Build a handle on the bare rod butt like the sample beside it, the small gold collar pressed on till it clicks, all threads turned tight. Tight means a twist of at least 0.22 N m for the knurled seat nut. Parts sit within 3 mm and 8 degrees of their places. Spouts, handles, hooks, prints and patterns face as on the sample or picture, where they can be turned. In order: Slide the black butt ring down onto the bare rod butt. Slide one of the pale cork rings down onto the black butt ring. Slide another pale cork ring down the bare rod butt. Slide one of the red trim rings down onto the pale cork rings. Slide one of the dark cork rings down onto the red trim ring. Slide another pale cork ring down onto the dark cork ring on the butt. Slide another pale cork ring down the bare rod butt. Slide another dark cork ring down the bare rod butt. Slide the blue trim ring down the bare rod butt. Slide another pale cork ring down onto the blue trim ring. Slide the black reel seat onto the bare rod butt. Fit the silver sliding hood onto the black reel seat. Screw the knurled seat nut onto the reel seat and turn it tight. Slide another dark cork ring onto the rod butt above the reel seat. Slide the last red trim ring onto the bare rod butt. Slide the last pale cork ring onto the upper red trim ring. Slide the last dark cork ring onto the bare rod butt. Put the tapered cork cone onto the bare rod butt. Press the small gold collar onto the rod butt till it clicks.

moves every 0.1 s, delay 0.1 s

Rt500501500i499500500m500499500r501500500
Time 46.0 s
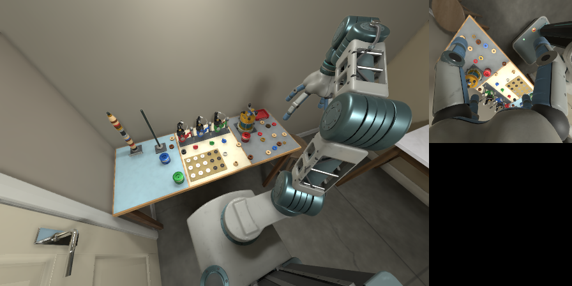C553 R590596367500600500408500462160t500407658i593500658m500593658r407500658e565549302

R497500498t500512500i488500500m500488500r512500500
R492500496
R491500496t500511499i489500499m500489499r511500499
R495500498t500511499i490500499m500490499r510500499
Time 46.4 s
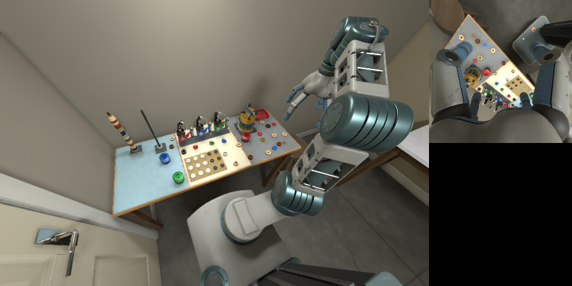C553 R588596366500600500408500462145t500418658i582500658m500582658r418500658e565548300

Rt500512500i489500500m500489500r511500500
Rt500512500i488500500m500488500r512500500
Rt500513500i488500500m500488500r512500500
Rt500512500i488500500m500488500r512500500
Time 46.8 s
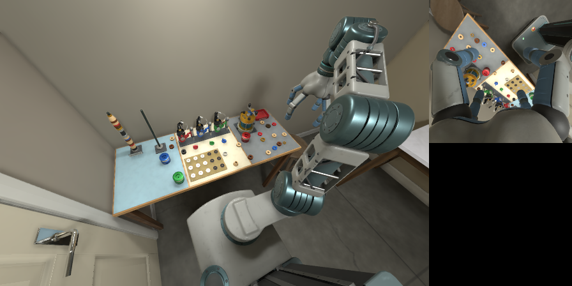C553 R587596366500600500408500462117t500433657i569500658m500569658r431500658e564548300

Rt500512500i488500500m500488500r512500500 B507500501
Rt500512500i488500500m500488500r512500500 B521500502
Rt500512500i488500500m500488500r512500500 B536500503
R498501503t500512500i488500500m500488500r512500500 B545500505
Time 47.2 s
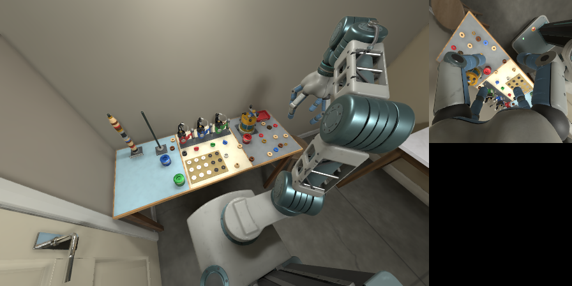C552 R587596366500600500407500462087t500449657i555500658m500555658r445500658e565548298

Rt500512500i488500500m500488500r512500500 B547500506
Rt500512500i488500500m500488500r512500500 B541500505
Rt500507500i487500500m500487500r513500500 B529500503
Rt500505500i489500500m500489500r511500500 B514500501
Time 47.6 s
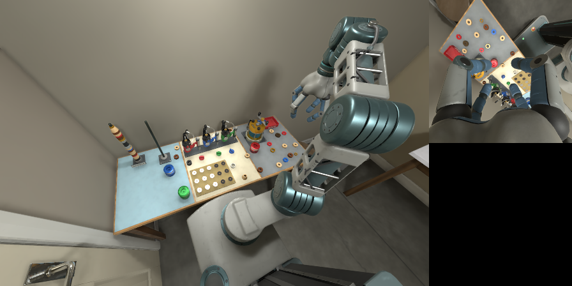C553 R588597366500600500408500462061t500462658i543500658m500543658r457500658e565548299

Rt500503500i494500500m500494500r506500500
Ri497500499m500497499r503500499
Rt500506498i493500497m500493497r507500497
Rt500501500i499500500m500499500r501500500
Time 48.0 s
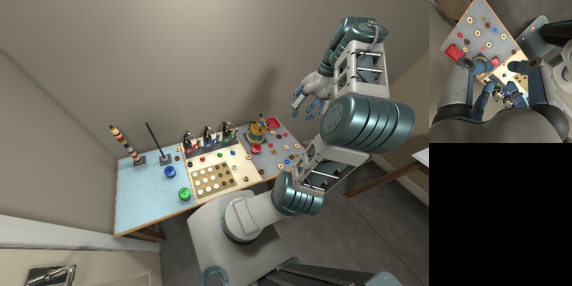C553 R588596366500600500408500462045t500468657i532500657m500532657r468500657e564548300

hold
hold
hold
R491506497500502500500t500495500i505500500m500505500r495500500
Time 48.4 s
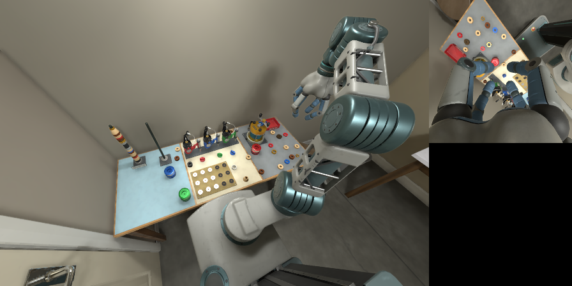C553 R587596366500600500408500462043t500469657i531500657m500531657r469500657e564548300

R482513494500505500500t500494500i506500500m500506500r494500500
R470520491500508500500
R462526489501510500500
R457530487501512500500
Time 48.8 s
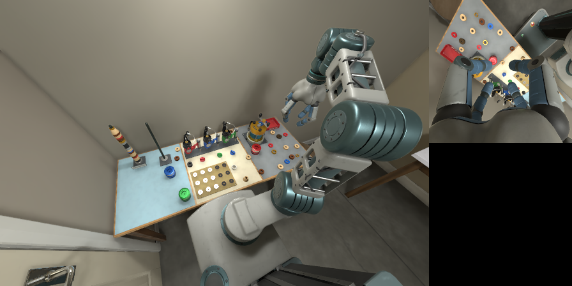C553 R578603363500600500405500470054t500463657i537500657m500537657r463500657e562548295

R455531486500512500500
R454531486500512501500
R454531486500512501500
R454531486501512501500e506501492
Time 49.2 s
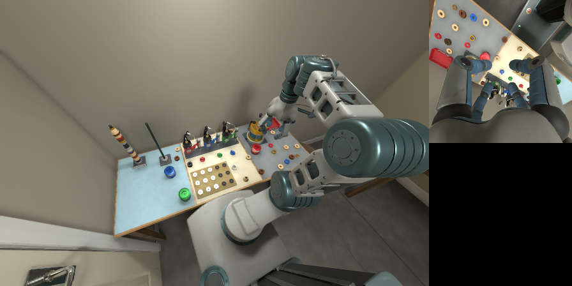C553 R559617357501600501401501488055t500463657i537500657m500537657r463500657e560548286

R454531488501512501500
R454531489500512501500
R453531491500512501500
R452531494500512501500
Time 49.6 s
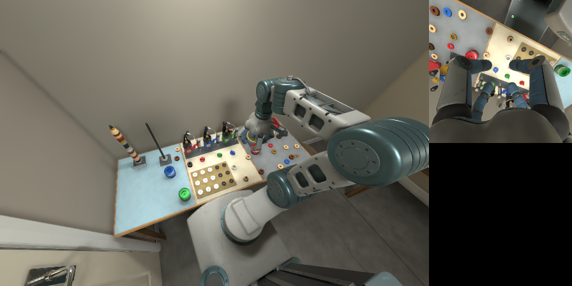C553 R540630353501600502400501506055t500463657i537500657m500537657r463500657e562548285

R452530495500512501500
R451530498501512502500
R450530500501511502500
R451530501500511501500
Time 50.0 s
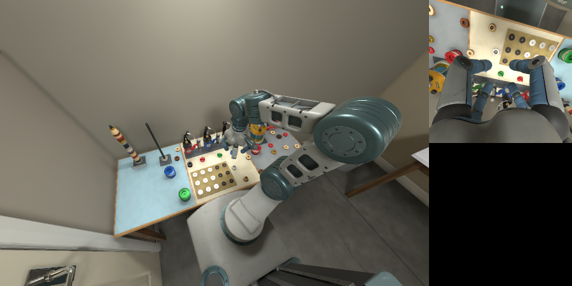C553 R519643351501600503403500524055t500463657i537500657m500537657r463500657e559548296

R450530504500511501500
R450529506500511501500
R450529507501511501500
R450529508501511502500e453508532
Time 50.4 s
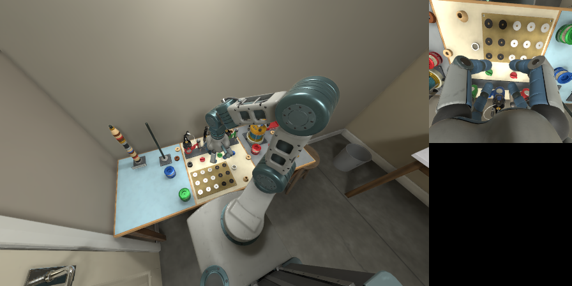C553 R499656353502600503408501540055t500463657i537500657m500537657r463500657e544548312

R450529508501511502500e452512529
R451529507501511501500e451515527
R450529508501511501500e450518524
R451528508500511501500
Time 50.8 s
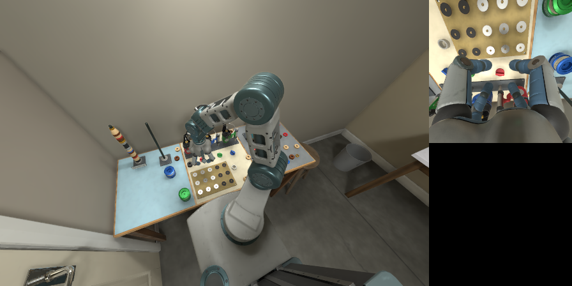C553 R478669357502600504416500554055t500463657i537500657m500537657r463500657e523552325

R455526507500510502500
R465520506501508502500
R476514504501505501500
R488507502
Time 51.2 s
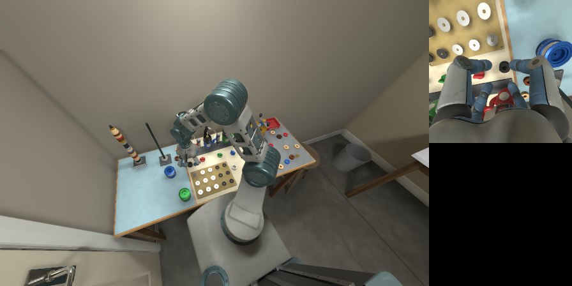C553 R462679360501600504424498565055t500463657i537500657m500537657r463500657e505560333

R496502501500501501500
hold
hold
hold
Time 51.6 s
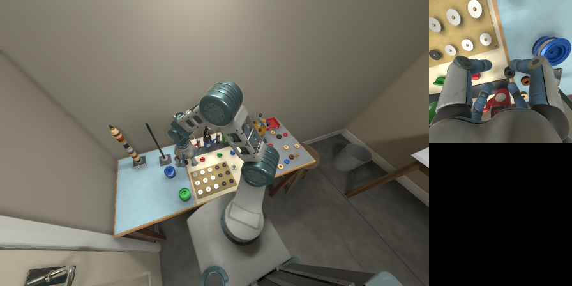C553 R459680360501600504425498566055t500463657i537500657m500537657r463500657e502561334

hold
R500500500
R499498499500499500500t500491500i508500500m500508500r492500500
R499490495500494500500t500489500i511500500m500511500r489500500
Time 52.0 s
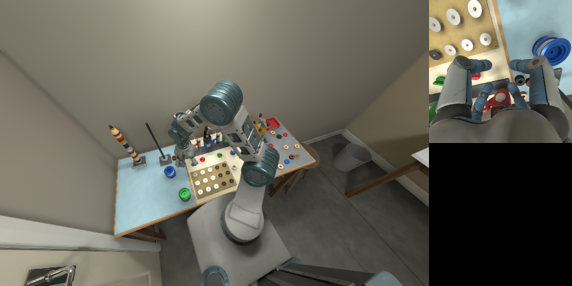C553 R459680360501600504425498566056t500463657i538500657m500538657r462500657e502561334

R499482490500490499500t500491500
R498475487499486499500
R496473487499483499500
R496474490499482500500
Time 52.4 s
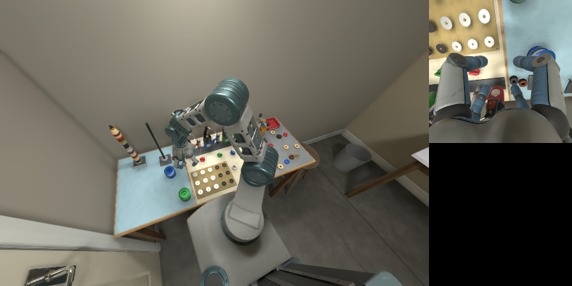C553 R458671356500600504415498553077t500452657i548500658m500548658r452500658e505558331

R495477493499482500500
R492481498498482499500
R490486504498482499500
R487492511499482500500
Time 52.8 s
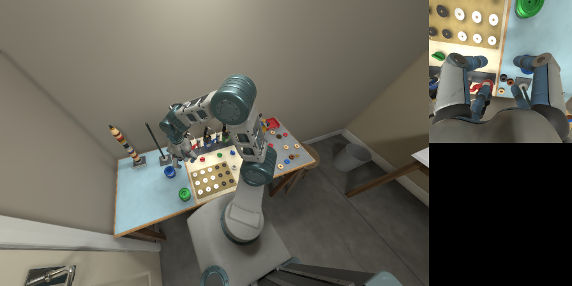C553 R456663353500600502405499531077t500452657i548500658m500548658r452500658e509555328

R486500517499483500500
R484512522499483500500
R483523522499484500500
R488534518500488500500
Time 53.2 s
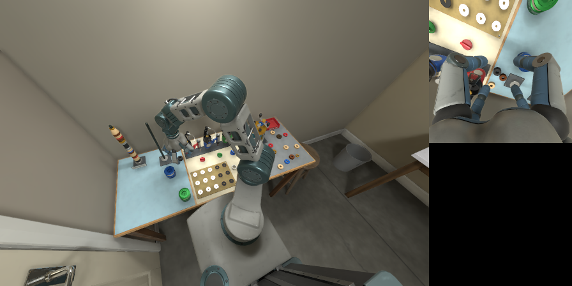C553 R449664361500600500400500502077t500452657i548500658m500548658r452500658e503557332

R493539511500493500500
R497534505e487518509
R499522501e494512504
R501510500501500501500
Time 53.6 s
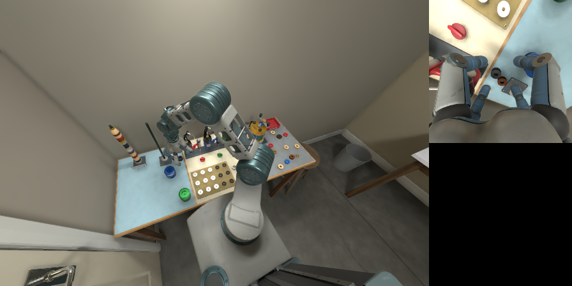C553 R447678365501600499400501493077t500452657i548500658m500548658r452500658e494565339

R500503500
hold
hold
R497499501500503500500t500501500i498500500m500498500r502500500
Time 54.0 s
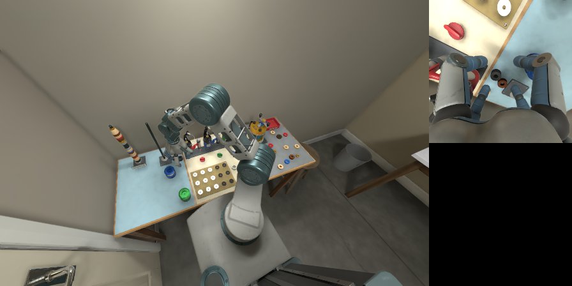C553 R447680365500600500400500493077t500452657i548500658m500548658r452500658e494567339

R494500503500505500500t500505499i493500499m500493499r507500499
R494500502500504500500t500502500i497500500m500497500r503500500
R498500501t500505499i492500498m500492498r508500498
Rt500499500i502500500m500502500r498500500
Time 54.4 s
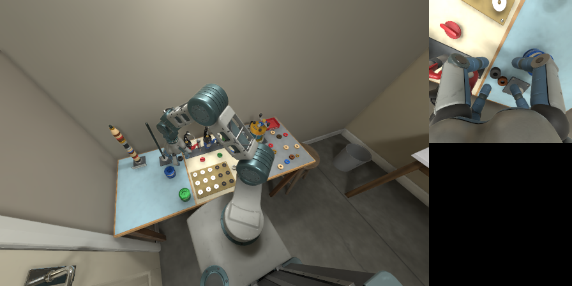C553 R445680366500600500400500498070t500455657i544500657m500544657r456500657e492567340

hold
R500501500i504500501m500504501
R500507500
R500513500
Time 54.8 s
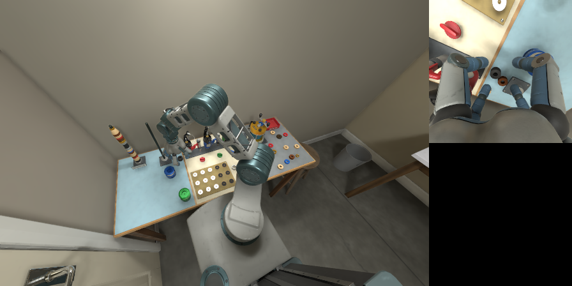C553 R445680366500600500400500498072t500454657i545500657m500545657r455500657e492567340

R500519500
R499522500
R500520500
R500516500
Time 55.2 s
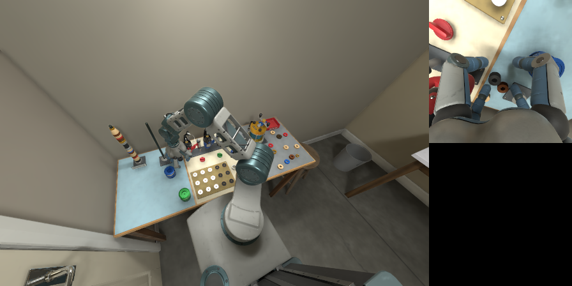C553 R445689366500600500400500498072t500454657i546500657m500546657r454500657e489571342

R500508500
R500503500
hold
Rt500504500i495500500m500495500r504500500
hold
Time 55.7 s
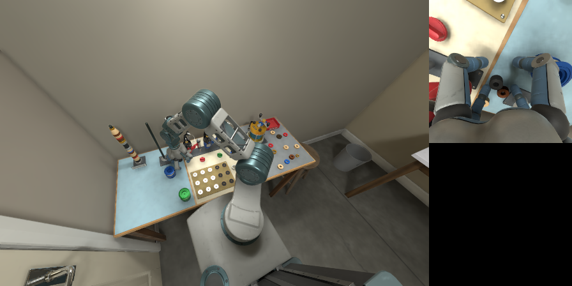C553 R445692366500600500400500498072t500454657i546500657m500546657r454500657e487573343

Rt500504500i495500500m500495500r504500500
Rt500504500i495500500m500495500r504500500
Rt500504500i495500500m500495500r504500500
Rt500504500i495500500m500495500r504500500
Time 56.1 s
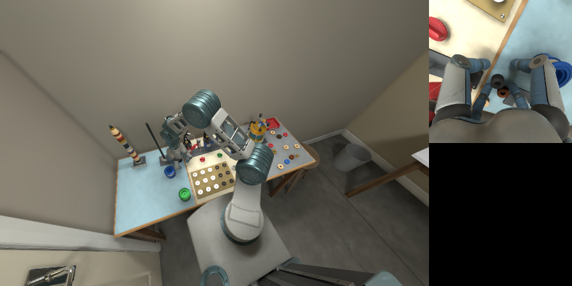C553 R445692366500600500400500498060t500460657i539500657m500539657r459500657e487573342

Rt500504500i495500500m500495500r504500500
Rt500504500i495500500m500495500r504500500
Rt500504500i495500500m500495500r504500500
Rt500504500i495500500m500495500r504500500
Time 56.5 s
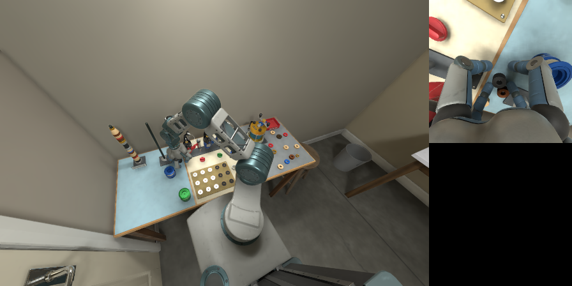C553 R445692366500600500400500498049t500465657i533500657m500533657r464500657e487573343

Rt500504500i495500500m500495500r504500500
Rt500504500i495500500m500495500r504500500
Rt500504500i495500500m500501500r499500500
Rt500504501i495500500
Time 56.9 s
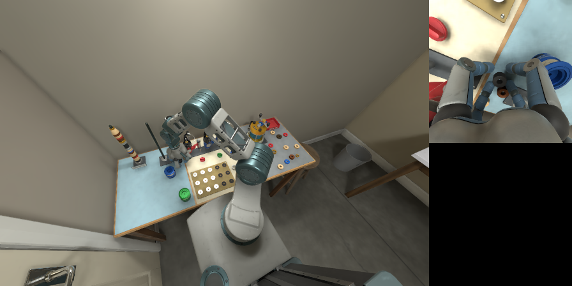C553 R445692366500600500400500498040t500470657i527500657m500529658r467500657e487573343

Rt500504501i495500500m500501500
Rt500504500i495500500
Rt500506500i495500500
Rt500506500i495500500
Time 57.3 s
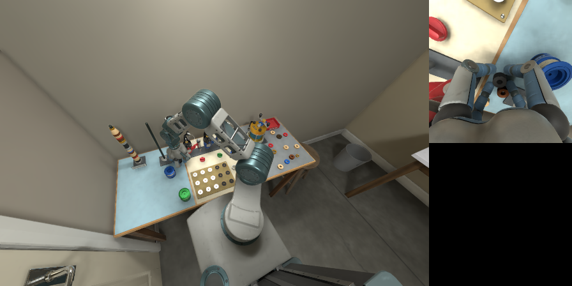C553 R445692366500600500400500498036t500475658i521500657m500531658r465500657e487573343

Rt500505500i495500500
Rt500506500i495500500
Rt500506500i495500500
Rt500506500i495500500
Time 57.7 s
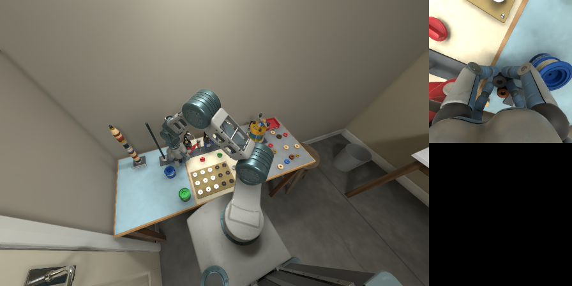C553 R445692366500600500400500498028t500483658i516500657m500531658r465500657e487573343

Rt500506500i495500500
Rt500506500i495500500
Rt500506500i495500500
Rt500502499m500498499
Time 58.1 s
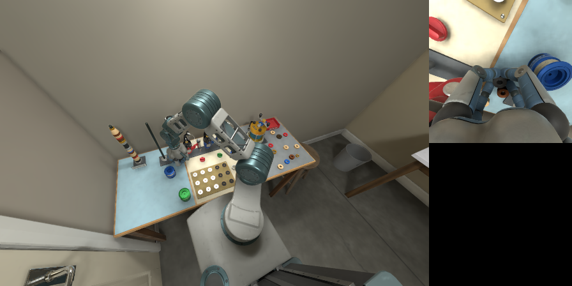C553 R445692366500600500400500498023t500489659i511500658m500531658r465500657e487573343

Rt500505497i494500497m500493498r505500499
Rt500505496i493500495r506500498
Rm500493498
Rt500506496i492500495m500493497r507500498
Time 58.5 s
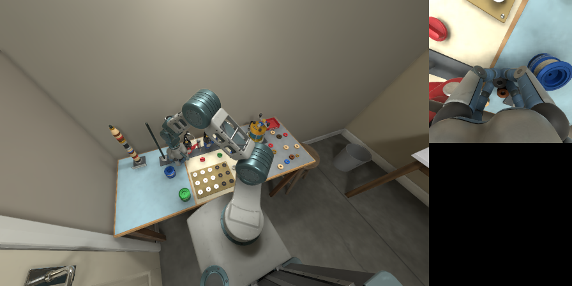C553 R445692366500600500400500498021t500489658i510500658m500529657r466500657e487573343

Rt500507497i491500495m500491497r508500498
Rt500507497
hold
R501500498
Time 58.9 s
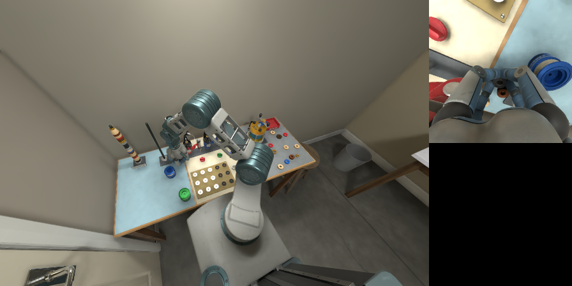C553 R445692366500600500400500498020t500490658i510500657m500529657r467500657e487573342

R504500495
R506500493
R507500492
R505500494t500503499i496500498m500496499r504500499
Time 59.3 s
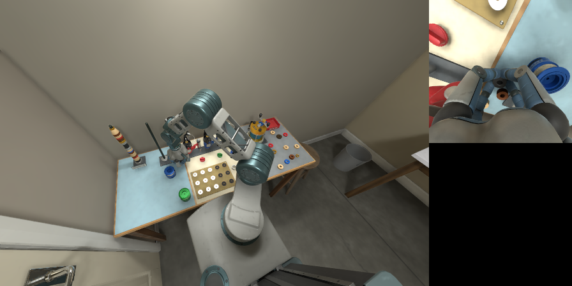C553 R446692364500600500400500498020t500490658i510500657m500529657r467500657e488572342

R503500497t500501500i499500500m500501500r499500500
Rt500498500i502500500m500502500r498500500
Rt500496500i504500500m500504500r496500500
Rt500485499i515500499m500510500r490500500
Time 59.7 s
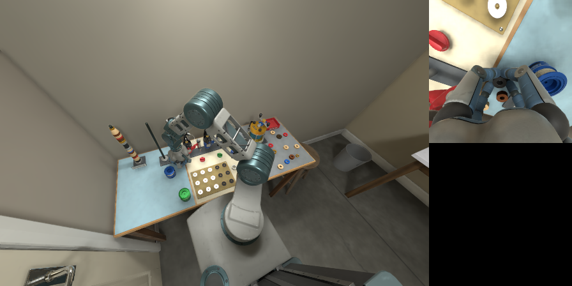C553 R447692363500600500400500498024t500488658i512500658m500531658r465500657e489572341

Rt500478499i526500500m500520500r480500500
Rt500478499m500514500r486500500
Rt500487500m500504500r495500500
Rm500495499r504500500
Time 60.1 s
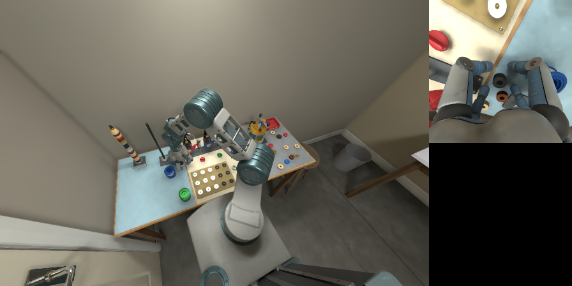C553 R447692363500600500400500498063t500464657i535500658m500547658r449500657e489572341

Rm500492499r508500500
Rm500494500r509500500
Rr508500500
R498499503t500506500i494500499m500490500r509500500
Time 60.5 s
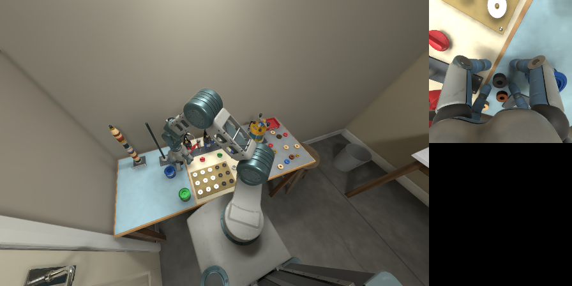C553 R447692363500600500400500498059t500462658i539500658m500540657r457500658e489572341

R493499508m500489500r512500500
R492500509t500506500i494500500m500495500r505500500
Rt500506500i495500500m500495500r505500500
R500500502t500506500i495500500m500495500r505500500
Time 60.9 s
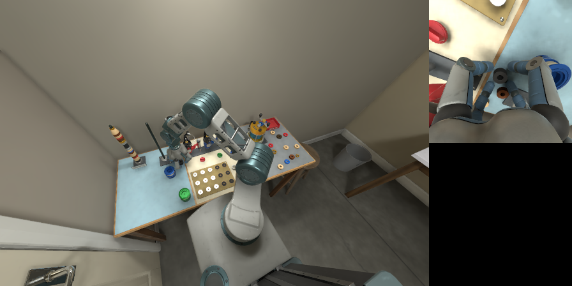C553 R445692365500600500400500498044t500468658i533500657m500531658r467500658e488573342

Rt500506500i495500500m500495500r505500500
R500500500t500506500i495500500m500495500r505500500
Rt500506500i495500500m500495500r505500500
Rt500506500i495500500m500495500r505500500
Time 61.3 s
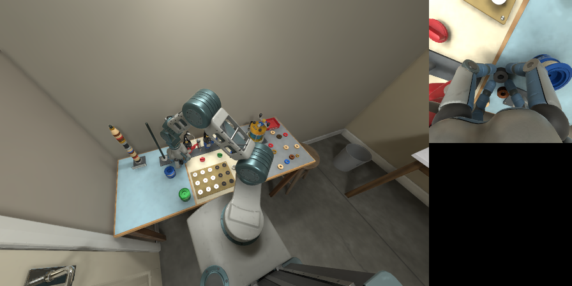C553 R445692366500600500400500498030t500476658i527500657m500525658r473500658e487573342

Rt500501500i495500500m500499500r505500500
Rt500500499i495500500r505500500
Rt500504498i498500499m500496498r502500499
Rt500508497i494500497m500491496r506500497
Rt500510496i490500494m500486494r511500494
Rt500510496i488500494m500485494r513500494
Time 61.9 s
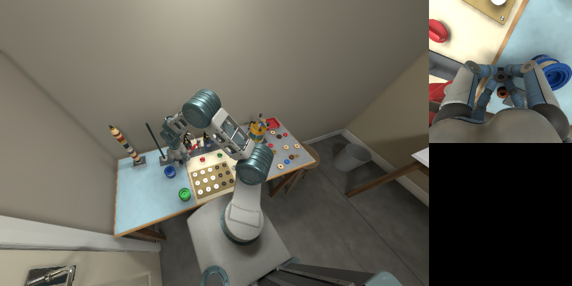C553 R445692366500600500400500498026t500479658i523500657m500524658r476500658e487573342

hold
Rr512500495
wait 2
R500491500
R500480500
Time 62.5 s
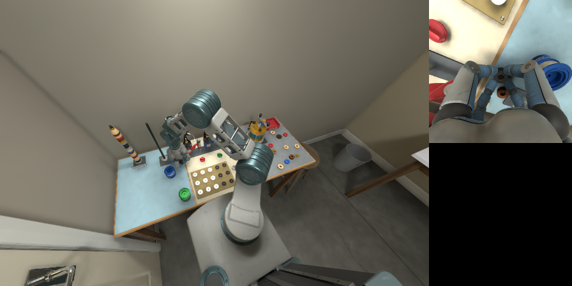C553 R445691366500600500400500498026t500479657i522500657m500524658r477500657e487573342

R500466500
R500456500
R500450500
R500448500
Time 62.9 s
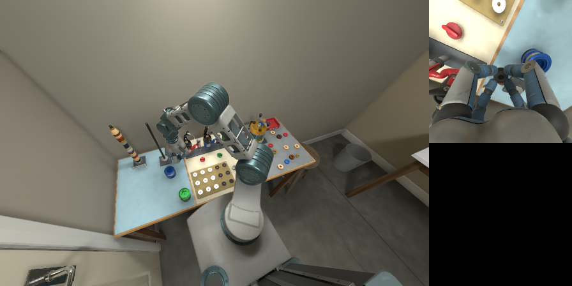C553 R445676366499600500400499498025t500479658i522500657m500524658r477500657e493566339

R500447500
R499447501
R496447501
R493448501
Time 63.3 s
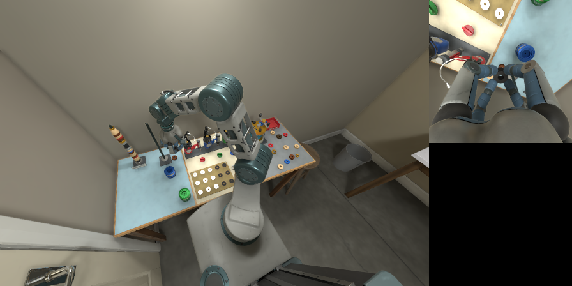C553 R445656366499600500400499498025t500479657i522500657m500524658r477500657e501557334

R490448502500499499500e503496496
R487449503
R484449504500498500500
R481450504
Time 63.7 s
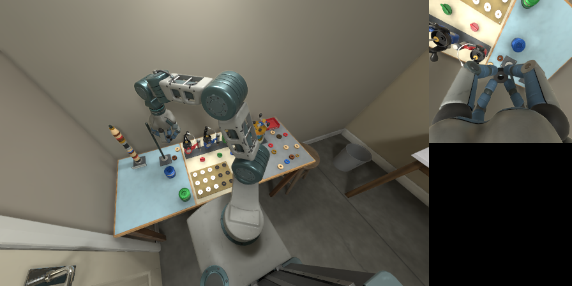C553 R440631367500600500400500497025t500479657i522500657m500524658r477500657e503555332

R480451504500498499500
R478454505500498499500
R470463506499498500500
R465475507500497500500
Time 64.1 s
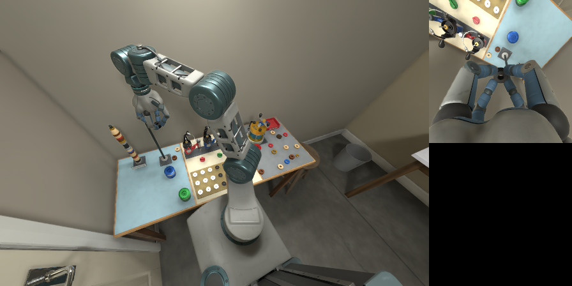C553 R432611369500600500400500494025t500479657i522500657m500524658r477500657e496555333

R468489506500497499500
R476497505500498500500
R487500503
hold
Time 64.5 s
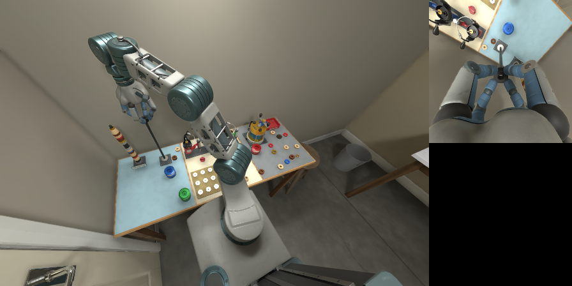C553 R420606371500600499400500491025t500479657i522500657m500524658r477500657e481559336

R499500501501500500500
hold
hold
R501507500
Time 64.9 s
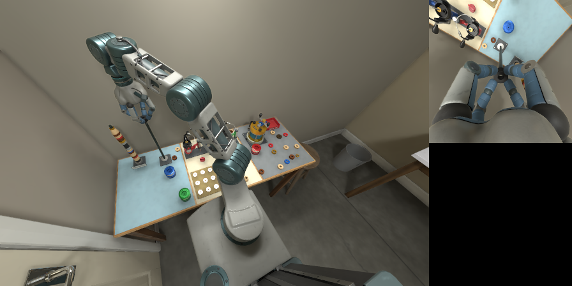C553 R420606372500600500400500490025t500479657i522500657m500524658r477500657e480559337

R501514500
R501518500
R500519500
R500520500
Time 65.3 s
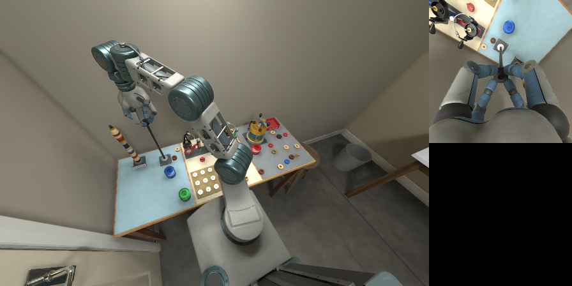C553 R420612372500600500400500490025t500479658i522500657m500524658r477500657e481559337

R500519500500500501500
R501511500504500505500
R502502499508500510500
R503497498511500513500
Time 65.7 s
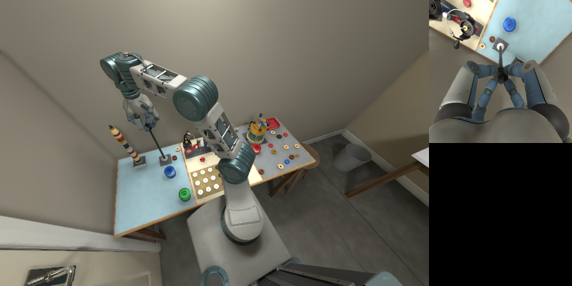C553 R420618371495600504401496490025t500479658i522500657m500524658r477500657e485558335

R502497499511500514500
R502496499511500514500
R503496498511500515500
R502498498511500514500t500507497i489500495m500494497
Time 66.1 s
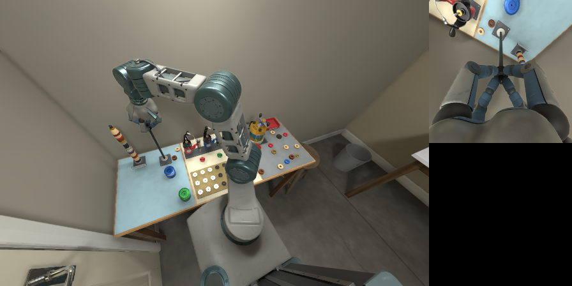C553 R421617371476595520403478488018t500481657i521500656m500518656r484500655e499553329

R502499498509500511500
R501507499505500507500
R500517500
R499531501
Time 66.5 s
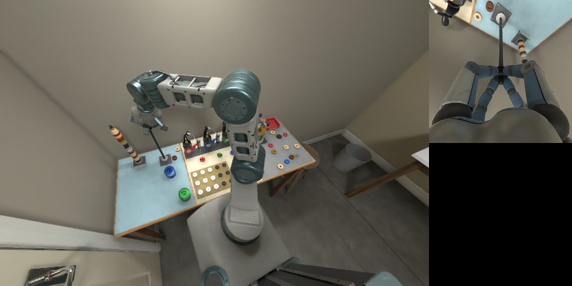C552 R421618371463588530407466485018t500481657i520500656m500519656r484500655e510550324

R498542501
R499546501
R499548501
R499548501i491499496r505499497
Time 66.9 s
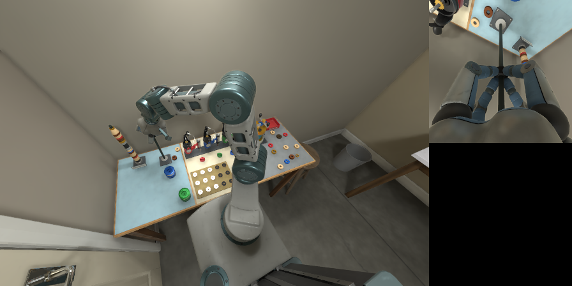C553 R421634371463588530407466485018t500481657i520500656m500519656r484500655e508551325

R499548501i491499496r506499496
R499548501i491499496r506499497
R499548501i491499496r505498497
R499548501i491499496m501494497r505498497
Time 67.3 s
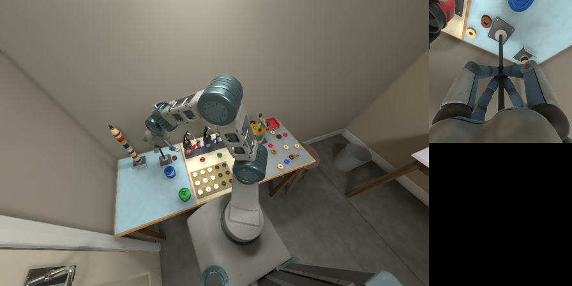C553 R421653371463588530407466485018t500481657i520500656m500519656r484500654e501555328

R498548501i490499496m501494497r505498497
R498548501i490499496m501494497r506498497e476522509
R499547501i491499497m501494498r506498498e479523508
R499541501i491498497m501494498r506498498
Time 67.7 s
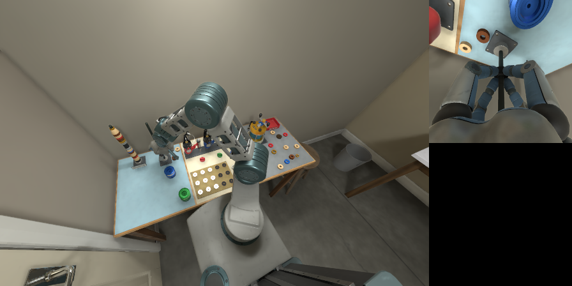C553 R421672371464588530407467485018t500481657i520500656m500519656r484500653e492561331

R498536501i490498496m501494498r506498498
R498527501i490498495m501494497r506498497
R499519501i490498495m501494497r506498497
R499511501i491498496m501494498r506498497
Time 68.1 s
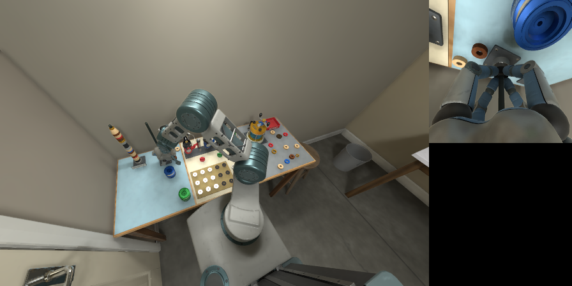C553 R421684371464588530407467485018t500482657i520500656m500519656r484500654e485568334

Ri491498496m501494497r506498497
Ri491498497m501494498r506498497
Ri491498497m501494498r506498497
R498505501t500504498i493498497m501496498r505498497
Rt500501499i498499499m500498499r502499499
Rt500499500i501500500m500501500r499500500
Rt500497500i503500500m500503500r497500500
Rt500495500i505500500m500505500r495500500
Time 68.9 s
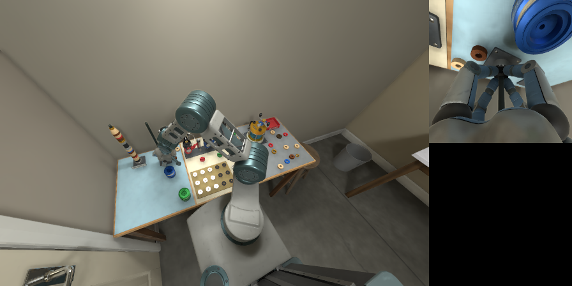C553 R421685371463588530407466485020t500480657i522500656m500520656r483500654e484569334

Rt500492501i508500501m500509501r490500502
R500503500t500491501i509500501m500510501r491500503
Rt500495501i504500501m500508501
R501499499t500496500i503500501m500506501r494500502
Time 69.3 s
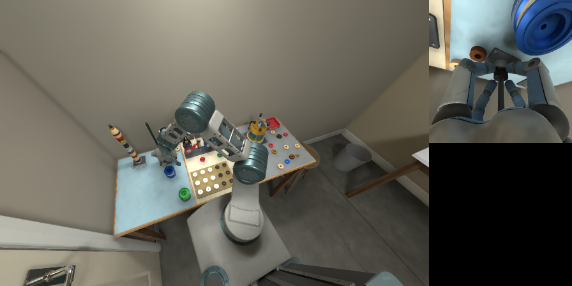C553 R421686371463588530407466485038t500471657i530500657m500528657r474500656e483570334

R505492496m500502500
R511484492m500501500
R518473487
R522465482
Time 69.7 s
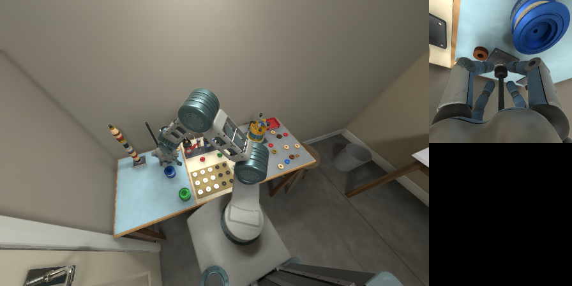C553 R424681368464588530407466485044t500469657i531500658m500532657r469500657e486567333

R526460479r499500500
R529460479
R536466483499500499500
R543475487499500498500
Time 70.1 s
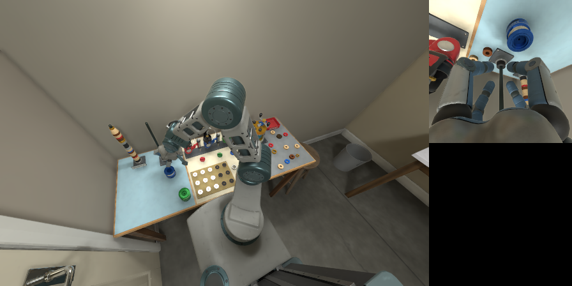C553 R436664360463588530407466485044t500468657i531500658m500532657r469500657e503555325

R549488494498500497500
R553499499497500496500
R555505503497500496500
R555507503497500496500e536500489
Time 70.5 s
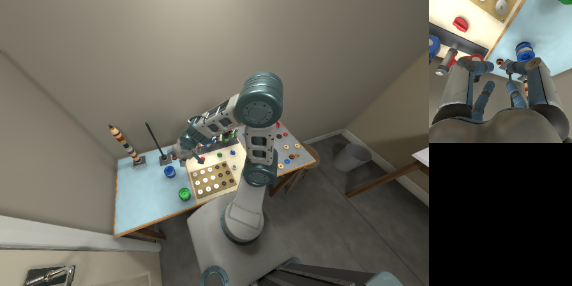C553 R457660357467590527406469486044t500468657i531500658m500532657r468500657e522550320

R554507503497500497500e535501486
R555506502497500497500e532501485
R554506503497500496500e530500485
R554506503497500496500e527501485
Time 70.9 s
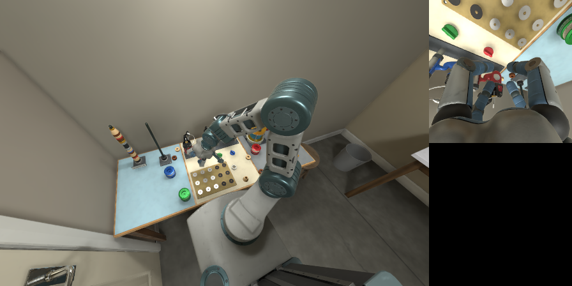C553 R480664358471593524404473487044t500468657i531500658m500532657r468500657e537550315

R555506503497501497500e525501486
R554506503497501497500e522501488
R554506505497500496500e520502489
R555506505497500496500e518503491
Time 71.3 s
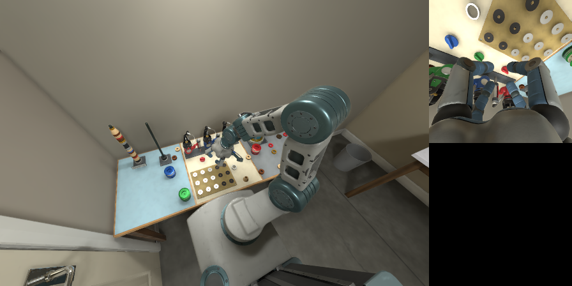C553 R503666359475595520403477489044t500468657i531500658m500532657r468500657e548550308

R554507506497501497500
R553507508497501497500
R553507510497500496500
R554506511498500496500
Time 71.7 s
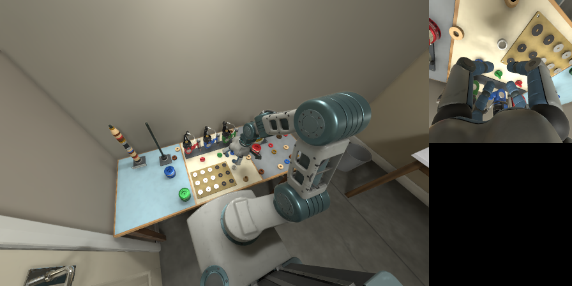C553 R527669361480597516402481490044t500468657i531500658m500532657r468500657e555551306

R553506513498500496500
R552507515497501496500
R551507517497501496500
R551506518498501496500
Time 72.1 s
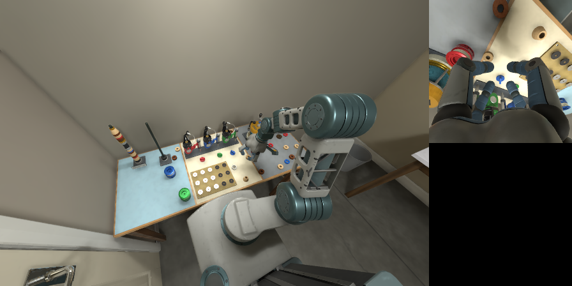C553 R549672366485598512401486491044t500468657i531500658m500532657r468500657e562553310

R551506519498500496500
R551506520498500496500
R550507521498501496500
R550507520497501496500
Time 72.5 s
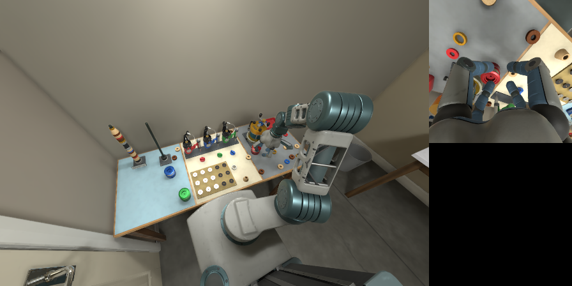C553 R572675374489599508401490492044t500468657i531500658m500532657r468500657e569557318

R550506520497500496500e519518518
R550506521498500496500
R551507520498501496500
R549507521498501496500
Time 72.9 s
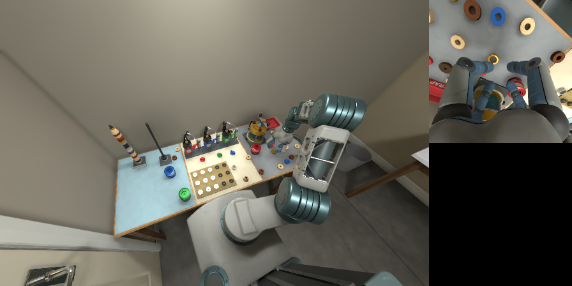C552 R593677382494600504400494492044t500468657i531500658m500532657r468500657e578565327

R548506520498500496500
R545505517498500496500
R535505514
R523503510499500498500
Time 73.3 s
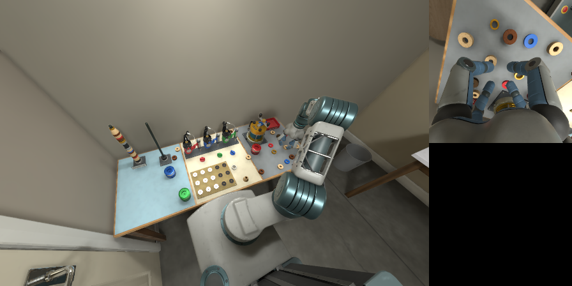C553 R614680389498600500400498493044t500468657i531500658m500532657r468500657e586574335

R511501505
R503500502
hold
hold
R500510500
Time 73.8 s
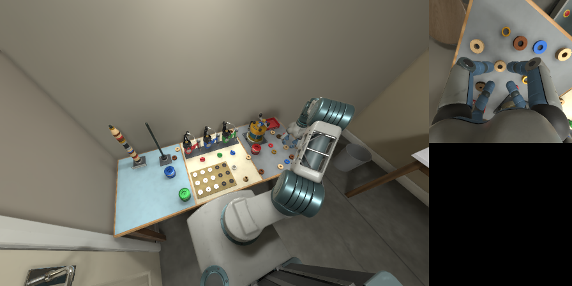C553 R618681391500600500400499493044t500468657i531500658m500532657r468500657e588578338

R500520500
R500524499
R500523499
R500519499e503512502
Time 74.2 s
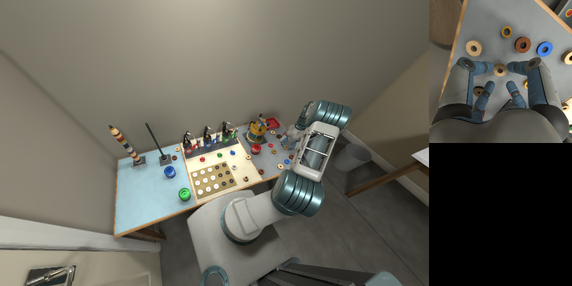C553 R618687391500600500400500493044t500468657i531500658m500532657r468500657e589581340

R500514500
R500507500
hold
hold
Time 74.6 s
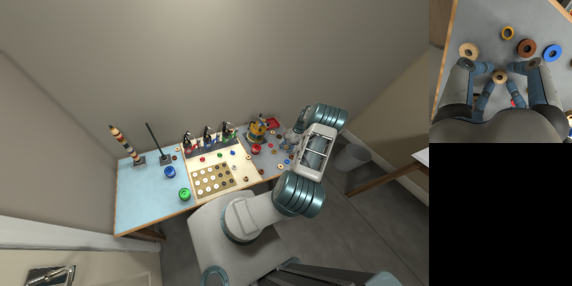C553 R618693391500600500400500493044t500469657i531500657m500532657r469500657e590585341

R500501500
R500500500t500504500i495500500m500496500r504500500
hold
Rt500504500i495500500m500496500r504500500
Rt500504500i495500500m500496500r504500500
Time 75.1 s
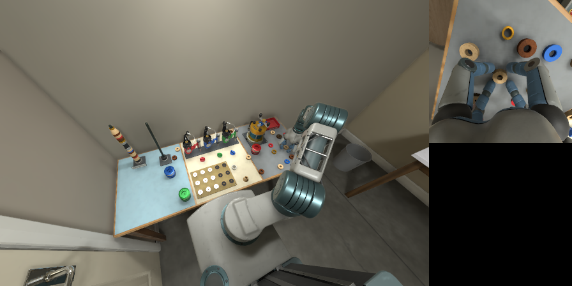C553 R618693391500600500400500493039t500471657i529500658m500529657r471500657e590584341

Rt500504500i495500500m500496500r504500500
Rt500504500i495500500m500496500r504500500
Rt500504500i495500500m500496500r504500500
Rt500502500i499500500m500496500r499500500
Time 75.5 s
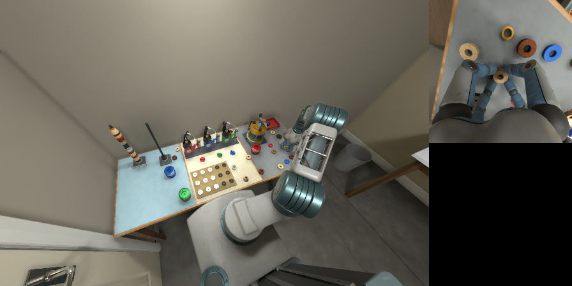C553 R618693391500600500400500493029t500476657i524500658m500525657r476500657e590584341

Rt500502499i496500498m500497499r503500499
Rt500505498i491500496m500493497r508500497
Rt500508496i487500494m500488494r513500494
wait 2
Rr511500495
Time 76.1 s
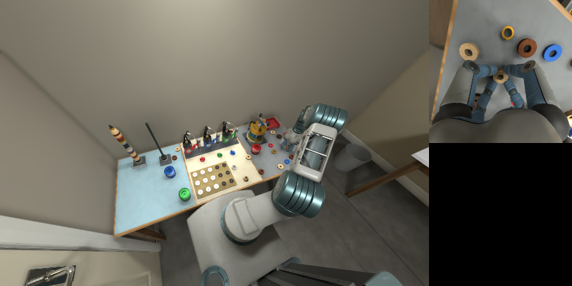C553 R618693391500600500400500493026t500478657i522500657m500523657r477500657e590584341

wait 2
R500490500t500505498i490500496m500491496r509500496
R499478500i491500496m500492496r508500496
R495465499t500504498i492500497m500493497r507500497
R489457497i493500497
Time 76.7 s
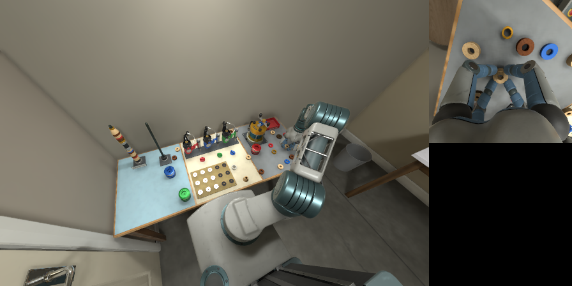C553 R618689391500600500400500493026t500478657i522500657m500523657r477500657e589582340

R478458494t500503499m500494498r506500498
R466463490
R457470488
R453474487i494500498m500495498
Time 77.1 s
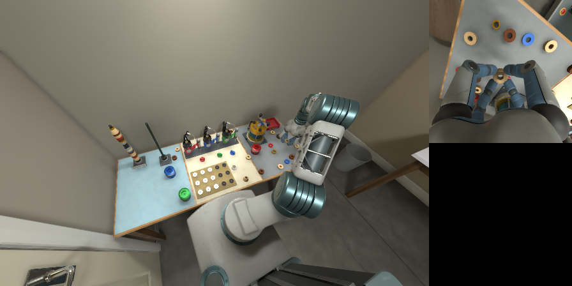C553 R609672389500600500400500493027t500477657i522500657m500523657r476500657e582569333

R452476487e477479478
R452477487r506500498e478482477
R452477487
R452477487
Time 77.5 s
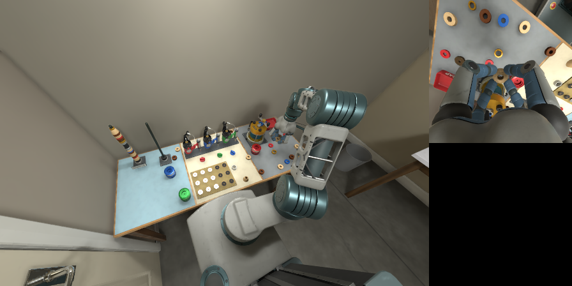C553 R589661384500600500400501493027t500477657i523500658m500523657r477500657e572559323

R452477488
R452477487
R452476487
R452476487
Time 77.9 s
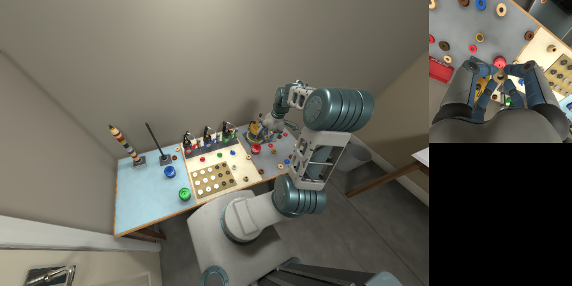C553 R569651379500600500400500493027t500477657i523500658m500523657r477500657e563553314

R452477488
R451477488
R451477489499499500500
R450478489
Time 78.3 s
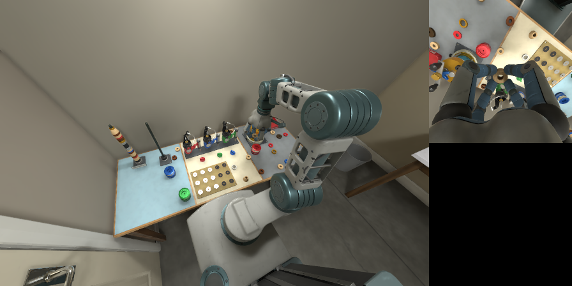C553 R548641373500600500400500493027t500477657i523500658m500523657r477500657e558549307

R450479491500499501500
R450480492
R449481494
R448482496
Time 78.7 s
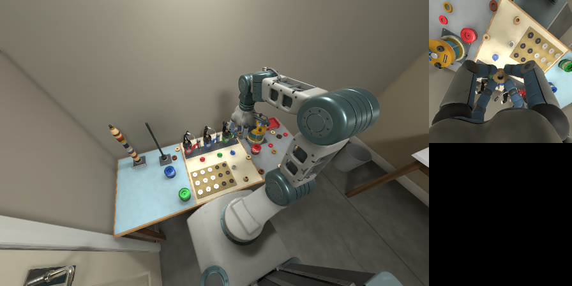C553 R527632369500600501400500492027t500477657i523500658m500523657r477500657e554548305

R447484497
R448485497
R448486499
R447486500
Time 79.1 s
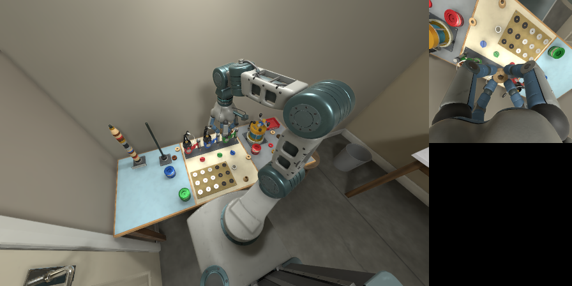C553 R505624368500600501400500492027t500477657i523500658m500523657r477500657e548548311

R447487501
R447487502
R447487502500499500500e466508521
R447488501
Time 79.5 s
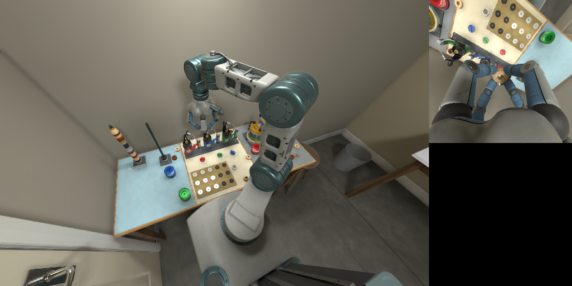C553 R482618369500600500400500492027t500477657i523500658m500523657r477500657e535549320

R448488500
R446488502500500501500
R446488502
R448487502
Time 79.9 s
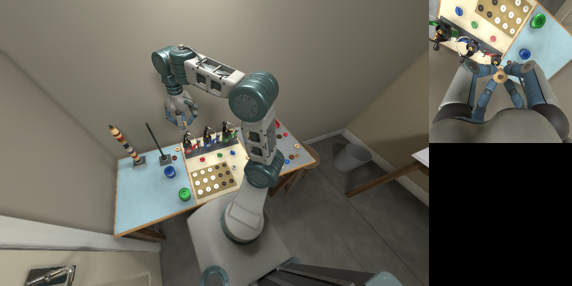C553 R459613370501600500400501491027t500477657i523500658m500523657r477500657e518553329

R448488501
R447490501e450506510
R448493501e450507508
R451496501
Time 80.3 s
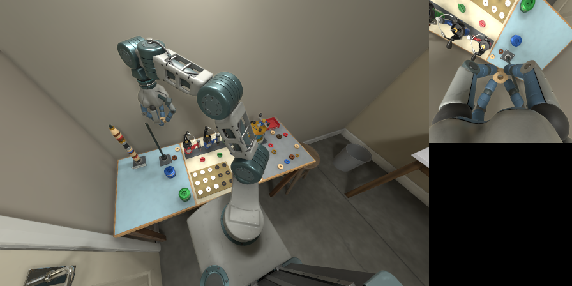C553 R437608371500600500400500491027t500477657i523500658m500523657r477500657e498556335

R463500501
R475501501
R487501501500499501500
hold
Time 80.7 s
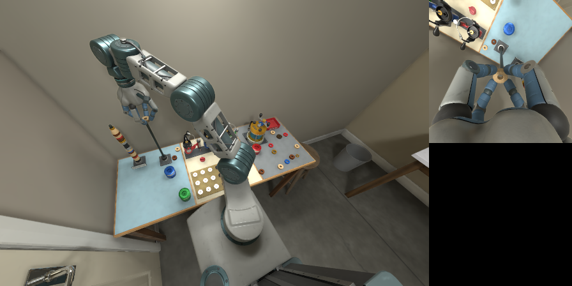C553 R421607371500600500400500491027t500477657i523500658m500523657r477500657e481561337

hold
hold
hold
R500507500t500504498i492499496m499493497r507499497
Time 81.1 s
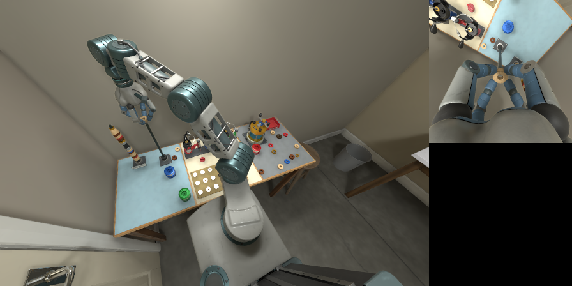C553 R419607371500600500401500490027t500477657i523500658m500523657r477500657e480561338

R501514500t500508497i486499493m499487494r514499494
R501518500t500511495i481499490m499482491r519499491
R501519500t500511495i481499491m499482491r519499491
R500520500i482499491m499482491r518499491
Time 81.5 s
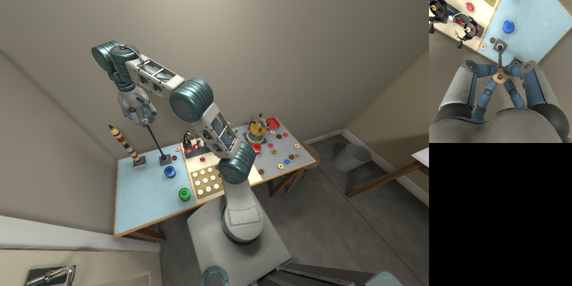C553 R420612371500600500400500490026t500478657i522500657m500523657r477500657e482561337

R500523500i482499491m499482491r518499491e503501500
R500517500i482499491m499482491r518499491e502498500
hold
hold
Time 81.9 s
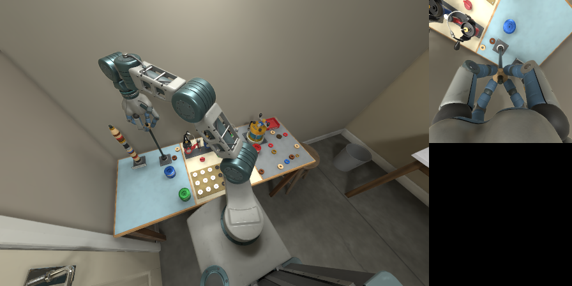C553 R420619371500600500400500490025t500478656i522500657m500522656r477500657e483561337

hold
R500501499503500505500t500509496i484499492m499484493r516499492
R501499499508500510500t500508496i485499493m499486493r515499493
R503496498511500513500t500508497i486499494m499487494r514499494
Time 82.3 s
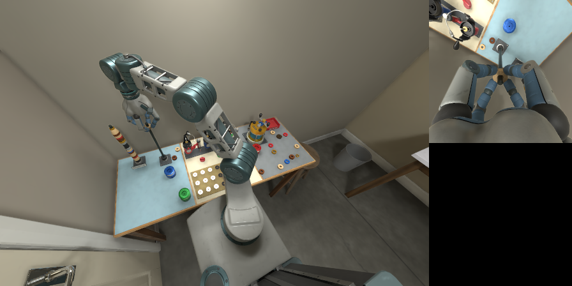C553 R420619371497600502401497490025t500478657i522500657m500522656r477500657e485560336

R503495498511500514500t500507497i487499494m499487494r513499494
R503494498511500514500i487499494m499488494r513499494
R503494498511500514500i488499494m499488495r513499494
R502497498511500513500i488499495m500495498r507500497
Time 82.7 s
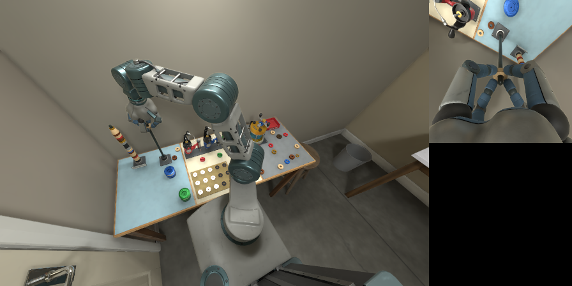C553 R420618371478596518403480488019t500479656i521500657m500517654r482500655e499554329

R502499499509500512500t500505498i490499495
R501507499505500508500i490499496
R500517500i491499496
R499532501t500504499i491499497
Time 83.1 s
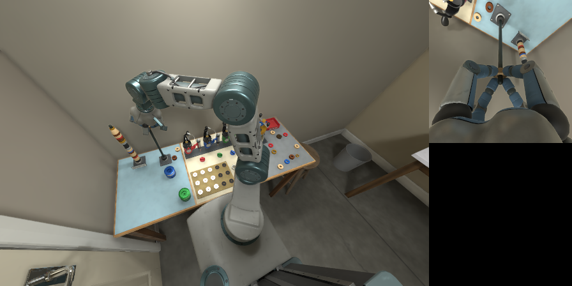C553 R421618371463588530407466485018t500480656i520500656m500517655r482500655e510551325

R499545501i493499497m500494497
R499551501i493499497
R499553501i493499497
R499553501i494499497
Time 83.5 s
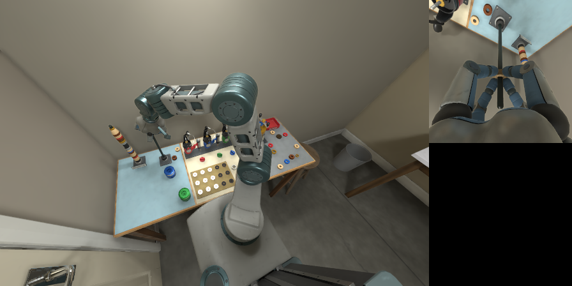C552 R421631370462588530407466485018t500480656i519500656m500518655r482500655e508553325

R499553502i494499498r508500496
R499553502i494498498m499494497
R499553501i494498498m499494497
R499553501i493498498m499494497
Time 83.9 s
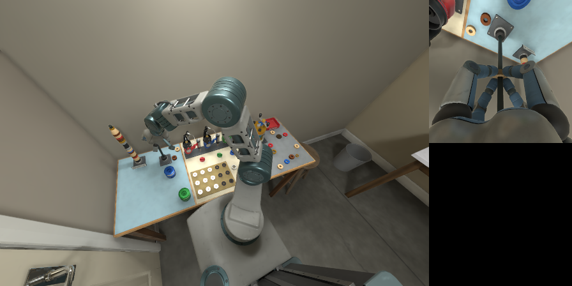C552 R421650371463588530407466485018t500480656i519500656m500518654r482500655e502556328

R499553501i493499498m499494497
R499552501i494499498m499494497
R499549501i493498497m499494497
R499541501i493498497m499494497e482521507
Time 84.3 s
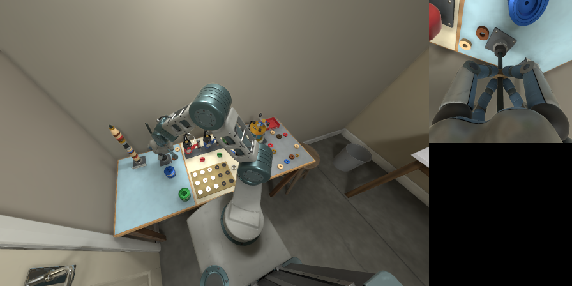C552 R421669371463588530407466485018t500480656i519500656m500518654r482500655e493563331

R499532501i494499498m499494498r509500496
R499524501500500499500i494499498m499494498
R499520501i494499498m499494498
R499515501i494499498m499493497
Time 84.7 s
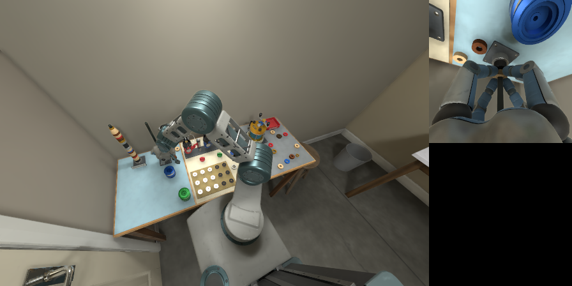C553 R421680370463588530407466485019t500480656i519500656m500518654r482500655e488568333

R499509501t500505498i490500496m500495498r507500498
R499506501
R499504501
R499503501
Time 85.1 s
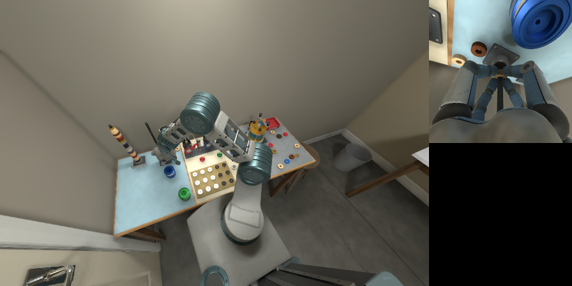C552 R421682371463588531407466485018t500480656i519500656m500518655r482500655e487569333

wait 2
Rt500502499i495500498m500497499r503500498
Rt500501500i500500499m500500499r500500499
Rt500498500i502500500m500502500r498500500
Rt500496500i504500500m500505500r496500500
Rt500496500i504500500r495500501
Rt500497500m500504501
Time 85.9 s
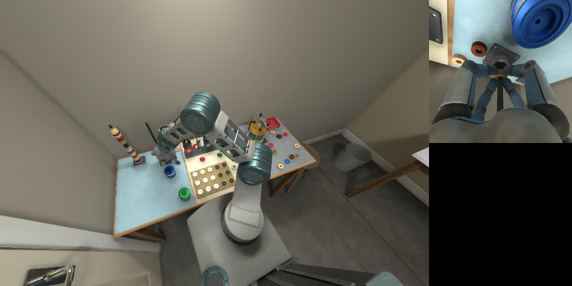C553 R421682370463588530407466485023t500478656i522500657m500519654r480500655e487569333

Rt500499500m500503501r496500501
Rr497500501
R503497498t500496501i506500501m500508502r492500502
R508489494t500495501m500510502r490500502
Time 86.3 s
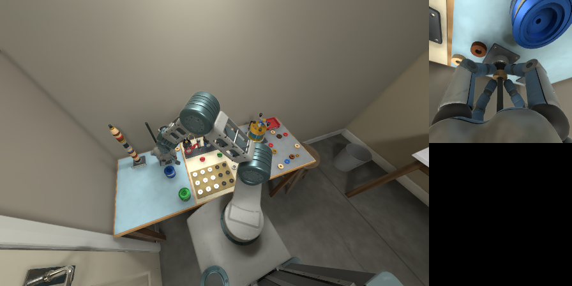C553 R421682370463588530407467485029t500475656i525500656m500523655r476500656e487569333

R515478489t500495501i505500501m500507502
R521467483i503500500m500503501r497500500
R526460480t500498500
R528458478i501500500r501500500
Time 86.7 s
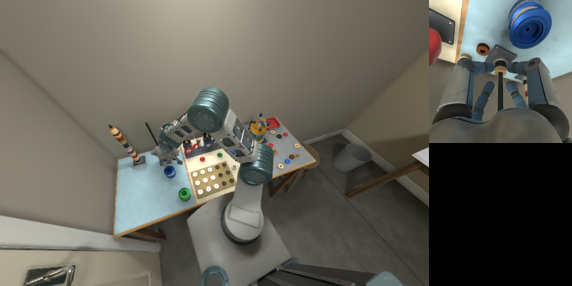C553 R427674366463588530407466485043t500470657i530500657m500532657r467500657e495562329

R534462481499500499500
R542471485498500498500
R550484492498500497500
R554497499498500497500
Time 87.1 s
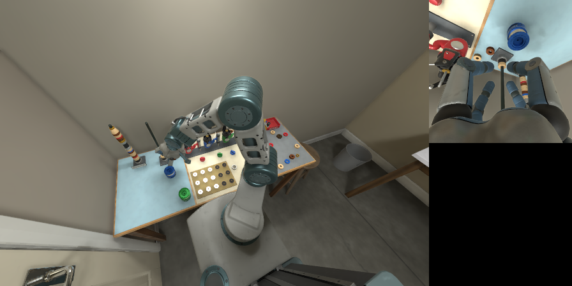C553 R441658358464589529407467485044t500468657i531500657m500532657r468500657e515552321

R556505503497500497500
R557507503497500497500
R557507503497500496500
R556507504497501496500e531499484
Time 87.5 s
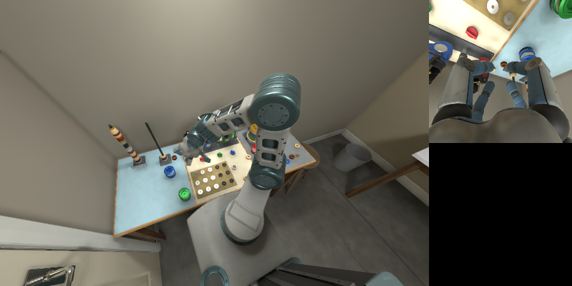C553 R464658357467591526406470486044t500468657i531500657m500532657r468500657e532549317

R556507504497501496500e528501481
R557506502498500497500e526501482
R555507504498500497500e525501484
R555507505497500497500e522502486
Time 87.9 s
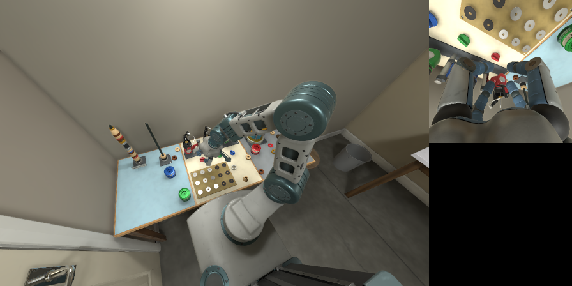C552 R488662358472593523404474488044t500468657i531500657m500532657r468500657e544549310

R557507504497501497500e519502487
R557506504497501497500e517502491
R556507504497500496500
R555507506498500496500
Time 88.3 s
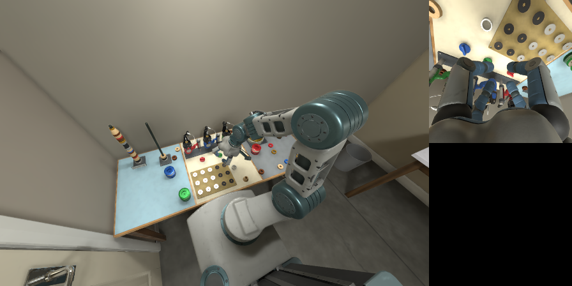C553 R513665359476595520403477489044t500468657i531500657m500532657r468500657e553550304

R555507507498501497500
R555507509497501497500
R555507511497500496500
R555507513498500496500
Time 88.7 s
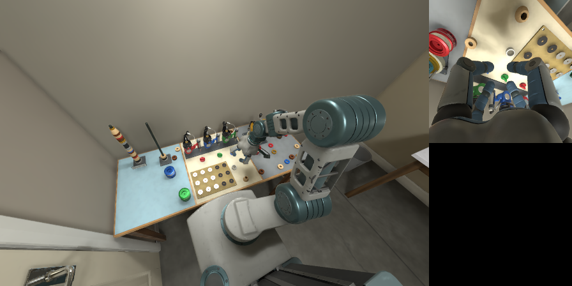C553 R537668362480597516402481490044t500468657i531500657m500532657r468500657e560551305

R555507514498501496500
R554507515498501496500
R553507517497500497500
R553507518497500497500
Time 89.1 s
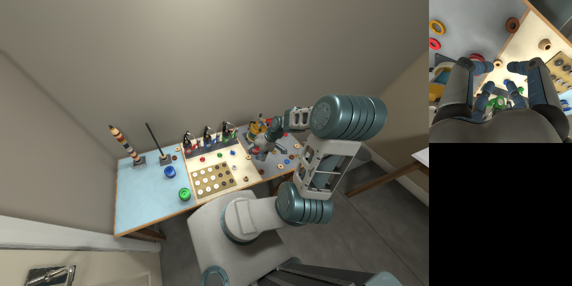C553 R560671367484598513401486491044t500468657i531500657m500532657r468500657e567554310

R553507519498501496500
R552507520498501496500
R552507520498500496500e520517518
R552507519498500496500e521520517
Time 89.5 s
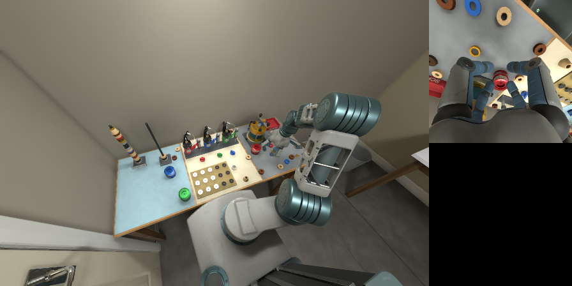C553 R583674374488599508401489492044t500468657i531500657m500532657r468500657e576559319

R552507519498501496500
R552507520498501496500
R552508520498500496500
R552507519498500496500
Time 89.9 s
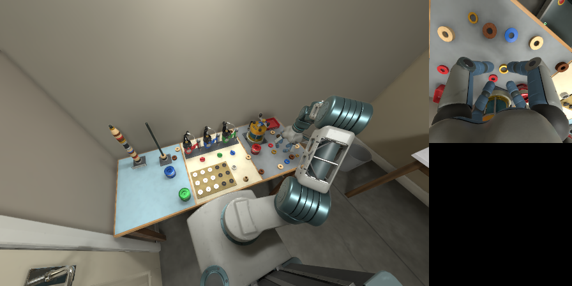C553 R606677382493600505400493493044t500468657i531500657m500532657r468500657e585569327

R551507519498501496500
R549507519498501496500
R542506517499500497500
R531504513499500497500
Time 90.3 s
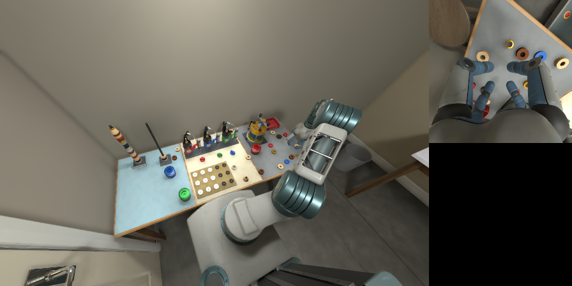C553 R628680390497600501400498493044t500468657i531500657m500532657r468500657e594580336

R519502507
hold
R501500501
hold
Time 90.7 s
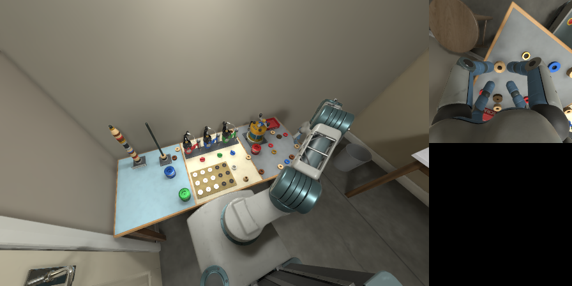C553 R637681393500600500400500493044t500468657i531500657m500532657r468500657e597587340

hold
hold
R500506500
R500514500
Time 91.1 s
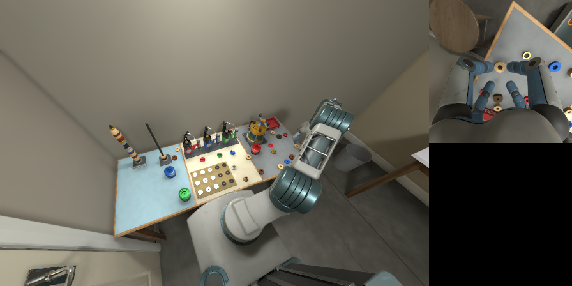C553 R637681393500600500400500493044t500468657i531500657m500532657r468500657e597587341

R500520500
R500522500e503514501
R500519500
R500515499
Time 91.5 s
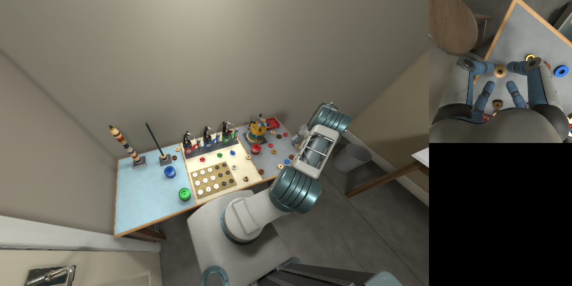C553 R637689393500600500400500493044t500468657i531500657m500532657r468500657e598591342

R500509500
hold
hold
Rt500504500i495500500m500495500r504500500
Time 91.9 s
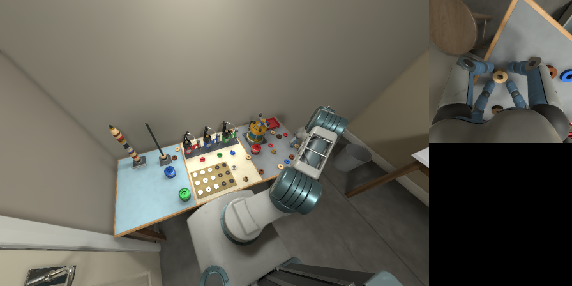C553 R637693393500600500400500493044t500468657i531500657m500532657r468500657e598594342

hold
Rt500504500i495500500m500495500r504500500
Rt500504500i495500500m500495500r504500500
Rt500504500i495500500m500495500r504500500
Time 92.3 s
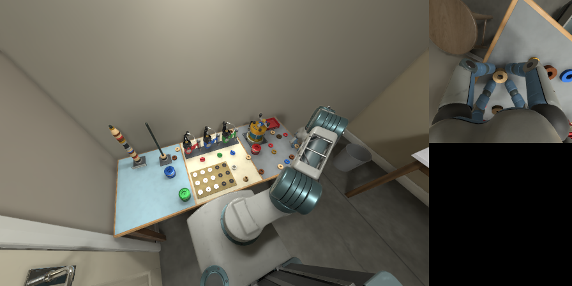C553 R637693393500600500400500493035t500473657i526500657m500527657r472500657e598594342

Rt500504500i495500500m500495500r504500500
Rt500504500i495500500m500495500r504500500
Rt500501499i498500499m500498499r502500499
Rt500504498i493500497m500493497r507500497
Rt500507497i489500494m500489494r511500495
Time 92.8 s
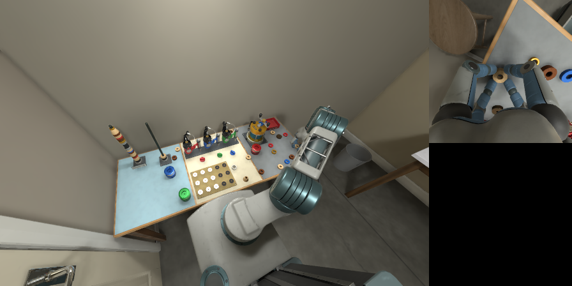C553 R637693393500600500400500493028t500476658i523500658m500523658r475500658e598594342

Rt500507497i488500494m500488494r512500495
hold
hold
R499490499t500505498i491500496m500491496r509500496
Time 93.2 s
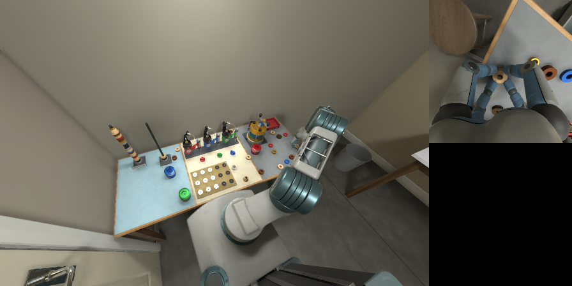C553 R637693393500600500400500493026t500477657i521500657m500522657r476500657e598594342

R496480499i492500496m500492496r508500496
R484472496t500504498i493500497m500493497r507500497
R470471493
R459474490t500503499i494500498m500494498r506500498
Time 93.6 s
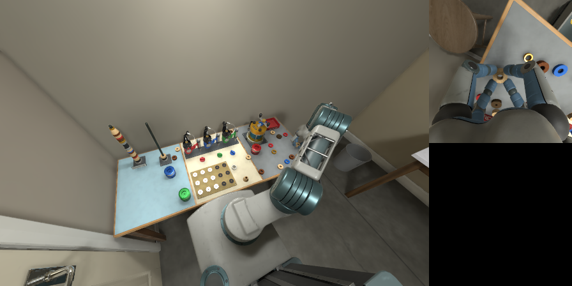C553 R634686392500600500400500493027t500477657i522500657m500523657r476500657e596588340

R453479487
R450481487
R449481487r505500498e475474482
R450481487
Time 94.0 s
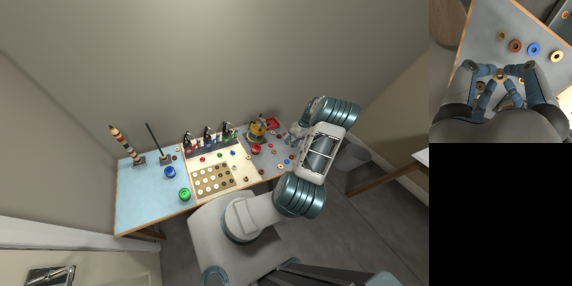C553 R616676388501600501400501493027t500476657i522500657m500523657r476500657e586572334

R450482487
R449482488499499501500i494500498m500494498
R449482487
R449481487
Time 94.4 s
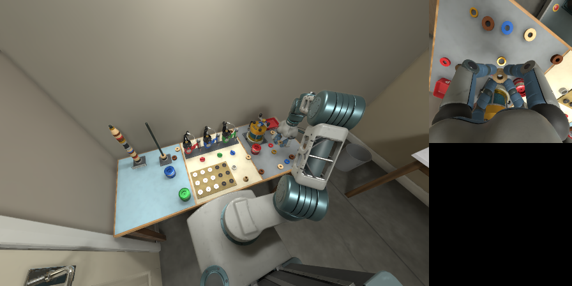C553 R594668383501600500400501493027t500476657i522500657m500523657r476500657e575562326

R449481487
R449482488
R450482488
R450481488
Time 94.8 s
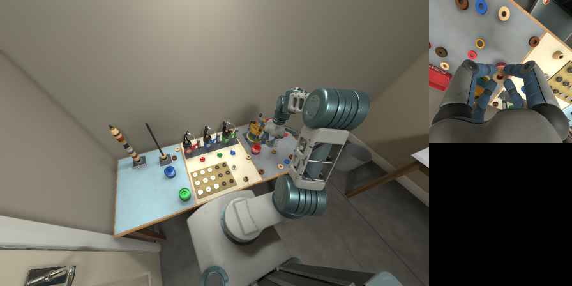C553 R573660377501600500400501493027t500476657i522500658m500523657r476500657e565555318

R450481488500499501500
R450482488
R450482490
R449481491
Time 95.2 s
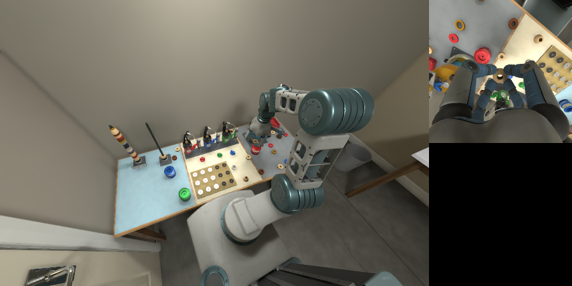C553 R551652373500600501400500492027t500476657i522500658m500523657r476500657e558550310

R449481493
R449481494
R449481495
R449481497
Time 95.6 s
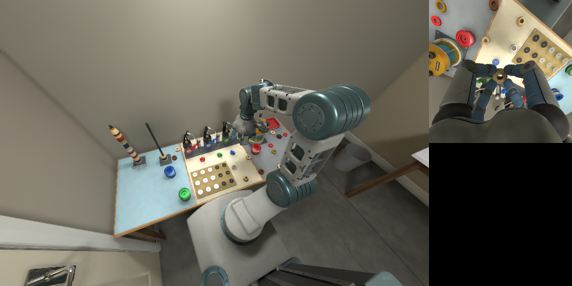C553 R530644370500600501400500492027t500476657i522500658m500523657r476500657e553548308

R449481498
R449481499
R449480500
R449480500e478505518
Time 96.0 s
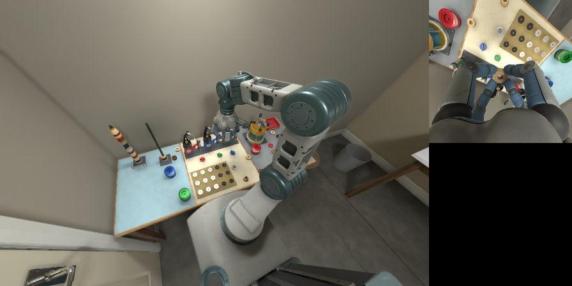C553 R508636369500600500400500492027t500476657i522500658m500523657r476500657e547548312

R449481501e476506518
R450481500500499500500
R449481501
R448481501
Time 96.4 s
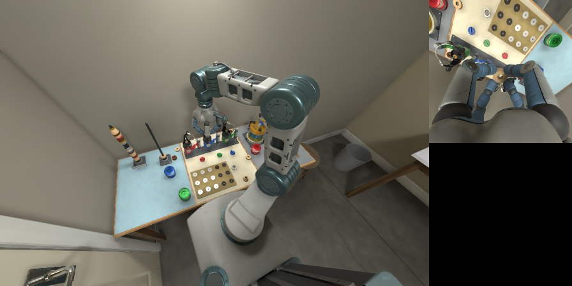C553 R486627369501600500400501491027t500476657i522500658m500523657r476500657e537550320

R449481501
R449481501
R449481501
R449481501
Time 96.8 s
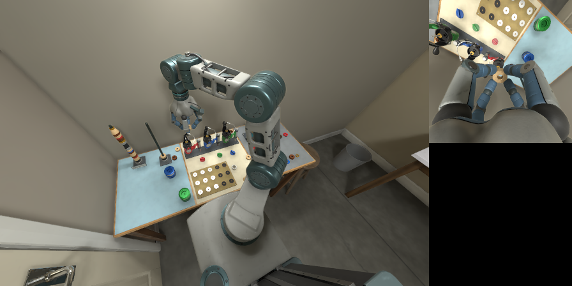C553 R464619370501600500400501491027t500476657i522500658m500523657r476500657e522552327

R449481501
R449482500500499501500
R449484501
R450489501
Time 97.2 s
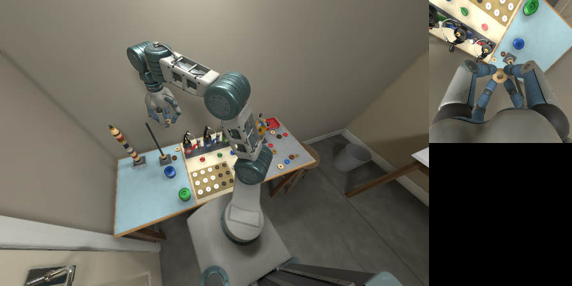C553 R442610370500600500400500491027t500476657i522500658m500523657r476500657e503555333

R452494501
R462498501
R475500501
R488501501
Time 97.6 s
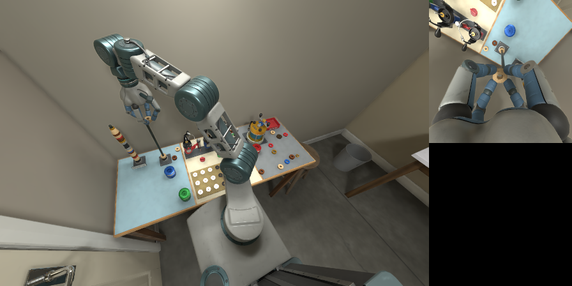C553 R423607371500600500400500490027t500476657i522500658m500523657r476500657e484560337

hold
hold
hold
R501506500t500505498i490500495m500490495r509500496
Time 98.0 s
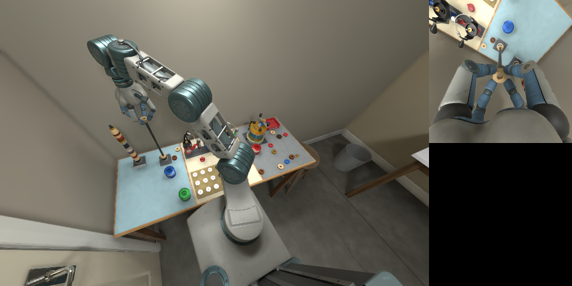C553 R419607371500600500400500490027t500476657i522500658m500523657r476500657e480562338

R501513500t500508496i485500492m500486493r513500494
R501518501m500486493
R500519500t500508497
R500520500
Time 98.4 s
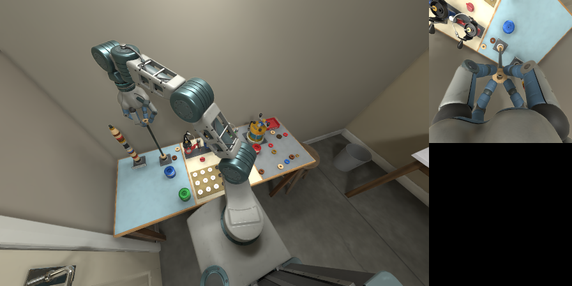C553 R419612371500600500400500490026t500477656i521500657m500522657r476500657e482562338

R500522500e502498498
R500517500e501497498
hold
hold
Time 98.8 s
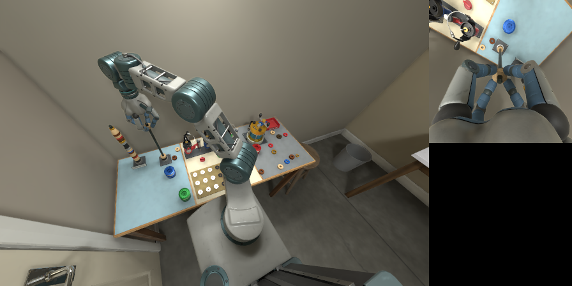C553 R419619371500600500400500490026t500477657i521500656m500522657r476500657e483561337

hold
R501501500503500504500t500507497i487499494r512499495
R502499499507500510500i488499494m500488494r512499495
R503496498511500513500
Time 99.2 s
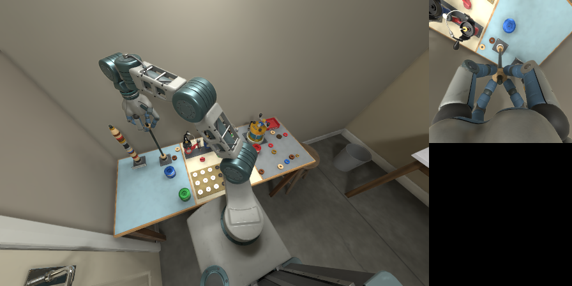C553 R420619371498600502401498490026t500477657i521500656m500522657r476500657e485560336

R503494498512500514500
R503494498512500514500t500506498i488499495m499488495r511499495
R504495498511500514500i489499495m499490496r510499496
R502497499510500513500i491499496
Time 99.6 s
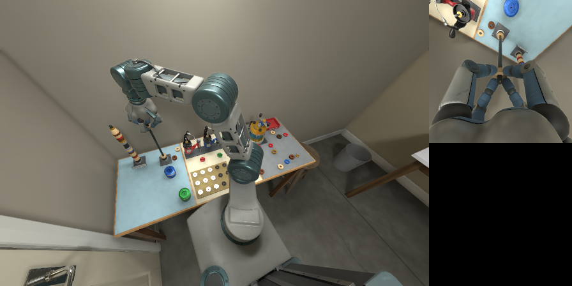C553 R420617371478596518403480488019t500478656i519500656m500516654r482500654e499554329

R502499499509500512500i492499496
R501508499505500508500
R500520500
R499536501i493499497r507500496
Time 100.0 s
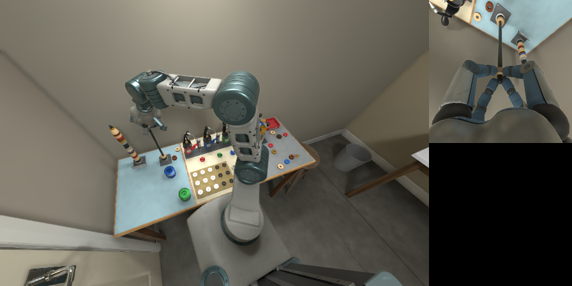C552 R421618370463588530407466485018t500479656i518500655m500516655r481500655e510551324

R499550501i495499499m500493497
R499556501
R499558501
R499558501
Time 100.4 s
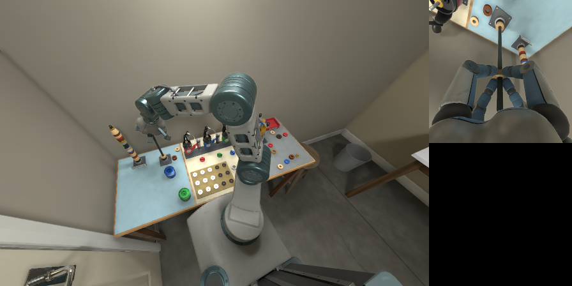C552 R420633370463588530407466485019t500479656i518500655m500517655r481500654e508553326

R499557501e480517508
R499557501
R499557501t500503499i494499498m499493497
R499557501m499492496r507500497
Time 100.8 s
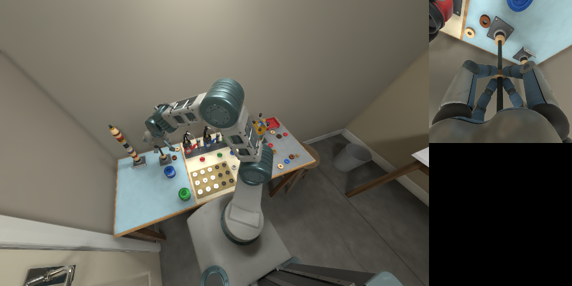C552 R420653370463588530407466485019t500479656i518500656m500517655r481500654e500558328

R499555501m499492496
R499546501m498492496
R499536501m498492496
R499528501500500499500m498492496e487516505
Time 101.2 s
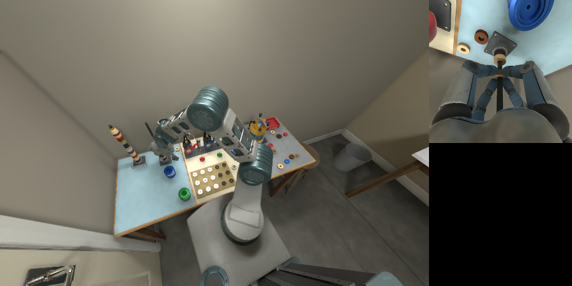C552 R421673370463588530407466485019t500479656i519500656m500517655r481500654e492565331

R499523501i495500498m498492496e491514504
R499516501m498492496
R499509501t500505498i492500496m500494498r506500498
R499506501
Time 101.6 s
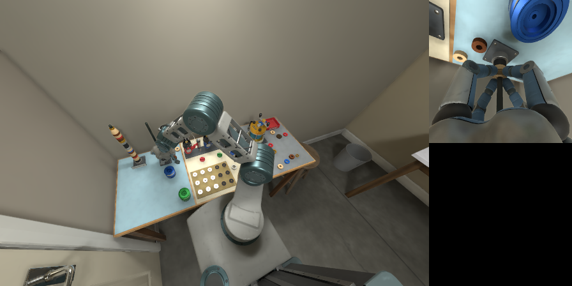C552 R420679371463587531407466485019t500479656i519500656m500517654r481500654e489569332

R499503501
R499503501
hold
hold
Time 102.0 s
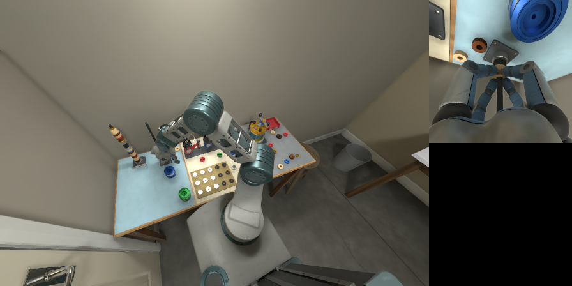C553 R421679370463588530407466485020t500478656i519500656m500517654r480500655e489568332

Rt500502499i496500498m500497499r503500499
Rt500501500i499500500m500500499r500500499
Rt500498500i502500500m500502500r498500500
Rt500496500i504500500m500504500r496500500
Rm500504501
hold
Rm500504502r498500501
hold
R502498497t500497501i505500501m500511503r495500502
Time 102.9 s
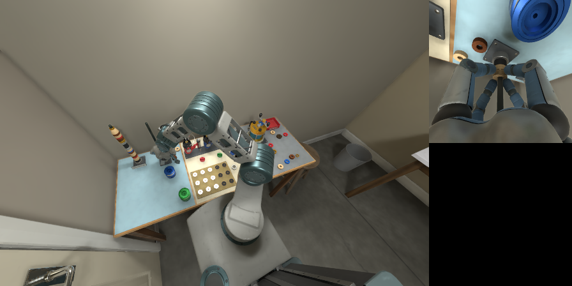C553 R421679371463588530407466485026t500474656i523500656m500519654r477500655e489568332

R508490493t500496501i506500501m500514504r494500502
R515478488t500496501i506500501
R521467483m500504501r497500501
R526461480m500499500r498500501
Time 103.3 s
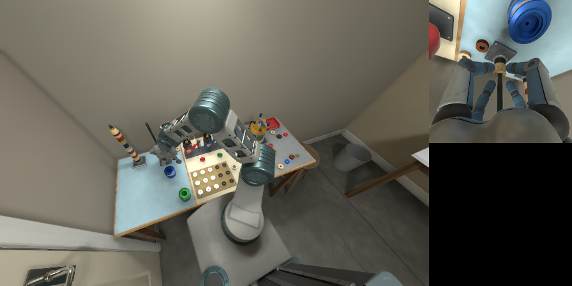C553 R425673367463588530407466485042t500471657i529500657m500532658r472500657e494565330

R528458478
R534461481499501499500
R542468485498501498500
R549479491497502498500
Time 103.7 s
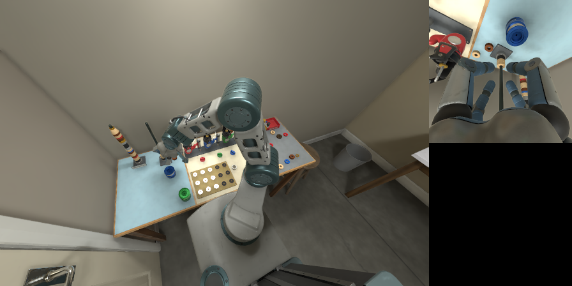C553 R438656358464588530407466486041t500470657i530500657m500530658r470500658e512554322

R554489497496502498500
R556495501496503497500
R557497502496503497500
R557498502496503497500
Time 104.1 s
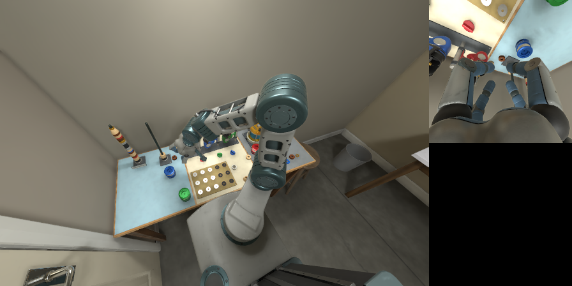C553 R461651356467590527406468490041t500470657i530500657m500530658r470500658e533549316

R557498502496503497500
R557497502496503497500
R557497502496503497500e529499472
R557497503496503497500e523499470
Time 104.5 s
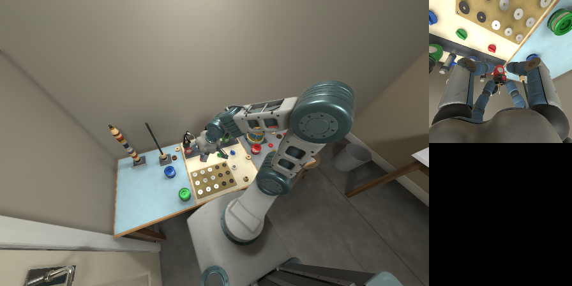C553 R485650356471593524404471496041t500470657i530500657m500530658r470500658e550547307

R557497502497503497500e519500472
R556498503497503497500e516500474
R556498503496504497500
R557498504496504497500
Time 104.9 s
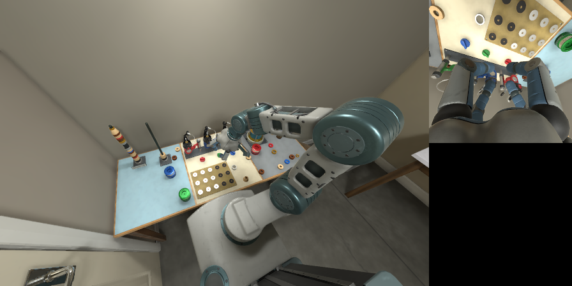C553 R507649357475594521403474501041t500470657i530500657m500530658r470500658e558548294

R556498507497503497500
R555498510497503497500
R555499513497504497500
R554500517496504497500
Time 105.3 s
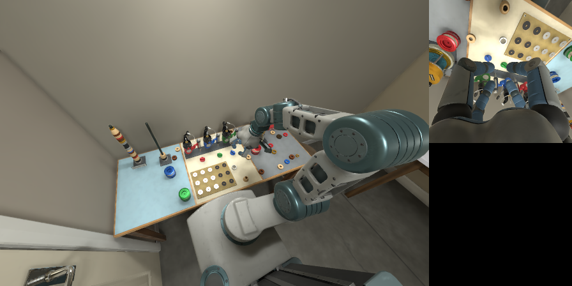C553 R534648360479596517403478507041t500470657i530500657m500530658r470500658e561547289

R552501521496503497500
R551501525497503497500
R549501528498504496500
R547502531497504496500
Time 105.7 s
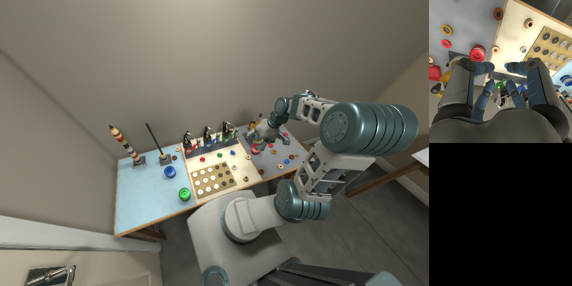C553 R557648369483598513403482513041t500470657i530500657m500530658r470500658e563549297

R545503533497504497500
R544503535498504497500
R545502535498503496500
R544502536498503496500
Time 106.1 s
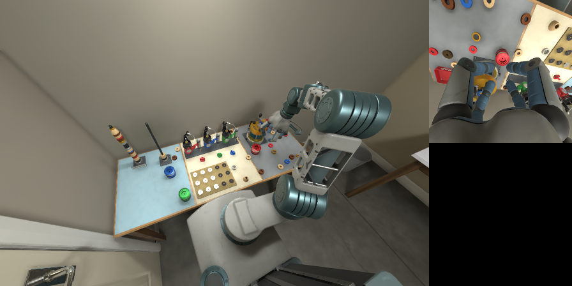C553 R576649382488599509403486519041t500470657i530500657m500530658r470500658e569553311

R543503536498504497500
R543503536498504497500e517523536
R544503536498503496500e517527537
R544503536498503496500e516529538
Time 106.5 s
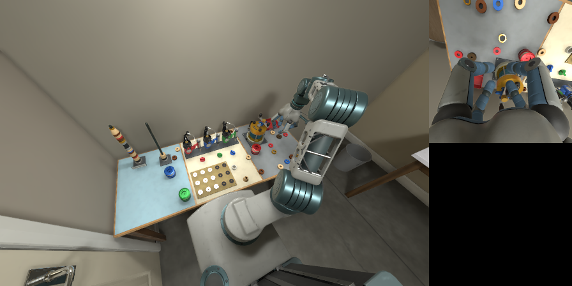C553 R596650397492600505403491524041t500470657i530500657m500530658r470500658e576561328

R543503537498504496500e515533540
R543504537498504496500
R543508536498503496500
R538518532499503496500
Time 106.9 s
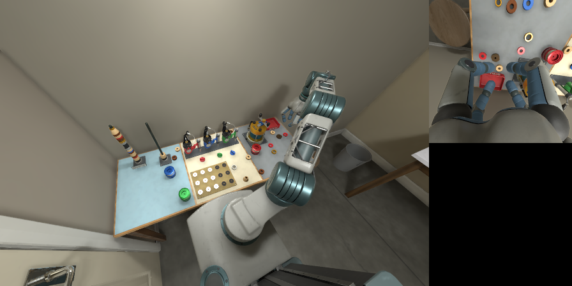C553 R615652411497600501404496529041t500470657i530500657m500530658r470500658e584575345

R529533526499502497500
R518545518500502498500
R508551510
R502545504
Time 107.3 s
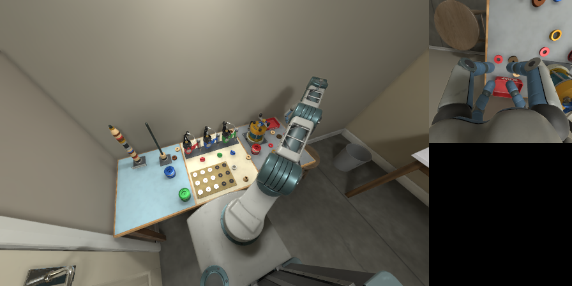C553 R627667419499600499405499532041t500470657i530500657m500530658r470500658e587598359

R500534502
R499521502
R499508502
hold
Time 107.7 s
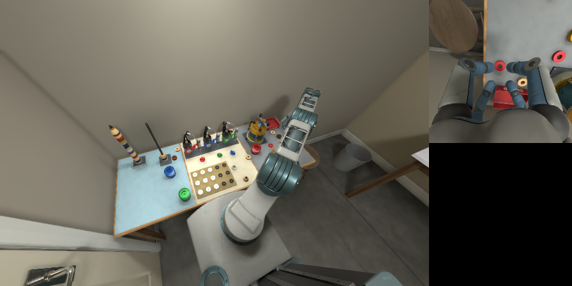C553 R627680420500600500405500532041t500470657i530500657m500530658r470500658e588605360

hold
hold
R500507500t500505500i496500500m500495500r505500500
R500515500
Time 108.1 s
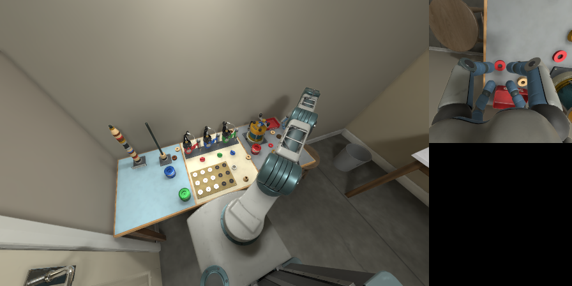C553 R627680420500600500405500532041t500470657i530500657m500530658r470500658e587605361

R500521501t500505500i496500500m500495500r505500500
R500522502t500504500i496500500m500495500r505500500
R499520501t500503500i496500500
R500516501t500502499i497500499m500496498r504500498
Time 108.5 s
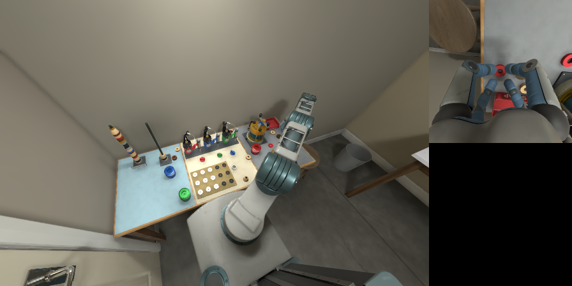C553 R627689420500600500405500532028t500477657i525500657m500524658r477500658e587610362

R500509500t500504498i494500498m500493497r507500497
Rt500501500i499500500m500500501r500500501
Rt500499501i500500501m500502501r498500501
Rt500502501i498500501m500498501r502500501
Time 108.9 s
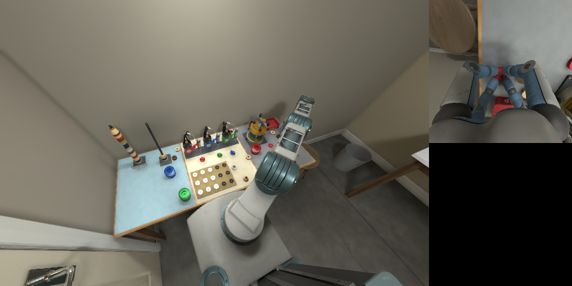C553 R627692421500600500405500532022t500479657i521500656m500520657r480500657e587613362

Rt500504501i497500501
Rt500505500i496500500m500496500r504500500
Rt500505500i495500500m500496500r504500500
Rt500506500i495500500m500496500r504500500
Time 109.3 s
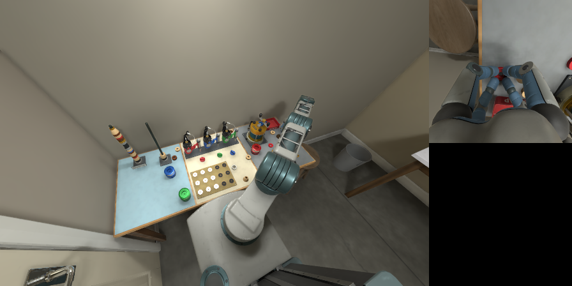C553 R627692421500600500405500532015t500483658i518500657m500517657r483500657e587613362

Rt500505500i495500500m500496500r504500500
Rt500501500i495500500m500501500r502500500
Rt500503498i496500498m500496498r504500498
Rt500505497i494500496m500493496r506500496
hold
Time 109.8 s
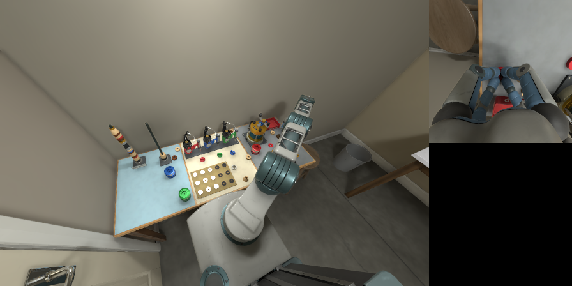C553 R627691421500600500405500532011t500486658i515500658m500516658r485500658e587612362

hold
hold
R500491500e502497498
R500480500
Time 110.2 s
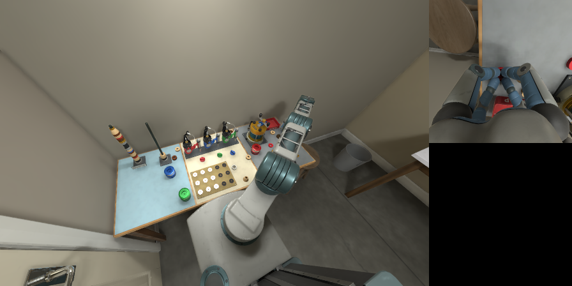C553 R627692421500600500405500532011t500486658i515500657m500516658r484500657e587612362

R500464500
R499454500
R499447500
R497446498
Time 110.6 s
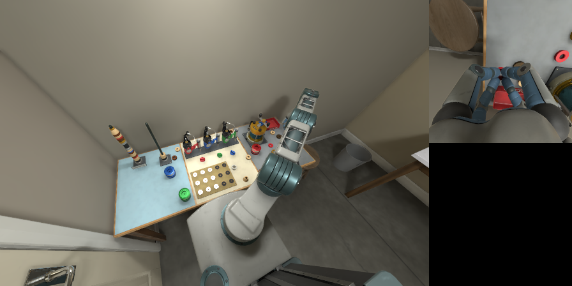C553 R627678421500600501405500532011t500486658i515500657m500517658r485500657e587605361

R488448496499499500500e494471493
R477453494499498500500
R466462491500498500500
R457471489500498500500
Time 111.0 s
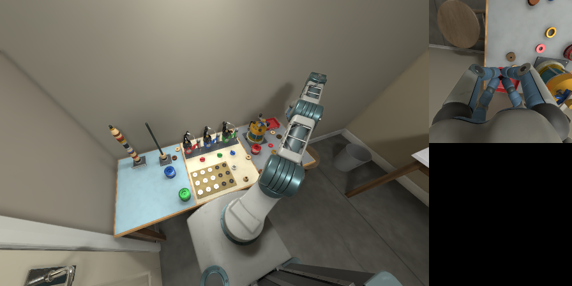C553 R623659420500600500405500531011t500486658i515500657m500517658r485500657e585591358

R452477487500497501500
R450481487499497501500
R450482487499497501500
R449483488499497501500
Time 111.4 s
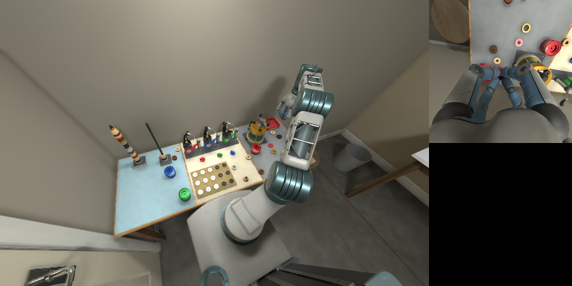C553 R603646415501600500404500527011t500486658i515500657m500517658r485500657e576574348

R449482488500497501500
R449482487500497500500
R449482487499497500500e480486483
R449483488499497501500
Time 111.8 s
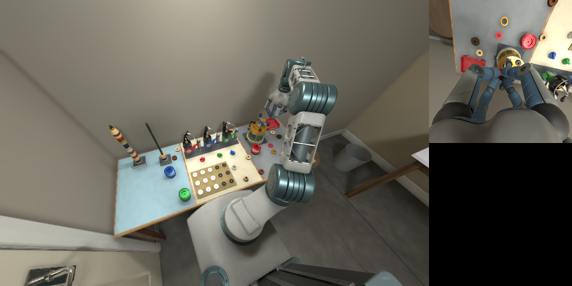C553 R581638410501600501403500523011t500486658i515500657m500517658r485500657e566563339

R450483488499497501500
R450482488500497501500
R449482488500497501500
R450482487499497500500
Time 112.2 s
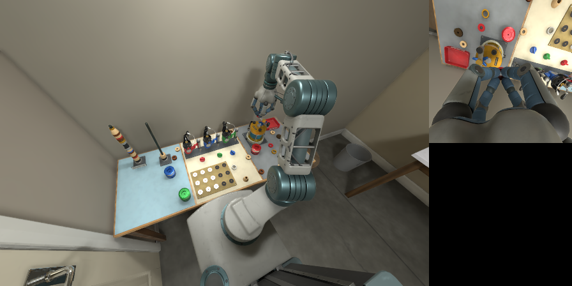C553 R559630405500600500402500519011t500486658i515500657m500517658r485500657e558557332

R450483487499497500500
R449484488500497501500
R449485487500497501500
R449486487499496500500
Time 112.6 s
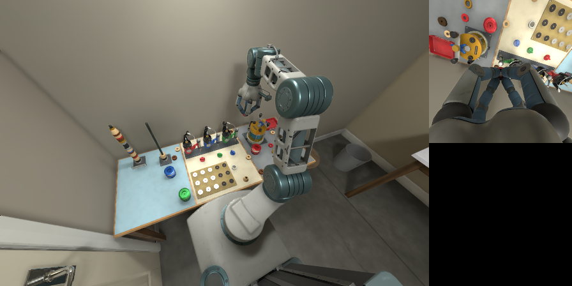C553 R538623399500600501401500515011t500486658i515500657m500517658r485500657e550553328

R448487487499496500500
R448488487500497500500
R448489487500497501500
R448490487499497501500e483502505
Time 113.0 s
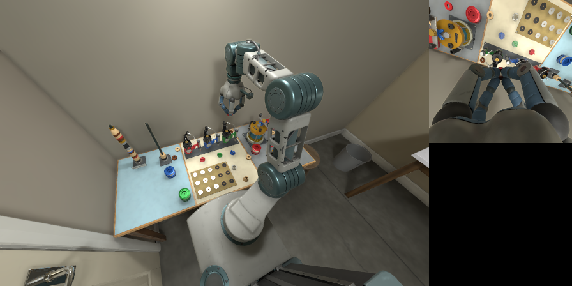C553 R515617394500600500400500510011t500486658i515500657m500517658r485500657e542552327

R448491487500497500500e480504507
R448493487500497500500
R447493486500497500500
R447493487500497500500
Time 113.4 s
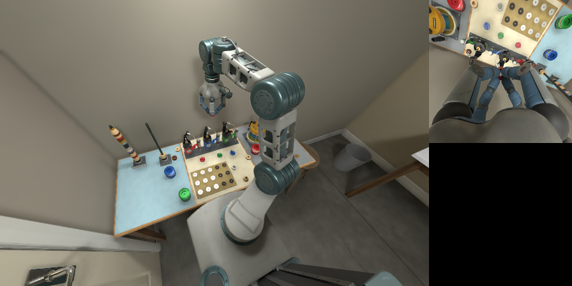C553 R493614389500600500400500505011t500486658i515500657m500517658r485500657e534553330

R447493487500497500500
R448492487500496500500
R448492487500497500500e468508510
R448492487500497500500e466507508
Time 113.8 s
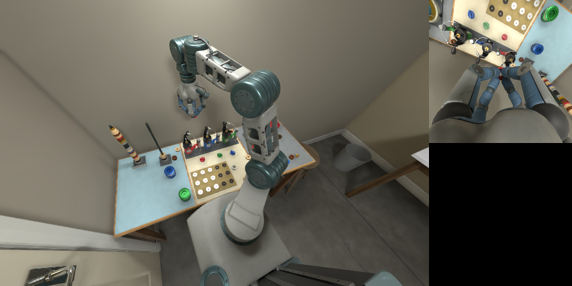C553 R470611383500600500400500500011t500486658i515500657m500517658r485500657e521554333

R448493487500497500500e462503505
R447493487500497501500e459500501
R446494486500497500500e457501500
R448494486501497500500e456505503
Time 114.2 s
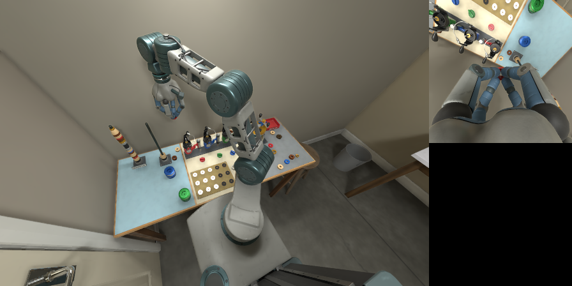C553 R448608378500600499400500496011t500486658i515500657m500517658r485500657e505555336

R449497487501497500500e457510503
R453499488500497501500e459512502
R463501490500497501500
R475502494
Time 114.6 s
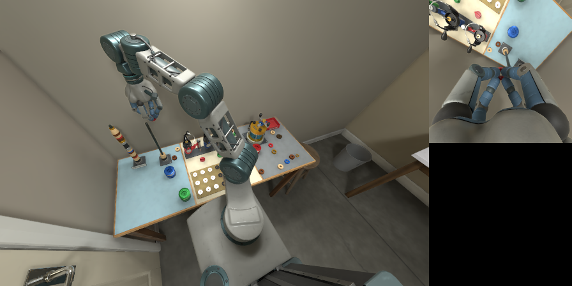C553 R426606373500600500400500492011t500486658i515500657m500517658r485500657e486559337

R489501497
R497500499
hold
hold
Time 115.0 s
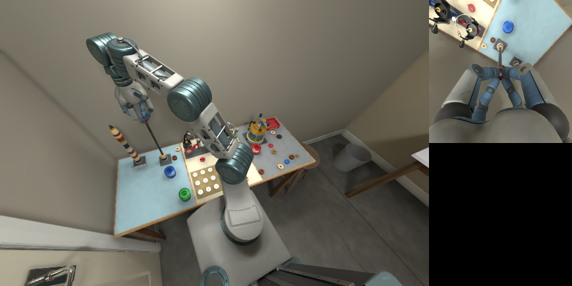C553 R419606371500600500400500490011t500486658i515500657m500517658r485500657e480561337

R501507500
R501514501
R502517501t500504498i495500498m500494497r506500498
R501520500r505500498
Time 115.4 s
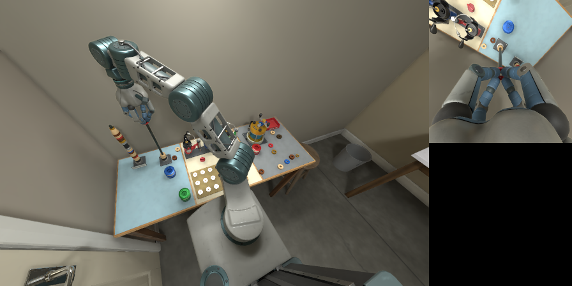C553 R420609371500600500400500490011t500486658i515500657m500517658r485500657e481561337

R501528500
R501535500
R501535500501500501500m500494498
R501530499502500503500
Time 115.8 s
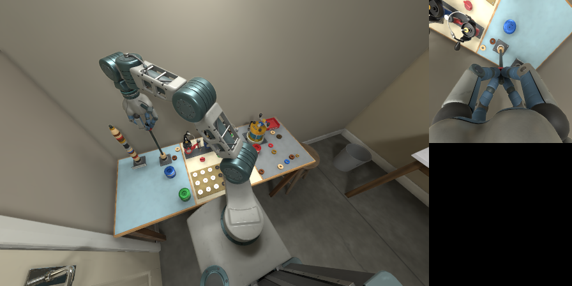C553 R420621372500600500400500490011t500486658i515500657m500517658r485500657e484561337

R502520498506500508500
R503512498510500512500
R504508497512500515500
R503509498511500515500
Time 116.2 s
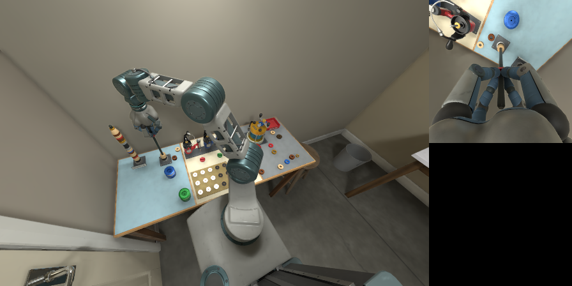C553 R420631371490599509401491490011t500486658i515500657m500517658r485500657e491559334

R503510498511500514500
R503512498511500513500
R503517498508500511500
R502524499505500507500
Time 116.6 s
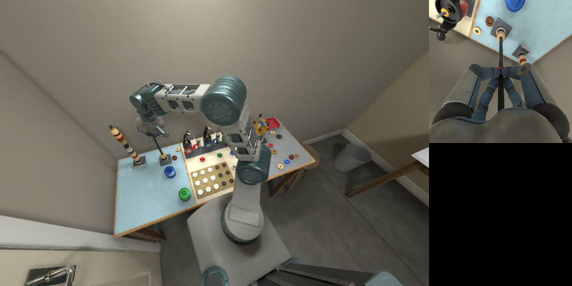C553 R421634371470592525405472487012t500486658i516500658m500518659r484500658e504555327

R500535500503500503500
R499544500501500501500
R499548501
R499549501
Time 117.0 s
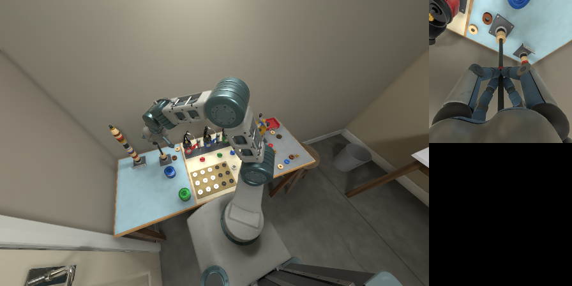C553 R422647370464588530407467485013t500486657i515500658m500518659r483500658e504556327

R499548501
R499546501
R499537501
R499527501t500503499i496501498m500492496r506501497
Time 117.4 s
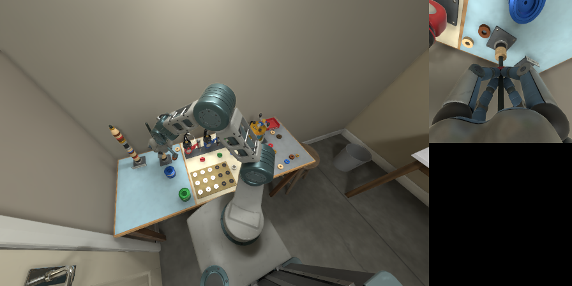C553 R422666370463588530407467485013t500486657i515500657m500519659r483500658e496562330

R499520501
R499516501
R499510501
hold
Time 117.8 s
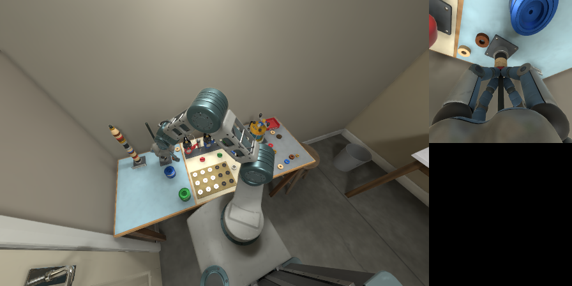C553 R422674370463588530407466485013t500486658i515500657m500518658r483500658e492566331

hold
Rt500502499i498500499m500496498r503500499
Rt500500501i500500501m500500501r499500500
Rt500498500i502500500m500502500r498500500
Rt500495500i505500500m500504500r496500500
Rt500487500i512500500m500509499r490500500
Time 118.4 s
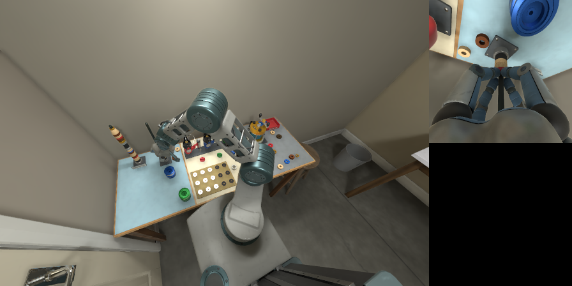C553 R422674370463588530407466485015t500487657i515500657m500521659r481500658e492566331

Rt500485501i514500501m500507499r492500500
Ri514500502m500503499r496500500
Rt500498500i504500501m500499499
R503496498t500498500i503500501m500502500r497500500
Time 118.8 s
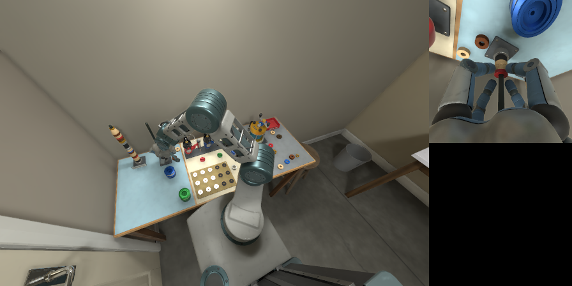C553 R422675370464588530407467485036t500472657i529500657m500527658r474500658e492566331

R508488494i501500500m500503500
R514477488
R521467483
R528461483
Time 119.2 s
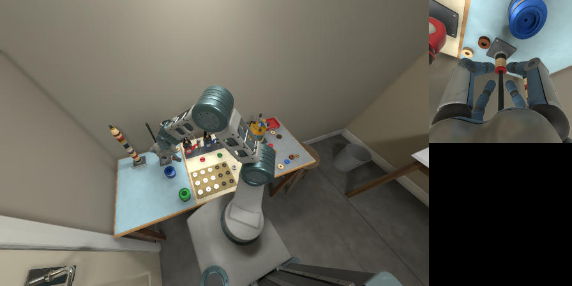C553 R426669367463588530407467485039t500471657i530500657m500529658r471500658e496562329

R535460488498501499500
R539466501496503498500
R543476517494505497500
R545483528493506497500
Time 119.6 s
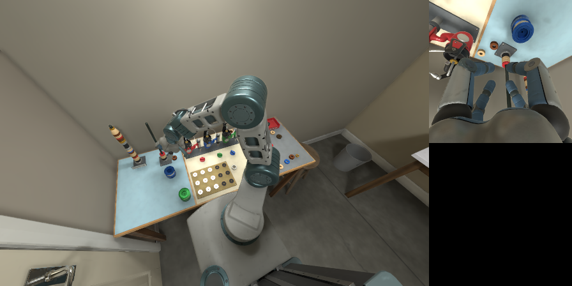C553 R441653364465589528406467489040t500471657i530500657m500530658r471500658e515553323

R545486533493507497500
R545487534493507497500
R545489534493507496500
R545490535494507496500
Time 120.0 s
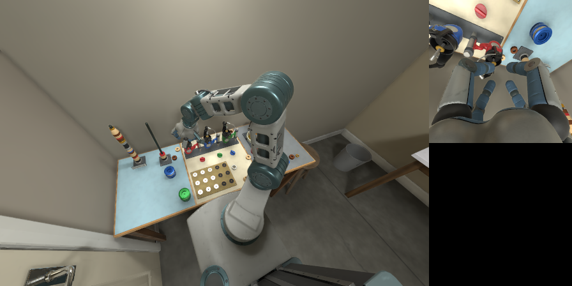C553 R460647377471593522404470501040t500471658i530500657m500530658r471500658e527551324

R545493534494507496500
R545495534494507496500
R545497534494507497500e511508516
R545500534494508496500
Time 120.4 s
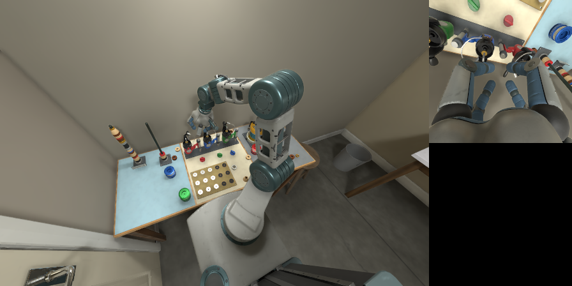C553 R480644391478596516404476513040t500471658i530500657m500530658r471500658e533551328

R546503534494508496500
R544506534494507496500
R544508534495507496500
R545509534495508496500
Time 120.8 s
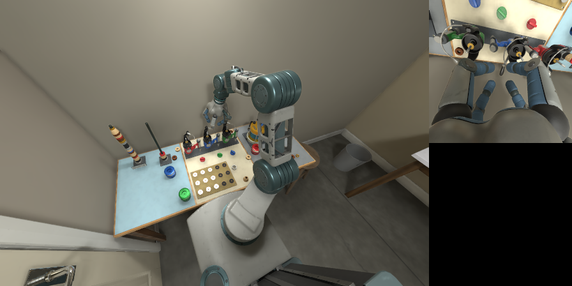C553 R500646405485598508405483526040t500471658i530500657m500530658r471500658e537555337

R544511533495508495500
R543514533496507495500
R542517532496507495500
R537526528497506496500
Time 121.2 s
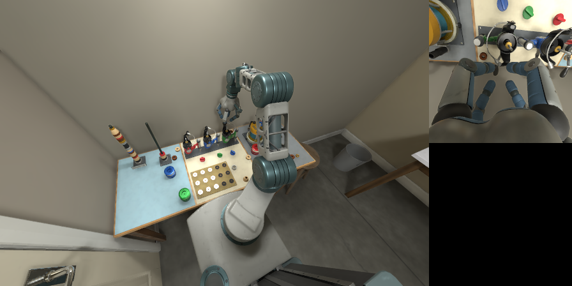C553 R519651419491600502407491537040t500471658i530500657m500530658r471500658e539561349

R529540522498505497500
R525561517499504497500i489500500e504529524
R499502505502499500500t500498500i484500500m500501500r498500500 B500500499
Ri478500499
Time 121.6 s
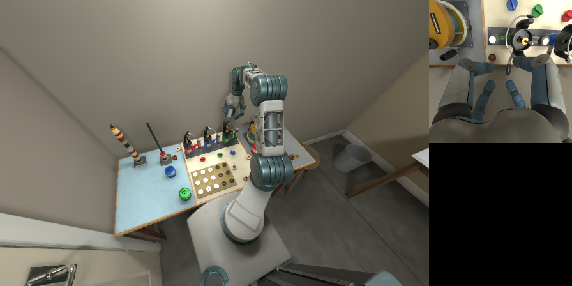C552 R526653424492600496409494541040t500471658i546500659m500530658r471500658e541567359

Rt500499500i477500496
Ri476500495
R498505504i475500494
R498503504t500501500i484500496m500497499r503500499
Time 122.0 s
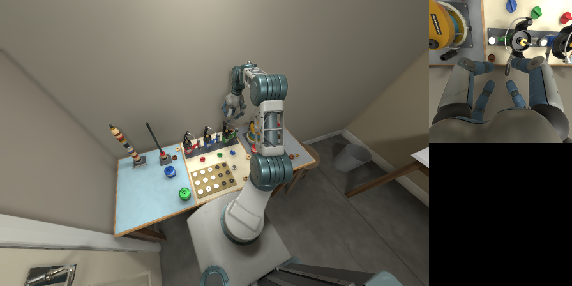C552 R525652423492600496409494540042t500469658i541500660m500531658r469500658e541567358

R498498504t500505498i483500494m500492497r508500497
R497492500t500501500i499500499m500499500r501500500
R497487496
R498489497i504500502r497500501
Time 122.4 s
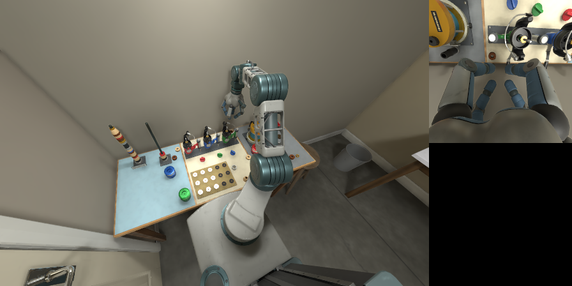C553 R524650424493600498409494540036t500472657i526500656m500527657r473500657e540566357

hold
Rm500501500
R500500500
hold
R504500501500498500500
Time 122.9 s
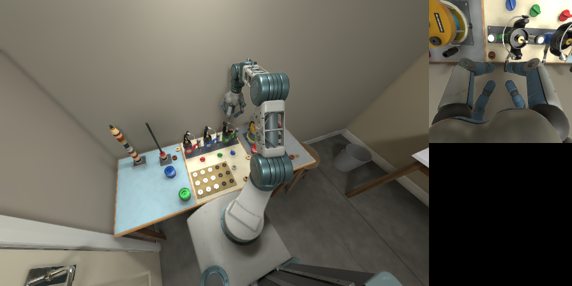C553 R524648423493600499409494540039t500471657i529500658m500529658r471500657e540564355

R514501502500494500500
R524505503500490500500
R532513505500487499500
R531523505500487499500
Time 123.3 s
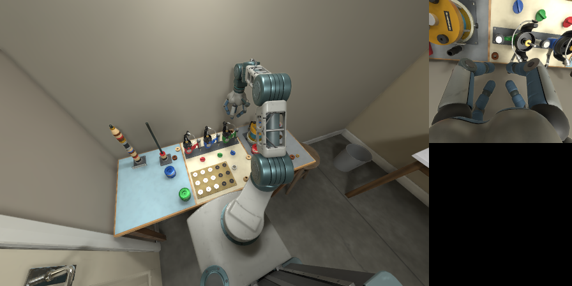C553 R529649424493600498406494532039t500471657i529500658m500529658r471500657e543565356

R520534503500492499500
R508538502501496500500
R501533500
R500522500
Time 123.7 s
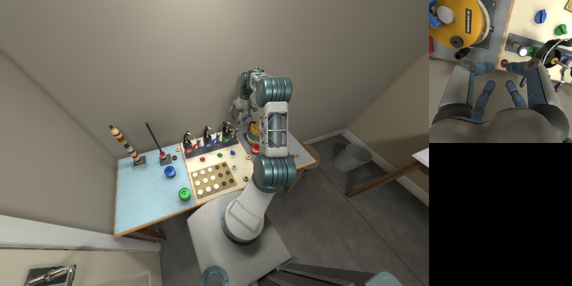C553 R538662425494600497402495520039t500471657i529500658m500529658r471500657e546571360

R500510500
hold
hold
hold
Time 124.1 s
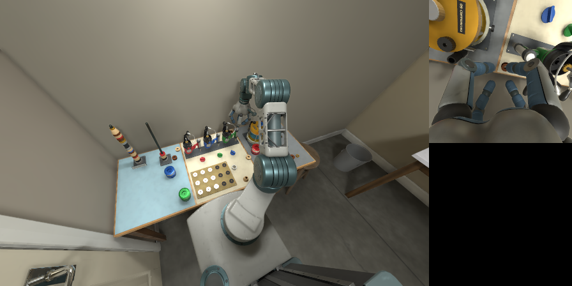C553 R539668425494600498402494519039t500471657i529500658m500529658r471500657e546573361

Rt500502500
Rt500513501i496500502m500499503r501500503
Rt500535497i501500508m500503508r502500508
Rt500548489i497500509m500496509r504500508
Rt500546481m500497506r504500506
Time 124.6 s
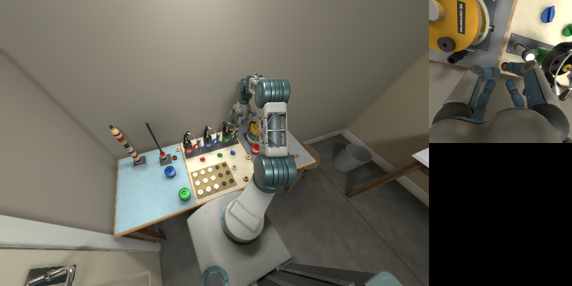C553 R538667425494600498402494519017t500495658i529500663m500531663r471500663e546572361

Rt500527484m500495502r504500503
Ri498500501m500497500r504500501
Rt500508494i498500500m500496500r502500500
Rt500507494i499500500m500496500r500500501
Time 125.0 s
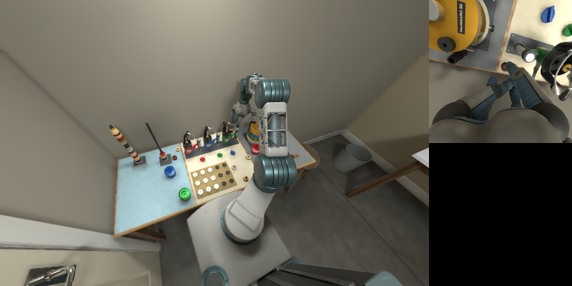C553 R538667425494600498402494519000t500523647i526500668m500533668r475500667e546572361

R500503500m500496500
R500509501m500497499
R499518503t500507493m500497499
R499526503m500497499r499500500
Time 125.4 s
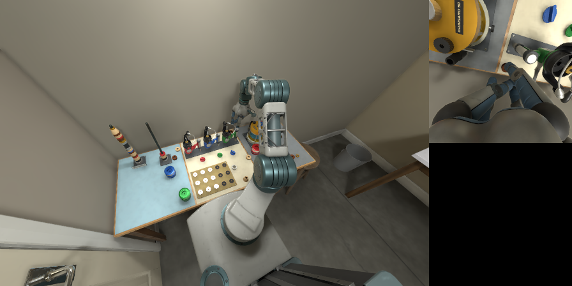C553 R538670425494600498402494520000t500524646i525500667m500535669r475500668e546573362

R499531502m500495499r500500499
R500531501t500507493m500495499
R500527501t500504496e501516508
R500520500
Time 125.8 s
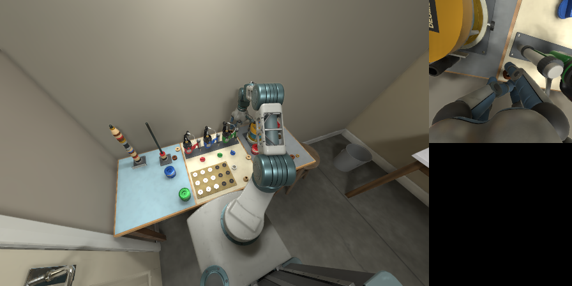C553 R538683426494600498402494519000t500525644i525500667m500536668r475500667e546579366

R500513500r500500501
R500509500
R501507499
R506503498t500503497
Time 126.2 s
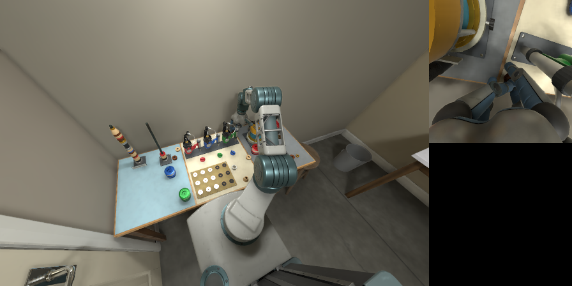C553 R538689426494600498402494519000t500525644i525500667m500536668r474500668e546583368

R509503497m500494499r499500500
R510503497t500503497m500493499r498500500
R508501497m500492498
R504498498m500490498
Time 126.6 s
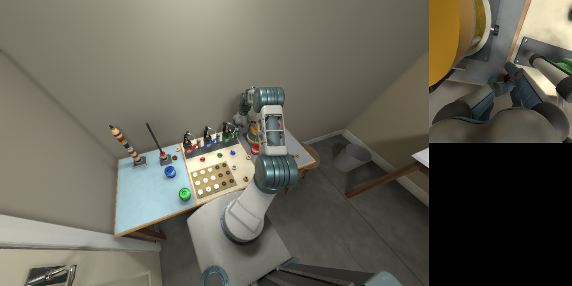C553 R541689425493600498402494520000t500525644i525500667m500536668r474500668e548583367

R498495500m500490498
R491495503t500503497m500494499
R487498504500500499500m500497499
R486500504t500503497
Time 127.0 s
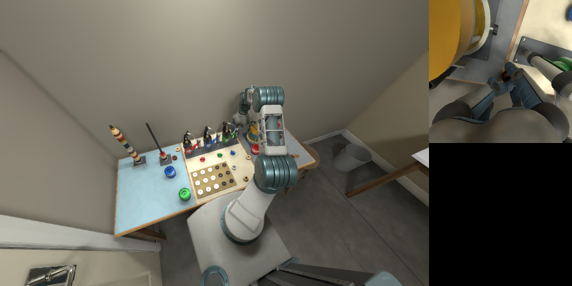C553 R540687426494600498402494519000t500524644i525500667m500534668r473500668e547582367

R488501503m500498499
R494505502m500497499
R500508500t500502498
R507505498
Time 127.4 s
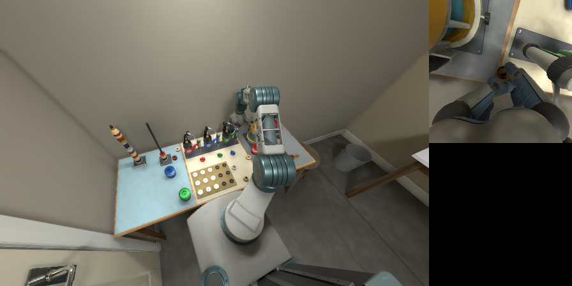C553 R536689427494600498402495520000t500525644i525500667m500535667r473500668e544583368

R511501497
R513500496
R510500497
hold
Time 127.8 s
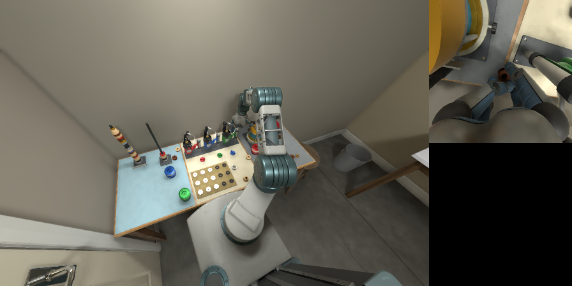C553 R540690425494600498402495520000t500525644i525500667m500535667r473500668e546583368

R501500499t500501498
Rm500497499
hold
hold
R500491500
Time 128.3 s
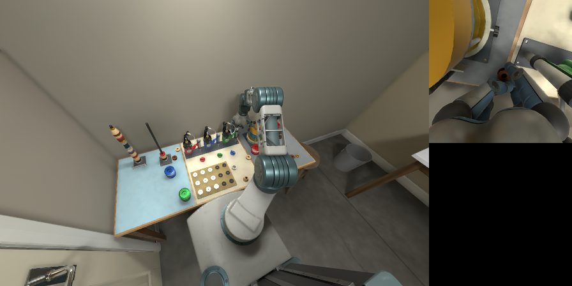C553 R541690425494600498402495520000t500524643i525500667m500535666r473500668e547583367

R500480500
R500469500
R500462500
R500455500
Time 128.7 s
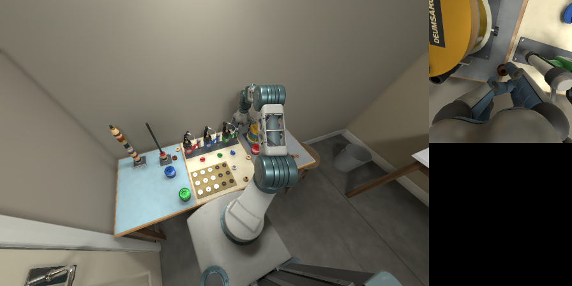C553 R541682425494600498402495520000t500524643i525500667m500534666r473500668e547579365

R500450499
R502451495500500499500e502481483
R503457491500500497500e501483480
R505470486501500496500
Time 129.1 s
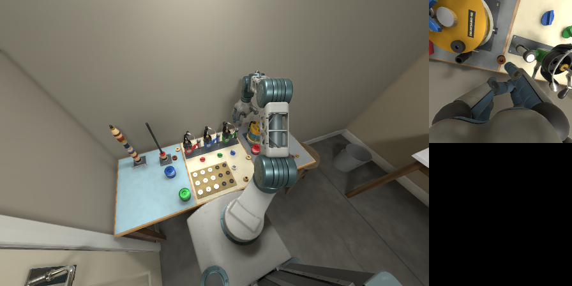C553 R541662424495600499402495519000t500524643i525500667m500534666r473500668e548570358

R504484486501500496500
R503494491
R501499497
Rt500502498
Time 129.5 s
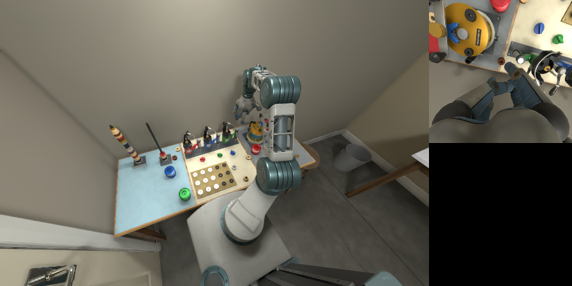C553 R543653419500600500402500519000t500524643i525500667m500534666r473500668e547565351

hold
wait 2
Rt500496504i504500501m500503501r496500501
Rt500479514i521500502m500518501r486500501
Rt500445525i541500499m500533499r461500499
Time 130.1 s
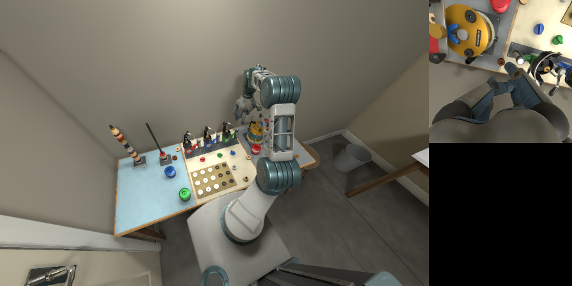C553 R543653419500600500402500520000t500524644i526500668m500535667r472500668e547565351

Rt500414519i551500494m500553491r444500492
Rt500405499i545500490m500541491r450500488
Rm500527492r467500489
Rt500471491i517500493m500513495r485500493
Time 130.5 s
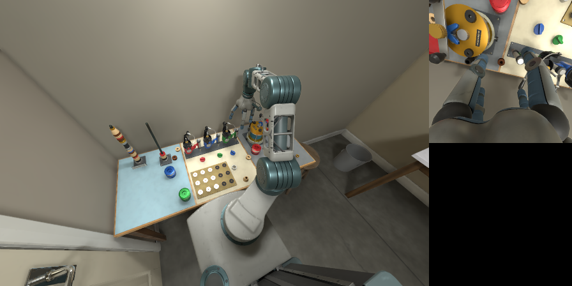C553 R543653419500600500402500519128t500435668i576500665m500582662r422500664e547565351

Rt500492496i509500496
Rt500497498m500503499
Rt500511499i490500499m500489500r511500500
Rm500488500
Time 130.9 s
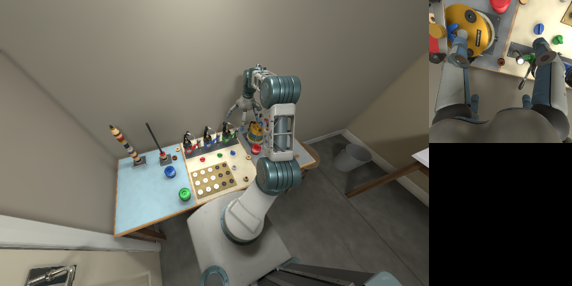C553 R543653419500600500402500520160t500406658i592500658m500595657r407500658e547565351

Rt500509499i490500499m500490499r511500499
Rt500509499i490500499m500491499r510500499
Rt500510500i489500500m500489500r511500500
Rt500511500i488500500m500488500r512500500
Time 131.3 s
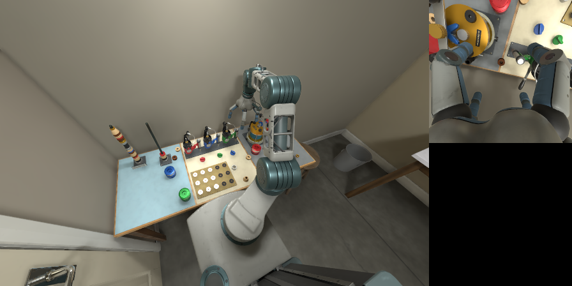C553 R543653419500600500402500520143t500419658i579500658m500581657r421500658e547565351

Rt500511500i488500500m500488500r512500500
Rt500511500i489500500m500488500r511500500
Rt500511500i488500500m500488500r512500500
Rt500511500i488500500m500488500r512500500
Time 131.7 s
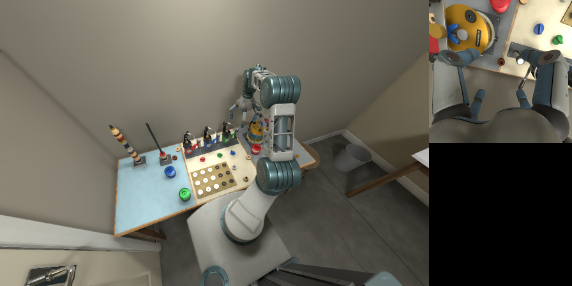C553 R543653419500600500402500519113t500434658i565500658m500567658r435500658e547565351

Rt500511500i488500500m500488500r512500500
Rt500512500i488500500m500488500r512500500
Rt500512500i488500500m500488500r512500500
Rt500513500i488500500m500488500r512500500
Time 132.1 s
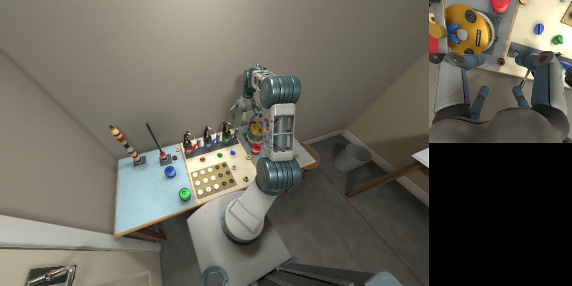C553 R543653419500600500402500520085t500449658i551500658m500552658r449500658e547565351

Rt500513500i487500500m500488500r513500500
Rt500513500i487500500m500487500r513500500
Rt500506500i489500500m500487500r511500500
Rt500506500i494500500m500494500r506500500
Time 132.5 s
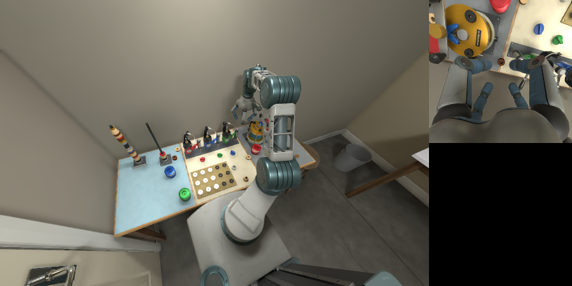C553 R543653419500600500402500519053t500465658i536500658m500538658r464500658e547565351

Ri496500500m500495500r504500500
Rt500505498i495500498m500495498r505500498
Rt500501500i499500500m500498500r501500500
Rm500499500
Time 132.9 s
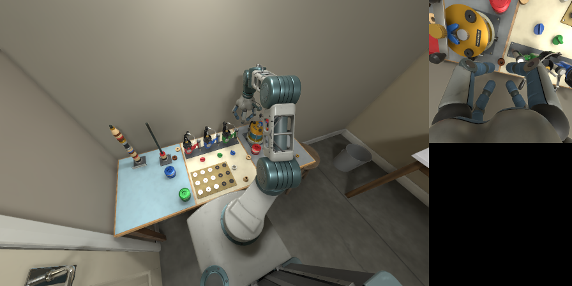C553 R543653419500600500402500520039t500471658i528500657m500529657r472500657e547565351

Rt500499500
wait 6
R499499500
hold
hold
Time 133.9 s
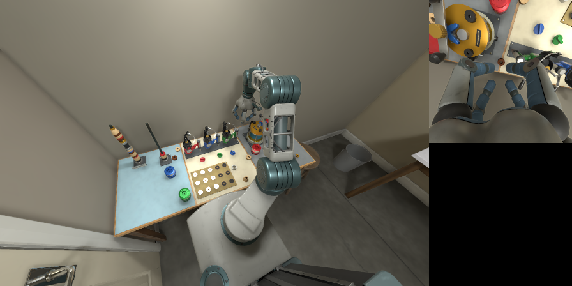C553 R543653419500600500402500519038t500471657i528500658m500528657r471500658e547565351

hold
R498506503500507500500
R495511506500513500500
R492516508499516501500
R492519508499517501500
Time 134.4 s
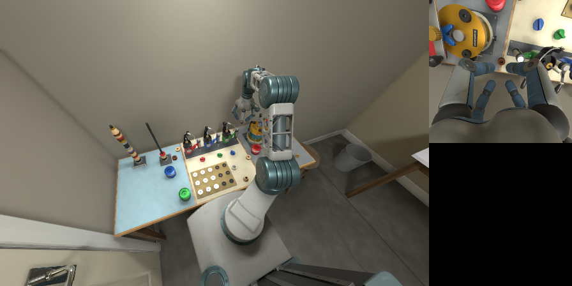C553 R542656421500600500404500529038t500471657i528500658m500528657r471500658e546566353

R493525507499518501500
R492530508500518501500
R494537507500515501500
R495541505500511500500
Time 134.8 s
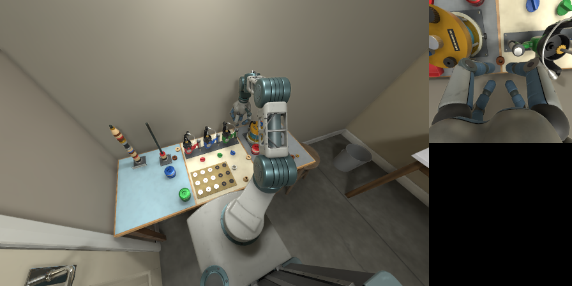C553 R538666424498600498415499553038t500471657i528500658m500528657r471500658e544571359

R497535502500506500500
R499524500
R500512500
R500504500
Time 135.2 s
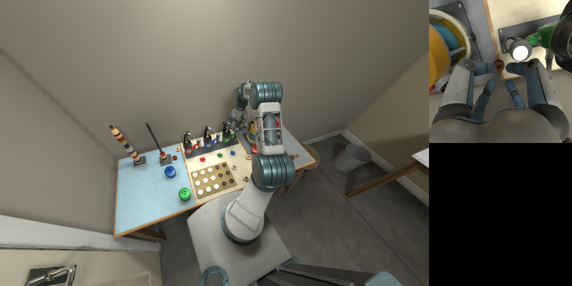C553 R537680425498600498421499561038t500471657i528500658m500528657r471500658e543577365

hold
hold
R501506500
R501514500
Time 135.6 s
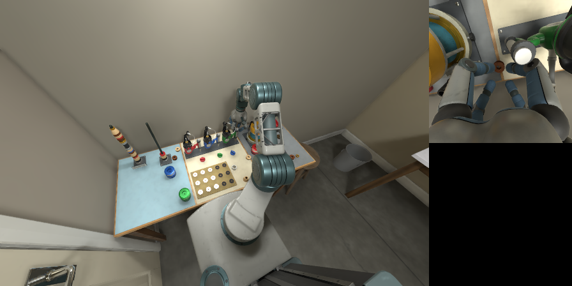C553 R537681425498600498421499561038t500471657i528500658m500528657r471500658e543578365

R501520500
R501521500
R501519500
R501515500
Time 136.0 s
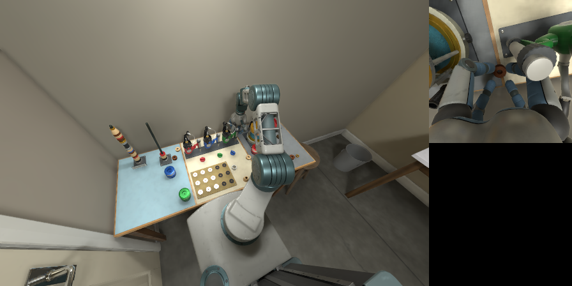C553 R538689425498600498421499561038t500471657i528500658m500528657r471500658e543581368

R500508500500500500500
R500503499
hold
Rt500504500i494500500m500495500r506500500
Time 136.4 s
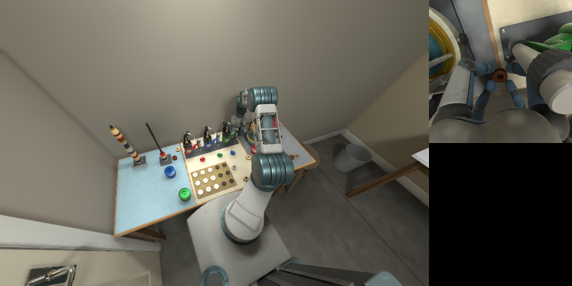C553 R538693425498600498421499561038t500471657i528500658m500528657r471500658e543584369

hold
Rt500504500i494500499m500495500r506500499
Rt500504500i494500499m500495500r506500499
Rt500504501i499500500m500499500r501500500
Rt500500499i498500499m500498499r502500499
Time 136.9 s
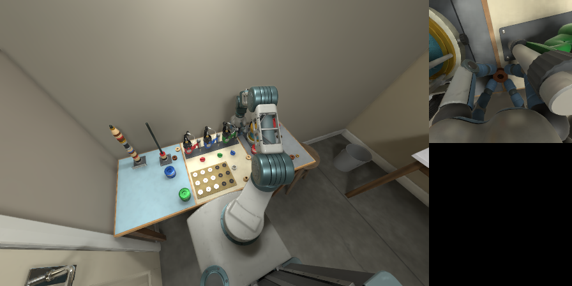C553 R538693425498600498421499561028t500476657i523500658m500524658r477500658e543584369

Rt500502498i493500497m500493497r508500497
Rt500506497i488500495m500488495r512500495
Rt500507497i486500494m500487494r514500494
hold
hold
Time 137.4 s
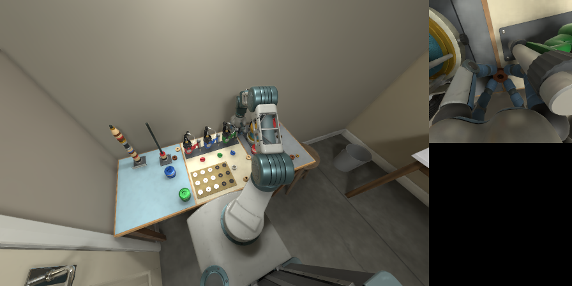C553 R538693425498600498421499561026t500477657i522500658m500522657r477500658e543584369

R500490500t500505498i489500495m500490496r511500495
R500478500t500504498i490500495m500491496r510500495
R500464500t500504499i491500496m500492497r509500496e503483487
R500453500t500503499i492500497m500493497e504480484
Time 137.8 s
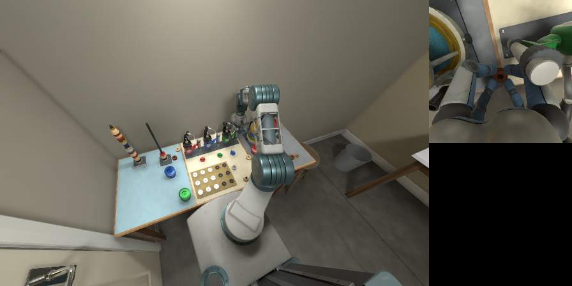C553 R538687425498600498421499561026t500477657i523500657m500523657r477500658e543581368

R501446501r508500497
R499445500500500499500
R491448497501498499500i492500497m500494497r507500497
R482453492501496498500t500503499i493500497
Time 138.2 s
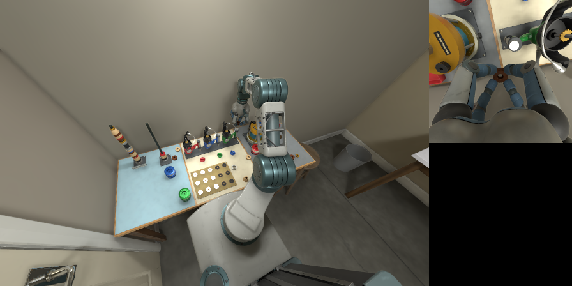C553 R537664425498600499421499561027t500477657i523500658m500523657r477500658e544572360

R470462485500494498500
R459470481500493499500m500494498
R454476479500492500500
R454478478499492500500
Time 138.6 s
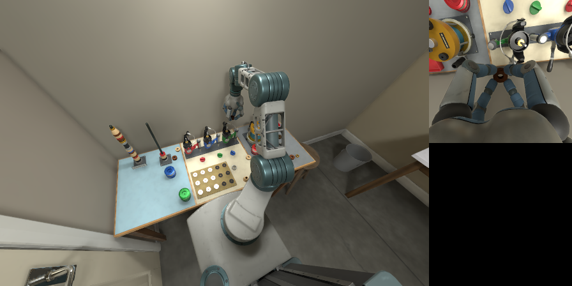C553 R524649419500600501416500554027t500477657i523500658m500523657r477500658e538563352

R454479478499491500500
R453479478499491500500
R453479478499491500500e485495488
R453479478500492500500
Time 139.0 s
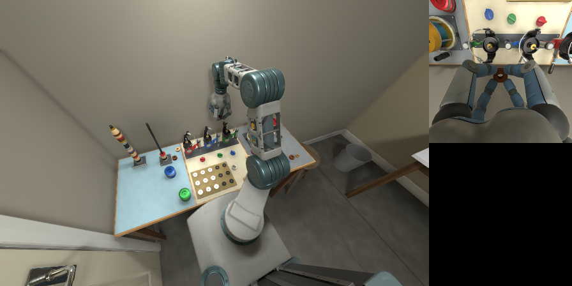C553 R503640410500600500409500542027t500477657i523500658m500523657r477500658e530557345

R454479478500492501500
R453479478500491501500
R453479478499491500500
R454479478499492500500
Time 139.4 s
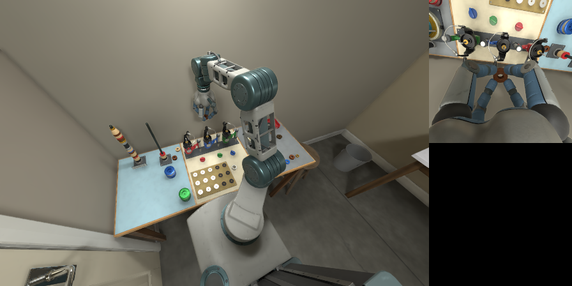C553 R483631401500600501405500530027t500477657i523500658m500523657r477500658e523555341

R454479478500492500500
R454479478500491500500
R453479478499491500500
R453480479499492500500
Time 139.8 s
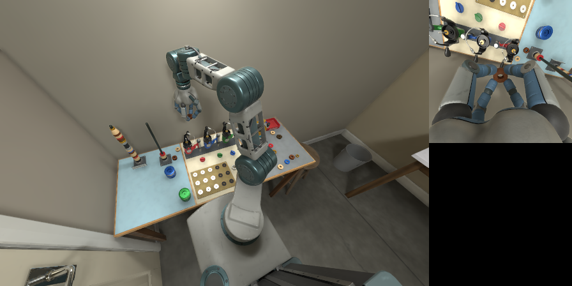C553 R463621391500600500402500518027t500477657i523500658m500523657r477500658e514554339

R454480479500491500500
R454479478500491500500e470506500
R453480477500491500500
R453482478500492500500
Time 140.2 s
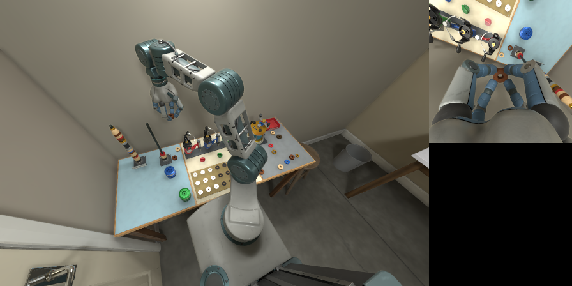C553 R443613382500600500400500505027t500477657i523500658m500523657r477500658e501556338

R454487479500492500500
R456492479500492500500
R465497483500494501500
R476500489500496501500
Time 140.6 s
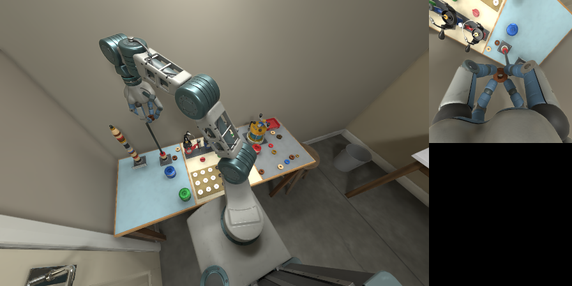C553 R424608374500600500400500493027t500477657i523500658m500523657r477500658e486559338

R489501495500498500500
hold
hold
hold
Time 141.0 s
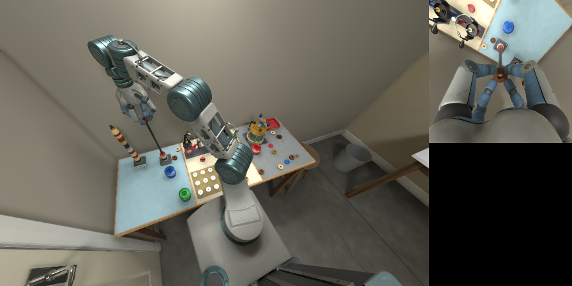C553 R420608372500600500400500491027t500477657i523500658m500523657r477500658e480560337

R500500499
hold
R500504500t500506498i488500495m500489496r512500495
R501510501t500510495i482500491m500483492r518500491
R501516501t500511495i480500490m500481491r520500490
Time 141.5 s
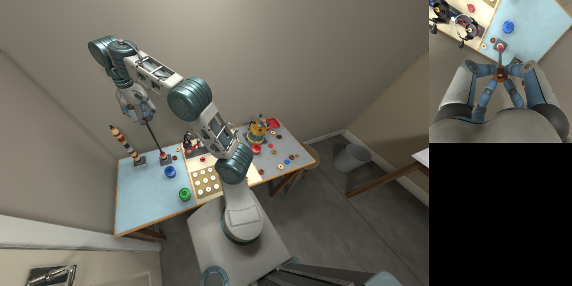C553 R419608372500600500400500491027t500477657i523500658m500523657r477500658e480560337

R501518501
R500520500i480500490r520500490
R500523500
R500520500
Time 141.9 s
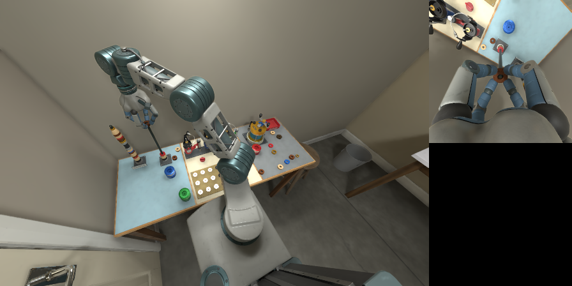C553 R420615372500600500400500491025t500478656i522500657m500522657r478500657e482561338

R500511500
hold
hold
R501501499504499505500t500509496i481500491m500482491r519500491
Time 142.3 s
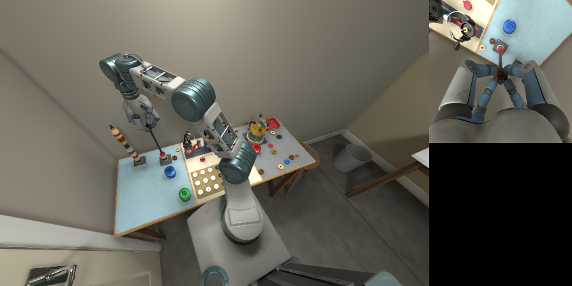C553 R420620372500600500400500491025t500478656i522500657m500522657r478500657e483561337

R501499499508499510500t500508496i483500492m500484492r517500492
R503496498510500513500t500508497i484500493m500485493r516500493
R502495498511500514500t500507497i485500493m500486494r515500493
R503494498512500515500i486500493m500487494
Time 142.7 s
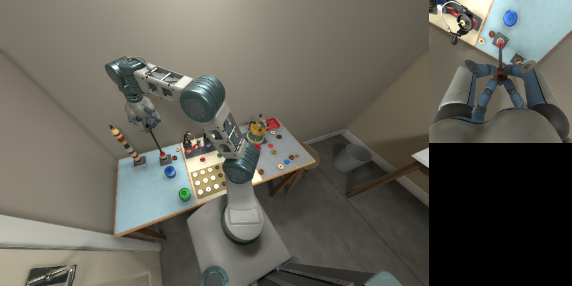C553 R420620371489599509401490490025t500477656i522500657m500522657r478500658e491557333

R503495498512500515500t500507497m500488494r514500493
R502497499510500513500m500494497r505500498
R502498499509500511500i488500495
R501506499505500507500
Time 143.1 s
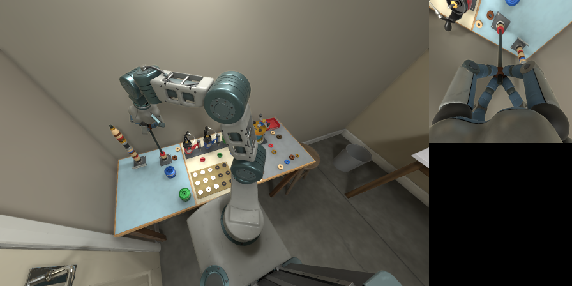C553 R421618371469592525405472486018t500479656i520500656m500516655r483500655e506552326

R500517500502500503500
R500532501
R499545502i491500496m501494497r508500496
R499552502
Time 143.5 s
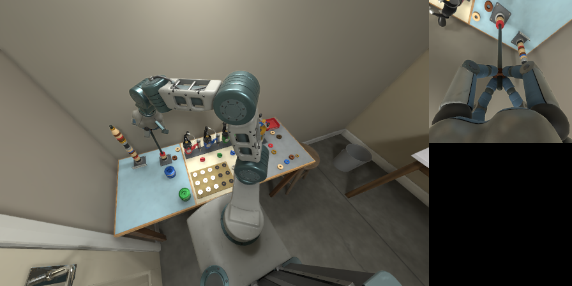C552 R420623371463588530407466485017t500479655i518500656m500516655r482500656e509551325

R499553502
R499554502
R499554502
R499553502
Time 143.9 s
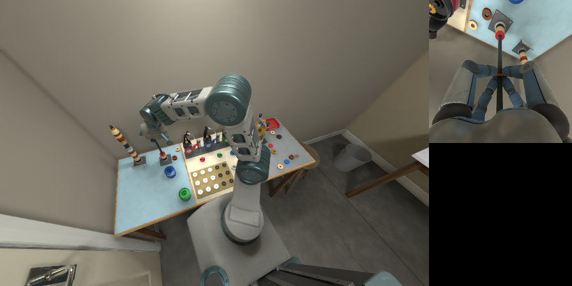C552 R420642371463588530407466485017t500479655i519500656m500516655r482500656e504554327

R499553502t500504499i492500497m501493497r507500497
R499552502e477520509
R499550502
R500542502
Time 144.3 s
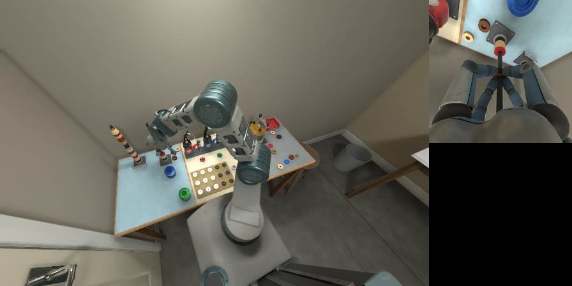C552 R421661371463588530407466485018t500479656i519500656m500516655r482500656e497559330

R500534502
R500527502
R499522502
R499515502t500505498i492499497m501493496r507499497
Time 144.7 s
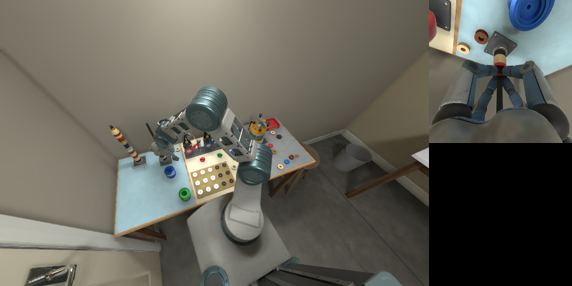C552 R421673371463588530407466485018t500479656i519500656m500516655r482500656e491564332

Ri491500496m500494497r509500496
R500507502
R500505502
R499504502
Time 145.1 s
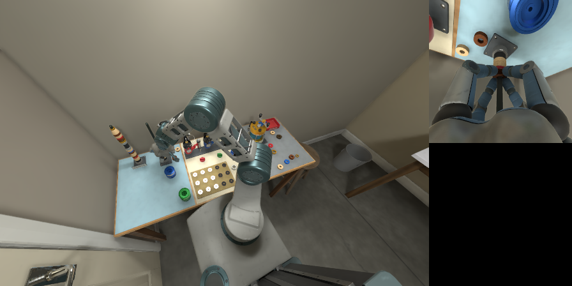C552 R421674371463588530407466485018t500479656i519500656m500516655r482500656e490565332

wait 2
Rt500503499i495500498m500497499r505500498
Rt500501500i499500500m500501500r499500500
Rt500498500i502500500m500502500r498500500
Rt500496500i504500500m500505500r496500500
Rr496500500
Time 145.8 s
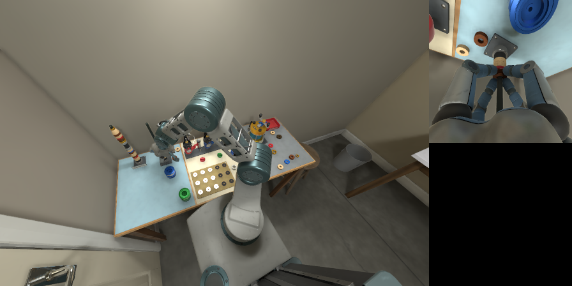C553 R421674371463588530407466485021t500477656i521500656m500517654r481500656e490565332

R500504501t500498500
Ri501500500r496500501
Rt500501500m500502501r497500501
R504498498t500492500i510500500m500513502r487500501
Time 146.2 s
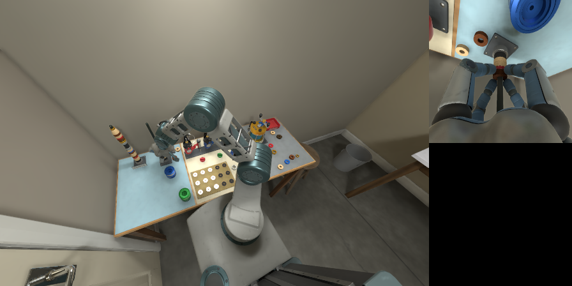C553 R421675371463588530407466485027t500474656i524500656m500521655r477500656e490565332

R508490494t500491501i511500501m500517503r484500502
R515479488r489500501
R521469482499501500500t500497501m500505501r497500501
R525467478497505499500r501500500
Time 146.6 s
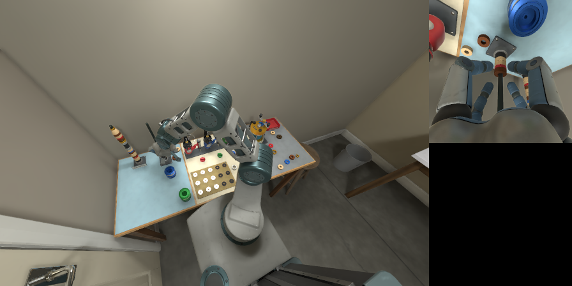C553 R425669367463588530407467485051t500466657i533500657m500536657r463500657e495562329

R525471476493510498500t500499500i501500500m500499500
R522479476490513497500t500499500i501500500
R519486479490515497500
R515490485490516497500
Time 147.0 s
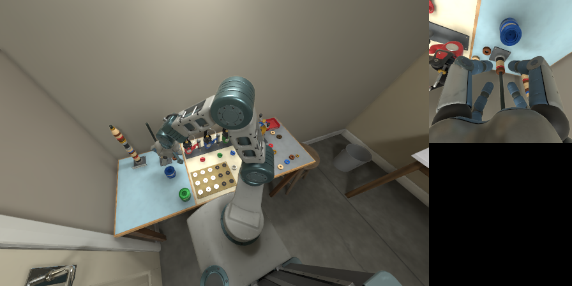C553 R435657357469592526405467502051t500465657i535500657m500536657r464500657e508554323

R512492490490517496500
R510493497490517496500
R507494504491516496500
R505496513492516496500
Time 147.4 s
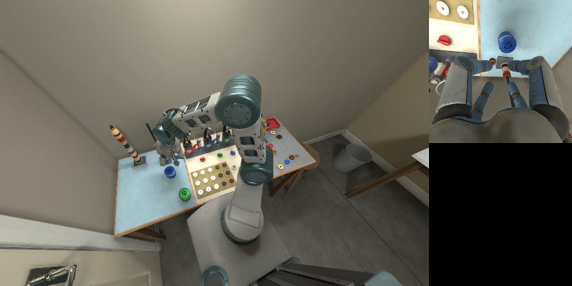C553 R441654354479596519408474530052t500465657i535500657m500535657r464500657e512552322

R502497522492517495500
R498499532493517495500
R494501542494517495500
R491504549494516495500e472519529
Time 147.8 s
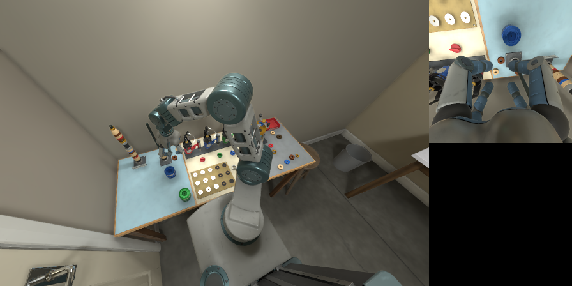C553 R441653362488598513416483551052t500465657i535500657m500535657r464500657e507554328

R490507553494516495500e470523533
R491518549495515496500e469526534
R492534538497512497500e471528530
R495545524499508498500
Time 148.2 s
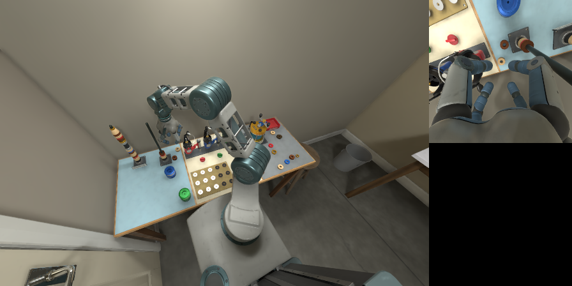C553 R438659385498600505431496572052t500465657i535500657m500535657r464500657e494563341

R498550511
R499545502
R500534499
R500520499
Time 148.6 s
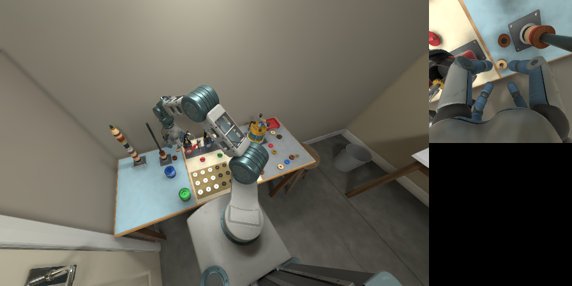C553 R437676390500600504435498576052t500465657i535500657m500535657r464500657e486573349

R500508499
R500502499
hold
hold
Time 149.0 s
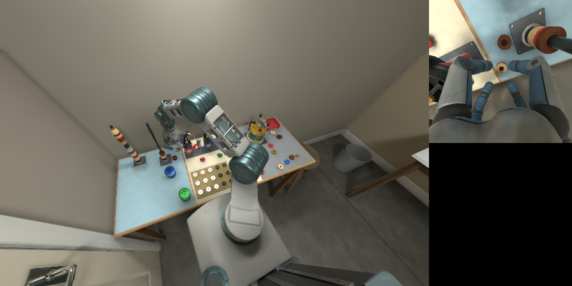C553 R437681389500600504435497575052t500465657i535500657m500535657r464500657e484575350

hold
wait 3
R500506499
R500514500
R500520500
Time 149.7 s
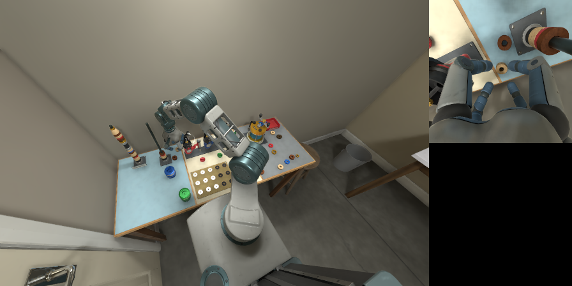C553 R437683389500600504434497575052t500465657i535500657m500535657r464500657e484576350

R500521500
R500520500
R500516500
R500509500
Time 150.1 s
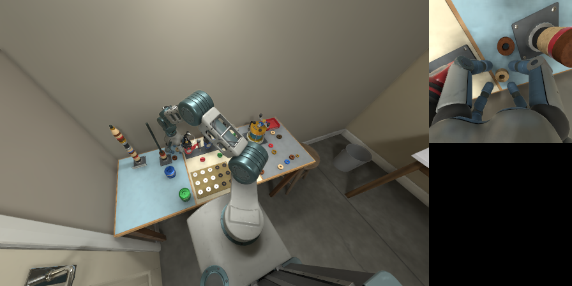C553 R437692389500600504435497576052t500465657i535500657m500535657r464500657e482580352

hold
hold
Rt500504500i495500500m500495500r505500500
hold
Rt500505500m500495500r505500500
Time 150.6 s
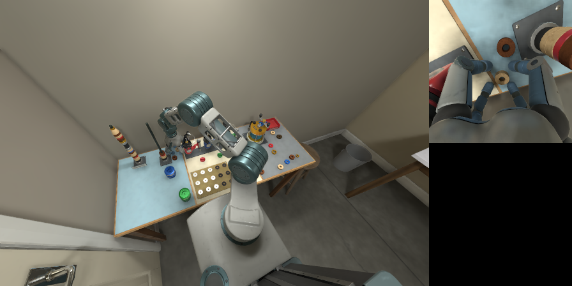C553 R437693389500600504434497575050t500466657i534500657m500534657r465500657e481581353

Rt500504500i495500500m500495500r505500500
Rt500504500m500495500r505500500
Rt500504500i495500500m500495500r505500500
Rt500504500i495500500m500495500r505500500
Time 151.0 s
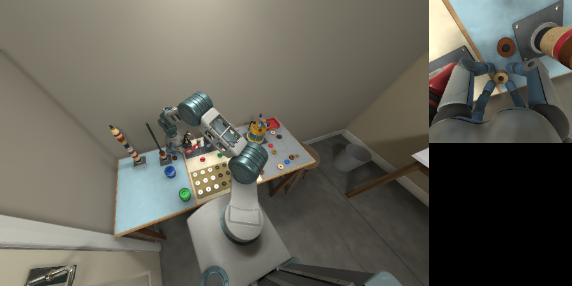C553 R437693389500600504434497575037t500472657i528500657m500528657r472500657e481581353

Rt500505500i495500500m500495500r505500500
Rt500505500i495500500m500495500r505500500
Rt500501500i499500500m500499500r501500500
Rt500502499i495500498m500495498r505500498
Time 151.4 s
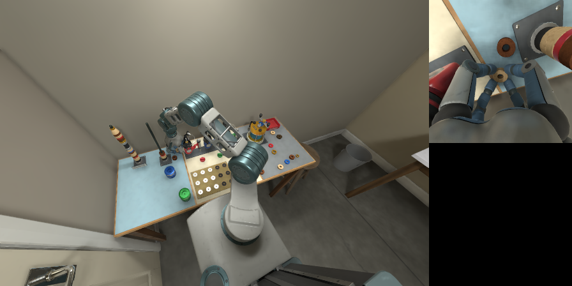C553 R437693389500600504434497575028t500476658i524500658m500523658r476500658e481581353

Rt500505497i490500495m500490495r510500495
Rt500508496i487500494m500487494r513500494
hold
Ri489500495m500489495
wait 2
R500490500t500505498i490500496m500490496r510500496
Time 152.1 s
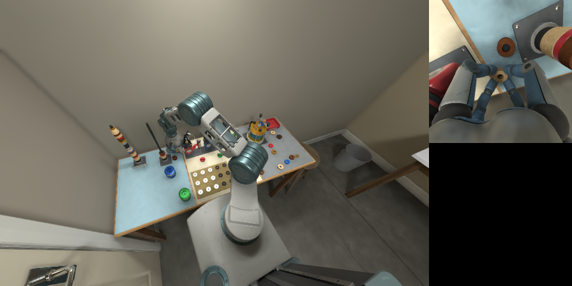C553 R437693389500600504434497575026t500477657i523500657m500522657r477500657e481581353

R500479500t500504498i492500496m500492496r509500496
R500466500i493500497m500493497r508500497
R500457500500500499500t500503499r507500497
R500451500i494500497m500494497e514482490
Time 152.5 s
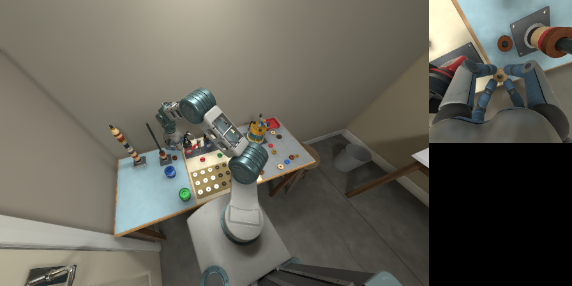C553 R437683389500600505434496575027t500477657i523500657m500522657r477500657e483577351

R500448500r506500497
R501447500m500494498
R499447500i494500498m500495498
R499448499499500500500t500503499
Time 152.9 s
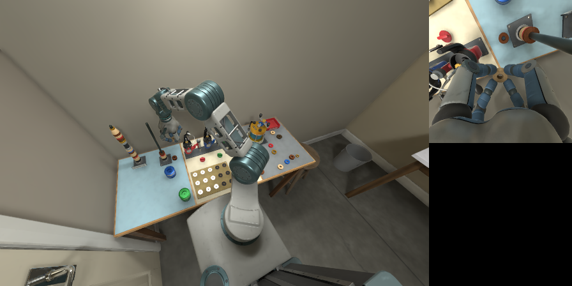C553 R437660389500600505434496575027t500476657i523500657m500523657r477500657e489568346

R500448498498500500500r506500498
R500449493497497499500
R498451487497493499500
R496455479497488500500
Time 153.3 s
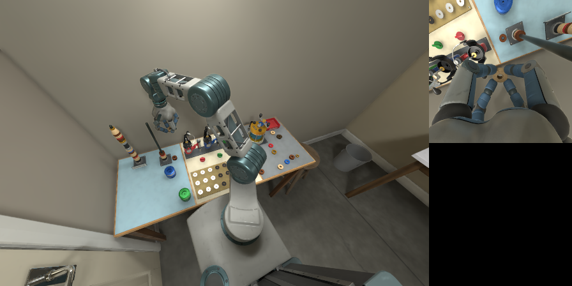C553 R437638387500600502432499573027t500476657i523500657m500523657r477500657e493561343

R496459474498484500500
R495463471499483499500
R494466471500482499500
R493468473500482500500
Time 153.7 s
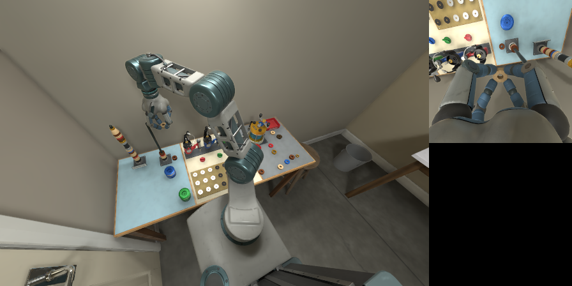C553 R435621376500600500417500556027t500476657i523500657m500523657r477500657e495557337

R493469476500482500500
R491474484500482499500
R488481492500483499500
R485491500500483499500
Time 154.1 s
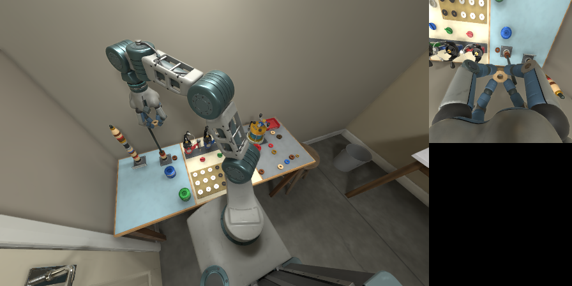C553 R431608368500600500405500532027t500476657i523500657m500523657r477500657e495554333

R483497505500482500500
R482500507499482500500e478510506
R482501508500483500500e480512508
R484502507500484500500
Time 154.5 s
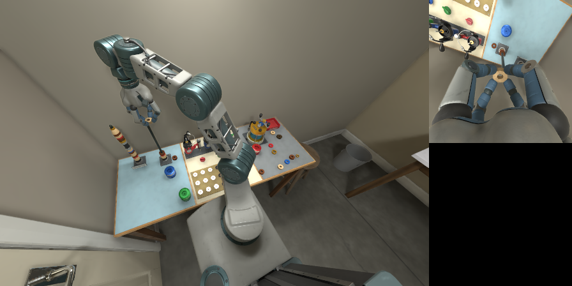C553 R424607369500600499400500507027t500476657i523500657m500523657r477500657e487557335

R486502506500486500500
R492501503500492500500
R497501501
R500500500501500501500
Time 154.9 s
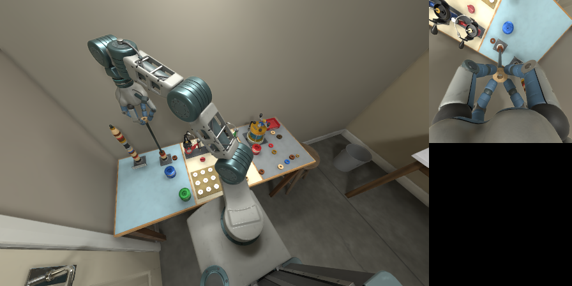C553 R420608371501600499400501491027t500476657i523500657m500523657r477500657e480560337

R500500500
R500500500500500500500
hold
hold
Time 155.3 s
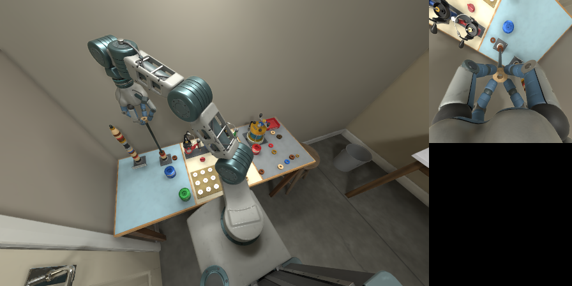C553 R419608371500600500400500490027t500476657i523500657m500523657r477500657e481560337

R501506500t500504498i493500497m500493497r508500497
R501513500t500507497i487500494m500488495r513500494
R500518501t500510496i484500493m500484493r516500493
R500519501r516500492
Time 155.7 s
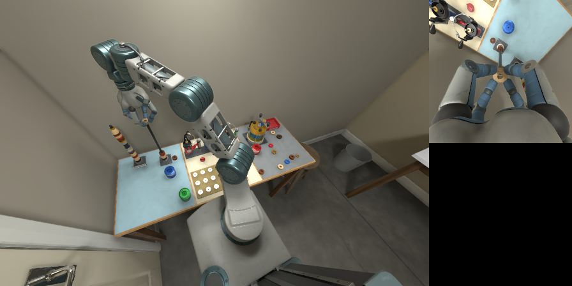C553 R420611371500600500400500491026t500477657i523500657m500522657r477500657e481560337

R500521500i485500493
R500523500e503498498
R500517500
hold
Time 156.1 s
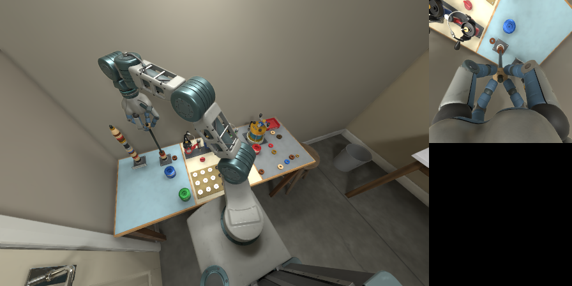C553 R419619372500600500400500491025t500477657i522500657m500522657r478500657e482560337

hold
hold
R501500499504500505500t500508496i486500493m500486493r514500493
R501498498508500510500t500507497i487500494m500487494r513500494
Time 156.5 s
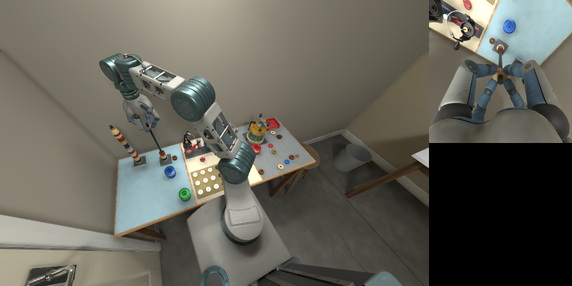C553 R420620372499600501400499491025t500477657i522500657m500522657r478500657e483560337

R503496497510500513500m500488494
R503495498511500514500i488500494r513500494
R503494497512500514500i488500495m500488495r512500495
R503494497511500514500m500489495
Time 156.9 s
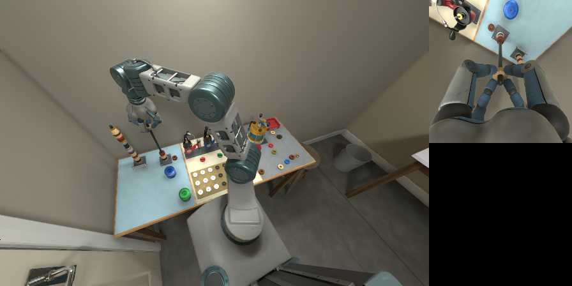C553 R420619371481597516402482489022t500478656i522500656m500518655r481500655e495554330

R502497498510500513500t500505498i491500496
R502499499509500512500
R501506499506500507500
R500516500502500503500i493500497
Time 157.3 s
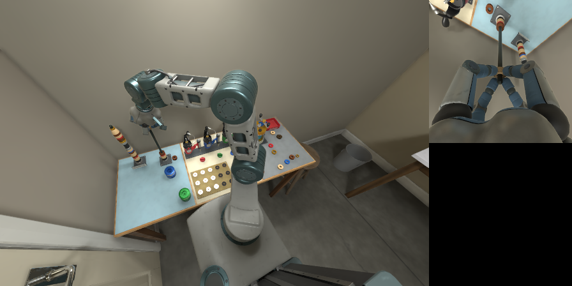C553 R421618371465589529407467485018t500479656i519500656m500516654r482500655e509551325

R499531501
R499543501t500504499r509500496
R499550501
R499551501
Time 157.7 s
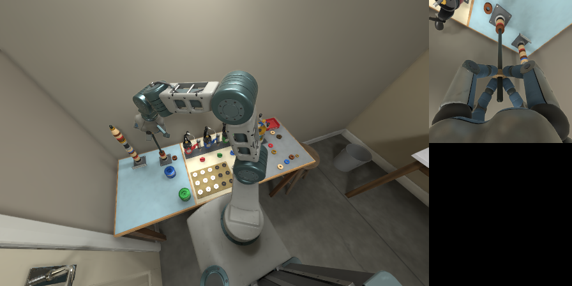C553 R421629371463588531407466485019t500478656i520500656m500517654r482500655e509551325

R499551501e484513507
R499551501
R500551501
R500551500
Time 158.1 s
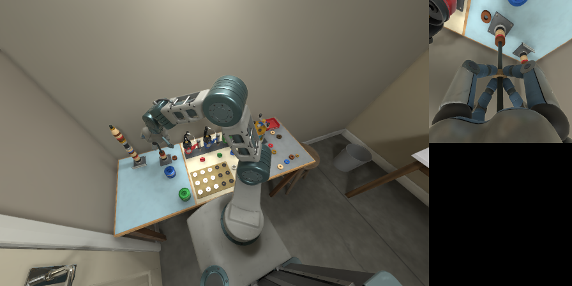C552 R420647371463588531407466485019t500478656i520500656m500516654r482500655e503555327

R500550500
R499546500
R499539500
R500531500
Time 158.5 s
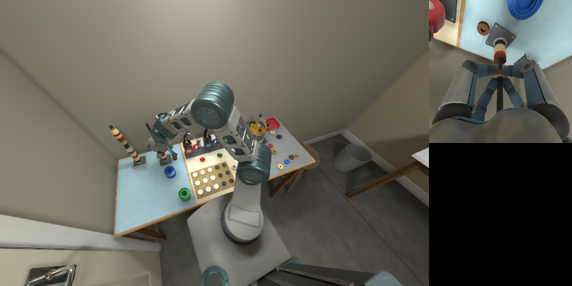C552 R421664371463588531407466485019t500478656i520500656m500516654r482500655e496560330

R500524500
R499520500i493499498m499494497r508500496
R499514500
R500508500t500506497i491500496m500495498r506500497
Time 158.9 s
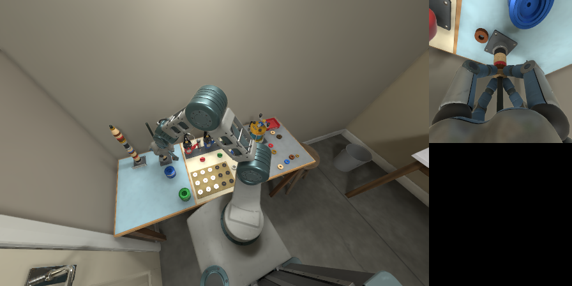C552 R420671371463588531407466485019t500478656i520500656m500516654r482500655e491563331

R500506500
R500504500
R499503500
hold
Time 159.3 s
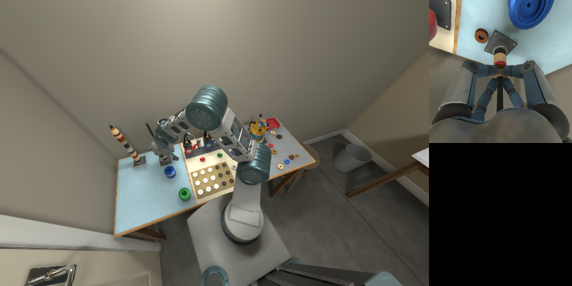C553 R421671371463588530407466485019t500478656i520500656m500517654r482500655e492563331

hold
Rt500503499i496500498m500497499r503500499
Rt500501500i499500500m500501500r499500500
Rt500498500i502500500m500502500r498500500
Rt500496500i504500500m500504500r496500500
hold
Ri502500500
Rt500500499m500503501
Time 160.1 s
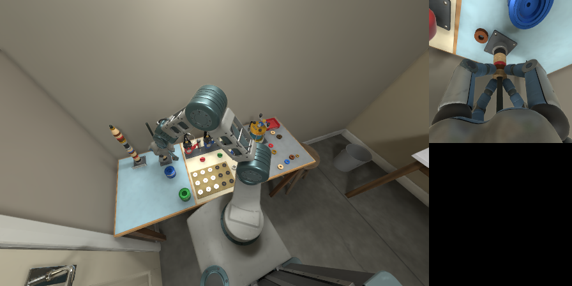C553 R421671371463588530407466485026t500474656i524500656m500519654r479500654e492563331

Rt500501500r498500501
R503498498t500496500i505500500m500509502r491500502
R508491495t500495501i506500501m500512503r488500503
R515480490t500495501i506500501m500509503r490500503
R522470484r496500502
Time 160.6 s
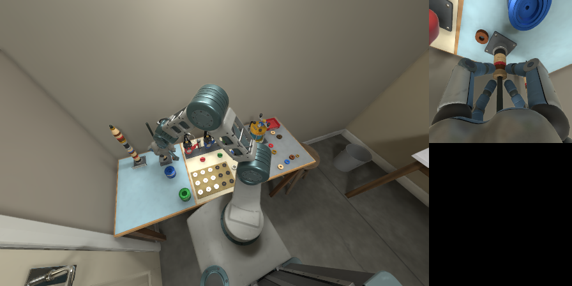C553 R422670370463588530407466485037t500471656i528500657m500527656r472500656e494562330

R531470482499500498500
R540477485498501497500
R548487489496502497500
R553495492495502496500
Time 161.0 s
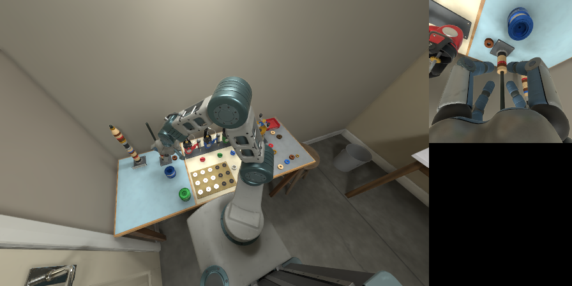C553 R432659363464589530407467485043t500469657i531500657m500532658r468500658e509554324

R554499493495501495500
R554500494496501495500
R554500494496502495500
R555501495495502495500
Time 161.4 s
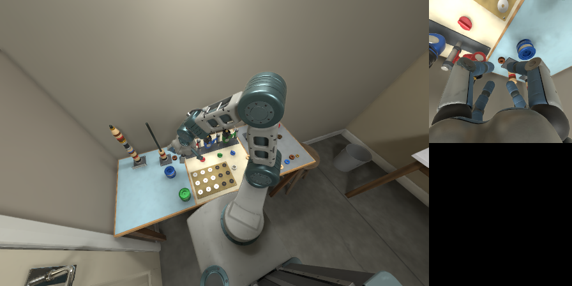C553 R457657359470592525405472490044t500469657i531500657m500532658r468500658e526549320

R554502496495502495500
R554504498495502495500
R554506500495502495500e526502484
R553508502495502495500e522503485
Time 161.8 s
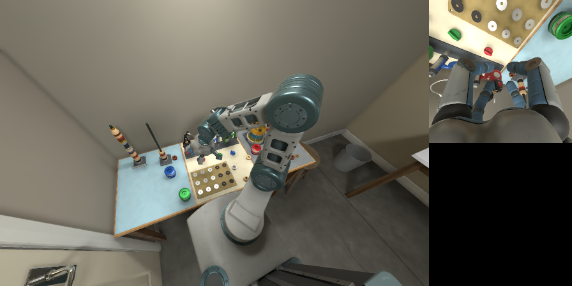C553 R480657357477595519403477494044t500469657i531500657m500532658r468500658e541548314

R553509503496502495500e516503489
R551512508496502495500e513502494
R551514511496502495500
R551516513496502495500
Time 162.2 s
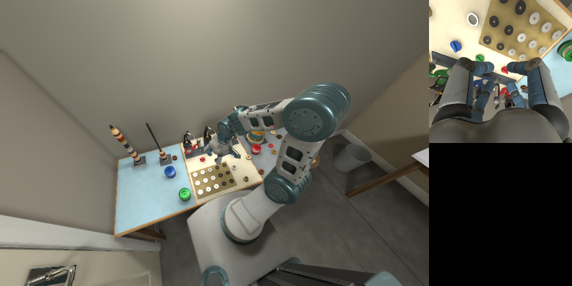C553 R503661358484598514401484498044t500469657i531500657m500532658r468500658e548549309

R549518515496502495500
R547520516496502495500
R547520517496502495500
R547521517496503495500
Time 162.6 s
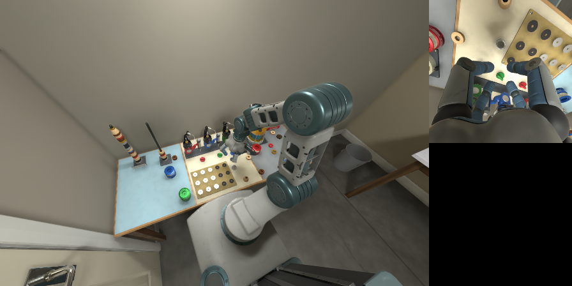C553 R524669363490599508401490502044t500469657i531500657m500532658r468500658e551551314

R546520517497503495500
R543519517497502495500
R536516514497501496500e510514519
R527512510498501497500
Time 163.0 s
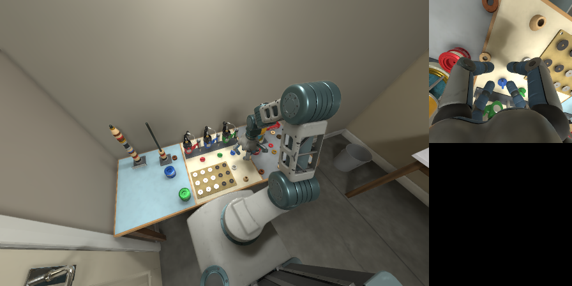C553 R544678370497600502400497505044t500469657i531500657m500532658r468500658e554555326

R517507505500501498500
R506503503
R501501501
hold
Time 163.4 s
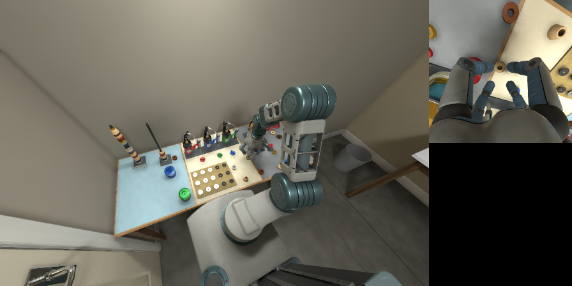C553 R552682373499600500400499506044t500469657i531500657m500532658r468500658e557559329

hold
R499506500
R499514500
R500520500
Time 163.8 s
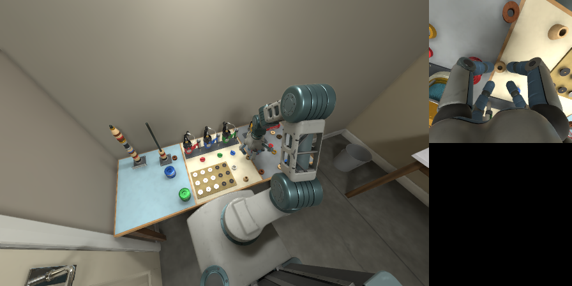C553 R552682373500600500400500506044t500469657i531500657m500532658r468500658e556559330

R500522500
R499519499
R499515499
R500509499
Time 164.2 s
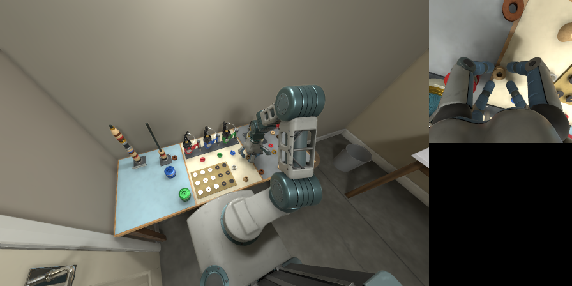C553 R552691373500600500400500506044t500469657i531500657m500532658r468500658e556564336

hold
hold
Rt500504501i496500501m500495500r506500500
hold
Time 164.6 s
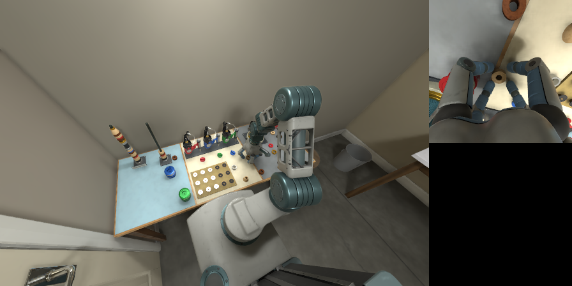C553 R552693372500600500400500506043t500469657i531500657m500532658r469500658e555565337

Rt500505500i495500500m500495500r506500500
Rt500506500i494500500m500495500r506500500
Rt500506500i494500500m500495500r506500500
Rt500506500i494500500m500495500r506500500
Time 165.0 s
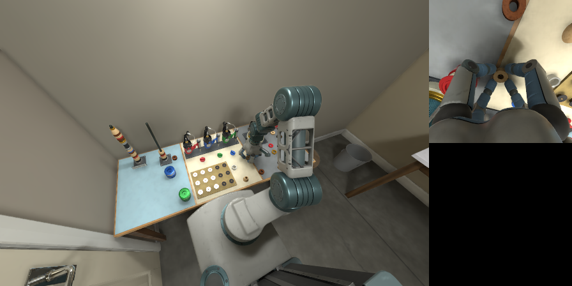C553 R552693372500600500400500506030t500476658i525500658m500525658r476500658e555565337

Rt500502499i497500499m500498499r503500499
Rt500504497i493500496m500494497r507500496
Rt500507496i488500494m500489495r512500494
Rt500509496i486500493m500487494r514500493
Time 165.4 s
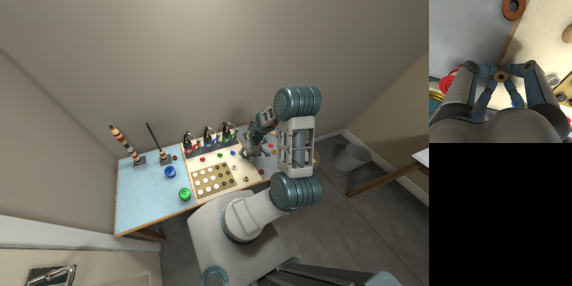C553 R552693372500600500400500506027t500478657i524500658m500524658r478500658e555565337

Ri487500494
hold
Rr513500494
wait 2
R499490500t500507497i489500495m500490495r511500495
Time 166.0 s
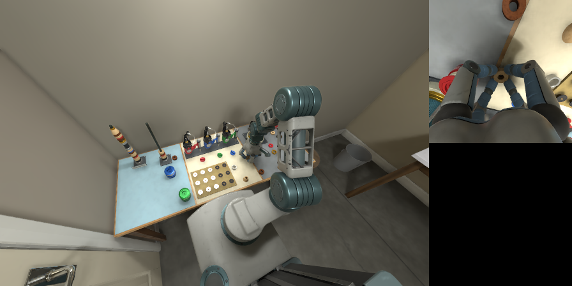C553 R552693372500600500400500506026t500478657i523500657m500523657r478500658e555565337

R497479500t500506498i490500496m500491496r510500496
R486469500t500505498i491500496r509500496
R473465500499499500500m500492497
R462466499t500505498i492500497m500493497r508500496
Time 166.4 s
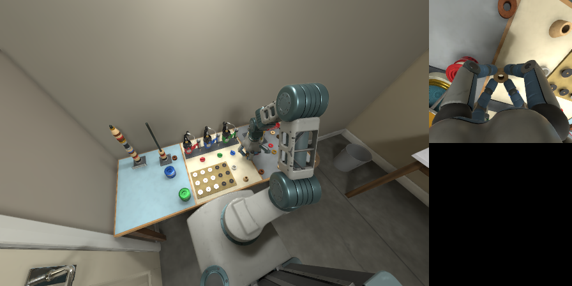C553 R548684373500600501400500506026t500478657i523500657m500523657r478500658e554560332

R456469499500498500500
R453470499500498500500t500504498r508500497
R453470499499498500500i493500497
R453470499r507500497
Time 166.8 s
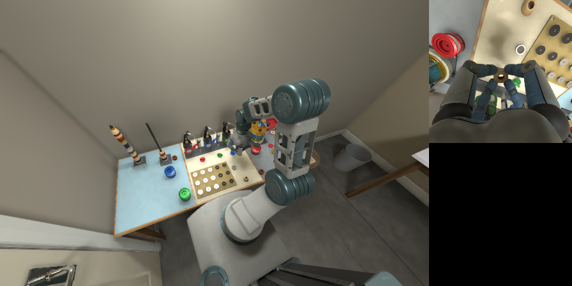C553 R529670372500600500400500504027t500478657i523500658m500524657r478500658e548554325

R453471499500498500500m500494498
R453471499t500504499
R453470499500498500500
R453470499
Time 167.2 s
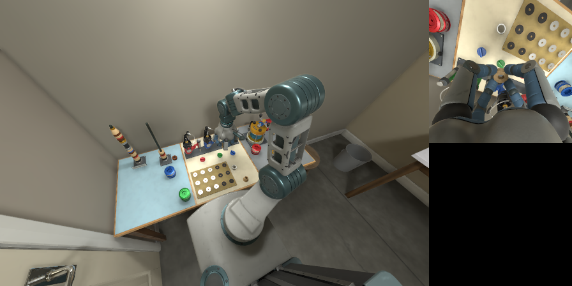C553 R509657372500600501400500502027t500478657i523500658m500524657r478500658e542551322

R453471499499498501500
R454471499
R454470499500498500500
R453470499500498500500e481504507
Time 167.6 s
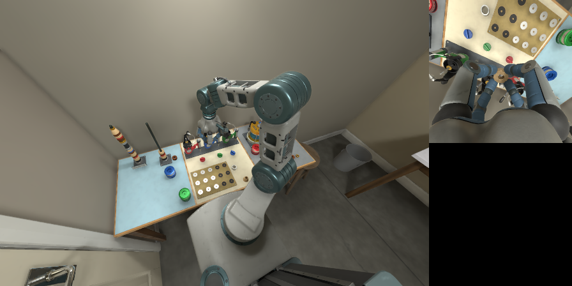C553 R489644372500600500400500499027t500478658i523500658m500524657r478500658e535550323

R453471499
R455471499500499500500
R453471499500498500500
R452471499
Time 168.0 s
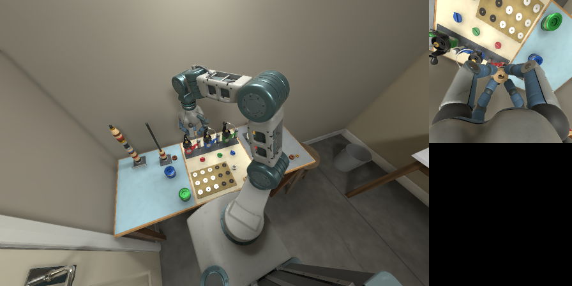C553 R470631372500600500400500497027t500478658i523500658m500524657r478500658e526552327

R453471499500498500500
R454471499500498500500
R453471499500498501500
R453472500500498501500
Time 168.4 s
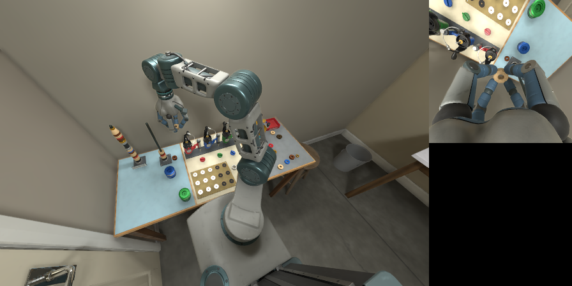C553 R450618371500600500400500494027t500478658i523500658m500524657r478500658e512553331

R453474500
R451480499500498500500
R452488499
R462496500
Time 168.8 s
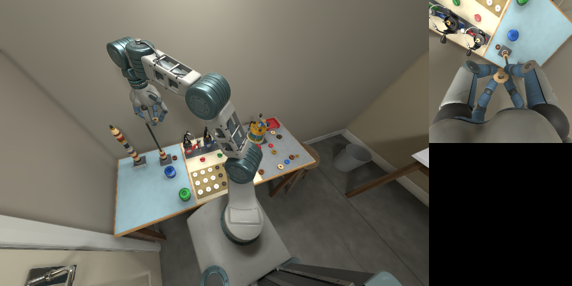C553 R429608371500600500400500491027t500478658i523500658m500524657r478500658e493557336

R474500501501499500500
R487501501
hold
hold
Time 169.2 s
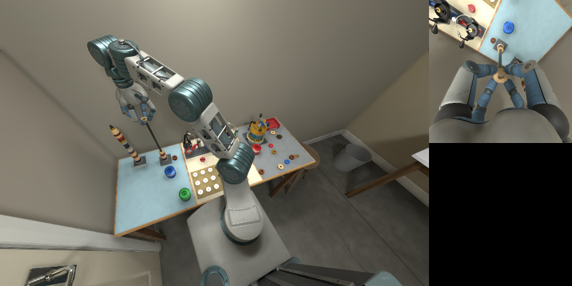C553 R420608371501600500400501490027t500478658i523500658m500524657r478500658e481561338

hold
R500507500t500505498i491500497m500492497r509500497
R500514501t500508496i487500494m500487494r513500494
R501518501t500509496i486500494m500486494r514500494
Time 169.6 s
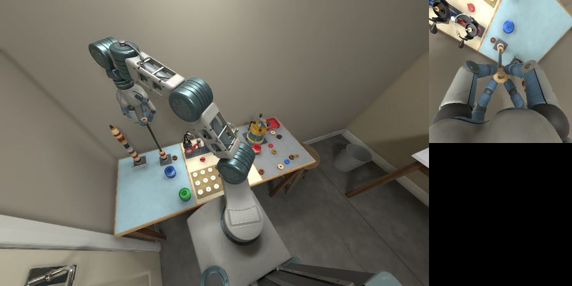C553 R420610371500600500400500490026t500478657i523500658m500523657r478500658e481561338

R501518501
R500520500
R500523499499500500500e504498497
R500517499e501495496
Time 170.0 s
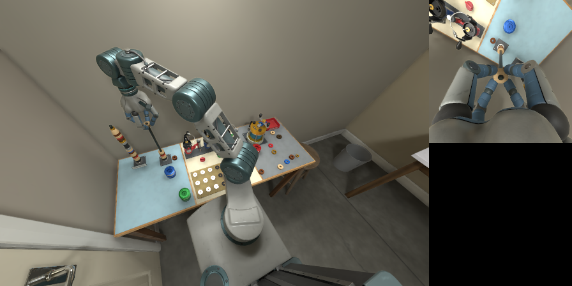C553 R420617372500600500400500490026t500478657i523500657m500523657r478500657e483562339

Re500497498
hold
hold
R500501498504500505500
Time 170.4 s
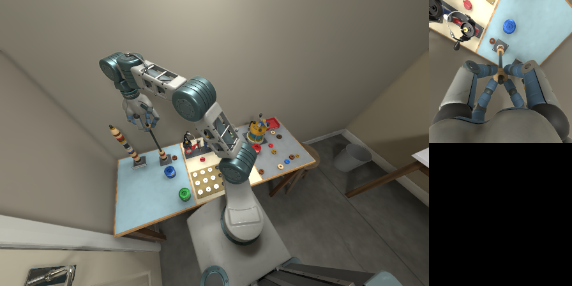C553 R420619372500600500400500491026t500478657i523500657m500523657r478500658e483561338

R501499498508500510500
R502496497511500513500
R502495497511500514500
R503494497512499514500
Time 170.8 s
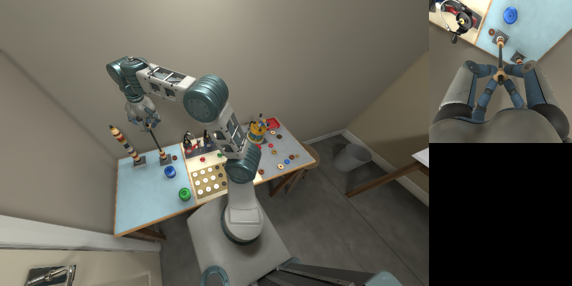C553 R420619371486598511401487490026t500478657i523500657m500523657r478500658e492557333

R503494497512499515500
R502497498511500514500t500507497m500494497r507500496
R502498499509500512500
R501507499505500507500
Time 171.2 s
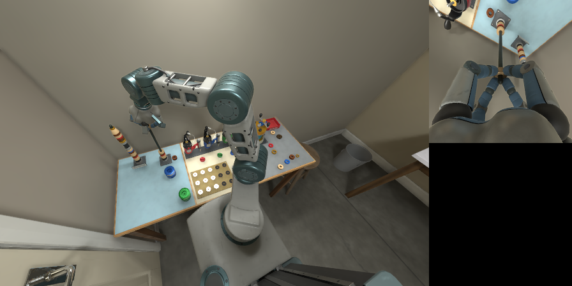C553 R421617371467590527406470486018t500480657i521500657m500517655r483500656e507552326

R500519500
R499535501
R498548502i492500497m500492496r508500497
R498554502
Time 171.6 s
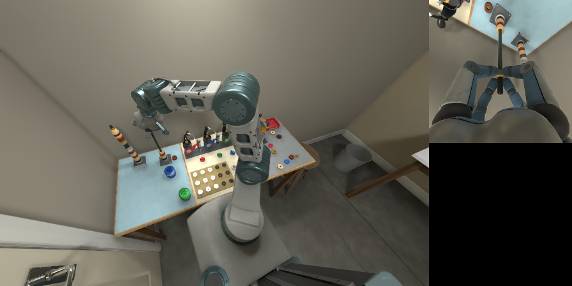C552 R421625371463588530407466485018t500480656i519500656m500518655r482500656e510551325

R499556502
R499557502
R499556502
R499555502
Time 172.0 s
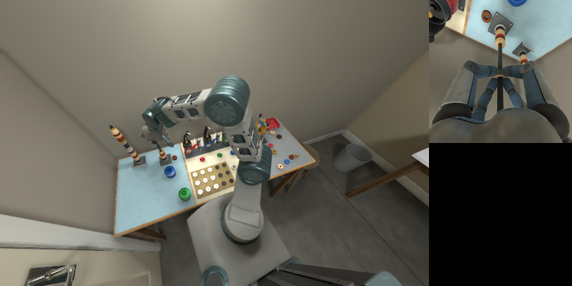C552 R421645371463588530407466485018t500480656i519500656m500518655r482500656e505554327

R499553502
R499546502
R499536502
R499528502
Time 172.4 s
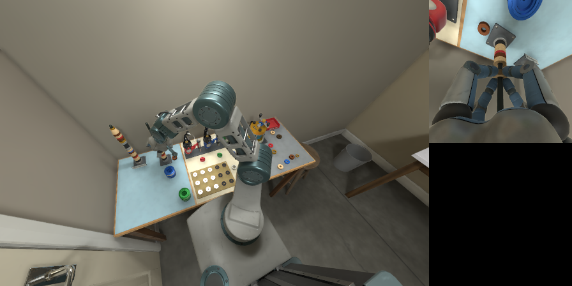C552 R421663371463588530407466485018t500480656i519500656m500518655r482500656e497560330

R499522502
R499515502e494509503
Ri491500496m500494497r509500496
R499507502
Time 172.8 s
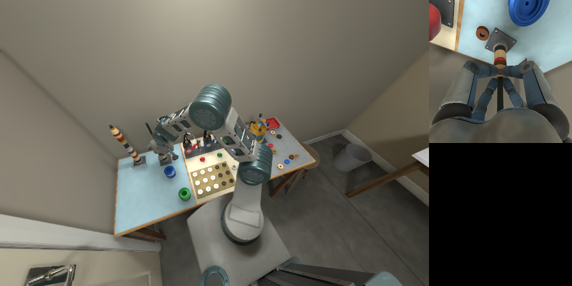C552 R421667371462588530407466485018t500480656i519500656m500518655r482500656e494562331

R499504502
hold
hold
Rt500505498i493500497m500495498r507500497
Rt500502499i498500499m500498499r502500499
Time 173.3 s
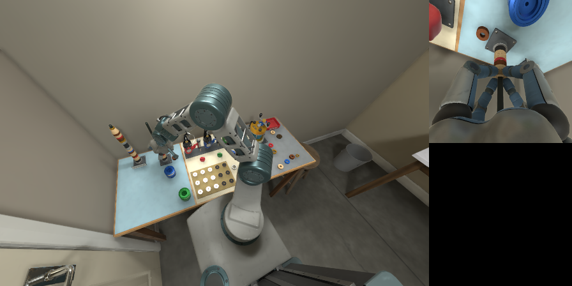C552 R421667371463588530407466485019t500480656i520500656m500518655r482500656e495562331

Rt500499500i501500500m500501500r499500500
Rt500497500i503500500m500503500r497500500
R499504501t500495500i505500500m500506500r494500500
Rr495500501
Rm500504501r495500501
hold
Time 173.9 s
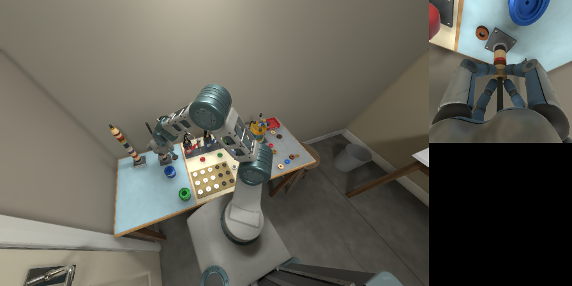C553 R421668371463588530407466485029t500475656i524500656m500523655r478500655e495562330

R501501500t500494500i507500500m500507501r489500501
R505494496t500491501i509500501m500512502r486500502
R511485492t500492501i509500501m500513502r488500502
R518474486500500499500m500506501r495500501
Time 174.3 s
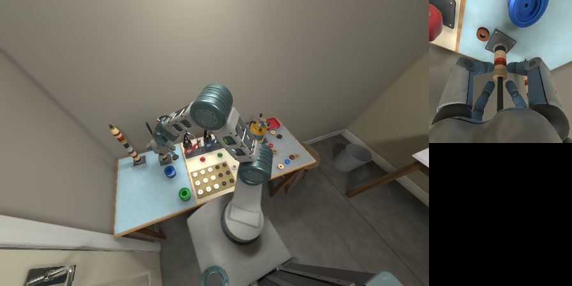C553 R423666369464588530407467485044t500468657i531500657m500531656r466500657e496562330

R522472482499500498500t500493500i508500500m500507500r495500500
R520487482495500493500t500482501i518500501m500516501r485500500
R516507485491500488500t500472500i528500500m500527500r473500500
R510523488489499485500t500467500i534500500m500534500r467500500
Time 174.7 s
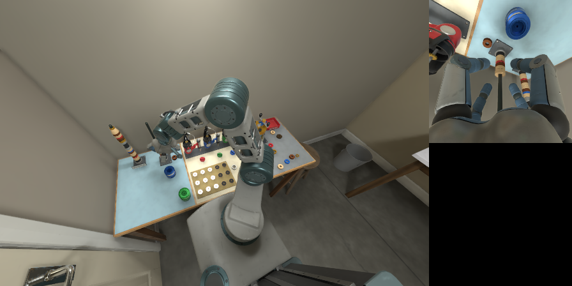C553 R430658363469592526405472486072t500453658i545500658m500545658r455500658e504555326

R507530491489499484500
R506533491489499485500
R506533492489499485500
R505528493490499487500
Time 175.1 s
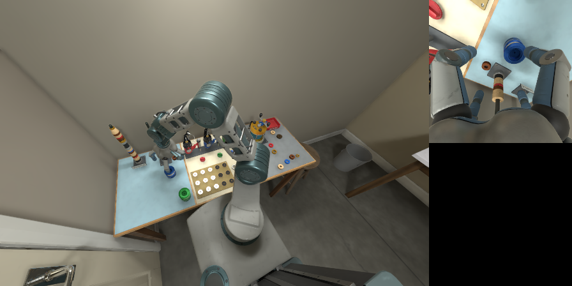C553 R435671358490599510401491488129t500426658i573500657m500574657r427500658e495560330

R504522495492499490500
R502513497
R501504499
R500499500500500500500
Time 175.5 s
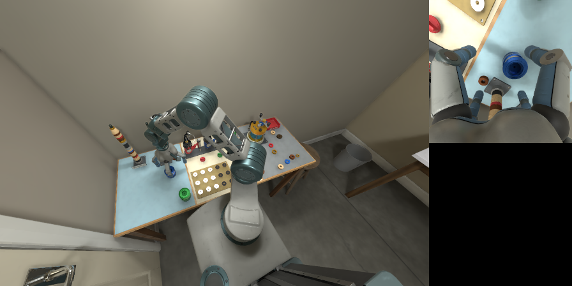C553 R436679355502600500401502487130t500425658i574500657m500574657r426500658e485566335

hold
hold
R500511500
R500521500e492514504
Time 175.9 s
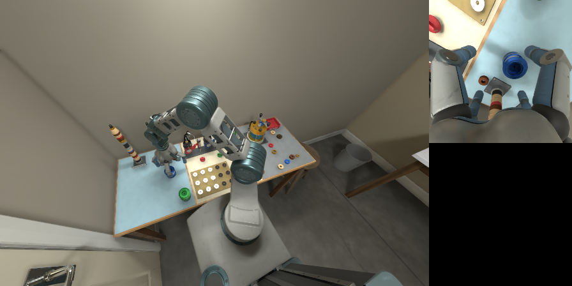C553 R436679356502600500401502487130t500425658i574500657m500574657r426500658e485566335

R500525500
R501522500
R500517500
R500511500
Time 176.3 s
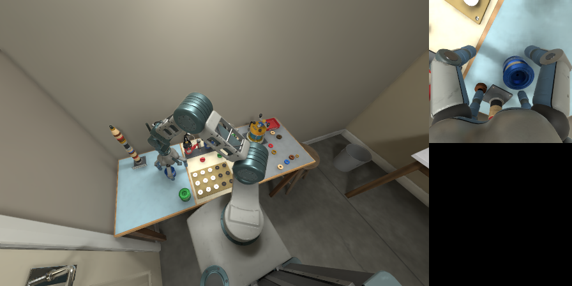C553 R436690355502600500401502487130t500425658i574500657m500574657r426500658e481572337

R504504500
R508502499
R510501499
R510501498
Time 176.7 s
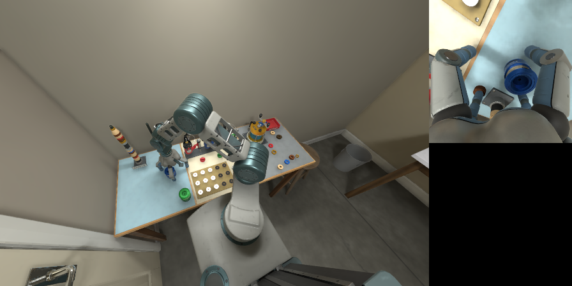C553 R438692355502600501401502487130t500425658i574500657m500574657r425500657e481573337

hold
R503501499
R501501500
hold
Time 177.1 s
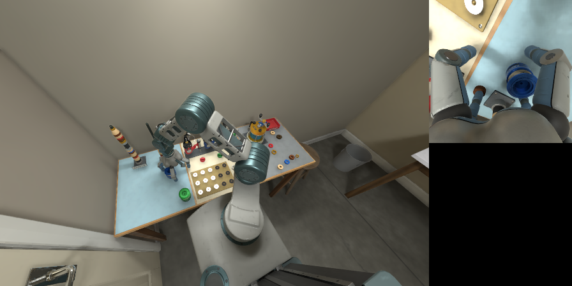C553 R440692355502600501401502487130t500425658i574500657m500574657r425500657e483572337

Rr502500500
hold
hold
R500495500r501500501
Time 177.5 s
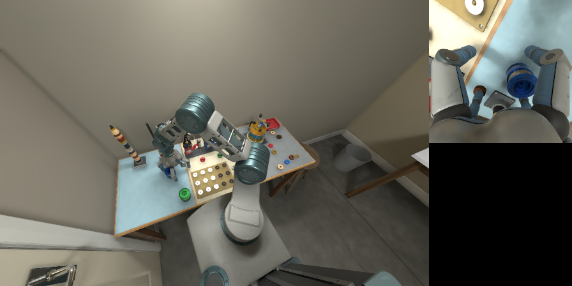C553 R440692355502600501401502487130t500425658i574500657m500574657r425500657e483572337

R500488500t500502500i497500500m500497500r504500501
R500479500t500512500i488500500m500487500r513500500
R501473500i488500500r511500500
R501474500t500512500i488500500m500488500r511500500
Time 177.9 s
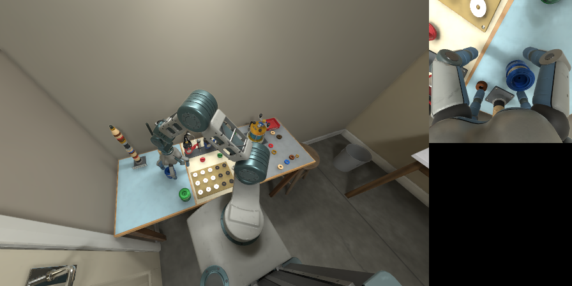C553 R440686355502600500401502487116t500433658i568500657m500567657r433500658e485570336

R500479500t500512500i488500500m500488500r512500500
R499488500t500512500i488500500m500488500r512500500
R499495500t500512500i488500500m500488500r512500500
R500499500t500512500i488500500m500488500r512500500
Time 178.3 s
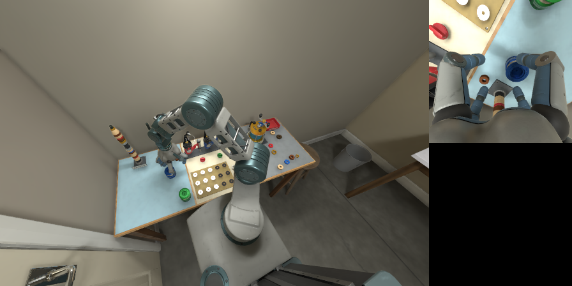C553 R440678355502600500401502487086t500448658i554500657m500553657r447500658e489565334

Rt500512500i488500500m500488500r512500500
Rt500513500i488500500m500488500r513500500
Rt500511500i488500500m500488500r513500500
Rt500506500i495500500m500495500r506500500
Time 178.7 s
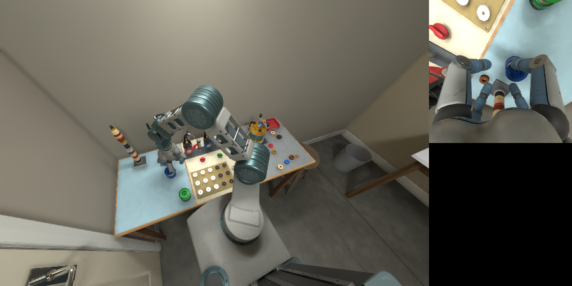C553 R440678355502600500401502487056t500464658i539500658m500539658r462500658e489565334

Rt500503500i495500500m500495500r505500500
Rt500503499i496500499m500496499r504500499
Rt500501500i498500500m500498500r502500500
Ri498500500m500498500
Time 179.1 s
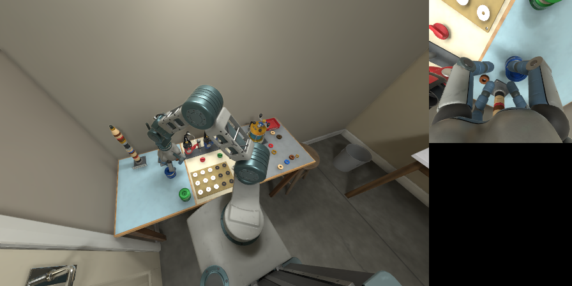C553 R440678355502600500401502487044t500469657i533500657m500532657r469500658e489565334

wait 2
R501492499500502500500
R502481498500504500500
R503467496500508500500
R504456495500510500500
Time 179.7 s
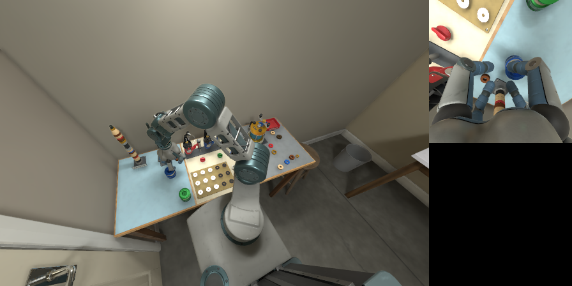C553 R440674354502600500401502490044t500469658i532500657m500531657r468500658e491563333

R504448497500512500500
R504445500500512500500
R502445504500512500500
R500445507500513500500
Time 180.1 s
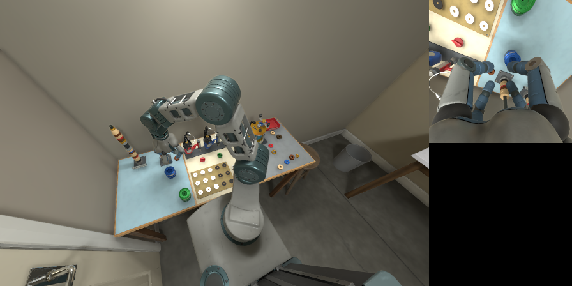C553 R442654353501600500400501507043t500469658i532500657m500531657r468500658e501555329

R498446512500513500500e510497499
R497447517499512500500
R495450523499511500500
R492452528500511500500
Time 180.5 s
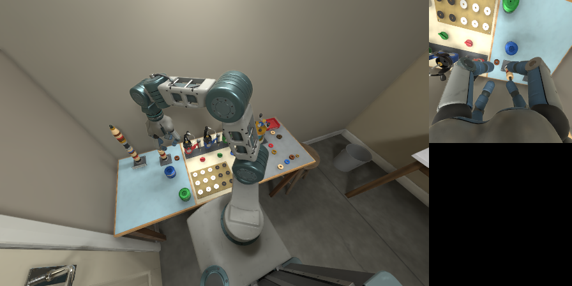C553 R442630358500600500403500525043t500469658i532500657m500531657r468500658e506552328

R491454530500511500500
R491457531500511500500
R494488524500508500500
R495526513500505500500e492501504
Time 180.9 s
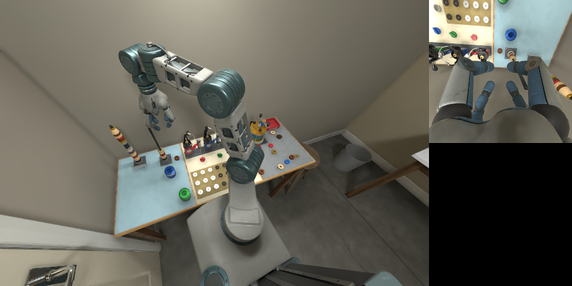C553 R439610370500600500408500540043t500469658i532500657m500531657r468500658e500553333

R498549506
R499555503
R500557501
R501556500
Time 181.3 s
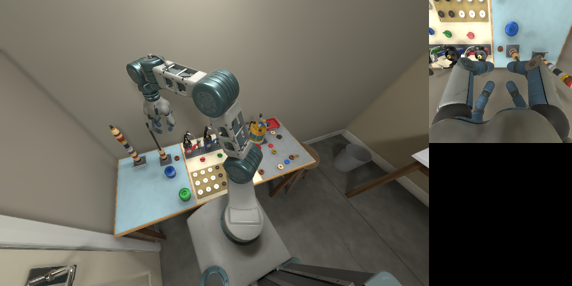C553 R438626374500600500410500544043t500469658i532500657m500531657r468500658e498555335

R500556500
R500556500
R500556500
R500555500
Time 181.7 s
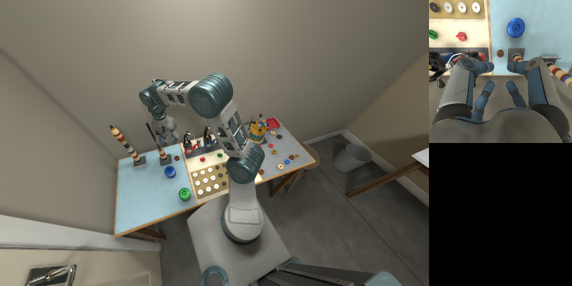C553 R438651374500600500410500544043t500469658i532500657m500531657r468500658e494558338

R500553500
R500551500
R500541500e488520509
R500529500
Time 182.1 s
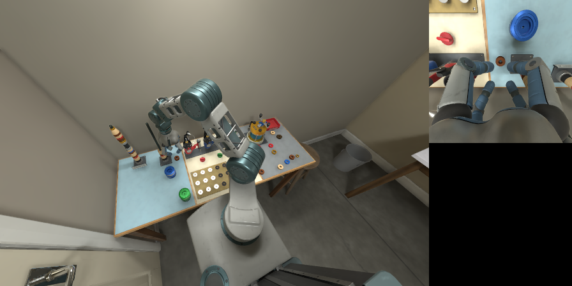C553 R438674374500600500410500544043t500469658i532500657m500531657r468500658e486566343

R501515500
hold
hold
hold
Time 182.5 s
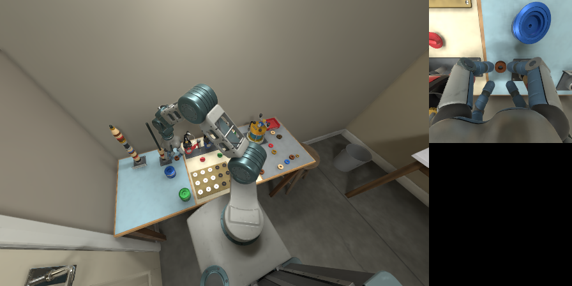C553 R438682374500600500410500544043t500469658i532500657m500531657r468500658e485570344

R500507500
R499514500
R499520501
R499521500
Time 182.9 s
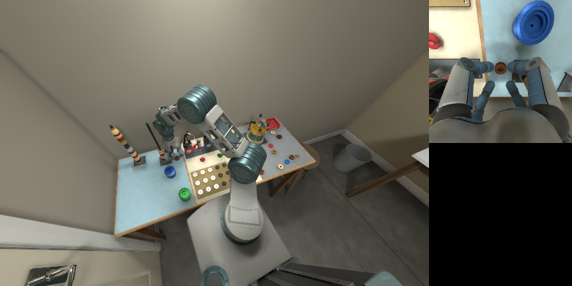C553 R438684374500600500410500544043t500469658i532500657m500531657r468500658e483571345

R499519500
R500515500
R501509501
hold
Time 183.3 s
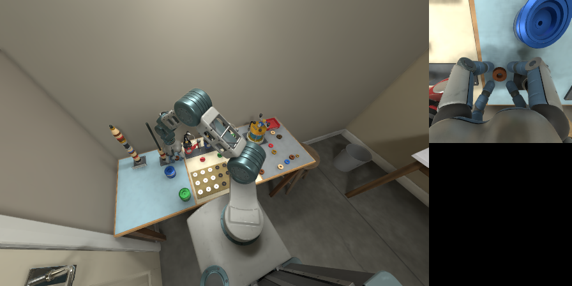C553 R437692374500600500410500544043t500469658i532500657m500531657r468500658e480575347

R500500500
Rt500506500i495500500m500495500r506500500
hold
Rt500506500i495500500m500495500r506500500
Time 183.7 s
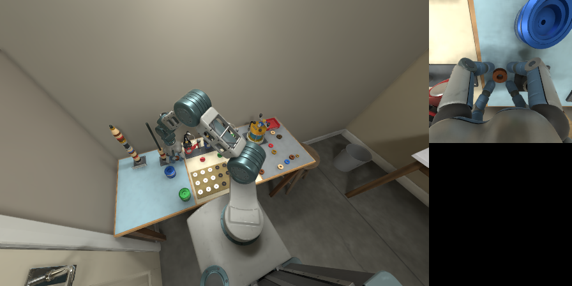C553 R437693374500600500410500544038t500472658i529500657m500529657r471500658e480576347

Rt500506500i495500500m500495500r506500500
Rt500506500i495500500m500495500r506500500
Rt500506500i495500500m500495500r506500500
Rt500502499i499500500m500499500r502500499
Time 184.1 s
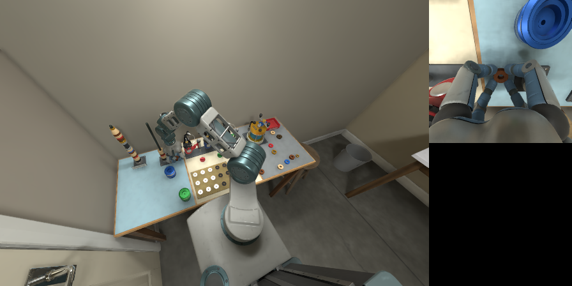C553 R437693374500600500410500544027t500478659i524500658m500525658r477500659e480576347

Rt500505497i495500497m500494497r507500496
R500501500t500508496i490500495m500489495r512500494
Rt500509495i487500494m500486493r514500493
Rt500509496i488500495m500487494r513500494
hold
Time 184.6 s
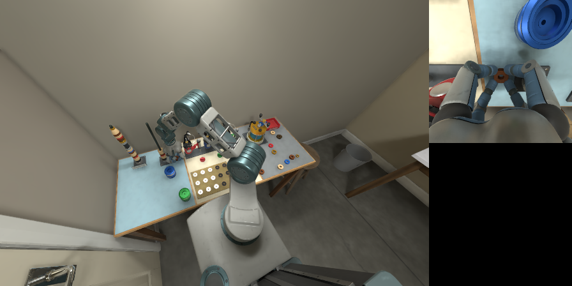C553 R437693374500600500410500544026t500479657i523500657m500524657r478500658e480576347

hold
R500490500t500507497i490500496m500489495r511500495
R500479500i492500497m500490496r510500496
R501465500t500506498m500491496r509500496
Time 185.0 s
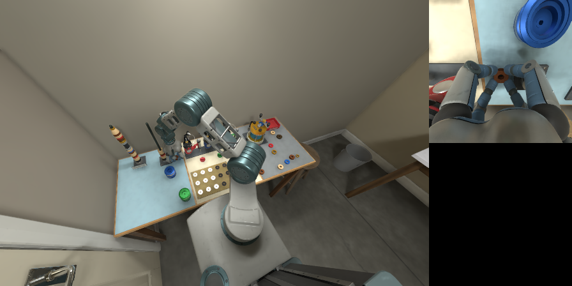C553 R437691374500600500410500544026t500479657i523500657m500524657r478500657e480575347

R500455500t500505498i493500497m500492497r508500497
R500448500
R500447500i494500497
R500446500m500493497r508500497
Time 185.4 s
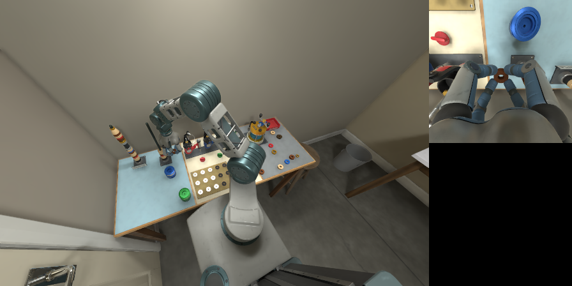C553 R437671374499600500410499544026t500479658i523500657m500524658r478500658e487566343

R500446500t500505498i494500498r507500497
R500446500
R500446500
R499445500
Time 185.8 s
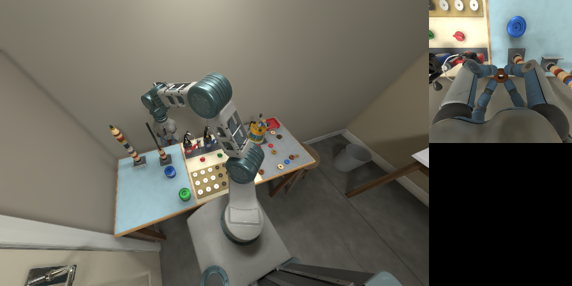C553 R438648374499600500410499544026t500479658i523500657m500524658r478500658e494558338

R498446500500499499500
R495446499500496499500
R491447499500493500500e496500499
R487449498499488500500
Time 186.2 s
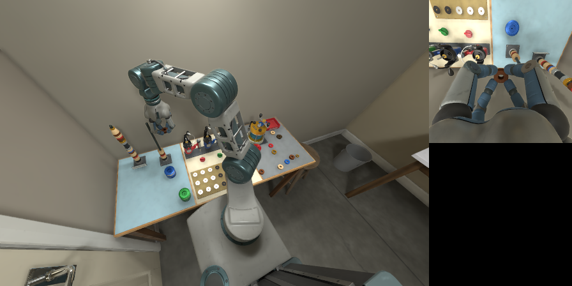C553 R436625374500600500409499541026t500479658i523500657m500524657r478500658e497554334

R483453498500485499500
R480464497500483499500
R480476496500483499500
R480491496500483500500
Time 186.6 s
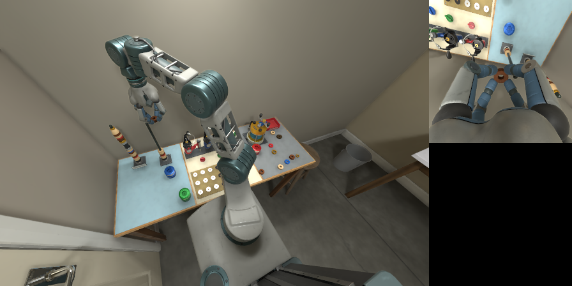C553 R429607373500600500402500520026t500479658i523500657m500524657r478500658e491555335

R480503498500482500500
R481507498500483500500
R483505498500486500500
R490502498500491500500
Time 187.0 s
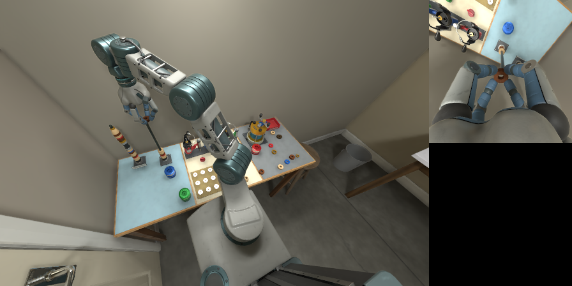C553 R421607372500600500400500495026t500479658i523500657m500524657r478500658e483558336

R497501500
hold
hold
R501506500i492501497m500491496r509501497
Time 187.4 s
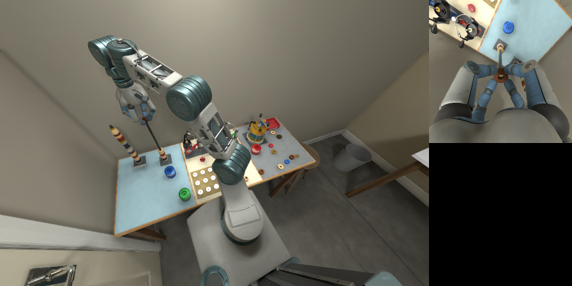C553 R420608372500600500400500490026t500479658i523500657m500524657r478500658e480559336

R501513500t500508497i488501495m500487494r513501495
R502518501i488501495m500486494r513501494
R501519501i488501495r513501494
R501520500t500508496i488501494r513501494
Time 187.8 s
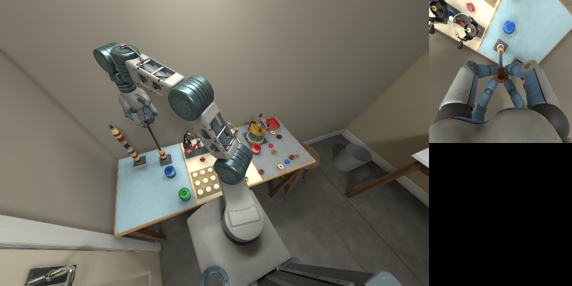C553 R420613372500600500400500490026t500479658i523500657m500524657r478500658e481559336

R500522500
R500516500
hold
hold
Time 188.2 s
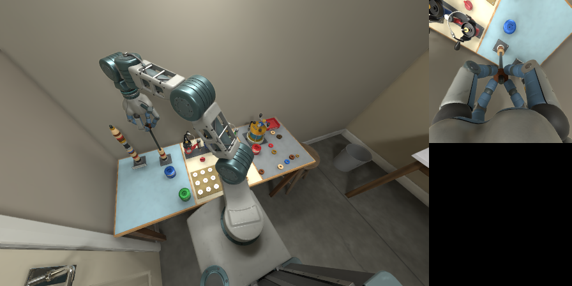C553 R420619372500600500400500490026t500479657i523500657m500524657r478500658e483559336

hold
R501501499504500505500
R502499498508500510500t500508497i489501495r513501494
R503496497510500513500
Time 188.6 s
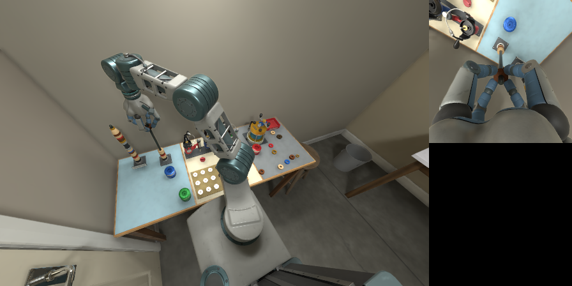C553 R420619372498600502401498490026t500479657i523500656m500524657r478500658e485558335

R503495498511500514500
R503494497512500515500
R503494497512500515500
R503496498510500513500t500506498i491501497m500495498r506501498
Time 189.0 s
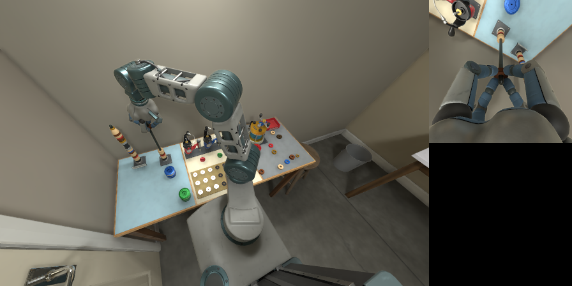C553 R421618371476595520403478488018t500480657i521500656m500517655r484500655e499552328

R502499499508500511500t500506497m500494497r504501498
R501507499505500507500i491501496
R500518500i491501496r505501498
R499533501m501492496r505501498
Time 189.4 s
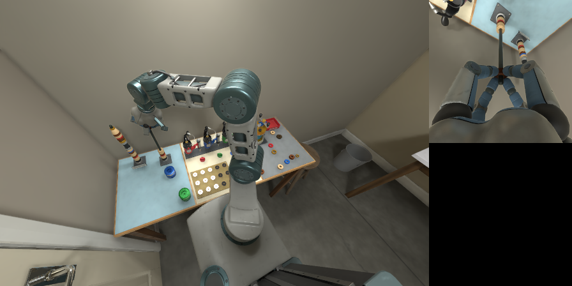C552 R421619371463588530407466485017t500482656i519500655m500518655r483500656e510550324

R499546501
R499552501
R499553501
R499553501t500504499i493501497m501491495r506501497e482512508
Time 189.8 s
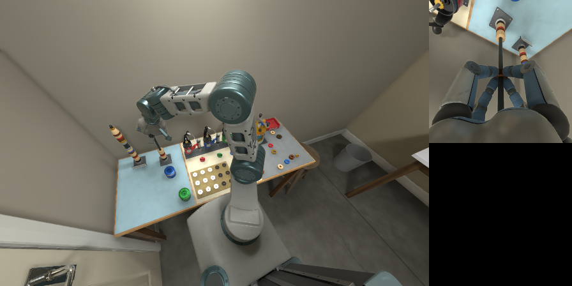C552 R421632371463588530407466485017t500482656i519500655m500519655r483500656e507551325

R499553501e479514509
R499552502e478514509
R499550502i494501498m501491496r506501497e477513509
R499542501e479514508
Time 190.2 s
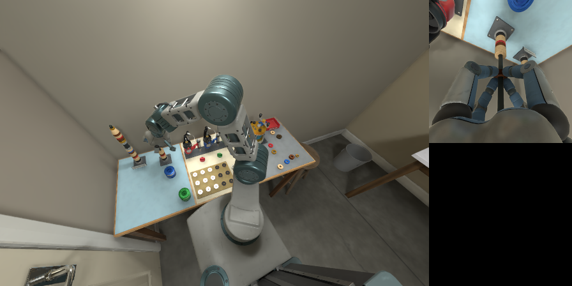C552 R421653371463588530407466485018t500481656i519500655m500519655r482500656e501555328

R499533501
R499526501
R499521501i494501498m501490495r506501497
R499514502
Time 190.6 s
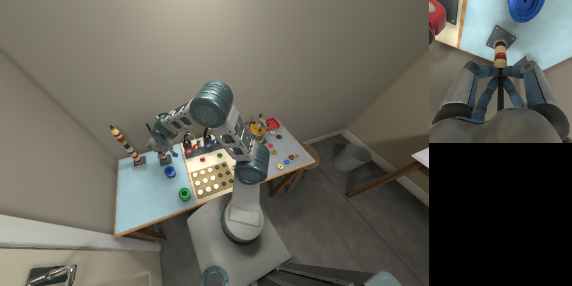C552 R421665371463588530407466485018t500481656i519500655m500518655r482500656e495559330

Rt500506497i493500497m500494498r509500496
R499508502
R499505502
hold
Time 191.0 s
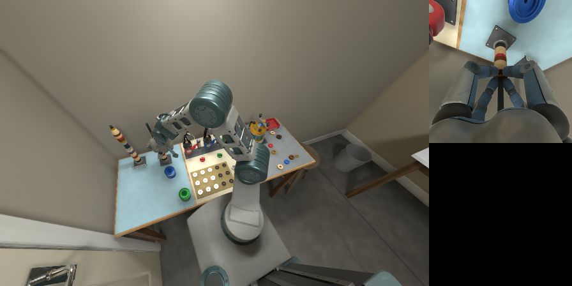C552 R421665371463588530407466485018t500482656i519500655m500518655r482500656e495560331

hold
Rt500504498i495500498m500495498r507500497
Rt500501499i498500499m500498499r502500499
Rt500499500i501500500m500501500r499500500
Rt500497500i503500500m500503500r497500500
Rt500495500i505500500m500505500r494500500
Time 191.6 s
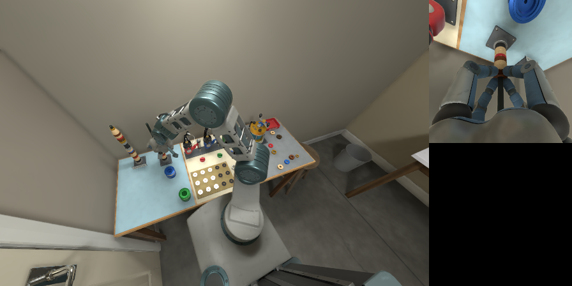C553 R421665371463588530407466485020t500480656i520500655m500519655r482500655e495560331

hold
Rm500504500
Ri499500500r495500502
R501501499t500496501i502500501m500505501r492500502
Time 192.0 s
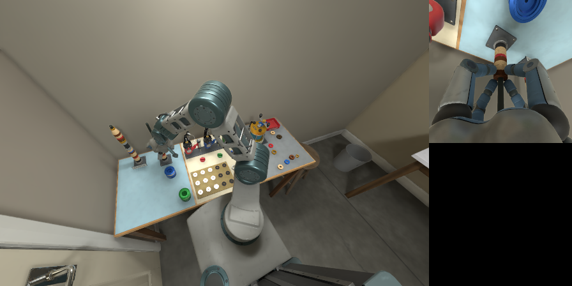C553 R421665371463588530407466485029t500476656i524500655m500524655r477500655e494560331

R506493495t500495501i504500501m500507502r491500502
R512484491i505500502m500508503r493500502
R520473486t500497501i504500501m500503502r498500501
R527467483i502500501m500503501
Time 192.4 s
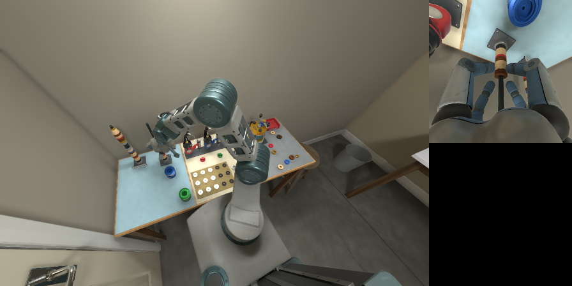C553 R425661368464588530407467485041t500471657i528500657m500531657r468500658e498558329

R539473487499501499500i502500501m500499501r502500500
R550484493498501497500
R555494498497501496500m500498500
R556500500496501497500
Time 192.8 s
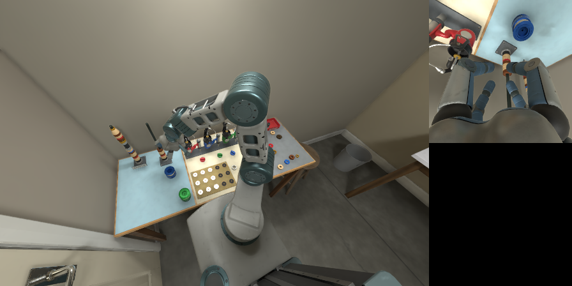C553 R442651363466589529406468486042t500470657i530500658m500531658r470500658e516551323

R557502502496502497500
R558502502496502496500
R557501502496501496500
R556501502496501496500
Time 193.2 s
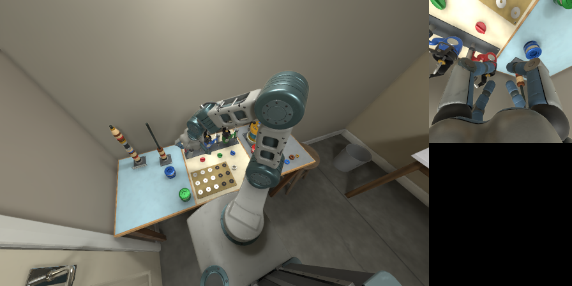C553 R467652363470592525405472490041t500470657i530500658m500530658r470500658e533548318

R556502501497502496500
R556502501497502496500
R556502502496501496500
R557503502496501497500
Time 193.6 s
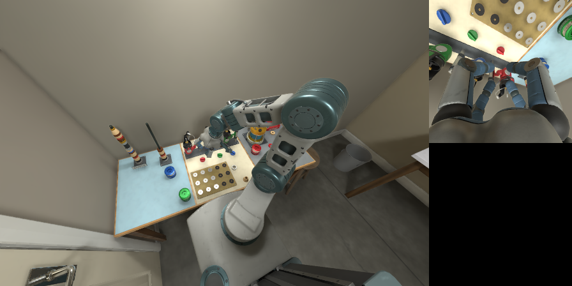C553 R491652363475595521403476493041t500470657i530500658m500530658r470500658e547547310

R556504502497501497500e520502482
R556505501497502496500e516503486
R556507501497502496500
R555509503497502497500
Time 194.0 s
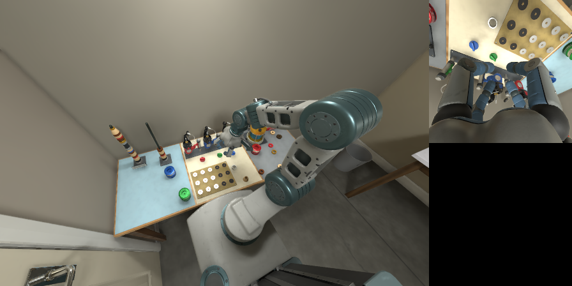C552 R515654363480596517402480496041t500470657i530500658m500530658r470500658e554548303

R555511502497501496500
R556511501497501496500
R555513502497502496500
R554515502497502496500
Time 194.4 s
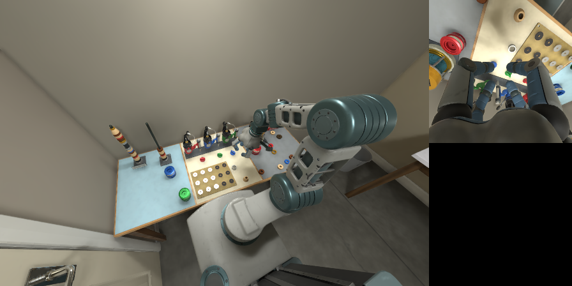C553 R539658364484598512401484499041t500470657i530500658m500530658r470500658e559548301

R554515502497502496500
R554516502497502496500
R554516502498502496500e517509513
R554516501498501496500
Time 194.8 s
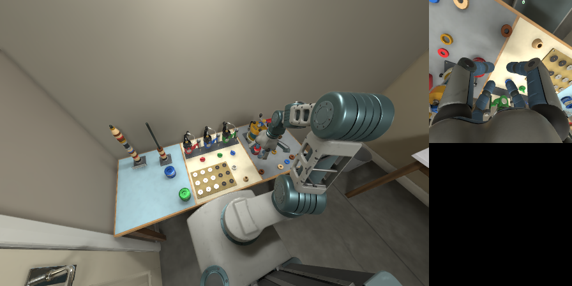C553 R562665364489599508401489502041t500470657i530500658m500530658r470500658e563550306

R554516501498501496500
R553516502498502496500
R553516502497502496500
R554516501497502496500
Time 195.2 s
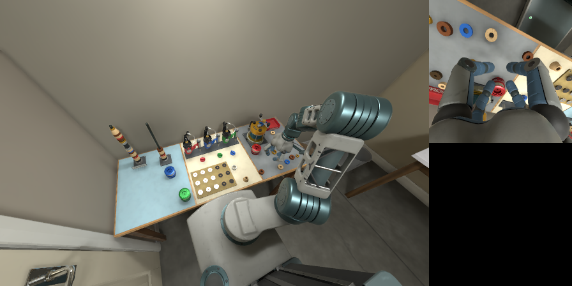C553 R585672364494600504400494504041t500470657i530500658m500530658r470500658e572555312

R552516502498501496500
R548515502498501497500
R537511501499501497500
R526508501499501497500
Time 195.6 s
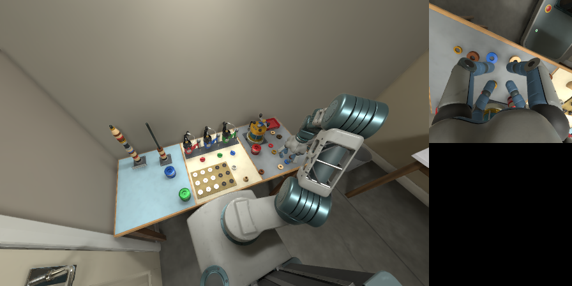C553 R607679364498600500400498506041t500470657i530500658m500530658r470500658e582561319

R513503501
hold
hold
R499500500
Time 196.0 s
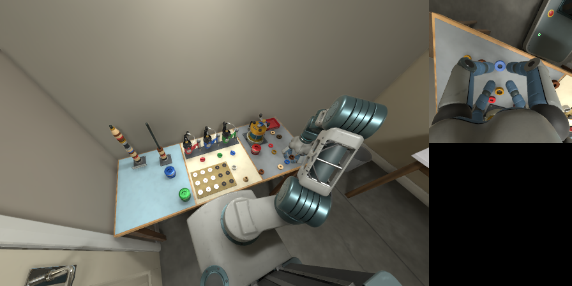C553 R612680364500600500400500506041t500470657i530500658m500530658r470500658e585564321

hold
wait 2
R499500501
hold
hold
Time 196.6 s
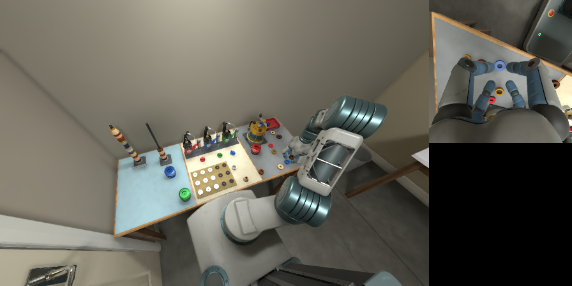C553 R612680364500600500400500506041t500470657i530500658m500530658r470500658e585564321

hold
R500507500t500505500i494500500m500495500r505500500
R500514500
R500519500t500505500i494500500m500495500r506500500
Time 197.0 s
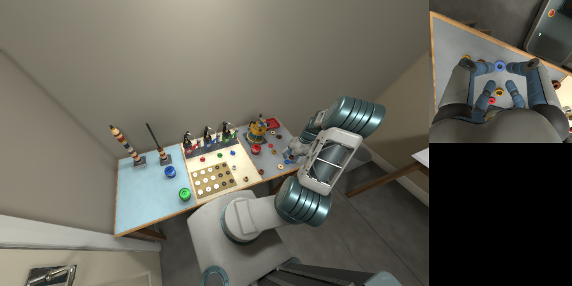C553 R612682364500600500400500506036t500472658i527500658m500528658r472500658e585564322

R500521500t500501500i498500500m500499500r502500500
R500520500t500504499i494500498m500494498r506500498e505512505
R500516501t500503500i498500500m500497500r502500500
R500508500t500503499i495500498m500496498r505500498
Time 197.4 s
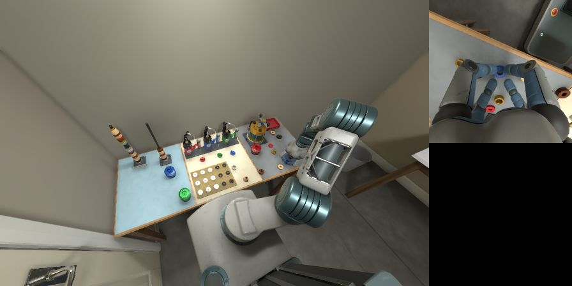C553 R612691364500600500400500506027t500477657i522500657m500523657r478500657e588569325

Rt500499500i501500500m500501500r499500500
R499500500t500500501m500500501r499500501
Rt500503501i497500501m500498501r502500501
Rt500505500i497500501m500497501
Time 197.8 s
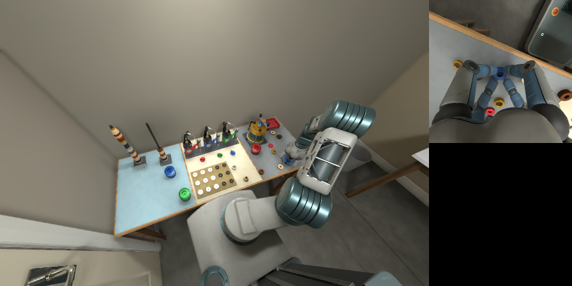C553 R611692364500600500400500506025t500478658i521500657m500522657r478500657e588570326

Rt500506499i496500500m500495500r505500500
Rt500506500i495500500m500495500r505500500
Ri495500500m500495500r505500500
Rt500505500i495500500m500495500r505500500
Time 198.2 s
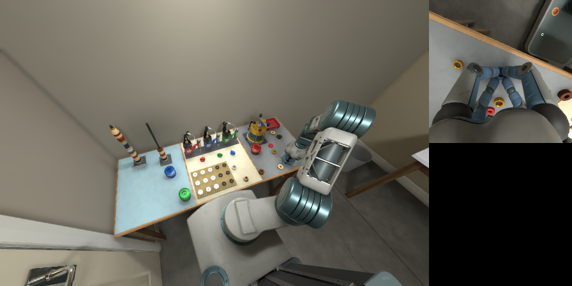C553 R611692364500600500400500506013t500485658i516500657m500517657r484500657e588570326

Rt500501500i499500500m500499500r501500500
Rt500504498i495500497m500495497r505500497
Rt500505497i493500496m500493496r507500496
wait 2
R499491499
R496480500
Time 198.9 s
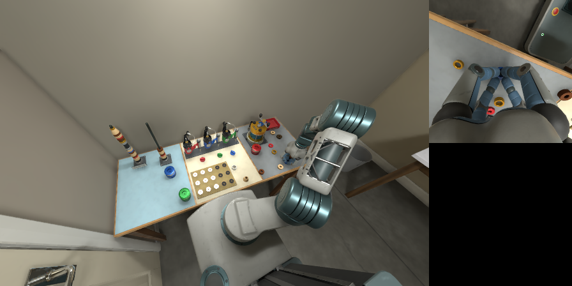C553 R612692364500600500400500506012t500485658i515500658m500516658r484500658e588570326

R483471500
R468469501500499500500
R456471501
R450475501
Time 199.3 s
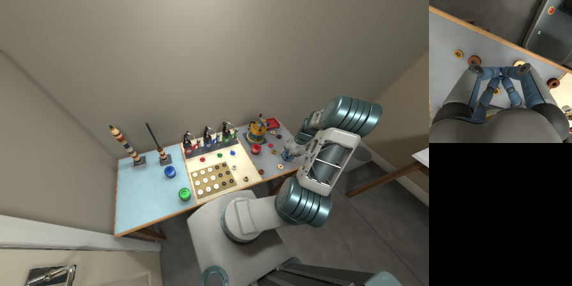C553 R604681365500600500400500506012t500485658i515500658m500516658r484500658e582563321

R448478501499499501500
R447478501499498501500
R447478501
R448478501500499500500
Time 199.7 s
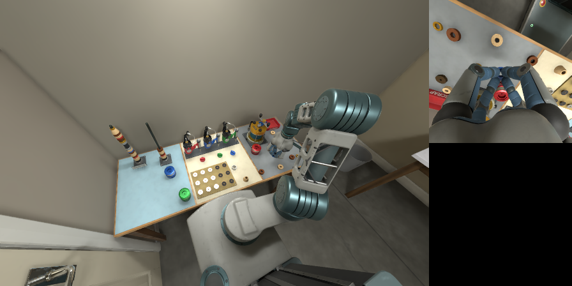C553 R583671365500600500400500504012t500485658i515500658m500516658r484500658e569555316

R448478502500498501500
R447478502
R447477501
R448477501499499500500
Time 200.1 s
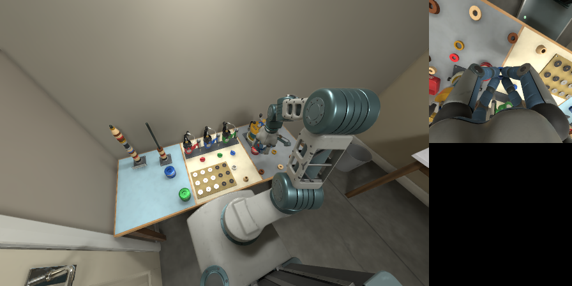C553 R560661366500600501400500502012t500485658i515500658m500516658r484500658e560550310

R448478501499498500500
R448478502
R448478502500498501500
R448478501
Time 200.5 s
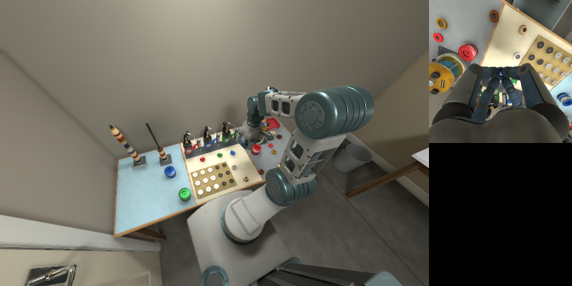C553 R538652367501600500400501501012t500485658i515500658m500516658r484500658e554548308

R447478501
R448478501499499500500
R448478502499498500500
R448478502500498501500
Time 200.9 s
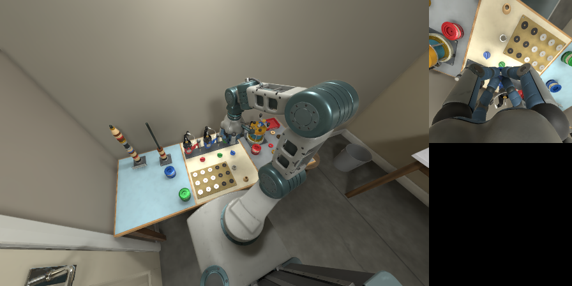C553 R516642368501600500400501499012t500485658i515500658m500516658r484500658e549548311

R448478501
R448478501500499500500
R448478501500499500500e475505518
R447478501500498501500
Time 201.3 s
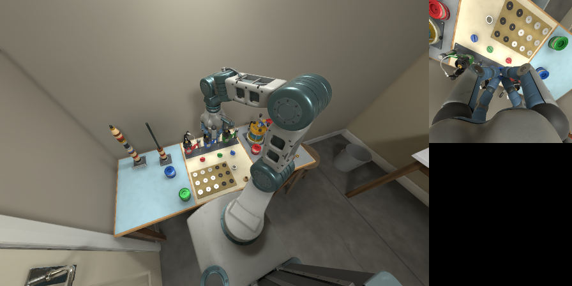C553 R494632369500600500400500497012t500485658i515500658m500516658r484500658e540548317

R449478501
R448478502
R447479502500499500500
R448478501500498500500
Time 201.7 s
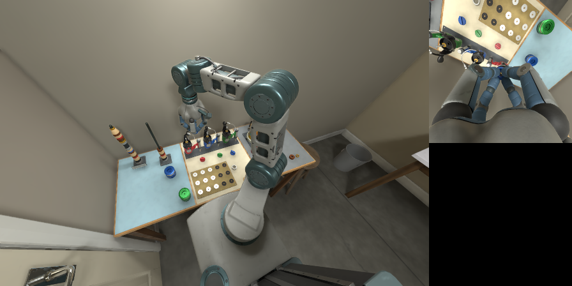C553 R471622370500600500400500495012t500485658i515500658m500516658r484500658e527550324

R448478501
R448478501500499500500
R448479501500499500500
R447481502
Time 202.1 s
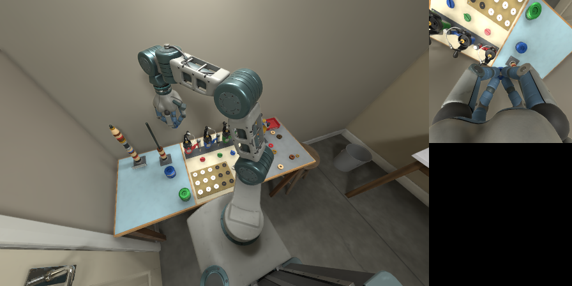C553 R449613370501600500400500493012t500485658i515500658m500516658r484500658e509553331

R447486502500498501500
R450492502
R461497501
R473500502501500500500
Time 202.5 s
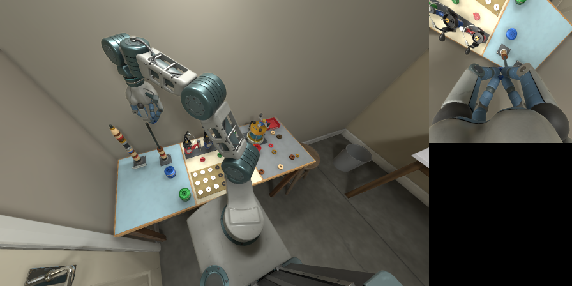C553 R427606371500600499400500491012t500485658i515500658m500516658r484500658e487558336

R487501502
R496501501
hold
hold
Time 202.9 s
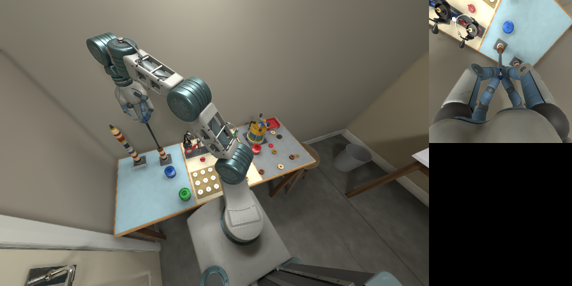C553 R420606372500600500400500491012t500485658i515500658m500516658r484500658e480561338

R500507500
R501514500
R501519501t500504498i494500497m500494497r506500497
R501522501
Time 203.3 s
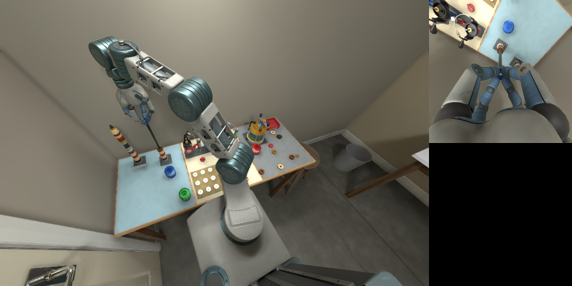C553 R420609372500600500400500491012t500485658i515500658m500516658r484500658e481561338

R500531500i495500497r505500497e505497498
R500537500e505498498
R500535500502499503500m500495498e508497497
R501527499504499505500e515496494
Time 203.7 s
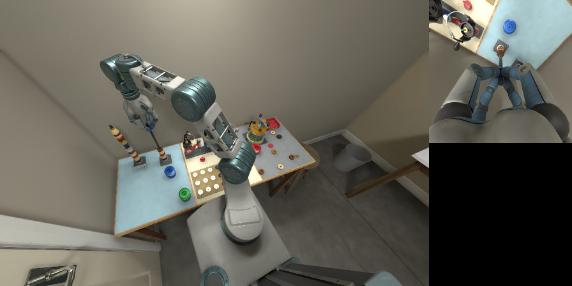C553 R420622372500600500400500491012t500485658i516500657m500516658r484500657e483561337

R502517498508500510500r505500498
R503512498510500513500
R504510497512500515500
R504511497512500515500
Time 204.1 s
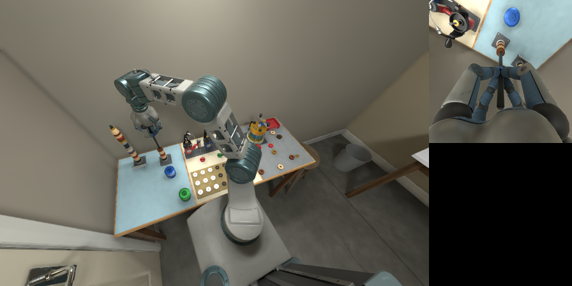C553 R420631372488599510401489490011t500485658i515500657m500515657r486500657e492557333

R503511497512500515500
R503513498511500514500
R501522499507500509500
R500533500503500504500
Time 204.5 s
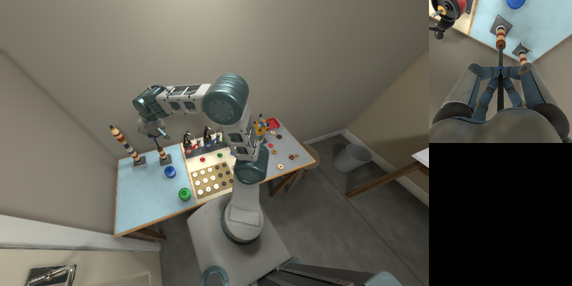C553 R421635371467590528406470486013t500485658i516500657m500517658r484500658e505553327

R499543501
R499545501
R498539501t500503499i495501498m499493496r507501497
R498529501
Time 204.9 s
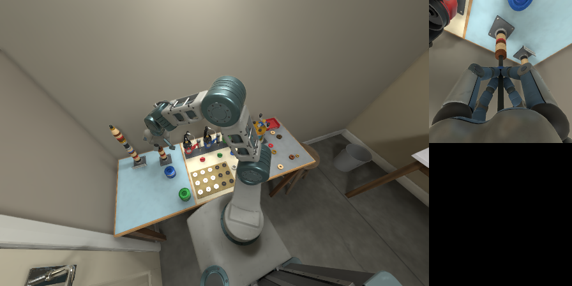C553 R422651371464588530407467485013t500486658i516500657m500518658r483500658e502556328

R498521501i495501499r507501497
R499517501t500503499i496501499m499493497r507501497
Ri496501498m499493497r507501497
R498507501
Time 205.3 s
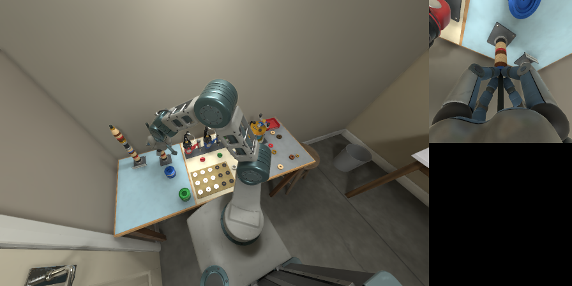C553 R422659371464588530407467485013t500485658i516500657m500518658r483500658e498558329

hold
R498507501
Rm500495498r505500498
Rt500501500i499500500m500498500r502500500
Rt500499500i501500500m500501500r499500500
Rt500496500i504500500m500503500r497500500
Rt500494500i506500500m500505499r495500499
Rt500487501i512500501m500509499r491500499
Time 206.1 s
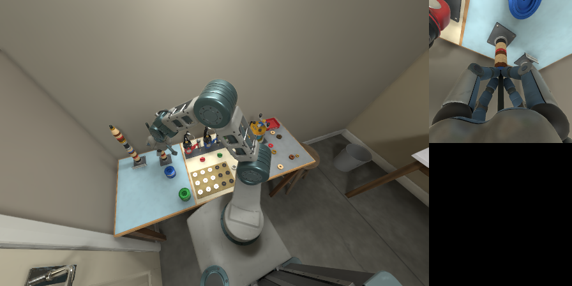C553 R421660371464588530407467485016t500485656i516500656m500521658r481500658e498558329

Rt500485501i515500502m500505499r494500499
Ri514500503m500502500
R500498500t500495500i507500501m500503500r495500500
R505492496t500499500i501500500
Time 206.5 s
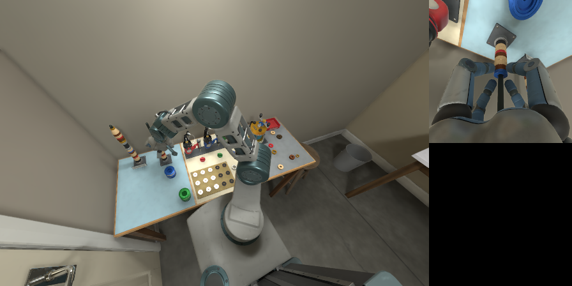C553 R421661371464588530407467485036t500471657i530500658m500526657r474500657e497559329

R510484492
R518473487
R526467485499501500500i499500500
R536470492498502500500
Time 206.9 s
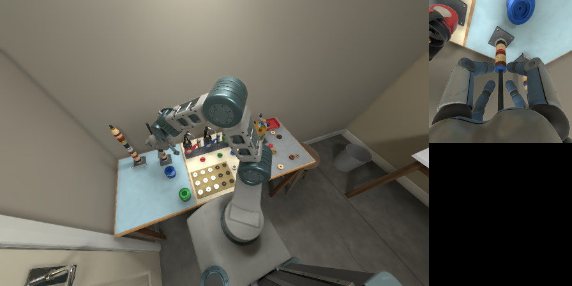C553 R427653366464588530407467485040t500470657i530500658m500529657r470500657e504555326

R545477502496504500500
R550485512495506499500
R551490517494506499500
R551493519494506499500
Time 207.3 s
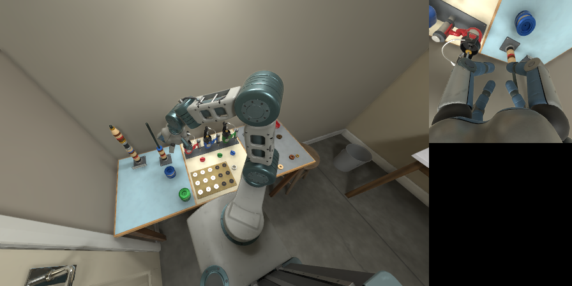C553 R446644368466590528406466493040t500470657i530500658m500529657r470500657e522550322

R552493519494506499500
R552493519494506499500
R551493518494506499500
R551493518494507499500
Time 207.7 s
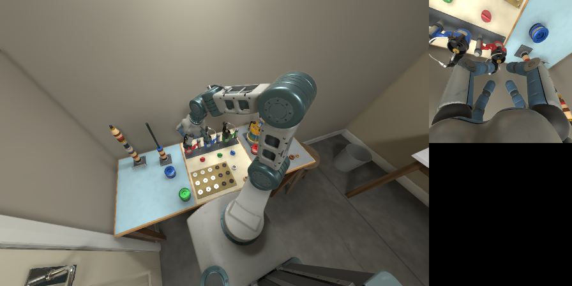C553 R468641375468592523406467504040t500470657i530500658m500529657r470500657e536548318

R551492519495507499500
R551493519495506499500
R551493519494506499500
R551495519494507498500
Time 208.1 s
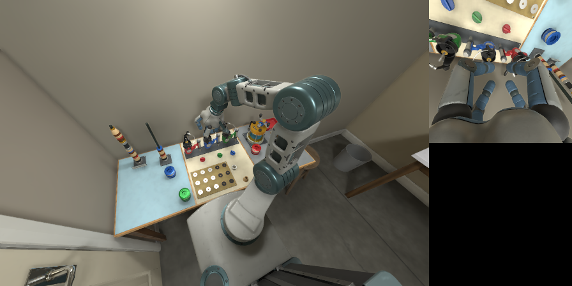C553 R490637382471594518406468515040t500470657i530500658m500529657r470500657e545548315

R551496519495507498500e514503504
R551498518495506499500
R552499518495507499500
R551500519495507498500
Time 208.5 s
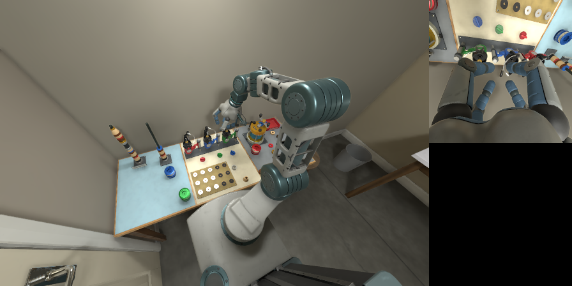C553 R512636390474596513408471527040t500470657i530500658m500529657r470500657e550549317

R550502519495507498500
R551504519496507498500
R552505519496507498500
R551506518495507498500
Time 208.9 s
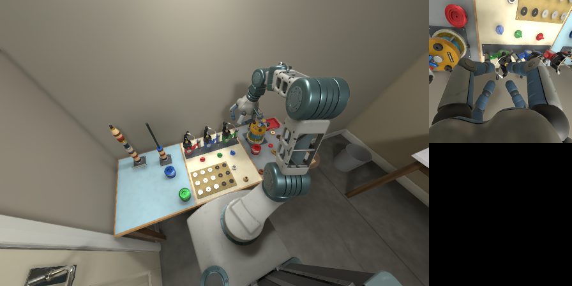C553 R535637397477597509411476538040t500470657i530500658m500529657r470500657e555551323

R551507518495507498500
R550508518496506498500
R550508519496506498500
R550508519496507497500
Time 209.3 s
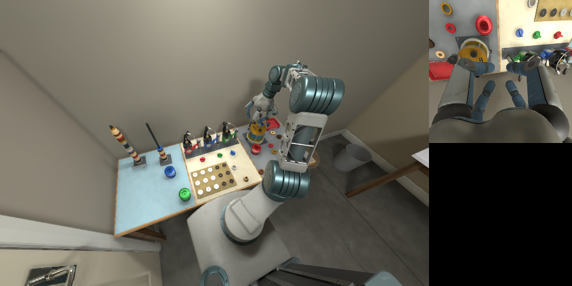C553 R557640404480598504414480548040t500470657i530500658m500529657r470500657e562556333

R551508519496507497500e520521524
R550508518496507497500e521524525
R550508518496507497500
R543509517497506498500
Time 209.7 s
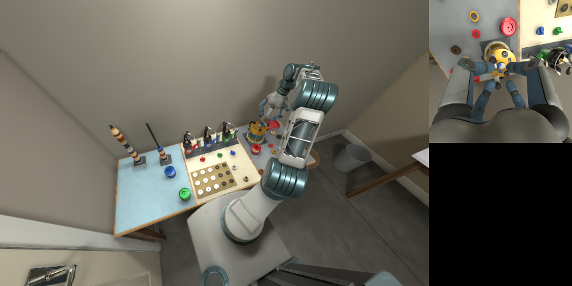C553 R579643412483599499419487558040t500470657i530500658m500529657r470500657e570565344

R537510515498505498500
R534514513498505498500
R530527512498505498500e516535519
R524541511498503498500e518538511
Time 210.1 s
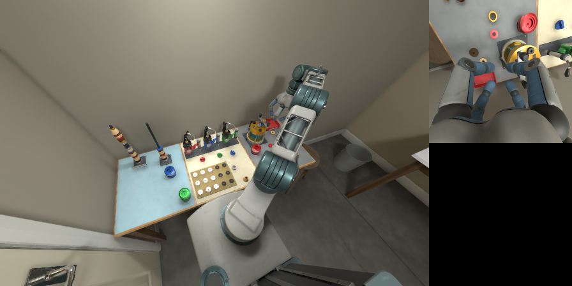C553 R595649417485599497424491564040t500470657i530500658m500529657r470500657e577576355

R516549506499502499500e516534502
R506552503
R499552502
R499547501
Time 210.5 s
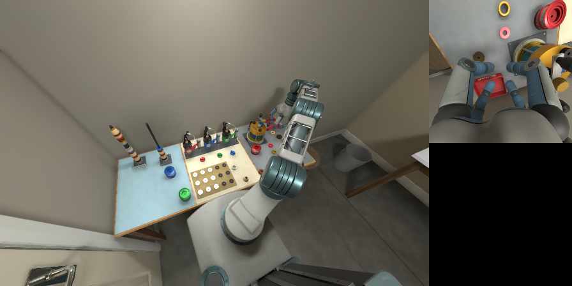C553 R600670419486599495425493566040t500470657i530500658m500529657r470500657e584591358

R499536501
R499523501
R499511501
hold
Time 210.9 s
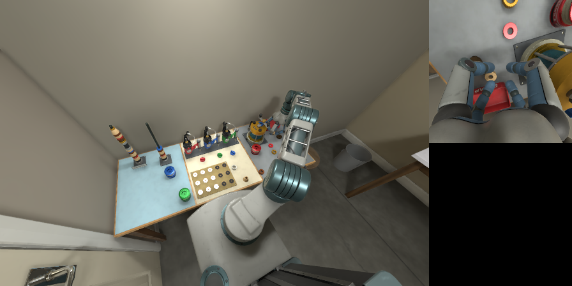C553 R600684419486599495425493566040t500470657i530500658m500529657r470500657e584599358

hold
hold
hold
R500505500
R500511500
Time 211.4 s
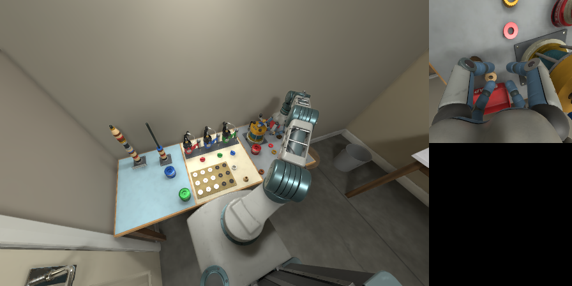C553 R600684419486599496425493566040t500470657i530500658m500529657r470500657e584599358

R500513501
R500511501
R500508500
R499506499
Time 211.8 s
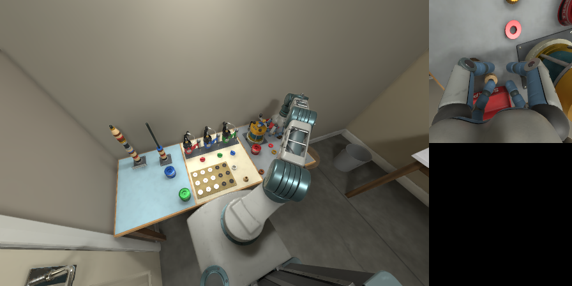C553 R600689419486599495425493566040t500470657i530500658m500529657r470500657e584602359

R496504494
R494501489
R493500486e500489488
R493500487e500491488
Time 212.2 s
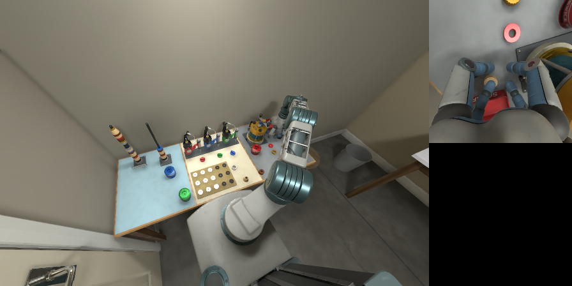C553 R599691417487599496425493566040t500470657i530500658m500529657r471500657e584600357

R496500492e500495491
hold
hold
hold
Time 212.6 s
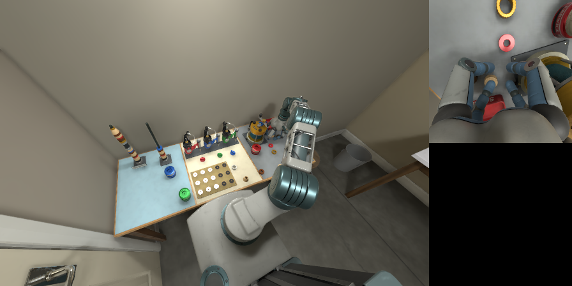C553 R597690414487599496425493566040t500470657i530500658m500529657r471500657e584598354

hold
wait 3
Rr500500501
R500498500
R500491500
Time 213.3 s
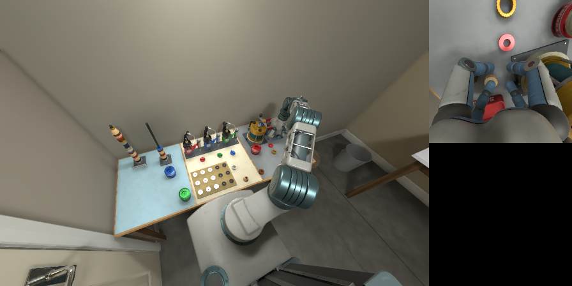C553 R597690414487599496425493566040t500470657i530500658m500529657r471500658e584598354

R501485502500501498500t500497500i503500500m500503500r497500500
R504482506501505494500
R506484510502508492500
R507488511503508491500
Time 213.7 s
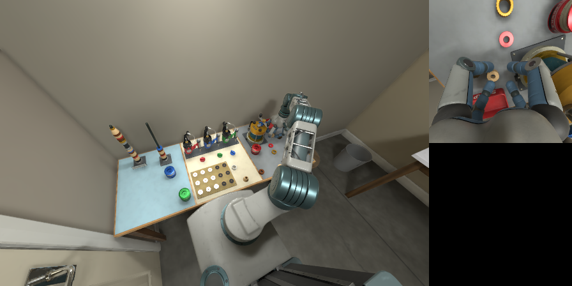C553 R599684415492600497428496570045t500468657i532500658m500532657r468500658e583595353

R506492509502507493500
R503496505501504496500
hold
hold
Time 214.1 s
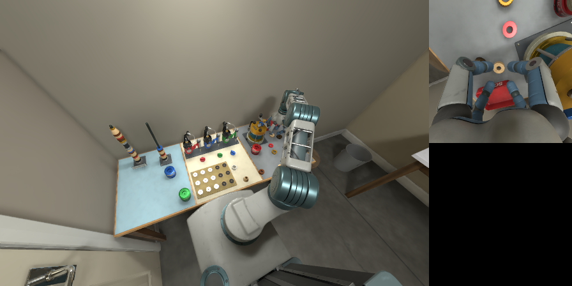C553 R601682418500600500434500575046t500467657i533500658m500532657r468500658e579593354

hold
R500507500
R500514500
R500520500
R500521500
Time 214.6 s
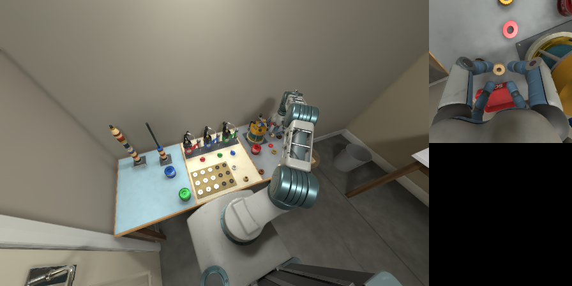C553 R601684418500600500434500575046t500467657i533500658m500532657r468500658e579594355

R500519500
R500515500
R500509500
Re500503498
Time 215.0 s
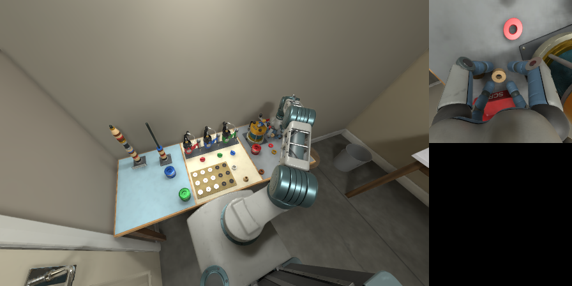C553 R601693418500600500434500575046t500467657i533500658m500532657r468500658e580598356

hold
Rt500504500i494500500m500495500r506500500
R499500500
Rt500504500i494500500m500495500r506500500
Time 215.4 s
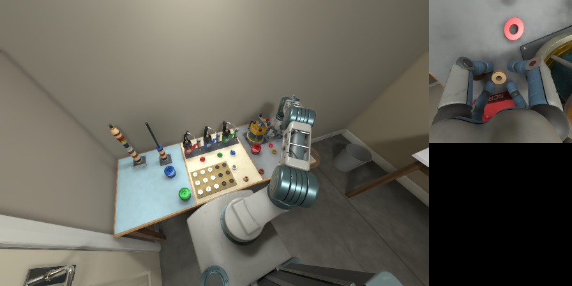C553 R601693418500600500434500575044t500468657i532500658m500531657r469500658e580598356

Rt500504500i494500500m500495500r506500500
Rt500504500i494500500m500495500r506500500
Rt500504500i494500500m500495500r506500500
Rt500504500i499500499m500495500r501500499
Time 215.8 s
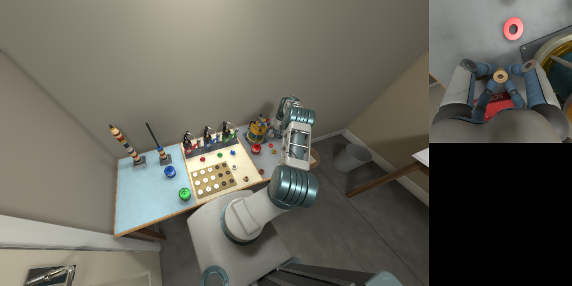C553 R601693418500600500434500575032t500474657i524500658m500525658r476500658e580598356

Rt500500501i497500499m500499500r503500499
Rt500502499i492500497m500495498r508500497
Rt500506497i487500495m500490495r513500495
Rt500508496i485500494m500487494r515500494
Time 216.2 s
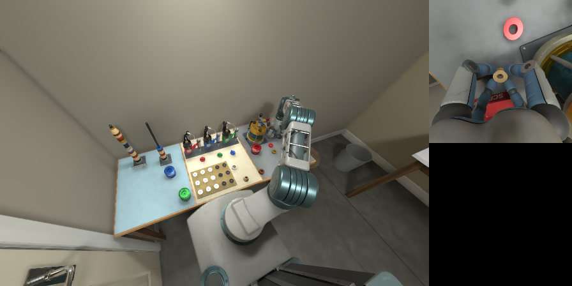C553 R601693418500600500434500575029t500475658i524500658m500523658r477500658e580598356

Rr515500493
hold
hold
R500490500t500505498i488500495m500490496r512500495
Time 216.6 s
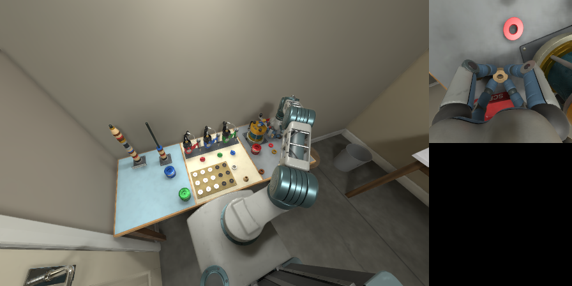C553 R601693418500600500434500575026t500477657i523500658m500522657r478500658e580598356

R500478500t500504498i489500495m500491496r511500495
R500463500i490500496m500492496r510500496
R500453500t500504498m500493497r509500496e498477491
R500446500i491500496e498477490
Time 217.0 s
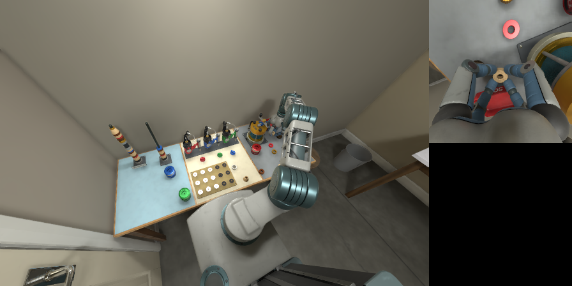C553 R601684418500600500434500575027t500476657i523500658m500522657r478500658e579593354

R500445500t500503499m500494497e497477492
R498445499r509500497e496479493
R493446499500499500500i492500497r508500497e494479493
R483451495500497500500e490477490
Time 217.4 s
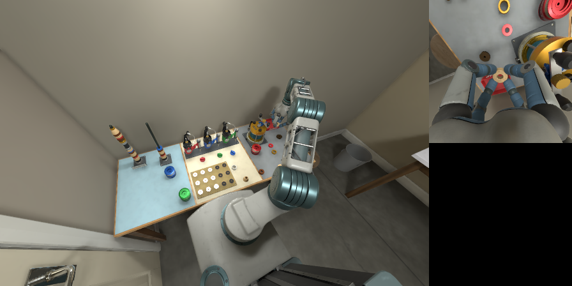C553 R601662418500600500434500575027t500476657i523500658m500522657r477500658e578584351

R470458491499495500500e485477488
R458470489499494500500m500494498e481478484
R451480487499493500500e479480482
R448486485499492500500
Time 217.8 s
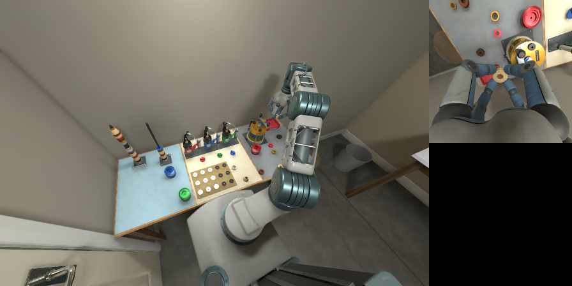C553 R589644415500600500429500571027t500476657i523500658m500522657r477500658e572574345

R448487485500492500500
R448488486500492501500
R447488486499492501500
R447488486499492501500
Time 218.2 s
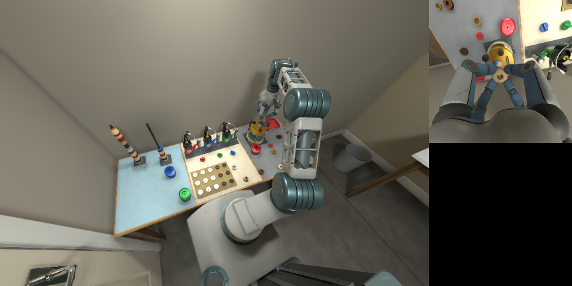C553 R567638410501600501422500562027t500476657i523500658m500523657r477500658e563566337

R447488486499492500500e481493488
R448488485500492500500
R448488486500492501500
R447488486499492501500
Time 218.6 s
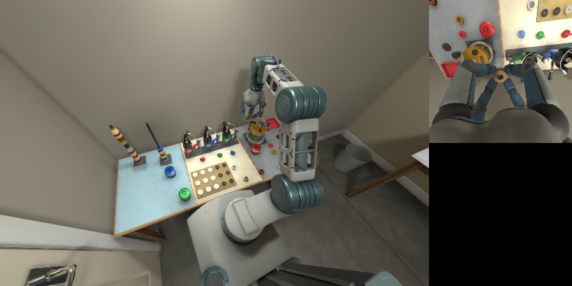C553 R544633404501600500415500552027t500476657i523500658m500523657r477500658e554562332

R447488486499492500500
R447488485500492500500
R448488485500492500500
R448488486500492501500
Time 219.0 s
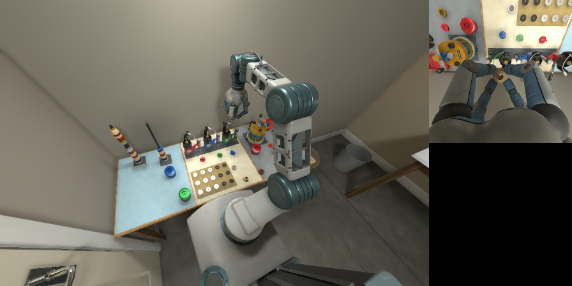C553 R521628398500600500409500542027t500476657i523500658m500522657r477500658e546559330

R447488486499492501500e481502504
R448488486499492500500e479504504
R448488486500492500500e476503505
R448488486500493500500
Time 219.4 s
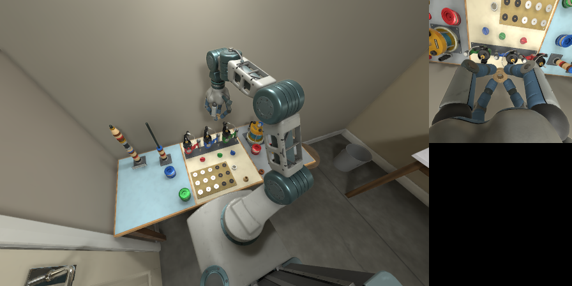C553 R499622392500600500405500531027t500476657i523500658m500522657r477500658e537559331

R447488486500492500500
R448488485500492500500
R448488485500492500500
R448488486500492500500
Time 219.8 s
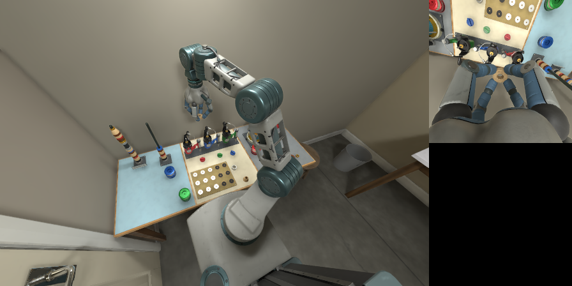C553 R476617386500600500402500520027t500476657i523500658m500522657r477500658e525559333

R447489486500492500500
R447489486500492500500
R447488486500492500500
R447488486500492501500e458486498
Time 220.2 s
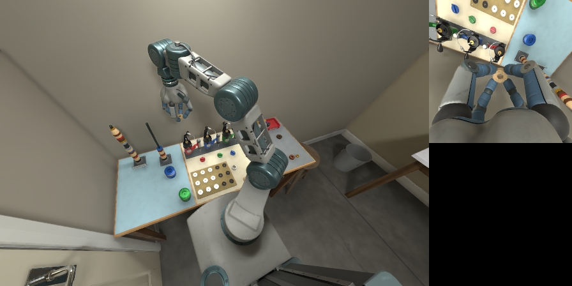C553 R454612380500600500400500508027t500476657i523500658m500522657r477500658e510561338

R448490486500492501500e457483494
R448493484501492500500e457498497
R452497486501493500500
R464500490500495500500
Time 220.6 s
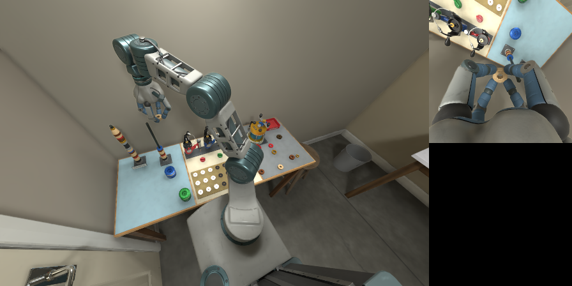C553 R432608375500600500400500496027t500476657i523500658m500522657r477500658e491558338

R475501492500496500500
R487501496
hold
hold
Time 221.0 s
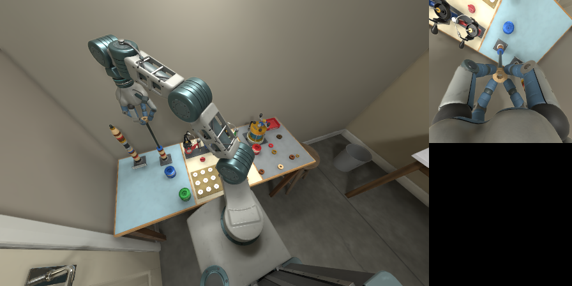C553 R420608372501600500400501490027t500476657i523500658m500522657r477500658e480561338

hold
hold
hold
R500506501t500506498i488499495m500490496r512499495
R500513501t500508497i484499493m500486494r516499493
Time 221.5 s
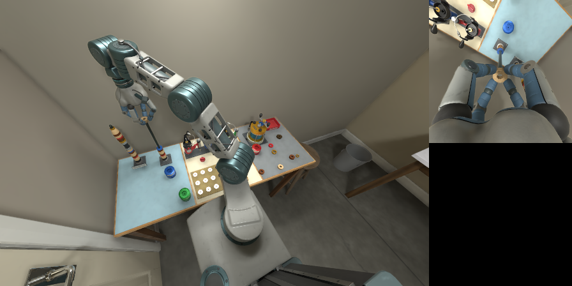C553 R420608372500600500400500490027t500476657i523500658m500522657r477500658e480561338

R500518500i484499492m500486493r516499492
R500519500i484499492r516499492
R500521500i484499493r516499493
R500523500i484499493m500487494r515499493
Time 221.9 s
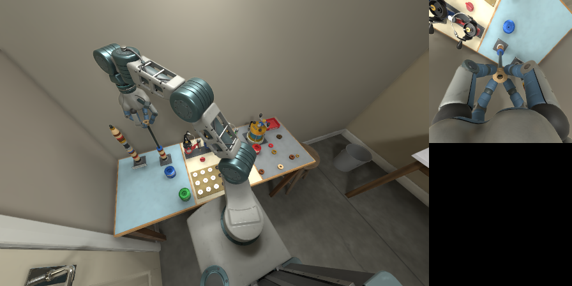C553 R419614372500600500400500491026t500477657i522500658m500521657r478500658e481562338

R500516500i484499493r515499493
hold
hold
R500503500500500500500
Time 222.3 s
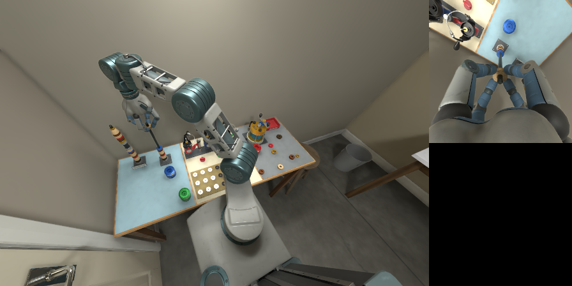C553 R419619372500600500400500491026t500477657i522500658m500521657r478500658e483562338

hold
R500502500500500501500i485499493r515499493
R500501499504500505500i485499494m500488495r515499494
R501499499508500509500i485499494r514499494
R502496498510500512500i486499494m500489495r514499494
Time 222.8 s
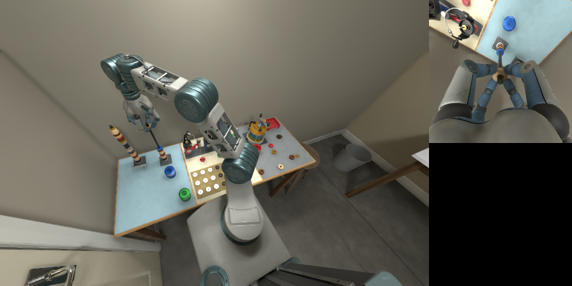C553 R419619372495600504401496491026t500476657i522500658m500522657r478500658e485561336

R502495498511500514500t500507497i486499494r514499494
R503494498512500515500i486499494r514499494
R503495498512500515500i486499494r514499494
R502497498510500513500t500507497i486499493r507498497
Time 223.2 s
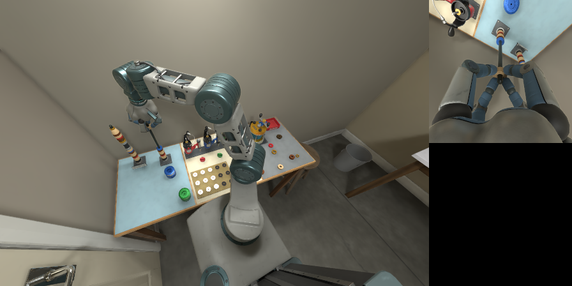C553 R420618371476595520403478488018t500478656i521500658m500515654r484500656e499555329

R502499499509500511500i487498494r505498498
R501508500506500507500i487498494r506498498
R500520501502500503500i488498495r506498497
R499537501i488498495r507498497
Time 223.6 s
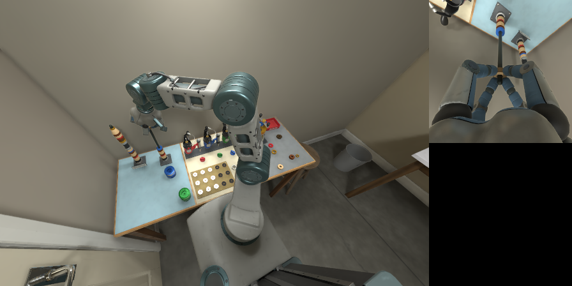C552 R420619371464588531407467485018t500479656i519500657m500516654r482500657e509552325

R499551502t500505498i489498495m501494497r508498496
R499556502i490498495m501494497r508498496
R499557502i490498495m501494497r508498496
R499557502i490498495m501494497r508498496
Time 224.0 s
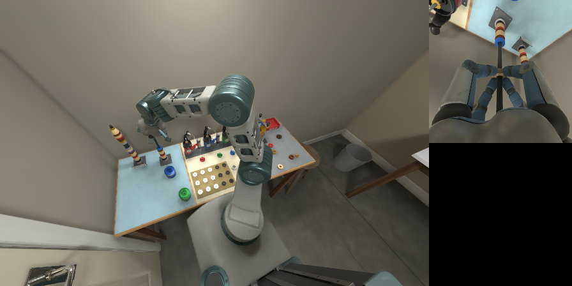C552 R420636371463588531407466485018t500479655i519500656m500516654r482500657e507553326

R499556502i490498496m501493497r508498497
R499548502i490498496m501493497r508498497
R499538502t500505499i490498496m501493497r508498497
R499529502i490498496m501493497r508498497
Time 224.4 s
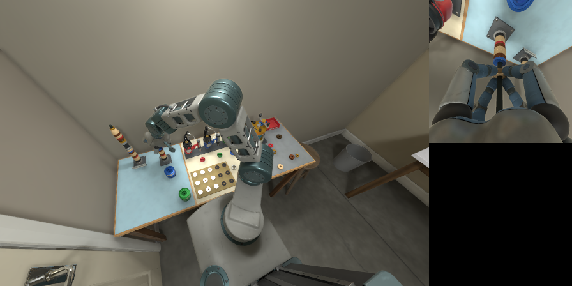C552 R420654371463588530407466485018t500479655i519500656m500516654r482500657e501558328

R499524502i490498496m501493497r508498497
R499517502i490498496m501493497r507498497
Ri489500495m500495498r510500495
R499508502
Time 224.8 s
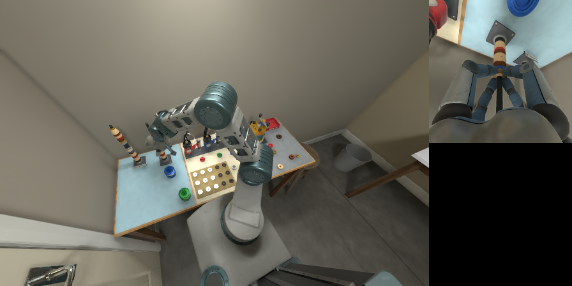C552 R420659371463588531407466485018t500478656i519500656m500516654r482500657e498560329

R499505502
hold
R499505502
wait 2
Rt500503499i495500498m500497499r505500498
Rt500501500i499500500m500501500r499500500
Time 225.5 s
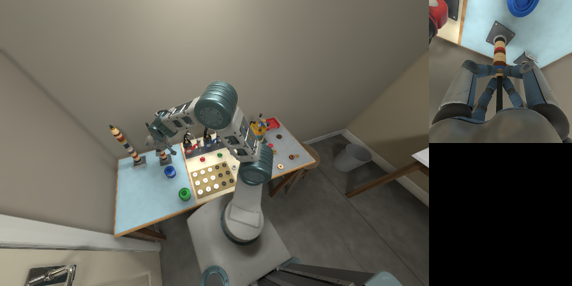C552 R420659371463588530407466485019t500478656i519500656m500516655r482500656e498559329

Rt500498500i502500500m500502500r498500500
Rt500496500i504500500m500505500r496500500
Rt500496499i504500499r495500500
Rt500497500i503500500m500504501
Rt500499500m500503501
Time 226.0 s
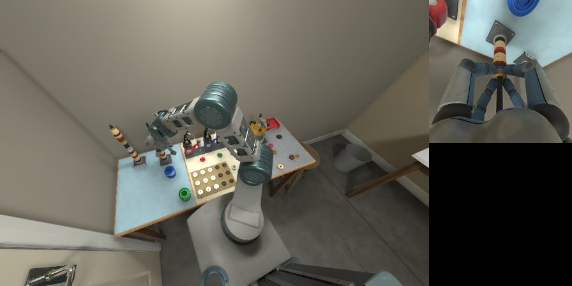C553 R420659371463588530407466485027t500474656i524500656m500520654r480500655e498560329

Rt500501500r496500502
R503499498t500498501i505500501m500509502r490500502
R508491494t500497501m500511503r489500502
R515480489t500497501i505500501r493500501
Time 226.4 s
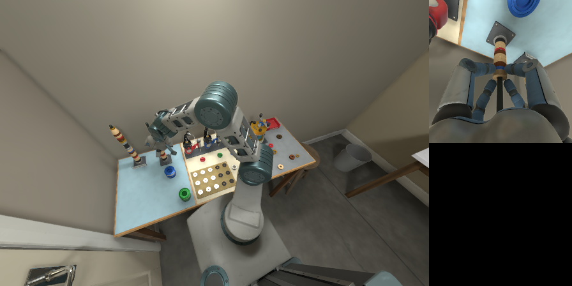C553 R421659370464588530407467485034t500472657i527500657m500525656r472500657e498559329

R522469485m500504501r499500500
R530467490499501499500t500501499i497500499m500497499r504500498
R539473502497502498500t500505498i492500497m500492497r509500497
R545482515495503498500t500501500i498500500m500499500r502500500
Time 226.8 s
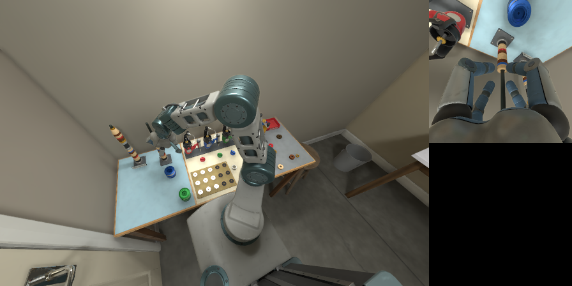C553 R432647366464589530407467486039t500471657i528500657m500529657r470500657e511553324

R547488523495504497500t500502500i496500499m500497499r504500499
R548491527495505497500t500499501i503500501m500501501r499500501
R547493528494505497500t500501500i498500500m500498500r502500500
R547493528494505497500t500498501i502500501m500503501r498500501
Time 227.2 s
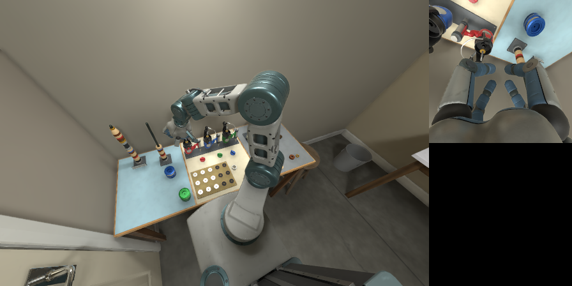C553 R452642375469592525405469495034t500473657i525500656m500527656r473500656e525550323

R547492527495505497500t500502499i497500499m500497499r503500499
R547492527495505496500t500499501i502500501m500501501r499500501
R547493527495505496500
R547495528495505497500t500499501i503500501
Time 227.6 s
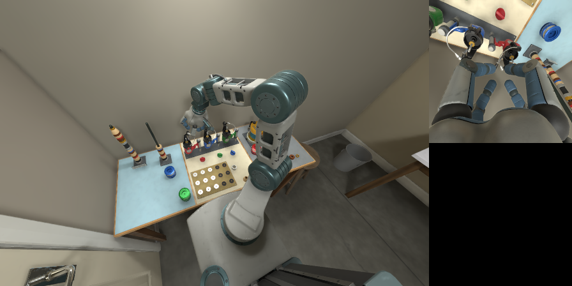C553 R472638386475595520404474504034t500473657i525500657m500527657r473500657e533550323

R547496527496505497500
R547498528496506497500e512506511
R546500528496506496500
R547502527496505496500
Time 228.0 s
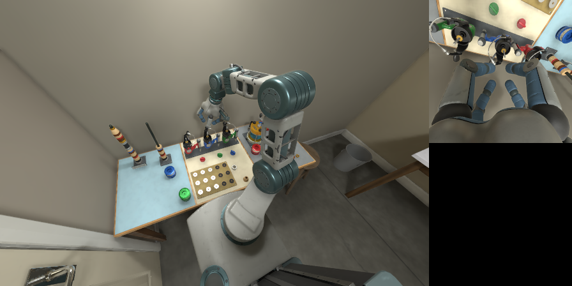C553 R493637397480597515403478513036t500472658i527500657m500528657r472500658e539551327

R547503527496505496500
R547505527496505496500
R547506527496505496500
R546508527496505496500
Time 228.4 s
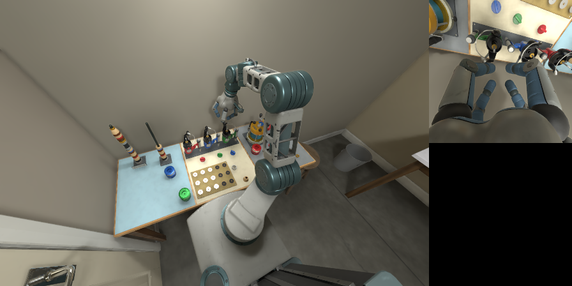C553 R514638408486599510403484521036t500472658i528500657m500528657r472500658e542554334

R546510527496506496500
R546510527496506496500
R546510527497505496500
R546510527497505496500e512520526
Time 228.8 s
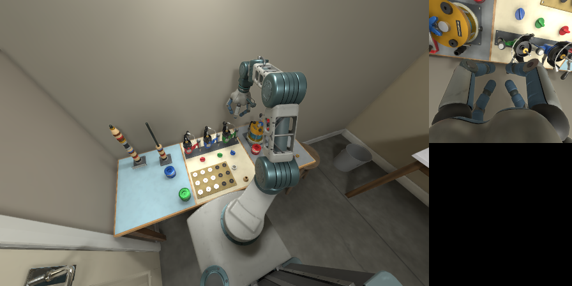C553 R534642419492600504405491530036t500472658i528500658m500528657r472500658e546559345

R546510526497506496500e512523527
R545511526497506496500e510525528
R543510526497505496500
R536508522498504496500
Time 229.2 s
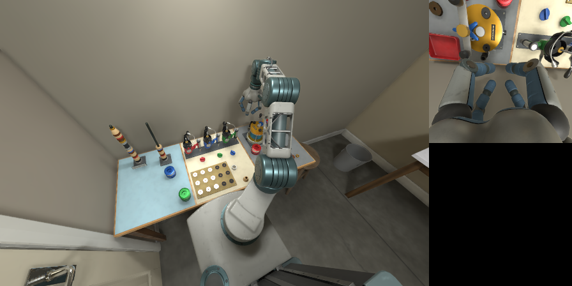C553 R554647430497600499407497537036t500472658i528500658m500528657r472500658e551569357

R526506516499503497500
R515503509500502498500
hold
R501500501
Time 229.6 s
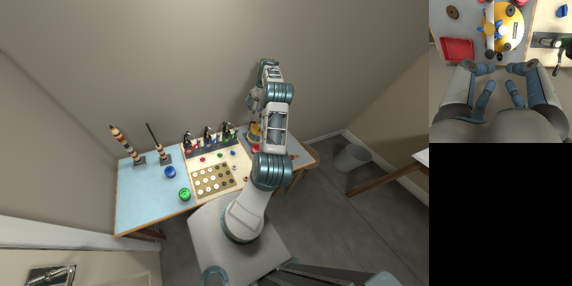C553 R564649435500600497409501541036t500472658i528500658m500528657r472500658e554578366

hold
hold
R501508501497498501500t500503499i497500499m500497499r504500499
R502517502494496502500t500507497i491500496m500491496r509500496
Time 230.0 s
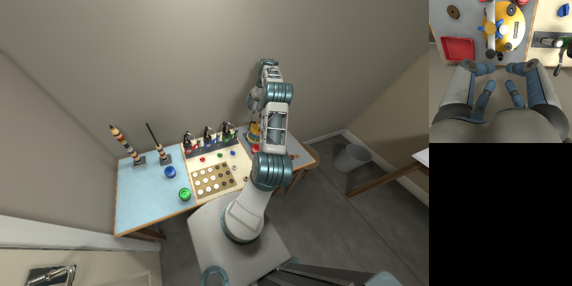C553 R564649436500600497409501540036t500473658i527500657m500528657r472500658e553578366

R502525503494496502500t500503499i496500499m500496499r504500499
R501529501t500505498i492500497m500492497r507500497
R501529500499499501500t500497502i504500502m500504502r496500502
R500529500
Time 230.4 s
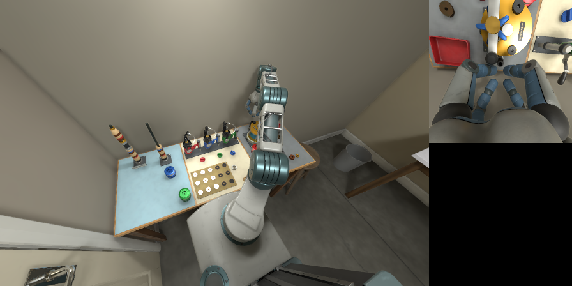C553 R565660436498600490407502536023t500478655i520500655m500520655r480500655e554586371

R499526501500501500500
R498521500500503499500i502500501m500502501
R498517499500504499500
R498515500500504499500
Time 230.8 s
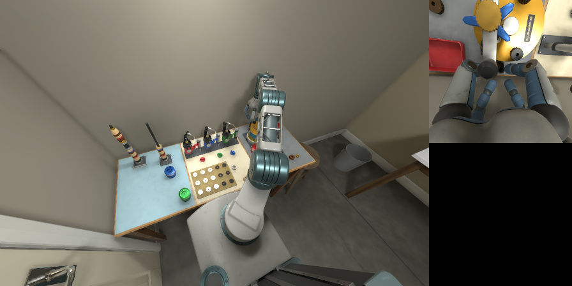C553 R565671436498599490408502539032t500475658i525500657m500525657r475500657e554590373

R499513500500504500500
R499511500500503500500
R500506500
hold
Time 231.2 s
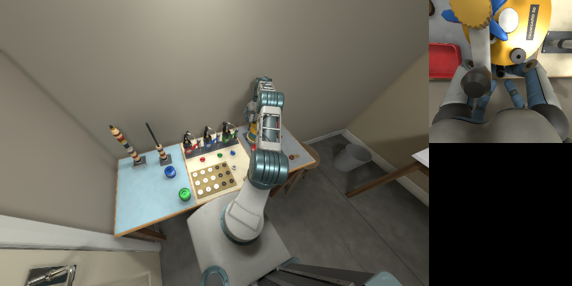C553 R564676436498599490410502543032t500475658i525500657m500526657r475500657e554592374

hold
Rt500505500i495500500m500496500r504500500
hold
Rt500506500i495500500m500495500r505500500
Rt500506500i495500500m500495500r505500500
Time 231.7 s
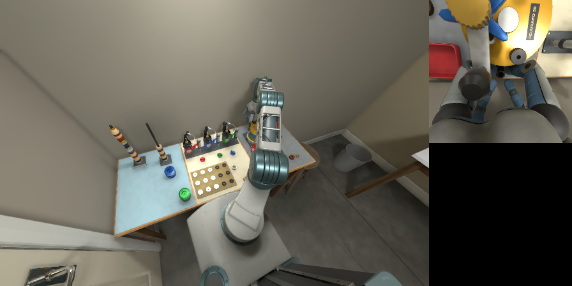C553 R564676436498599490410502543026t500478658i522500657m500523657r477500657e554592374

Rt500506500i495500500m500495500r505500500
Rt500506500i495500500m500495500r505500500
Rt500501499i499500500m500501500r505500500
Rt500504498i496500498m500496498r503500499
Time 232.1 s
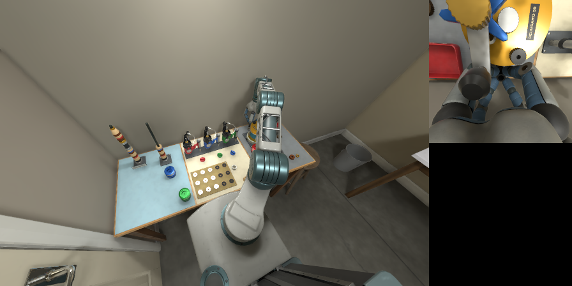C553 R564676436498599490410502543016t500484659i518500658m500519658r482500658e554592374

Rt500508496i489500494m500488494r509500495
Rt500512494i483500491m500482491r515500491
Rt500509495i486500493m500486493r512500493
Rr511500494
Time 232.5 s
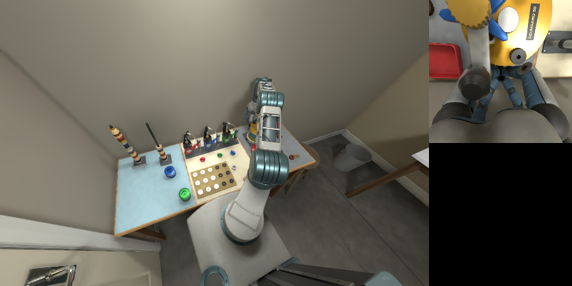C553 R564676436498599490410502543014t500485657i517500657m500518657r484500657e554592374

Rt500508496m500486493
hold
hold
R501490500500497500500
R502478500501495500500
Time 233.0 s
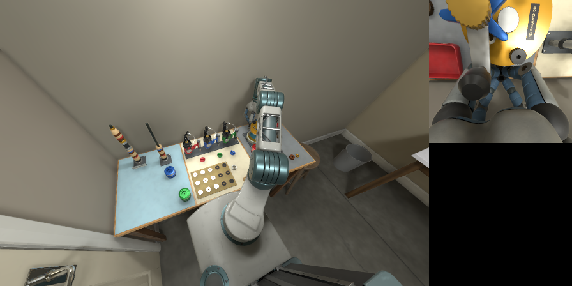C553 R564676436498599490410502543014t500485657i517500657m500518657r484500657e554592374

R502465500501495501500
R502456500500496501500e502488494
R501449503503497499500t500509496m500485493r512501494e500484490
R498447502507498498500t500510495i484501492m501483491r514501493
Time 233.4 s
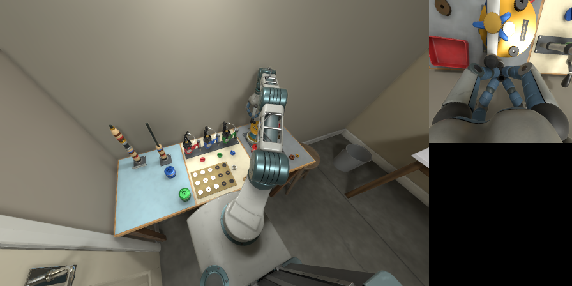C553 R565660436498600491407501536014t500485657i517500657m500518657r484500657e554587372

R484455492507498499500t500511495i482501491m501481491r515501492
R469467480504497499500t500512494i482501490m501481490r516501491
R459476473502496500500i482501490r516501491
R457480469500496500500i482501490r516501491
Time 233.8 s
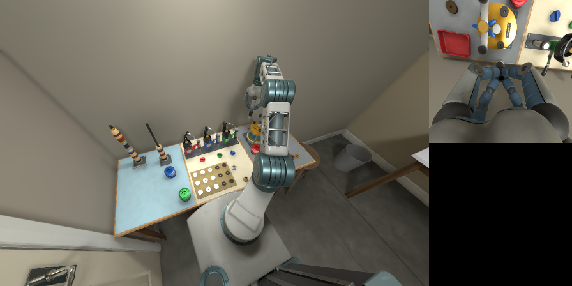C553 R556643432500600500405500532013t500485657i517500657m500518657r484500657e551573362

R457482468499496500500
R457482469499496500500
R456482469499496501500
R456482468499496501500
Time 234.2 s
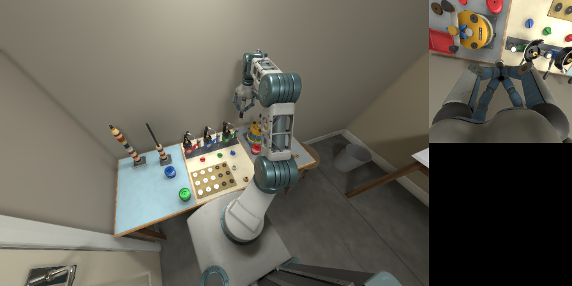C553 R538635419501600501404500527013t500485657i517500657m500518657r484500657e545561349

R456483468499496500500
R455483469499495500500
R455482470499495501500
R455481471499496501500
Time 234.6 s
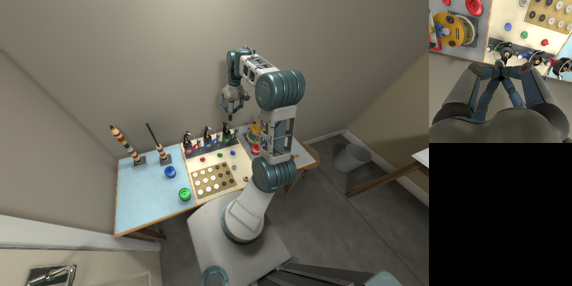C553 R519627406500600500402500520013t500485657i517500657m500518657r484500657e539554338

R455481472500496500500e490496486
R453481474500495500500t500511494i482501490m501480489r516501491
R453480476499495500500
R452481478499496500500
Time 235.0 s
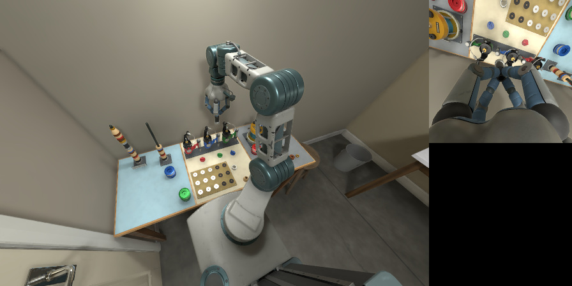C553 R499619395500600501401500514013t500486657i517500657m500518657r484500657e534552331

R451481480499496500500i482501490m501481489r516501491
R451480482499496501500i482501490m501481489r516501491
R454481485500496501500i482501490m501481489r516501491
R457482488500496500500t500511495i482501490m501481490r516501491e473500504
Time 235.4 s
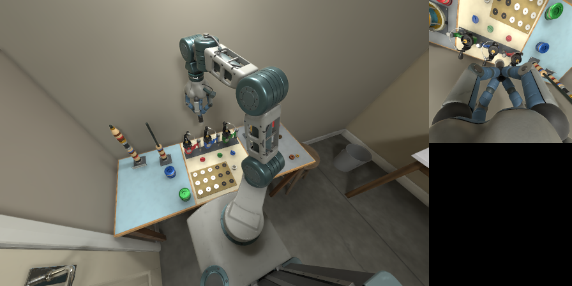C553 R478610386500600500400500508013t500485657i517500657m500518657r484500657e526551331

R460484489500496500500i482501490m501481490r516501491e465495497
R462485490500496500500i482501490m501481490r516501491e460492490
R462485489500497500500i482501490m501481489r516501491e463496492
R459484488500497500500i482501490m501481489r516501491e465501499
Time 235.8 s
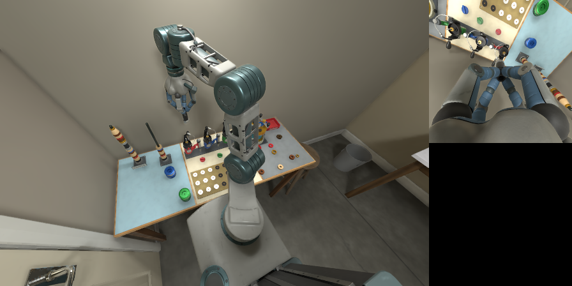C553 R461603382500600500400500503013t500485657i517500657m500518657r484500657e512550330

R455482488500496500500i482502490m501481490r516502491
R449480487500495500500i482502490m501481490r516502491
R448480486500495500500i482502490m501481490r516502491
R450484486500496500500i482502490m501481490r516502491
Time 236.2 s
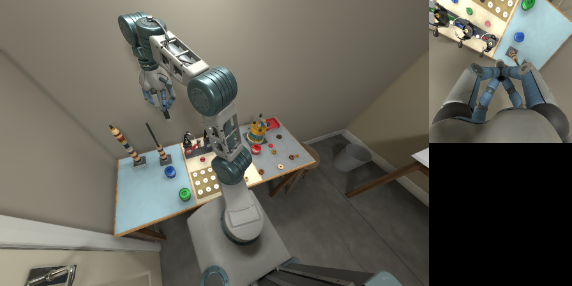C553 R441595377500600500400500497013t500485657i517500657m500518657r484500657e496551332

R451489487500496500500i482502490m501481490r516502491
R459494490500497500500i482502490m501481490r516502491
R471498493500497500500i482502490m501481490r516502491
R485500496i482502490m501481490r516502491
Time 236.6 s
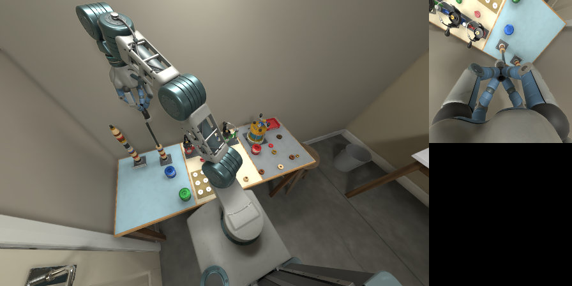C553 R422591372500600500400500492013t500485657i517500657m500518657r484500657e476557335

R495500499i482502490m501481490r516502491
Ri482502490m501481490r516502491
Ri482502490m501481489r516502491
Ri482502490m501481489r516502491
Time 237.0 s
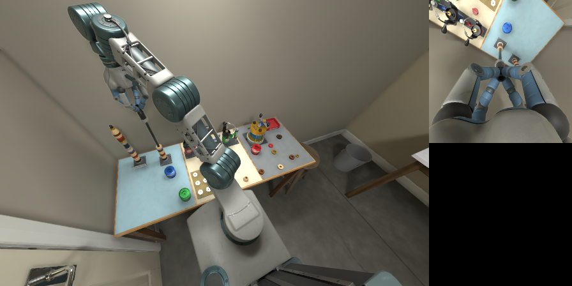C553 R419591372500600500400500490013t500485657i517500657m500518657r484500657e472559335

R502502501498500501500i482502490m501481490r516502491
R503505502496500502500i482502490m501481490r516502491
R503507502496500502500i482502490m501481490r516502491
R502508501i482502490m501481490r516502491
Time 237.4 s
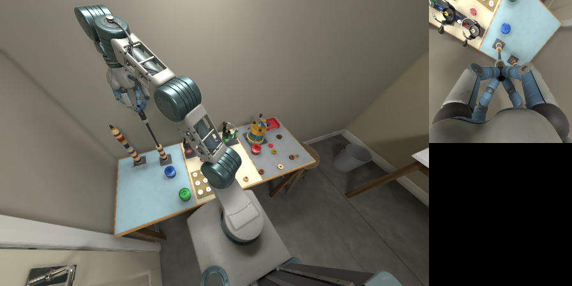C553 R420592372498600496400498490013t500485657i517500657m500518657r484500657e473559335

R501507500i482502490m502481490r516502491
R500506500i482502490m502481490r516502491
R500504500i482502490m502481489r516502491
R500502500i482502490m502481489r516502491
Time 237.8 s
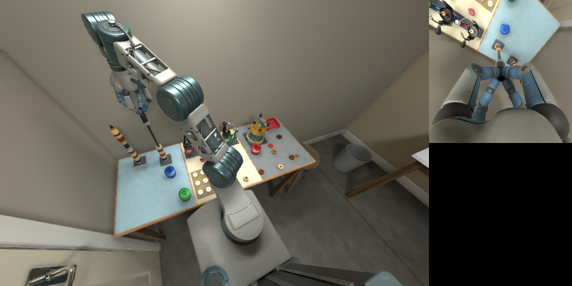C553 R420595372498600495400498490013t500485657i517500657m500518657r484500657e474558335

Ri482502490m502481490r516502491
Ri482502490m502481490r516502491
Ri482502490m502481490r516502491
Ri482502490m502481490r516502491
Ri482502490m502481490r516502491
R500499499i482502490m502481490r516502491
Ri482502490m502481489r516502491
Ri482502490m502481489r516502491
Ri482502490m502481489r516502491
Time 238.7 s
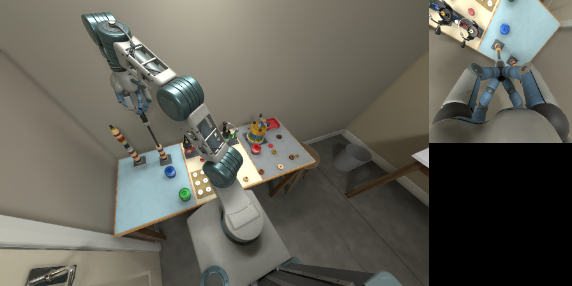C553 R420595372498600495400498490013t500485657i517500657m500518657r484500657e475558335

Ri482502490m502481490r516502491
R501503500i482502490m502481490r516502491
R501511500i482502490m502481490r516502491
R500521500i482502490m502481490r516502491
R499531500i482502490m502481490r516502491
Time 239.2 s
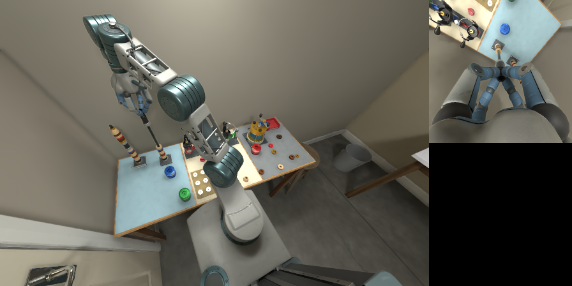C553 R421598372498600495400498490013t500485657i517500657m500518657r484500657e476558335

R500538500i482502490m502481490r516502491
R500541501i482502490m502481489r516502491
R501542501i482502490m502481489r516502491
R501543500i482502490m502481490r516502491
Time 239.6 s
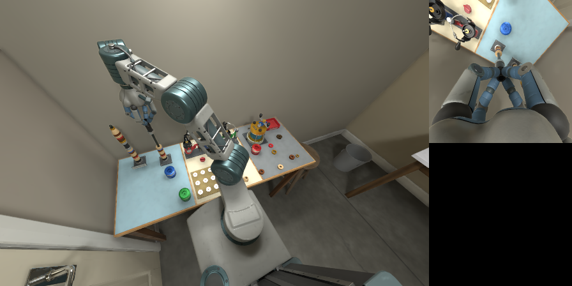C553 R420613372498600495401498490013t500485657i517500657m500518657r484500657e477561335

R501542499i482502490m502481489r516502491
R501538499i482502490m502481490r516502491
R500532500i482502490m502481490r516502491
R500524500i482502490m502481490r516502491
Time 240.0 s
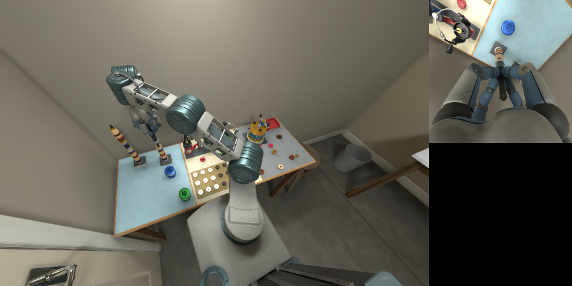C553 R421630372498600495401498490013t500486657i516500657m500518657r484500657e475576338

R500517500i482502490m502480490r516502491
R501512500i482502490m502480490r516502491
R501509500i482502490m502480489r516502491
R500505500i482502490m502480489r516502491
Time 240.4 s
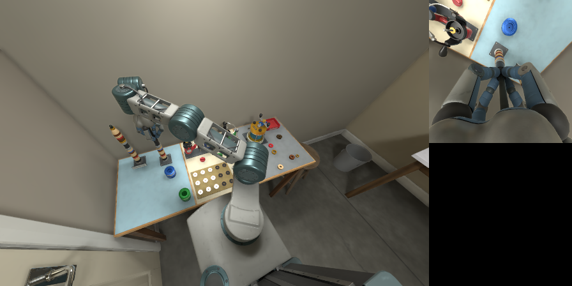C553 R421639372498600495401498490013t500486657i517500657m500518657r484500657e475584338

Ri482502490m502480489r516502491
Ri482502490m502480489r516503491
Ri482503490m502480489r516503491
Rt500506497i489502495m501488494r510502495
Rt500501499i498500499m500498499r502500499
Rt500498500i502500500m500502500r498500500
Rt500496500i504500500m500504500r496500500
Rt500493500i505500500m500505500r494500500
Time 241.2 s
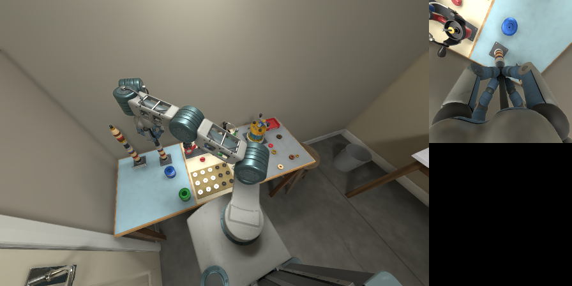C553 R420639372498600495401497490016t500484657i518500657m500520658r483500657e474585338

Rt500493500i505500500m500505500r494500500
Rt500496500i502500500m500501500r498500500
Rm500499500
hold
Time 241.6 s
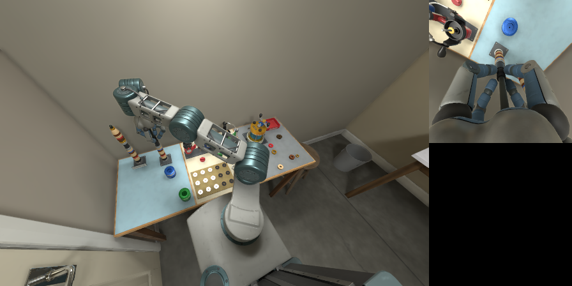C553 R420640372498600495401497490028t500477657i523500657m500524658r477500657e474586338

Rr500500501e507503501
Re510504501
Re511506502
Re510508503
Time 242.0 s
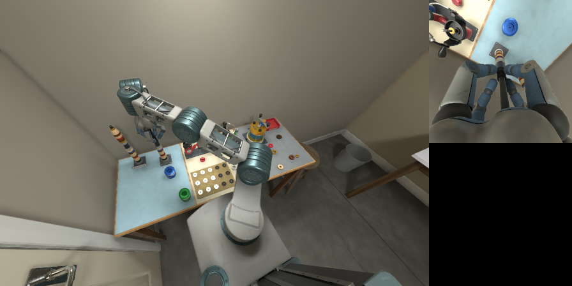C553 R420640372498600495400498490027t500477657i523500657m500523657r477500658e476586339

Re509509504
Re507512506
R500495500500500499500t500495500i505500500m500505500r495500500e508506505
R500486499501500499500
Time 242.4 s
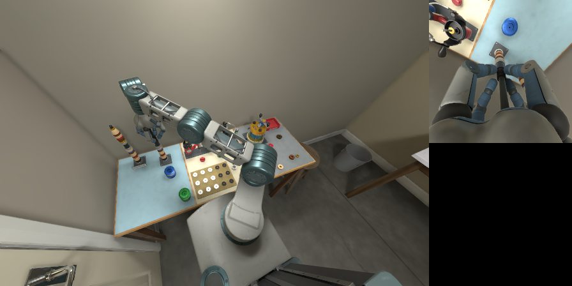C553 R420639372498600495400498490027t500477657i523500657m500523658r477500658e480589339

R500471501503500499500
R499456500504500500500i502500500
R499448499503500500500
R501445499
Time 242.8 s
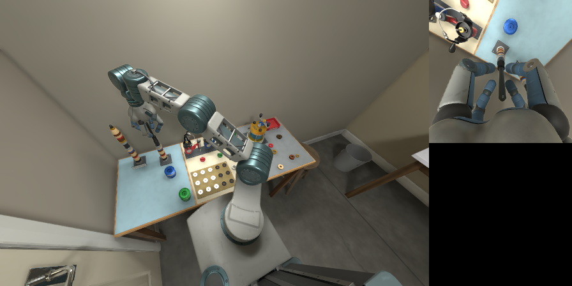C553 R420625372500600500400500490037t500472657i527500657m500528658r473500658e484576340

R509457499500501500500
R524478496500504500500
R540499495500506500500e539492492
R549513494499507500500e547495488
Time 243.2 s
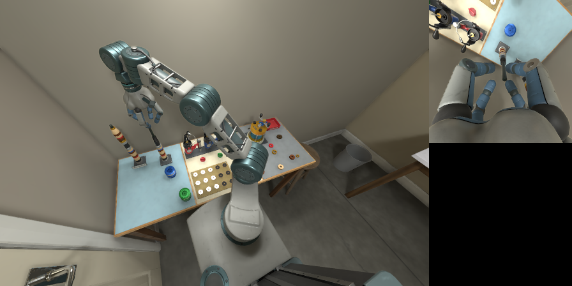C553 R427611371499600501400499494039t500472657i528500657m500530658r472500658e487567339

R553524492498507498500m500491498e550491484
R557532492498508496500m500472495e551485482
R553526494499508498500m500488497e548481482
R550524492499507499500m500497499
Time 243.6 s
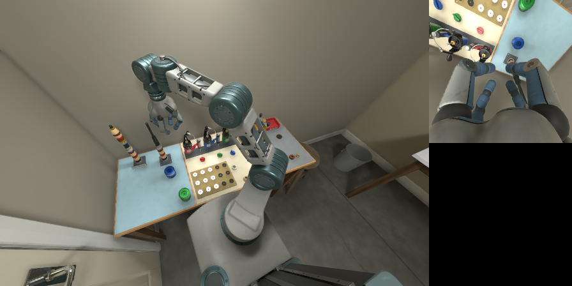C553 R448620368499600500400499505037t500472657i528500657m500528658r472500658e508562332

R549525492500507499500
R549527494500507499500
R547528494500507500500
R545530493499507500500
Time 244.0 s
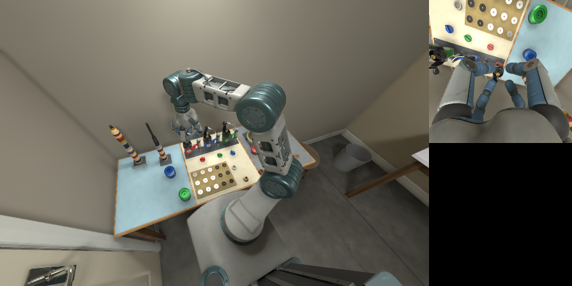C553 R469631364500600501401500515036t500472657i528500657m500527657r472500658e525557323

R545531493499506500500
R544533494500506499500
R544534495500506499500
R543535495500506500500
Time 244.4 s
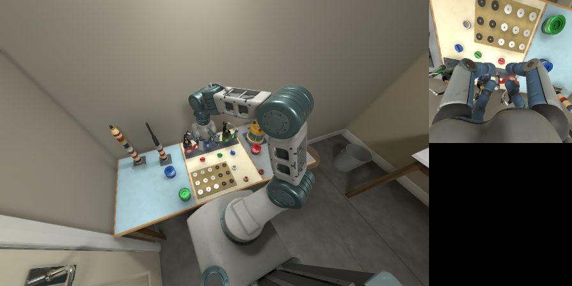C553 R486643361500600500403500524036t500472657i528500657m500527657r472500658e536554316

R542536495500507500500e513503489
R541537494500507500500
R541537494500506500500
R541537495500506500500
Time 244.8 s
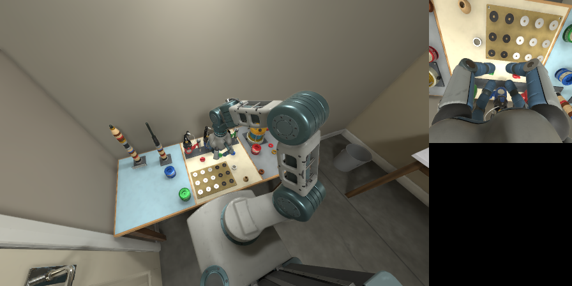C553 R506661359500600500406500534036t500472657i528500657m500527657r472500658e542555312

R540536495500506500500
R538534494500505500500
R533529495500505499500
R524522497500504499500
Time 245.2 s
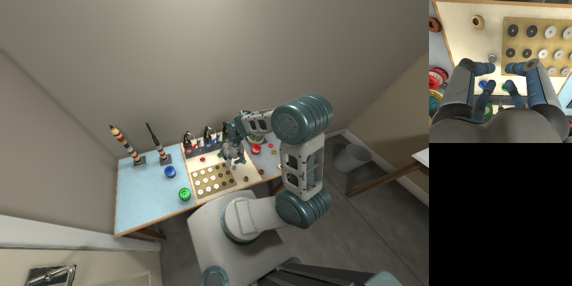C553 R523676356500600500409500542036t500472657i528500657m500527657r472500658e546557313

R514513498
R506505499
hold
hold
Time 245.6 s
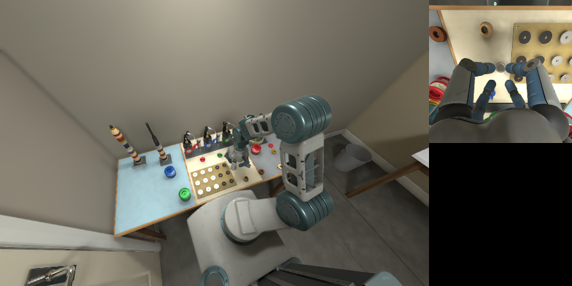C553 R528681355500600500410500544036t500472657i528500657m500527657r472500658e547559315

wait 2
R500507501
R500515501e496509506
R499520501
R499521500
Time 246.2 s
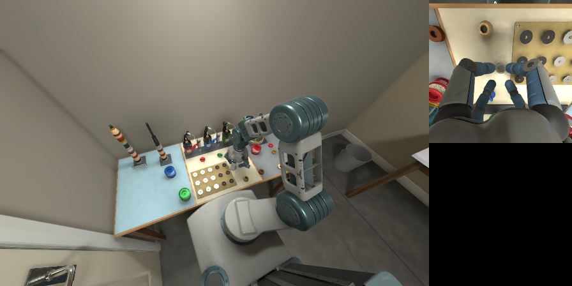C553 R528684355500600500410500544036t500472657i528500657m500527657r472500658e546561316

R499520501
R500516501
R500508500
hold
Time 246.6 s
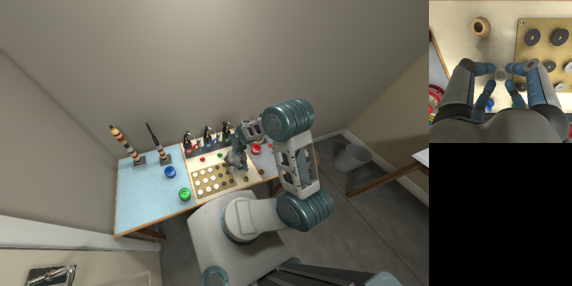C553 R527692355500600500410500544036t500472657i528500657m500527657r472500658e543565321

R500500500
Rt500505500i495500500m500496500r506500499
hold
Rt500505500m500496500
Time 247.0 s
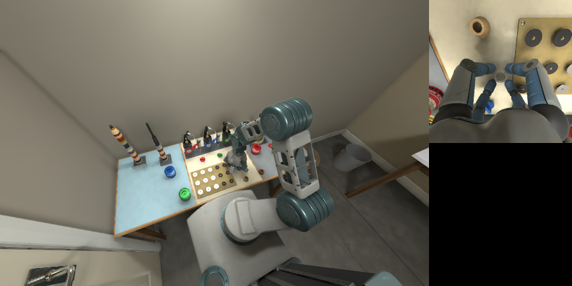C553 R528693355500600500410500544032t500475657i526500657m500526657r475500657e543566322

Rt500505500i495500500m500496500r504500500
Rt500505500i498500500m500495500r499500500
Rt500501499i497500499m500497499r502500499
Rt500503497i493500496m500493496r507500496
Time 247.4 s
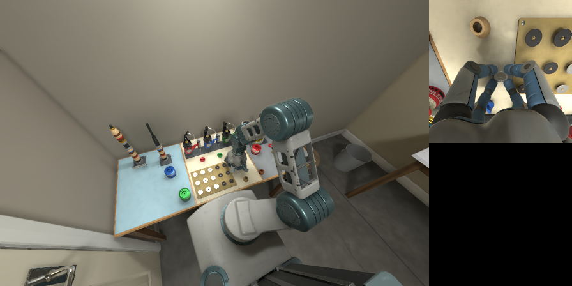C553 R528693355500600500410500544025t500479658i523500658m500523658r477500657e543566322

Rt500507496i488500494m500488494r512500495
Rm500488494r512500495
hold
hold
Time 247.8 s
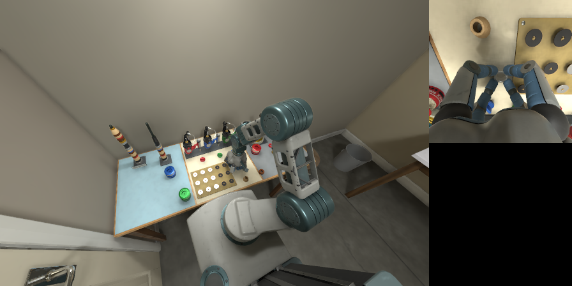C553 R528693355500600500410500544024t500479657i522500657m500522657r479500657e543566322

R499489500
R497478500
R486467501500498500500
R474462503500496500500
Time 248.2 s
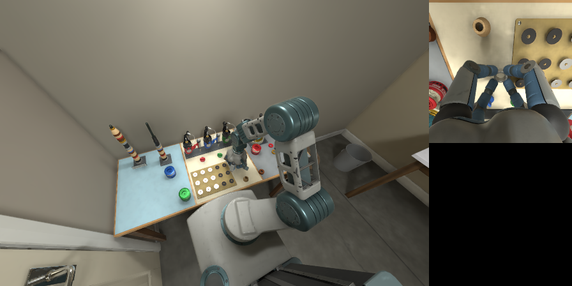C553 R526687356500600500410500544024t500479657i522500657m500522657r479500657e544563319

R463461505500495500500
R458464506500494500500
R455465506499493500500e490496496
R454465506499493500500
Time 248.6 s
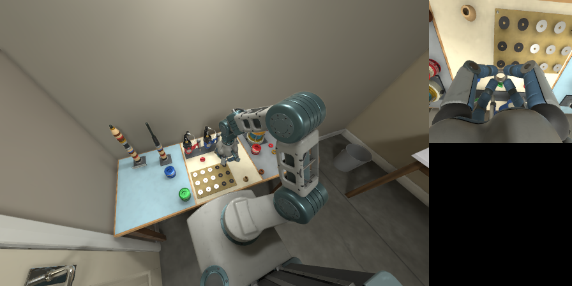C553 R511670358500600501407500536024t500479657i522500657m500522657r479500657e543557314

R455464506500494500500
R455464507500494500500
R455465506500493500500
R455465505500493500500
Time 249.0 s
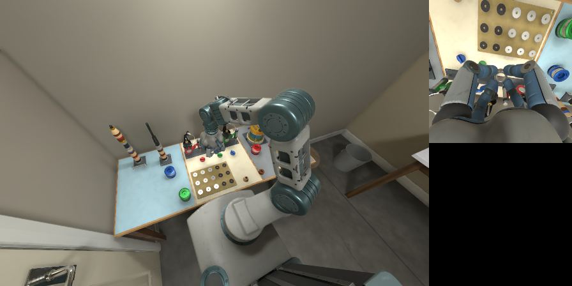C553 R492655361500600500404500527024t500479657i522500657m500522657r479500657e537556315

R456465506500493500500
R456465506500493500500
R455465506500494500500
R455465506500494500500
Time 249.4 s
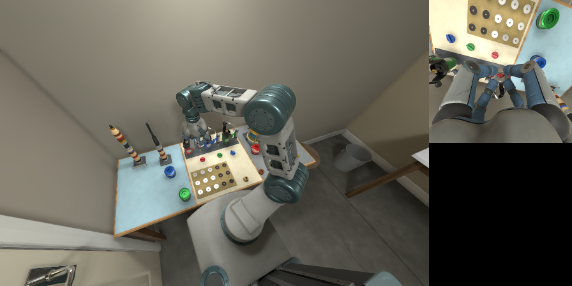C553 R473640363500600500402500517024t500479657i522500657m500522657r479500657e530556320

R455466507500493501500e470509517
R455465507500493501500
R456465506500494500500
R455466506500494500500
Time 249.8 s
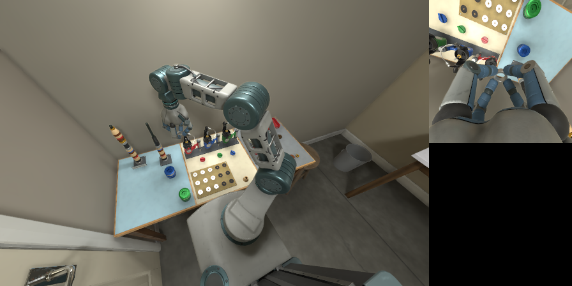C553 R454624366500600500400500508024t500479657i522500657m500522657r479500657e517559328

R454467507500493500500
R454468507500493500500
R452475507500493500500e450490509
R452484507500493500500e450492506
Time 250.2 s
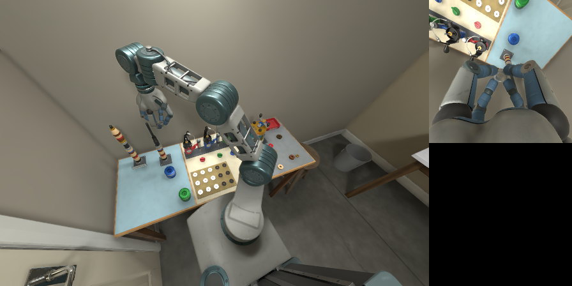C553 R435610369500600500400500498024t500479657i522500657m500522657r479500657e499562335

R458492504501494500500e458504505
R471499504501496500500
R488501504
hold
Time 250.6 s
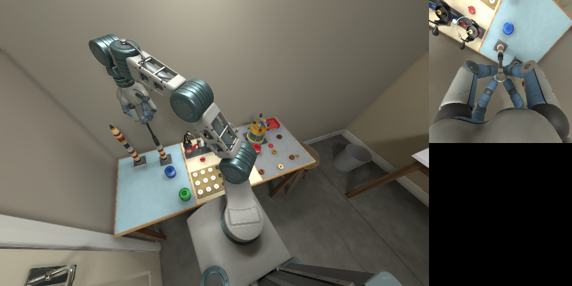C553 R420607371500600500400500491024t500479657i522500657m500522657r479500657e481562338

R499500500
R500500500
hold
hold
R501510500
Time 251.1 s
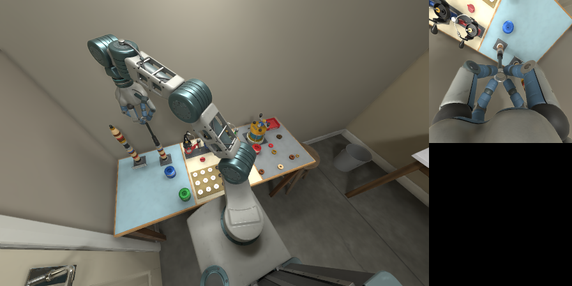C553 R420607371500600500400500491024t500479657i522500657m500522657r479500657e480563338

R501523500
R501536501
R500544501
R501544501t500506498m499489495e506501500
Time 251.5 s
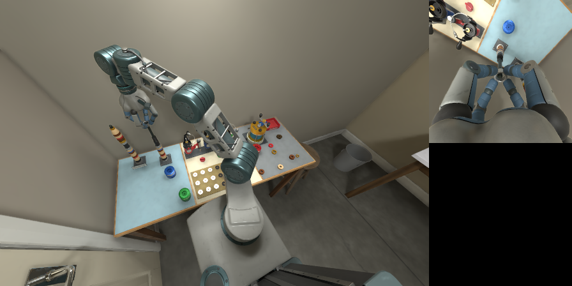C553 R420614371500600500400500491024t500479657i522500657m500522657r479500657e482563338

R501539500m499489495
R500529500m499489494
R500521500m499489495
R500516500m499489495
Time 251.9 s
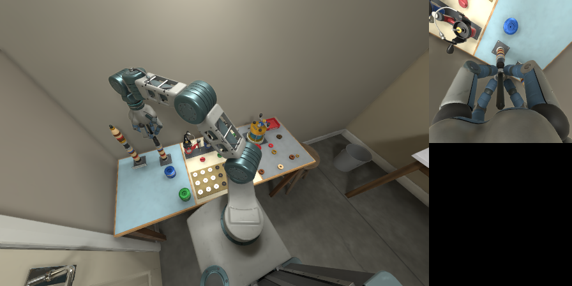C553 R420633372500600500400500491024t500479657i522500657m500522657r479500657e484564339

R501514500m499489495
R500509500m499489495
Rm498489495
Rm498489495
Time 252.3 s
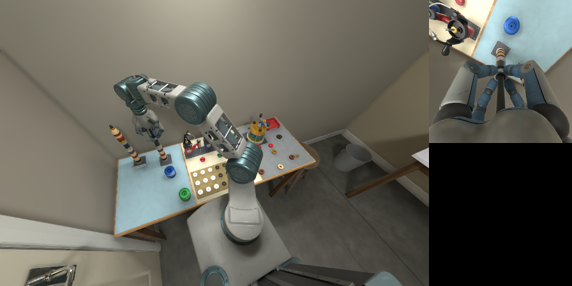C553 R420639372500600500400500491024t500479657i522500657m500522657r479500657e484565339

R500499500m498489495
R501499500501499501500t500505498i491500496m498490496r510500496
R501499500504500505500t500504498i493500497m498492497r508500497
R502498498507500509500t500503498i494500497m499493497r507500497
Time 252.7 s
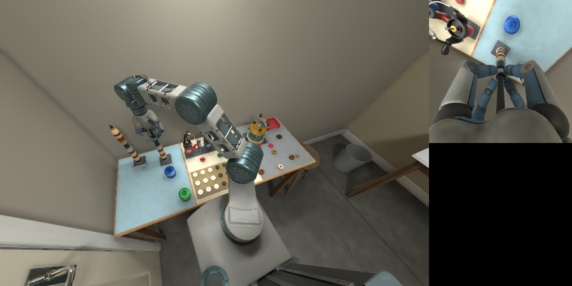C553 R420639372499600501400499490024t500479657i522500657m500522657r479500657e484565339

R503497498509500512500t500503499i495500498m499494498r506500498
R503497498511500513500t500502499i496500498m499494498r505500498
R503498498511500514500i496500499m499495498
R503498498511500514500m499495498r505500498
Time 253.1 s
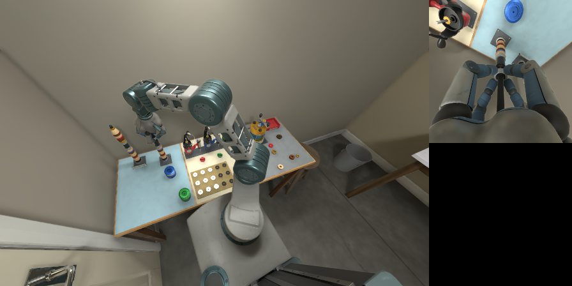C553 R420638371482597515402483489025t500478657i522500657m500522657r478500657e495560333

R503499498511500514500i497500499m499495498
R503501498510500512500t500502500m499496498
R502507498506500507500t500501500i497500499m500499500r501500500
R500514499t500501500
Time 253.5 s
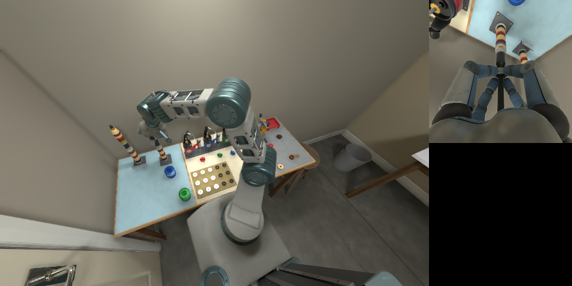C553 R421638371465589530407468485020t500480657i521500657m500519656r482500655e506556327

R499516500
R500516500m500498499
R500509500m500496498r505500498
hold
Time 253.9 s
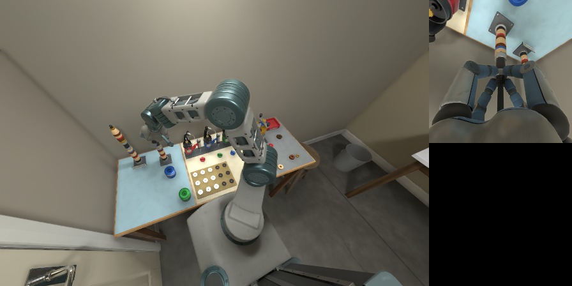C553 R421643371464588530407467485022t500480657i520500657m500521657r479500657e506557326

Rr504500498
Rm499496499
Ri499500500m499497499r503500499
Rm500499500r501500500
Rt500499500i501500500m500501500r499500500
Rt500496500i503500500m500503500r497500500
Rt500494500i505500500m500505500r495500500
Rt500493500i507500500m500507500r493500500
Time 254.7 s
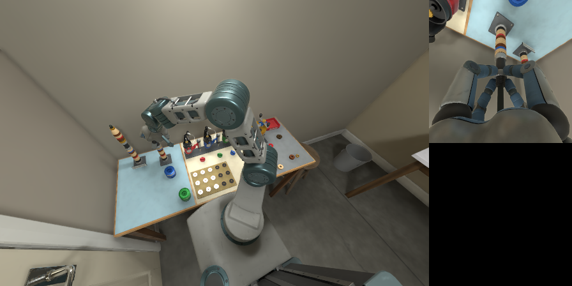C553 R421643371464588530407467485024t500479657i521500657m500522657r478500657e505557326

Rm500507500r493500500
Rm500503500r497500500
R501498499t500497501i504500501m500502501r497500501
R505491496
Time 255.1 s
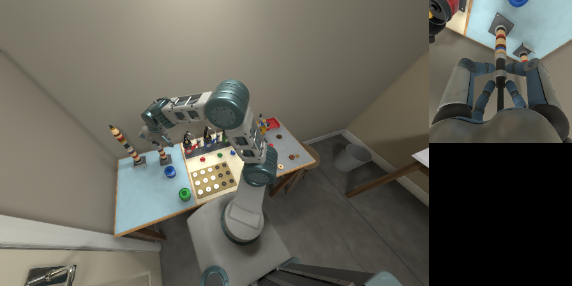C553 R421644371464588530407467485038t500472657i528500657m500530657r471500657e505557326

R512483492m500501500r499500500
R520473486t500499500i501500500
R529468483499501500500
R540479489497503500500
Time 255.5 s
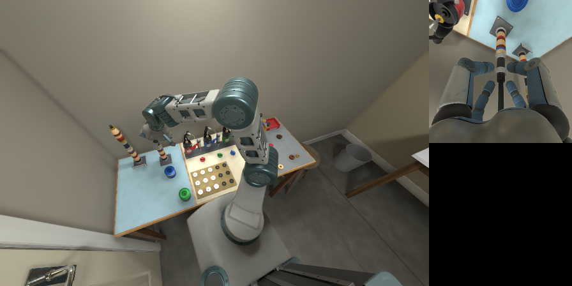C553 R426637367464588530407467485042t500470658i531500658m500531657r469500657e512554323

R550496498496504499500
R554509504495505498500
R554515507495506497500
R554517508495506497500
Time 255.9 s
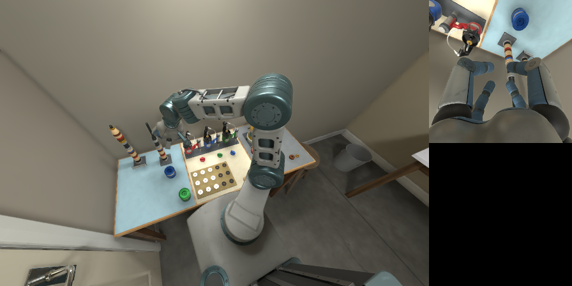C553 R445633365466590528406467492043t500469657i531500657m500531657r469500657e528549318

R554517508494506497500
R554517507494506498500
R553517507495506498500
R553517508495506497500
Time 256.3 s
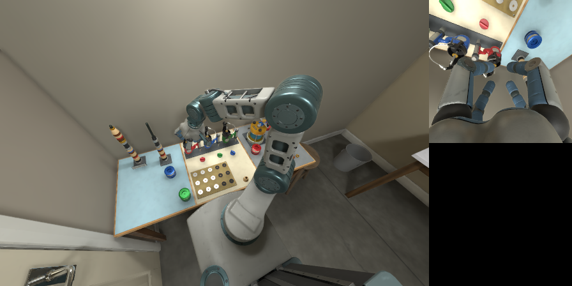C553 R468641367471593524405470503043t500469657i531500657m500531657r469500657e540548314

R554517508495506497500
R554518508495506497500
R554517508496506497500
R553517508496506497500
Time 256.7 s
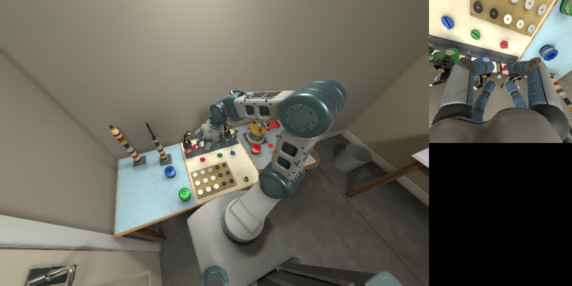C553 R492648370476595519404473513043t500469657i531500657m500531657r469500657e547548311

R553517508496506497500
R553517507496506497500e511505502
R553517508496506497500
R554517507496507497500
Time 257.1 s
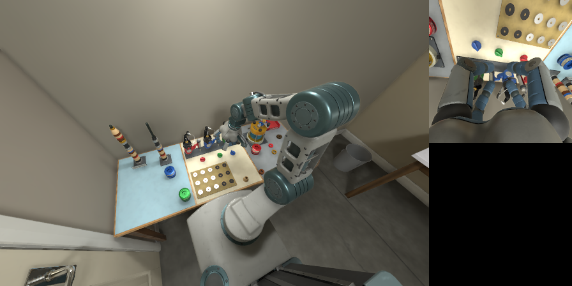C553 R515656373481597515405478523043t500469657i531500657m500531657r469500657e552549311

R553517508496507497500
R553517508496506497500
R554517507496506496500
R553517508497507496500
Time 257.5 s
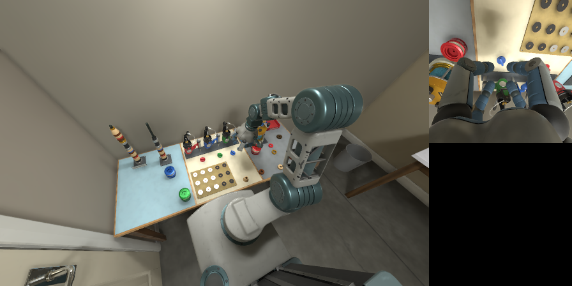C553 R538663376486598511407483533043t500469657i531500657m500531657r469500657e557552315

R553517508497507496500
R554517508497507496500
R554517508497507496500e519515515
R553517508497506496500
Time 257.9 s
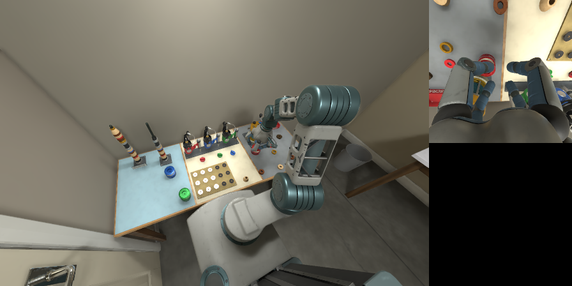C553 R561670378492599506410490543043t500469657i531500657m500531657r469500657e563556322

R553516507497506496500
R551516507497506496500
R547516507498506496500
R537512505499505497500
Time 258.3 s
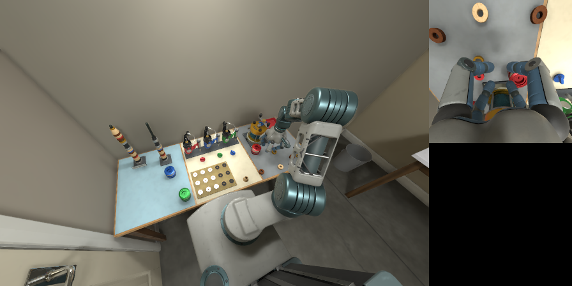C553 R584677381497600502414497551043t500469657i531500657m500531657r469500657e572563329

R526508504499503498500
R513504502
R504501501500501499500
hold
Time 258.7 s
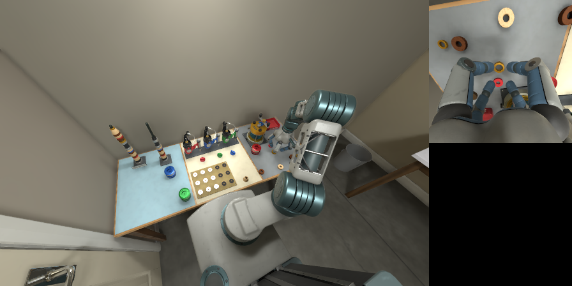C553 R596682382499600500417500555043t500469657i531500657m500531657r469500657e578567333

hold
R499500500
hold
R499500500
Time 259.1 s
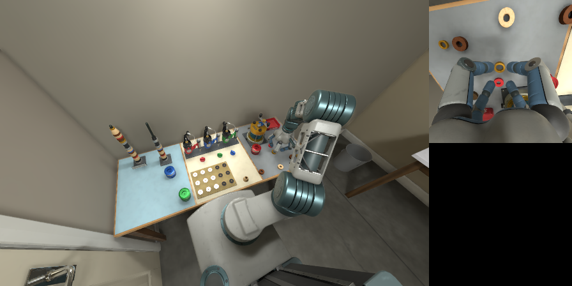C553 R596681382500600500417500556043t500469657i531500657m500531657r469500657e577567333

R499500501
hold
hold
hold
R500507500
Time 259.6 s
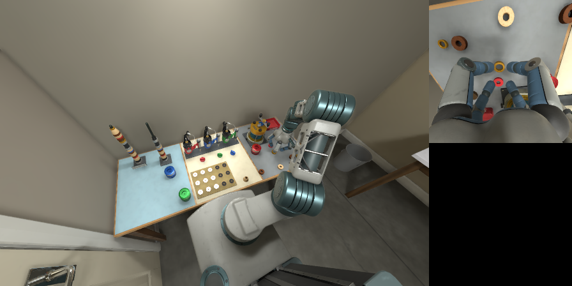C553 R595681383500600500417500556043t500469657i531500657m500531657r469500657e577567333

R500514500
R500520500
R501522501
R501520500
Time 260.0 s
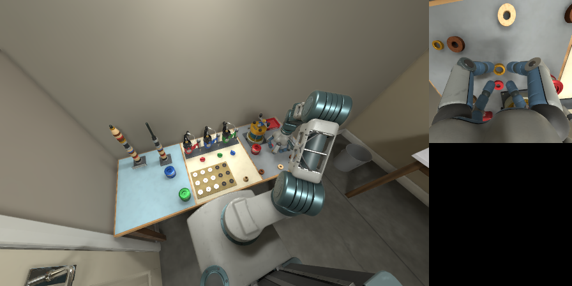C553 R595687383500600500417500556043t500469657i531500657m500531657r469500657e578569336

R501515500
R500508500
hold
hold
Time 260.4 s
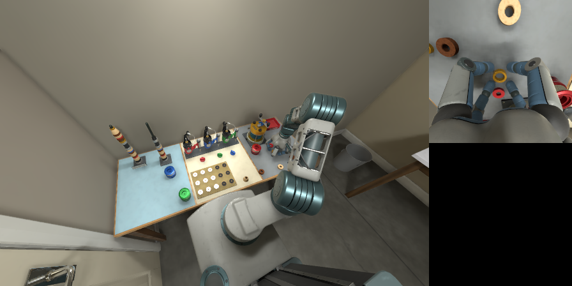C553 R596693383500600500417500556043t500469657i531500657m500531657r469500657e579573339

Rt500505500i495500500m500496500r505500500
hold
Rt500505500i495500500m500496500
Rt500505500i495500500m500496500r505500500
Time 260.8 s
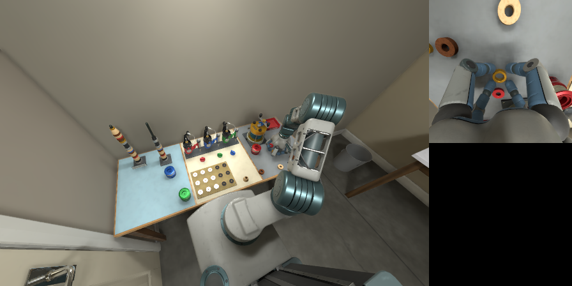C553 R596693383500600500417500556035t500473657i527500657m500528657r473500657e579573339

Rt500505500i495500500m500496500r505500500
Rt500505500i495500500m500496500r505500500
Rt500501500i499500500m500495500r499500500
Rt500502499i496500498m500497499r504500498
Rt500505497i491500496m500492496r509500496
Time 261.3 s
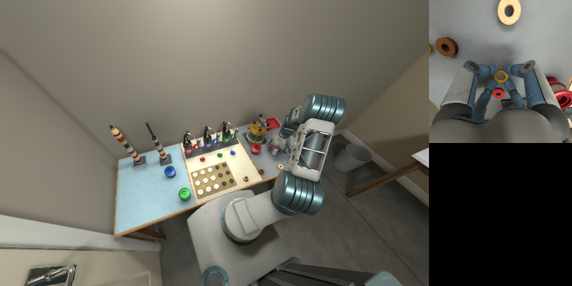C553 R596693383500600500417500556027t500478658i523500658m500524658r476500658e579573339

Rt500509496i487500494m500489494r514500494
hold
Rr512500495
Rt500507497
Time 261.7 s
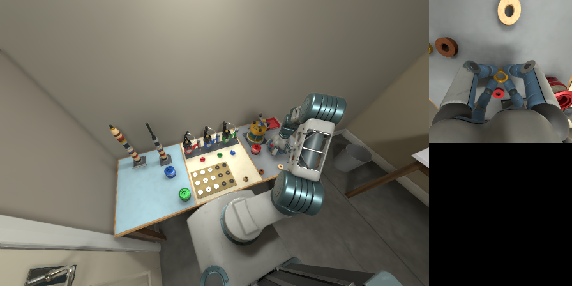C553 R596693383500600500417500556025t500479657i522500657m500523657r478500657e579573339

hold
hold
R499490500
R497479500500498500500
R486471499500493500500e490484484
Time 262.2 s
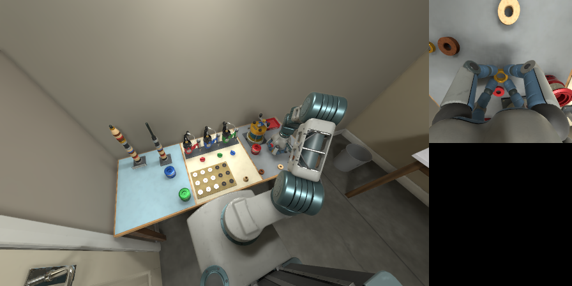C553 R595690383500600500417500555025t500479657i522500657m500523657r478500657e579572338

R475468498500488500500
R467470497500484500500
R463475497500482500500
R461478497499481500500
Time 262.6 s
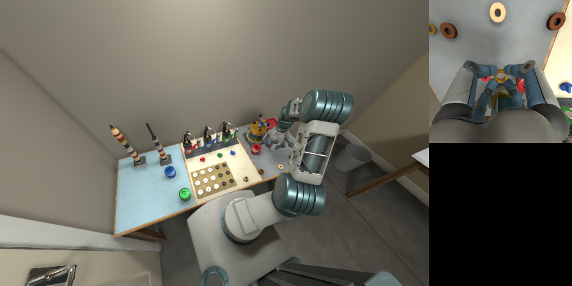C553 R585678382500600501408500539025t500479657i522500657m500523657r478500657e573564331

R461478497499481500500
R461478497500481501500
R461478497500481501500
R462478497499481500500
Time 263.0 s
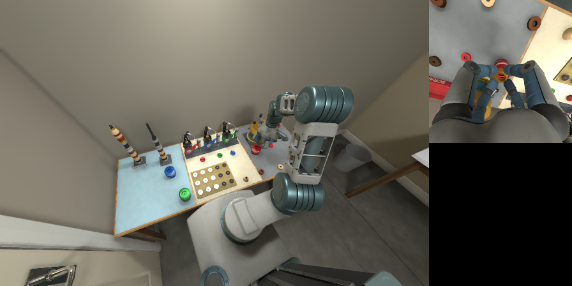C553 R568669381500600501401500511025t500479657i522500657m500523657r478500657e564558326

R462478497499481500500
R461479497499481500500
R462478497500482500500
R461478497500482501500
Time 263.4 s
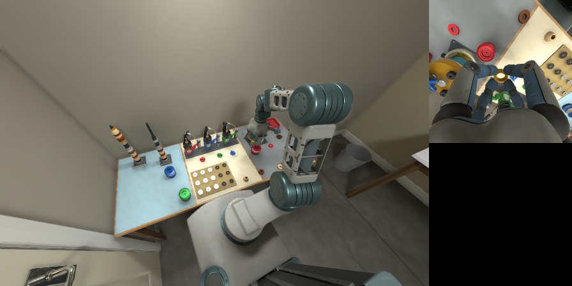C553 R551659380501600500401501483025t500479657i522500657m500523657r478500657e557554321

R461478497500481501500
R462478497499481500500
R462478497499481500500
R461479497500481500500
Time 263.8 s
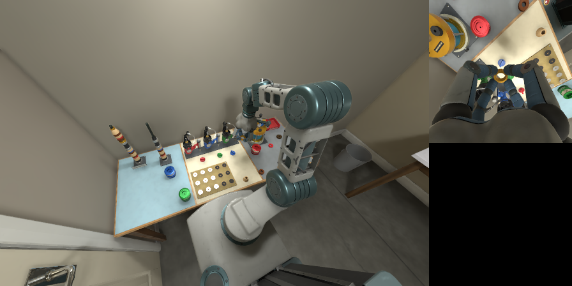C553 R535650379500600500410500457025t500479657i522500657m500523657r478500657e553551318

R462479497500481500500
R461480497499481500500
R461480497499481501500
R461481497500481501500
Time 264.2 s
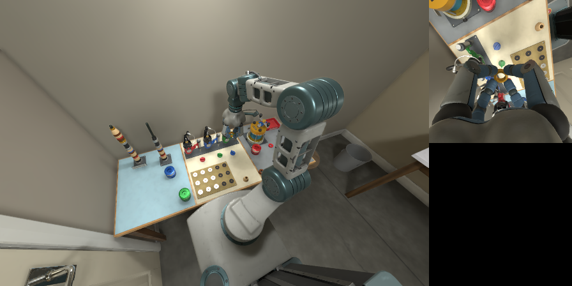C553 R518641378501600500426500433025t500479657i522500657m500523657r478500657e548550317

R462482497500482500500
R462483497500482500500
R461483497500481500500
R462483497500481500500
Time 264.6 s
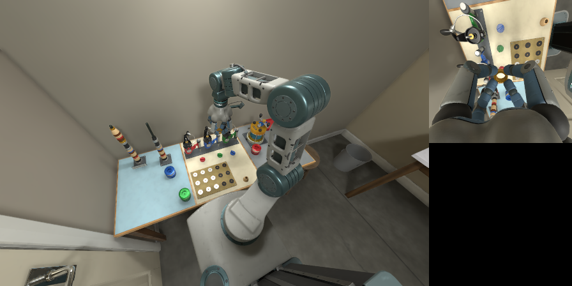C553 R502633377500600500447500415025t500479657i522500657m500523657r478500657e543549319

R462485497500481500500e484504509
R461486497500481500500e481506511
R462486496499481500500
R461486497499481501500
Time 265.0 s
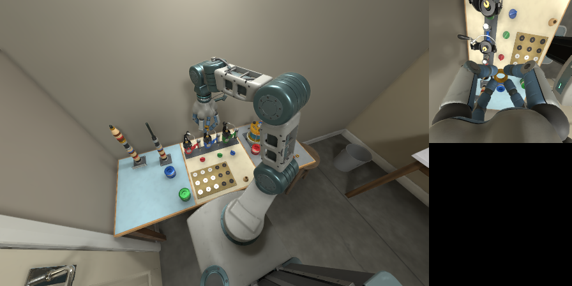C553 R485626376501600500473500404025t500479657i522500657m500523657r478500657e535551323

R462486498500482501500
R463486497500482500500
R461487496500481500500
R461488497500481500500
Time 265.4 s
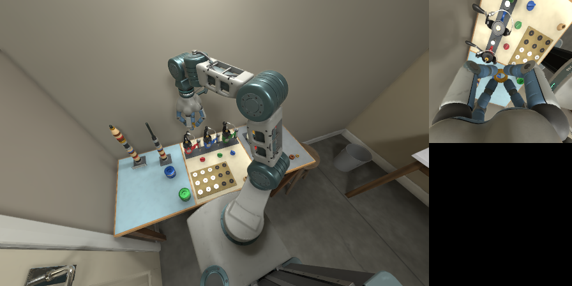C553 R469620375500600500501500400025t500479657i522500657m500523657r478500657e525552328

R462487497500481500500
R462486497500482501500
R461487497500481501500
R462487498501481500500
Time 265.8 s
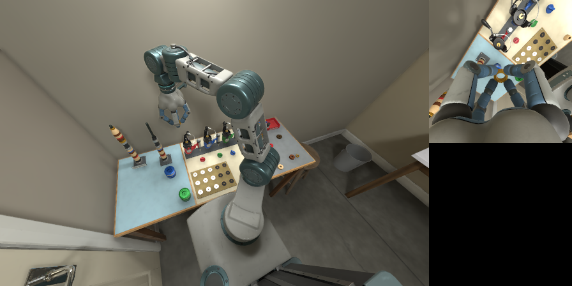C553 R453614374500600500528500404025t500479657i522500657m500523657r478500657e514554333

R462487497500481500500
R462488496500482500500
R460490496500482500500e463510504
R461493497500481500500e463515507
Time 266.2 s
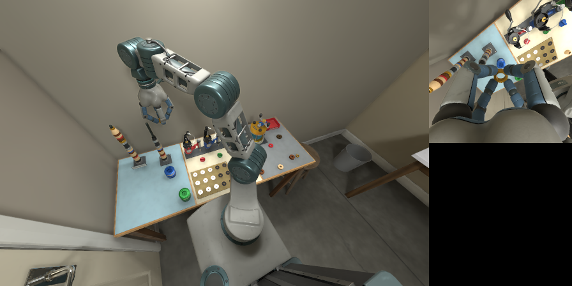C553 R436609373500600500554500416025t500479657i522500657m500523657r478500657e499556336

R464497498500482500500e464514506
R468500498500484501500
R475501498500488501500
R488500499501494500500
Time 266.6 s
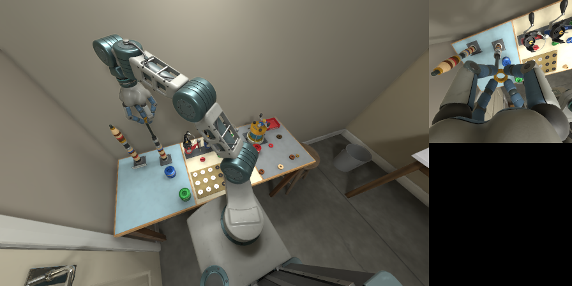C553 R422608372500600499573500432025t500479657i522500657m500523657r478500657e484562338

R496500500501498500500
R500500500
hold
R500501500
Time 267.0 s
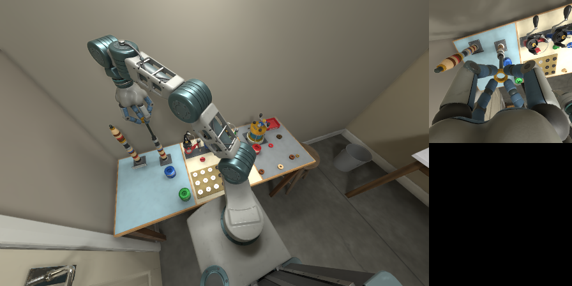C553 R419608372500600500576500434025t500479657i522500657m500523657r478500657e480563339

R500508500
R501518500
R501529501
R501537501e509508505
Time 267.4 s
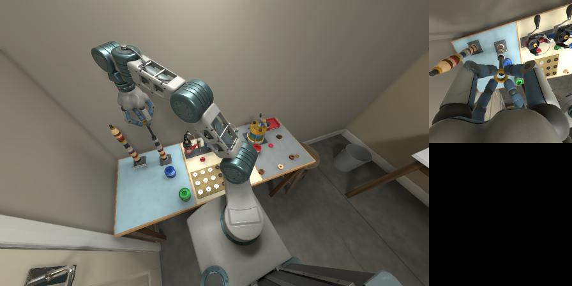C553 R419613372500600500575500434025t500479657i522500657m500523657r478500657e481563339

R500540501e507522510
R500539501e505533510
R501533500e504529507
R501524499e503519506
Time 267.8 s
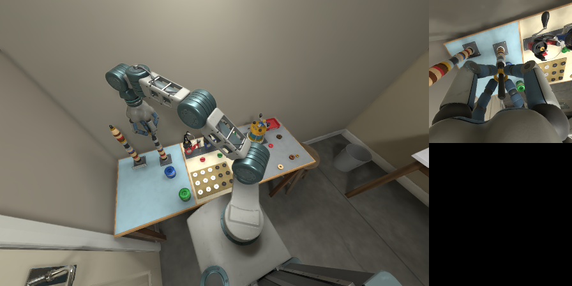C553 R419630372500600500575500434025t500479657i522500657m500523657r478500657e484573342

R500517500
R500514500
R500512500
R500510500
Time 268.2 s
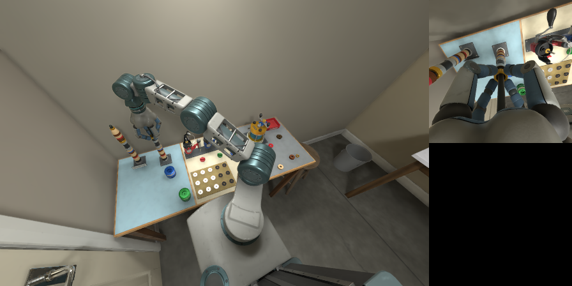C553 R419637372500600500576500434025t500479657i522500657m500523657r478500657e484581344

R500506500
R500502500
hold
hold
R500501500499523500500
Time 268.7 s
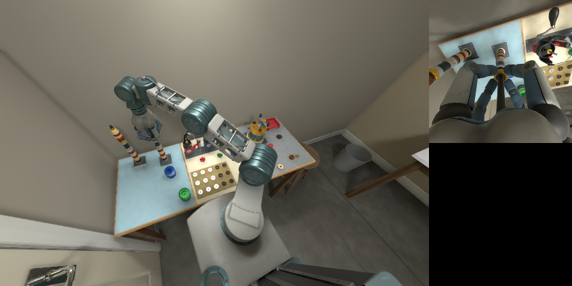C553 R419638372500600500575500434025t500479657i522500657m500523657r478500657e484583344

R500501500499546500500
R500501500500556500500
R499501499500557500500
R499501499500558500500
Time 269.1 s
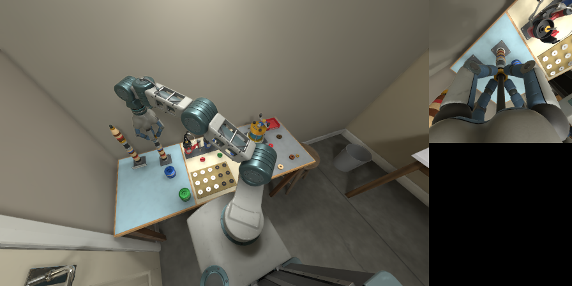C553 R420638372500600500532500405025t500479657i522500657m500523657r478500657e485581342

R499501499500557500500
R499501499500557500500e499477497
R498501499499557500500
R498501499499557500500
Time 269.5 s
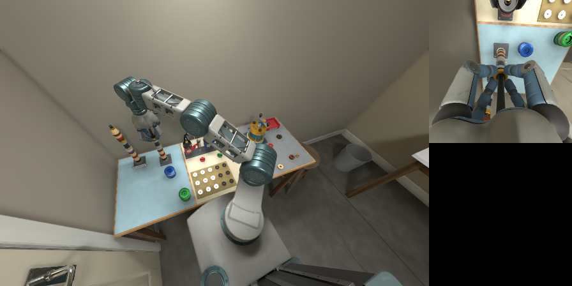C553 R419638372500600500451500413025t500479657i522500657m500523657r478500657e484577340

R498501499500556500500e499499499
R498501499500557500500
R498501500500557500500i487499495m500491497r512499495
R498501500500557500500i487499495r512499495e499502500
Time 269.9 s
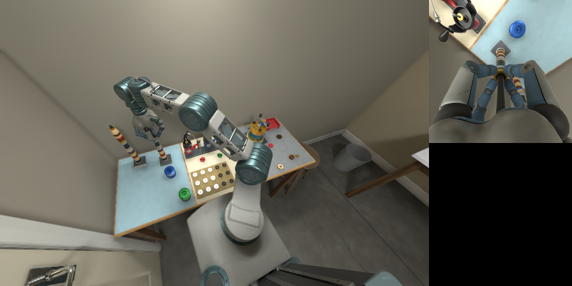C553 R420639372500600500402500478025t500479657i522500657m500523656r478500657e484574340

R498501500500557500500i488499495r512499495
R498501500500556501500i488499494m500491496r512499494
R498501500500556501500i488499494r512499494
R499501501500557500500i488499494r512499494
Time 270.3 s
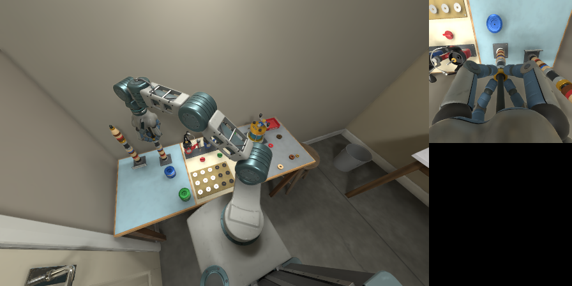C553 R420639372500600500418500557025t500479657i522500657m500523657r478500657e484574340

R499501501500557500500i488499495r512499495e500502500
R499501501500557500500i488499495r512499495
R499501501500557501500i488499495r512499495
R499501501500557501500i488499495r512499495
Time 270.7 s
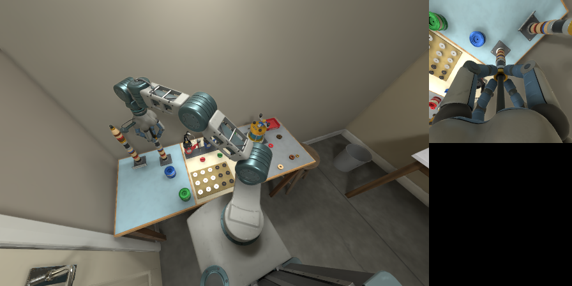C553 R420639372500600500487500599025t500479657i522500657m500523657r478500657e484574340

R499501501500557500500i488498495r512498495
R499501501500557500500i488498494r512498494
R500501501500557500500i488498494r512498494
R500501501500557501500i488498495r512498495e501502501
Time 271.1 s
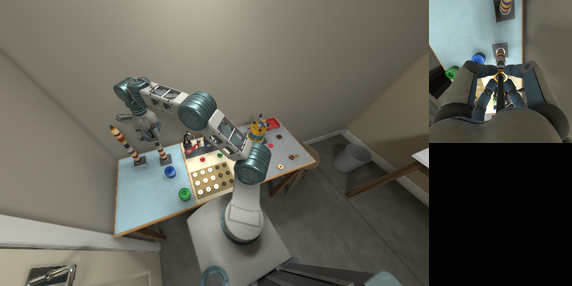C553 R420639372500600500565500576025t500479657i522500657m500523657r477500657e484573340

R500501501500557500500i488498495r512498495
R500501500500557500500i488498495r512498495
R500501500500553500500i488498495r512498495
R500501500500533500500i488498495r512498495
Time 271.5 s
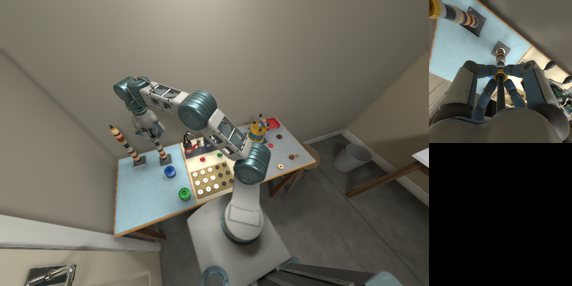C553 R420639372500600500600500502025t500479657i522500657m500523657r478500657e484572340

R500501500500512500500i488498494r512498495
R500501500500502500500i488498494r512498495
Ri488498494r512498495
Ri488498495r512498495
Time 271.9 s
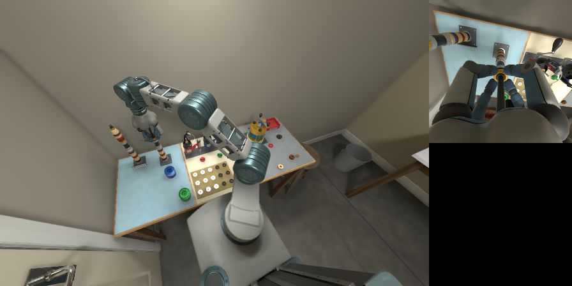C553 R419639372500600500596500473025t500479657i522500657m500523657r478500657e484572340

Rt500505498i491499496m500493497r509499496
Rt500502499i497500499m500497499r503500499
Rt500499500i501500500m500501500r499500500
Rt500497500i503500500m500503500r497500500
Rt500496500i504500500m500505500r496500500
R500500500
Rt500497500m500501500
Rt500497500i502500500r498500500
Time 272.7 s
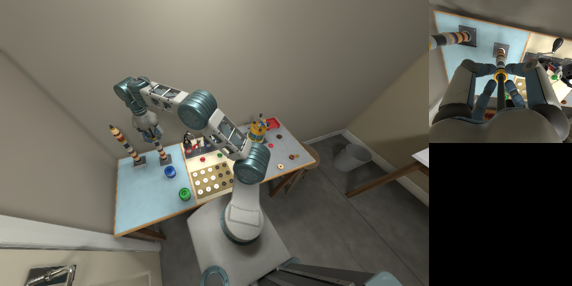C553 R420639372500600500596500473035t500474657i526500657m500528657r473500657e484572340

R500500500500496500500
R500500500500477500500m500500501e499504501
R500500500500456500500
R500500500500446500500m500501500
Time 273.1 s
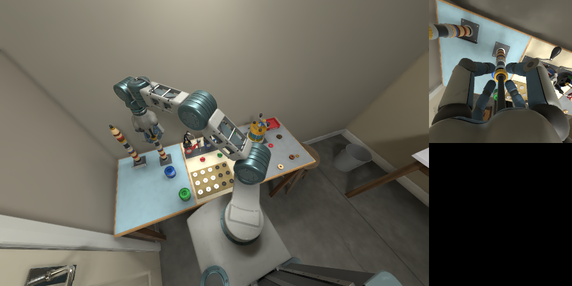C553 R419639372500600500600500495037t500472657i528500657m500528657r472500657e484573340

R500500500500443500500
R500500500500443500500e499503501
R500500500500443500500
R500500500500444500500
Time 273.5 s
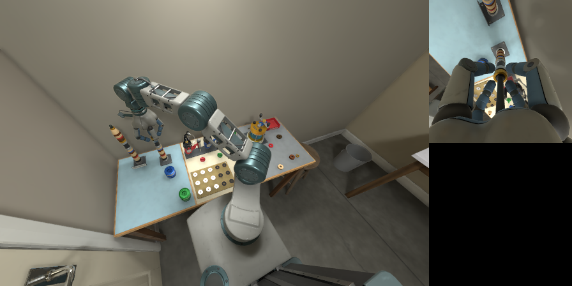C553 R419639372500600500571500571038t500472657i528500657m500529657r472500657e484573340

R500500500500444500500
R500500500500443500500
R500500500500443500500e499504501
R500500500500444500500
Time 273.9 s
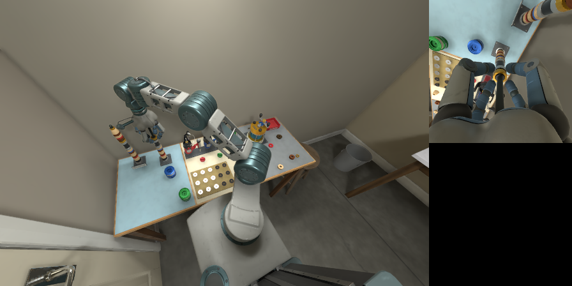C553 R419639372500600500495500600038t500472657i528500657m500529657r472500657e484573340

R501500500500444500500
R500500500500443500500
R500500500500443500500
R500500500500444500500
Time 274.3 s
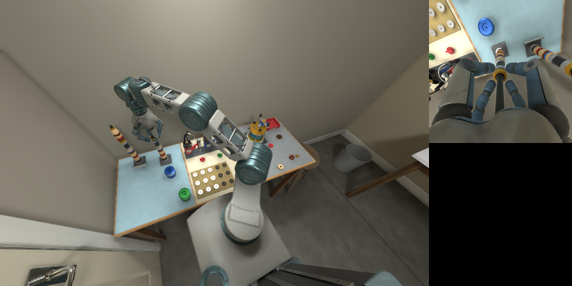C553 R419639372500600500423500563038t500472657i528500657m500529657r472500657e485574340

R500500500500444500500
R500500500501443500500
R500500500501443500500
R500500500500444500500e500504501
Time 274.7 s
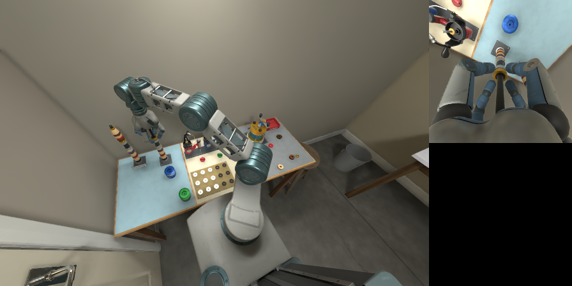C553 R420639372500600500401500485038t500472657i528500657m500529657r472500657e485574340

R500500500500444500500
R500501500500443500500
R500500500500443500500
R500500500501444500500
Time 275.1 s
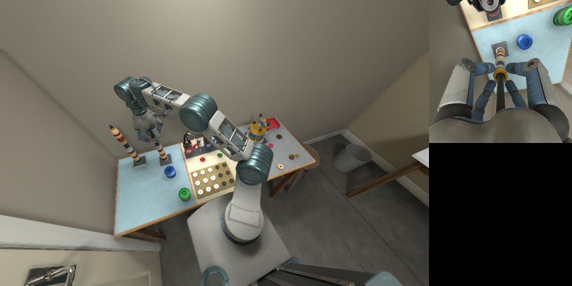C553 R419639372500600500444499417038t500472657i528500657m500529657r472500657e485575341

R500500500501444500500
R500500500500443500500
R500500500500443500500
R500500500500444500500
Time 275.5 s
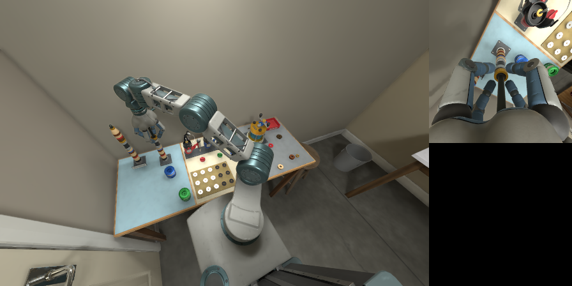C553 R419639372500600500524500403038t500472657i528500657m500529657r472500657e485576341

R501500500500448500500
R500500500500466500500e501497499
hold
hold
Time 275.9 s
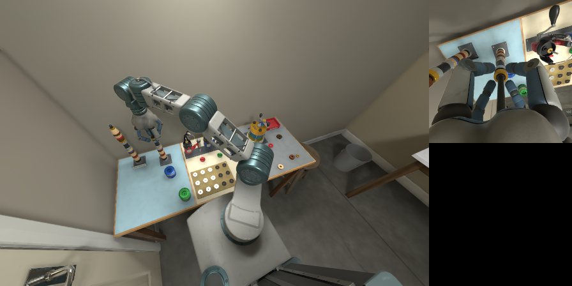C553 R419639372500600500575500434038t500472657i528500657m500529657r472500657e484576341

Rt500504500i495500500m500496500r504500500
hold
Rt500504500m500496500r504500500
Rt500504500i495500500m500496500r504500500
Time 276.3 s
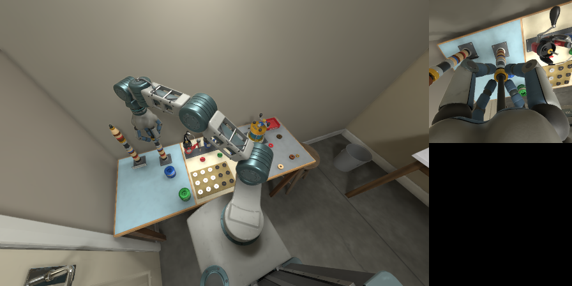C553 R420639372500600500575500434031t500475657i524500657m500526657r475500657e485575341

Rt500504500i501500500m500496500r504500500
Rt500504500i501500500m500501500r504500500
Rt500501499i495500498m500497499r503500499
Rt500504497i490500496m500491496r507500496
R500501500500503500500i490500496m500489496r508500496
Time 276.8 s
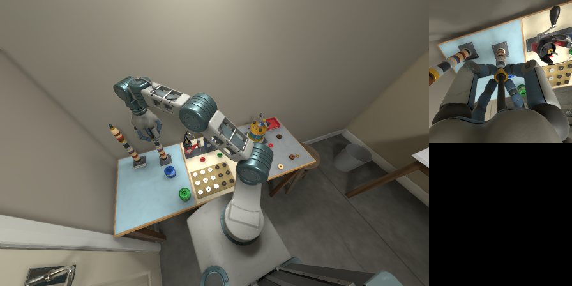C553 R420639372500600500575500434027t500478657i524500658m500524658r478500658e485575341

R500500500500523500500m500491496
R500500500500544500500e501501500
R500500500500554500500t500505498m500491496
R500500500500556500500i490500496m500490496r509500496
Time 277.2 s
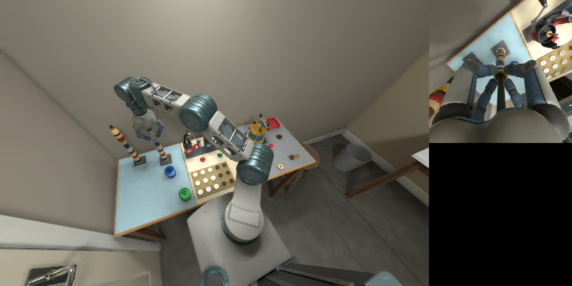C553 R420639372500600500541500409026t500478656i523500657m500523657r478500657e485576341

R499500500500557500500t500506498i489500495m500489495r510500495e499501500
R500500500500557500500i488500495m500488495r511500495
R500499500500557500500
R499500500500557500500t500506497e498500500
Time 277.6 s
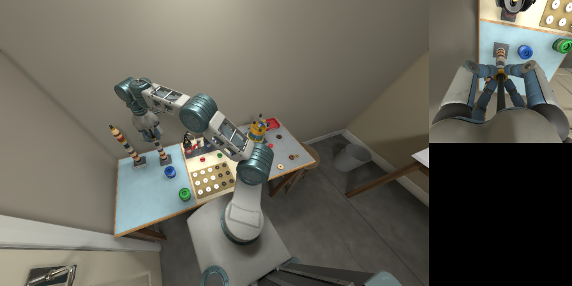C553 R420639372500600500460500408025t500478657i523500657m500523657r478500657e485576340

R499499500500556500500
R499499500500556500500
R499499500500557500500
R499499499500557500500e501502500
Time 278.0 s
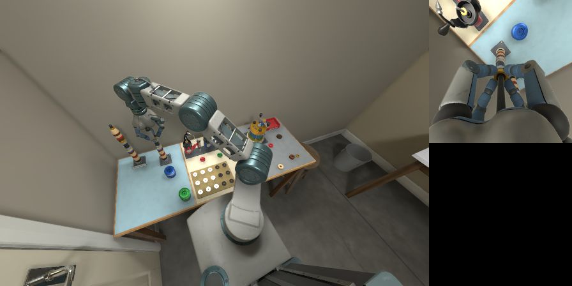C553 R420639372500600500405500468025t500478656i523500657m500523657r478500657e484574340

R498499499500556500500
R498499499500556501500
R498499500500557501500
R498499500500557500500e500499500
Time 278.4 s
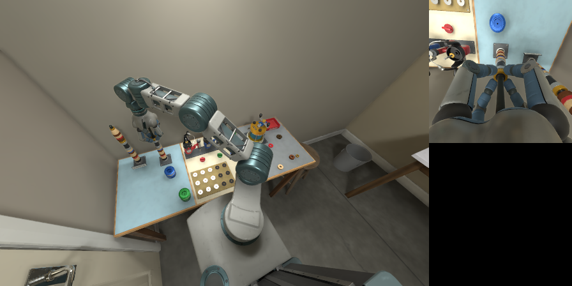C553 R420639372500600500412500548025t500478656i522500657m500522657r478500657e484575340

R498499500500556500500
R498499500500556500500e501502500
R499499500500557501500
R499499500500557501500
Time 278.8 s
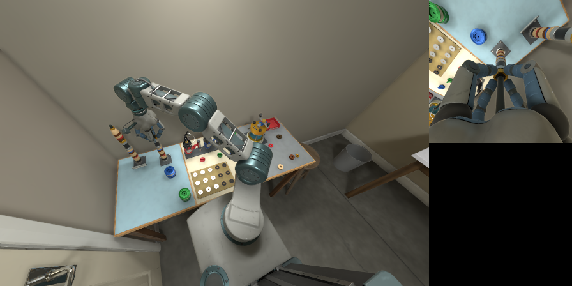C553 R420639372500600500477500597025t500478656i522500657m500522657r478500657e484575340

R499499501500556500500e499500501
R499499501500556500500
R499499501500557500500m499489495
R499499501500557500500m499489495e501500500
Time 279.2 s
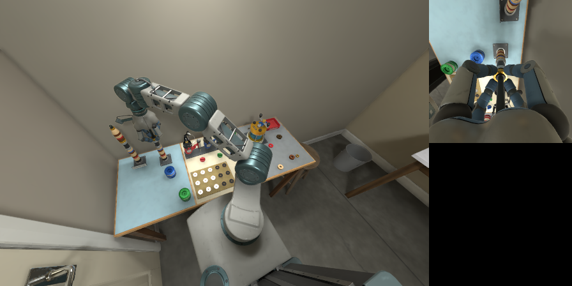C553 R420640372500600500556500583025t500478656i522500657m500523657r478500657e484574340

R499499501500557500500m499488495
R499499500501557500500t500506498m498488495
R499499500501557500500m498488495
R500499500500553501500m498488494
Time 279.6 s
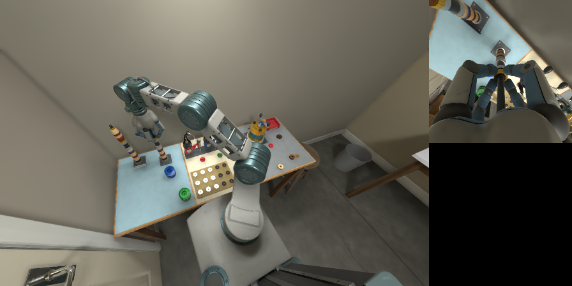C553 R420639372501600500599499513025t500479656i522500657m500523657r478500657e484573340

R500499500500533501500m498488494e502503501
R500499500500512500500m498488494
R500499500500502500500m498488494
Rm498488494
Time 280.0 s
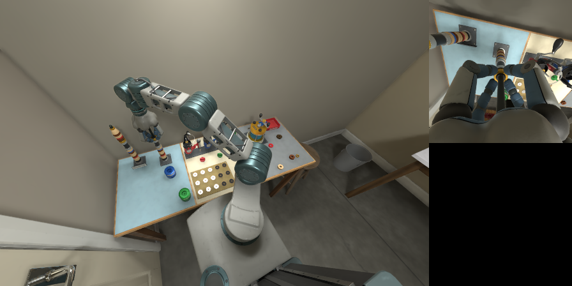C553 R420639372500600500596500474025t500479657i522500657m500523657r478500657e484574340

Rm498488494
Rm498488494
Rm498488494
R500498500m498488494
Rm498488494
R501498500m498488494r512500494
Rm498488494
Rm498488494
Rm498488494
Rt500503499i494500498m499494498r506500498
Rt500501500i499500500m500501500r500500501
Rt500498500i502500500m500502500r498500500
Rt500496500i504500500m500504500r496500500
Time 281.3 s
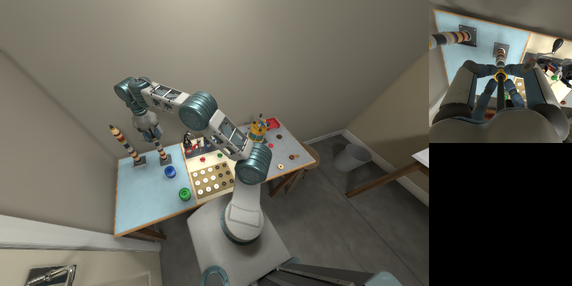C553 R420639372500600500596500474027t500478657i523500658m500524657r477500658e485573340

Ri504500499r497500499
Rt500497500m500502500
Rt500498500i502500500m500501500r498500500
Rt500498500m500501500
R500500500500488500500r498500500
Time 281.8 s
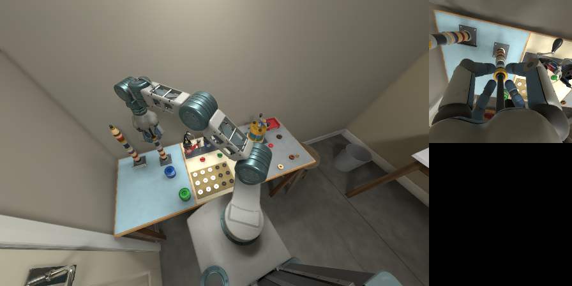C553 R420639372500600500596500474035t500473657i527500657m500527657r473500657e485573340

R500500500500465500500i501500500
R500500500500449500500
R500500500500444500500
R500500500500444500500
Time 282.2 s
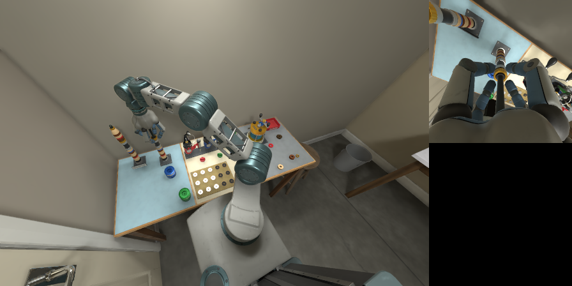C553 R420639372500600500599500517037t500472657i528500657m500528657r472500657e485573340

R500499500500444500500
R500499500500443500500e501504500
R500500500500443500500
R500501500500444500500
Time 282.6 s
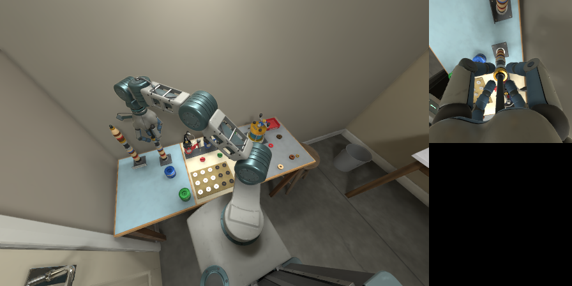C553 R420639372500600500554500584037t500472657i529500657m500528657r471500657e485574340

R499500499500443500500
R500500499500443500500
R500500500500444500500
R500500501500444500500
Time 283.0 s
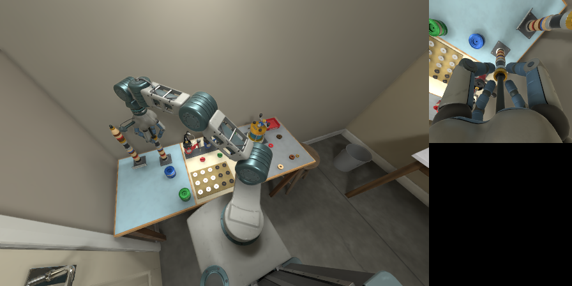C553 R420639372500600500474500597037t500472657i529500657m500528657r471500657e485574340

R500500500500443500500
R500500500500443500500
R500500500500444500500
R500500500500444500500
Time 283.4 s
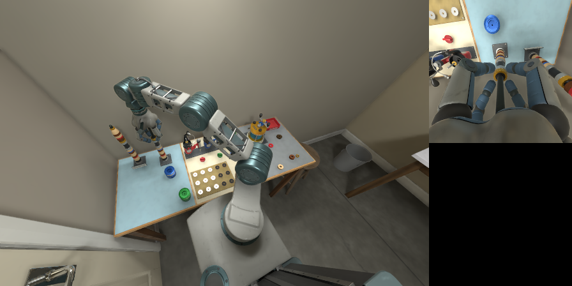C553 R420639372500600500411500545037t500472657i529500657m500528657r471500657e485574341

R500500500501443500500
R500500500501443500500e499504498
R500500499500444500500
R500500500500444500500
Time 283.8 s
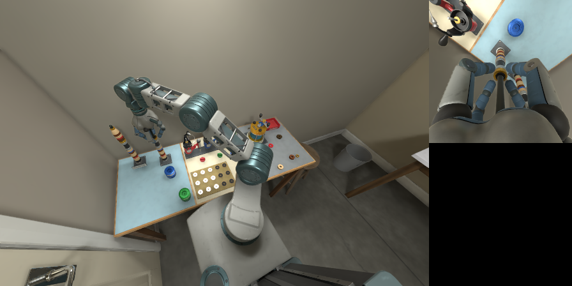C553 R420640372500600500406500465037t500472657i529500657m500528657r471500657e485576340

R500500500500443500500
R500499500500443500500
R500499500500444500500e500504500
R500500500500444500500
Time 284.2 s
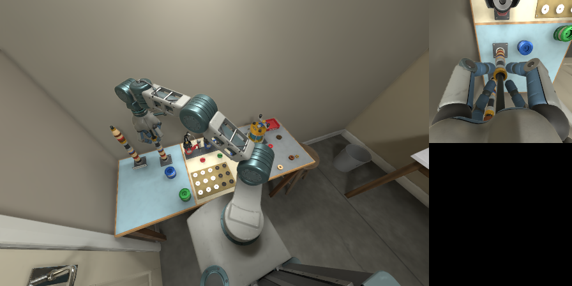C553 R420640372500600500463500407037t500472657i529500657m500528657r471500657e485576341

R500500500500443500500
R500499500500443500500e500499499
R500500500500444500500
R500500500500456500500
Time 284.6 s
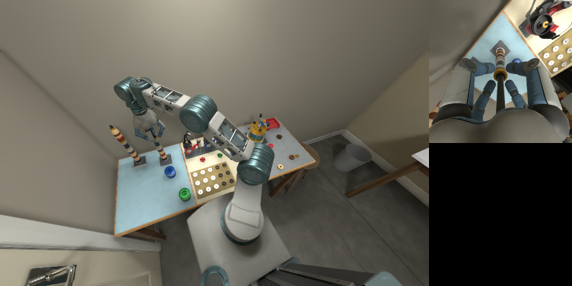C553 R420639372500600500544499410037t500472657i529500657m500528657r471500657e484576341

R500500500500478501500
hold
hold
Rt500504500i495500500m500495500r504500500
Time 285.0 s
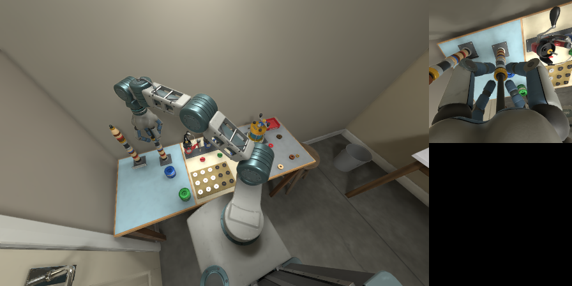C553 R420639372500600500576500435037t500472657i529500657m500528657r471500657e485576341

hold
Rt500504500i495500500m500495500r504500500
Rt500504500i495500500m500495500r504500500
Rt500504500i499500500m500499500r504500500
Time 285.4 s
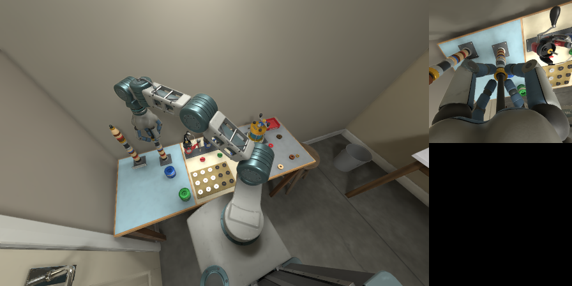C553 R420639372500600500576500435029t500476657i524500658m500524657r475500657e485576341

Rt500499500m500500499r504500500
Rt500501500i496500499m500497499r501500500
Rt500505498i491500497m500491497r505500498
Rt500507497i489500495m500489496r508500496
Ri490500496
R500500500500512500500
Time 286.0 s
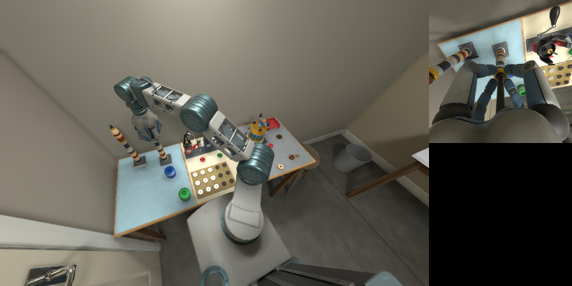C553 R420639372500600500576500434025t500478657i523500658m500522658r478500657e485576341

R500500500500534500500t500505498e500501499
R500500500500551499500
R500500500500556499500t500506497i489500495m500489495r508500496
R500500500500556500500t500507497i488500495m500488495r510500496e501500500
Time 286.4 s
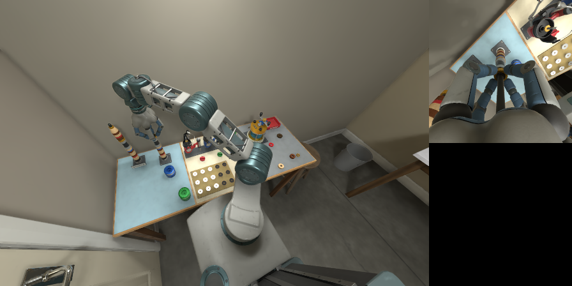C553 R420637372500600500532500405025t500478657i523500658m500522658r478500657e485574341

R500500500500557500500i487500494m500487494r511500495
R500501500500557500500
R500501500500557500500e500501500
R500500500500556500500
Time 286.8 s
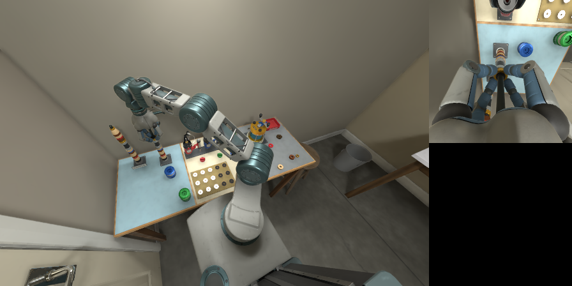C553 R420639372500600500451500413025t500478657i522500658m500522657r478500657e485575340

R500500500500556500500
R500500500500557500500
R500500499500557500500
R500500500500557500500e499502500
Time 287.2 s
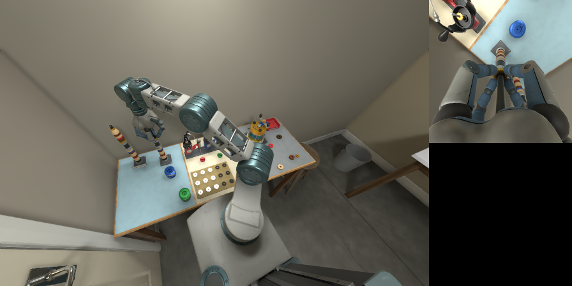C553 R420639372500600500403500478025t500478657i522500658m500522657r478500657e485575340

R500500500500556500500
R500500500500556500500
R500500500499557500500
R500500500500557501500
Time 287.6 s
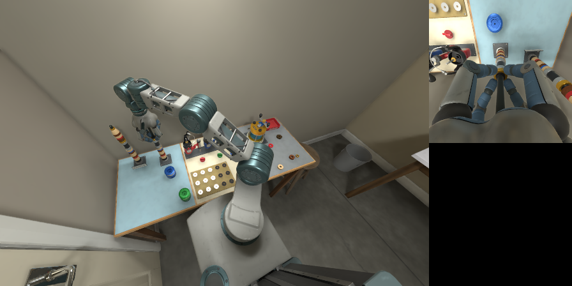C553 R420639372500600500418500557025t500478657i522500657m500522657r478500657e484576340

R500500500500556501500
R500500500500556500500
R500500500500557500500
R500500500500557500500
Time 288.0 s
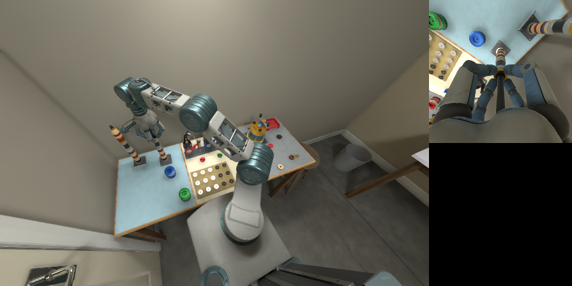C553 R420639372500600500487500599025t500478657i522500657m500522657r478500657e485575340

R500500500500557501500m499487494r510500495
R500500500500557500500
R500500500500557500500m499487494
R500500500500557500500m499487494r510500496
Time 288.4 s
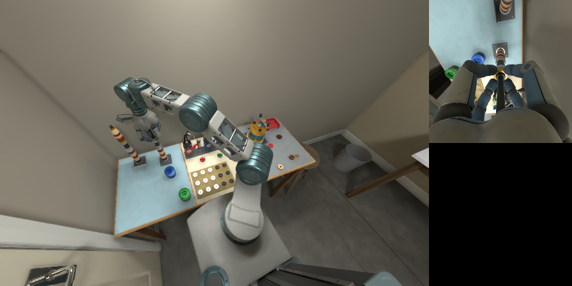C553 R420639372500600500565500576025t500478657i522500657m500522657r478500657e485575340

R500500500500556501500m499487494
R500500500500556500500m498487494
R500500500500557500500m498487494
R500500500500545500500m498487494e500502500
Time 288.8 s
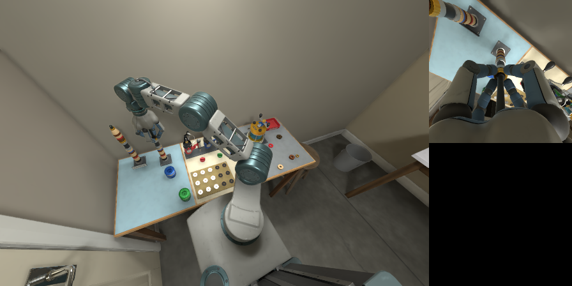C553 R420639372500600500600500504025t500478657i522500657m500522657r478500657e485574340

R500500500500522500500m498486494
R500500500500506500500m498487494
Rt500506498i489500495m498488495r508500496
Rt500505498i491500496m498490496r507500497
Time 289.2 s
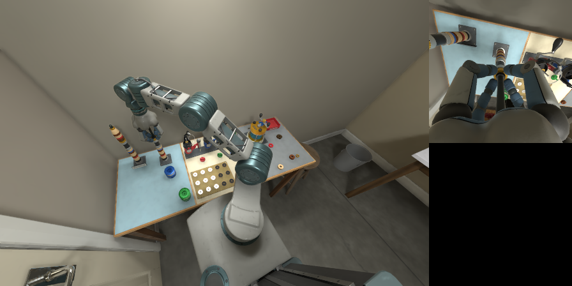C553 R420639372500600500596500473025t500478657i522500657m500522657r478500657e485574340

Rt500503499i496500498m499495498r503500499
Rt500500499i499500500m500499500r501500500
Rt500498500i502500500m500502500r498500500
Rt500496500i504500500m500504500r496500500
Rt500496500i504500499m500504499r496500499
Ri504500500m500504500r497500500
Rt500498500r498500500
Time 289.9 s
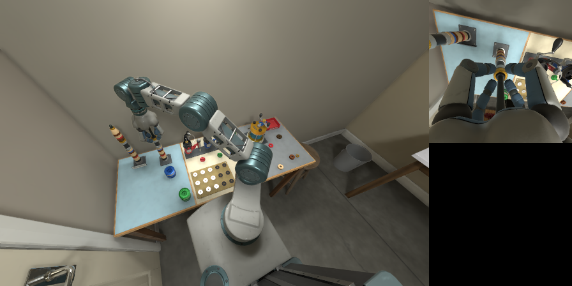C553 R420639372500600500596500474034t500473657i527500657m500526657r474500657e485574340

hold
R500500500500487500500r498500501
R500499500500465500500
R500499500500450500500
R500499500500445500500
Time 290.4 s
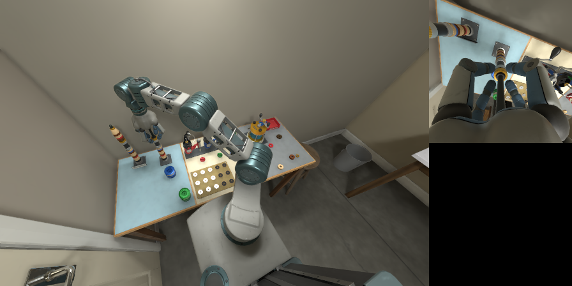C553 R420639372500600500600500497037t500472657i528500658m500528658r472500658e485574340

R500500500500443500500e501503500
R500500500500443500500
R500500500500444500500
R500500500500444500500
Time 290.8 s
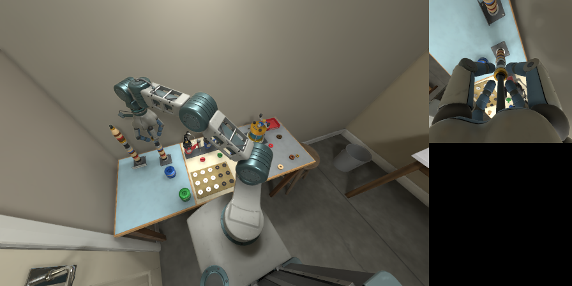C553 R420639372500600500570500571037t500472657i528500658m500528658r472500658e485575340

R500500500500443500500e501503500
R500500500500443500500
R500500500500443500500
R500499500500444500500
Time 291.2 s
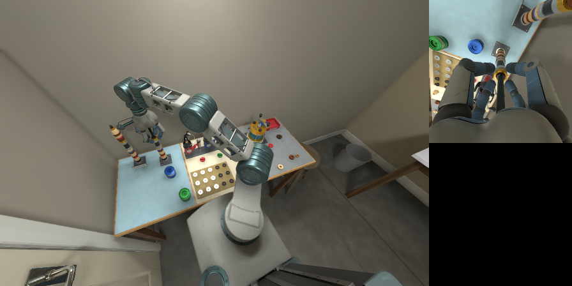C553 R420639372500600500495500600037t500472657i528500658m500528658r472500658e485575340

R500500500500444500500
R500500500500443500500
R500500500500443500500
R500500501500444500500
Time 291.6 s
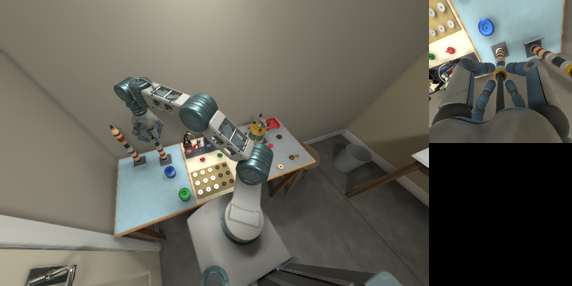C553 R420639372500600500422500563037t500472657i528500658m500528658r472500658e485575340

R500500501500444500500
R500500500501443500500
R501500499501443500500
R501500499500444500500e501503500
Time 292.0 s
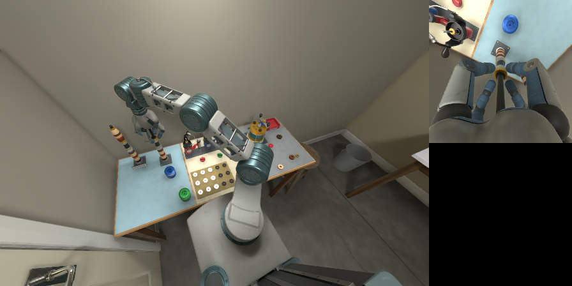C553 R420639372500600500401500485037t500472657i528500658m500528658r472500658e485576340

R500500500500444500500
R499500500500443499500
R500499500500443500500
R500500500500444500500e501499500
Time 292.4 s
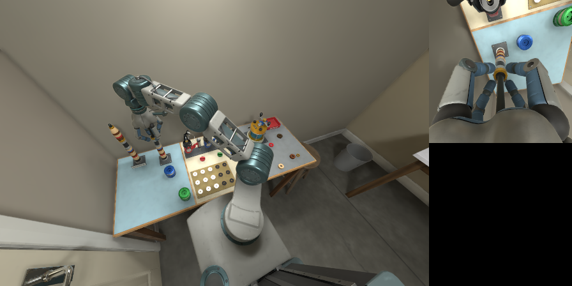C553 R420637372500600500445500417037t500472657i528500658m500528658r472500658e485575341

R501500501500444500500
R500500499501443500500e500500497
R499501499501443500500
R500500500500444500500e499500499
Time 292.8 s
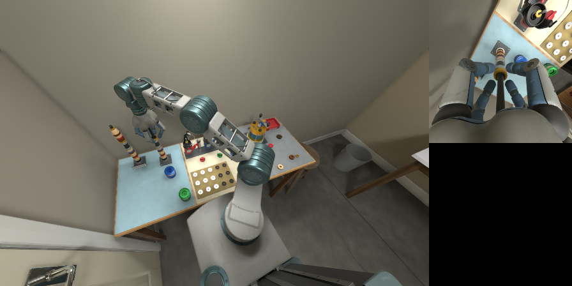C553 R420639372500600500525500403037t500472657i528500658m500528658r472500658e485578340

R500500500500456500500
R500500501500478500500
hold
hold
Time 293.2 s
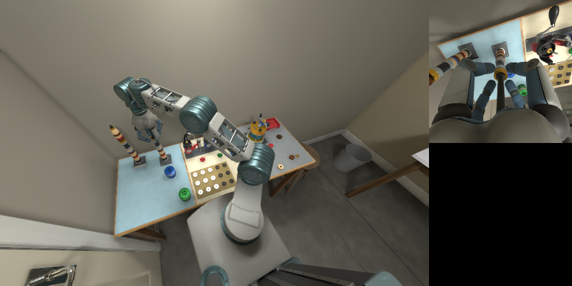C553 R420639372500600500576500434037t500472657i528500658m500528658r472500658e484577340

R500500500t500504501i494500500m500495500r506500500
hold
Rt500505500i494500500m500494500r506500500
Rt500506500i494500500m500494500r506500500
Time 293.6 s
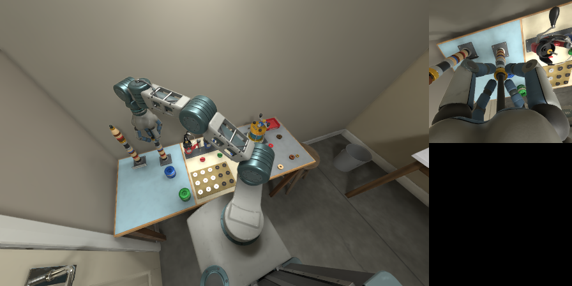C553 R420639372500600500576500435031t500475658i525500658m500525658r475500658e484577340

Rt500506500i499500500m500499500r501500500
Rt500502499i495500498m500496498r504500498
Rt500505496i490500495m500491495r509500495
Rt500507495i486500493m500486493r514500493
R500500500500512500500t500508496i486500493
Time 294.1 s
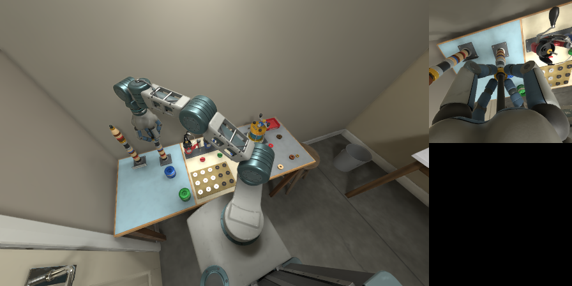C553 R420639372500600500575500434026t500478658i523500658m500523658r478500658e484577340

R500501500500534500500
R500502500500550500500i487500494
R500501500500556500500
R500501500500557500500
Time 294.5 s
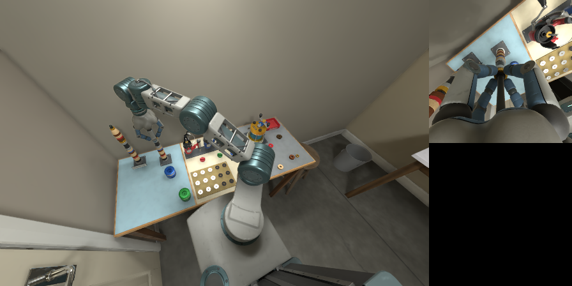C553 R420639372500600500542500409024t500479657i522500658m500522657r479500657e484578340

R500502500500557500500
R500501500500557500500
R500501500500557500500
R500502500500556500500
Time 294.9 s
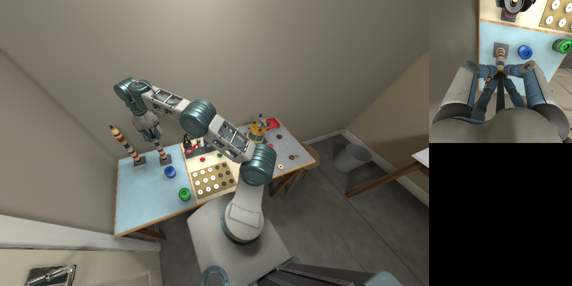C553 R420639372500600500460500408024t500479657i522500658m500522657r479500657e484581340

R500501499500556500500
R500501499500557500500e504501503
R500502500500557500500
R500501500500558500500
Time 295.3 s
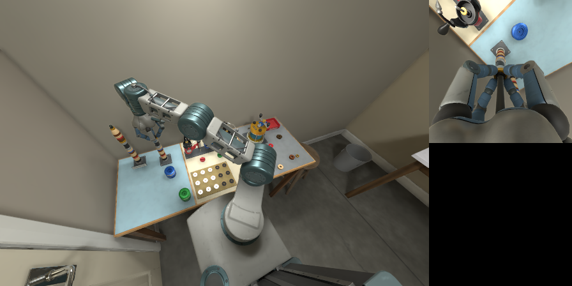C553 R420639372500600500406500466024t500479657i522500657m500522657r479500657e483582339

R499501500499557500500
R500502500500556500500
R500502500500557500500e503502502
R499502500500557500500e515474510
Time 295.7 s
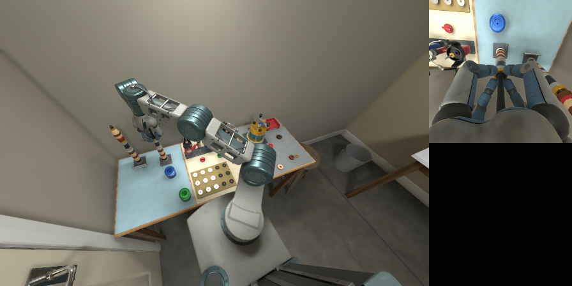C553 R420640372500600500412500548024t500479657i522500657m500522657r479500657e481584338

R500501500500558500500
R500502500499561501500
R500504500499559501500t500501500i494500498m500497500r504500499
R500505500500556500500t500501500m500497499r503500499e500502500
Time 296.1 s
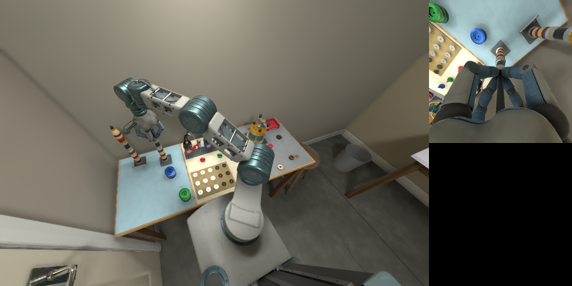C553 R420639372500600500477500597014t500483655i515500655m500516654r484500655e484577340

R500505500500556500500t500502499i496500498m500496498r505500498e500503499
R500505500500556500500t500503499i495500498m500495498r506500498
R500505500499557500500t500503498i494500497m500494497r507500497
R500505500499557500500
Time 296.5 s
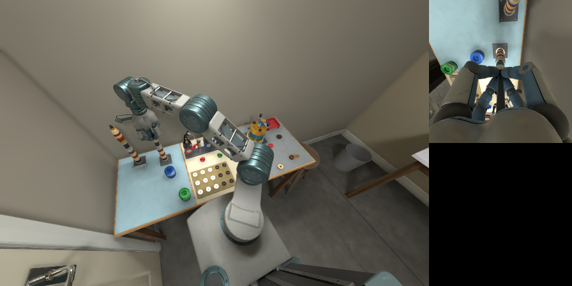C553 R419638372500600501556500583014t500482655i515500655m500516655r484500655e484576340

R500505500500556500500t500503499
R500505500500556500500
R500505500500557500500
R500505500500544500500
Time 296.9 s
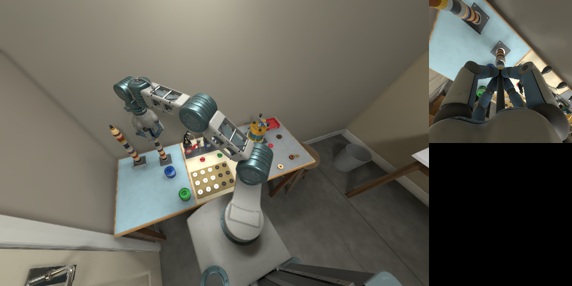C553 R420638372500600500599500514014t500483655i515500655m500516654r484500655e485575340

R499505499500522500500
R500505500
hold
R500505500499499499500
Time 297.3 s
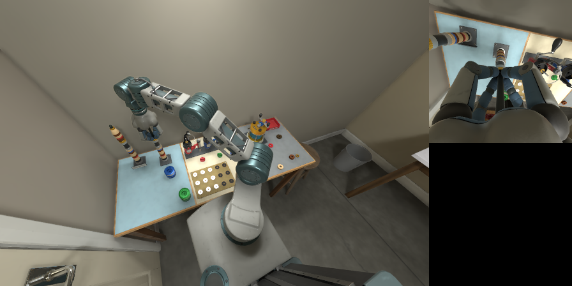C553 R419638372499600501596501473014t500483655i515500655m500516654r484500655e485574340

hold
hold
hold
Rt500501500i497500499m500497499r503500499
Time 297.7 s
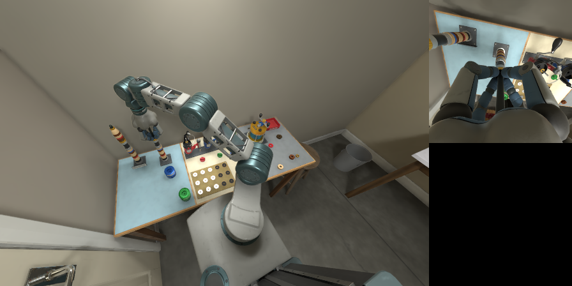C553 R420638372500600500596500473015t500483656i515500655m500516655r484500655e485574341

Rt500501500i499500500m500501500r499500500
Rt500498500i502500500m500502500r498500500
Rt500495500i505500500m500504500r495500500
Rt500492501i509500501m500508501r491500501
Rt500490502i512500503m500511503r489500503
Rt500494501i515500504m500512503r489500503
Rt500497501i514500504m500506502r495500502
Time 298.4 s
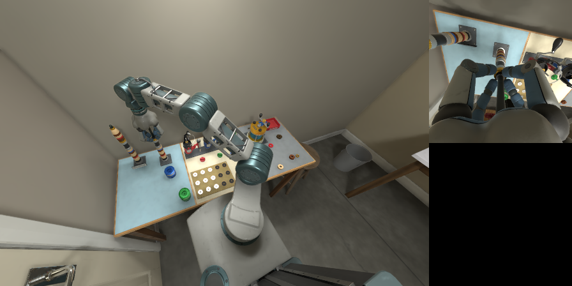C553 R420639372500600500596500473030t500475656i521500654m500524655r476500656e485575340

R500500500500487500500i505500502m500501501
R500500500500465500500i499500500e501504500
R500499500500449500500i496500500r501500500
R500499500500444500500
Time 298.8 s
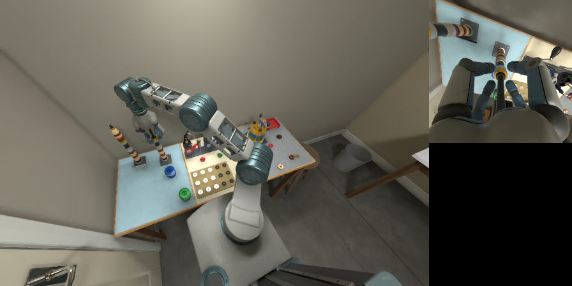C553 R420639372500600500600500496038t500471657i532500658m500529657r471500658e485576340

R499499500500443500500
R500499500500443500500
R501499500500443500500e500503500
R500500500500444500500
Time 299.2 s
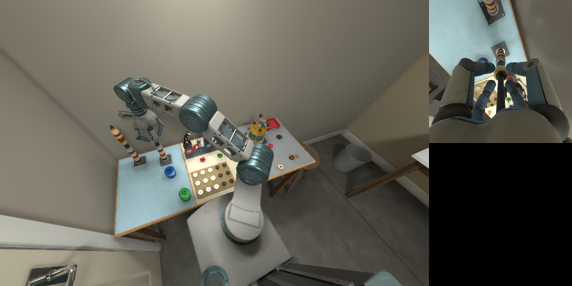C553 R420639372500600500570500571038t500471657i528500658m500528657r472500658e485576340

R500501500500444500500
R500500500500443500500
R500500500500443500500e501503500
R500500500500443500500
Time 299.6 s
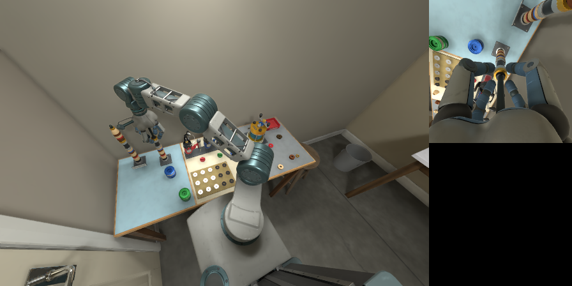C553 R420639372500600500495500600038t500471657i528500658m500528657r472500658e485575340

R500500500500444500500
R500500500500444500500
R500500500500443500500
R500500500500443500500
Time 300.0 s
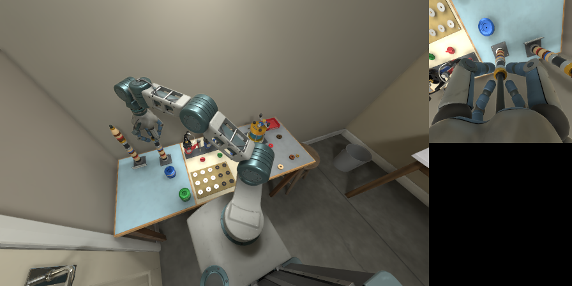C553 R420639372500600500423500563038t500471657i528500658m500528657r472500658e485576340

R500500500500444500500e500497500
R500500500500444500500
R500500500500443500500e499498498
R500500501501444500500
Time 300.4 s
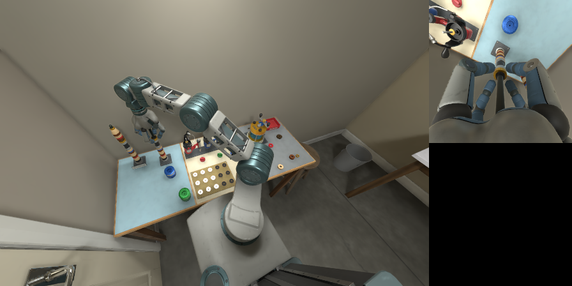C553 R420639372500600500401500485038t500471657i528500658m500528657r472500658e485575341

R500499500501444500500
R500499499500443500500
R500500499500443500500
R499501500500444500500
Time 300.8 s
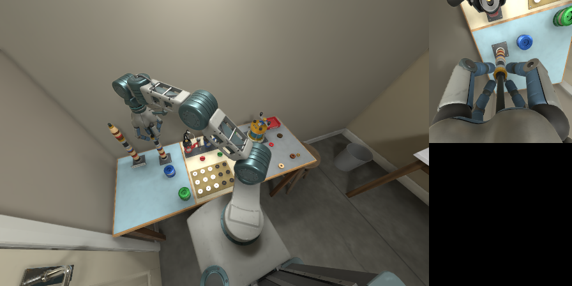C553 R420636372500600500445500417038t500471657i528500658m500528657r472500658e485572341

R500500500501444500500
R501500500501443500500
R500500500500443500500
R500500500500443500500
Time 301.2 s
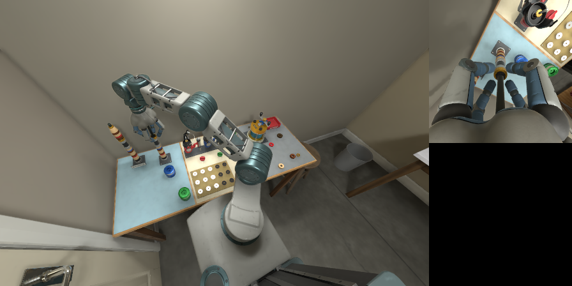C553 R420636372500600500525500403038t500471657i528500658m500528657r472500658e485574340

R500500500500456500500
R501500500500478500500
R500500500
hold
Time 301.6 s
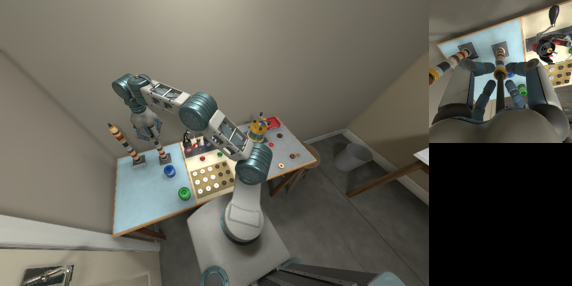C553 R420636372500600500576500435038t500471657i528500658m500528657r472500658e485574341

Rt500505500i494500500m500495500r505500500
hold
Rt500505500i494500500m500495500r505500500
Rt500505500i494500500m500495500r506500500
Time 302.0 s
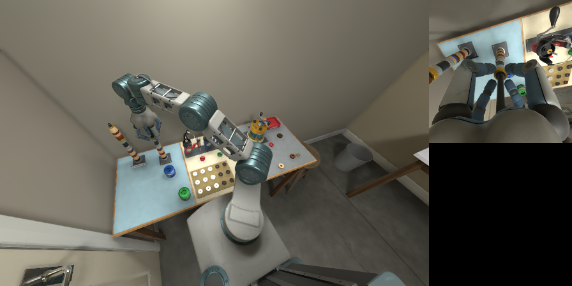C553 R420636372500600500576500435031t500475657i524500658m500525658r475500658e485574340

Rt500505500i499500499m500495500r505500500
Rt500500499m500495500r501500500
Rt500504498i491500496m500493497r507500497
Rt500506498i488500496m500492496r509500496
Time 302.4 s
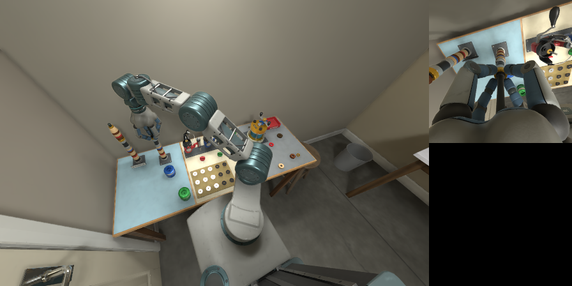C553 R420636372500600500576500435025t500478657i523500658m500521658r478500658e485574341

R500501500500513500500t500505498i490500497
R500503500500535500500i494500498
R500505500500550500500t500503498i493500497m500495497r506500497
R500506500500556500500t500504499i492500497m500494497r508500497
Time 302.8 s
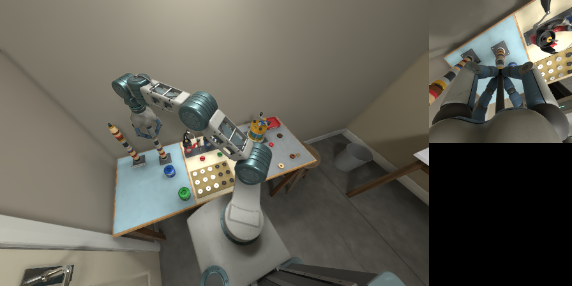C553 R420636372500600500551500414016t500482656i517500656m500517656r482500656e485573340

R500506500500558500500t500504499i491500497m500493497r509500496e500502501
R499506500499558499500t500505498i490500495m500492496r510500495
R500506500499557500500t500505498i489500495m500491496r510500495
R499506500500557500500t500506497i488500494m500490495r511500494e500502499
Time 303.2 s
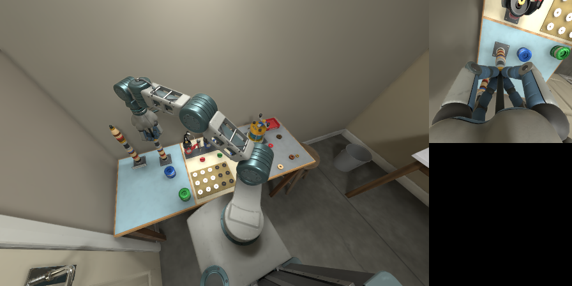C552 R419638372500600500471500404015t500483656i516500656m500517655r484500656e484576340

R500506500500557500500t500507497i487500494m500489495r512500494e500503499
R500506500499557500500t500508496i486500493m500488494r513500493
R499506500499557500500i485500492m500487493r514500493
R499507500499558499500
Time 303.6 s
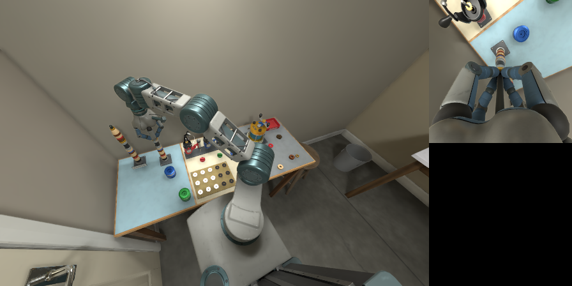C553 R420639372499600500410499457014t500483656i516500655m500516655r484500656e485576340

R500507500499558499500e498502502
R500507500500557500500e499503500
R500507500500557500500e500501499
R500507500499558500500e501501502
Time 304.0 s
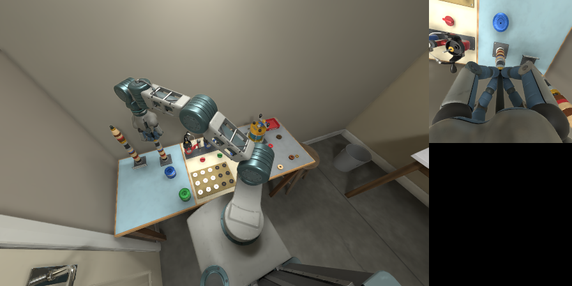C553 R419640372500600501407499538013t500483655i516500655m500516655r484500656e484577340

R500507500499558500500e501503501
R500507500499558500500
R500507500499558500500
R500507500499558499500
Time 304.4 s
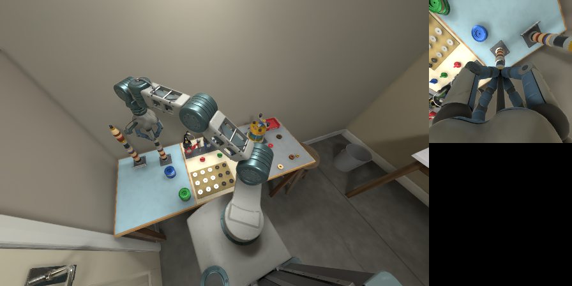C553 R419639372499600500466499594013t500483655i516500655m500516655r484500655e485575340

R500507500499558499500e500502501
R500507500500558500500e501503499
R500507500500558500500e502502499
R500507500500559500500e499501500
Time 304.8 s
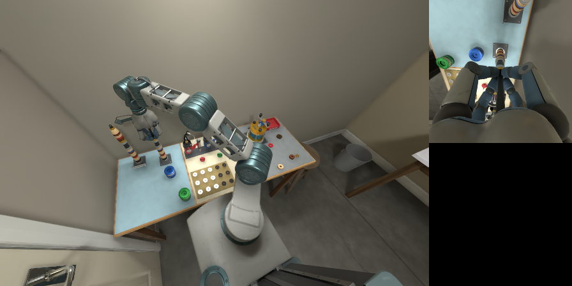C553 R419638372500600500546500589014t500483655i516500656m500516655r484500655e484574340

R500508500499559500500
R500508500499558500500
R500508500499558500500
R499508500500558499500e499501498
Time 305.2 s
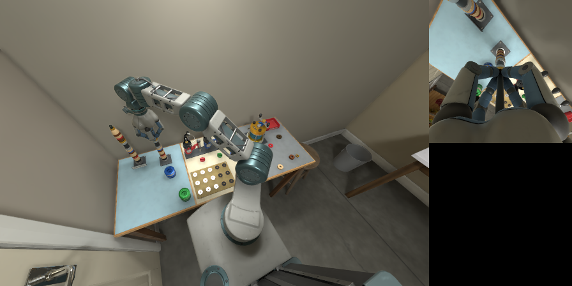C553 R419639372499600500597501525013t500483655i516500655m500516655r484500655e485574341

R499508500500546499500e499504498
R499508500500524499500
hold
R499508500
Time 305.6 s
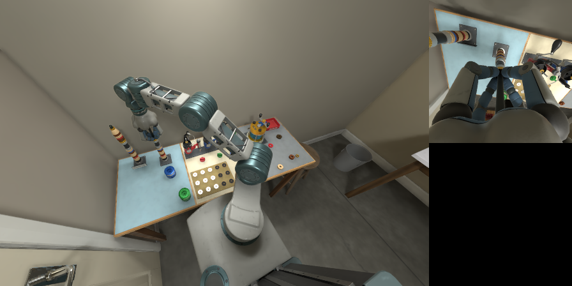C552 R419639372500600501597500475014t500483655i516500656m500516655r484500655e484574340

hold
Rt500504498i492500496m500494497r507500497
Rt500501500i499500500m500501500r499500500
Rt500498500i502500500m500502500r498500500
Rt500496500i504500500m500504500r496500500
Rt500488501i512500501m500511501r489500501
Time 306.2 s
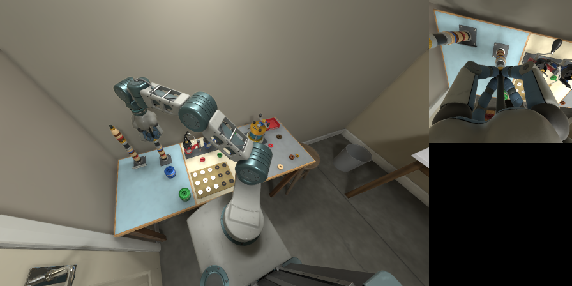C553 R419639372500600501597500474017t500482656i517500655m500518655r482500655e484574340

Rt500486501i515500502m500514502r485500502
Rt500489501i516500502m500515502r484500502
Rt500496501i507500501m500507501r493500501
R500503500499489500500t500500501i501500501m500501501r499500501
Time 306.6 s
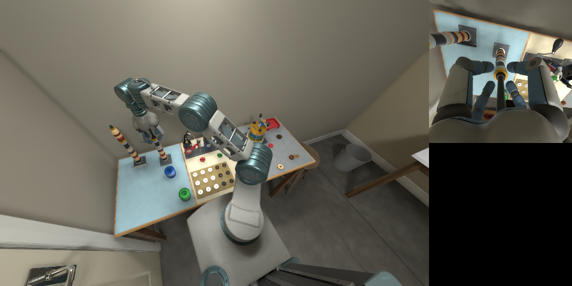C553 R420640372500600501597500474046t500467657i533500657m500532657r467500657e484574340

R500502500499470500500
R500501500500456500500t500501500i498500500
R500500500500451500500r501500500
R500500500500450500500
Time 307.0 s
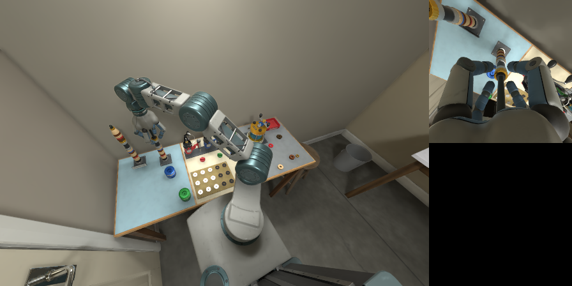C553 R420639372500600500598500519044t500468657i532500657m500532658r468500658e485574340

R500499500500450500500
R500499500500450500500
R500499500500451500500
R500499501500451500500
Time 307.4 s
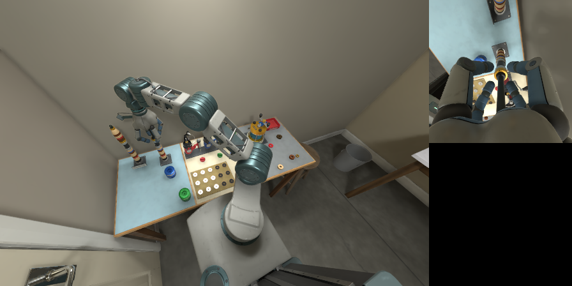C553 R420639372500600500560500580044t500468657i532500657m500532658r468500658e485574340

R500500501500451500500
R500500500501451500500
R500500500501450500500e499504498
R501500500501460503500
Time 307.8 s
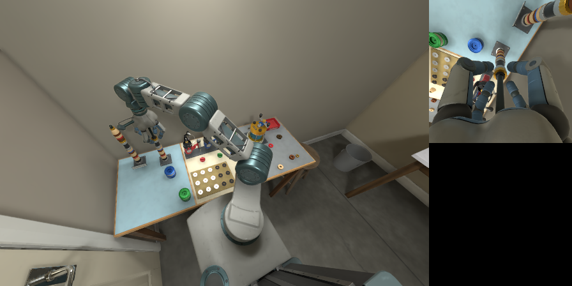C553 R420639372500600500491500600044t500468657i532500657m500532658r468500658e485574340

R502501500503478507500
R503501499504490512500
R503501498505494515500
R503501499505494516500
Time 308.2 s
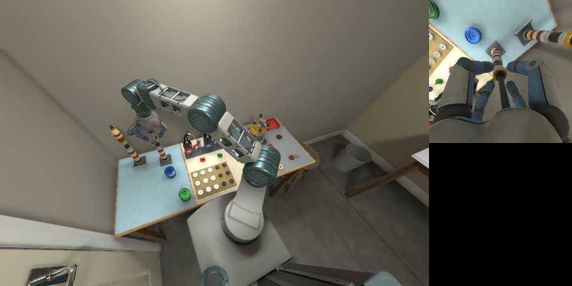C553 R420640372487599504461491592044t500468657i532500657m500532658r468500658e491574338

R503501500505494516500
R502503499504494513500
R501506499503492509500
R500506500502493506500
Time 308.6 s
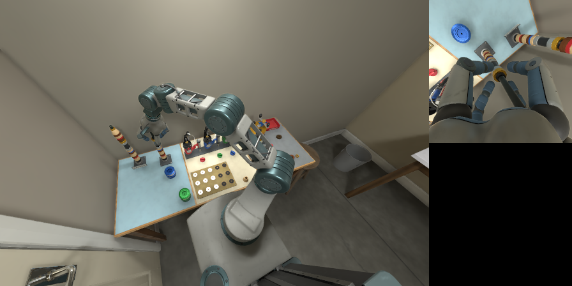C553 R420641372467594509456476587044t500468657i532500657m500532658r468500658e504571333

hold
hold
hold
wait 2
R501501500
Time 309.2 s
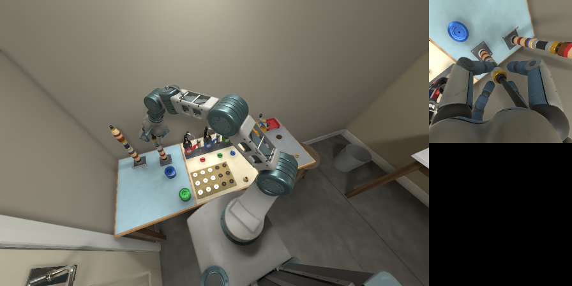C553 R420642372463593509453473584044t500468657i532500657m500532658r468500658e507571332

hold
R500501501
hold
hold
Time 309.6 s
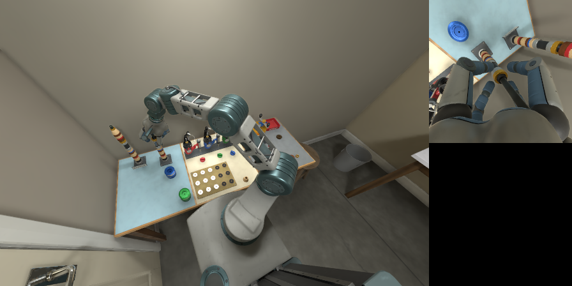C553 R420642372463593509453473584044t500468657i532500657m500532658r468500658e507571333

hold
Rt500505500i495500500m500495500r505500500
hold
Rt500505500m500495500r505500500
Rt500505500i495500500m500495500r505500500
Rt500505500m500495500r505500500
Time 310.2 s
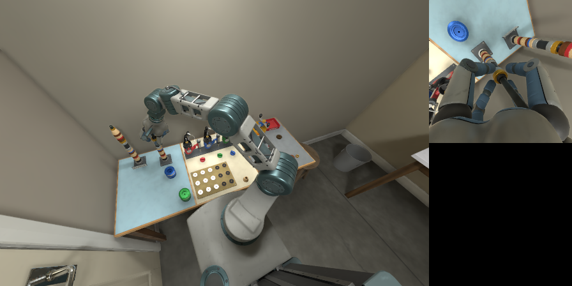C553 R420642372463593509453473584035t500473657i527500657m500527658r473500658e507571333

Rt500501500i495500500m500495500r505500500
R500500500t500501499i499500499m500499499r502500499
Rt500510495i486500493m500486493r515500493
Rt500520490i473500485m500473484r528500484
Rt500525486i465500478m500465477r536500477
R500500500500502500500t500523487
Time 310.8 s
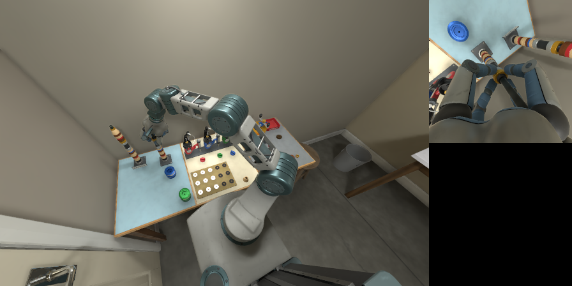C553 R420642372463593509453474584026t500477657i523500657m500522657r477500657e507571333

R500500499500507500500m500466478r534500478
R500499499500511500500t500522488
R500499499500513500500
R500500499500515500500
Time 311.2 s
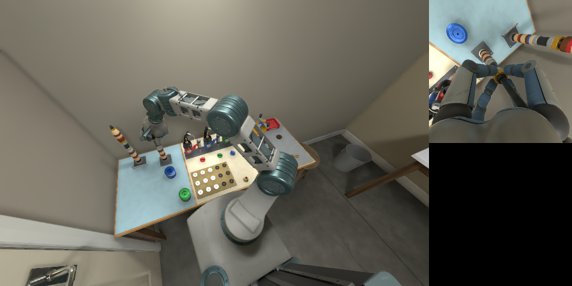C553 R420642372465593512461474588024t500479655i522500656m500522657r478500656e507571331

R500500499500515500500
R500500499500515500500
R499500500500513501500
R499501500500509501500t500520490m500464477r532500480
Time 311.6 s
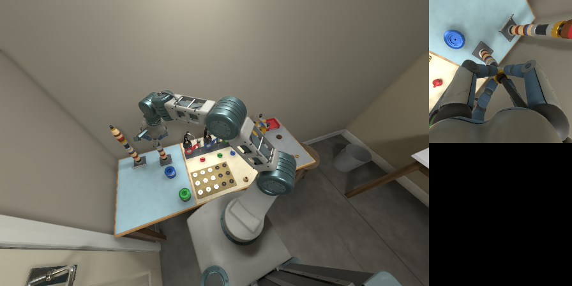C553 R420642371468593519479474594024t500479655i522500656m500523657r479500656e505570328

R500501500500505500500
R500501500500503500500
hold
hold
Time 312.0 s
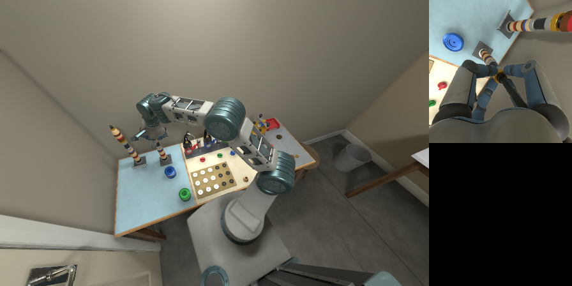C553 R420642371469593521486473595024t500479655i522500656m500523657r479500656e505570327

R499502500500506500500
R499502500500511500500
R499502500500515500500
R498505499499516500500t500522488i471500481m500473482r532500479
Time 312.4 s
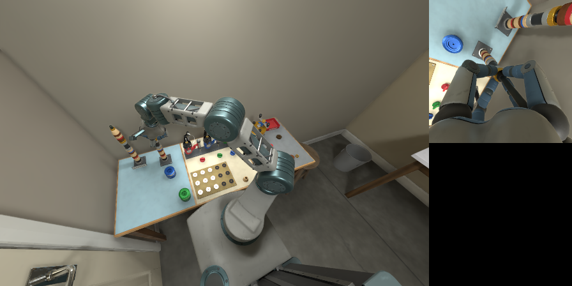C552 R420641372471592525495473596019t500478656i519500655m500517654r480500656e504569326

R497505499499516500500
R497505500500516499500e487508496
R498505500500514499500
R499505501500512500500
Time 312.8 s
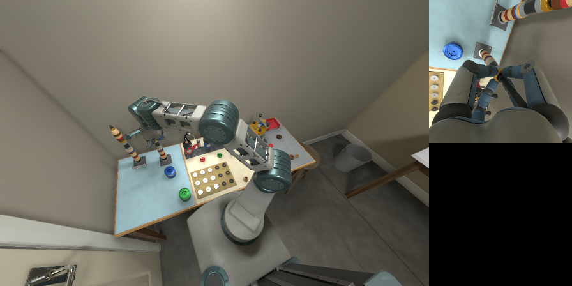C552 R420640371477593530516473595019t500481655i518500654m500519655r480500656e500570325

Rt500518490i472500482m500470480
R499505502499504500500
R499505502499502500500
hold
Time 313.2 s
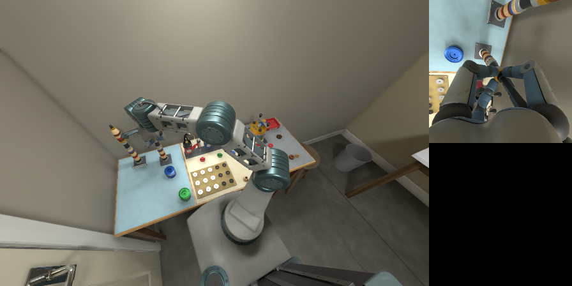C552 R420640371480593532524473593019t500481654i518500654m500519655r480500656e498570324

hold
R499506502500506500500
R499506502500510500500
R498505502499514500500
R498506502499516501500
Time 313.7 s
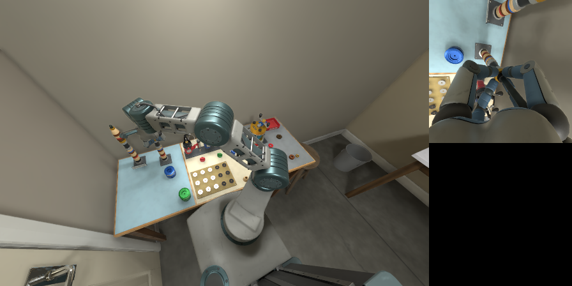C552 R420640371482593533529473592018t500481654i518500654m500519655r480500656e496571324

R498506503500517501500t500516492i472501482r532501479
R499506504500516500500
R499506504500515500500i472501482m499467479r531501480
R499506505500513500500i472502482r530502480
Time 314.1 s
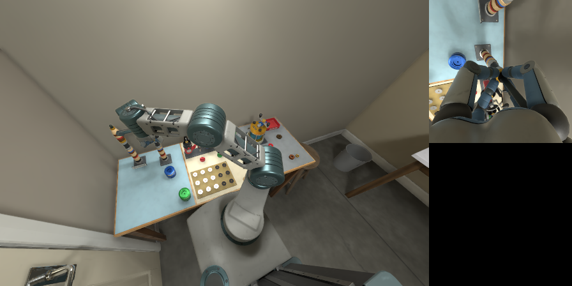C552 R420640370489593536548473584018t500484653i517500654m500521656r482500655e491572323

R500506505t500513493i472502481r530502480
Rt500513494i473502482r530502480
R501506505500503501500i473503482m500465478r530503481
Ri473503482r530503480
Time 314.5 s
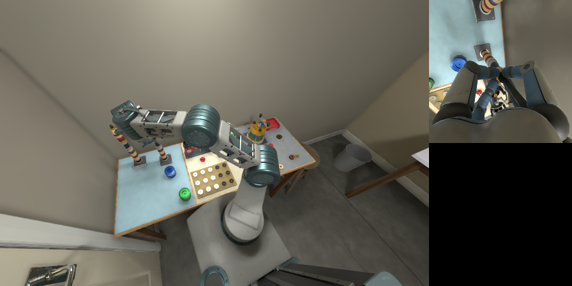C552 R420640370493593537556473579019t500484653i517500654m500522656r482500655e488572323

Ri473503482m500465477r530503480
Rt500509495i479503487m500472484r524503486
Rt500503498i492501496m500490495r508501496
Rt500499500i501500500m500501500r499500500
Rt500497500i503500500m500503500r497500500
Rt500495500i505500500m500505500r496500500
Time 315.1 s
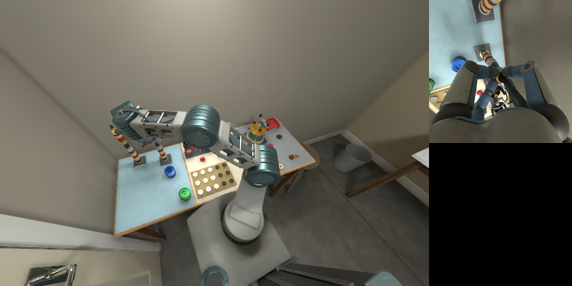C552 R419640370493593537557473578022t500483654i518500654m500524657r479500655e488572323

Rt500489502i510500502m500508501r491500501
Rt500487503i513500503m500508500r490500501
Rt500490503i513500504m500504501r492500502
R499500500500499500500t500497502i506500502m500501500r497500501
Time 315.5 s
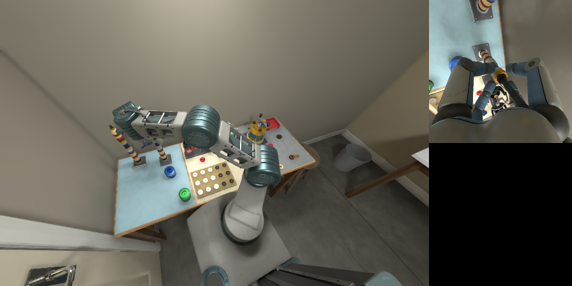C553 R420642371493593537558473577043t500470656i530500656m500532657r470500656e488573323

R499500500499494500500i500500501
R500500500499488500500
R502499500500484500500
R502500500500482500500
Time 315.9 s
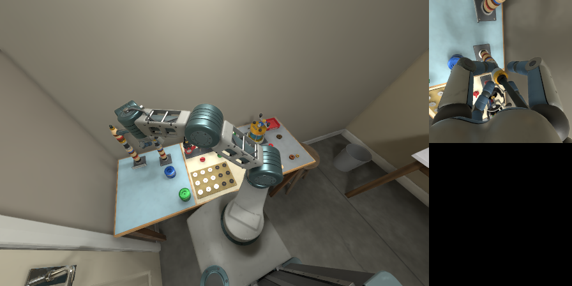C553 R420642371489593536548474583044t500469658i532500658m500532657r468500657e490573323

R501501500500482500500
R501500501500482500500e515498502
R501500501499482500500
R501499501499482500500
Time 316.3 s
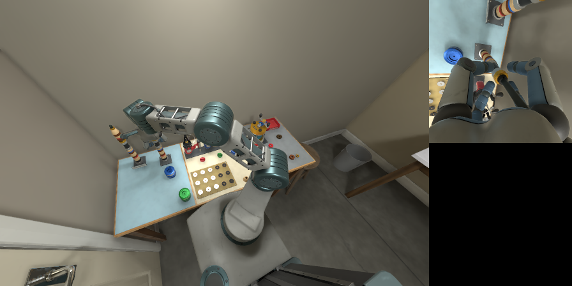C553 R420642371481593532525473593044t500469658i532500658m500532657r468500657e497571323

R502500502500482501500
R502500502500482501500
R501500501500481500500
R500500501499481500500
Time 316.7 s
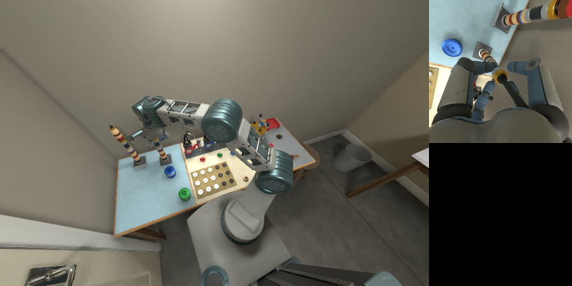C553 R420642371472593526499473596044t500469658i532500658m500532657r468500657e502570325

R501500502499482500500
R502500501500482500500e507503507
R501500501500482500500
R500500501499482500500
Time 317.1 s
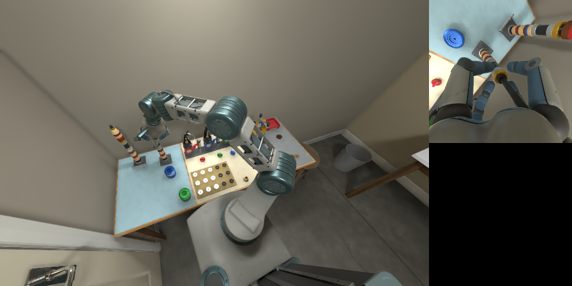C553 R420642371467593517473473592044t500469658i532500658m500532657r468500657e506570328

R500500502499484500500
R500500501500487501500
R500500500500492501500
hold
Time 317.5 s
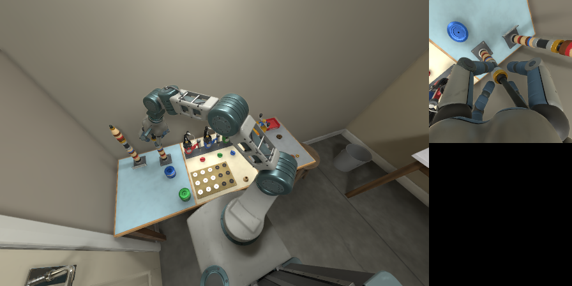C553 R420642372463593510454473584044t500469658i532500658m500532657r468500657e507570332

hold
hold
Rt500505500i494500500m500496500r504500500
hold
Rt500505500i494500500m500496501r504500501
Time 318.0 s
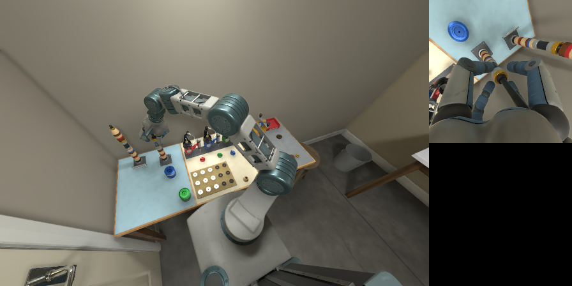C553 R420642371463593509453473584042t500470658i530500658m500531657r469500657e507570332

Rt500505500i494500500m500496501r504500501
Rt500505500i494500500m500495500r505500500
Rt500505500i497500500m500494500r506500500
Rt500500499i500500499m500494499r501500499
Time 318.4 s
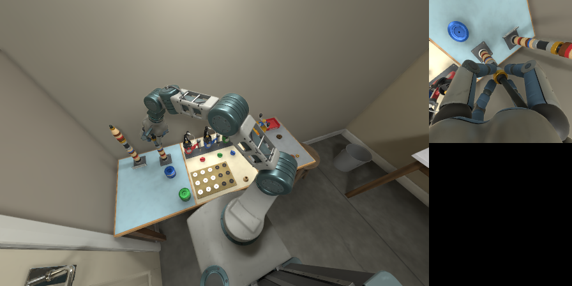C553 R420642371463593509453473584030t500476658i524500658m500526658r474500658e507570332

R500500501t500506497i490500495m500491496r509500496
Rt500516492i475500487m500478488r522500488
Rt500524487i464500478m500467479r533500480
R500499500500501500500t500525486i463500476m500465477r535500478
R500499500500505500500
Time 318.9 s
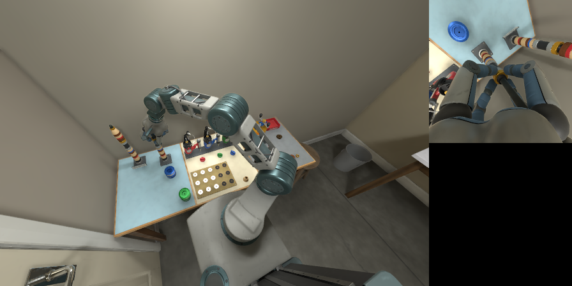C553 R420642371464593509453474584025t500479657i522500657m500523657r477500657e507570333

R500499500500509500500t500523487
R500499500500512500500
R500499500500514500500r533500479
R500499500500516501500
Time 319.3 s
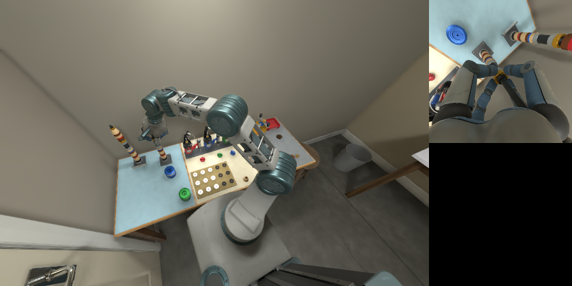C553 R420642371466593513465474590024t500480656i522500657m500523657r478500656e506570331

R500499500500516501500
R500499500500514501500
R499499500500512501500t500521489i463500476m501464476r532500480e497503494
R500499501500508501500
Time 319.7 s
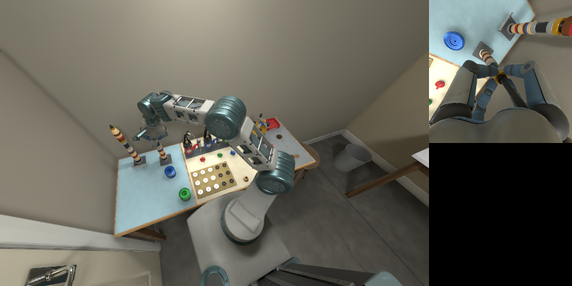C553 R421642371469593520483474595024t500480655i522500657m500523658r478500656e505569328

R500499501
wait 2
Rt500511495i480500490m501480490r517500492
Rt500500499i501500500m500501500r501500500
Rt500498500i502500500m500502500r498500500
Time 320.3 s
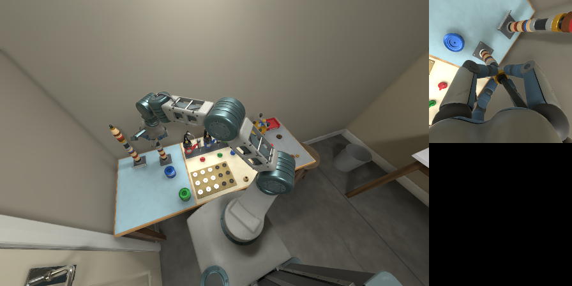C553 R420642371470593521486474595025t500479656i522500658m500524658r478500657e504570327

Rt500496500i503500500m500504500r496500500
Rt500498500i502500499
hold
R499501499r500500499
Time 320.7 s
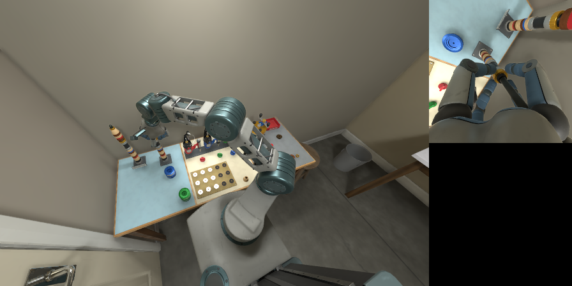C553 R420641372469593521488474596034t500475656i526500658m500528658r474500657e505570327

hold
R499497500498500497500t500495500i505500500m500504499r496500500
R499490501495500491500t500494501r495500501
R497484502491500487500
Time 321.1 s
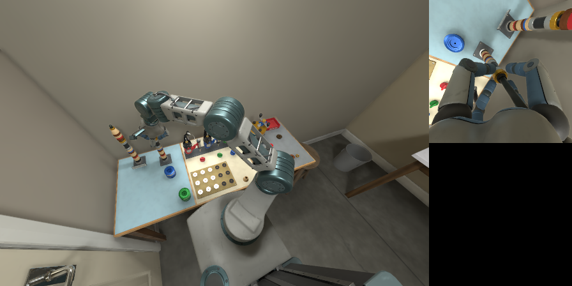C553 R420640371472594520487476596038t500472656i529500657m500530658r472500656e504570328

R497481502489500485500m500501500r497500501
R498478502490500484500
R498476501490499485500
R497468500492500489500
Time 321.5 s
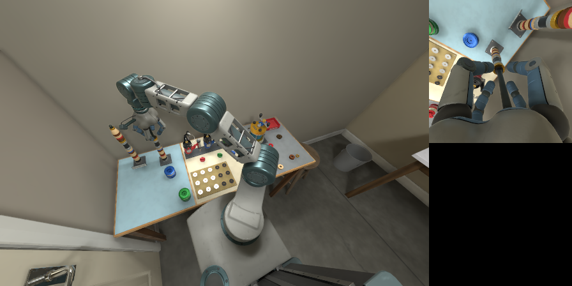C553 R420632372493600505484494598043t500469657i531500657m500532657r469500657e491571336

R500457501e482483507
R505453498499499498500
R513459497500496499500
R526478497500493499500
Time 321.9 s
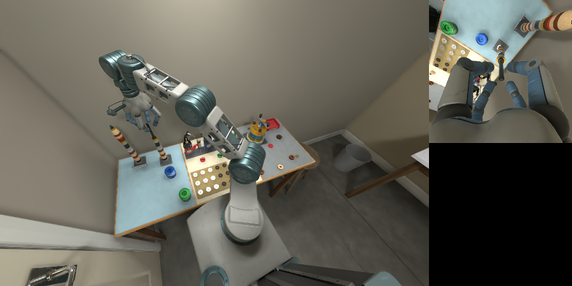C553 R421615371500600500482500598043t500469657i532500657m500532657r469500657e483568340

R540503495500489500500e540490491
R549519493500486500500e552492488
R552524493500486500500
R550525493500486500500
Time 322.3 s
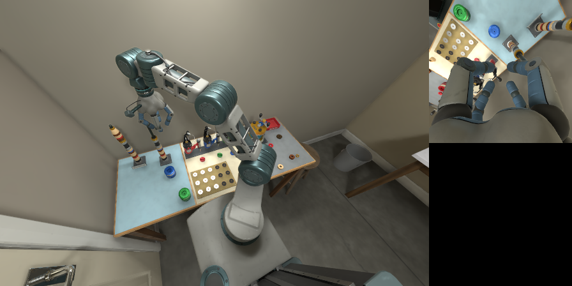C553 R438616369500600500466500594043t500469657i532500657m500532657r469500657e498562336

R550525492500485500500
R551525491500485499500
R551525492499486499500
R551525493499486500500
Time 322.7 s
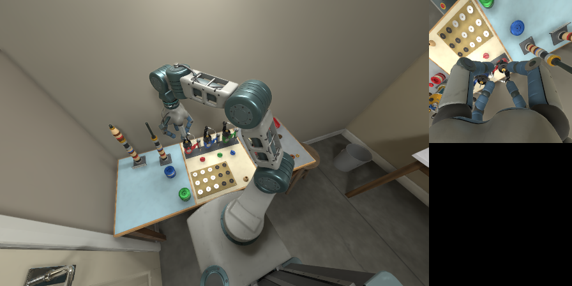C553 R460627365500600501447500585043t500469657i532500657m500532657r469500657e518558327

R551524493500486500500
R551524493500486500500
R550525492500486499500
R550525492500485499500
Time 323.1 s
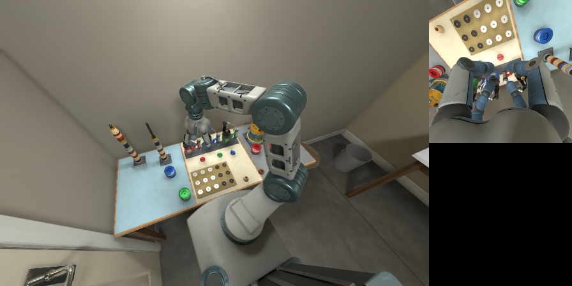C553 R481638362499600500430499572043t500469657i532500657m500532657r469500657e534554318

R551524493499486500500
R551524493499486500500
R551525493500486499500
R550525493500485499500
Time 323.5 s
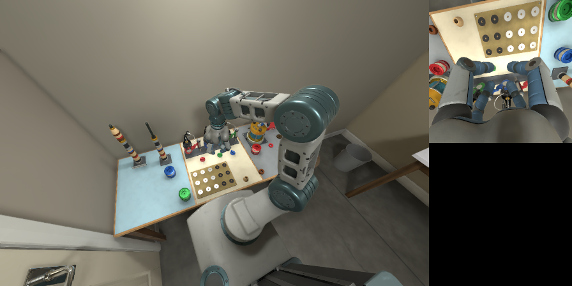C553 R503649358499600500416500555043t500469657i532500657m500532657r469500657e544551310

R551525493500486500500
R551525493500486500500
R551525492500486499500
R550524492500485499500
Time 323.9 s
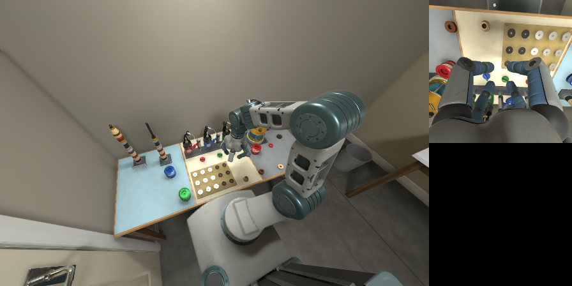C553 R525660355499600500407500536043t500469657i532500657m500532657r469500657e552550305

R551524493500485500500
R551525493500486500500
R551525492501486499500
R549524493501486499500e513508503
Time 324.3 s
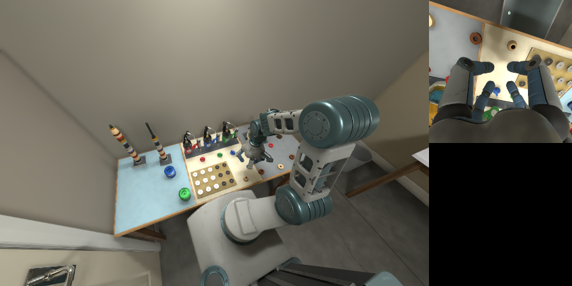C553 R546670351499600500401499515043t500469657i532500657m500532657r469500657e557551304

R548523493500486499500
R541520494500488499500
R530515495500491500500
R518509497500495500500
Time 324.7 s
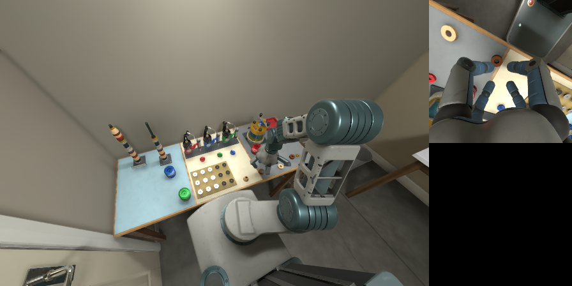C553 R565679348500600500400500497043t500469657i532500657m500532657r469500657e563554307

R508503499501498499500
hold
hold
hold
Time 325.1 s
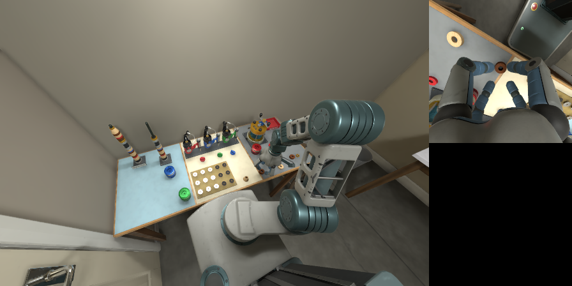C553 R568681347500600500400500493043t500469657i532500657m500532657r469500657e565555308

R499507501
R499514500
R499519500
R498521500e501513516
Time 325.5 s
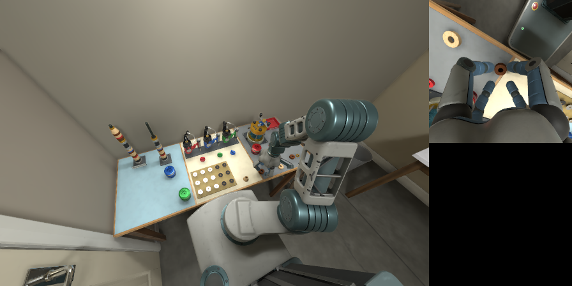C553 R568685347500600500400500494043t500469657i532500657m500532657r469500657e565556310

R498520500500500500500e500513515
R499516499e501510511
R500509500
hold
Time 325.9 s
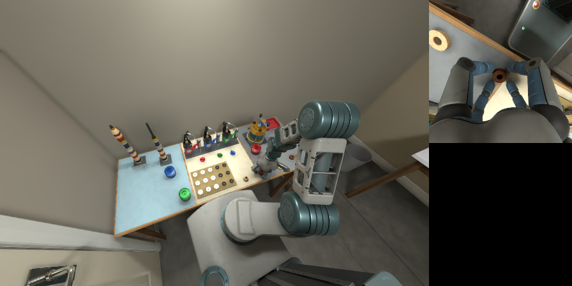C553 R568693347500600500400500494043t500469657i532500657m500532657r469500657e565562317

hold
Rt500504500i495500500m500495500r504500500
hold
Rt500504500m500495500r505500500
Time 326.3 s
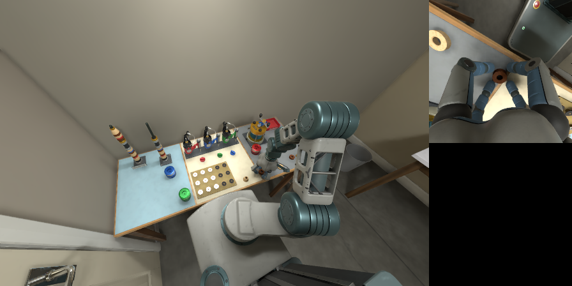C553 R568693347500600500400500494039t500471657i529500657m500530657r470500657e566563317

Rt500504500i495500500m500495500r505500500
Rt500504500i495500500m500495500r505500500
Rt500504500i495500500m500495500r505500500
Rt500504500i495500500m500495500r505500500
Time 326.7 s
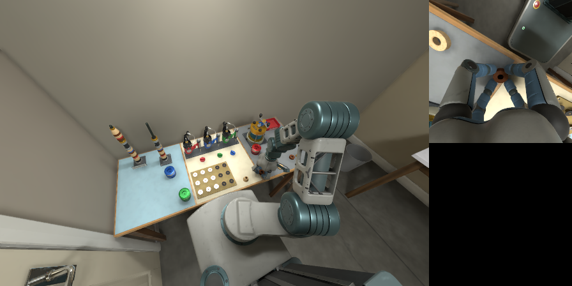C553 R568693347500600500400500494029t500476657i524500658m500524658r476500658e566563317

Rt500501499i497500498m500496498r503500498
Rt500504498i492500496m500492496r508500496
Rt500507497i488500494m500488494r512500494
Rt500507497
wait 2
R499489500t500505498i491500496m500491496r509500496
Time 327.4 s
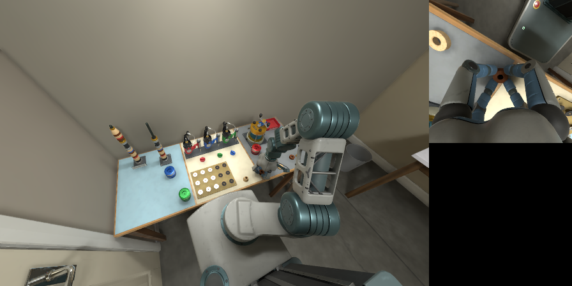C553 R568693347500600500400500494026t500477657i523500657m500523657r477500657e565563317

R496478501t500504498i492500496m500492496r508500496
R484470502t500503498i493500497m500493497r507500497
R471467504m500494497r506500497
R460468506t500503499i494500498r506500498
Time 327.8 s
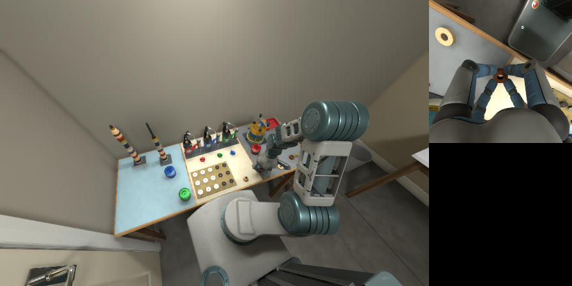C553 R565686348500600500400500494027t500477657i523500657m500523657r477500657e564558311

R454471507m500494498
R451473507
R450473507t500503499i494500498m500495498r505500498
R451472507499499501500
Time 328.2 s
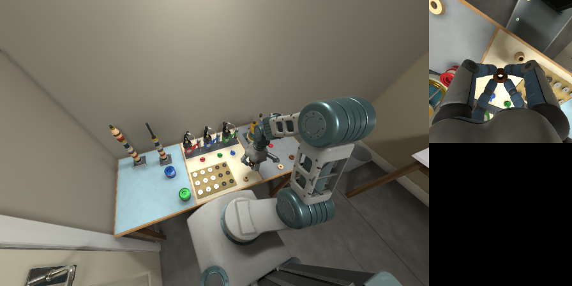C553 R546673351501600501400501494027t500477657i523500657m500523657r477500657e557552305

R451472508i495500498
R451473508
R451474507e488501504
R451473507500499500500
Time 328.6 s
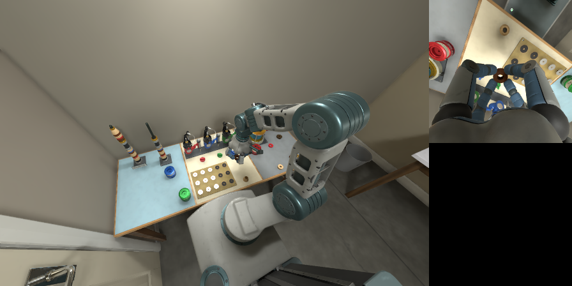C553 R525661354500600500400500493027t500477657i523500657m500523657r477500657e552550305

R452473507
R451473508
R451473508
R452473507
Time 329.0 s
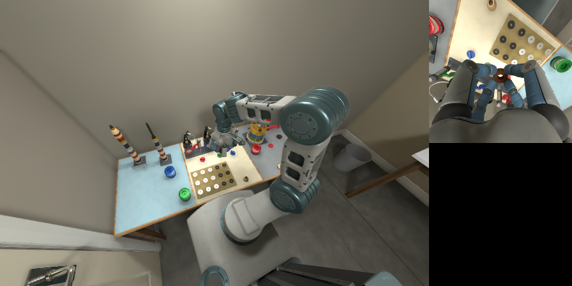C553 R505649358500600500400500492027t500477657i523500657m500523657r477500657e546551309

R452473507
R451473507
R451473507
R451473507
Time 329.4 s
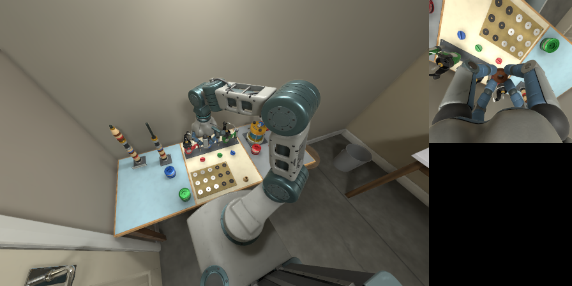C553 R484637361500600500400500492027t500477657i523500657m500523657r477500657e537552317

R452473508500499500500
R452473508e466510518
R451473508e463512518
R451473507
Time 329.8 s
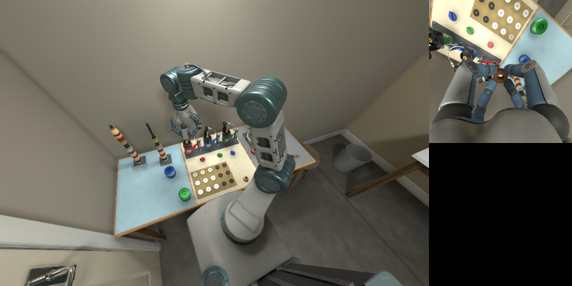C553 R463625364501600500400501491027t500477657i523500657m500523657r477500657e523554325

R451474508
R452475508
R452477508
R452482507501499501500e451494508
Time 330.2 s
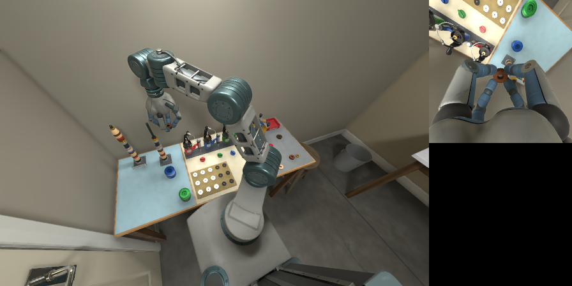C553 R443613368501600500400501491027t500477657i523500657m500523657r477500657e505559333

R452489508e451495506
R459495505
R472500505
R487501504
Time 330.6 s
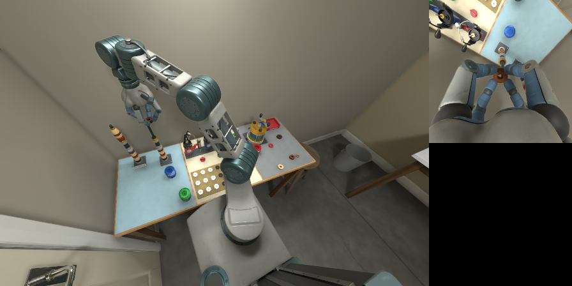C553 R424608371500600500400500490027t500477657i523500657m500523657r477500657e485560337

hold
hold
hold
R500506501
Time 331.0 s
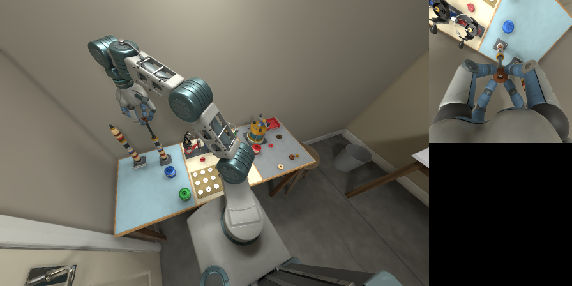C553 R420608371500600500400500491027t500477657i523500657m500523657r477500657e481561338

R500512500t500505498i490499496m500491496r509499496
R501516500t500508497i486499494m500487494r513499494
R501518501i486499493r514499494
R501525501i486499493m500487494r513499494
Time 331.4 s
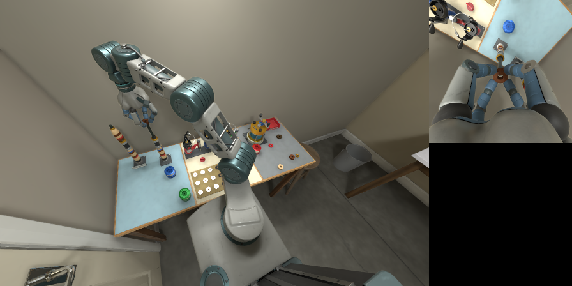C553 R420612372500600500400500491026t500477657i522500657m500523657r477500657e482561338

R500535500i487499494r513499494e503500498
R500541500i487499494r513499494e503500497
R500542500i487499494r513499494
R500535500
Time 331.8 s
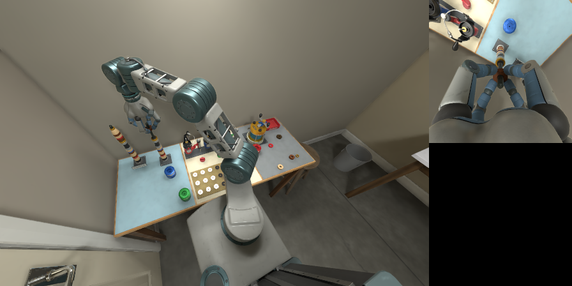C553 R420624372500600500400500491026t500477656i522500657m500522656r478500657e484562338

R500527500
R500521500
R501517500
R501511500
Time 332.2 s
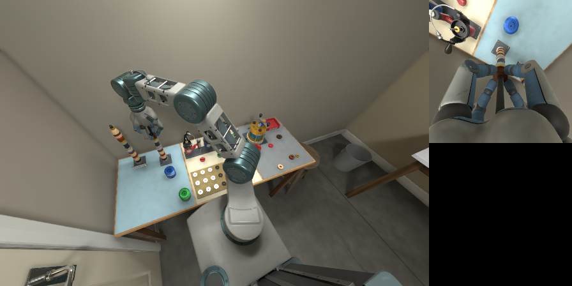C553 R420635372500600501400500491026t500477656i522500657m500522656r478500657e483563338

hold
R500503500
R500501500
R500501500
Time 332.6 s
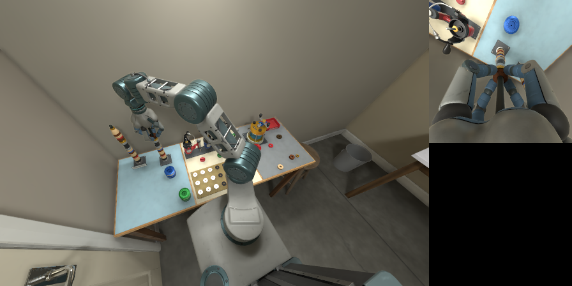C553 R420636372499600501400499491026t500477656i522500656m500522656r477500657e484563338

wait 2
Rt500504498i493499497m500494497r507499497
Rt500501500i499500500m500501500r499500500
Rt500498500i502500500m500502500r498500500
R500501500t500497500i503500500m500503500r497500500
Rt500497500
hold
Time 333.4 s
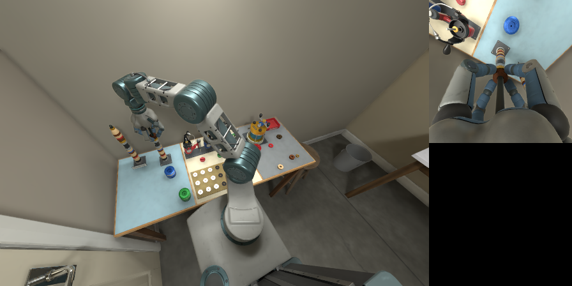C553 R420637372500600500400500491031t500475657i525500657m500525657r474500657e484563338

R501494500t500496500i504500500m500504500r496500500
R500484500i504500500
R500470500i504500501m500503501
R500457500t500499501m500502501
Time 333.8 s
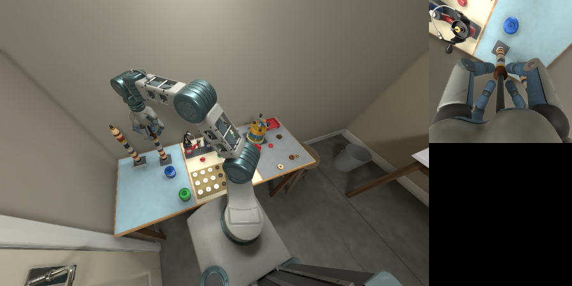C553 R420632372500600500400500491039t500471657i528500657m500529657r471500657e484563338

R501450500t500503501i496500501m500497501r504500501
R503446501t500504500i495500500m500495500e493489495
R516459500t500505500i494500500m500495500r504500500e505483491
R536482499t500502499i497500499m500498499r502500499e529479487
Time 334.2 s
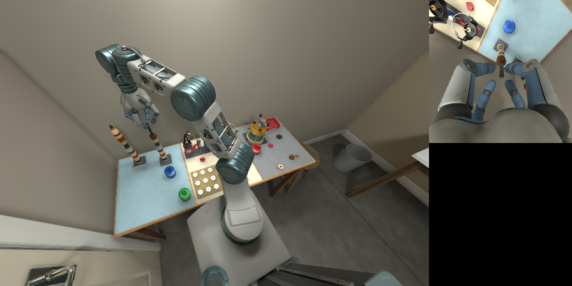C553 R421611372499600500400499490034t500473657i526500658m500526658r474500658e483559336

R553498500t500504498i493500497m500493497r507500497e543479484
R559504501t500501499i498500499m500498499r502500499e547483483
R556506499t500503499i494500498m500494498r505500498
R555506499t500505499i492500497m500492497r508500497
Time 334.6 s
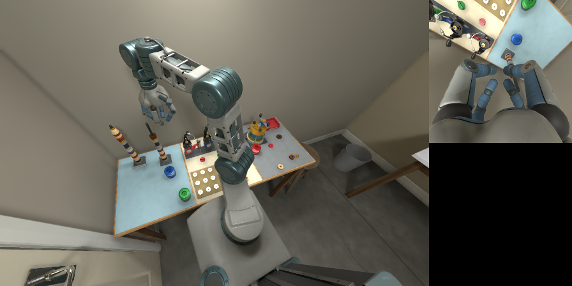C553 R442610371499600501400499490026t500477656i521500656m500522656r478500656e499550329

R557506500499501499500t500506498i491500496m500491496r509500496
R557506500
R556506500t500496502i506500503m500505503r495500503
R556506500t500495503i510500505m500509505r491500505
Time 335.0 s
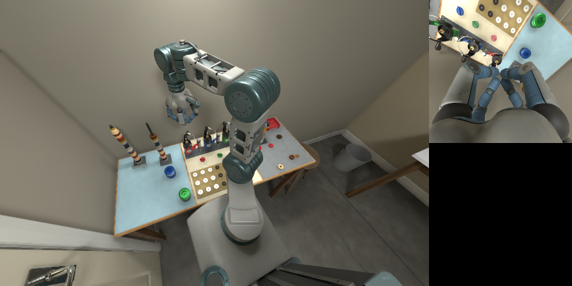C553 R467612371499600500400500491012t500482654i513500653m500514652r486500652e518548322

R556506500
R556507501i505500502
R555508502
R555509503
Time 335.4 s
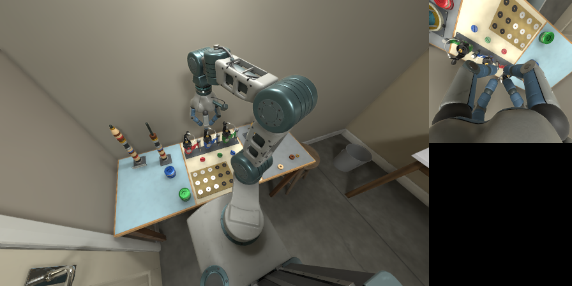C553 R491615371499600500400499491025t500478657i522500657m500522657r477500657e533548314

R555510505500501499500
R555512507
R554514509
R553516511
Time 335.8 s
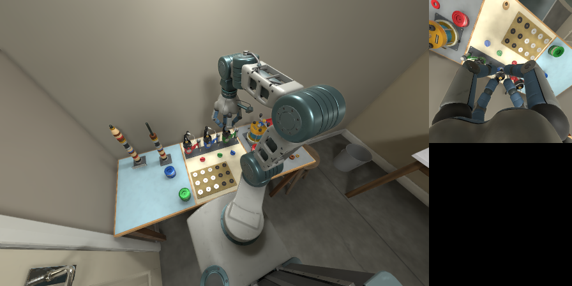C553 R514620372500600500400500492026t500477657i523500657m500522657r477500657e542548307

R552517512
R551518513
R550519515
R549520517
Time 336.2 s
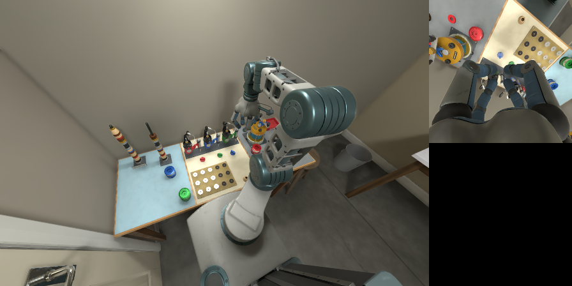C553 R536628377500600499400500492026t500477657i523500657m500522657r477500657e546548307

R549521518501501500500
R549521518
R549521517
R549521517
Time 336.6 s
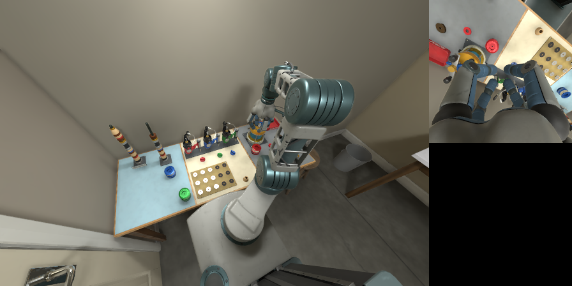C553 R558637384499600500400499493026t500477657i523500657m500522657r477500657e550548315

R549521518
R549521518
R548523518501501499500
R546527517
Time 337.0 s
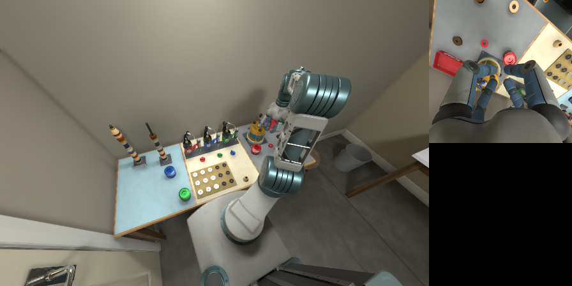C553 R579646391499600499400499493026t500477657i523500657m500522657r477500657e558551327

R539534515
R529543511
R517550507
R507552505
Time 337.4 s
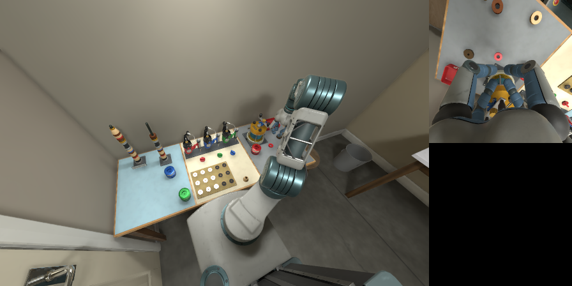C553 R594662395499600500400499493026t500477657i523500657m500522657r477500657e568559338

R500545503
R497533501
R498520501e504509506
R499509501
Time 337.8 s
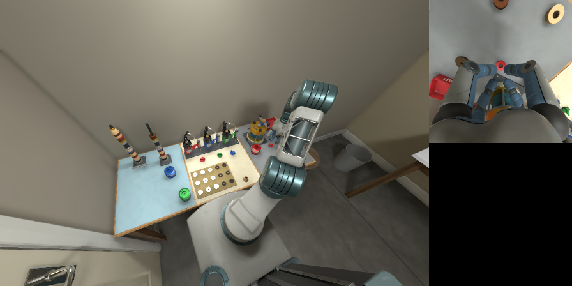C553 R595679396499600500400499493026t500477657i523500657m500522657r477500657e573566346

hold
hold
hold
hold
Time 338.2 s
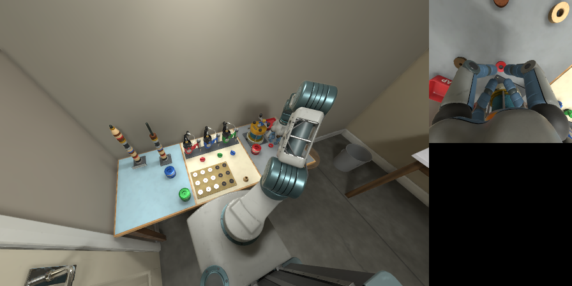C553 R595680396500600500400500493026t500477657i523500657m500522657r477500657e573568346

R499506500
R499513500
R500519500
R500521500
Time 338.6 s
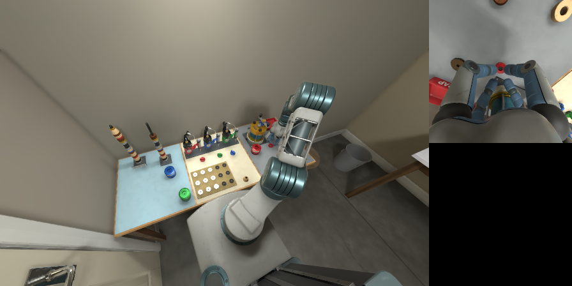C553 R595684396500600500400500493026t500477657i523500657m500522657r477500657e574569348

R500520500
R500515500
R500508500
hold
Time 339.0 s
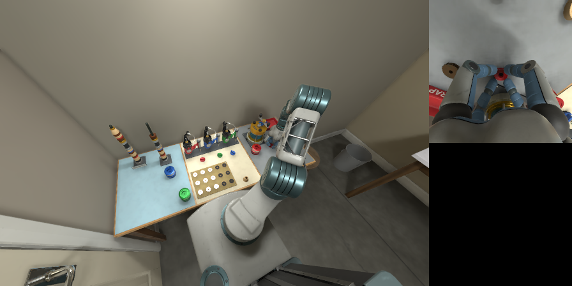C553 R595692396500600500400500493026t500477657i523500657m500522657r477500657e575573351

hold
Rt500504500i495500500m500495500r505500500
hold
Rt500505500i495500500m500495500r505500500
Rt500505500i495500500m500495500r505500500
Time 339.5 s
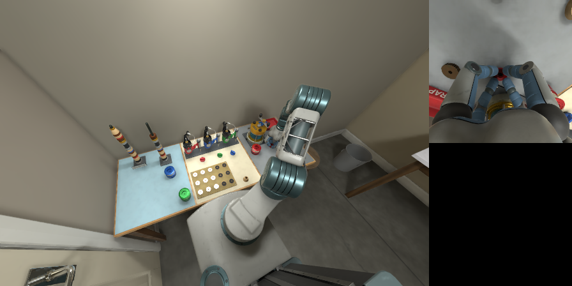C553 R595692396500600500400500493020t500480657i520500658m500519657r480500657e575574351

Rt500505500i495500500m500495500r505500500
Rt500505500i495500500m500495500r505500500
Rt500500499i495500500m500499500r501500500
Rt500503498i496500498m500496498r504500498
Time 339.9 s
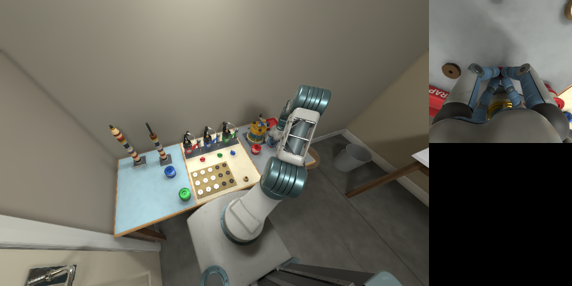C553 R595692396500600501400500493012t500484658i515500659m500516659r484500659e575574351

Rt500505497i493500496m500492496r508500496
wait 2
R500491500
R500479500
R500464500
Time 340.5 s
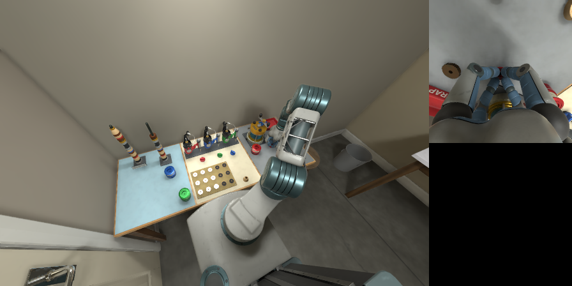C553 R595690396500600500400500493012t500484657i515500658m500515658r484500658e575573350

R499454500
R499447500
R497446499499500500500
R489448496
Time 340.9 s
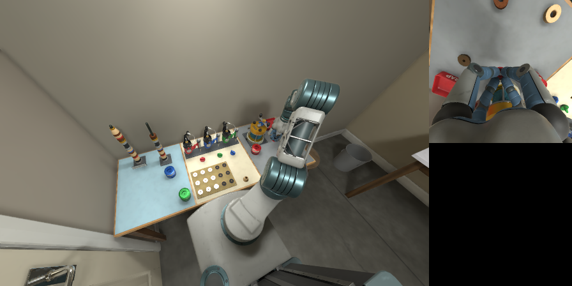C553 R595672396500600501400500493012t500484657i515500658m500515658r484500658e571564343

R478451493
R466459489
R458468486
R454475485e480486473
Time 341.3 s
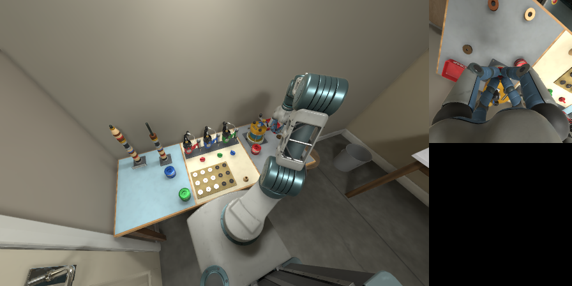C553 R586652394500600501400500493012t500484657i515500658m500515658r484500658e563555333

R451478484
R451479483
R450479483499499501500
R450479484
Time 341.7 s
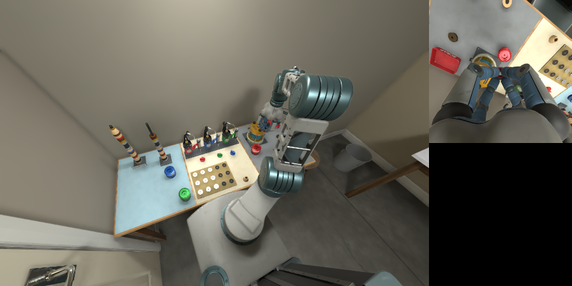C553 R566642387501600501400501494012t500484657i515500658m500515658r484500658e554549321

R451479484
R450479484
R450479484
R450479484
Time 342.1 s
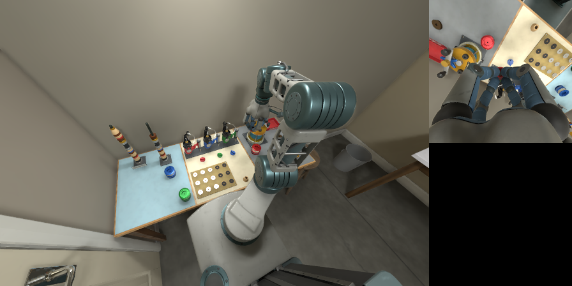C553 R546633381500600501400500493012t500484657i515500658m500515658r484500658e548547311

R450480485
R448481486499499500500
R447482488
R447484490
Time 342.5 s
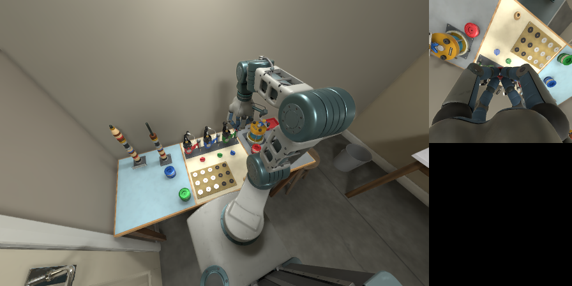C553 R524624374501600500400501492012t500484657i515500658m500515658r484500658e544548306

R447485492
R446486494
R446487495
R446489497500499501500
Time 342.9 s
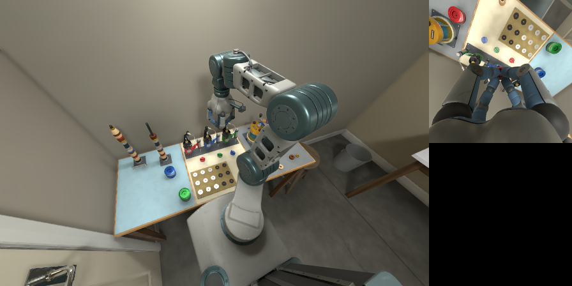C553 R502617371501600500400501492012t500484657i515500658m500515658r484500658e538548309

R446490498
R445491499
R445492500
R445492500
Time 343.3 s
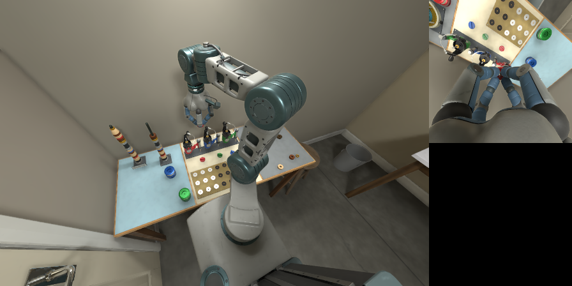C553 R478613370500600500400500491012t500484657i515500658m500515658r484500658e527547317

R446492501
R446492500
R445492500e460506518
R445492500e459509519
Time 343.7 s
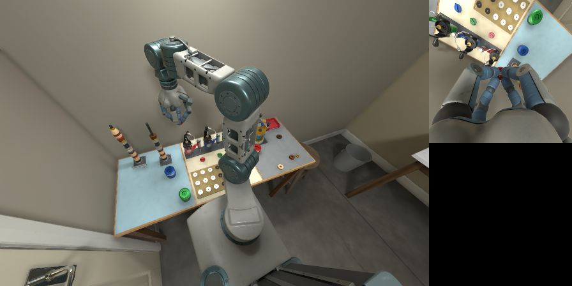C553 R455609371500600500400500491012t500484657i515500658m500515658r484500658e510548325

R446494500e457512517
R448496500e455514514
R451499500e456515511
R462501501500499501500
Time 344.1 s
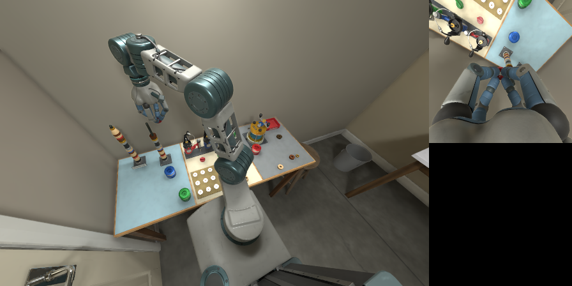C553 R432606371501600500400501491012t500484657i515500658m500515658r484500658e491553333

R474502501
R487501500
hold
hold
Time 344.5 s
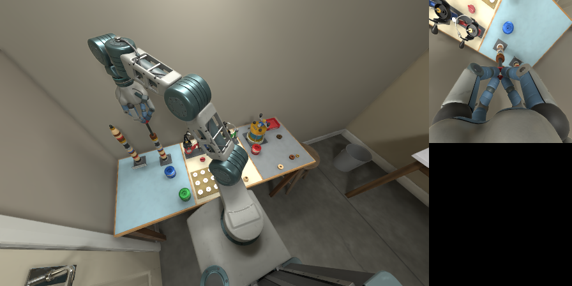C553 R420607372500600499400500490012t500484657i515500658m500515658r484500658e479557335

hold
R500507500
R500514500
R501519501
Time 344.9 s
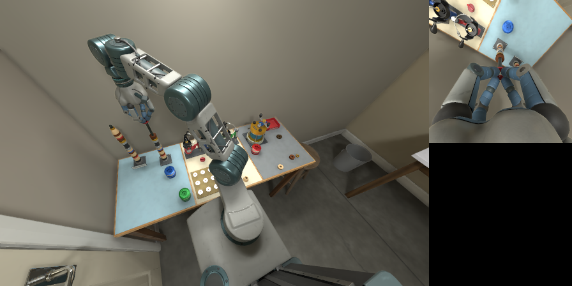C553 R419608372500600500400500490012t500484657i515500658m500515658r484500658e480557335

R501522501e504496498
R500532500e503496499
R500538499i494500497m500493497r506500497e503499501
R500534500t500504499i495500497m500495497r505500497e502502502
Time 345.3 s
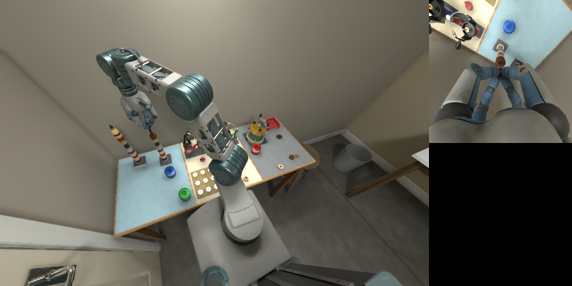C553 R420618372500600500400500490011t500485657i515500658m500515658r485500658e481556334

R500526500m500494497r506500497e501502502
R500518500t500504498i494500497e500502502
R500513500e500501501
R500508500e500501501
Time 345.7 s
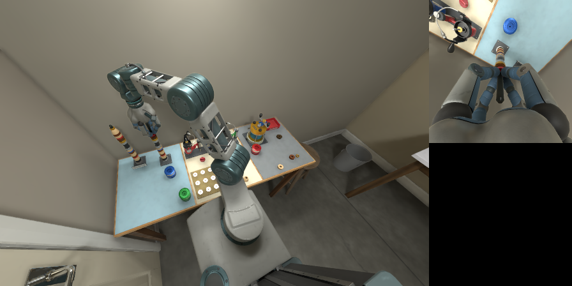C553 R420630372500600500400500490011t500485658i515500658m500515658r485500658e481557335

Rt500505498i493500497m500493497r507500497
R500507500500500499500
hold
hold
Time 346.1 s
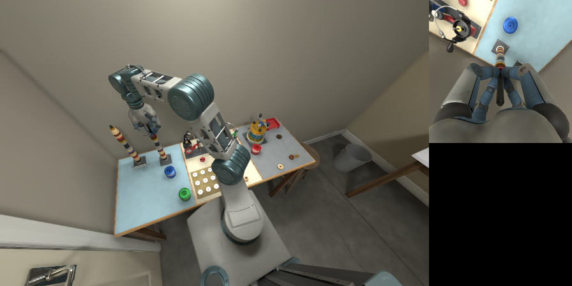C553 R419631372499600500400499490011t500485658i515500658m500515658r485500658e481557335

hold
Rt500502499i496500498m500496498r504500498
Rt500498499i502500499m500502499r499500499
Rt500495500i506500500m500506500r495500500
Rt500494500i506500500m500507500r494500500
Rt500494501i507500501m500508501r493500501
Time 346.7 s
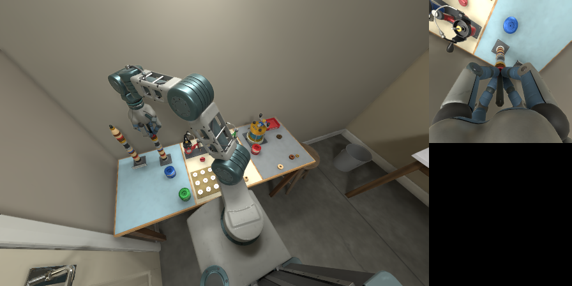C553 R419631372499600501400499490012t500484656i515500656m500515656r484500656e481557335

R501503500t500489502i512500502m500511501r488500502
R501494501t500483501i518500501m500514500r480500502
R500482501t500486500i512500500m500509500r478500502
R500465500t500495500i505500500r491500501
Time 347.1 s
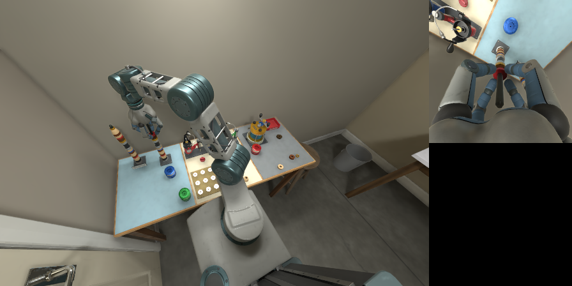C553 R420630372500600500400500490036t500472658i528500658m500527657r474500657e482557335

R501453499t500502500i499500500r501500500
R506450499e502499500
R513456499e507498501
R530479499r502500500
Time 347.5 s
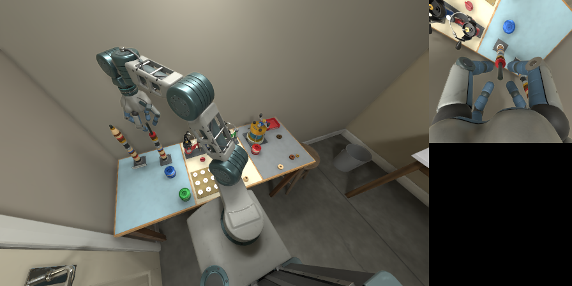C553 R421613372500600500400500490045t500468657i532500657m500532657r467500657e482556334

R544501497
R550512496e550492496
R546513497e547498498
R546514497e545498495
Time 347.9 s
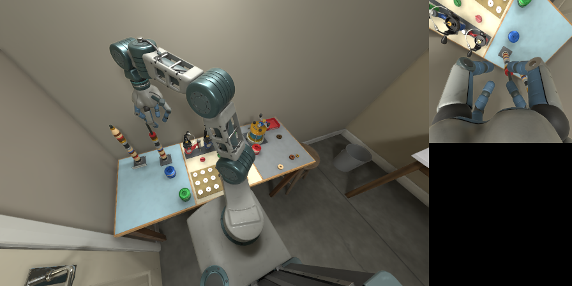C553 R436610370500600500400500491044t500468657i532500657m500532657r468500657e497552332

R549514495e546494490
R552514495500501500500
R553514496
R553515496
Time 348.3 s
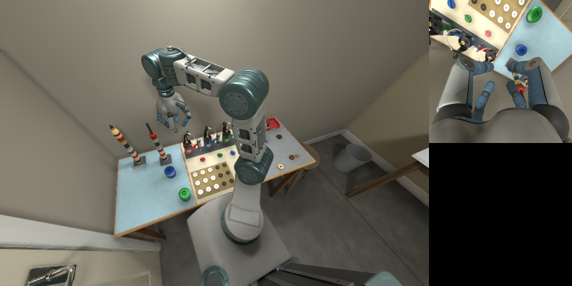C553 R457616368500600501400500491044t500468657i532500657m500532657r469500657e517550327

R553515496
R553515496
R553516496
R552517496
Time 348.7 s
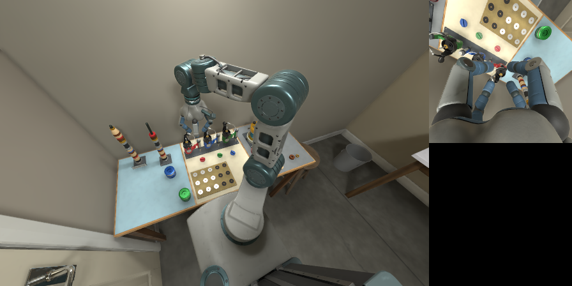C553 R480622366499600501400499491044t500468657i532500657m500532657r469500657e535548319

R552517496499501499500
R552518496
R551520496
R551521496
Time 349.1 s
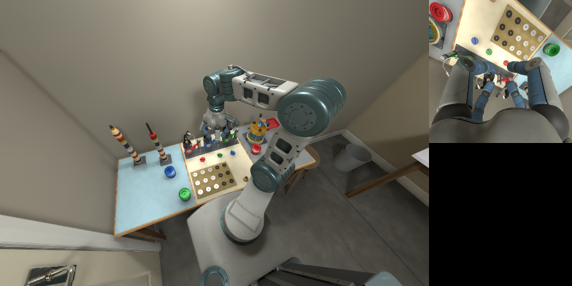C553 R502630364500600500400500492044t500468657i532500657m500532657r469500657e547547310

R550522497
R549523497
R549524496
R549526496
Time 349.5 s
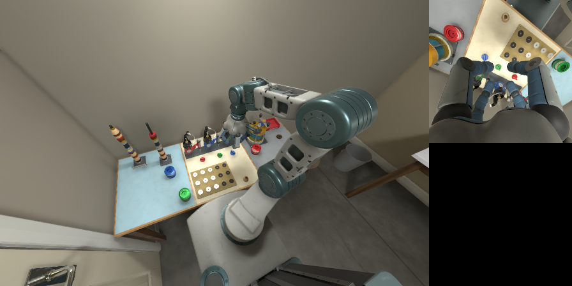C553 R523640362500600499400500492044t500468657i532500657m500532657r469500657e554547302

R548527496
R547527496
R548526496501501499500
R548527496e511503507
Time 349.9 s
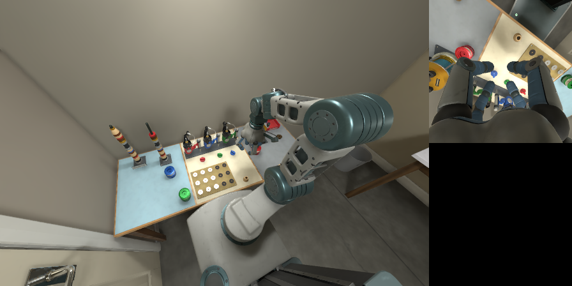C553 R544651360499600499400499492044t500468657i532500657m500532657r469500657e557547300

R548527497e514504510
R548527496
R548526497
R548526497
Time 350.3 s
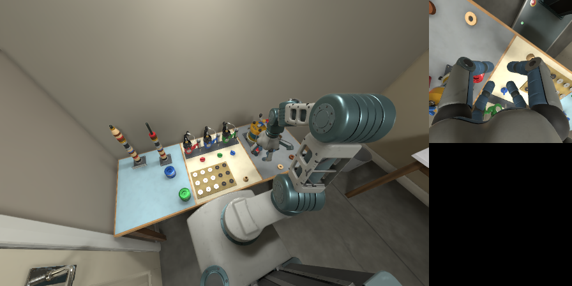C553 R565663358500600500400500493044t500468657i532500657m500532657r469500657e562549305

R548527496
R547526497
R545525497500501500500
R538521497
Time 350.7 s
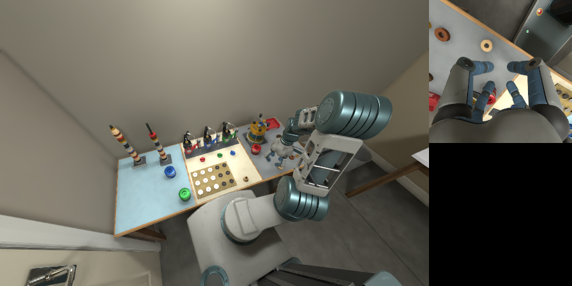C553 R585675356500600500400500493044t500468657i532500657m500532657r469500657e571554312

R528516498
R516509499
R506503500
hold
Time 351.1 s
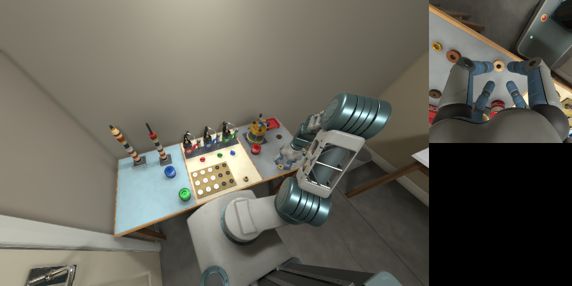C553 R598682355499600500400499493044t500468657i532500657m500532657r469500657e579559316

R500500500
hold
R500504500
R500510500
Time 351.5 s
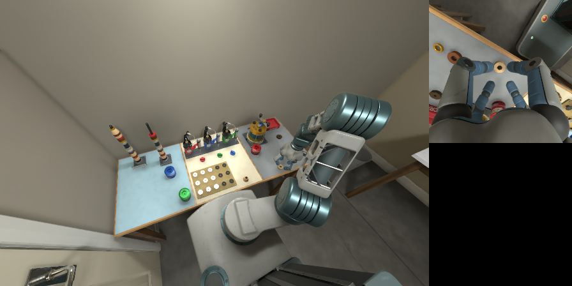C553 R598682355500600500400500493044t500468657i532500657m500532657r469500657e579559316

R500516500
R499520500
R499521501
R500518501
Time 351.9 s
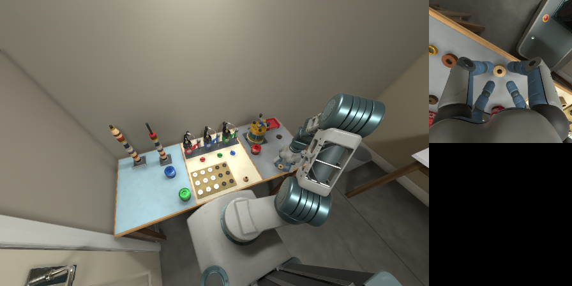C553 R598688355499600500400499493044t500468657i532500657m500532657r469500657e581562321

R500512500
R500505500
hold
hold
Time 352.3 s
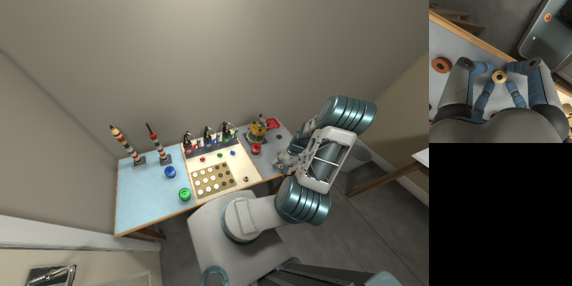C553 R598694355500600500400499493044t500468657i532500657m500532657r469500657e583565324

Rt500504500i495500500m500496500r505500500
hold
Rt500504500i495500500m500496500r505500500
Rt500504500i495500500m500496500r505500500
Rt500504500i495500500m500496500r505500500
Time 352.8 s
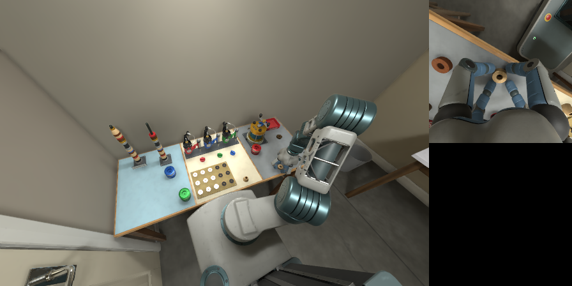C553 R598694355500600500400500493037t500472657i527500657m500528657r473500657e583565324

Rt500504500i495500500m500496500r505500500
Rt500505500i495500500m500496500r505500500
Rt500499500i500500499m500496500r500500499
Rt500501500i497500499m500499500r503500499
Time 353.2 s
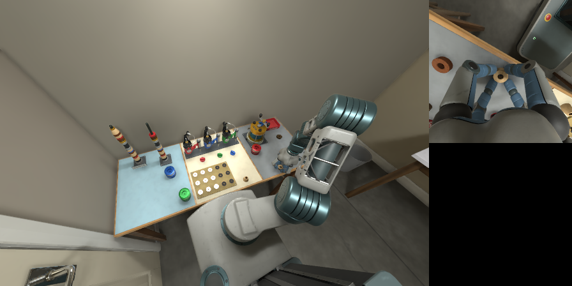C553 R598693355500600500400500493028t500476658i524500658m500524658r477500658e583565324

Rt500504498i492500497m500495498r508500497
Rt500508497i487500495m500491496r512500495
Rt500509496i486500494m500488494r514500494
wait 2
R499490500t500506497i488500495m500491496r511500495
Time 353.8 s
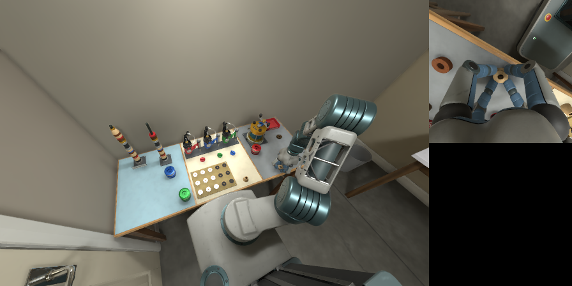C553 R598693355500600500400500493026t500477657i523500658m500523657r478500658e583565324

R496479500t500505498i490500496m500492497r510500496
R483470501i491500496m500493497r509500496
R468468502t500505498m500494497
R457470504i492500497r508500497e472482481
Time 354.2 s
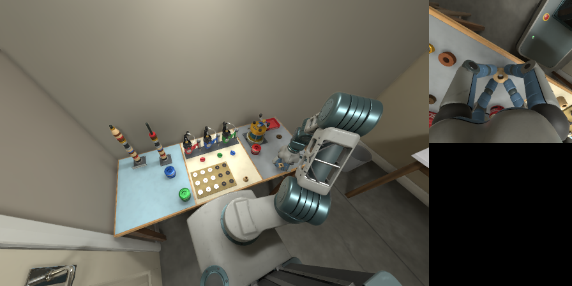C553 R595686355500600500400500493026t500477657i523500658m500523657r478500658e578560320

R451474504t500504499
R449476503m500494498
R448477504500499500500
R448477504t500504498m500495498r507500497
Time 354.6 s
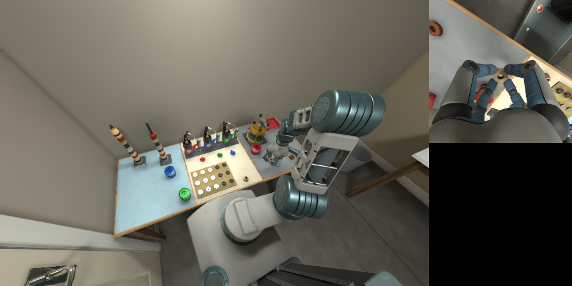C553 R575674357500600500400500494027t500477657i523500658m500523657r478500658e566552312

R448476504
R448476504i493500497
R448477504
R449477504
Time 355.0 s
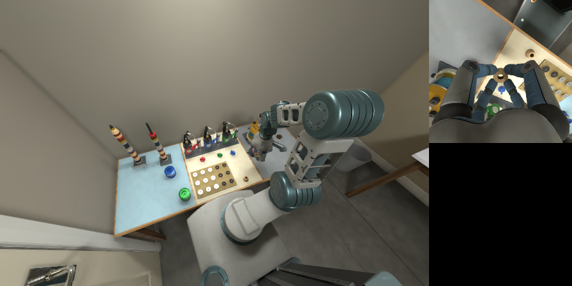C553 R553664359501600501400501493027t500477657i523500658m500523657r478500658e558549306

R449476505
R449476505
R448477504
R448477504499499501500
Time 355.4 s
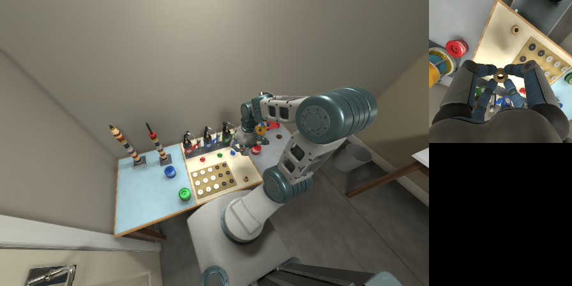C553 R531653361501600501400501493027t500477657i523500658m500523657r478500658e553548305

R448476504
R449477504
R449477504
R449477504
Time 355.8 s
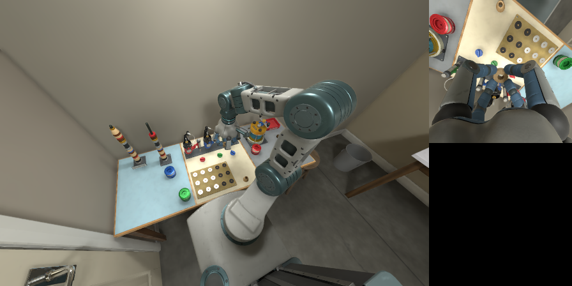C553 R509643363500600500400500492027t500477657i523500658m500523657r478500658e548548310

R448476504
R448476504
R449477504
R449477505500499500500
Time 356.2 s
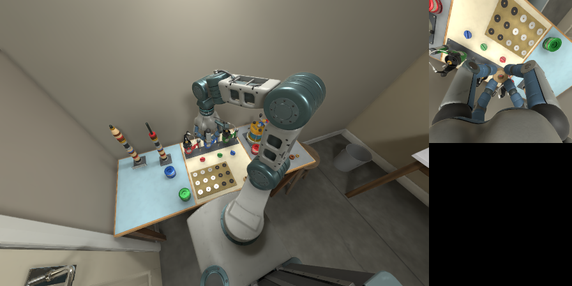C553 R487633365500600500400500492027t500477657i523500658m500523657r478500658e538548318

R449477505
R448477504e465507518
R448477504
R449477504
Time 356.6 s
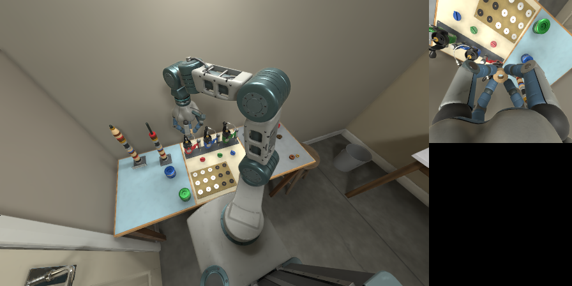C553 R465623367501600500400501491027t500477657i523500658m500523657r478500658e523550325

R448477504
R448477504
R449478505
R448484505
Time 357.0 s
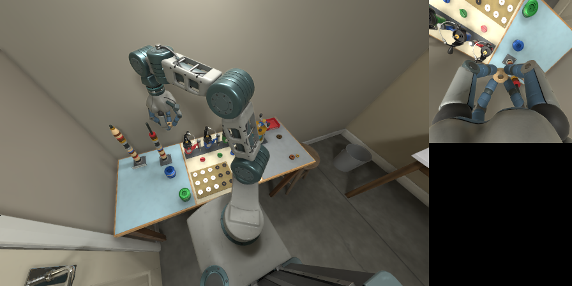C553 R446614369501600500400501491027t500477657i523500658m500523657r478500658e504553332

R450491504
R461497503
R473501503501499501500
R487501503
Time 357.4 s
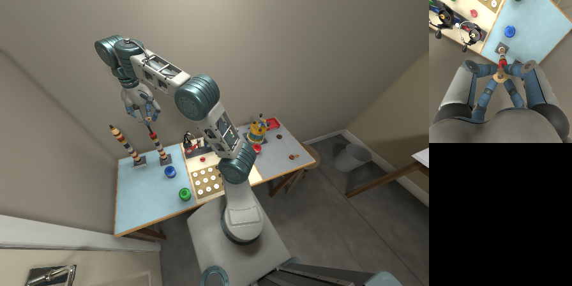C553 R423608371501600499400501491027t500477657i523500658m500523657r478500658e484559337

hold
R500500500500500500500
hold
R500500500
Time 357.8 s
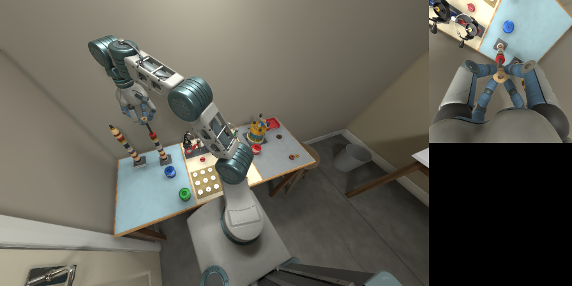C553 R419608372500600500400500490027t500477657i523500658m500523657r478500658e480560337

R501501501t500505498i491499496m500493497r509499496
R501507501t500508497i486499494m500488495r514499494
R501513501t500509496i485499493m500486494r515499493
R500517501i485499493r515499493
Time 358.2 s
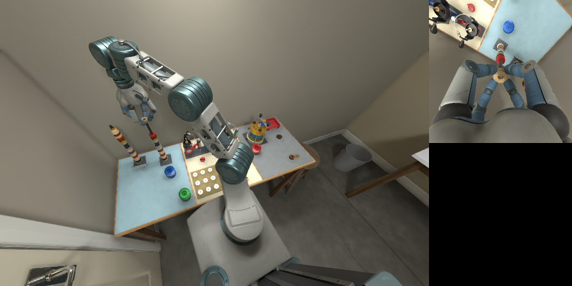C553 R420609372500600500400500490026t500477657i523500658m500523657r478500658e481560337

R501521500i485499493r515499493
R500530500i485499494r515499493
R500538501
R500537500
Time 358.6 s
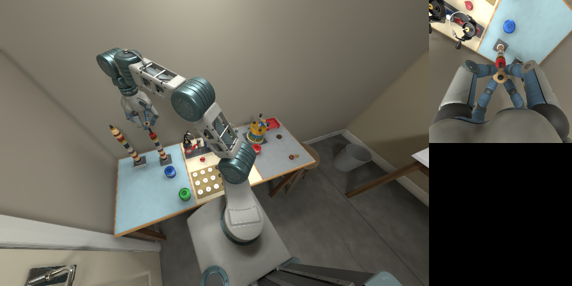C553 R420618372500600500400500490025t500478657i523500657m500522657r478500657e483561338

R500530500
R500524500
R500519500
R500512500
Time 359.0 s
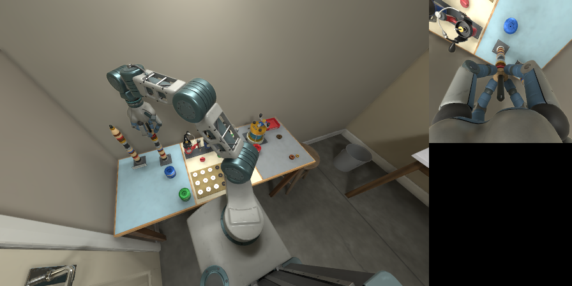C553 R420630372500600500400500490026t500478657i523500658m500522657r478500657e483562338

R500507500
R500504500
R500501500t500508497i485499493r515499493
hold
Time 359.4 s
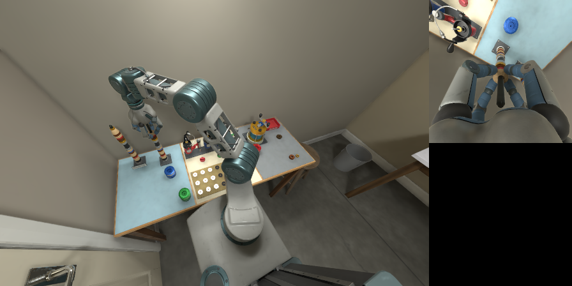C553 R420631372500600500400500490025t500478657i523500658m500522657r478500657e483562338

R500501500
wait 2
Rt500504499i492499497m500493497r507499497
Rt500501500i499500500m500501500r499500500
Rt500498500i502500500m500502500r498500500
Rt500496500i504500500m500504500r496500500
Ri504500500
Ri504500500r496500500
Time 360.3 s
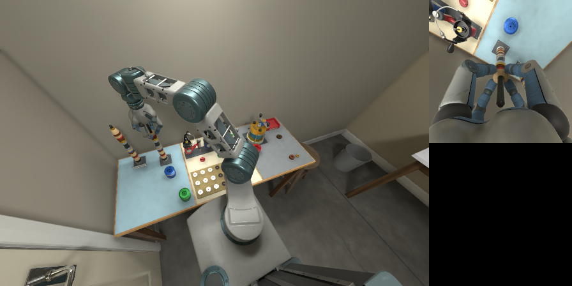C553 R420631372500600500400500490031t500475657i525500658m500525657r475500658e483562338

Rt500499500m500502500
Rt500499500
R500494501t500496500i503500499m500504500r496500500
R500484500t500496500
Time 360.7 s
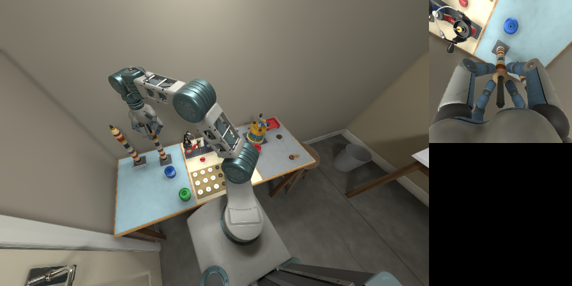C553 R420631372500600500400500490036t500473657i529500658m500528657r472500658e483562338

R500470500
R500457500i501500500
R505453500500501500500
R514458500
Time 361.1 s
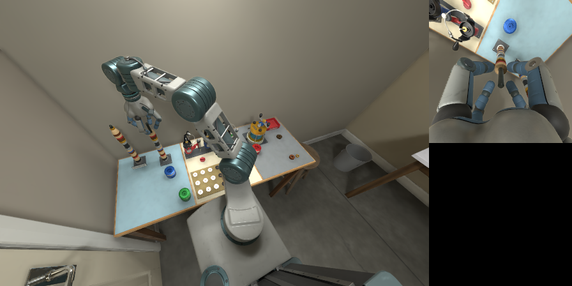C553 R420619372500600500400500490043t500469657i531500657m500531657r468500658e483560337

R528476500500502500500
R543499501500504500500e538482490
R552515502500506500500e546480486
R554520501500506499500
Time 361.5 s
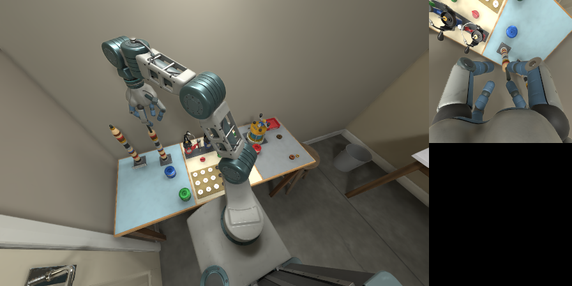C553 R431609372500600500400500494043t500469657i531500657m500531657r468500658e492555334

R553520501499505499500
R554520501499505500500
R553520501500505500500
R553519500500505500500
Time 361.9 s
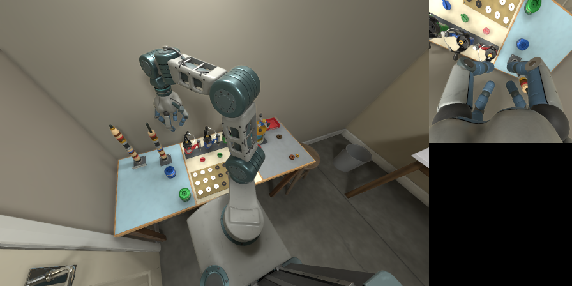C553 R454618372500600500400500502043t500469657i531500657m500531657r468500658e512550329

R553519501500505499500
R554520501500505499500
R553520501500505500500
R553520501499505500500
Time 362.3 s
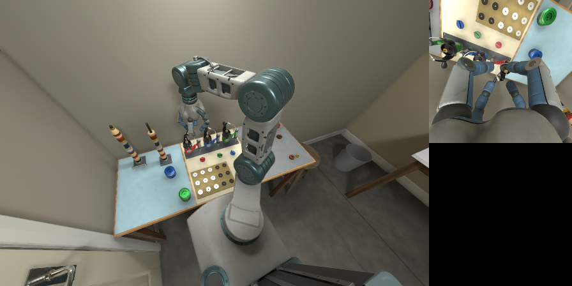C553 R477627372500600500400500509043t500469657i531500657m500531657r468500658e527548322

R553519501499506500500
R553519501500505499500
R553520501500505499500
R553520501500505500500
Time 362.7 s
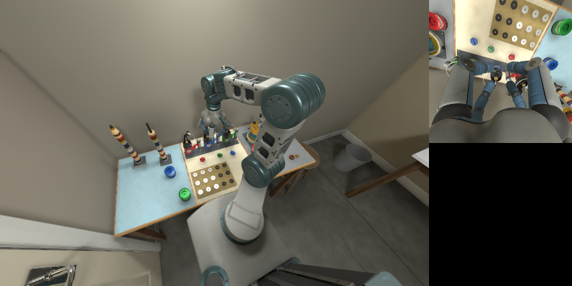C553 R499635372500600500401500517043t500469657i531500657m500531657r468500658e539547316

R553520501500505500500
R553519501500506499500
R553520501500506499500
R553520501500505499500
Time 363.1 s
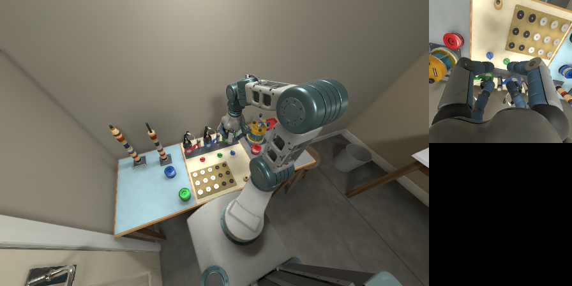C553 R522644372500600500403500525043t500469657i531500657m500531657r468500658e546547312

R553520501501505500500
R553519501501505500500
R553519501500505499500
R553520501500505499500
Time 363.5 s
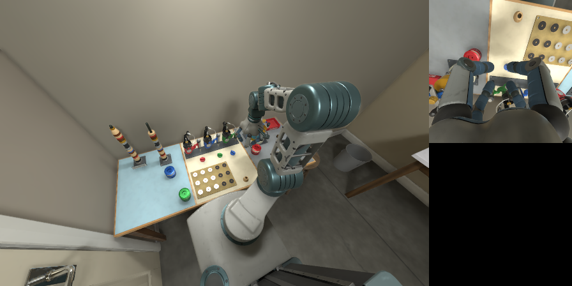C553 R545652372499600500405499532043t500469657i531500657m500531657r468500658e551548312

R553520501500506499500e520505512
R554520501500506499500
R554520501501505500500
R553520502501505500500
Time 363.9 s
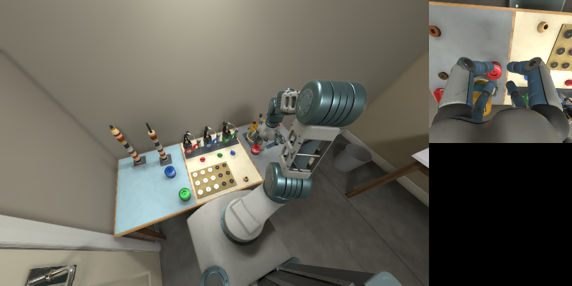C553 R568661372500600499408500539043t500469657i531500657m500531657r468500658e559550318

R553519501501505499500
R553519501500505499500
R553520501500506499500
R553520501501506499500
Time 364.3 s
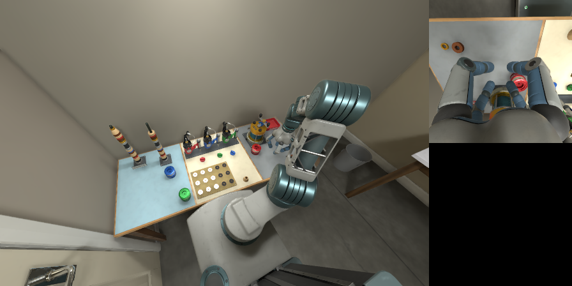C553 R590670372499600499411500546043t500469657i531500657m500531657r468500658e570555324

R552519501501505499500
R550518501500505499500
R542516501500504499500
R531512501501503500500
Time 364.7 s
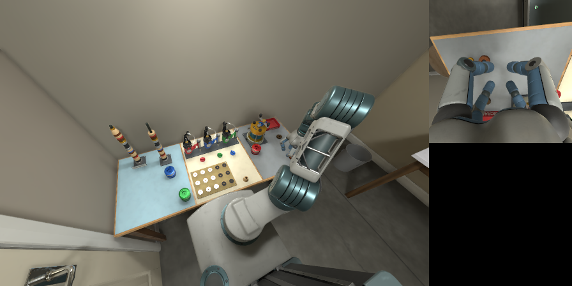C553 R613678372500600499415500553043t500469657i531500657m500531657r468500658e583563329

R519507500501502499500
hold
hold
R499499500500500500500
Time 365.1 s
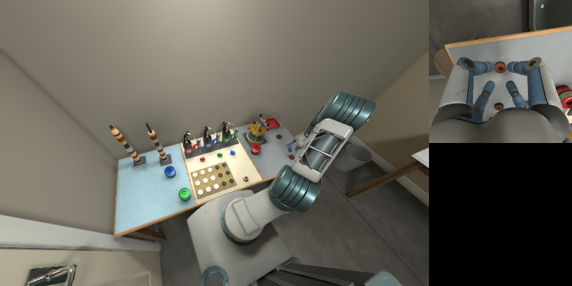C553 R622682372500600500417500555043t500469657i531500657m500531657r468500658e589568331

hold
hold
R500507501
R500514501
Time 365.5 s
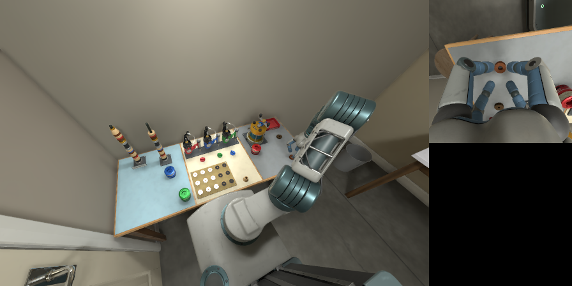C553 R622682372500600500417500555043t500469657i531500657m500531657r468500658e589567331

R500520501
R499521500
R499519500
R499515500
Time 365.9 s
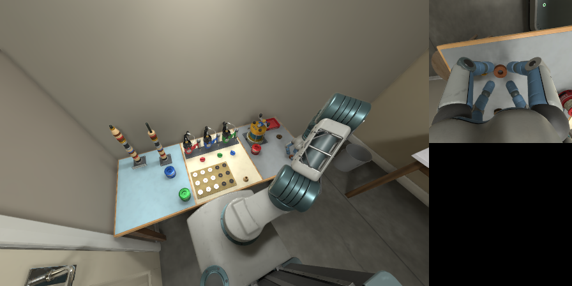C553 R622689372500600500417500555043t500469657i531500657m500531657r468500658e591571334

R500509500
hold
hold
Rt500505500i495500500m500496500r505500500
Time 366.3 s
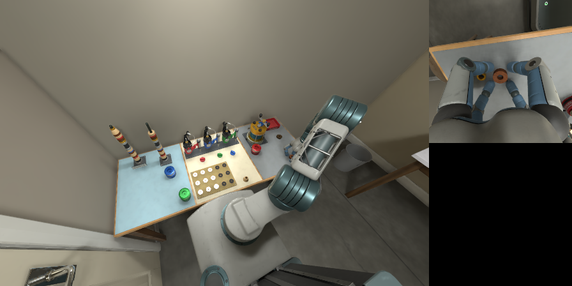C553 R622693372500600500417500555043t500469657i531500657m500531657r469500658e592574335

hold
R499500500t500505500i495500500m500496500r505500500
Rt500505500i495500500m500496500r505500500
Rt500505500i495500500m500496500r505500500
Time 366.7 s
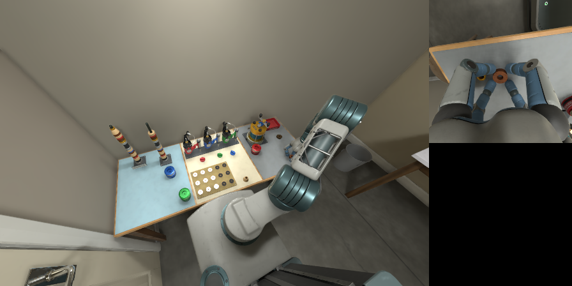C553 R622693372500600500417500555034t500474657i526500657m500527657r473500658e592574335

Rt500505500i495500500m500496500r505500500
Rt500501500i499500500m500499500r501500500
Rt500503499i495500498m500495498r506500498
Rt500506497i490500495m500490496r510500495
Rt500508496i488500494m500488495r513500494
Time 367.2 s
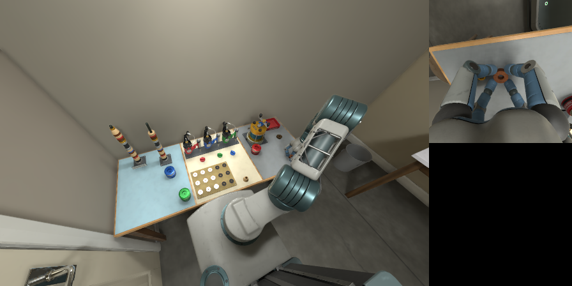C553 R622693372500600500417500555028t500478658i524500658m500525658r476500658e592574335

hold
Rm500489495
hold
hold
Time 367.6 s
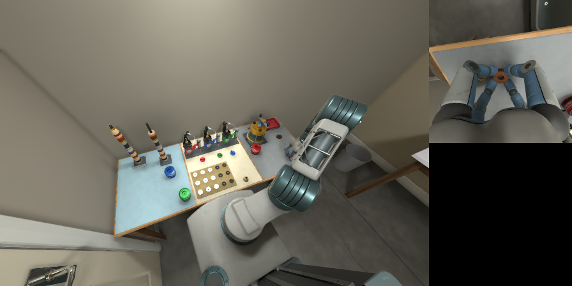C553 R622694372500600500417500555026t500479657i522500657m500524657r477500657e592574335

R500489500t500505498i491500496m500491496r510500496
R496479500t500504498i492500497m500492497r509500496
R483471500500499500500i493500497m500493497r508500496
R468470500500497500500t500504498r507500497
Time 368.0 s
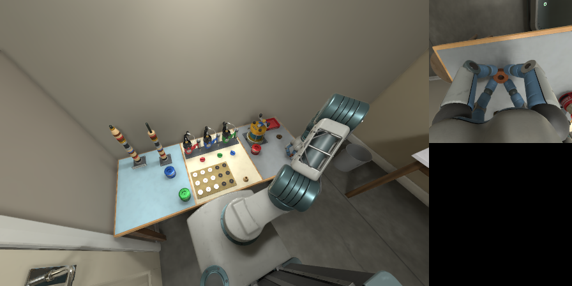C553 R621689372500600500417500555026t500478657i523500657m500524657r477500657e591571334

R457472499500495500500i494500497m500494497e472476486
R451476499500495500500t500503499e470478486
R449479498499495500500i494500498r506500498e470480487
R447479499499495501500m500494498
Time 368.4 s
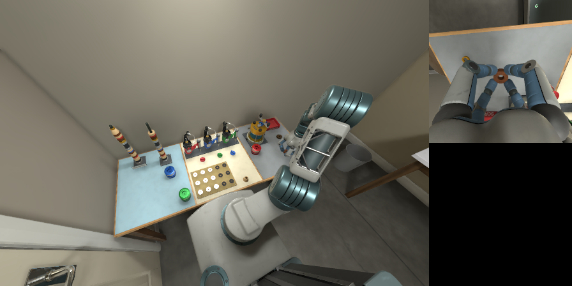C553 R605677372501600501414500551027t500478657i523500657m500524657r477500657e579560328

R447479499500495501500m500495498
R448479499500495501500
R448479499499495501500i495500498
R448479499499495501500
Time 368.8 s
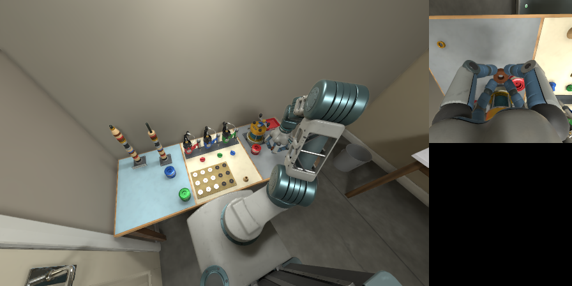C553 R582668372501600501410500544027t500478657i523500657m500524657r477500657e566553322

R448479499499495500500
R447479499500495500500
R447480500500495501500
R448479499499494501500
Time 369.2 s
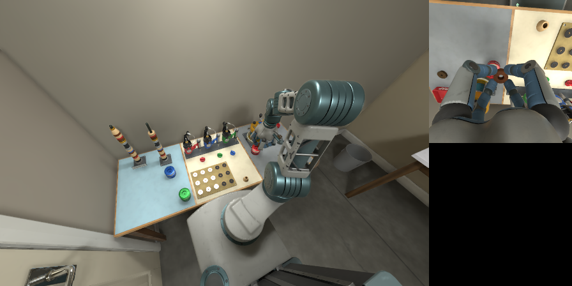C553 R560659372501600500407501537027t500478657i523500657m500524657r477500657e556549316

R449479499499494501500
R448479499500495501500
R448479499500495500500
R448479499499495500500
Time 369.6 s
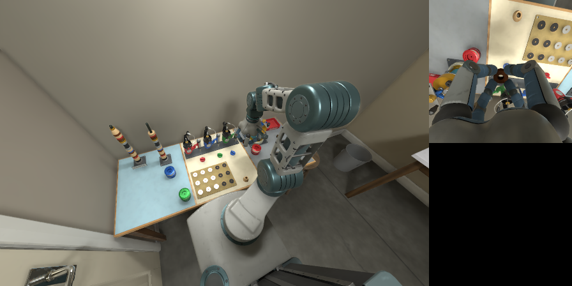C553 R540651372500600500405500531027t500478657i523500657m500524657r477500657e550548311

R448480500499495501500
R448479500500495501500
R448479499500495500500
R448479498500495500500
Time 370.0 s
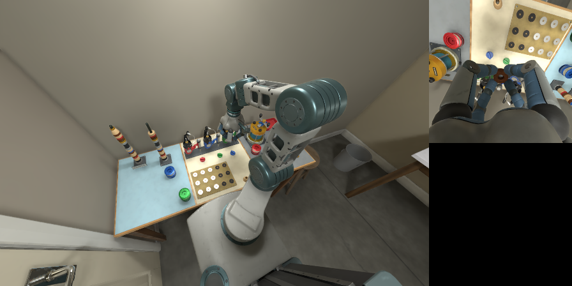C553 R515641372500600500403500523027t500478657i523500657m500524657r477500657e544547312

R448480499499495501500
R448480499499495501500
R448479499500495500500
R448479499500495500500
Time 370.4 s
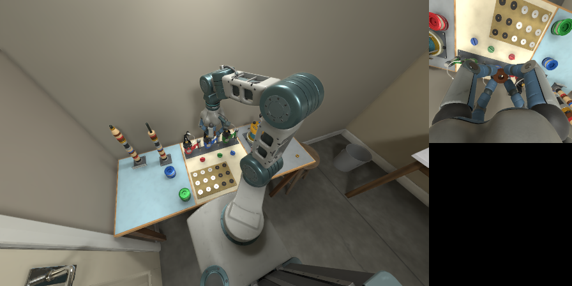C553 R493632372500600500401500516027t500478657i523500657m500524657r477500657e536547317

R449479499500495501500
R449479500500494501500
R448479499500494500500e468504516
R447480499500495500500
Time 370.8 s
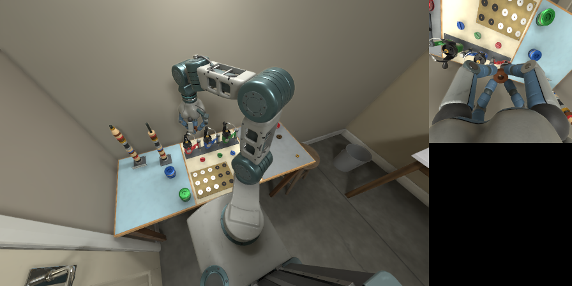C553 R471623372500600500400500508027t500478657i523500657m500524657r477500657e523548323

R448480499500495500500
R448480499500495501500
R448480499500495501500
R449481499500495500500
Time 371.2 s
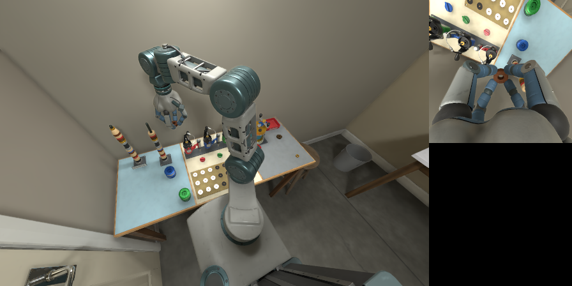C553 R449614372500600500400500500027t500478657i523500657m500524657r477500657e507550330

R448487499500495500500
R450493499501495501500
R461497500500496501500
R474500501
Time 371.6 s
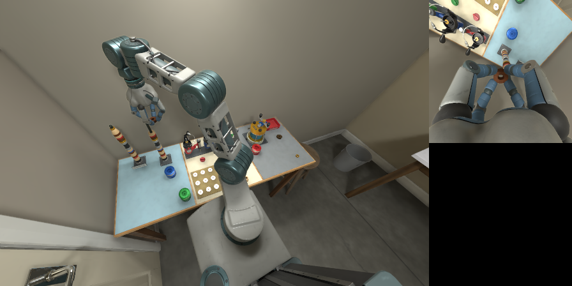C553 R427608371500600500400500493027t500478657i523500657m500524657r477500657e487555334

R487501500500499500500
R496501500501499500500
hold
hold
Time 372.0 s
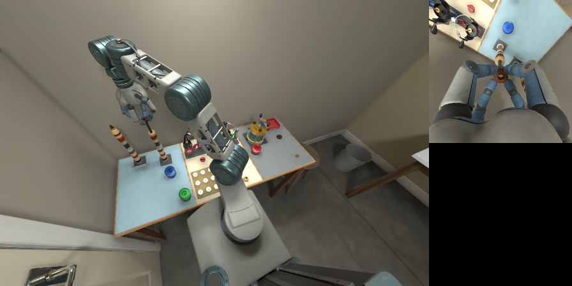C553 R420608372501600500400501490027t500478657i523500657m500524657r477500657e480558335

hold
R501506500i493500497m500493498r508500497
R502513500t500507497i488500494m500489495r513500494
R501517500t500508496i486500493m500487494r515500493
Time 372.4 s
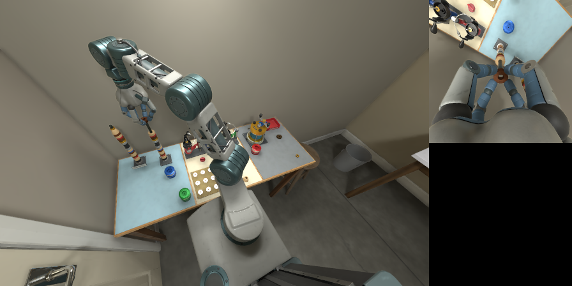C553 R420609372500600500400500490027t500478657i523500657m500524657r477500657e480558335

R501518500e503498497
R501524500
R500532500500500500500
R500531501i487500494
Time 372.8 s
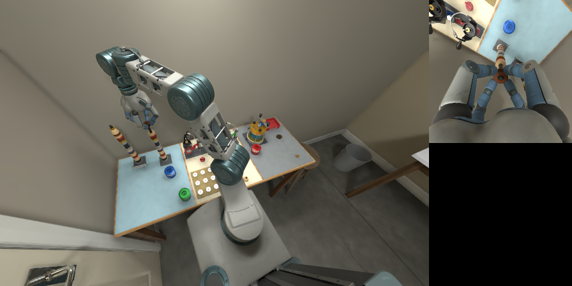C553 R420616372500600500400500490026t500479656i522500656m500524656r477500657e482557335

R500526500
R500521500
R501517500
R501511500
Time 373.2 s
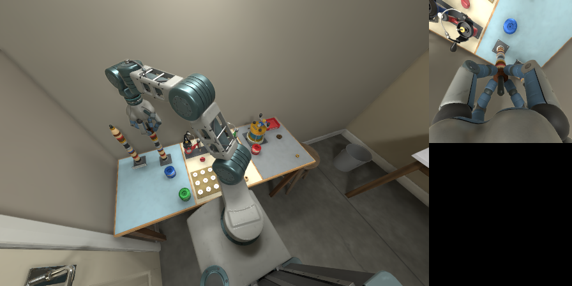C553 R420627372500600500400500490026t500479656i522500656m500523656r478500657e482557335

R500506500
R500503500
R500500500
hold
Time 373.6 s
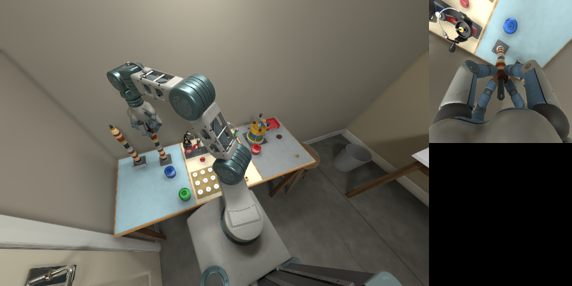C553 R420628372499600500400499491026t500479656i522500656m500524656r478500657e482557335

hold
Rt500505498i490500496m500490496r511500495
Rt500502500i497500499m500497499r504500499
Rt500499500i501500500m500501500r499500500
Rt500497500i503500500m500503500r497500500
Ri503500500m500503500
hold
Rt500498500m500499500r498500500
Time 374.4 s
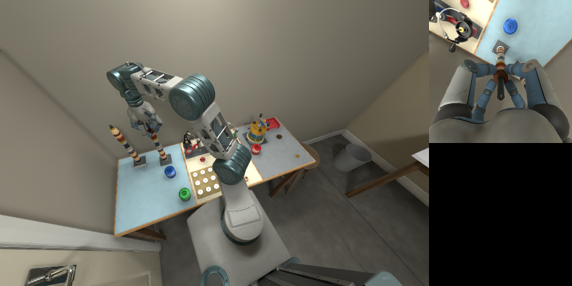C553 R420628372500600500400500490032t500476657i525500657m500527657r474500657e482557335

Rt500498500i502500500m500500501r498500500
R500498500t500494500i505500500m500504500r495500500
R500490500t500495501
R500479500t500496501m500504500
R500466500r498500500
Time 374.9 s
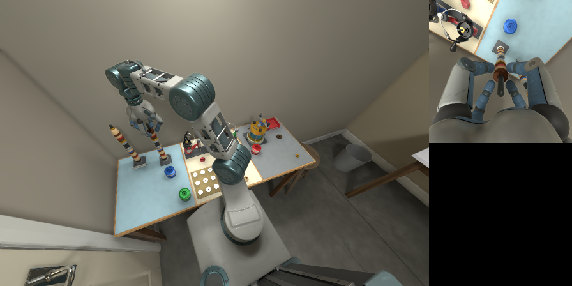C553 R420625372500600500400500490041t500470657i530500657m500530657r470500657e482557335

R502457499
R512462497
R523474494500499500500e515487488
R528491493500498500500e524487489
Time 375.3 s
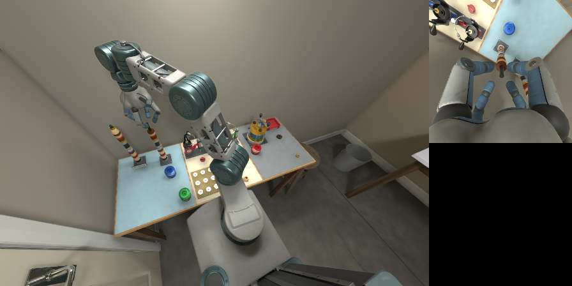C553 R423610371500600500400500490043t500469657i531500657m500531657r468500657e483555334

R526504492e529494498
R526511494499499499500e530499502
R530512493500499499500e532498499
R537516489500498500500e540493492
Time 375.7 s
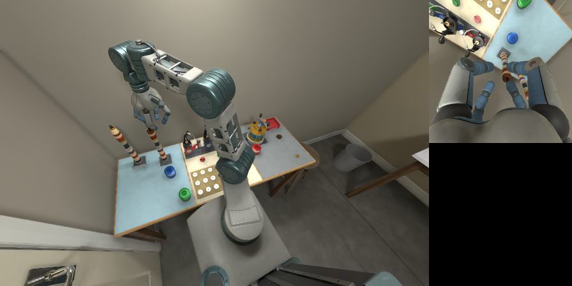C553 R435611368500600500401500488043t500469657i531500657m500531657r468500657e495552331

R545519487500497500500
R549520487500497500500
R549520487499497500500
R548520487499497500500
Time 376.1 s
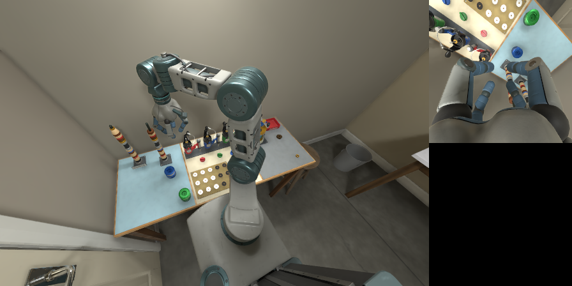C553 R454619362500600501401500484043t500469657i531500657m500531657r468500657e513549325

R548522488
R547523487500498499500
R547524487500497499500
R546526488
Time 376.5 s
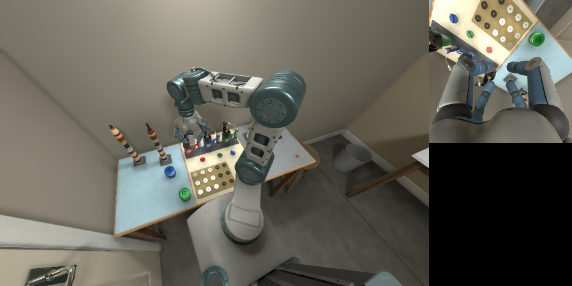C553 R474629356500600501402500480043t500469657i531500657m500531657r468500657e531547318

R545528488499498500500
R544529488499497500500
R543529489
R542531489500498499500
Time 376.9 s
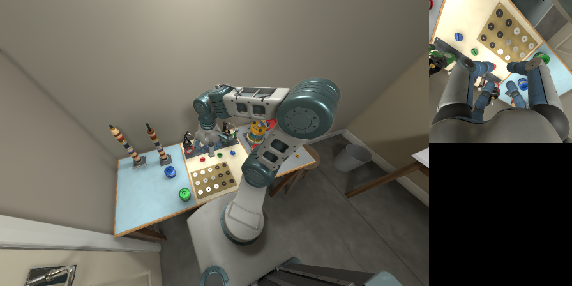C553 R493641351499600500403499477043t500469657i531500657m500531657r468500657e544548311

R542532489500497499500e518498489
R542533489
R542533488500498500500
R540533489500498500500
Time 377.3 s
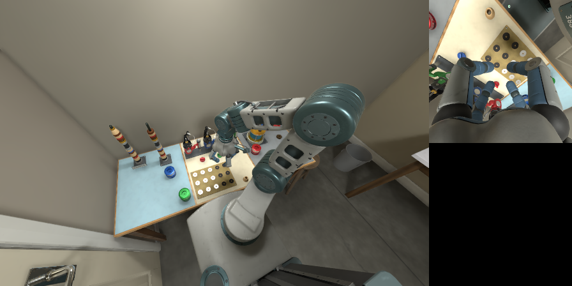C553 R511655346500600500403500474043t500469657i531500657m500531657r468500657e551548306

R540533489500498500500
R542533488500498500500e501505493
R541533489500498500500e500508495
R539531489501498500500e501510498
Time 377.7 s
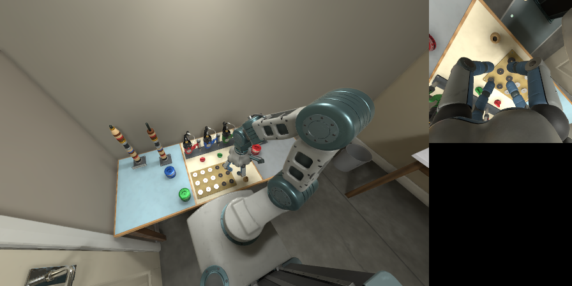C553 R528670340500600499405500470043t500469657i531500657m500531657r468500657e553548303

R535528492e502511501
R527521493500499500500e503509501
R518513495e503506501
R509506498
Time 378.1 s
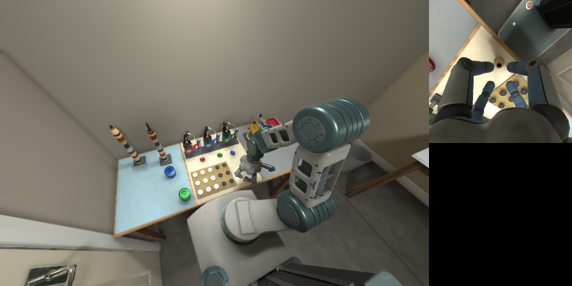C553 R541681337500600500405499468043t500469657i531500657m500531657r468500657e554552304

hold
hold
R499506500
R499514500e494510508
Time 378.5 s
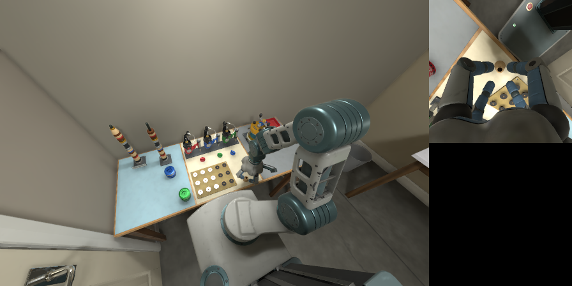C553 R543682336500600500405500468043t500469657i531500657m500531657r468500657e554553304

R500520500e493513512
R500521499
R499519500
R499515501
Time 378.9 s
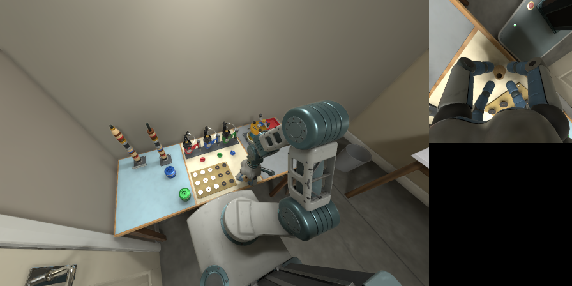C553 R542690336500600499405500468043t500469657i531500657m500531657r468500657e552558309

R500508500
hold
R500500500
Rt500505500i496500500m500496500r505500500
hold
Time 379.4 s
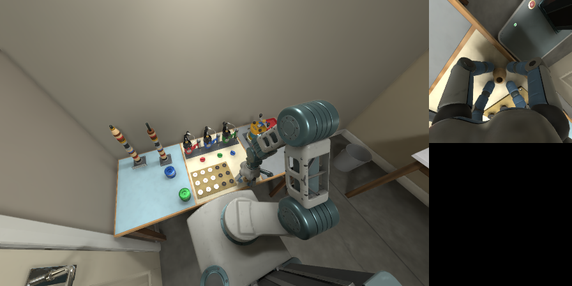C553 R542693336500600500405500468043t500469657i531500657m500531657r468500657e550561313

Rt500505500m500496500r505500500
Rt500505500i496500500m500496500r505500500
Rt500505500m500496500r505500500
Rt500505500i496500500m500496500r505500500
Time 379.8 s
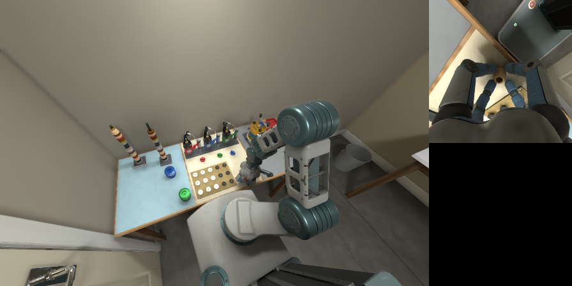C553 R542693336500600500405500468033t500475658i527500657m500527657r474500657e550561313

Rt500505500i496500500m500496500r505500500
Rt500505500i496500500m500496500r505500500
Rt500501500i496500500m500501500r505500500
Rt500502499i499500500m500499499r501500499
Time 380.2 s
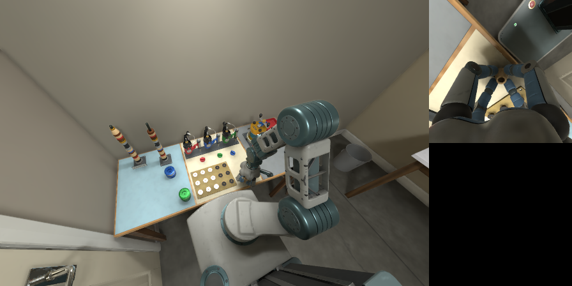C553 R542693336500600500405500468023t500481658i522500657m500523658r479500658e550560313

Rt500505498i496500498m500494497r506500497
Rt500507497i491500496m500489496r510500495
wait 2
R500490500i493500497m500492497r508500496
R497480501t500505498i494500497m500493497r507500497
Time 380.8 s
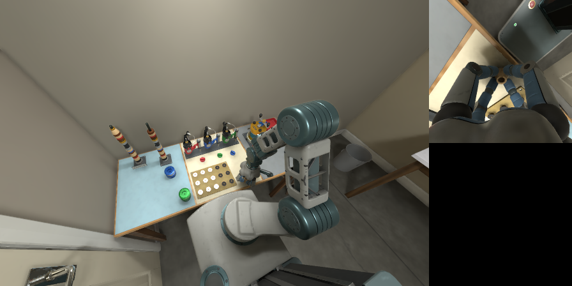C553 R542693336500600500405500468021t500482658i521500657m500522657r481500657e550560313

R488470503
R476466506500501500500r506500497
R465466509500502500500m500494498
R459468511500502500500t500504498i495500498
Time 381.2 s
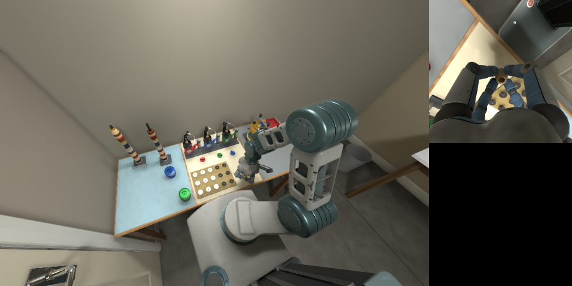C553 R537682338500600500405500469021t500482658i521500657m500522657r481500657e551554304

R456470512499502500500e493497495
R455470512499502500500e492500499
R455470512500502500500e492498505
R456470512500502500500e491497511
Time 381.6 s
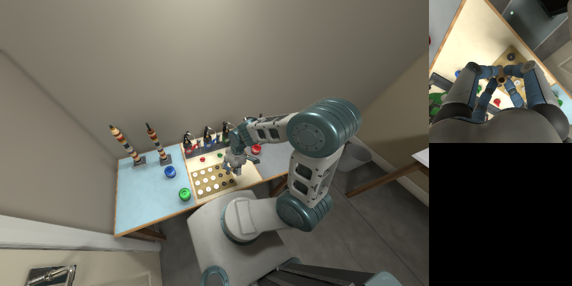C553 R520668343500600500404500472022t500482657i521500657m500523657r481500657e549552301

R456471512500503500500
R456471512
R456471511500502500500
R456470512499502501500
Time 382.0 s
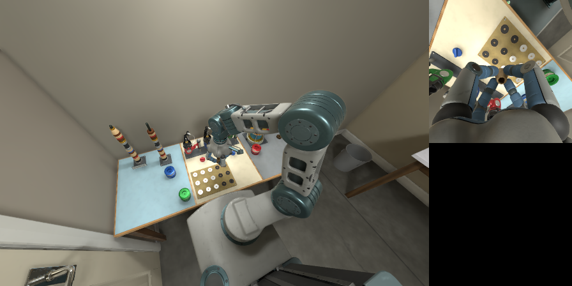C553 R501655348501600501403501475022t500482657i521500657m500523657r481500657e544551306

R456470512499503501500
R456471512
R456471512500502500500
R456470512501502500500
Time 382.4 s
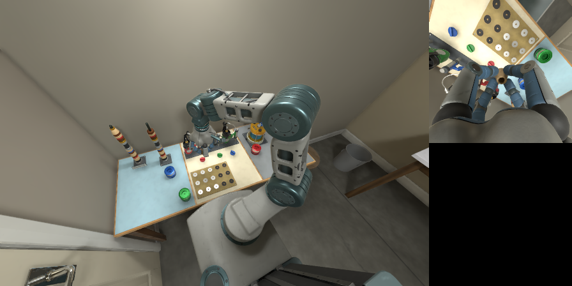C553 R482643354500600500402500479022t500482657i521500657m500523657r481500657e537552314

R456471512501503500500m500493497r505501498
R456471512500503500500
R456471512500502500500
R457471512500502500500e466512518
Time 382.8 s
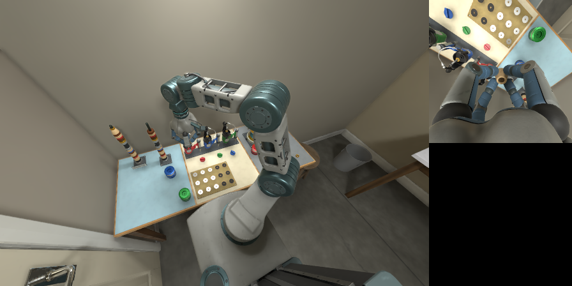C553 R464630359500600500402500483022t500482657i521500657m500522657r480500657e525555322

R456471512500502501500e462513520
R457471513500502501500
R456473514500502500500
R456475513500503500500
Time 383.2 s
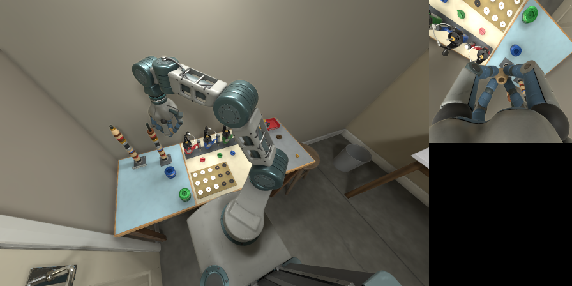C553 R445617364500600500401500485022t500482657i521500657m500522657r480500657e509560331

R455481511e453491508
R456487512501502500500
R460494509501502500500
R472499507
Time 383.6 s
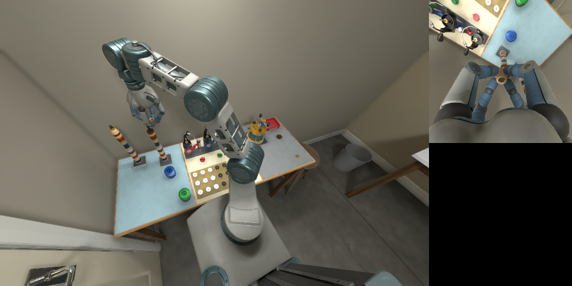C553 R427608369500600499401500489022t500482657i521500657m500522657r480500657e488559336

R489501506
hold
R499501500
hold
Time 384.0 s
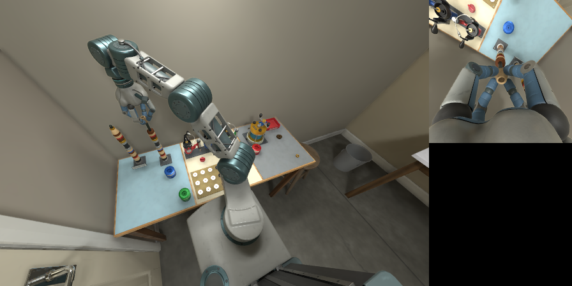C553 R420608372500600500400500490022t500482657i521500657m500522657r480500657e480562338

Rt500505498i493501497m500492496r507501497
R501506501t500509496i488501494m500486493r512501494
R501513501t500512494i482501491m500480490r518501491
R501518501t500512494i482501491r518501491
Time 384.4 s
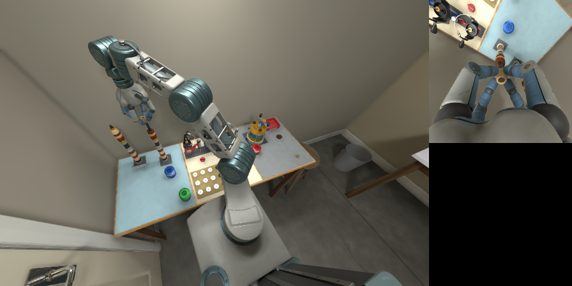C553 R420609372500600500401500490021t500482657i521500657m500522657r481500657e481562338

R501520500t500508496i488501494m500486494r512501494
R500521500t500509496i487501494m500486493r513501494
R500521500i487501494r513501494e503498498
R500515499i486501493m500485492r514501493
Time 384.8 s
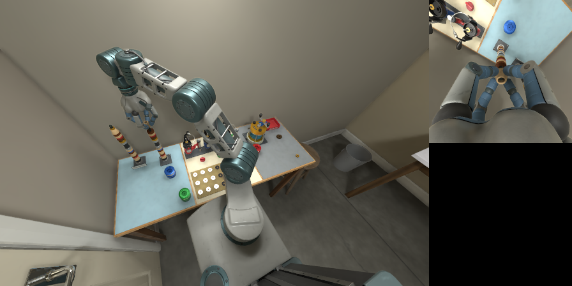C553 R420617372500600500401500490020t500482657i520500656m500522657r481500657e483562339

Rt500508496i488501494m500487493r512501494
Rt500509496i488501494m500486494r513501494
Rt500510495i486501493m500484493r515501493
Ri486501493m500485493r514501493
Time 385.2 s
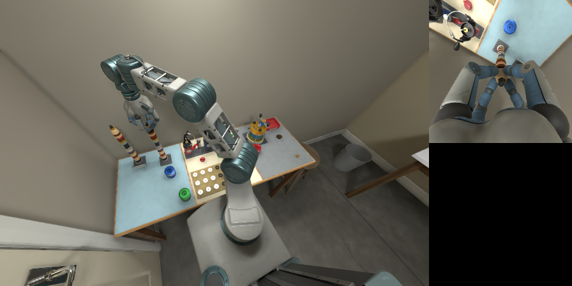C553 R420620372500600500400500490020t500482657i520500656m500522657r481500657e483562338

R500504500i486501493r514501493
R500508500i487501494r514501493
R500510500t500509496i488501494m500486493r513501494
R500510500t500508496i488501494r513501494
Ri489501495m500487494r512501495
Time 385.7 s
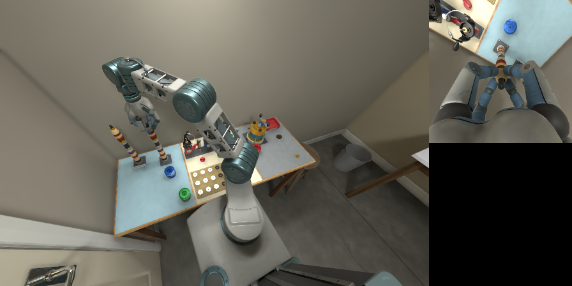C553 R420623372500600500401500490020t500482657i520500656m500522657r481500657e483562338

R500505500i489501495r512501495
Rt500508497i489501495r512501495
Ri489501495m500488495r511501495
Rt500506498i492501497m500490496r509501496
Rt500502499i497500499m500496499r504500499
Rt500499500i501500500m500501500r499500500
Rt500497500i503500500m500503500r497500500
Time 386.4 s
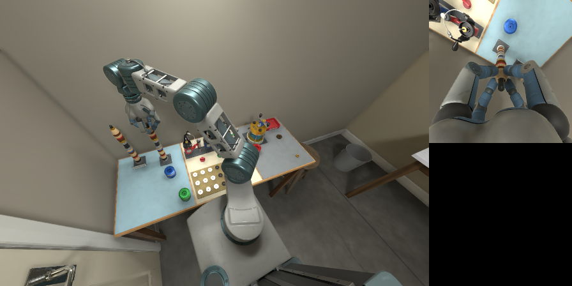C553 R420623372500600500401500490022t500481657i521500657m500522657r480500657e483562338

Rt500495500i505500500m500505500r496500500
Rt500491499i508500500m500507500r493500499
Rr493500499
Rt500496500i502500501m500501500r496500500
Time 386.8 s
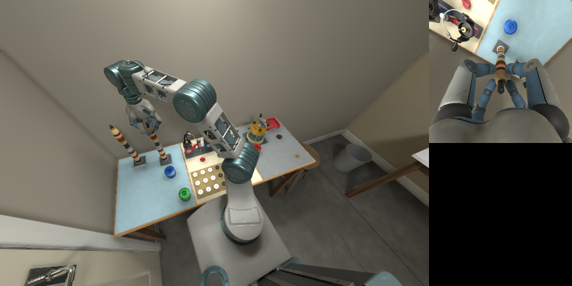C553 R420625372500600500401500490036t500473657i528500657m500529657r474500657e484562338

R500498500t500497500i502500500m500501500r497500500
R500490500i501500500
R501479500t500502500i498500500m500497500r502500500
R502465500i495500499m500495499r505500499
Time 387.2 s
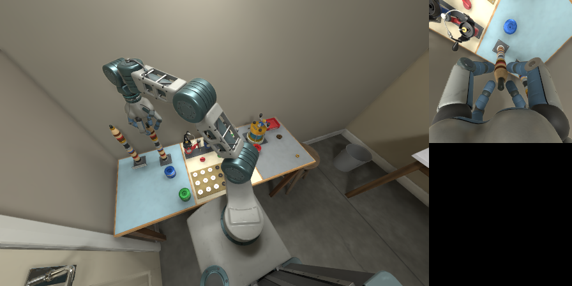C553 R420622372500600500400500490041t500470657i530500657m500530657r470500657e484562338

R506457500i498500500m500497500r502500500
R524473501500501500500i497500499m500497499r503500499
R544495502i500500501m500501501r500500501
R556508502t500502499i497500499m500497499r503500499
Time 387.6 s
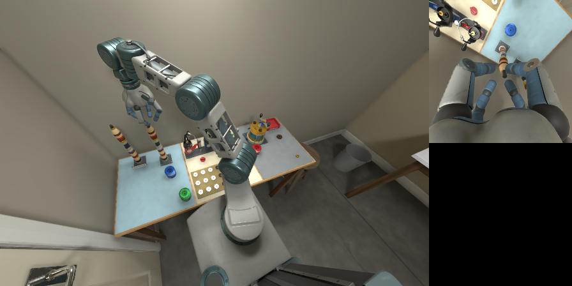C553 R427609372500600500400500491034t500473657i526500657m500526657r474500657e487558337

R557512502t500505498i493500497m500492497r507500497
R555513501t500500501i501500501m500501501r499500501
R556512501
R556512501i504500502m500505502
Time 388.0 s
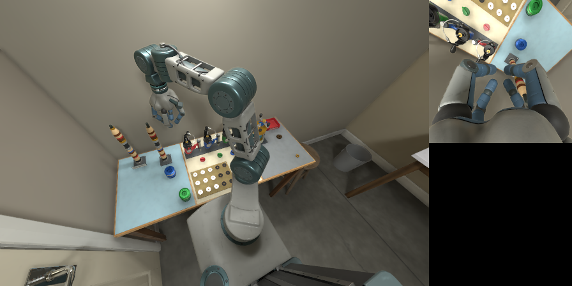C553 R451614372500600500400500491030t500475657i524500656m500523656r476500656e508552332

R556512502
R556512502r499500500
R556512502
R556512502
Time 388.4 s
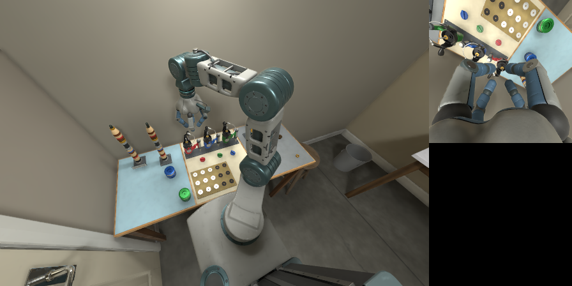C553 R475620372499600500400500491034t500473658i527500657m500527658r474500658e526549325

R555512502
R555512502500501499500
R555513501
R555514501
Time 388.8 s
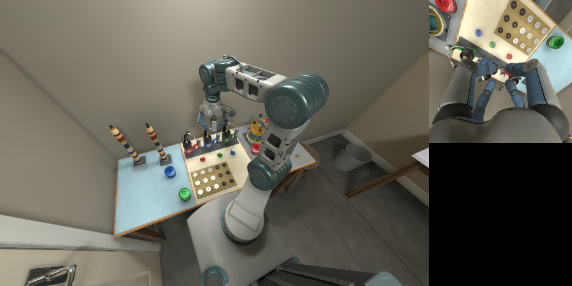C553 R499625373500600500400500492035t500473658i527500657m500527658r473500657e540548317

R555514502
R555515502
R554517502
R554518502
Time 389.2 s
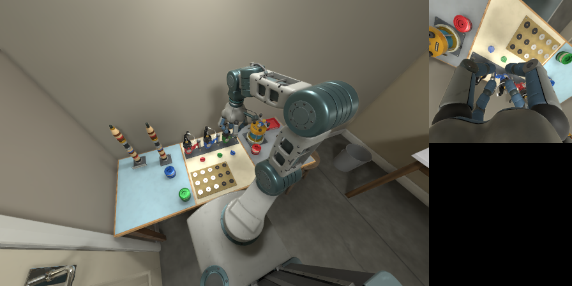C553 R522632373500600500400500492035t500473658i527500657m500527658r473500657e549548310

R554519502
R553521501
R552521502
R552522502500501500500
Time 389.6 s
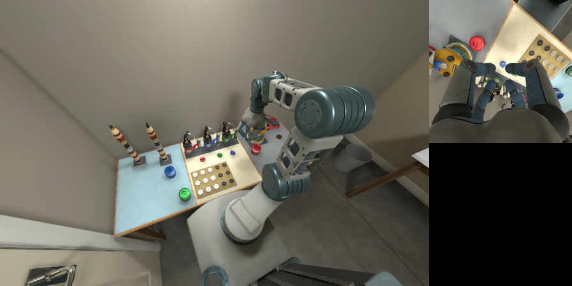C553 R545640373500600500400500492035t500473658i527500657m500527658r473500657e554548307

R552523502
R552524501
R551523502
R551523502e520508513
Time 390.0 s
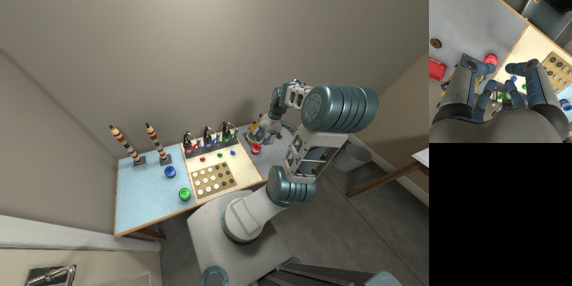C553 R567650374499600499400499492035t500473658i527500657m500527658r473500657e559549311

R551524502e523511514
R552524501
R552523502501501499500
R551523502
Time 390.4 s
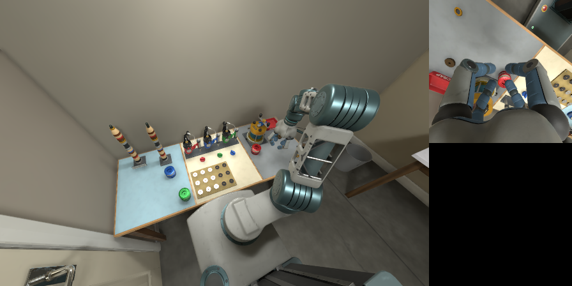C553 R590661374499600499400499492035t500473658i527500657m500527658r473500657e569553318

R551523501
R552524502
R552524502
R550523502
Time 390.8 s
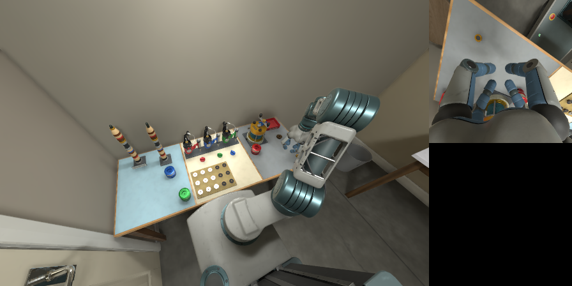C553 R612671374499600500400499493035t500473658i527500657m500527658r473500657e581561324

R547521502
R537517502
R526512501
R513505501
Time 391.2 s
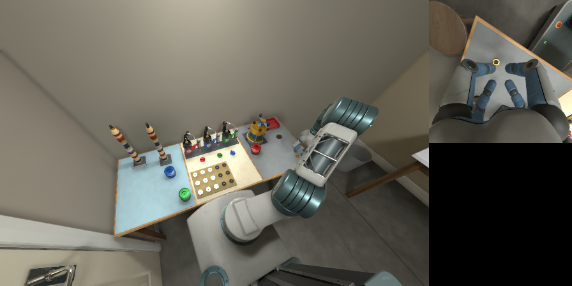C553 R630679374499600500400499493035t500473658i527500657m500527658r473500657e592571329

R504501501
hold
hold
hold
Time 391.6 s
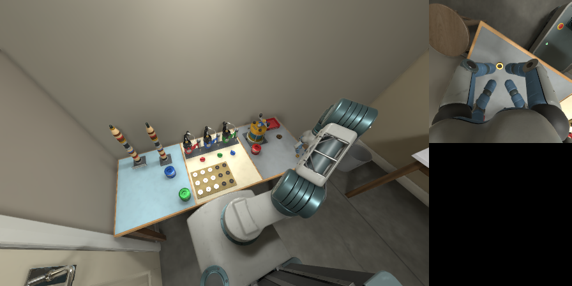C553 R632680375500600500400500493035t500473658i527500657m500527658r473500657e595573330

hold
hold
R499499501
hold
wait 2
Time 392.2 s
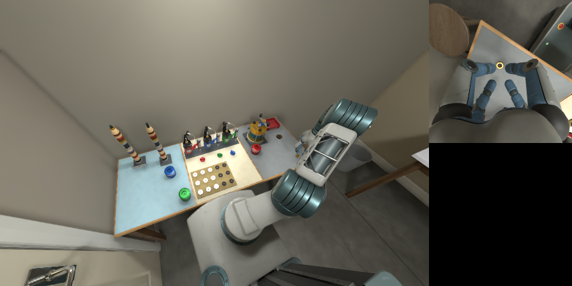C553 R632680375500600500400500493035t500473658i527500657m500527658r473500657e594573330

R500507500t500506500i495500500m500494500r505500500
R500515500
R500520500t500506500i495500500m500494500r505500500
R500521500t500502499i498500499m500498499r502500499
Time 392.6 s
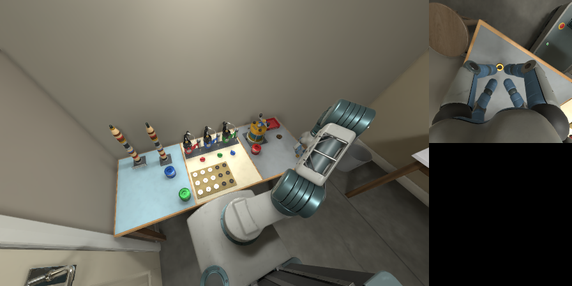C553 R632684375500600500400500493025t500478658i523500658m500522658r477500658e595574331

R499519500t500506497i491500496m500491496r509500496
R499516500t500501500i497500500m500498500r503500500
R500509500t500504499i494500498m500493498r506500498
Rt500508496i488500494m500487494r512500494
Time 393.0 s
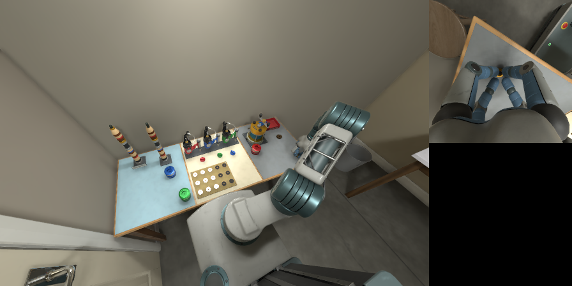C553 R632692375500600500400500493016t500482657i517500656m500517656r483500656e597578333

Rt500498501i502500502m500502502r498500502
Rt500500502i502500503m500501503r498500503
Ri502500504m500501503r498500504
Rt500503501i498500501m500497501r502500501
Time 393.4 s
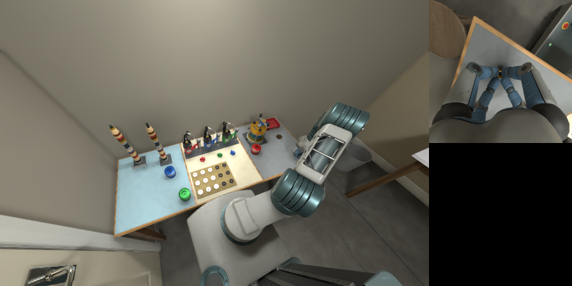C553 R632692375500600500400500493011t500484657i516500657m500514657r484500657e597579333

Rt500504500i496500500m500495500r504500500
Rt500505500i495500500m500495500r505500500
Rt500505500i495500500m500495500r505500500
Rt500505500i494500500m500494500r506500500
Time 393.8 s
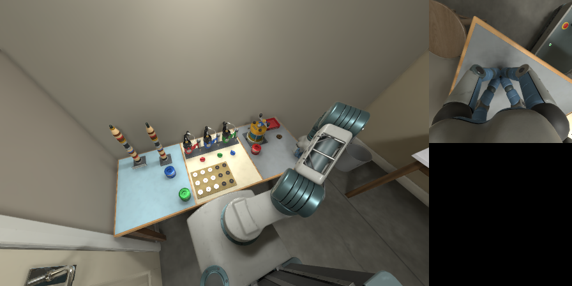C553 R632692375500600500400500493003t500488658i513500658m500511658r487500658e597579333

Rt500506499i493500499r507500499
Rt500512493i481500489m500481489r519500489
Rt500524485i465500476m500465475r535500476
Rt500531477i456500462m500455461r544500462
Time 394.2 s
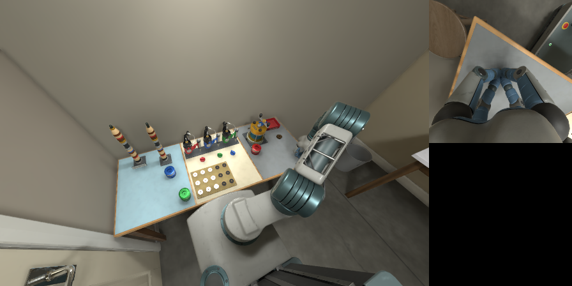C553 R632691375500600500400500493000t500491658i510500659m500509659r490500659e597579333

hold
hold
R499491500
R496481500
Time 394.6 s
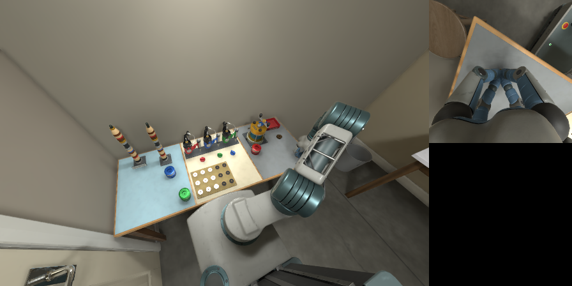C553 R632691375500600500400500493000t500491658i509500658m500509659r491500658e597579333

R483472499e486479489
R469470498e479475487
R457473498e473473488
R450478499e471475490
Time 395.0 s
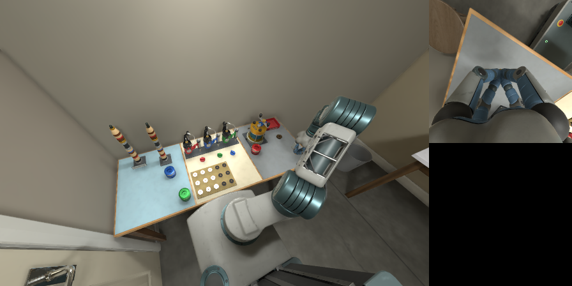C553 R623680375500600501400500493000t500491658i509500658m500509659r491500658e591571329

R448480499
R448480498
R448480499
R448480499
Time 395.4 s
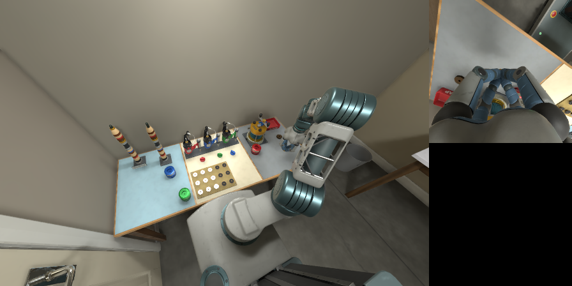C553 R601671374500600501400501493000t500491658i509500658m500509659r491500658e578560325

R447480499
R448480498
R448480498
R448480499
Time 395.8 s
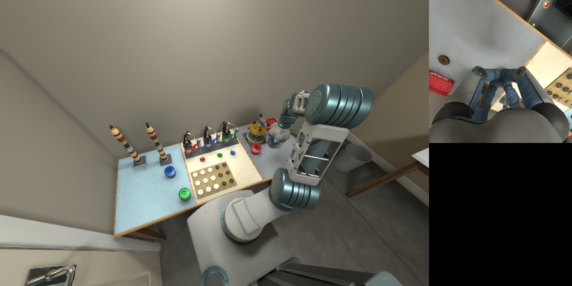C553 R579662374501600501400501493000t500491658i509500658m500509659r491500658e567553319

R448480499499499501500
R448480499
R448480498
R448480498
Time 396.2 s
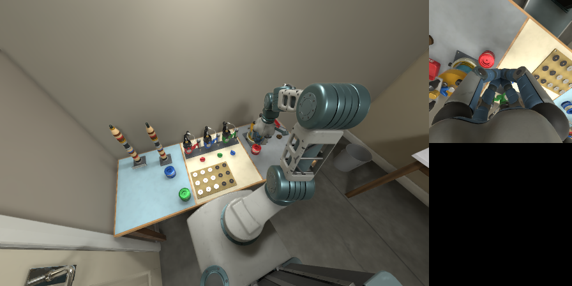C553 R556654374500600500400500492000t500491658i509500658m500509659r491500658e558549314

R448480499
R448481499
R448481498
R448480498
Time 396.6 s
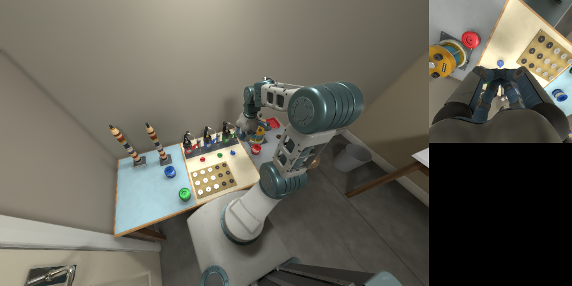C553 R534645373500600500400500492000t500491658i509500658m500509659r491500658e551548311

R449480499500499500500e490500507
R449480499
R449480498
R447480498
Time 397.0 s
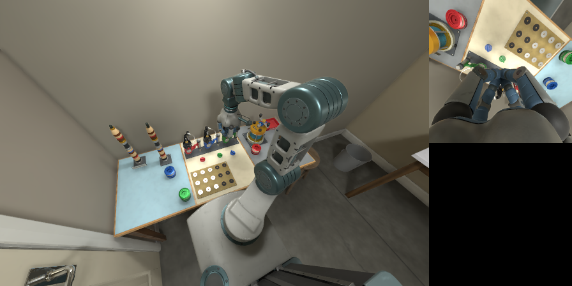C553 R512636373501600500400501492000t500491658i509500658m500509659r491500658e546548313

R447481498
R449480499
R449480499
R448481499
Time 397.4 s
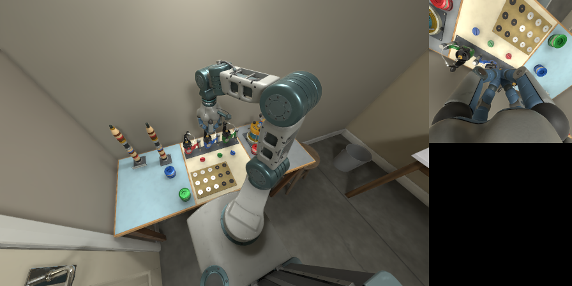C553 R490628373501600500400501492000t500491658i509500658m500509659r491500658e538548319

R448481498
R449480498
R449480498
R448481499500499501500
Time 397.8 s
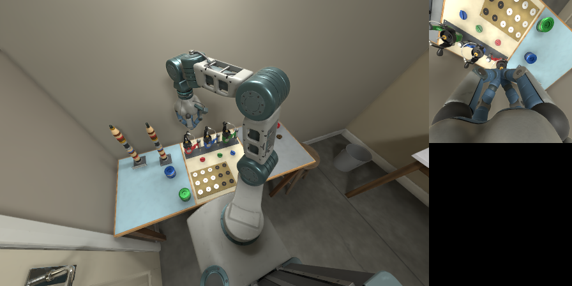C553 R468619372501600500400501492000t500491658i509500658m500509659r491500658e524549325

R448481499
R448480499
R448481498
R448483498
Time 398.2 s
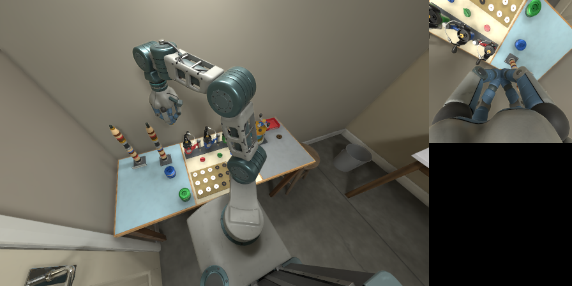C553 R445611372500600500400500491000t500491658i509500658m500509659r491500658e507551331

R449488499
R451493499e453517510
R461498499
R474501500
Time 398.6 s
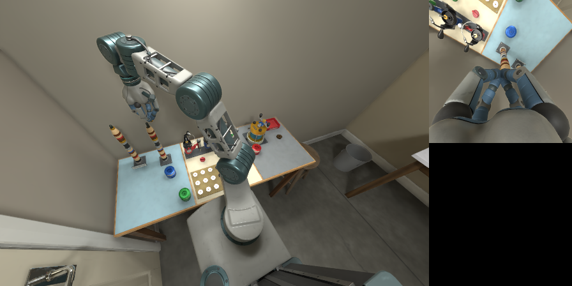C553 R424606372500600500400500491000t500491658i509500658m500509659r491500658e487557336

R488501500
hold
hold
hold
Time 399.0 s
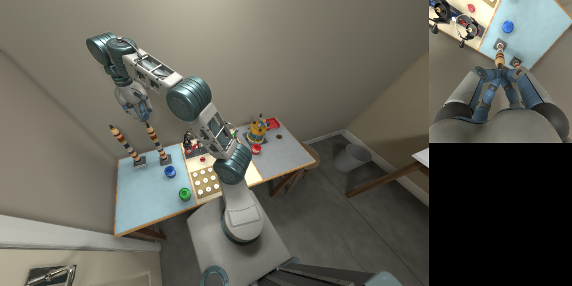C553 R419606372500600500400500491000t500491658i509500658m500509659r491500658e480560337

hold
hold
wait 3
R501505500
R501510500
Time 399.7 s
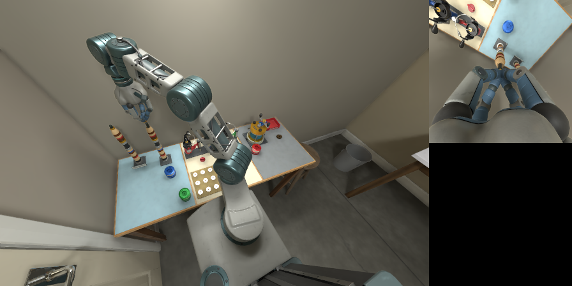C553 R419606372500600500400500491000t500491658i509500658m500509659r491500658e480560337

R501512501
R501511501
R501507500
hold
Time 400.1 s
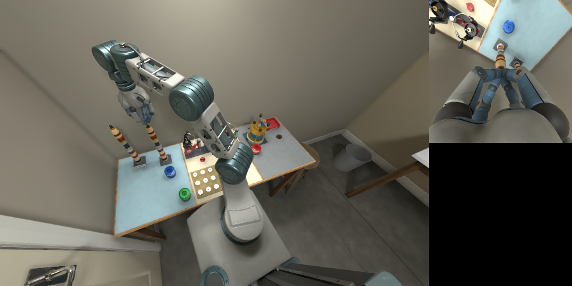C553 R420611372500600500400500491000t500491658i509500658m500509659r491500658e482560337

hold
Rt500530478i458500464m500456462r542500464
Rt500523485i467500475m500465473r533500475
Rt500508494i487500490m500486489r513500490
Rt500497499i502500498m500502497r498500498
Rt500496500i504500499m500504499r496500499
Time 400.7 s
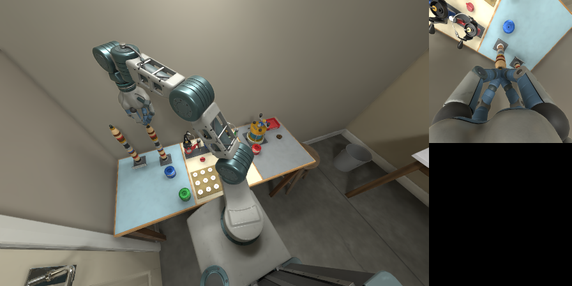C553 R420611372500600500400500491000t500490657i510500658m500510658r489500658e482559337

hold
R500501500
R500507500
R499513500
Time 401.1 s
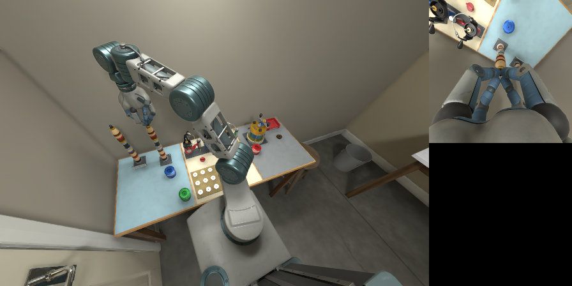C553 R420612372500600500400500491007t500487658i514500657m500513658r486500657e482559337

R499515500
R500515500
R500513500i499500500r501500500
R500514500m500499499
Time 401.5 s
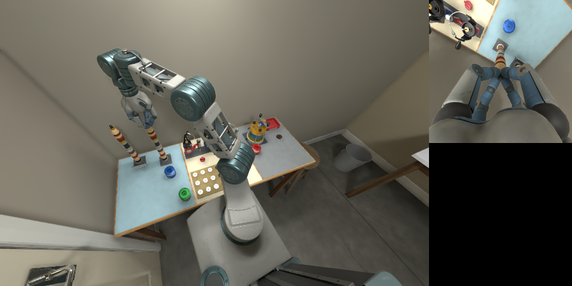C552 R420616372499600501400499491010t500486658i514500657m500515658r485500657e482560337

R499510500t500501499r502500500
R499504500
R499500501i498500500m500497499e499505504
R500496500t500495499i505500500m500504499r496500500e499506505
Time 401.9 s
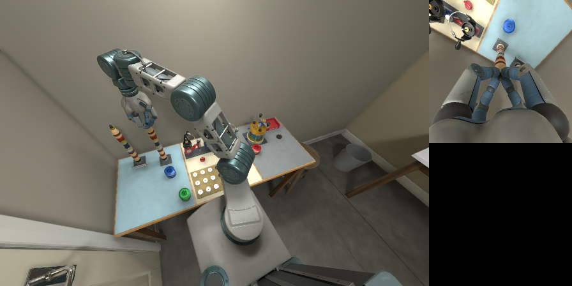C553 R420616372499600500400499491011t500485658i515500658m500515658r485500658e483559337

R500496500t500491499i509500499m500508499r492500499e500502501
Rt500492500i509500499m500508499r492500499e498498499
R500500499t500496501i505500500m500505501r495500500
R500502500t500500501i501500500m500502501
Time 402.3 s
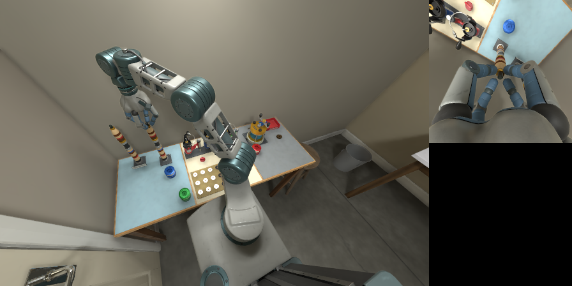C553 R420615372500600500400500491024t500478657i522500657m500521657r479500657e483561338

R500505501e499498498
R500507500e499496497
R500507499e500497498
R501505500e500499500
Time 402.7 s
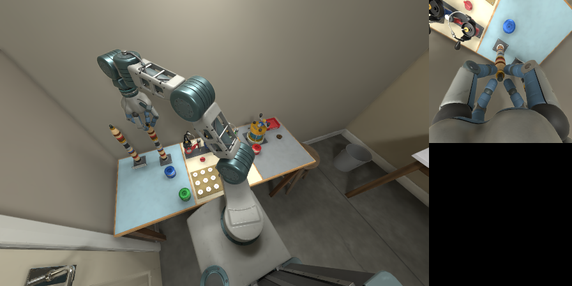C553 R420617372500600500400500491026t500478658i523500657m500523658r477500658e483560337

R500503501e500500501
R500502500
hold
hold
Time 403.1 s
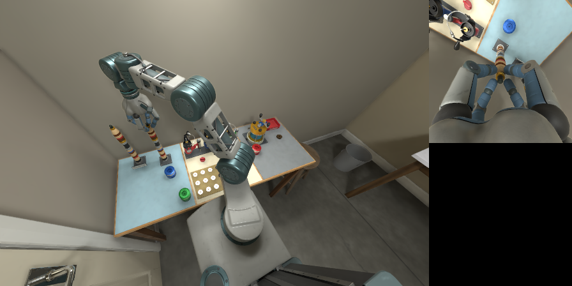C553 R420619372500600500400500491026t500478658i523500657m500523658r477500658e483560337

hold
Rt500506500i496500500m500495500r505500500
hold
Rt500506500i496500501m500495500r506500500
Rt500501500i496500501m500495500r506500500
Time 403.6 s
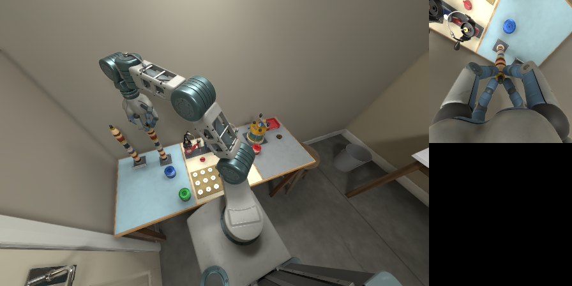C553 R420619372500600500400500491018t500482658i520500657m500519658r481500658e483560337

Ri495500500m500499500r501500500
Rt500503499i498500499m500498499r502500499
Rt500506498i495500497m500494497r507500497
hold
Rr507500497
R499499500r506500497
hold
R499498500
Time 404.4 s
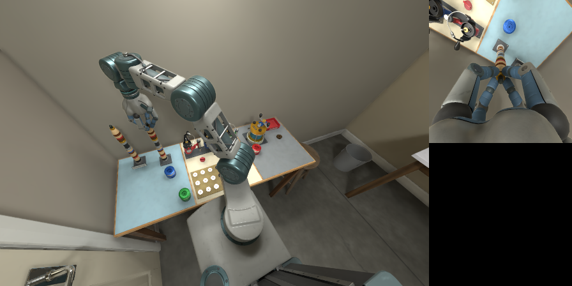C553 R420619372500600500400500491015t500483658i518500658m500518658r483500658e483560337

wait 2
R499498499t500504498i496500498m500496498r504500498
Rt500501499i499500499m500499499r501500499
R500498500t500499500i501500500m500501500r499500500
Rt500497500i503500500m500503500r497500500
Rt500495500i505500500m500505500r495500500
R500500500t500495499m500504500
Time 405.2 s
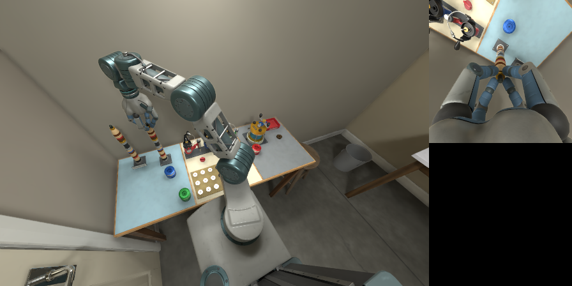C553 R420618372500600500400500491019t500481659i519500658m500519658r481500658e483560337

Rt500498499i502500500m500502500r498500499
hold
R500499500t500495500i505500500m500505500r495500500
R500491500t500493500i507500500m500507500r493500500
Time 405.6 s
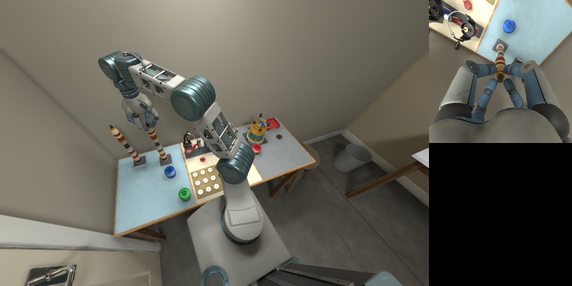C553 R420618372500600500400500491026t500477658i523500658m500523658r477500657e483560337

R501481499t500495500i505500500m500505500r495500500
R507471495500498500500t500488500i513500500m500513500r487500500
R515467490500497500500t500489500
R528476481500495500500
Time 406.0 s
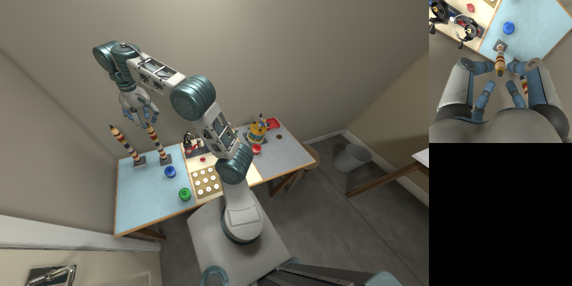C553 R422609370500600500401500489048t500466658i533500658m500533658r467500658e483558336

R538489473500493499500
R543496470500491499500
R543497470499491500500
R542498471499492500500
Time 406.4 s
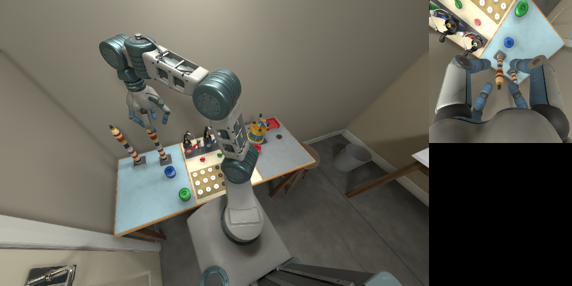C553 R437604359500600501402500478059t500460658i539500658m500539658r461500658e499552329

R539499472499492499500
R530499478499494499500
R520500486500496499500
R509501493
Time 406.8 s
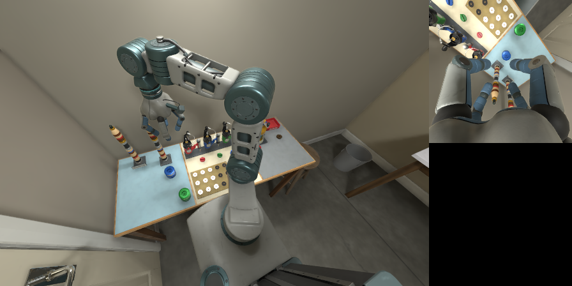C553 R450603349500600500405500470059t500460658i539500658m500539658r461500658e516548322

R503500498
hold
R500501500
R500501500500500500500
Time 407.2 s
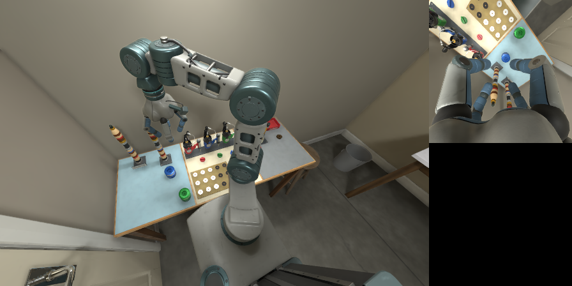C553 R453603347500600500405500468059t500460658i539500658m500539658r461500658e519548321

hold
hold
hold
hold
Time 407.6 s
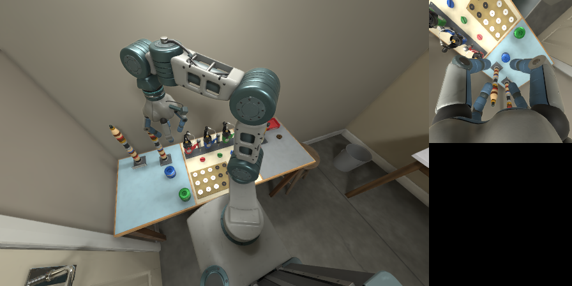C553 R453603347500600500405500468059t500460658i539500658m500539658r461500658e519548321

hold
hold
hold
hold
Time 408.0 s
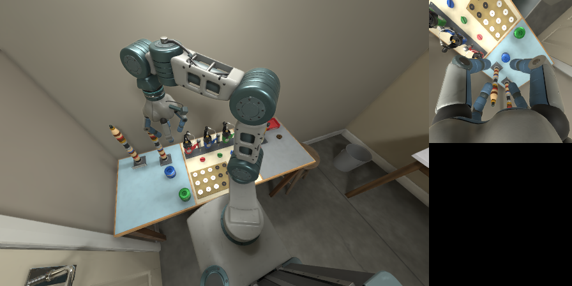C553 R453603347500600500405500468059t500460658i539500658m500539658r461500658e519548321

done
